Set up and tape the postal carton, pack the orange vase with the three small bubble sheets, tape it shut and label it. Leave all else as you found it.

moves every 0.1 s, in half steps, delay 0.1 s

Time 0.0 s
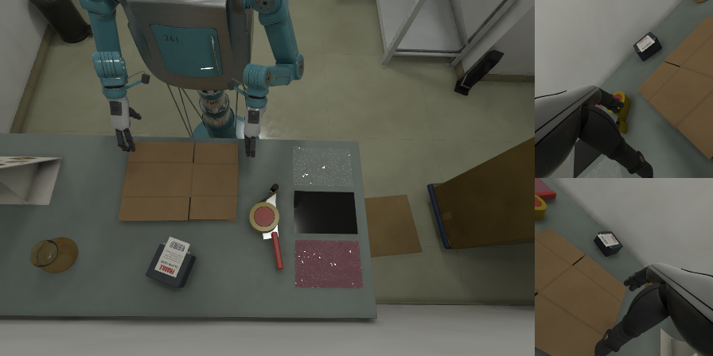C570 R398712362500600500494500400096t515488623i521606624m504606625e368715426 L494722364500600500506500600096t515512623i521394624m504394625e529716437

hold
R491522480501516493500t500505501i500495501m500495500 L530516491511498514500
R476556447502542481500e503506515 L578540481528492538500
R471578422505558475500t500504501i500496501m500495500e505502504 L612538483536490558500
R472580408505564478500t500505501i500497501m500499500e505494478 L621514498535492565500
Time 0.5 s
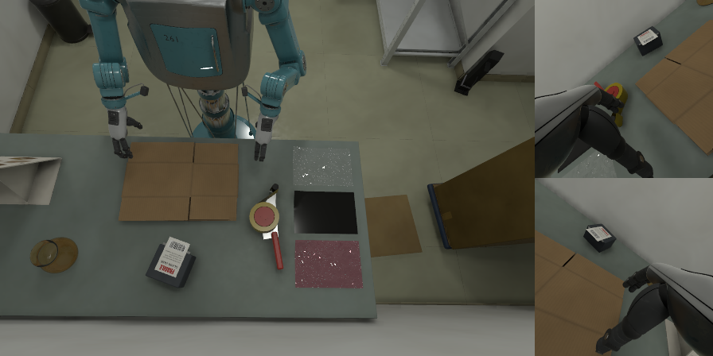C570 R396720355509600501475503403094t515493624i521601625m504602625e368716428 L504727362482598513503487599096t515512623i521394624m504394625e531715438

R480568401505566484500t500501500i500499500m500499500e505484447 L610478517531498567500e562470499
R488556397505570491500e503468417 L598446531527502568500e593448506
R491542397504570498500e509454401 L586424531527500568500e603432507
R492526403505570507500i500501500e526444395 L575416522531498567500e592426498
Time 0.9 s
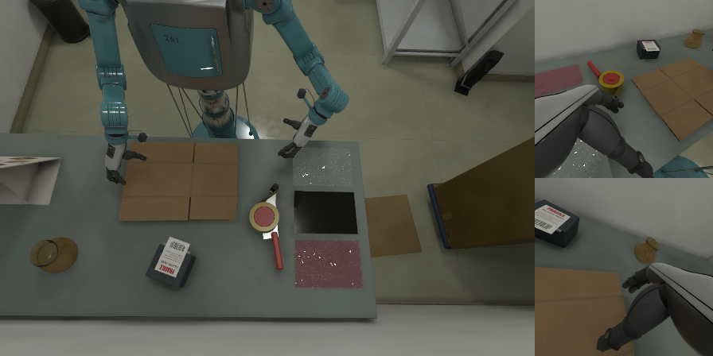C570 R392734334519598499434512426091t515494624i521599626m504601625e370712417 L525720367439573532513470594096t515512623i521394624m504394625e545708439

R484512422505570512500e547444404 L558424501535492565500e575430484
R474502443507570516500e557446420 L545440477537484562500e554440475
R464496468509568518500 L534460455541476557500e526466462
R453492488508568519500 L527478442542470553500
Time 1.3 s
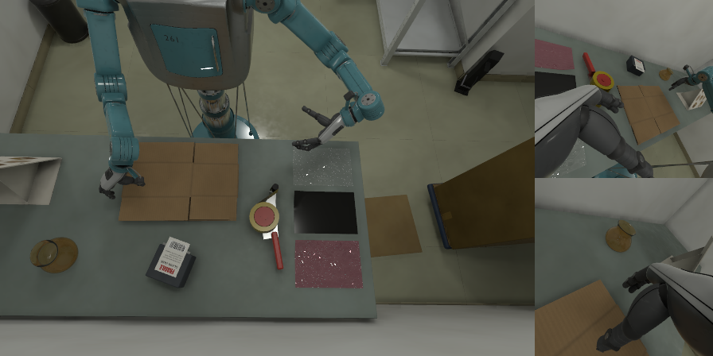C570 R388736320509600498405507468092t515494624i521600626m504601625e378701397 L536704366412528538523455586096t515512623i521394624m504394625e561694437

R462494500506550515500 L520494428542464550500
R482498500502524507500 L513506418542460547500
L510514412541458544500
L507520410541456544500
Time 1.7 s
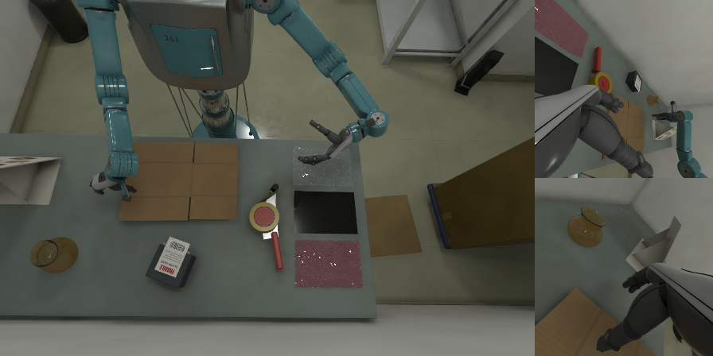C570 R381736319500600500400500498092t515494624i521600626m504601625e384693390 L539701349402485515521438575096t515512623i521394624m504394625e560694426

L504524407539454544500
L502526403537452543500
L500520428529464531500
L499510466514482514500
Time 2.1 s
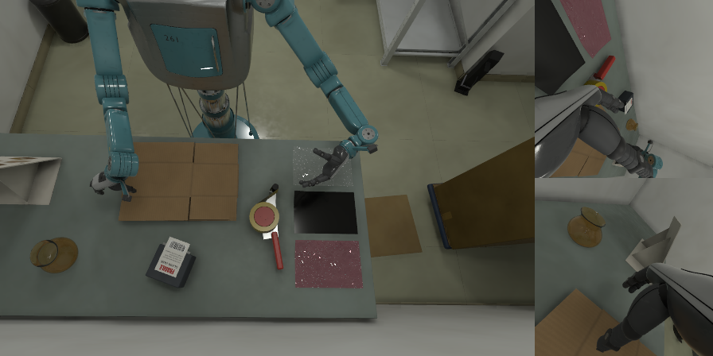C570 R381736319500600500400500497092t515494624i521600626m504601625e384693390 L541704328414456477522425563096t515512623i521394624m504394625e553698419

hold
hold
hold
B500504501
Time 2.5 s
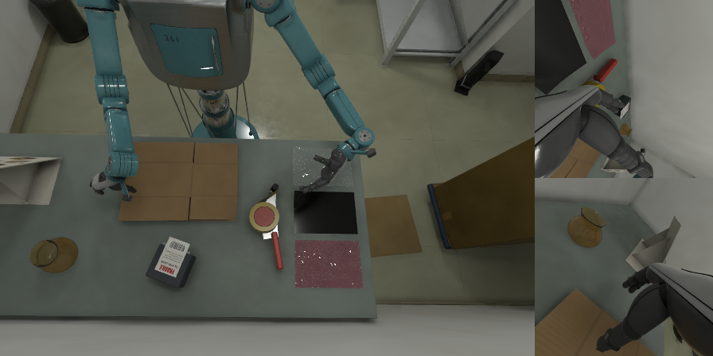C570 R381736319500600500400500497092t515494624i521600626m504601625e384693390 L541705326416454471521424561096t515512623i521394624m504394625e551700418

B501515505
L503502500 B502529510
B502542514
B502552516
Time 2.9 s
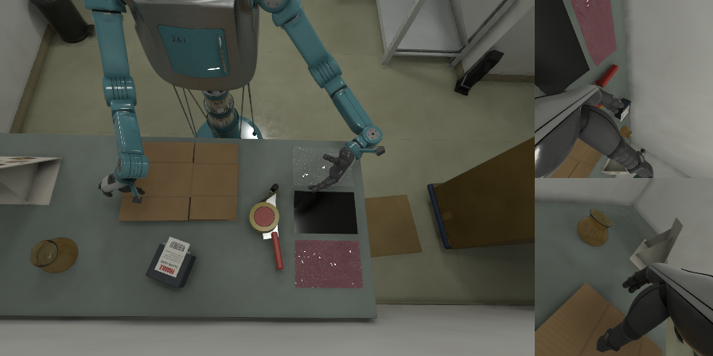C570 R392736317500600500400500495092t515494624i521600626m504601625e391693388 L552705327417454469519424562096t515512623i521394624m504394625e557700419

B502558518
B502559519
B502556518
B502549516
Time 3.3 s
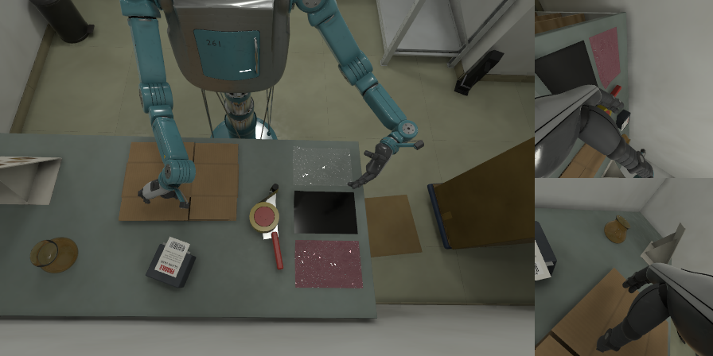C570 R421736313500600500400500490092t515494624i521600626m504601625e419693383 L580705330418454465517424562096t515512623i521394624m504394625e583700423

B502539513
B501526508
B501512504
R494500501 B501508503
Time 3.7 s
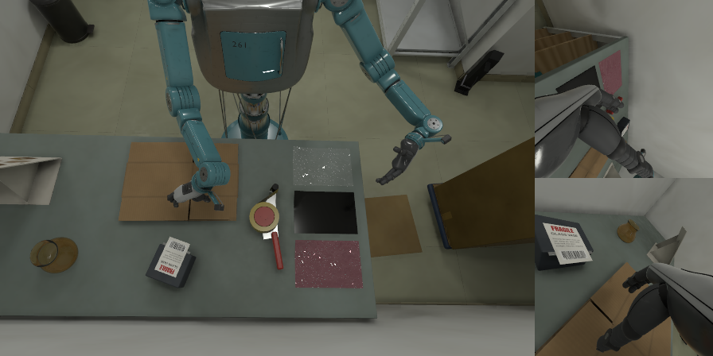C570 R446735310500600500401500486092t515494624i521600626m504601625e440693381 L604706334420454462514424563096t515512623i521394624m504394625e602700427

B503516506
B505531510
B507545515
B508554518
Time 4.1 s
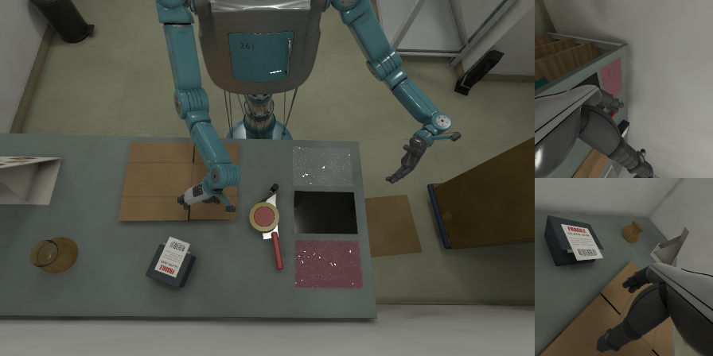C570 R457736308501600500401500484092t515494624i521600626m504601625e449693379 L615705336420454460512424563096t515512623i521394624m504394625e610700428

B509558520
B509558520
R500500500 B509554518
B507546515
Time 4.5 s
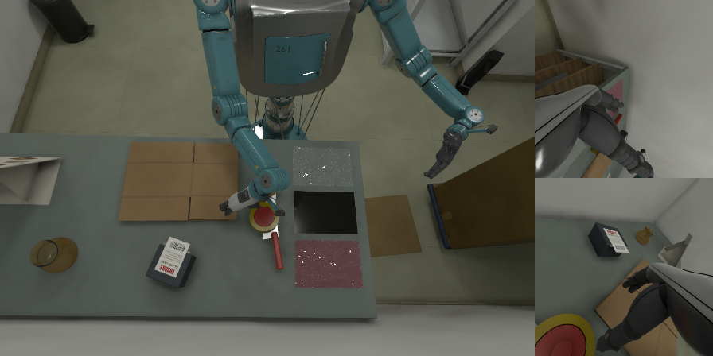C570 R488735305500600500402500479092t515494624i521600626m504601625e478693374 L644705340423454456509424564096t515512623i521394624m504394625e636700433

B505535512
B503521508
hold
hold
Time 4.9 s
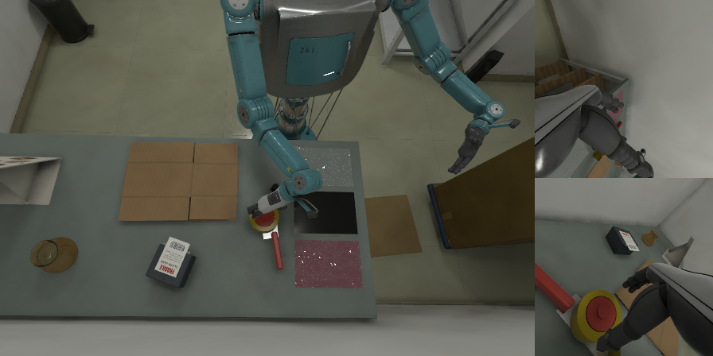C570 R510735303500600500403500475092t515494624i521600626m504601625e497693372 L665705345425454453507424564096t515512623i521394624m504394625e653700437

B500500500
Rt500498500i500503499
Rt500489497i500512494m500507497
Rt499481492i500517491m500517492
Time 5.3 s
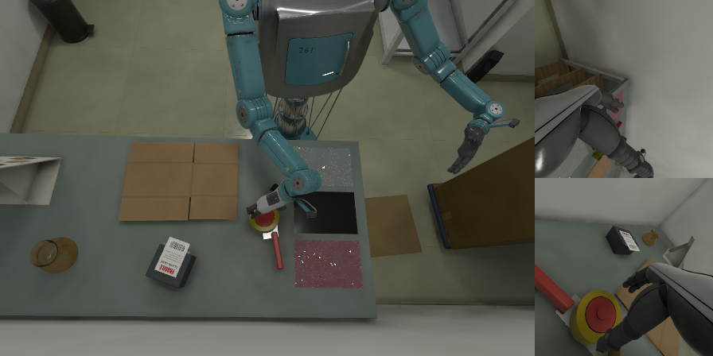C570 R510735303500600500403500475095t515492624i521602625m504601625e497693372 L664705345425454453507424564096t515512623i521394624m504394625e653700437

Rt501476486i500523485m500521489
Rt500481487i500516489m500519489
Rt499489491i500512491m500513492
Rt500495495m500508494
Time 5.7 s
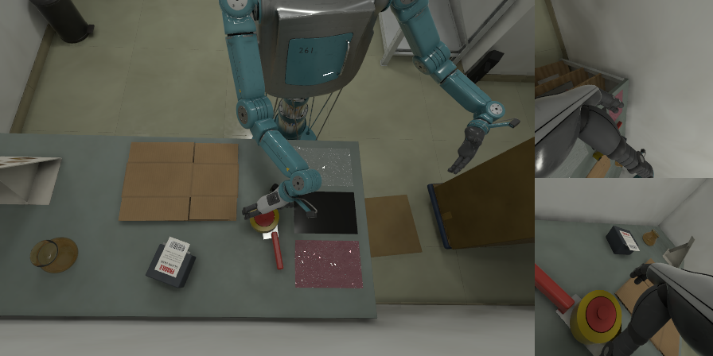C570 R510735303500600500403500475096t515467611i521626610m504624613e497693372 L664705345425454453507424564096t515512623i521394624m504394625e653700437

Rt500498496
Rt500501500i500498501m500498501
R497520497500498500500t500505505i500494505m500495505
R491546495500496500500t500505504
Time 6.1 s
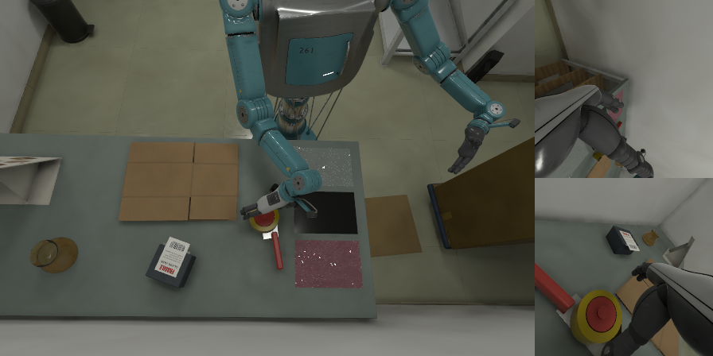C570 R510736303500600500403500475096t515465607i521628608m504628610e497693372 L664705345425454453507424564096t515512623i521394624m504394625e653700437

R491562495502496501500t500505504i500496504m500495504
R494564498i500496504m500496503
R500562500t500503502i500497502
R500560500t500502502
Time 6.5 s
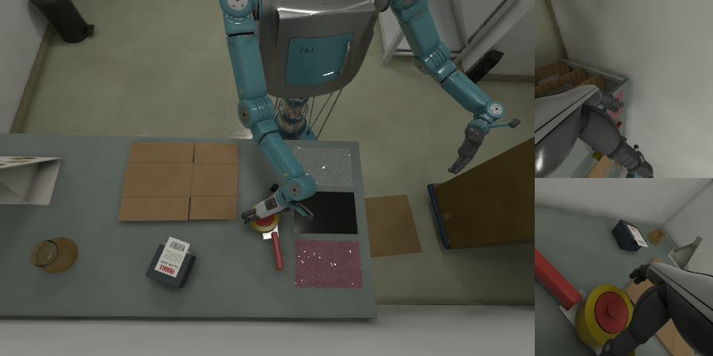C570 R508748302500600501404500473096t515470613i521622614m504622615e498694373 L664705345425454453507424564096t515512623i521394624m504394625e653700437

R500542500t500500499i500497501m500498500
R500518500t500497498i500500501m500499500
Rt500501500i500500501
Rt500506504i500496502m500497501
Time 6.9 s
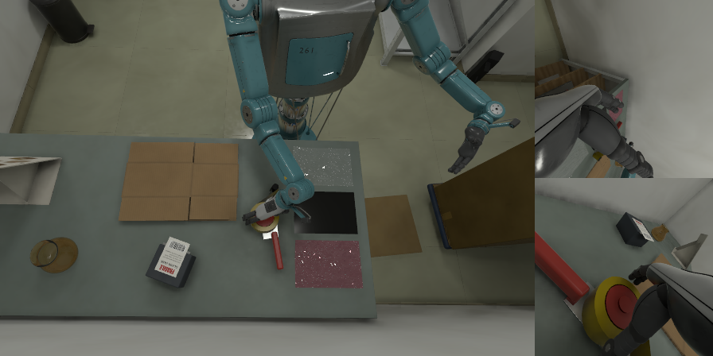C570 R508756302500600500404500473096t515470612i521620615m504620616e501693373 L664705345425454453507424564096t515512623i521394624m504394625e653700437

Rt500501501i500495503m500498502
Rt500502501i500494504m500496503
Rt500501501m500497503
Rt500503502i500495503m500496503
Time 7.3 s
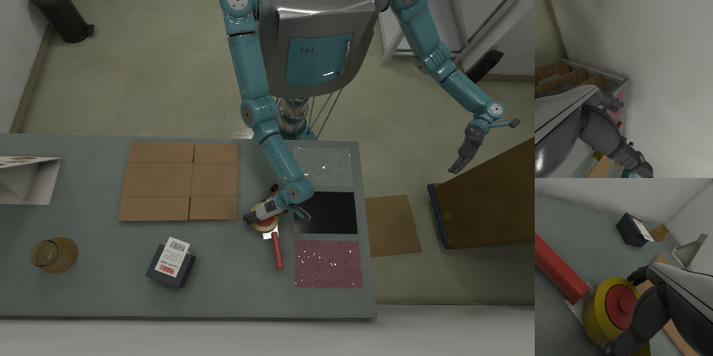C570 R508756302500600500404500473096t515474615i521615619m504617618e500693373 L664705345425454453507424564096t515512623i521394624m504394625e653700437

Rt500504502i500494503m500496503
Rt500505503i500496503m500495503
Rt500504503i500500499m500495503
Rt500504502i500500499m500495503
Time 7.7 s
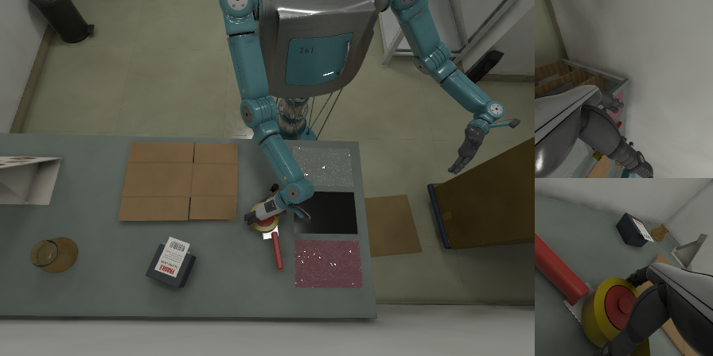C570 R508755302500600500404500473096t515479618i521612621m504612622e500693373 L664705345425454453507424564096t515512623i521394624m504394625e653700437

Rm500495502
Rt500505503i500501500m500499500
Ri500501499m500500499
Rt500505503
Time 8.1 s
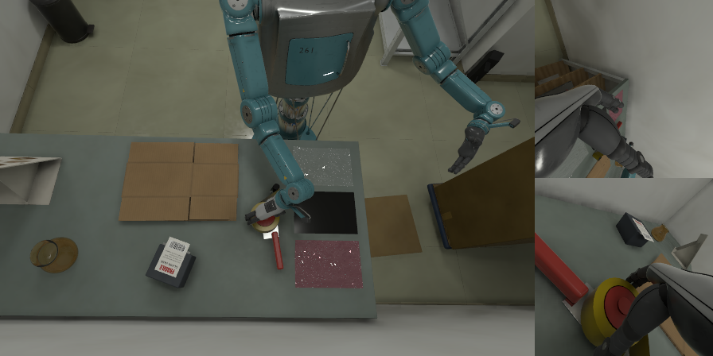C570 R508756302500600500404500473096t515482620i521612620m504609624e500693373 L664705345425454453507424564096t515512623i521394624m504394625e653700437

Rt500507503
Rt500506502i500502499
Rt500505501i500503499m500501500
Rt500503501i500501500m500499500
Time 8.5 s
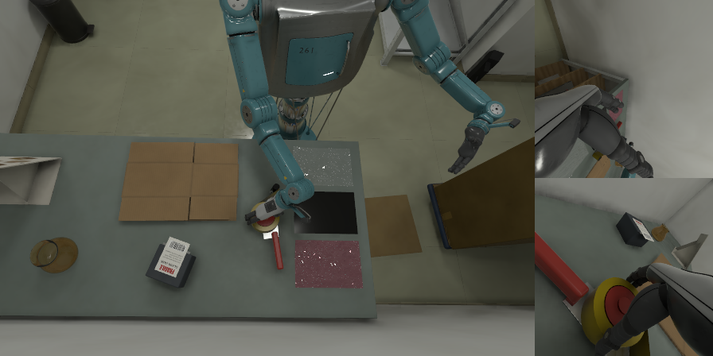C570 R509756302500600500404500473096t515490624i521614619m504611623e500693373 L664705345425454453507424564096t515512623i521394624m504394625e653700437

Rt500515503i500493503m500495501
Rt500528504i499484505m500490502
Rt501535503i499481505m500487502
Rm500486502
Rt501533502i499482505m501484503
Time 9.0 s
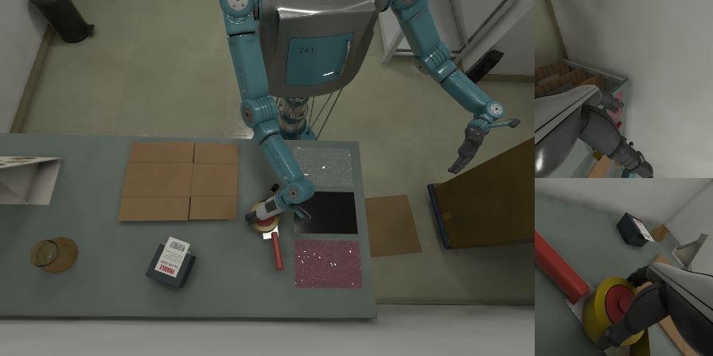C570 R509755302500600500404500473096t515495625i521610621m503610623e500693373 L664705345425454453507424564096t515512623i521394624m504394625e653700437

hold
Rm501484502
Rt500533502
hold
R500488500e488502498
R497468500500498500500e480506499
R480456502498484499500
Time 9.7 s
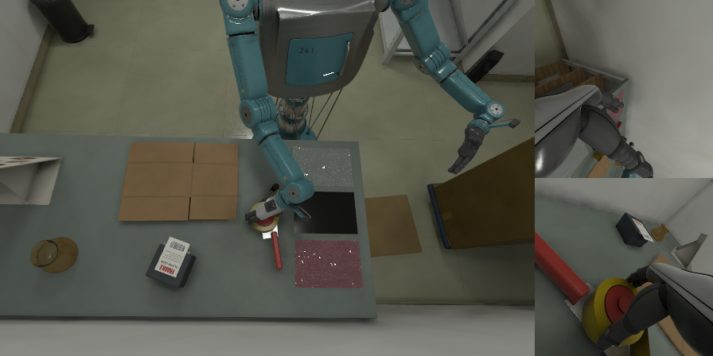C570 R508755302500600500404500473096t515495625i521610621m504610624e499694373 L664705345425454453507424564096t515512623i521394624m504394625e653700437

R454456509498462499500
R432466517500448500500
R421478518500438500500
R417490520500432500500
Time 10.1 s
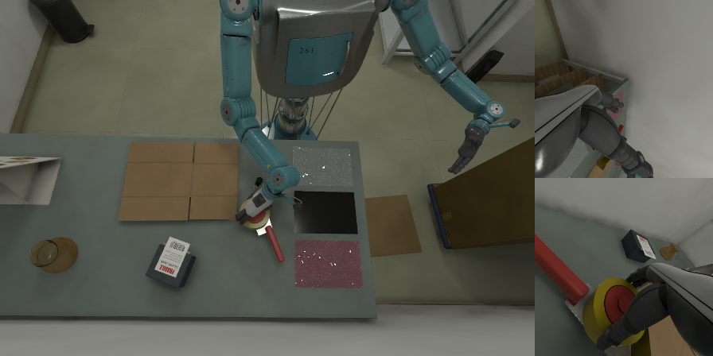C570 R498746304500600500416500446096t515495625i522610621m503610624e483702379 L664705345425454453507424564096t515512623i521394624m504394625e653700437

R414496520500428500500e359504558
R413496522500428500500e361482557
R411496520500428500500e366466556
R412498519498430499500e375450555
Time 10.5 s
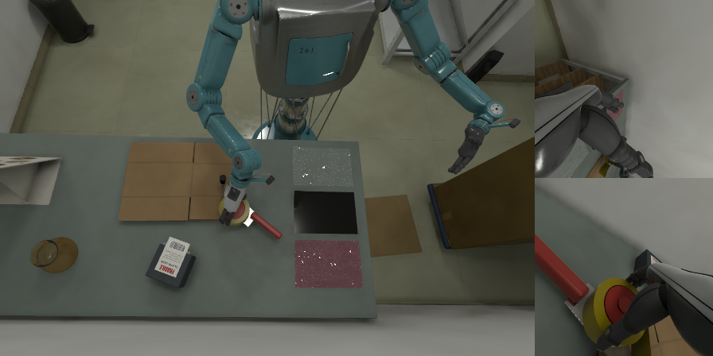C570 R480746309499600501454500411096t515495625i522610621m503610624e455703391 L664705345425454453507424564096t515512623i521394624m504394625e653700437

R412496519500430497500
R412496519500428497500
R412496519500428497500
R412496519500432497500
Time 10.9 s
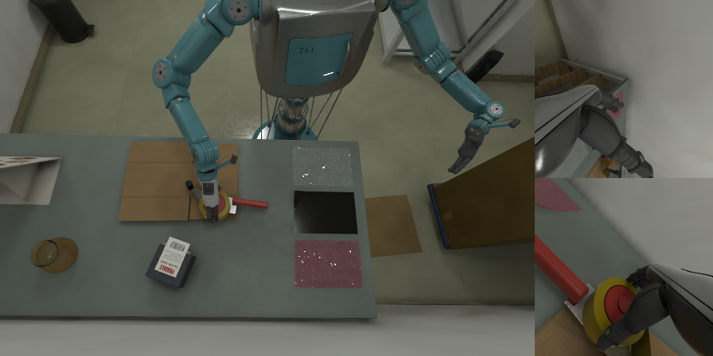C570 R464747313499600501499501400096t515495625i522610621m503610624e430690402 L664705345425454453507424564096t515512623i521394624m504394625e653700437

R418494515498438499500
R423492512498446499500
R424494510498446499500
R423494512500442500500
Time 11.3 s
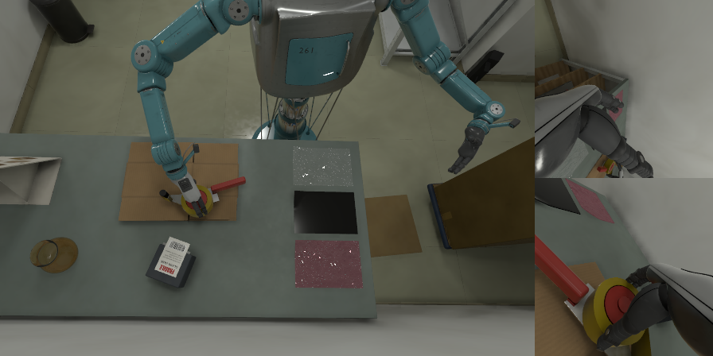C570 R447746317499600501544501410096t515495625i522610621m503610624e420676404 L664705345425454453507424564096t515512623i521394624m504394625e653700437

R425496513500438500500
R426496514500438500500
R430498515498442499500
R454498512500460500500
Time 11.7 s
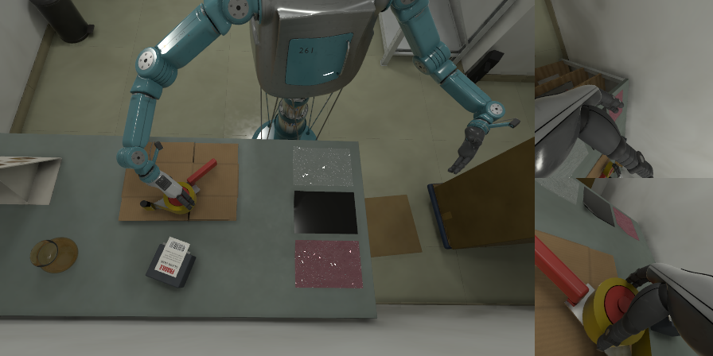C570 R428746320500600500581500442096t515495625i522610621m503610624e423678399 L664705345425454453507424564096t515512623i521394624m504394625e653700437

R482498506502482501500
R499498502502496501500
hold
Rt499533502i498483504m502484502
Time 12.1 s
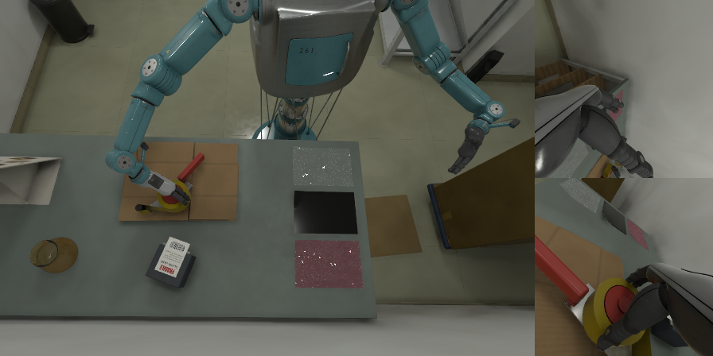C570 R424746321500600500588500453096t515495625i522610621m503610624e427678392 L664705345425454453507424564096t515512623i521394624m504394625e653700437

B498496500
B495487499
B491476497
B486466496
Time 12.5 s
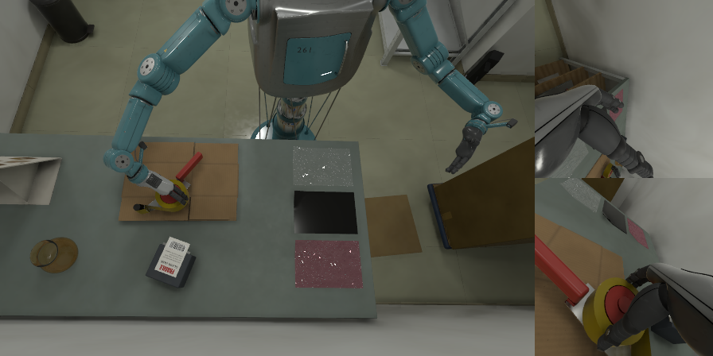C570 R421746322499600500588500453096t515495625i521610621m504610624e425678393 L661706345425454453507424564096t515512623i521394624m504394625e651700438

B482457496
B480450495
R499496502 B478445494
B476441494
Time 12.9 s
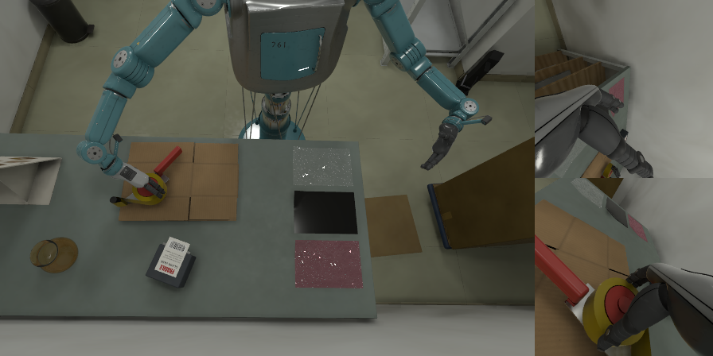C570 R398746329500600500587500451096t515495625i521610621m504610624e405678398 L638705348424454455508424564096t515512623i521394624m504394625e632700440

B475440494
B475440494
B476443494
B478447494
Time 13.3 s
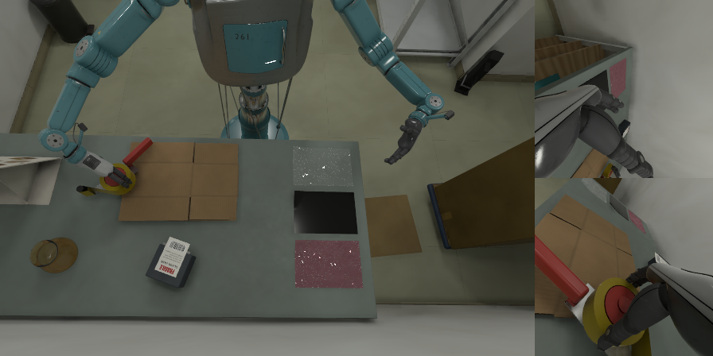C570 R367746338500600500586500450096t515495625i521610621m504610624e376678407 L608705353423454456509424564096t515512623i521394624m504394625e604700445

B481453495
B485461496
B488470497
B492480498
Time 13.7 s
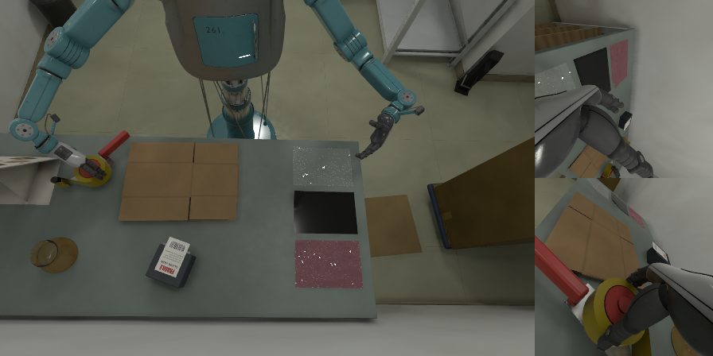C570 R345746345500600500586500448096t515495625i521610621m504610624e354678415 L586705356422454457510424564096t515512623i521394624m504394625e582700449

B496490499
hold
Rt501533502m502483502
hold
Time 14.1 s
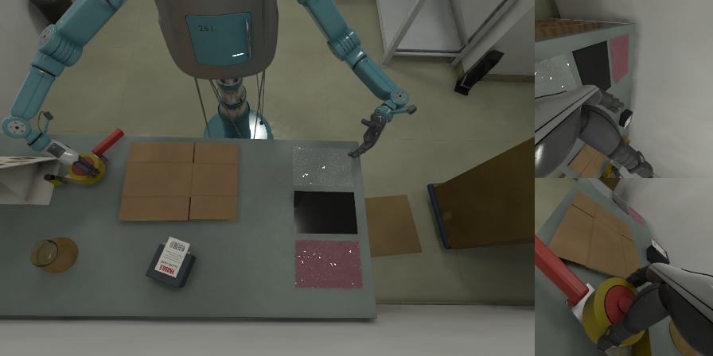C570 R341746346500600500585500448096t515495625i521610621m504610624e348678417 L582705357422454457510424564096t515512623i521394624m504394625e576700450

hold
hold
hold
hold
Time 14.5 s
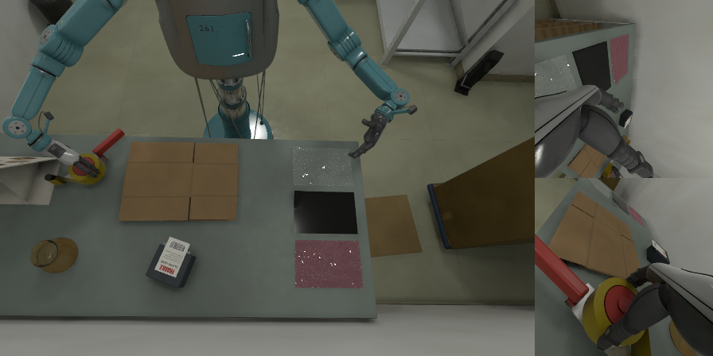C570 R341746346500600500585500448096t515495625i521610621m504610624e348678417 L582705357422454457510424564096t515512623i521394624m504394625e576700450

hold
R500502500
R498520499
R501540498
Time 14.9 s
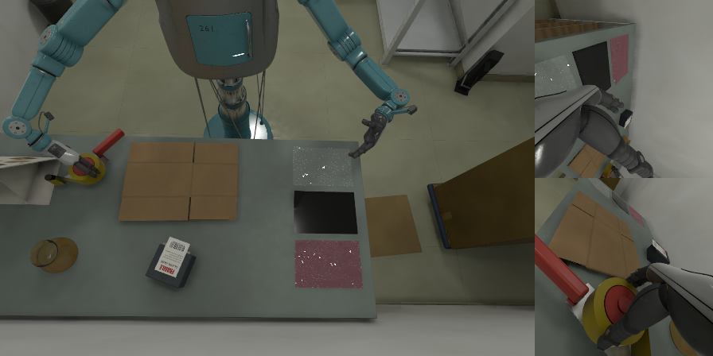C570 R341747346500600500585500448096t515495625i521610621m504610624e348678417 L582705357422454457510424564096t515512623i521394624m504394625e576700450

R503542500
R502532501
R500516500
hold
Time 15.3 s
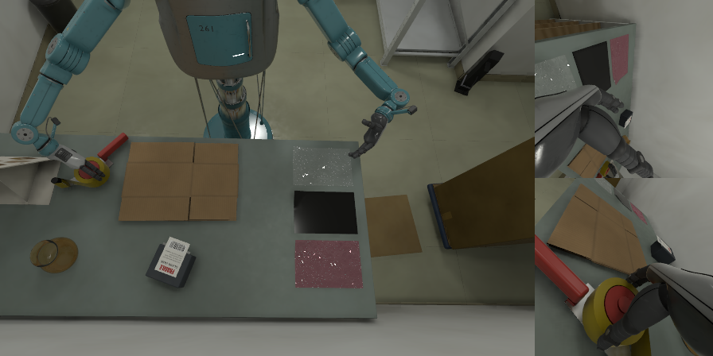C570 R341754346500600500585500448096t515495625i521610621m504610624e353681412 L582705357422454457510424564096t515512623i521394624m504394625e576700450

hold
hold
R500500500 L450508501500502500500
R500502500t500524502i498487503m501487502 L403516501
Rt500508502i499496502m500496501 L379520502500504500500
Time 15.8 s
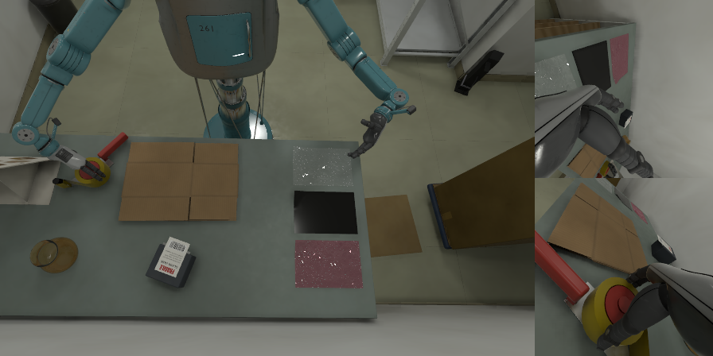C570 R341755346500600500585500448096t515495625i521610621m504610624e354681411 L579706357422454458510424564096t515512623i521394624m504394625e574701451

Rt500499500i500501500m500501500 L379518502
Ri500501499m500501499 L379520502500504500500
Rt500499500i500501498m500502498 L382520502500504500500
Ri500502498m500502498 L382520502500504500500
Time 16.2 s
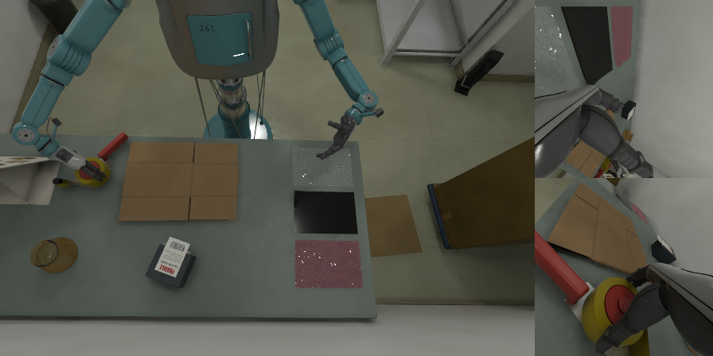C570 R341755346500600500585500448096t515492624i522612621m504612623e354681410 L553710357421454459512424563096t515512623i521394624m504394625e563710460

Rt500495497i500506496m500505496 L382520502500504500500
Rt500484491i500513491m500510493 L382520502500504500500
Rt504481490 L382520502500504500500
Rt500487492i500506496m500504497 L381522503500504500500
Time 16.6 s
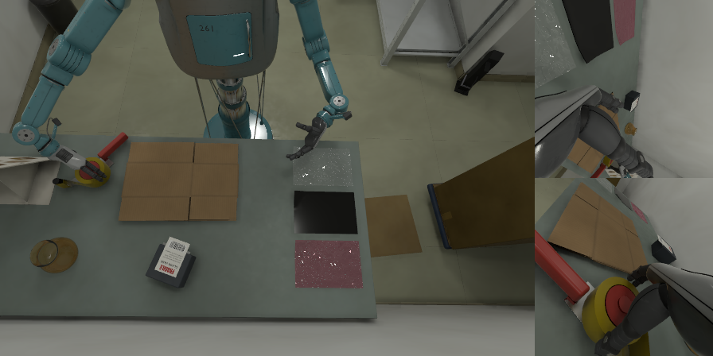C570 R341755346500600500585500448096t516486622i522619615m504618618e354681410 L528714358420454462514424563096t515512623i521394624m504394625e553716463

Ri499500501 L382524502500504500500
Ri499497503 L385532502500504500500e462510500
Ri500496503 L392546499500504500500e479504494
R500500500t499497499 L411570502e491502485
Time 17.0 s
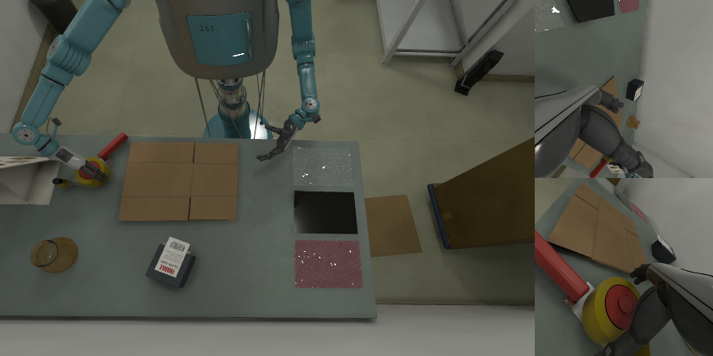C570 R341756346500600500585500448096t516476615i521624613m504622615e354681410 L503719358419454464516424563096t515512623i521394624m504394625e542719464

R500496500 L433584502e495500478
R498478499 L465560502e498500483
R498454499 L490524500
R500442500
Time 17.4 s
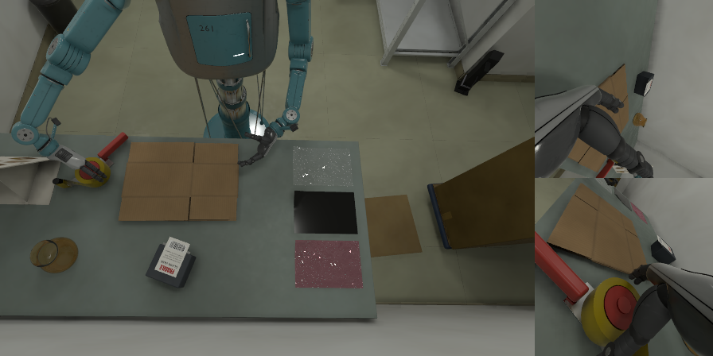C570 R341754346500600500585500448096t515473614i521621614m504622615e353680412 L488734358419453465517424563096t515512623i521394624m504394625e540719461

R496440507502502501500
R478430526511516509500
R462416546518532520500
R461406548517546527500 L499498502
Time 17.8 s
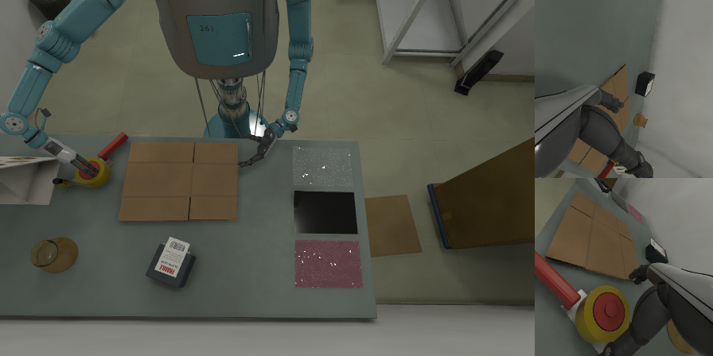C570 R339741348496600503583505444096t515473614i521621614m504622615e344675421 L488734358419454465516424563096t515512623i521394624m504394625e540719461

R477408535514554530500
R506428505514558527500
R532454477514562521500
R553484451516566508500
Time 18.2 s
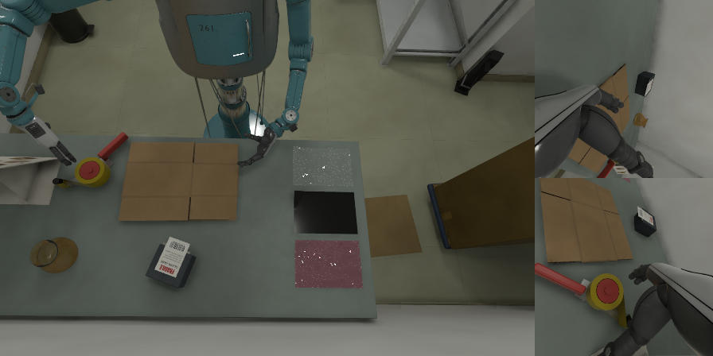C570 R333722356479596519554528420096t515473614i521621614m504622615e334654433 L488734359419454465516424563096t515512623i521394624m504394625e540719461

R570510436521568496500
R583522431521566486500
R586526433521564481500
R582524443517564476500
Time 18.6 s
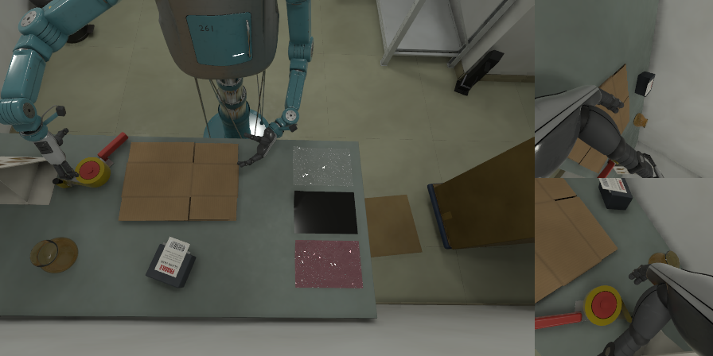C570 R347722345494592540511540409096t515473614i522621614m504622615e343670419 L488734358419454465516424563096t515512623i521394624m504394625e540719461

R575522453516564471500
R563518467513562469500
R555512477512560466500
R546506491512558463500
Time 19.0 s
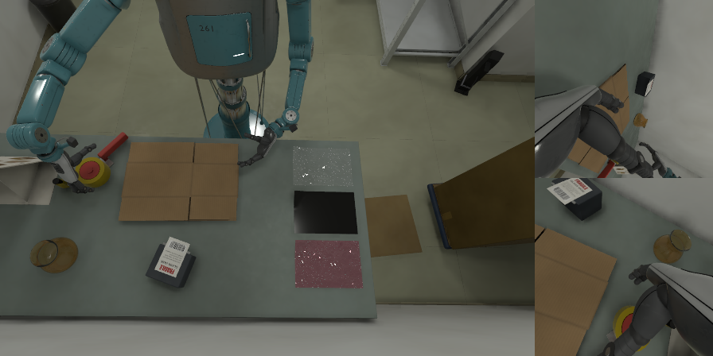C570 R365726335532583545480552417096t515473614i522621614m504622615e355676406 L488734358419454465516424563096t515512623i521394624m504394625e540719461

R542504503510558459500e494520523
R533502517510556456500
R524502530511554455500
R519508544511552452500
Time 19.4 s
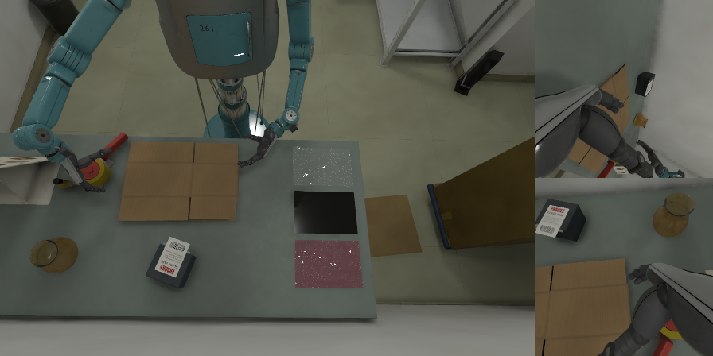C570 R375727334570565529465567434096t515473614i522621614m504622615e354681410 L488734358419454465516424563096t515512623i521394624m504394625e540719461

R511518556508550449500
R499536574505544450500
R486550584502538453500
R487540560501526467500
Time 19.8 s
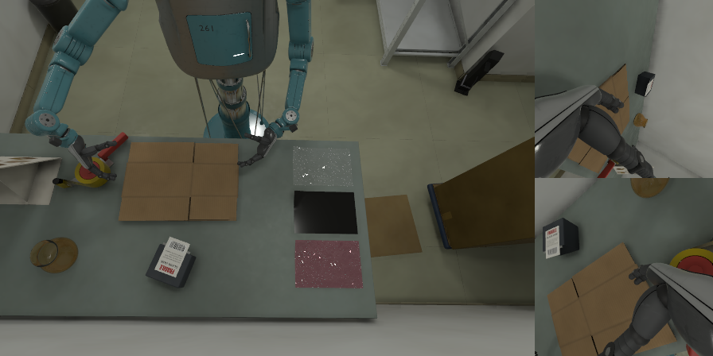C570 R379729345594534502471582451096t515473614i522621614m504622615e349688429 L488734358418454465516424563096t515512623i521394624m504394625e540719461

R494518523
hold
hold
hold
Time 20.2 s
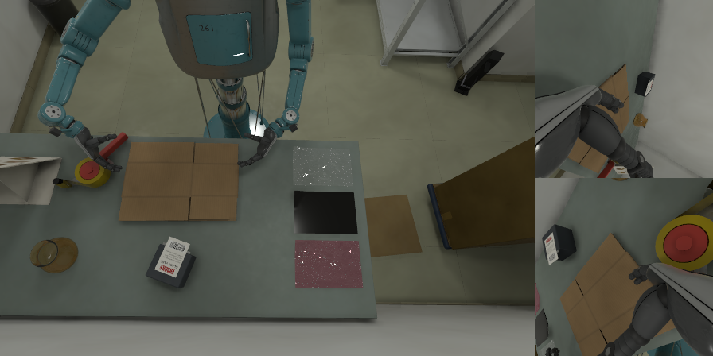C570 R377734352598520491478586454096t515473614i522621614m504622615e349692440 L488734358419454465516424563096t515512623i521394624m504394625e540719461

R500500503
Lt503498501i500498499
Lt530479502i501490496m500493499
Lt555449491i503474485m500482496
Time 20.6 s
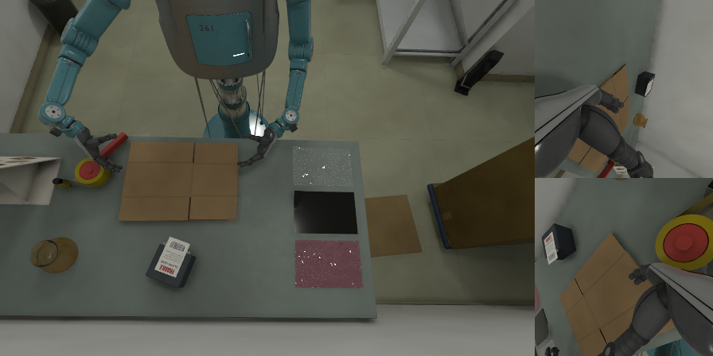C570 R377734352598520491478586454096t515473614i522621614m504622615e349692440 L488734358419454465516424563096t516512623i521394624m504394625e540719461

Lt554422470i505467477m500469489
Lt519413454i504473478m500464480
Lt488434462i503483483m500477485
Lt479464479i501493492m500489490
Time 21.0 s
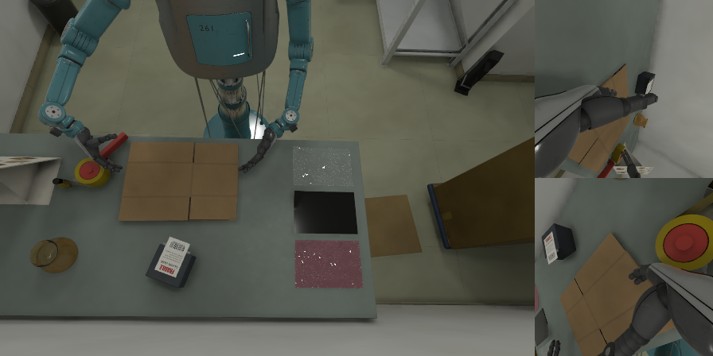C570 R377734352598520491478586454096t515473614i522621614m504622615e349692440 L488734358419454465516424563057t580434597i525364605m504361614e540719461

Lt484486493i501497496m500495495
Lt490494498i500500499
Rt504502501i500501500 Li500499499
Rt530521507i501506497m500504500 Li500499499m500498499
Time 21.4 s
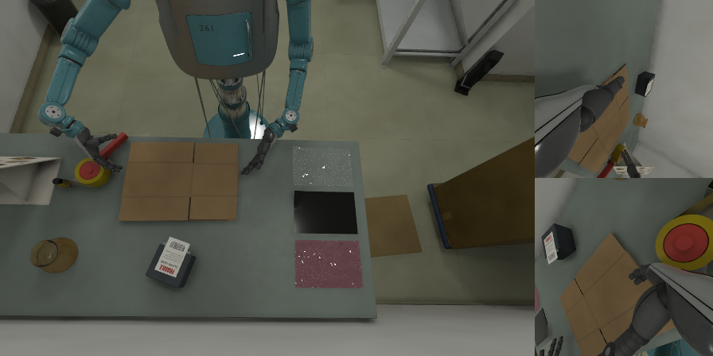C570 R377734352598520491478586454096t515473614i522621614m504622615e349692440 L488734358419454465516424563029t558398576i526359601m504348603e540719461

Rt556551500i503514490m500511499 Lt501500500
Rt559579482i504513491m500525491 Lt501500499i501498497
Rt529593462i504514488m501524488 Lt501500499i500499498
Rt489582459i502509491m501515491 Lt501500499m500499499
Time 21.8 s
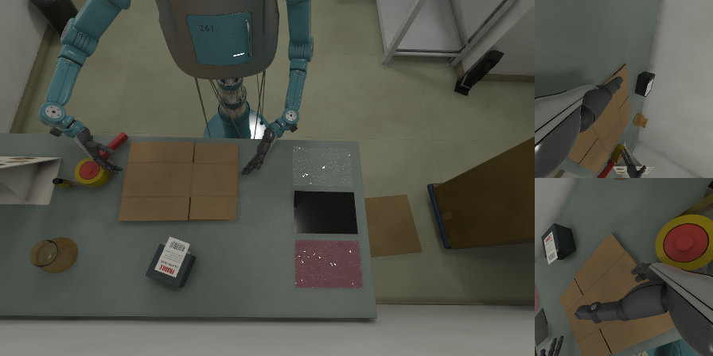C570 R377734352598520491478586454096t572520614i524634606m504636613e349692440 L488734358419454465516424563029t557397575i526358600m504346602e540719461

Rt476550474i501506493 Lt499500500i500497496
Rt479522491m500503497
Rt488507499m500502498 Lm500499499
R500502500t492503501 L500502500
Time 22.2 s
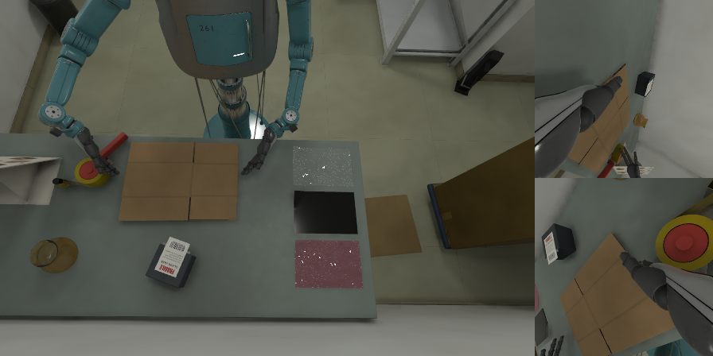C570 R377734352598520491478586454033t564600575i526643597m505652603e349692440 L488734358419454465516424563029t556396574i526359601m504345601e540719461

R498506499t495503499 L500508497
R500510497 L500510497
R500512497 L498510499
R501510498t501500500 L498512499
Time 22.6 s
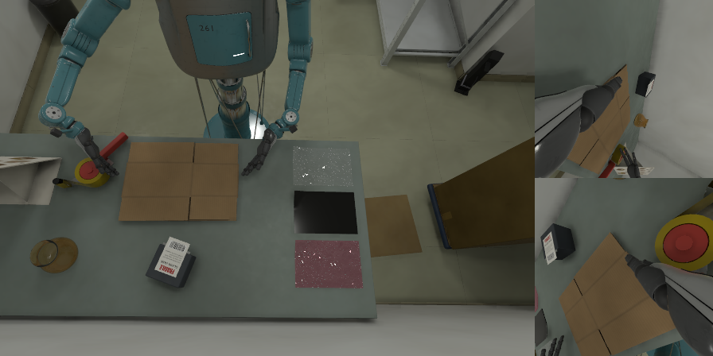C570 R377735352598520491478586454030t556604574i526643596m505654602e349693439 L488735358419454465516424563030t556396574i526359600m504345600e539719460

R498510499 L500512497
R498510499 L500512497
R498510499t499500500 L498512499
R498510499 L498512499500502500500
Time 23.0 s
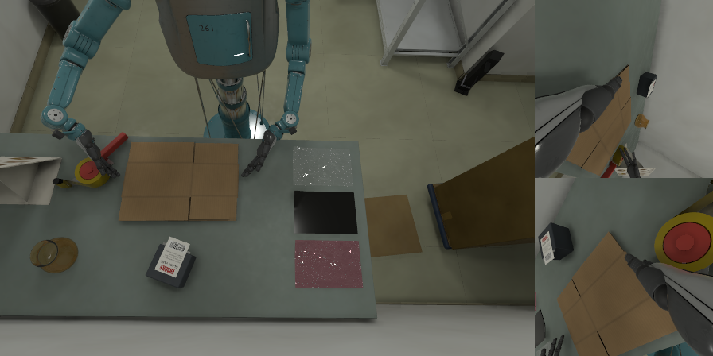C570 R377737352598520491478586454030t558603574i526643596m505654602e350693438 L488738358419454465516424563030t556396574i526359600m504345600e538719459

Rt498501500 L498512499
L500510497
L500510500
R500502500t499500500 L500510500
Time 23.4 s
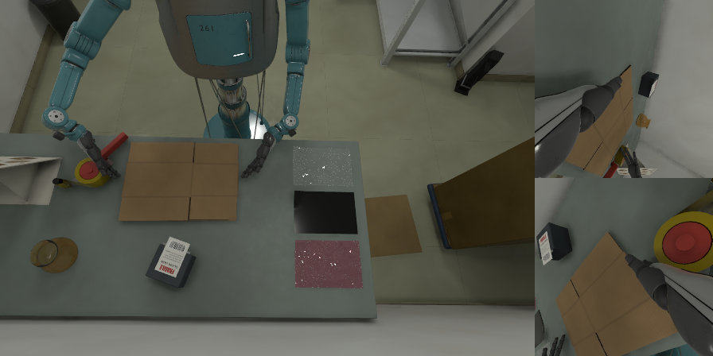C570 R377739351598520491478586454030t556604574i526643596m505654602e351694438 L487740357418454466517424563030t556396574i526359600m504345600e537719458

R500502500498500499500 L500512500
L500512500
Rt501500500 L500510500
L500510500
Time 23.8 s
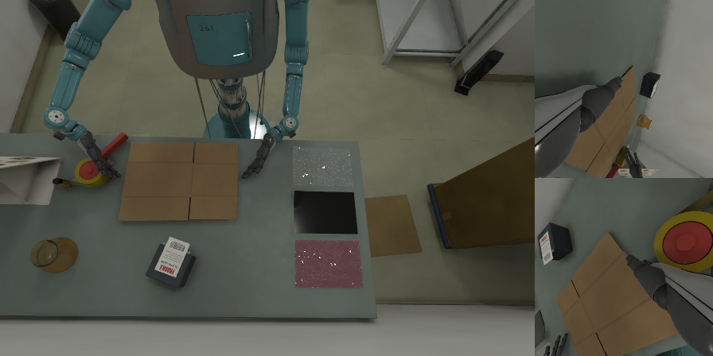C570 R377739351598520491479586453030t555604574i526643596m505654602e351694438 L487742357418454466517424563030t556396574i526359600m504345600e536719457

L500512500m500501501
L500514500
Rt501500500 L500514500m499498497
L500500500500500500500
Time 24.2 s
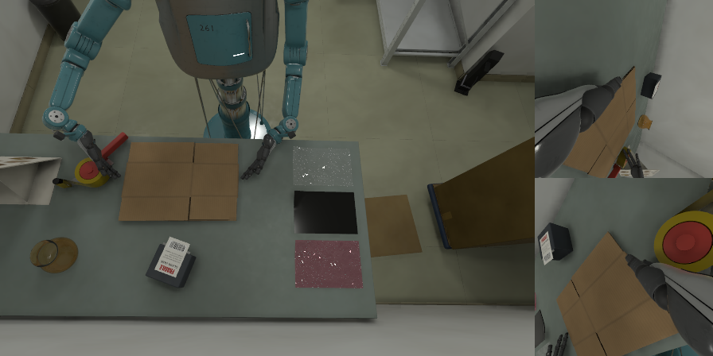C570 R377739352598520491478586453030t556604574i526643596m505654602e351694438 L487744357418453466517424563027t556396574i526359600m506349605e535719456

Rt499500500 Lm497496495
Rt497501500 Lm497497496
Lm497497496
Rt499500500
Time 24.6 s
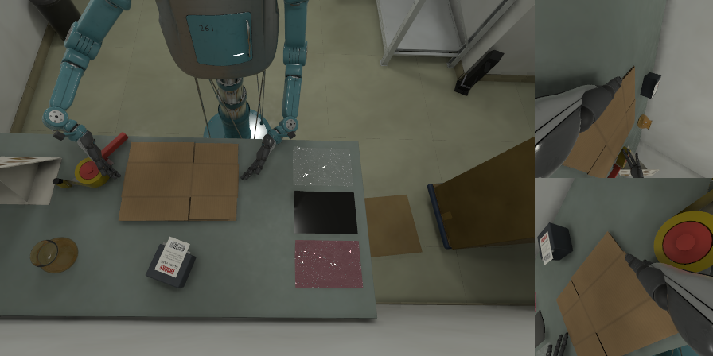C570 R377739352598520491479586453030t556604574i526643596m505654602e351694438 L487744357418453466517424563028t556396574i526359600m505349604e534719456

Lm497497496
hold
R500506500 L500502500503500500500
R501514498 L499500502504500498500
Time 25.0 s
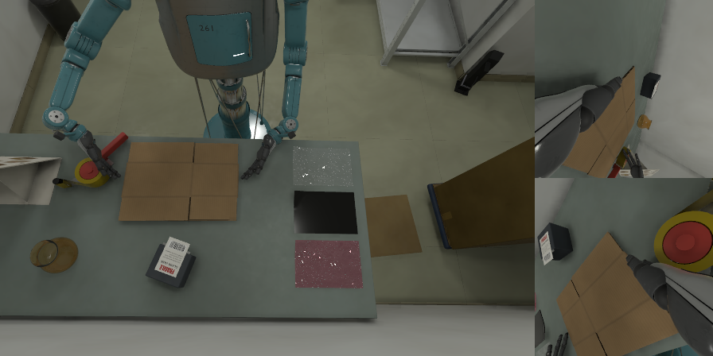C570 R377739352598520491479586453030t555604574i526643596m505654602e351694438 L487744357418453466517425564028t556396574i526359600m505349604e534719456

R503520500 L499500502504498498500m497497497
R503520500 L499500502
R508514499502500501500 L493500502m497497497
R514506499 L487502503m497496496
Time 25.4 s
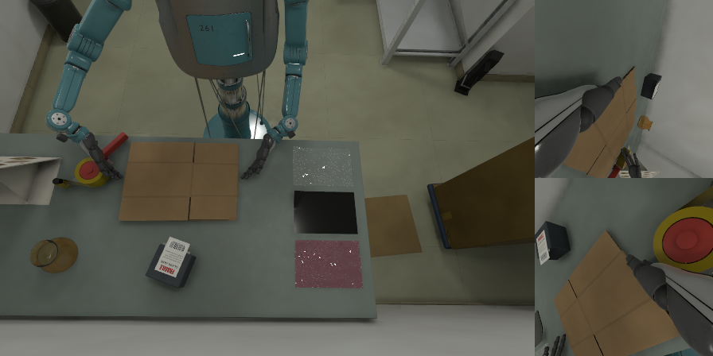C570 R377742352598520491479586453030t555604574i526643596m505654602e352695437 L487744357418454465516424563028t556396574i526359600m505348603e535719457

R518502500 L484506500m497496495
R520502501 L487508500m497496495
R521502499 L489512501
R523502501 L489514501m496495494
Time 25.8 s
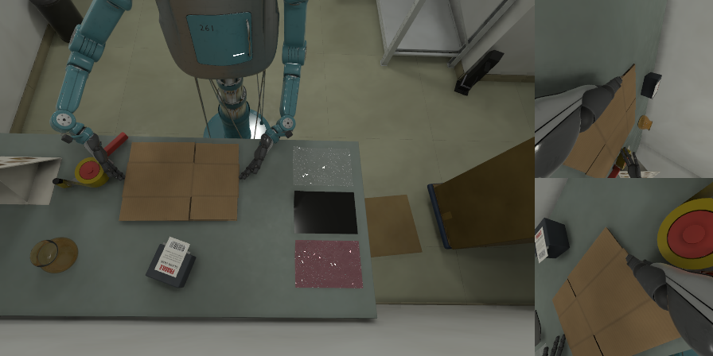C570 R380743351598520491478586454030t555604574i526643596m505655600e353696437 L485744357418454465516424563028t556396574i526359600m505348603e533719457

R520494501m500497504 L489514501m494494493
R516480500m499496505 Lm493493492
R513470497m499495506 L492510501m492494492
R513466500 L492510501m491491488
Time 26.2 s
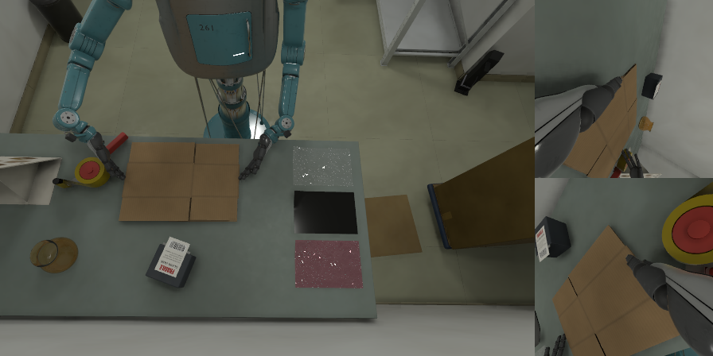C570 R383741352597522490476586454033t555604574i526643596m504660594e352696439 L484745357418455464514424563027t556396574i526359600m510350606e532719457

R517474501m500490512 L489510501m491491488
R526486500m501488515 L484508500
R534496499m501486518 L479508501505504504500m486491488
R540500499m501484520 L477508502
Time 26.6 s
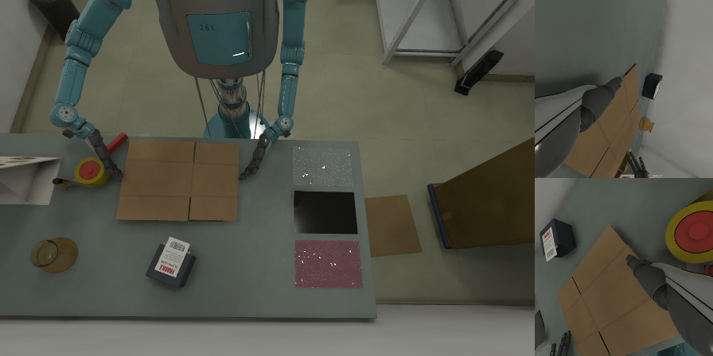C570 R384736352597523490475585454034t555604574i526643596m504661591e351694440 L483745357418455464513424564027t556396574i526359600m511350605e532720457

R536500501 L479510504m481493490
R530500501m500478527 Lm480493491
Rm500476529 Lm478494492
Rm500473531 Lm477493490
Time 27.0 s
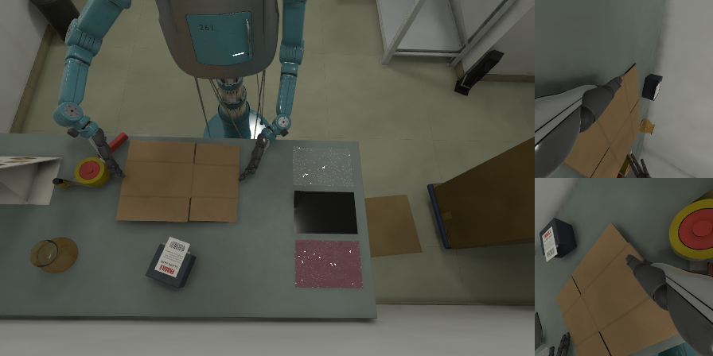C570 R387736351596526488472584454035t555604574i526643596m504665585e351694441 L482745357418457463510424564028t556396574i526359600m514348602e531720458

R524498502m500472532 L485512503m475494491
R529490503m500470532 L483512502m474494491
R530490501m500469533 Lm473495492
Rm500470533 Lm472494490
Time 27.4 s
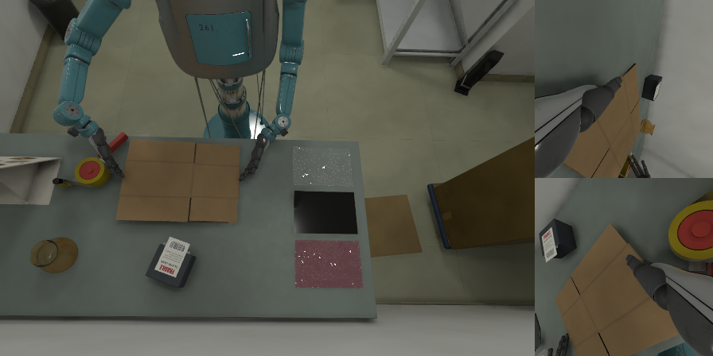C570 R387736351596527488471584454035t555604574i526643596m504664587e350694442 L482745357418458462510424565028t556396574i526359600m514347602e531720458

Rm500465535 Lm471495490
Rm500463535 Lm470495490
Rm500461536 Lm468495490
Rm500461535 Li500500499m467496490
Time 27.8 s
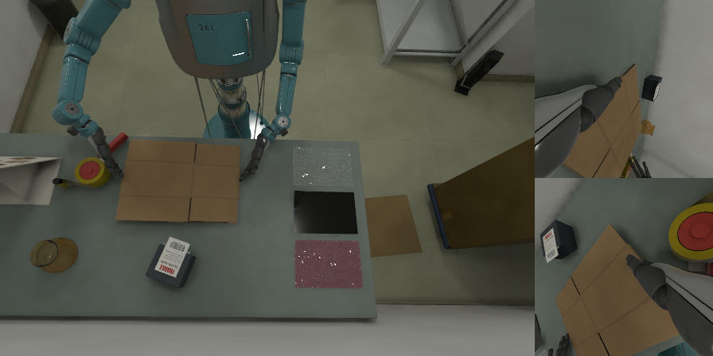C570 R388735351595528488470584454034t555604574i526643596m504663588e350694442 L482745357418458462509424565029t556396574i526359600m514347602e531720458

Rm500461534 Lm465495488
Lm464499492
R530502504m500462532 Li500499499m463499492
Li501496495m462498490
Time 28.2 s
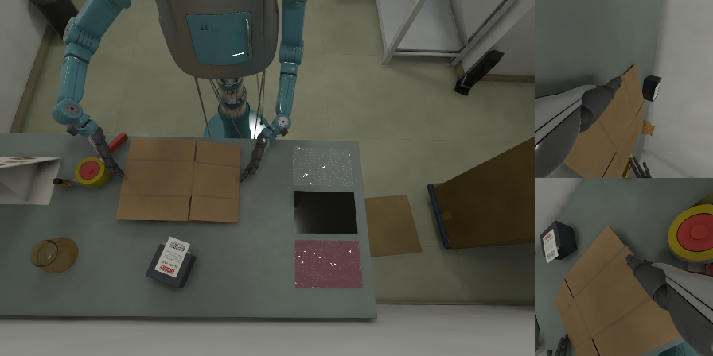C570 R387734351595528487469583454033t555604574i526643596m505659594e350693442 L482745357417458462508425565028t556396574i526361602m514346601e531720458

R526494503 L484512507
R519478502m498463530 L489510507
R517460504502492481500m498465528 L495510506m462499491
R525446505503494484500m498467525 L499508507
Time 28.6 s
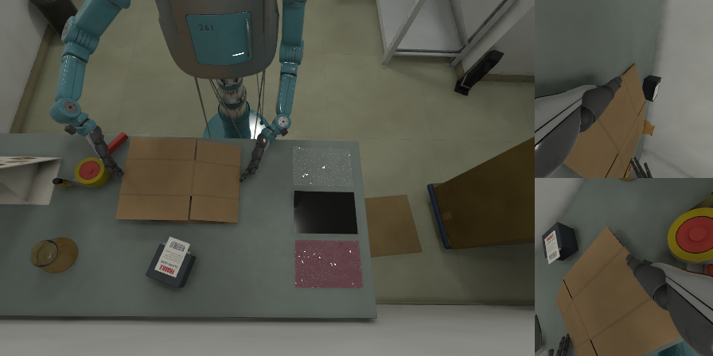C570 R386732351595528487469583454030t555604574i526643596m506655600e349692442 L482744357417458463509425566029t556396574i527360601m514345600e531720458

R543440504504496493500 L501508508m464499492
R563438502503500500500m497471518 L501508508
R583438503502504504500m496477513 L499508507m468500494
R601442505502506507500m495485509 L500508510m470500493
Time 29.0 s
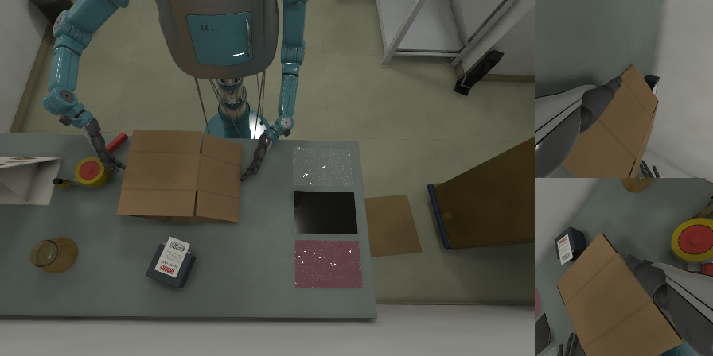C570 R392719350594532485465581454021t555604574i526643596m508636617e345687442 L484743356418456464511426566029t556396574i527360601m506345599e532720457

R611450506499504507500m494494504 L497510510i500497496m473500493
R613460507496504505500m494500500 Lm475500493
R609470509496502502500m493501499 Lm476500493
R606478509496502499500m494505497 Lm481498492
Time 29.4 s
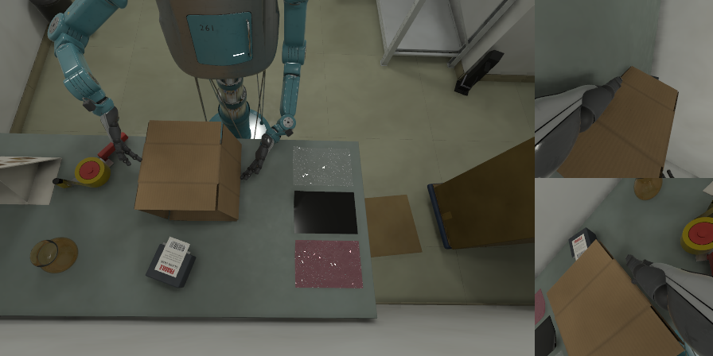C570 R412707351589541478454576453017t555604574i526643596m506627623e345686435 L486743357418455464512426566028t556396574i526360601m496347602e533719457

R603488507493502499500m495507496 Lm486497491
R603496507493502499500m497508495 Lm490497493
R601506505493502502500m499507495 Lm491493488
R599518506492502504500m499506495 Lm493492489
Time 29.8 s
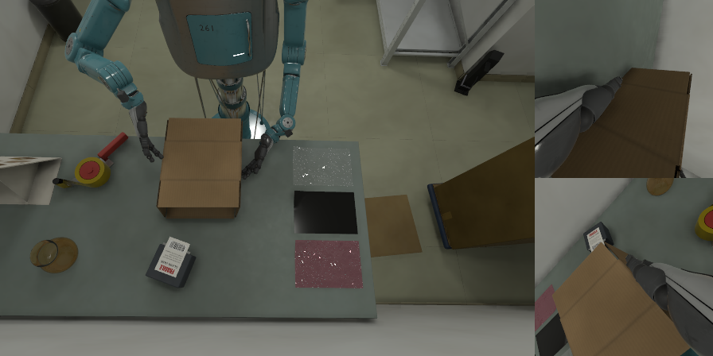C570 R433704353587541474451572451022t555604574i526643596m500637617e356695425 L485743357418455465514425564026t556396574i526360601m491351605e533720457

R594528505492502501500m500505496 Lm495492488
R586536506493502499500m501504497 Lm496491488
R579542505494500498500m501504497 Lm497491487
R573548503m502504496 Lm498490487
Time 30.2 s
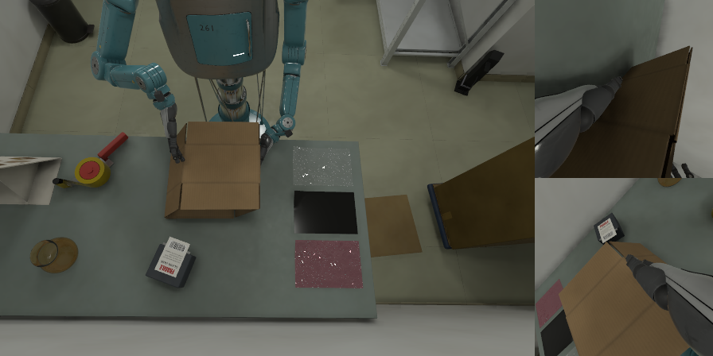C570 R453709354586542470449568447027t555604574i526643596m500647609e373705420 L485743357418455465515424564027t556396574i526360601m493350605e533719457

R554540500m503506493 Lm498492490
R527522499m503505493 Lm499490485
Lm500492489
Rm498498502 Lm500489485
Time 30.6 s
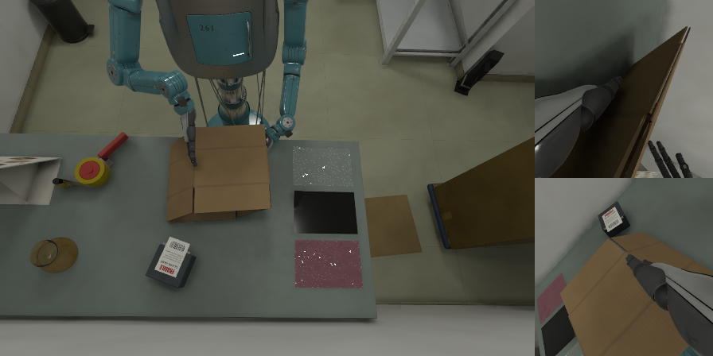C570 R464716354586541469449567446032t555604574i526643596m506657597e382709421 L485743358418454465515424563027t556396574i526359601m496350605e533719457

Rm497499502 Li500497496m501489486
Rm497498503 Li500497495m501489486
Li500497495m502489485
Rm496496505 Li500497495m502489485
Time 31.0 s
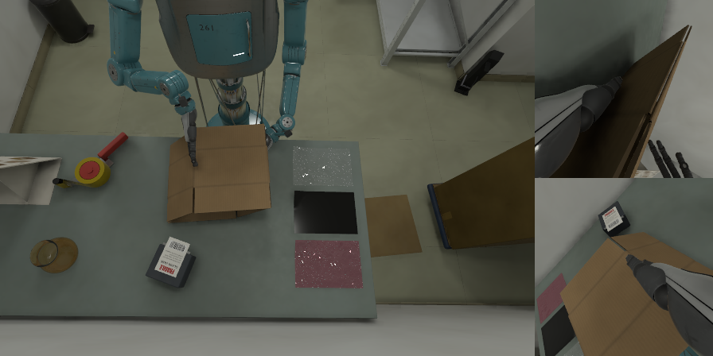C570 R464716355586541469449567446032t555604574i526643596m507658596e382709421 L484743358418454465516423562027t556396574i526359600m498349604e534719457

Rm496494508 L503508497i500497495m500489485
Rm495493508 Lm501489486
Lm501489486
Rm495493508 Li500497496m502490487
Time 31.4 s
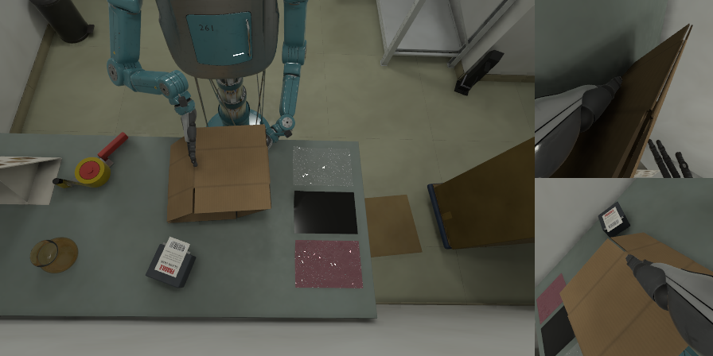C570 R464716354586541469448566446031t555604574i526643596m506657598e382709421 L484743358418454465516423562028t556396574i527358599m500348603e534719457

Rm495494507 Li500498495m503490486
Rm495494507 Lm503490486
Rm495493507 Li500499498m501489485
Rm495494507 Li500501501m499489485
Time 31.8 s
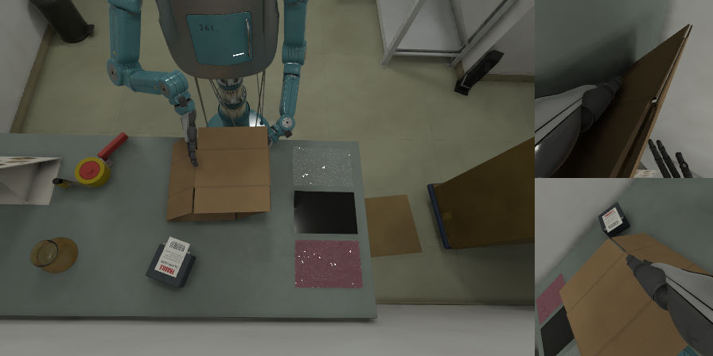C570 R464716354586542469448566446030t555604574i526643596m505654601e382709421 L484743358418454465516423562030t556396574i527356595m505347601e534719457

Li500502503m498491487
Rm495494506 Li500501502
Rm495495505 Li500499500m497491488
Li500501502m496491488
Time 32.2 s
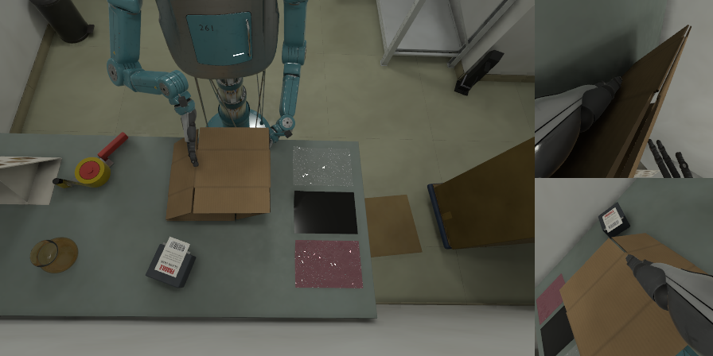C570 R464716354585542469448566446030t555604574i526643596m505653602e382709421 L484743358418454465516424562030t556396574i527356596m507346601e533719457

Rm495495505 Li500501502
Li500501500m495491487
Li500501501m495492488
Li500504504
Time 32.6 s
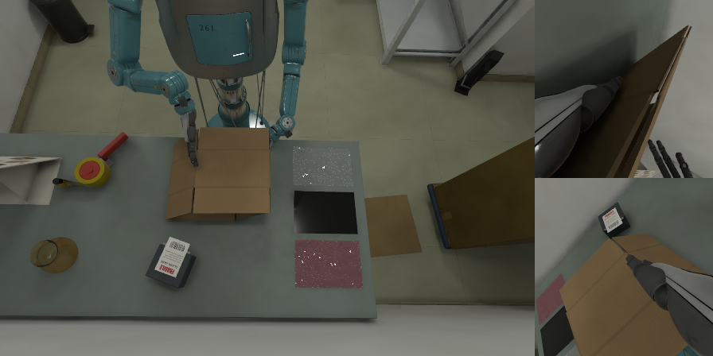C570 R464716354585542469448566446030t555604574i526643596m504653602e382709421 L484743358418454465516424563031t556396574i527356597m506346601e533719457

R474502500e468490505 Li501500499m495492489
R424496498e424474520 Li501499498m494494491
R387492496505498494500m496497503e393456536 L507496501i501498496m494493490
R379490496508494491500m499499501e387442540 L520478501m494491486e532496508
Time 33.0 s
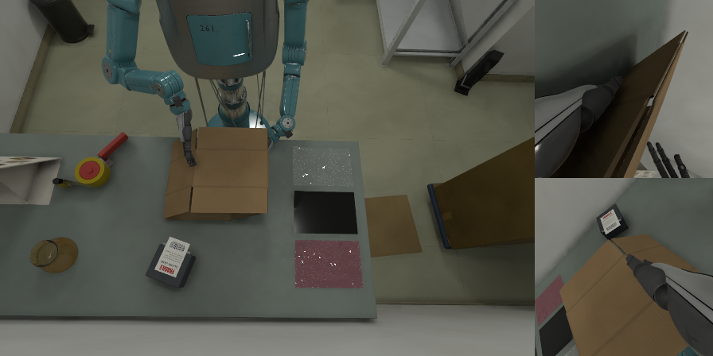C570 R458716354586541469449567446027t555604574i526643596m502647608e375707422 L485743357418454465516424563028t556396574i527359600m505347602e533720457

R384496496510490488500m500502498e392432541 L523476503495502491500m496492488e549494506
R391504494513488485500m500504496 L512488507480508474500m499495491e543494501
R405522500503482484500m500505495 L500498510468512461500i499500500m501499499e525494497
R426544512483472486500m499506494 L494502513463512457500m503504507
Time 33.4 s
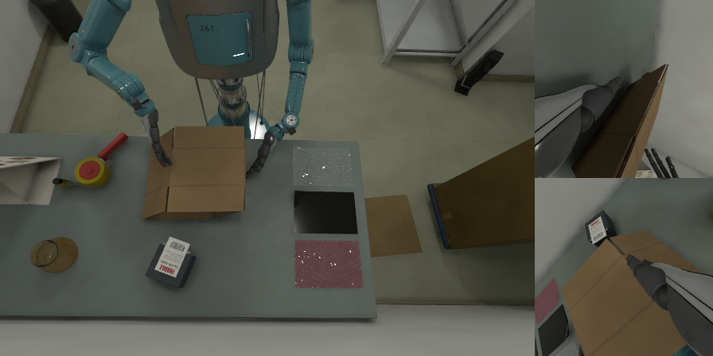C570 R434714354591536478458574447026t555604574i526643596m503646610e353694431 L488740358414459470511426567033t556396574i527359600m500338589e541719458

R442560520471468492500m496508491 L494504513468512461500m504506509
R454564519471472494500m494517484 L494504511472510464500i500500499m503507510
R457566514475476495500m493522481 L493504505474510468500m501505507
R457568514480476496500i500499501m487523481 L493502505476510470500
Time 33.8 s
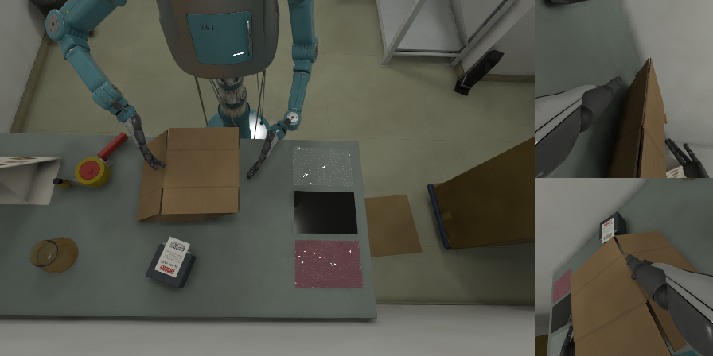C570 R422721357596525492477563426020t555604574i527643596m516633618e343684440 L486741362403481485498444583029t556396574i526361602m504344598e544718458

R455570517483476496500m480523480 L494502508476510470500
R455574520484474495500i497499501m474525478e552578540 L492502509474510468500i501494493m501500500
R448582525482470493500i497499501m470526477e565582528 L490504510471510463500m500499499
R444590527484470495500i497499501m463528471 L490502510468510461500
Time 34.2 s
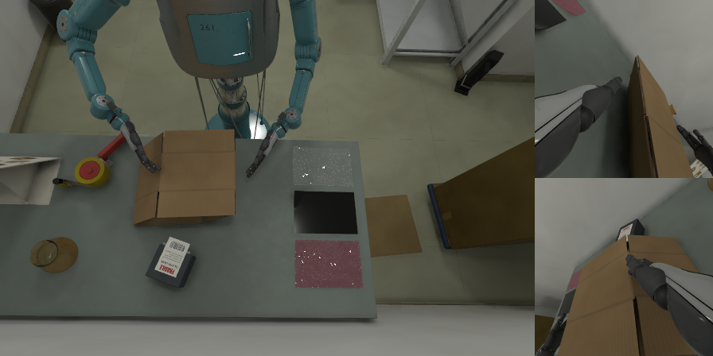C570 R416727360597523503492545411020t555604574i531644596m527634616e348692447 L486742364400499493494459591027t556396574i526363604m504346602e547717459

R455580523501482498500i497497504m460526471 L489502504479508472500
R474560513522496502500i497497505m456523472 Lm500499499
Ri496496507m453519474
Ri496495508m450518473
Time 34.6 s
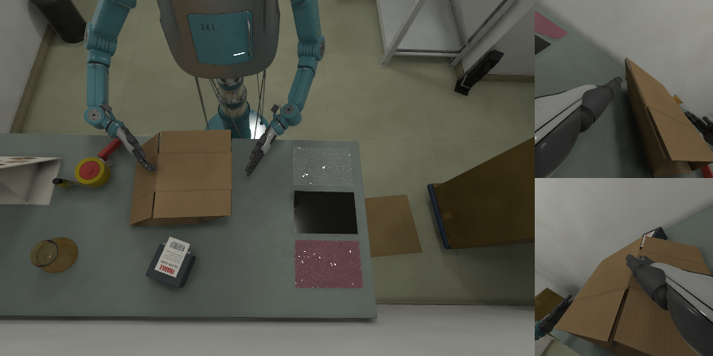C570 R410735364596521518514517402029t555604574i535648589m530646604e358703447 L484743367402520497492478597029t556396574i526359601m504345601e549716460

Ri495498503m470503483
Rm485499492 L503498503
R484498500m492497501
R439492492m498496508
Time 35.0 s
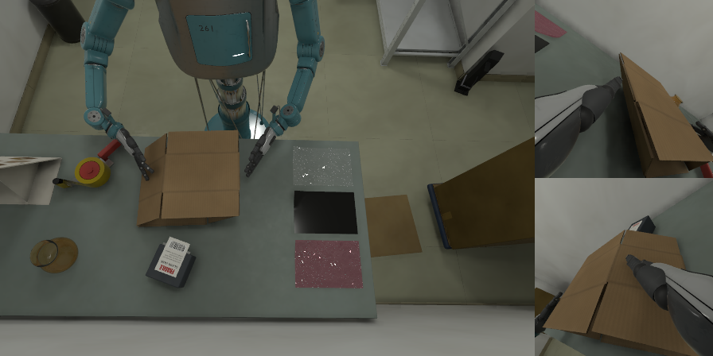C570 R408740365596521517510530405037t555604574i528644597m481667571e357701448 L484743366402520497492477597029t556396574i526359601m504345600e549716460

R409490485m500495512
R406496482501498498500m513493518
R411504479500496500500m519492519
R414510476
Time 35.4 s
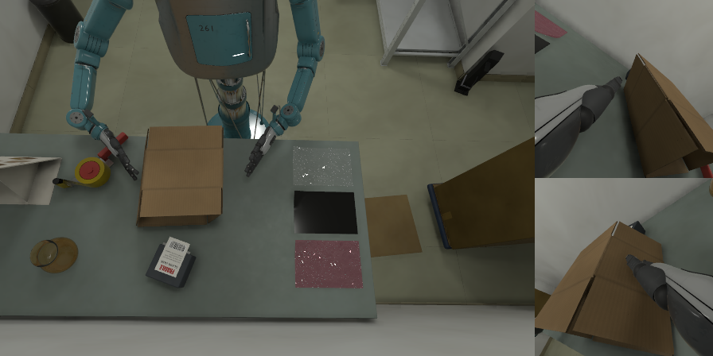C570 R392739362596520518511533406034t555604574i527644597m484661586e354698443 L484743366402520497492477597029t556396574i526359600m504345600e549716460

R430510481m509495508
R465506492m507497505
R491502498
R500500500
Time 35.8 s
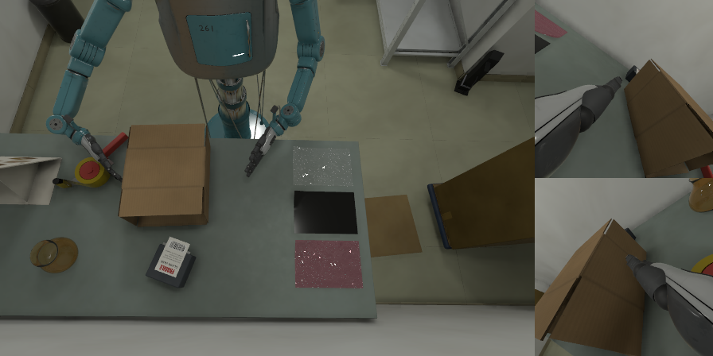C570 R378740359596520519512533406030t555604574i527644597m502654601e355696432 L484743366402520497492477597030t556396574i526359600m504345600e549716460

hold
hold
hold
R500500500500498500500
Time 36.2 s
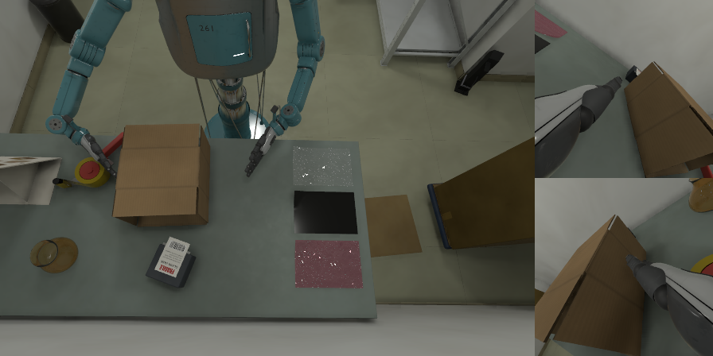C570 R378740359596520519512533406030t555604574i527644597m504654602e354696432 L484743366402520497492477597030t556396574i526359600m504345600e549716460

hold
R500500500500500500500
hold
hold
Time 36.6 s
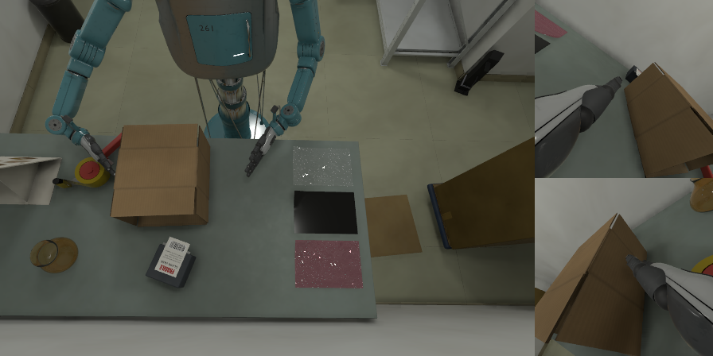C570 R378740359596520520513533406030t555604574i527644597m504654602e355696432 L484743366402520497492477597030t556396574i526359600m504345600e549716460

R506500499 L461496484512510495500
R510500498 L425494472523518491500
R511502496500498500500 L422496478519510487500
R513502497 L436502496506496487500
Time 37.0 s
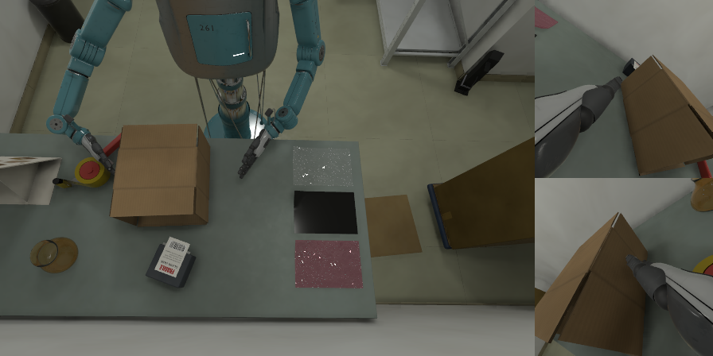C570 R379740359596520520512533406030t555604574i527644597m504654602e355696432 L476743364403523505498469595030t556396574i526359600m504345600e548716452

R513500500 L438502509494486492500
R513500500 L430504510486482499500e447516527
R511500499500498500500 L412504500484486510500e446510503
R513502497 L402504490485492516500i500500499e447502477
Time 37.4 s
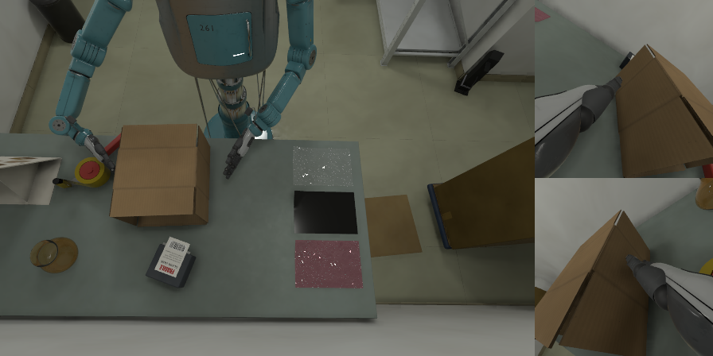C570 R382740358596520521513532406030t555604574i527644597m504654602e355697433 L462743364404528498490471595030t556396574i526359600m504345600e539718452

R517500498 L426502489490496512500e455500476
R520500501 L458502494i500500499
R523500503 L476502501i501496495
R526492503503500500500m500501499 L482492500503502500500i501495494
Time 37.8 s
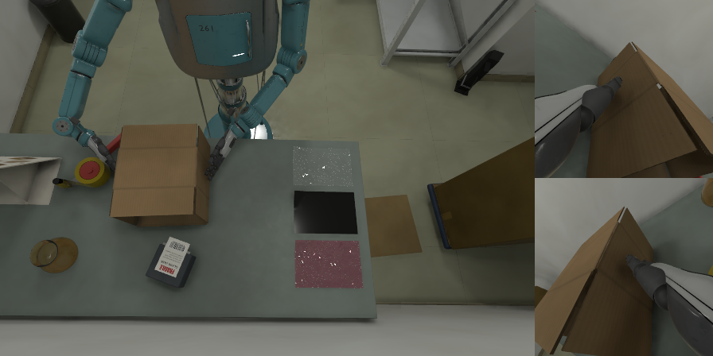C570 R385740358596520521514533407030t555604574i527644596m504654602e356698434 L447744362402520493488478597029t556396574i526361603m504345600e530718449

R540450502520500501500m500499501e468474526 L504448498520506501500i501497496e497500503
R556402502538500500500i501497504m501497503e443444528 L533398494539508503500i501503503m500502502e536494481
R571382504550500499500i502496505e440428510 L556380492549508504500i502503503m501502502e579478438
R580388501554502497500e451428484 L563384487554510503500i503500499e591462411
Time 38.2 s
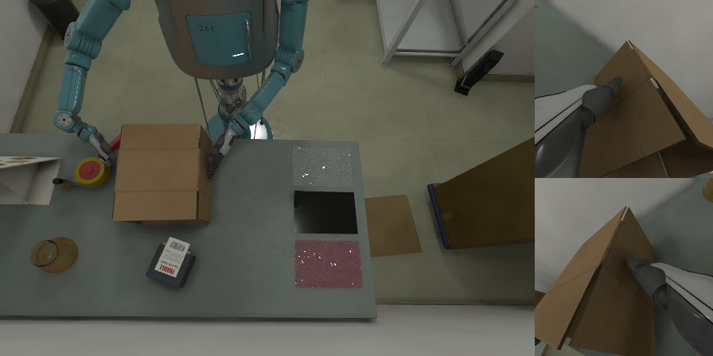C570 R391730358596519520510545411033t555604574i525647592m503656599e349692439 L449734361402520496488464593032t556396574i525356596m503343598e530718449

R582400495557502497500i502495506m502496505 L565396481557512503500i503500498m502503503e571450403
R577410491558502496500i503494507m503496505 L563404477557514503500i503504502m502504505
R574420488558502496500i503494507m503496505 L561414475557514503500i503501499
R575432484556502494500i502494507m502495505 L561426473557514503500i503502500
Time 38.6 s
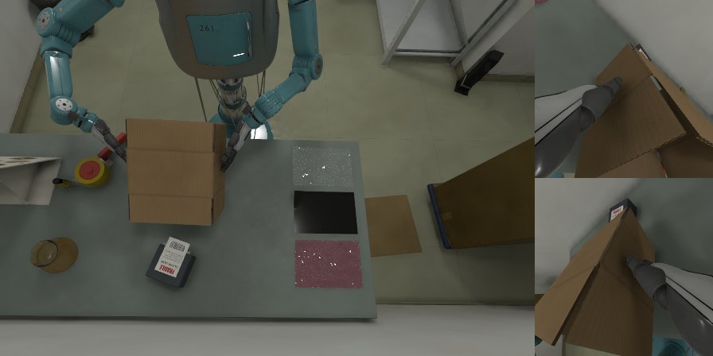C570 R406709356597511521505577436032t555604574i526646593m504655600e341678433 L464712357402519506491431571032t556396574i526355595m504344598e545710431

R575446478558502493500i502494507m502495505 L561440467557514503500i503500498m501506507
R573460474558504493500i501494507 L559452463557514503500i503502501
R570474475556504492500m502495505 L556466463556512502500m500508508
R569486476553504489500m501496505 L552478465553510502500i501503504m500508509
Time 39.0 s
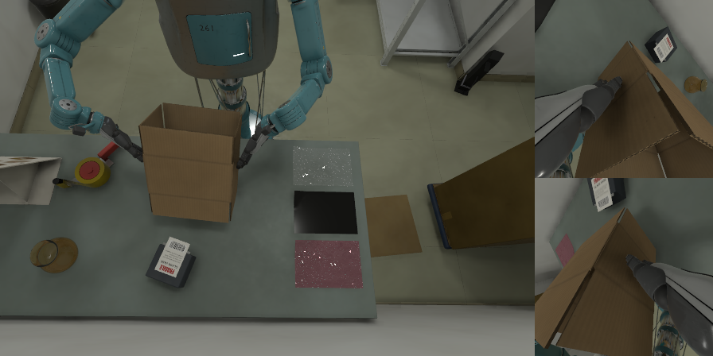C570 R420698352598501518504596473030t555604574i528643597m505653602e346677419 L478700350403514519493407537033t556396574i528354591m505343598e549696414

R564500482550504489500 L548492472550510502500i501503504
R559510491547504490500 L541502482549510504500i501503505m500507508e486432450
R542514503543504489500 L522508495544508503500i501504505m500508509e487438459
R520514511539504488500 L501508506540506502500e483448468
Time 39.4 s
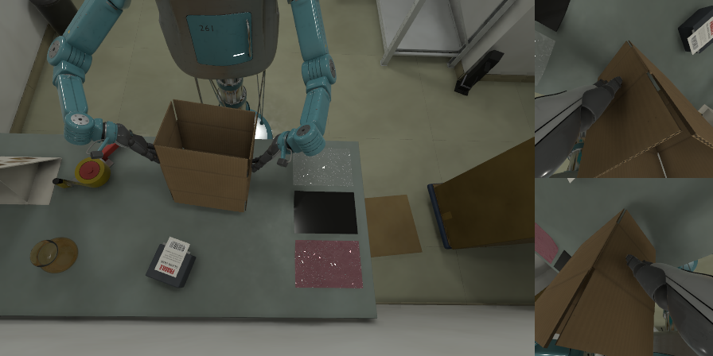C570 R432697348599493513506599510029t555604574i527643597m504653602e356681408 L490699344404508528492400500032t556396574i528355592m505344598e547681402

R507514523527504489500i500495505 L486508520529506503500i500504505m500509510e491476485
R503512534516502490500 L485508531517504504500i500504506
R507512529508502491500 L489510530m501509510
R509514518i500496505m502497504 L491514521504500508500m501509510
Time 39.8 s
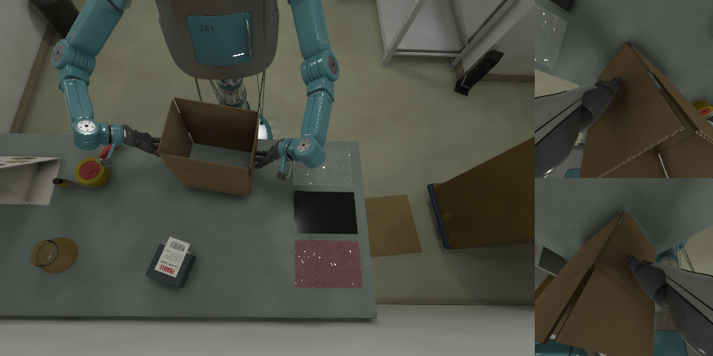C570 R432701352599488508509595530030t555604574i527643597m504653602e356683409 L490701347405505532488403480032t556396574i527355594m504345599e547675399

R508514506 L491514511i501505506m501510511
R507512501 L489512504i501505506
R510506498i501494506m503497504 L490508502i501505506m501509509
Li501503504
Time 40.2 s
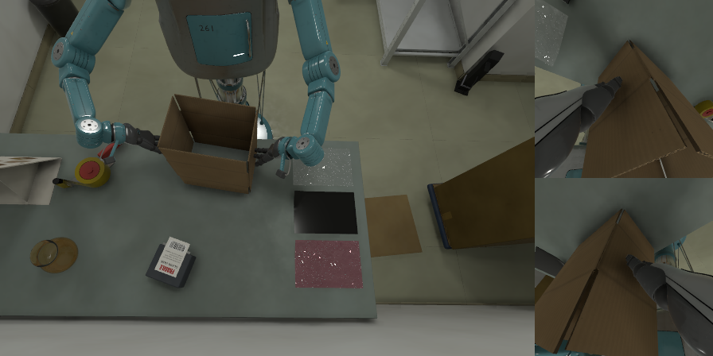C570 R432704354599488508509594532031t555604574i526645596m504655600e355684411 L490704349405505532488403479028t556396574i526358598m503348604e548678400

Rm503496504 Li501502502m502506506
Ri502494506m503494506 Li501502502
R508496499m503495505 L492500504m503504504
R479496504m503494505 L521500499i502501501m503503503
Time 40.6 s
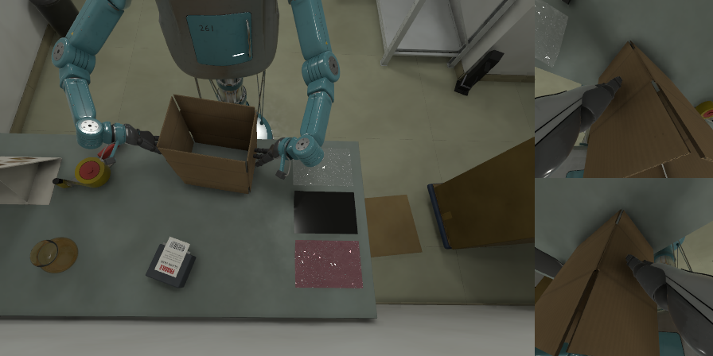C570 R432705354599489508508594532031t555604574i526644596m504655601e356684411 L491705349405505532487403479027t556396574i526359600m503350605e548678400

R443496510496500489500m503495505 L559500494500500510500i502500500
R437496523482484493500i500498502m500499501 L565494499478512508500i500498498m501499499
R460490537461466497500i499503497m498502498 L542488511452526505500i499497497m499495495
R477486541449454499500i499504496m498504497 L524488522439536502500i499498497m499495495
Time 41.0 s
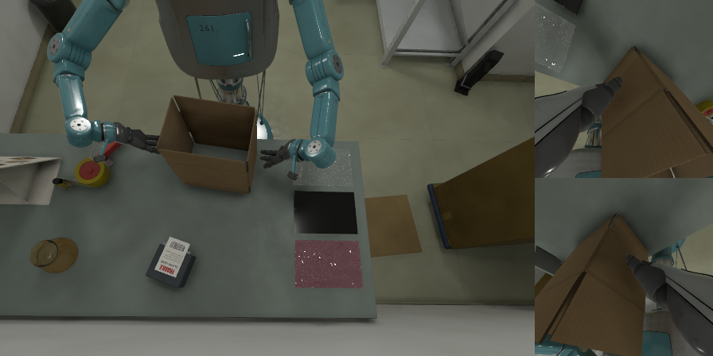C570 R423704357598486513510596528026t555604574i528639601m507650605e352682414 L500704348406504535490402485026t556396574i528359600m506352608e551676401

R481484542445452501500i499504496 L524490525436540499500m499497496
R480482538446452503500 L528494528439544499500i500499499
R479478535446452503500m500501499 L533496532440546500500
R480472528446450503500m500502498 L539498537443550503500e549502535
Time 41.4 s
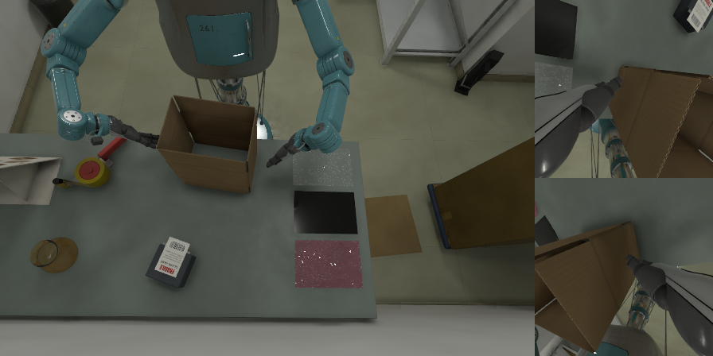C570 R418701367588499548506600492030t555604574i527643597m505654602e349679415 L505703354420525554493406532029t556396574i527357597m505347602e560679407

R481470526446450503500 L545500540447552505500
R479466522446452503500 L547500541450554508500
R478464518446452503500 L548500539451556509500
R477462515446452503500 L548496536452558508500
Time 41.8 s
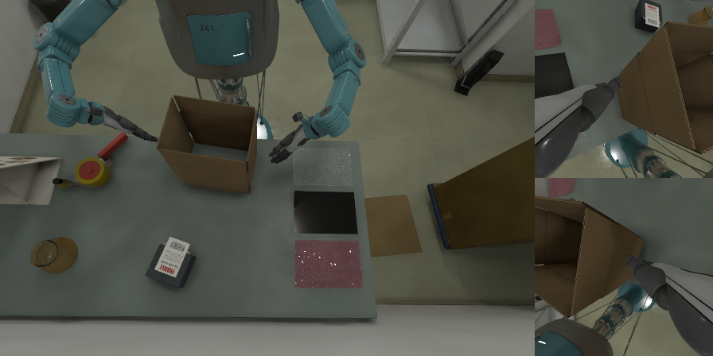C570 R413696374565525571513589457030t555604574i527643597m505654601e347674415 L515704363441547566515426566030t556396574i527356597m505347602e570680415

R479460514448452504500 L548490536453560503500
R479460514448452504500 L543482530454560496500
R479460514445452504500 L537474525455560492500
R485460506443456500500 L527464514455560489500
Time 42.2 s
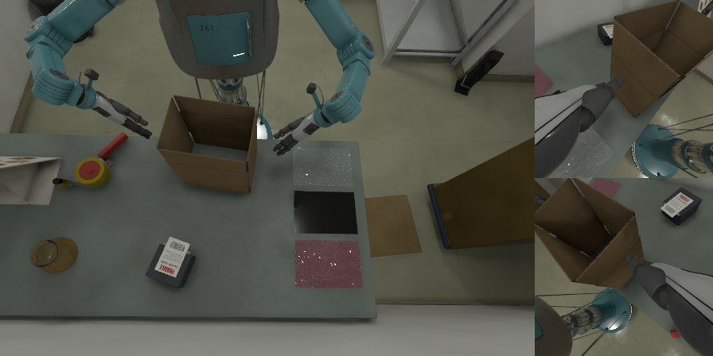C570 R408690376541552575528571435030t555604574i527643597m505654601e344669416 L525703370465567566543449574030t556396574i527356597m505347602e578679421

R495460493443460494500 L519456505458560489500
R513464475444466483500 L509446489461562491500e505454475
R528468456446470471500 L497438475467564496500e496442461
R526480462462482477500 L495454475480546499500e493456468
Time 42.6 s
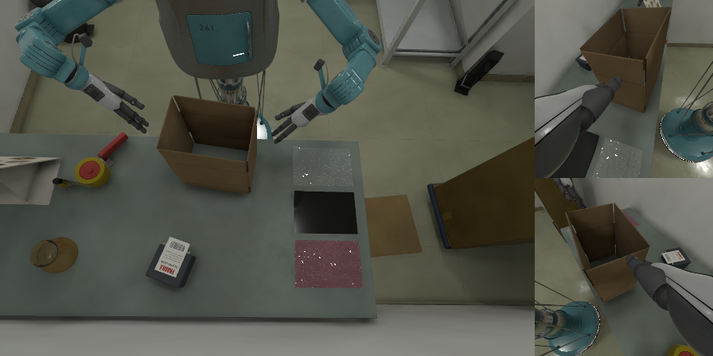C570 R405682376521580556552539424030t555604574i527643597m505654601e341665418 L532696372497587548571468562030t556396574i527356597m505347602e580672420

L496480489
R503500497497500497500 L500498500499504502500
hold
L500500500
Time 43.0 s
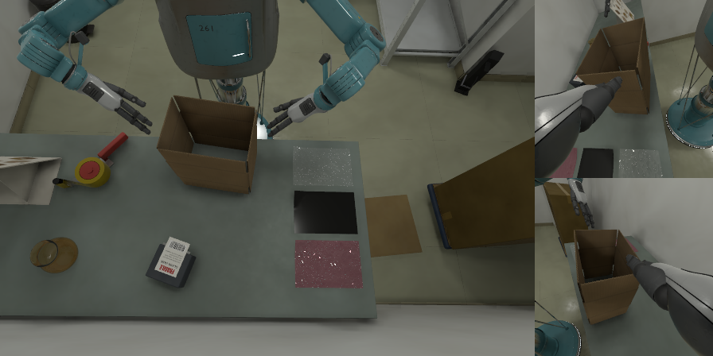C570 R409679369527588540564515424030t555604574i527643597m505654601e342668418 L531688367509593536586474545030t556396574i527356597m505347602e579667415

R500500497500498500500 L500498497500500500500
R516492480482490488500 L493474484494524498500e487468474
R541482456460480473500 L485444467488552495500e472432449
R556482445447474467500 L487448469490544497500e474438456
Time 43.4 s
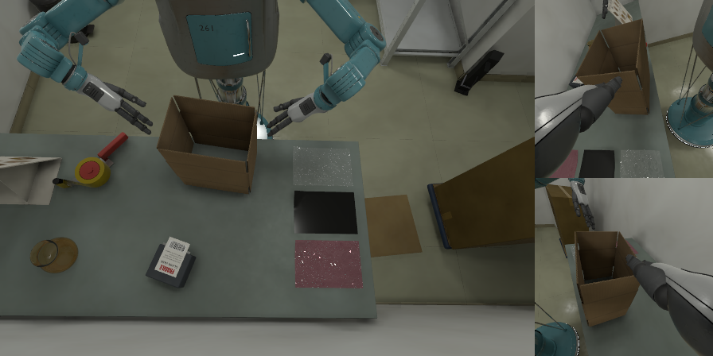C570 R411678367529589536566509426030t555604574i527643597m505654601e343669418 L531686366512593534588475539030t556396574i527356597m505347602e578664414

R560486443443470469500 L494476485495520496500
R567488449442466473500 L500496497498504499500
R572490453442464476500
R574494454444460477500
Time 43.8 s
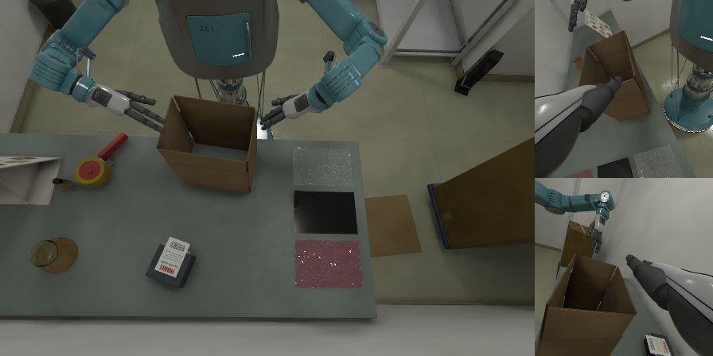C570 R424675355544589508578466447030t555604574i527643597m505654601e352680412 L530680362520594526594474522030t556396574i527356597m505347602e575656408

R573498459447458480500
R551500472463470488500
R522500489
R503500500497498500500
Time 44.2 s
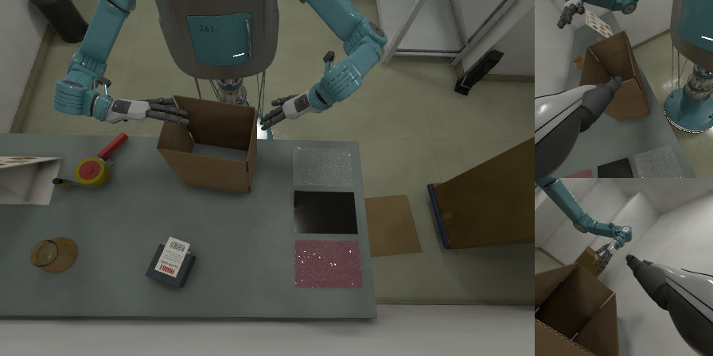C570 R439674346556582492581443486030t555604574i527643597m505654601e366688403 L530680362520594526594474522030t556396574i527356597m505347602e575656408

hold
R500500500500500500500m500500499
R500500500t510495502i500499502
Rt528470514i498495505m500495503
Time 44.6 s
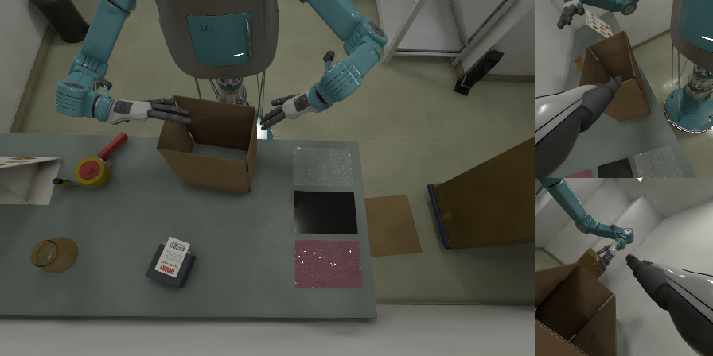C570 R439674346557582491581443487030t555604574i527643597m505654602e366688403 L529680362520594526594474522030t556396574i527356597m505347602e575656408

Rt526437530i496492506m499490504
Rt496408538i495490507m499479506
Rt451399525i497492505m500484501
Rt438425506
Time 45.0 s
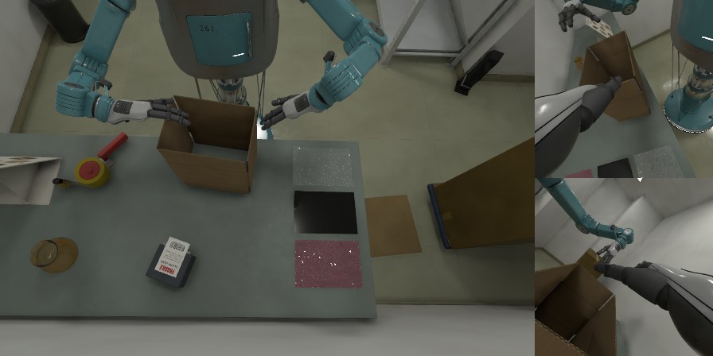C570 R439674346557582491581443487078t582544605i523635604m504640609e366688403 L530680362520594526594474522030t556396574i527356597m505347602e575656408

Rt454455491m500498498
Rt477479489
Rt491491493
Rt497497496
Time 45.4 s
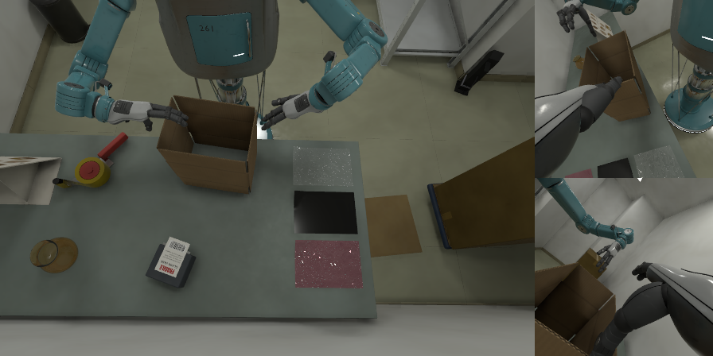C570 R439674346557582491581443487096t520467610i521630607m504630608e366688403 L530680362520594526594474522030t556396574i527356597m505347602e575656408

R501504498t498499498 L500504500
R505526497 L496526502
R512550495500498500500 L492550504
R516562493 L489562504499500502500
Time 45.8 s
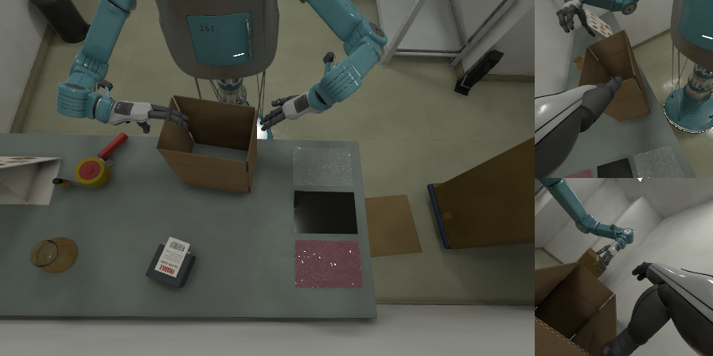C570 R439676345557582491581443487096t515464607i521630607m504630608e367689404 L529682362520594526594474522030t556396574i527356597m505347602e575658408

R520558491 L483558505
R533536494500500503500 L469534506
R548512495502500507500 L454508506
R549508496502500510500t499501500 L451498504
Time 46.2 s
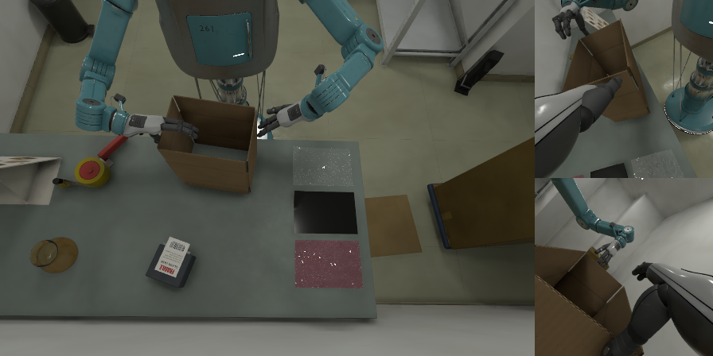C570 R444687344556582492581443488096t515463606i521630607m504630608e370693405 L525693363519595526594475522030t556396574i527356597m505347602e575664410

R545514498501500511500 L455502502m500500501
R542520499501500511500 L458510501500500500500
R541526500501500511500t501500500 L458518501m501498498
R538532500501500511500 L460526501m501497496
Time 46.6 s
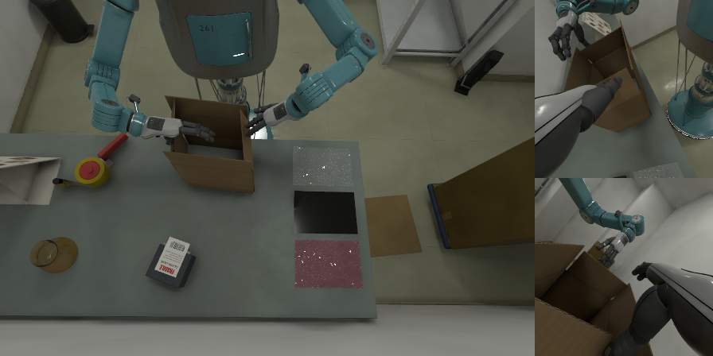C570 R453690343549587493586450488096t514463606i521630607m504630608e375692401 L516693363519595525594475523028t556396574i527357597m503350605e571665407

R533538501501500511500 L464532499m502496496
R528542500503500513500t500501501 L469536500m503496496
R523546501502500510500 L473540498m503495495
R519546502502500510500 L477542497m501496496
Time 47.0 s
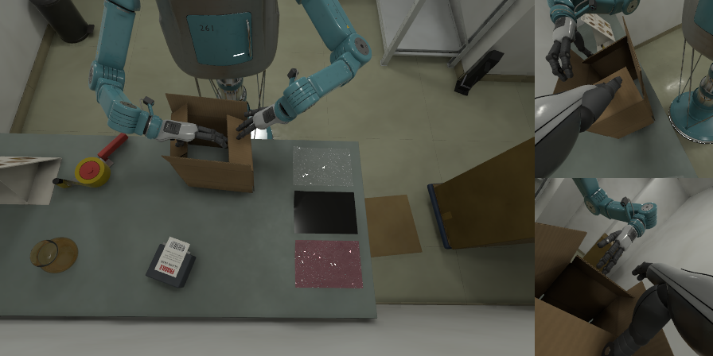C570 R460697344540592494591460487096t514463605i521630607m504630608e379692398 L509698364518595525594476523029t556396574i527357597m505348604e567668405

R513544506502502510500t503501502 L484542497m499496495
R509530505t505501502 L493528499m497498497
hold
Rt507501501 L500506497m496499498
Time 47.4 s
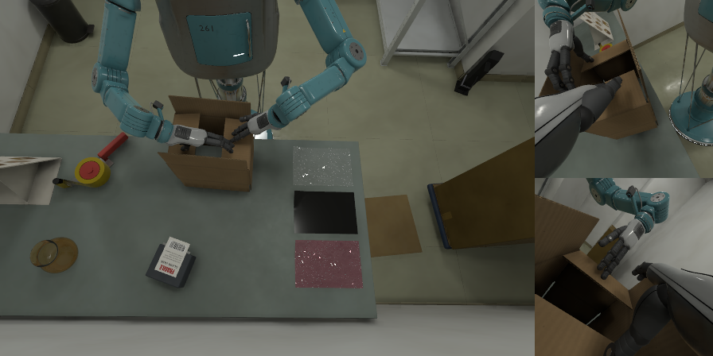C570 R462704344532594495594467487096t511464606i521630607m504630608e382692398 L505705363518595525594476523030t556396574i527357597m508346601e565671405

Lm495498496
R502510501501500498500t508501501 Lm495499498
R502518501502498510500t508502502 L501506498501498496500m494497496
R503528503505496522500 L500498500500498497500m493498497
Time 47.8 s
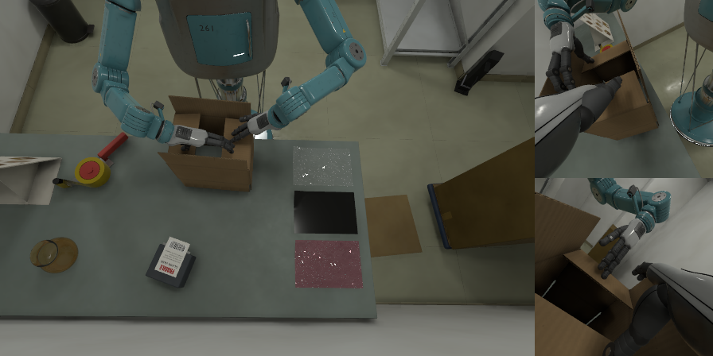C570 R462704344531595495594469488096t513463605i521630607m504630608e382692397 L505705363518595525595477522030t556396574i527357597m508347602e565671405

R503534503506496528500t508502502 L501460506496498502500m493497495e513480500
R502536501504498529500 L503418513494498508500m495499496e522466502
R499534502504496529500 L502396517491498511500m497498495e523462503
R499532504504496529500t502502502 L496402517487498515500m501499497
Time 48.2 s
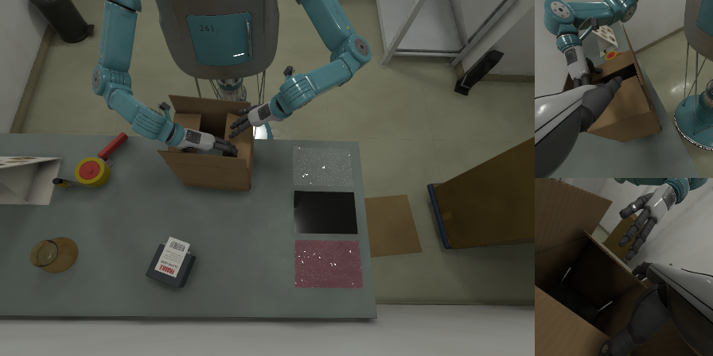C570 R462710344512599498599488490096t518463606i521631607m504631607e386688392 L505697364514597522595481524031t556396574i527357597m501345601e568668406

R497526503505498519500 L478450518475502521500m503501502
Rt500501501i500498501 L458502520464506528500m504502504
Rt499501501m501497502 L447528521458508533500
R497514500500500503500t498501501m501497503 L447532521455508533500
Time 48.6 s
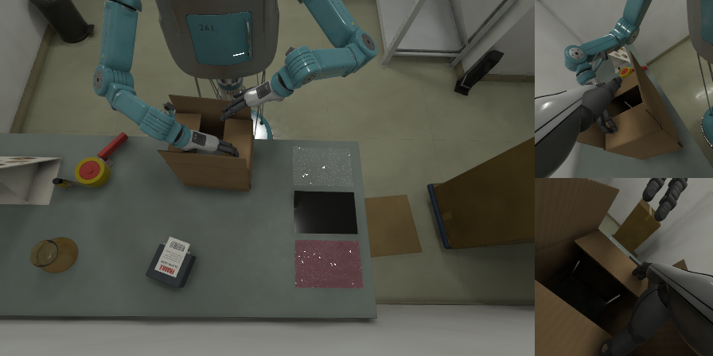C570 R462712344499600500600501492096t519464607i521630607m504632606e389685390 L500686368500600504597499524030t556396574i527357597m503346600e573668410

Rt498501501 L447534521455508533500
Rt498501501m501497503 L444534521455510533500
Rt497502501m501497503 L445534520455510533500
Ri500501500m501496503 L445536520455508533500
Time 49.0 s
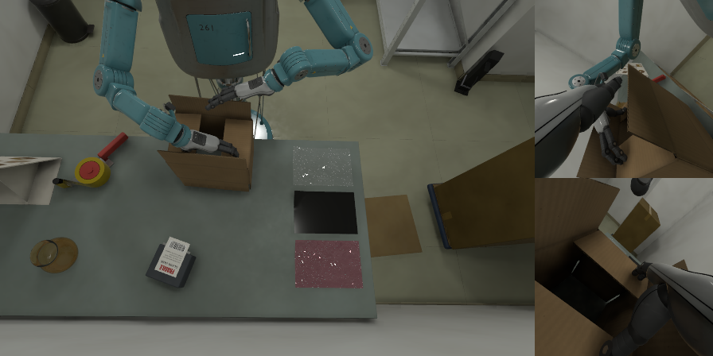C570 R462712344499600499600501492096t518463606i521629607m504632607e389685390 L487692371475593472595529513030t556396574i527357597m504347602e576682422

Rt497502501 L445538520455508533500
R496512502t497501501m502496503 L449538518458508533500
L468544507474506520500
Rt497501501 L487550494489502507500
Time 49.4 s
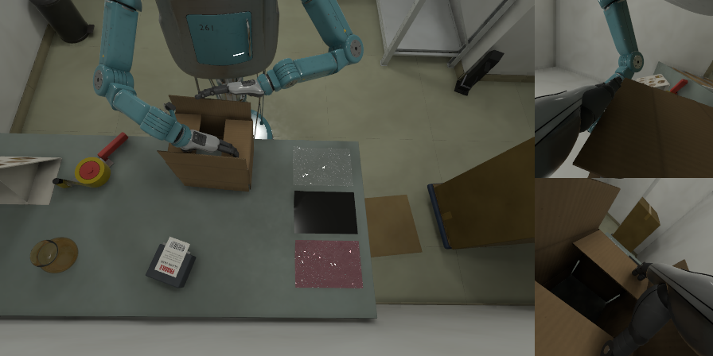C570 R462713344499600499600501491096t516464606i521630607m503632608e389686390 L474700375451569446584554493030t556396574i527357597m504347602e575695436

Rm502495503 L496536471
L496520451i500499499
Rm503495503 L495518439
L496526442i499500500
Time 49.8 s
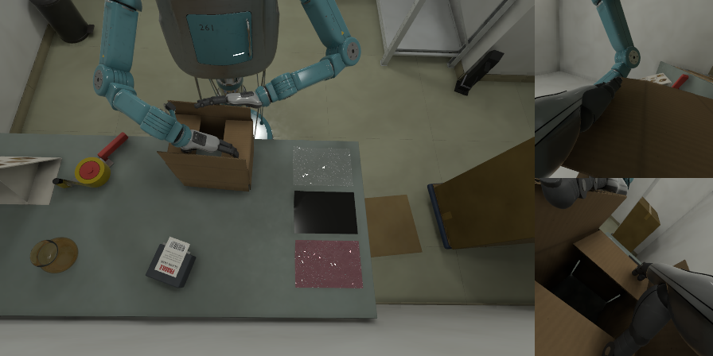C570 R462713344499600499600501491096t514464606i521630607m503631608e389686390 L473706368450567445583555490031t556396574i528354594m504346601e573696435

L498538465i498501501
Rt502501501 L500548487505498497500i497502502
L502556510519498495500i498503504
Rt501501501m502495503 L504558521536500494500i499505505m504503505
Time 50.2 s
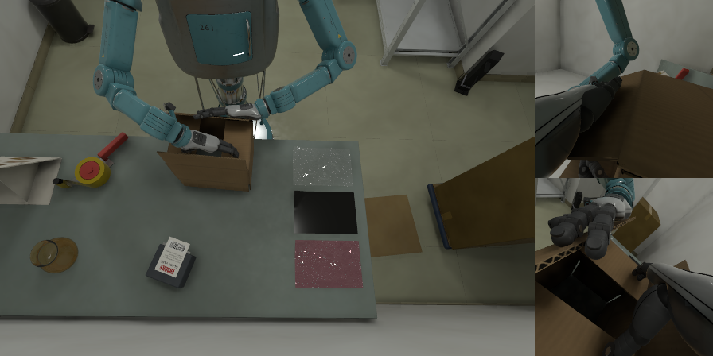C570 R462713344499600499600501492096t514464606i521630607m505631608e389686390 L472712362449567446582556492034t556396574i526353592m499342596e569697432

Rm501495503 L504550521549500491500i499505506m505505506
Rt500501501m500495502 L503538515553502489500i500505505
L502528510554502490500m506508510
Rm500495502 L502528510552500491500i501503503m506507508
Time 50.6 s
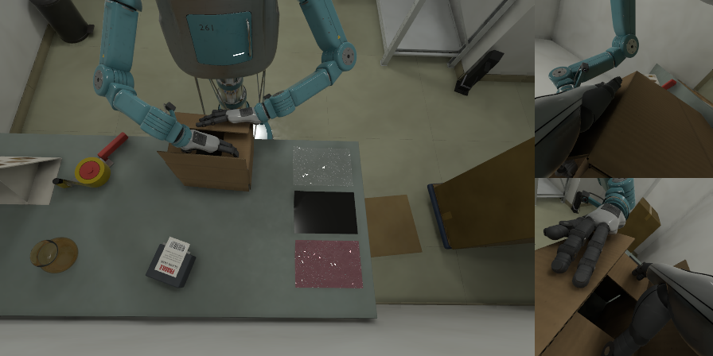C570 R462713344499600499600501492096t515464606i521630607m506630608e389686390 L472720367451582472584554510031t556396574i526358597m502344598e569696430

Rm499495503 L502534507535500492500i500504503m506507507
R496502499499500502500 L502540501i500503503m504505505
R494464495487500503500 L502530501m503504503
R493422489473500504500 Lm502503502
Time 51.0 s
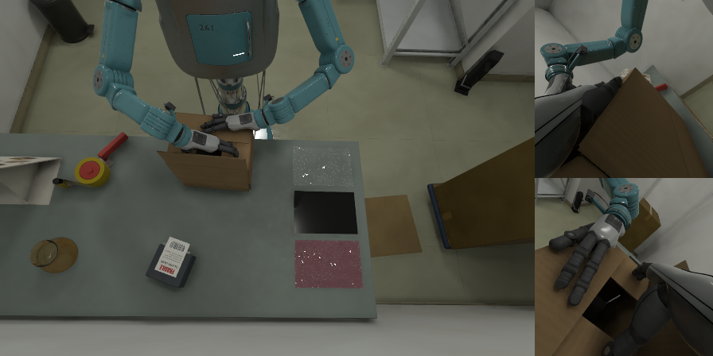C570 R462712344499600498600501492096t515464607i521630607m505630609e389686390 L472725368452587488585549520027t556396574i526360599m506349605e566696427

R496396486466500503500t500499500m499500500 Li500501502m501502501
R495398483466500503500t500499499m499504498 Lm501502501
R491422464466500503500 Li500501501m501502500
R486450442469500503500 Li500499499m500501499
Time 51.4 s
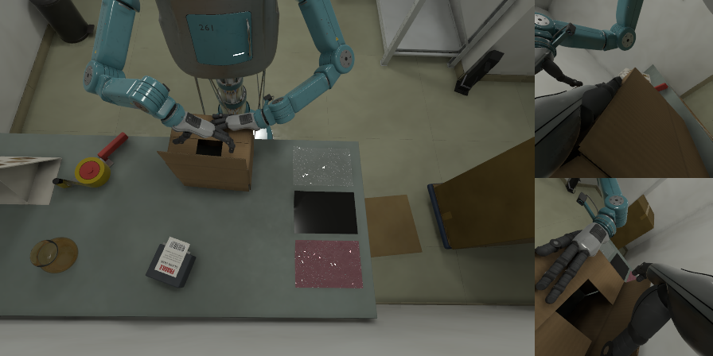C570 R461691340497596474600501492096t515464607i521630607m504629609e386679386 L472725368452587488585549520027t556396574i527359599m506349605e566696427

R485484436477500502500m500501499 L500520503t499500500m500501498
R490508440487502503500 Lm499501498
R492518444492500501500 Li500499500
R492518447493500499500 Lt501500501
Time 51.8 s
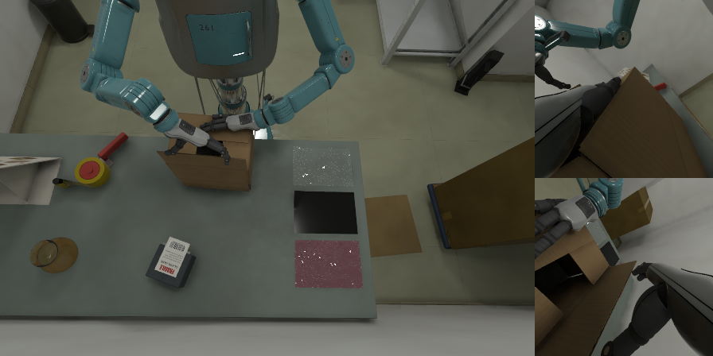C570 R458689327494592461600502491096t515464606i521630607m504630608e386675385 L473725368453588489585548521028t554396574i527357597m506348601e566696426

R494512467 Lt502501501m499501501
Lt500500501i500502502m499501502
Lt501501501m499501502
Lm499501503
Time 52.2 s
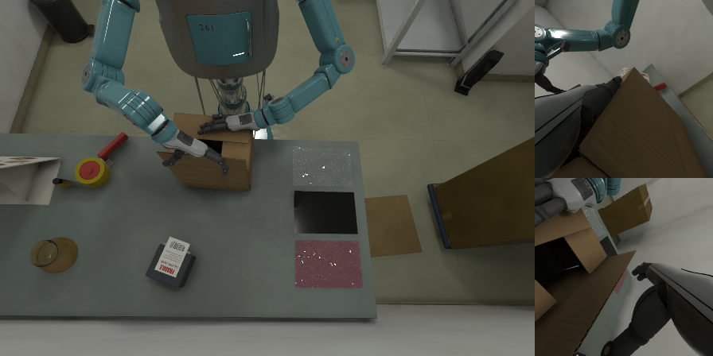C570 R457690322495591458600501491096t515464606i521630607m504630608e388675384 L473725368454588489585548520029t556396574i526356596m505347600e566695426

Lt500501501i501500500
Li501501501
R500502497 Li501501501m500503505
Lt500500501m500502503
Lt501501501m499503504
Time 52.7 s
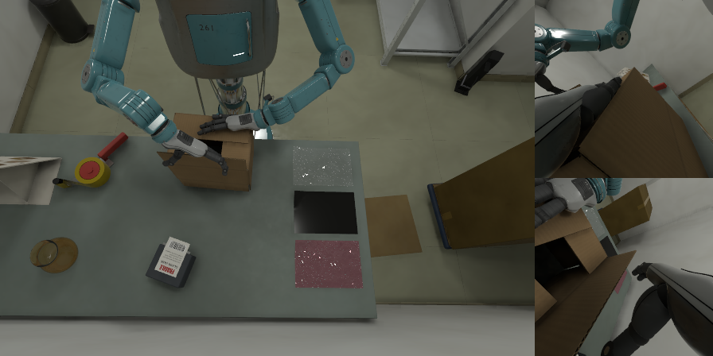C570 R457690321495591458600501491096t515464606i521630607m504630608e387675384 L473725368453588489585548521030t555396574i527356596m505347601e566695426

Li500501501m499502502
Lm500502502
hold
R503512503 Lt499500500m500502503
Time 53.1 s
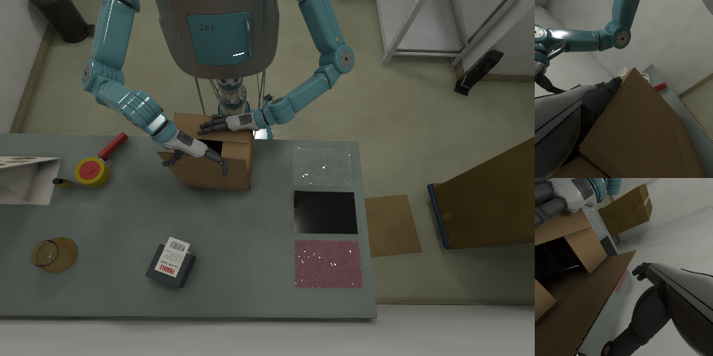C570 R457690321495591458600501491096t515464606i521630607m504630608e387675384 L473725368453588489585548520030t555396575i527356597m504347602e566696426

R505530509500498500500
R507534523 Lt499500500
R504518539503498500500
R504508549508500499500 Li499501501m500502502
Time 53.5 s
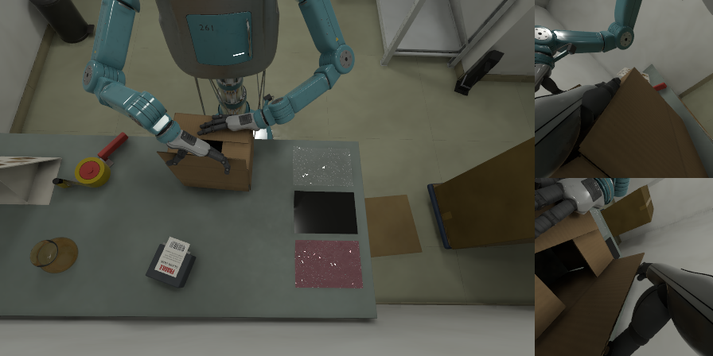C570 R458695325495591458600501492096t515464606i521630607m504630608e387678386 L473725368453588489585548520029t552395574i527356597m504346602e566696426

R504510552513500500500i501499500 Lt502501500m500501502
R505516548516498500500
R504524542516498500500
R503528534516498500500i504501500 Lt499500501m499501501
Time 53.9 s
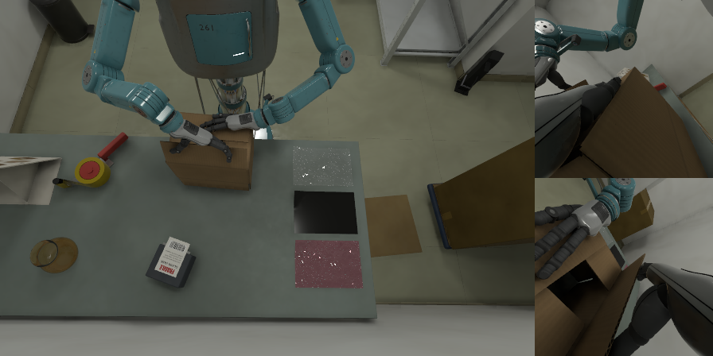C570 R459698336496594467600501491096t515464606i518629607m504630608e384680388 L473725369453588489585548520030t554396574i527357597m505346602e566696426

R503532528516496500500 Li499501501m499502502
R502536523516496500500i506500500 Lt497499501
R502540517514498501500 L501520498501500498500t496499501m499501501
R501542511516498503500i507499501 Li499501502m499502501
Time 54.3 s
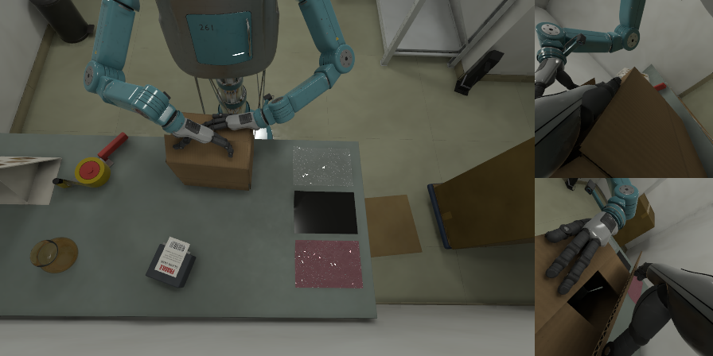C570 R459703341498597476600500492096t514463606i518631605m504630608e383683390 L473725369453588489585548520029t554396574i527357597m504346602e566696426

R502542507516498503500i507498502 Lt495499501
R502542501516498503500i506497503 Lm500502502
R503540497516498503500t501501501i505496503 Lm500503503
R501532496513498503500i503496504 L500512500m501503504
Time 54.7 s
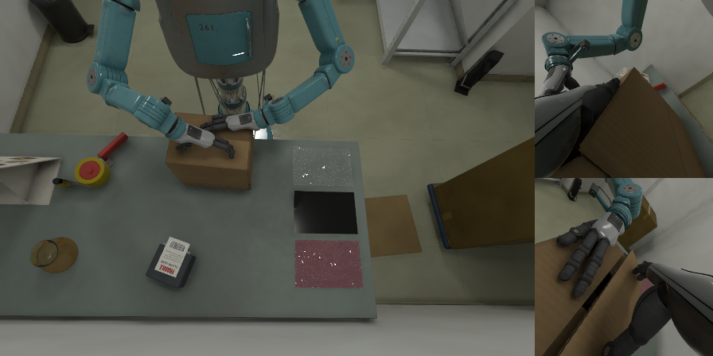C570 R459709343499599485600500492096t515463606i522632605m504630608e384685391 L473725369453588489585548520029t551395574i526356597m503346601e566696426

L500498500i501502502
Ri500497503 L490492497503488497500
L474492491507468495500i501501501m501502503
Rt499501501i499497502 L459494487508454494500t505501500i501500499m500502502
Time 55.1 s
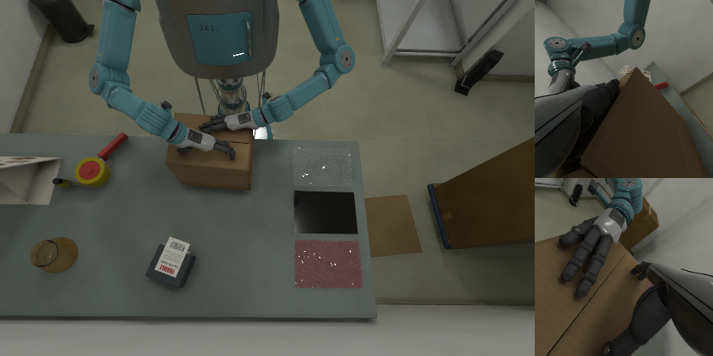C570 R459712343500600491600500492096t516463606i525630607m504631607e385686391 L472724368455588488585547523027t549395575i527357598m505347602e567695426

Ri499497502 L453492485509448492500t506501500
Ri498497502m501499502 L464498484507456495500t505501499
L483510489503476497500i499501502m500499499
R492488491496500505500i498497501 L498522496i498501502m500498498
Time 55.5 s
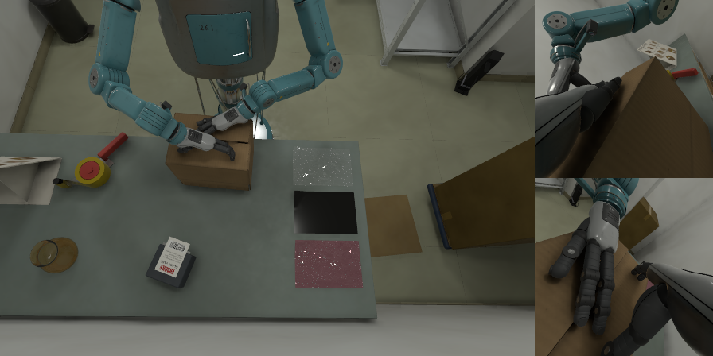C570 R459712343500600491600500492096t516464606i523630607m503631608e385686391 L463723365463591479573542554029t555396574i528356595m505349604e558702427

R481450479488500505500t499501500i498497501 L503526500
R466418469479500504500t499500500 L503526500i499503504m499501501
R456406469476500504500i499502499m500500499
R462426477482500503500t500499500 Lt501501501i499504505m498503504
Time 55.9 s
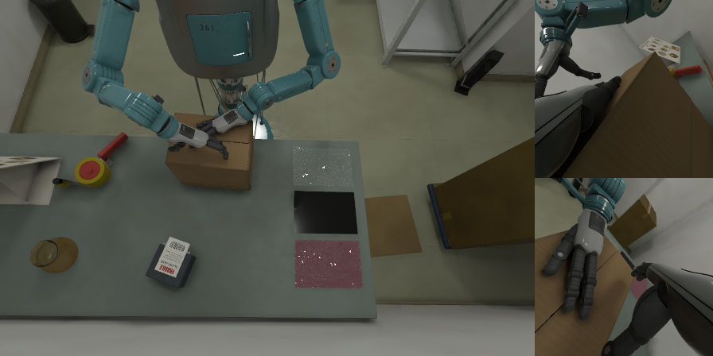C570 R454700338497598480600501492096t515464607i521627609m504630609e383682389 L463725365463590478572543554031t555395573i527354594m505344599e557703429

R480464489 Li500503504
R495492496497500500500i500501499 Lt501501502i500504504m498504505
Li500503504
Li499503503
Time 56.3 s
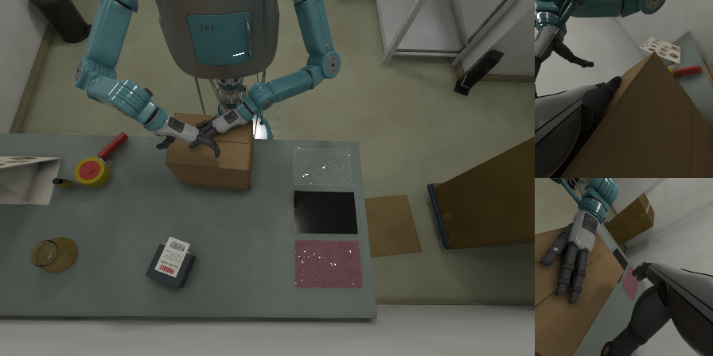C570 R450692336496597474600502492096t515464607i521629607m504630608e380677388 L463725365463590478572543554031t556396574i527355595m505344599e557703429

Rt500501500i501499501 Lt502502501i499504504m499505505
Rt500505504i501494506m500497503 Lt501501501i500505505m499505506
Rt503512511i502488512m501490510 Li500504504m499505506
Rt501518514i502482514m502486512 Li500505504
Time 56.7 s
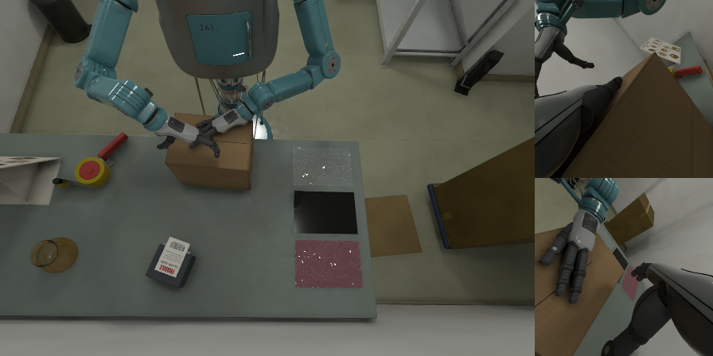C570 R450692336496597474600502492096t515466609i522626611m504628610e380677388 L463725364462590477572544554031t556397575i527356597m505345601e557703429

Rt500518511i502482511m502485511 Li500504503m498505506
Rt501513506i501487506m501485508 Li500505504
Rt499507503 Lt499500500i500503502m498505505
Li500502501m499506505
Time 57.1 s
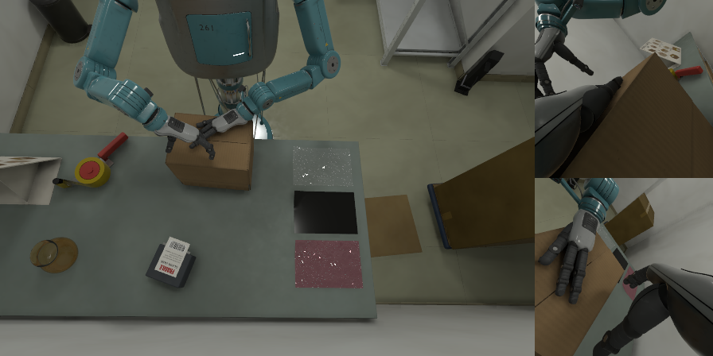C570 R450692336496597474600502492096t516485622i524608623m506612623e380677388 L463725364462590477572544554031t557397575i527357597m504346601e557704429

Li500501500
Lt500499499i500501499
Lt499499499i500501499m499504505
Lt500499500i501500498
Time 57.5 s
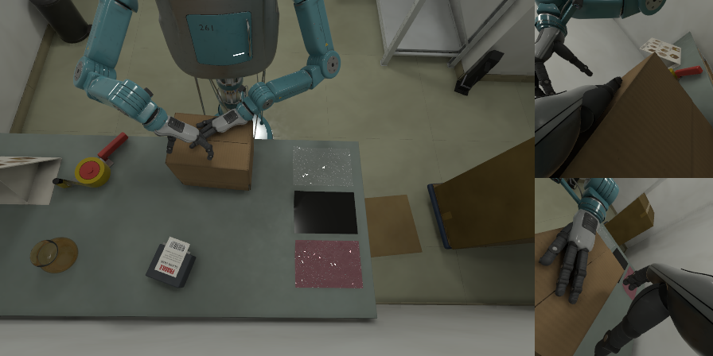C570 R450692336496597474600502492096t515488623i524606624m506606625e380677388 L463725364462590477572544554030t556396574i527356596m504346600e557704429

Li501499496
Lm499507508
Lt501501500i501498495
Lt501501501i500501500
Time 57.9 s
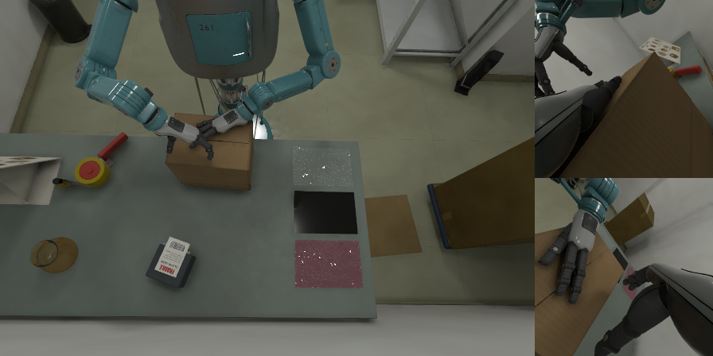C570 R450692336496597474600502492096t515488623i524606624m506606625e380677388 L463725365462590477572544554031t556396574i527355594m504345600e557704429

Lt500501501i500502503m498508509
Lm498508509
Li499503505
Lt499500502i499501502
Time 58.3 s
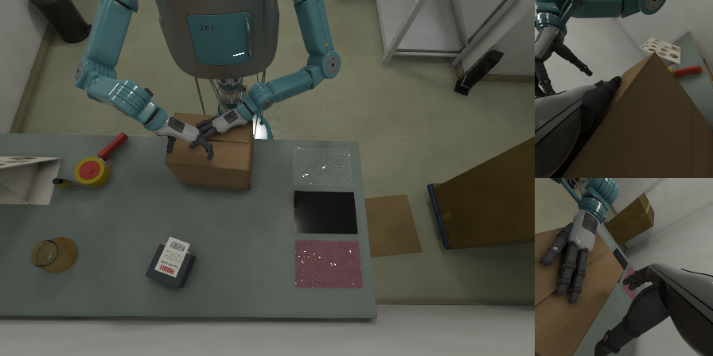C570 R450692336496597474600502492096t515488623i524606624m506606625e380677388 L463725364462590477572544554030t555396573i527356594m505345601e557703429

Lt501501502i500501502
Lt499500502i500501502
R496502499501500498500t500506501i500495501m500498500 Lt500501501
R456500513505506481500t500511501i500489501m500492500 Li500502503
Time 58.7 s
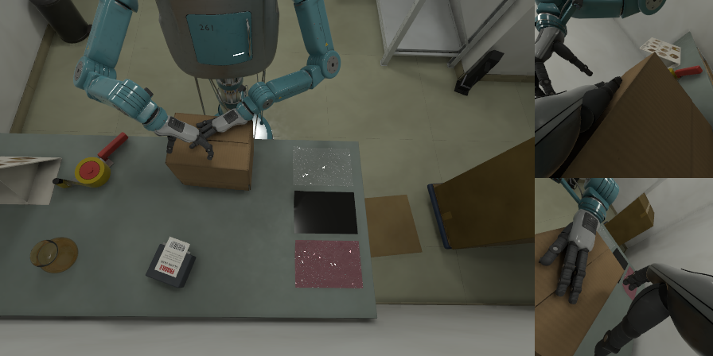C570 R450692336496597474600502492096t515488623i524606624m506606625e380677388 L463725365462590477572544554030t555396574i526355595m504346601e557703429

R405498531507512459500t500515501i500485501m500487500 Lm498508508
R374500544508514449500t500513500i500488500m500487500
R370504549508514452500t500512500i500488500m500488500 Lt499500501i500502503m498509509
R376512551505510463500t500512500i500488500m500488500 Lt499500501m498509509
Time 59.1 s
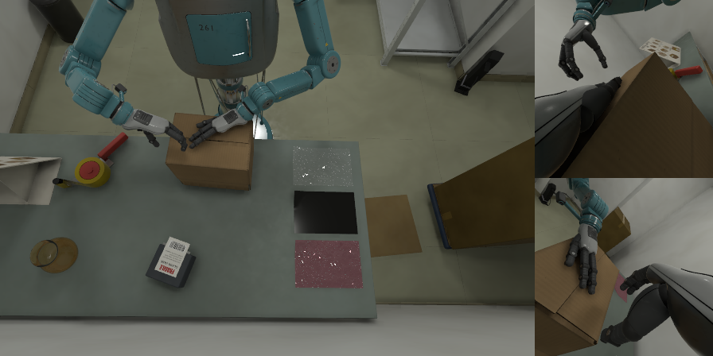C570 R432692343522595478595475484070t515505624i524589625m506592625e363683402 L463725364462590477572544554030t555396574i526356596m504346601e557703429

R380520552499504476500t500506500i500489500m500488500 Li501503503
R384532553489496494500t500504500i500495500m500490500 Lt500500501i500505505
R390544555478490511500t500503500i500497500m500495500e457492607 Li501504504
R398556556466490529500t500503500m500497500e474502608 Lt501500501i501502502
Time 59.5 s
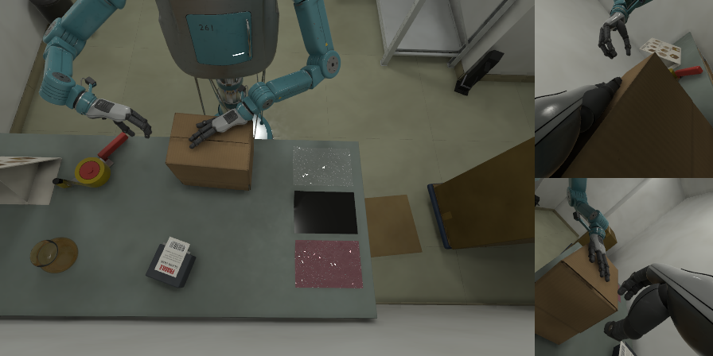C570 R410696353534591475590461482050t515513624i524577625m506579625e345683428 L463725364462590477572544554030t555396575i526356597m504346601e557703429

R402564554457490540500t500500499m500499500 Lm499509509
R403570550453496544500t500508499i500495499m500495499 Lt502501500
R401574545456506544500t500501500i500499500m501500500 Lt499500500
R402578541464518538500t500508500i500497500m500497500 Lt500500501
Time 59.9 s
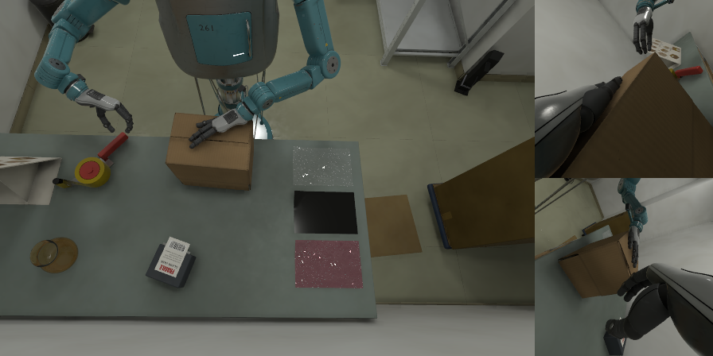C570 R386710364511584446599484497041t515519624i524574625m506574625e343686452 L463725364462590477572544554030t556396574i527356596m505346601e557704429

R407586538473530530500t500498501i500502501m500502501 Li501503503
R421598533486542520500i500502500
R433608531495552512500m500502500 Lt501501500m498509510
R443614526503560503500 Lt500501500i500503503
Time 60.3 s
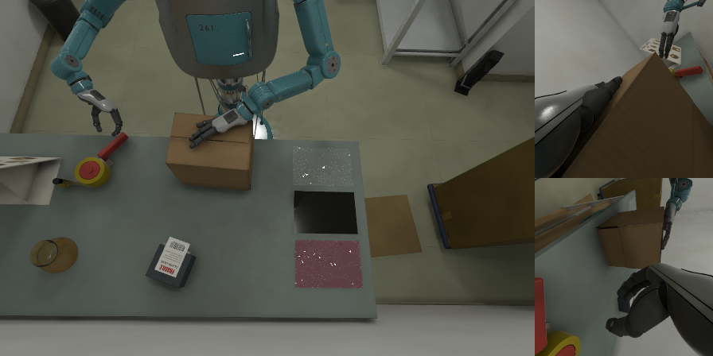C570 R366728372482574435597500474043t515518625i524575625m506576626e355694475 L463725364462590477572544554030t556396575i527356596m505346602e557704429

R450614524508564494500 Li500503504
R466580516506546492500 Lt500500501
R486536507504520498500 Lt500500501m498510509
hold
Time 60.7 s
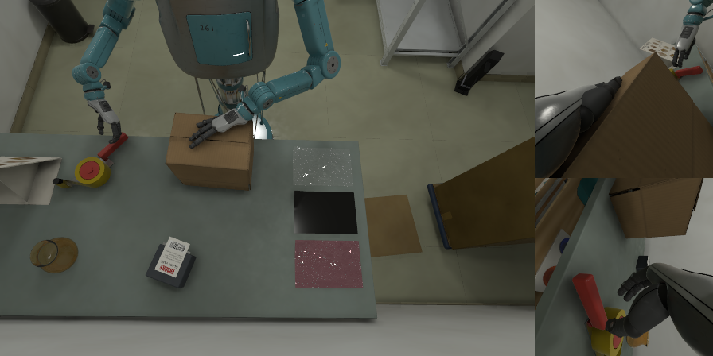C570 R357747376463577447581499442044t515517625i524576625m506576625e369702482 L463724364462589477572544554030t556396574i527356597m505346602e557704429

hold
R498520493
R496538486500502500500e511514483
R494544485e512518479 Lm497509509
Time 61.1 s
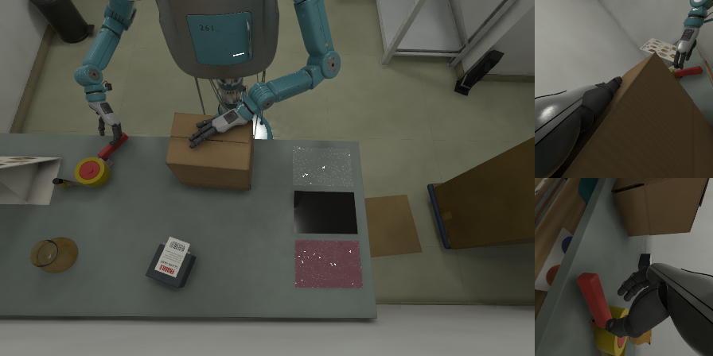C570 R356750376462577448581500441044t515517625i524576625m506576625e370703481 L463725364462589477572544553030t556396575i527356597m505347602e557704429

R494544485 Li500503503
R494544485 Lm497509510
R496540486t500504500i500497500m500497500
R498526490t500506500i500495500m500495500
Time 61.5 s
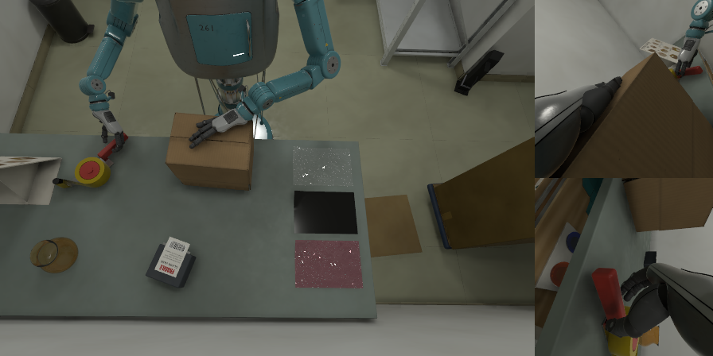C570 R355759372462577448580500441044t515517625i524576625m506576625e371706477 L463725364462590477572544553030t556396575i527357597m504346602e557704429

Rt500506500m500495500 Lm498509509
Rt500506500i500495500m500495500
Rt500505500i500495500m500495500
Rt500505500i500495500m500495500 Lt500500499
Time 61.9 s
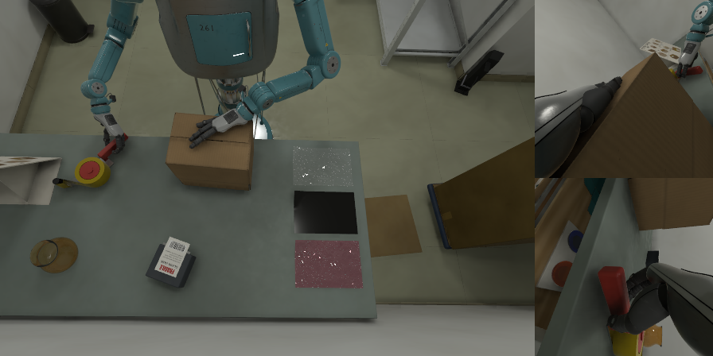C570 R355761372462577448580500441030t515525625i524570625m506570625e372707475 L463724364462589477572545553030t555396575i527357597m504347602e557704429

Rt500505500i500495500m500495500
Rt500505500i500495500m500495500 Lt499500500
Rt500505500i500495500m500495500
Rt500500499i500499500m500498500 Lt501500501
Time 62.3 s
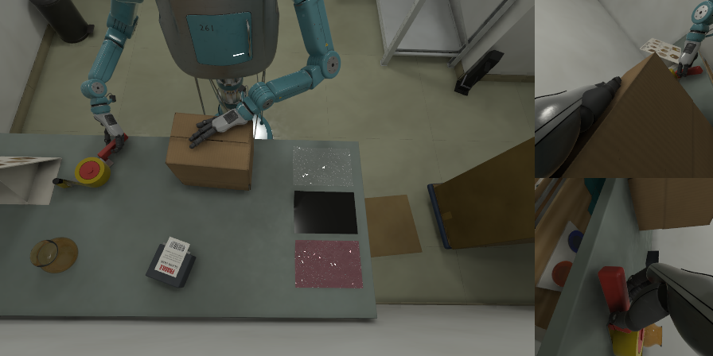C570 R355761372462577448580500441020t515529625i524564625m506564625e372707475 L463725364462589477572544553029t555396574i527356597m504346602e557704429

Rt501513496i499495498m500495498
Rt502525491i498489496m499490495 Lt499500501
R501496498500500503500t503533486i498485494m499486493 Lt500501500m498510509
R505468488502498517500m499486493 Lt500501500
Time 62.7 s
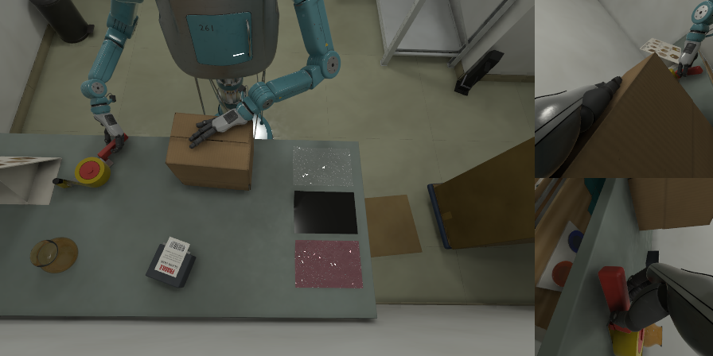C570 R355761372461577448580500441017t515531624i524563625m506563625e372707475 L463725364462589477572545553029t555396574i527356597m504346602e557704429

R506440479503496534500i498484494m499485493 Lt500501500i501503504
R507426469503492544500e505510484
R506426461503486544500i497485495e500510469 Lt500500501m498510510
R505430453504482542500 Lt500500501m498509509
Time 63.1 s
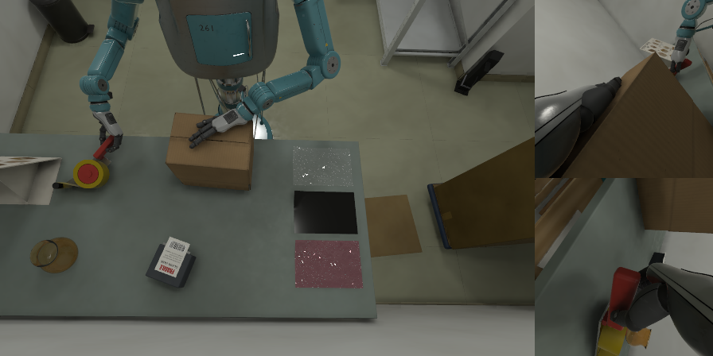C570 R356749367446567448580521445016t515532624i525562625m506563626e372708474 L463725364462589477572544553030t555396574i527356597m504347602e557704429

R503436446503478541500 Lt499500501m498511510
R504446439502472538500 Lt498499500
R505452434507470532500 Lt497499500
R507460425526478519500 Lt496499500i500504503m498511511
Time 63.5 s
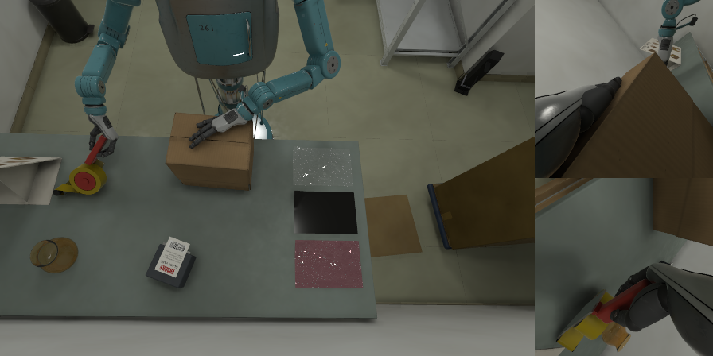C570 R356735355439552440579546460016t516533624i524563625m506563626e366707463 L463724364462589477572545553029t554396574i527356597m504347602e557704429

R508464421545490508500 Lt495499500
R505470419553500505500 Li500503503
R502478422553502505500 Li500503504
R504476426549500504500 Li500504504m498510510
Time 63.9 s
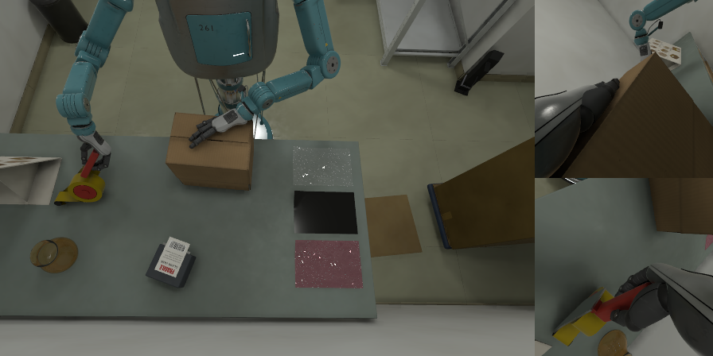C570 R357730339439565455578561483016t516532624i524563625m506563626e357699434 L463724364462589477572545553028t550395574i527357597m504347602e557704429

R505460440537500502500 Li500503503
R504444454526500500500
R503436461522500502500
R504444467519500502500 Li501503504m498510510
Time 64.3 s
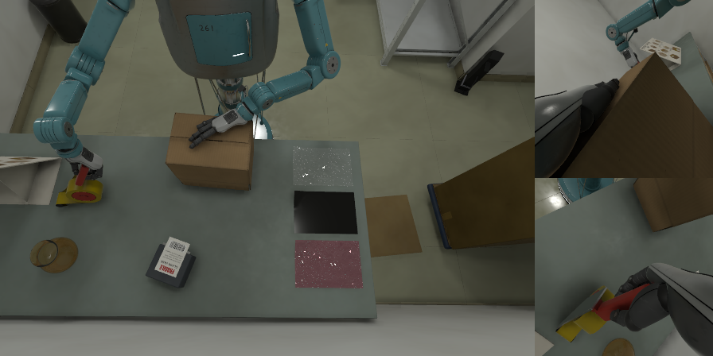C570 R357721329438574474577564500016t516532624i524563625m506563625e363688407 L463725364462589477572545553028t549395574i526357597m504347602e557704429

R504466480
R502488491502500501500
hold
Lm498509510
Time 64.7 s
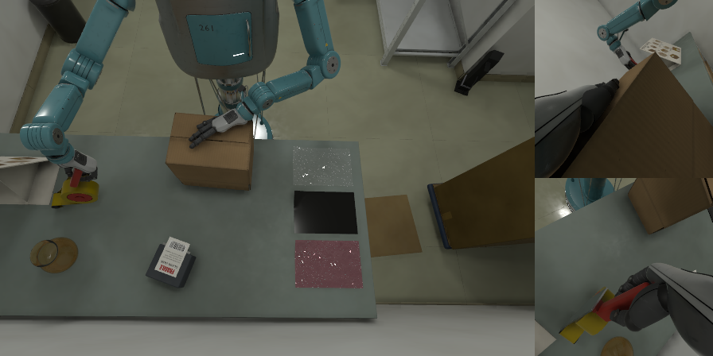C570 R358716326438576479577564504016t516532624i524563625m506563625e366681398 L463724364462589477572545553028t549395574i527357597m504347602e557704429

R514492496504504495500
R556472489519520474500 Li500503503
R595452482528536453500 Lm498510510
R615440480518540443500 Lm498511511
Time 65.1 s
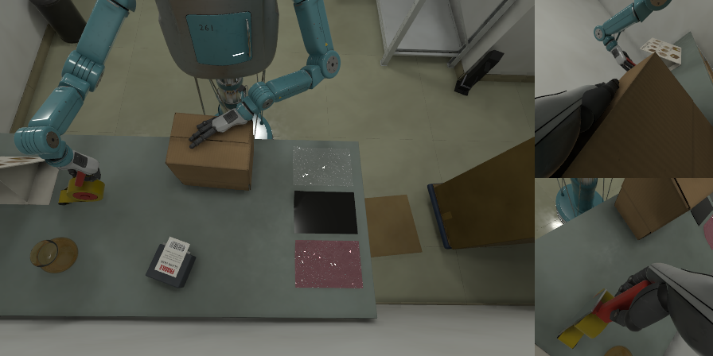C570 R365713325447584491585553501016t516532624i524563625m506563625e370678394 L463725364462589477572545554028t549395574i527357597m504347602e557704429

R612436486503542443500e526488480
R601430490491542441500e498512506 Lm497511510
R594422492484538438500e478522521
R585412497481532435500e480532528 Lm498510509
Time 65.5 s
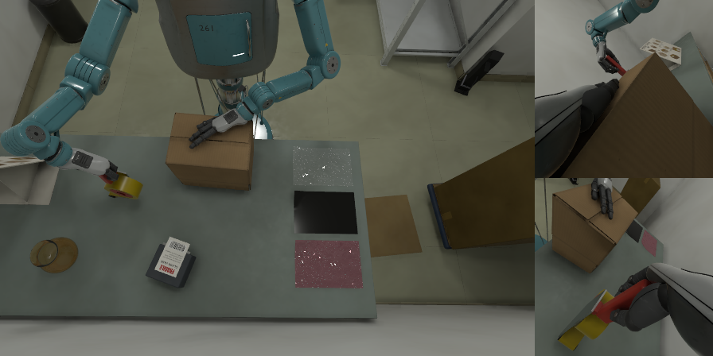C570 R390699322487599502596513475016t516532624i524563625m506563625e377674388 L463724364462589477572545553028t549395574i526357597m504347602e557704429

R577402504478526433500 Lm498509509
R567394506474518434500t502530487i497484494m500484492
R565394506474510440500
R577406506480500455500 Li501503503
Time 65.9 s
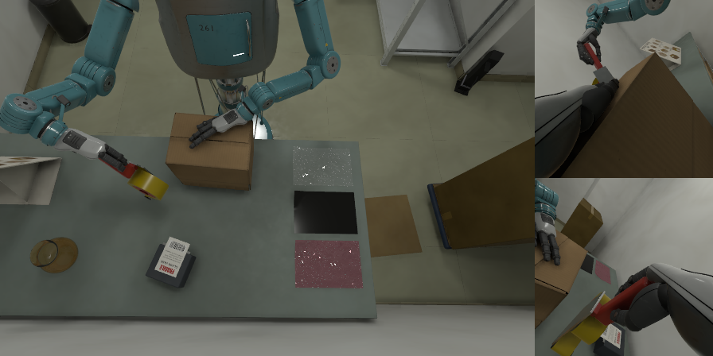C570 R407678322532593484585465461016t516533624i524563625m506563626e376682392 L463725364462589477572544553028t549395574i527357597m504347602e557704429

R593418509488490470500
R605426511495484483500
R606428512496478492500 Li501503504
R605426516498476496500
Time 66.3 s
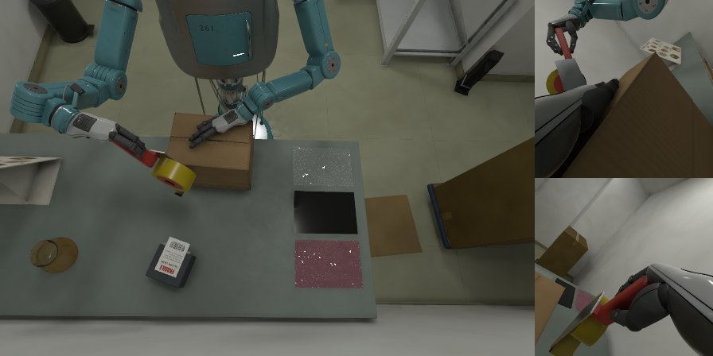C570 R428661324550585482579447471016t516533624i524563625m507563626e385683389 L463725364462590477572544554028t549395574i527357597m504347602e557704429

R606426522500474500500
R609434527501474506500
R617446531501478514500e544440471
R623464533504482521500e533434475 Li501503503
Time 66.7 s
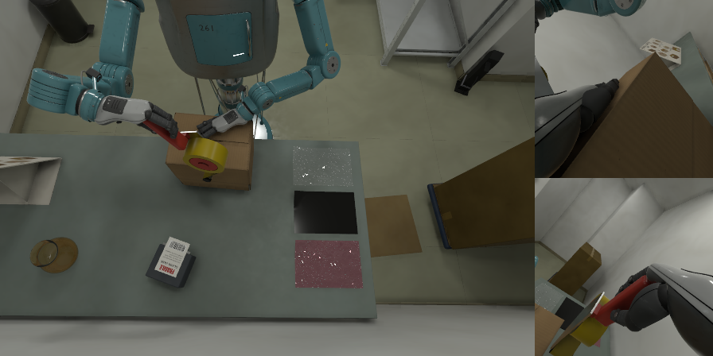C570 R451647330549587491585450486016t516533624i524563625m507564626e397672381 L463725364462590477572544553028t549395574i527356597m504347602e557704429

R627478534504486527500e528426479
R630490534504490529500t502529488m499483491e532418483
R630498534503494531500e552422491
R628504533502498530500e581432499
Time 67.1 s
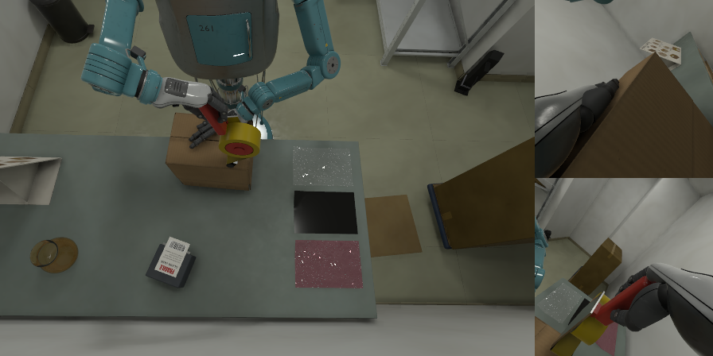C570 R478643338530595498595470493016t516533624i524563625m507564626e404655376 L463725364462590477572544554028t549395574i527357597m504347602e557704429

R631508532502500530500e603434510
R633512534502502530500e607422521
R618520532501502527500e590422529
R572538523500502516500e543460517 Li500503504
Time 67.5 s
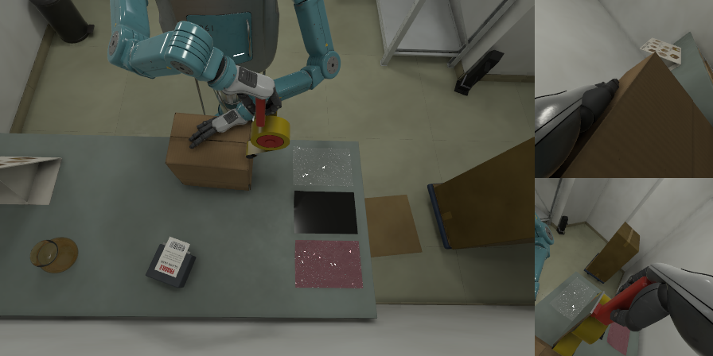C570 R505646345507600500600493493016t516533624i524563625m508563626e425639377 L463725364462590477572544554028t549395574i527356597m504347602e557704429

R528556513498502506500e496506499
R506564508499502502500e473520488
R507566511e473518488 Li501502502
R510566513502500501500e478512492 Li501502502
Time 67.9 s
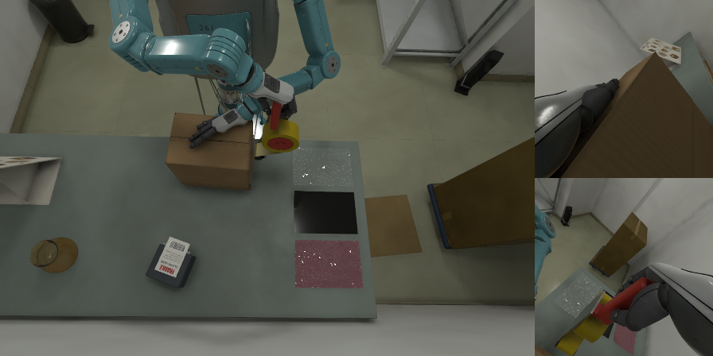C570 R511656349501600499600499492016t516532624i524563625m508563625e429635379 L463725364462590477572544553028t549395574i527356597m504347602e557704429

R508554512e487508494
R503530505e493504496 Li500503503
R500508500e493504499
R500498497500500500500e496498502 Li500504504
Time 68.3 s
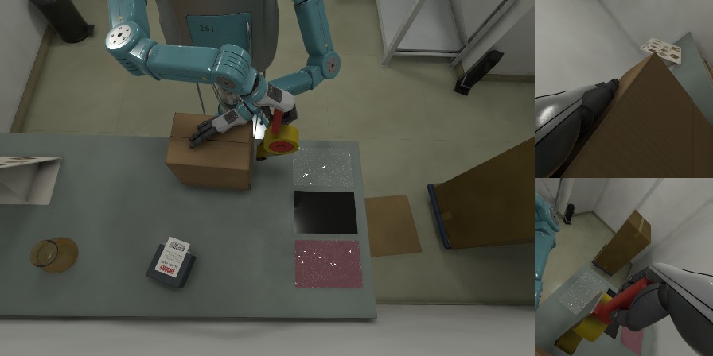C570 R513667351500600500600500492016t516532624i524563625m508563625e425638378 L463725364462590477572544554028t549395574i527356597m504346602e557704429

Re499496502
R501498498501500498500
hold
hold
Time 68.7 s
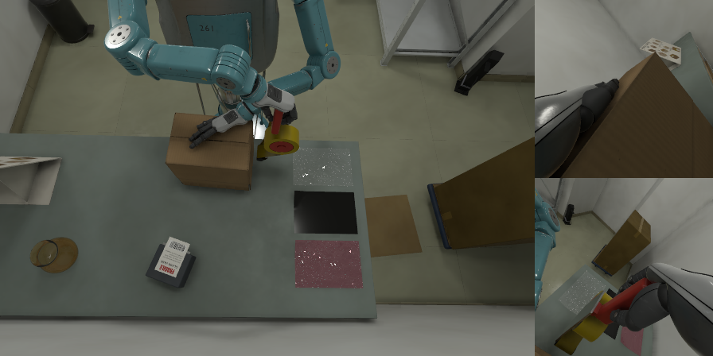C570 R513667351500600500600500492016t516532624i524563625m508563625e425637378 L463725364462590477572544553028t549395574i527357597m504347602e557704429

Re504524501
Re514540501
R500498500e517544504
Re521540506 Li501503504
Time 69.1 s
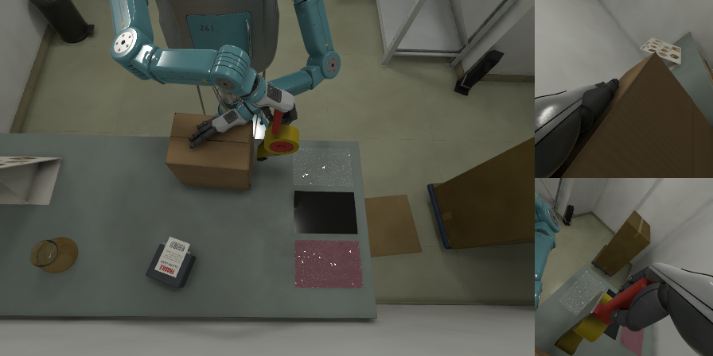C570 R513667351500600500600500492016t516532624i524563625m508563625e427642378 L463725364462590477572544553028t549395574i527357597m504347602e557704429

Re524540509
Re525536510
Li501503503
Re509510505
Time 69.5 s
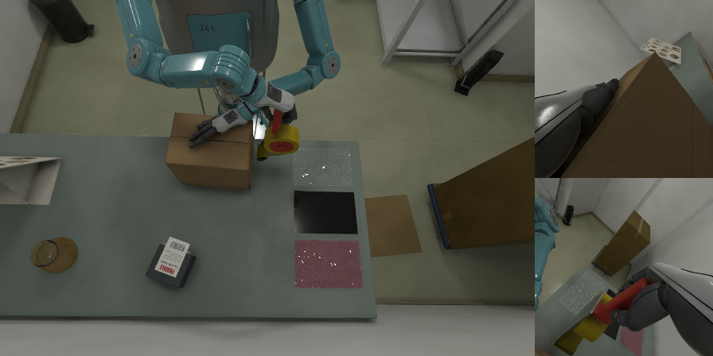C570 R513667351500600500600500492016t516532624i524563625m508563625e431650379 L463725364462589477572544553028t549395574i527356597m504347602e557704429

hold
hold
Lm497510509
R498498499
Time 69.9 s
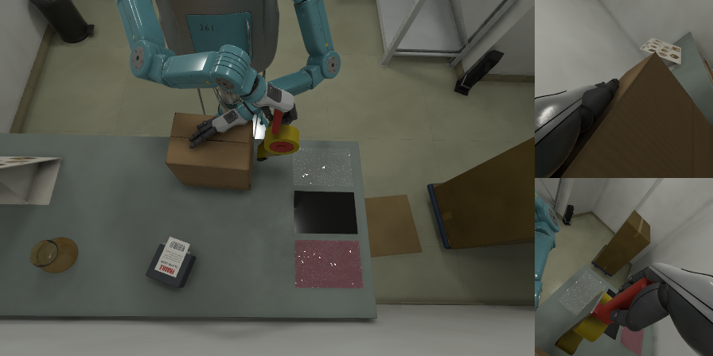C570 R513667351500600500600500492016t516532624i524563625m508563625e433651380 L463725364462590477572544553028t549395574i527356597m504347602e557704429

R490498500t503529488m498483491
R480498499500502503500e482498493 Li500503504m498511510
R473500498502502504500e474494491 Lm498511511
R470498499502502504500e472492490
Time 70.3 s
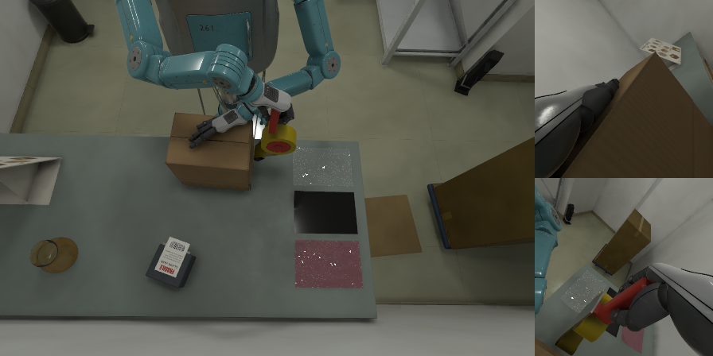C570 R510667351499600500600501492016t516532624i524563625m508563625e431652379 L463725364462590477572544553028t549395574i527356597m504347602e557704429

R472498500502502504500e474492491 Lm498511511
R472498500501502506500e475492493 Li500504504
R472498500502502507500e477490494 Lm498510510
R472498500503504505500t502531487i498486495e477492494 Li501503503
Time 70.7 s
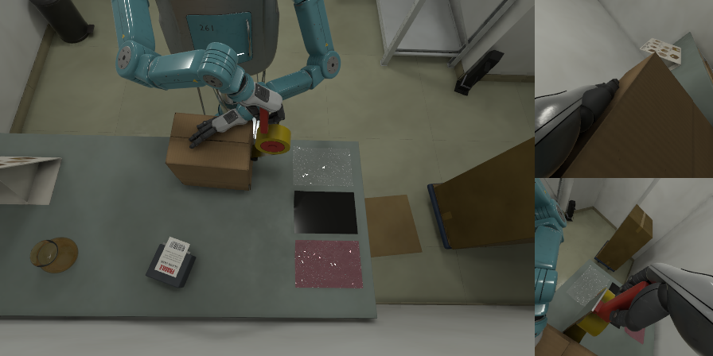C570 R505667351496600501599504490016t516531624i523562625m508562624e425650377 L463725364462589477572545553028t549395574i527357597m504347602e557704429

R473484498502502501500e477488494
R474466500501502498500t503529488
R476452501500500497500 Li500503503
R473450501501500496500
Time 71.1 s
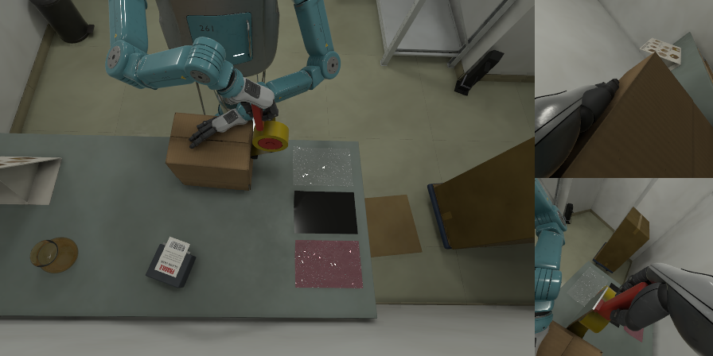C570 R500663352499600502599501489016t516533624i524564625m508564625e419649376 L463725364462590477572544553028t549395574i527357597m504347602e557704429

R445456501500500482500 Lt500499500
R404468504498500465500
R374488505498502452500 Lt499500500
R364506508498500449500 Lm497510511
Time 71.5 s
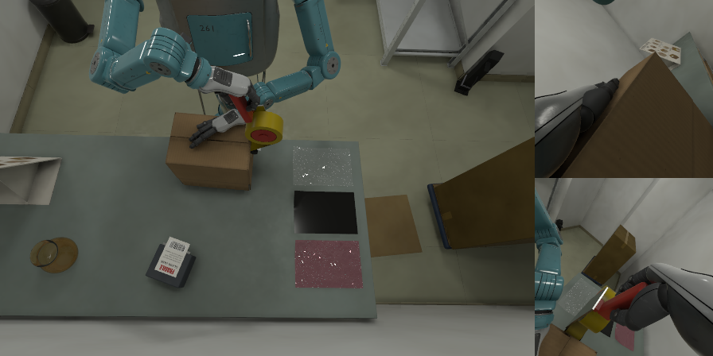C570 R490655353517599500598483490016t516533624i524563625m508564624e406654375 L463725364462590477572544553028t550394574i527356596m505347602e557704429

R372520509498500462500 Lt500500501
R380522508499500476500 L503516503t500500501
R386524507501500486500 L505500517505500497500m497511511
R390524505502500488500 L505480535503500500500t503501500m498512512
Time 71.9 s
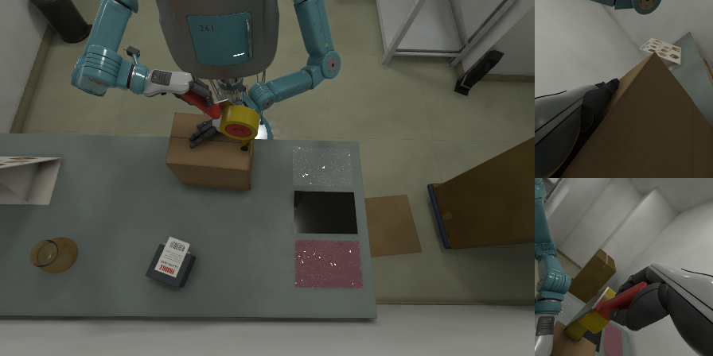C570 R462657355549587497586451490016t517532624i524564625m508563624e379675387 L463724365462589477572544553027t549394575i527357597m503346602e557704429

R414522504501500493500 L521476541501508493500t505501500m499512511
R442516504501498496500 L542482537500518484500t505501500i500498498
R460514501501498498500 L553488533499524479500t503501500m501504503
R462516500501500498500 L556490533499526479500i500498498m502501501
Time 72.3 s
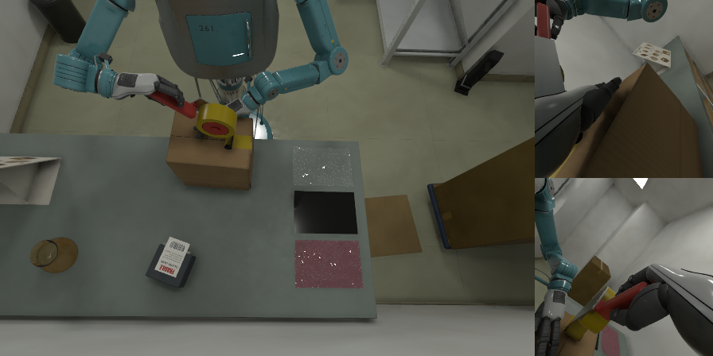C570 R446659356557582497581443491016t517532624i524564625m508563624e367681398 L469720373466592479578540547023t554396575i527358598m502356612e563701431

R435524504501500493500 L555490534499526479500t502501500m503500500
R401536507500500484500 L553492533498524480500m503499499
R380544508501500480500 L540510520498518480500t500500499m502498498
R374546508499500479500 L526534506495510481500m501498497
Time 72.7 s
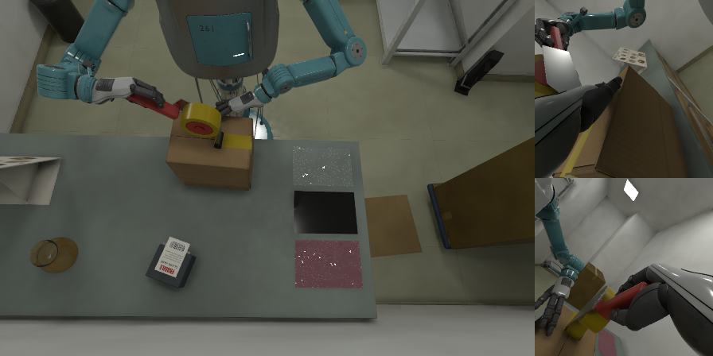C570 R430664357567574496574433491016t517533624i524564625m508563624e360686408 L481718380476595482590529531026t556396575i527357597m504353609e575691430

R376546507499498479500 L513536500497504487500m502499499
R378546506500498482500 L506526502502502491500m503501501
R383548507501500480500
R386552507499500479500e493506528 Li501504505
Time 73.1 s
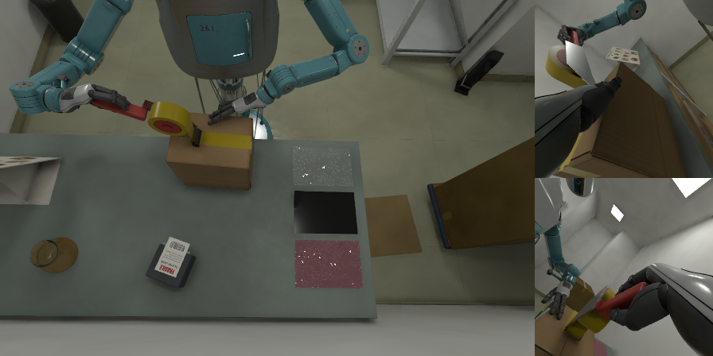C570 R405672359580560496560420492016t517532624i524564625m508563624e356693421 L483722380479596479592526528033t555396574i526352591m502343597e577690431

R388554507499500479500e494498513 Lm504505506
R394552506499500479500e494492498 Li501505506
R421518505500500484500e490486490 Li501506507m505506507
R453476503499498494500e485480490
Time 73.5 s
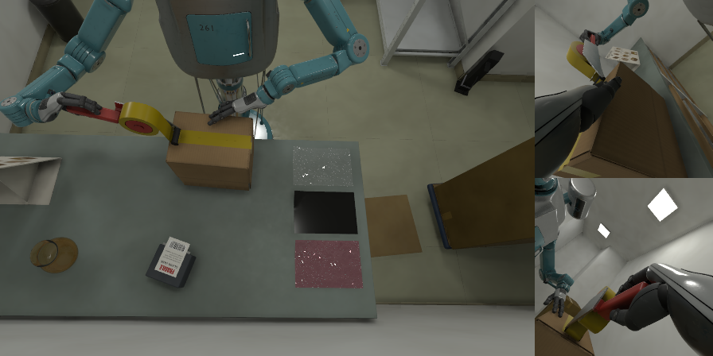C570 R383681360590543495542410493016t517532624i524563625m508563624e356694424 L483722380479596480592526528034t555396574i526352591m503343597e577689431

R482468500501498496500e491486492 Li501506508m505507508
R496486499500500490500 L502514501i501507508m505507508
R501500498499500489500 Li501508509m505507509
Li501509510m505508509
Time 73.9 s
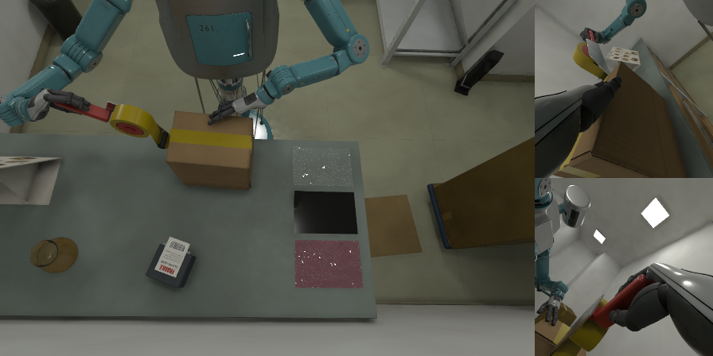C570 R379676361592538495538408494016t517531625i524562625m508562624e354692423 L483722380479596480592526528033t555396574i527353592m504344598e577689431

Li501508509m505509510
Li500508510m505510512
Li500509510
Rt501531487m497484492 Li499510511m504511512
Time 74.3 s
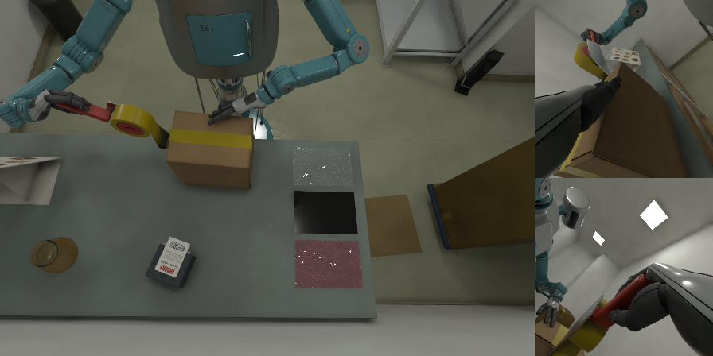C570 R379676361593537495537407494016t517531625i524562625m508562624e355692423 L483721380479595479592527528032t555396574i528354593m505344599e577689431

L502518501503500490500i499511512m504510511
R501496498 Li499511512m504510511
Li499511512m504509509
Rm500485492 Lm504510510
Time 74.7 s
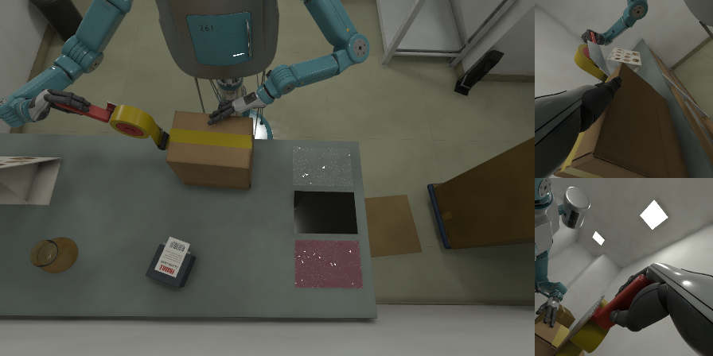C570 R379676361593537495537407494016t515531624i523562625m505562624e355692423 L483721380478595479592528528031t555396574i528355595m505346601e577689432

Li498511511m504509509
Li498510510
R502498501501496496500 Lm504510509
R505498504499486494500 Li498511511
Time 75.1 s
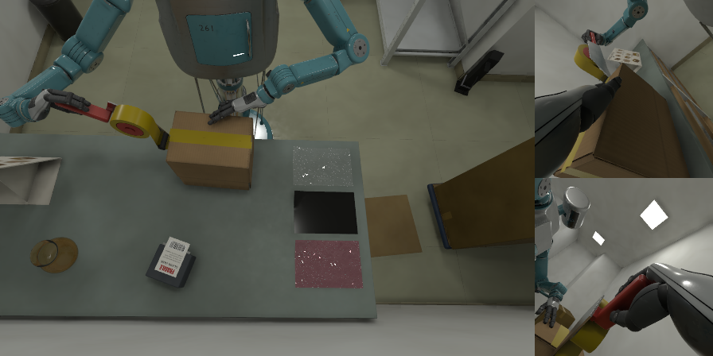C570 R379676361593537496537407494016t515531624i523562625m506562624e355692423 L483721380478595479592528528030t555396574i527356596m504346602e577689432

R515494504498482493500
R526492500497488495500 Li498512511m504510509
R527492499 Lm504511510
R520496498 Lm504511510
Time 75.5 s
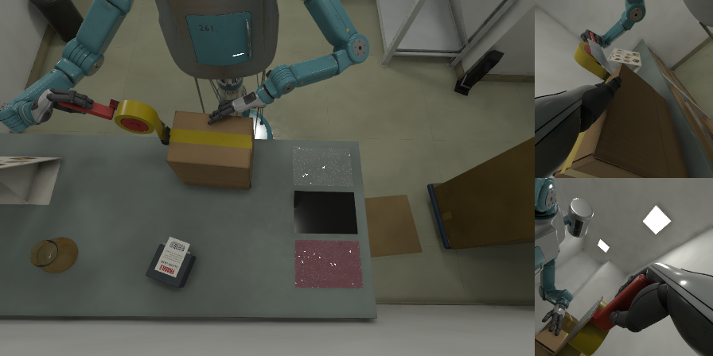C570 R382675362593536504536407498017t515530625i523561625m506561624e357692419 L483721380478595479592528528029t555396574i527356597m504347602e577689432

R513510497i499488496m499487493 Lm504511510
R508528496501500493500 Li499511511
R507542498
R507548498
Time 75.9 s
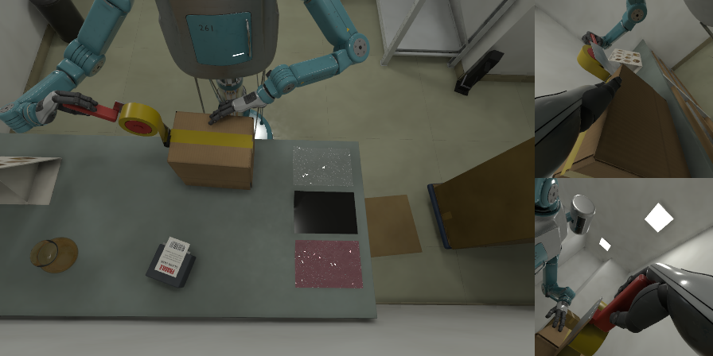C570 R384678362593537504538407499017t514529625i524561625m505561624e357693420 L483721380477595478592528528028t555396574i527357598m504349603e578689432

R513532497501500498500 Li499510510m505510510
R534494497501500511500
R549460496501500524500 Li499510509
R558446496503500528500e480480502 Lm505509509
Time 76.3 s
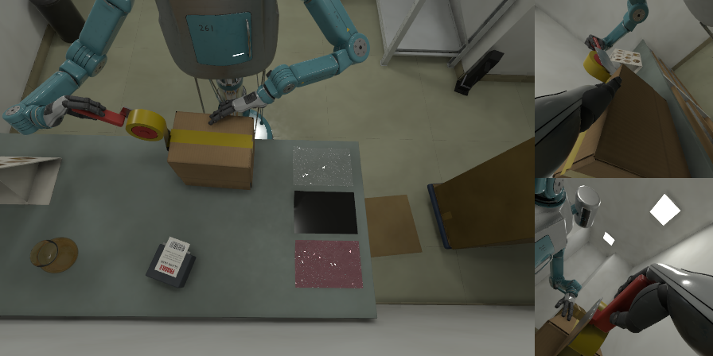C570 R387682361589546504546411498017t514529625i524560625m505561624e358694420 L483721380477595478592529528028t555396574i527357598m504348603e578689432

R549452496502500523500 Lm505508508
R527472499501500508500 Li498509509m505508508
R507490498500500497500 Lm505507508
hold
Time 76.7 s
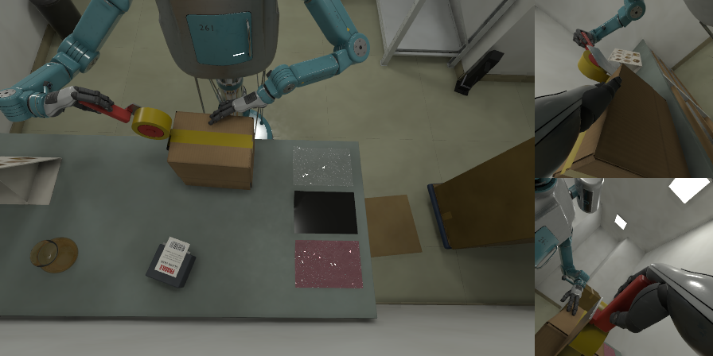C570 R395675361579561505561421497017t514529625i524561625m505561624e354689420 L483721380477595478592528528029t555396574i527357597m504348603e577689432

Lm505508508
R487494500500500497500t505533487m500488494 Li499510510m505509509
R456482503501500506500
R444484493499502520500 Lm505507507
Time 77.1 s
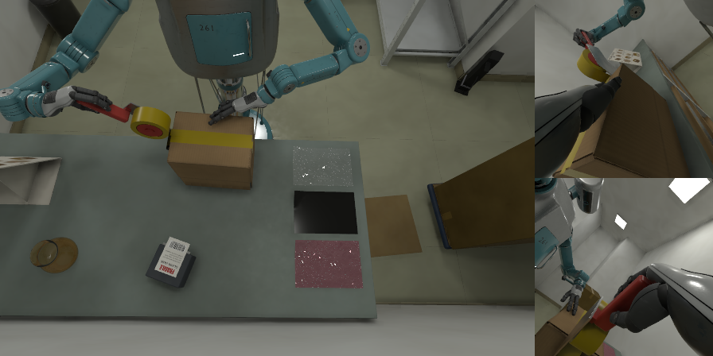C570 R394674361579561504561421497017t514530624i524561625m505561624e354689420 L483721380477595478592528528030t555396574i527356597m504347602e578689432

R468506466494510542500
R496534445490512559500 Li499510510
R506558443494506570500
R502574447500500572500
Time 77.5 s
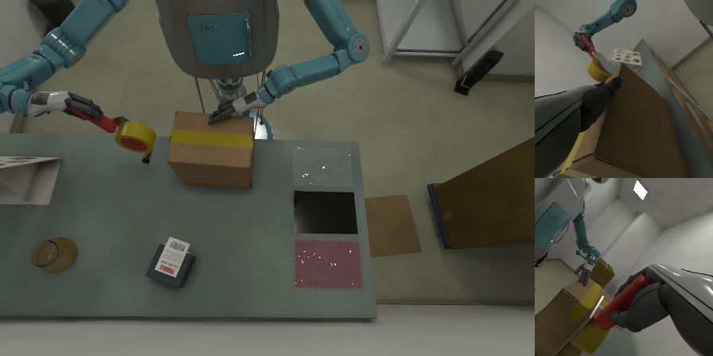C570 R386677355559581499581441496017t515530624i525561625m505561625e349680416 L483721380477595478592528528030t555396574i527356596m504347602e578689432

R498586449500492572500
R497590446499486571500 L502506501
R502588437497482570500 L503470500i499510511
R509582429494478570500 L516434500507502485500m505507507
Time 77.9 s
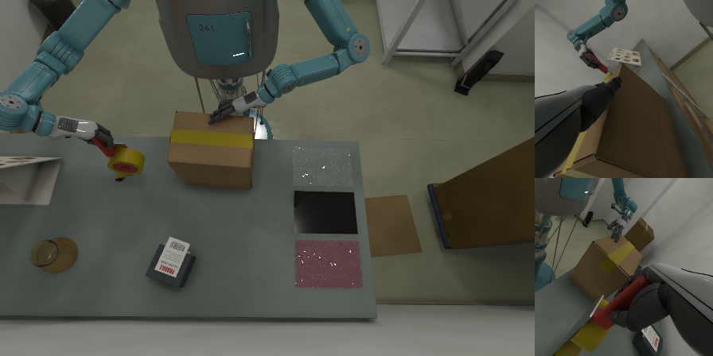C570 R384698343503600500600497502016t515531624i525562625m505562625e353674406 L483720380479595479592527528028t555396574i527358599m505348604e577689432

R521578421491474571500i497486495m500486493 L551410498511502483500i499508507m502503502
R534578417487472570500 L581400499516502480500i500497497m497495495
R545576413484470567500 L594400499519502480500i501493493m496493493
R544562425484472557500 L597400499521502481500i501493493m496495495
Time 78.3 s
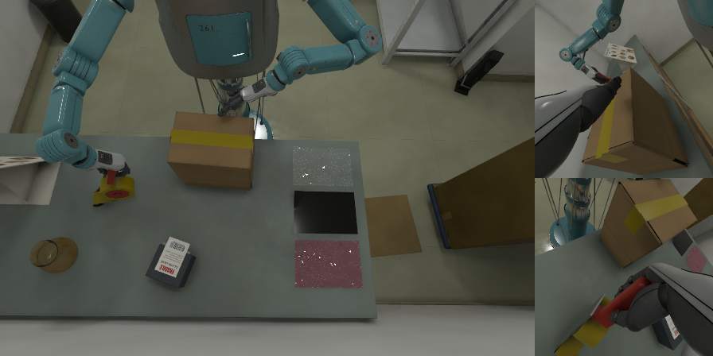C570 R387715325455589490587546519016t515531625i524562625m505562624e369671391 L496701380491599488595513529024t555396574i526364605m507350606e582678426

R527532458489484532500 L597400499521502481500t500500501i501495494
L580414501517502483500i500496495m499499499
R500500503497500503500 L543450501i500497497
L513484500504500498500
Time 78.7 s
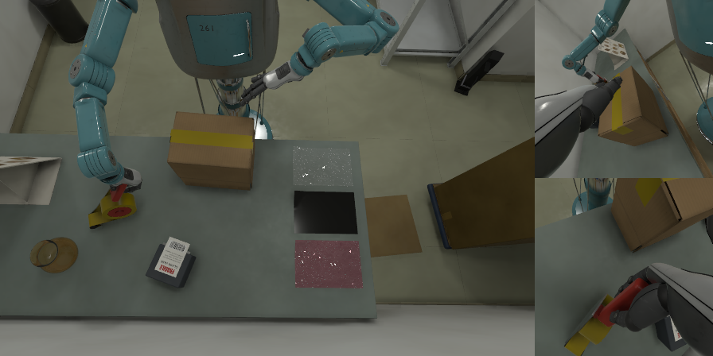C570 R391721317440578481574563524016t515530625i524561625m505561624e382670384 L514683381503600500596497528029t556396575i527357597m504347602e588663425

hold
hold
R501498498499500502500
R500498500497500503500
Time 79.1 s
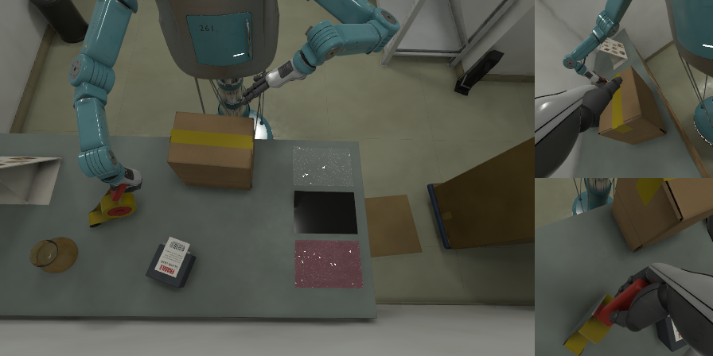C570 R391721317440577481573563524016t515530625i524561625m505561624e382670384 L515682381503600501596497528030t555396575i527356597m504347602e588662425

hold
Re512518502 L500500500
Rt503533486i498486495m501488495e522526502
Re523526503
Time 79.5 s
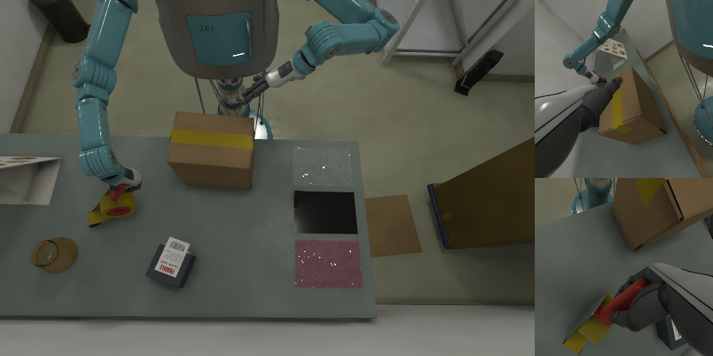C570 R391721317439577480573564524016t515530625i524561625m505561624e383672384 L515682381503600501596497528030t555396575i527356597m504347602e588662425

Re524522502
Re526522503
Re522518502
hold
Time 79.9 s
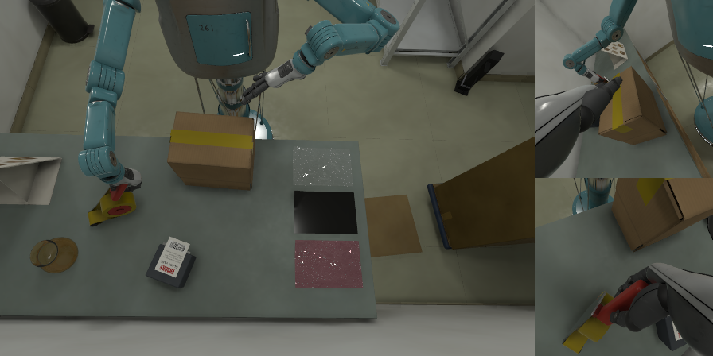C570 R391721317439577480573564524016t515530625i524561625m507562624e388677385 L514682381503600501596497528030t555396575i527356597m504347602e588661425

hold
hold
hold
R496522515488500498500
R490542528479500494500
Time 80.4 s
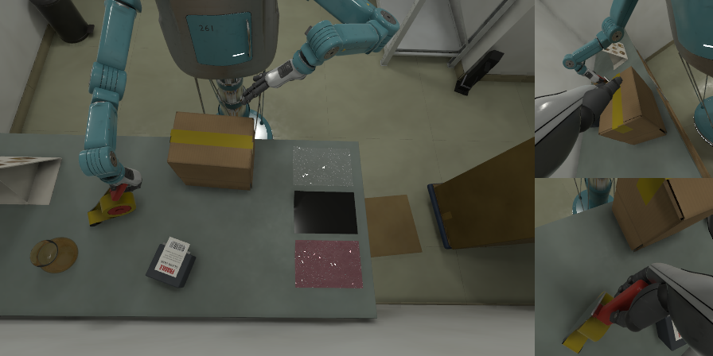C570 R391721317439577480573564524016t515530625i524561625m507562624e389678385 L514682381503600501596497528030t555396575i527356597m504347602e588662425

R481536542472500490500
R480516546470500489500t505533486
R482506547468500489500
R483506546468500489500
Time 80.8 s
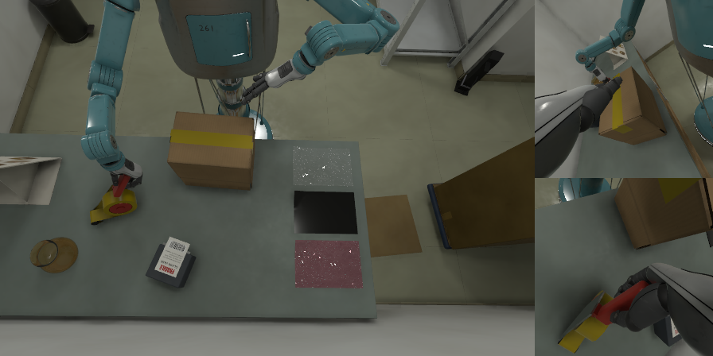C570 R388728324444576466577562512016t514531625i525561625m507562624e377691399 L514682381503600501596497528030t555396575i527356597m504347602e588662425

R482512544470498489500e454542591
R482516544470498489500
R482520544469500487500
R483522543470502489500
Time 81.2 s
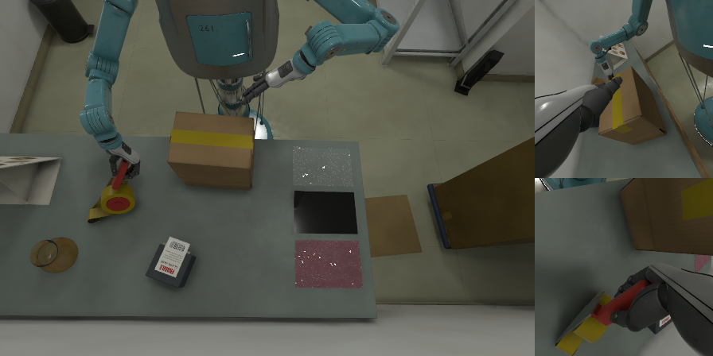C570 R384729333451571449583556499016t515531625i525561625m507562624e367700418 L515682381503600501596497528030t555396575i527356597m504347602e588662425

R484522539479506488500
R485524534489508486500
R486526530494510485500
R487526531496512486500
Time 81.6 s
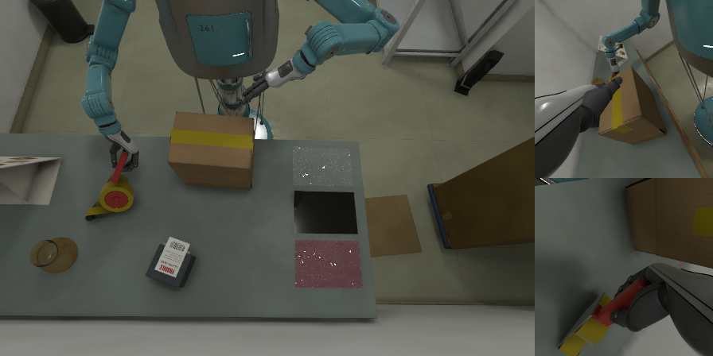C570 R381734341456566440587547487016t515531625i525561625m507562624e362704436 L515682381503600501596497528030t555396575i527356597m504347602e588662425

R487528531496512486500
R487530528495510483500e510512547
R488532527497508482500
R488534527497508482500
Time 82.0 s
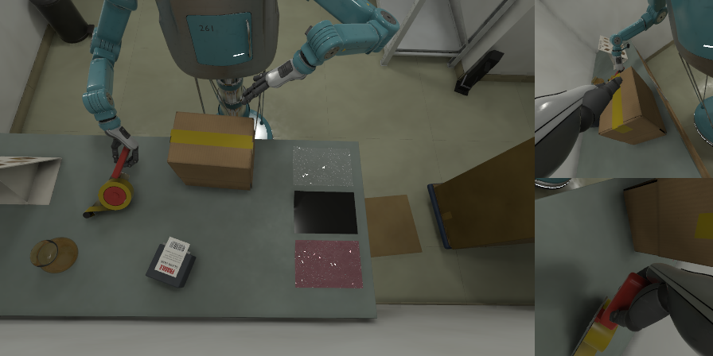C570 R379739348459569441591536479016t515531625i525562625m507562624e363706447 L515682381503600501596497528030t555396575i527356597m504347602e588662425

R488534524497508482500
R489536520497506482500t505532486i497484494
R490538518497506482500
R490538518498506480500
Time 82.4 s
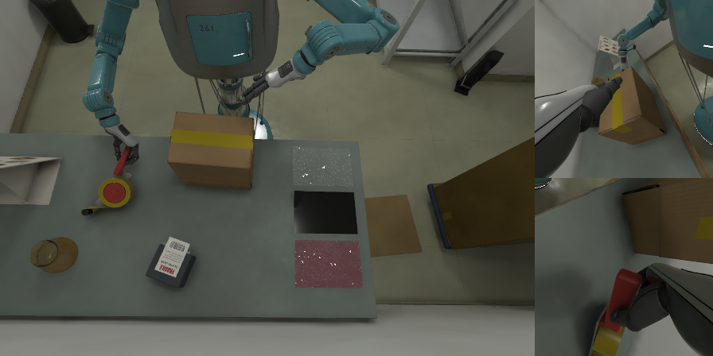C570 R376747353465572440593523473016t515531624i525562625m507562624e364707456 L515682381503600501596497528030t555396575i527356597m504347602e588662425

R492538516498504480500
R493540512498502480500e508502512
R493540512499502479500e511504509
R492538509498502480500t504525491i497488496m499490497e509504505
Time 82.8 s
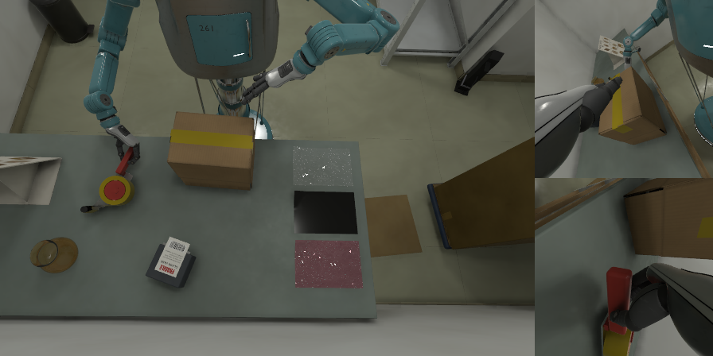C570 R375755356473575439595509470016t516531624i525562626m507562624e366707460 L515682381503600501596497528030t555396575i527356597m504347602e588662425

R495524506497502487500t501509498i499496499m500497499
Rt499499500i501500500m500501500
Rt499499500i501501500m500501500
Rt499499500i500502500m500502500
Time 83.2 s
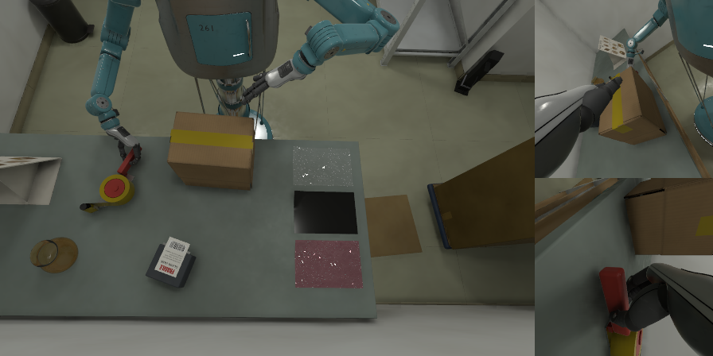C570 R374760358480576438595499468019t516530625i525564626m507563624e367708461 L515682381503600501596497528030t555396575i527356597m504347602e588662425

Rt500499500i500502500m500502500
Rt500494499i500505499m500506500
Rt499489499i499510499m500511500
Rt499490500i499510500m500511501
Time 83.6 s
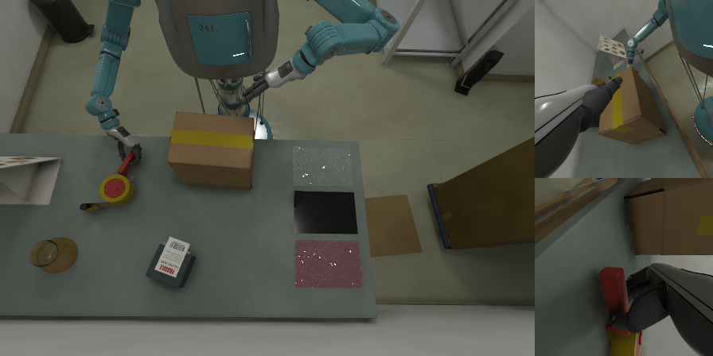C570 R374760358480576439595500468025t516527625i525567626m507566624e367708461 L515682381503600501596497528030t555396575i527356597m504347602e588662425

Rm499506501
Rt500498500
hold
R502496501
R504472508
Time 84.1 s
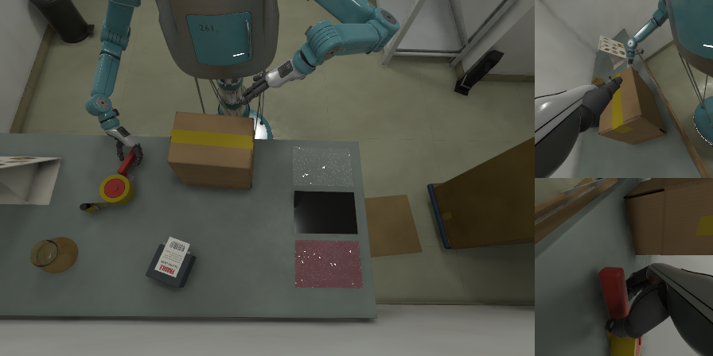C570 R374760358480576439595500468044t515518624i524576626m506576625e367708461 L515682381503600501596497528030t555396575i527356597m504347602e588662425

R506444518
R507432523
R508434522
R505460512
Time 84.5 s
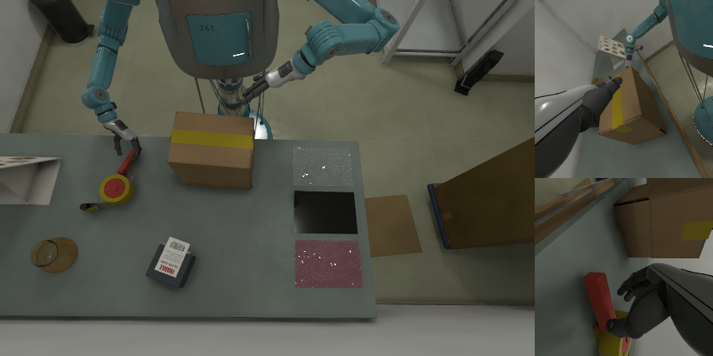C570 R375751361480576439595500468044t515518624i524576626m506576625e364705466 L515682381503600501596497528030t555396575i527356597m504347602e588662425

R502486504
hold
hold
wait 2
Lt503502501i500502502
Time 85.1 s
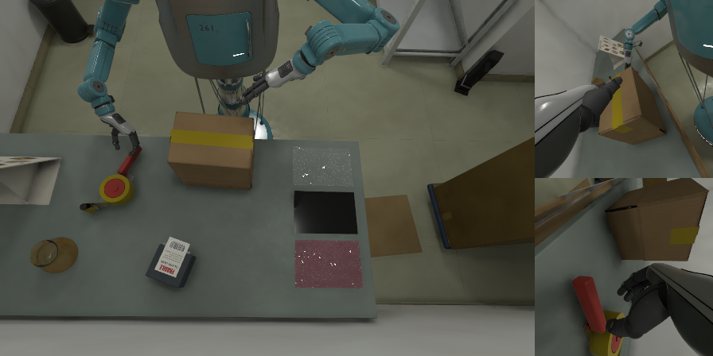C570 R376746362480576439595500468044t515518624i524576626m506576625e363704468 L515682381503600501596497528030t555396575i527356597m504347602e588662425

Lt519519511i498510510m500507506
Lt521547529i497519517m500517514
Lt500575543i496527520m500533519
Lt457588538i496525516m500532515
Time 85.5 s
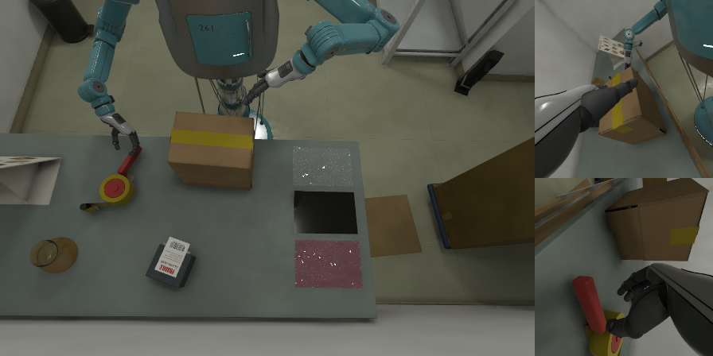C570 R376746362480576439595500468044t515518624i524576626m506576625e363704468 L515682381503600501596497528047t576427595i524371611m504359613e588662425

Lt446570521m500528509
Lt456540504i499510504m500515503
Lt478519497i500505502
Lt490508498
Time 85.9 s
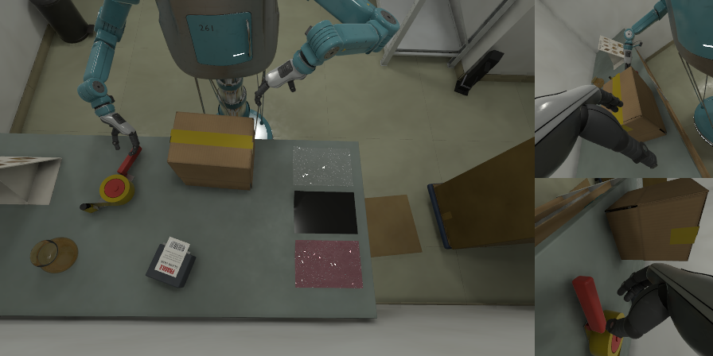C570 R376746362480576439595500468044t515518624i524576626m506576625e363704468 L515682381503600501596497528096t522507625i521393624m504393625e588662425

hold
Rt500498500i500503500m500501500
Rt500490502i499512502m500508501
Rt500480501i498518501m499518501
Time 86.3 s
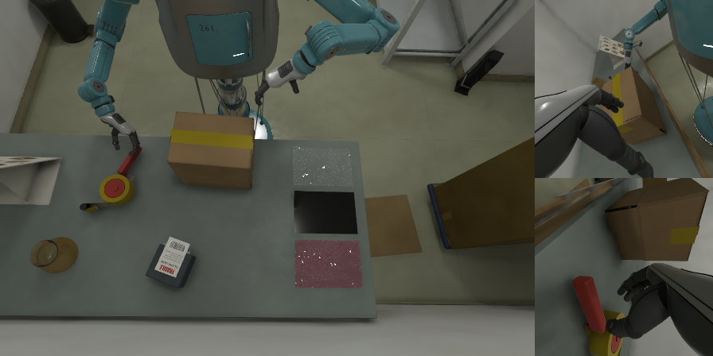C570 R376746362480576439595500468046t515516624i524578626m506577625e363704468 L515682381503600501596497528096t515512623i521394624m504393625e588662425

Rt500476498i497523498m498524500
Rt500481497i498515498m498522499
Ri499510498
hold
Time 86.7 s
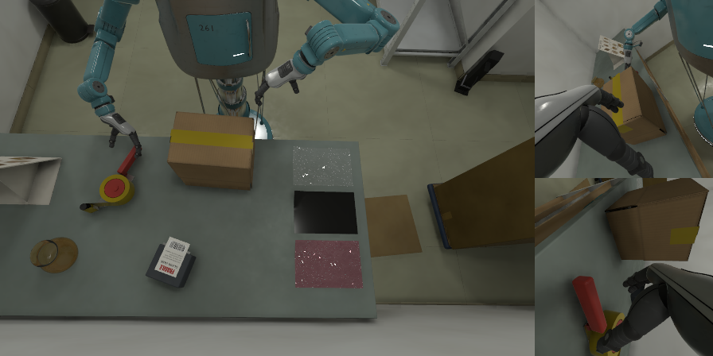C570 R376746362480576439595500468096t515490624i521604625m504604626e363704468 L515682381503600501596497528096t515512623i521394624m504393625e588662425

hold
hold
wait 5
R521484499507502472500 L510528482498492527500
R544470497513504443500e505510481 L519554467497484554500
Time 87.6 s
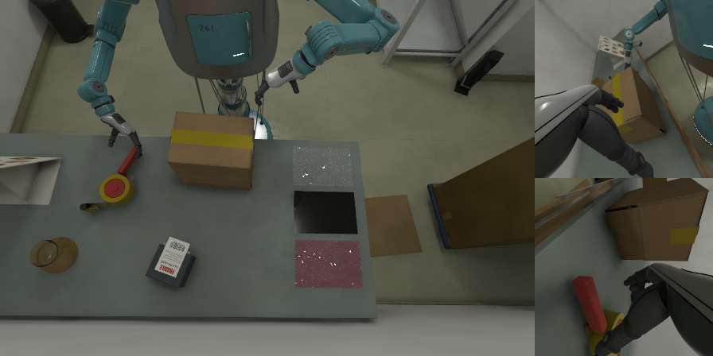C570 R376746362480576439595500468096t515488623i521606624m504607625e363704468 L515682381503600501596497528096t515512623i521394624m504393625e588662425

R555464496517504431500e515516479 L529568459497478567500
R557464497516504430500 L527568458496478569500
R554468497516504430500 L524570458494476567500
R552470496516504430500 L524574458495476566500
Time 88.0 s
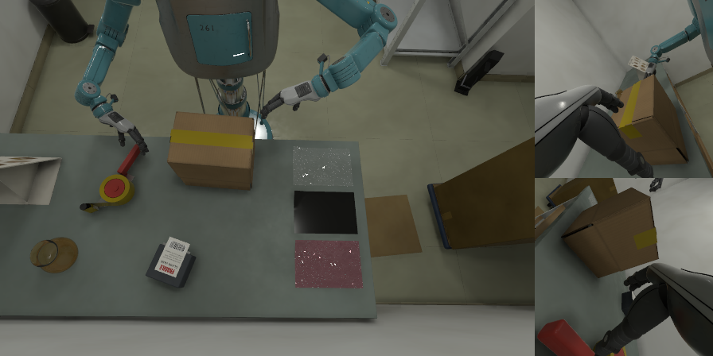C570 R388739362515584448585462463096t515488623i521606624m504607625e366706464 L517694373459591497583539539096t515512623i521394624m504394625e593672442

R554470497516506430500 L524576458495478566500
R555472499516506430500 L522576461495478566500
R555472499516504430500 L516578461495478566500
R557474497516504430500 L505582463494478565500e372610489
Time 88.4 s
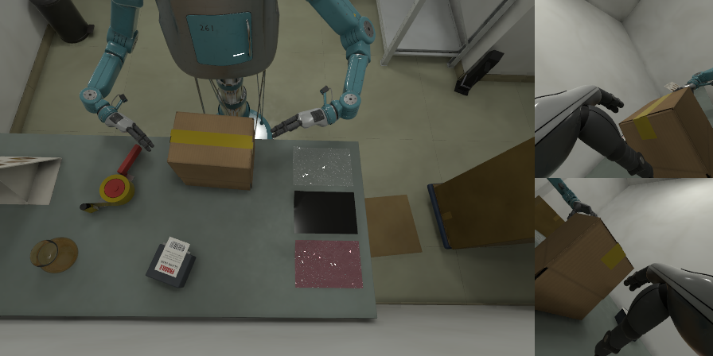C570 R401732362554572456555430454096t515488623i521606624m504607625e374712461 L521709363423561484548573549096t515512623i521394624m504394625e582693450

R562478497517506431500 L477592468494480557500e349598470
R569484497516506433500e563520502 L452596476496486549500e358566456
R588502497514504439500e549514504 L456560487499492530500
R596520496511504449500e537510499 L478518495
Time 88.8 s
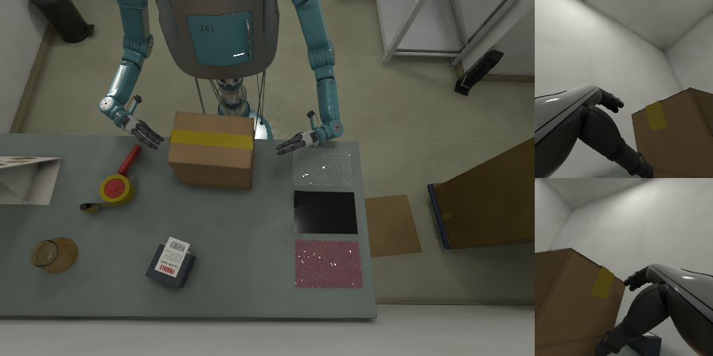C570 R413726362579546460519419444096t515488623i521606624m504607625e386717460 L520724357408527471509586551096t515512623i521394624m504394625e554712444

R567518498506502471500e523504498
R526508500
R502502501500500500500
hold
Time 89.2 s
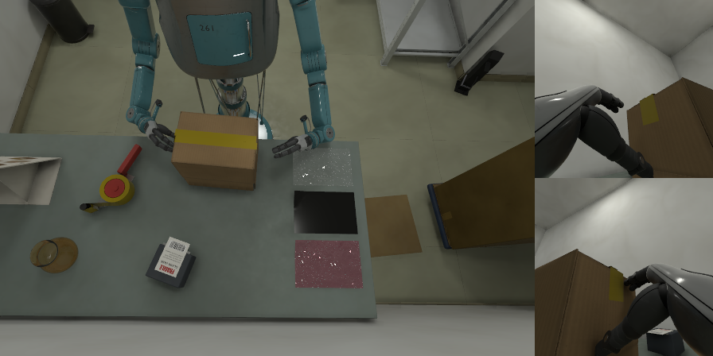C570 R429728361589523460493421439096t515488623i521606624m504607625e392718460 L516729356407519468501586550096t515512623i521394624m504394625e551713443

hold
L500500500
hold
R497502500
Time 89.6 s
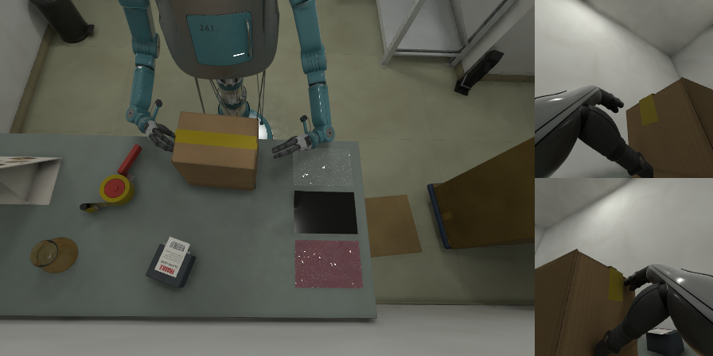C570 R429728361589523460493421439096t515488623i521606624m504607625e392718460 L515728356407519469501586550096t515512623i521394624m504394625e551713443

hold
hold
hold
hold
B500495500
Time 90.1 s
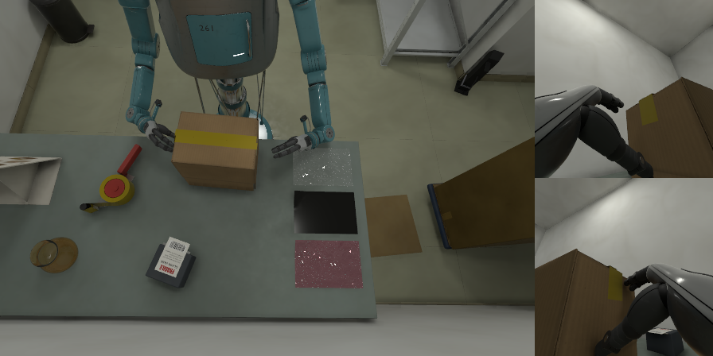C570 R429728361589523460493421439096t515488623i521606624m504607625e391718460 L515728356407519469501586550096t515512623i521394624m504394625e551713443

B500485500
B500476500
B501476499
B501487499
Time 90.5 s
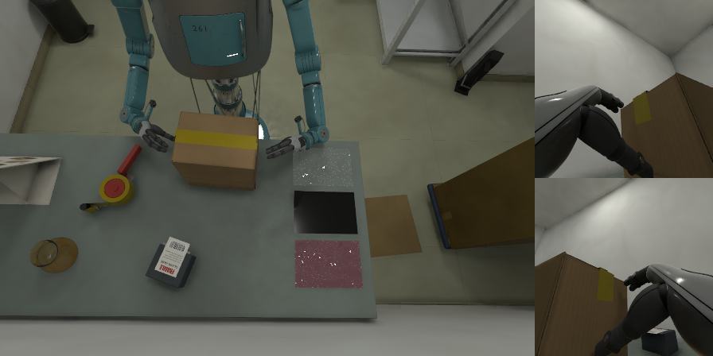C570 R422728361589523460493421439096t515488623i521606624m504607625e386718460 L508728355407519469501586550096t515512623i521394624m504394625e545713442

hold
hold
hold
hold
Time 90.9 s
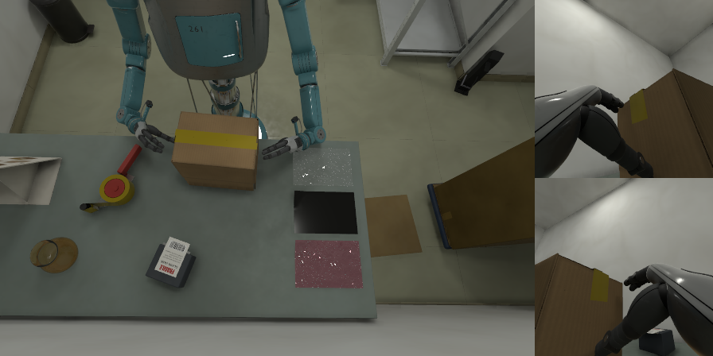C570 R420728360589523460493421439096t515488623i521606624m504607625e383718459 L507729354407519469501586550096t515512623i521394624m504394625e542713441

hold
hold
hold
R500500500
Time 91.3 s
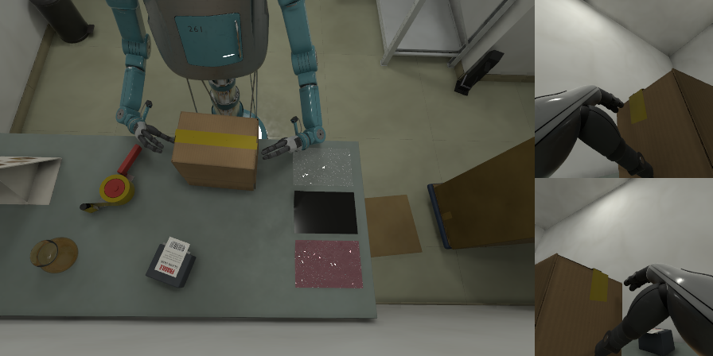C570 R420728360589523460493421439096t515488623i521606624m504607625e383718459 L507729354407519469501586550096t515512623i521394624m504394625e542713441

hold
hold
hold
hold
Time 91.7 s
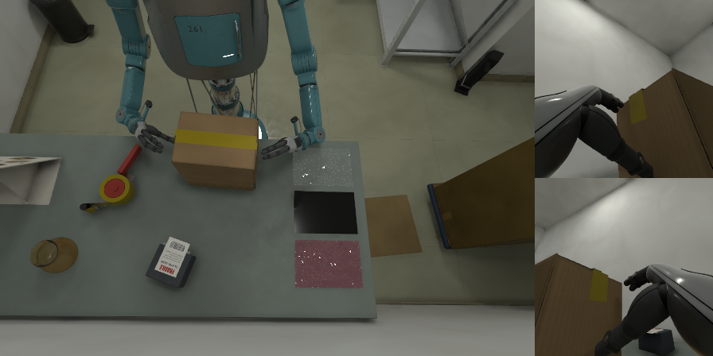C570 R420728360589523460493421439096t515488623i521606624m504607625e383718459 L506728354407519469501586550096t515512623i521394624m504394625e542713441

Re517504498
hold
hold
hold
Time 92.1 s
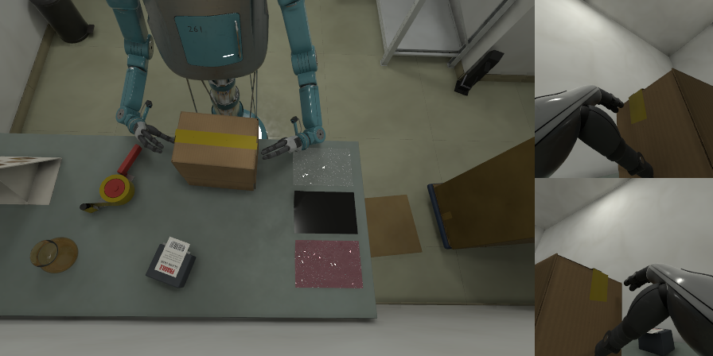C570 R420728360589523460493421439096t515488623i521606624m504607625e385718459 L506728354407519469501586550096t515512623i521394624m504394625e542713441

hold
hold
R500500500
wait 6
R516500500 L493500499
R533500498e509502502 L487500500
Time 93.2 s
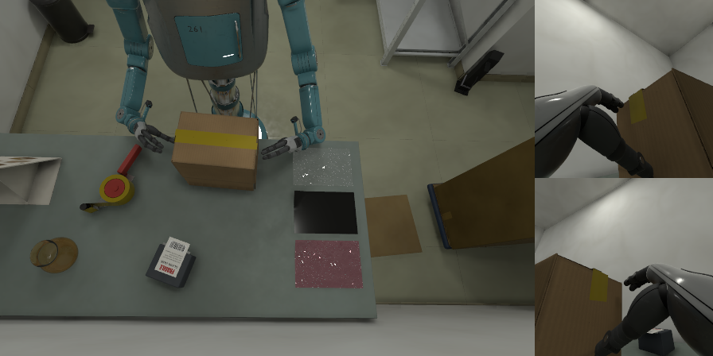C570 R420728360589523460493421439096t515488623i521606624m504607625e385718459 L506728354407519469501586550096t515512623i521394624m504394625e542713441

R539500496e504500501 L483500502
R538500498e506500499 L483500502
R538500498 L484500500
R535496498506500499500 L486496499503502500500
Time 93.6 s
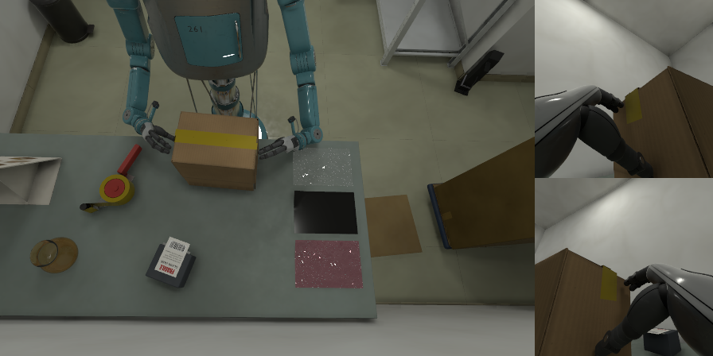C570 R426728360589523460493421439096t515488623i521606624m504607625e386719459 L504728354407519469501586550096t515512623i521394624m504394625e540713442

R522478495530498498500e451490512 L493478499528502497500
R515458494555496496500e386472507 L493458499555504499500
R513456497566496492500t504500501e350452481 L493456502567504500500t503500500i502502501
R514466499566496489500t505500501i502498501e335428440 L493466502566506502500t504500500
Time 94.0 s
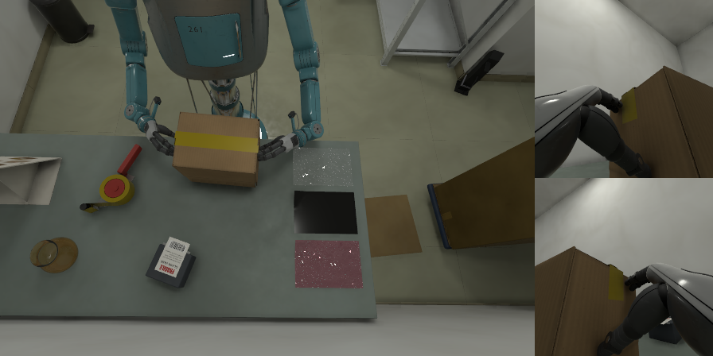C570 R431724358589530466493435424096t512488623i520607623m504607625e376716460 L503724354407526474502575567096t513512623i519392623m504394625e546713448

R518482497565494486500t506500501 L496484499565506506500i503503501
R521496496565494486500t507500501i503498501 L497498497566506510500t505500500
R518516497568496486500t508500501 L496516502571506514500t506499501i504503501
R517536498571496486500t509501501 L495534503573506518500t507498501e539458468
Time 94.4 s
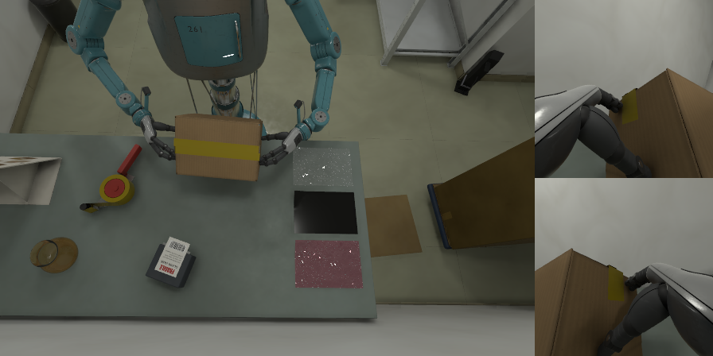C570 R433720358593534484492477403096t511487622i519607624m504607625e344697442 L505720354405531491503535594096t512514622i519393624m504394625e562704449

R518554500572498484500i504498501 L497552503573504521500t508497501e521470465
R521566499574500483500t509502501 L500566503572500523500i503503501e504484467
R527578499572502484500 L503580505572494525500t506496501e492496472
R530584498572504484500t506503501 L506588508572490525500m500501501
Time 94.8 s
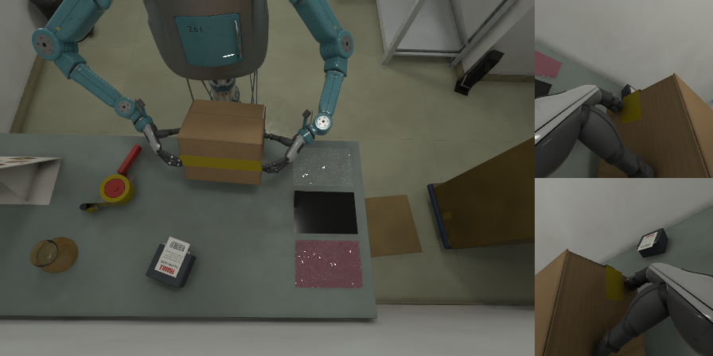C570 R435728358596528500493523403096t515486622i521606624m504607625e339683422 L507728354402520505503490599096t515514622i522394624m504393625e568697443

R534554502572504484500 L508556509572486523500
R536506504571506486500t503504502 L508508509573482521500t503497501
R539478503571508489500t502503501m500499500 L511478512573478518500t502497501i498498500m500504502
R540476505571508489500t500503501i500498501m501498500e534434427 L513476513573478515500t502496501
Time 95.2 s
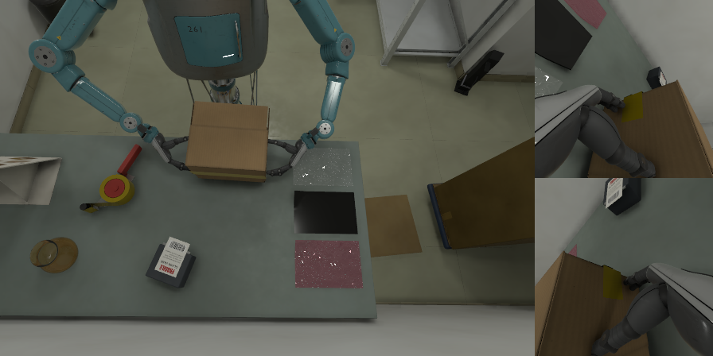C570 R439740358599513508496573432096t519487623i523606624m504608625e345676405 L512740355400499499500437577096t519512623i523396625m504391624e569694439

R543484504572508491500e540456442 L513484513571478511500t501496501
R545492505572508494500t498503501i499498501e541474453 L514490511571476509500t500497500m500505501
R536494504552506496500t498503501m501497502e535490467 L507496511552484506500t499497500m500506501
R525496505524502496500t498503501e520498482 L495498506525494505500m499507501
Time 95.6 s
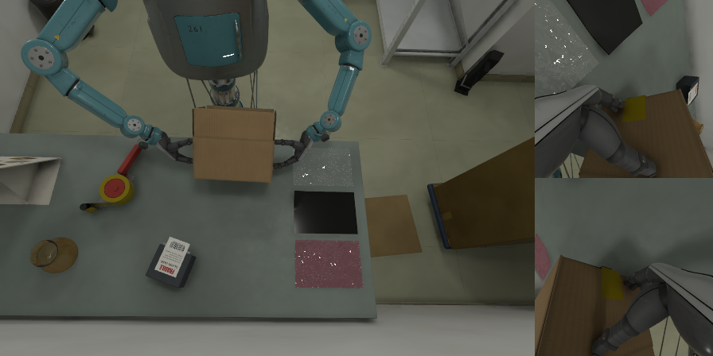C570 R445737358600503504498597477096t519487623i523606624m504608624e351666394 L518737357402496479496407536096t520511623i521394624m505391625e579682439

Rt498503501i499499500m501496502 Lt498497501
Rt498502501i499500500 Lt497496501m498509502
Rt498502500i499501499m501495501 Lt496495501
R517496501503498497500i500503499m501494501 L486500501503500503500t495495501m497509502
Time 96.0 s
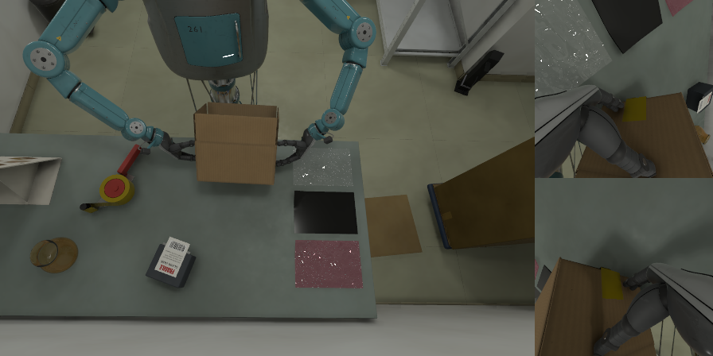C570 R446737358600502503498599488096t516488623i521603625m504609625e353665392 L519737357403498476496404526096t519511623i521394624m506391624e580680439

R527506502525502497500t499502501i500503499e524512486 L496508505526494503500t495495501m497510502
R540518505552504496500m501493502e542526480 L511516509554488503500
R552528506568504496500i500503499e558542480 L521524509570486500500t497495501m498511502
R555534506572504497500i500501500m500493502e567558485 L522532508572486500500
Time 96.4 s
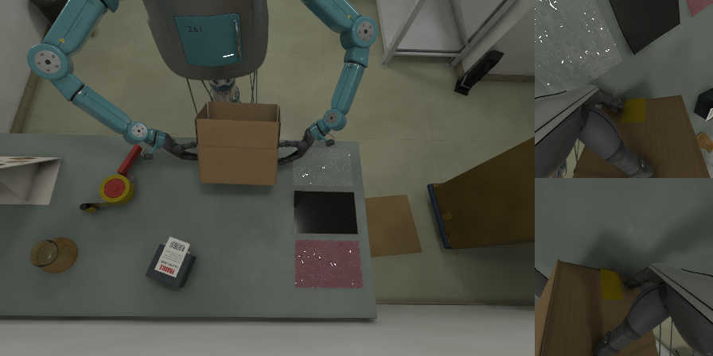C570 R449740359600502502498600506096t515487623i521605624m505608625e357667390 L522739358404503471495400508096t515511622i521394624m504391625e580677437

R556540504572502500500m500492502e579572492 L523540506572490500500m499511502
R556544504568502499500e592578498 L522542505570494500500
R545534505547502497500t500504501e571560504 L510532500546498501500
R526520506t499505501e538536508 L496518499517498504500m498505502
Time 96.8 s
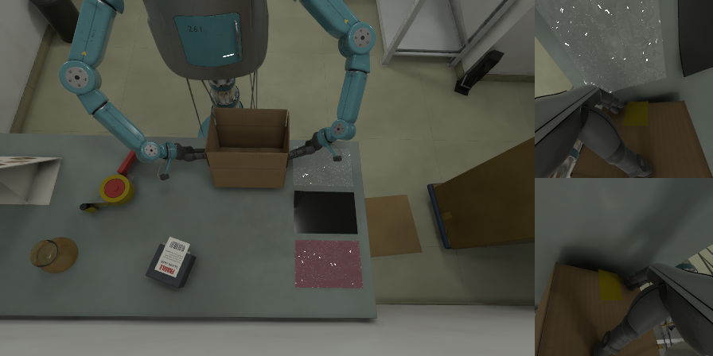C570 R457748359600503501497584554096t515486622i521606624m504606625e372680388 L531748360407522469493410457096t515509623i521394624m504397625e575676426

R506506505t499506502e506518508 L494508501
R493500505500502497500m501498501e491512511 L504502501t499499500m498501502
R472500500t500505501e476512517 L525502497t501503500m498499501
R452500499m500502499e467512522 L547500497t502505500m499497500
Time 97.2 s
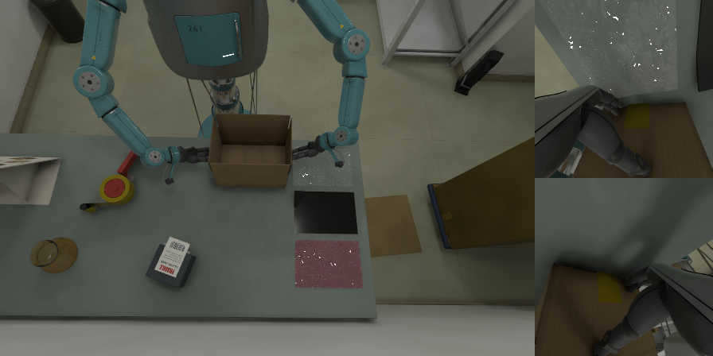C570 R458751360600502501498579561096t515488623i521606624m504602626e375685390 L533751360407524471493414450095t514507623i521394624m504400627e572677423

R462500500t500498499m499504499e475508515 L538500500m501495499
R484500500t500496499m499504499 Lt501502500m502495498
L503500500
Rt500498500
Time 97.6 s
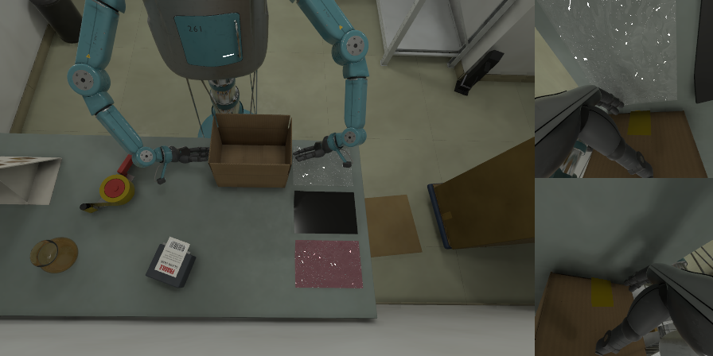C570 R451751360600501500499579561096t515490623i521606624m504605626e370686393 L539751360407522470495413450096t515512623i521394624m503396626e572678422

hold
hold
hold
R491470498474494500500 L508472496480516502500
R484438495450490498500 L515442491459532505500
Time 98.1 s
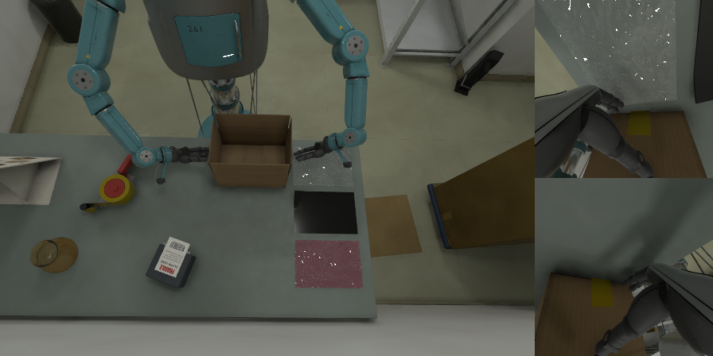C570 R451751360600501500499579561096t515488623i521606624m504606625e370686393 L539751360407522470495413450096t515512623i521394624m504394625e572678422

R478422492437488498500 L518426491450538508500
R478424495437488498500 L516426493450538508500
R479424494437488498500 L518428491450538508500
R481424492439488496500 L517428488450538508500
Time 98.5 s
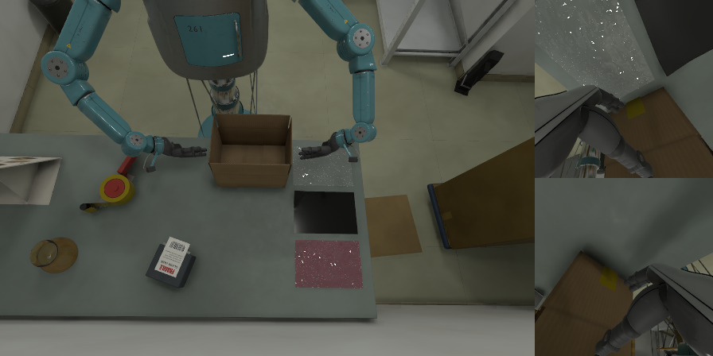C570 R447737359600502508496597524096t515488623i521606624m504606625e356676395 L542736359401511489491402483096t515512623i521394624m504394625e576673425

R479422494439486496500 L514426489450538508500e505478491
R481422498440484497500t500502501i500493501m500497500 L514426489449538505500t500496501i500506501m500503500e505474488
R490416510445470501500t500508501i500488501m500492500 L511428480452536486500t500490501i500512501m500509500
R499412523451456506500t500511501i500485501m500488500e480454502 L504432473453534466500t500487501i500514501m500512500
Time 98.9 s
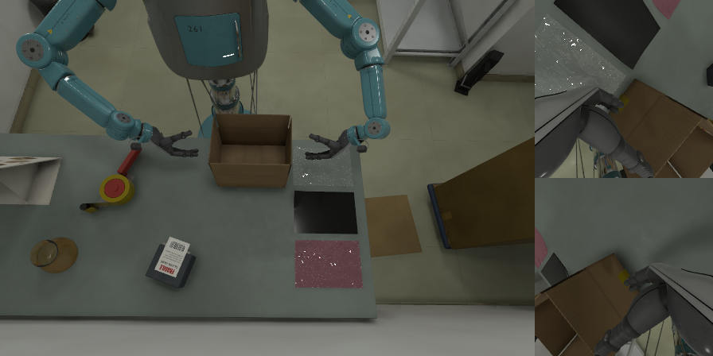C570 R443720358598506516498598479096t515488623i521604625m504605625e345667401 L546721357401507514496403522096t515511623i521396625m504395625e577669424

R508412528453452510500t500513501i500488500m500488500e491452492 L501436470450530457500t500488501i500512500m500512500
R514418527451452512500i500488500m500488500 L497440472450528454500i500511500m500512500
R525428523449454515500i500488500m500488500 L485448475450526454500i500511500m500512500
R537440518446458518500t500503498i500489500m500488500 L466458475451526452500t500498498i500511500m500512500
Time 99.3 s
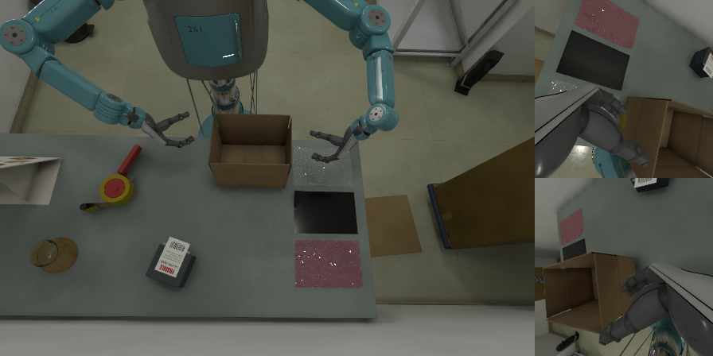C570 R444703364588523542505583445070t515503626i521586625m504590625e342658400 L547708352413542527479421557069t515496626i521414626m504410625e582659426

R554456510445464523500t500508499i500495500m500489500 L440468466456532453500t500493499i500505500m500511500
R567470506446470525500t500510500i500497500m500495500 L416474454460538454500t500491500i500504500m500505500
R582486500446474531500t500512500m500496500 L407474447463540454500t500489500m500503500e464476440
R593498496447478537500t500506500i500494499m500497499 L409470444464542452500t500498500i500504500m500502500
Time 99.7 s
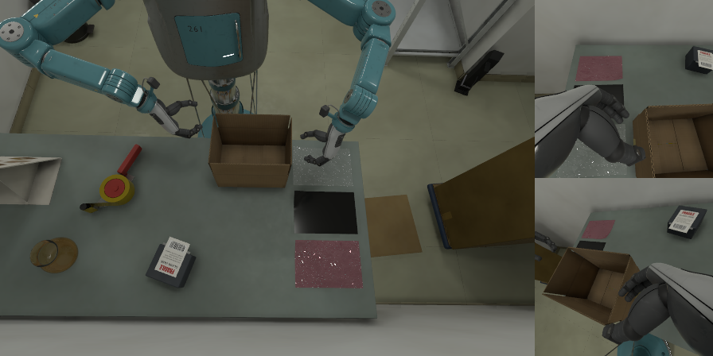C570 R453694367568555548512557419052t515510624i521576625m504577625e349651392 L536702345441577525475453585052t515490625i521423626m504423625e581654423

R601504497446480541500t500500499i500499500m500499500 L413468445464542452500t500488498i500510498m500506499
R598504500451482540500t500502500i500501500e639456441 L421470451466540457500t500497500i500500499m500501500
R564502501468490526500t500510499i500496500m500497500 L453480469479526472500t500493499i500502499m500501499
R523502501487496510500t500502500i500501500m501500500 L483492489t500501500i500495501m500498500
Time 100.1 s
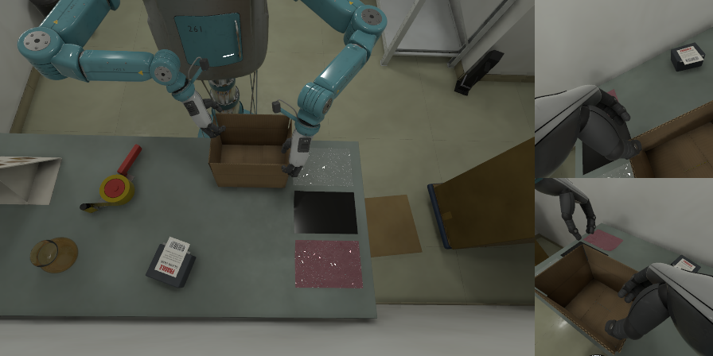C570 R473695366541586530515527405044t515516624i521574625m504575625e376643377 L519697333477596514492483598036t515480624i521430624m504427625e571649410

Rt500499500m500501500 L497498500498500499500
R497500500t500497500 Lm500498501
hold
hold
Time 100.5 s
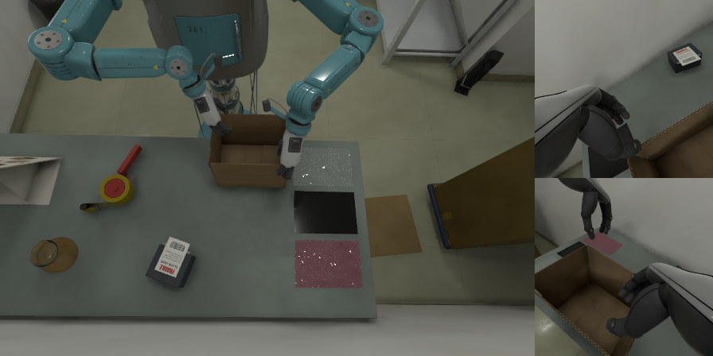C570 R475696366537589526515522404041t515519624i521575625m504575625e380641376 L517695331482598512495487599040t515481624i521426625m504425625e569648408

hold
hold
L501502498
L503502500
hold
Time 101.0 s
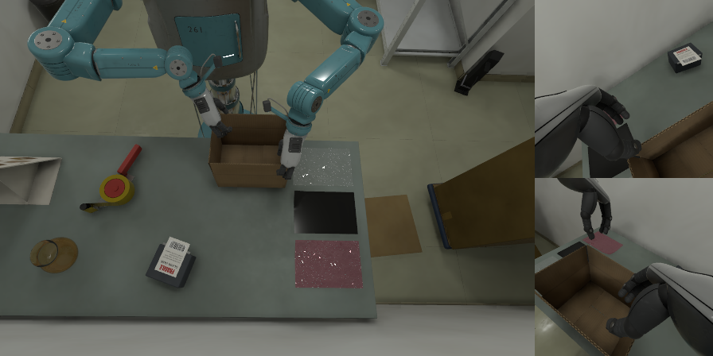C570 R475696366537589526515522404042t515518624i521575625m504575625e380641376 L517696331482598512495487599041t515481624i521425625m504425625e569648408

hold
hold
R542496509484490520500 L467486478485518480500
R583490516464478541500 L439474458472534464500e452476458
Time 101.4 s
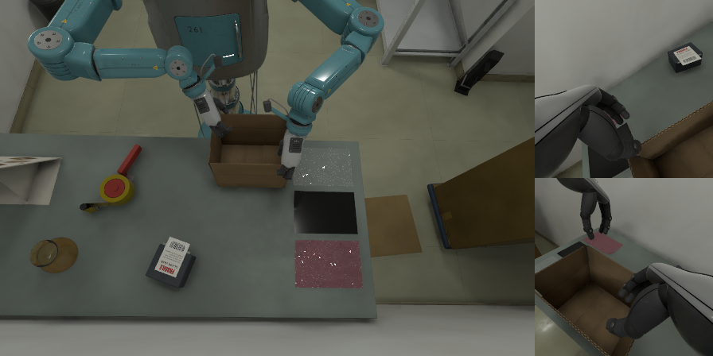C570 R475696366537589526515522404042t515518624i521575625m504575625e380641376 L518696331482598512495487599041t515481624i521425625m504425625e570648408

R602482524455472549500 L451480468479528472500
R591478528460472545500 L483492489
R556484523474482528500
R518494510490492510500
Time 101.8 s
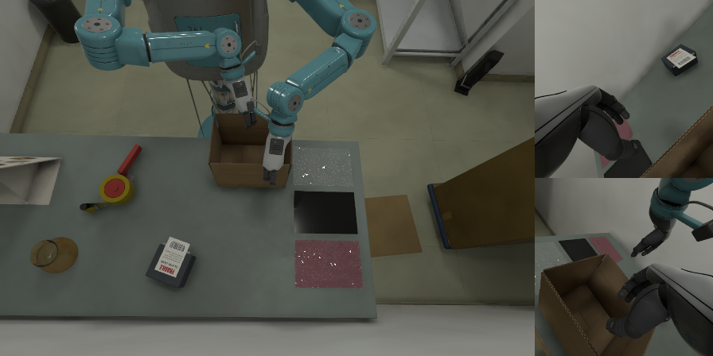C570 R494692370502600502531501405042t515518624i521575625m504575625e412631376 L510692325501600501511499599041t515481624i521425625m504425625e563645403

hold
hold
hold
hold
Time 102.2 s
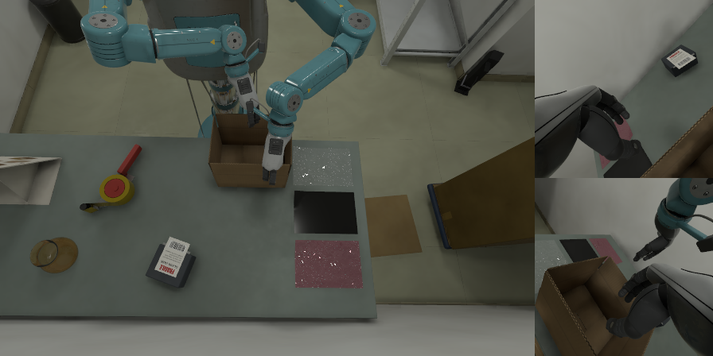C570 R494692370500600500532500405042t515518624i521575625m504575625e416630377 L509692325500600500511500599041t515481624i521425625m504425625e563645403

R502500501 L502500501
R503500500 L502500501
hold
hold
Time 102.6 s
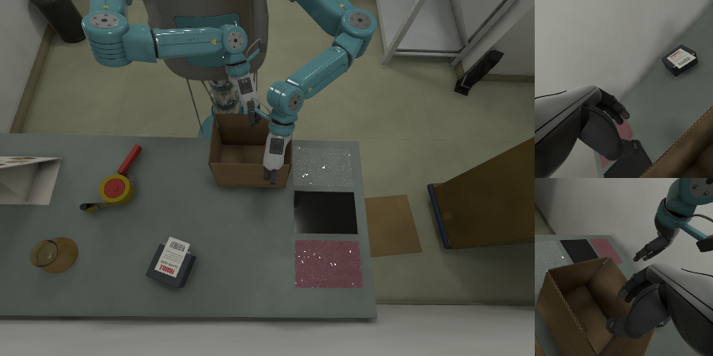C570 R495692370500600500532499405042t515518624i521575625m504575625e416630377 L510692325500600500511500599041t515481624i521425625m504425625e563645403

hold
hold
B500503498
B501513494
B503527488
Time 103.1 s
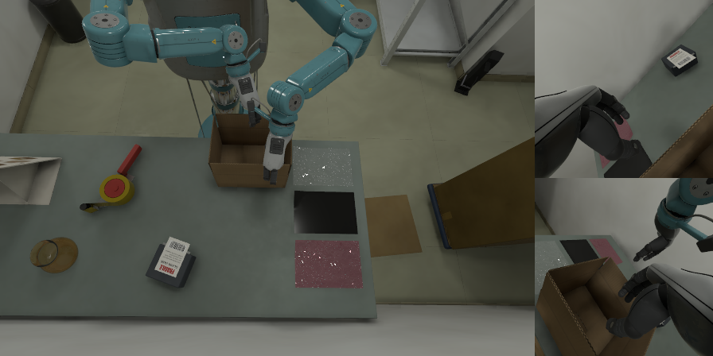C570 R495692370501600500532499405042t515518624i521575625m504575625e416630377 L510692325500600500511500599041t515481624i521425625m504425625e563645403

B504541482
B505551477
B506557474
B506560473
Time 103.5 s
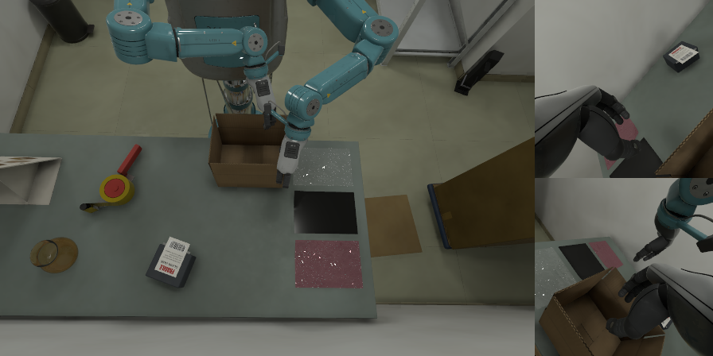C570 R506692369500600500527499404042t515518624i521575625m504575625e428630380 L519692323500600500516500599041t515481624i521425625m504425625e576645397

B506558473
B506553475
L498500499 B505545479
B503533485
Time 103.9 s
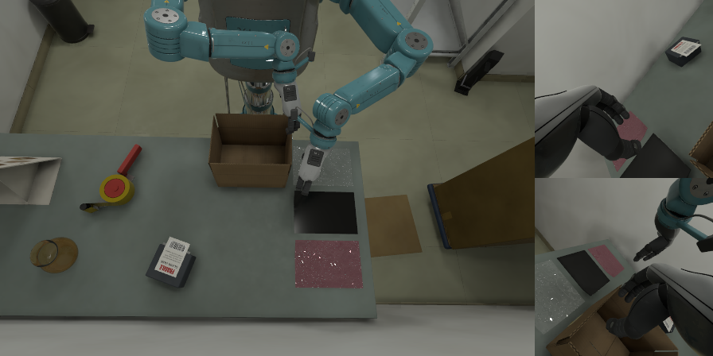C570 R524692365500600500519500402042t515518624i521575625m504575625e447630382 L533692318500600500524500597041t515481624i521425625m504425625e596645388

B502519491
B501508496
B499510495
B498521490
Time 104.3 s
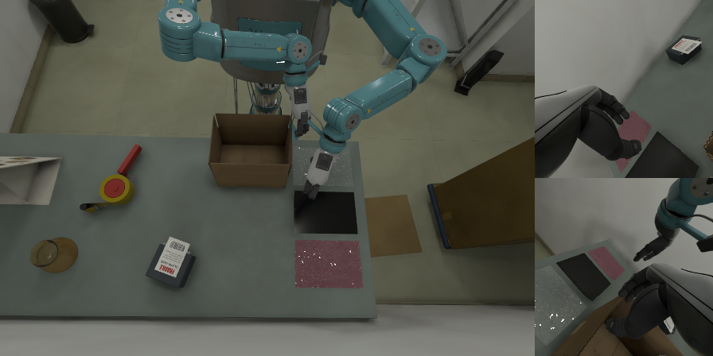C570 R531692363500600500516500401042t515518624i521575625m504575625e454630383 L538692316500600500527500596041t515481624i521425625m504425625e603645383

B497536484
B497549479
B496557475
B496561473
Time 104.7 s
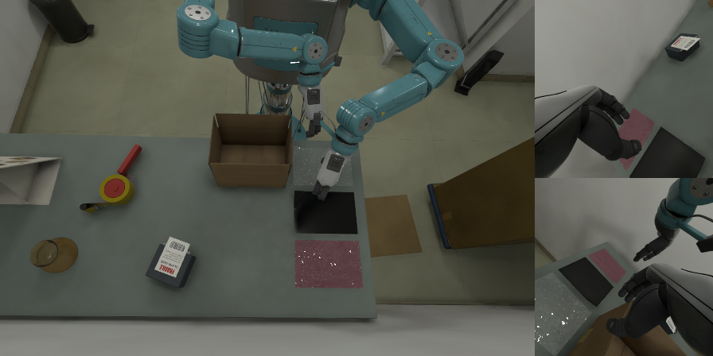C570 R543692362500600499511499401042t515518624i521575625m504575625e465630385 L548692315501600500532500595041t515481624i521425625m504425625e614645380

B497560473
B497556475
B497549478
B497539482
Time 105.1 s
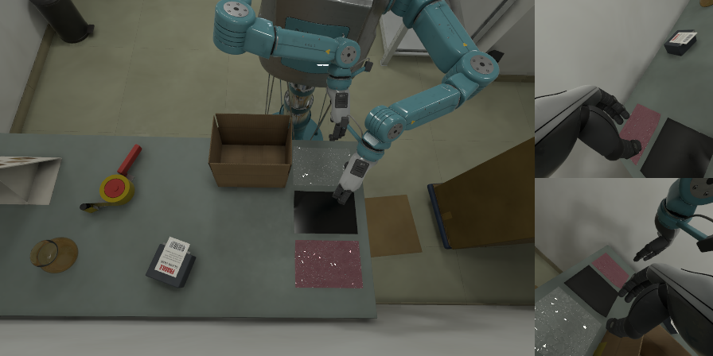C570 R560692359500600500503500400042t515518624i521575625m504575625e485630389 L562692312500600500540500592041t515481624i521425625m504425625e633645371

B498525488
B499511495
hold
hold
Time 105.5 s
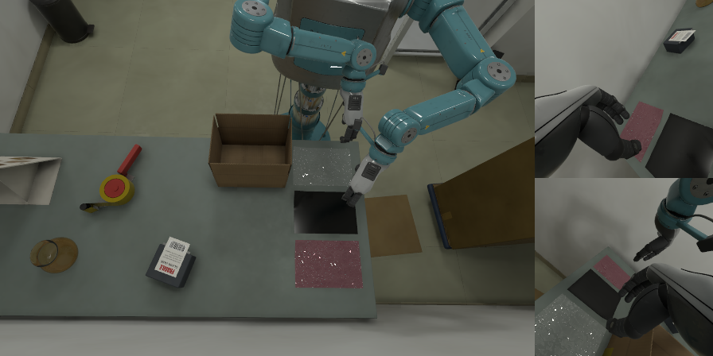C570 R567692358500600500500500400042t515518624i521575625m504575625e494630390 L567692310500600500543500590041t515481624i521425625m504425625e642645367

hold
hold
hold
hold
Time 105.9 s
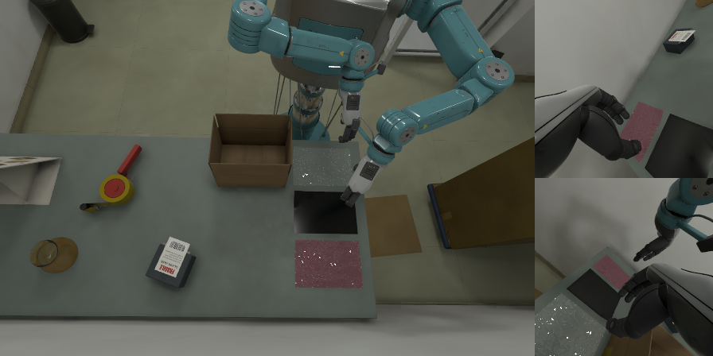C570 R566692358500600499500499400042t515518624i521575625m504575625e494630390 L566692311500600500543500591041t515481624i521425625m504425625e641645367

hold
R500544500e498552493 L500544500e498500499
R500590500e496606489 L500590500e499542502
R498612499e497632495 L501610498e496564502
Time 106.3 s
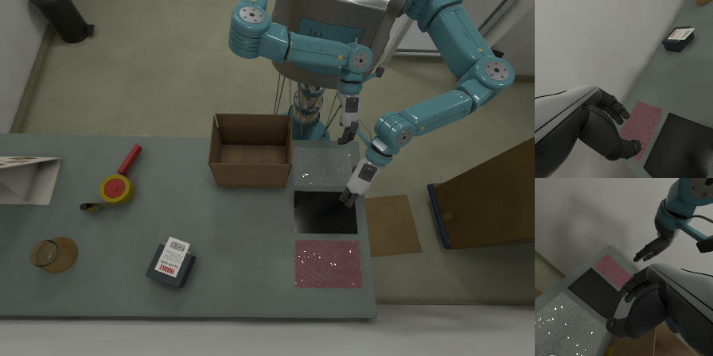C570 R566698358500600500500500400042t515518624i521575625m504575625e494634390 L566698311501600500543500590041t515481624i521425625m504425625e641645367

R498610499e498626506 L501610498e493560505
R500608500e503606513 L500608500e489552504
R502608501500500500500e505596519 L499608502e485554506
R500610500e506596528 L499610502e482554506
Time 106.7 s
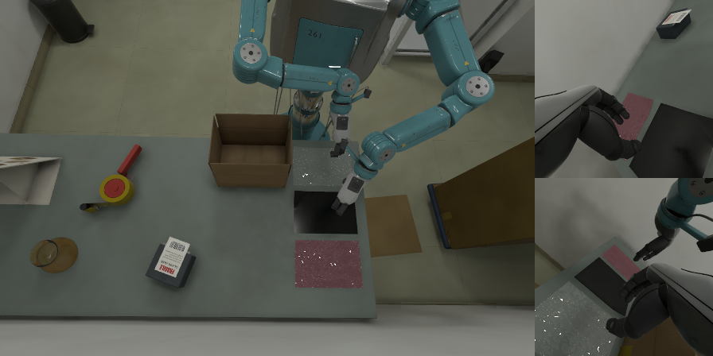C570 R566721358500600500500500400042t515518624i521575625m504575625e493659390 L566721310501600501543499590041t515481624i521425625m504425625e640658367

R500602500e506586531 L500602500
R499564502e505550519 L500564500
Re499518507
R500502500 L500500500
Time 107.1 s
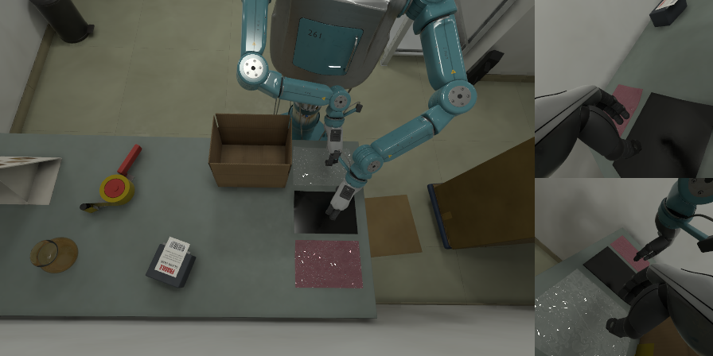C570 R566738358500600500500500400042t515518624i521575625m504575625e495676395 L566738310500600500543499590041t515481624i521425625m504425625e636667369

hold
L500500500
hold
R497498500 L497500500
R496498499
L497500500
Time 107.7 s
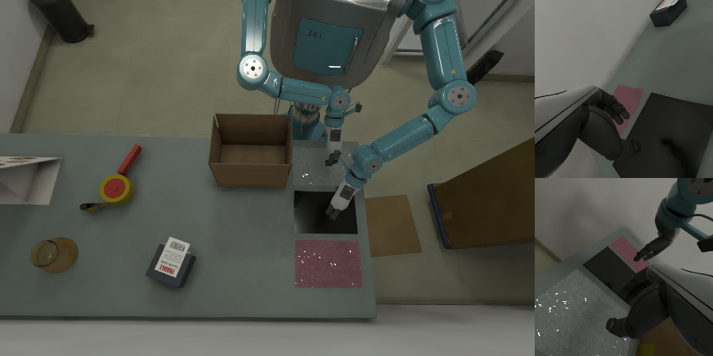C570 R566738358500600500500500400042t515518624i521575625m504575625e494676396 L566738310500600500543500590041t515481624i521425625m504425625e636667369

hold
hold
R498540499 L498540499
R498582499e510558529 L497580497
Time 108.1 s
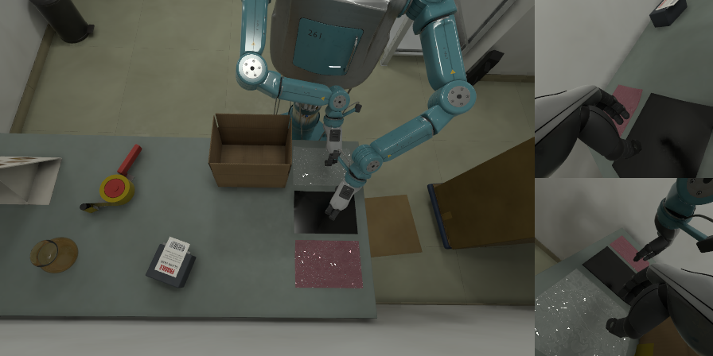C570 R566739358500600500500500400042t515518624i521575625m504575625e494676396 L565739310500600500543500591041t515481624i521425625m504425625e635667369

R498600499e513586547 L497602500
R498594499e516586557 L497596500
R499578502e516566550 L499578502
R499556502e515544538 L500554500
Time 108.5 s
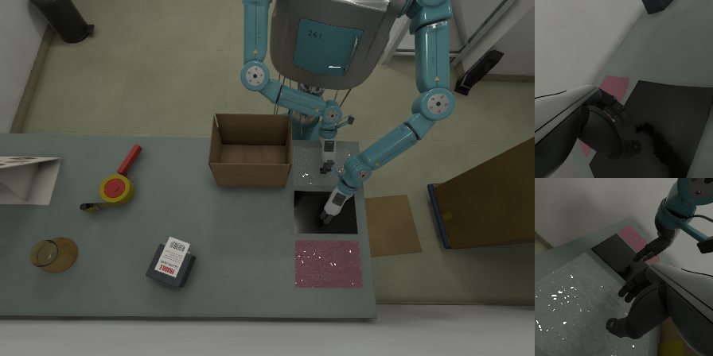C570 R565759358500600501500501400042t515518624i521575625m504575625e497691404 L565759310500600501543499590041t515481624i521425625m504425625e628677371

R500530500e509524520 L500528500
hold
hold
hold
hold
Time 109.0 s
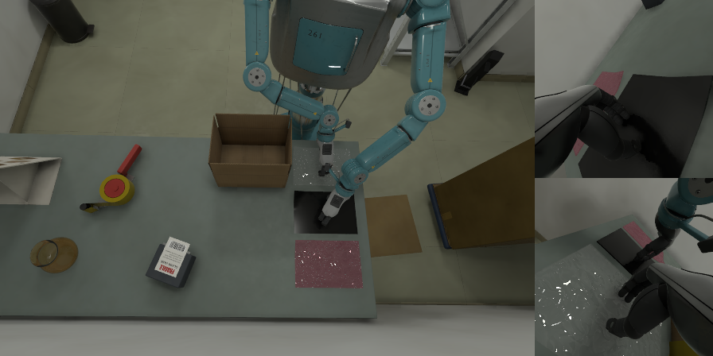C570 R565764358500600500500500400042t515518624i521575625m504575625e499696409 L565764310500600500543500590041t515481624i521425625m504425625e625681373

R500502500 L500504500
R500504500 L500506500
R500506500 L500506500
R500508500t500502500i500498500m500498500 Lt500498500i500503500m500503500
Rt500505500i500496500m500496500 L502506501t500496500i500505500m500505500
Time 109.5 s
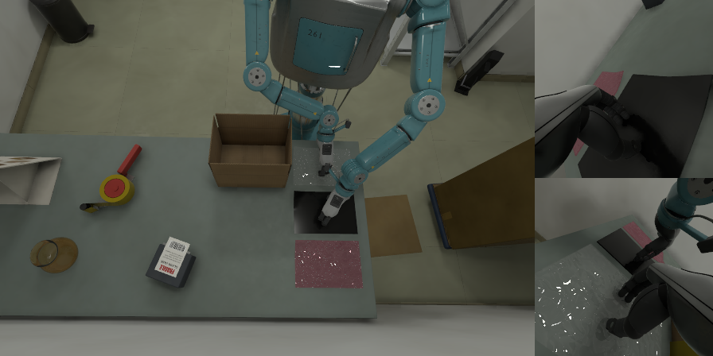C570 R565764358500600500500500400042t515518624i521575625m504575625e499697409 L565764310500600500543500590041t515481624i521426625m504425625e624681373

Ri500496500 L502508501
R499506502i500496500m500496500 Lt500496500i500505500m500504500
Rt500503500i500496500m500496500 L502506501i500505500m500504500
Rt500503500i500496500 Lt500497500i500505500m500504500
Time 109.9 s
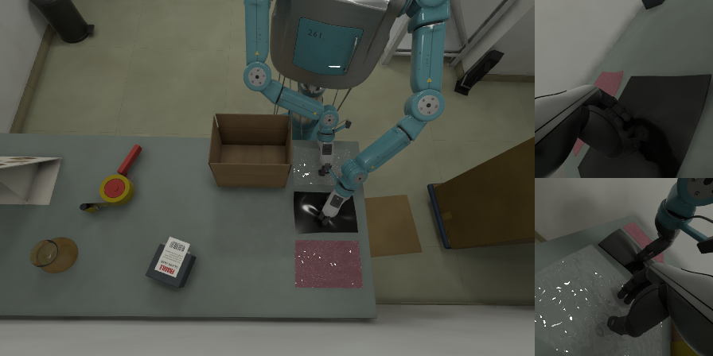C570 R565765358500600500500500400033t515522624i521570625m504570625e499697409 L565764310500600500543500590031t515477624i521431625m504431625e624681373

Ri500496500m500496500 Lt500497500i500505500m500504500
Rt500503500i500496500m500497501 Lt500497500i500505500m500504500
Rt500503500i500496500m500497501 Lt500496501i500505500m500504501
Rt500504500i500496500m500496500 Lt500496500i500505500m500504501
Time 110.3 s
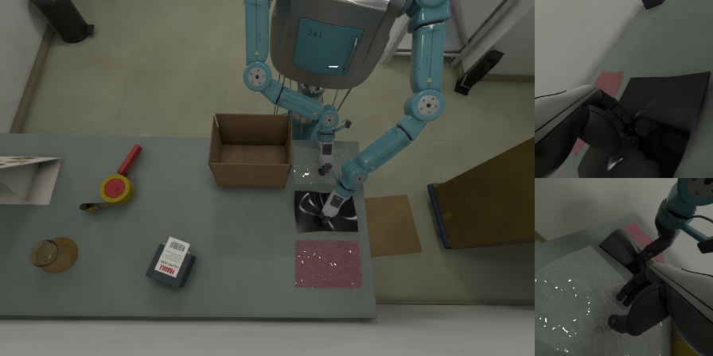C570 R565765358500600500500500400026t515525624i521565625m504566625e499697409 L565764310500600500543500590023t515475624i521437625m504436625e624681373

Ri500496500m500496500 Lt500495500i500505500m500504500
Rt500504500i500496500m500496500 Lt500494500i500506500m500505500
Rt500504500i500496500m500496500 Li500506500m500505500
Rt500504500i500496500m500496500 Lt500494500i500506500m500504500
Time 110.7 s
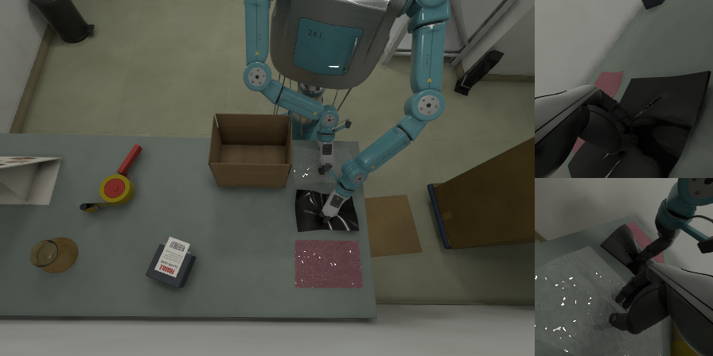C570 R565764358500600500500500400018t515528624i521560625m504561625e499697409 L565764310500600500543500590013t515470625i521443626m504442625e624681373

Rt500504500i500496500m500496500 Lt500494499i500507499m500505500
Rt500504500i500496500m500496500 Lt500493500i500507499m500505500
Rt500504500i500496500m500496500 Lt500494500i500506499m500505500
Rt500505500i500495500m500496500 Lt500498500m500505500
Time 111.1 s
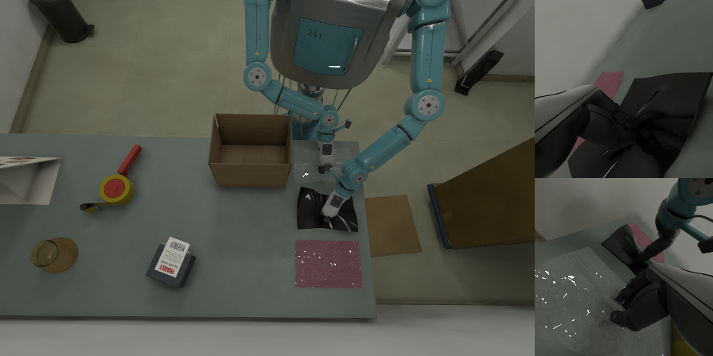C570 R565764358500600500500500400009t515532624i521555625m504556625e499697409 L565764310500600500543500590004t515467625i522449626m504447626e624681373

R497506500t500505500i500495500m500496500 Lm500506500
Rt500502499i500494499m500495500 Lt501488497i499506498m500503498
R497506500t500501499i500493498m500495500 Lt503475491i498513494m500506496
Rm500495500 L503506503t504464485i497520490m501509494
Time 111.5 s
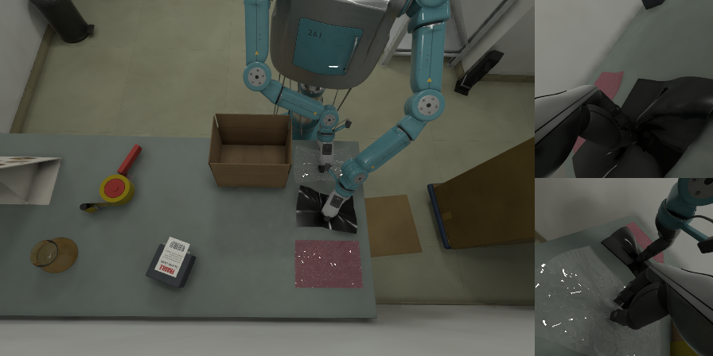C570 R565764358500600500500500400005t515532625i521552626m504552625e499697409 L565764310500600500543500590001t515467626i522451625m504451625e624681373

Rt500504500i500498500m501500500 Lt504463483i495522489
Rt502516496i499492497m501497498 Li494521489m500509494
Rt503528490i498484493m501493496 L500506500
Rt504535484i497478489m500490494
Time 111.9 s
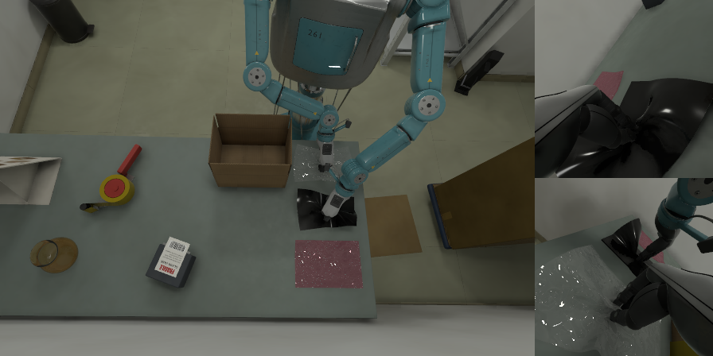C570 R565764358500600500500500400003t515532625i521550626m504550625e499697409 L565764310500600500543500590000t514464625i522452625m505451625e625681373

Lt506464483i496522488
Rt504534485i498478489 L503506500m503509496
Rm503491496
Lm502509495
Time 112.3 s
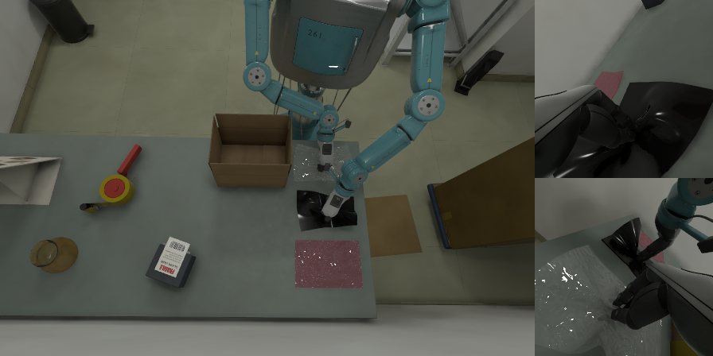C570 R565764358500600500500500400000t515535624i521550625m502548624e499697409 L565764310500600500543500590000t514463625i522452625m504451625e624681373

R498506499t504534484i497477488m502490495 Lm500510494
hold
hold
Lm503509495
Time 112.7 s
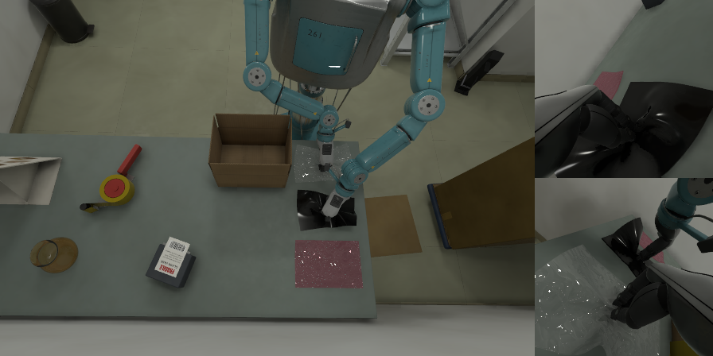C570 R565764358500600500500500400000t515535624i522549625m506548625e499697409 L565764310500600500543500590000t513463625i522452625m502451624e624681373

R500504500
R500490500e497504503 L502492501
R500474500e493502502 L500474500
R500462500e491494495 L498460499
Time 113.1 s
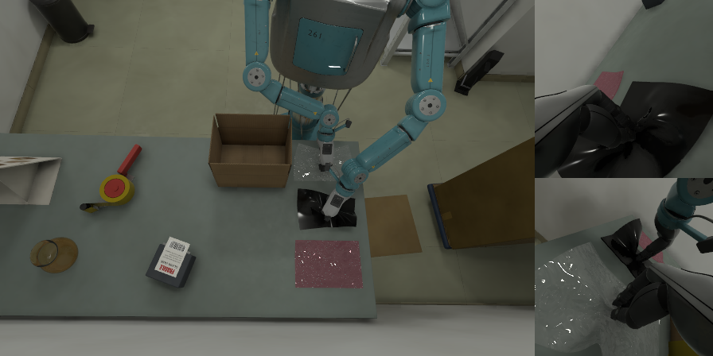C570 R565763358500600500500500400000t515535624i522549625m506548625e499697409 L565763310501600500543499590000t514463625i522452625m504451625e625681372

R500458500 L500456500
R498452499 L502452501
R498446499 L501446498
R500442500 L500442500
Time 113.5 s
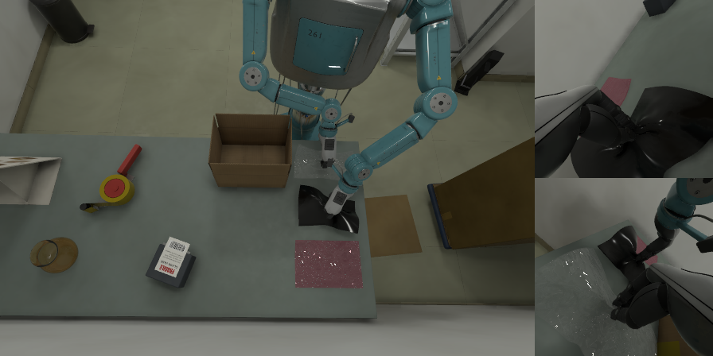C570 R565753358500600500500500400000t515535624i522549625m506548625e496695408 L565753310500600500542500591000t514463625i522452625m504451625e630676371

R502438501 L503440500
R504414501495490506500e492464472 L526428500
R509384502491480511500e493446461 L554412500
R517368501495474509500e500436459 L570402500
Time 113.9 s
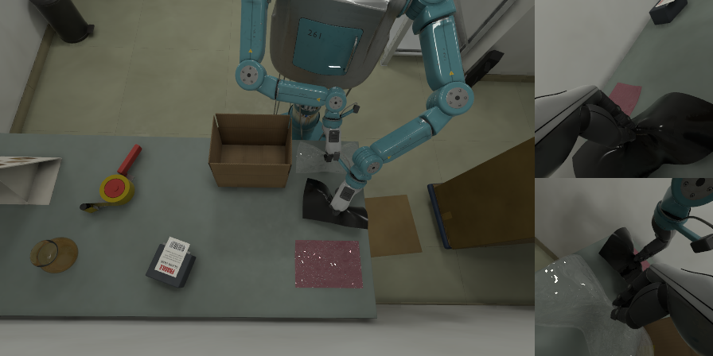C570 R565740358499600498502498400000t515535624i522549625m506548625e494690404 L567741310500600500542500591000t514463625i522452625m504451625e636670370

R524366499505474504500e506434461 L571400501500498500500
R512370489519472492500 L567400506500494500500
R494376479530470483500 L564400514502490501500e565442522
R461380478520472485500 L559398523503482500500
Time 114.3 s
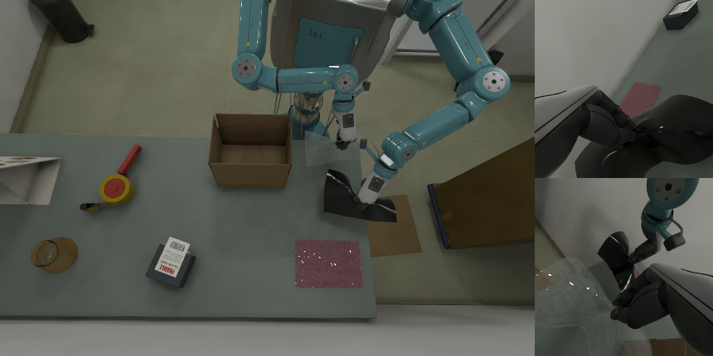C570 R569712357497600501521501402000t516535624i522549625m506548625e493677396 L581720311500600499541501591000t514463625i522452625m504451625e652658373

R435386485502478494500 L553396533501474498500
R420390491489482501500 L547396541501468498500
R421398492483484505500 L543396545502464501500
R448432494488490505500t503534484 L542396547502462501500
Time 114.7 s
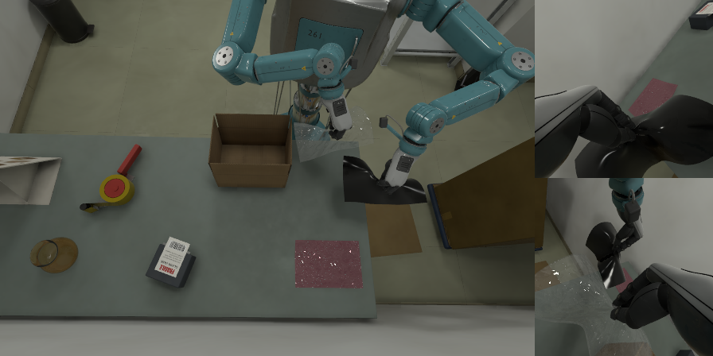C570 R555685354502600504540503408000t516535624i522549625m506548625e482666394 L594696319500600499521501598000t514463625i522452625m504451625e663648378

R478474498 L539402547501462498500
L527436533501474498500
hold
hold
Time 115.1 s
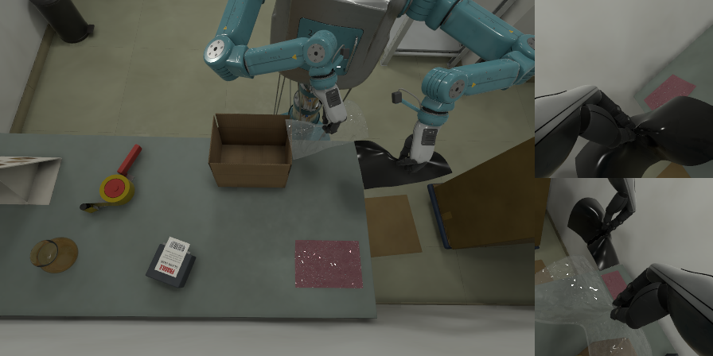C570 R550679353500600500542500409000t516535624i522549625m506548625e476662394 L601679327499600499500501600000t513463625i522452625m504450625e667641382

L498500499
hold
B501499498
B504495487
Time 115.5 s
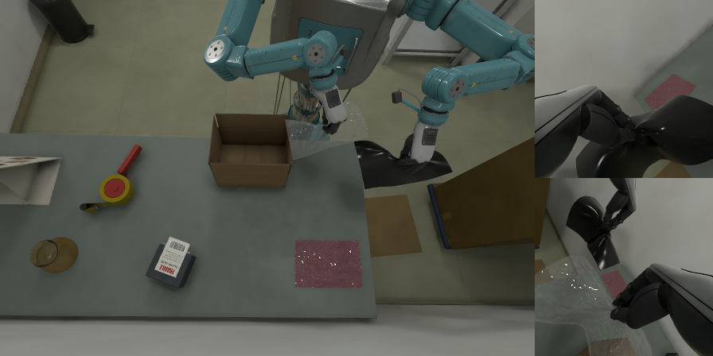C570 R550679353500600501542501409000t516535624i522549625m506548625e476662394 L600679327500600500500500600000t513463625i522452625m504450625e667641382

B509489470
B512484457
B513484455
B511487464
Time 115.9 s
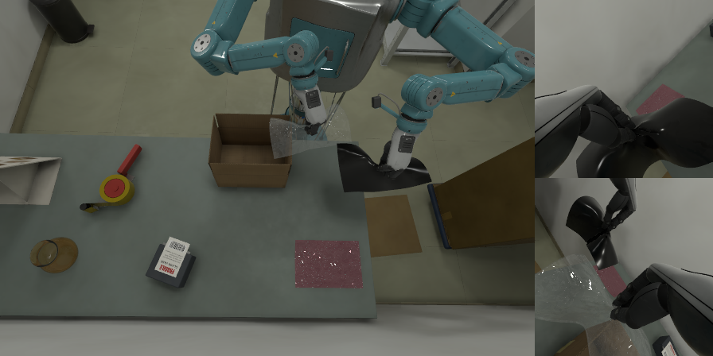C570 R534679352500600501533501406000t516535624i522549625m506548625e467662399 L581679321500600500509500600000t513463625i522452625m504450625e656641371

B506494481
B504496487
L507500501 B508493476
B513488460
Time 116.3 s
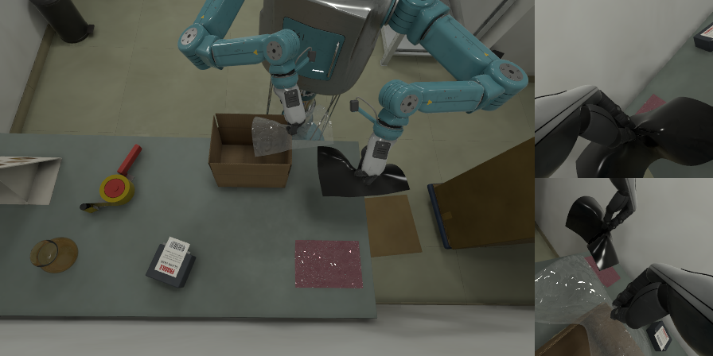C570 R523679352500600501527501404000t516535624i522549625m506548625e457662404 L569679317500600500516500599000t514463625i522452625m504450625e644641361

B515486454
B514488460
B508493477
B505496487
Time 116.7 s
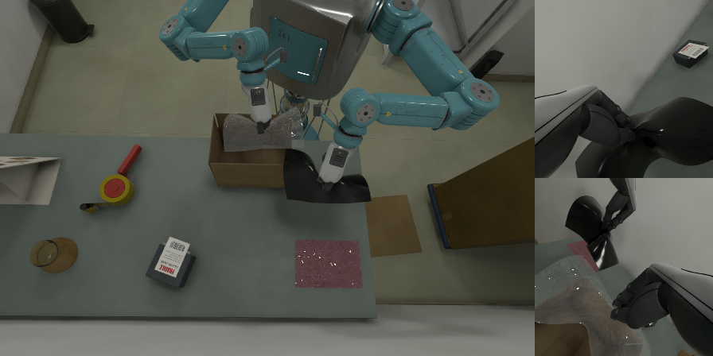C570 R501679352500600501515501401000t516535624i522549625m506548625e445662413 L542679313500600500528500596000t514463625i522452625m504450625e625641347

B508495480
B514491464
B517489454
B516489458
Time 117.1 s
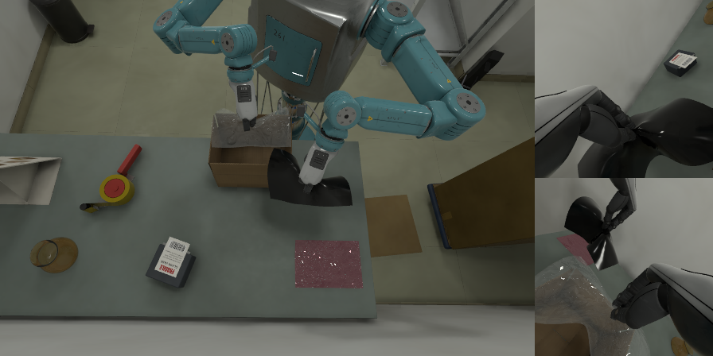C570 R490679354500600501507501400000t515535624i522549625m506548625e438662418 L528679311499600500536500593000t514463625i522452625m504450625e613641340

B511493473
R509498502
hold
hold
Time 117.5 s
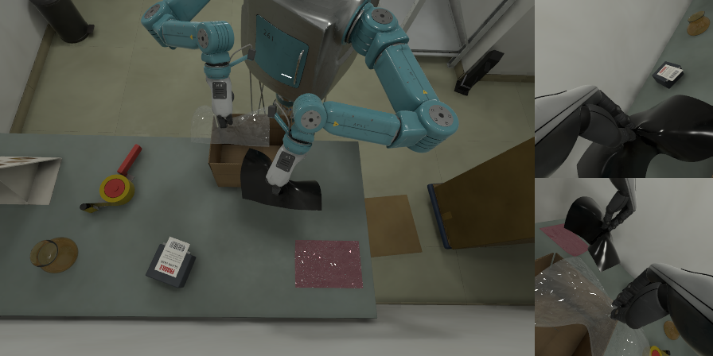C570 R479679356500600501500501400000t515535624i522549625m506548625e430662424 L514679310500600500542500591000t514462625i522452625m504450625e597641332

hold
hold
hold
hold
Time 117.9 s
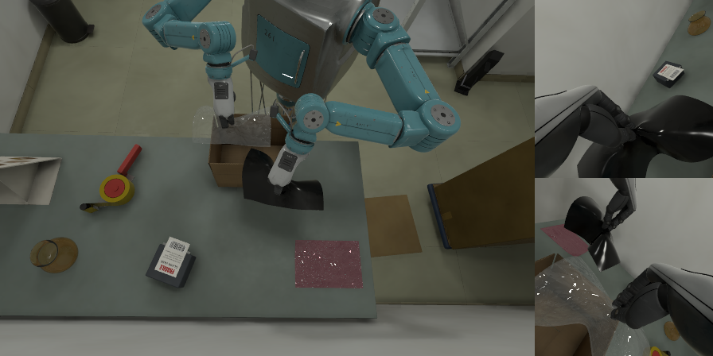C570 R480679356500600501500501400000t515535624i522549625m506548625e430662424 L514679310500600500542500591000t514462625i522452625m504450625e598641332

hold
hold
R548518498516500500500e528478469
R592538495531500500500e561470441
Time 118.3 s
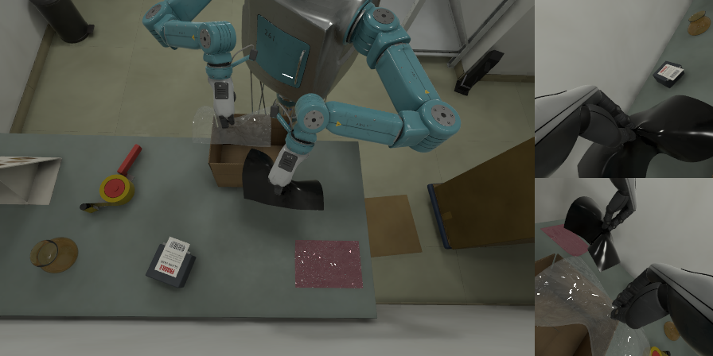C570 R480679356500600502500502400000t515535624i522549625m506548625e430662424 L514679310500600500542500591000t514462625i522452625m504450625e598641332

R584558492534500499500e567490446
R546574494530500501500
R515586497526500500500
R504592498524500499500e518516494
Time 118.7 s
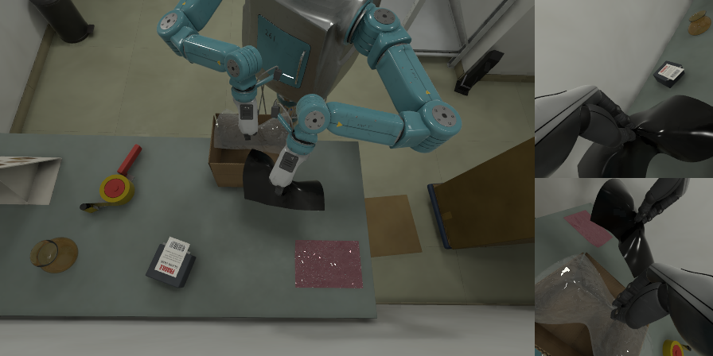C570 R495693355499597525500525403000t515535624i522549625m506548625e442660414 L515679310500600500542500591000t514462625i522452625m504450625e598641332

R501592498518500500500e507508498
R500588497511500499500e503510500
R500584497506500499500e506530505
R498580499
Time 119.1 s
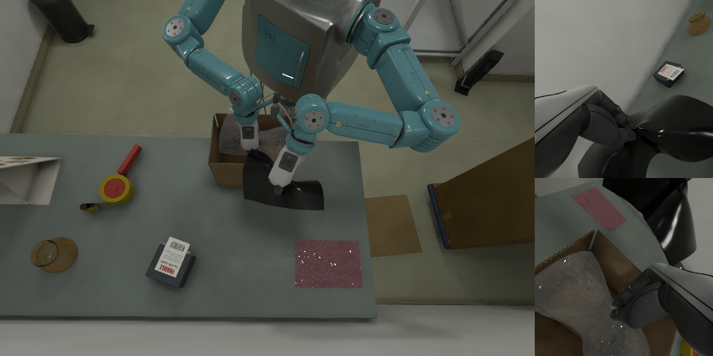C570 R495712355500593537500537407000t515534625i522549625m506548625e445663413 L514679310500600500542500591000t514462625i522452625m504450625e598641332

R500580500
R500582500
R500582500
R500580500
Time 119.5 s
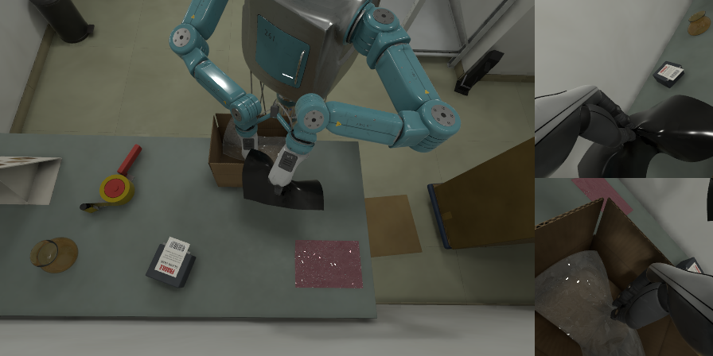C570 R495729355500593538500538407000t515534625i522549625m506548625e447672415 L514679310500600500542500591000t514462625i522452625m504450625e598641332

R500580500
R502580501
R502580501e519530508
R500576500t504534485e521526506
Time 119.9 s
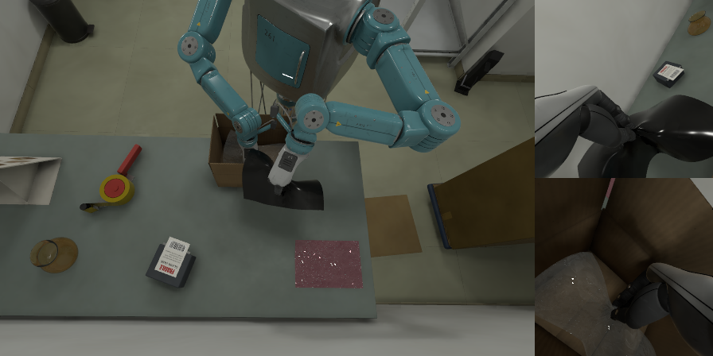C570 R495744355500593538500538407000t515534625i522549625m506548625e451680417 L514679310500600500542500591000t514462625i522452625m504450625e598641332

R498548499t502523491i498489494m499498497
Rt500501498i499510500m499516501
Rt500485500i500521501m498526501
Rt500481501i499524500m499523501
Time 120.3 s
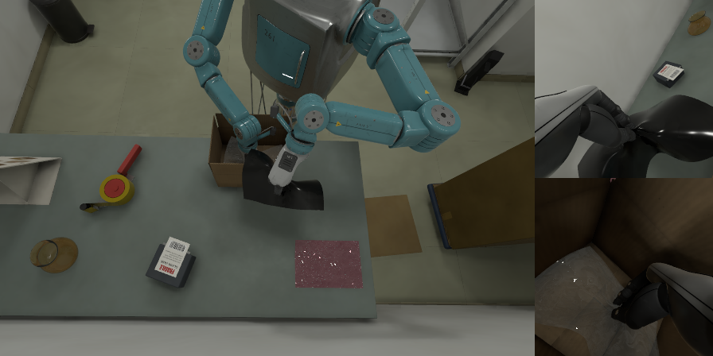C570 R495755355500593537500537407005t515536623i521555625m505557625e454684418 L514679310500600500542500591000t514462625i522452625m504450625e598641332

Rt500484501i500518500m499514500
Rt500494500i500508500m500505500
Ri500502500m500501500
hold
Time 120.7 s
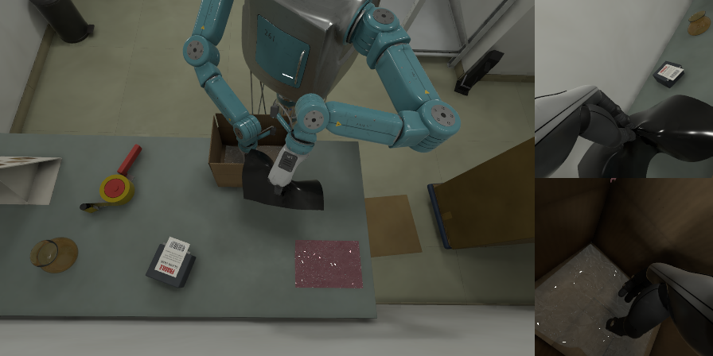C570 R495755355500593537500537407043t515518625i521576626m504576625e454684418 L514679310500600500542500591000t514462625i522452625m504450625e598641332

hold
R500492500
R500450500
R500404500
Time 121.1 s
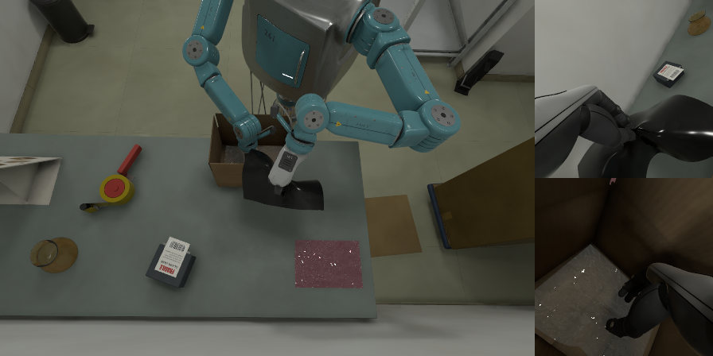C570 R495753355500593538500538407043t515518624i521576626m504575625e454683418 L514679310500600500542500591000t514462625i522452625m504450625e598641332

R500380500
R500378500e473442486
R500378500e474422481
R500378500e480416481
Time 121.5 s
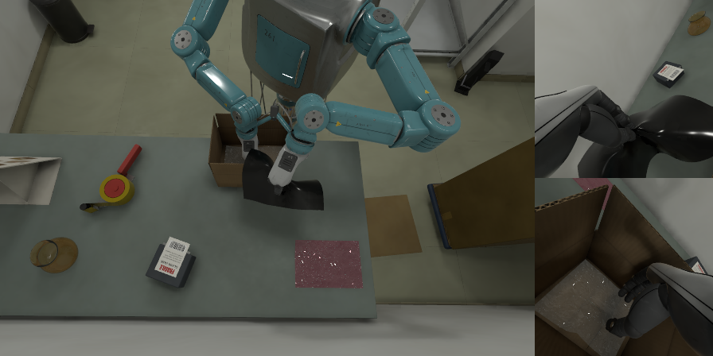C570 R495728355500593537500537407043t515518624i521576626m504575625e448674416 L514679310500600500542500591000t514462625i522452625m504450625e598641332

R500378500e484408482
R500386500e487414487
R500428500
hold
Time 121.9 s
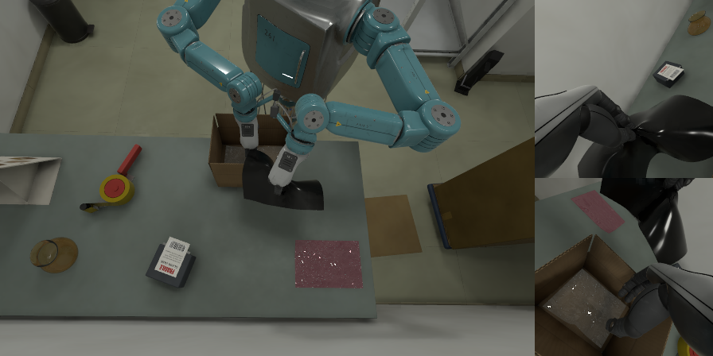C570 R495704355500593537500537407043t515518624i521576626m504575625e444656413 L514679310500600500542500591000t514462625i522452625m504450625e598641332

R500498500
hold
R492498504498502499500t500498500i500502500m500502500
R448490522490508502500t500492500i500508500m500508500
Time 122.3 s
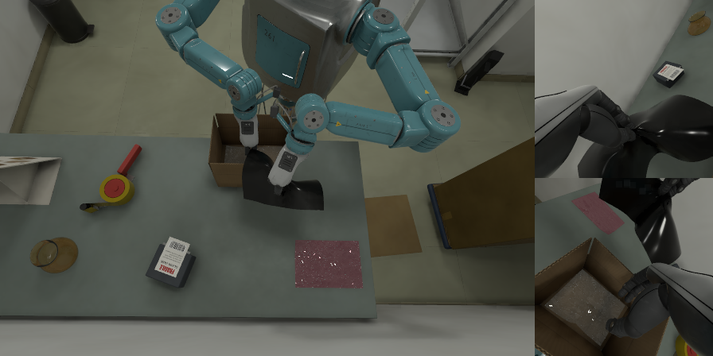C570 R495703355500593537500537407043t515518624i521576626m504575625e444653412 L514679310500600500542500591000t514462625i522452625m504450625e598641332

R401480543481514505500t500487500i500513500m500513500
R376472554475516505500t500484500i500516500m500516500
R373472557473516504500t500482500i500517500m500517500 L494500511
R378474555473516504500t500483499i500513500m500517500e411488616 L479504550504500498500
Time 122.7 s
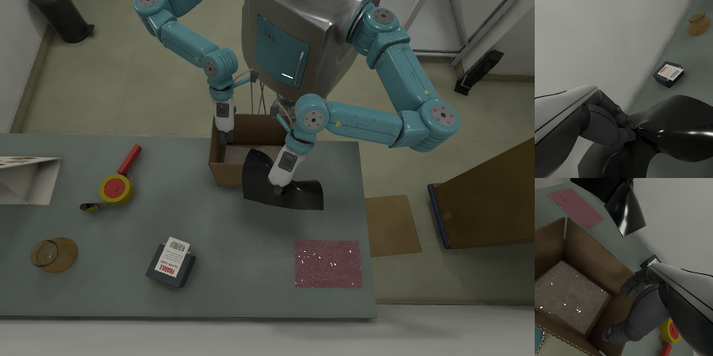C570 R474698363500597523490523403074t515503625i521592626m504591626e428653425 L514679310500600500542500591000t514462625i522452625m504450625e598641332

R378474555475518505500t500488498i500508499m500512500e424492624 L458506595509500495500
R376474556475518505500i500505498e440494627 L445506618511500493500
R376474556475516505500 L443508624511500493500
R376474554475516505500 L447512622512502495500
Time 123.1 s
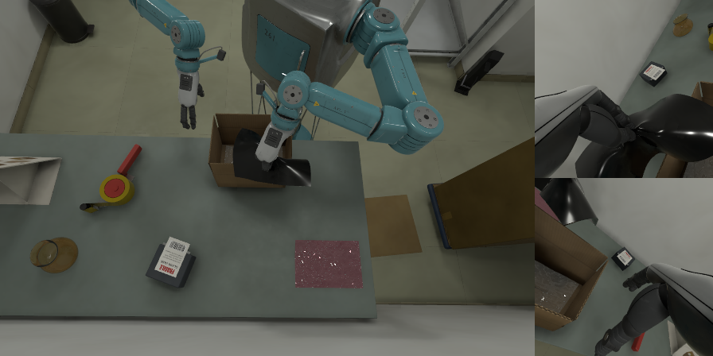C570 R448693375499600503477503403096t515488623i521602625m504606626e411652451 L505681330503600506542494591000t514462625i522452625m504450625e587640330

R376474554475518505500 L449516616515502494500
R378476555475518505500 L459536591518500491500e418506505
R384478553477516507500 L471558561520500491500
R429484533486510504500 L483578530523500491500
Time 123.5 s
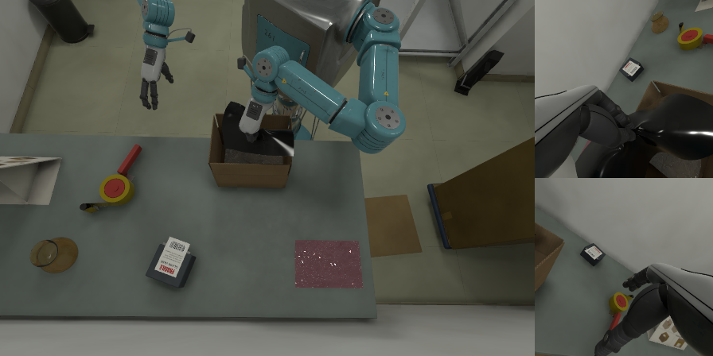C570 R422687385494599485465483408096t515488623i521601626m504606626e406652480 L496686352508598516542482589000t514462625i522452625m504451625e567640330

R476494511 L494590508523500491500
L499594494520500491500
L501592496515500494500
L500586500508500496500
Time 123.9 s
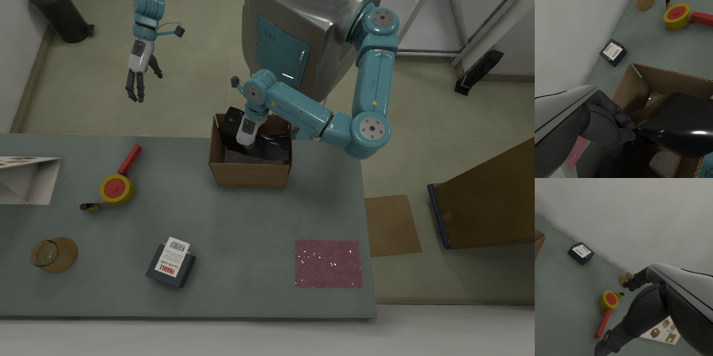C570 R416686388492598481463479409096t515488623i521601626m504606626e407651489 L495702355514594530540467586000t514462625i522452625m504451625e564650330

L500582500e505538504
L500582500e501536506
L501582498500500500500e502538507
L500582500e500540510
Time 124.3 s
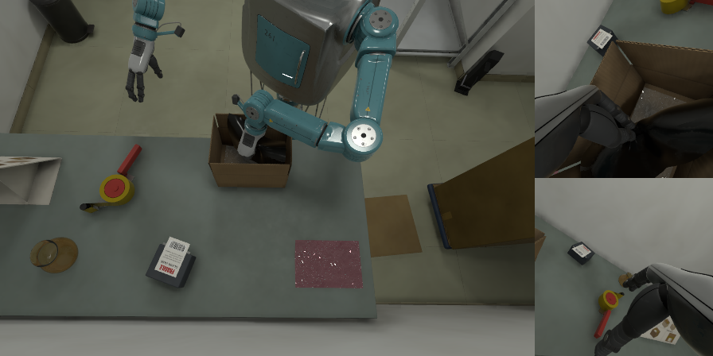C570 R416686388492598481463480409096t515488623i521601626m504606626e407651489 L495720355516593534539463584000t514462625i522452625m504451625e564659331

L500580500e500540510
L500582500e498540512
L500582500e497540513
L500580500e496538515
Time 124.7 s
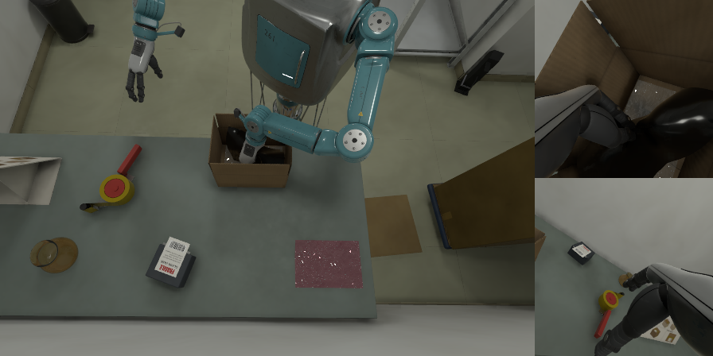C570 R416686388492598481463480409096t515488623i521601626m504606626e407651489 L495740355516593534539462584000t514462625i522452625m504451625e564668334

L500576500t505466484i496522489
L500548500t504477490i498511494m500502498
Lt502500497i499489501m500488500
Lt501517500i501475501m500476501
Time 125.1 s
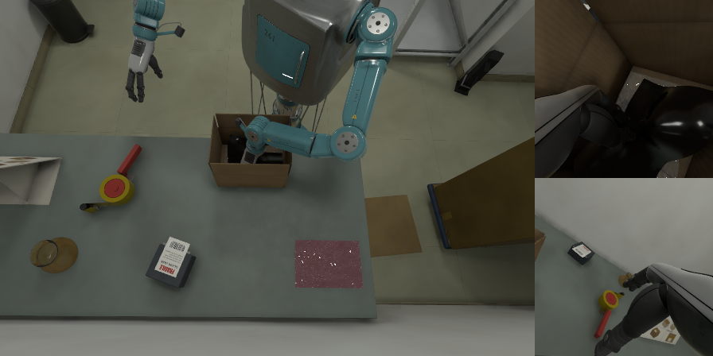C570 R416686388492598481463480409096t515488623i521601626m504606626e407651489 L495753355516593534539462584000t514463625i522451625m504450625e563675337

Lt502522501i500476500m500478501
Lt501519501i499483499m500485500
Lt500507500i498494499m500495500
hold
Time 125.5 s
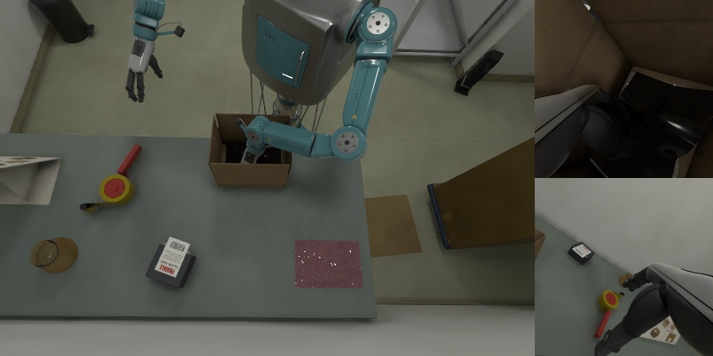C570 R416686388492598481463480409096t515488623i521601626m504606626e407651489 L495753355516593534539463584042t516482625i522425625m504425625e563675337

hold
hold
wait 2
L500454500
L500408500
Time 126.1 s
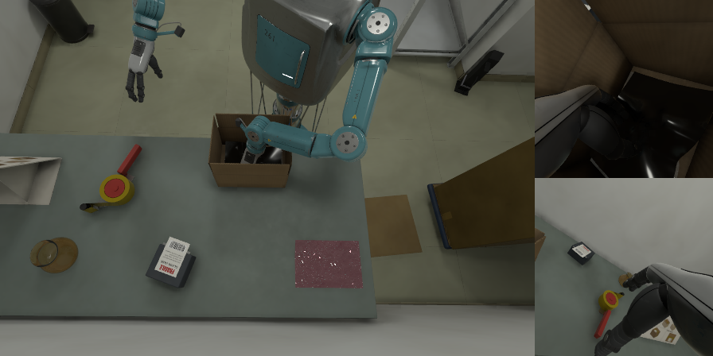C570 R416686388492598481463480409096t515488623i521601626m504606626e407651489 L495752355516593534539463584042t515482625i521425625m504425625e563675337

L500386500e508442478
L500386500e502440481
L499386502e503440484
L500388500e500442487
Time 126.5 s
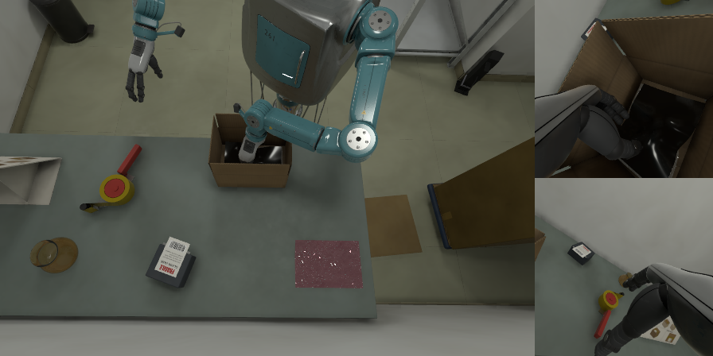C570 R416686388492598481463480409096t515488623i521601626m504606626e407651489 L495728355515593533539463584042t515482625i521425625m504425625e565665333

L500388500e499442489
L504396493503498500500
L521438450513480506500
L541486402522462511500
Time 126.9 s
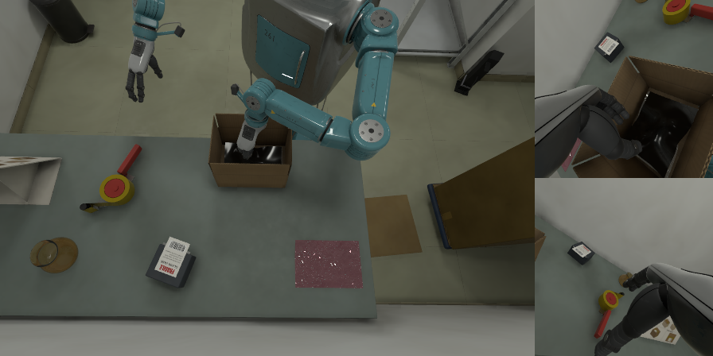C570 R416686388492598481463480409096t515488623i521601626m504606626e407651489 L495706354514593535538462585042t515482625i521425625m504425625e565653330

L556514378527456512500
L559522375525458513500
L559524380520464514500e585506510
L561524384513472516500
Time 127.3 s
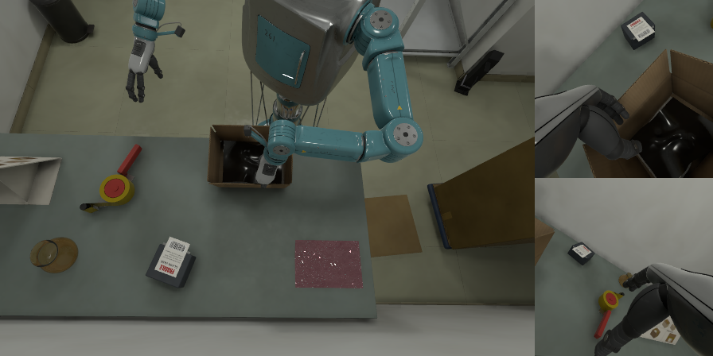C570 R416686388492598481463480409096t515488623i521601626m504606626e407651489 L504708332495586551518450585042t515482625i521425625m504425625e585655330

L567528390503484515500
L573534395493498515500
L577540406479514516500
L581546417466526519500
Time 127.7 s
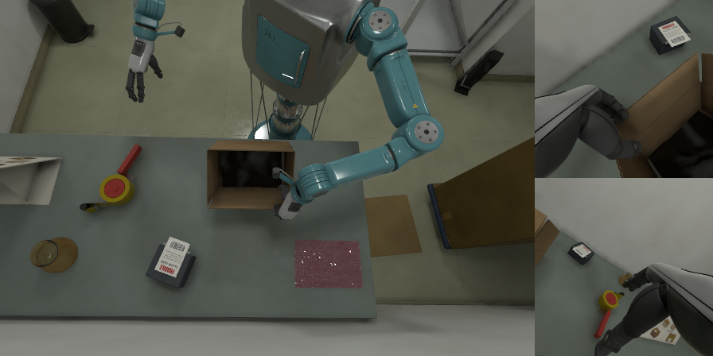C570 R416686388492598481463480409096t515488623i521601626m504606626e407651489 L520714306479583552515450585042t515482625i521425625m504425625e599656333

L588550427456532516500
L594552432450532511500
L593552434452522502500
L593550431458506494500
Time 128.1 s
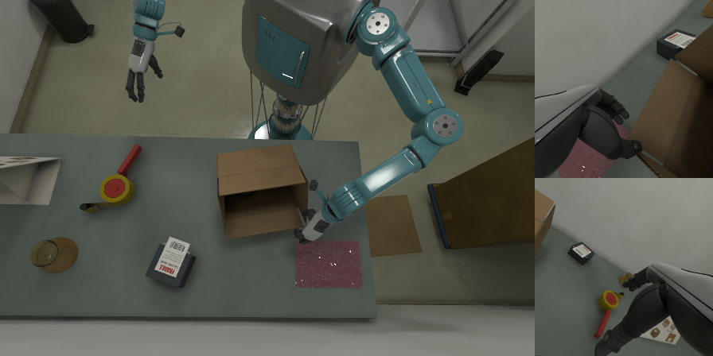C570 R416686388492598481463480409096t515488623i521601626m504606626e407651489 L539725290479594529538481590042t515482625i521425625m504425625e613658339

L586546426467484486500e514500509
L584540419476464478500
L579534412483450473500
L571532416487444471500
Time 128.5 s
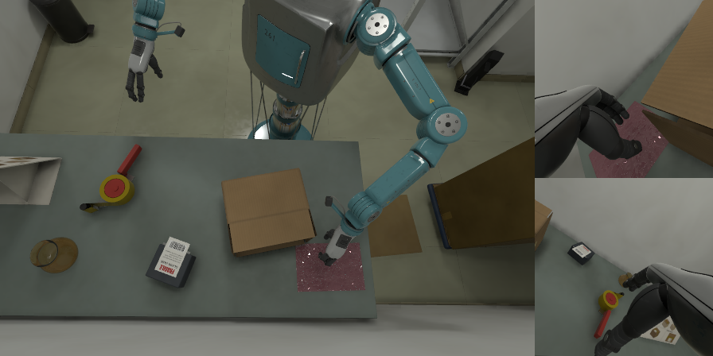C570 R416686388492598481463479409096t515488623i521601626m504606626e407651489 L558735272489599506523496597042t515482625i521425625m504425625e617659342

L543518445491460480500
hold
hold
hold
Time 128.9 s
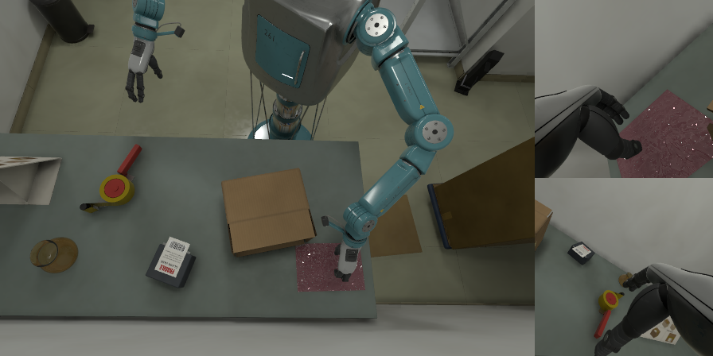C570 R416686388492598481463480409096t515488623i521601626m504606626e407651489 L566738263500600500501500600042t515482625i521425625m504425625e611663339

hold
L498502499
hold
R500500500
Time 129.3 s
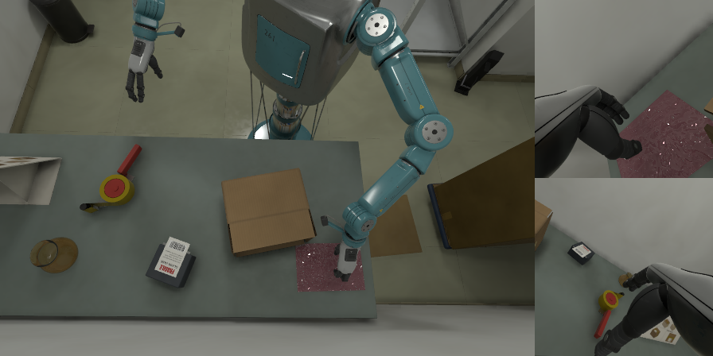C570 R416686388492598481463480409096t515488623i521601626m504606626e407651489 L566738263500600500501500600042t515482625i521425625m504425625e611663339

hold
hold
hold
hold
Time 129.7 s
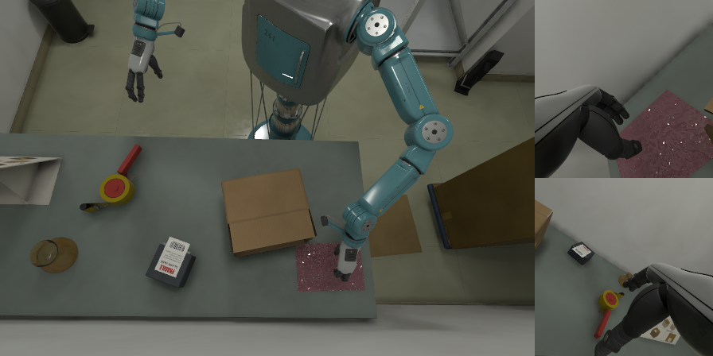C570 R416686388492598481463480409096t515488623i521601626m504606626e407651489 L566738263500600500501500600042t515482625i521425625m504425625e611663339

hold
hold
R509530461493530499500 L510478500t500503500i500498500m500497500
R515554422484560497500 L520456501t500508500i500492500m500492500
R514546403480570486500e508552367 L525448497t500513500i500487500m500487500
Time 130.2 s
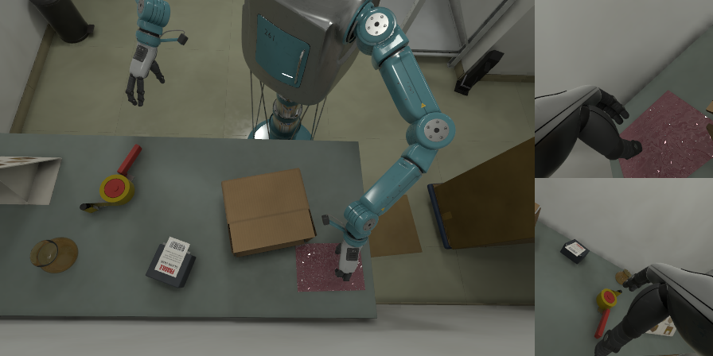C570 R417690383490597479451477416096t515488623i521601626m504606626e407653485 L567735263500600500501500600045t515483625i521423625m504423625e611662339

R506526407477568474500e519538379 L517448501502496501500t500516500i500484500m500484500
R496506417479564462500 L479440522506478505500t500518500i500484500m500483500
R487494427481558454500 L437434542511460509500t500517499i500487500m500483500
R483484439483554448500 L413436550514452514500t500512498i500491500m500488500
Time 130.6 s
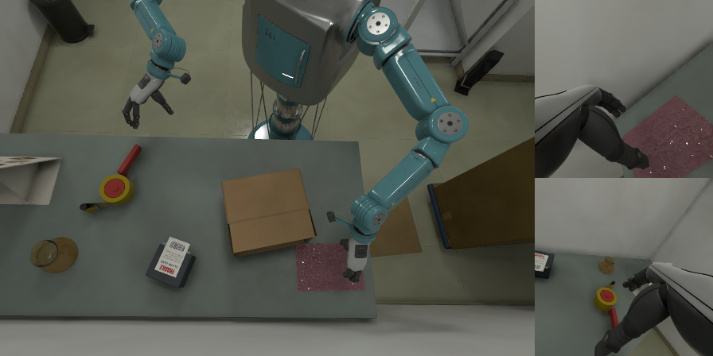C570 R418694364499595469414483452096t515488623i521601626m504606626e410662460 L566723266497600502490498599086t515504625i521403625m504403626e616657341

R481480448485552446500 L410440550516450518500i500493499e459490477
R479476459485548446500 L408444549519452524500
R477474471484546443500 L405448546523456529500
R473474486484544440500 L402452544526460534500
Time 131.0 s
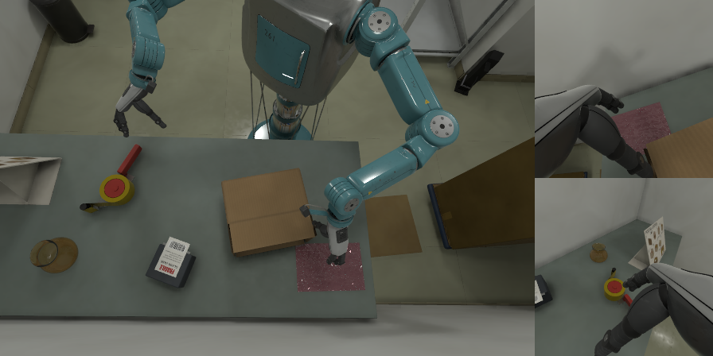C570 R414689353522586455403518487096t515488623i521601626m504606626e414663448 L547711276480597510458482589096t515512623i521395624m504394626e608655336

R473476496483544439500e499498502 L402458544529462537500
R471478513483542439500e493504518 L404460545532462539500
R470478527484538438500 L404460548535464542500
R468484546482536436500 L405462549537468543500
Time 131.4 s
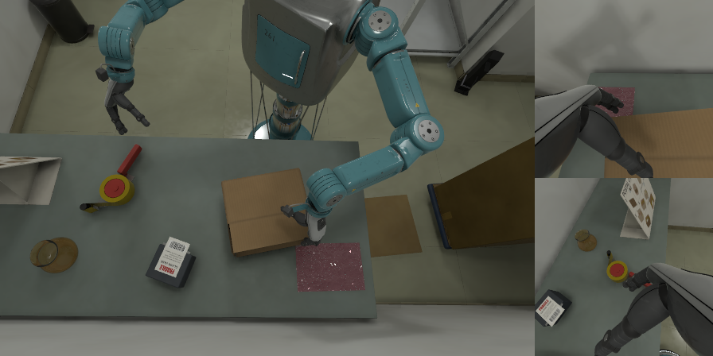C570 R409684353540565435421560511096t515488623i521601626m504606626e414664448 L525701286450584520445451567096t515513623i521394624m504394626e598656333

R465488562484534435500 L407464553537472546500
R464492579482530434500 L411464559539474547500
R466494586482524436500 L421466559539476544500e494512501
R479496558489514460500 L451478538526486529500e497508500
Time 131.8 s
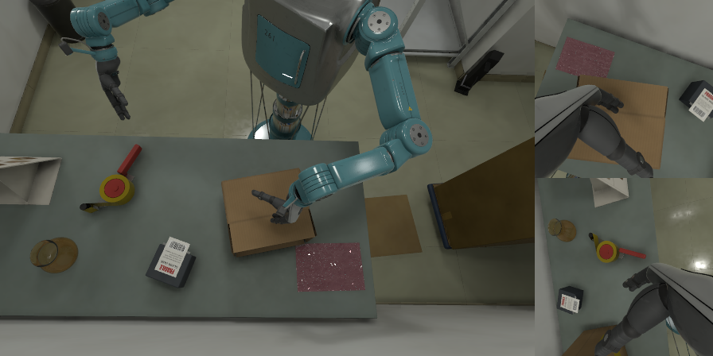C570 R403680364546538420456588517096t515488623i521601626m504606626e412670462 L507693297424560526453422542096t515513623i521394624m504394626e593659332

R494498521 L484492513
R501500498 L498500499
hold
R500500500500500500500 L500500500500500500500
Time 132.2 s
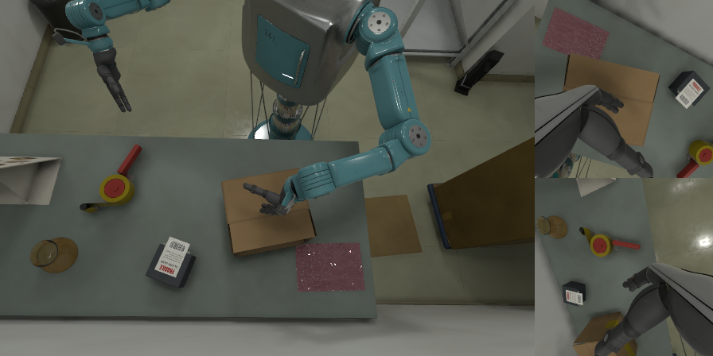C570 R401679371547526415473595514096t515488623i521601626m504606626e411672469 L500690301416546527461413530096t515513623i521394624m504394626e593660332

hold
R491502526497504485500 L486492517510496510500
R477502572491512457500 L458474548527490530500
R473502584491514451500 L438460576540488540500
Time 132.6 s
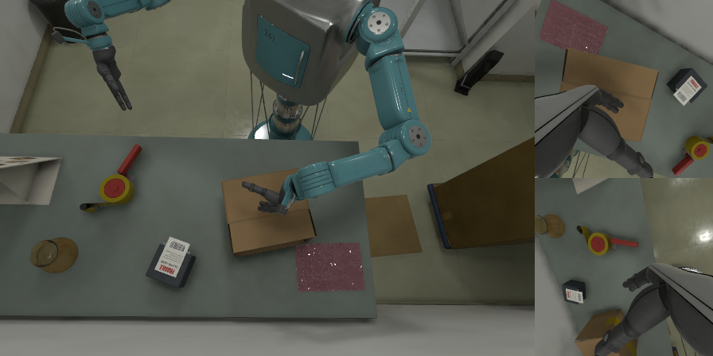C570 R399679374547521414482597514096t515488623i521601626m504606626e411673471 L498688304413540527466409524096t515513623i521394624m504394626e593660332

R484498551494508472500 L435454589545488542500
L454464569536492535500
L480484530519496518500
hold
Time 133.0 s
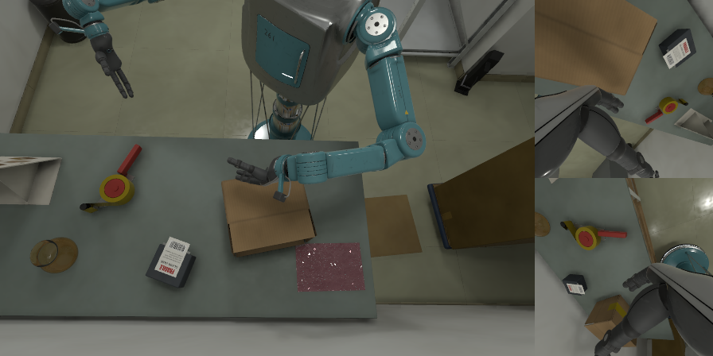C570 R396679384544509411501599510096t515488623i521601626m504606626e412675481 L486679319404508527491401496096t515513623i521394624m504394626e594666334

hold
L500500503500502500500
hold
hold
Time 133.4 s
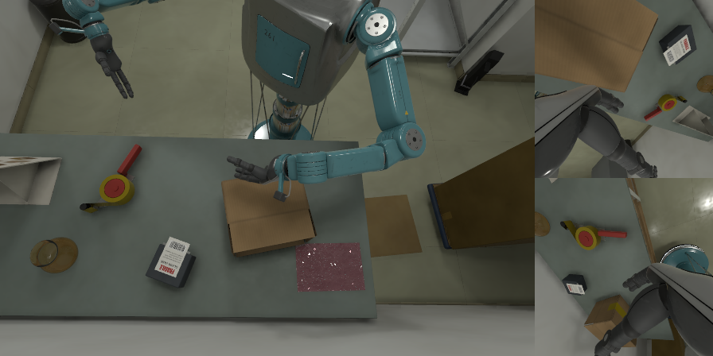C570 R396679384545509411500599511096t515488623i521601626m504606626e412675481 L486679320404507527491400495096t515513623i521394624m504394626e594667334

hold
B500500501
B501497511
B504493528
B507489545
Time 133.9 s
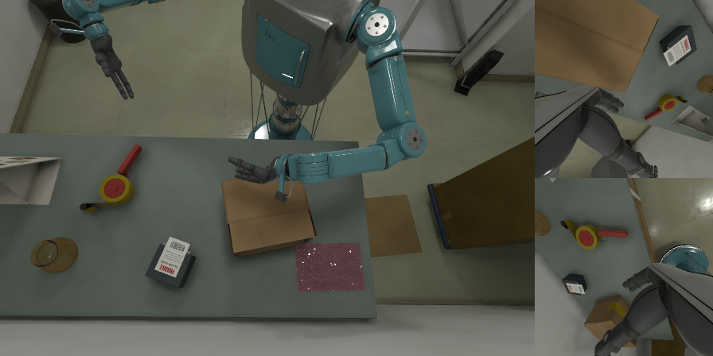C570 R397679383545509411500599511096t515488623i521601626m504606626e411675479 L486679320404507527491400495096t515513623i521394624m504394626e595667335

B509487553
R498502499 B508488551
B506490541
B504494524
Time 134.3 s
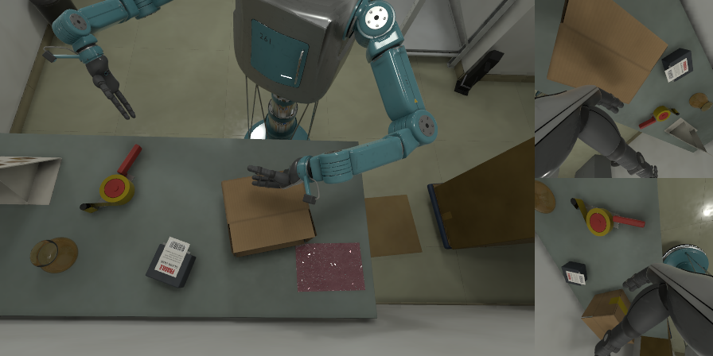C570 R401679365557509418499599511096t515488623i521601626m504606626e402675461 L498679314401507514492400494096t515513623i521394624m504394626e605667345

B502497512
B502496518
B503491535
B505487550
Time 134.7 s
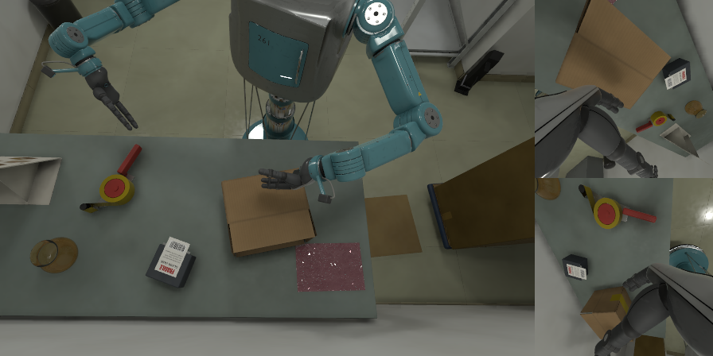C570 R405679355563509423498599510096t515488623i521601626m504606626e399675453 L506679312400507506492400494096t515513623i521394624m504394626e609667350

B506486554
B505488548
B503492534
B501496516
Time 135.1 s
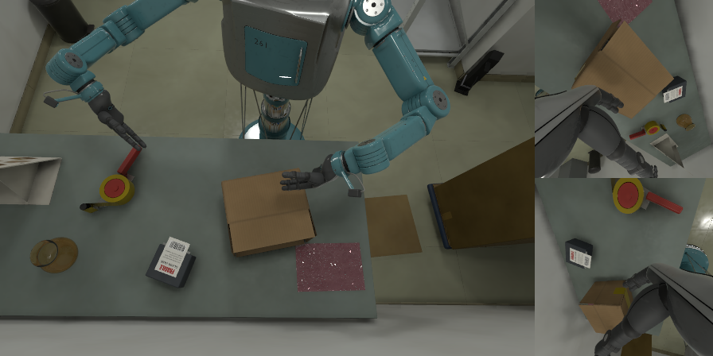C570 R414679337574509433497599510096t515488623i521601626m504606626e394675434 L521679311401507490493400493096t515513623i521394624m504394626e617667364

B501496513
B501493526
B502488544
B503485553
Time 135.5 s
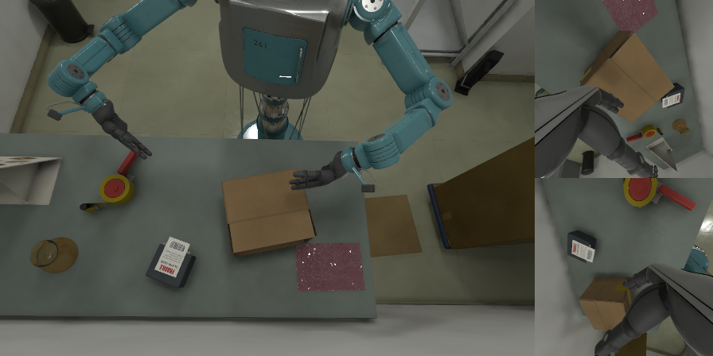C570 R420679331578509438496599510096t515488623i521601626m504606626e392675426 L528679311402507484494400492096t515513623i521394624m504394626e619667370

B503485552
L498500499 B502488542
B501493525
B500497512
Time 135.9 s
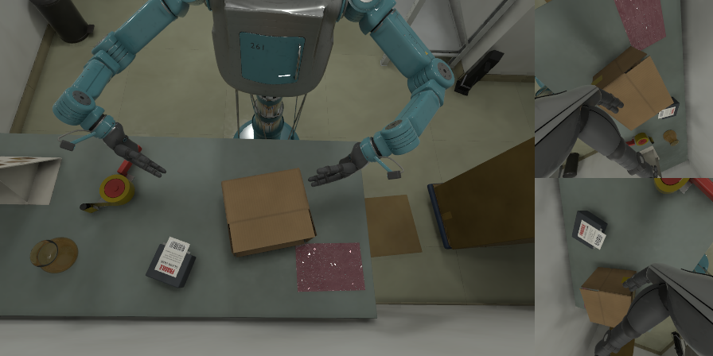C570 R432679318587509451495599509096t515488623i521601626m504606626e391675407 L542679314405507470495400491096t515513623i521394624m504394626e624667386

B500495518
B500490535
B500486550
B500485554
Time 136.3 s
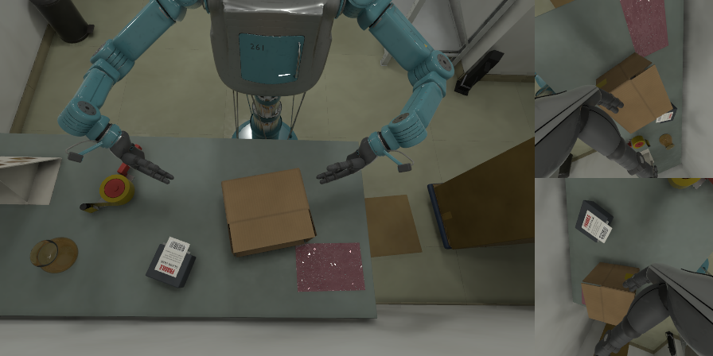C570 R439679313590509457494599509096t515488623i521601626m504606626e391675399 L549679317407507463496400491096t515513623i521394624m504394626e625667394

B500487548
B500491533
B500496514
hold
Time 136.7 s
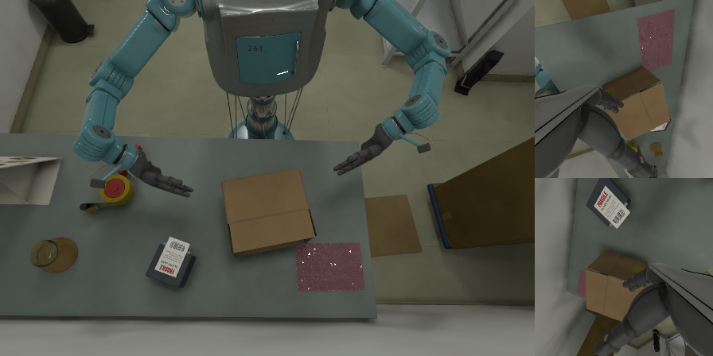C570 R453679304595509470493599508096t515488623i521601626m504606626e394675383 L561679323413507450497400491096t515513623i521394624m504394626e626667411

hold
hold
hold
hold
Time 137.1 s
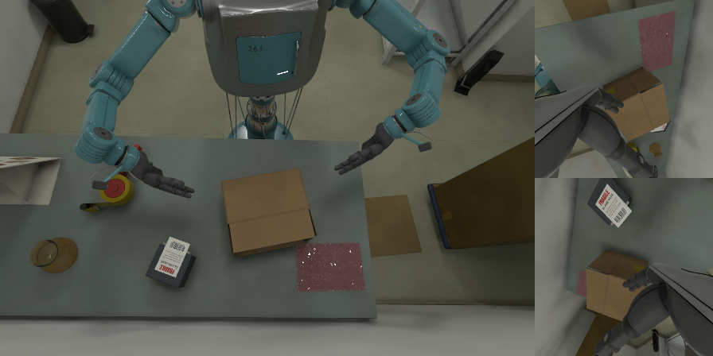C570 R453679304595509470493599508096t515488623i521601626m504606626e394675383 L561679324414507450497400491096t515513623i521394624m504394626e626667411

R500552500 L500552500
R500606500 L498606499
R500632500 L498632499
R500628497 L500630497
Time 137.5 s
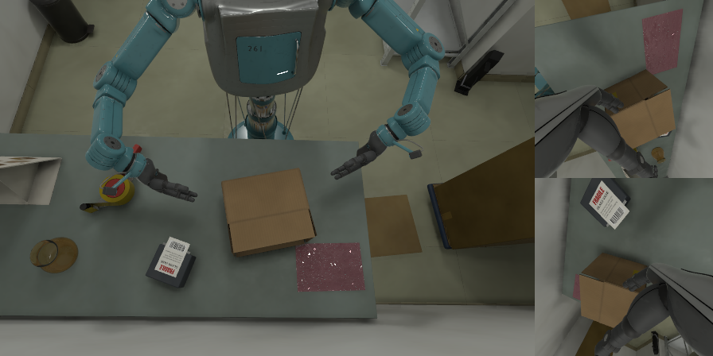C570 R453693304595509470493599508096t515488623i521601626m504606626e394679385 L561693323413507450497400491096t515513623i521394624m504394626e625671413

R503628500 L498630499
R506628502500500500500 L494630501
R513628503 L486628499
R523626503 L475626495e458548491
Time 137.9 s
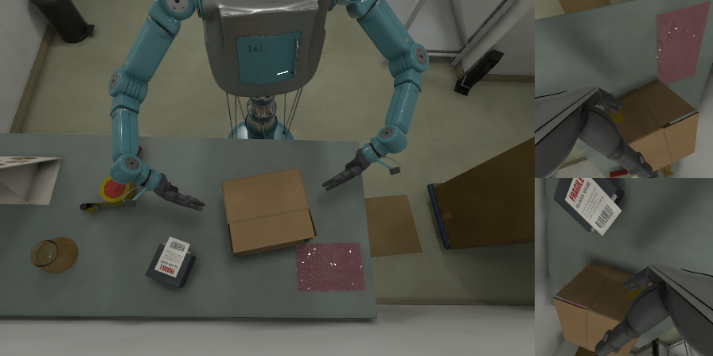C570 R454717304595509471493599507096t515488623i521601626m504606626e399689389 L560717323413507451497400491096t515513623i521394624m504394626e620682415

R535622505 L465622492
R541612507 L459612493
R529570506 L471570497
R512526502 L490526500
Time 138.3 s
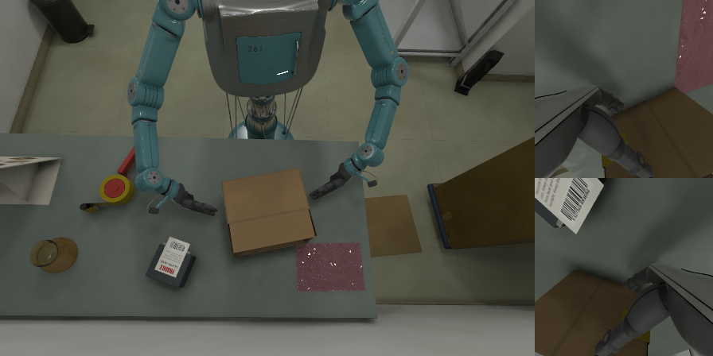C570 R461745305595509471493599508096t515488623i521601626m504606626e409697389 L552745322413507451498400491096t515513623i521394624m504394626e609693412

R500502500
hold
hold
hold
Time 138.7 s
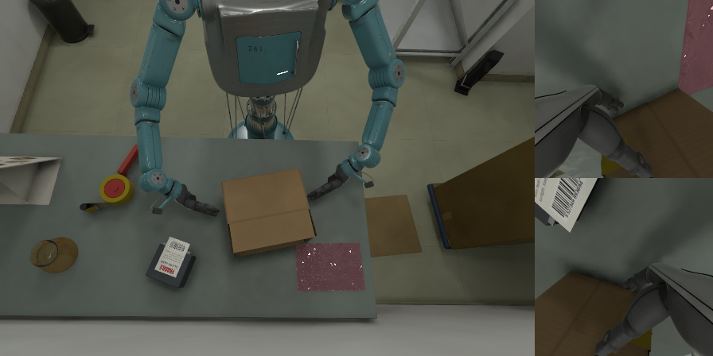C570 R461746305595509470493599507096t515488623i521601626m504606626e411698389 L552746322413507450497400491096t515513623i521394624m504394626e607695411

L500498500
L501498498
hold
hold
hold
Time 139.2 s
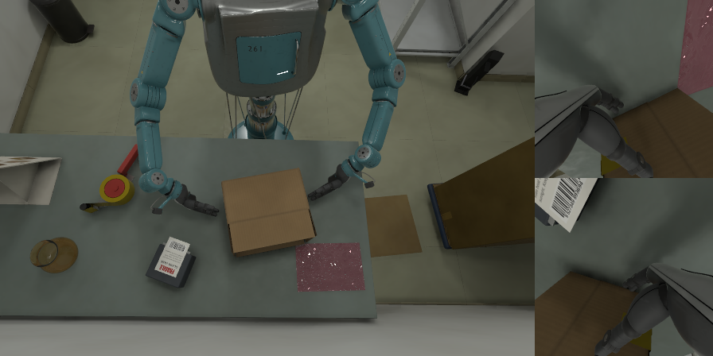C570 R461746305595509470493599508096t515488623i521601626m504606626e411698389 L552746322414507450497400491096t515513623i521394624m504394626e607694411

R523498501500498500500 L472500500500496500500
R543498501500496500500 L448500501499494502500
R544500503 L450500501
R530500504 L470500496
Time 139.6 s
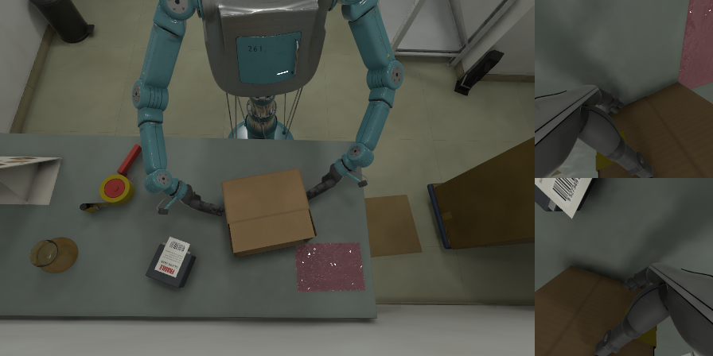C570 R467746306596509472493599507096t515488623i521601626m504606626e412699388 L546746321415506448498400491096t515513623i521394624m504394626e606695411

R523500506 L475500495
R521496509497498497500 L477496499497502497500
R513476531478488492500m499500500 L476474517477516497500m500499500
R504456555456476487500 L475452534454532493500t498499500m499499500
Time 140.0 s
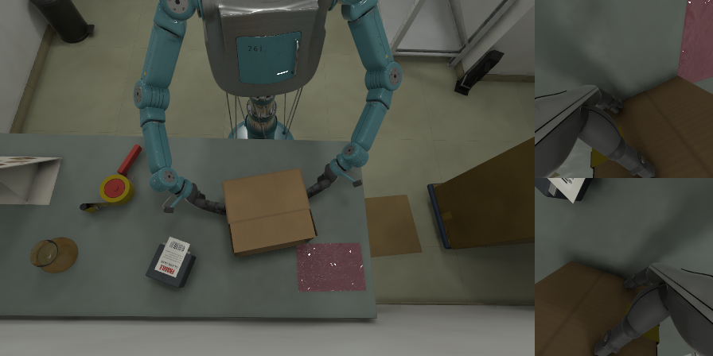C570 R470745307596509473492600504096t515487623i521601626m507609625e413700389 L542745321414507449496400494096t518513623i521394624m505394625e605696410

R498454568443470487500 L472452544442540492500t496499500m499499500
R499468571439470492500m496497501e463514573 L472466547439540489500e516508537
R500480570439472496500m496496501 L472480547439540486500t496498500m499499500
R501488571440472500500m496495501 L472486544439538483500t496498500
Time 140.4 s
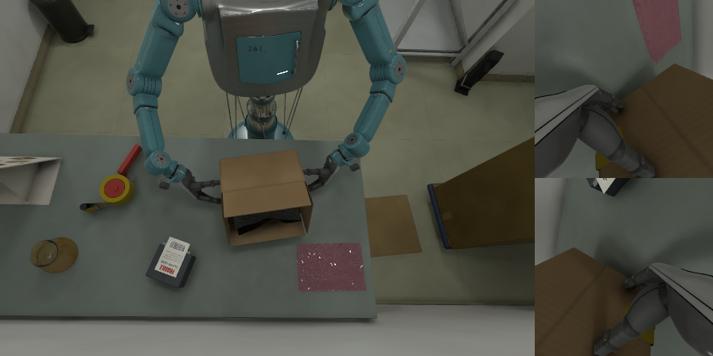C570 R467737321600497491499593464096t515488623i521601626m505609624e404703403 L539737331404499473492406534096t516513623i521394624m504394625e610696418

R500494572439472505500 L472492547440536479500
R500498572438474509500m497493502 L471498548439536476500
R500504572438480516500 L472506550439532473500t498497501m501500501
R499510577439484520500i500505498m499493502 L471512551439528473500t499496501
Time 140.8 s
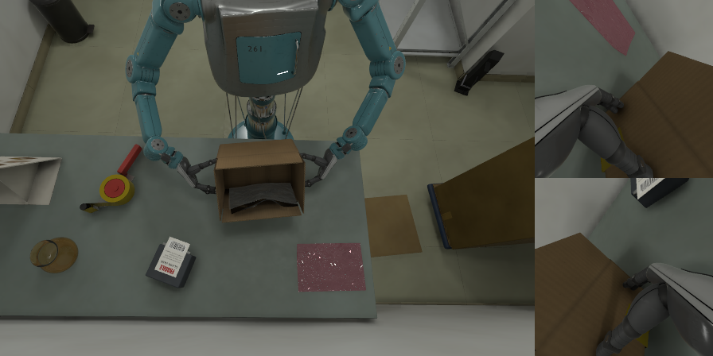C570 R464737336599506509503568427096t512487623i521601626m502609624e399704417 L536736342400509497492431572096t514514622i521394624m503393625e611699425

R498518578439486525500t504501501i501506498m500493502 L471518554439524471500m502500501
R498526578439490527500t505501501i501507498 L471526554439522471500t502495501
R499536580441496532500t506501501i501506498m501496501 L473536555439518471500t504495502
R500544575445500530500t507500500i501505498m502498500 L474544554443514472500t505495502i502502501
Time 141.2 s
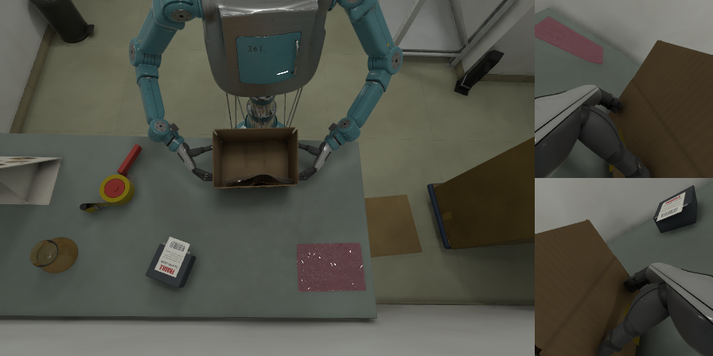C570 R462741349596527510500535406096t511489623i521605625m502603626e399705436 L533741352404528506495464593096t510513622i520393624m504393625e612702433

R504538549465500521500m502500500 L478538536463506482500t507494502
R505526519t509499500m501504499 L487530515485502493500t507493502
R497516503500498500500i501500500m501505499 L499520502t508493502i501504501
R484508500t509499500 L513512500t507494501i500503501
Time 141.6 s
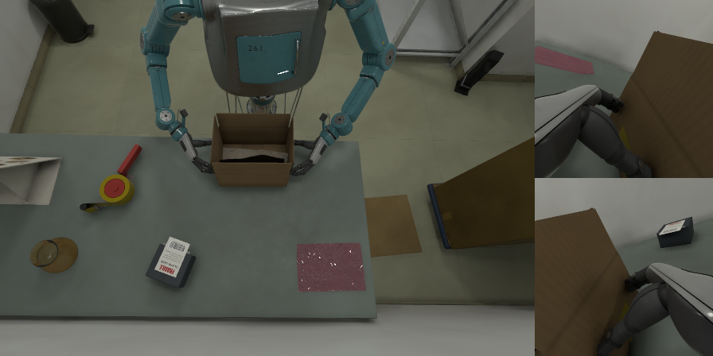C570 R460749359590543500496508400096t514489623i522608623m504604626e405706450 L532748359409542502498492600096t514513622i522393624m504393626e609705441

R462504502i500499500 L537504502t505496501i500502501
R443502503t500499500i499499500 L556502502t500501500i499499500
R458500501t497499500i499500500 L544502500t497504500
Rt496500500 L517500498t496504500
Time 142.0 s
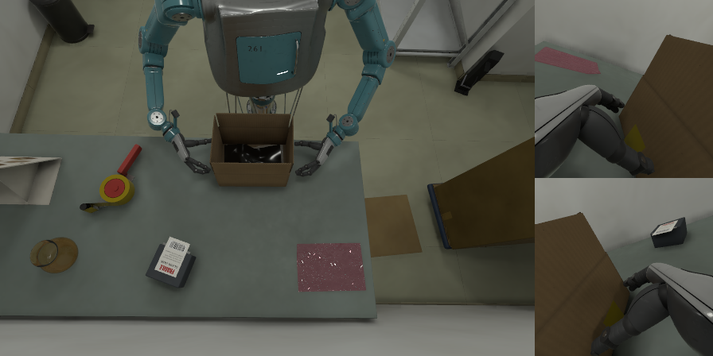C570 R451750359591542501497509400096t520488623i521603625m504606625e404705450 L540750359409542502498492600096t518509623i522395624m504393626e609705444

Rt496500500 Li500499500
hold
hold
hold
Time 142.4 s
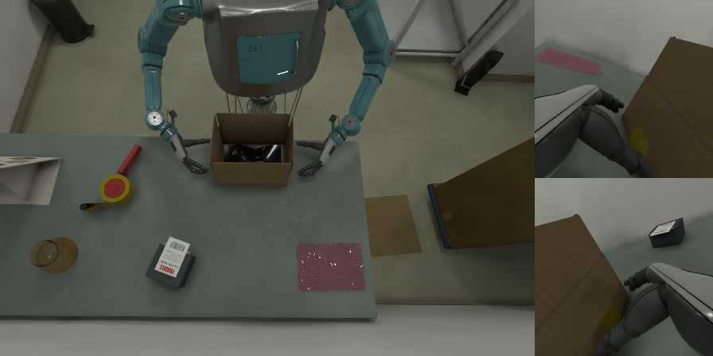C570 R451750359591542501497509400096t515488623i521606624m504606625e403705450 L541749359409542502498492600096t515512623i521396625m504393626e610705445

hold
L500502500
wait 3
R487456500 L512456502e538468495
R476412501 L524412502
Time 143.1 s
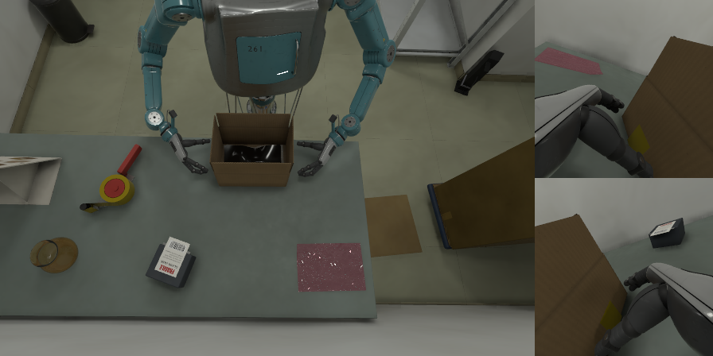C570 R451750359591542501497509400096t515488623i521606624m504606625e403705450 L541750359409542502498492600096t515512623i521396625m504393626e610705445

R472394500 L532394503
R475398493499498502500 L536402501501500498500t500493502i500503501m500503500
R494414454492484516500 L566440495506492487500t500487502i500509501m500509500
R517430413482470534500e432456375 L599482490509484476500t500485501i500511501m500512500
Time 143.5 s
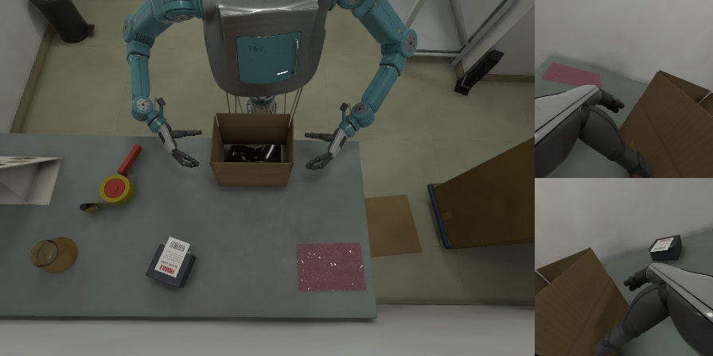C570 R445730359590543501497508400096t515488623i521606624m504606625e393695452 L547730359410543501497492600096t515511623i521396625m504394626e623691444

R531434396478466546500e441450348 L615504486513482472500t500489500i500510500m500511500
R536430403475470549500 L615508486513482469500t500492499i500509499m500511499
R543420419473478552500 L618508488511480468500t500490499i500509499m500511499
R550410435470486558500e511478385 L620508489511480468500t500488500i500510500m500512500
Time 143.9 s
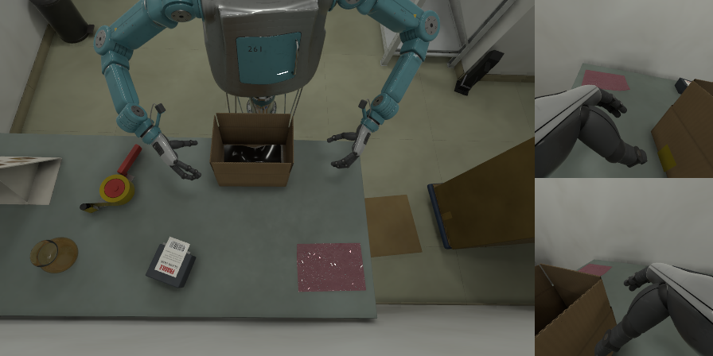C570 R450716340572569511519497402096t515488623i521606624m504606625e381685424 L570729356420560495483486597070t515494625i521411626m505409625e633676446

R556404448468492561500e537502388 L619508487513480469500t500490500i500511500m500512500
R558404452465496562500e552502380 L619510487512480466500t500497500i500505500m500505500
R552408452463494561500 L619510487512480466500t500498500i500504500m500505500
R546414453463492555500 L619508487512480466500i500503500m500501500
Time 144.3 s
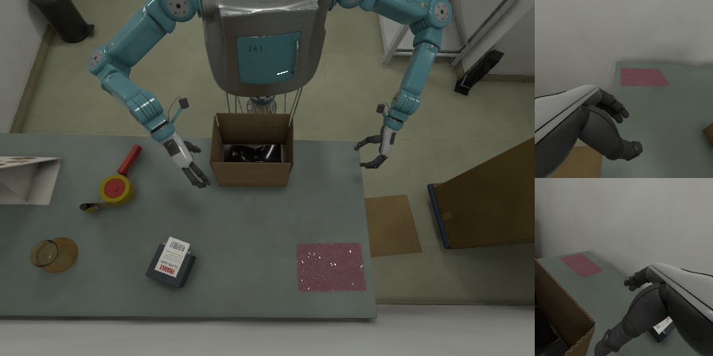C570 R460698327535594497531486406096t515488623i521606624m505606625e387682399 L596732354438578490465483592045t515483624i521423625m505422625e636668447

R528442469475494537500 L618508488512480466500t500488498i500509498m500504499
R512476489490498515500 L617510487512480466500t499500500i500501500m499500500
L615510486512480466500t500502500m499501500
L615510486512480466500i500496501
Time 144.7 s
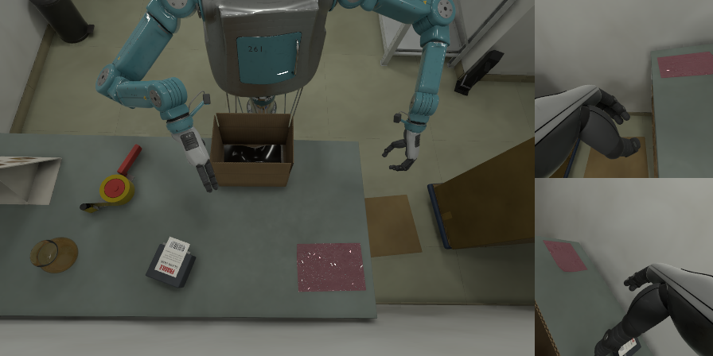C570 R465686320508598481539480410096t515488623i521606624m505606625e396679383 L622735351460591491448486584035t515477624i521429625m504425625e636666446

L618512485512480466500
L618514485512480466500
L616514484512480466500
R498500499 L609512483511480468500
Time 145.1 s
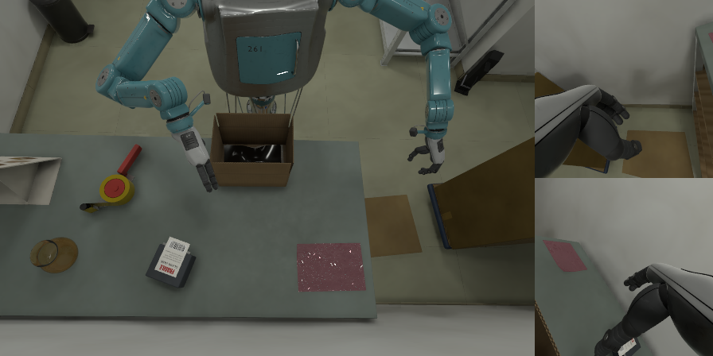C570 R465686320508598481539479410096t515488623i521606624m505606625e396679383 L648737348484599495434493575042t515482624i521425625m504425625e635670440

L571508489508488478500
L527504496503496490500
hold
hold
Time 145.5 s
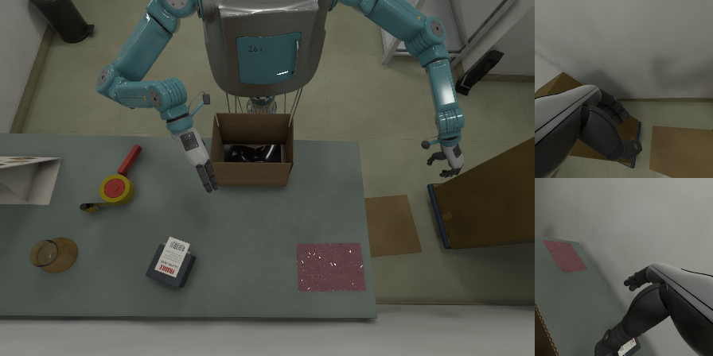C570 R465686320508598481539479410096t515488623i521606624m505606625e396679383 L664738346499600500426499568042t515482624i521425625m504425625e632674433

hold
R500500500 L498502499
L498502499
L498502499
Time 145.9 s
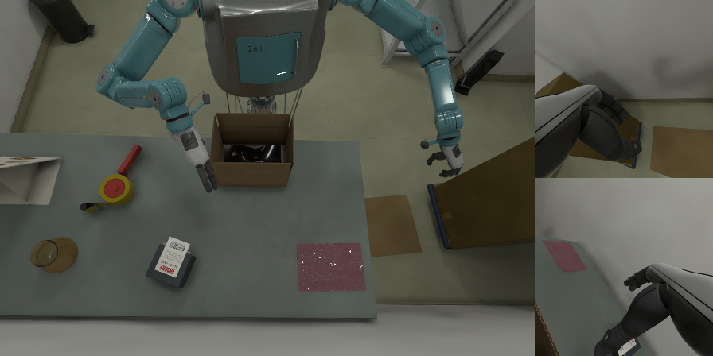C570 R465686320508598481539479410096t515488623i521606624m505606625e396679383 L664739346500600500426500568042t515482624i521425625m504425625e632674433

hold
hold
B500500499
B500502490
B500506474
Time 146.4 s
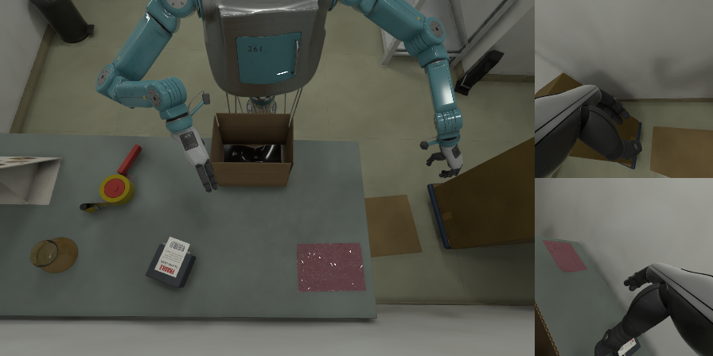C570 R465686320508598481539479410096t515488623i521606624m505606625e396679383 L664739346500600500427500568042t515482624i521425625m504425625e632674433

B500509457
B500511448
B500511447
B500509456
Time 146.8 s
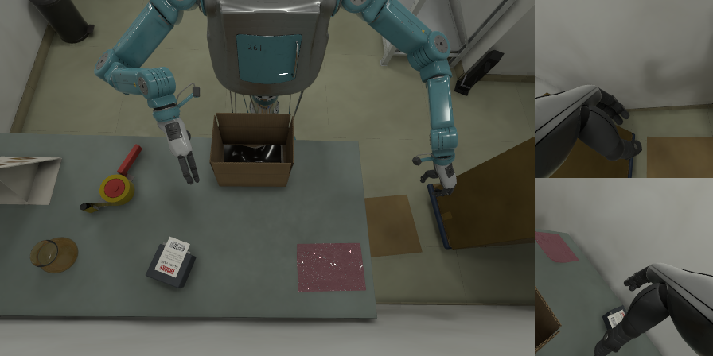C570 R452686327506598480527479406096t515488623i521606624m505606625e393679396 L653739326500600500436500577042t515482624i521425625m504425625e632674419

B500506472
B500503487
L500500500 B500503485
B499506469
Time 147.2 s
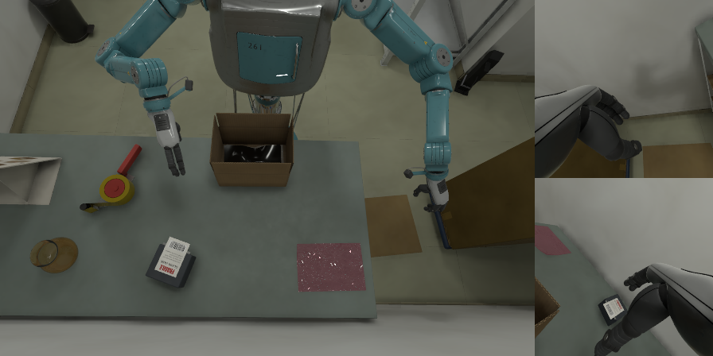C570 R445686332504598480519479404096t515488623i521606624m505606625e391679408 L645739315500600500443500582042t515482624i521425625m504425625e632674407

B498509453
B498511446
B498510450
B498508462
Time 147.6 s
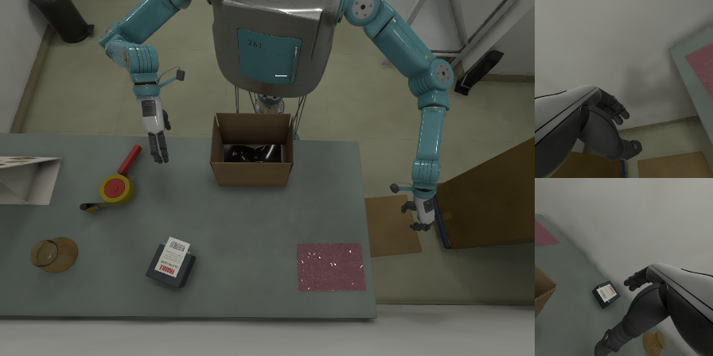C570 R433686342501598479505479402096t515488623i521606624m505606625e390679423 L629739297500600500455500589042t515482624i521425625m504425625e629674392

B499504480
B499502488
B498504479
B497508461
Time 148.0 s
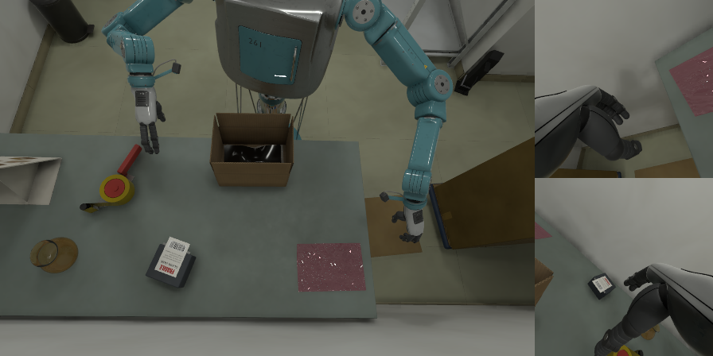C570 R428686347500598479499479402096t515488623i521606624m505606625e391679433 L621739291500600500460500592042t515482624i521425625m504425625e627674383

B496511449
B496511447
B496509456
B497506472
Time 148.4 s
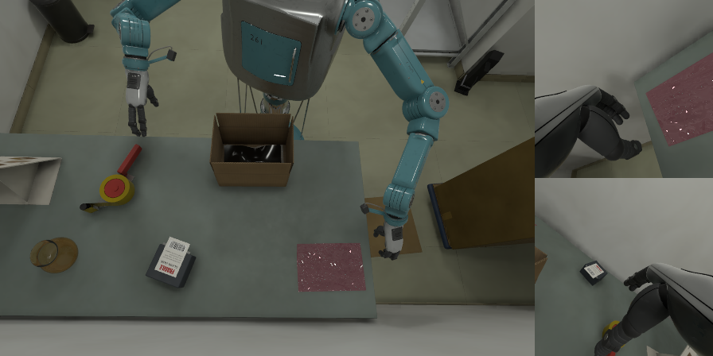C570 R419686362497598479484479403096t515488623i521606624m505606625e394679450 L600739277500600500475500597042t515482624i521425625m504425625e621674369

B499502487
B499502484
B496505468
B494509453
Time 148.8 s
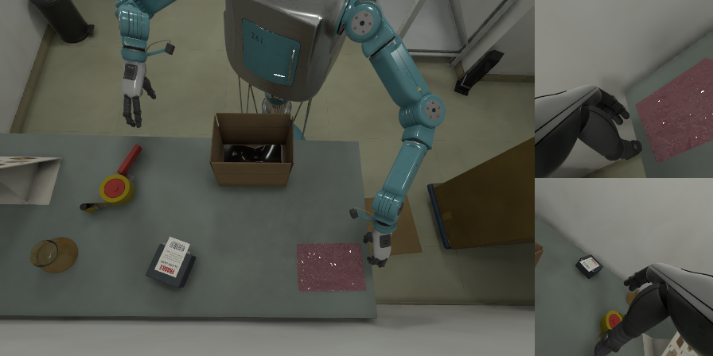C570 R415686369496598480478479405096t515488623i521606624m505606625e397679459 L591739272500600500481500598042t515482624i521425625m504425625e617674362

B494510447
B494509450
B495507462
B498503481
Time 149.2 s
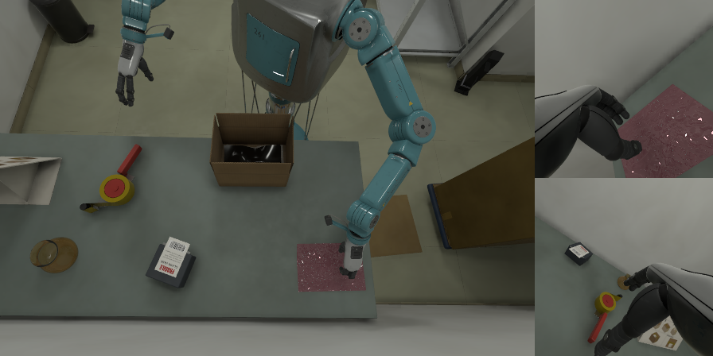C570 R409686386493598481464479409096t515488623i521606624m505606625e404679478 L568739264500600500496500600042t515482624i521425625m504425625e607674349

hold
hold
hold
hold
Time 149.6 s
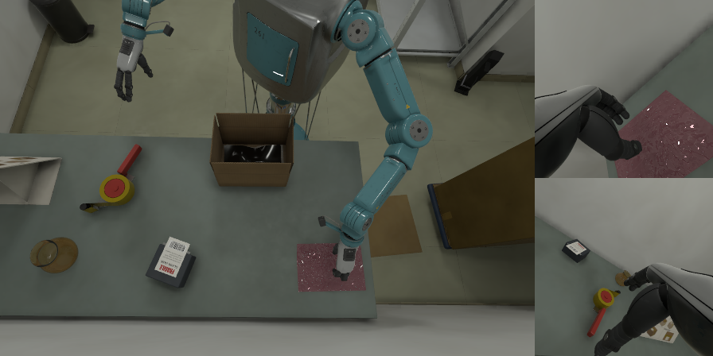C570 R408686388492598481462479410096t515488623i521606624m505606625e406679482 L565739263500600500498500600042t515482624i521425625m504425625e605674347

hold
hold
L505540494
L510580488
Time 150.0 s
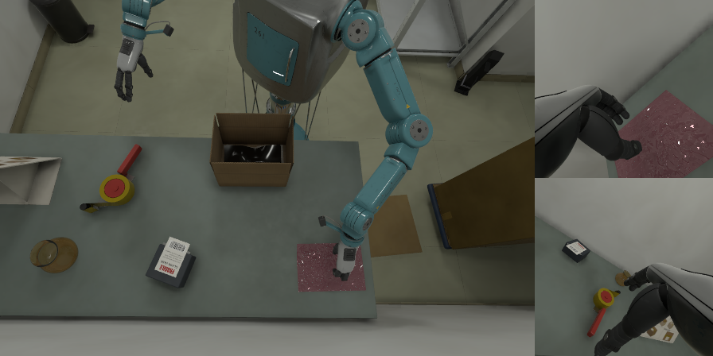C570 R408686389492598481463479410096t515488623i521606624m505606625e406679482 L565739263500600500498500600042t515482624i521425625m504425625e605674347

L511598486
L510592485
L505576491
L503554497
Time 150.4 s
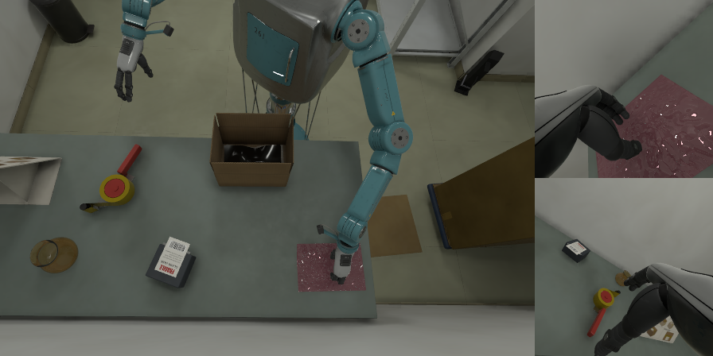C570 R408686388492598481462479410096t515488623i521606624m505606625e406679482 L567759260500600501498499600042t515482624i521425625m504425625e596683346

L501528498
L500510500
hold
hold
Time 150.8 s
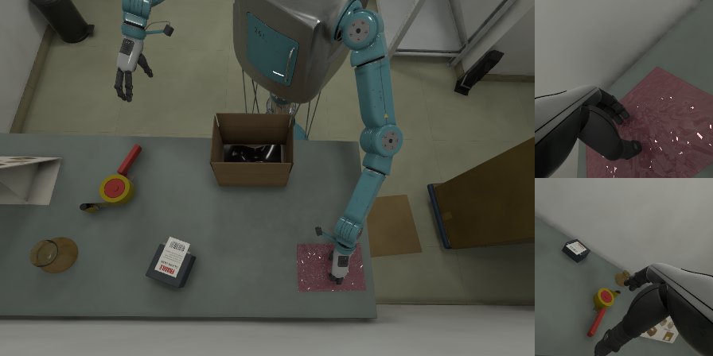C570 R408686389492598481463479410096t515488623i521606624m505606625e406679482 L567764260500600500498500600042t515482624i521425625m504425625e590686346

hold
hold
L501500498
L503500500
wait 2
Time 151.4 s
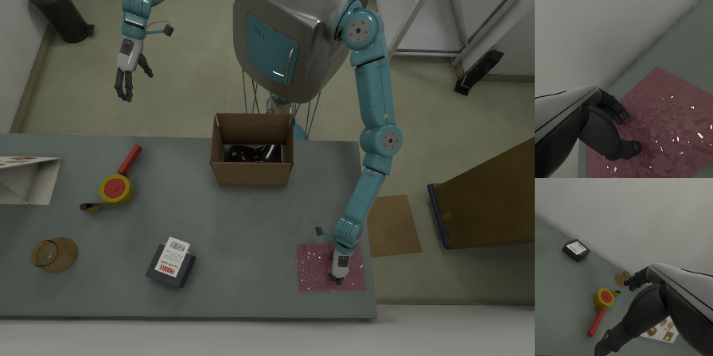C570 R408686389492598481462479410096t515488623i521606624m505606625e406679482 L568764260500600500498500600042t515482624i521425625m504425625e590686346

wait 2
L500502500
L500506500
L500506500
L500506500t500495500i500505500m500504500
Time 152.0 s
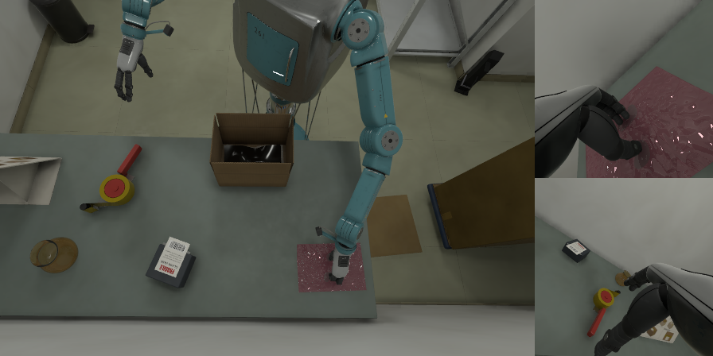C570 R408686389492598481462479410096t515488623i521606624m505606625e406679482 L568764260500600500498500600042t515482624i521425625m504425625e590686346

hold
Lt500495500i500505500m500504500
L500508503t500496500i500505500m500504500
Lt500496500i500505500m500504501
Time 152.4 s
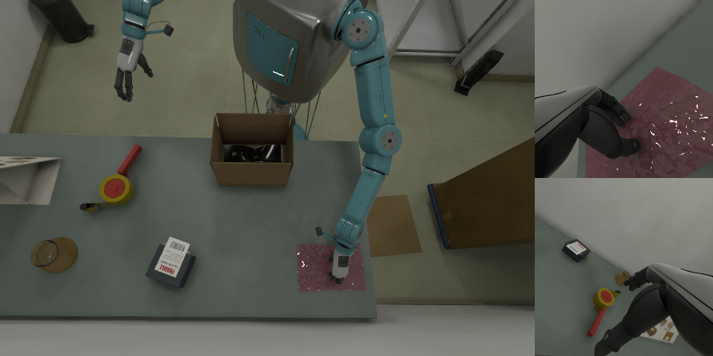C570 R408686389492598481462479410096t515488623i521606624m505606625e406679482 L568764260500600500498500600033t515478624i521430625m504430625e590686346

L500506503i500505500m500504501
Lt500496500i500505500m500504500
Lt500496500i500506500m500505500
Lt500496500i500506500m500505500
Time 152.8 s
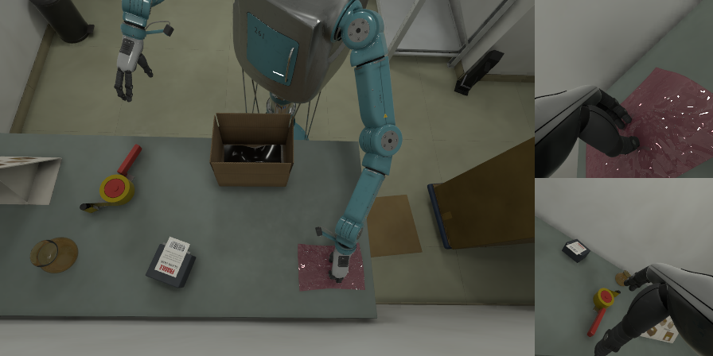C570 R408686389492598481462479410096t515488623i521606624m505606625e406679482 L568764260500600500498500600024t515474624i521436626m504435625e590686346

Lt500496500i500506500m500505500
L502508501t500495500i500506500m500505500
Lt500495500i500506500m500505500
Lt500495500i500506500m500505500
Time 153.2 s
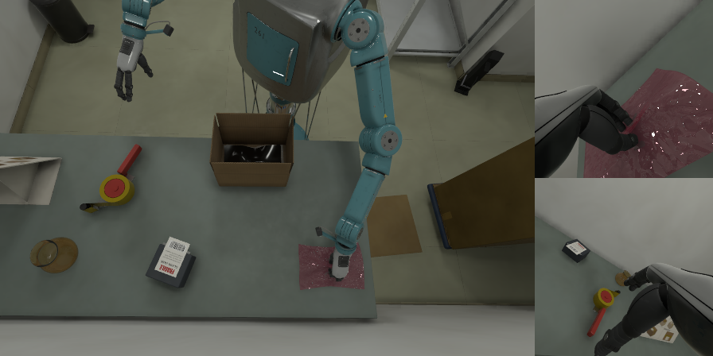C570 R408686389492598481462479410096t515488623i521606624m505606625e406679482 L568764260500600500498500600012t515470624i521443626m504442625e590686346

Lt500495500i500506499m500505500
L500506503t500494500i500507499m500505500
Lt500495500m500505500
Lt500498499m500506499
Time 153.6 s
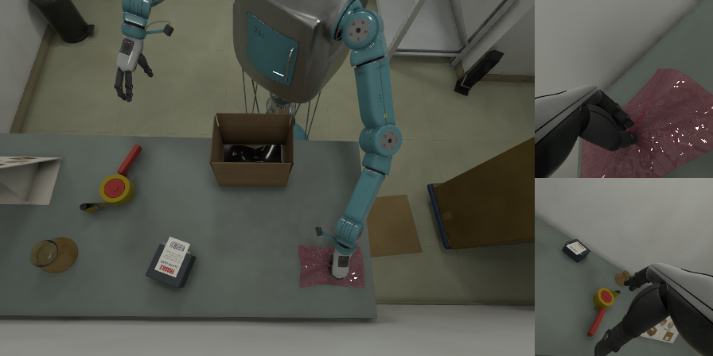C570 R408686389492598481462479410096t515488623i521606624m505606625e406679482 L568764260500600500498500600005t515468625i521448626m504447626e590686346

Lm501507500
Lt501483495i499509496m501505497
Lt503470490i498516493m501507495
Lt504461483i497521489m501510493
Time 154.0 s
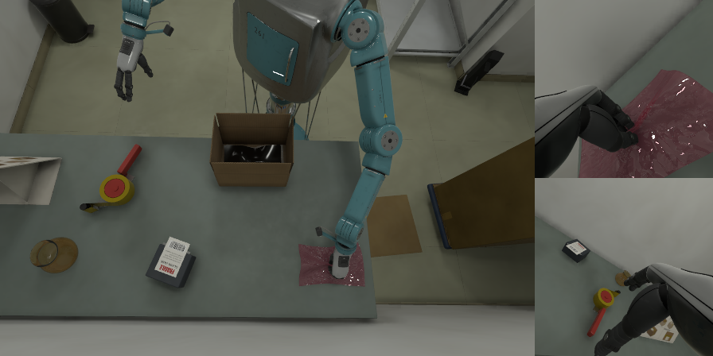C570 R408686389492598481462479410096t515488623i521606624m505606625e406679482 L568764260500600500498500600002t515468625i521451625m504450625e590686346

hold
hold
hold
hold
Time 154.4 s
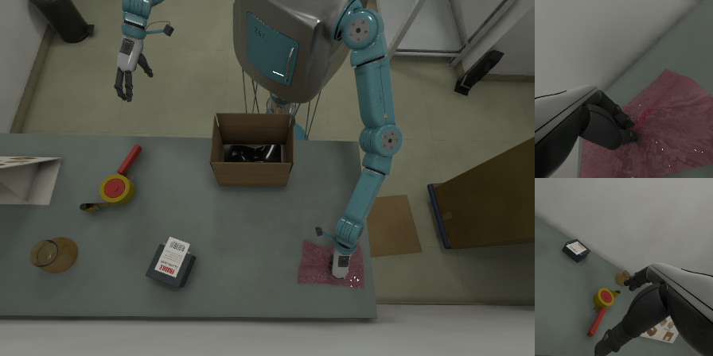C570 R408686389492598481462479410096t515488623i521606624m505606625e406679482 L568764260500600500498500600000t515466625i521451625m505451624e590686346

Lt504464483
hold
hold
L500504503
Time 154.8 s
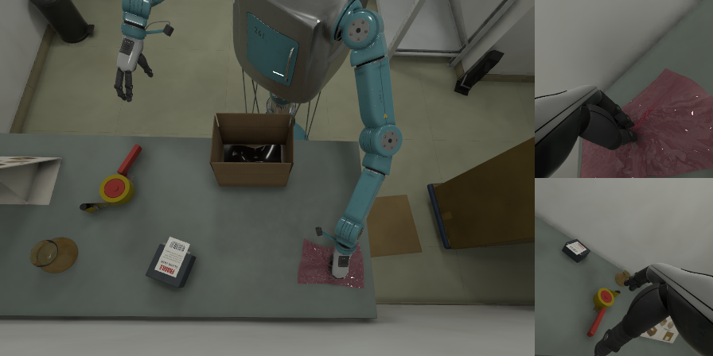C570 R408686389492598481462479410096t515488623i521606624m505606625e406679482 L568764260500600500498500600000t515466625i521451625m505451624e590686346

L500490503
L502472501
L500460500i497522489
L500456500
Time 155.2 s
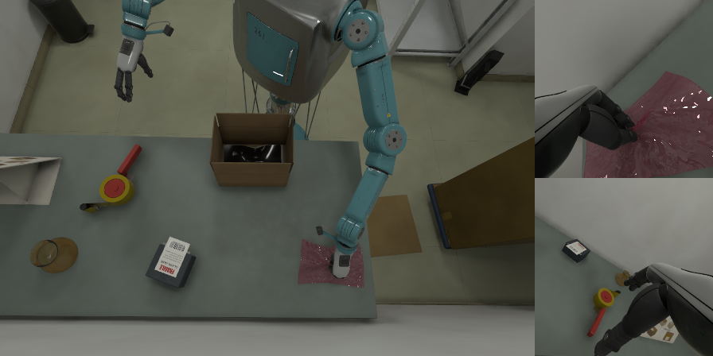C570 R408686388492598481462479410096t515488623i521606624m505606625e406679482 L568760260500600500498500600000t515465625i521451625m505452624e593685347

L500452500
L500446500m500509495
L500442500
L500436500
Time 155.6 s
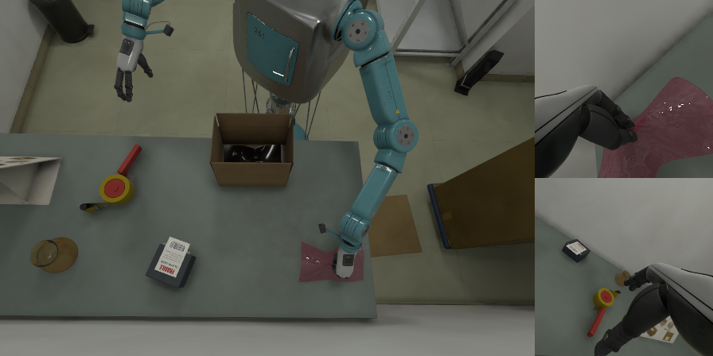C570 R408686389492598481462479410096t515488623i521606624m505606625e406679482 L568750260500600500498500600000t515466625i521451625m506452624e599681347

L498412499t504463483
L496384502
L488372508500504500500
L475376518500508500500
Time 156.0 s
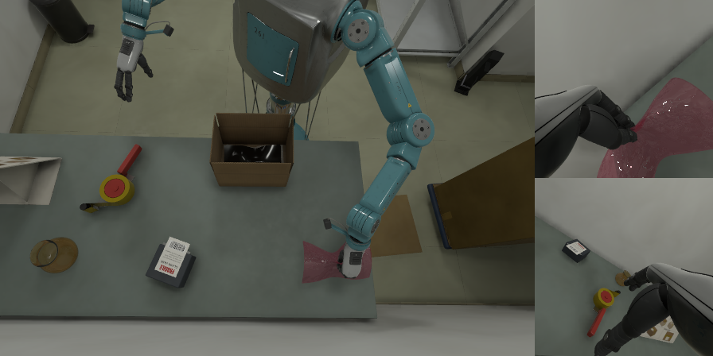C570 R408686388492598481462479410096t515488623i521606624m505606625e406679482 L567729260500600500498500600000t515465625i521451625m506452624e605673346

L451396538501514498500
L427416554503522500500e511468496
L411438567502528501500
L404452574502530501500
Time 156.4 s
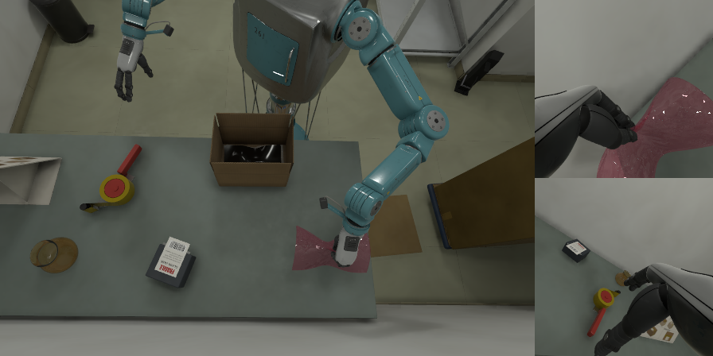C570 R408686389492598481462479410096t515488623i521606624m505606625e406679482 L555708269500600500510500599000t516465625i521451625m506452624e610665346

L400460575503532500500
L398460574503532500500
L400462575500532500500
L398462577500532500500
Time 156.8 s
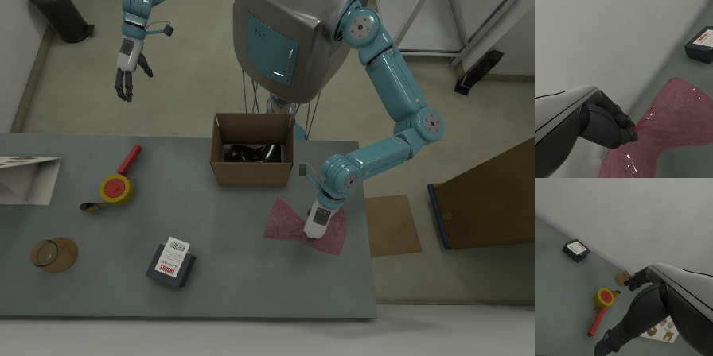C570 R408686389492598481462479410096t515488623i521606624m505606625e406679482 L535699285500600500532500595000t516465625i521451625m506452624e606665344

L401462577502532501500
L400462575502532501500
L400462575502532501500
L400462575500532500500e421502477
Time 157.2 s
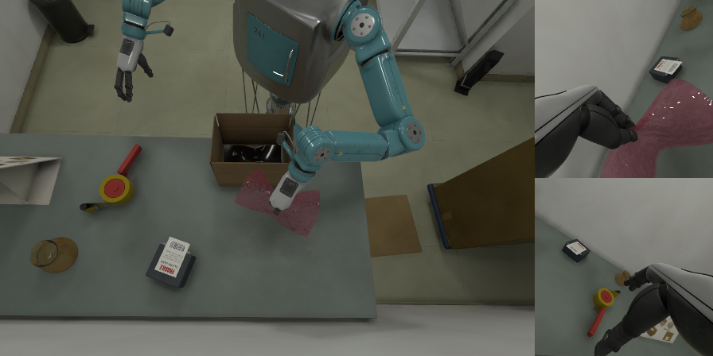C570 R408686389492598481462479410096t515488623i521606624m505606625e406679482 L513691301500600500553500585000t516465625i521451625m506453624e595668339

L400462575500532500500e416496480
L401462577501532498500e410494483
L401462577503530500500
L407464569502528501500
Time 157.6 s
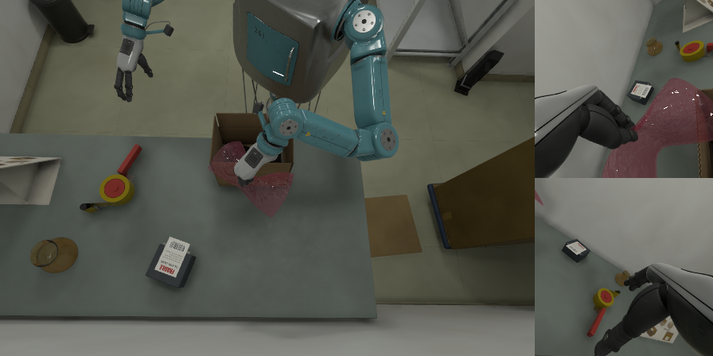C570 R408686389492598481462479410096t515488623i521606624m505606625e406679482 L492683318501600500572499570000t517465625i521451625m506453624e577668335

L440476544502518501500
L479492516500508500500
hold
hold
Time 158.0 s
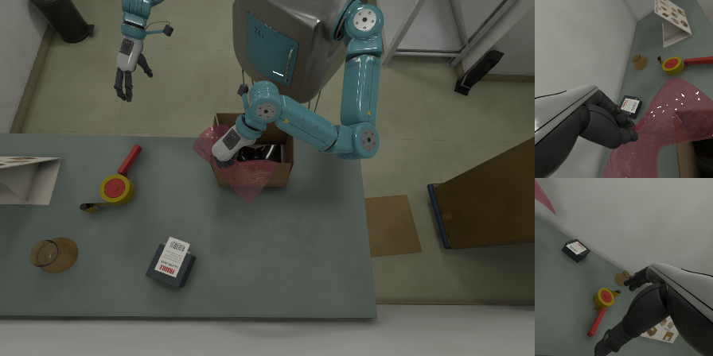C570 R408686389492598481462479410096t515488623i521606624m505606625e406679482 L482679325501600500579499561000t517465625i521451625m506453624e564666334

hold
hold
hold
hold
B502496505
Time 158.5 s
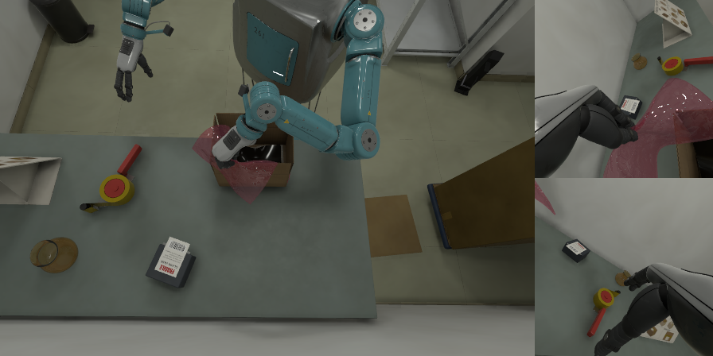C570 R408686389492598481462479410096t515488623i521606624m505606625e406679482 L482679325501600500579499561000t517465625i521451625m506453624e564666334

B509487519
B517475537
L493502499 B523466550
B525464553
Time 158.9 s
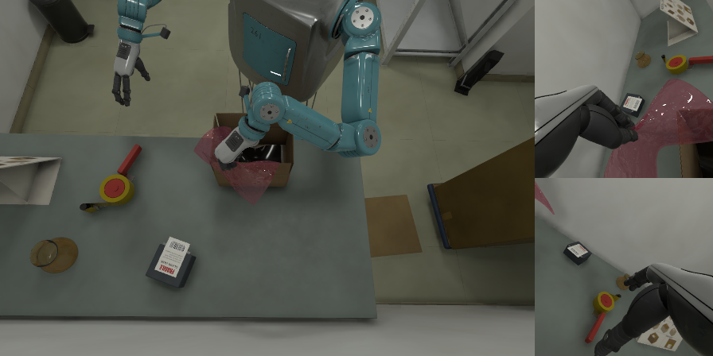C570 R407685385493598480466479408096t515488623i521606624m505606625e398679475 L483679324500600500576500565000t517465625i521451625m506453624e565666337

B522469546
B514480530
B506491514
B504490515
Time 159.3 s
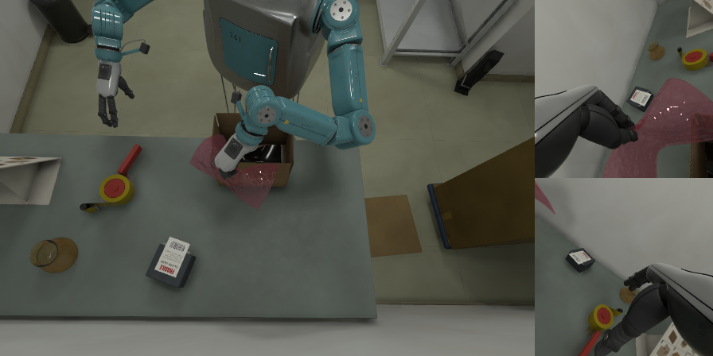C570 R399686367496598480480480404096t515488623i521606624m505606625e380679458 L483680319501600500566499575000t517465625i521451625m506453624e563666343

B508479530
B513467547
B516461554
B516463551
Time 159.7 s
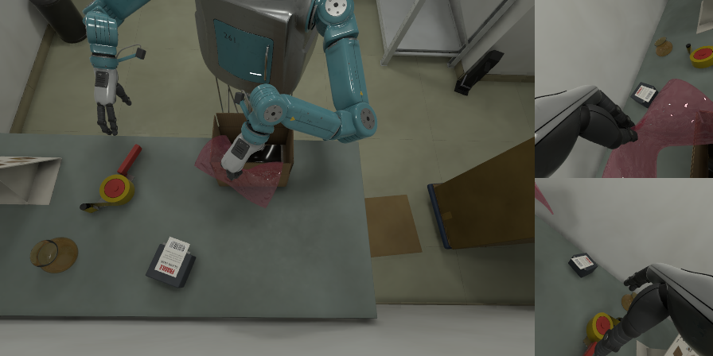C570 R398685359498598479489479403096t515488623i521606624m505606625e370679448 L487679318500600500559500581000t517465625i521451625m506453624e563666349

B512472539
B506485521
B502491512
B503484521
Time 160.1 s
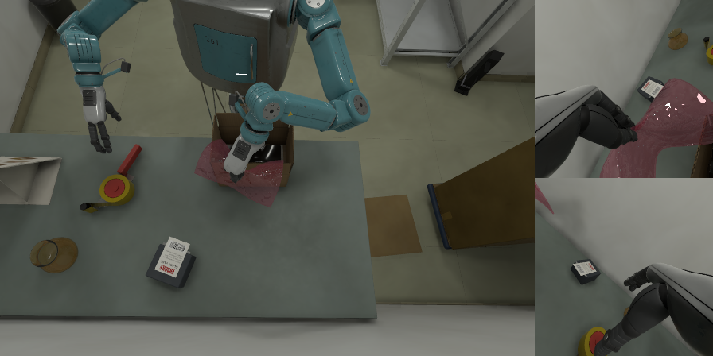C570 R396686347501598480500480402096t515488623i521606624m505606625e358679432 L488679317501600500549499587000t516465625i521451625m506453624e561666358

B506471539
B508461552
B509459553
B508466545
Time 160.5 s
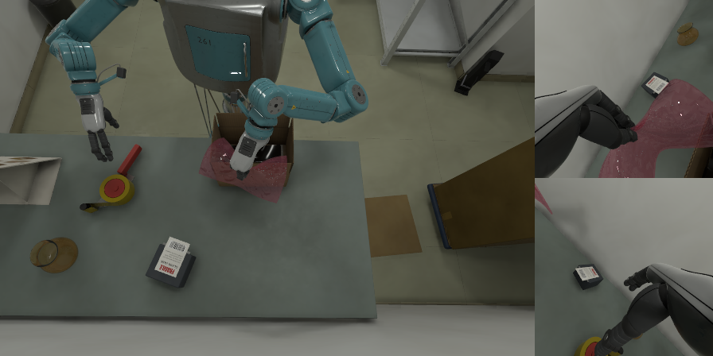C570 R396686339502598480511479403096t515488623i521606624m505606625e349679420 L491679319500600500540500592000t516465625i521451625m506453624e559666367

B505479528
B501490513
B499488516
B499475532
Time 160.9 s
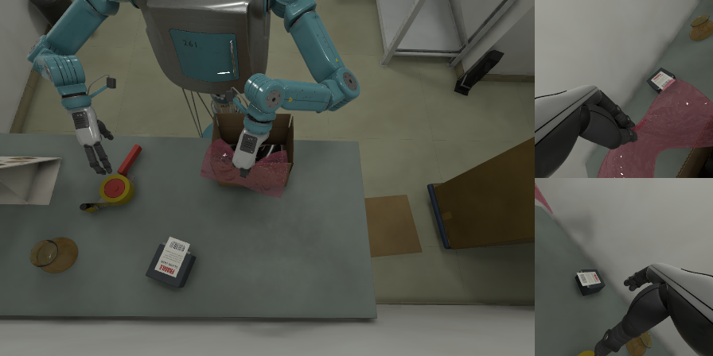C570 R396686332505598480520480404096t515488623i521606624m505606625e342679408 L492679321500600501531499595000t516465625i521451625m506453624e556666375

B500461547
B501456553
B500460548
B500472534
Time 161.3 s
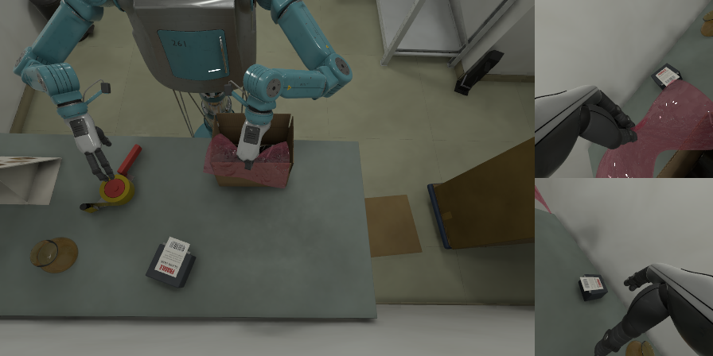C570 R396686326507598481532479407096t515488623i521606624m505606625e334679394 L494679327500600500519500598000t515465625i521451625m506452624e550666388

B500487516
B498490513
B495480526
B493466544
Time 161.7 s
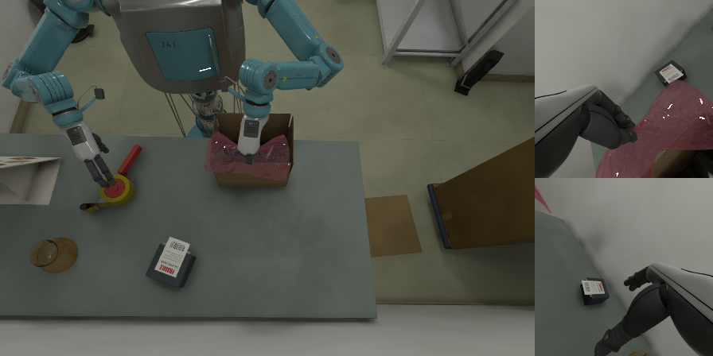C570 R398686322508598481539479410096t515488623i521606624m505606625e329679385 L495679330500600501511499599000t515465625i521451625m506452624e546666396

B492459553
B492459551
B494468540
B497483522
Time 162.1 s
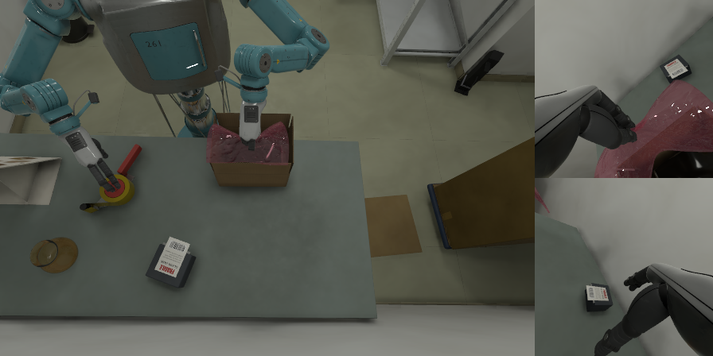C570 R399686318511598482551479416096t515488623i521606624m505606625e323679371 L494679341500600500497500600000t515465625i521451625m506452624e536666413

hold
hold
hold
hold
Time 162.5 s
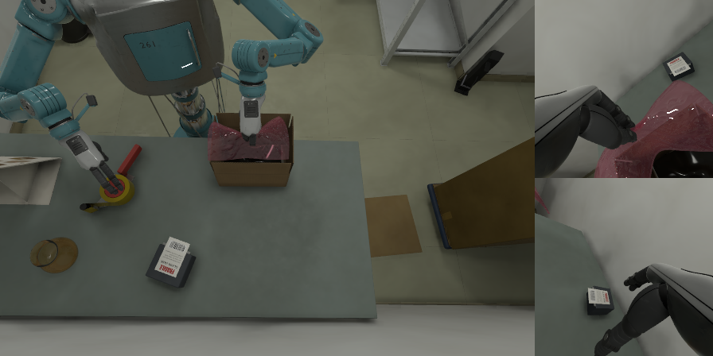C570 R401686317512598483554479419096t515488623i521606624m505606625e322679367 L494679343500600501493500600000t515465625i521451625m506452624e533666417

hold
hold
hold
R460514473503516500500
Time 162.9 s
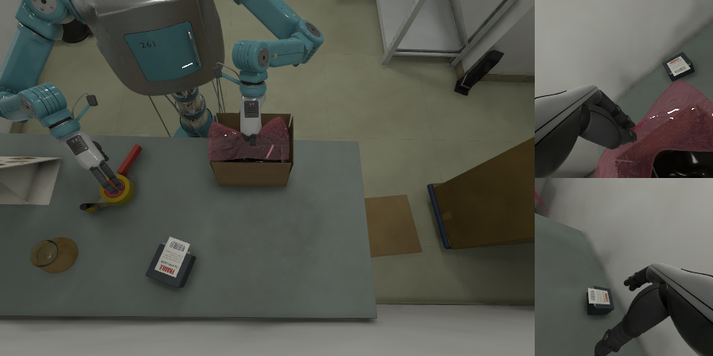C570 R401686317512598483554479419096t515488623i521606624m505606625e322679367 L494679343500600501493499600000t515465625i521451625m506452624e533666416

R419528444507534501500
R402534430510540500500
R404534431509540502500
R404534431507542501500
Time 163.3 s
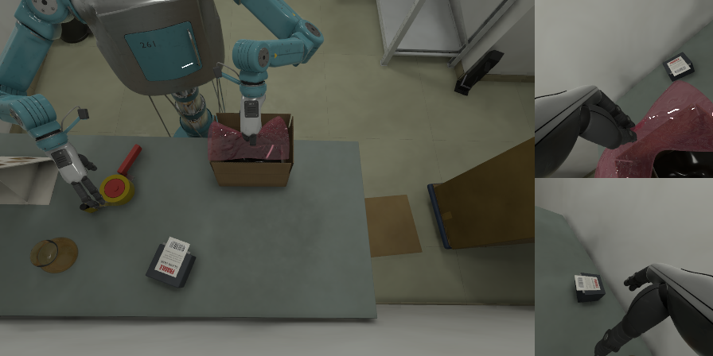C570 R387690308509599486538483409096t515488623i521606624m505606625e317678370 L494679343500600500493500600000t515465625i521451625m506452624e533666416

R404534431507542501500
R402534430507540501500
R404534431509540502500
R404532431507540504500
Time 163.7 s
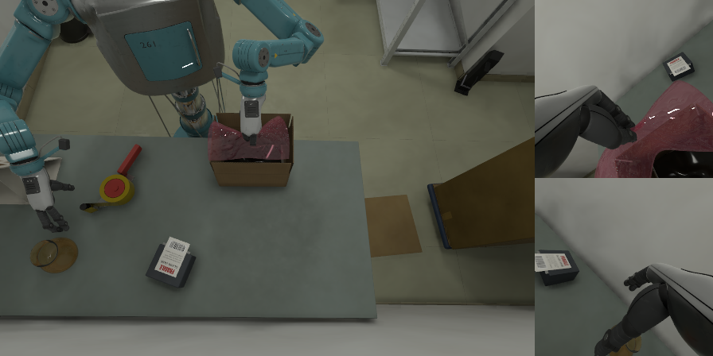C570 R367698293505599490509490401096t515488623i521606624m505606625e315677372 L494679343500600500493500600000t515465625i521451625m506452624e533666417

R405534433507540504500
R406538431506542502500
R408544432507540501500
R417560440506536502500
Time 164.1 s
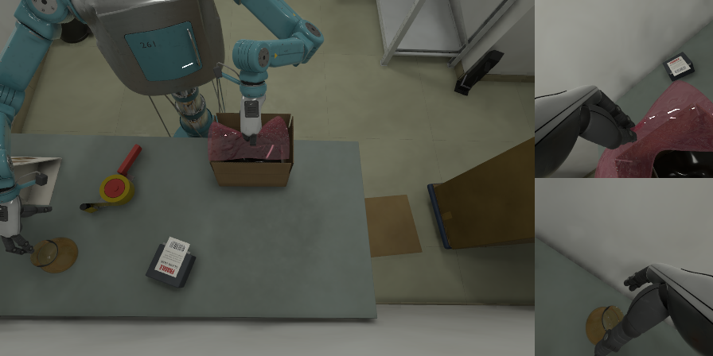C570 R346705279501600496479496402096t515488623i521606624m505606625e319677368 L494679343500600501493500600000t515465625i521451625m506452624e533666417

R431578449504530501500
R454600465502520501500
R477606481500510503500
R492572494
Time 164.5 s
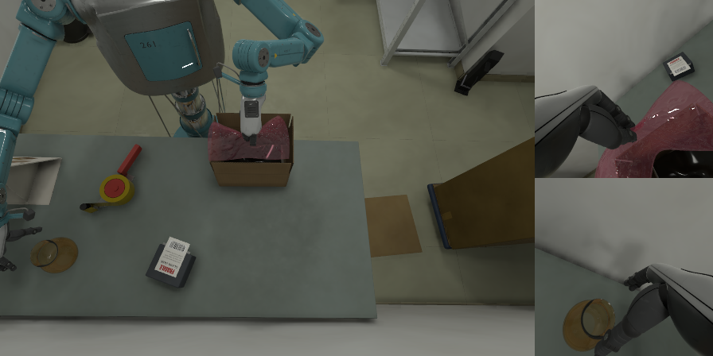C570 R331721269501600500459501409096t515488623i521606624m505606625e327678363 L494679343500600501493499600000t515465625i521451625m506452624e533666416

R500526497
hold
hold
hold
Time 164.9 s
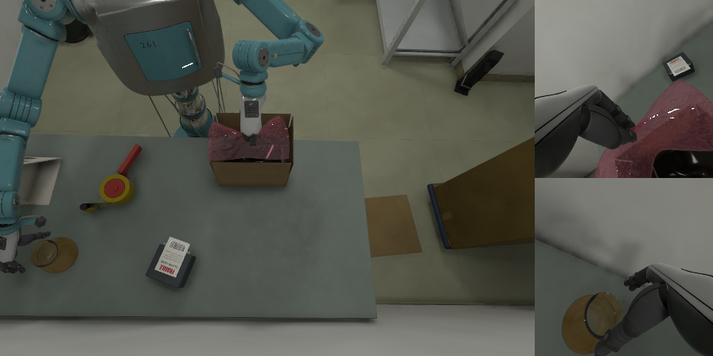C570 R329731268500600500457500410096t515488623i521606624m505606625e330680363 L494679343500600501493499600000t515465625i521451625m506452624e533666416

hold
hold
R503502500
hold
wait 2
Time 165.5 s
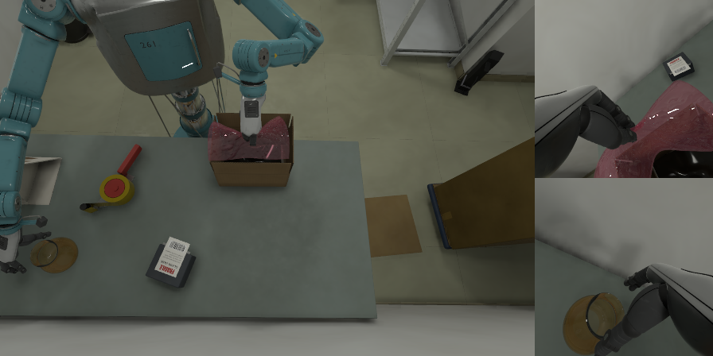C570 R330731268500600500458500409096t515488623i521606624m505606625e331680363 L494679343500600501493499600000t515465625i521451625m506452624e533666416

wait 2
R496518499
R496536499500502500500
R497546500
R500544500
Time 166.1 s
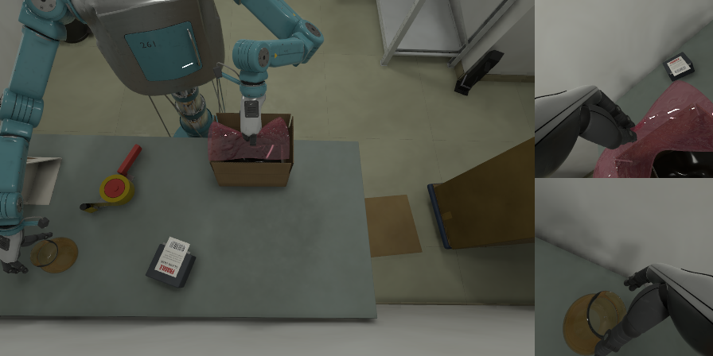C570 R329733268500600500457500410096t515488623i521606624m505606625e332681362 L494679343500600501493499600000t515465625i521451625m506452624e533666416

R500542500
R500538500
R500526500
hold
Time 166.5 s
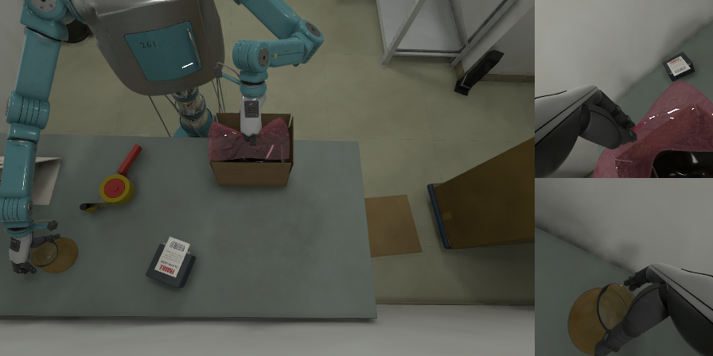C570 R329742268500600500457500410096t515488623i521606624m505606625e335683362 L494679343500600501493499600000t515465625i521451625m506452624e533666416

hold
Rt500502501i500497501m500497500
Rt500508501i500492501m500492500
Rt500511501i500488501m500488500
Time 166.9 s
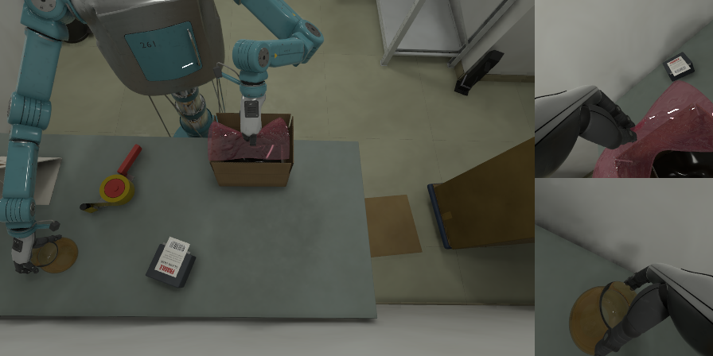C570 R329745268500600500457500410096t515489623i521603625m505604625e336683361 L494679343500600501493499600000t515465625i521451625m506452624e533666416

Rt500512500i500496500m500488500
Rt500499500i500507498m500488500
Rt500499500i500508499m500493500
Rt500509501i500494501m500501500
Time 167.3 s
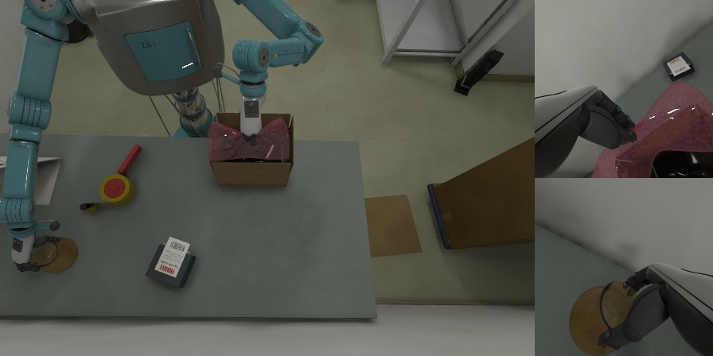C570 R329745268500600500457500410084t515497624i521602625m505589625e336683362 L494679343500600501493499600000t515465625i521451625m506452624e533666416

Rt500519501i500485502m499500500
R500496500t500523500i500484501m500497499
R500482500m500493499
R500466500t501518499i499488500m500490499
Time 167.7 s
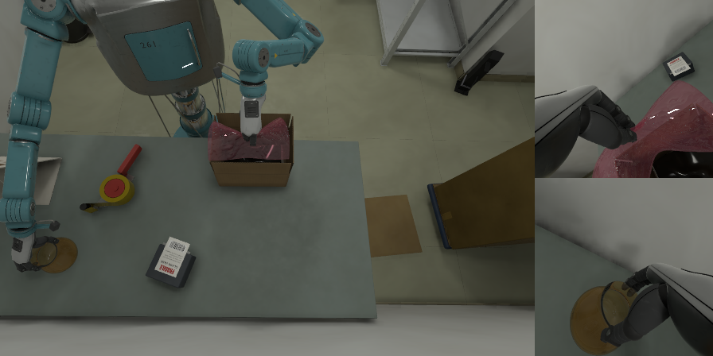C570 R329745268500600500457500410074t515504625i521595626m504591625e336683362 L494679343500600501493499600000t515465625i521451625m506452624e533666416

R500456500
R500456500i499489501
R500470500
Re491490498
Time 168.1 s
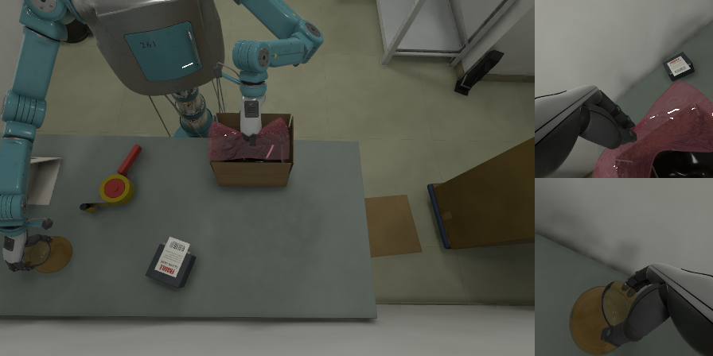C570 R329736268500600500457500410072t516505624i521593626m504590625e333682362 L494679343500600501493499600000t515465625i521451625m506452624e533666416

hold
hold
R500456500
R500412500
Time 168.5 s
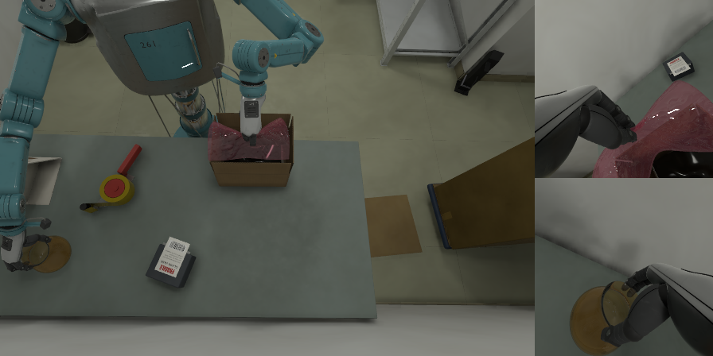C570 R329735268500600500457500410072t516505624i521593626m504590625e332681362 L494679343500600501493499600000t515465625i521451625m506452624e533666417

R500390500
R503392503501498498500
R508394506501496498500
R517398514500490500500
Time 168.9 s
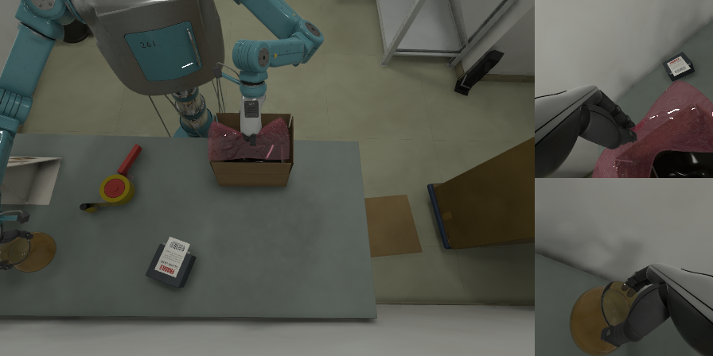C570 R329716268500600500457500410072t516505624i521593626m504590625e327675362 L494679343500600501493499600000t515465625i521451625m506452624e533666417

R534414531500480500500
R552432547502470501500
R567452560502464501500
R575466566501460498500e464500525
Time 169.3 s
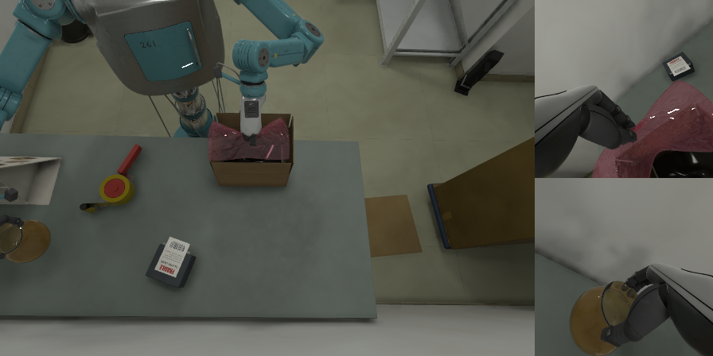C570 R338696275499600500473499404072t516505624i521593626m504590625e322672363 L494679343500600501493499600000t515465625i521451625m506452624e533666417

R576474568501458498500
R576478568501456498500
R578478569501456498500
R579478567503456500500t499517500m501491499
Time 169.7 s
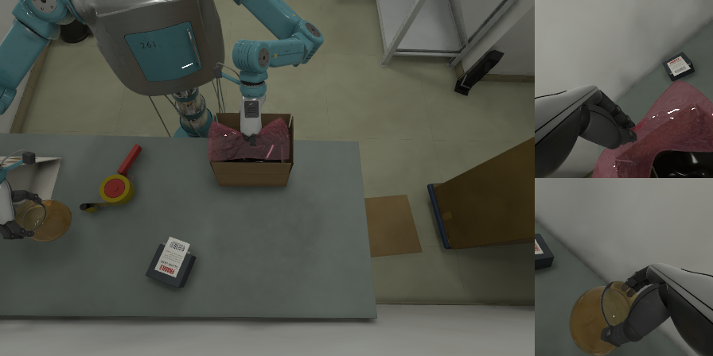C570 R354691289500600499503499400072t516505624i521593626m504590625e315672368 L494679343500600501493499600000t515465625i521451625m506452624e533666416

R579476567503456500500
R579476567501456498500
R578478569501458498500
R578478569501458498500
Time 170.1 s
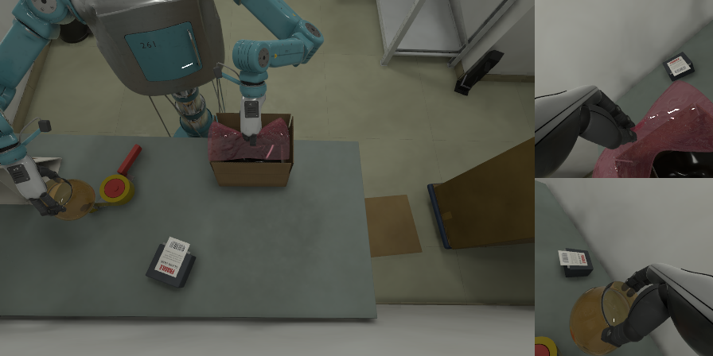C570 R370686304499600499534500406072t515505624i521593626m504590625e314672369 L494679343500600501493499600000t515465625i521451625m506452624e533666416

R579476567501456498500
R579476567501456498500
R579478567501456498500
R579476567501458498500
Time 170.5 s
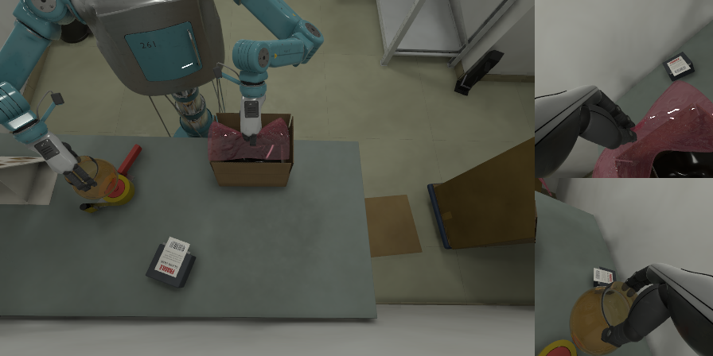C570 R387681318500600499562500421072t515505624i521593626m504590625e318673367 L494679343500600501493499600000t515465625i521451625m506452624e533666416

R579476567501458498500
R579476567503456500500
R576476568503456500500t501518500
R576476568500458500500
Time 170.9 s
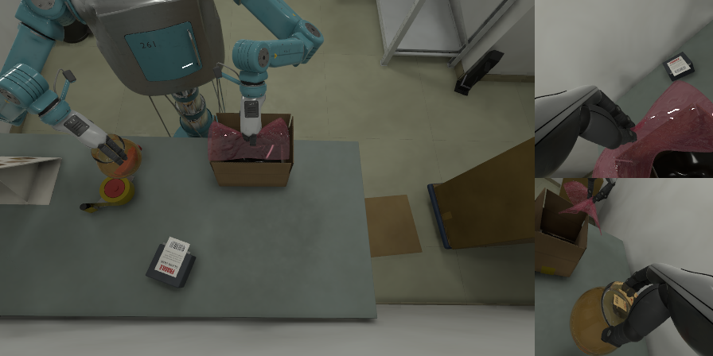C570 R403676333500600500583500444072t515505624i521593626m504590625e328673361 L494679343500600501493499600000t515465625i521451625m506452624e533666416

R576476568500458500500
R572478564501460498500
R545486540501474498500
R517494514
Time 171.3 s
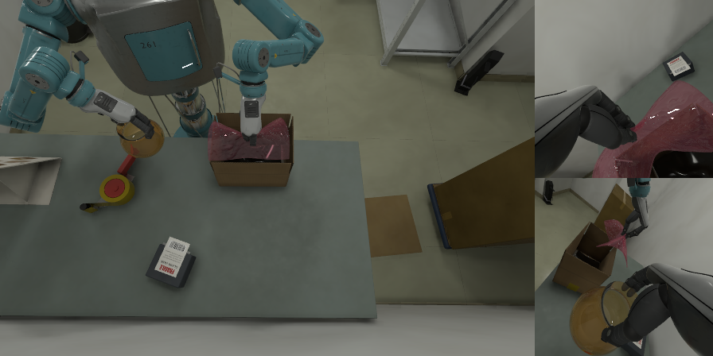C570 R419672346500600500596500471072t515505624i521593626m504590625e341672354 L495679343500600501493499600000t515465625i521451625m506452624e533666416

hold
hold
hold
B500501500
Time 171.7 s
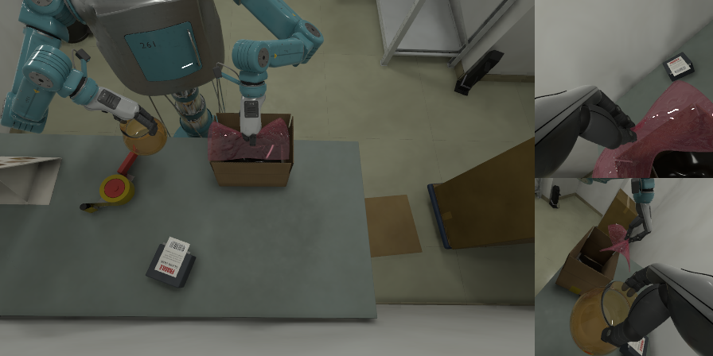C570 R419672347500600500596500472072t515505624i521593626m504590625e343672353 L494679343500600501493499600000t515465625i521451625m506452624e533666416

B501508499
B501519498
B502531497
B503542496
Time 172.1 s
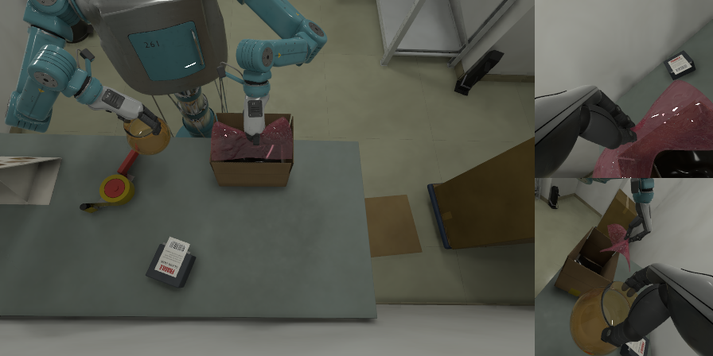C570 R423672348500600500596500472072t515505624i521593626m504590625e346672355 L498679344500600501493499600000t515465625i521451625m506452624e537666417

B503551495
B503558494
B504562493
Rt502518500i498490501 B505564493
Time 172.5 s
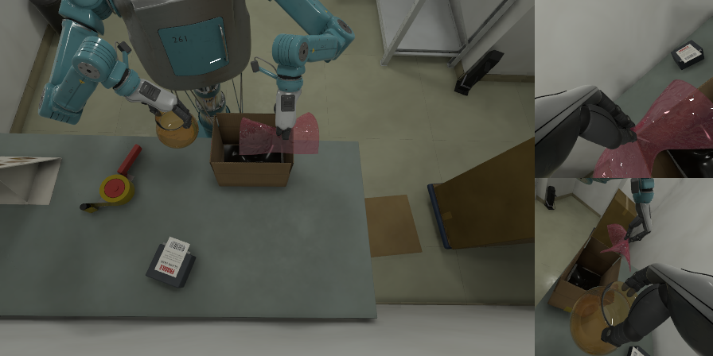C570 R441672353500600500596500470072t515505624i521593626m504590625e366672361 L516679348500600501495499600000t515465625i521451625m506452624e557666421

B504562494
B504559494
B504553494
B503545495
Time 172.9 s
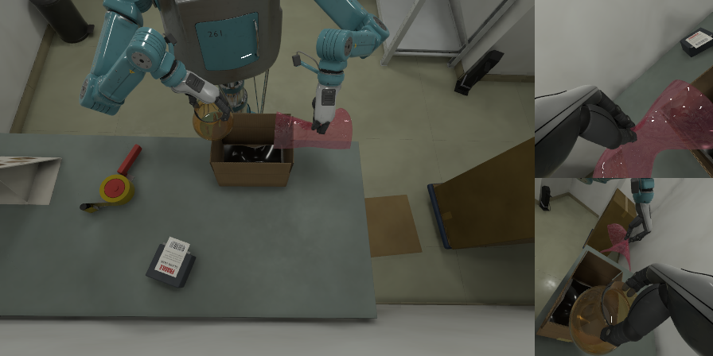C570 R469672360500600500595500468072t516505624i520593626m504590625e391672369 L544679354500600501497499600000t515465625i521451625m506452624e583666425

B502534497
B501523498
Rt499517500i500489501 B501511499
hold
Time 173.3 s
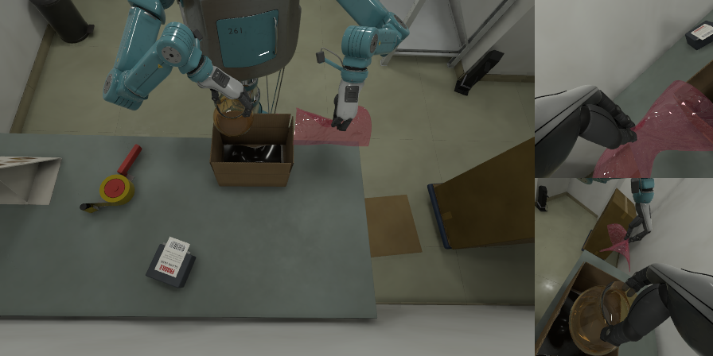C570 R482672363500600500595500468072t516505624i520593626m504590625e405672374 L556679356500600501498499600000t515465625i521451625m506452624e598666427

hold
hold
hold
hold
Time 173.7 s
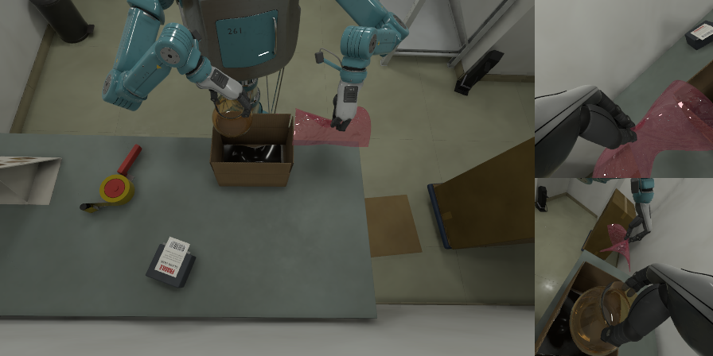C570 R481672363500600500595500467072t515504624i521593626m504590625e406672374 L556679356500600501498499600000t515465625i521451625m506452624e598666427

hold
hold
R539512488500472500500
R576528477500444500500
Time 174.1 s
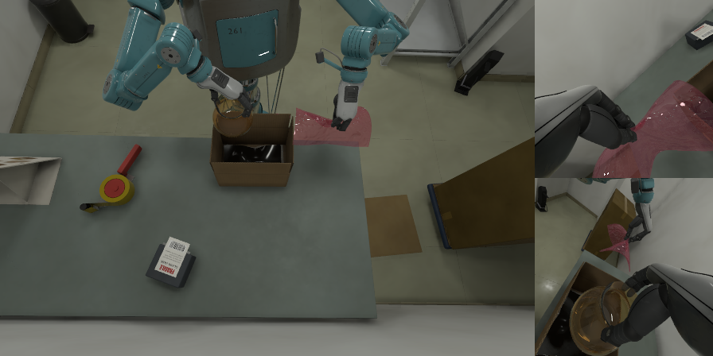C570 R482672363500600500595500469072t515504624i521593626m504590625e406672374 L556679356500600501498499600000t515465625i521451625m506452624e598666427

R581546473500442500500
R563558479498454499500
R534570489498474499500
R513580497498488499500
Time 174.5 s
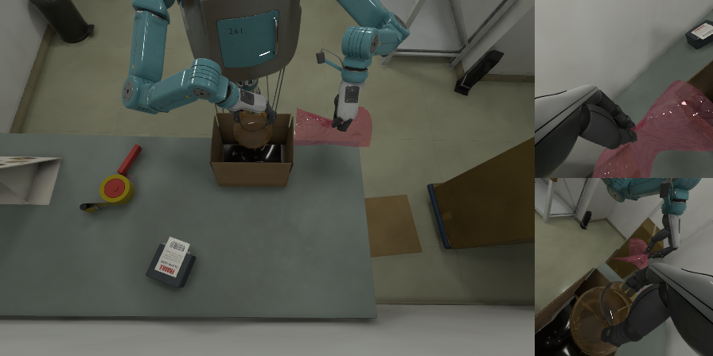C570 R497683358500600500600500507072t515504624i521593626m504590625e418675372 L557679356500600501498499600000t515465625i521451625m506452624e599666427

R503584500
R500586500
R500586500
R498586499
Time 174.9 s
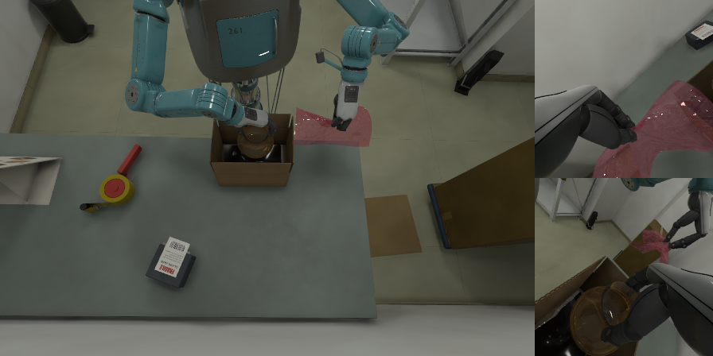C570 R498699358500600500600500510072t515504624i521593626m504590625e416684377 L556679356500600501498499600000t515465625i521451625m506452624e598666427

R498584499
R500584500
R502584501
R500586500
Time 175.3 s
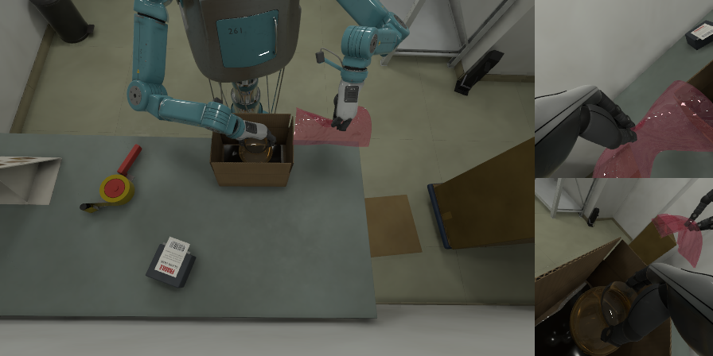C570 R498720358500600500600500510072t515504624i521593626m504590625e414691383 L556679356500600501498499600000t515465625i521451625m506452624e598666427

R500584500
R499580502
R499550502
R500516500
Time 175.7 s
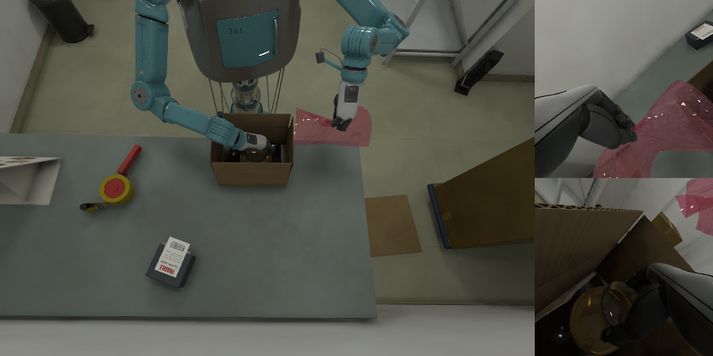C570 R498737358500600500600500510072t515504624i521593626m504590625e413697388 L556679356500600501498499600000t515465625i521451625m506452624e598666427

hold
hold
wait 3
R497496500
hold
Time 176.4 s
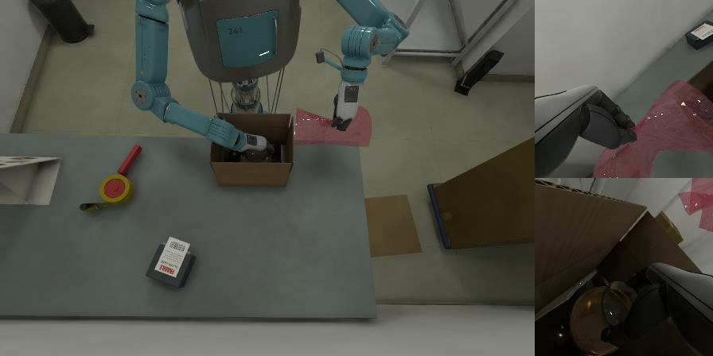C570 R498738358500600500600500510072t515504624i521593626m504590625e413698389 L556679356500600501498499600000t515465625i521451625m506452624e598666427

R500498500
hold
hold
R500500500
R500504500
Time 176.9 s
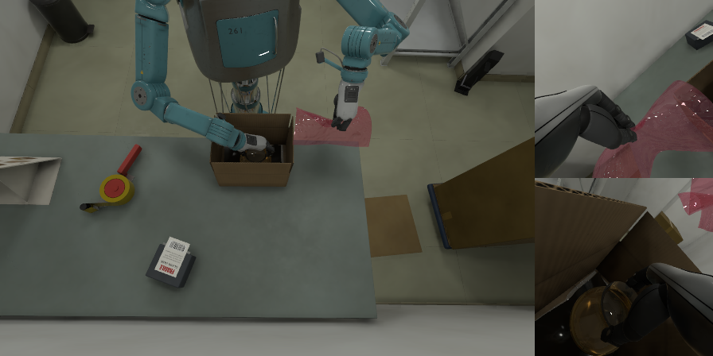C570 R498738358500600500600500510072t515504624i521593626m504590625e413698389 L556679356500600501498499600000t515465625i521451625m506452624e598666427

R500508500
R499510502
R499510502
R500508500
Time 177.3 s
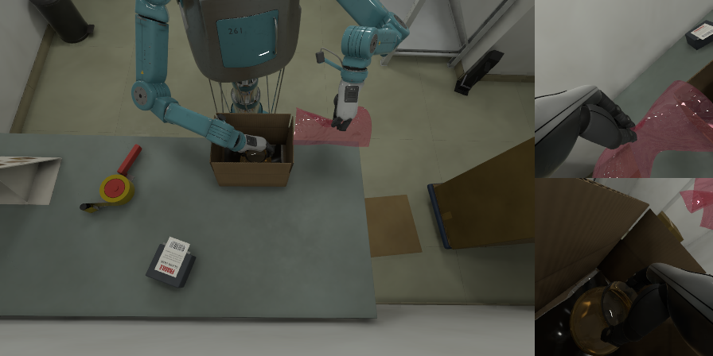C570 R498739358500600500600500510072t515504624i521593626m504590625e413698389 L556679356500600501498499600000t515465625i521451625m506452624e598666427

R500508500
R500508500
R500510500
R502510501
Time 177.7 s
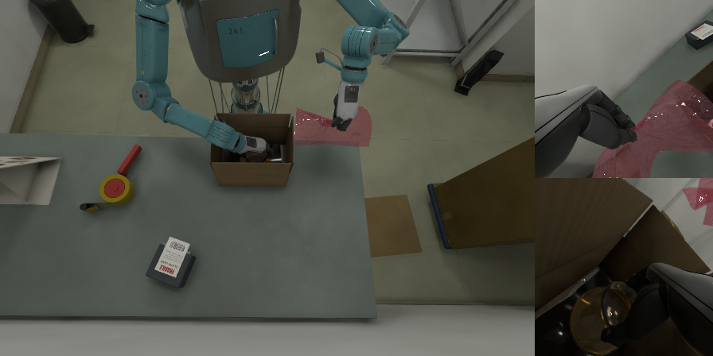C570 R498742358500600500600500510072t515504624i521593626m504590625e413699390 L556679356500600501498499600000t515465625i521451625m506452624e598666427

R500498500
hold
hold
hold
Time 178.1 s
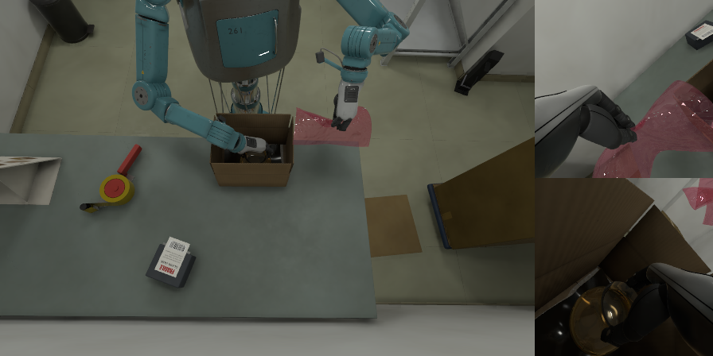C570 R498742358500600500600500510072t515504624i521593626m504590625e413699390 L556679356500600501498499600000t515465625i521451625m506452624e598666427

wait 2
Rt499517500i499490501
R500502500t499508501i500495501m501496500
Rt501500500i500500501m500501500
Rt501499500i500501500
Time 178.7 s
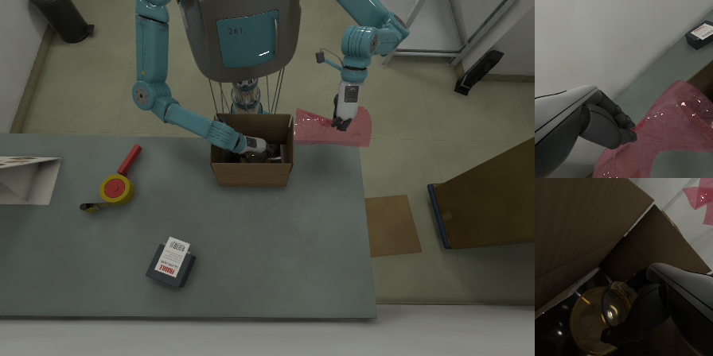C570 R498742358500600500600500510074t515503624i521593626m504590625e414699390 L556679356500600501498499600000t515465625i521451625m506452624e598666427

Rt500499500i500501500m500502500
Rt500499500i500501500m500502500
Rt500498500i500503500m500503500
Rt500491500i500506500m500510500
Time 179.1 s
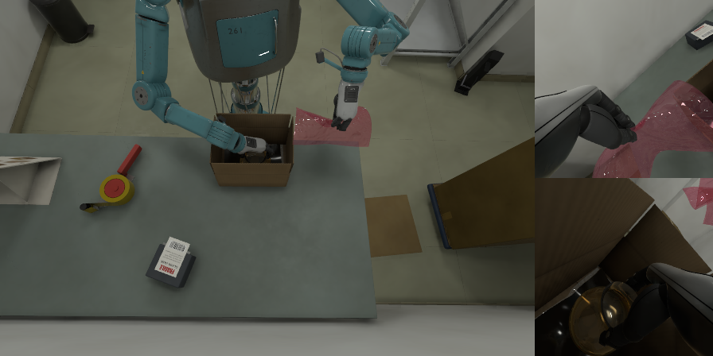C570 R497742358500600500600500510079t515500624i521596626m504592625e413699390 L556679356500600501498499600000t515465625i521451625m506452624e598666427

Rt500487498i500508498m500514500
Rt500487497
Ri500504499
Rt500499500
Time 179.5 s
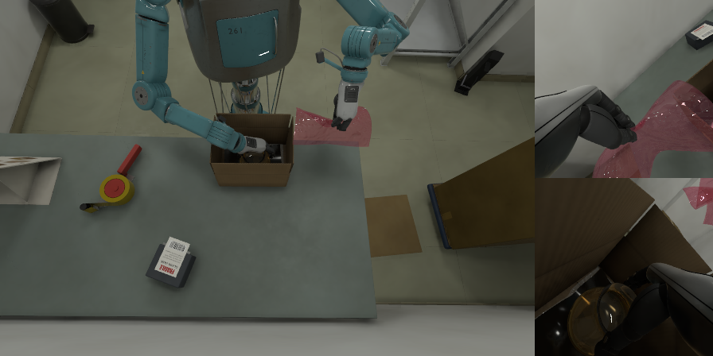C570 R498742358500600500600500510096t515486622i521604624m504606625e414699390 L556679356500600501498499600000t515465625i521451625m506452624e598666427

Rt500503501
hold
hold
R502466501
R502416501
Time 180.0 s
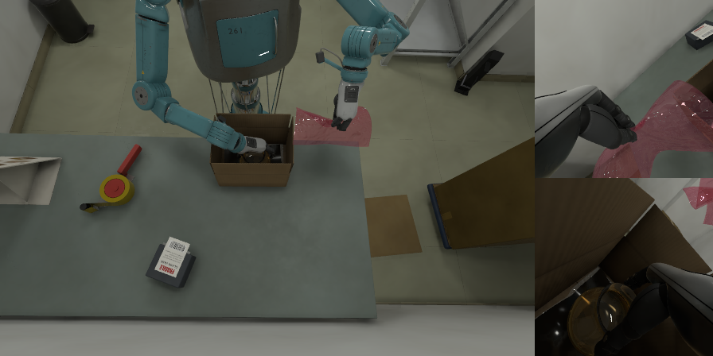C570 R498742358500600500600500510096t515488623i521606624m504606625e414699390 L556679356500600501498499600000t515465625i521451625m506452624e598666427

R500382500
R500374500
R493376502500502500500
R480378502
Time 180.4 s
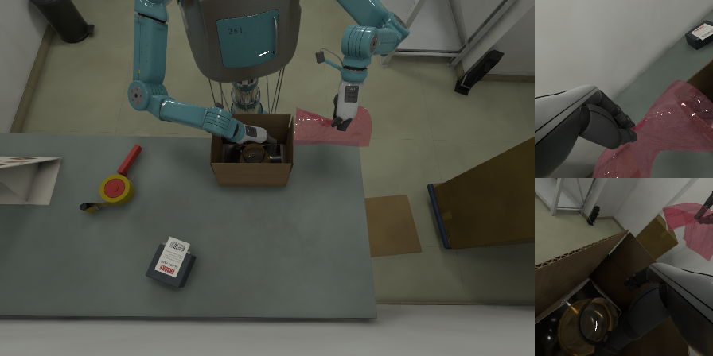C570 R498720358500600499600500510096t515488623i521606624m504607625e413692384 L556679356500600501498499600000t515465625i521451625m506452624e598666427

R449400502498502496500
R412430500494502492500
R418464503494502492500
R458486501
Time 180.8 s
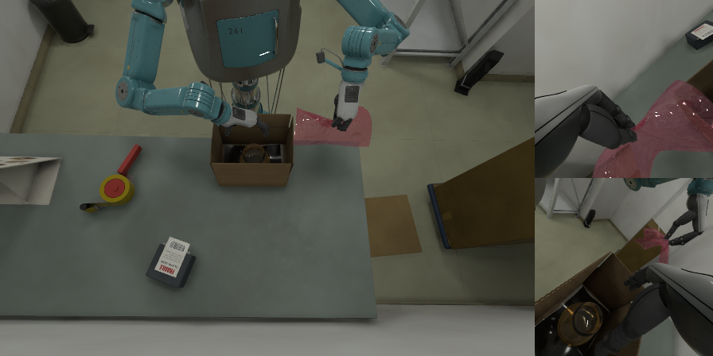C570 R488699358503600496600497508096t515488623i521606624m504607625e405685381 L557679356500600501498499600000t515465625i521451625m506452624e599666427

hold
hold
hold
hold
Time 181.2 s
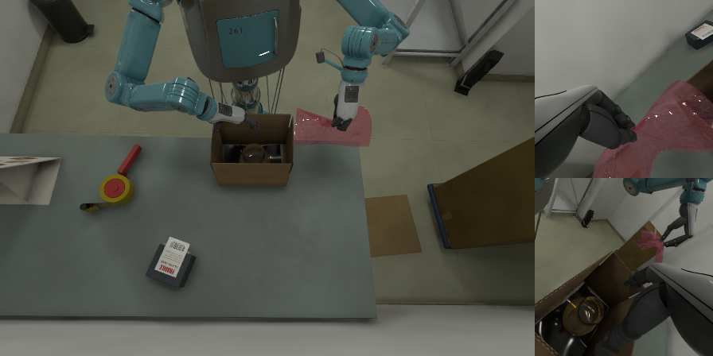C570 R483697358505600495600495507096t515488623i521606624m504607625e400684382 L557679356500600501498499600000t515465625i521451625m506452624e599666427

hold
R500502500
hold
hold
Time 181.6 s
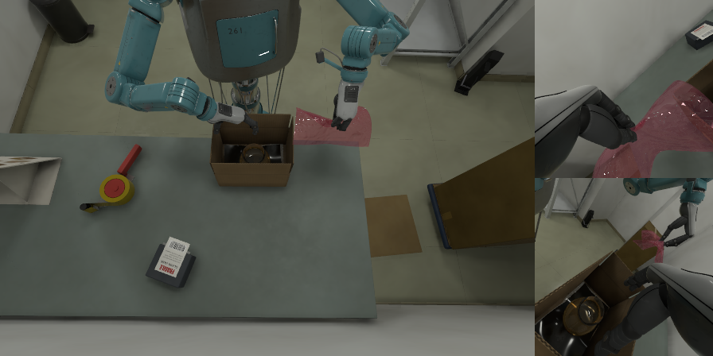C570 R482697358505600495600495507096t515488623i521606624m504607625e400684382 L556679356500600501498499600000t515465625i521451625m506452624e598666427

R490500500498500499500 L492500501
R448490501495502496500 L449502499503500500500
R401480501492504491500 L402504500
R374478503490506487500 L373504500504502498500
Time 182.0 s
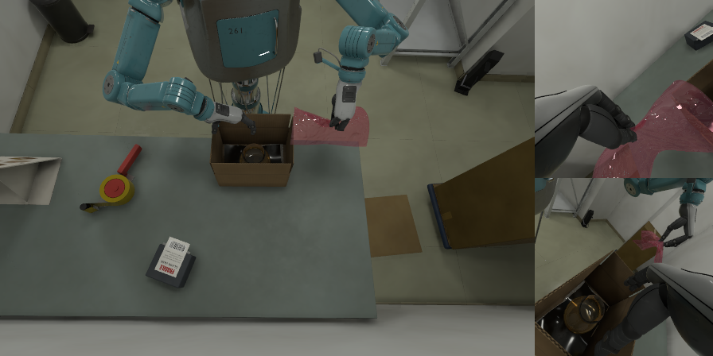C570 R481697358506600495600495507096t515488623i521606624m504607625e396684384 L555679356500600501498499600000t515465625i521451625m506452624e596667425

R371478503489504488500 L372504501506502499500
R382478505490504490500 L383506500e426490445
R394480504492504491500e413452587 L395506499504500501500e437474454
R423486502494502495500e447464562 L392506499504500501500e435464457
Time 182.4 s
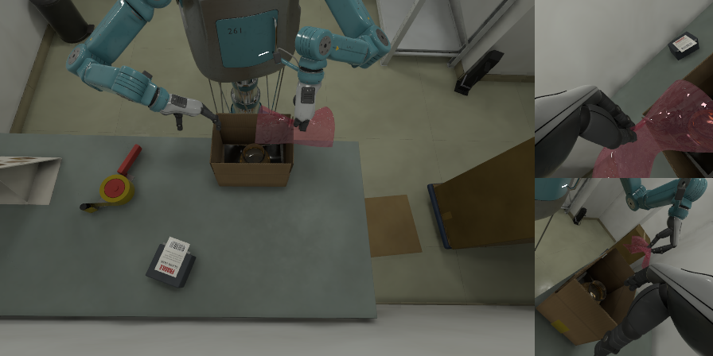C570 R455692358514598486599487505096t515488623i521606624m504607625e371676402 L529680356500600504499496600000t515465625i521451625m506452624e581666412

R464492499 L383508500504502501500e432448457
L395522499507502501500e440446466
L419540498509500502500e449466477
L450560498509500502500e465502489
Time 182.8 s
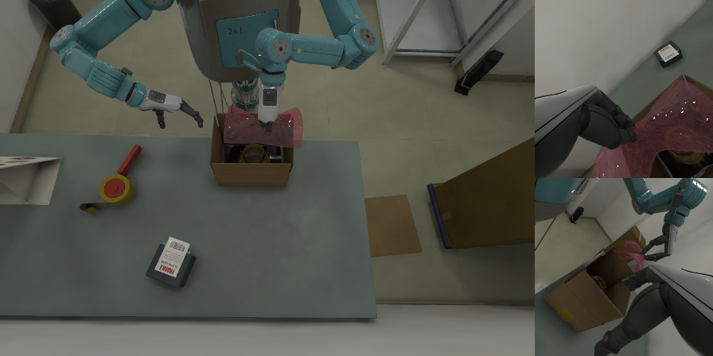C570 R442690358517597483599483504096t515488623i521606624m504607625e364671410 L503683356501600509499491600000t515465625i521451625m506452624e567656403

L477576499512500502500
L496584499512500502500
L501586498512500502500
L501584498507500501500
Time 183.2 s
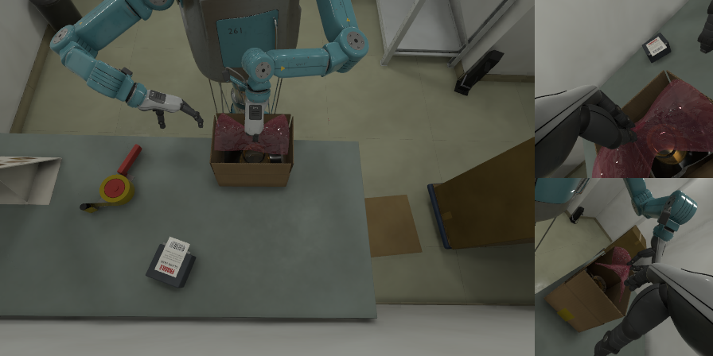C570 R442690358517597483599484504096t515488623i521606624m504607625e364671410 L496698356500599517499483599000t515465625i521451625m506452624e562660402

L498580499504500501500
L500578500503500500500
L500576500e498532512
L500576500e498530512
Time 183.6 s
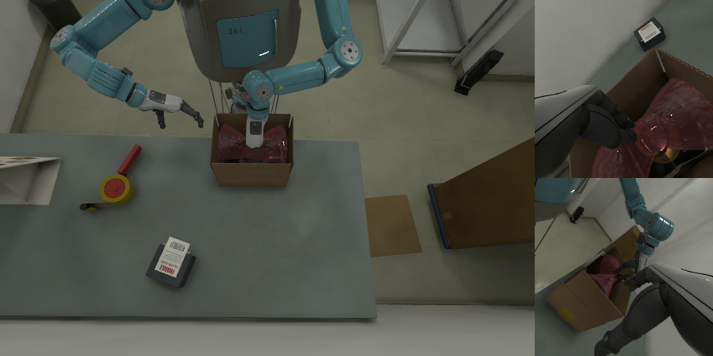C570 R443690358517597483599484504096t515488623i521606624m504607625e364671410 L496715356500598521499479598000t515465625i521451625m506452624e561669405

L500574500
L500556500t504469487i498517492m499505497
L500526500t501488495i499497500m499491500
Lt500509499i500482501m499478502
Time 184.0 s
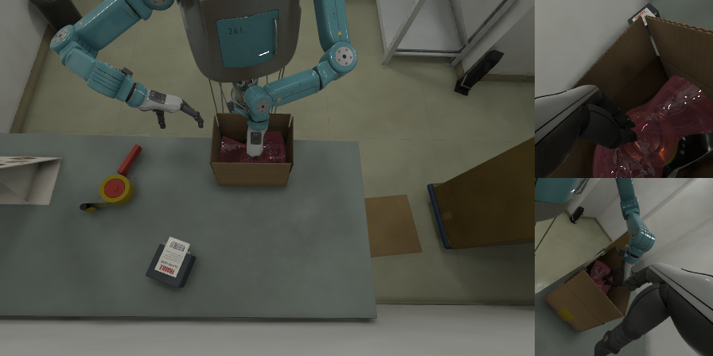C570 R443690358517597483599484504096t515488623i521606624m504607625e364671410 L496730356500598521499479598000t515465625i521451625m505452624e560675407

Lt501517500i501476500m499475502
Lt501521500i500478498m499482500
Lt500511500i500488499m500492499
Lt500503500i500496500
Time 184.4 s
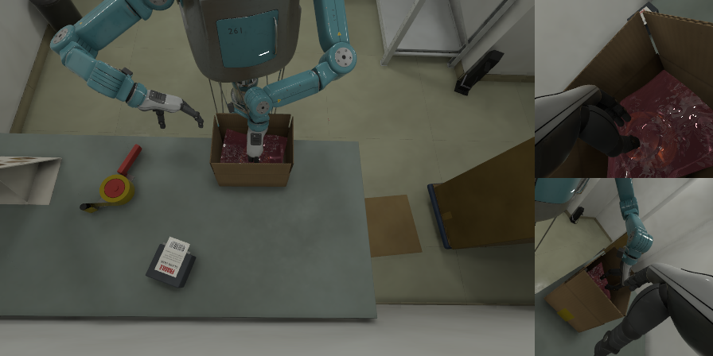C570 R443690358517597483599484504096t515488623i521606624m504607625e364671410 L496731356500598521499479598036t515479625i521428625m504427626e560676407

hold
Li500501500
Li500501500
L500466500
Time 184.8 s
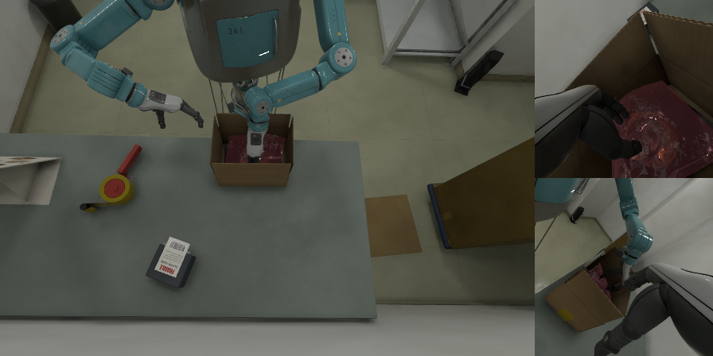C570 R443690358517597483599484504096t515488623i521606624m504607625e364671410 L496731356500598521499479598042t515482625i521424625m504425625e560676407

L500414500
L503380500500502500500
L504372501500506500500e512434482
L522390502493522502500e536442494
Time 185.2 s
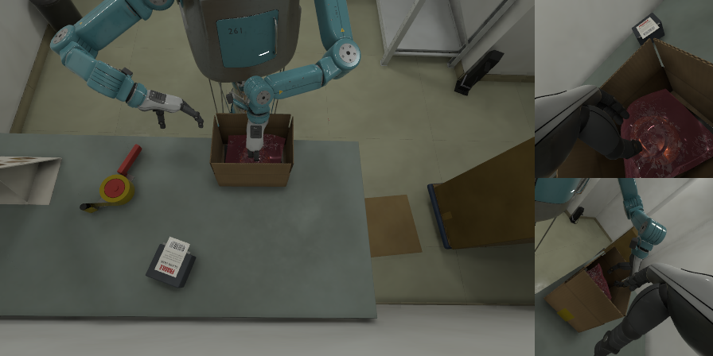C570 R443690358517597483599484504096t515488623i521606624m504607625e364671410 L497716356500598521500479598042t515482625i521425625m504425625e561669405

L547416505486544504500
R517504501 L566448508485562506500
R540508502 L575472507484570507500
R540508499 L576486505481572508500
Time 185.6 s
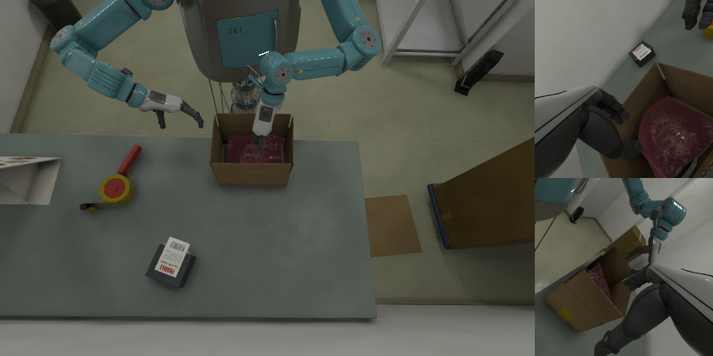C570 R444690359517597483599483504096t515488623i521606624m504607625e364672409 L505697357502599512528488595042t515482625i521425625m504425625e575661407

R521504499 L576490505481570508500
R504500501 L576490508481570508500
L576488508481572508500
L577490506481572508500
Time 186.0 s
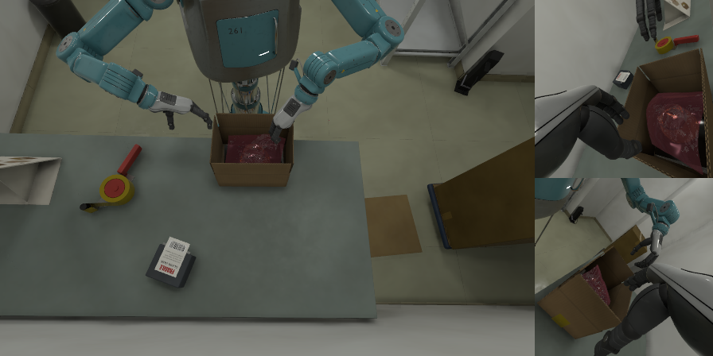C570 R449691358517597483599484504096t515488623i521606624m504607625e367674406 L519695357500600499568500574042t515482625i521425625m504425625e593663420

L577490504481572508500
L577490504481572508500
L576490505481572508500
L556492504485554506500
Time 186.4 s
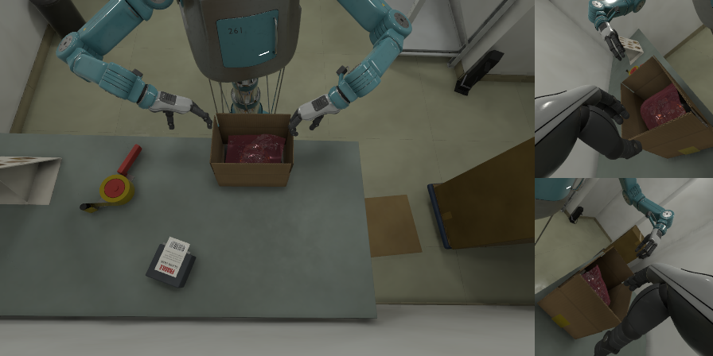C570 R449691359517597483599484504096t515488623i521606624m504607625e367674406 L535692358490599487595513529042t515482625i521425625m504425625e599665428

L526498503493526502500
hold
hold
hold
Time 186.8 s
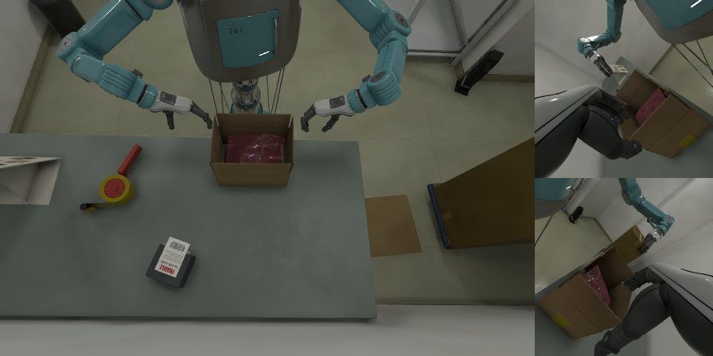C570 R449691359517597483599484504096t515488623i521606624m504607625e367674406 L544691359482597482598518498042t515482625i521425625m504425625e599665428

hold
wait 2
R503500500
hold
R500500500
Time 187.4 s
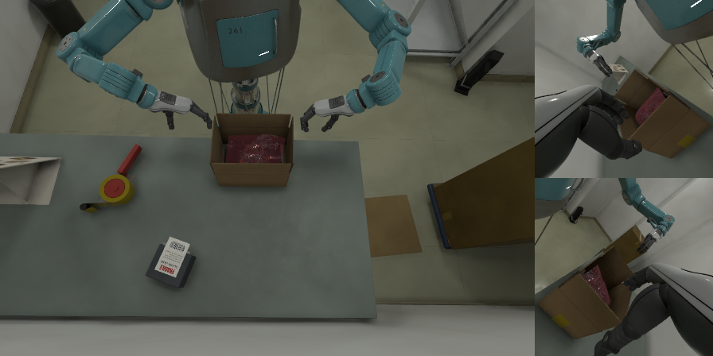C570 R449691358517597483599484504096t515488623i521606624m504607625e367674406 L544691359482597483598518498042t515482625i521425625m504425625e599665427

hold
Li500499500
Lt518491500i501489500m500494502
Lt542472492i502464495m499478504
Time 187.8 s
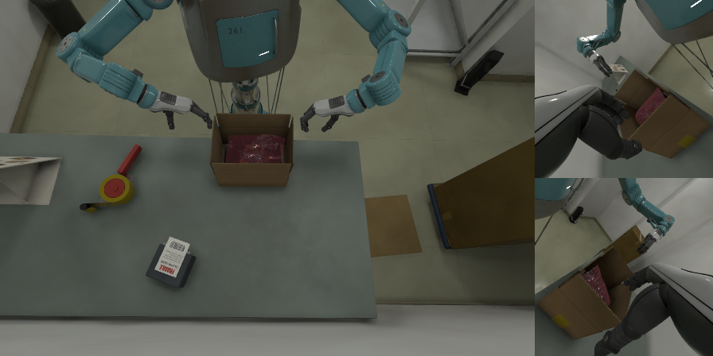C570 R449691359517597483599484504096t515488623i521606624m504607625e367674406 L544691359482597483598518498042t515482625i521425625m504425625e599665427

Lt550451476i504444480m500446494
Lt532438460i505449474m500434478
Lt501441457m501456480
Lt487462471
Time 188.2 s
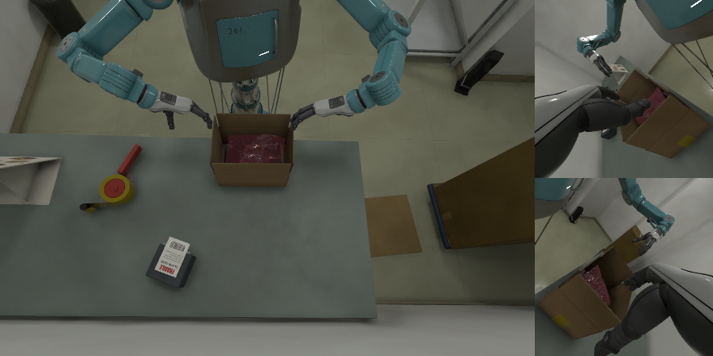C570 R449691358517597483599484504096t515488623i521606624m504607625e367674406 L544691359482597483598518498050t571435603i525370609m504371621e599665427

Lt486482487i500495495m500491491
Lt492495498i500497497m500493493
Lt495498501
Rt500496499i500505498m500502499
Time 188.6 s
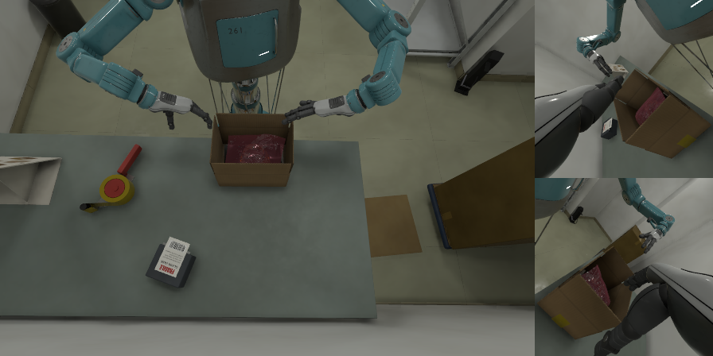C570 R449691358517597483599484504096t515488623i521606624m504607625e367674406 L544691359482597483598518498030t558397574i527357597m505348604e599665427

Rt500488495i500514493m500509495
Rt500482489i500522486m500513491 Lt500499499
Rt499482487i500519485m500520486 Lt501500499
Rt500488489m500514489 Lt499499499
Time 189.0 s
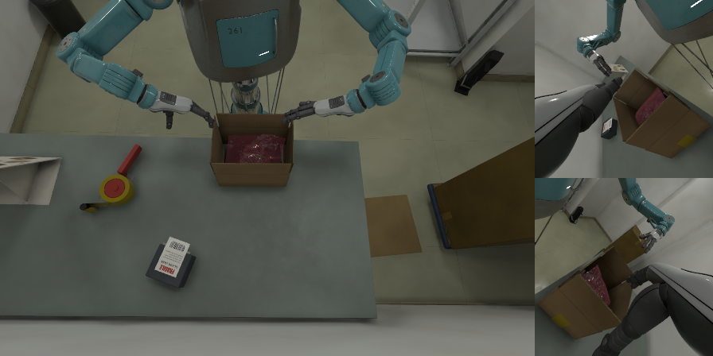C570 R449691358517597483599484504096t515476618i521617619m504615620e367674406 L544691359482597483598518498030t556396575i527356597m505347602e599665427

Rt502493493m500510492
Rt501497497 Lt499500500
Rt499499498 Lt501500500
R504502498501500496500 L503502503503498497500t501500500
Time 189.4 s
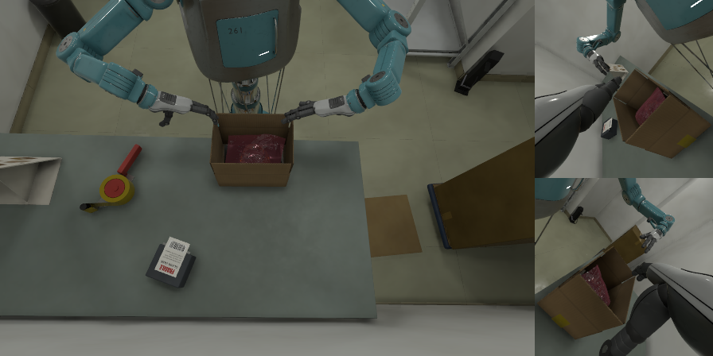C570 R449691358517597483599484504096t516464607i521630607m504630609e367674406 L544691359482597483598518498029t555396574i527356597m505347602e599665427

R520504488505500488500 L513508513510490490500
R535506477508498481500 L522514523520482485500
R542506470509498476500 L527516530525478482500t501501500
R544506471509498476500 L530516530526476480500t500501500
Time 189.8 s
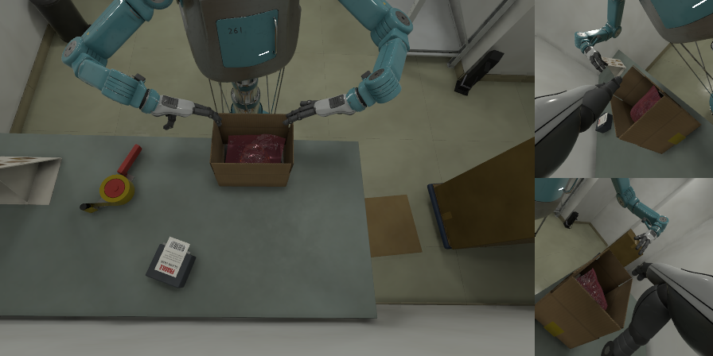C570 R452692357522596485597478503096t515464606i521630607m504631608e370678404 L546692361488598487599513503029t556396574i527356597m505347602e601664429

R543506473509498476500 L529516531525476482500t499500500
R543508473509498476500 L530518530524478481500e514482511
R544508471509498476500 L528518528524478481500
R544510471509498476500 L528518528525476482500
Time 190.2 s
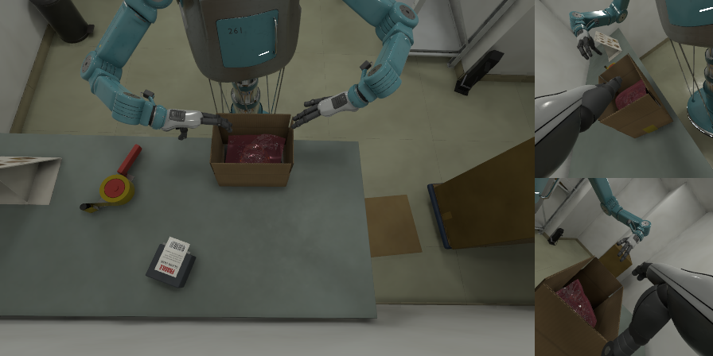C570 R463693351541591494591459503096t515464606i521630607m504631608e379686400 L553696369504600507597495523030t555396574i527356597m505347602e604661431

R543508473509498476500 L528518528525476482500
R539508475508498478500 L527516527522480482500
R524504486 L517510517514488489500
R509502495501500496500
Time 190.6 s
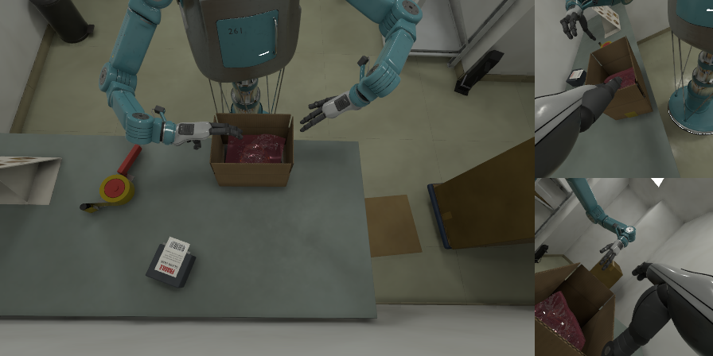C570 R473694345556583500583444501096t515464606i521630607m504631608e389693397 L560700376514596526590477537029t555396574i527356597m505347602e605659433

R500500500
hold
hold
R500504500 L497504500
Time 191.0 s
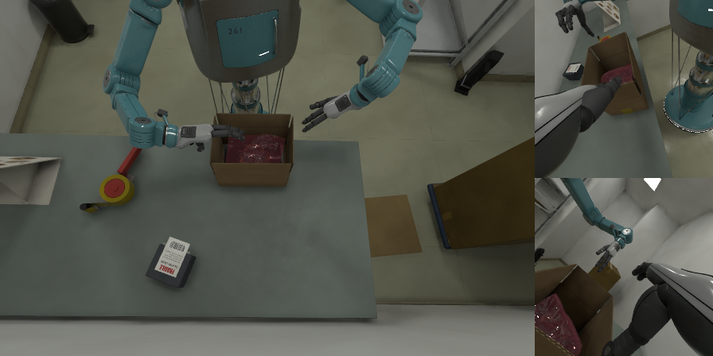C570 R474695345558582501582442501096t515464606i521630607m504631608e390694396 L561700376516595528589474538029t555396574i527356597m505347602e605659433

R506528499 L493530499
R510556500 L487556500
R513570500500502500500 L486570499
R517566501499502502500 L481566498499502502500
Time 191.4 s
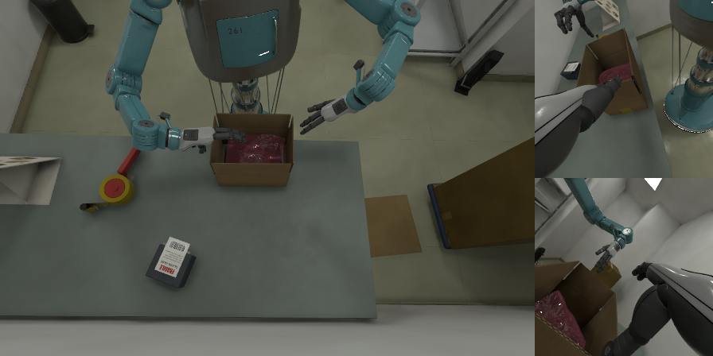C570 R475699345558582501582442501096t515464606i521630607m504631608e391696398 L560704376516595528589474538029t555396574i527356597m505347602e604662433

R532540503499500504500 L466538498
R547514502499500507500 L453508498
R552506503500500510500 L451498496i500499499
R546512507501500511500 L455504495i500499499
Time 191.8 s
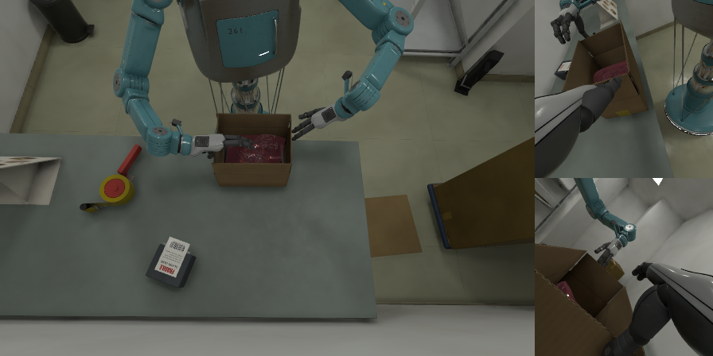C570 R481710345555583500583445501096t515463605i521630607m504631608e396699398 L553715376515595528589475537029t555396574i527357598m505347602e602666431

R543520507500500513500t501501501 L458510494i500499499e484502482
R541526507500502513500 L457518496i500499498m499496496
R536532506500502513500t502501501 L459524493m499495495
R532536508501500511500t503501501 L464528494m499495494
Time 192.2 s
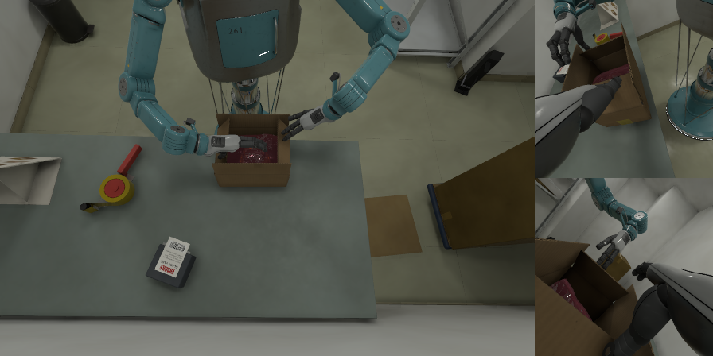C570 R490714346547588500588453501096t514463606i521630607m504631608e401699395 L544716375515595528589475537028t555396574i527356597m505351607e598667427

R528540507501500511500 L468532495i500499498
R522544508501500511500t504501502 L475538495i500499498m500496495
R516546508501502511500 L481540495m500496495
R512544507501502508500t505501502 L485540496m500497496
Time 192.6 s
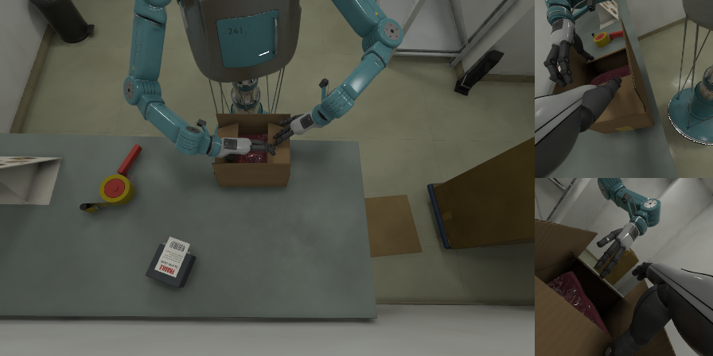C570 R495721347538592500592462501096t513463606i521630607m504631608e406699393 L538723374515595527590476537028t555396574i526358599m504347602e594671425

R506530505502502504500 L491526495
Rt506501501 Lm499498498
L500504500
Lm499499499
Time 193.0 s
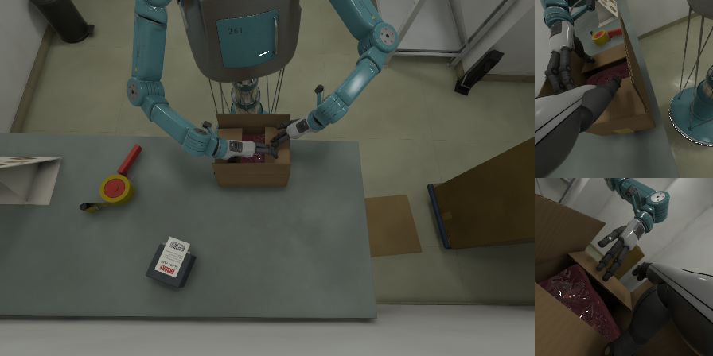C570 R496727347533594500594467501096t515464606i521630607m504631608e407700393 L536728373514595527590476537030t555396574i526359600m505343598e592673424

Lm499501502
Lm499502503e493516502
Le485536509
Lm499501501e478548511
Rt504501500 Lm499501501e474548510
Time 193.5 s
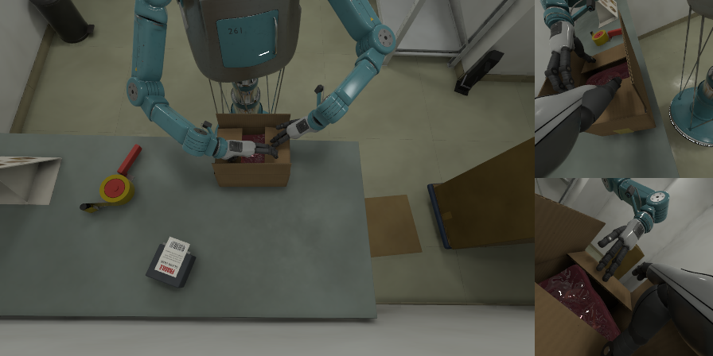C570 R496727347534594500594466501096t516464606i521630607m504631608e407700393 L535728373514595527590476537030t555396574i526359600m504344599e591677425

Lm499501502e471546510
Rt503501501 Lm499503503e468546507
Lm499504505e468542507
Rt502501501 Lm499504505
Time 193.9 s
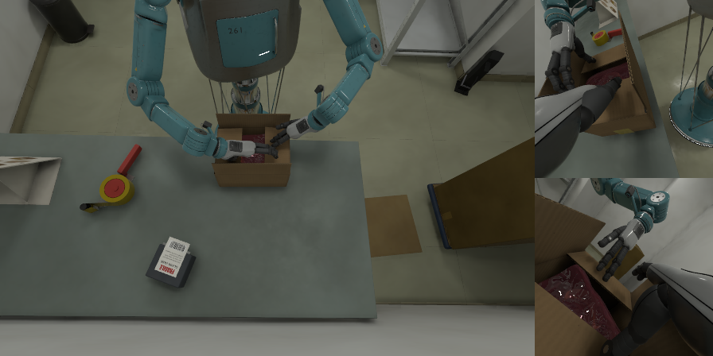C570 R496727348534594500594466501096t517464606i521630607m504631608e407700393 L535728373514595527590476537030t555396574i526359600m504344599e586687427

R499504502 Lm500504505
Lm500503503
Rt501501501
Lm499504504
R500508503500500503500 Lm499505505
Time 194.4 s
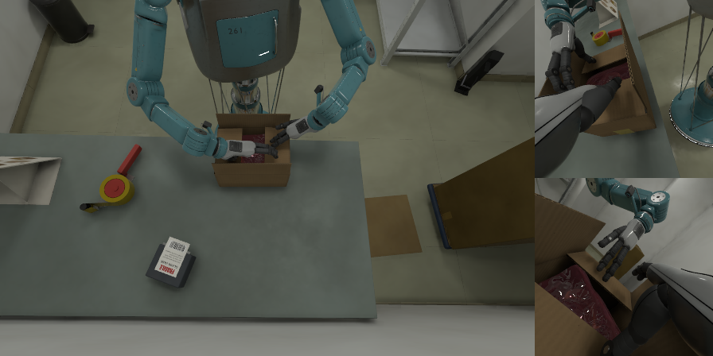C570 R496727348534594500594466501096t516464606i521630607m504631608e407700393 L535728373514595527590476537029t555396574i526359600m504345600e583689428

R503518500500500516500
R506526499500500526500 L506490502501500498500m500505505
R505530497500500531500 L510452503496502505500m500505506
R504532498500500531500t500500501 L510412503490504510500m500504505
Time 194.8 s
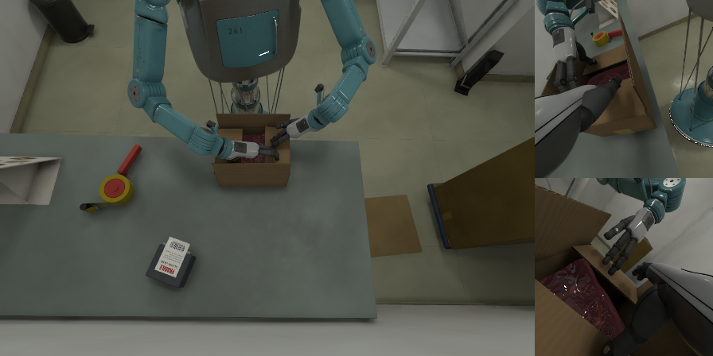C570 R497730347520598500598480501096t516464606i521630607m504631608e409699391 L536726373513596526590477537028t555396574i526359600m504347602e583689428

R504532498500498531500 L510394503488506511500
R503530497500498528500t499500500 L502408504484506513500m500498498
R500522497500500518500m500498501 L478460508471508520500m500496496
R498514499t498501500i500499501 L456510513458508525500
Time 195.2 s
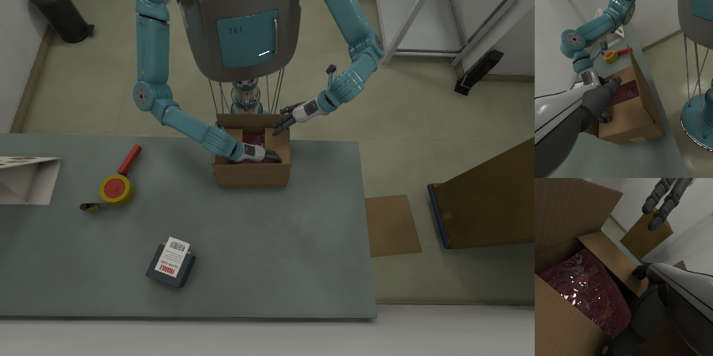C570 R497734347501600500600499502096t518463607i521631607m504632607e416695386 L537708373507598517593488536027t555396574i526359600m504350606e588684428

Rt497501500i500499500m499497502 L445532517453508529500
Rm499497503 L443532516452508528500
Rt497501501m499496503 L442532514452508528500
L445534514452508528500
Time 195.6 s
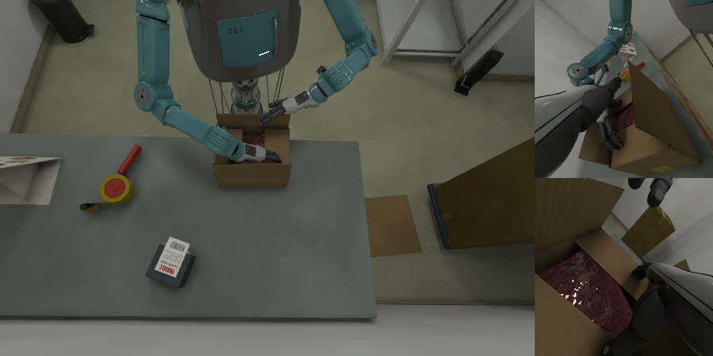C570 R497735347499600500600501502096t516463605i521629607m505632607e417695385 L524712376485597480594520528028t555396574i526359600m504347602e590696442

Rt497501501 L445536514453510529500e470556584
Rm499495503 L442536514453510529500
L442538514452508528500
Rt497501501m499495504 L451540509457506524500
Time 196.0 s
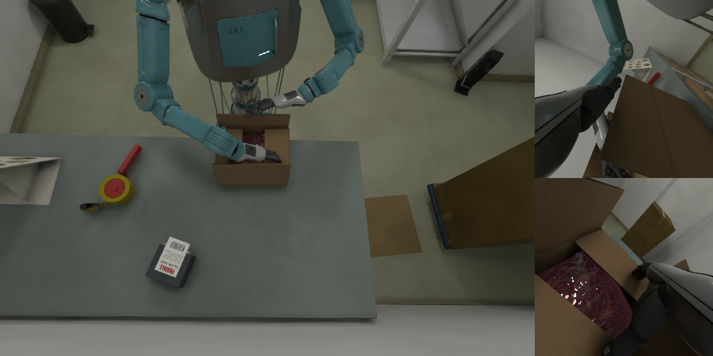C570 R497735347499600499600501502096t516463606i521629607m504632607e417695385 L510719378464579451588546510028t555396574i526359600m504347602e584707459

Rm499494504 L473546501475504515500
L492548488
L501534464
Rt497502501 L502520447i500499498
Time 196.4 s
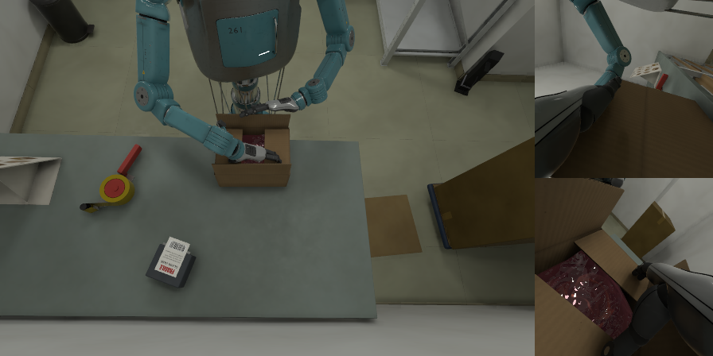C570 R497735347499600499600501502096t516463606i521629607m504632608e417695385 L505726377456567440583555500028t555396574i526359600m504347602e577712467

Rm499493504 L501518439i500498497m501500500
L502528444500498497500
L504540467
L504550493507498498500
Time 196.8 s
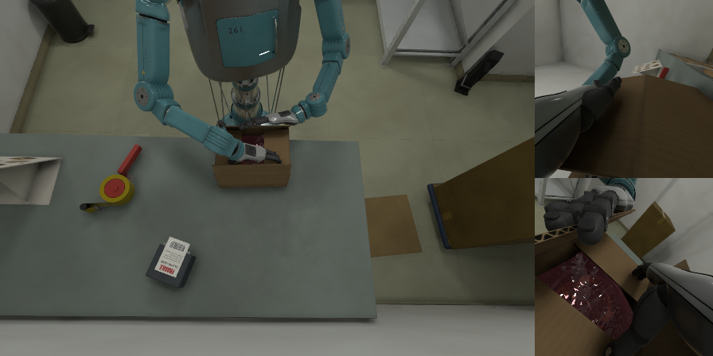C570 R497735347499600499600501502096t513463605i521629607m504632608e417695385 L505730367455566440583556498031t555396574i528356596m503345600e573713458

Rt500502502m500493504 L503556513524498496500i499503503m503503503
Rt501502502 L501554521541500495500i499501499m505504505
L502544520549500494500i500500498m505505506
Rt501502502m500493503 L502532510553500495500i501500497m504505506
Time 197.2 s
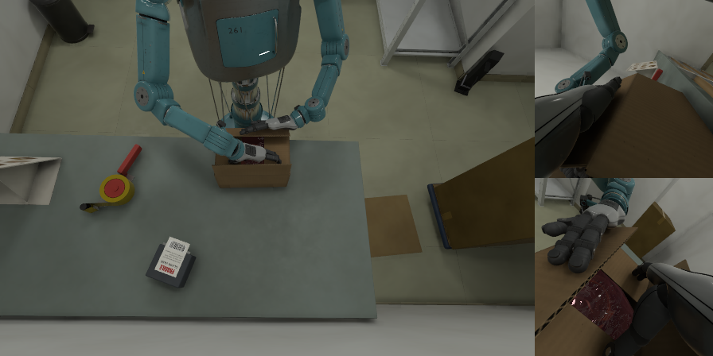C570 R497735347499600499600501502096t514464606i521629607m504631608e417695385 L505740369454576453582556509032t555396574i525357597m503342596e572713457

Rt501502502 L502530510558500496500m504506508
Rt501502502 L501530511552500496500i501501498m504508510
Rt501502502 L501536506529500496500i501498496m502509511
R497494500497500500500t501502502 L502538501i500501500m502509511
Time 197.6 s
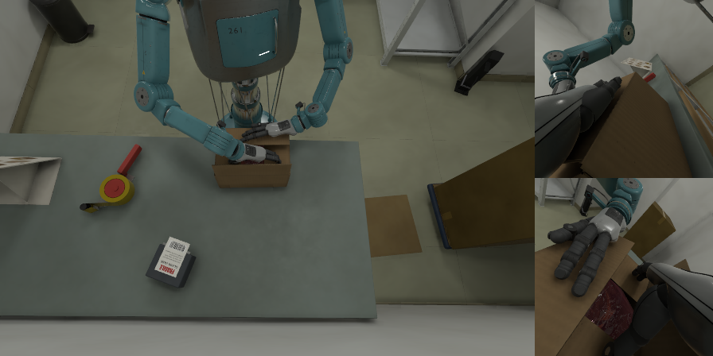C570 R497735347499600499600501502096t514464606i521629607m504629608e417695385 L505744372453586480582551527033t555396574i527356594m505341594e573710451

R497454495484500500500m500495503 L502528501504502495500t499500500i500501502m501510511
R496416489472500500500t501500501 Li500501504m501510511
R497396485466500501500t500499499m500503499 Lt500500501i500498500m501509511
R496402479466500501500m500505497 Lt501500501i500501503m501510510
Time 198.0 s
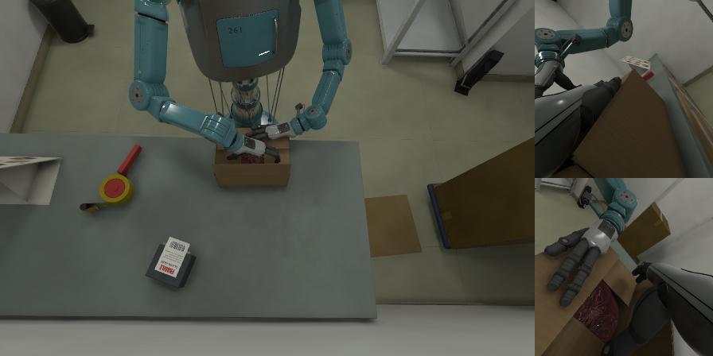C570 R496723345499599485600501502096t515465608i521629607m504625611e414693384 L505747372454587484582549529030t554396574i527355595m505346601e573710449

R496426458466500501500m500505497 Lt500500501m501509509
R492458434469500500500 Lt499500501m501508508
R491496413477500499500 Lt500501500
R493520414486500499500 Lt499500501m501506506
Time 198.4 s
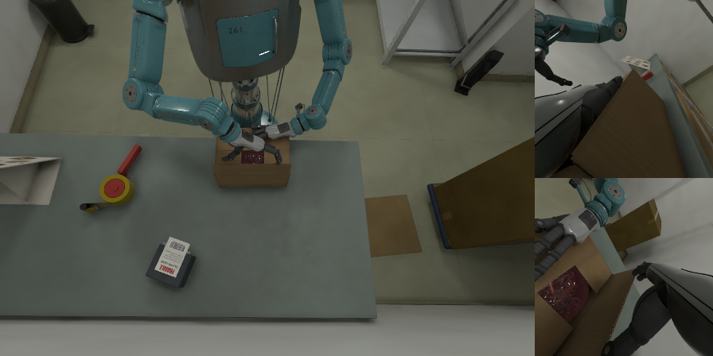C570 R495710334498593462600502501096t515464607i521629607m504630608e412687380 L505747372454587484583549529029t557396574i527356597m505349604e573710449

R497518446491500498500 Lm501505505
R500506482 Lm500505505
Lm500504504
Lt499500500m500504504
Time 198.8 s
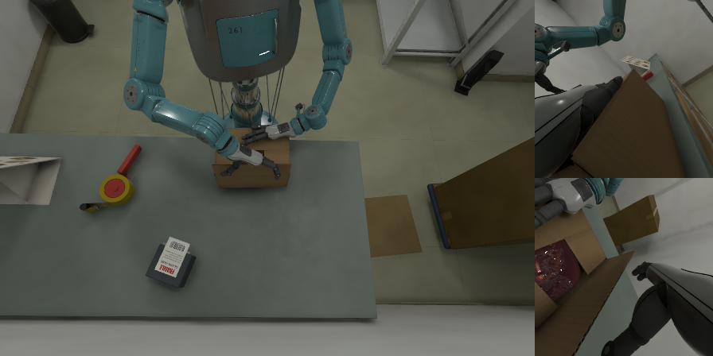C570 R494712325499590457600501501096t515464607i521629607m504630608e414686379 L505747372454587484583549529029t557397575i527357597m505349604e573710449

hold
Lt498500500m500503503
R501502498 Lm499503503
Lt499499501
Lm498503503
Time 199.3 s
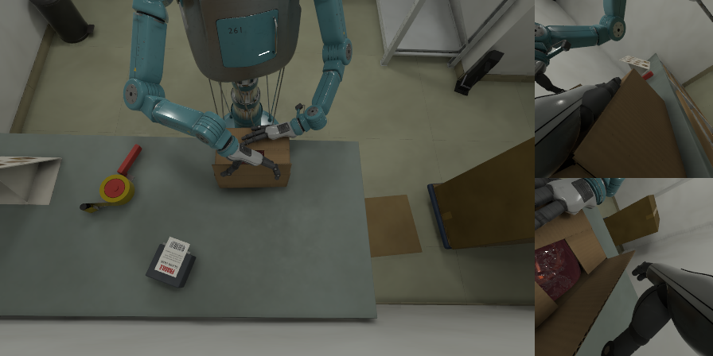C570 R494712325499590457600501501096t515464607i521629607m504630608e414686379 L505747372454588484583548529028t554396574i527357597m506348604e573710449

R500502497 Lt499500501m498502503
Lt501501500m499502502
Lt502501500m499502502
R503516503 Lt502501500
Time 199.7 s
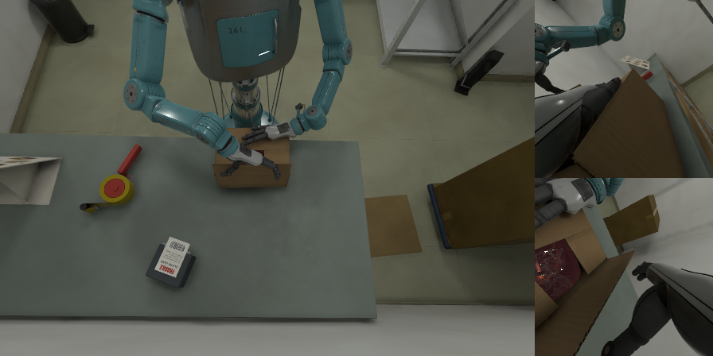C570 R494712324499590457600501501096t515464607i521629607m504630608e414687379 L505747372454588484583548529028t553395574i527356597m505348603e573710449

R505534512502496501500 Lt500500501
R504534527 Lt500500501
R501518540506498499500 Lt502501501m498502502
R500510547510500500500 Lt502501501
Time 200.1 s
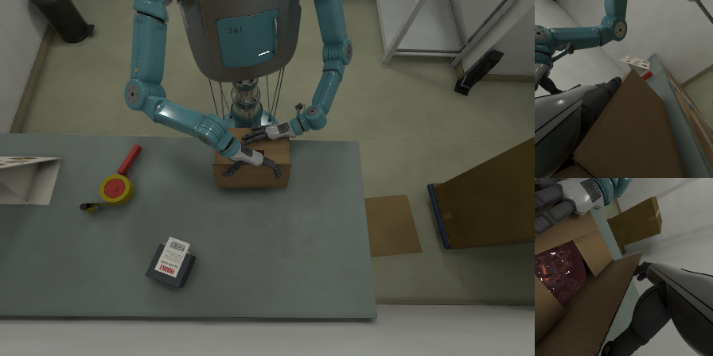C570 R495717327499591458600502503096t515464607i521629607m504630608e413689381 L505747372455588484583548529029t555396574i527356597m504347603e573710449

R499514548514500501500 Lt502501500m499501501
R500520544514500501500 Lm500501501
R500526538514498501500i504501500
R500530531514496501500 Lt501501501
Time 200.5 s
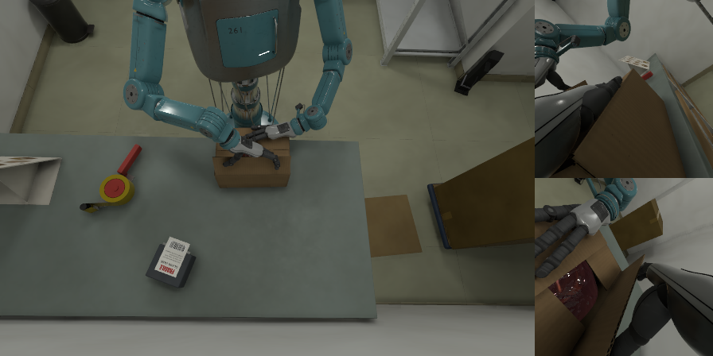C570 R495720337499594466600501501096t515464607i518629607m504630608e411691383 L505747372455588484583548529030t556396574i527356597m504347602e573710449

R500534526516498503500i505500501
R501538521516498503500i506500501 Lt500501501i499500499
R502540517516498503500i507499502
R501540511516498503500t502500500
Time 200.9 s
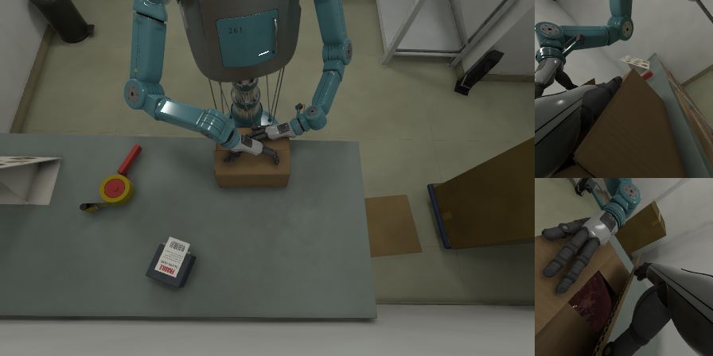C570 R495725343500597476600501502096t514464606i518632605m504630608e411693385 L505747372455588484583548529030t556396574i527356597m504347602e573710449

R501540508515498504500i507497503 Lt500500501
R500538503515498504500i506496503 Lt502501501i500500501
R501536498515498504500i504495503
R501528496510498503500 L502508501
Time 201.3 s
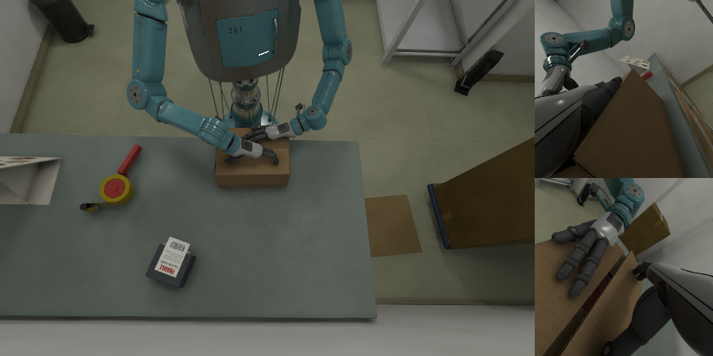C570 R495731345500599486600500502096t516463606i522632606m504630608e412695386 L505747372455588485583548529030t556396575i526356596m504347602e573710449

R500516497505498504500 L500496503
Ri500496503 L488492495503484497500i501499499
R498508499t499501500 L470492486507462495500i501501500
Ri499497502m500499501 L458492479511448493500t500499499i500501500
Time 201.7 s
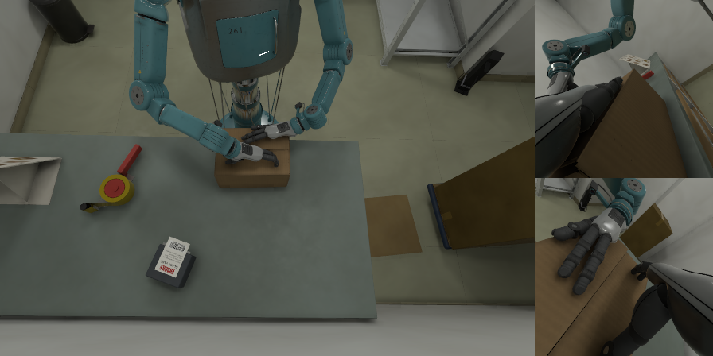C570 R495734345500600491600500503096t516463606i525630607m504631607e413695386 L504746371456588483582547532031t556397575i527356596m505346601e573710450

Rt498501501i498497502m501499502 L455492476509446495500t499499499m499503504
Ri498497502 L468500482505462497500i499501501m500501502
Ri498497502 L489514491503482497500t501500500i499501502m500499499
R490482487493500505500i498497502 L500524497t500501500
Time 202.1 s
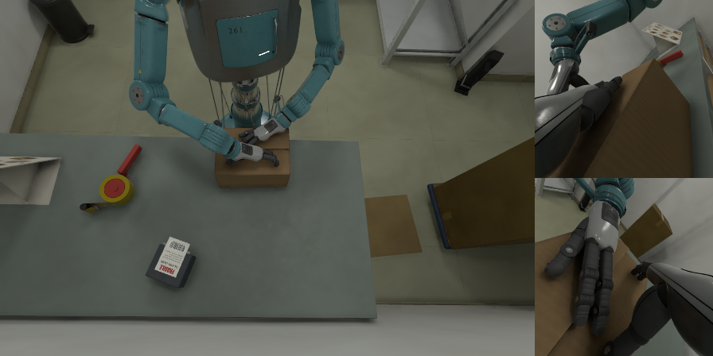C570 R495734345501600491600500503096t515464606i523629607m503631608e413695386 L496744367466591475567542561029t556396574i527355594m504348604e566714454

R477442474483500505500 L503526500t499500500
R467412465477500502500i498499500 L502524501i500503504m499501501
R460406467476500501500t501500499i499502498m500500499 Li499504505m499503503
R468434476484500500500t501500500i500503498 Lt499500501m499503504
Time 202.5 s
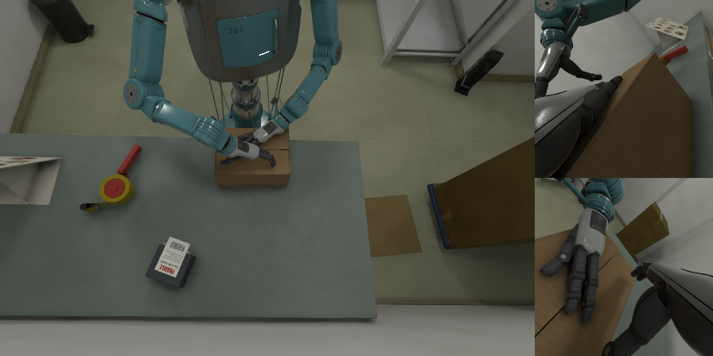C570 R491723340499598481600502503096t514464606i521627609m504630609e409691384 L496747366466590474566543562032t557396573i527354594m505344599e565715455

R486472489493500499500 Lt499500501i500504505m499504505
Lt501501501
Lt501501501
Lm499505505
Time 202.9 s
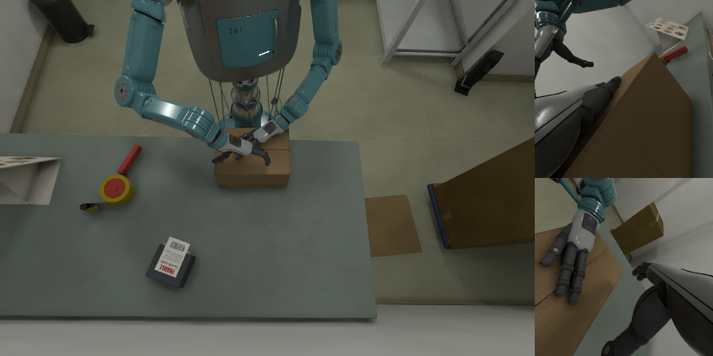C570 R487715337499596474600501503096t515464606i521630607m504630608e406688382 L496747366465590474566543562031t555395574i527355595m505344599e565715455

Rt500500501i500498502 L502516501504500495500t501501502
Rt500506506i501492508m500496505 Lm498505506
Rt500513512i502485513m501489510 Li499504504
Rt501519513i502478514m502481514 Lt501502501m498506506
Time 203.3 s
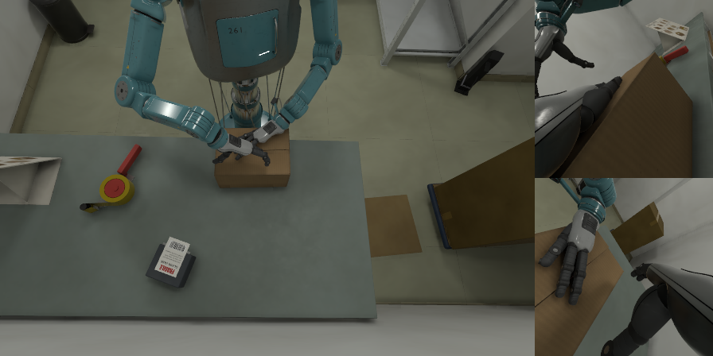C570 R487715337499596474600502503096t515465608i521627610m504629609e406688382 L496747366465590474565544562031t556396574i527355596m505345600e565715455

Rt501517509i502486508m502485510 Li499504505m498506507
Rt500511505i501491504m501487507 L503516503t501501501i499505505m498506507
Rt501505503 Lt503502501m498506507
Rt500502501i500498501
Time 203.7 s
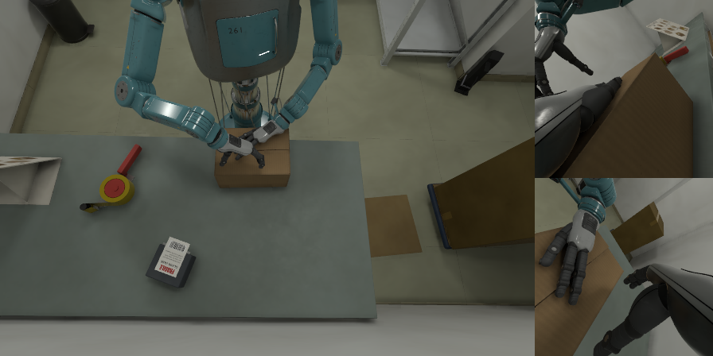C570 R487715337499596474600502503096t516486622i524607623m506609624e406688382 L496747366465590473565544562030t555396574i527356597m505346601e565715455

R498500499t499502501i500496502m500497501 Lt502501501
R462500500503508487500t499507501i500488501m500493500 Lt504502501i499505505m498507507
R410498499507522469500t499511501i500484501m500488500 Lt502501501
R375496504509528461500t500513501m500488500 Lt500500501i499505506
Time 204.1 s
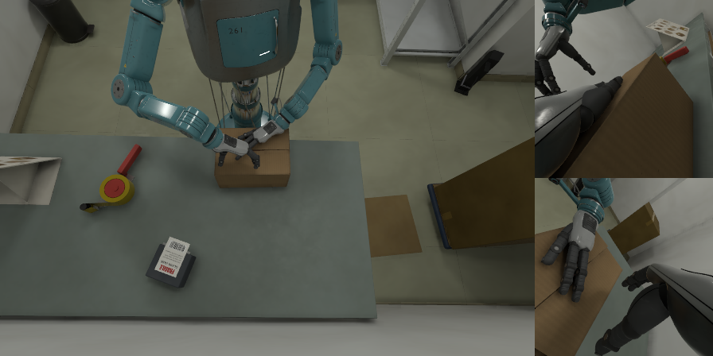C570 R482714337504597475600495498092t516492624i524597626m506602625e403688384 L496747366465590473565544562030t557397575i527357597m505346601e565715455

R370496507509528461500t500513500i500490500m500488500 Li499504505
R375498511509524466500t500512500i500488500m500488500 Lt499500501i500505505
R378502514510520475500t500512500i500488500m500488500 Li500504505
R378504519507512488500t500511500i500495500m500489500
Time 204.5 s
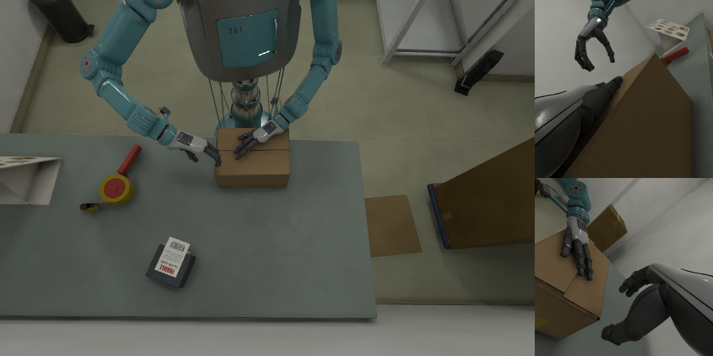C570 R455713339525594478593470479061t515508624i524582625m506586625e377686403 L496747366465590473565544562030t557397575i526357597m504347602e565715455

R380506526504506501500t500504500i500496500m500495500 Lt501500500
R386510536500496516500t500503500i500498500m500496500 Lt501500500i501505505
R391514542494486529500t500499500i500499500m500499500 Lt498500500
R394518548487478541500t500506499i500497499m500496499e467456556 Lm499507507
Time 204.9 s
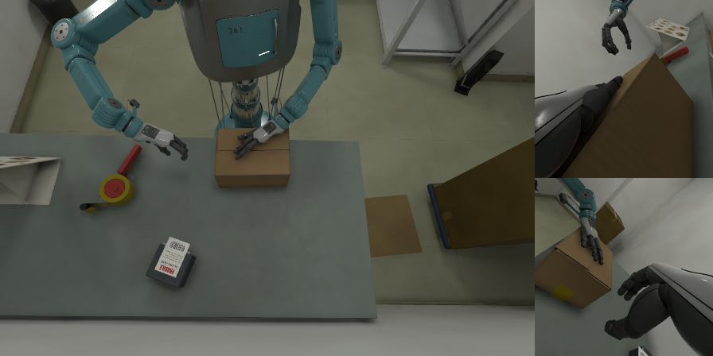C570 R430715346522595479594474477047t515515624i524577625m506577625e361673418 L496747366465590473565544562030t557397574i526357597m504346601e565715455

R397520550482472550500t500502500i500499500m500499500e482492563 Li501504504
R394520550477474551500t500506500i500497500m500497500e494520577 Lt499500500
R389520544474480548500t500499500i500501500m500501500 Lt502501500m499507508
R384528537470492540500i500501500m500501500 Lt503501500i500504504
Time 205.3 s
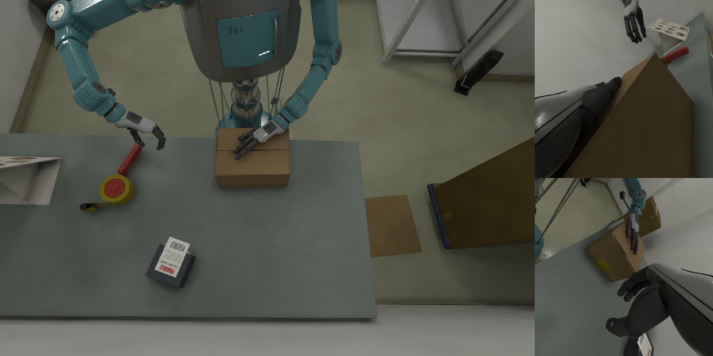C570 R407718356495594465600504496040t516520624i524574625m506575625e357670432 L496747366465590473565544562030t555396574i527357597m505346601e565715455

R385538530467502527500 Lm498507508
R400562524469516513500 Lt503501501
R419588517470528499500
R438608509473538486500 Lt498500501i500504505
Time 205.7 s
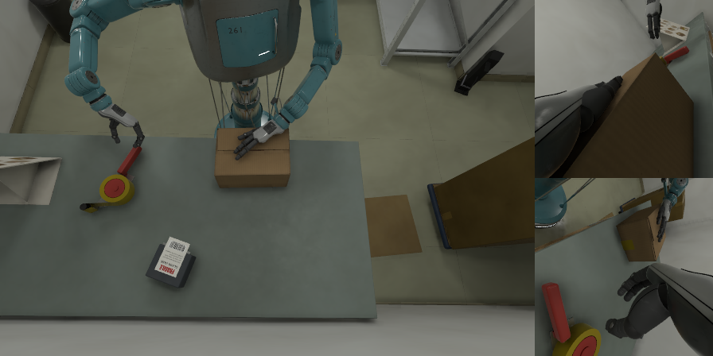C570 R387725360480583448598518491044t515517624i524576625m506576625e361680454 L496747366465590473565544562030t557397574i527357597m505346602e565715455

R451616504476544475500 Lt496499501m498507507
R470586502484534479500
R490542502493518489500
Lm498507508
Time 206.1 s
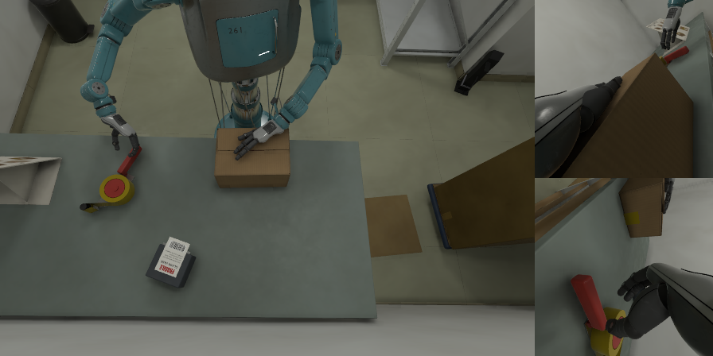C570 R376746361476576440593500463044t515517624i524576625m506576625e375694465 L496747366465590473565544562030t556396574i526357597m504346602e565715455

Li501504504
Lm499508508
R499514494 Lm499506506
R497530487
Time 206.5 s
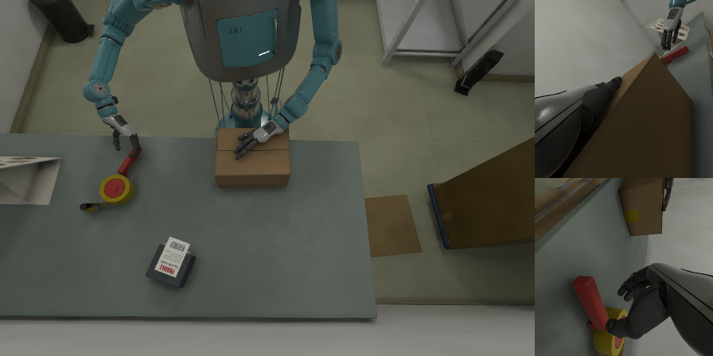C570 R376747362475576440592500462044t515517624i524576625m506576625e376695465 L496747366465590473565544562030t556396574i526357597m504346602e565715455

R494540482 Lt498499500m499508508
R494544482502498501500
R494544485
R496542486t500501500m500499500 Lt499500501
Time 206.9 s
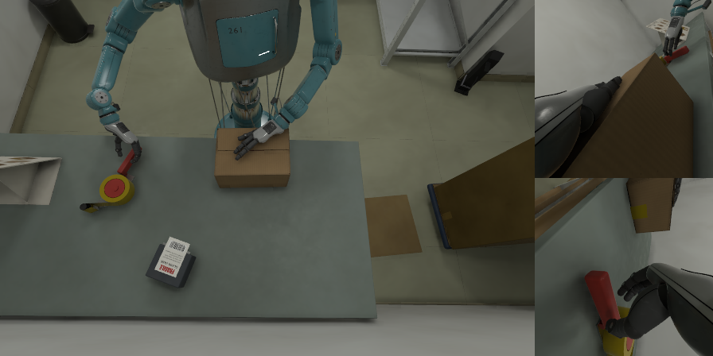C570 R375756358476577441593500463044t515517624i524576625m506576625e377698461 L496747366465590473565544562029t555396574i526357597m504346601e565715455

R496530489t500505500i500496500m500496500
R499514494 Lt500500501
Rt500504500i500496500m500496500
Rt500503500i500496500m500496500
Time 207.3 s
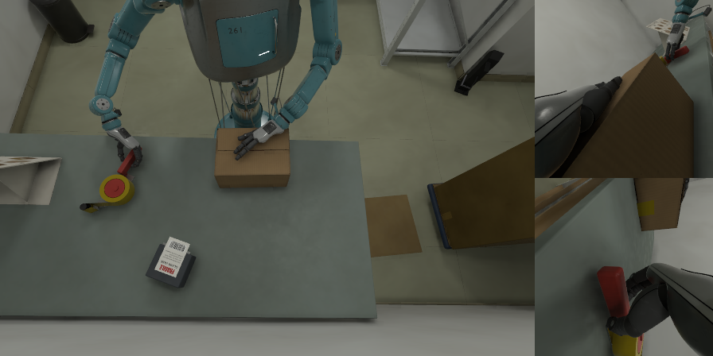C570 R374761357476577441593500463036t515521624i524572625m506572625e379701457 L496747366465590473565544562029t556396574i527357597m504346602e565715455

Rt500503500i500496500m500496500 Lt499500501
Rt500503500i500496500m500496500
Rt500503500i500496500m500496500
Rt499504500i500496500m500496500 Lt500500501
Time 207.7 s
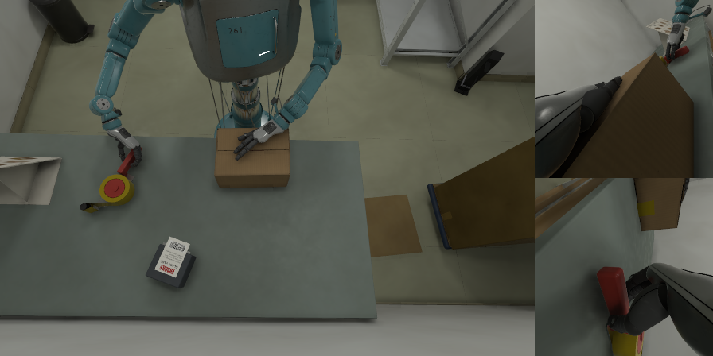C570 R374761357475577441593501462028t516525624i524567625m506567625e379701457 L496747366465590473565544562029t556396575i527357597m504346602e565715455

Ri500496500m500496500
Rt500504500i500496500m500496500
Rt500504500i500496500m500496500
Rt500499500i500501500m500495500 Lt499500500
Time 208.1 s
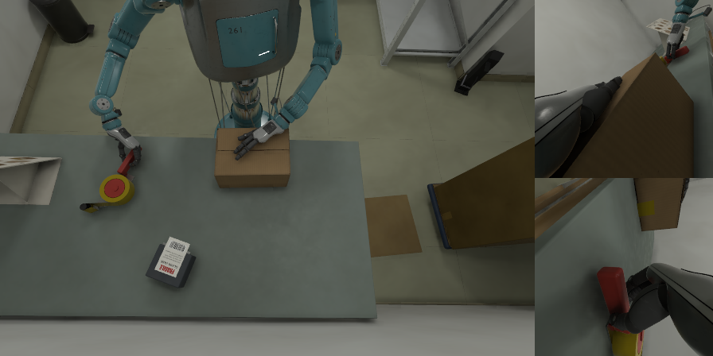C570 R374761357475577441593501462020t515528624i524563625m506563625e379701457 L496747366465590473565544562030t556396575i527357597m505346602e565715455

Rt501508498i499497499m500497499
Rt502520494i498491497m500492496 Lm498508509
Rt503531488i498485495m499488493 Lt499500500
Rt503531487m499487493
R504478493498498512500t503531487i498485494m499485493 Lt498500501
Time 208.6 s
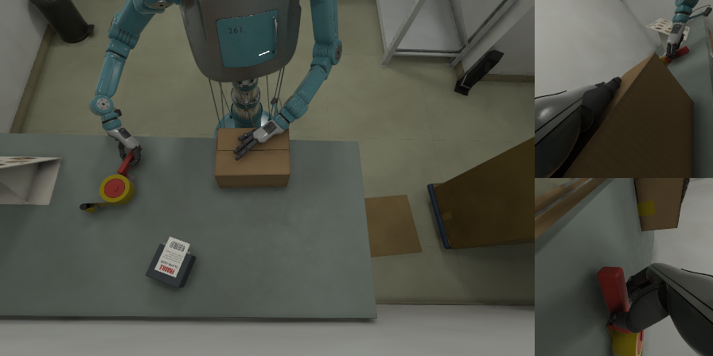C570 R374761357475577441593501462016t515530624i523562625m506561625e379701457 L496747366465590473565544562029t554396574i527357597m505346602e565715455

R508446484496496530500 Lt499500501
R514426473491492542500i498484494 Lm498509508
R518426466492488545500
R517430457491482542500 Lt500500501m498508507
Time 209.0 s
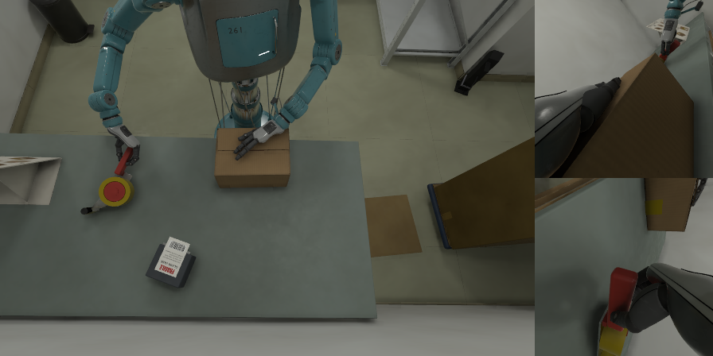C570 R376749353462567437592520466016t515531624i524561625m507562625e375697459 L496747366465590473565544562029t553396574i527357597m504347602e565715455

R518436450493478541500 Lt501500500i501503504m498508508
R520444444494474536500 Lt502501500m498509509
R521450440495470535500
R521460437510476526500 Li501502503
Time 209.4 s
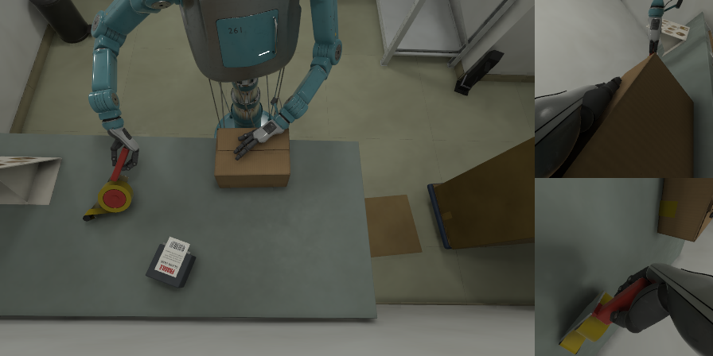C570 R379737343456554429588542478016t515531624i525561625m507562625e370694451 L496747366465590473565544562029t554395574i527356597m504347601e565715455

R525468435529488518500
R522472435541496516500 Lt500500501m498510510
R517478441540500514500 Lt502501501i500504504
R513484449535500511500e514462385 Li500503503
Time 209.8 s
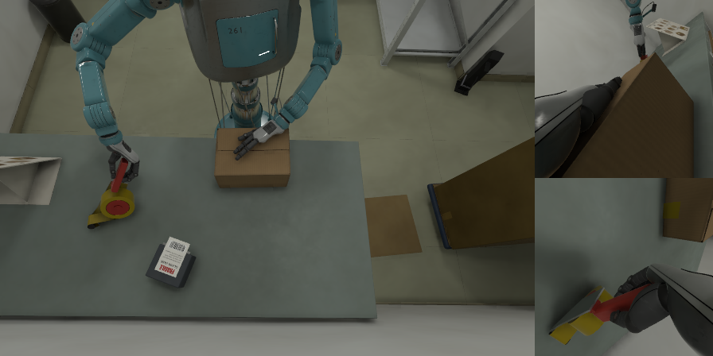C570 R384730329454561436581559499016t515531624i525561625m507562626e365685427 L496747366465590473565544562030t555396575i527356597m504347601e565715455

R514488452532500511500e534482396 Li500503503
R513484449531500510500 Li500503503m498510510
R518466453526500509500t505530488i496486495m498484492
R516448459522500508500 Li500504503
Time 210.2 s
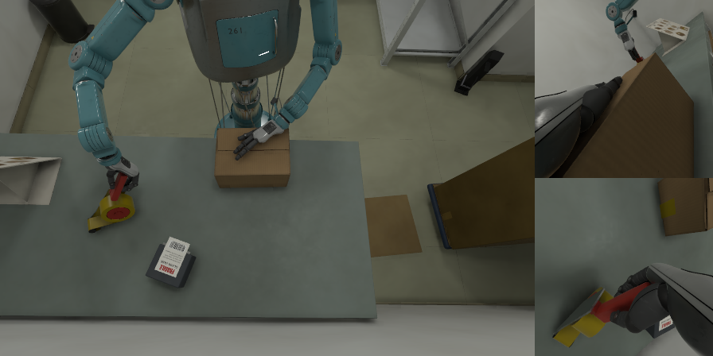C570 R386728321450571451577563512016t515531624i525561625m507562625e371681405 L496747366465590473565544562030t556396575i527356597m504347602e565715455

R514438465521500509500 Lm498510511
R514442467519500508500 Lt499500500i500503504
R509462479 Li500502503m498510510
Li500503504m498509509
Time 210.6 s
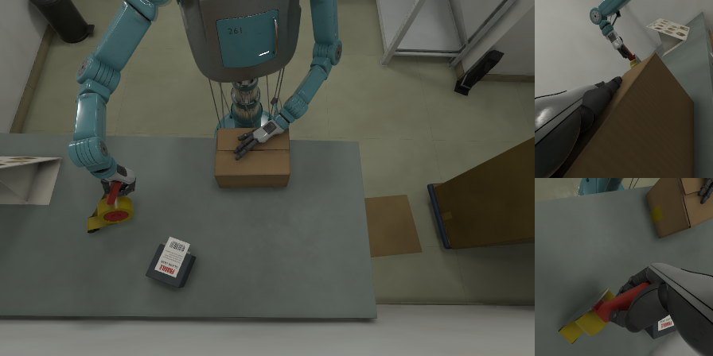C570 R389716313446576464573564524016t517530624i522562625m505560625e382677389 L496747366465590473565544562029t555396574i527357597m504347602e565715455

R500498500499500502500t502531487i499484494m501486493
Lt499500500
R513494497504504498500 Lt501500500
R552476499523518485500 Li500503503
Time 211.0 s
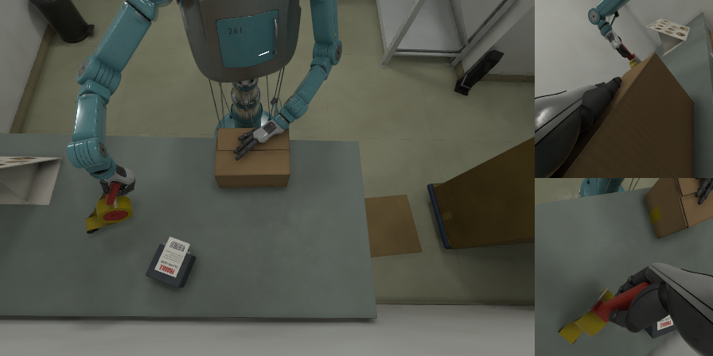C570 R389716313445576464573564524016t517530624i524561625m507561625e384676388 L496747366465589473565545561029t554396574i527357597m504347602e565715455

R594458502537530468500
R614448506532536454500
R613446510520538447500e524480481 Lt500500501
R606446512508538442500e493496502
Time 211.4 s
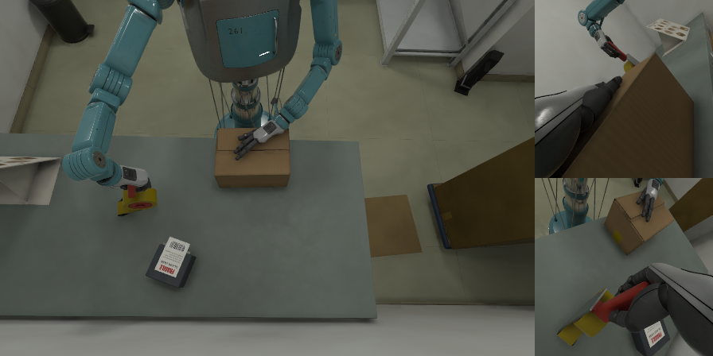C570 R409708315463593493591538517016t517530624i524561625m507561625e395672378 L496747366465589473565545561029t556396574i527357597m504347602e565715455

R602444514503540440500t501531487i497485495 Lt500501501m498509508
R601440515499538438500 Lt496499501m499509508
R598434516496534435500 Lt495499501i501503503
R591428518492530434500 Lm499509509
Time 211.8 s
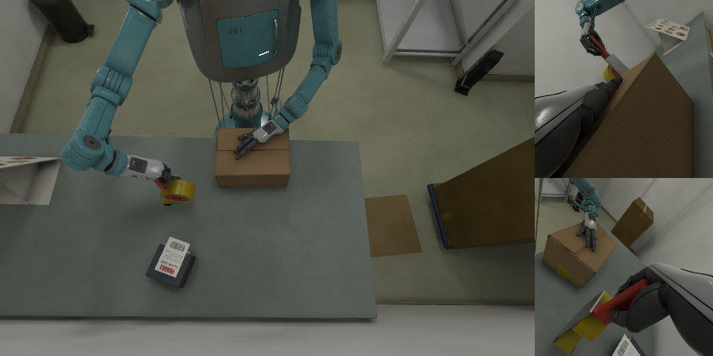C570 R429698318499600499600501494016t516530624i524561625m507561625e394675380 L496747366465590473565544562030t556396574i526357597m504347602e565715455

R589424521489526437500 Lt500501501
R593430522491516454500 Lt502501500i501503504
R603438520494504472500 Lm499510510
R613446517498492493500
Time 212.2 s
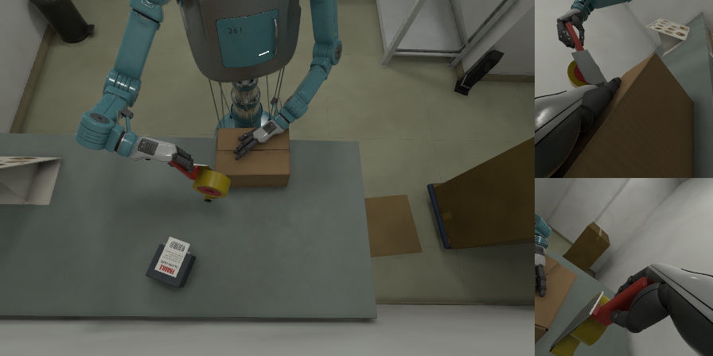C570 R453681322540591489588459478016t514531624i524561626m507562626e396687386 L496747366465590473565544562029t554396574i527357597m504347602e565715455

R617452518502484507500t504529488m498483491 Lt503501501
R618452524503478513500
R615452530503476515500 Lt501501501i500503503
R617460537502476520500 Lt501500500m498510510
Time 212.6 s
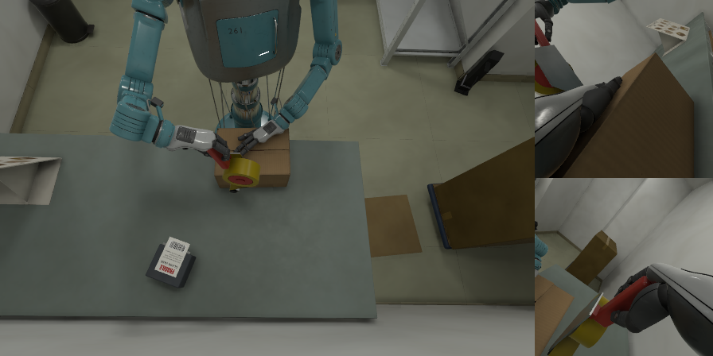C570 R475673326537593494592463486016t514531624i524562626m506562626e409682378 L496747366465590473565544562029t556396575i527357597m505347602e565715455

R619474541501478521500
R619488543501484521500
R620494546499490520500 Li499503503m498509510
R620498549499494517500e569454489
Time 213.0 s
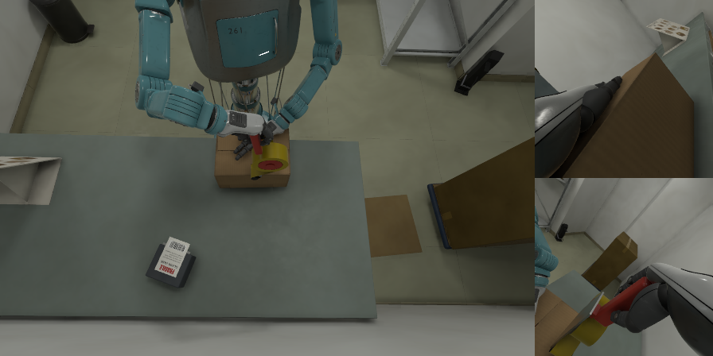C570 R499667335522598500598478501016t514531624i524562626m505562626e427671370 L496747366465590473565544562029t556396574i527357597m505347602e565715455

R620500549499496514500e560448493
R617504547500498513500e573456503 Lm498509509
R617504547500500510500e589466514 Li500503504m498508509
R620504546498500509500e589460521 Lt500501501
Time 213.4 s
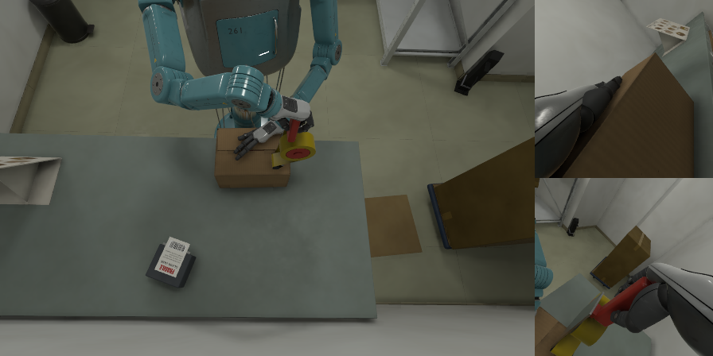C570 R524668345509600501600491504016t515531624i524562626m505562626e443661369 L496747366465590473565544562029t556396574i527357597m504346602e565715455

R610510546499500507500e572450520 Li500503504
R569530533501502506500e531466510 Lm498510510
R526552519500502503500i497484493e494494498 Li500503503m498509509
R507564511e479514494 Lt499500501
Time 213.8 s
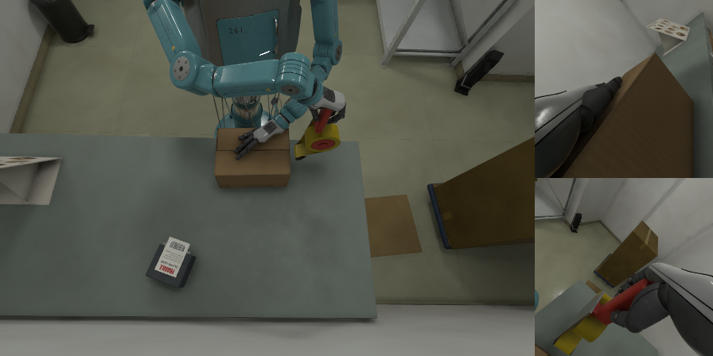C570 R545671355501600500600499504016t515531624i524562626m505562626e459652372 L496747366465589473565545562030t555396574i527356597m504347602e565715455

R505566512500500500500e483522496 Li500502503m498508508
R509564515500500503500e490526502 Lm498508507
R507556514 Lt500500501i500502503
R504532508 Lt501500500i500503503m498510509
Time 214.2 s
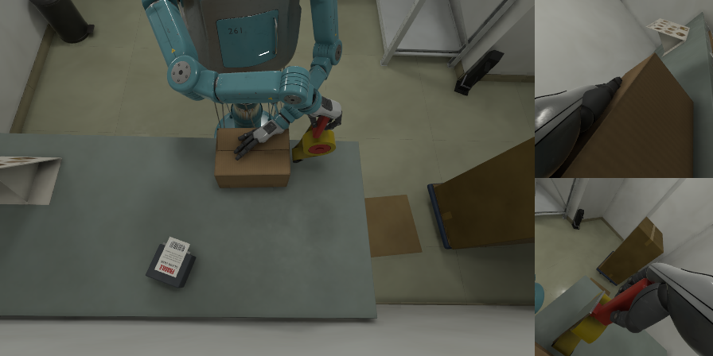C570 R547687359499600500600501504016t515531624i524562625m505562625e456656372 L496747366465590473565544562030t555396575i527356597m504346601e565715455

R500510503 Li500506506
Lt502501500i500505505
Li500502502m498511510
Lt501500500i500502502
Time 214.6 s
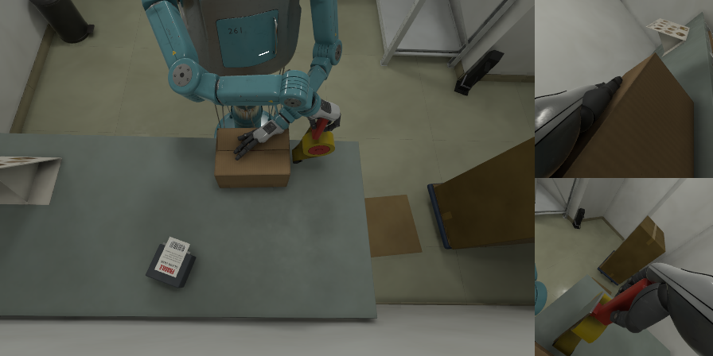C570 R547690359499600500600501504016t515531624i524562625m505562625e456658372 L496747366465590473565544561029t556396574i527357597m504347602e565715455

Lt499500500m499511510
R500496500501500498500
Lt500500501
Lt498500501
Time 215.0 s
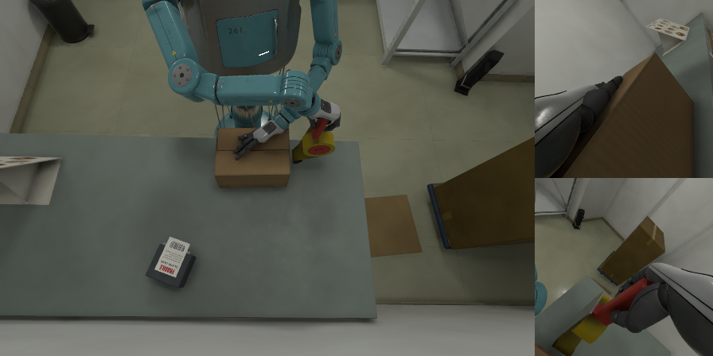C570 R547690359500600500600500504016t515531624i524562625m505562625e456658372 L496747366465590473565544561030t557397574i527357597m504347602e565715455

hold
Lm499510511
Lt499500500
R490498497
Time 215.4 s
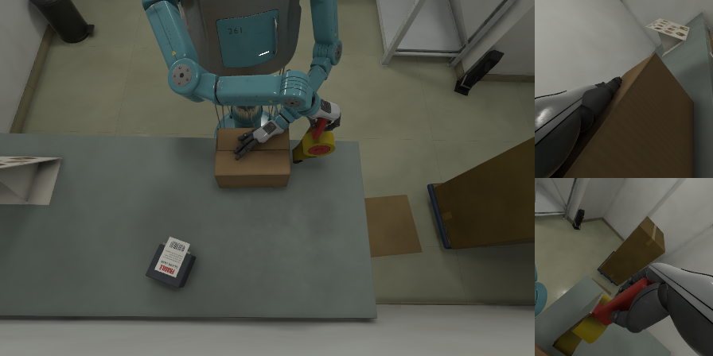C570 R547690359500600500600500504016t515531624i524562625m505562625e456658372 L496747366465590473565544562029t555396574i527357597m504347602e565715455

R477500494500500503500 Lm499509510
R465502492501500506500
R464502494502500507500 Lm499508509
R465502492502502507500 Lm499511511
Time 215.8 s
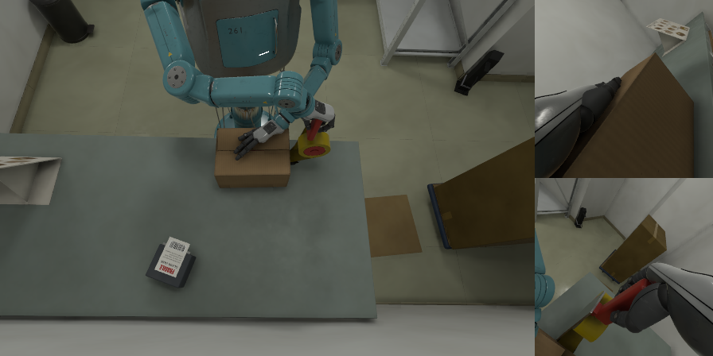C570 R542690358497600500600503504016t515531624i524561625m505561625e453659371 L496747366465590473565544562029t554396574i527357597m504346602e565715455

R465500492502502507500 Lm499513512
R468488495 Lt501500501
R473470496500500500500 Lm498511510
R476454498500500497500 Lt500500501m498508508
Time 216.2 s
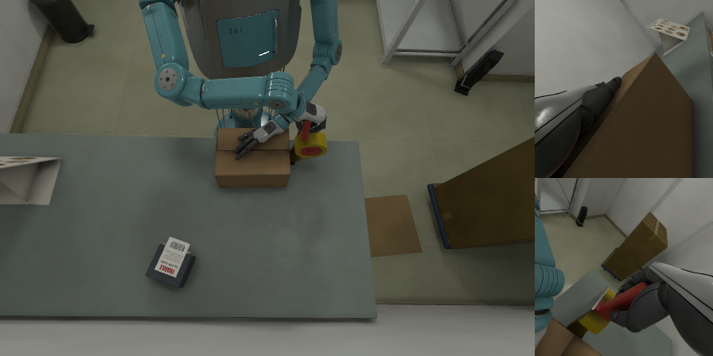C570 R536690357496600501600504503016t515531624i524562625m505562625e447659369 L496747366465589472565545562029t555396574i527357597m505347603e565715455

R476450498501500496500 Lt501501500
R453454498503500484500 Li501502502
R414464494502500466500
R381482493502500453500e339564513 Lt500500501
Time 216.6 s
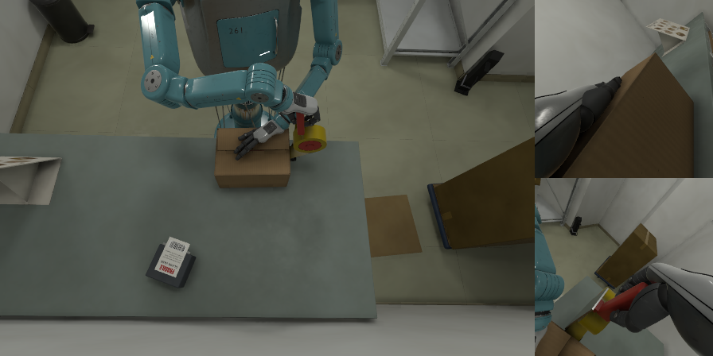C570 R531680357506600502600494503016t516531624i524562625m505562625e439660368 L496747366465590473565544562029t555396574i527357597m504347602e565715455

R367500495502500450500t502528489i497483494 Lt501500501
R370514495503500458500
R379520494503500474500 Li500502503m498509508
R386520494503500484500 L503504515504502495500
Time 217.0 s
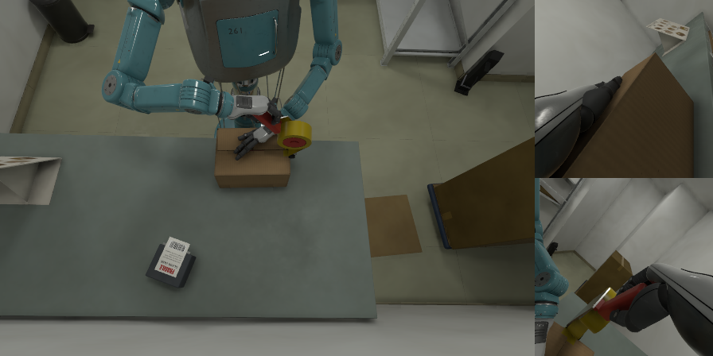C570 R504679356545589502589455503016t516532624i522564626m505562625e405675375 L496747366465590473565544562030t556396574i527357596m504346602e565715455

R386524494503498490500t500527489i498480493 L501484534501502498500
R407524496502498491500 L513474544501506496500i500502502m500510509
R437520498501500496500 L533478542500516487500i500500499m501505505
R458516497503500500500 L548486536500524482500t499500500i500498498m501499499
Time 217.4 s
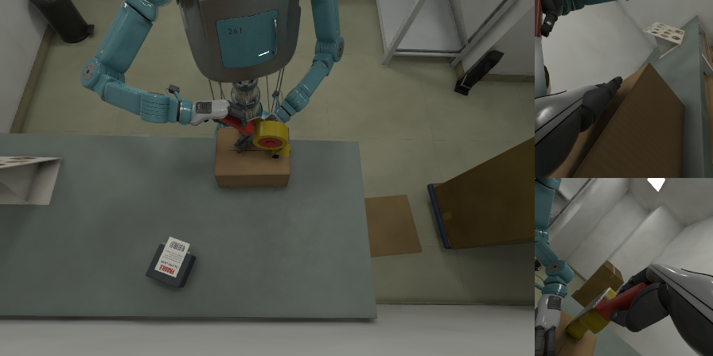C570 R483681356556583503582444503016t516532624i522563625m505562625e384680389 L498743373466590474568543559024t556396575i527359599m502355610e567716459

R464516496502498501500 L551490536501526480500i500498498m502495496
R440524497501498496500 L549490538501526480500m501493493
R404534497501500486500 L549488538501526480500m501494494
R380542495502500481500e445502577 L541504529500520482500
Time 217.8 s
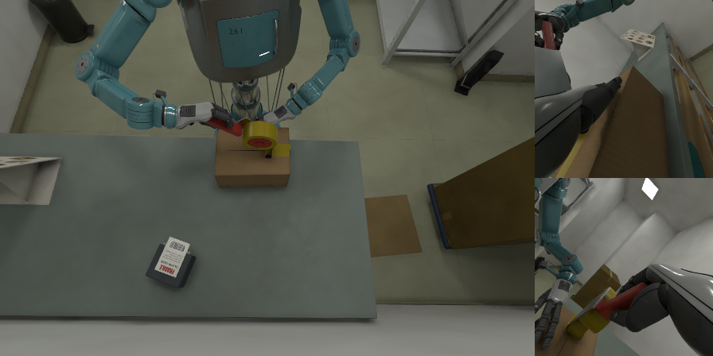C570 R473684355562578504578438503016t516532624i522563625m505562625e378681396 L509741381475594479583532545028t555396575i527357597m504349604e580710459

R376546494501500480500e457504571 L528530513498512480500
R376546494501500480500t500527489i499481493e472510560 L516536503497504485500
R379544494502500478500e492526548 Li500501501
R381546493502500478500e518546535 Li500504505m500504505
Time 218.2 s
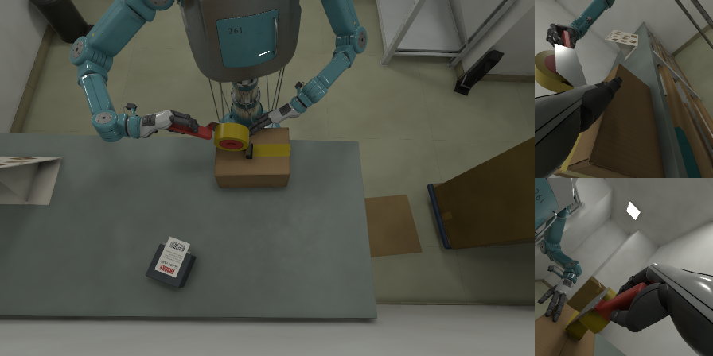C570 R447691354576565504565424502016t516532624i523563625m505562625e369683412 L514744384483596477589525538034t555396575i526352591m504343596e585706460

R386552494502498478500e528546520 Lm501505507
R390554495502498478500 Li501506507m501506508
R391554494502500478500 Li501506508
R411526495501500483500 Li501506507
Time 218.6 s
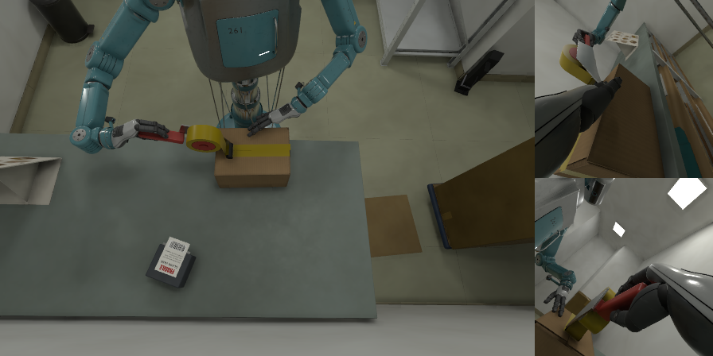C570 R424700353588548505548412501016t516531624i524563625m505562625e374692416 L514744384482596477589526538034t555396575i526352591m504343597e586706460

R447482498501500493500 Li501507508m501506508
R478468498501500496500t499529488 Li501507509m501507509
R496482499500500490500 Li501507509m501509510
R503498500500498487500 Li501509510m501509510
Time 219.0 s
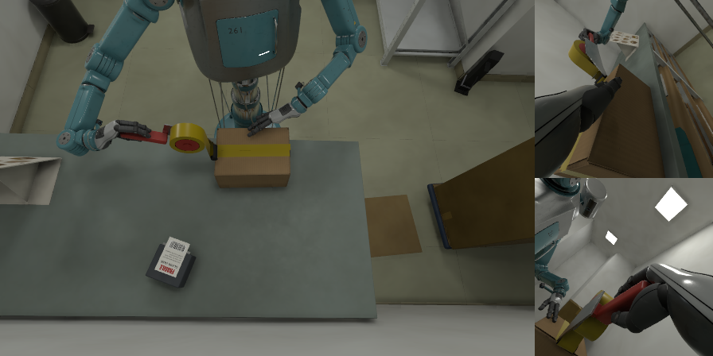C570 R414698353591540505540409501016t512531624i524560625m505562626e374692414 L514744384482595476589526538033t555396575i527353592m504343598e586706460

Rt505528489i497485494m500481490 Li501510511m501509510
R504502498 Li501510510
Rt509528489 Li500510510m501509509
Li500510511m501509509
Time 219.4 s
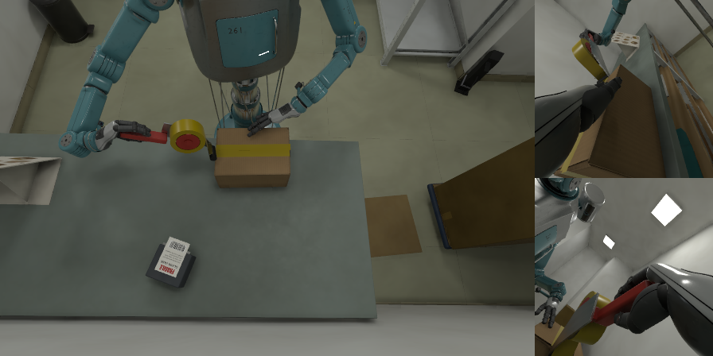C570 R414698353593537505537407501015t508532623i524559625m508564626e376693413 L514743384481595476589527538032t555396575i527355594m504345600e586706460

R502504501507506498500t511528489 Li501510510m501509510
R500506503515514497500e499516533 Li501510511
R499508504521518496500e503524544 Li500511511m501509510
R499510504524520496500e508528548
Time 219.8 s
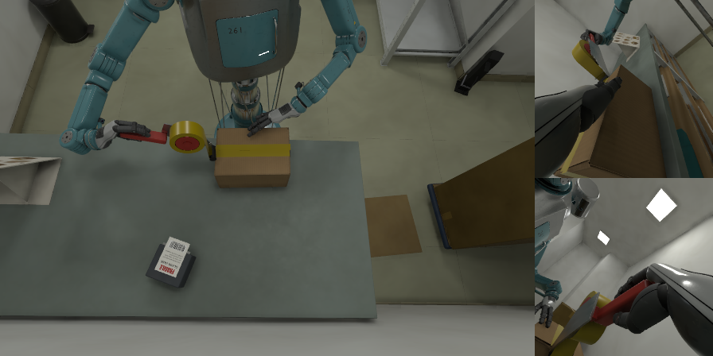C570 R414698353593536502536407493015t510531623i524560625m508563626e375694416 L514743384481595476589527538031t555396575i527355595m504346601e586706460

R510506503520516498500t510528489e514530540
R524498502510508498500e522530523 Li500511511m501509509
R530500501e522524511
R521508499 Lm502509509
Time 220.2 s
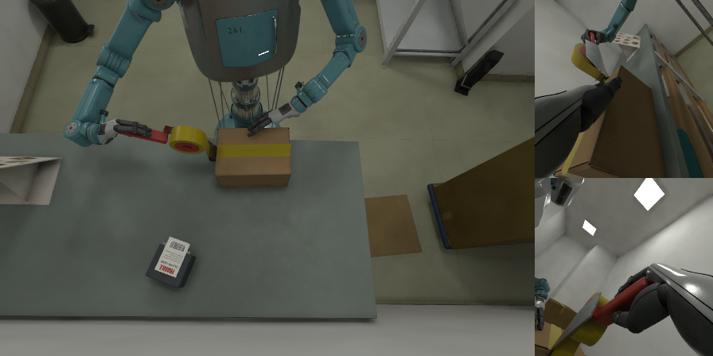C570 R415698354593536497534408480016t512532623i524561625m508563626e377699424 L513743384481595476588528538030t555396575i526356596m504346602e586706460

R513522497 Li501510510
R510540498t507527490i497483493m498480489
R514554499
R514558499 Li502509509m504507507
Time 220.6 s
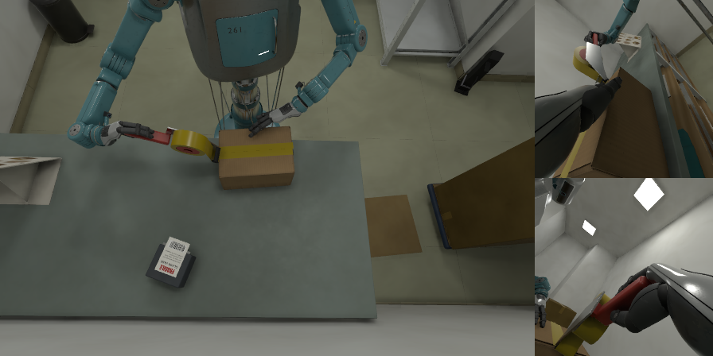C570 R416702354594535497534408480016t517531624i524562625m509562625e379701423 L514743383480595475588528538028t555396575i525358598m503348604e586706461

R524532499502500510500t503529488m496484492 Li503508508m505506506
R544488500501500524500 Li504508508
R560464503501498537500 Lm505505505
R564458504501498542500e461470520 Li504507507m505505505
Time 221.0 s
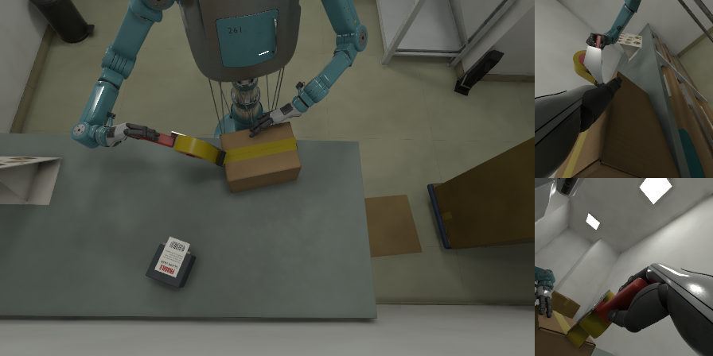C570 R420703354590543496542411480016t519530624i523562625m509560624e380701424 L515743383480595475588529539028t555396575i525358599m503349604e586706461

R552474503501498534500t501531487i498484495m497487495e468474510 Li504507507
R532498503e485486503 Li505507507m505504504
R520514501 Li505507506
R517518498502498507500 Li505506506m505504504
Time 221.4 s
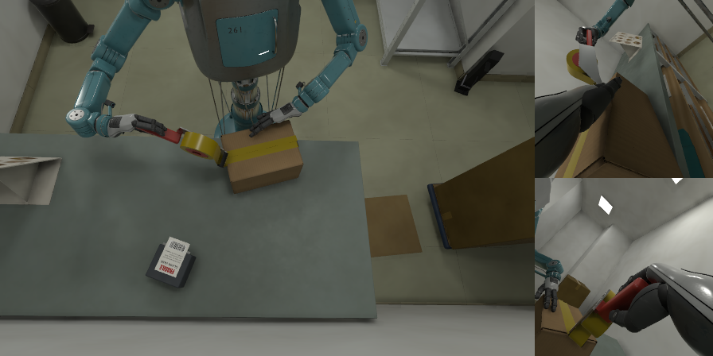C570 R426696354582557496555419481016t517531624i524563625m507561624e374696427 L515743383480595475588529539029t555396575i526358598m504348603e586706461

Lm505504504
hold
R527512502503498513500 Lm504504504
R546498501504498521500
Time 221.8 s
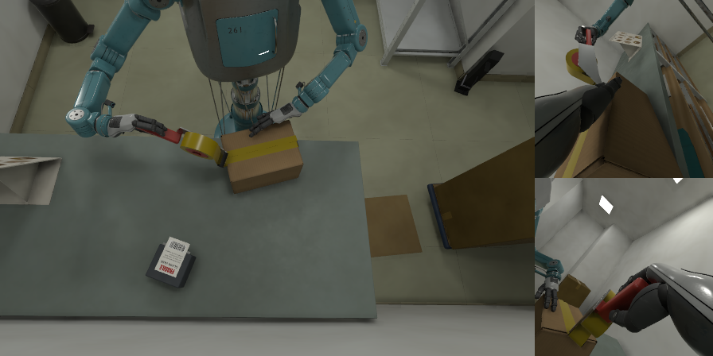C570 R426696354582558496556419481016t517531624i524563625m507561624e374696427 L515743383480595475588528539029t555396575i526357597m505347602e586706461

R548500501504498521500 Lm504504505
R531508500 Li504507507
Lm503504505
R513520500502498507500
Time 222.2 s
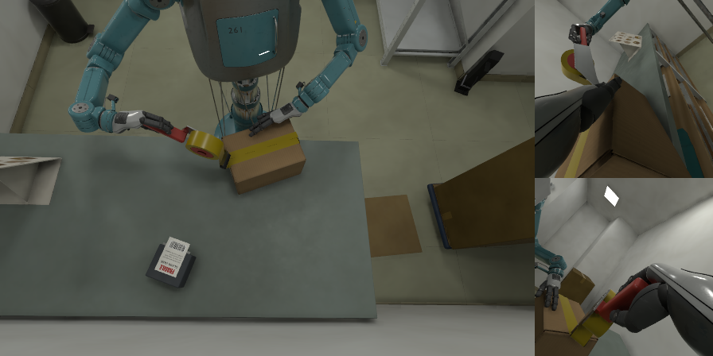C570 R431693354577564495562424481016t516532624i524563625m506562624e372694426 L515743384480595476588528539030t555396575i527357597m506346602e586706461

R513520500 Lm502504504
Lm502503503
R521514499503498513500 Lm501504504
R538504500504498521500
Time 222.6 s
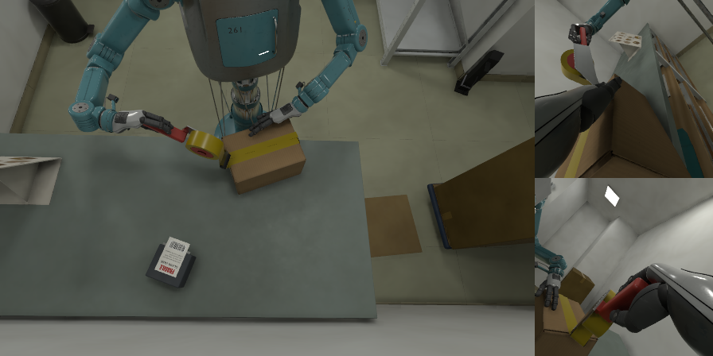C570 R431693354577564495562424482016t517532624i524563625m506562624e372694426 L515743384480595476588528539030t555396575i527356597m506346602e586706461

R541504500504498524500 Li503507507
R530514501 Lm501504505
hold
hold
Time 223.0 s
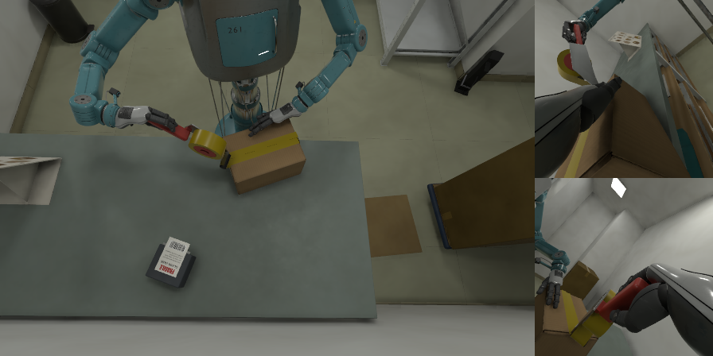C570 R435689355571570494568429482016t516532624i524563625m506562624e369691425 L514743384480595476588528539030t555396575i527356596m505346602e586706461

R515526497503496505500 Lm501504504
R514516499499496502500 Lm501503503
R513504500493494496500 Lm501504504
R512494502488494493500 Li504507508m501505505
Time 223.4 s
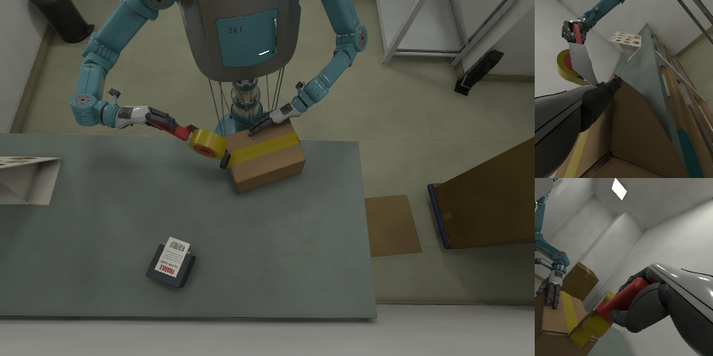C570 R435689355572569494567428484016t517531624i524563625m506562624e370691425 L514743384480595476588528539030t555396575i527356596m505346601e586706461

R504490498486494489500
R488502490490494484500
R471518482495492481500t502529488m499484493 Lm500506506
R462528477498490477500 Li503509509
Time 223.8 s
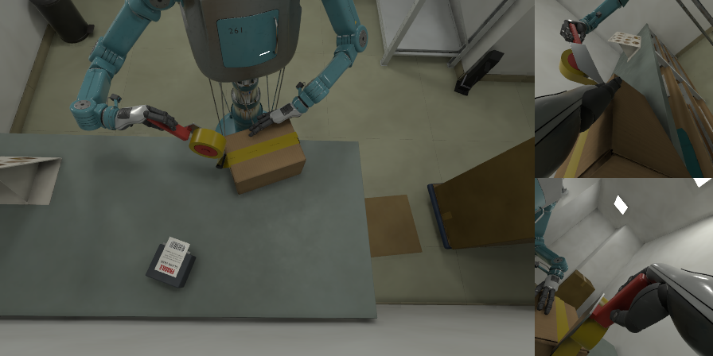C570 R435687354577563491562422493016t516532623i524563626m507563626e373695424 L515743384480595476588528538031t555396575i527355596m505346601e586706461

R462528474499490476500 Lm500506507
R463528475499490476500e522508467 Li503508508m500506507
R465528477499492476500e522504461
R470528483498492477500 Li503508508
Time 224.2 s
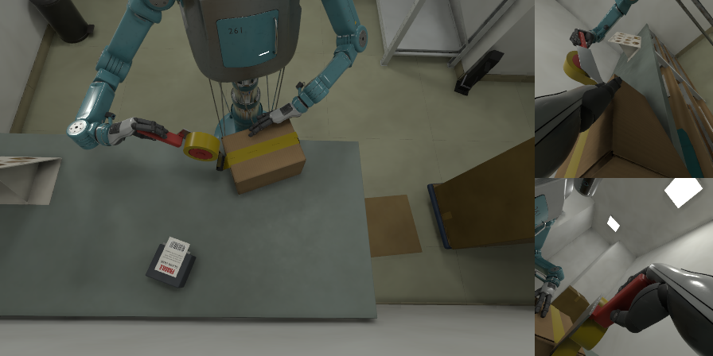C570 R428693350587550497550413498016t516532623i524563626m507563626e378698418 L514743383480595476588528538030t555396575i527356597m505346602e586706461

R478524489498492480500 Lm500506506
R487516494500494487500 Lm499506506
R495506496t504529488m498483491
hold
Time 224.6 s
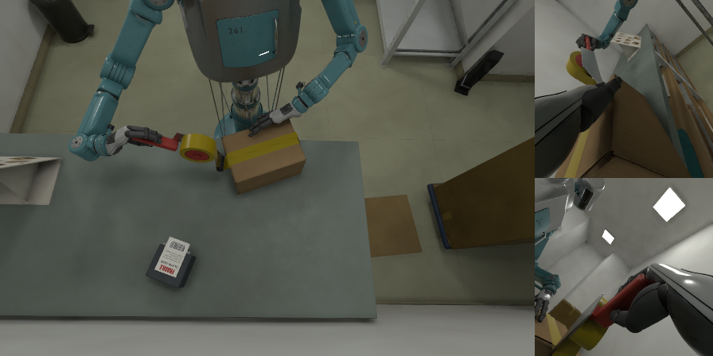C570 R423697347592539501539408501016t516532623i524562626m507562626e383698411 L514743383480595476588528538030t555396575i527356597m505347602e586706461

hold
Lm500506507
R499500502501500496500 L502522501i503508508 B500499501
R501500506499502494500 L503522503507504488500 B500496504
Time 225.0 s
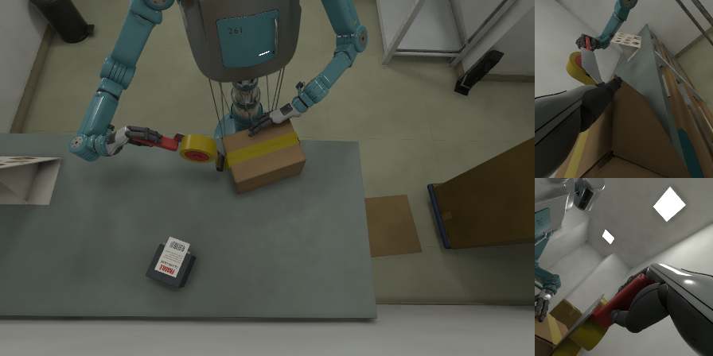C570 R423698347592539501539408501016t516532624i524563626m506562626e383698411 L514743383480595476588528538030t555396575i527356597m504347602e586706461

R501500508 L506520502 B500493506
R501500508500504497500 L507520504506504487500 B499491508
R503500513501504496500 L509520502505506488500m499506507 B499489511
R505498517501506496500 L510522503506506487500 B499487513
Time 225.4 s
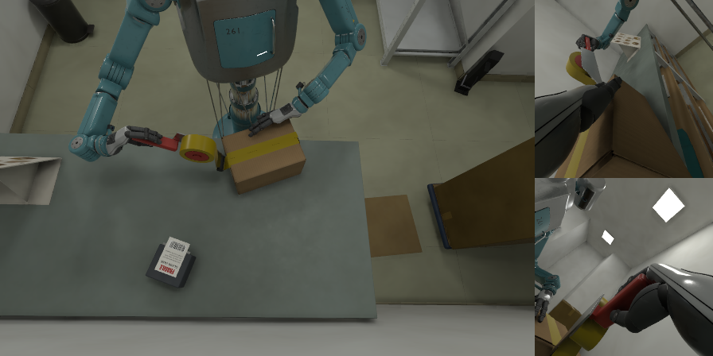C570 R423698347592538501538408501016t516532624i524563626m506562626e381699412 L514743384480595476588528538030t555396575i527356597m504346602e585705462

R503498518500506497500 L512520502507506488500m500505506 B500486513
R503500518500506497500 L513520503507506488500m500505505 B500485513
R503500518 L513520503506508487500i503509509m500506506 B499485514
R503500518499506494500 L512520502506508487500 B499486514
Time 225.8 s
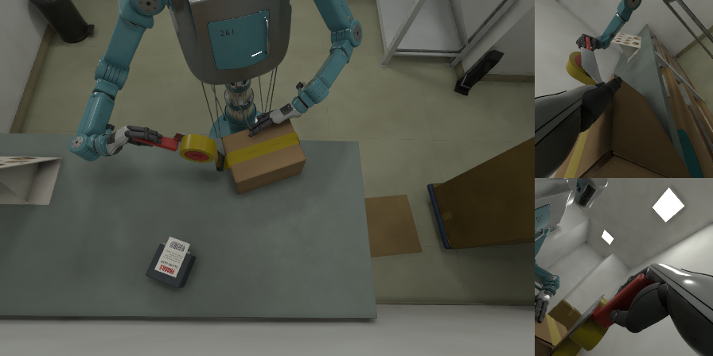C570 R423698348593538501538407500016t516532624i524563626m506562626e376702413 L514743383480595476588528538030t555396575i527356596m504346602e581704464

R503498518 L510520503507506488500 B500487513
R506498515500504497500 L510522503507506488500m500506506 B500488511
R504500511500504497500 L509522502 B499490510
R502500510500504497500t504528488i497483493m500482490 L507520504506504487500 B499492508
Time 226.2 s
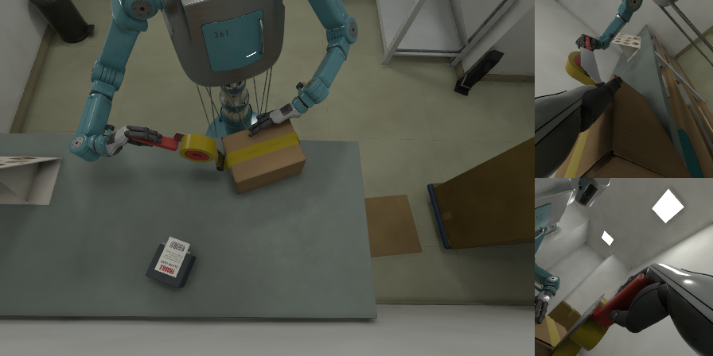C570 R423697347593537501537407501016t516532624i524563626m506562626e372703413 L514743383480595476588528538030t555396575i527356597m504346602e576703466

R502498507 L505520504 B500494506
R502500504 L503522503
L503522503506502489500 B500499501
R502498501500502497500 L503522503 B499498502
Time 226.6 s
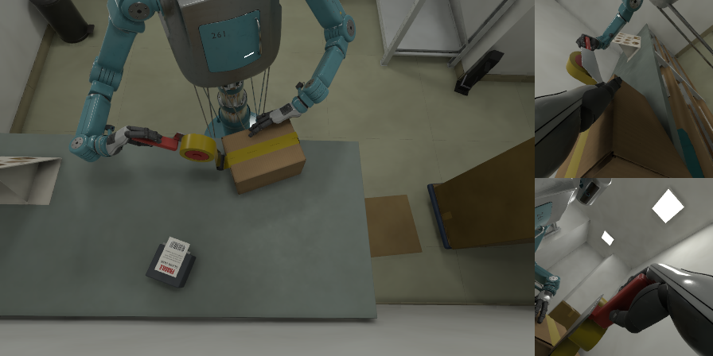C570 R423698347593537501537407501016t517531624i523562626m508561625e370704413 L514743383480595476588528538030t555396575i527356597m504347602e574702467

R502498504 L506520502507502488500i503509509 B499495505
R502500507500504497500 L509520502506504487500 B499492508
R504500508 L510520500506506487500 B499490510
R505500512501504496500 L513520500m500506507 B498488511
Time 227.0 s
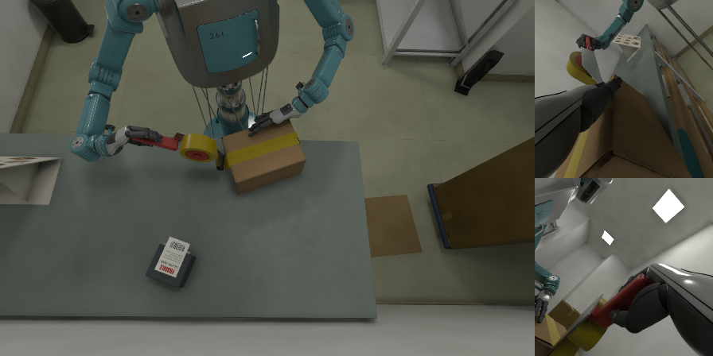C570 R423698347593538501538407501016t517531624i523562626m509561625e369704413 L514743383480595476588528538030t555396575i527356596m504346601e572702467

R506498515501506496500i498485494e493502525 L513520500507506488500 B498486512
R504500514500506497500e491500526 L513520500506506489500m500507507 B497486513
R504500514500506497500e498504524 L514520499505506488500m500507507 B497486514
R506498515500506497500e504508527 L514522499506506487500 B498485514
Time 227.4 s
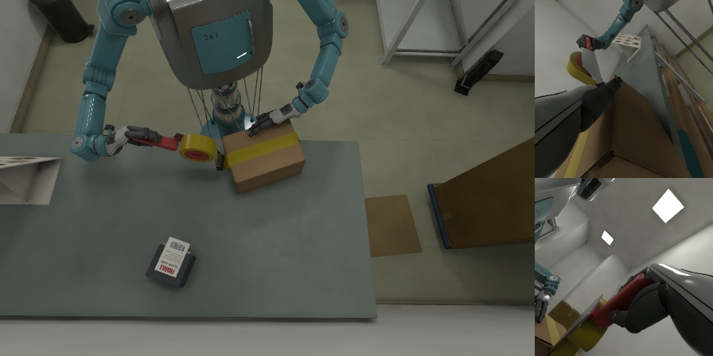C570 R423698347593537501537407501016t517531624i523562626m509561625e363705413 L514743383480595476588528538030t555396575i527357597m504347602e567701469

R506498515500506497500e505508525 L513520500507506488500 B498486514
R505500512e505506522 L511520499507506488500 B498487513
R505500512501504496500e505506519 L510522500506506487500 B498489511
R504498511e503504518 L510522500 B499490509
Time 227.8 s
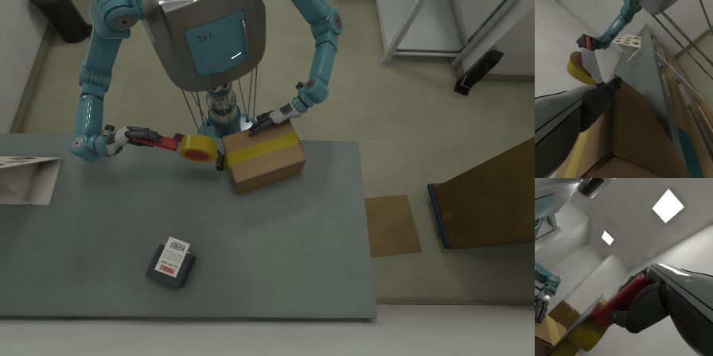C570 R423697347593537501537407501016t517531624i523562626m509561625e360706412 L514743383480595476588528538030t555396575i527357597m504347602e562700470

R502498507500504497500e503504513 L507522501506504489500 B499493507
Re504504508 Li503509510 B499495505
R502500501
L500520503
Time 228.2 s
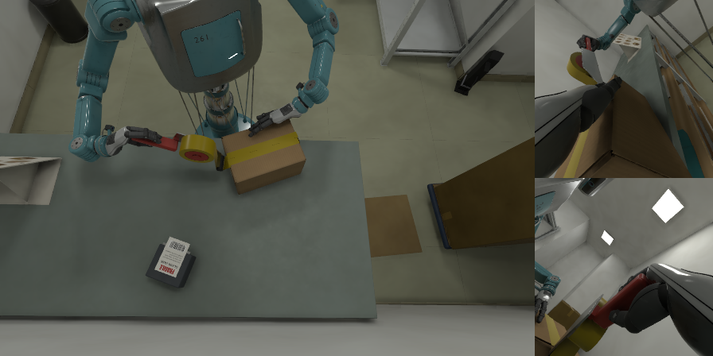C570 R423698347593537501537407501016t517531624i523562626m509561625e357706412 L514743383479595476588529538030t555396575i527356597m504347602e558700471

Rt503529489m497482490 Li503508509
Li503509509
hold
hold
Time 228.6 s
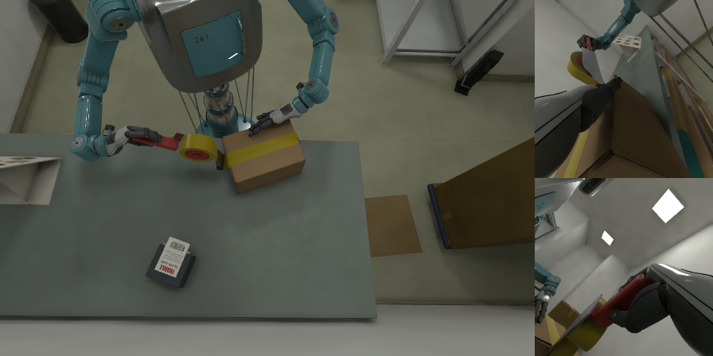C570 R423698347593537501537407501016t517530624i523561625m510561625e358706412 L514743383479595476588529538030t555396575i527356597m504347602e558700471

R501502477501488496500i498486495m495482489 L500500500500500500500i503508508
R501504454504476495500
R498502442504472495500 Li502508507m500504505
R500502446503472497500 Li500505504
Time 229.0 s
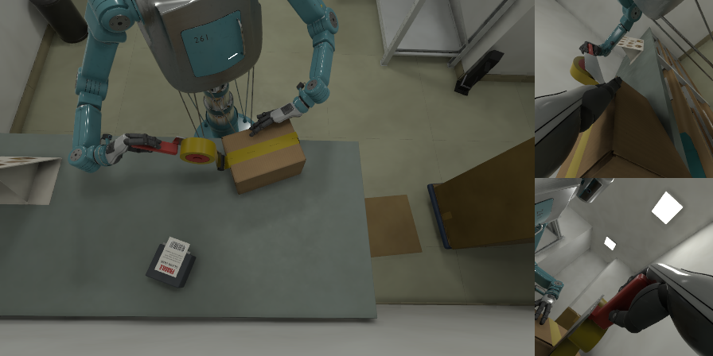C570 R423698342592536512536407503016t518530624i523562626m507560625e359706403 L514742383477594475587532537026t555396575i529360601m505351606e558700471

R505500453500474497500 Li499506505
R511500455500474497500 Li499504504m499500500
R513498456501474498500 Li499504503m500499498
R512498460501476498500 Li499503502m500498498
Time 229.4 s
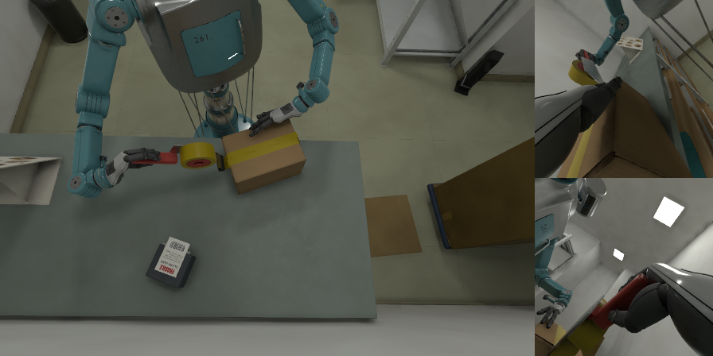C570 R424699332588535531534406510016t518530624i523562626m506560624e366701383 L514742383478594475588531537026t555396575i528360601m504350606e558700471

R507498475498486499500 Li499503502m500500499
Li499502502m500501501
R500498500501500498500 Li498502502
Lm501500500
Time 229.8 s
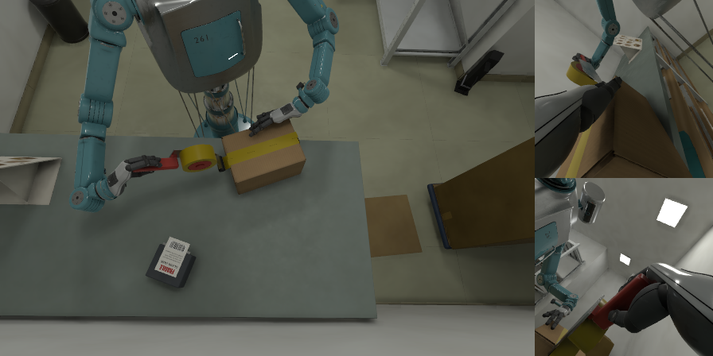C570 R426699328585536538533407514016t518530624i523562626m506560624e373697372 L514743383478594475588530537028t555396575i528359599m504349604e558700471

L501506498i498502503
R503498500500500497500 Lm501500499
R507500501495494493500 Li499502503m501500499
R513504503490490490500
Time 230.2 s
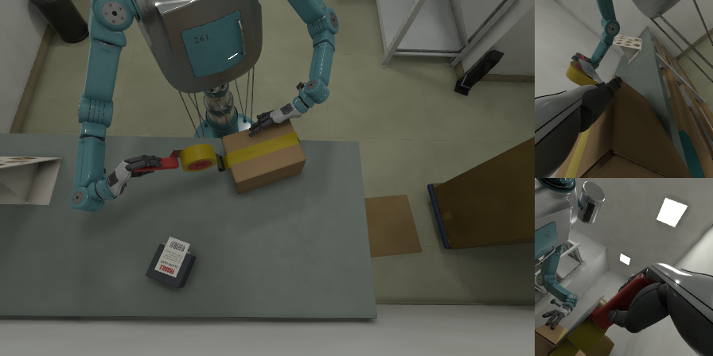C570 R426698328585536538533407514016t518530624i523562626m506560624e373697372 L514743383478594475588530537029t555396575i527358598m504348603e558700471

R517502504495492491500t501530488i498486495m499484491 Li499502502m501499500
R519498505 Lm500499500
R516492508500498497500
R515490507 Li499502502
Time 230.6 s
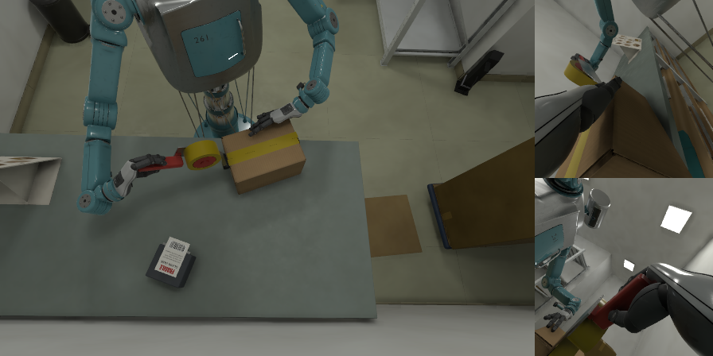C570 R429699330584534541529406519016t518530624i523562626m507560624e377697370 L514743383478595476588530537029t555396575i527357598m505347602e558700471

R516488505
R516490505
R509492505
R505496504e496500502
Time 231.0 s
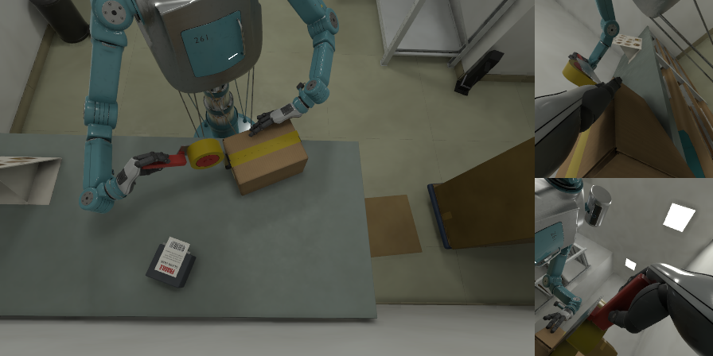C570 R432697330584536541530407520016t517529624i523561625m507560624e377698371 L515743383478595476588530537029t555396575i525358598m505347602e558700471

Rt501530488i499488495e496500502
Li501501502
Li502501502
L498504499i502501501
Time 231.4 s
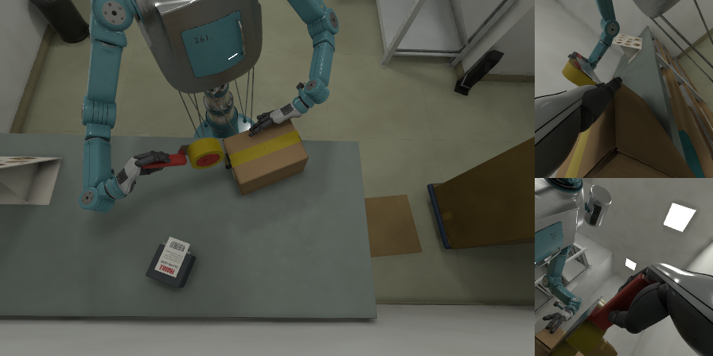C570 R432697331584536541530407520016t517529624i524561625m507560624e376697371 L514743383478595476588530537030t555396575i525357597m505347602e558700471

R507502504 L496506499i502501501
R512508502 L494510498m500500499
R512520502
R507530501
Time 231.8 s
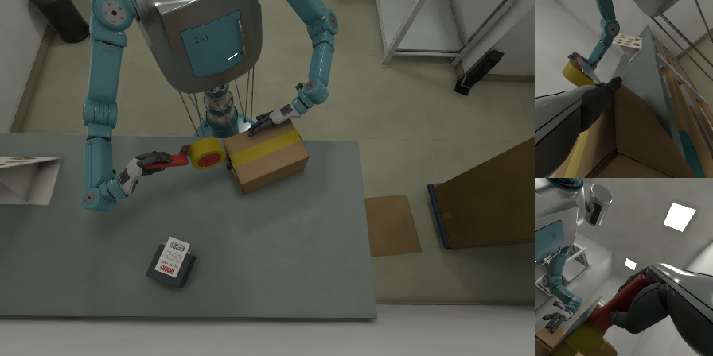C570 R433698331584536541530407520016t517529624i524560625m507560624e376698371 L514743383478594475588530538030t555396575i527356596m504346601e558700471

R506534502i498490496m498484490 Lm500501502
R506534502
R507536501
R507532501
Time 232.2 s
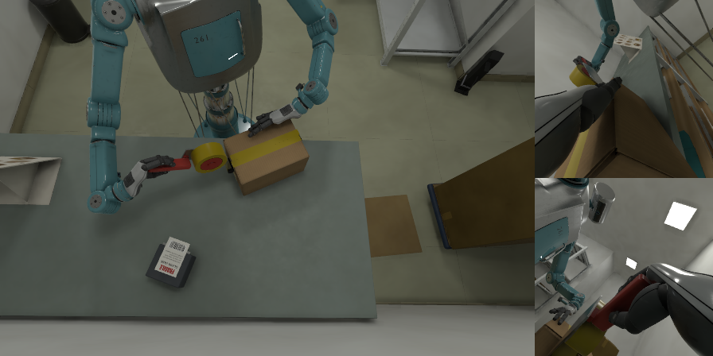C570 R434705331584536541530407520017t516529624i524560625m507560624e379698370 L514743383478594475588530537031t555396575i527356596m504346601e558700471

R506518502 Lm500501501
hold
hold
L497514500m500502502
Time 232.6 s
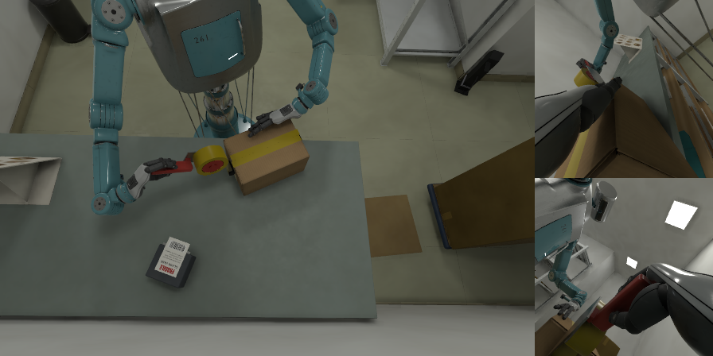C570 R434709331584536541531407520017t516528624i524560625m507560624e381698370 L514743383478594475588530537031t555396575i527356596m504346601e558701471

L497520500
L499518502
R506496502502500494500
R522478511498500506500 Li501505505m500504505
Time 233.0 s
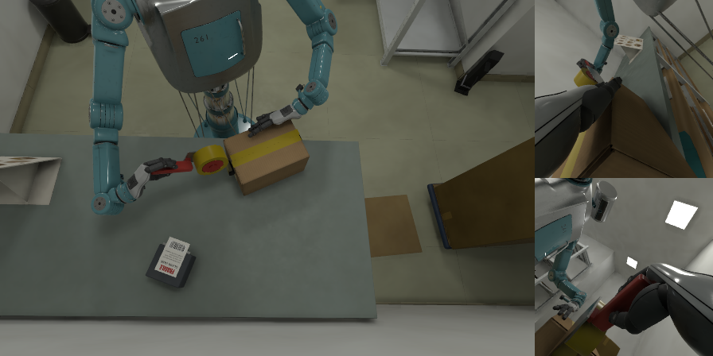C570 R434709331584537541531407521017t516528624i524560625m507560624e381698370 L514745383477594475587532537032t555396575i527354594m504345599e557701471

R542458521492500519500 Li501505506
R552446527488500524500 Li501507507m500505506
R551448526488500521500
R531466515495500509500 Li501507508m501505506
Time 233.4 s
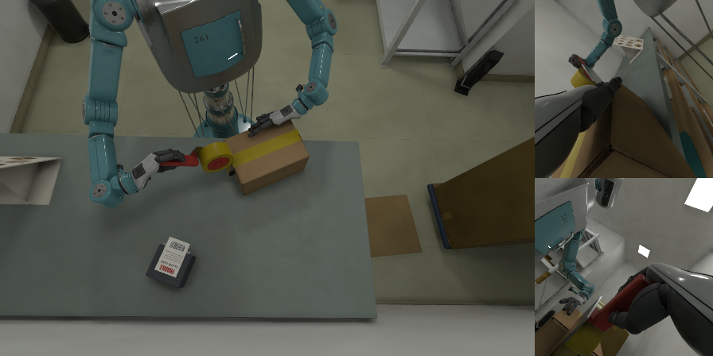C570 R442701335575555537547416528017t516528624i524560625m507559624e375699373 L514745383476594474587532537031t555396575i527355594m504345600e557701471

R513486506501500498500 Li502506507m501505506
Rt503532488i499491498 Lm501506506
Li501507508
R497496495504500493500
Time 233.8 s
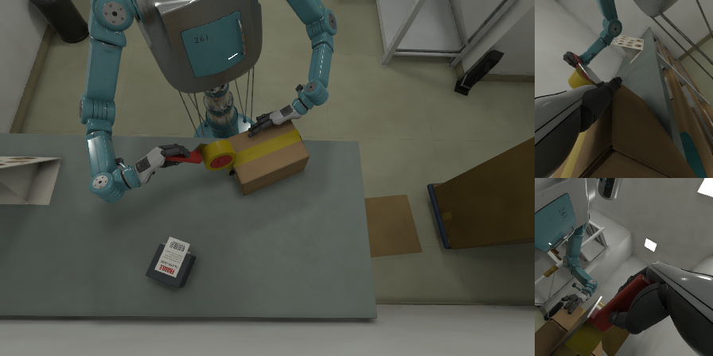C570 R445699336572560535552420530017t516528624i524560625m507559624e374698373 L514744383476594474587532537031t555396575i527355595m504346601e557701471

R480484468506498505500 Li501508508m500506506
R460474439506496518500 Li501508508
R448482424491508534500 Li501508508m501506507
R446498430475520547500e459436471 Li501508509m501506507
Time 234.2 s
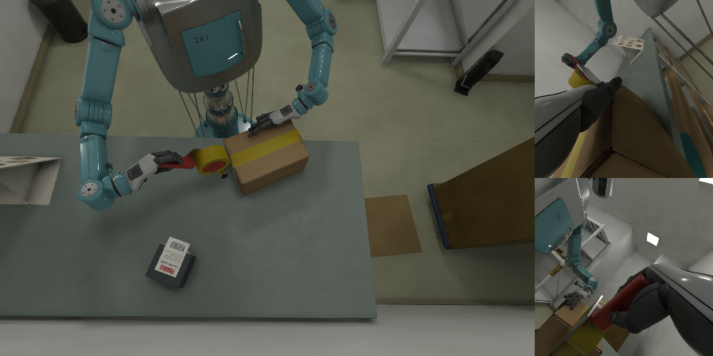C570 R440696330567564537557423529017t517529624i524561626m507560624e375692367 L513744383476594474587532537030t555396575i527356596m504347601e557701471

R438510449469524557500
R427516466471520561500t503532487i498489496m498483490
R420522478477516563500
R418528480480514566500
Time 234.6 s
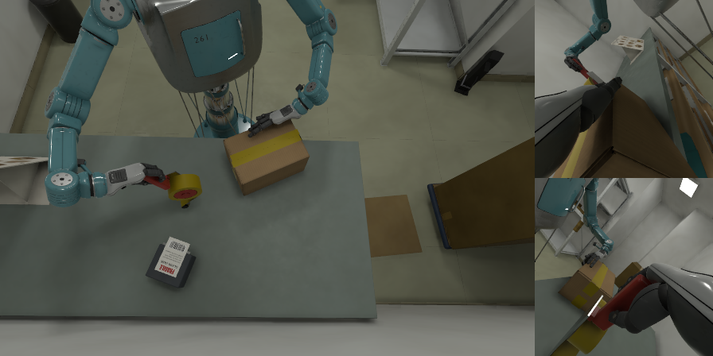C570 R424700317534594511588465531016t517529624i524561626m507560624e364680364 L513744383476594474587533537030t555396575i527356596m504347602e557701471

R421534474480512569500
R425538462480508569500 Li501508509
R428546452480506569500 Lm500505506
R430554443481502570500 Li501508508
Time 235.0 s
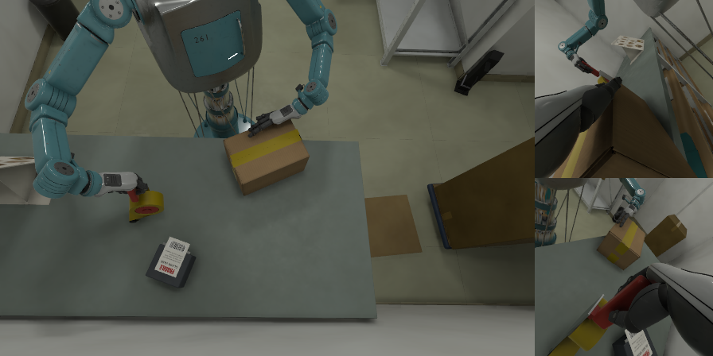C570 R405708309484599496595516525016t517530624i524561626m506560624e359672363 L513744383476594474587533537030t555396575i527356596m504347602e557701471

R431560436481498570500 Li500510510
R437560435482498566500 Li501509509
R460538460489498542500m499485492 Li501508508m500506506
R487512484
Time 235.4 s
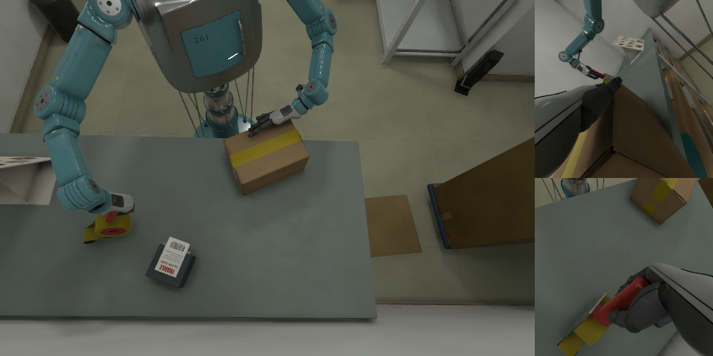C570 R389720296441580485577561520016t517529624i524561625m506559623e366671358 L513744383476593474587533537030t555396575i527356597m504347603e557701471

R501500498 Lm500505505
hold
R503500500497498503500 Lm501505504
hold
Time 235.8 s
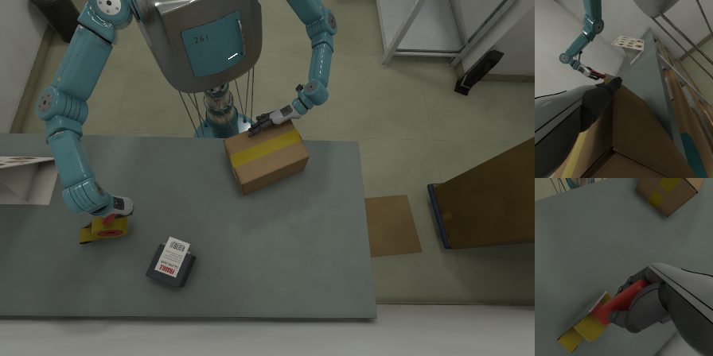C570 R388720296439578484575563520016t517529624i524561625m506559623e368671357 L513744383476593474587533537030t555396575i527356597m504347602e557701471

hold
Re512518502 Li501509508m501506506
R501498498500500503500e522532505
Re525534505
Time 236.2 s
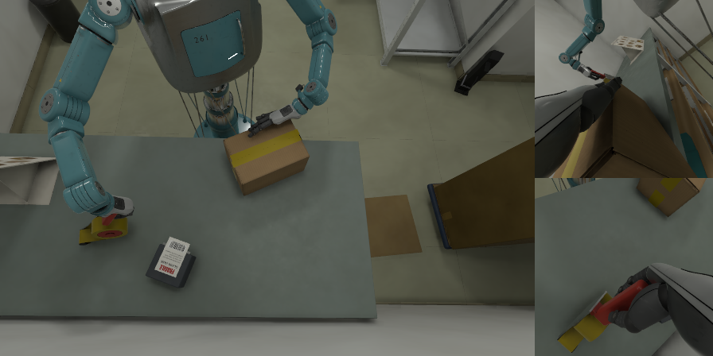C570 R388720296439577483575563520016t517529624i524561625m506559623e368673357 L513744383476594474587533537029t555396575i527357596m504347602e557701471

Re525532505 Li500510509
R502498501e525530505
Re525528505 Lm500505507
Li501509509
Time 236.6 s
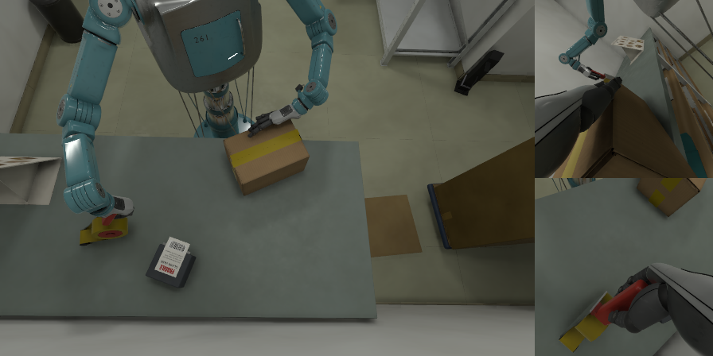C570 R388720296439577483575564520016t517529624i524561625m506559623e374680358 L513744383476594474587533537029t555396575i527357596m504347602e557701471

Li501508509m501504506
Rt502533486m499486493
Li501509510m501508508
Li501508509m501509509
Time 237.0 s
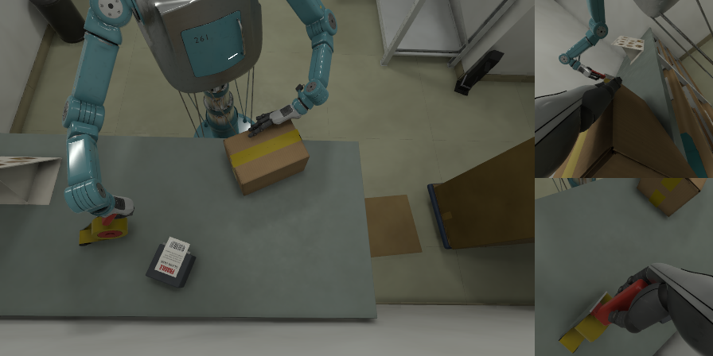C570 R389720296439577483574564520016t517529624i524561625m506559623e375682359 L513744383476593474587533537030t555396575i527357597m504347603e557701471

R500504503496502502500 L502510501m501503503
R496526515486502499500 L502478501
R490542531474500494500 L508444506506498489500i500507507m501502501
R486532543468500492500e430542577 L536428522509492486500i500503503m500499497
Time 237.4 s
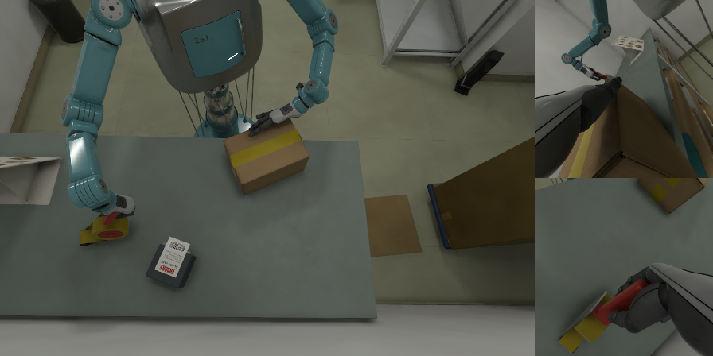C570 R388724297439576478575564515016t517529624i524561625m506559623e373684361 L514740383477594475587531537024t555396575i528363604m505352609e558700471

R485514550468500492500 L566432539511486483500i499496496m499495493
R487506551469500490500 L583438547512484482500i499493492m499494493
R486506548469500490500 L584440546512482482500i499495494m500494493
R486512545469500490500 L583440544514482483500i500496496
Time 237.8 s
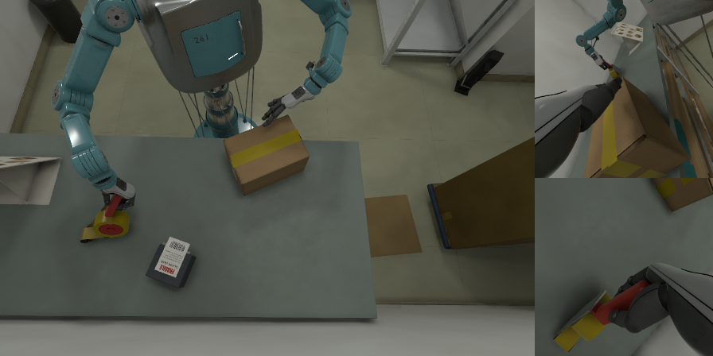C570 R385728307445574461580560501016t517529624i524561625m506559623e358691378 L528726391491598481586517548027t555396575i527359600m504351607e567690477

R486516545468500492500 L581440546514484483500m500496495
R486518548468500492500 L583442547513484485500m500501500
R486520545469500490500 L584442546513482485500
R486522540479506488500 L584442546511482483500m500496495
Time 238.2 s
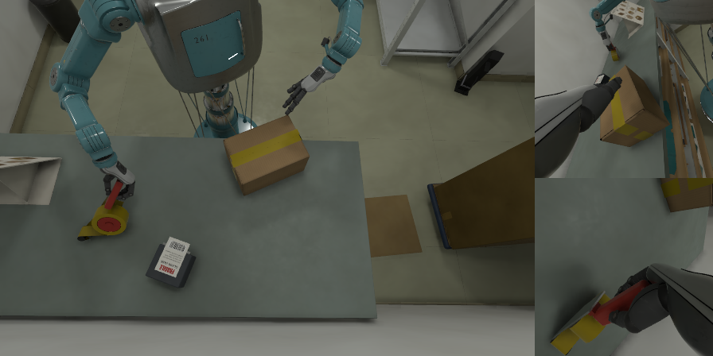C570 R382731316450566444584553488016t516529624i524561625m506560623e348695398 L546713401505599489580502560028t555396575i527356597m505351608e575677486

R486524535490510487500 L575448541511484483500
R489524532493512486500e513520563 L545468524
R489526532494512485500e516520562
R489528532495512483500 L502500501m500501500
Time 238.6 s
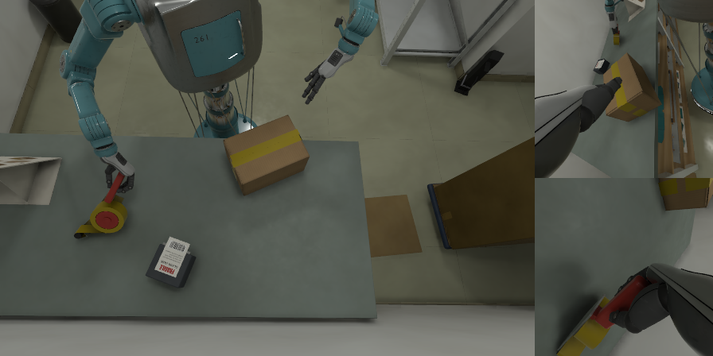C570 R380736323453566441588543478016t516530624i524561626m506560623e349699415 L559704408514599496574492566029t555396575i527356597m505349606e578666493

R490532531495510483500
R490532528495510483500 L500500500m500496495
R490534528497510482500 Lm500494493
R491536524497508482500
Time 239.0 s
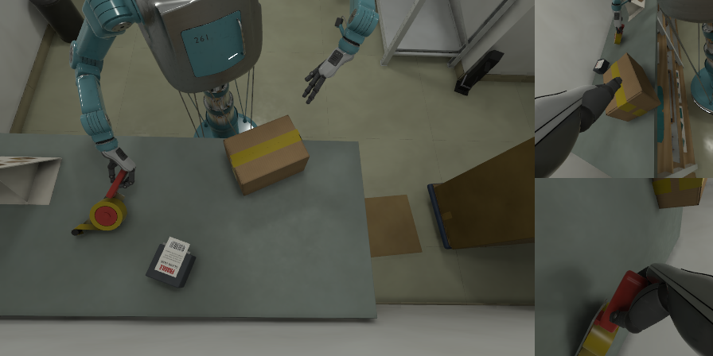C570 R378742329457569442590531470016t515530624i524561626m506560623e351701427 L559705408514599496574492566028t555396575i527356597m505351607e578666493

R491536521497506482500i497488495m500486493
R492538519496506479500 Lm500501500
R492538519496506479500
R493540518496504479500
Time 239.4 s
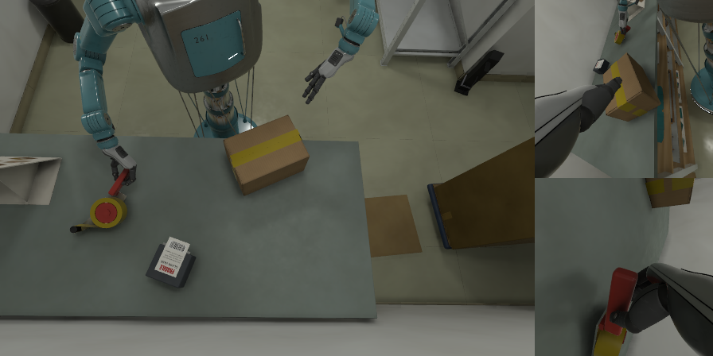C570 R376750334464573442592517464016t515530624i523562625m507561623e353701436 L559705408514599496574492566028t555396575i527356597m505351608e578666493

R494540513498502480500e491488511 Lm500494493
R494540511498502480500e485484503
R494536511497502482500t502523492i499491497m499490496e478480495
R495522506497500487500t500507498i500497499m500497499e482486493
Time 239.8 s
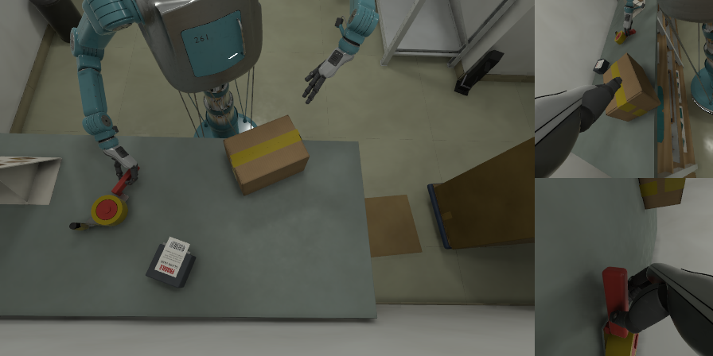C570 R375759337473576441592503462016t516530624i523562625m507560623e351699439 L559705408514599496574492566029t555396575i527356597m505349606e578666493

Rt500499500i500501500m500501500e493494496 Lm500501500
R500504500t500499500i500501500m500501500
Rt500498500i500502500m500501500
Rt500498500i500502500m500502500 Lm500495494
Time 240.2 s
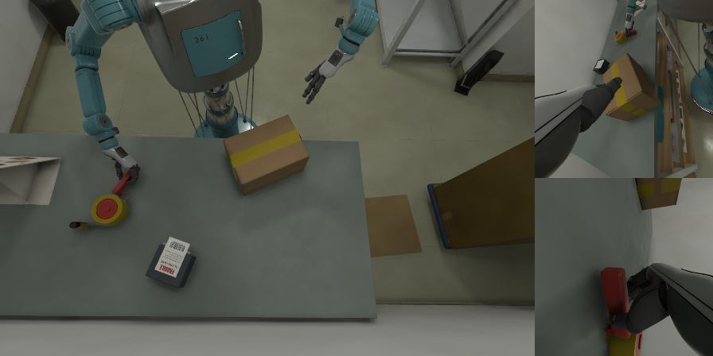C570 R375761337476576440593499462021t515528624i523564626m507562623e349697438 L559705408514599496574492566027t555396575i527356597m505352609e578666493

Rt500494500i500506500m500507501
Rt500490500i500511500m500514502
Rm499511502
Rt500495500m499506501
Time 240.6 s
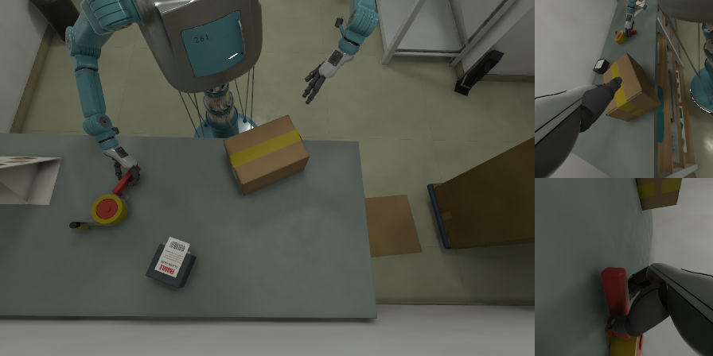C570 R375761337476576440593499462038t515520624i523573626m507573625e349697438 L559705408514599496574492566028t555396575i527356597m505350607e578666493

hold
hold
R500494503
R504468511
R508442519
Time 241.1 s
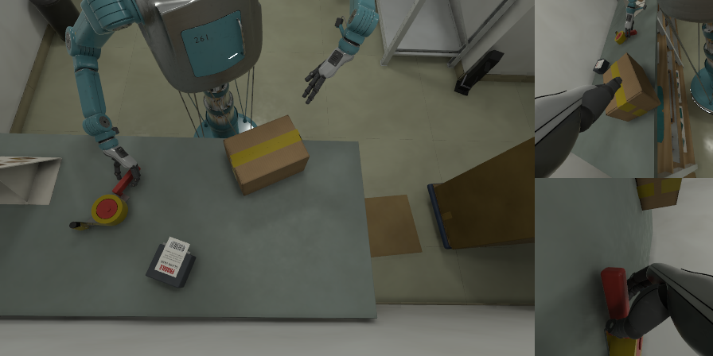C570 R375760337476576440593499462044t515517624i523576626m506576625e349697438 L559705408514599496574492566028t555396575i527356597m505350607e578666493

R508430522
R508436519
R504462511
R502488504
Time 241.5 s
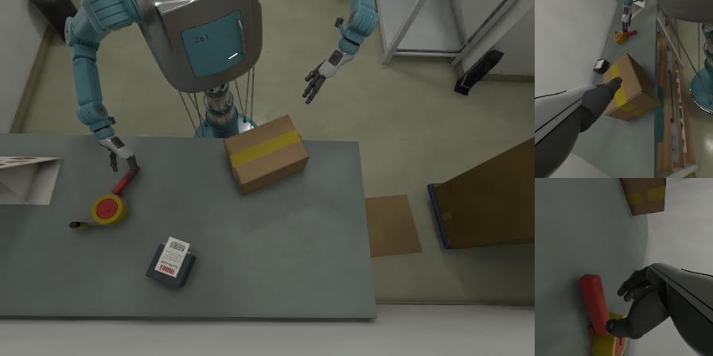C570 R377747342476576440593500462044t515517624i523576626m506576625e349693445 L559705408514599496574492566028t555396575i527356597m505350606e578666493

hold
hold
R500458500t500504500i500496500m500497500 L503502500
R507420495497502497500t500509500i500490500m500491500e496492507 L506506499502500501500
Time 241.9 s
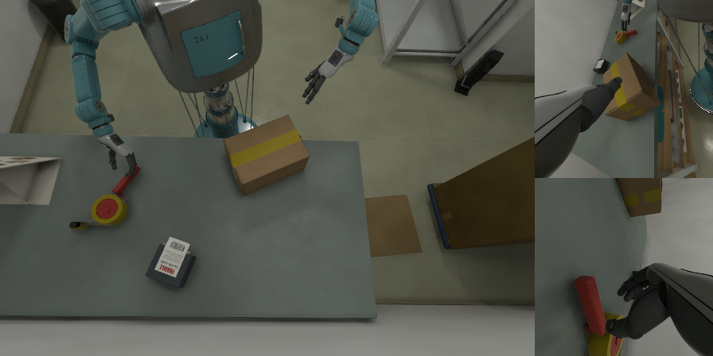C570 R377746342476576440593500462044t515517624i523576626m506576625e349693446 L559705408514599496574492566028t555396575i527356597m505350606e578666493

R534428474475506487500t500503500i500498500m500499500e524520512
R566462448452510471500t501513497i500494498m500494498e553550507
R581492429445516457500t500502500i500495500m500496500
R580512421451522449500t500502500i500496500
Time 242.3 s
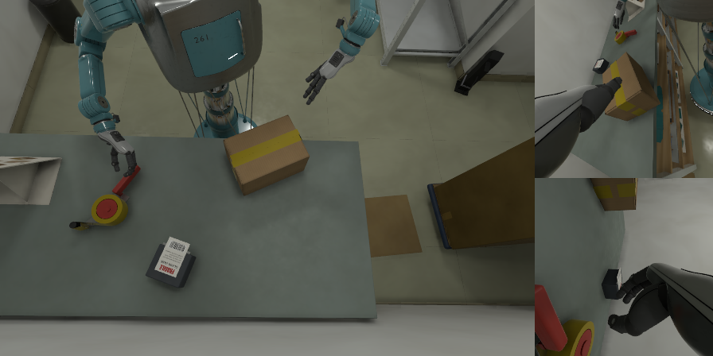C570 R384733336481567428590483460031t515525624i523569625m506571625e353697447 L560705408514599497574492566028t555396575i527356597m505350606e578667493

R576532417463530444500t499500502i500498501m500497501
R574544416474534440500t500502501
R580546418484536438500t500504499i500497499m500497499
R586540420491536438500t500501500i500500499m500499500e615564423
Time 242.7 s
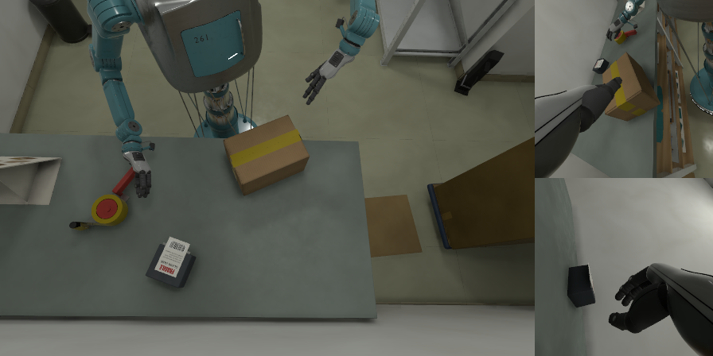C570 R403738316488550414560435454022t515528625i523565626m506565625e363709434 L559705408514599497574492566028t555396575i527356597m505350606e578666493

R600522425497534438500e628552429
R610502432503532440500i500501501e618534426
R615482442506528445500e600518425
R607470451507522454500e581504427
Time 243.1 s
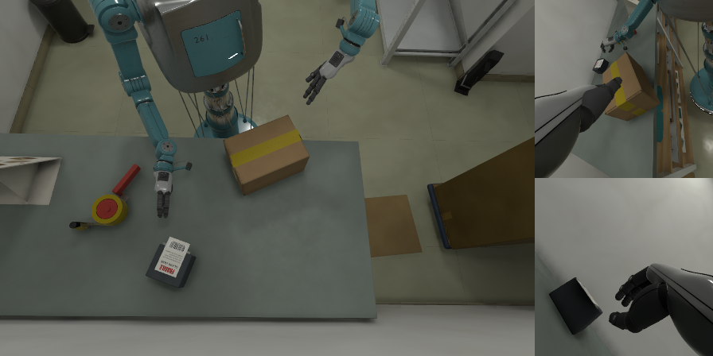C570 R424741301490554416514417446021t515529625i523565625m506564625e387719418 L560705408514599497574492566028t555396575i527356597m505350606e578666493

R568478470506512471500e546500453
hold
R502500501
hold
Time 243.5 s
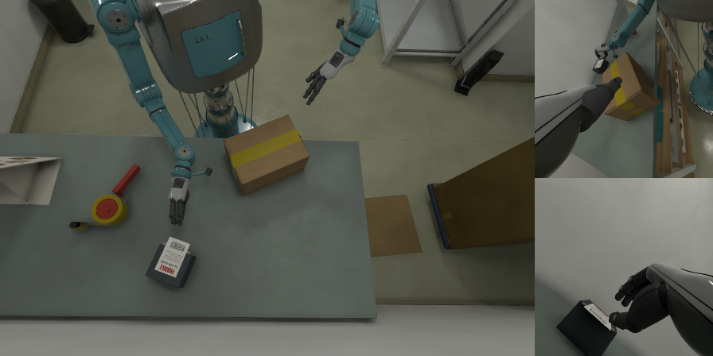C570 R436738296493557418495418443021t515528625i523564626m506564625e398720408 L560706408514599497574492566028t555396575i527356597m505350606e578667493

hold
hold
R500546469e487488446
R497584441e496476407
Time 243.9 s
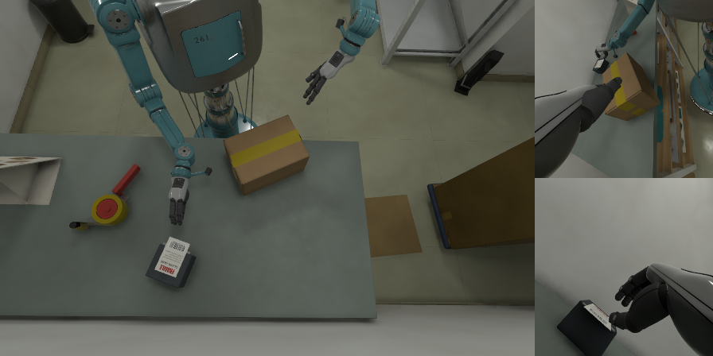C570 R436739296494557418495418443021t515528625i523564626m506564625e398720408 L560705408514599497574492566028t555396575i527356597m505350606e578667493

R488562436
R494522451500500500500
R497502459
R496498463t500504500i500496500m500497500
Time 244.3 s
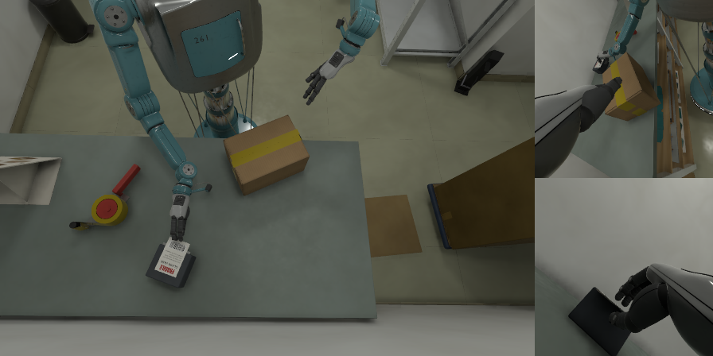C570 R435749283493557418495418444021t515528625i523564626m506564625e399716392 L560705408514599497574492566028t555396575i527356597m505350606e578666493

R497500475t500506500i500494500m500495500
Rt500506500i500494500m500495500
R500500500t500505500i500493500m500495500
Rt500505500i500493500m500495500
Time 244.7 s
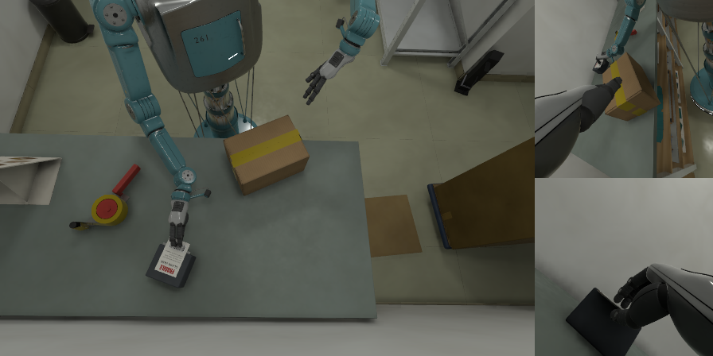C570 R434749279493557418495418443010t515534625i523558626m506559625e401714388 L560705408514599497574492566028t555396575i527356597m505350606e578666493

Rt500505500i500493500m500495500
Rt500505500i500498499m500494500
Rt500502499i500495498m500499499
Rt500506498i499494498m500498498
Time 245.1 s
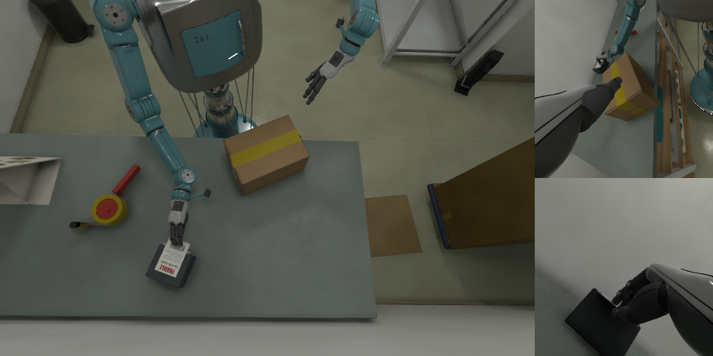C570 R434749279493557418495418443003t515537625i524554626m507555626e401714388 L560705408514599497574492566028t555396575i527356597m505350606e578666493

Rt500508497m499497498
hold
R500496500
R500490500 Lm500497496
R500488500
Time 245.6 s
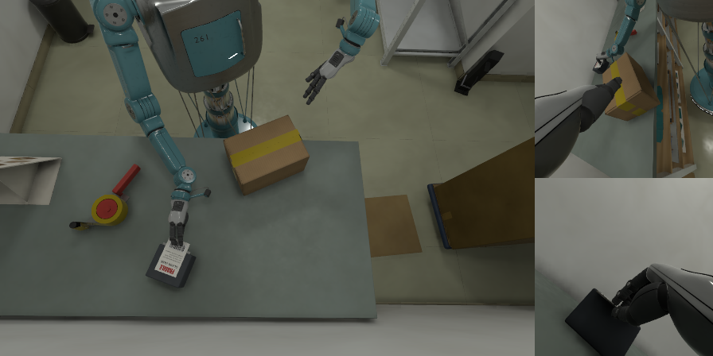C570 R434749279493557418495418443001t515538625i524553626m506554625e401714388 L560705408514599497574492566028t555396575i527356597m505350606e578666493

R500486500
R500476503
R501468506
R502464510i499494498m500498499
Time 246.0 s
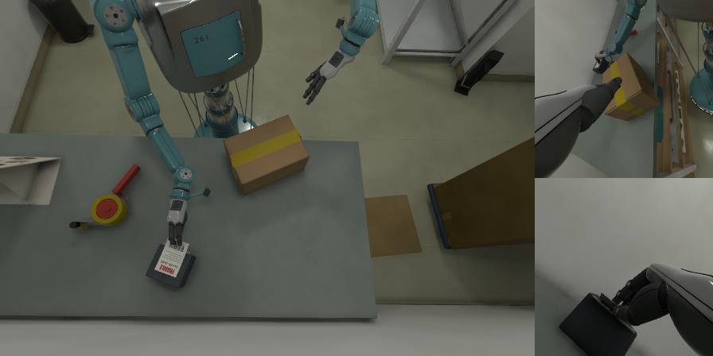C570 R434745279493557418495418443000t515540624i524552626m506553625e400715390 L560705408514599497574492566028t555396575i527356597m505350606e578666493

R502462507
R501462506
R499464504
R499478504
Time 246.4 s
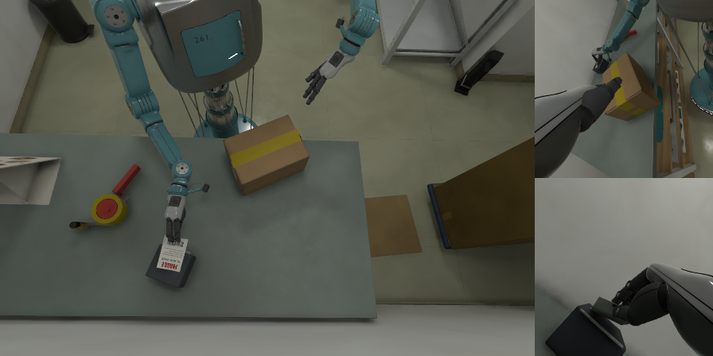C570 R435737281493557418495418443000t515540624i525551626m506553625e398716393 L560705408514599497574492566028t555396575i527356597m505350606e578666493

Rt501505499i498497499
R500500500
hold
R502494501 L497504497
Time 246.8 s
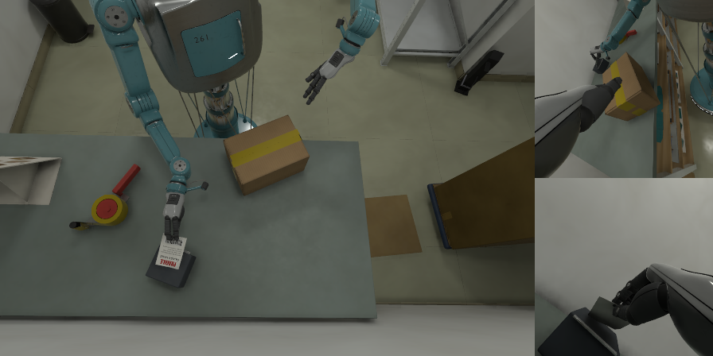C570 R434734281493557418495418443000t515540624i524551626m506553625e398716395 L560705408514599497574492566028t555396575i527356597m505350606e578666493

R502466504e495500503 L476524488499500502500
R502436507e492502509 L454546478
R499420507t502505498m500496498 L442558473
R501424514500496500500 L445554473497500500500
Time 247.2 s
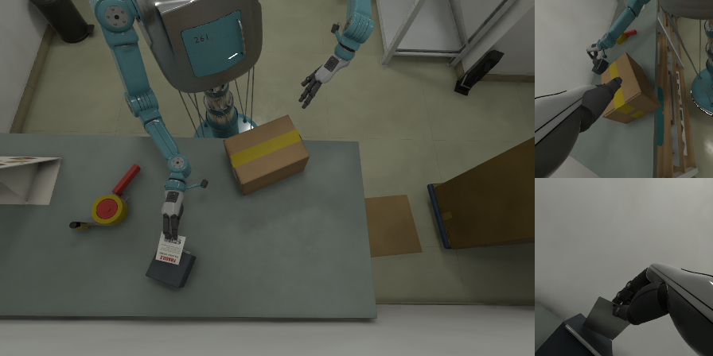C570 R435727282493557418495418443000t515540624i524551626m506553625e397717395 L555710406513599497574492566028t555396575i527356597m505350606e577670491

R511448543500478500500 L464534484
R522476575503456500500 L485512496
R532488591503444497500
R536490592503440497500
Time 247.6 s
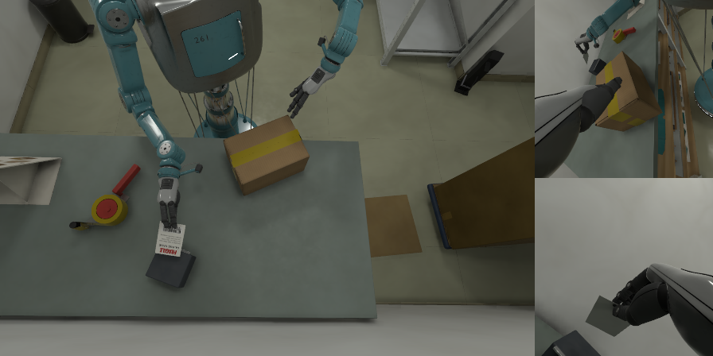C570 R437716291506558419504419442000t515540624i524551626m506553624e388717401 L547718402513599496574493566028t555396575i527356597m505350606e575676487

R543488587503438497500
R548482583504436498500
R550476577504438498500
R554474573504438498500
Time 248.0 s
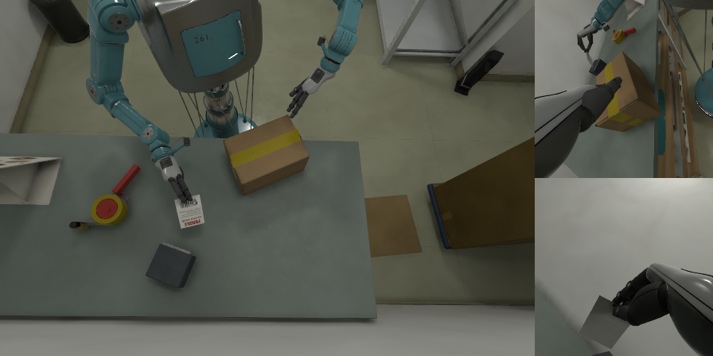C570 R448713310541559431528419448000t515540624i524551626m506553624e365709402 L547718402513599495575493566028t555396575i527356597m505350606e575676487

R561472568503436497500e449432433
R565470563505436497500
R564472560504436498500
R564472560504436498500
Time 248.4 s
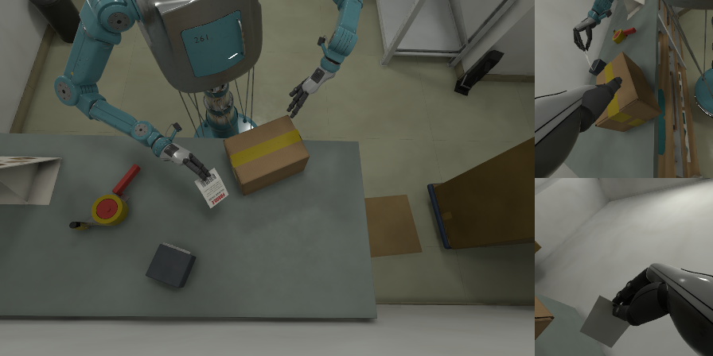C570 R461707326568560457547420463000t515540624i524551626m506552624e354696389 L547718402513599495574493566028t555396575i527356597m505350606e575676487

R566478562504434498500e531482440
R567482560504434498500e548496444
R569488564506434499500
R568494566506436499500
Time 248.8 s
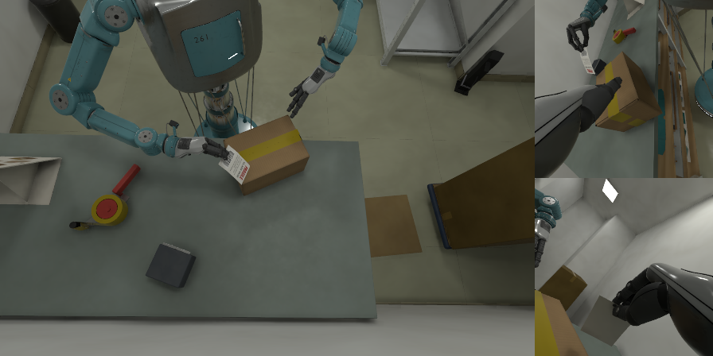C570 R476702341581559494558420486000t515540624i524551626m506552624e359691377 L547718402513599495574493566028t555396575i527356597m505350606e575676487

R565504569504436498500
R564510573504436498500
R563516575503438500500e606512465
R557518570503444500500e604506471
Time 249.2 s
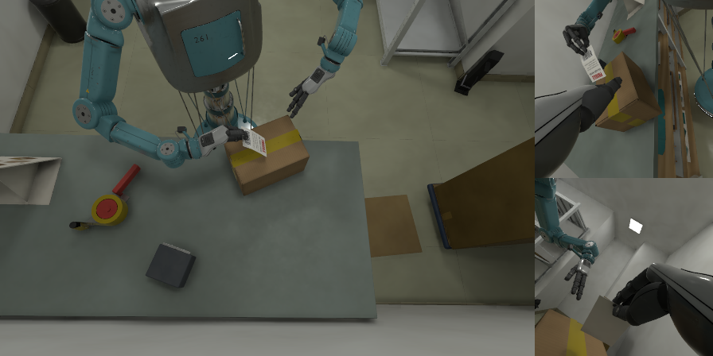C570 R489702357575557533557419511000t515540624i524551626m506552624e378695368 L547718402513599495574493566028t555396575i527356597m505350606e575676487

R534512543503464500500
R512504517500486500500
hold
hold
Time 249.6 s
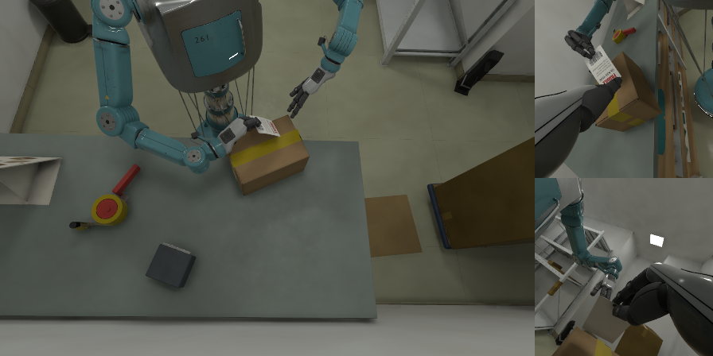C570 R497705368563556553552418525000t515540624i524551626m506552624e392696364 L547718402513599495575493566028t555396575i527356597m505350606e575676487

R510526500500492500500
R516550500500482500500
R504554498
R486544491
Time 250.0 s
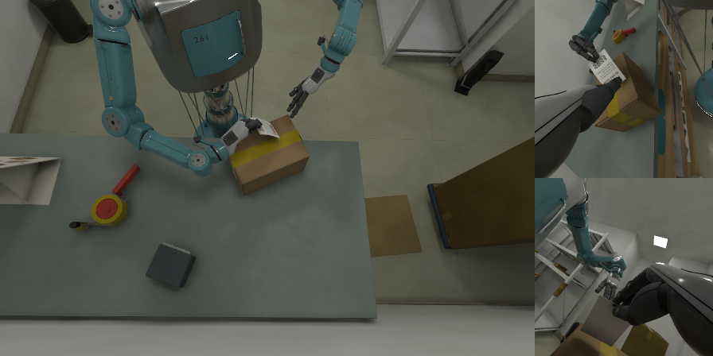C570 R498710368560556557550418528000t515540624i524551626m506552624e398697365 L547718402513599495574493566028t555396575i527356597m505350606e575676487

R476538488
R478536489 L494502498
R482536490 L475516487
R485536493 L452528476
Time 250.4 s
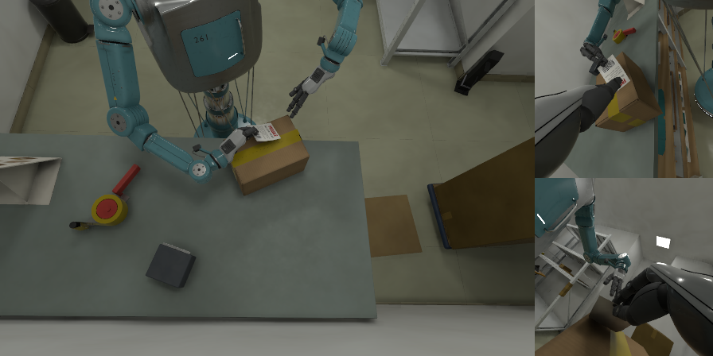C570 R494718366559556558549418529000t515540624i524551626m506552624e399699367 L547718402513599495574493566028t555396575i527356597m505350606e575676487

R487538494e504502501 L439532471
R490536497 L434532470
R494522498t502505499i500497499 L434534470502502501500
L440534472
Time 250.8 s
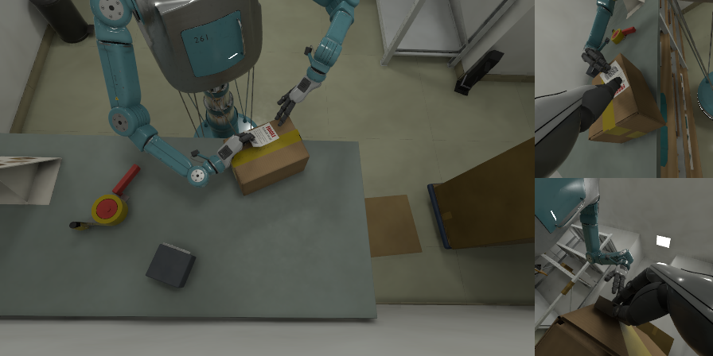C570 R492726365559556558549418529000t515540624i524551626m506552624e399700367 L535724396513599496574493566028t555396575i527356597m505350606e571684479

L457536480500500500500
L475538490
L491534498
L500528503
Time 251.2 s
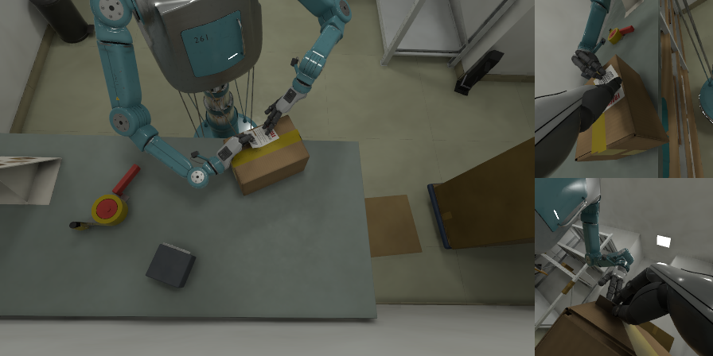C570 R491727365559556558550418529000t516540624i525551626m506552624e400700368 L525732392513599496575493566028t555396575i527356597m505350606e566691473

L505528507m500498497
L506532508m500503503
Li500503503m501501500
L503522505i500503503m501504503
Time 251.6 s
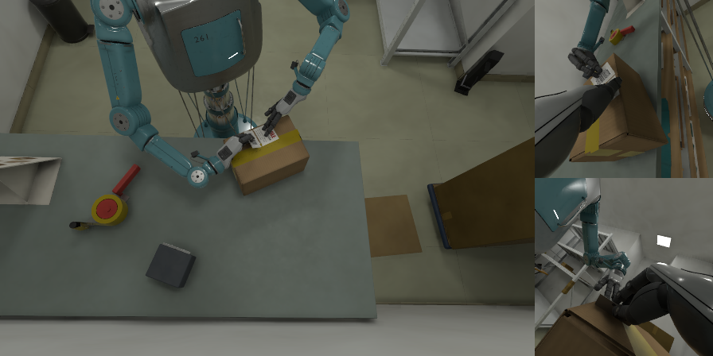C570 R491727365559557557550418529000t516540624i525552626m506552624e400700368 L526735392511599493575497566031t555396575i527356597m503345600e566692476

Li500502502m502502501
Li500501500m502504503
Rt501504499i499498499m500498499 Li501501501m502505503
R501496498t500501500i500499500m500499500 Li501502502
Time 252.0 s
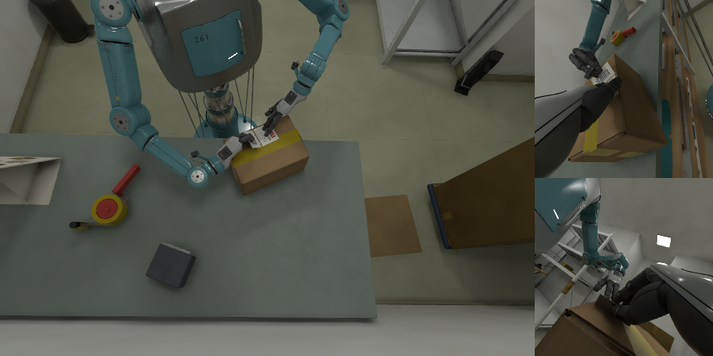C570 R491727365559557557550418529000t516540624i525552626m506552624e400700368 L526736392509599491575499566032t555396575i526355595m503344599e566692477

R501490498t500499500i500501500m500501500 Li501502502m503504502
R501490498t500499500i500501500m500502500 Li501503503m503503502
R498494499t500498500i500505501m500503500 Li501502503m503505504
Rt500499499i500502499m500503500 Li501505506m503505506
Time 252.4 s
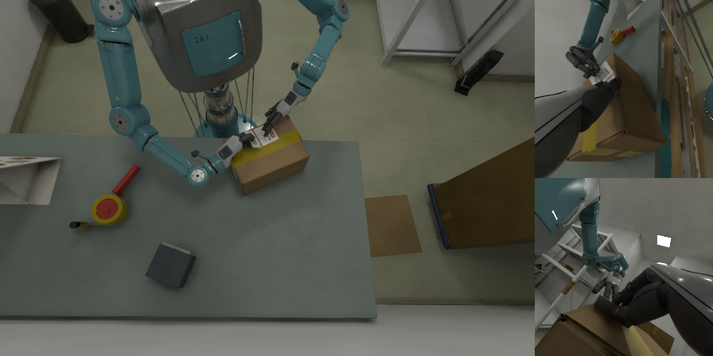C570 R492726365559557558550418529000t515537625i524551626m506553624e399700367 L526737392509599492575498566033t555396575i527354593m504343595e566692477

Rt500496499i501509500m500506500 Lm503506507
R495498496t500492499i500512500m500508501 Li501504505m503506508
R492498494t500492499i500511500m500507501 Lm503506509
R489498491t501494499 Li501504505m503507509
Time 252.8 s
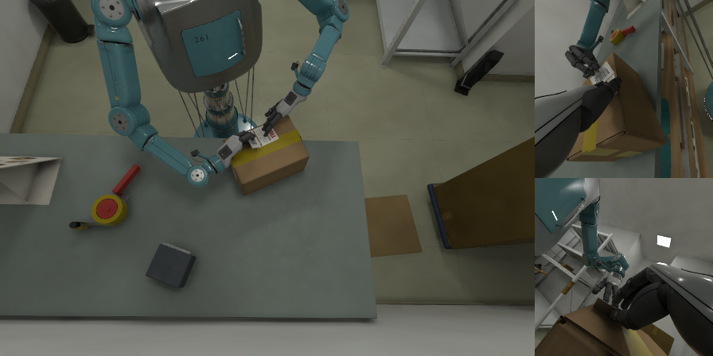C570 R492725366559557558550418529013t515531625i524558626m506559624e399700367 L526737392509599493575498566033t555396575i527354593m504344595e566692476

R488498490 Li500505506m503508510
R488498490t501500499m500501500 L505512504i500506507m503508511
R486498491t501501500 Lm502509512
R482498488t501502500 Li500506508
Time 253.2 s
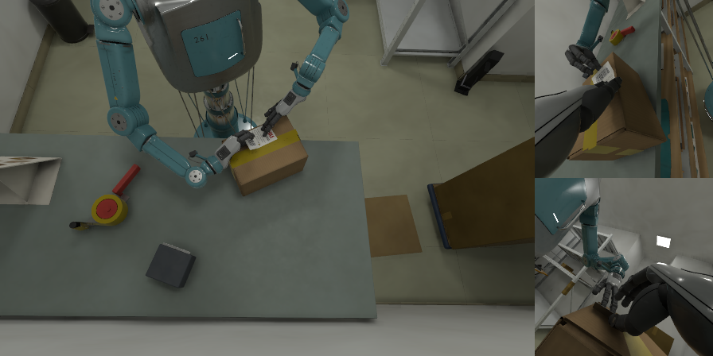C570 R490725365559556558549418529024t515525624i524564625m506563625e398700367 L525737392509599493575498566034t555396575i528353593m505342595e565692476

R477498487 Li499506508
R482498488t501502500 Li499508509m500511513
Rt500503500 Li499509510m500512513
Lm500513514
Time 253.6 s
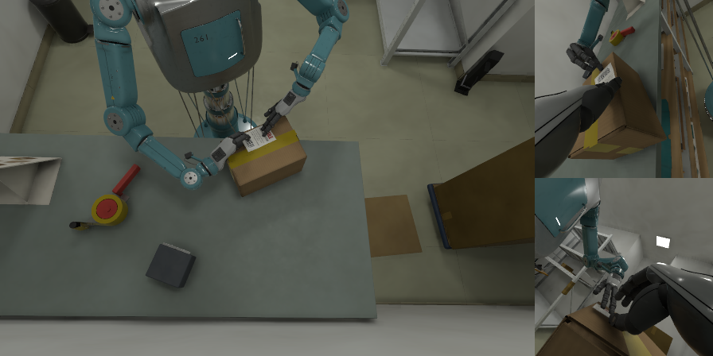C570 R487725363559556558549418529022t515527624i524564625m506564625e396699367 L525736392509599493575498566033t555396575i528354594m506342596e566692476

Li499508508m500513514
Li499508508
Li499508508m500513514
Li499508508m500514515
R504502501 Lm500515515
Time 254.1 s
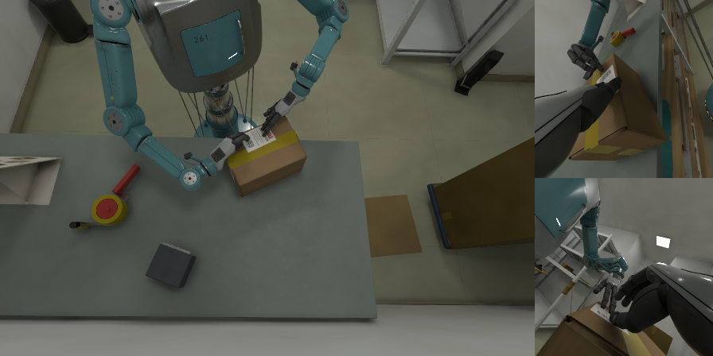C570 R486725363559556558550418529020t515529624i524564625m506564625e396699367 L525736392509599492575499566031t555396575i527356596m505344599e566692476

Lm499516516
hold
Li500507508m499516516
Lm500517516
R487474500 L508512506i500507507m500517516
R463430504e436478489 L497500500510496490500i500506506m500517516
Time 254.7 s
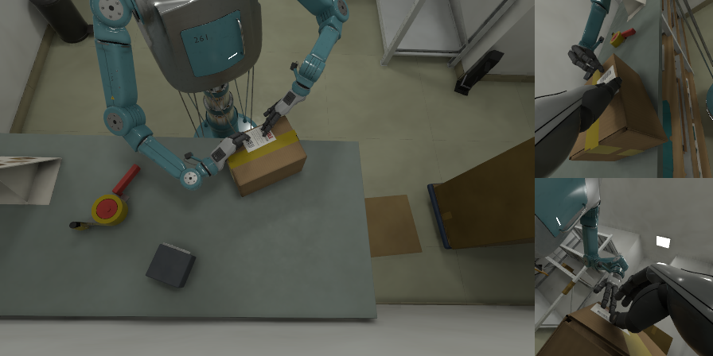C570 R487725363559556558550418529020t515530624i524564625m506564625e396699367 L525736392509599491575499566030t555396575i526357598m505345600e566692476

R449394512e412466487 L488490495i500506506
R450382526e414462492 L484482492
R458380538503498500500e425460493 L475486487508498494500i500499499m500512510
R465380543e435456494 L458498481i501495494m500510508
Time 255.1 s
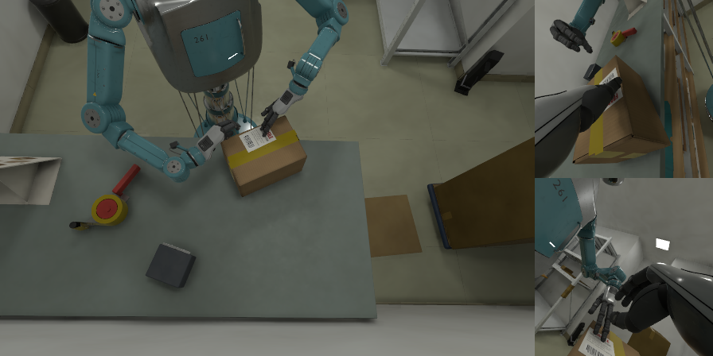C570 R478706366559557557550419530020t515530624i524564625m506564625e380693365 L522732391511599494574496567022t555396575i526363604m504355610e565693472

R474408535 L460516483i501494493m500505504
R486454517 L481536495m502501501
L499544507i500498498m503498499
Lm504500500
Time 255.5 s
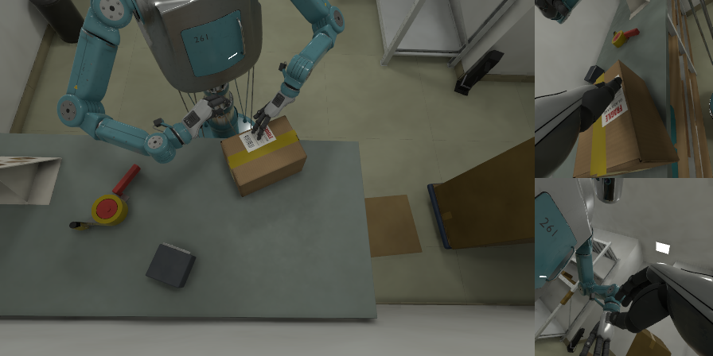C570 R472688373559557558550419529020t515530624i524564625m506564625e370686364 L515732387510599492574497567023t555396575i527358598m501358613e562696468

L499516502m505503503
L491490495m506502503
L476482488m506501502
R500500500 L460490480m505502502
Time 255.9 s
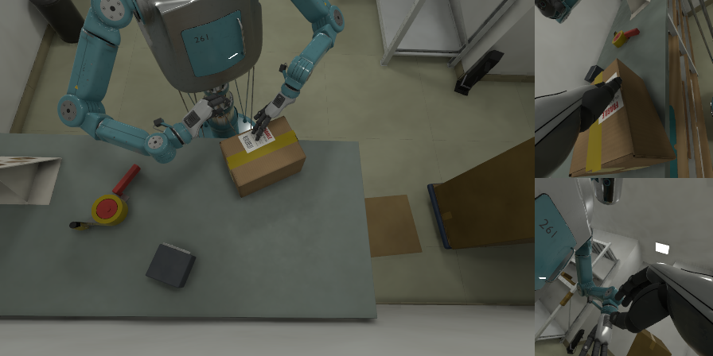C570 R472688373559556558550418529020t515530624i524564625m506564625e370687364 L515733388510599493574498568027t555396575i527357597m503351607e562696468

L463508482m503500500
L485530496m501499499
L503536505m500499499
Lm500502502
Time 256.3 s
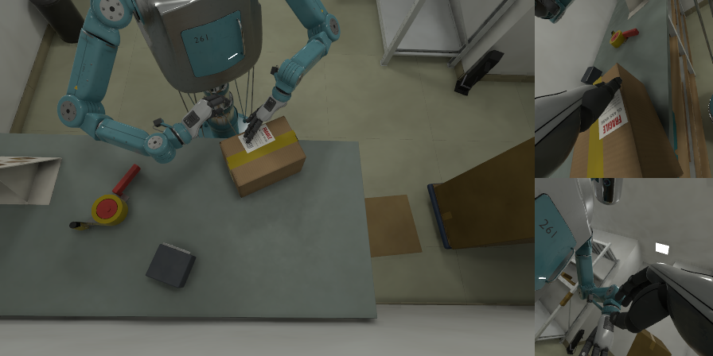C570 R472687373559556558550418529020t515530624i524564625m506564625e370686364 L509733384512599495574495567028t555396575i527357597m507350606e558698462

L503506503m500503503
L506482502m500503503
L526476509m500504504
L555484524
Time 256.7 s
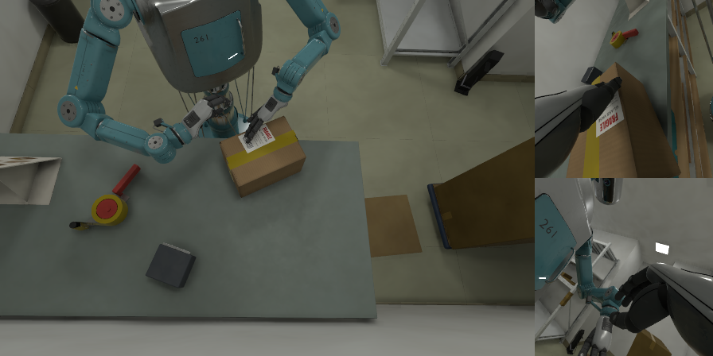C570 R472688373559556558550418529020t515530624i524564625m506564625e370687364 L510734385511599495574495567030t555396575i527357597m506346601e559698463

L576498536m499500500
L581504540m499499499
L564512532
L535528521
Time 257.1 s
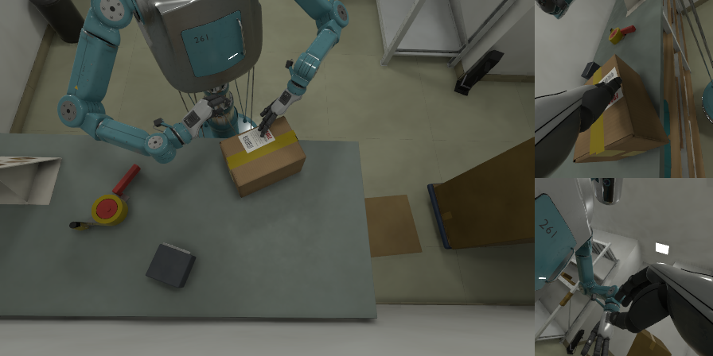C570 R472687373559556558550418529020t515530624i524564625m506564625e370687364 L524732392512599496574493567029t555396575i527357597m505348603e566692472

L515532510m500499499
L506522505
L515488507m500503504
L533436514i500502502
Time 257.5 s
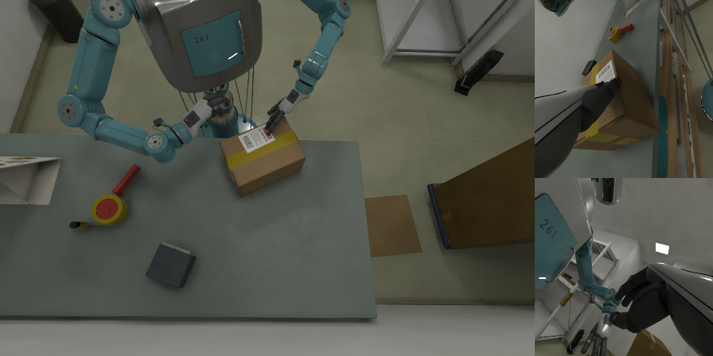C570 R472687373559556558550418529020t515530624i524564625m506564625e370687364 L528736394511599494574496567033t555396575i527355595m504343597e567691478

L553396523i500501502m500504506
L569388533m500502502
L579396539m500501500
L586402540
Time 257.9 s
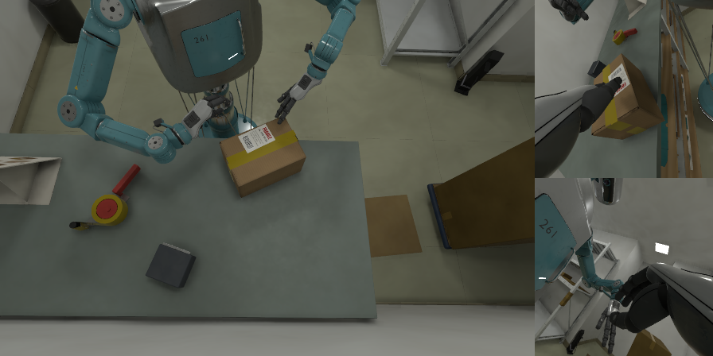C570 R472688373559556558550418529020t515530624i524564625m506564625e370687364 L539718399513599496574494567030t555396575i527356597m504347603e574680482

L570424531m500499499
L533462517i500500499
L507490504
Li500500499
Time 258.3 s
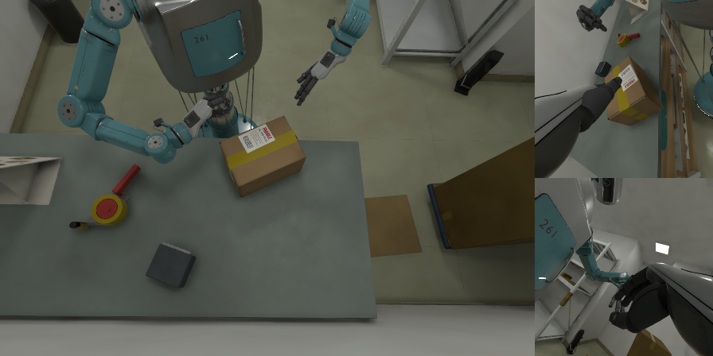C570 R472688373559556558550418529020t515530624i524564625m506564625e370687364 L552703406513599496574493567030t555396575i527357597m504347602e578669489

hold
hold
hold
R498500499
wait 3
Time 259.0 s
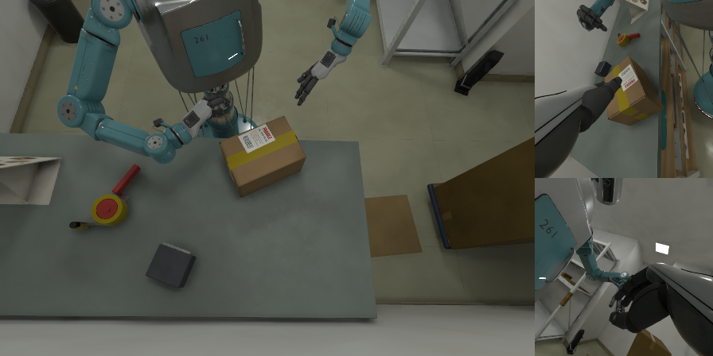C570 R472688373559556558550418529020t515530624i524564625m506564625e370686364 L552703405513599496574493567030t555396575i527357597m504347602e578669489

Rt500498501i500503500m500501500
Rt499484503i501520501m500512502
Rt499461499i500540496m500534499
Rt500446487i499554485m499553489
Rt499454482i497544481m498547485
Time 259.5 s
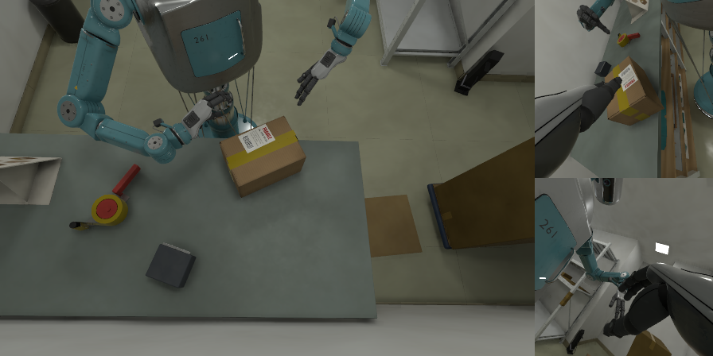C570 R472688373559556558550418529074t514503626i525595624m506588626e370686364 L552703405513599496574493567030t555396575i527357597m504347602e578669489

Rt498473484i497525486m498532484
Rt501488490i498510493
hold
hold
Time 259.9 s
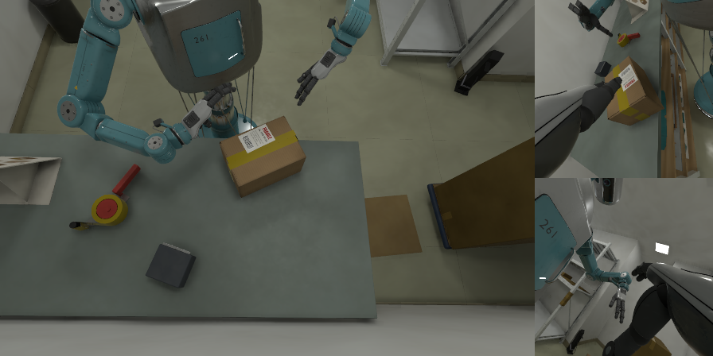C570 R472688373559556558550418529096t514466609i522629608m504628610e370686364 L552703405513599496574493567030t555396575i527357597m504347602e578669489

Re503510505
Rt500499499e512530517
Re521546528
Re529552534
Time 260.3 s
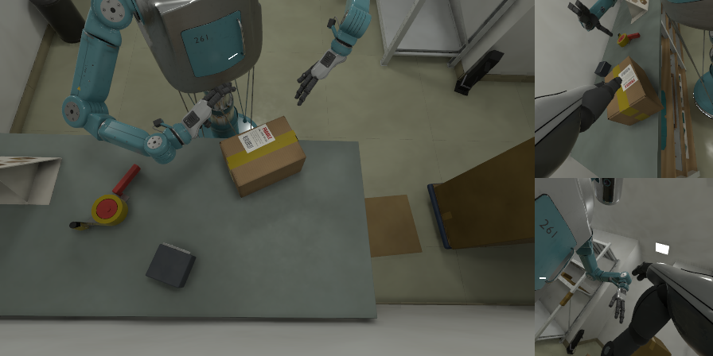C570 R472688373559556558550418529096t515464606i521630607m504630608e371689366 L552703405513599496574493567030t555396575i527357597m504347602e578669489

R500500500e533554535
Re541552536
Re546550538
Re554546539
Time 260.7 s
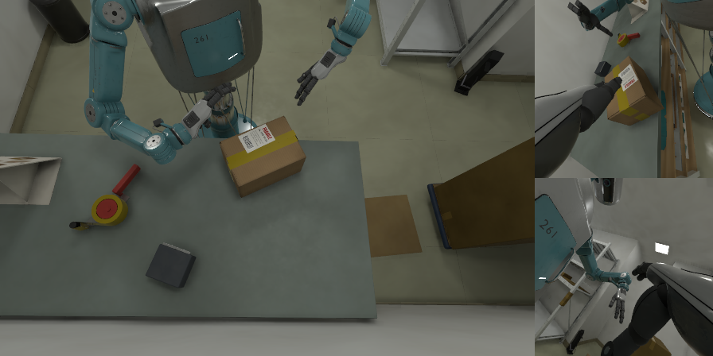C570 R472687373559556558550418529096t515464606i521630607m504630608e378700373 L552703405513599496574493567030t555396575i527357597m504347602e578669489

Re543534530
hold
hold
L500500500
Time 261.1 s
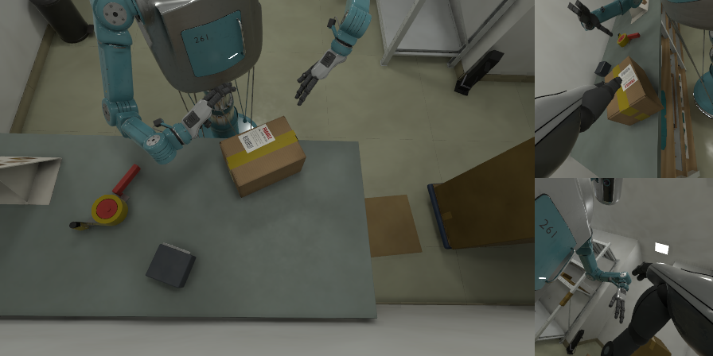C570 R472688373559556558550418529096t515464606i521630607m504630608e386707379 L552703405513599496574493567030t555396575i527357597m504347602e578669489

hold
R497500500497500500500t500502502i500498502m500499502 L500504500
R467510486475504503500t500505505i500494505m500495505 L482542490
R428522472448510504500i500494505 L458592479
R404530463434514505500t500504504i500494505m500494505 L442622473498498499500
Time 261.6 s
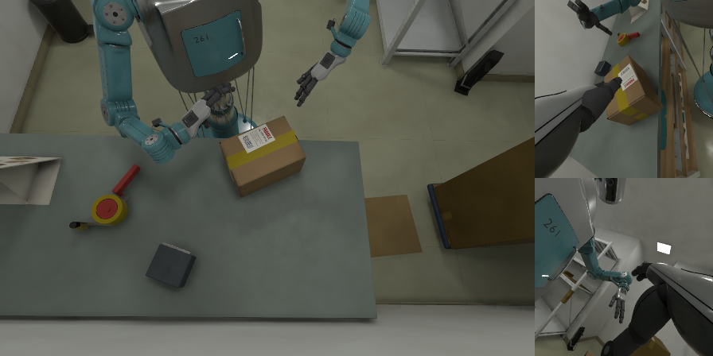C570 R470688371559561553551421534096t515466608i521628609m504628610e384706379 L551706405513599496574493567030t555396575i527357597m504347602e577670489

R401534460430516507500t500503503i500496504m500495504 L439624473
R402538459431520508500t500503502i500497502 L460596483
R403542454432524507500t500503502e417484567 L484560495
R404548450438530506500t500500499i500498501m500499500e433496585 L499538502
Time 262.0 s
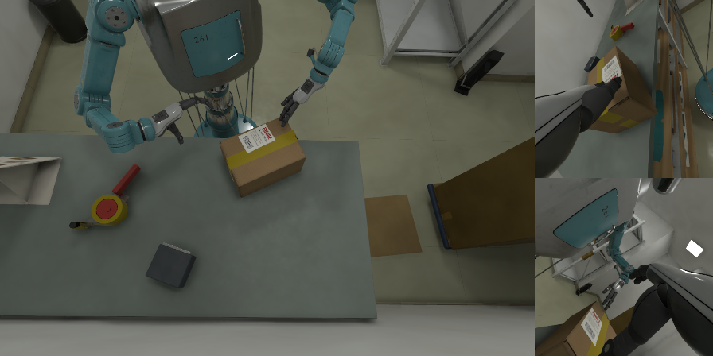C570 R452695363560578516558444559096t515470613i521622614m504622616e364700384 L540728400513599496573493568030t555396575i527357597m504347602e572683484

R406552444444536508500t500502501i500497502m500498501e453506596 L500532503
R413556439453542510500i500501500m500500499 L501522493
R421560433460546511500t500501500i500499500m500499500 L500516482i500501502
R427564425470552512500t500502501i500498500m500499500 L502512473i500501502
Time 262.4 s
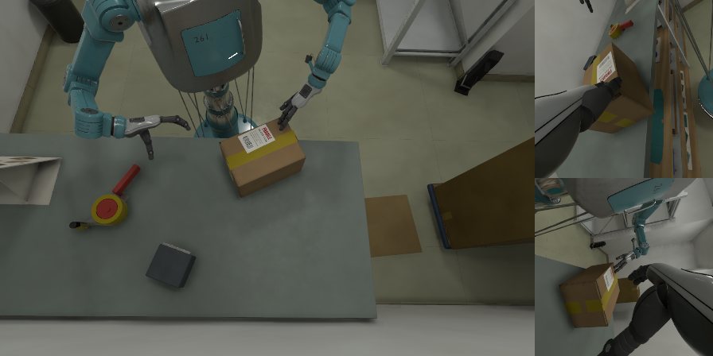C570 R429707348551577462577477559096t515473614i521619616m504620616e353701403 L540735399512599494573496568032t555396575i527356595m504344598e570685485

R432566421480560512500t500499500i500501499m500501500 L502510473507500495500i500501502m500504505
R438568418491566514500 L502510473i500502503m500505506
R443568415503568515500e537528512 L502506473
R449566414514570514500e542530483 L501472477i499501502m499506507
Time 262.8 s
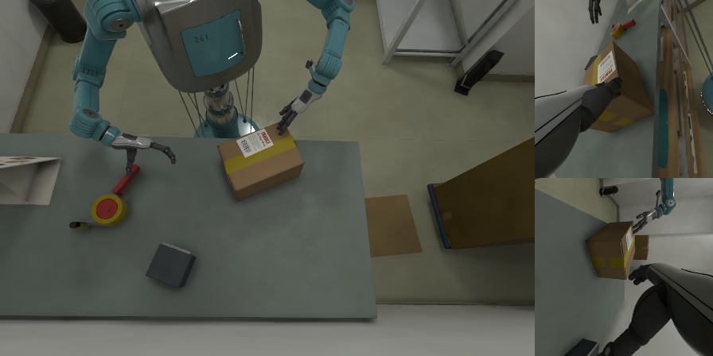C570 R415718333527572436595492531096t515473615i521619615m504620616e355705416 L539736394511599493574497567033t555396575i527355595m505343597e569688480

R449562417523570513500e546526460 L500430484m498506507
R440554422534564509500e536514437 L507396488i499500499
R426546429543556504500e523496415 L519386492i500499498m500499499
R405534446553540495500e495472408 L518420497
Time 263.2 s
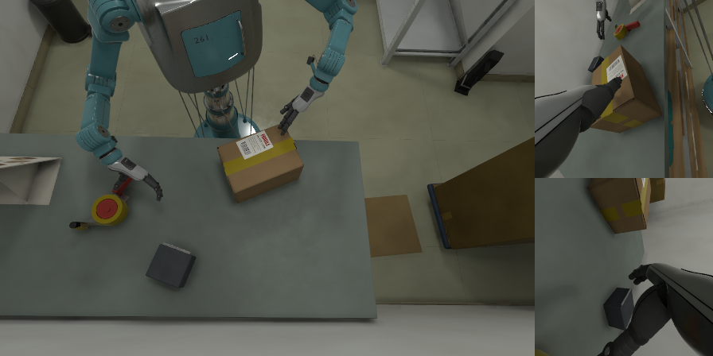C570 R399733314484582445597504478096t515472614i521621615m504621616e363710408 L540723390513599495573494568029t555396575i527357598m504349604e571685474

R387518464558520483500e474450409 L508466499i500498497
R385502486552502475500e465440420 Lm500499499
R396492500542490470500
R412488506536488472500 L500502500i501498497
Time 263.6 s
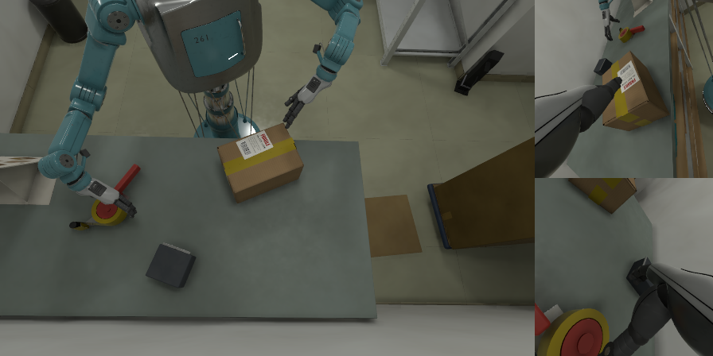C570 R377738307486598484593507464096t515472614i521621615m504621616e360701390 L542713389513599496573493568029t555396575i526358599m504347602e573681472

R446492503521492484500
R480498502
hold
hold
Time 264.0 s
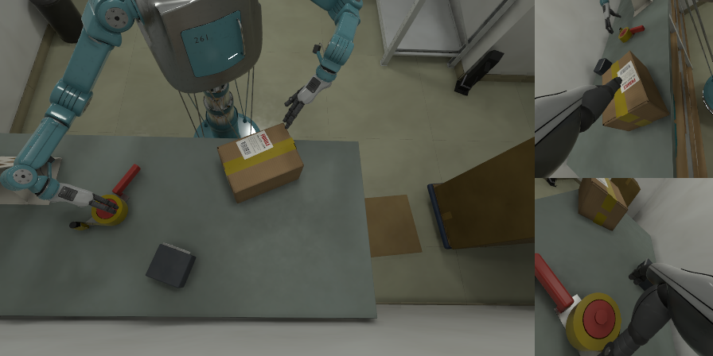C570 R365737309500600500596499471096t515472614i521621615m504621616e356692381 L542713389513599496573493568029t555396575i527359600m504347602e573681472

hold
hold
R501502498
hold
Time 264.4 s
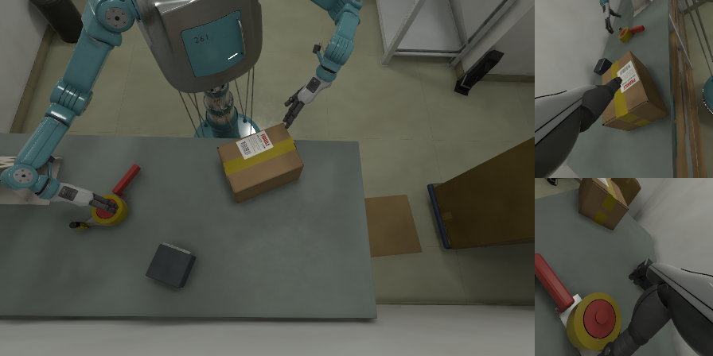C570 R365737309500600499596500470096t515472614i521621615m504621616e356692381 L542713389513599496573493568029t555396575i527359600m504347602e573681472

R500502500
hold
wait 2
R500526500501500498500
R498554499501502498500
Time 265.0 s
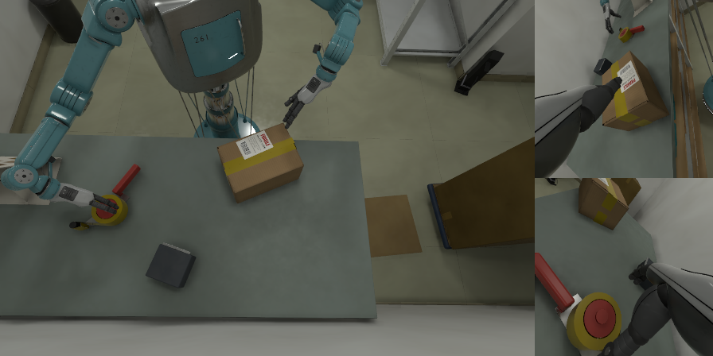C570 R365737309500600499596500470096t515472614i521621615m504621616e356692381 L542713389513599496573493568029t555396575i527359600m504347602e573681472

R500566500
R500562500
R500560500
R500556500
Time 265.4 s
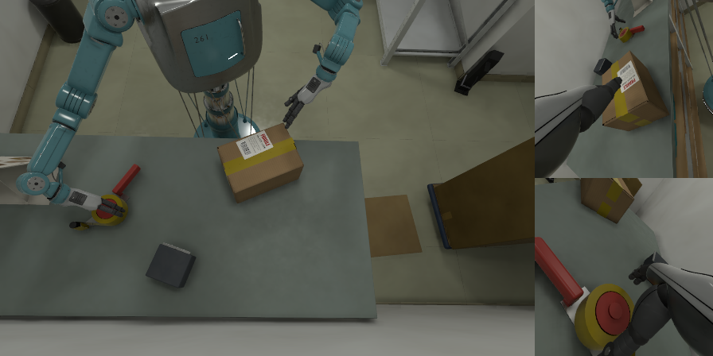C570 R365751309501600500595500470096t515472614i521621615m504621616e359693379 L542713389513599496573493568029t555396575i527359600m504347602e573681472

R500536500
R500514500
hold
Rt500504502i500498502m500497502
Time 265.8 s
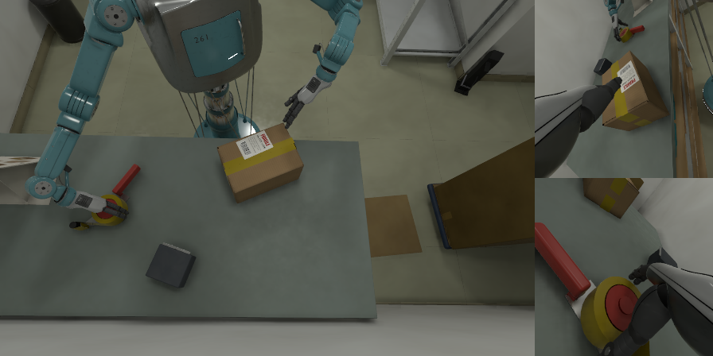C570 R365757309500600500595500470096t515472614i521621615m504621616e362694377 L542713389513599496573493568029t555396575i527359600m504347602e573681472

Rt500506503i500496503m500495503
Ri500495504m500495504
Ri500494504m500496504
Ri500494504m500496503
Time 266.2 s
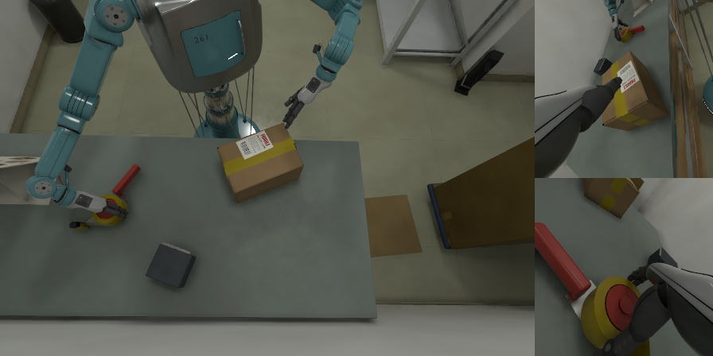C570 R365757309500600500595500470096t515477617i521617617m504617619e362694378 L542713389513599496573493568029t555396575i527359600m504347602e573681472

Rt500501501i500493504m500494503
Rt500502502i500493504m500494503
Rt500503502i500493503m500495503
Rt500503502i500498501m500495503
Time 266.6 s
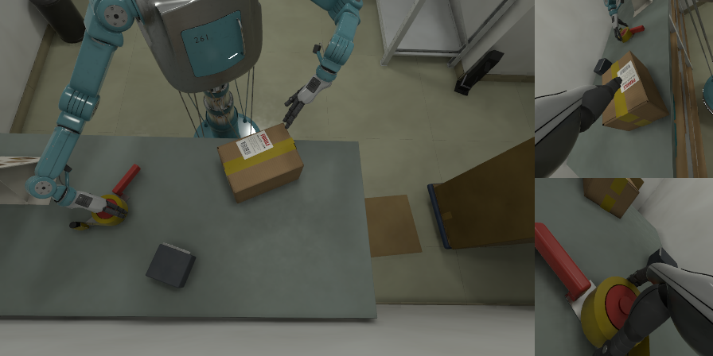C570 R365757309500600500595500470096t515480619i521610622m504610624e362694378 L542713389513599496573493568029t555396575i527359600m504347602e573681472

Rt500506503m500495501
Rt500506503m500494500
Rt500506503m499500500
Rt500502500i500496501m500499500
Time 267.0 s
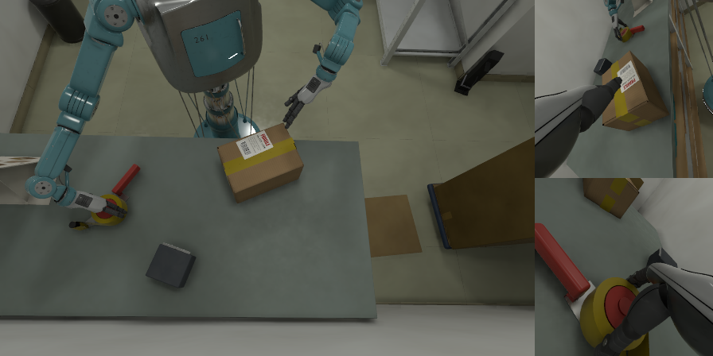C570 R365757309500600500595500470096t515484622i521609623m504605625e362694378 L542713389513599496573493568029t555396575i527359600m504347602e573681472

Rt500514503i500489504m500494501
Rt501528505i499482505m500489501
R500502500t501538506i499477505m500486501
Rt500535505i499477505m500488501
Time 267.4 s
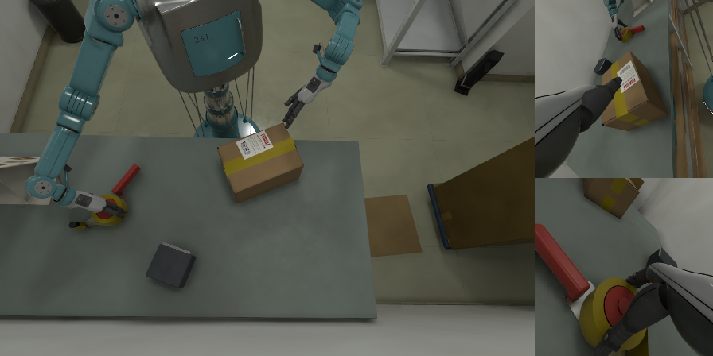C570 R365757309500600500595500470096t515486622i521608623m504604625e362694378 L542713390513599496573493568029t555396575i527359600m504347602e573681472

Rm501488501
Rt500534504i499477505
Rt501535504
hold
R499500502
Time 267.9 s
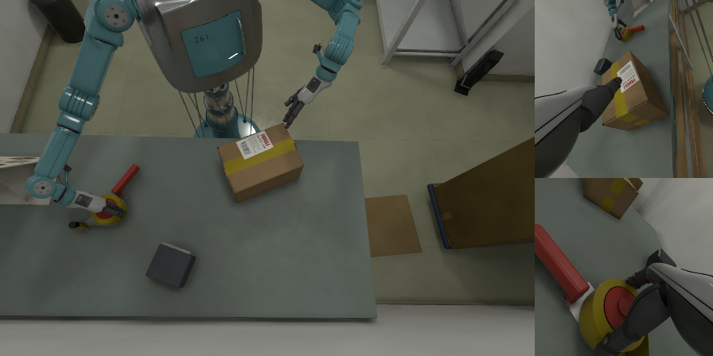C570 R365757309501600500595499470096t515486622i522606624m504603626e362694377 L542713390513599496573493568029t555396575i527359600m504347602e573681472

R499484502
R503462500500504500500
R517436495498526496500
R534424497496548492500i498482504
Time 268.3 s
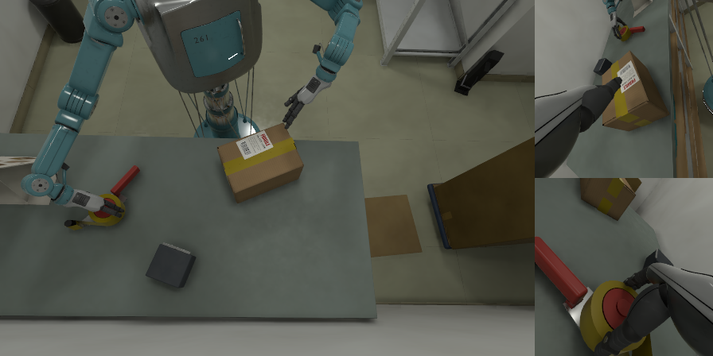C570 R365752309501600500594499466096t515486622i522604625m504603626e360694379 L542713389513599496573493568029t555396575i527359600m504347602e573681472

R547418500495560491500
R552418499495562491500e517546561
R559422497492562491500
R565426496491564492500
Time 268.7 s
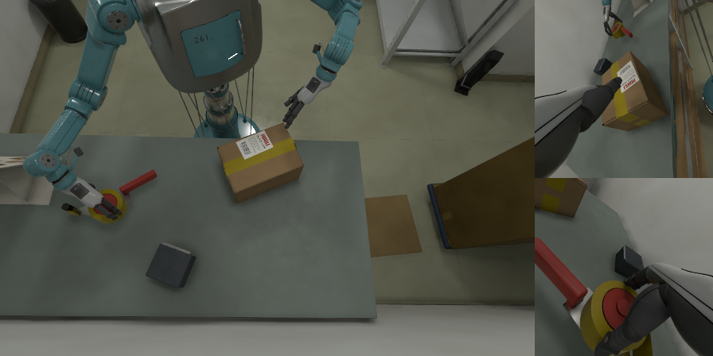C570 R375735308506600495571492430096t515486622i522604625m504603626e360703393 L542713389513599496573493568029t555396575i527358600m504347602e573681472

R571430499491564492500
R574434498491562492500
R578440496489562494500e578534499
R579444495490562497500t502536504i497482504m502488500e593530488
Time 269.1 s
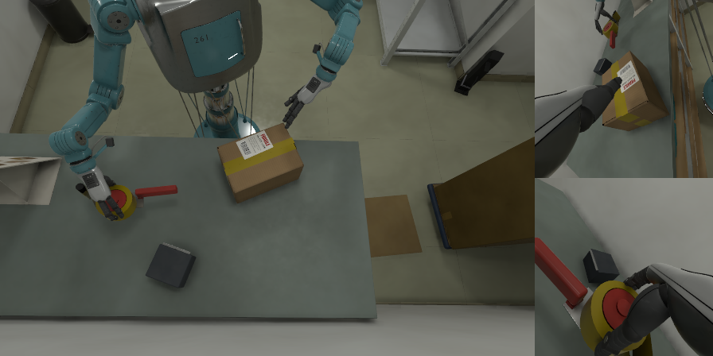C570 R390722307505599485532484407096t515486622i522604625m503603626e370711399 L542713389513599496573493568029t555396575i527358600m504347602e573681472

R582452495488562498500e602524480
R582458495490562500500e603516476
R585466494494562501500e589500461
R586472493497564500500e574486447
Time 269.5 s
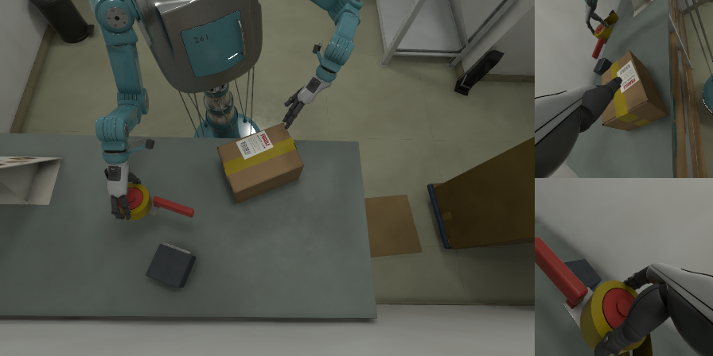C570 R405713306499597477493477403096t515487622i522604625m504603626e391716395 L542713389513599496573493568029t555396575i527358599m504347602e573681472

R586480493500564500500e577476441
R586486493500564500500e597470448
R589492493500562500500e614462456
R592496492500562500500e617452461
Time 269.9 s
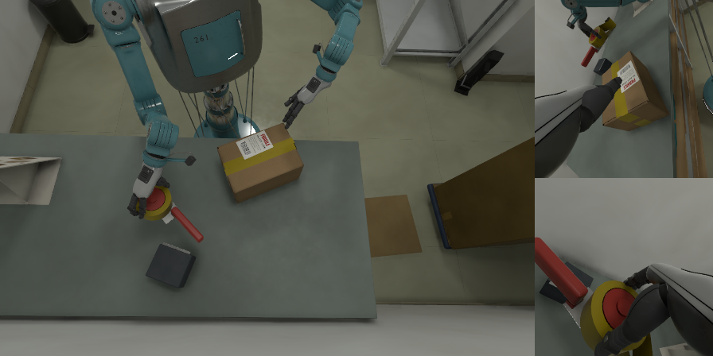C570 R425709304487597480444477420096t515487622i522604625m504603626e409711384 L542713389513599496573493568029t555396575i527358599m504347602e573681472

R594496492502562501500e605434454
R587494491500558500500e595424456
R553494495500536500500t503536504i496482504
R518496500500512500500
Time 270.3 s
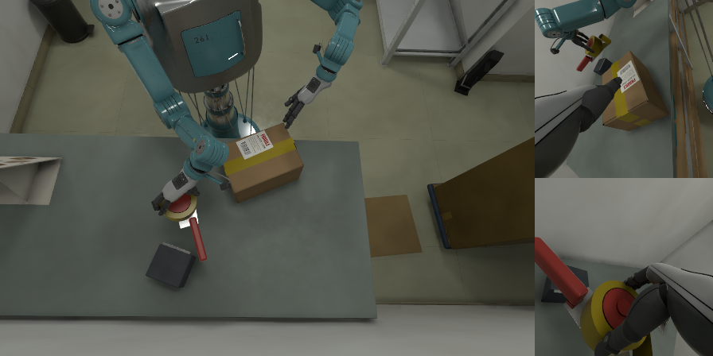C570 R444709303480597488416476450096t515487622i522604625m504603626e432699375 L542713389513599496573493568029t555396575i527358599m504347602e573681472

R499498502
hold
hold
hold
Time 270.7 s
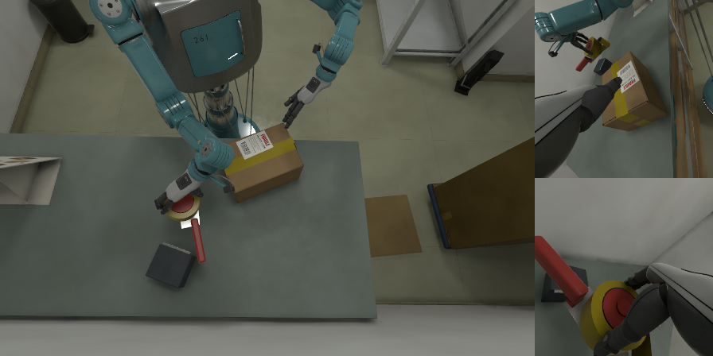C570 R444709303479597488415476452096t516487622i521605625m503603626e434696374 L542713389513599496573493568029t555396575i527358599m504347602e573681472

hold
R500496500t500536504m503487501
hold
R502496501
hold
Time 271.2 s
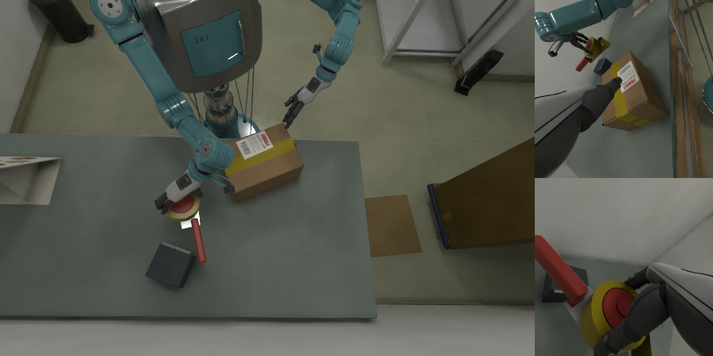C570 R444709303479597488416476452096t516487622i521605625m504603626e434696374 L542713389513599496573493568029t555396575i527358599m504347602e573681472

hold
hold
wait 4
B501502499
B504508498
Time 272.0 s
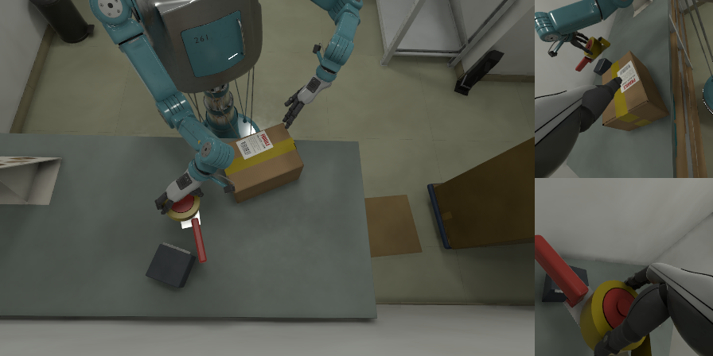C570 R444709303479597488416476452096t515487622i521605625m504603626e434696374 L542713389513599496573493568029t555396575i527358599m504347602e573681472

Rt500536503m503487500 B509516495
B515525493
B520534490
B524541488
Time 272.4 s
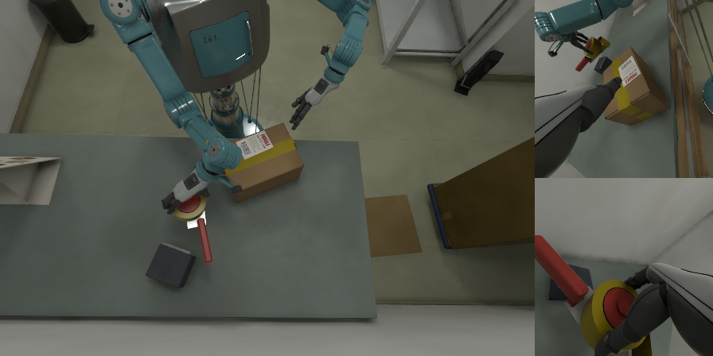C570 R451709303479597489415476453096t515488623i521606624m504605626e441696374 L550713388514599496574493566029t555396575i527358599m504347602e581681470

Li500498497 B527547486
B530551485
Rt499533503i497480504m504484501 B532555483
B533557483
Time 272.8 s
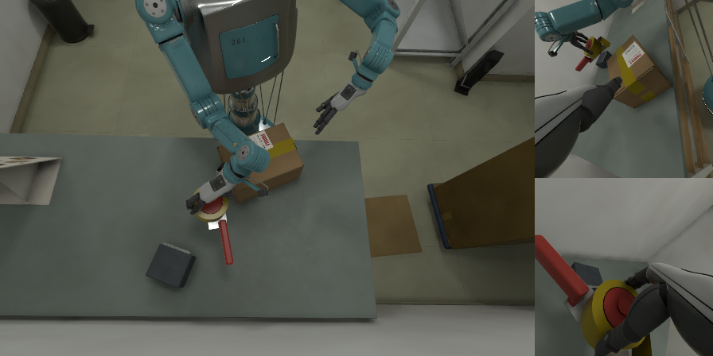C570 R469709302479597490413476457096t515489623i521606624m504605626e460696374 L572713383513599495577493563029t555396575i527358599m504347602e604681464

Li500498497 B534558483
B533557483
B532555483
B530551484
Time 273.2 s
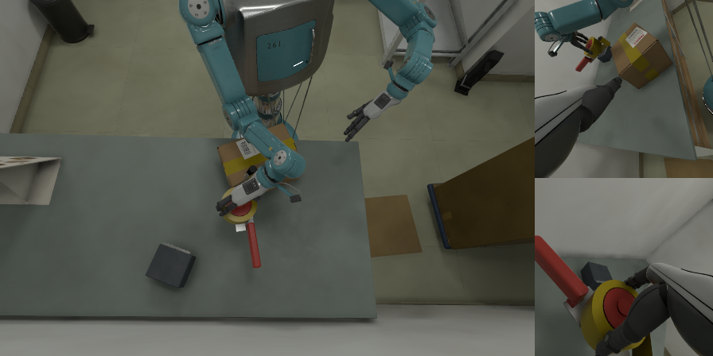C570 R490709301478597491411476462096t514488623i521606624m504605626e485696373 L597713375513599495581493559028t555396575i526359600m504347602e634681455

B527547486
Rt501534503i496481504 B524541488
B519533490
B515525492
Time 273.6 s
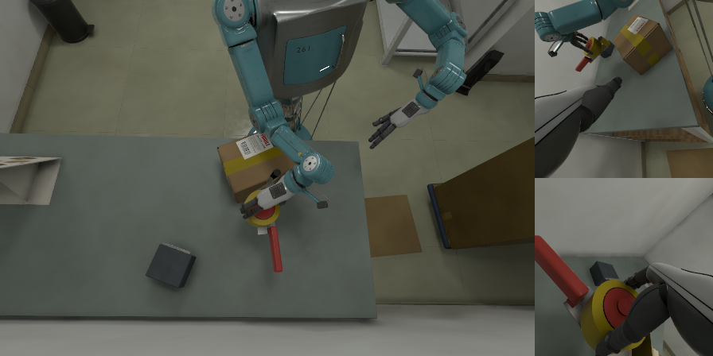C570 R505709299478597492409476465096t514488623i521606624m504605626e506696371 L615713369512599494583493556028t555396575i526359600m504347602e658681446

B510517495
B505508498
hold
Rt502534503
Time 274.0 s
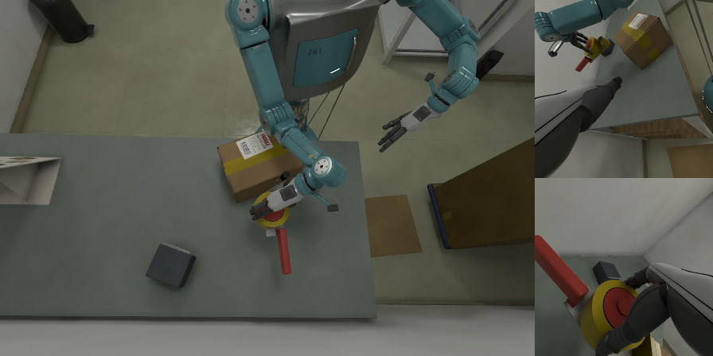C570 R512709298477597492409476467096t514488623i521606624m504605626e514696370 L623713366512599494584493554028t555396575i526359600m504347602e667681443

hold
hold
hold
hold
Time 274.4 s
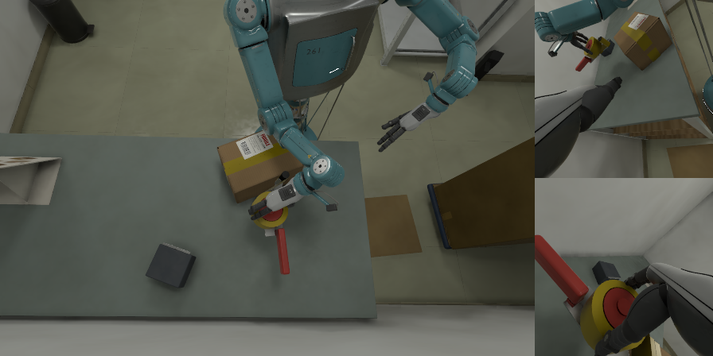C570 R511709298478597492409476467096t515488623i521606624m504605626e513696370 L622713366512599494584493554028t555396575i526359600m504347602e666681443

hold
R496518499505500488500
R493538496507502475500e480506496
R488548495510502469500e471508494
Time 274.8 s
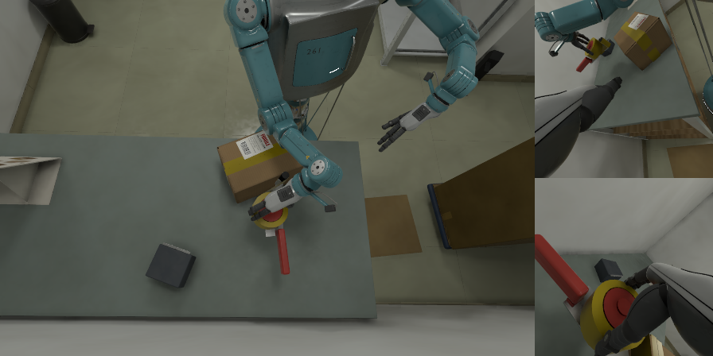C570 R511712298483598494408482466096t515488623i521606624m504605626e513696370 L622713367512599494584493554028t555396575i526359600m504347602e666681443

R487550494510502469500e477508499
R493568496505500481500e482516509
R500588500502500494500e485522519
R502600501
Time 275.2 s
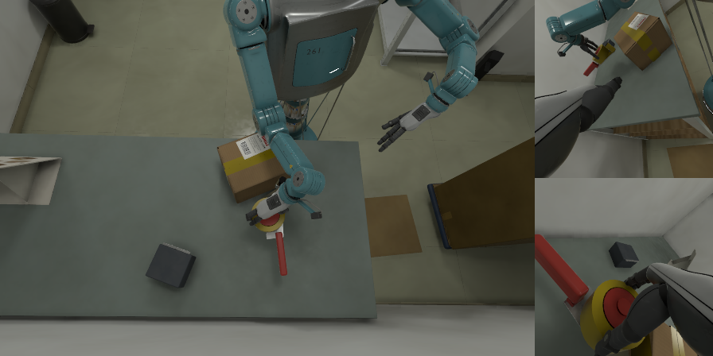C570 R510723297500600500406500467096t515488623i521606624m504605626e509699370 L622713366512599494584493554028t555396575i526359600m504347602e667681443

R500600500
R500598500
R499592502
R502564501
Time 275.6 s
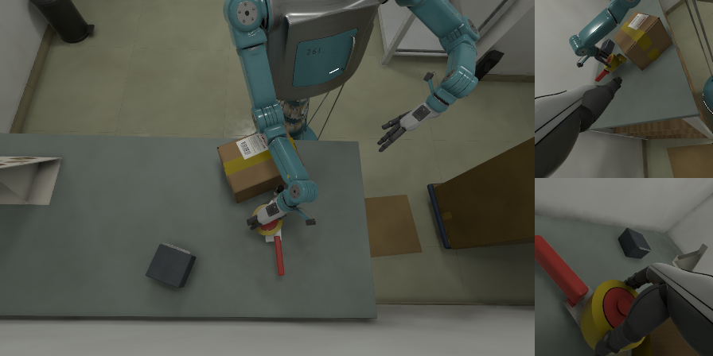C570 R510747297500600500406500467096t515488623i521606624m504605626e507702373 L622713366513599494584493554028t555396575i526359600m504347602e667681443

R502534501
R500516500
R500514500
R500508500
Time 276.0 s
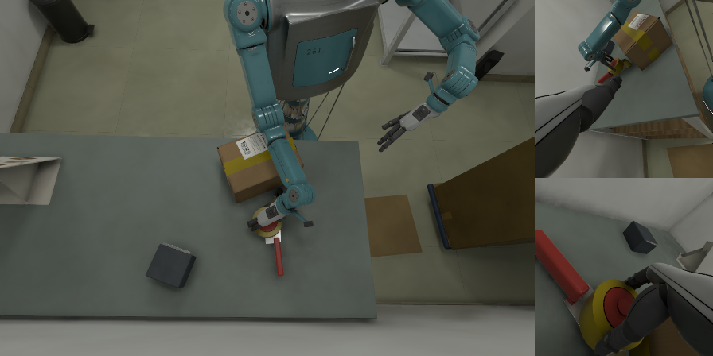C570 R510755297500600500406500467096t515488623i521606624m505605626e508703374 L622713367513599494584493554028t555396575i526359600m504347602e667681443

hold
hold
R500498500500500500500
hold
hold
hold
R500498500
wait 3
R500500500t501524504i498487504m501489501
Rt500507502i499497501m500497500
Rt500499500i500501500m500501500
Ri500501499m501502499
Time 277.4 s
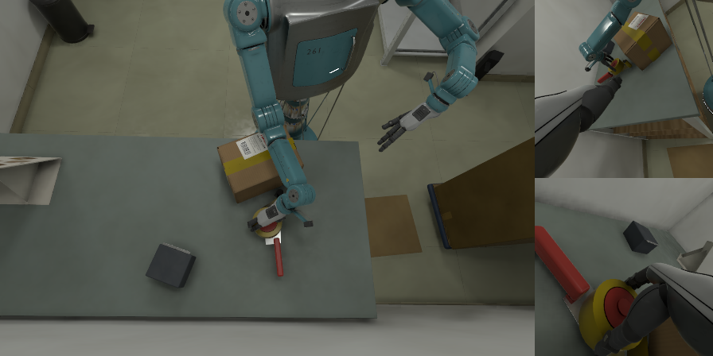C570 R510756297499600499406499467096t515488623i521606624m504605626e508703374 L622713367512599494584493554029t555396575i526359600m504347602e667681443

Rt501500500i500502499m501502499
Rt500499500i500503499m500503499
Rt500496498i500508496m500506496
Rt499489494i500513492m499512492
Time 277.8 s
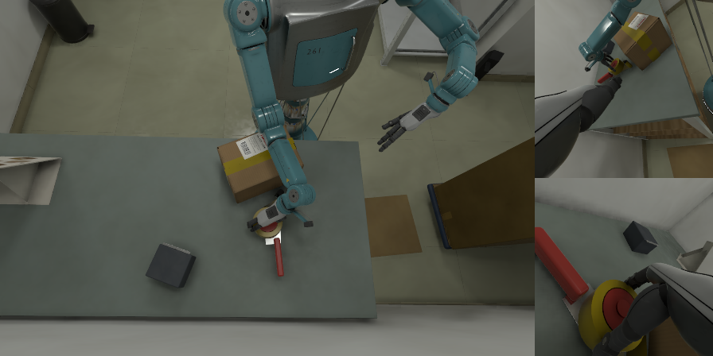C570 R510755297499600499406499467096t516484622i521606624m505607625e508703374 L622713367512599494584493554029t555396575i526359600m504347602e667681443

Rt499488492i500514491m500515490
Rt502492494i500511492m500510493
Rt499497497i500503497m500503498
hold
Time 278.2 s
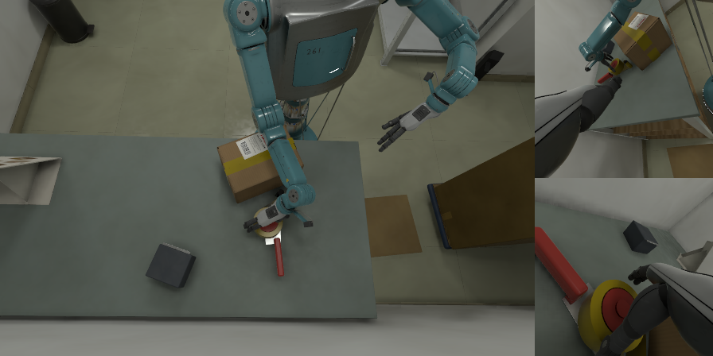C570 R510755297500600499406499467096t515473615i521620616m504621616e508703374 L622713367512599494584493554029t555396575i526359600m504347602e667681443

R500490500t499501500
R500452500501500498500
R498412499500496500500
R488392493494482511500
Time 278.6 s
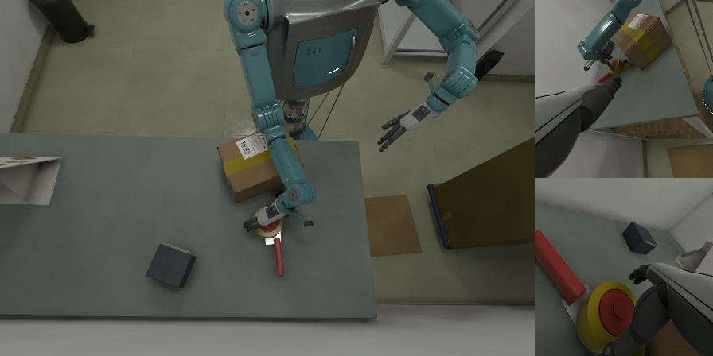C570 R510751297500600500406500467096t515472614i521621615m504622616e507703374 L622713366512599494584493554029t555396575i526359600m504347602e667681443

R476390488488468521500
R471390484485462524500
R471390484485460524500
R470390483486460527500
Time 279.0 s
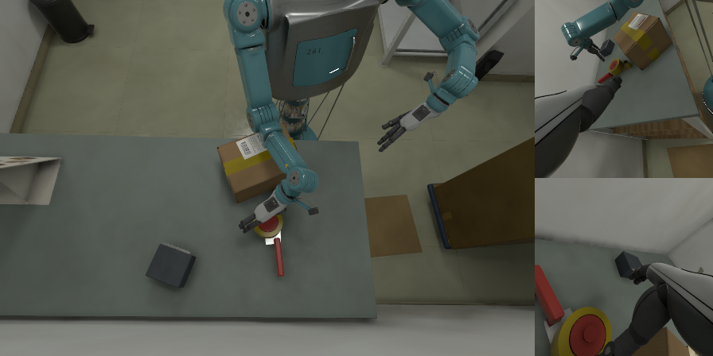C570 R505728294490599491414487450096t515472614i521621615m504622616e502705375 L622713367512599494584493554029t555396575i526359600m504347602e667681443

R473402486485464524500e449496487
R485440490491480514500
hold
hold
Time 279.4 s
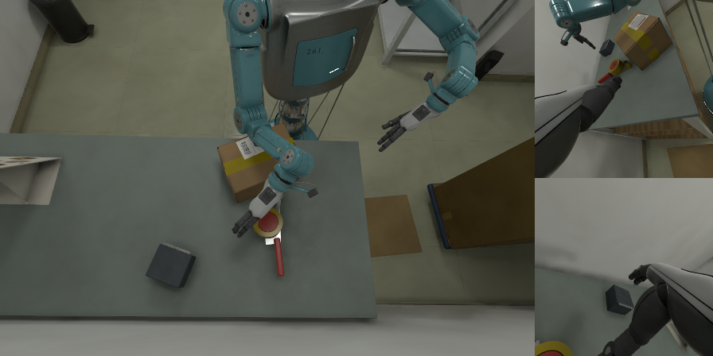C570 R500709291479595479431470434096t515472614i521621615m504622616e493705373 L622713367512599494584493554029t555396575i526359600m504347602e667681443

R500500500500500500500
hold
hold
hold
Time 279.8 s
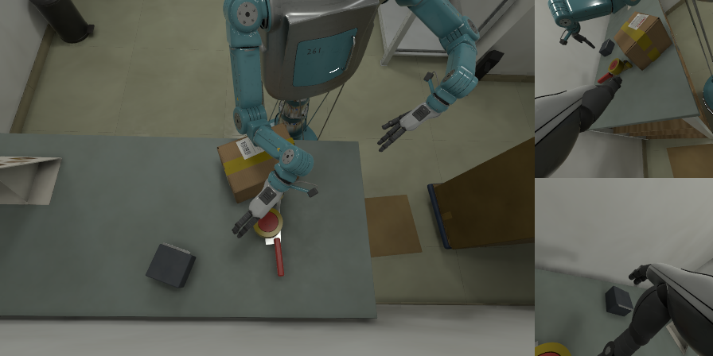C570 R500709291478595478432469433096t515472614i521621615m504622616e493705373 L622713367512599494584493554029t555396575i526359600m504347602e667681443

hold
hold
hold
hold
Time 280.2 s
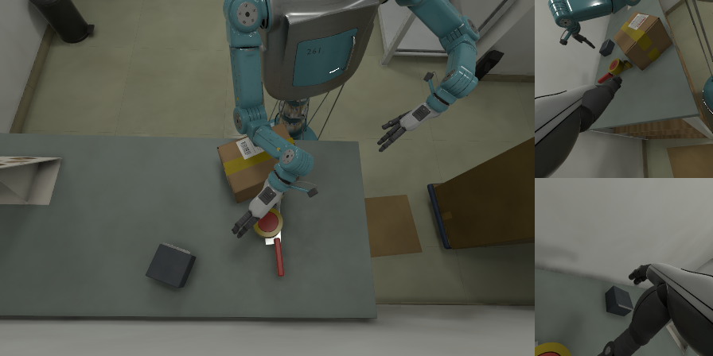C570 R500709291478595478432469434096t515472614i521621615m504622616e493705373 L622713367512599494584493554029t555396575i527359600m504347602e667681443

hold
hold
hold
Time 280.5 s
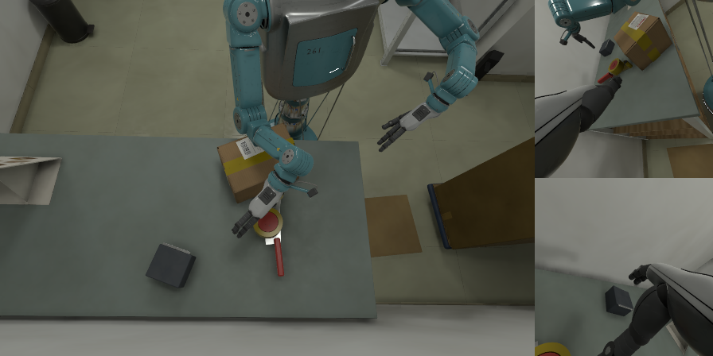C570 R500709291478595478432469434096t515472614i521621615m504622616e493705373 L622713367512599494584493554029t555396575i527358600m504347602e667681443

hold
hold
hold
hold
hold
hold
hold
hold
hold
hold
hold
hold
Li500498497
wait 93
Li500498497
hold
hold
hold
Li501498497
done
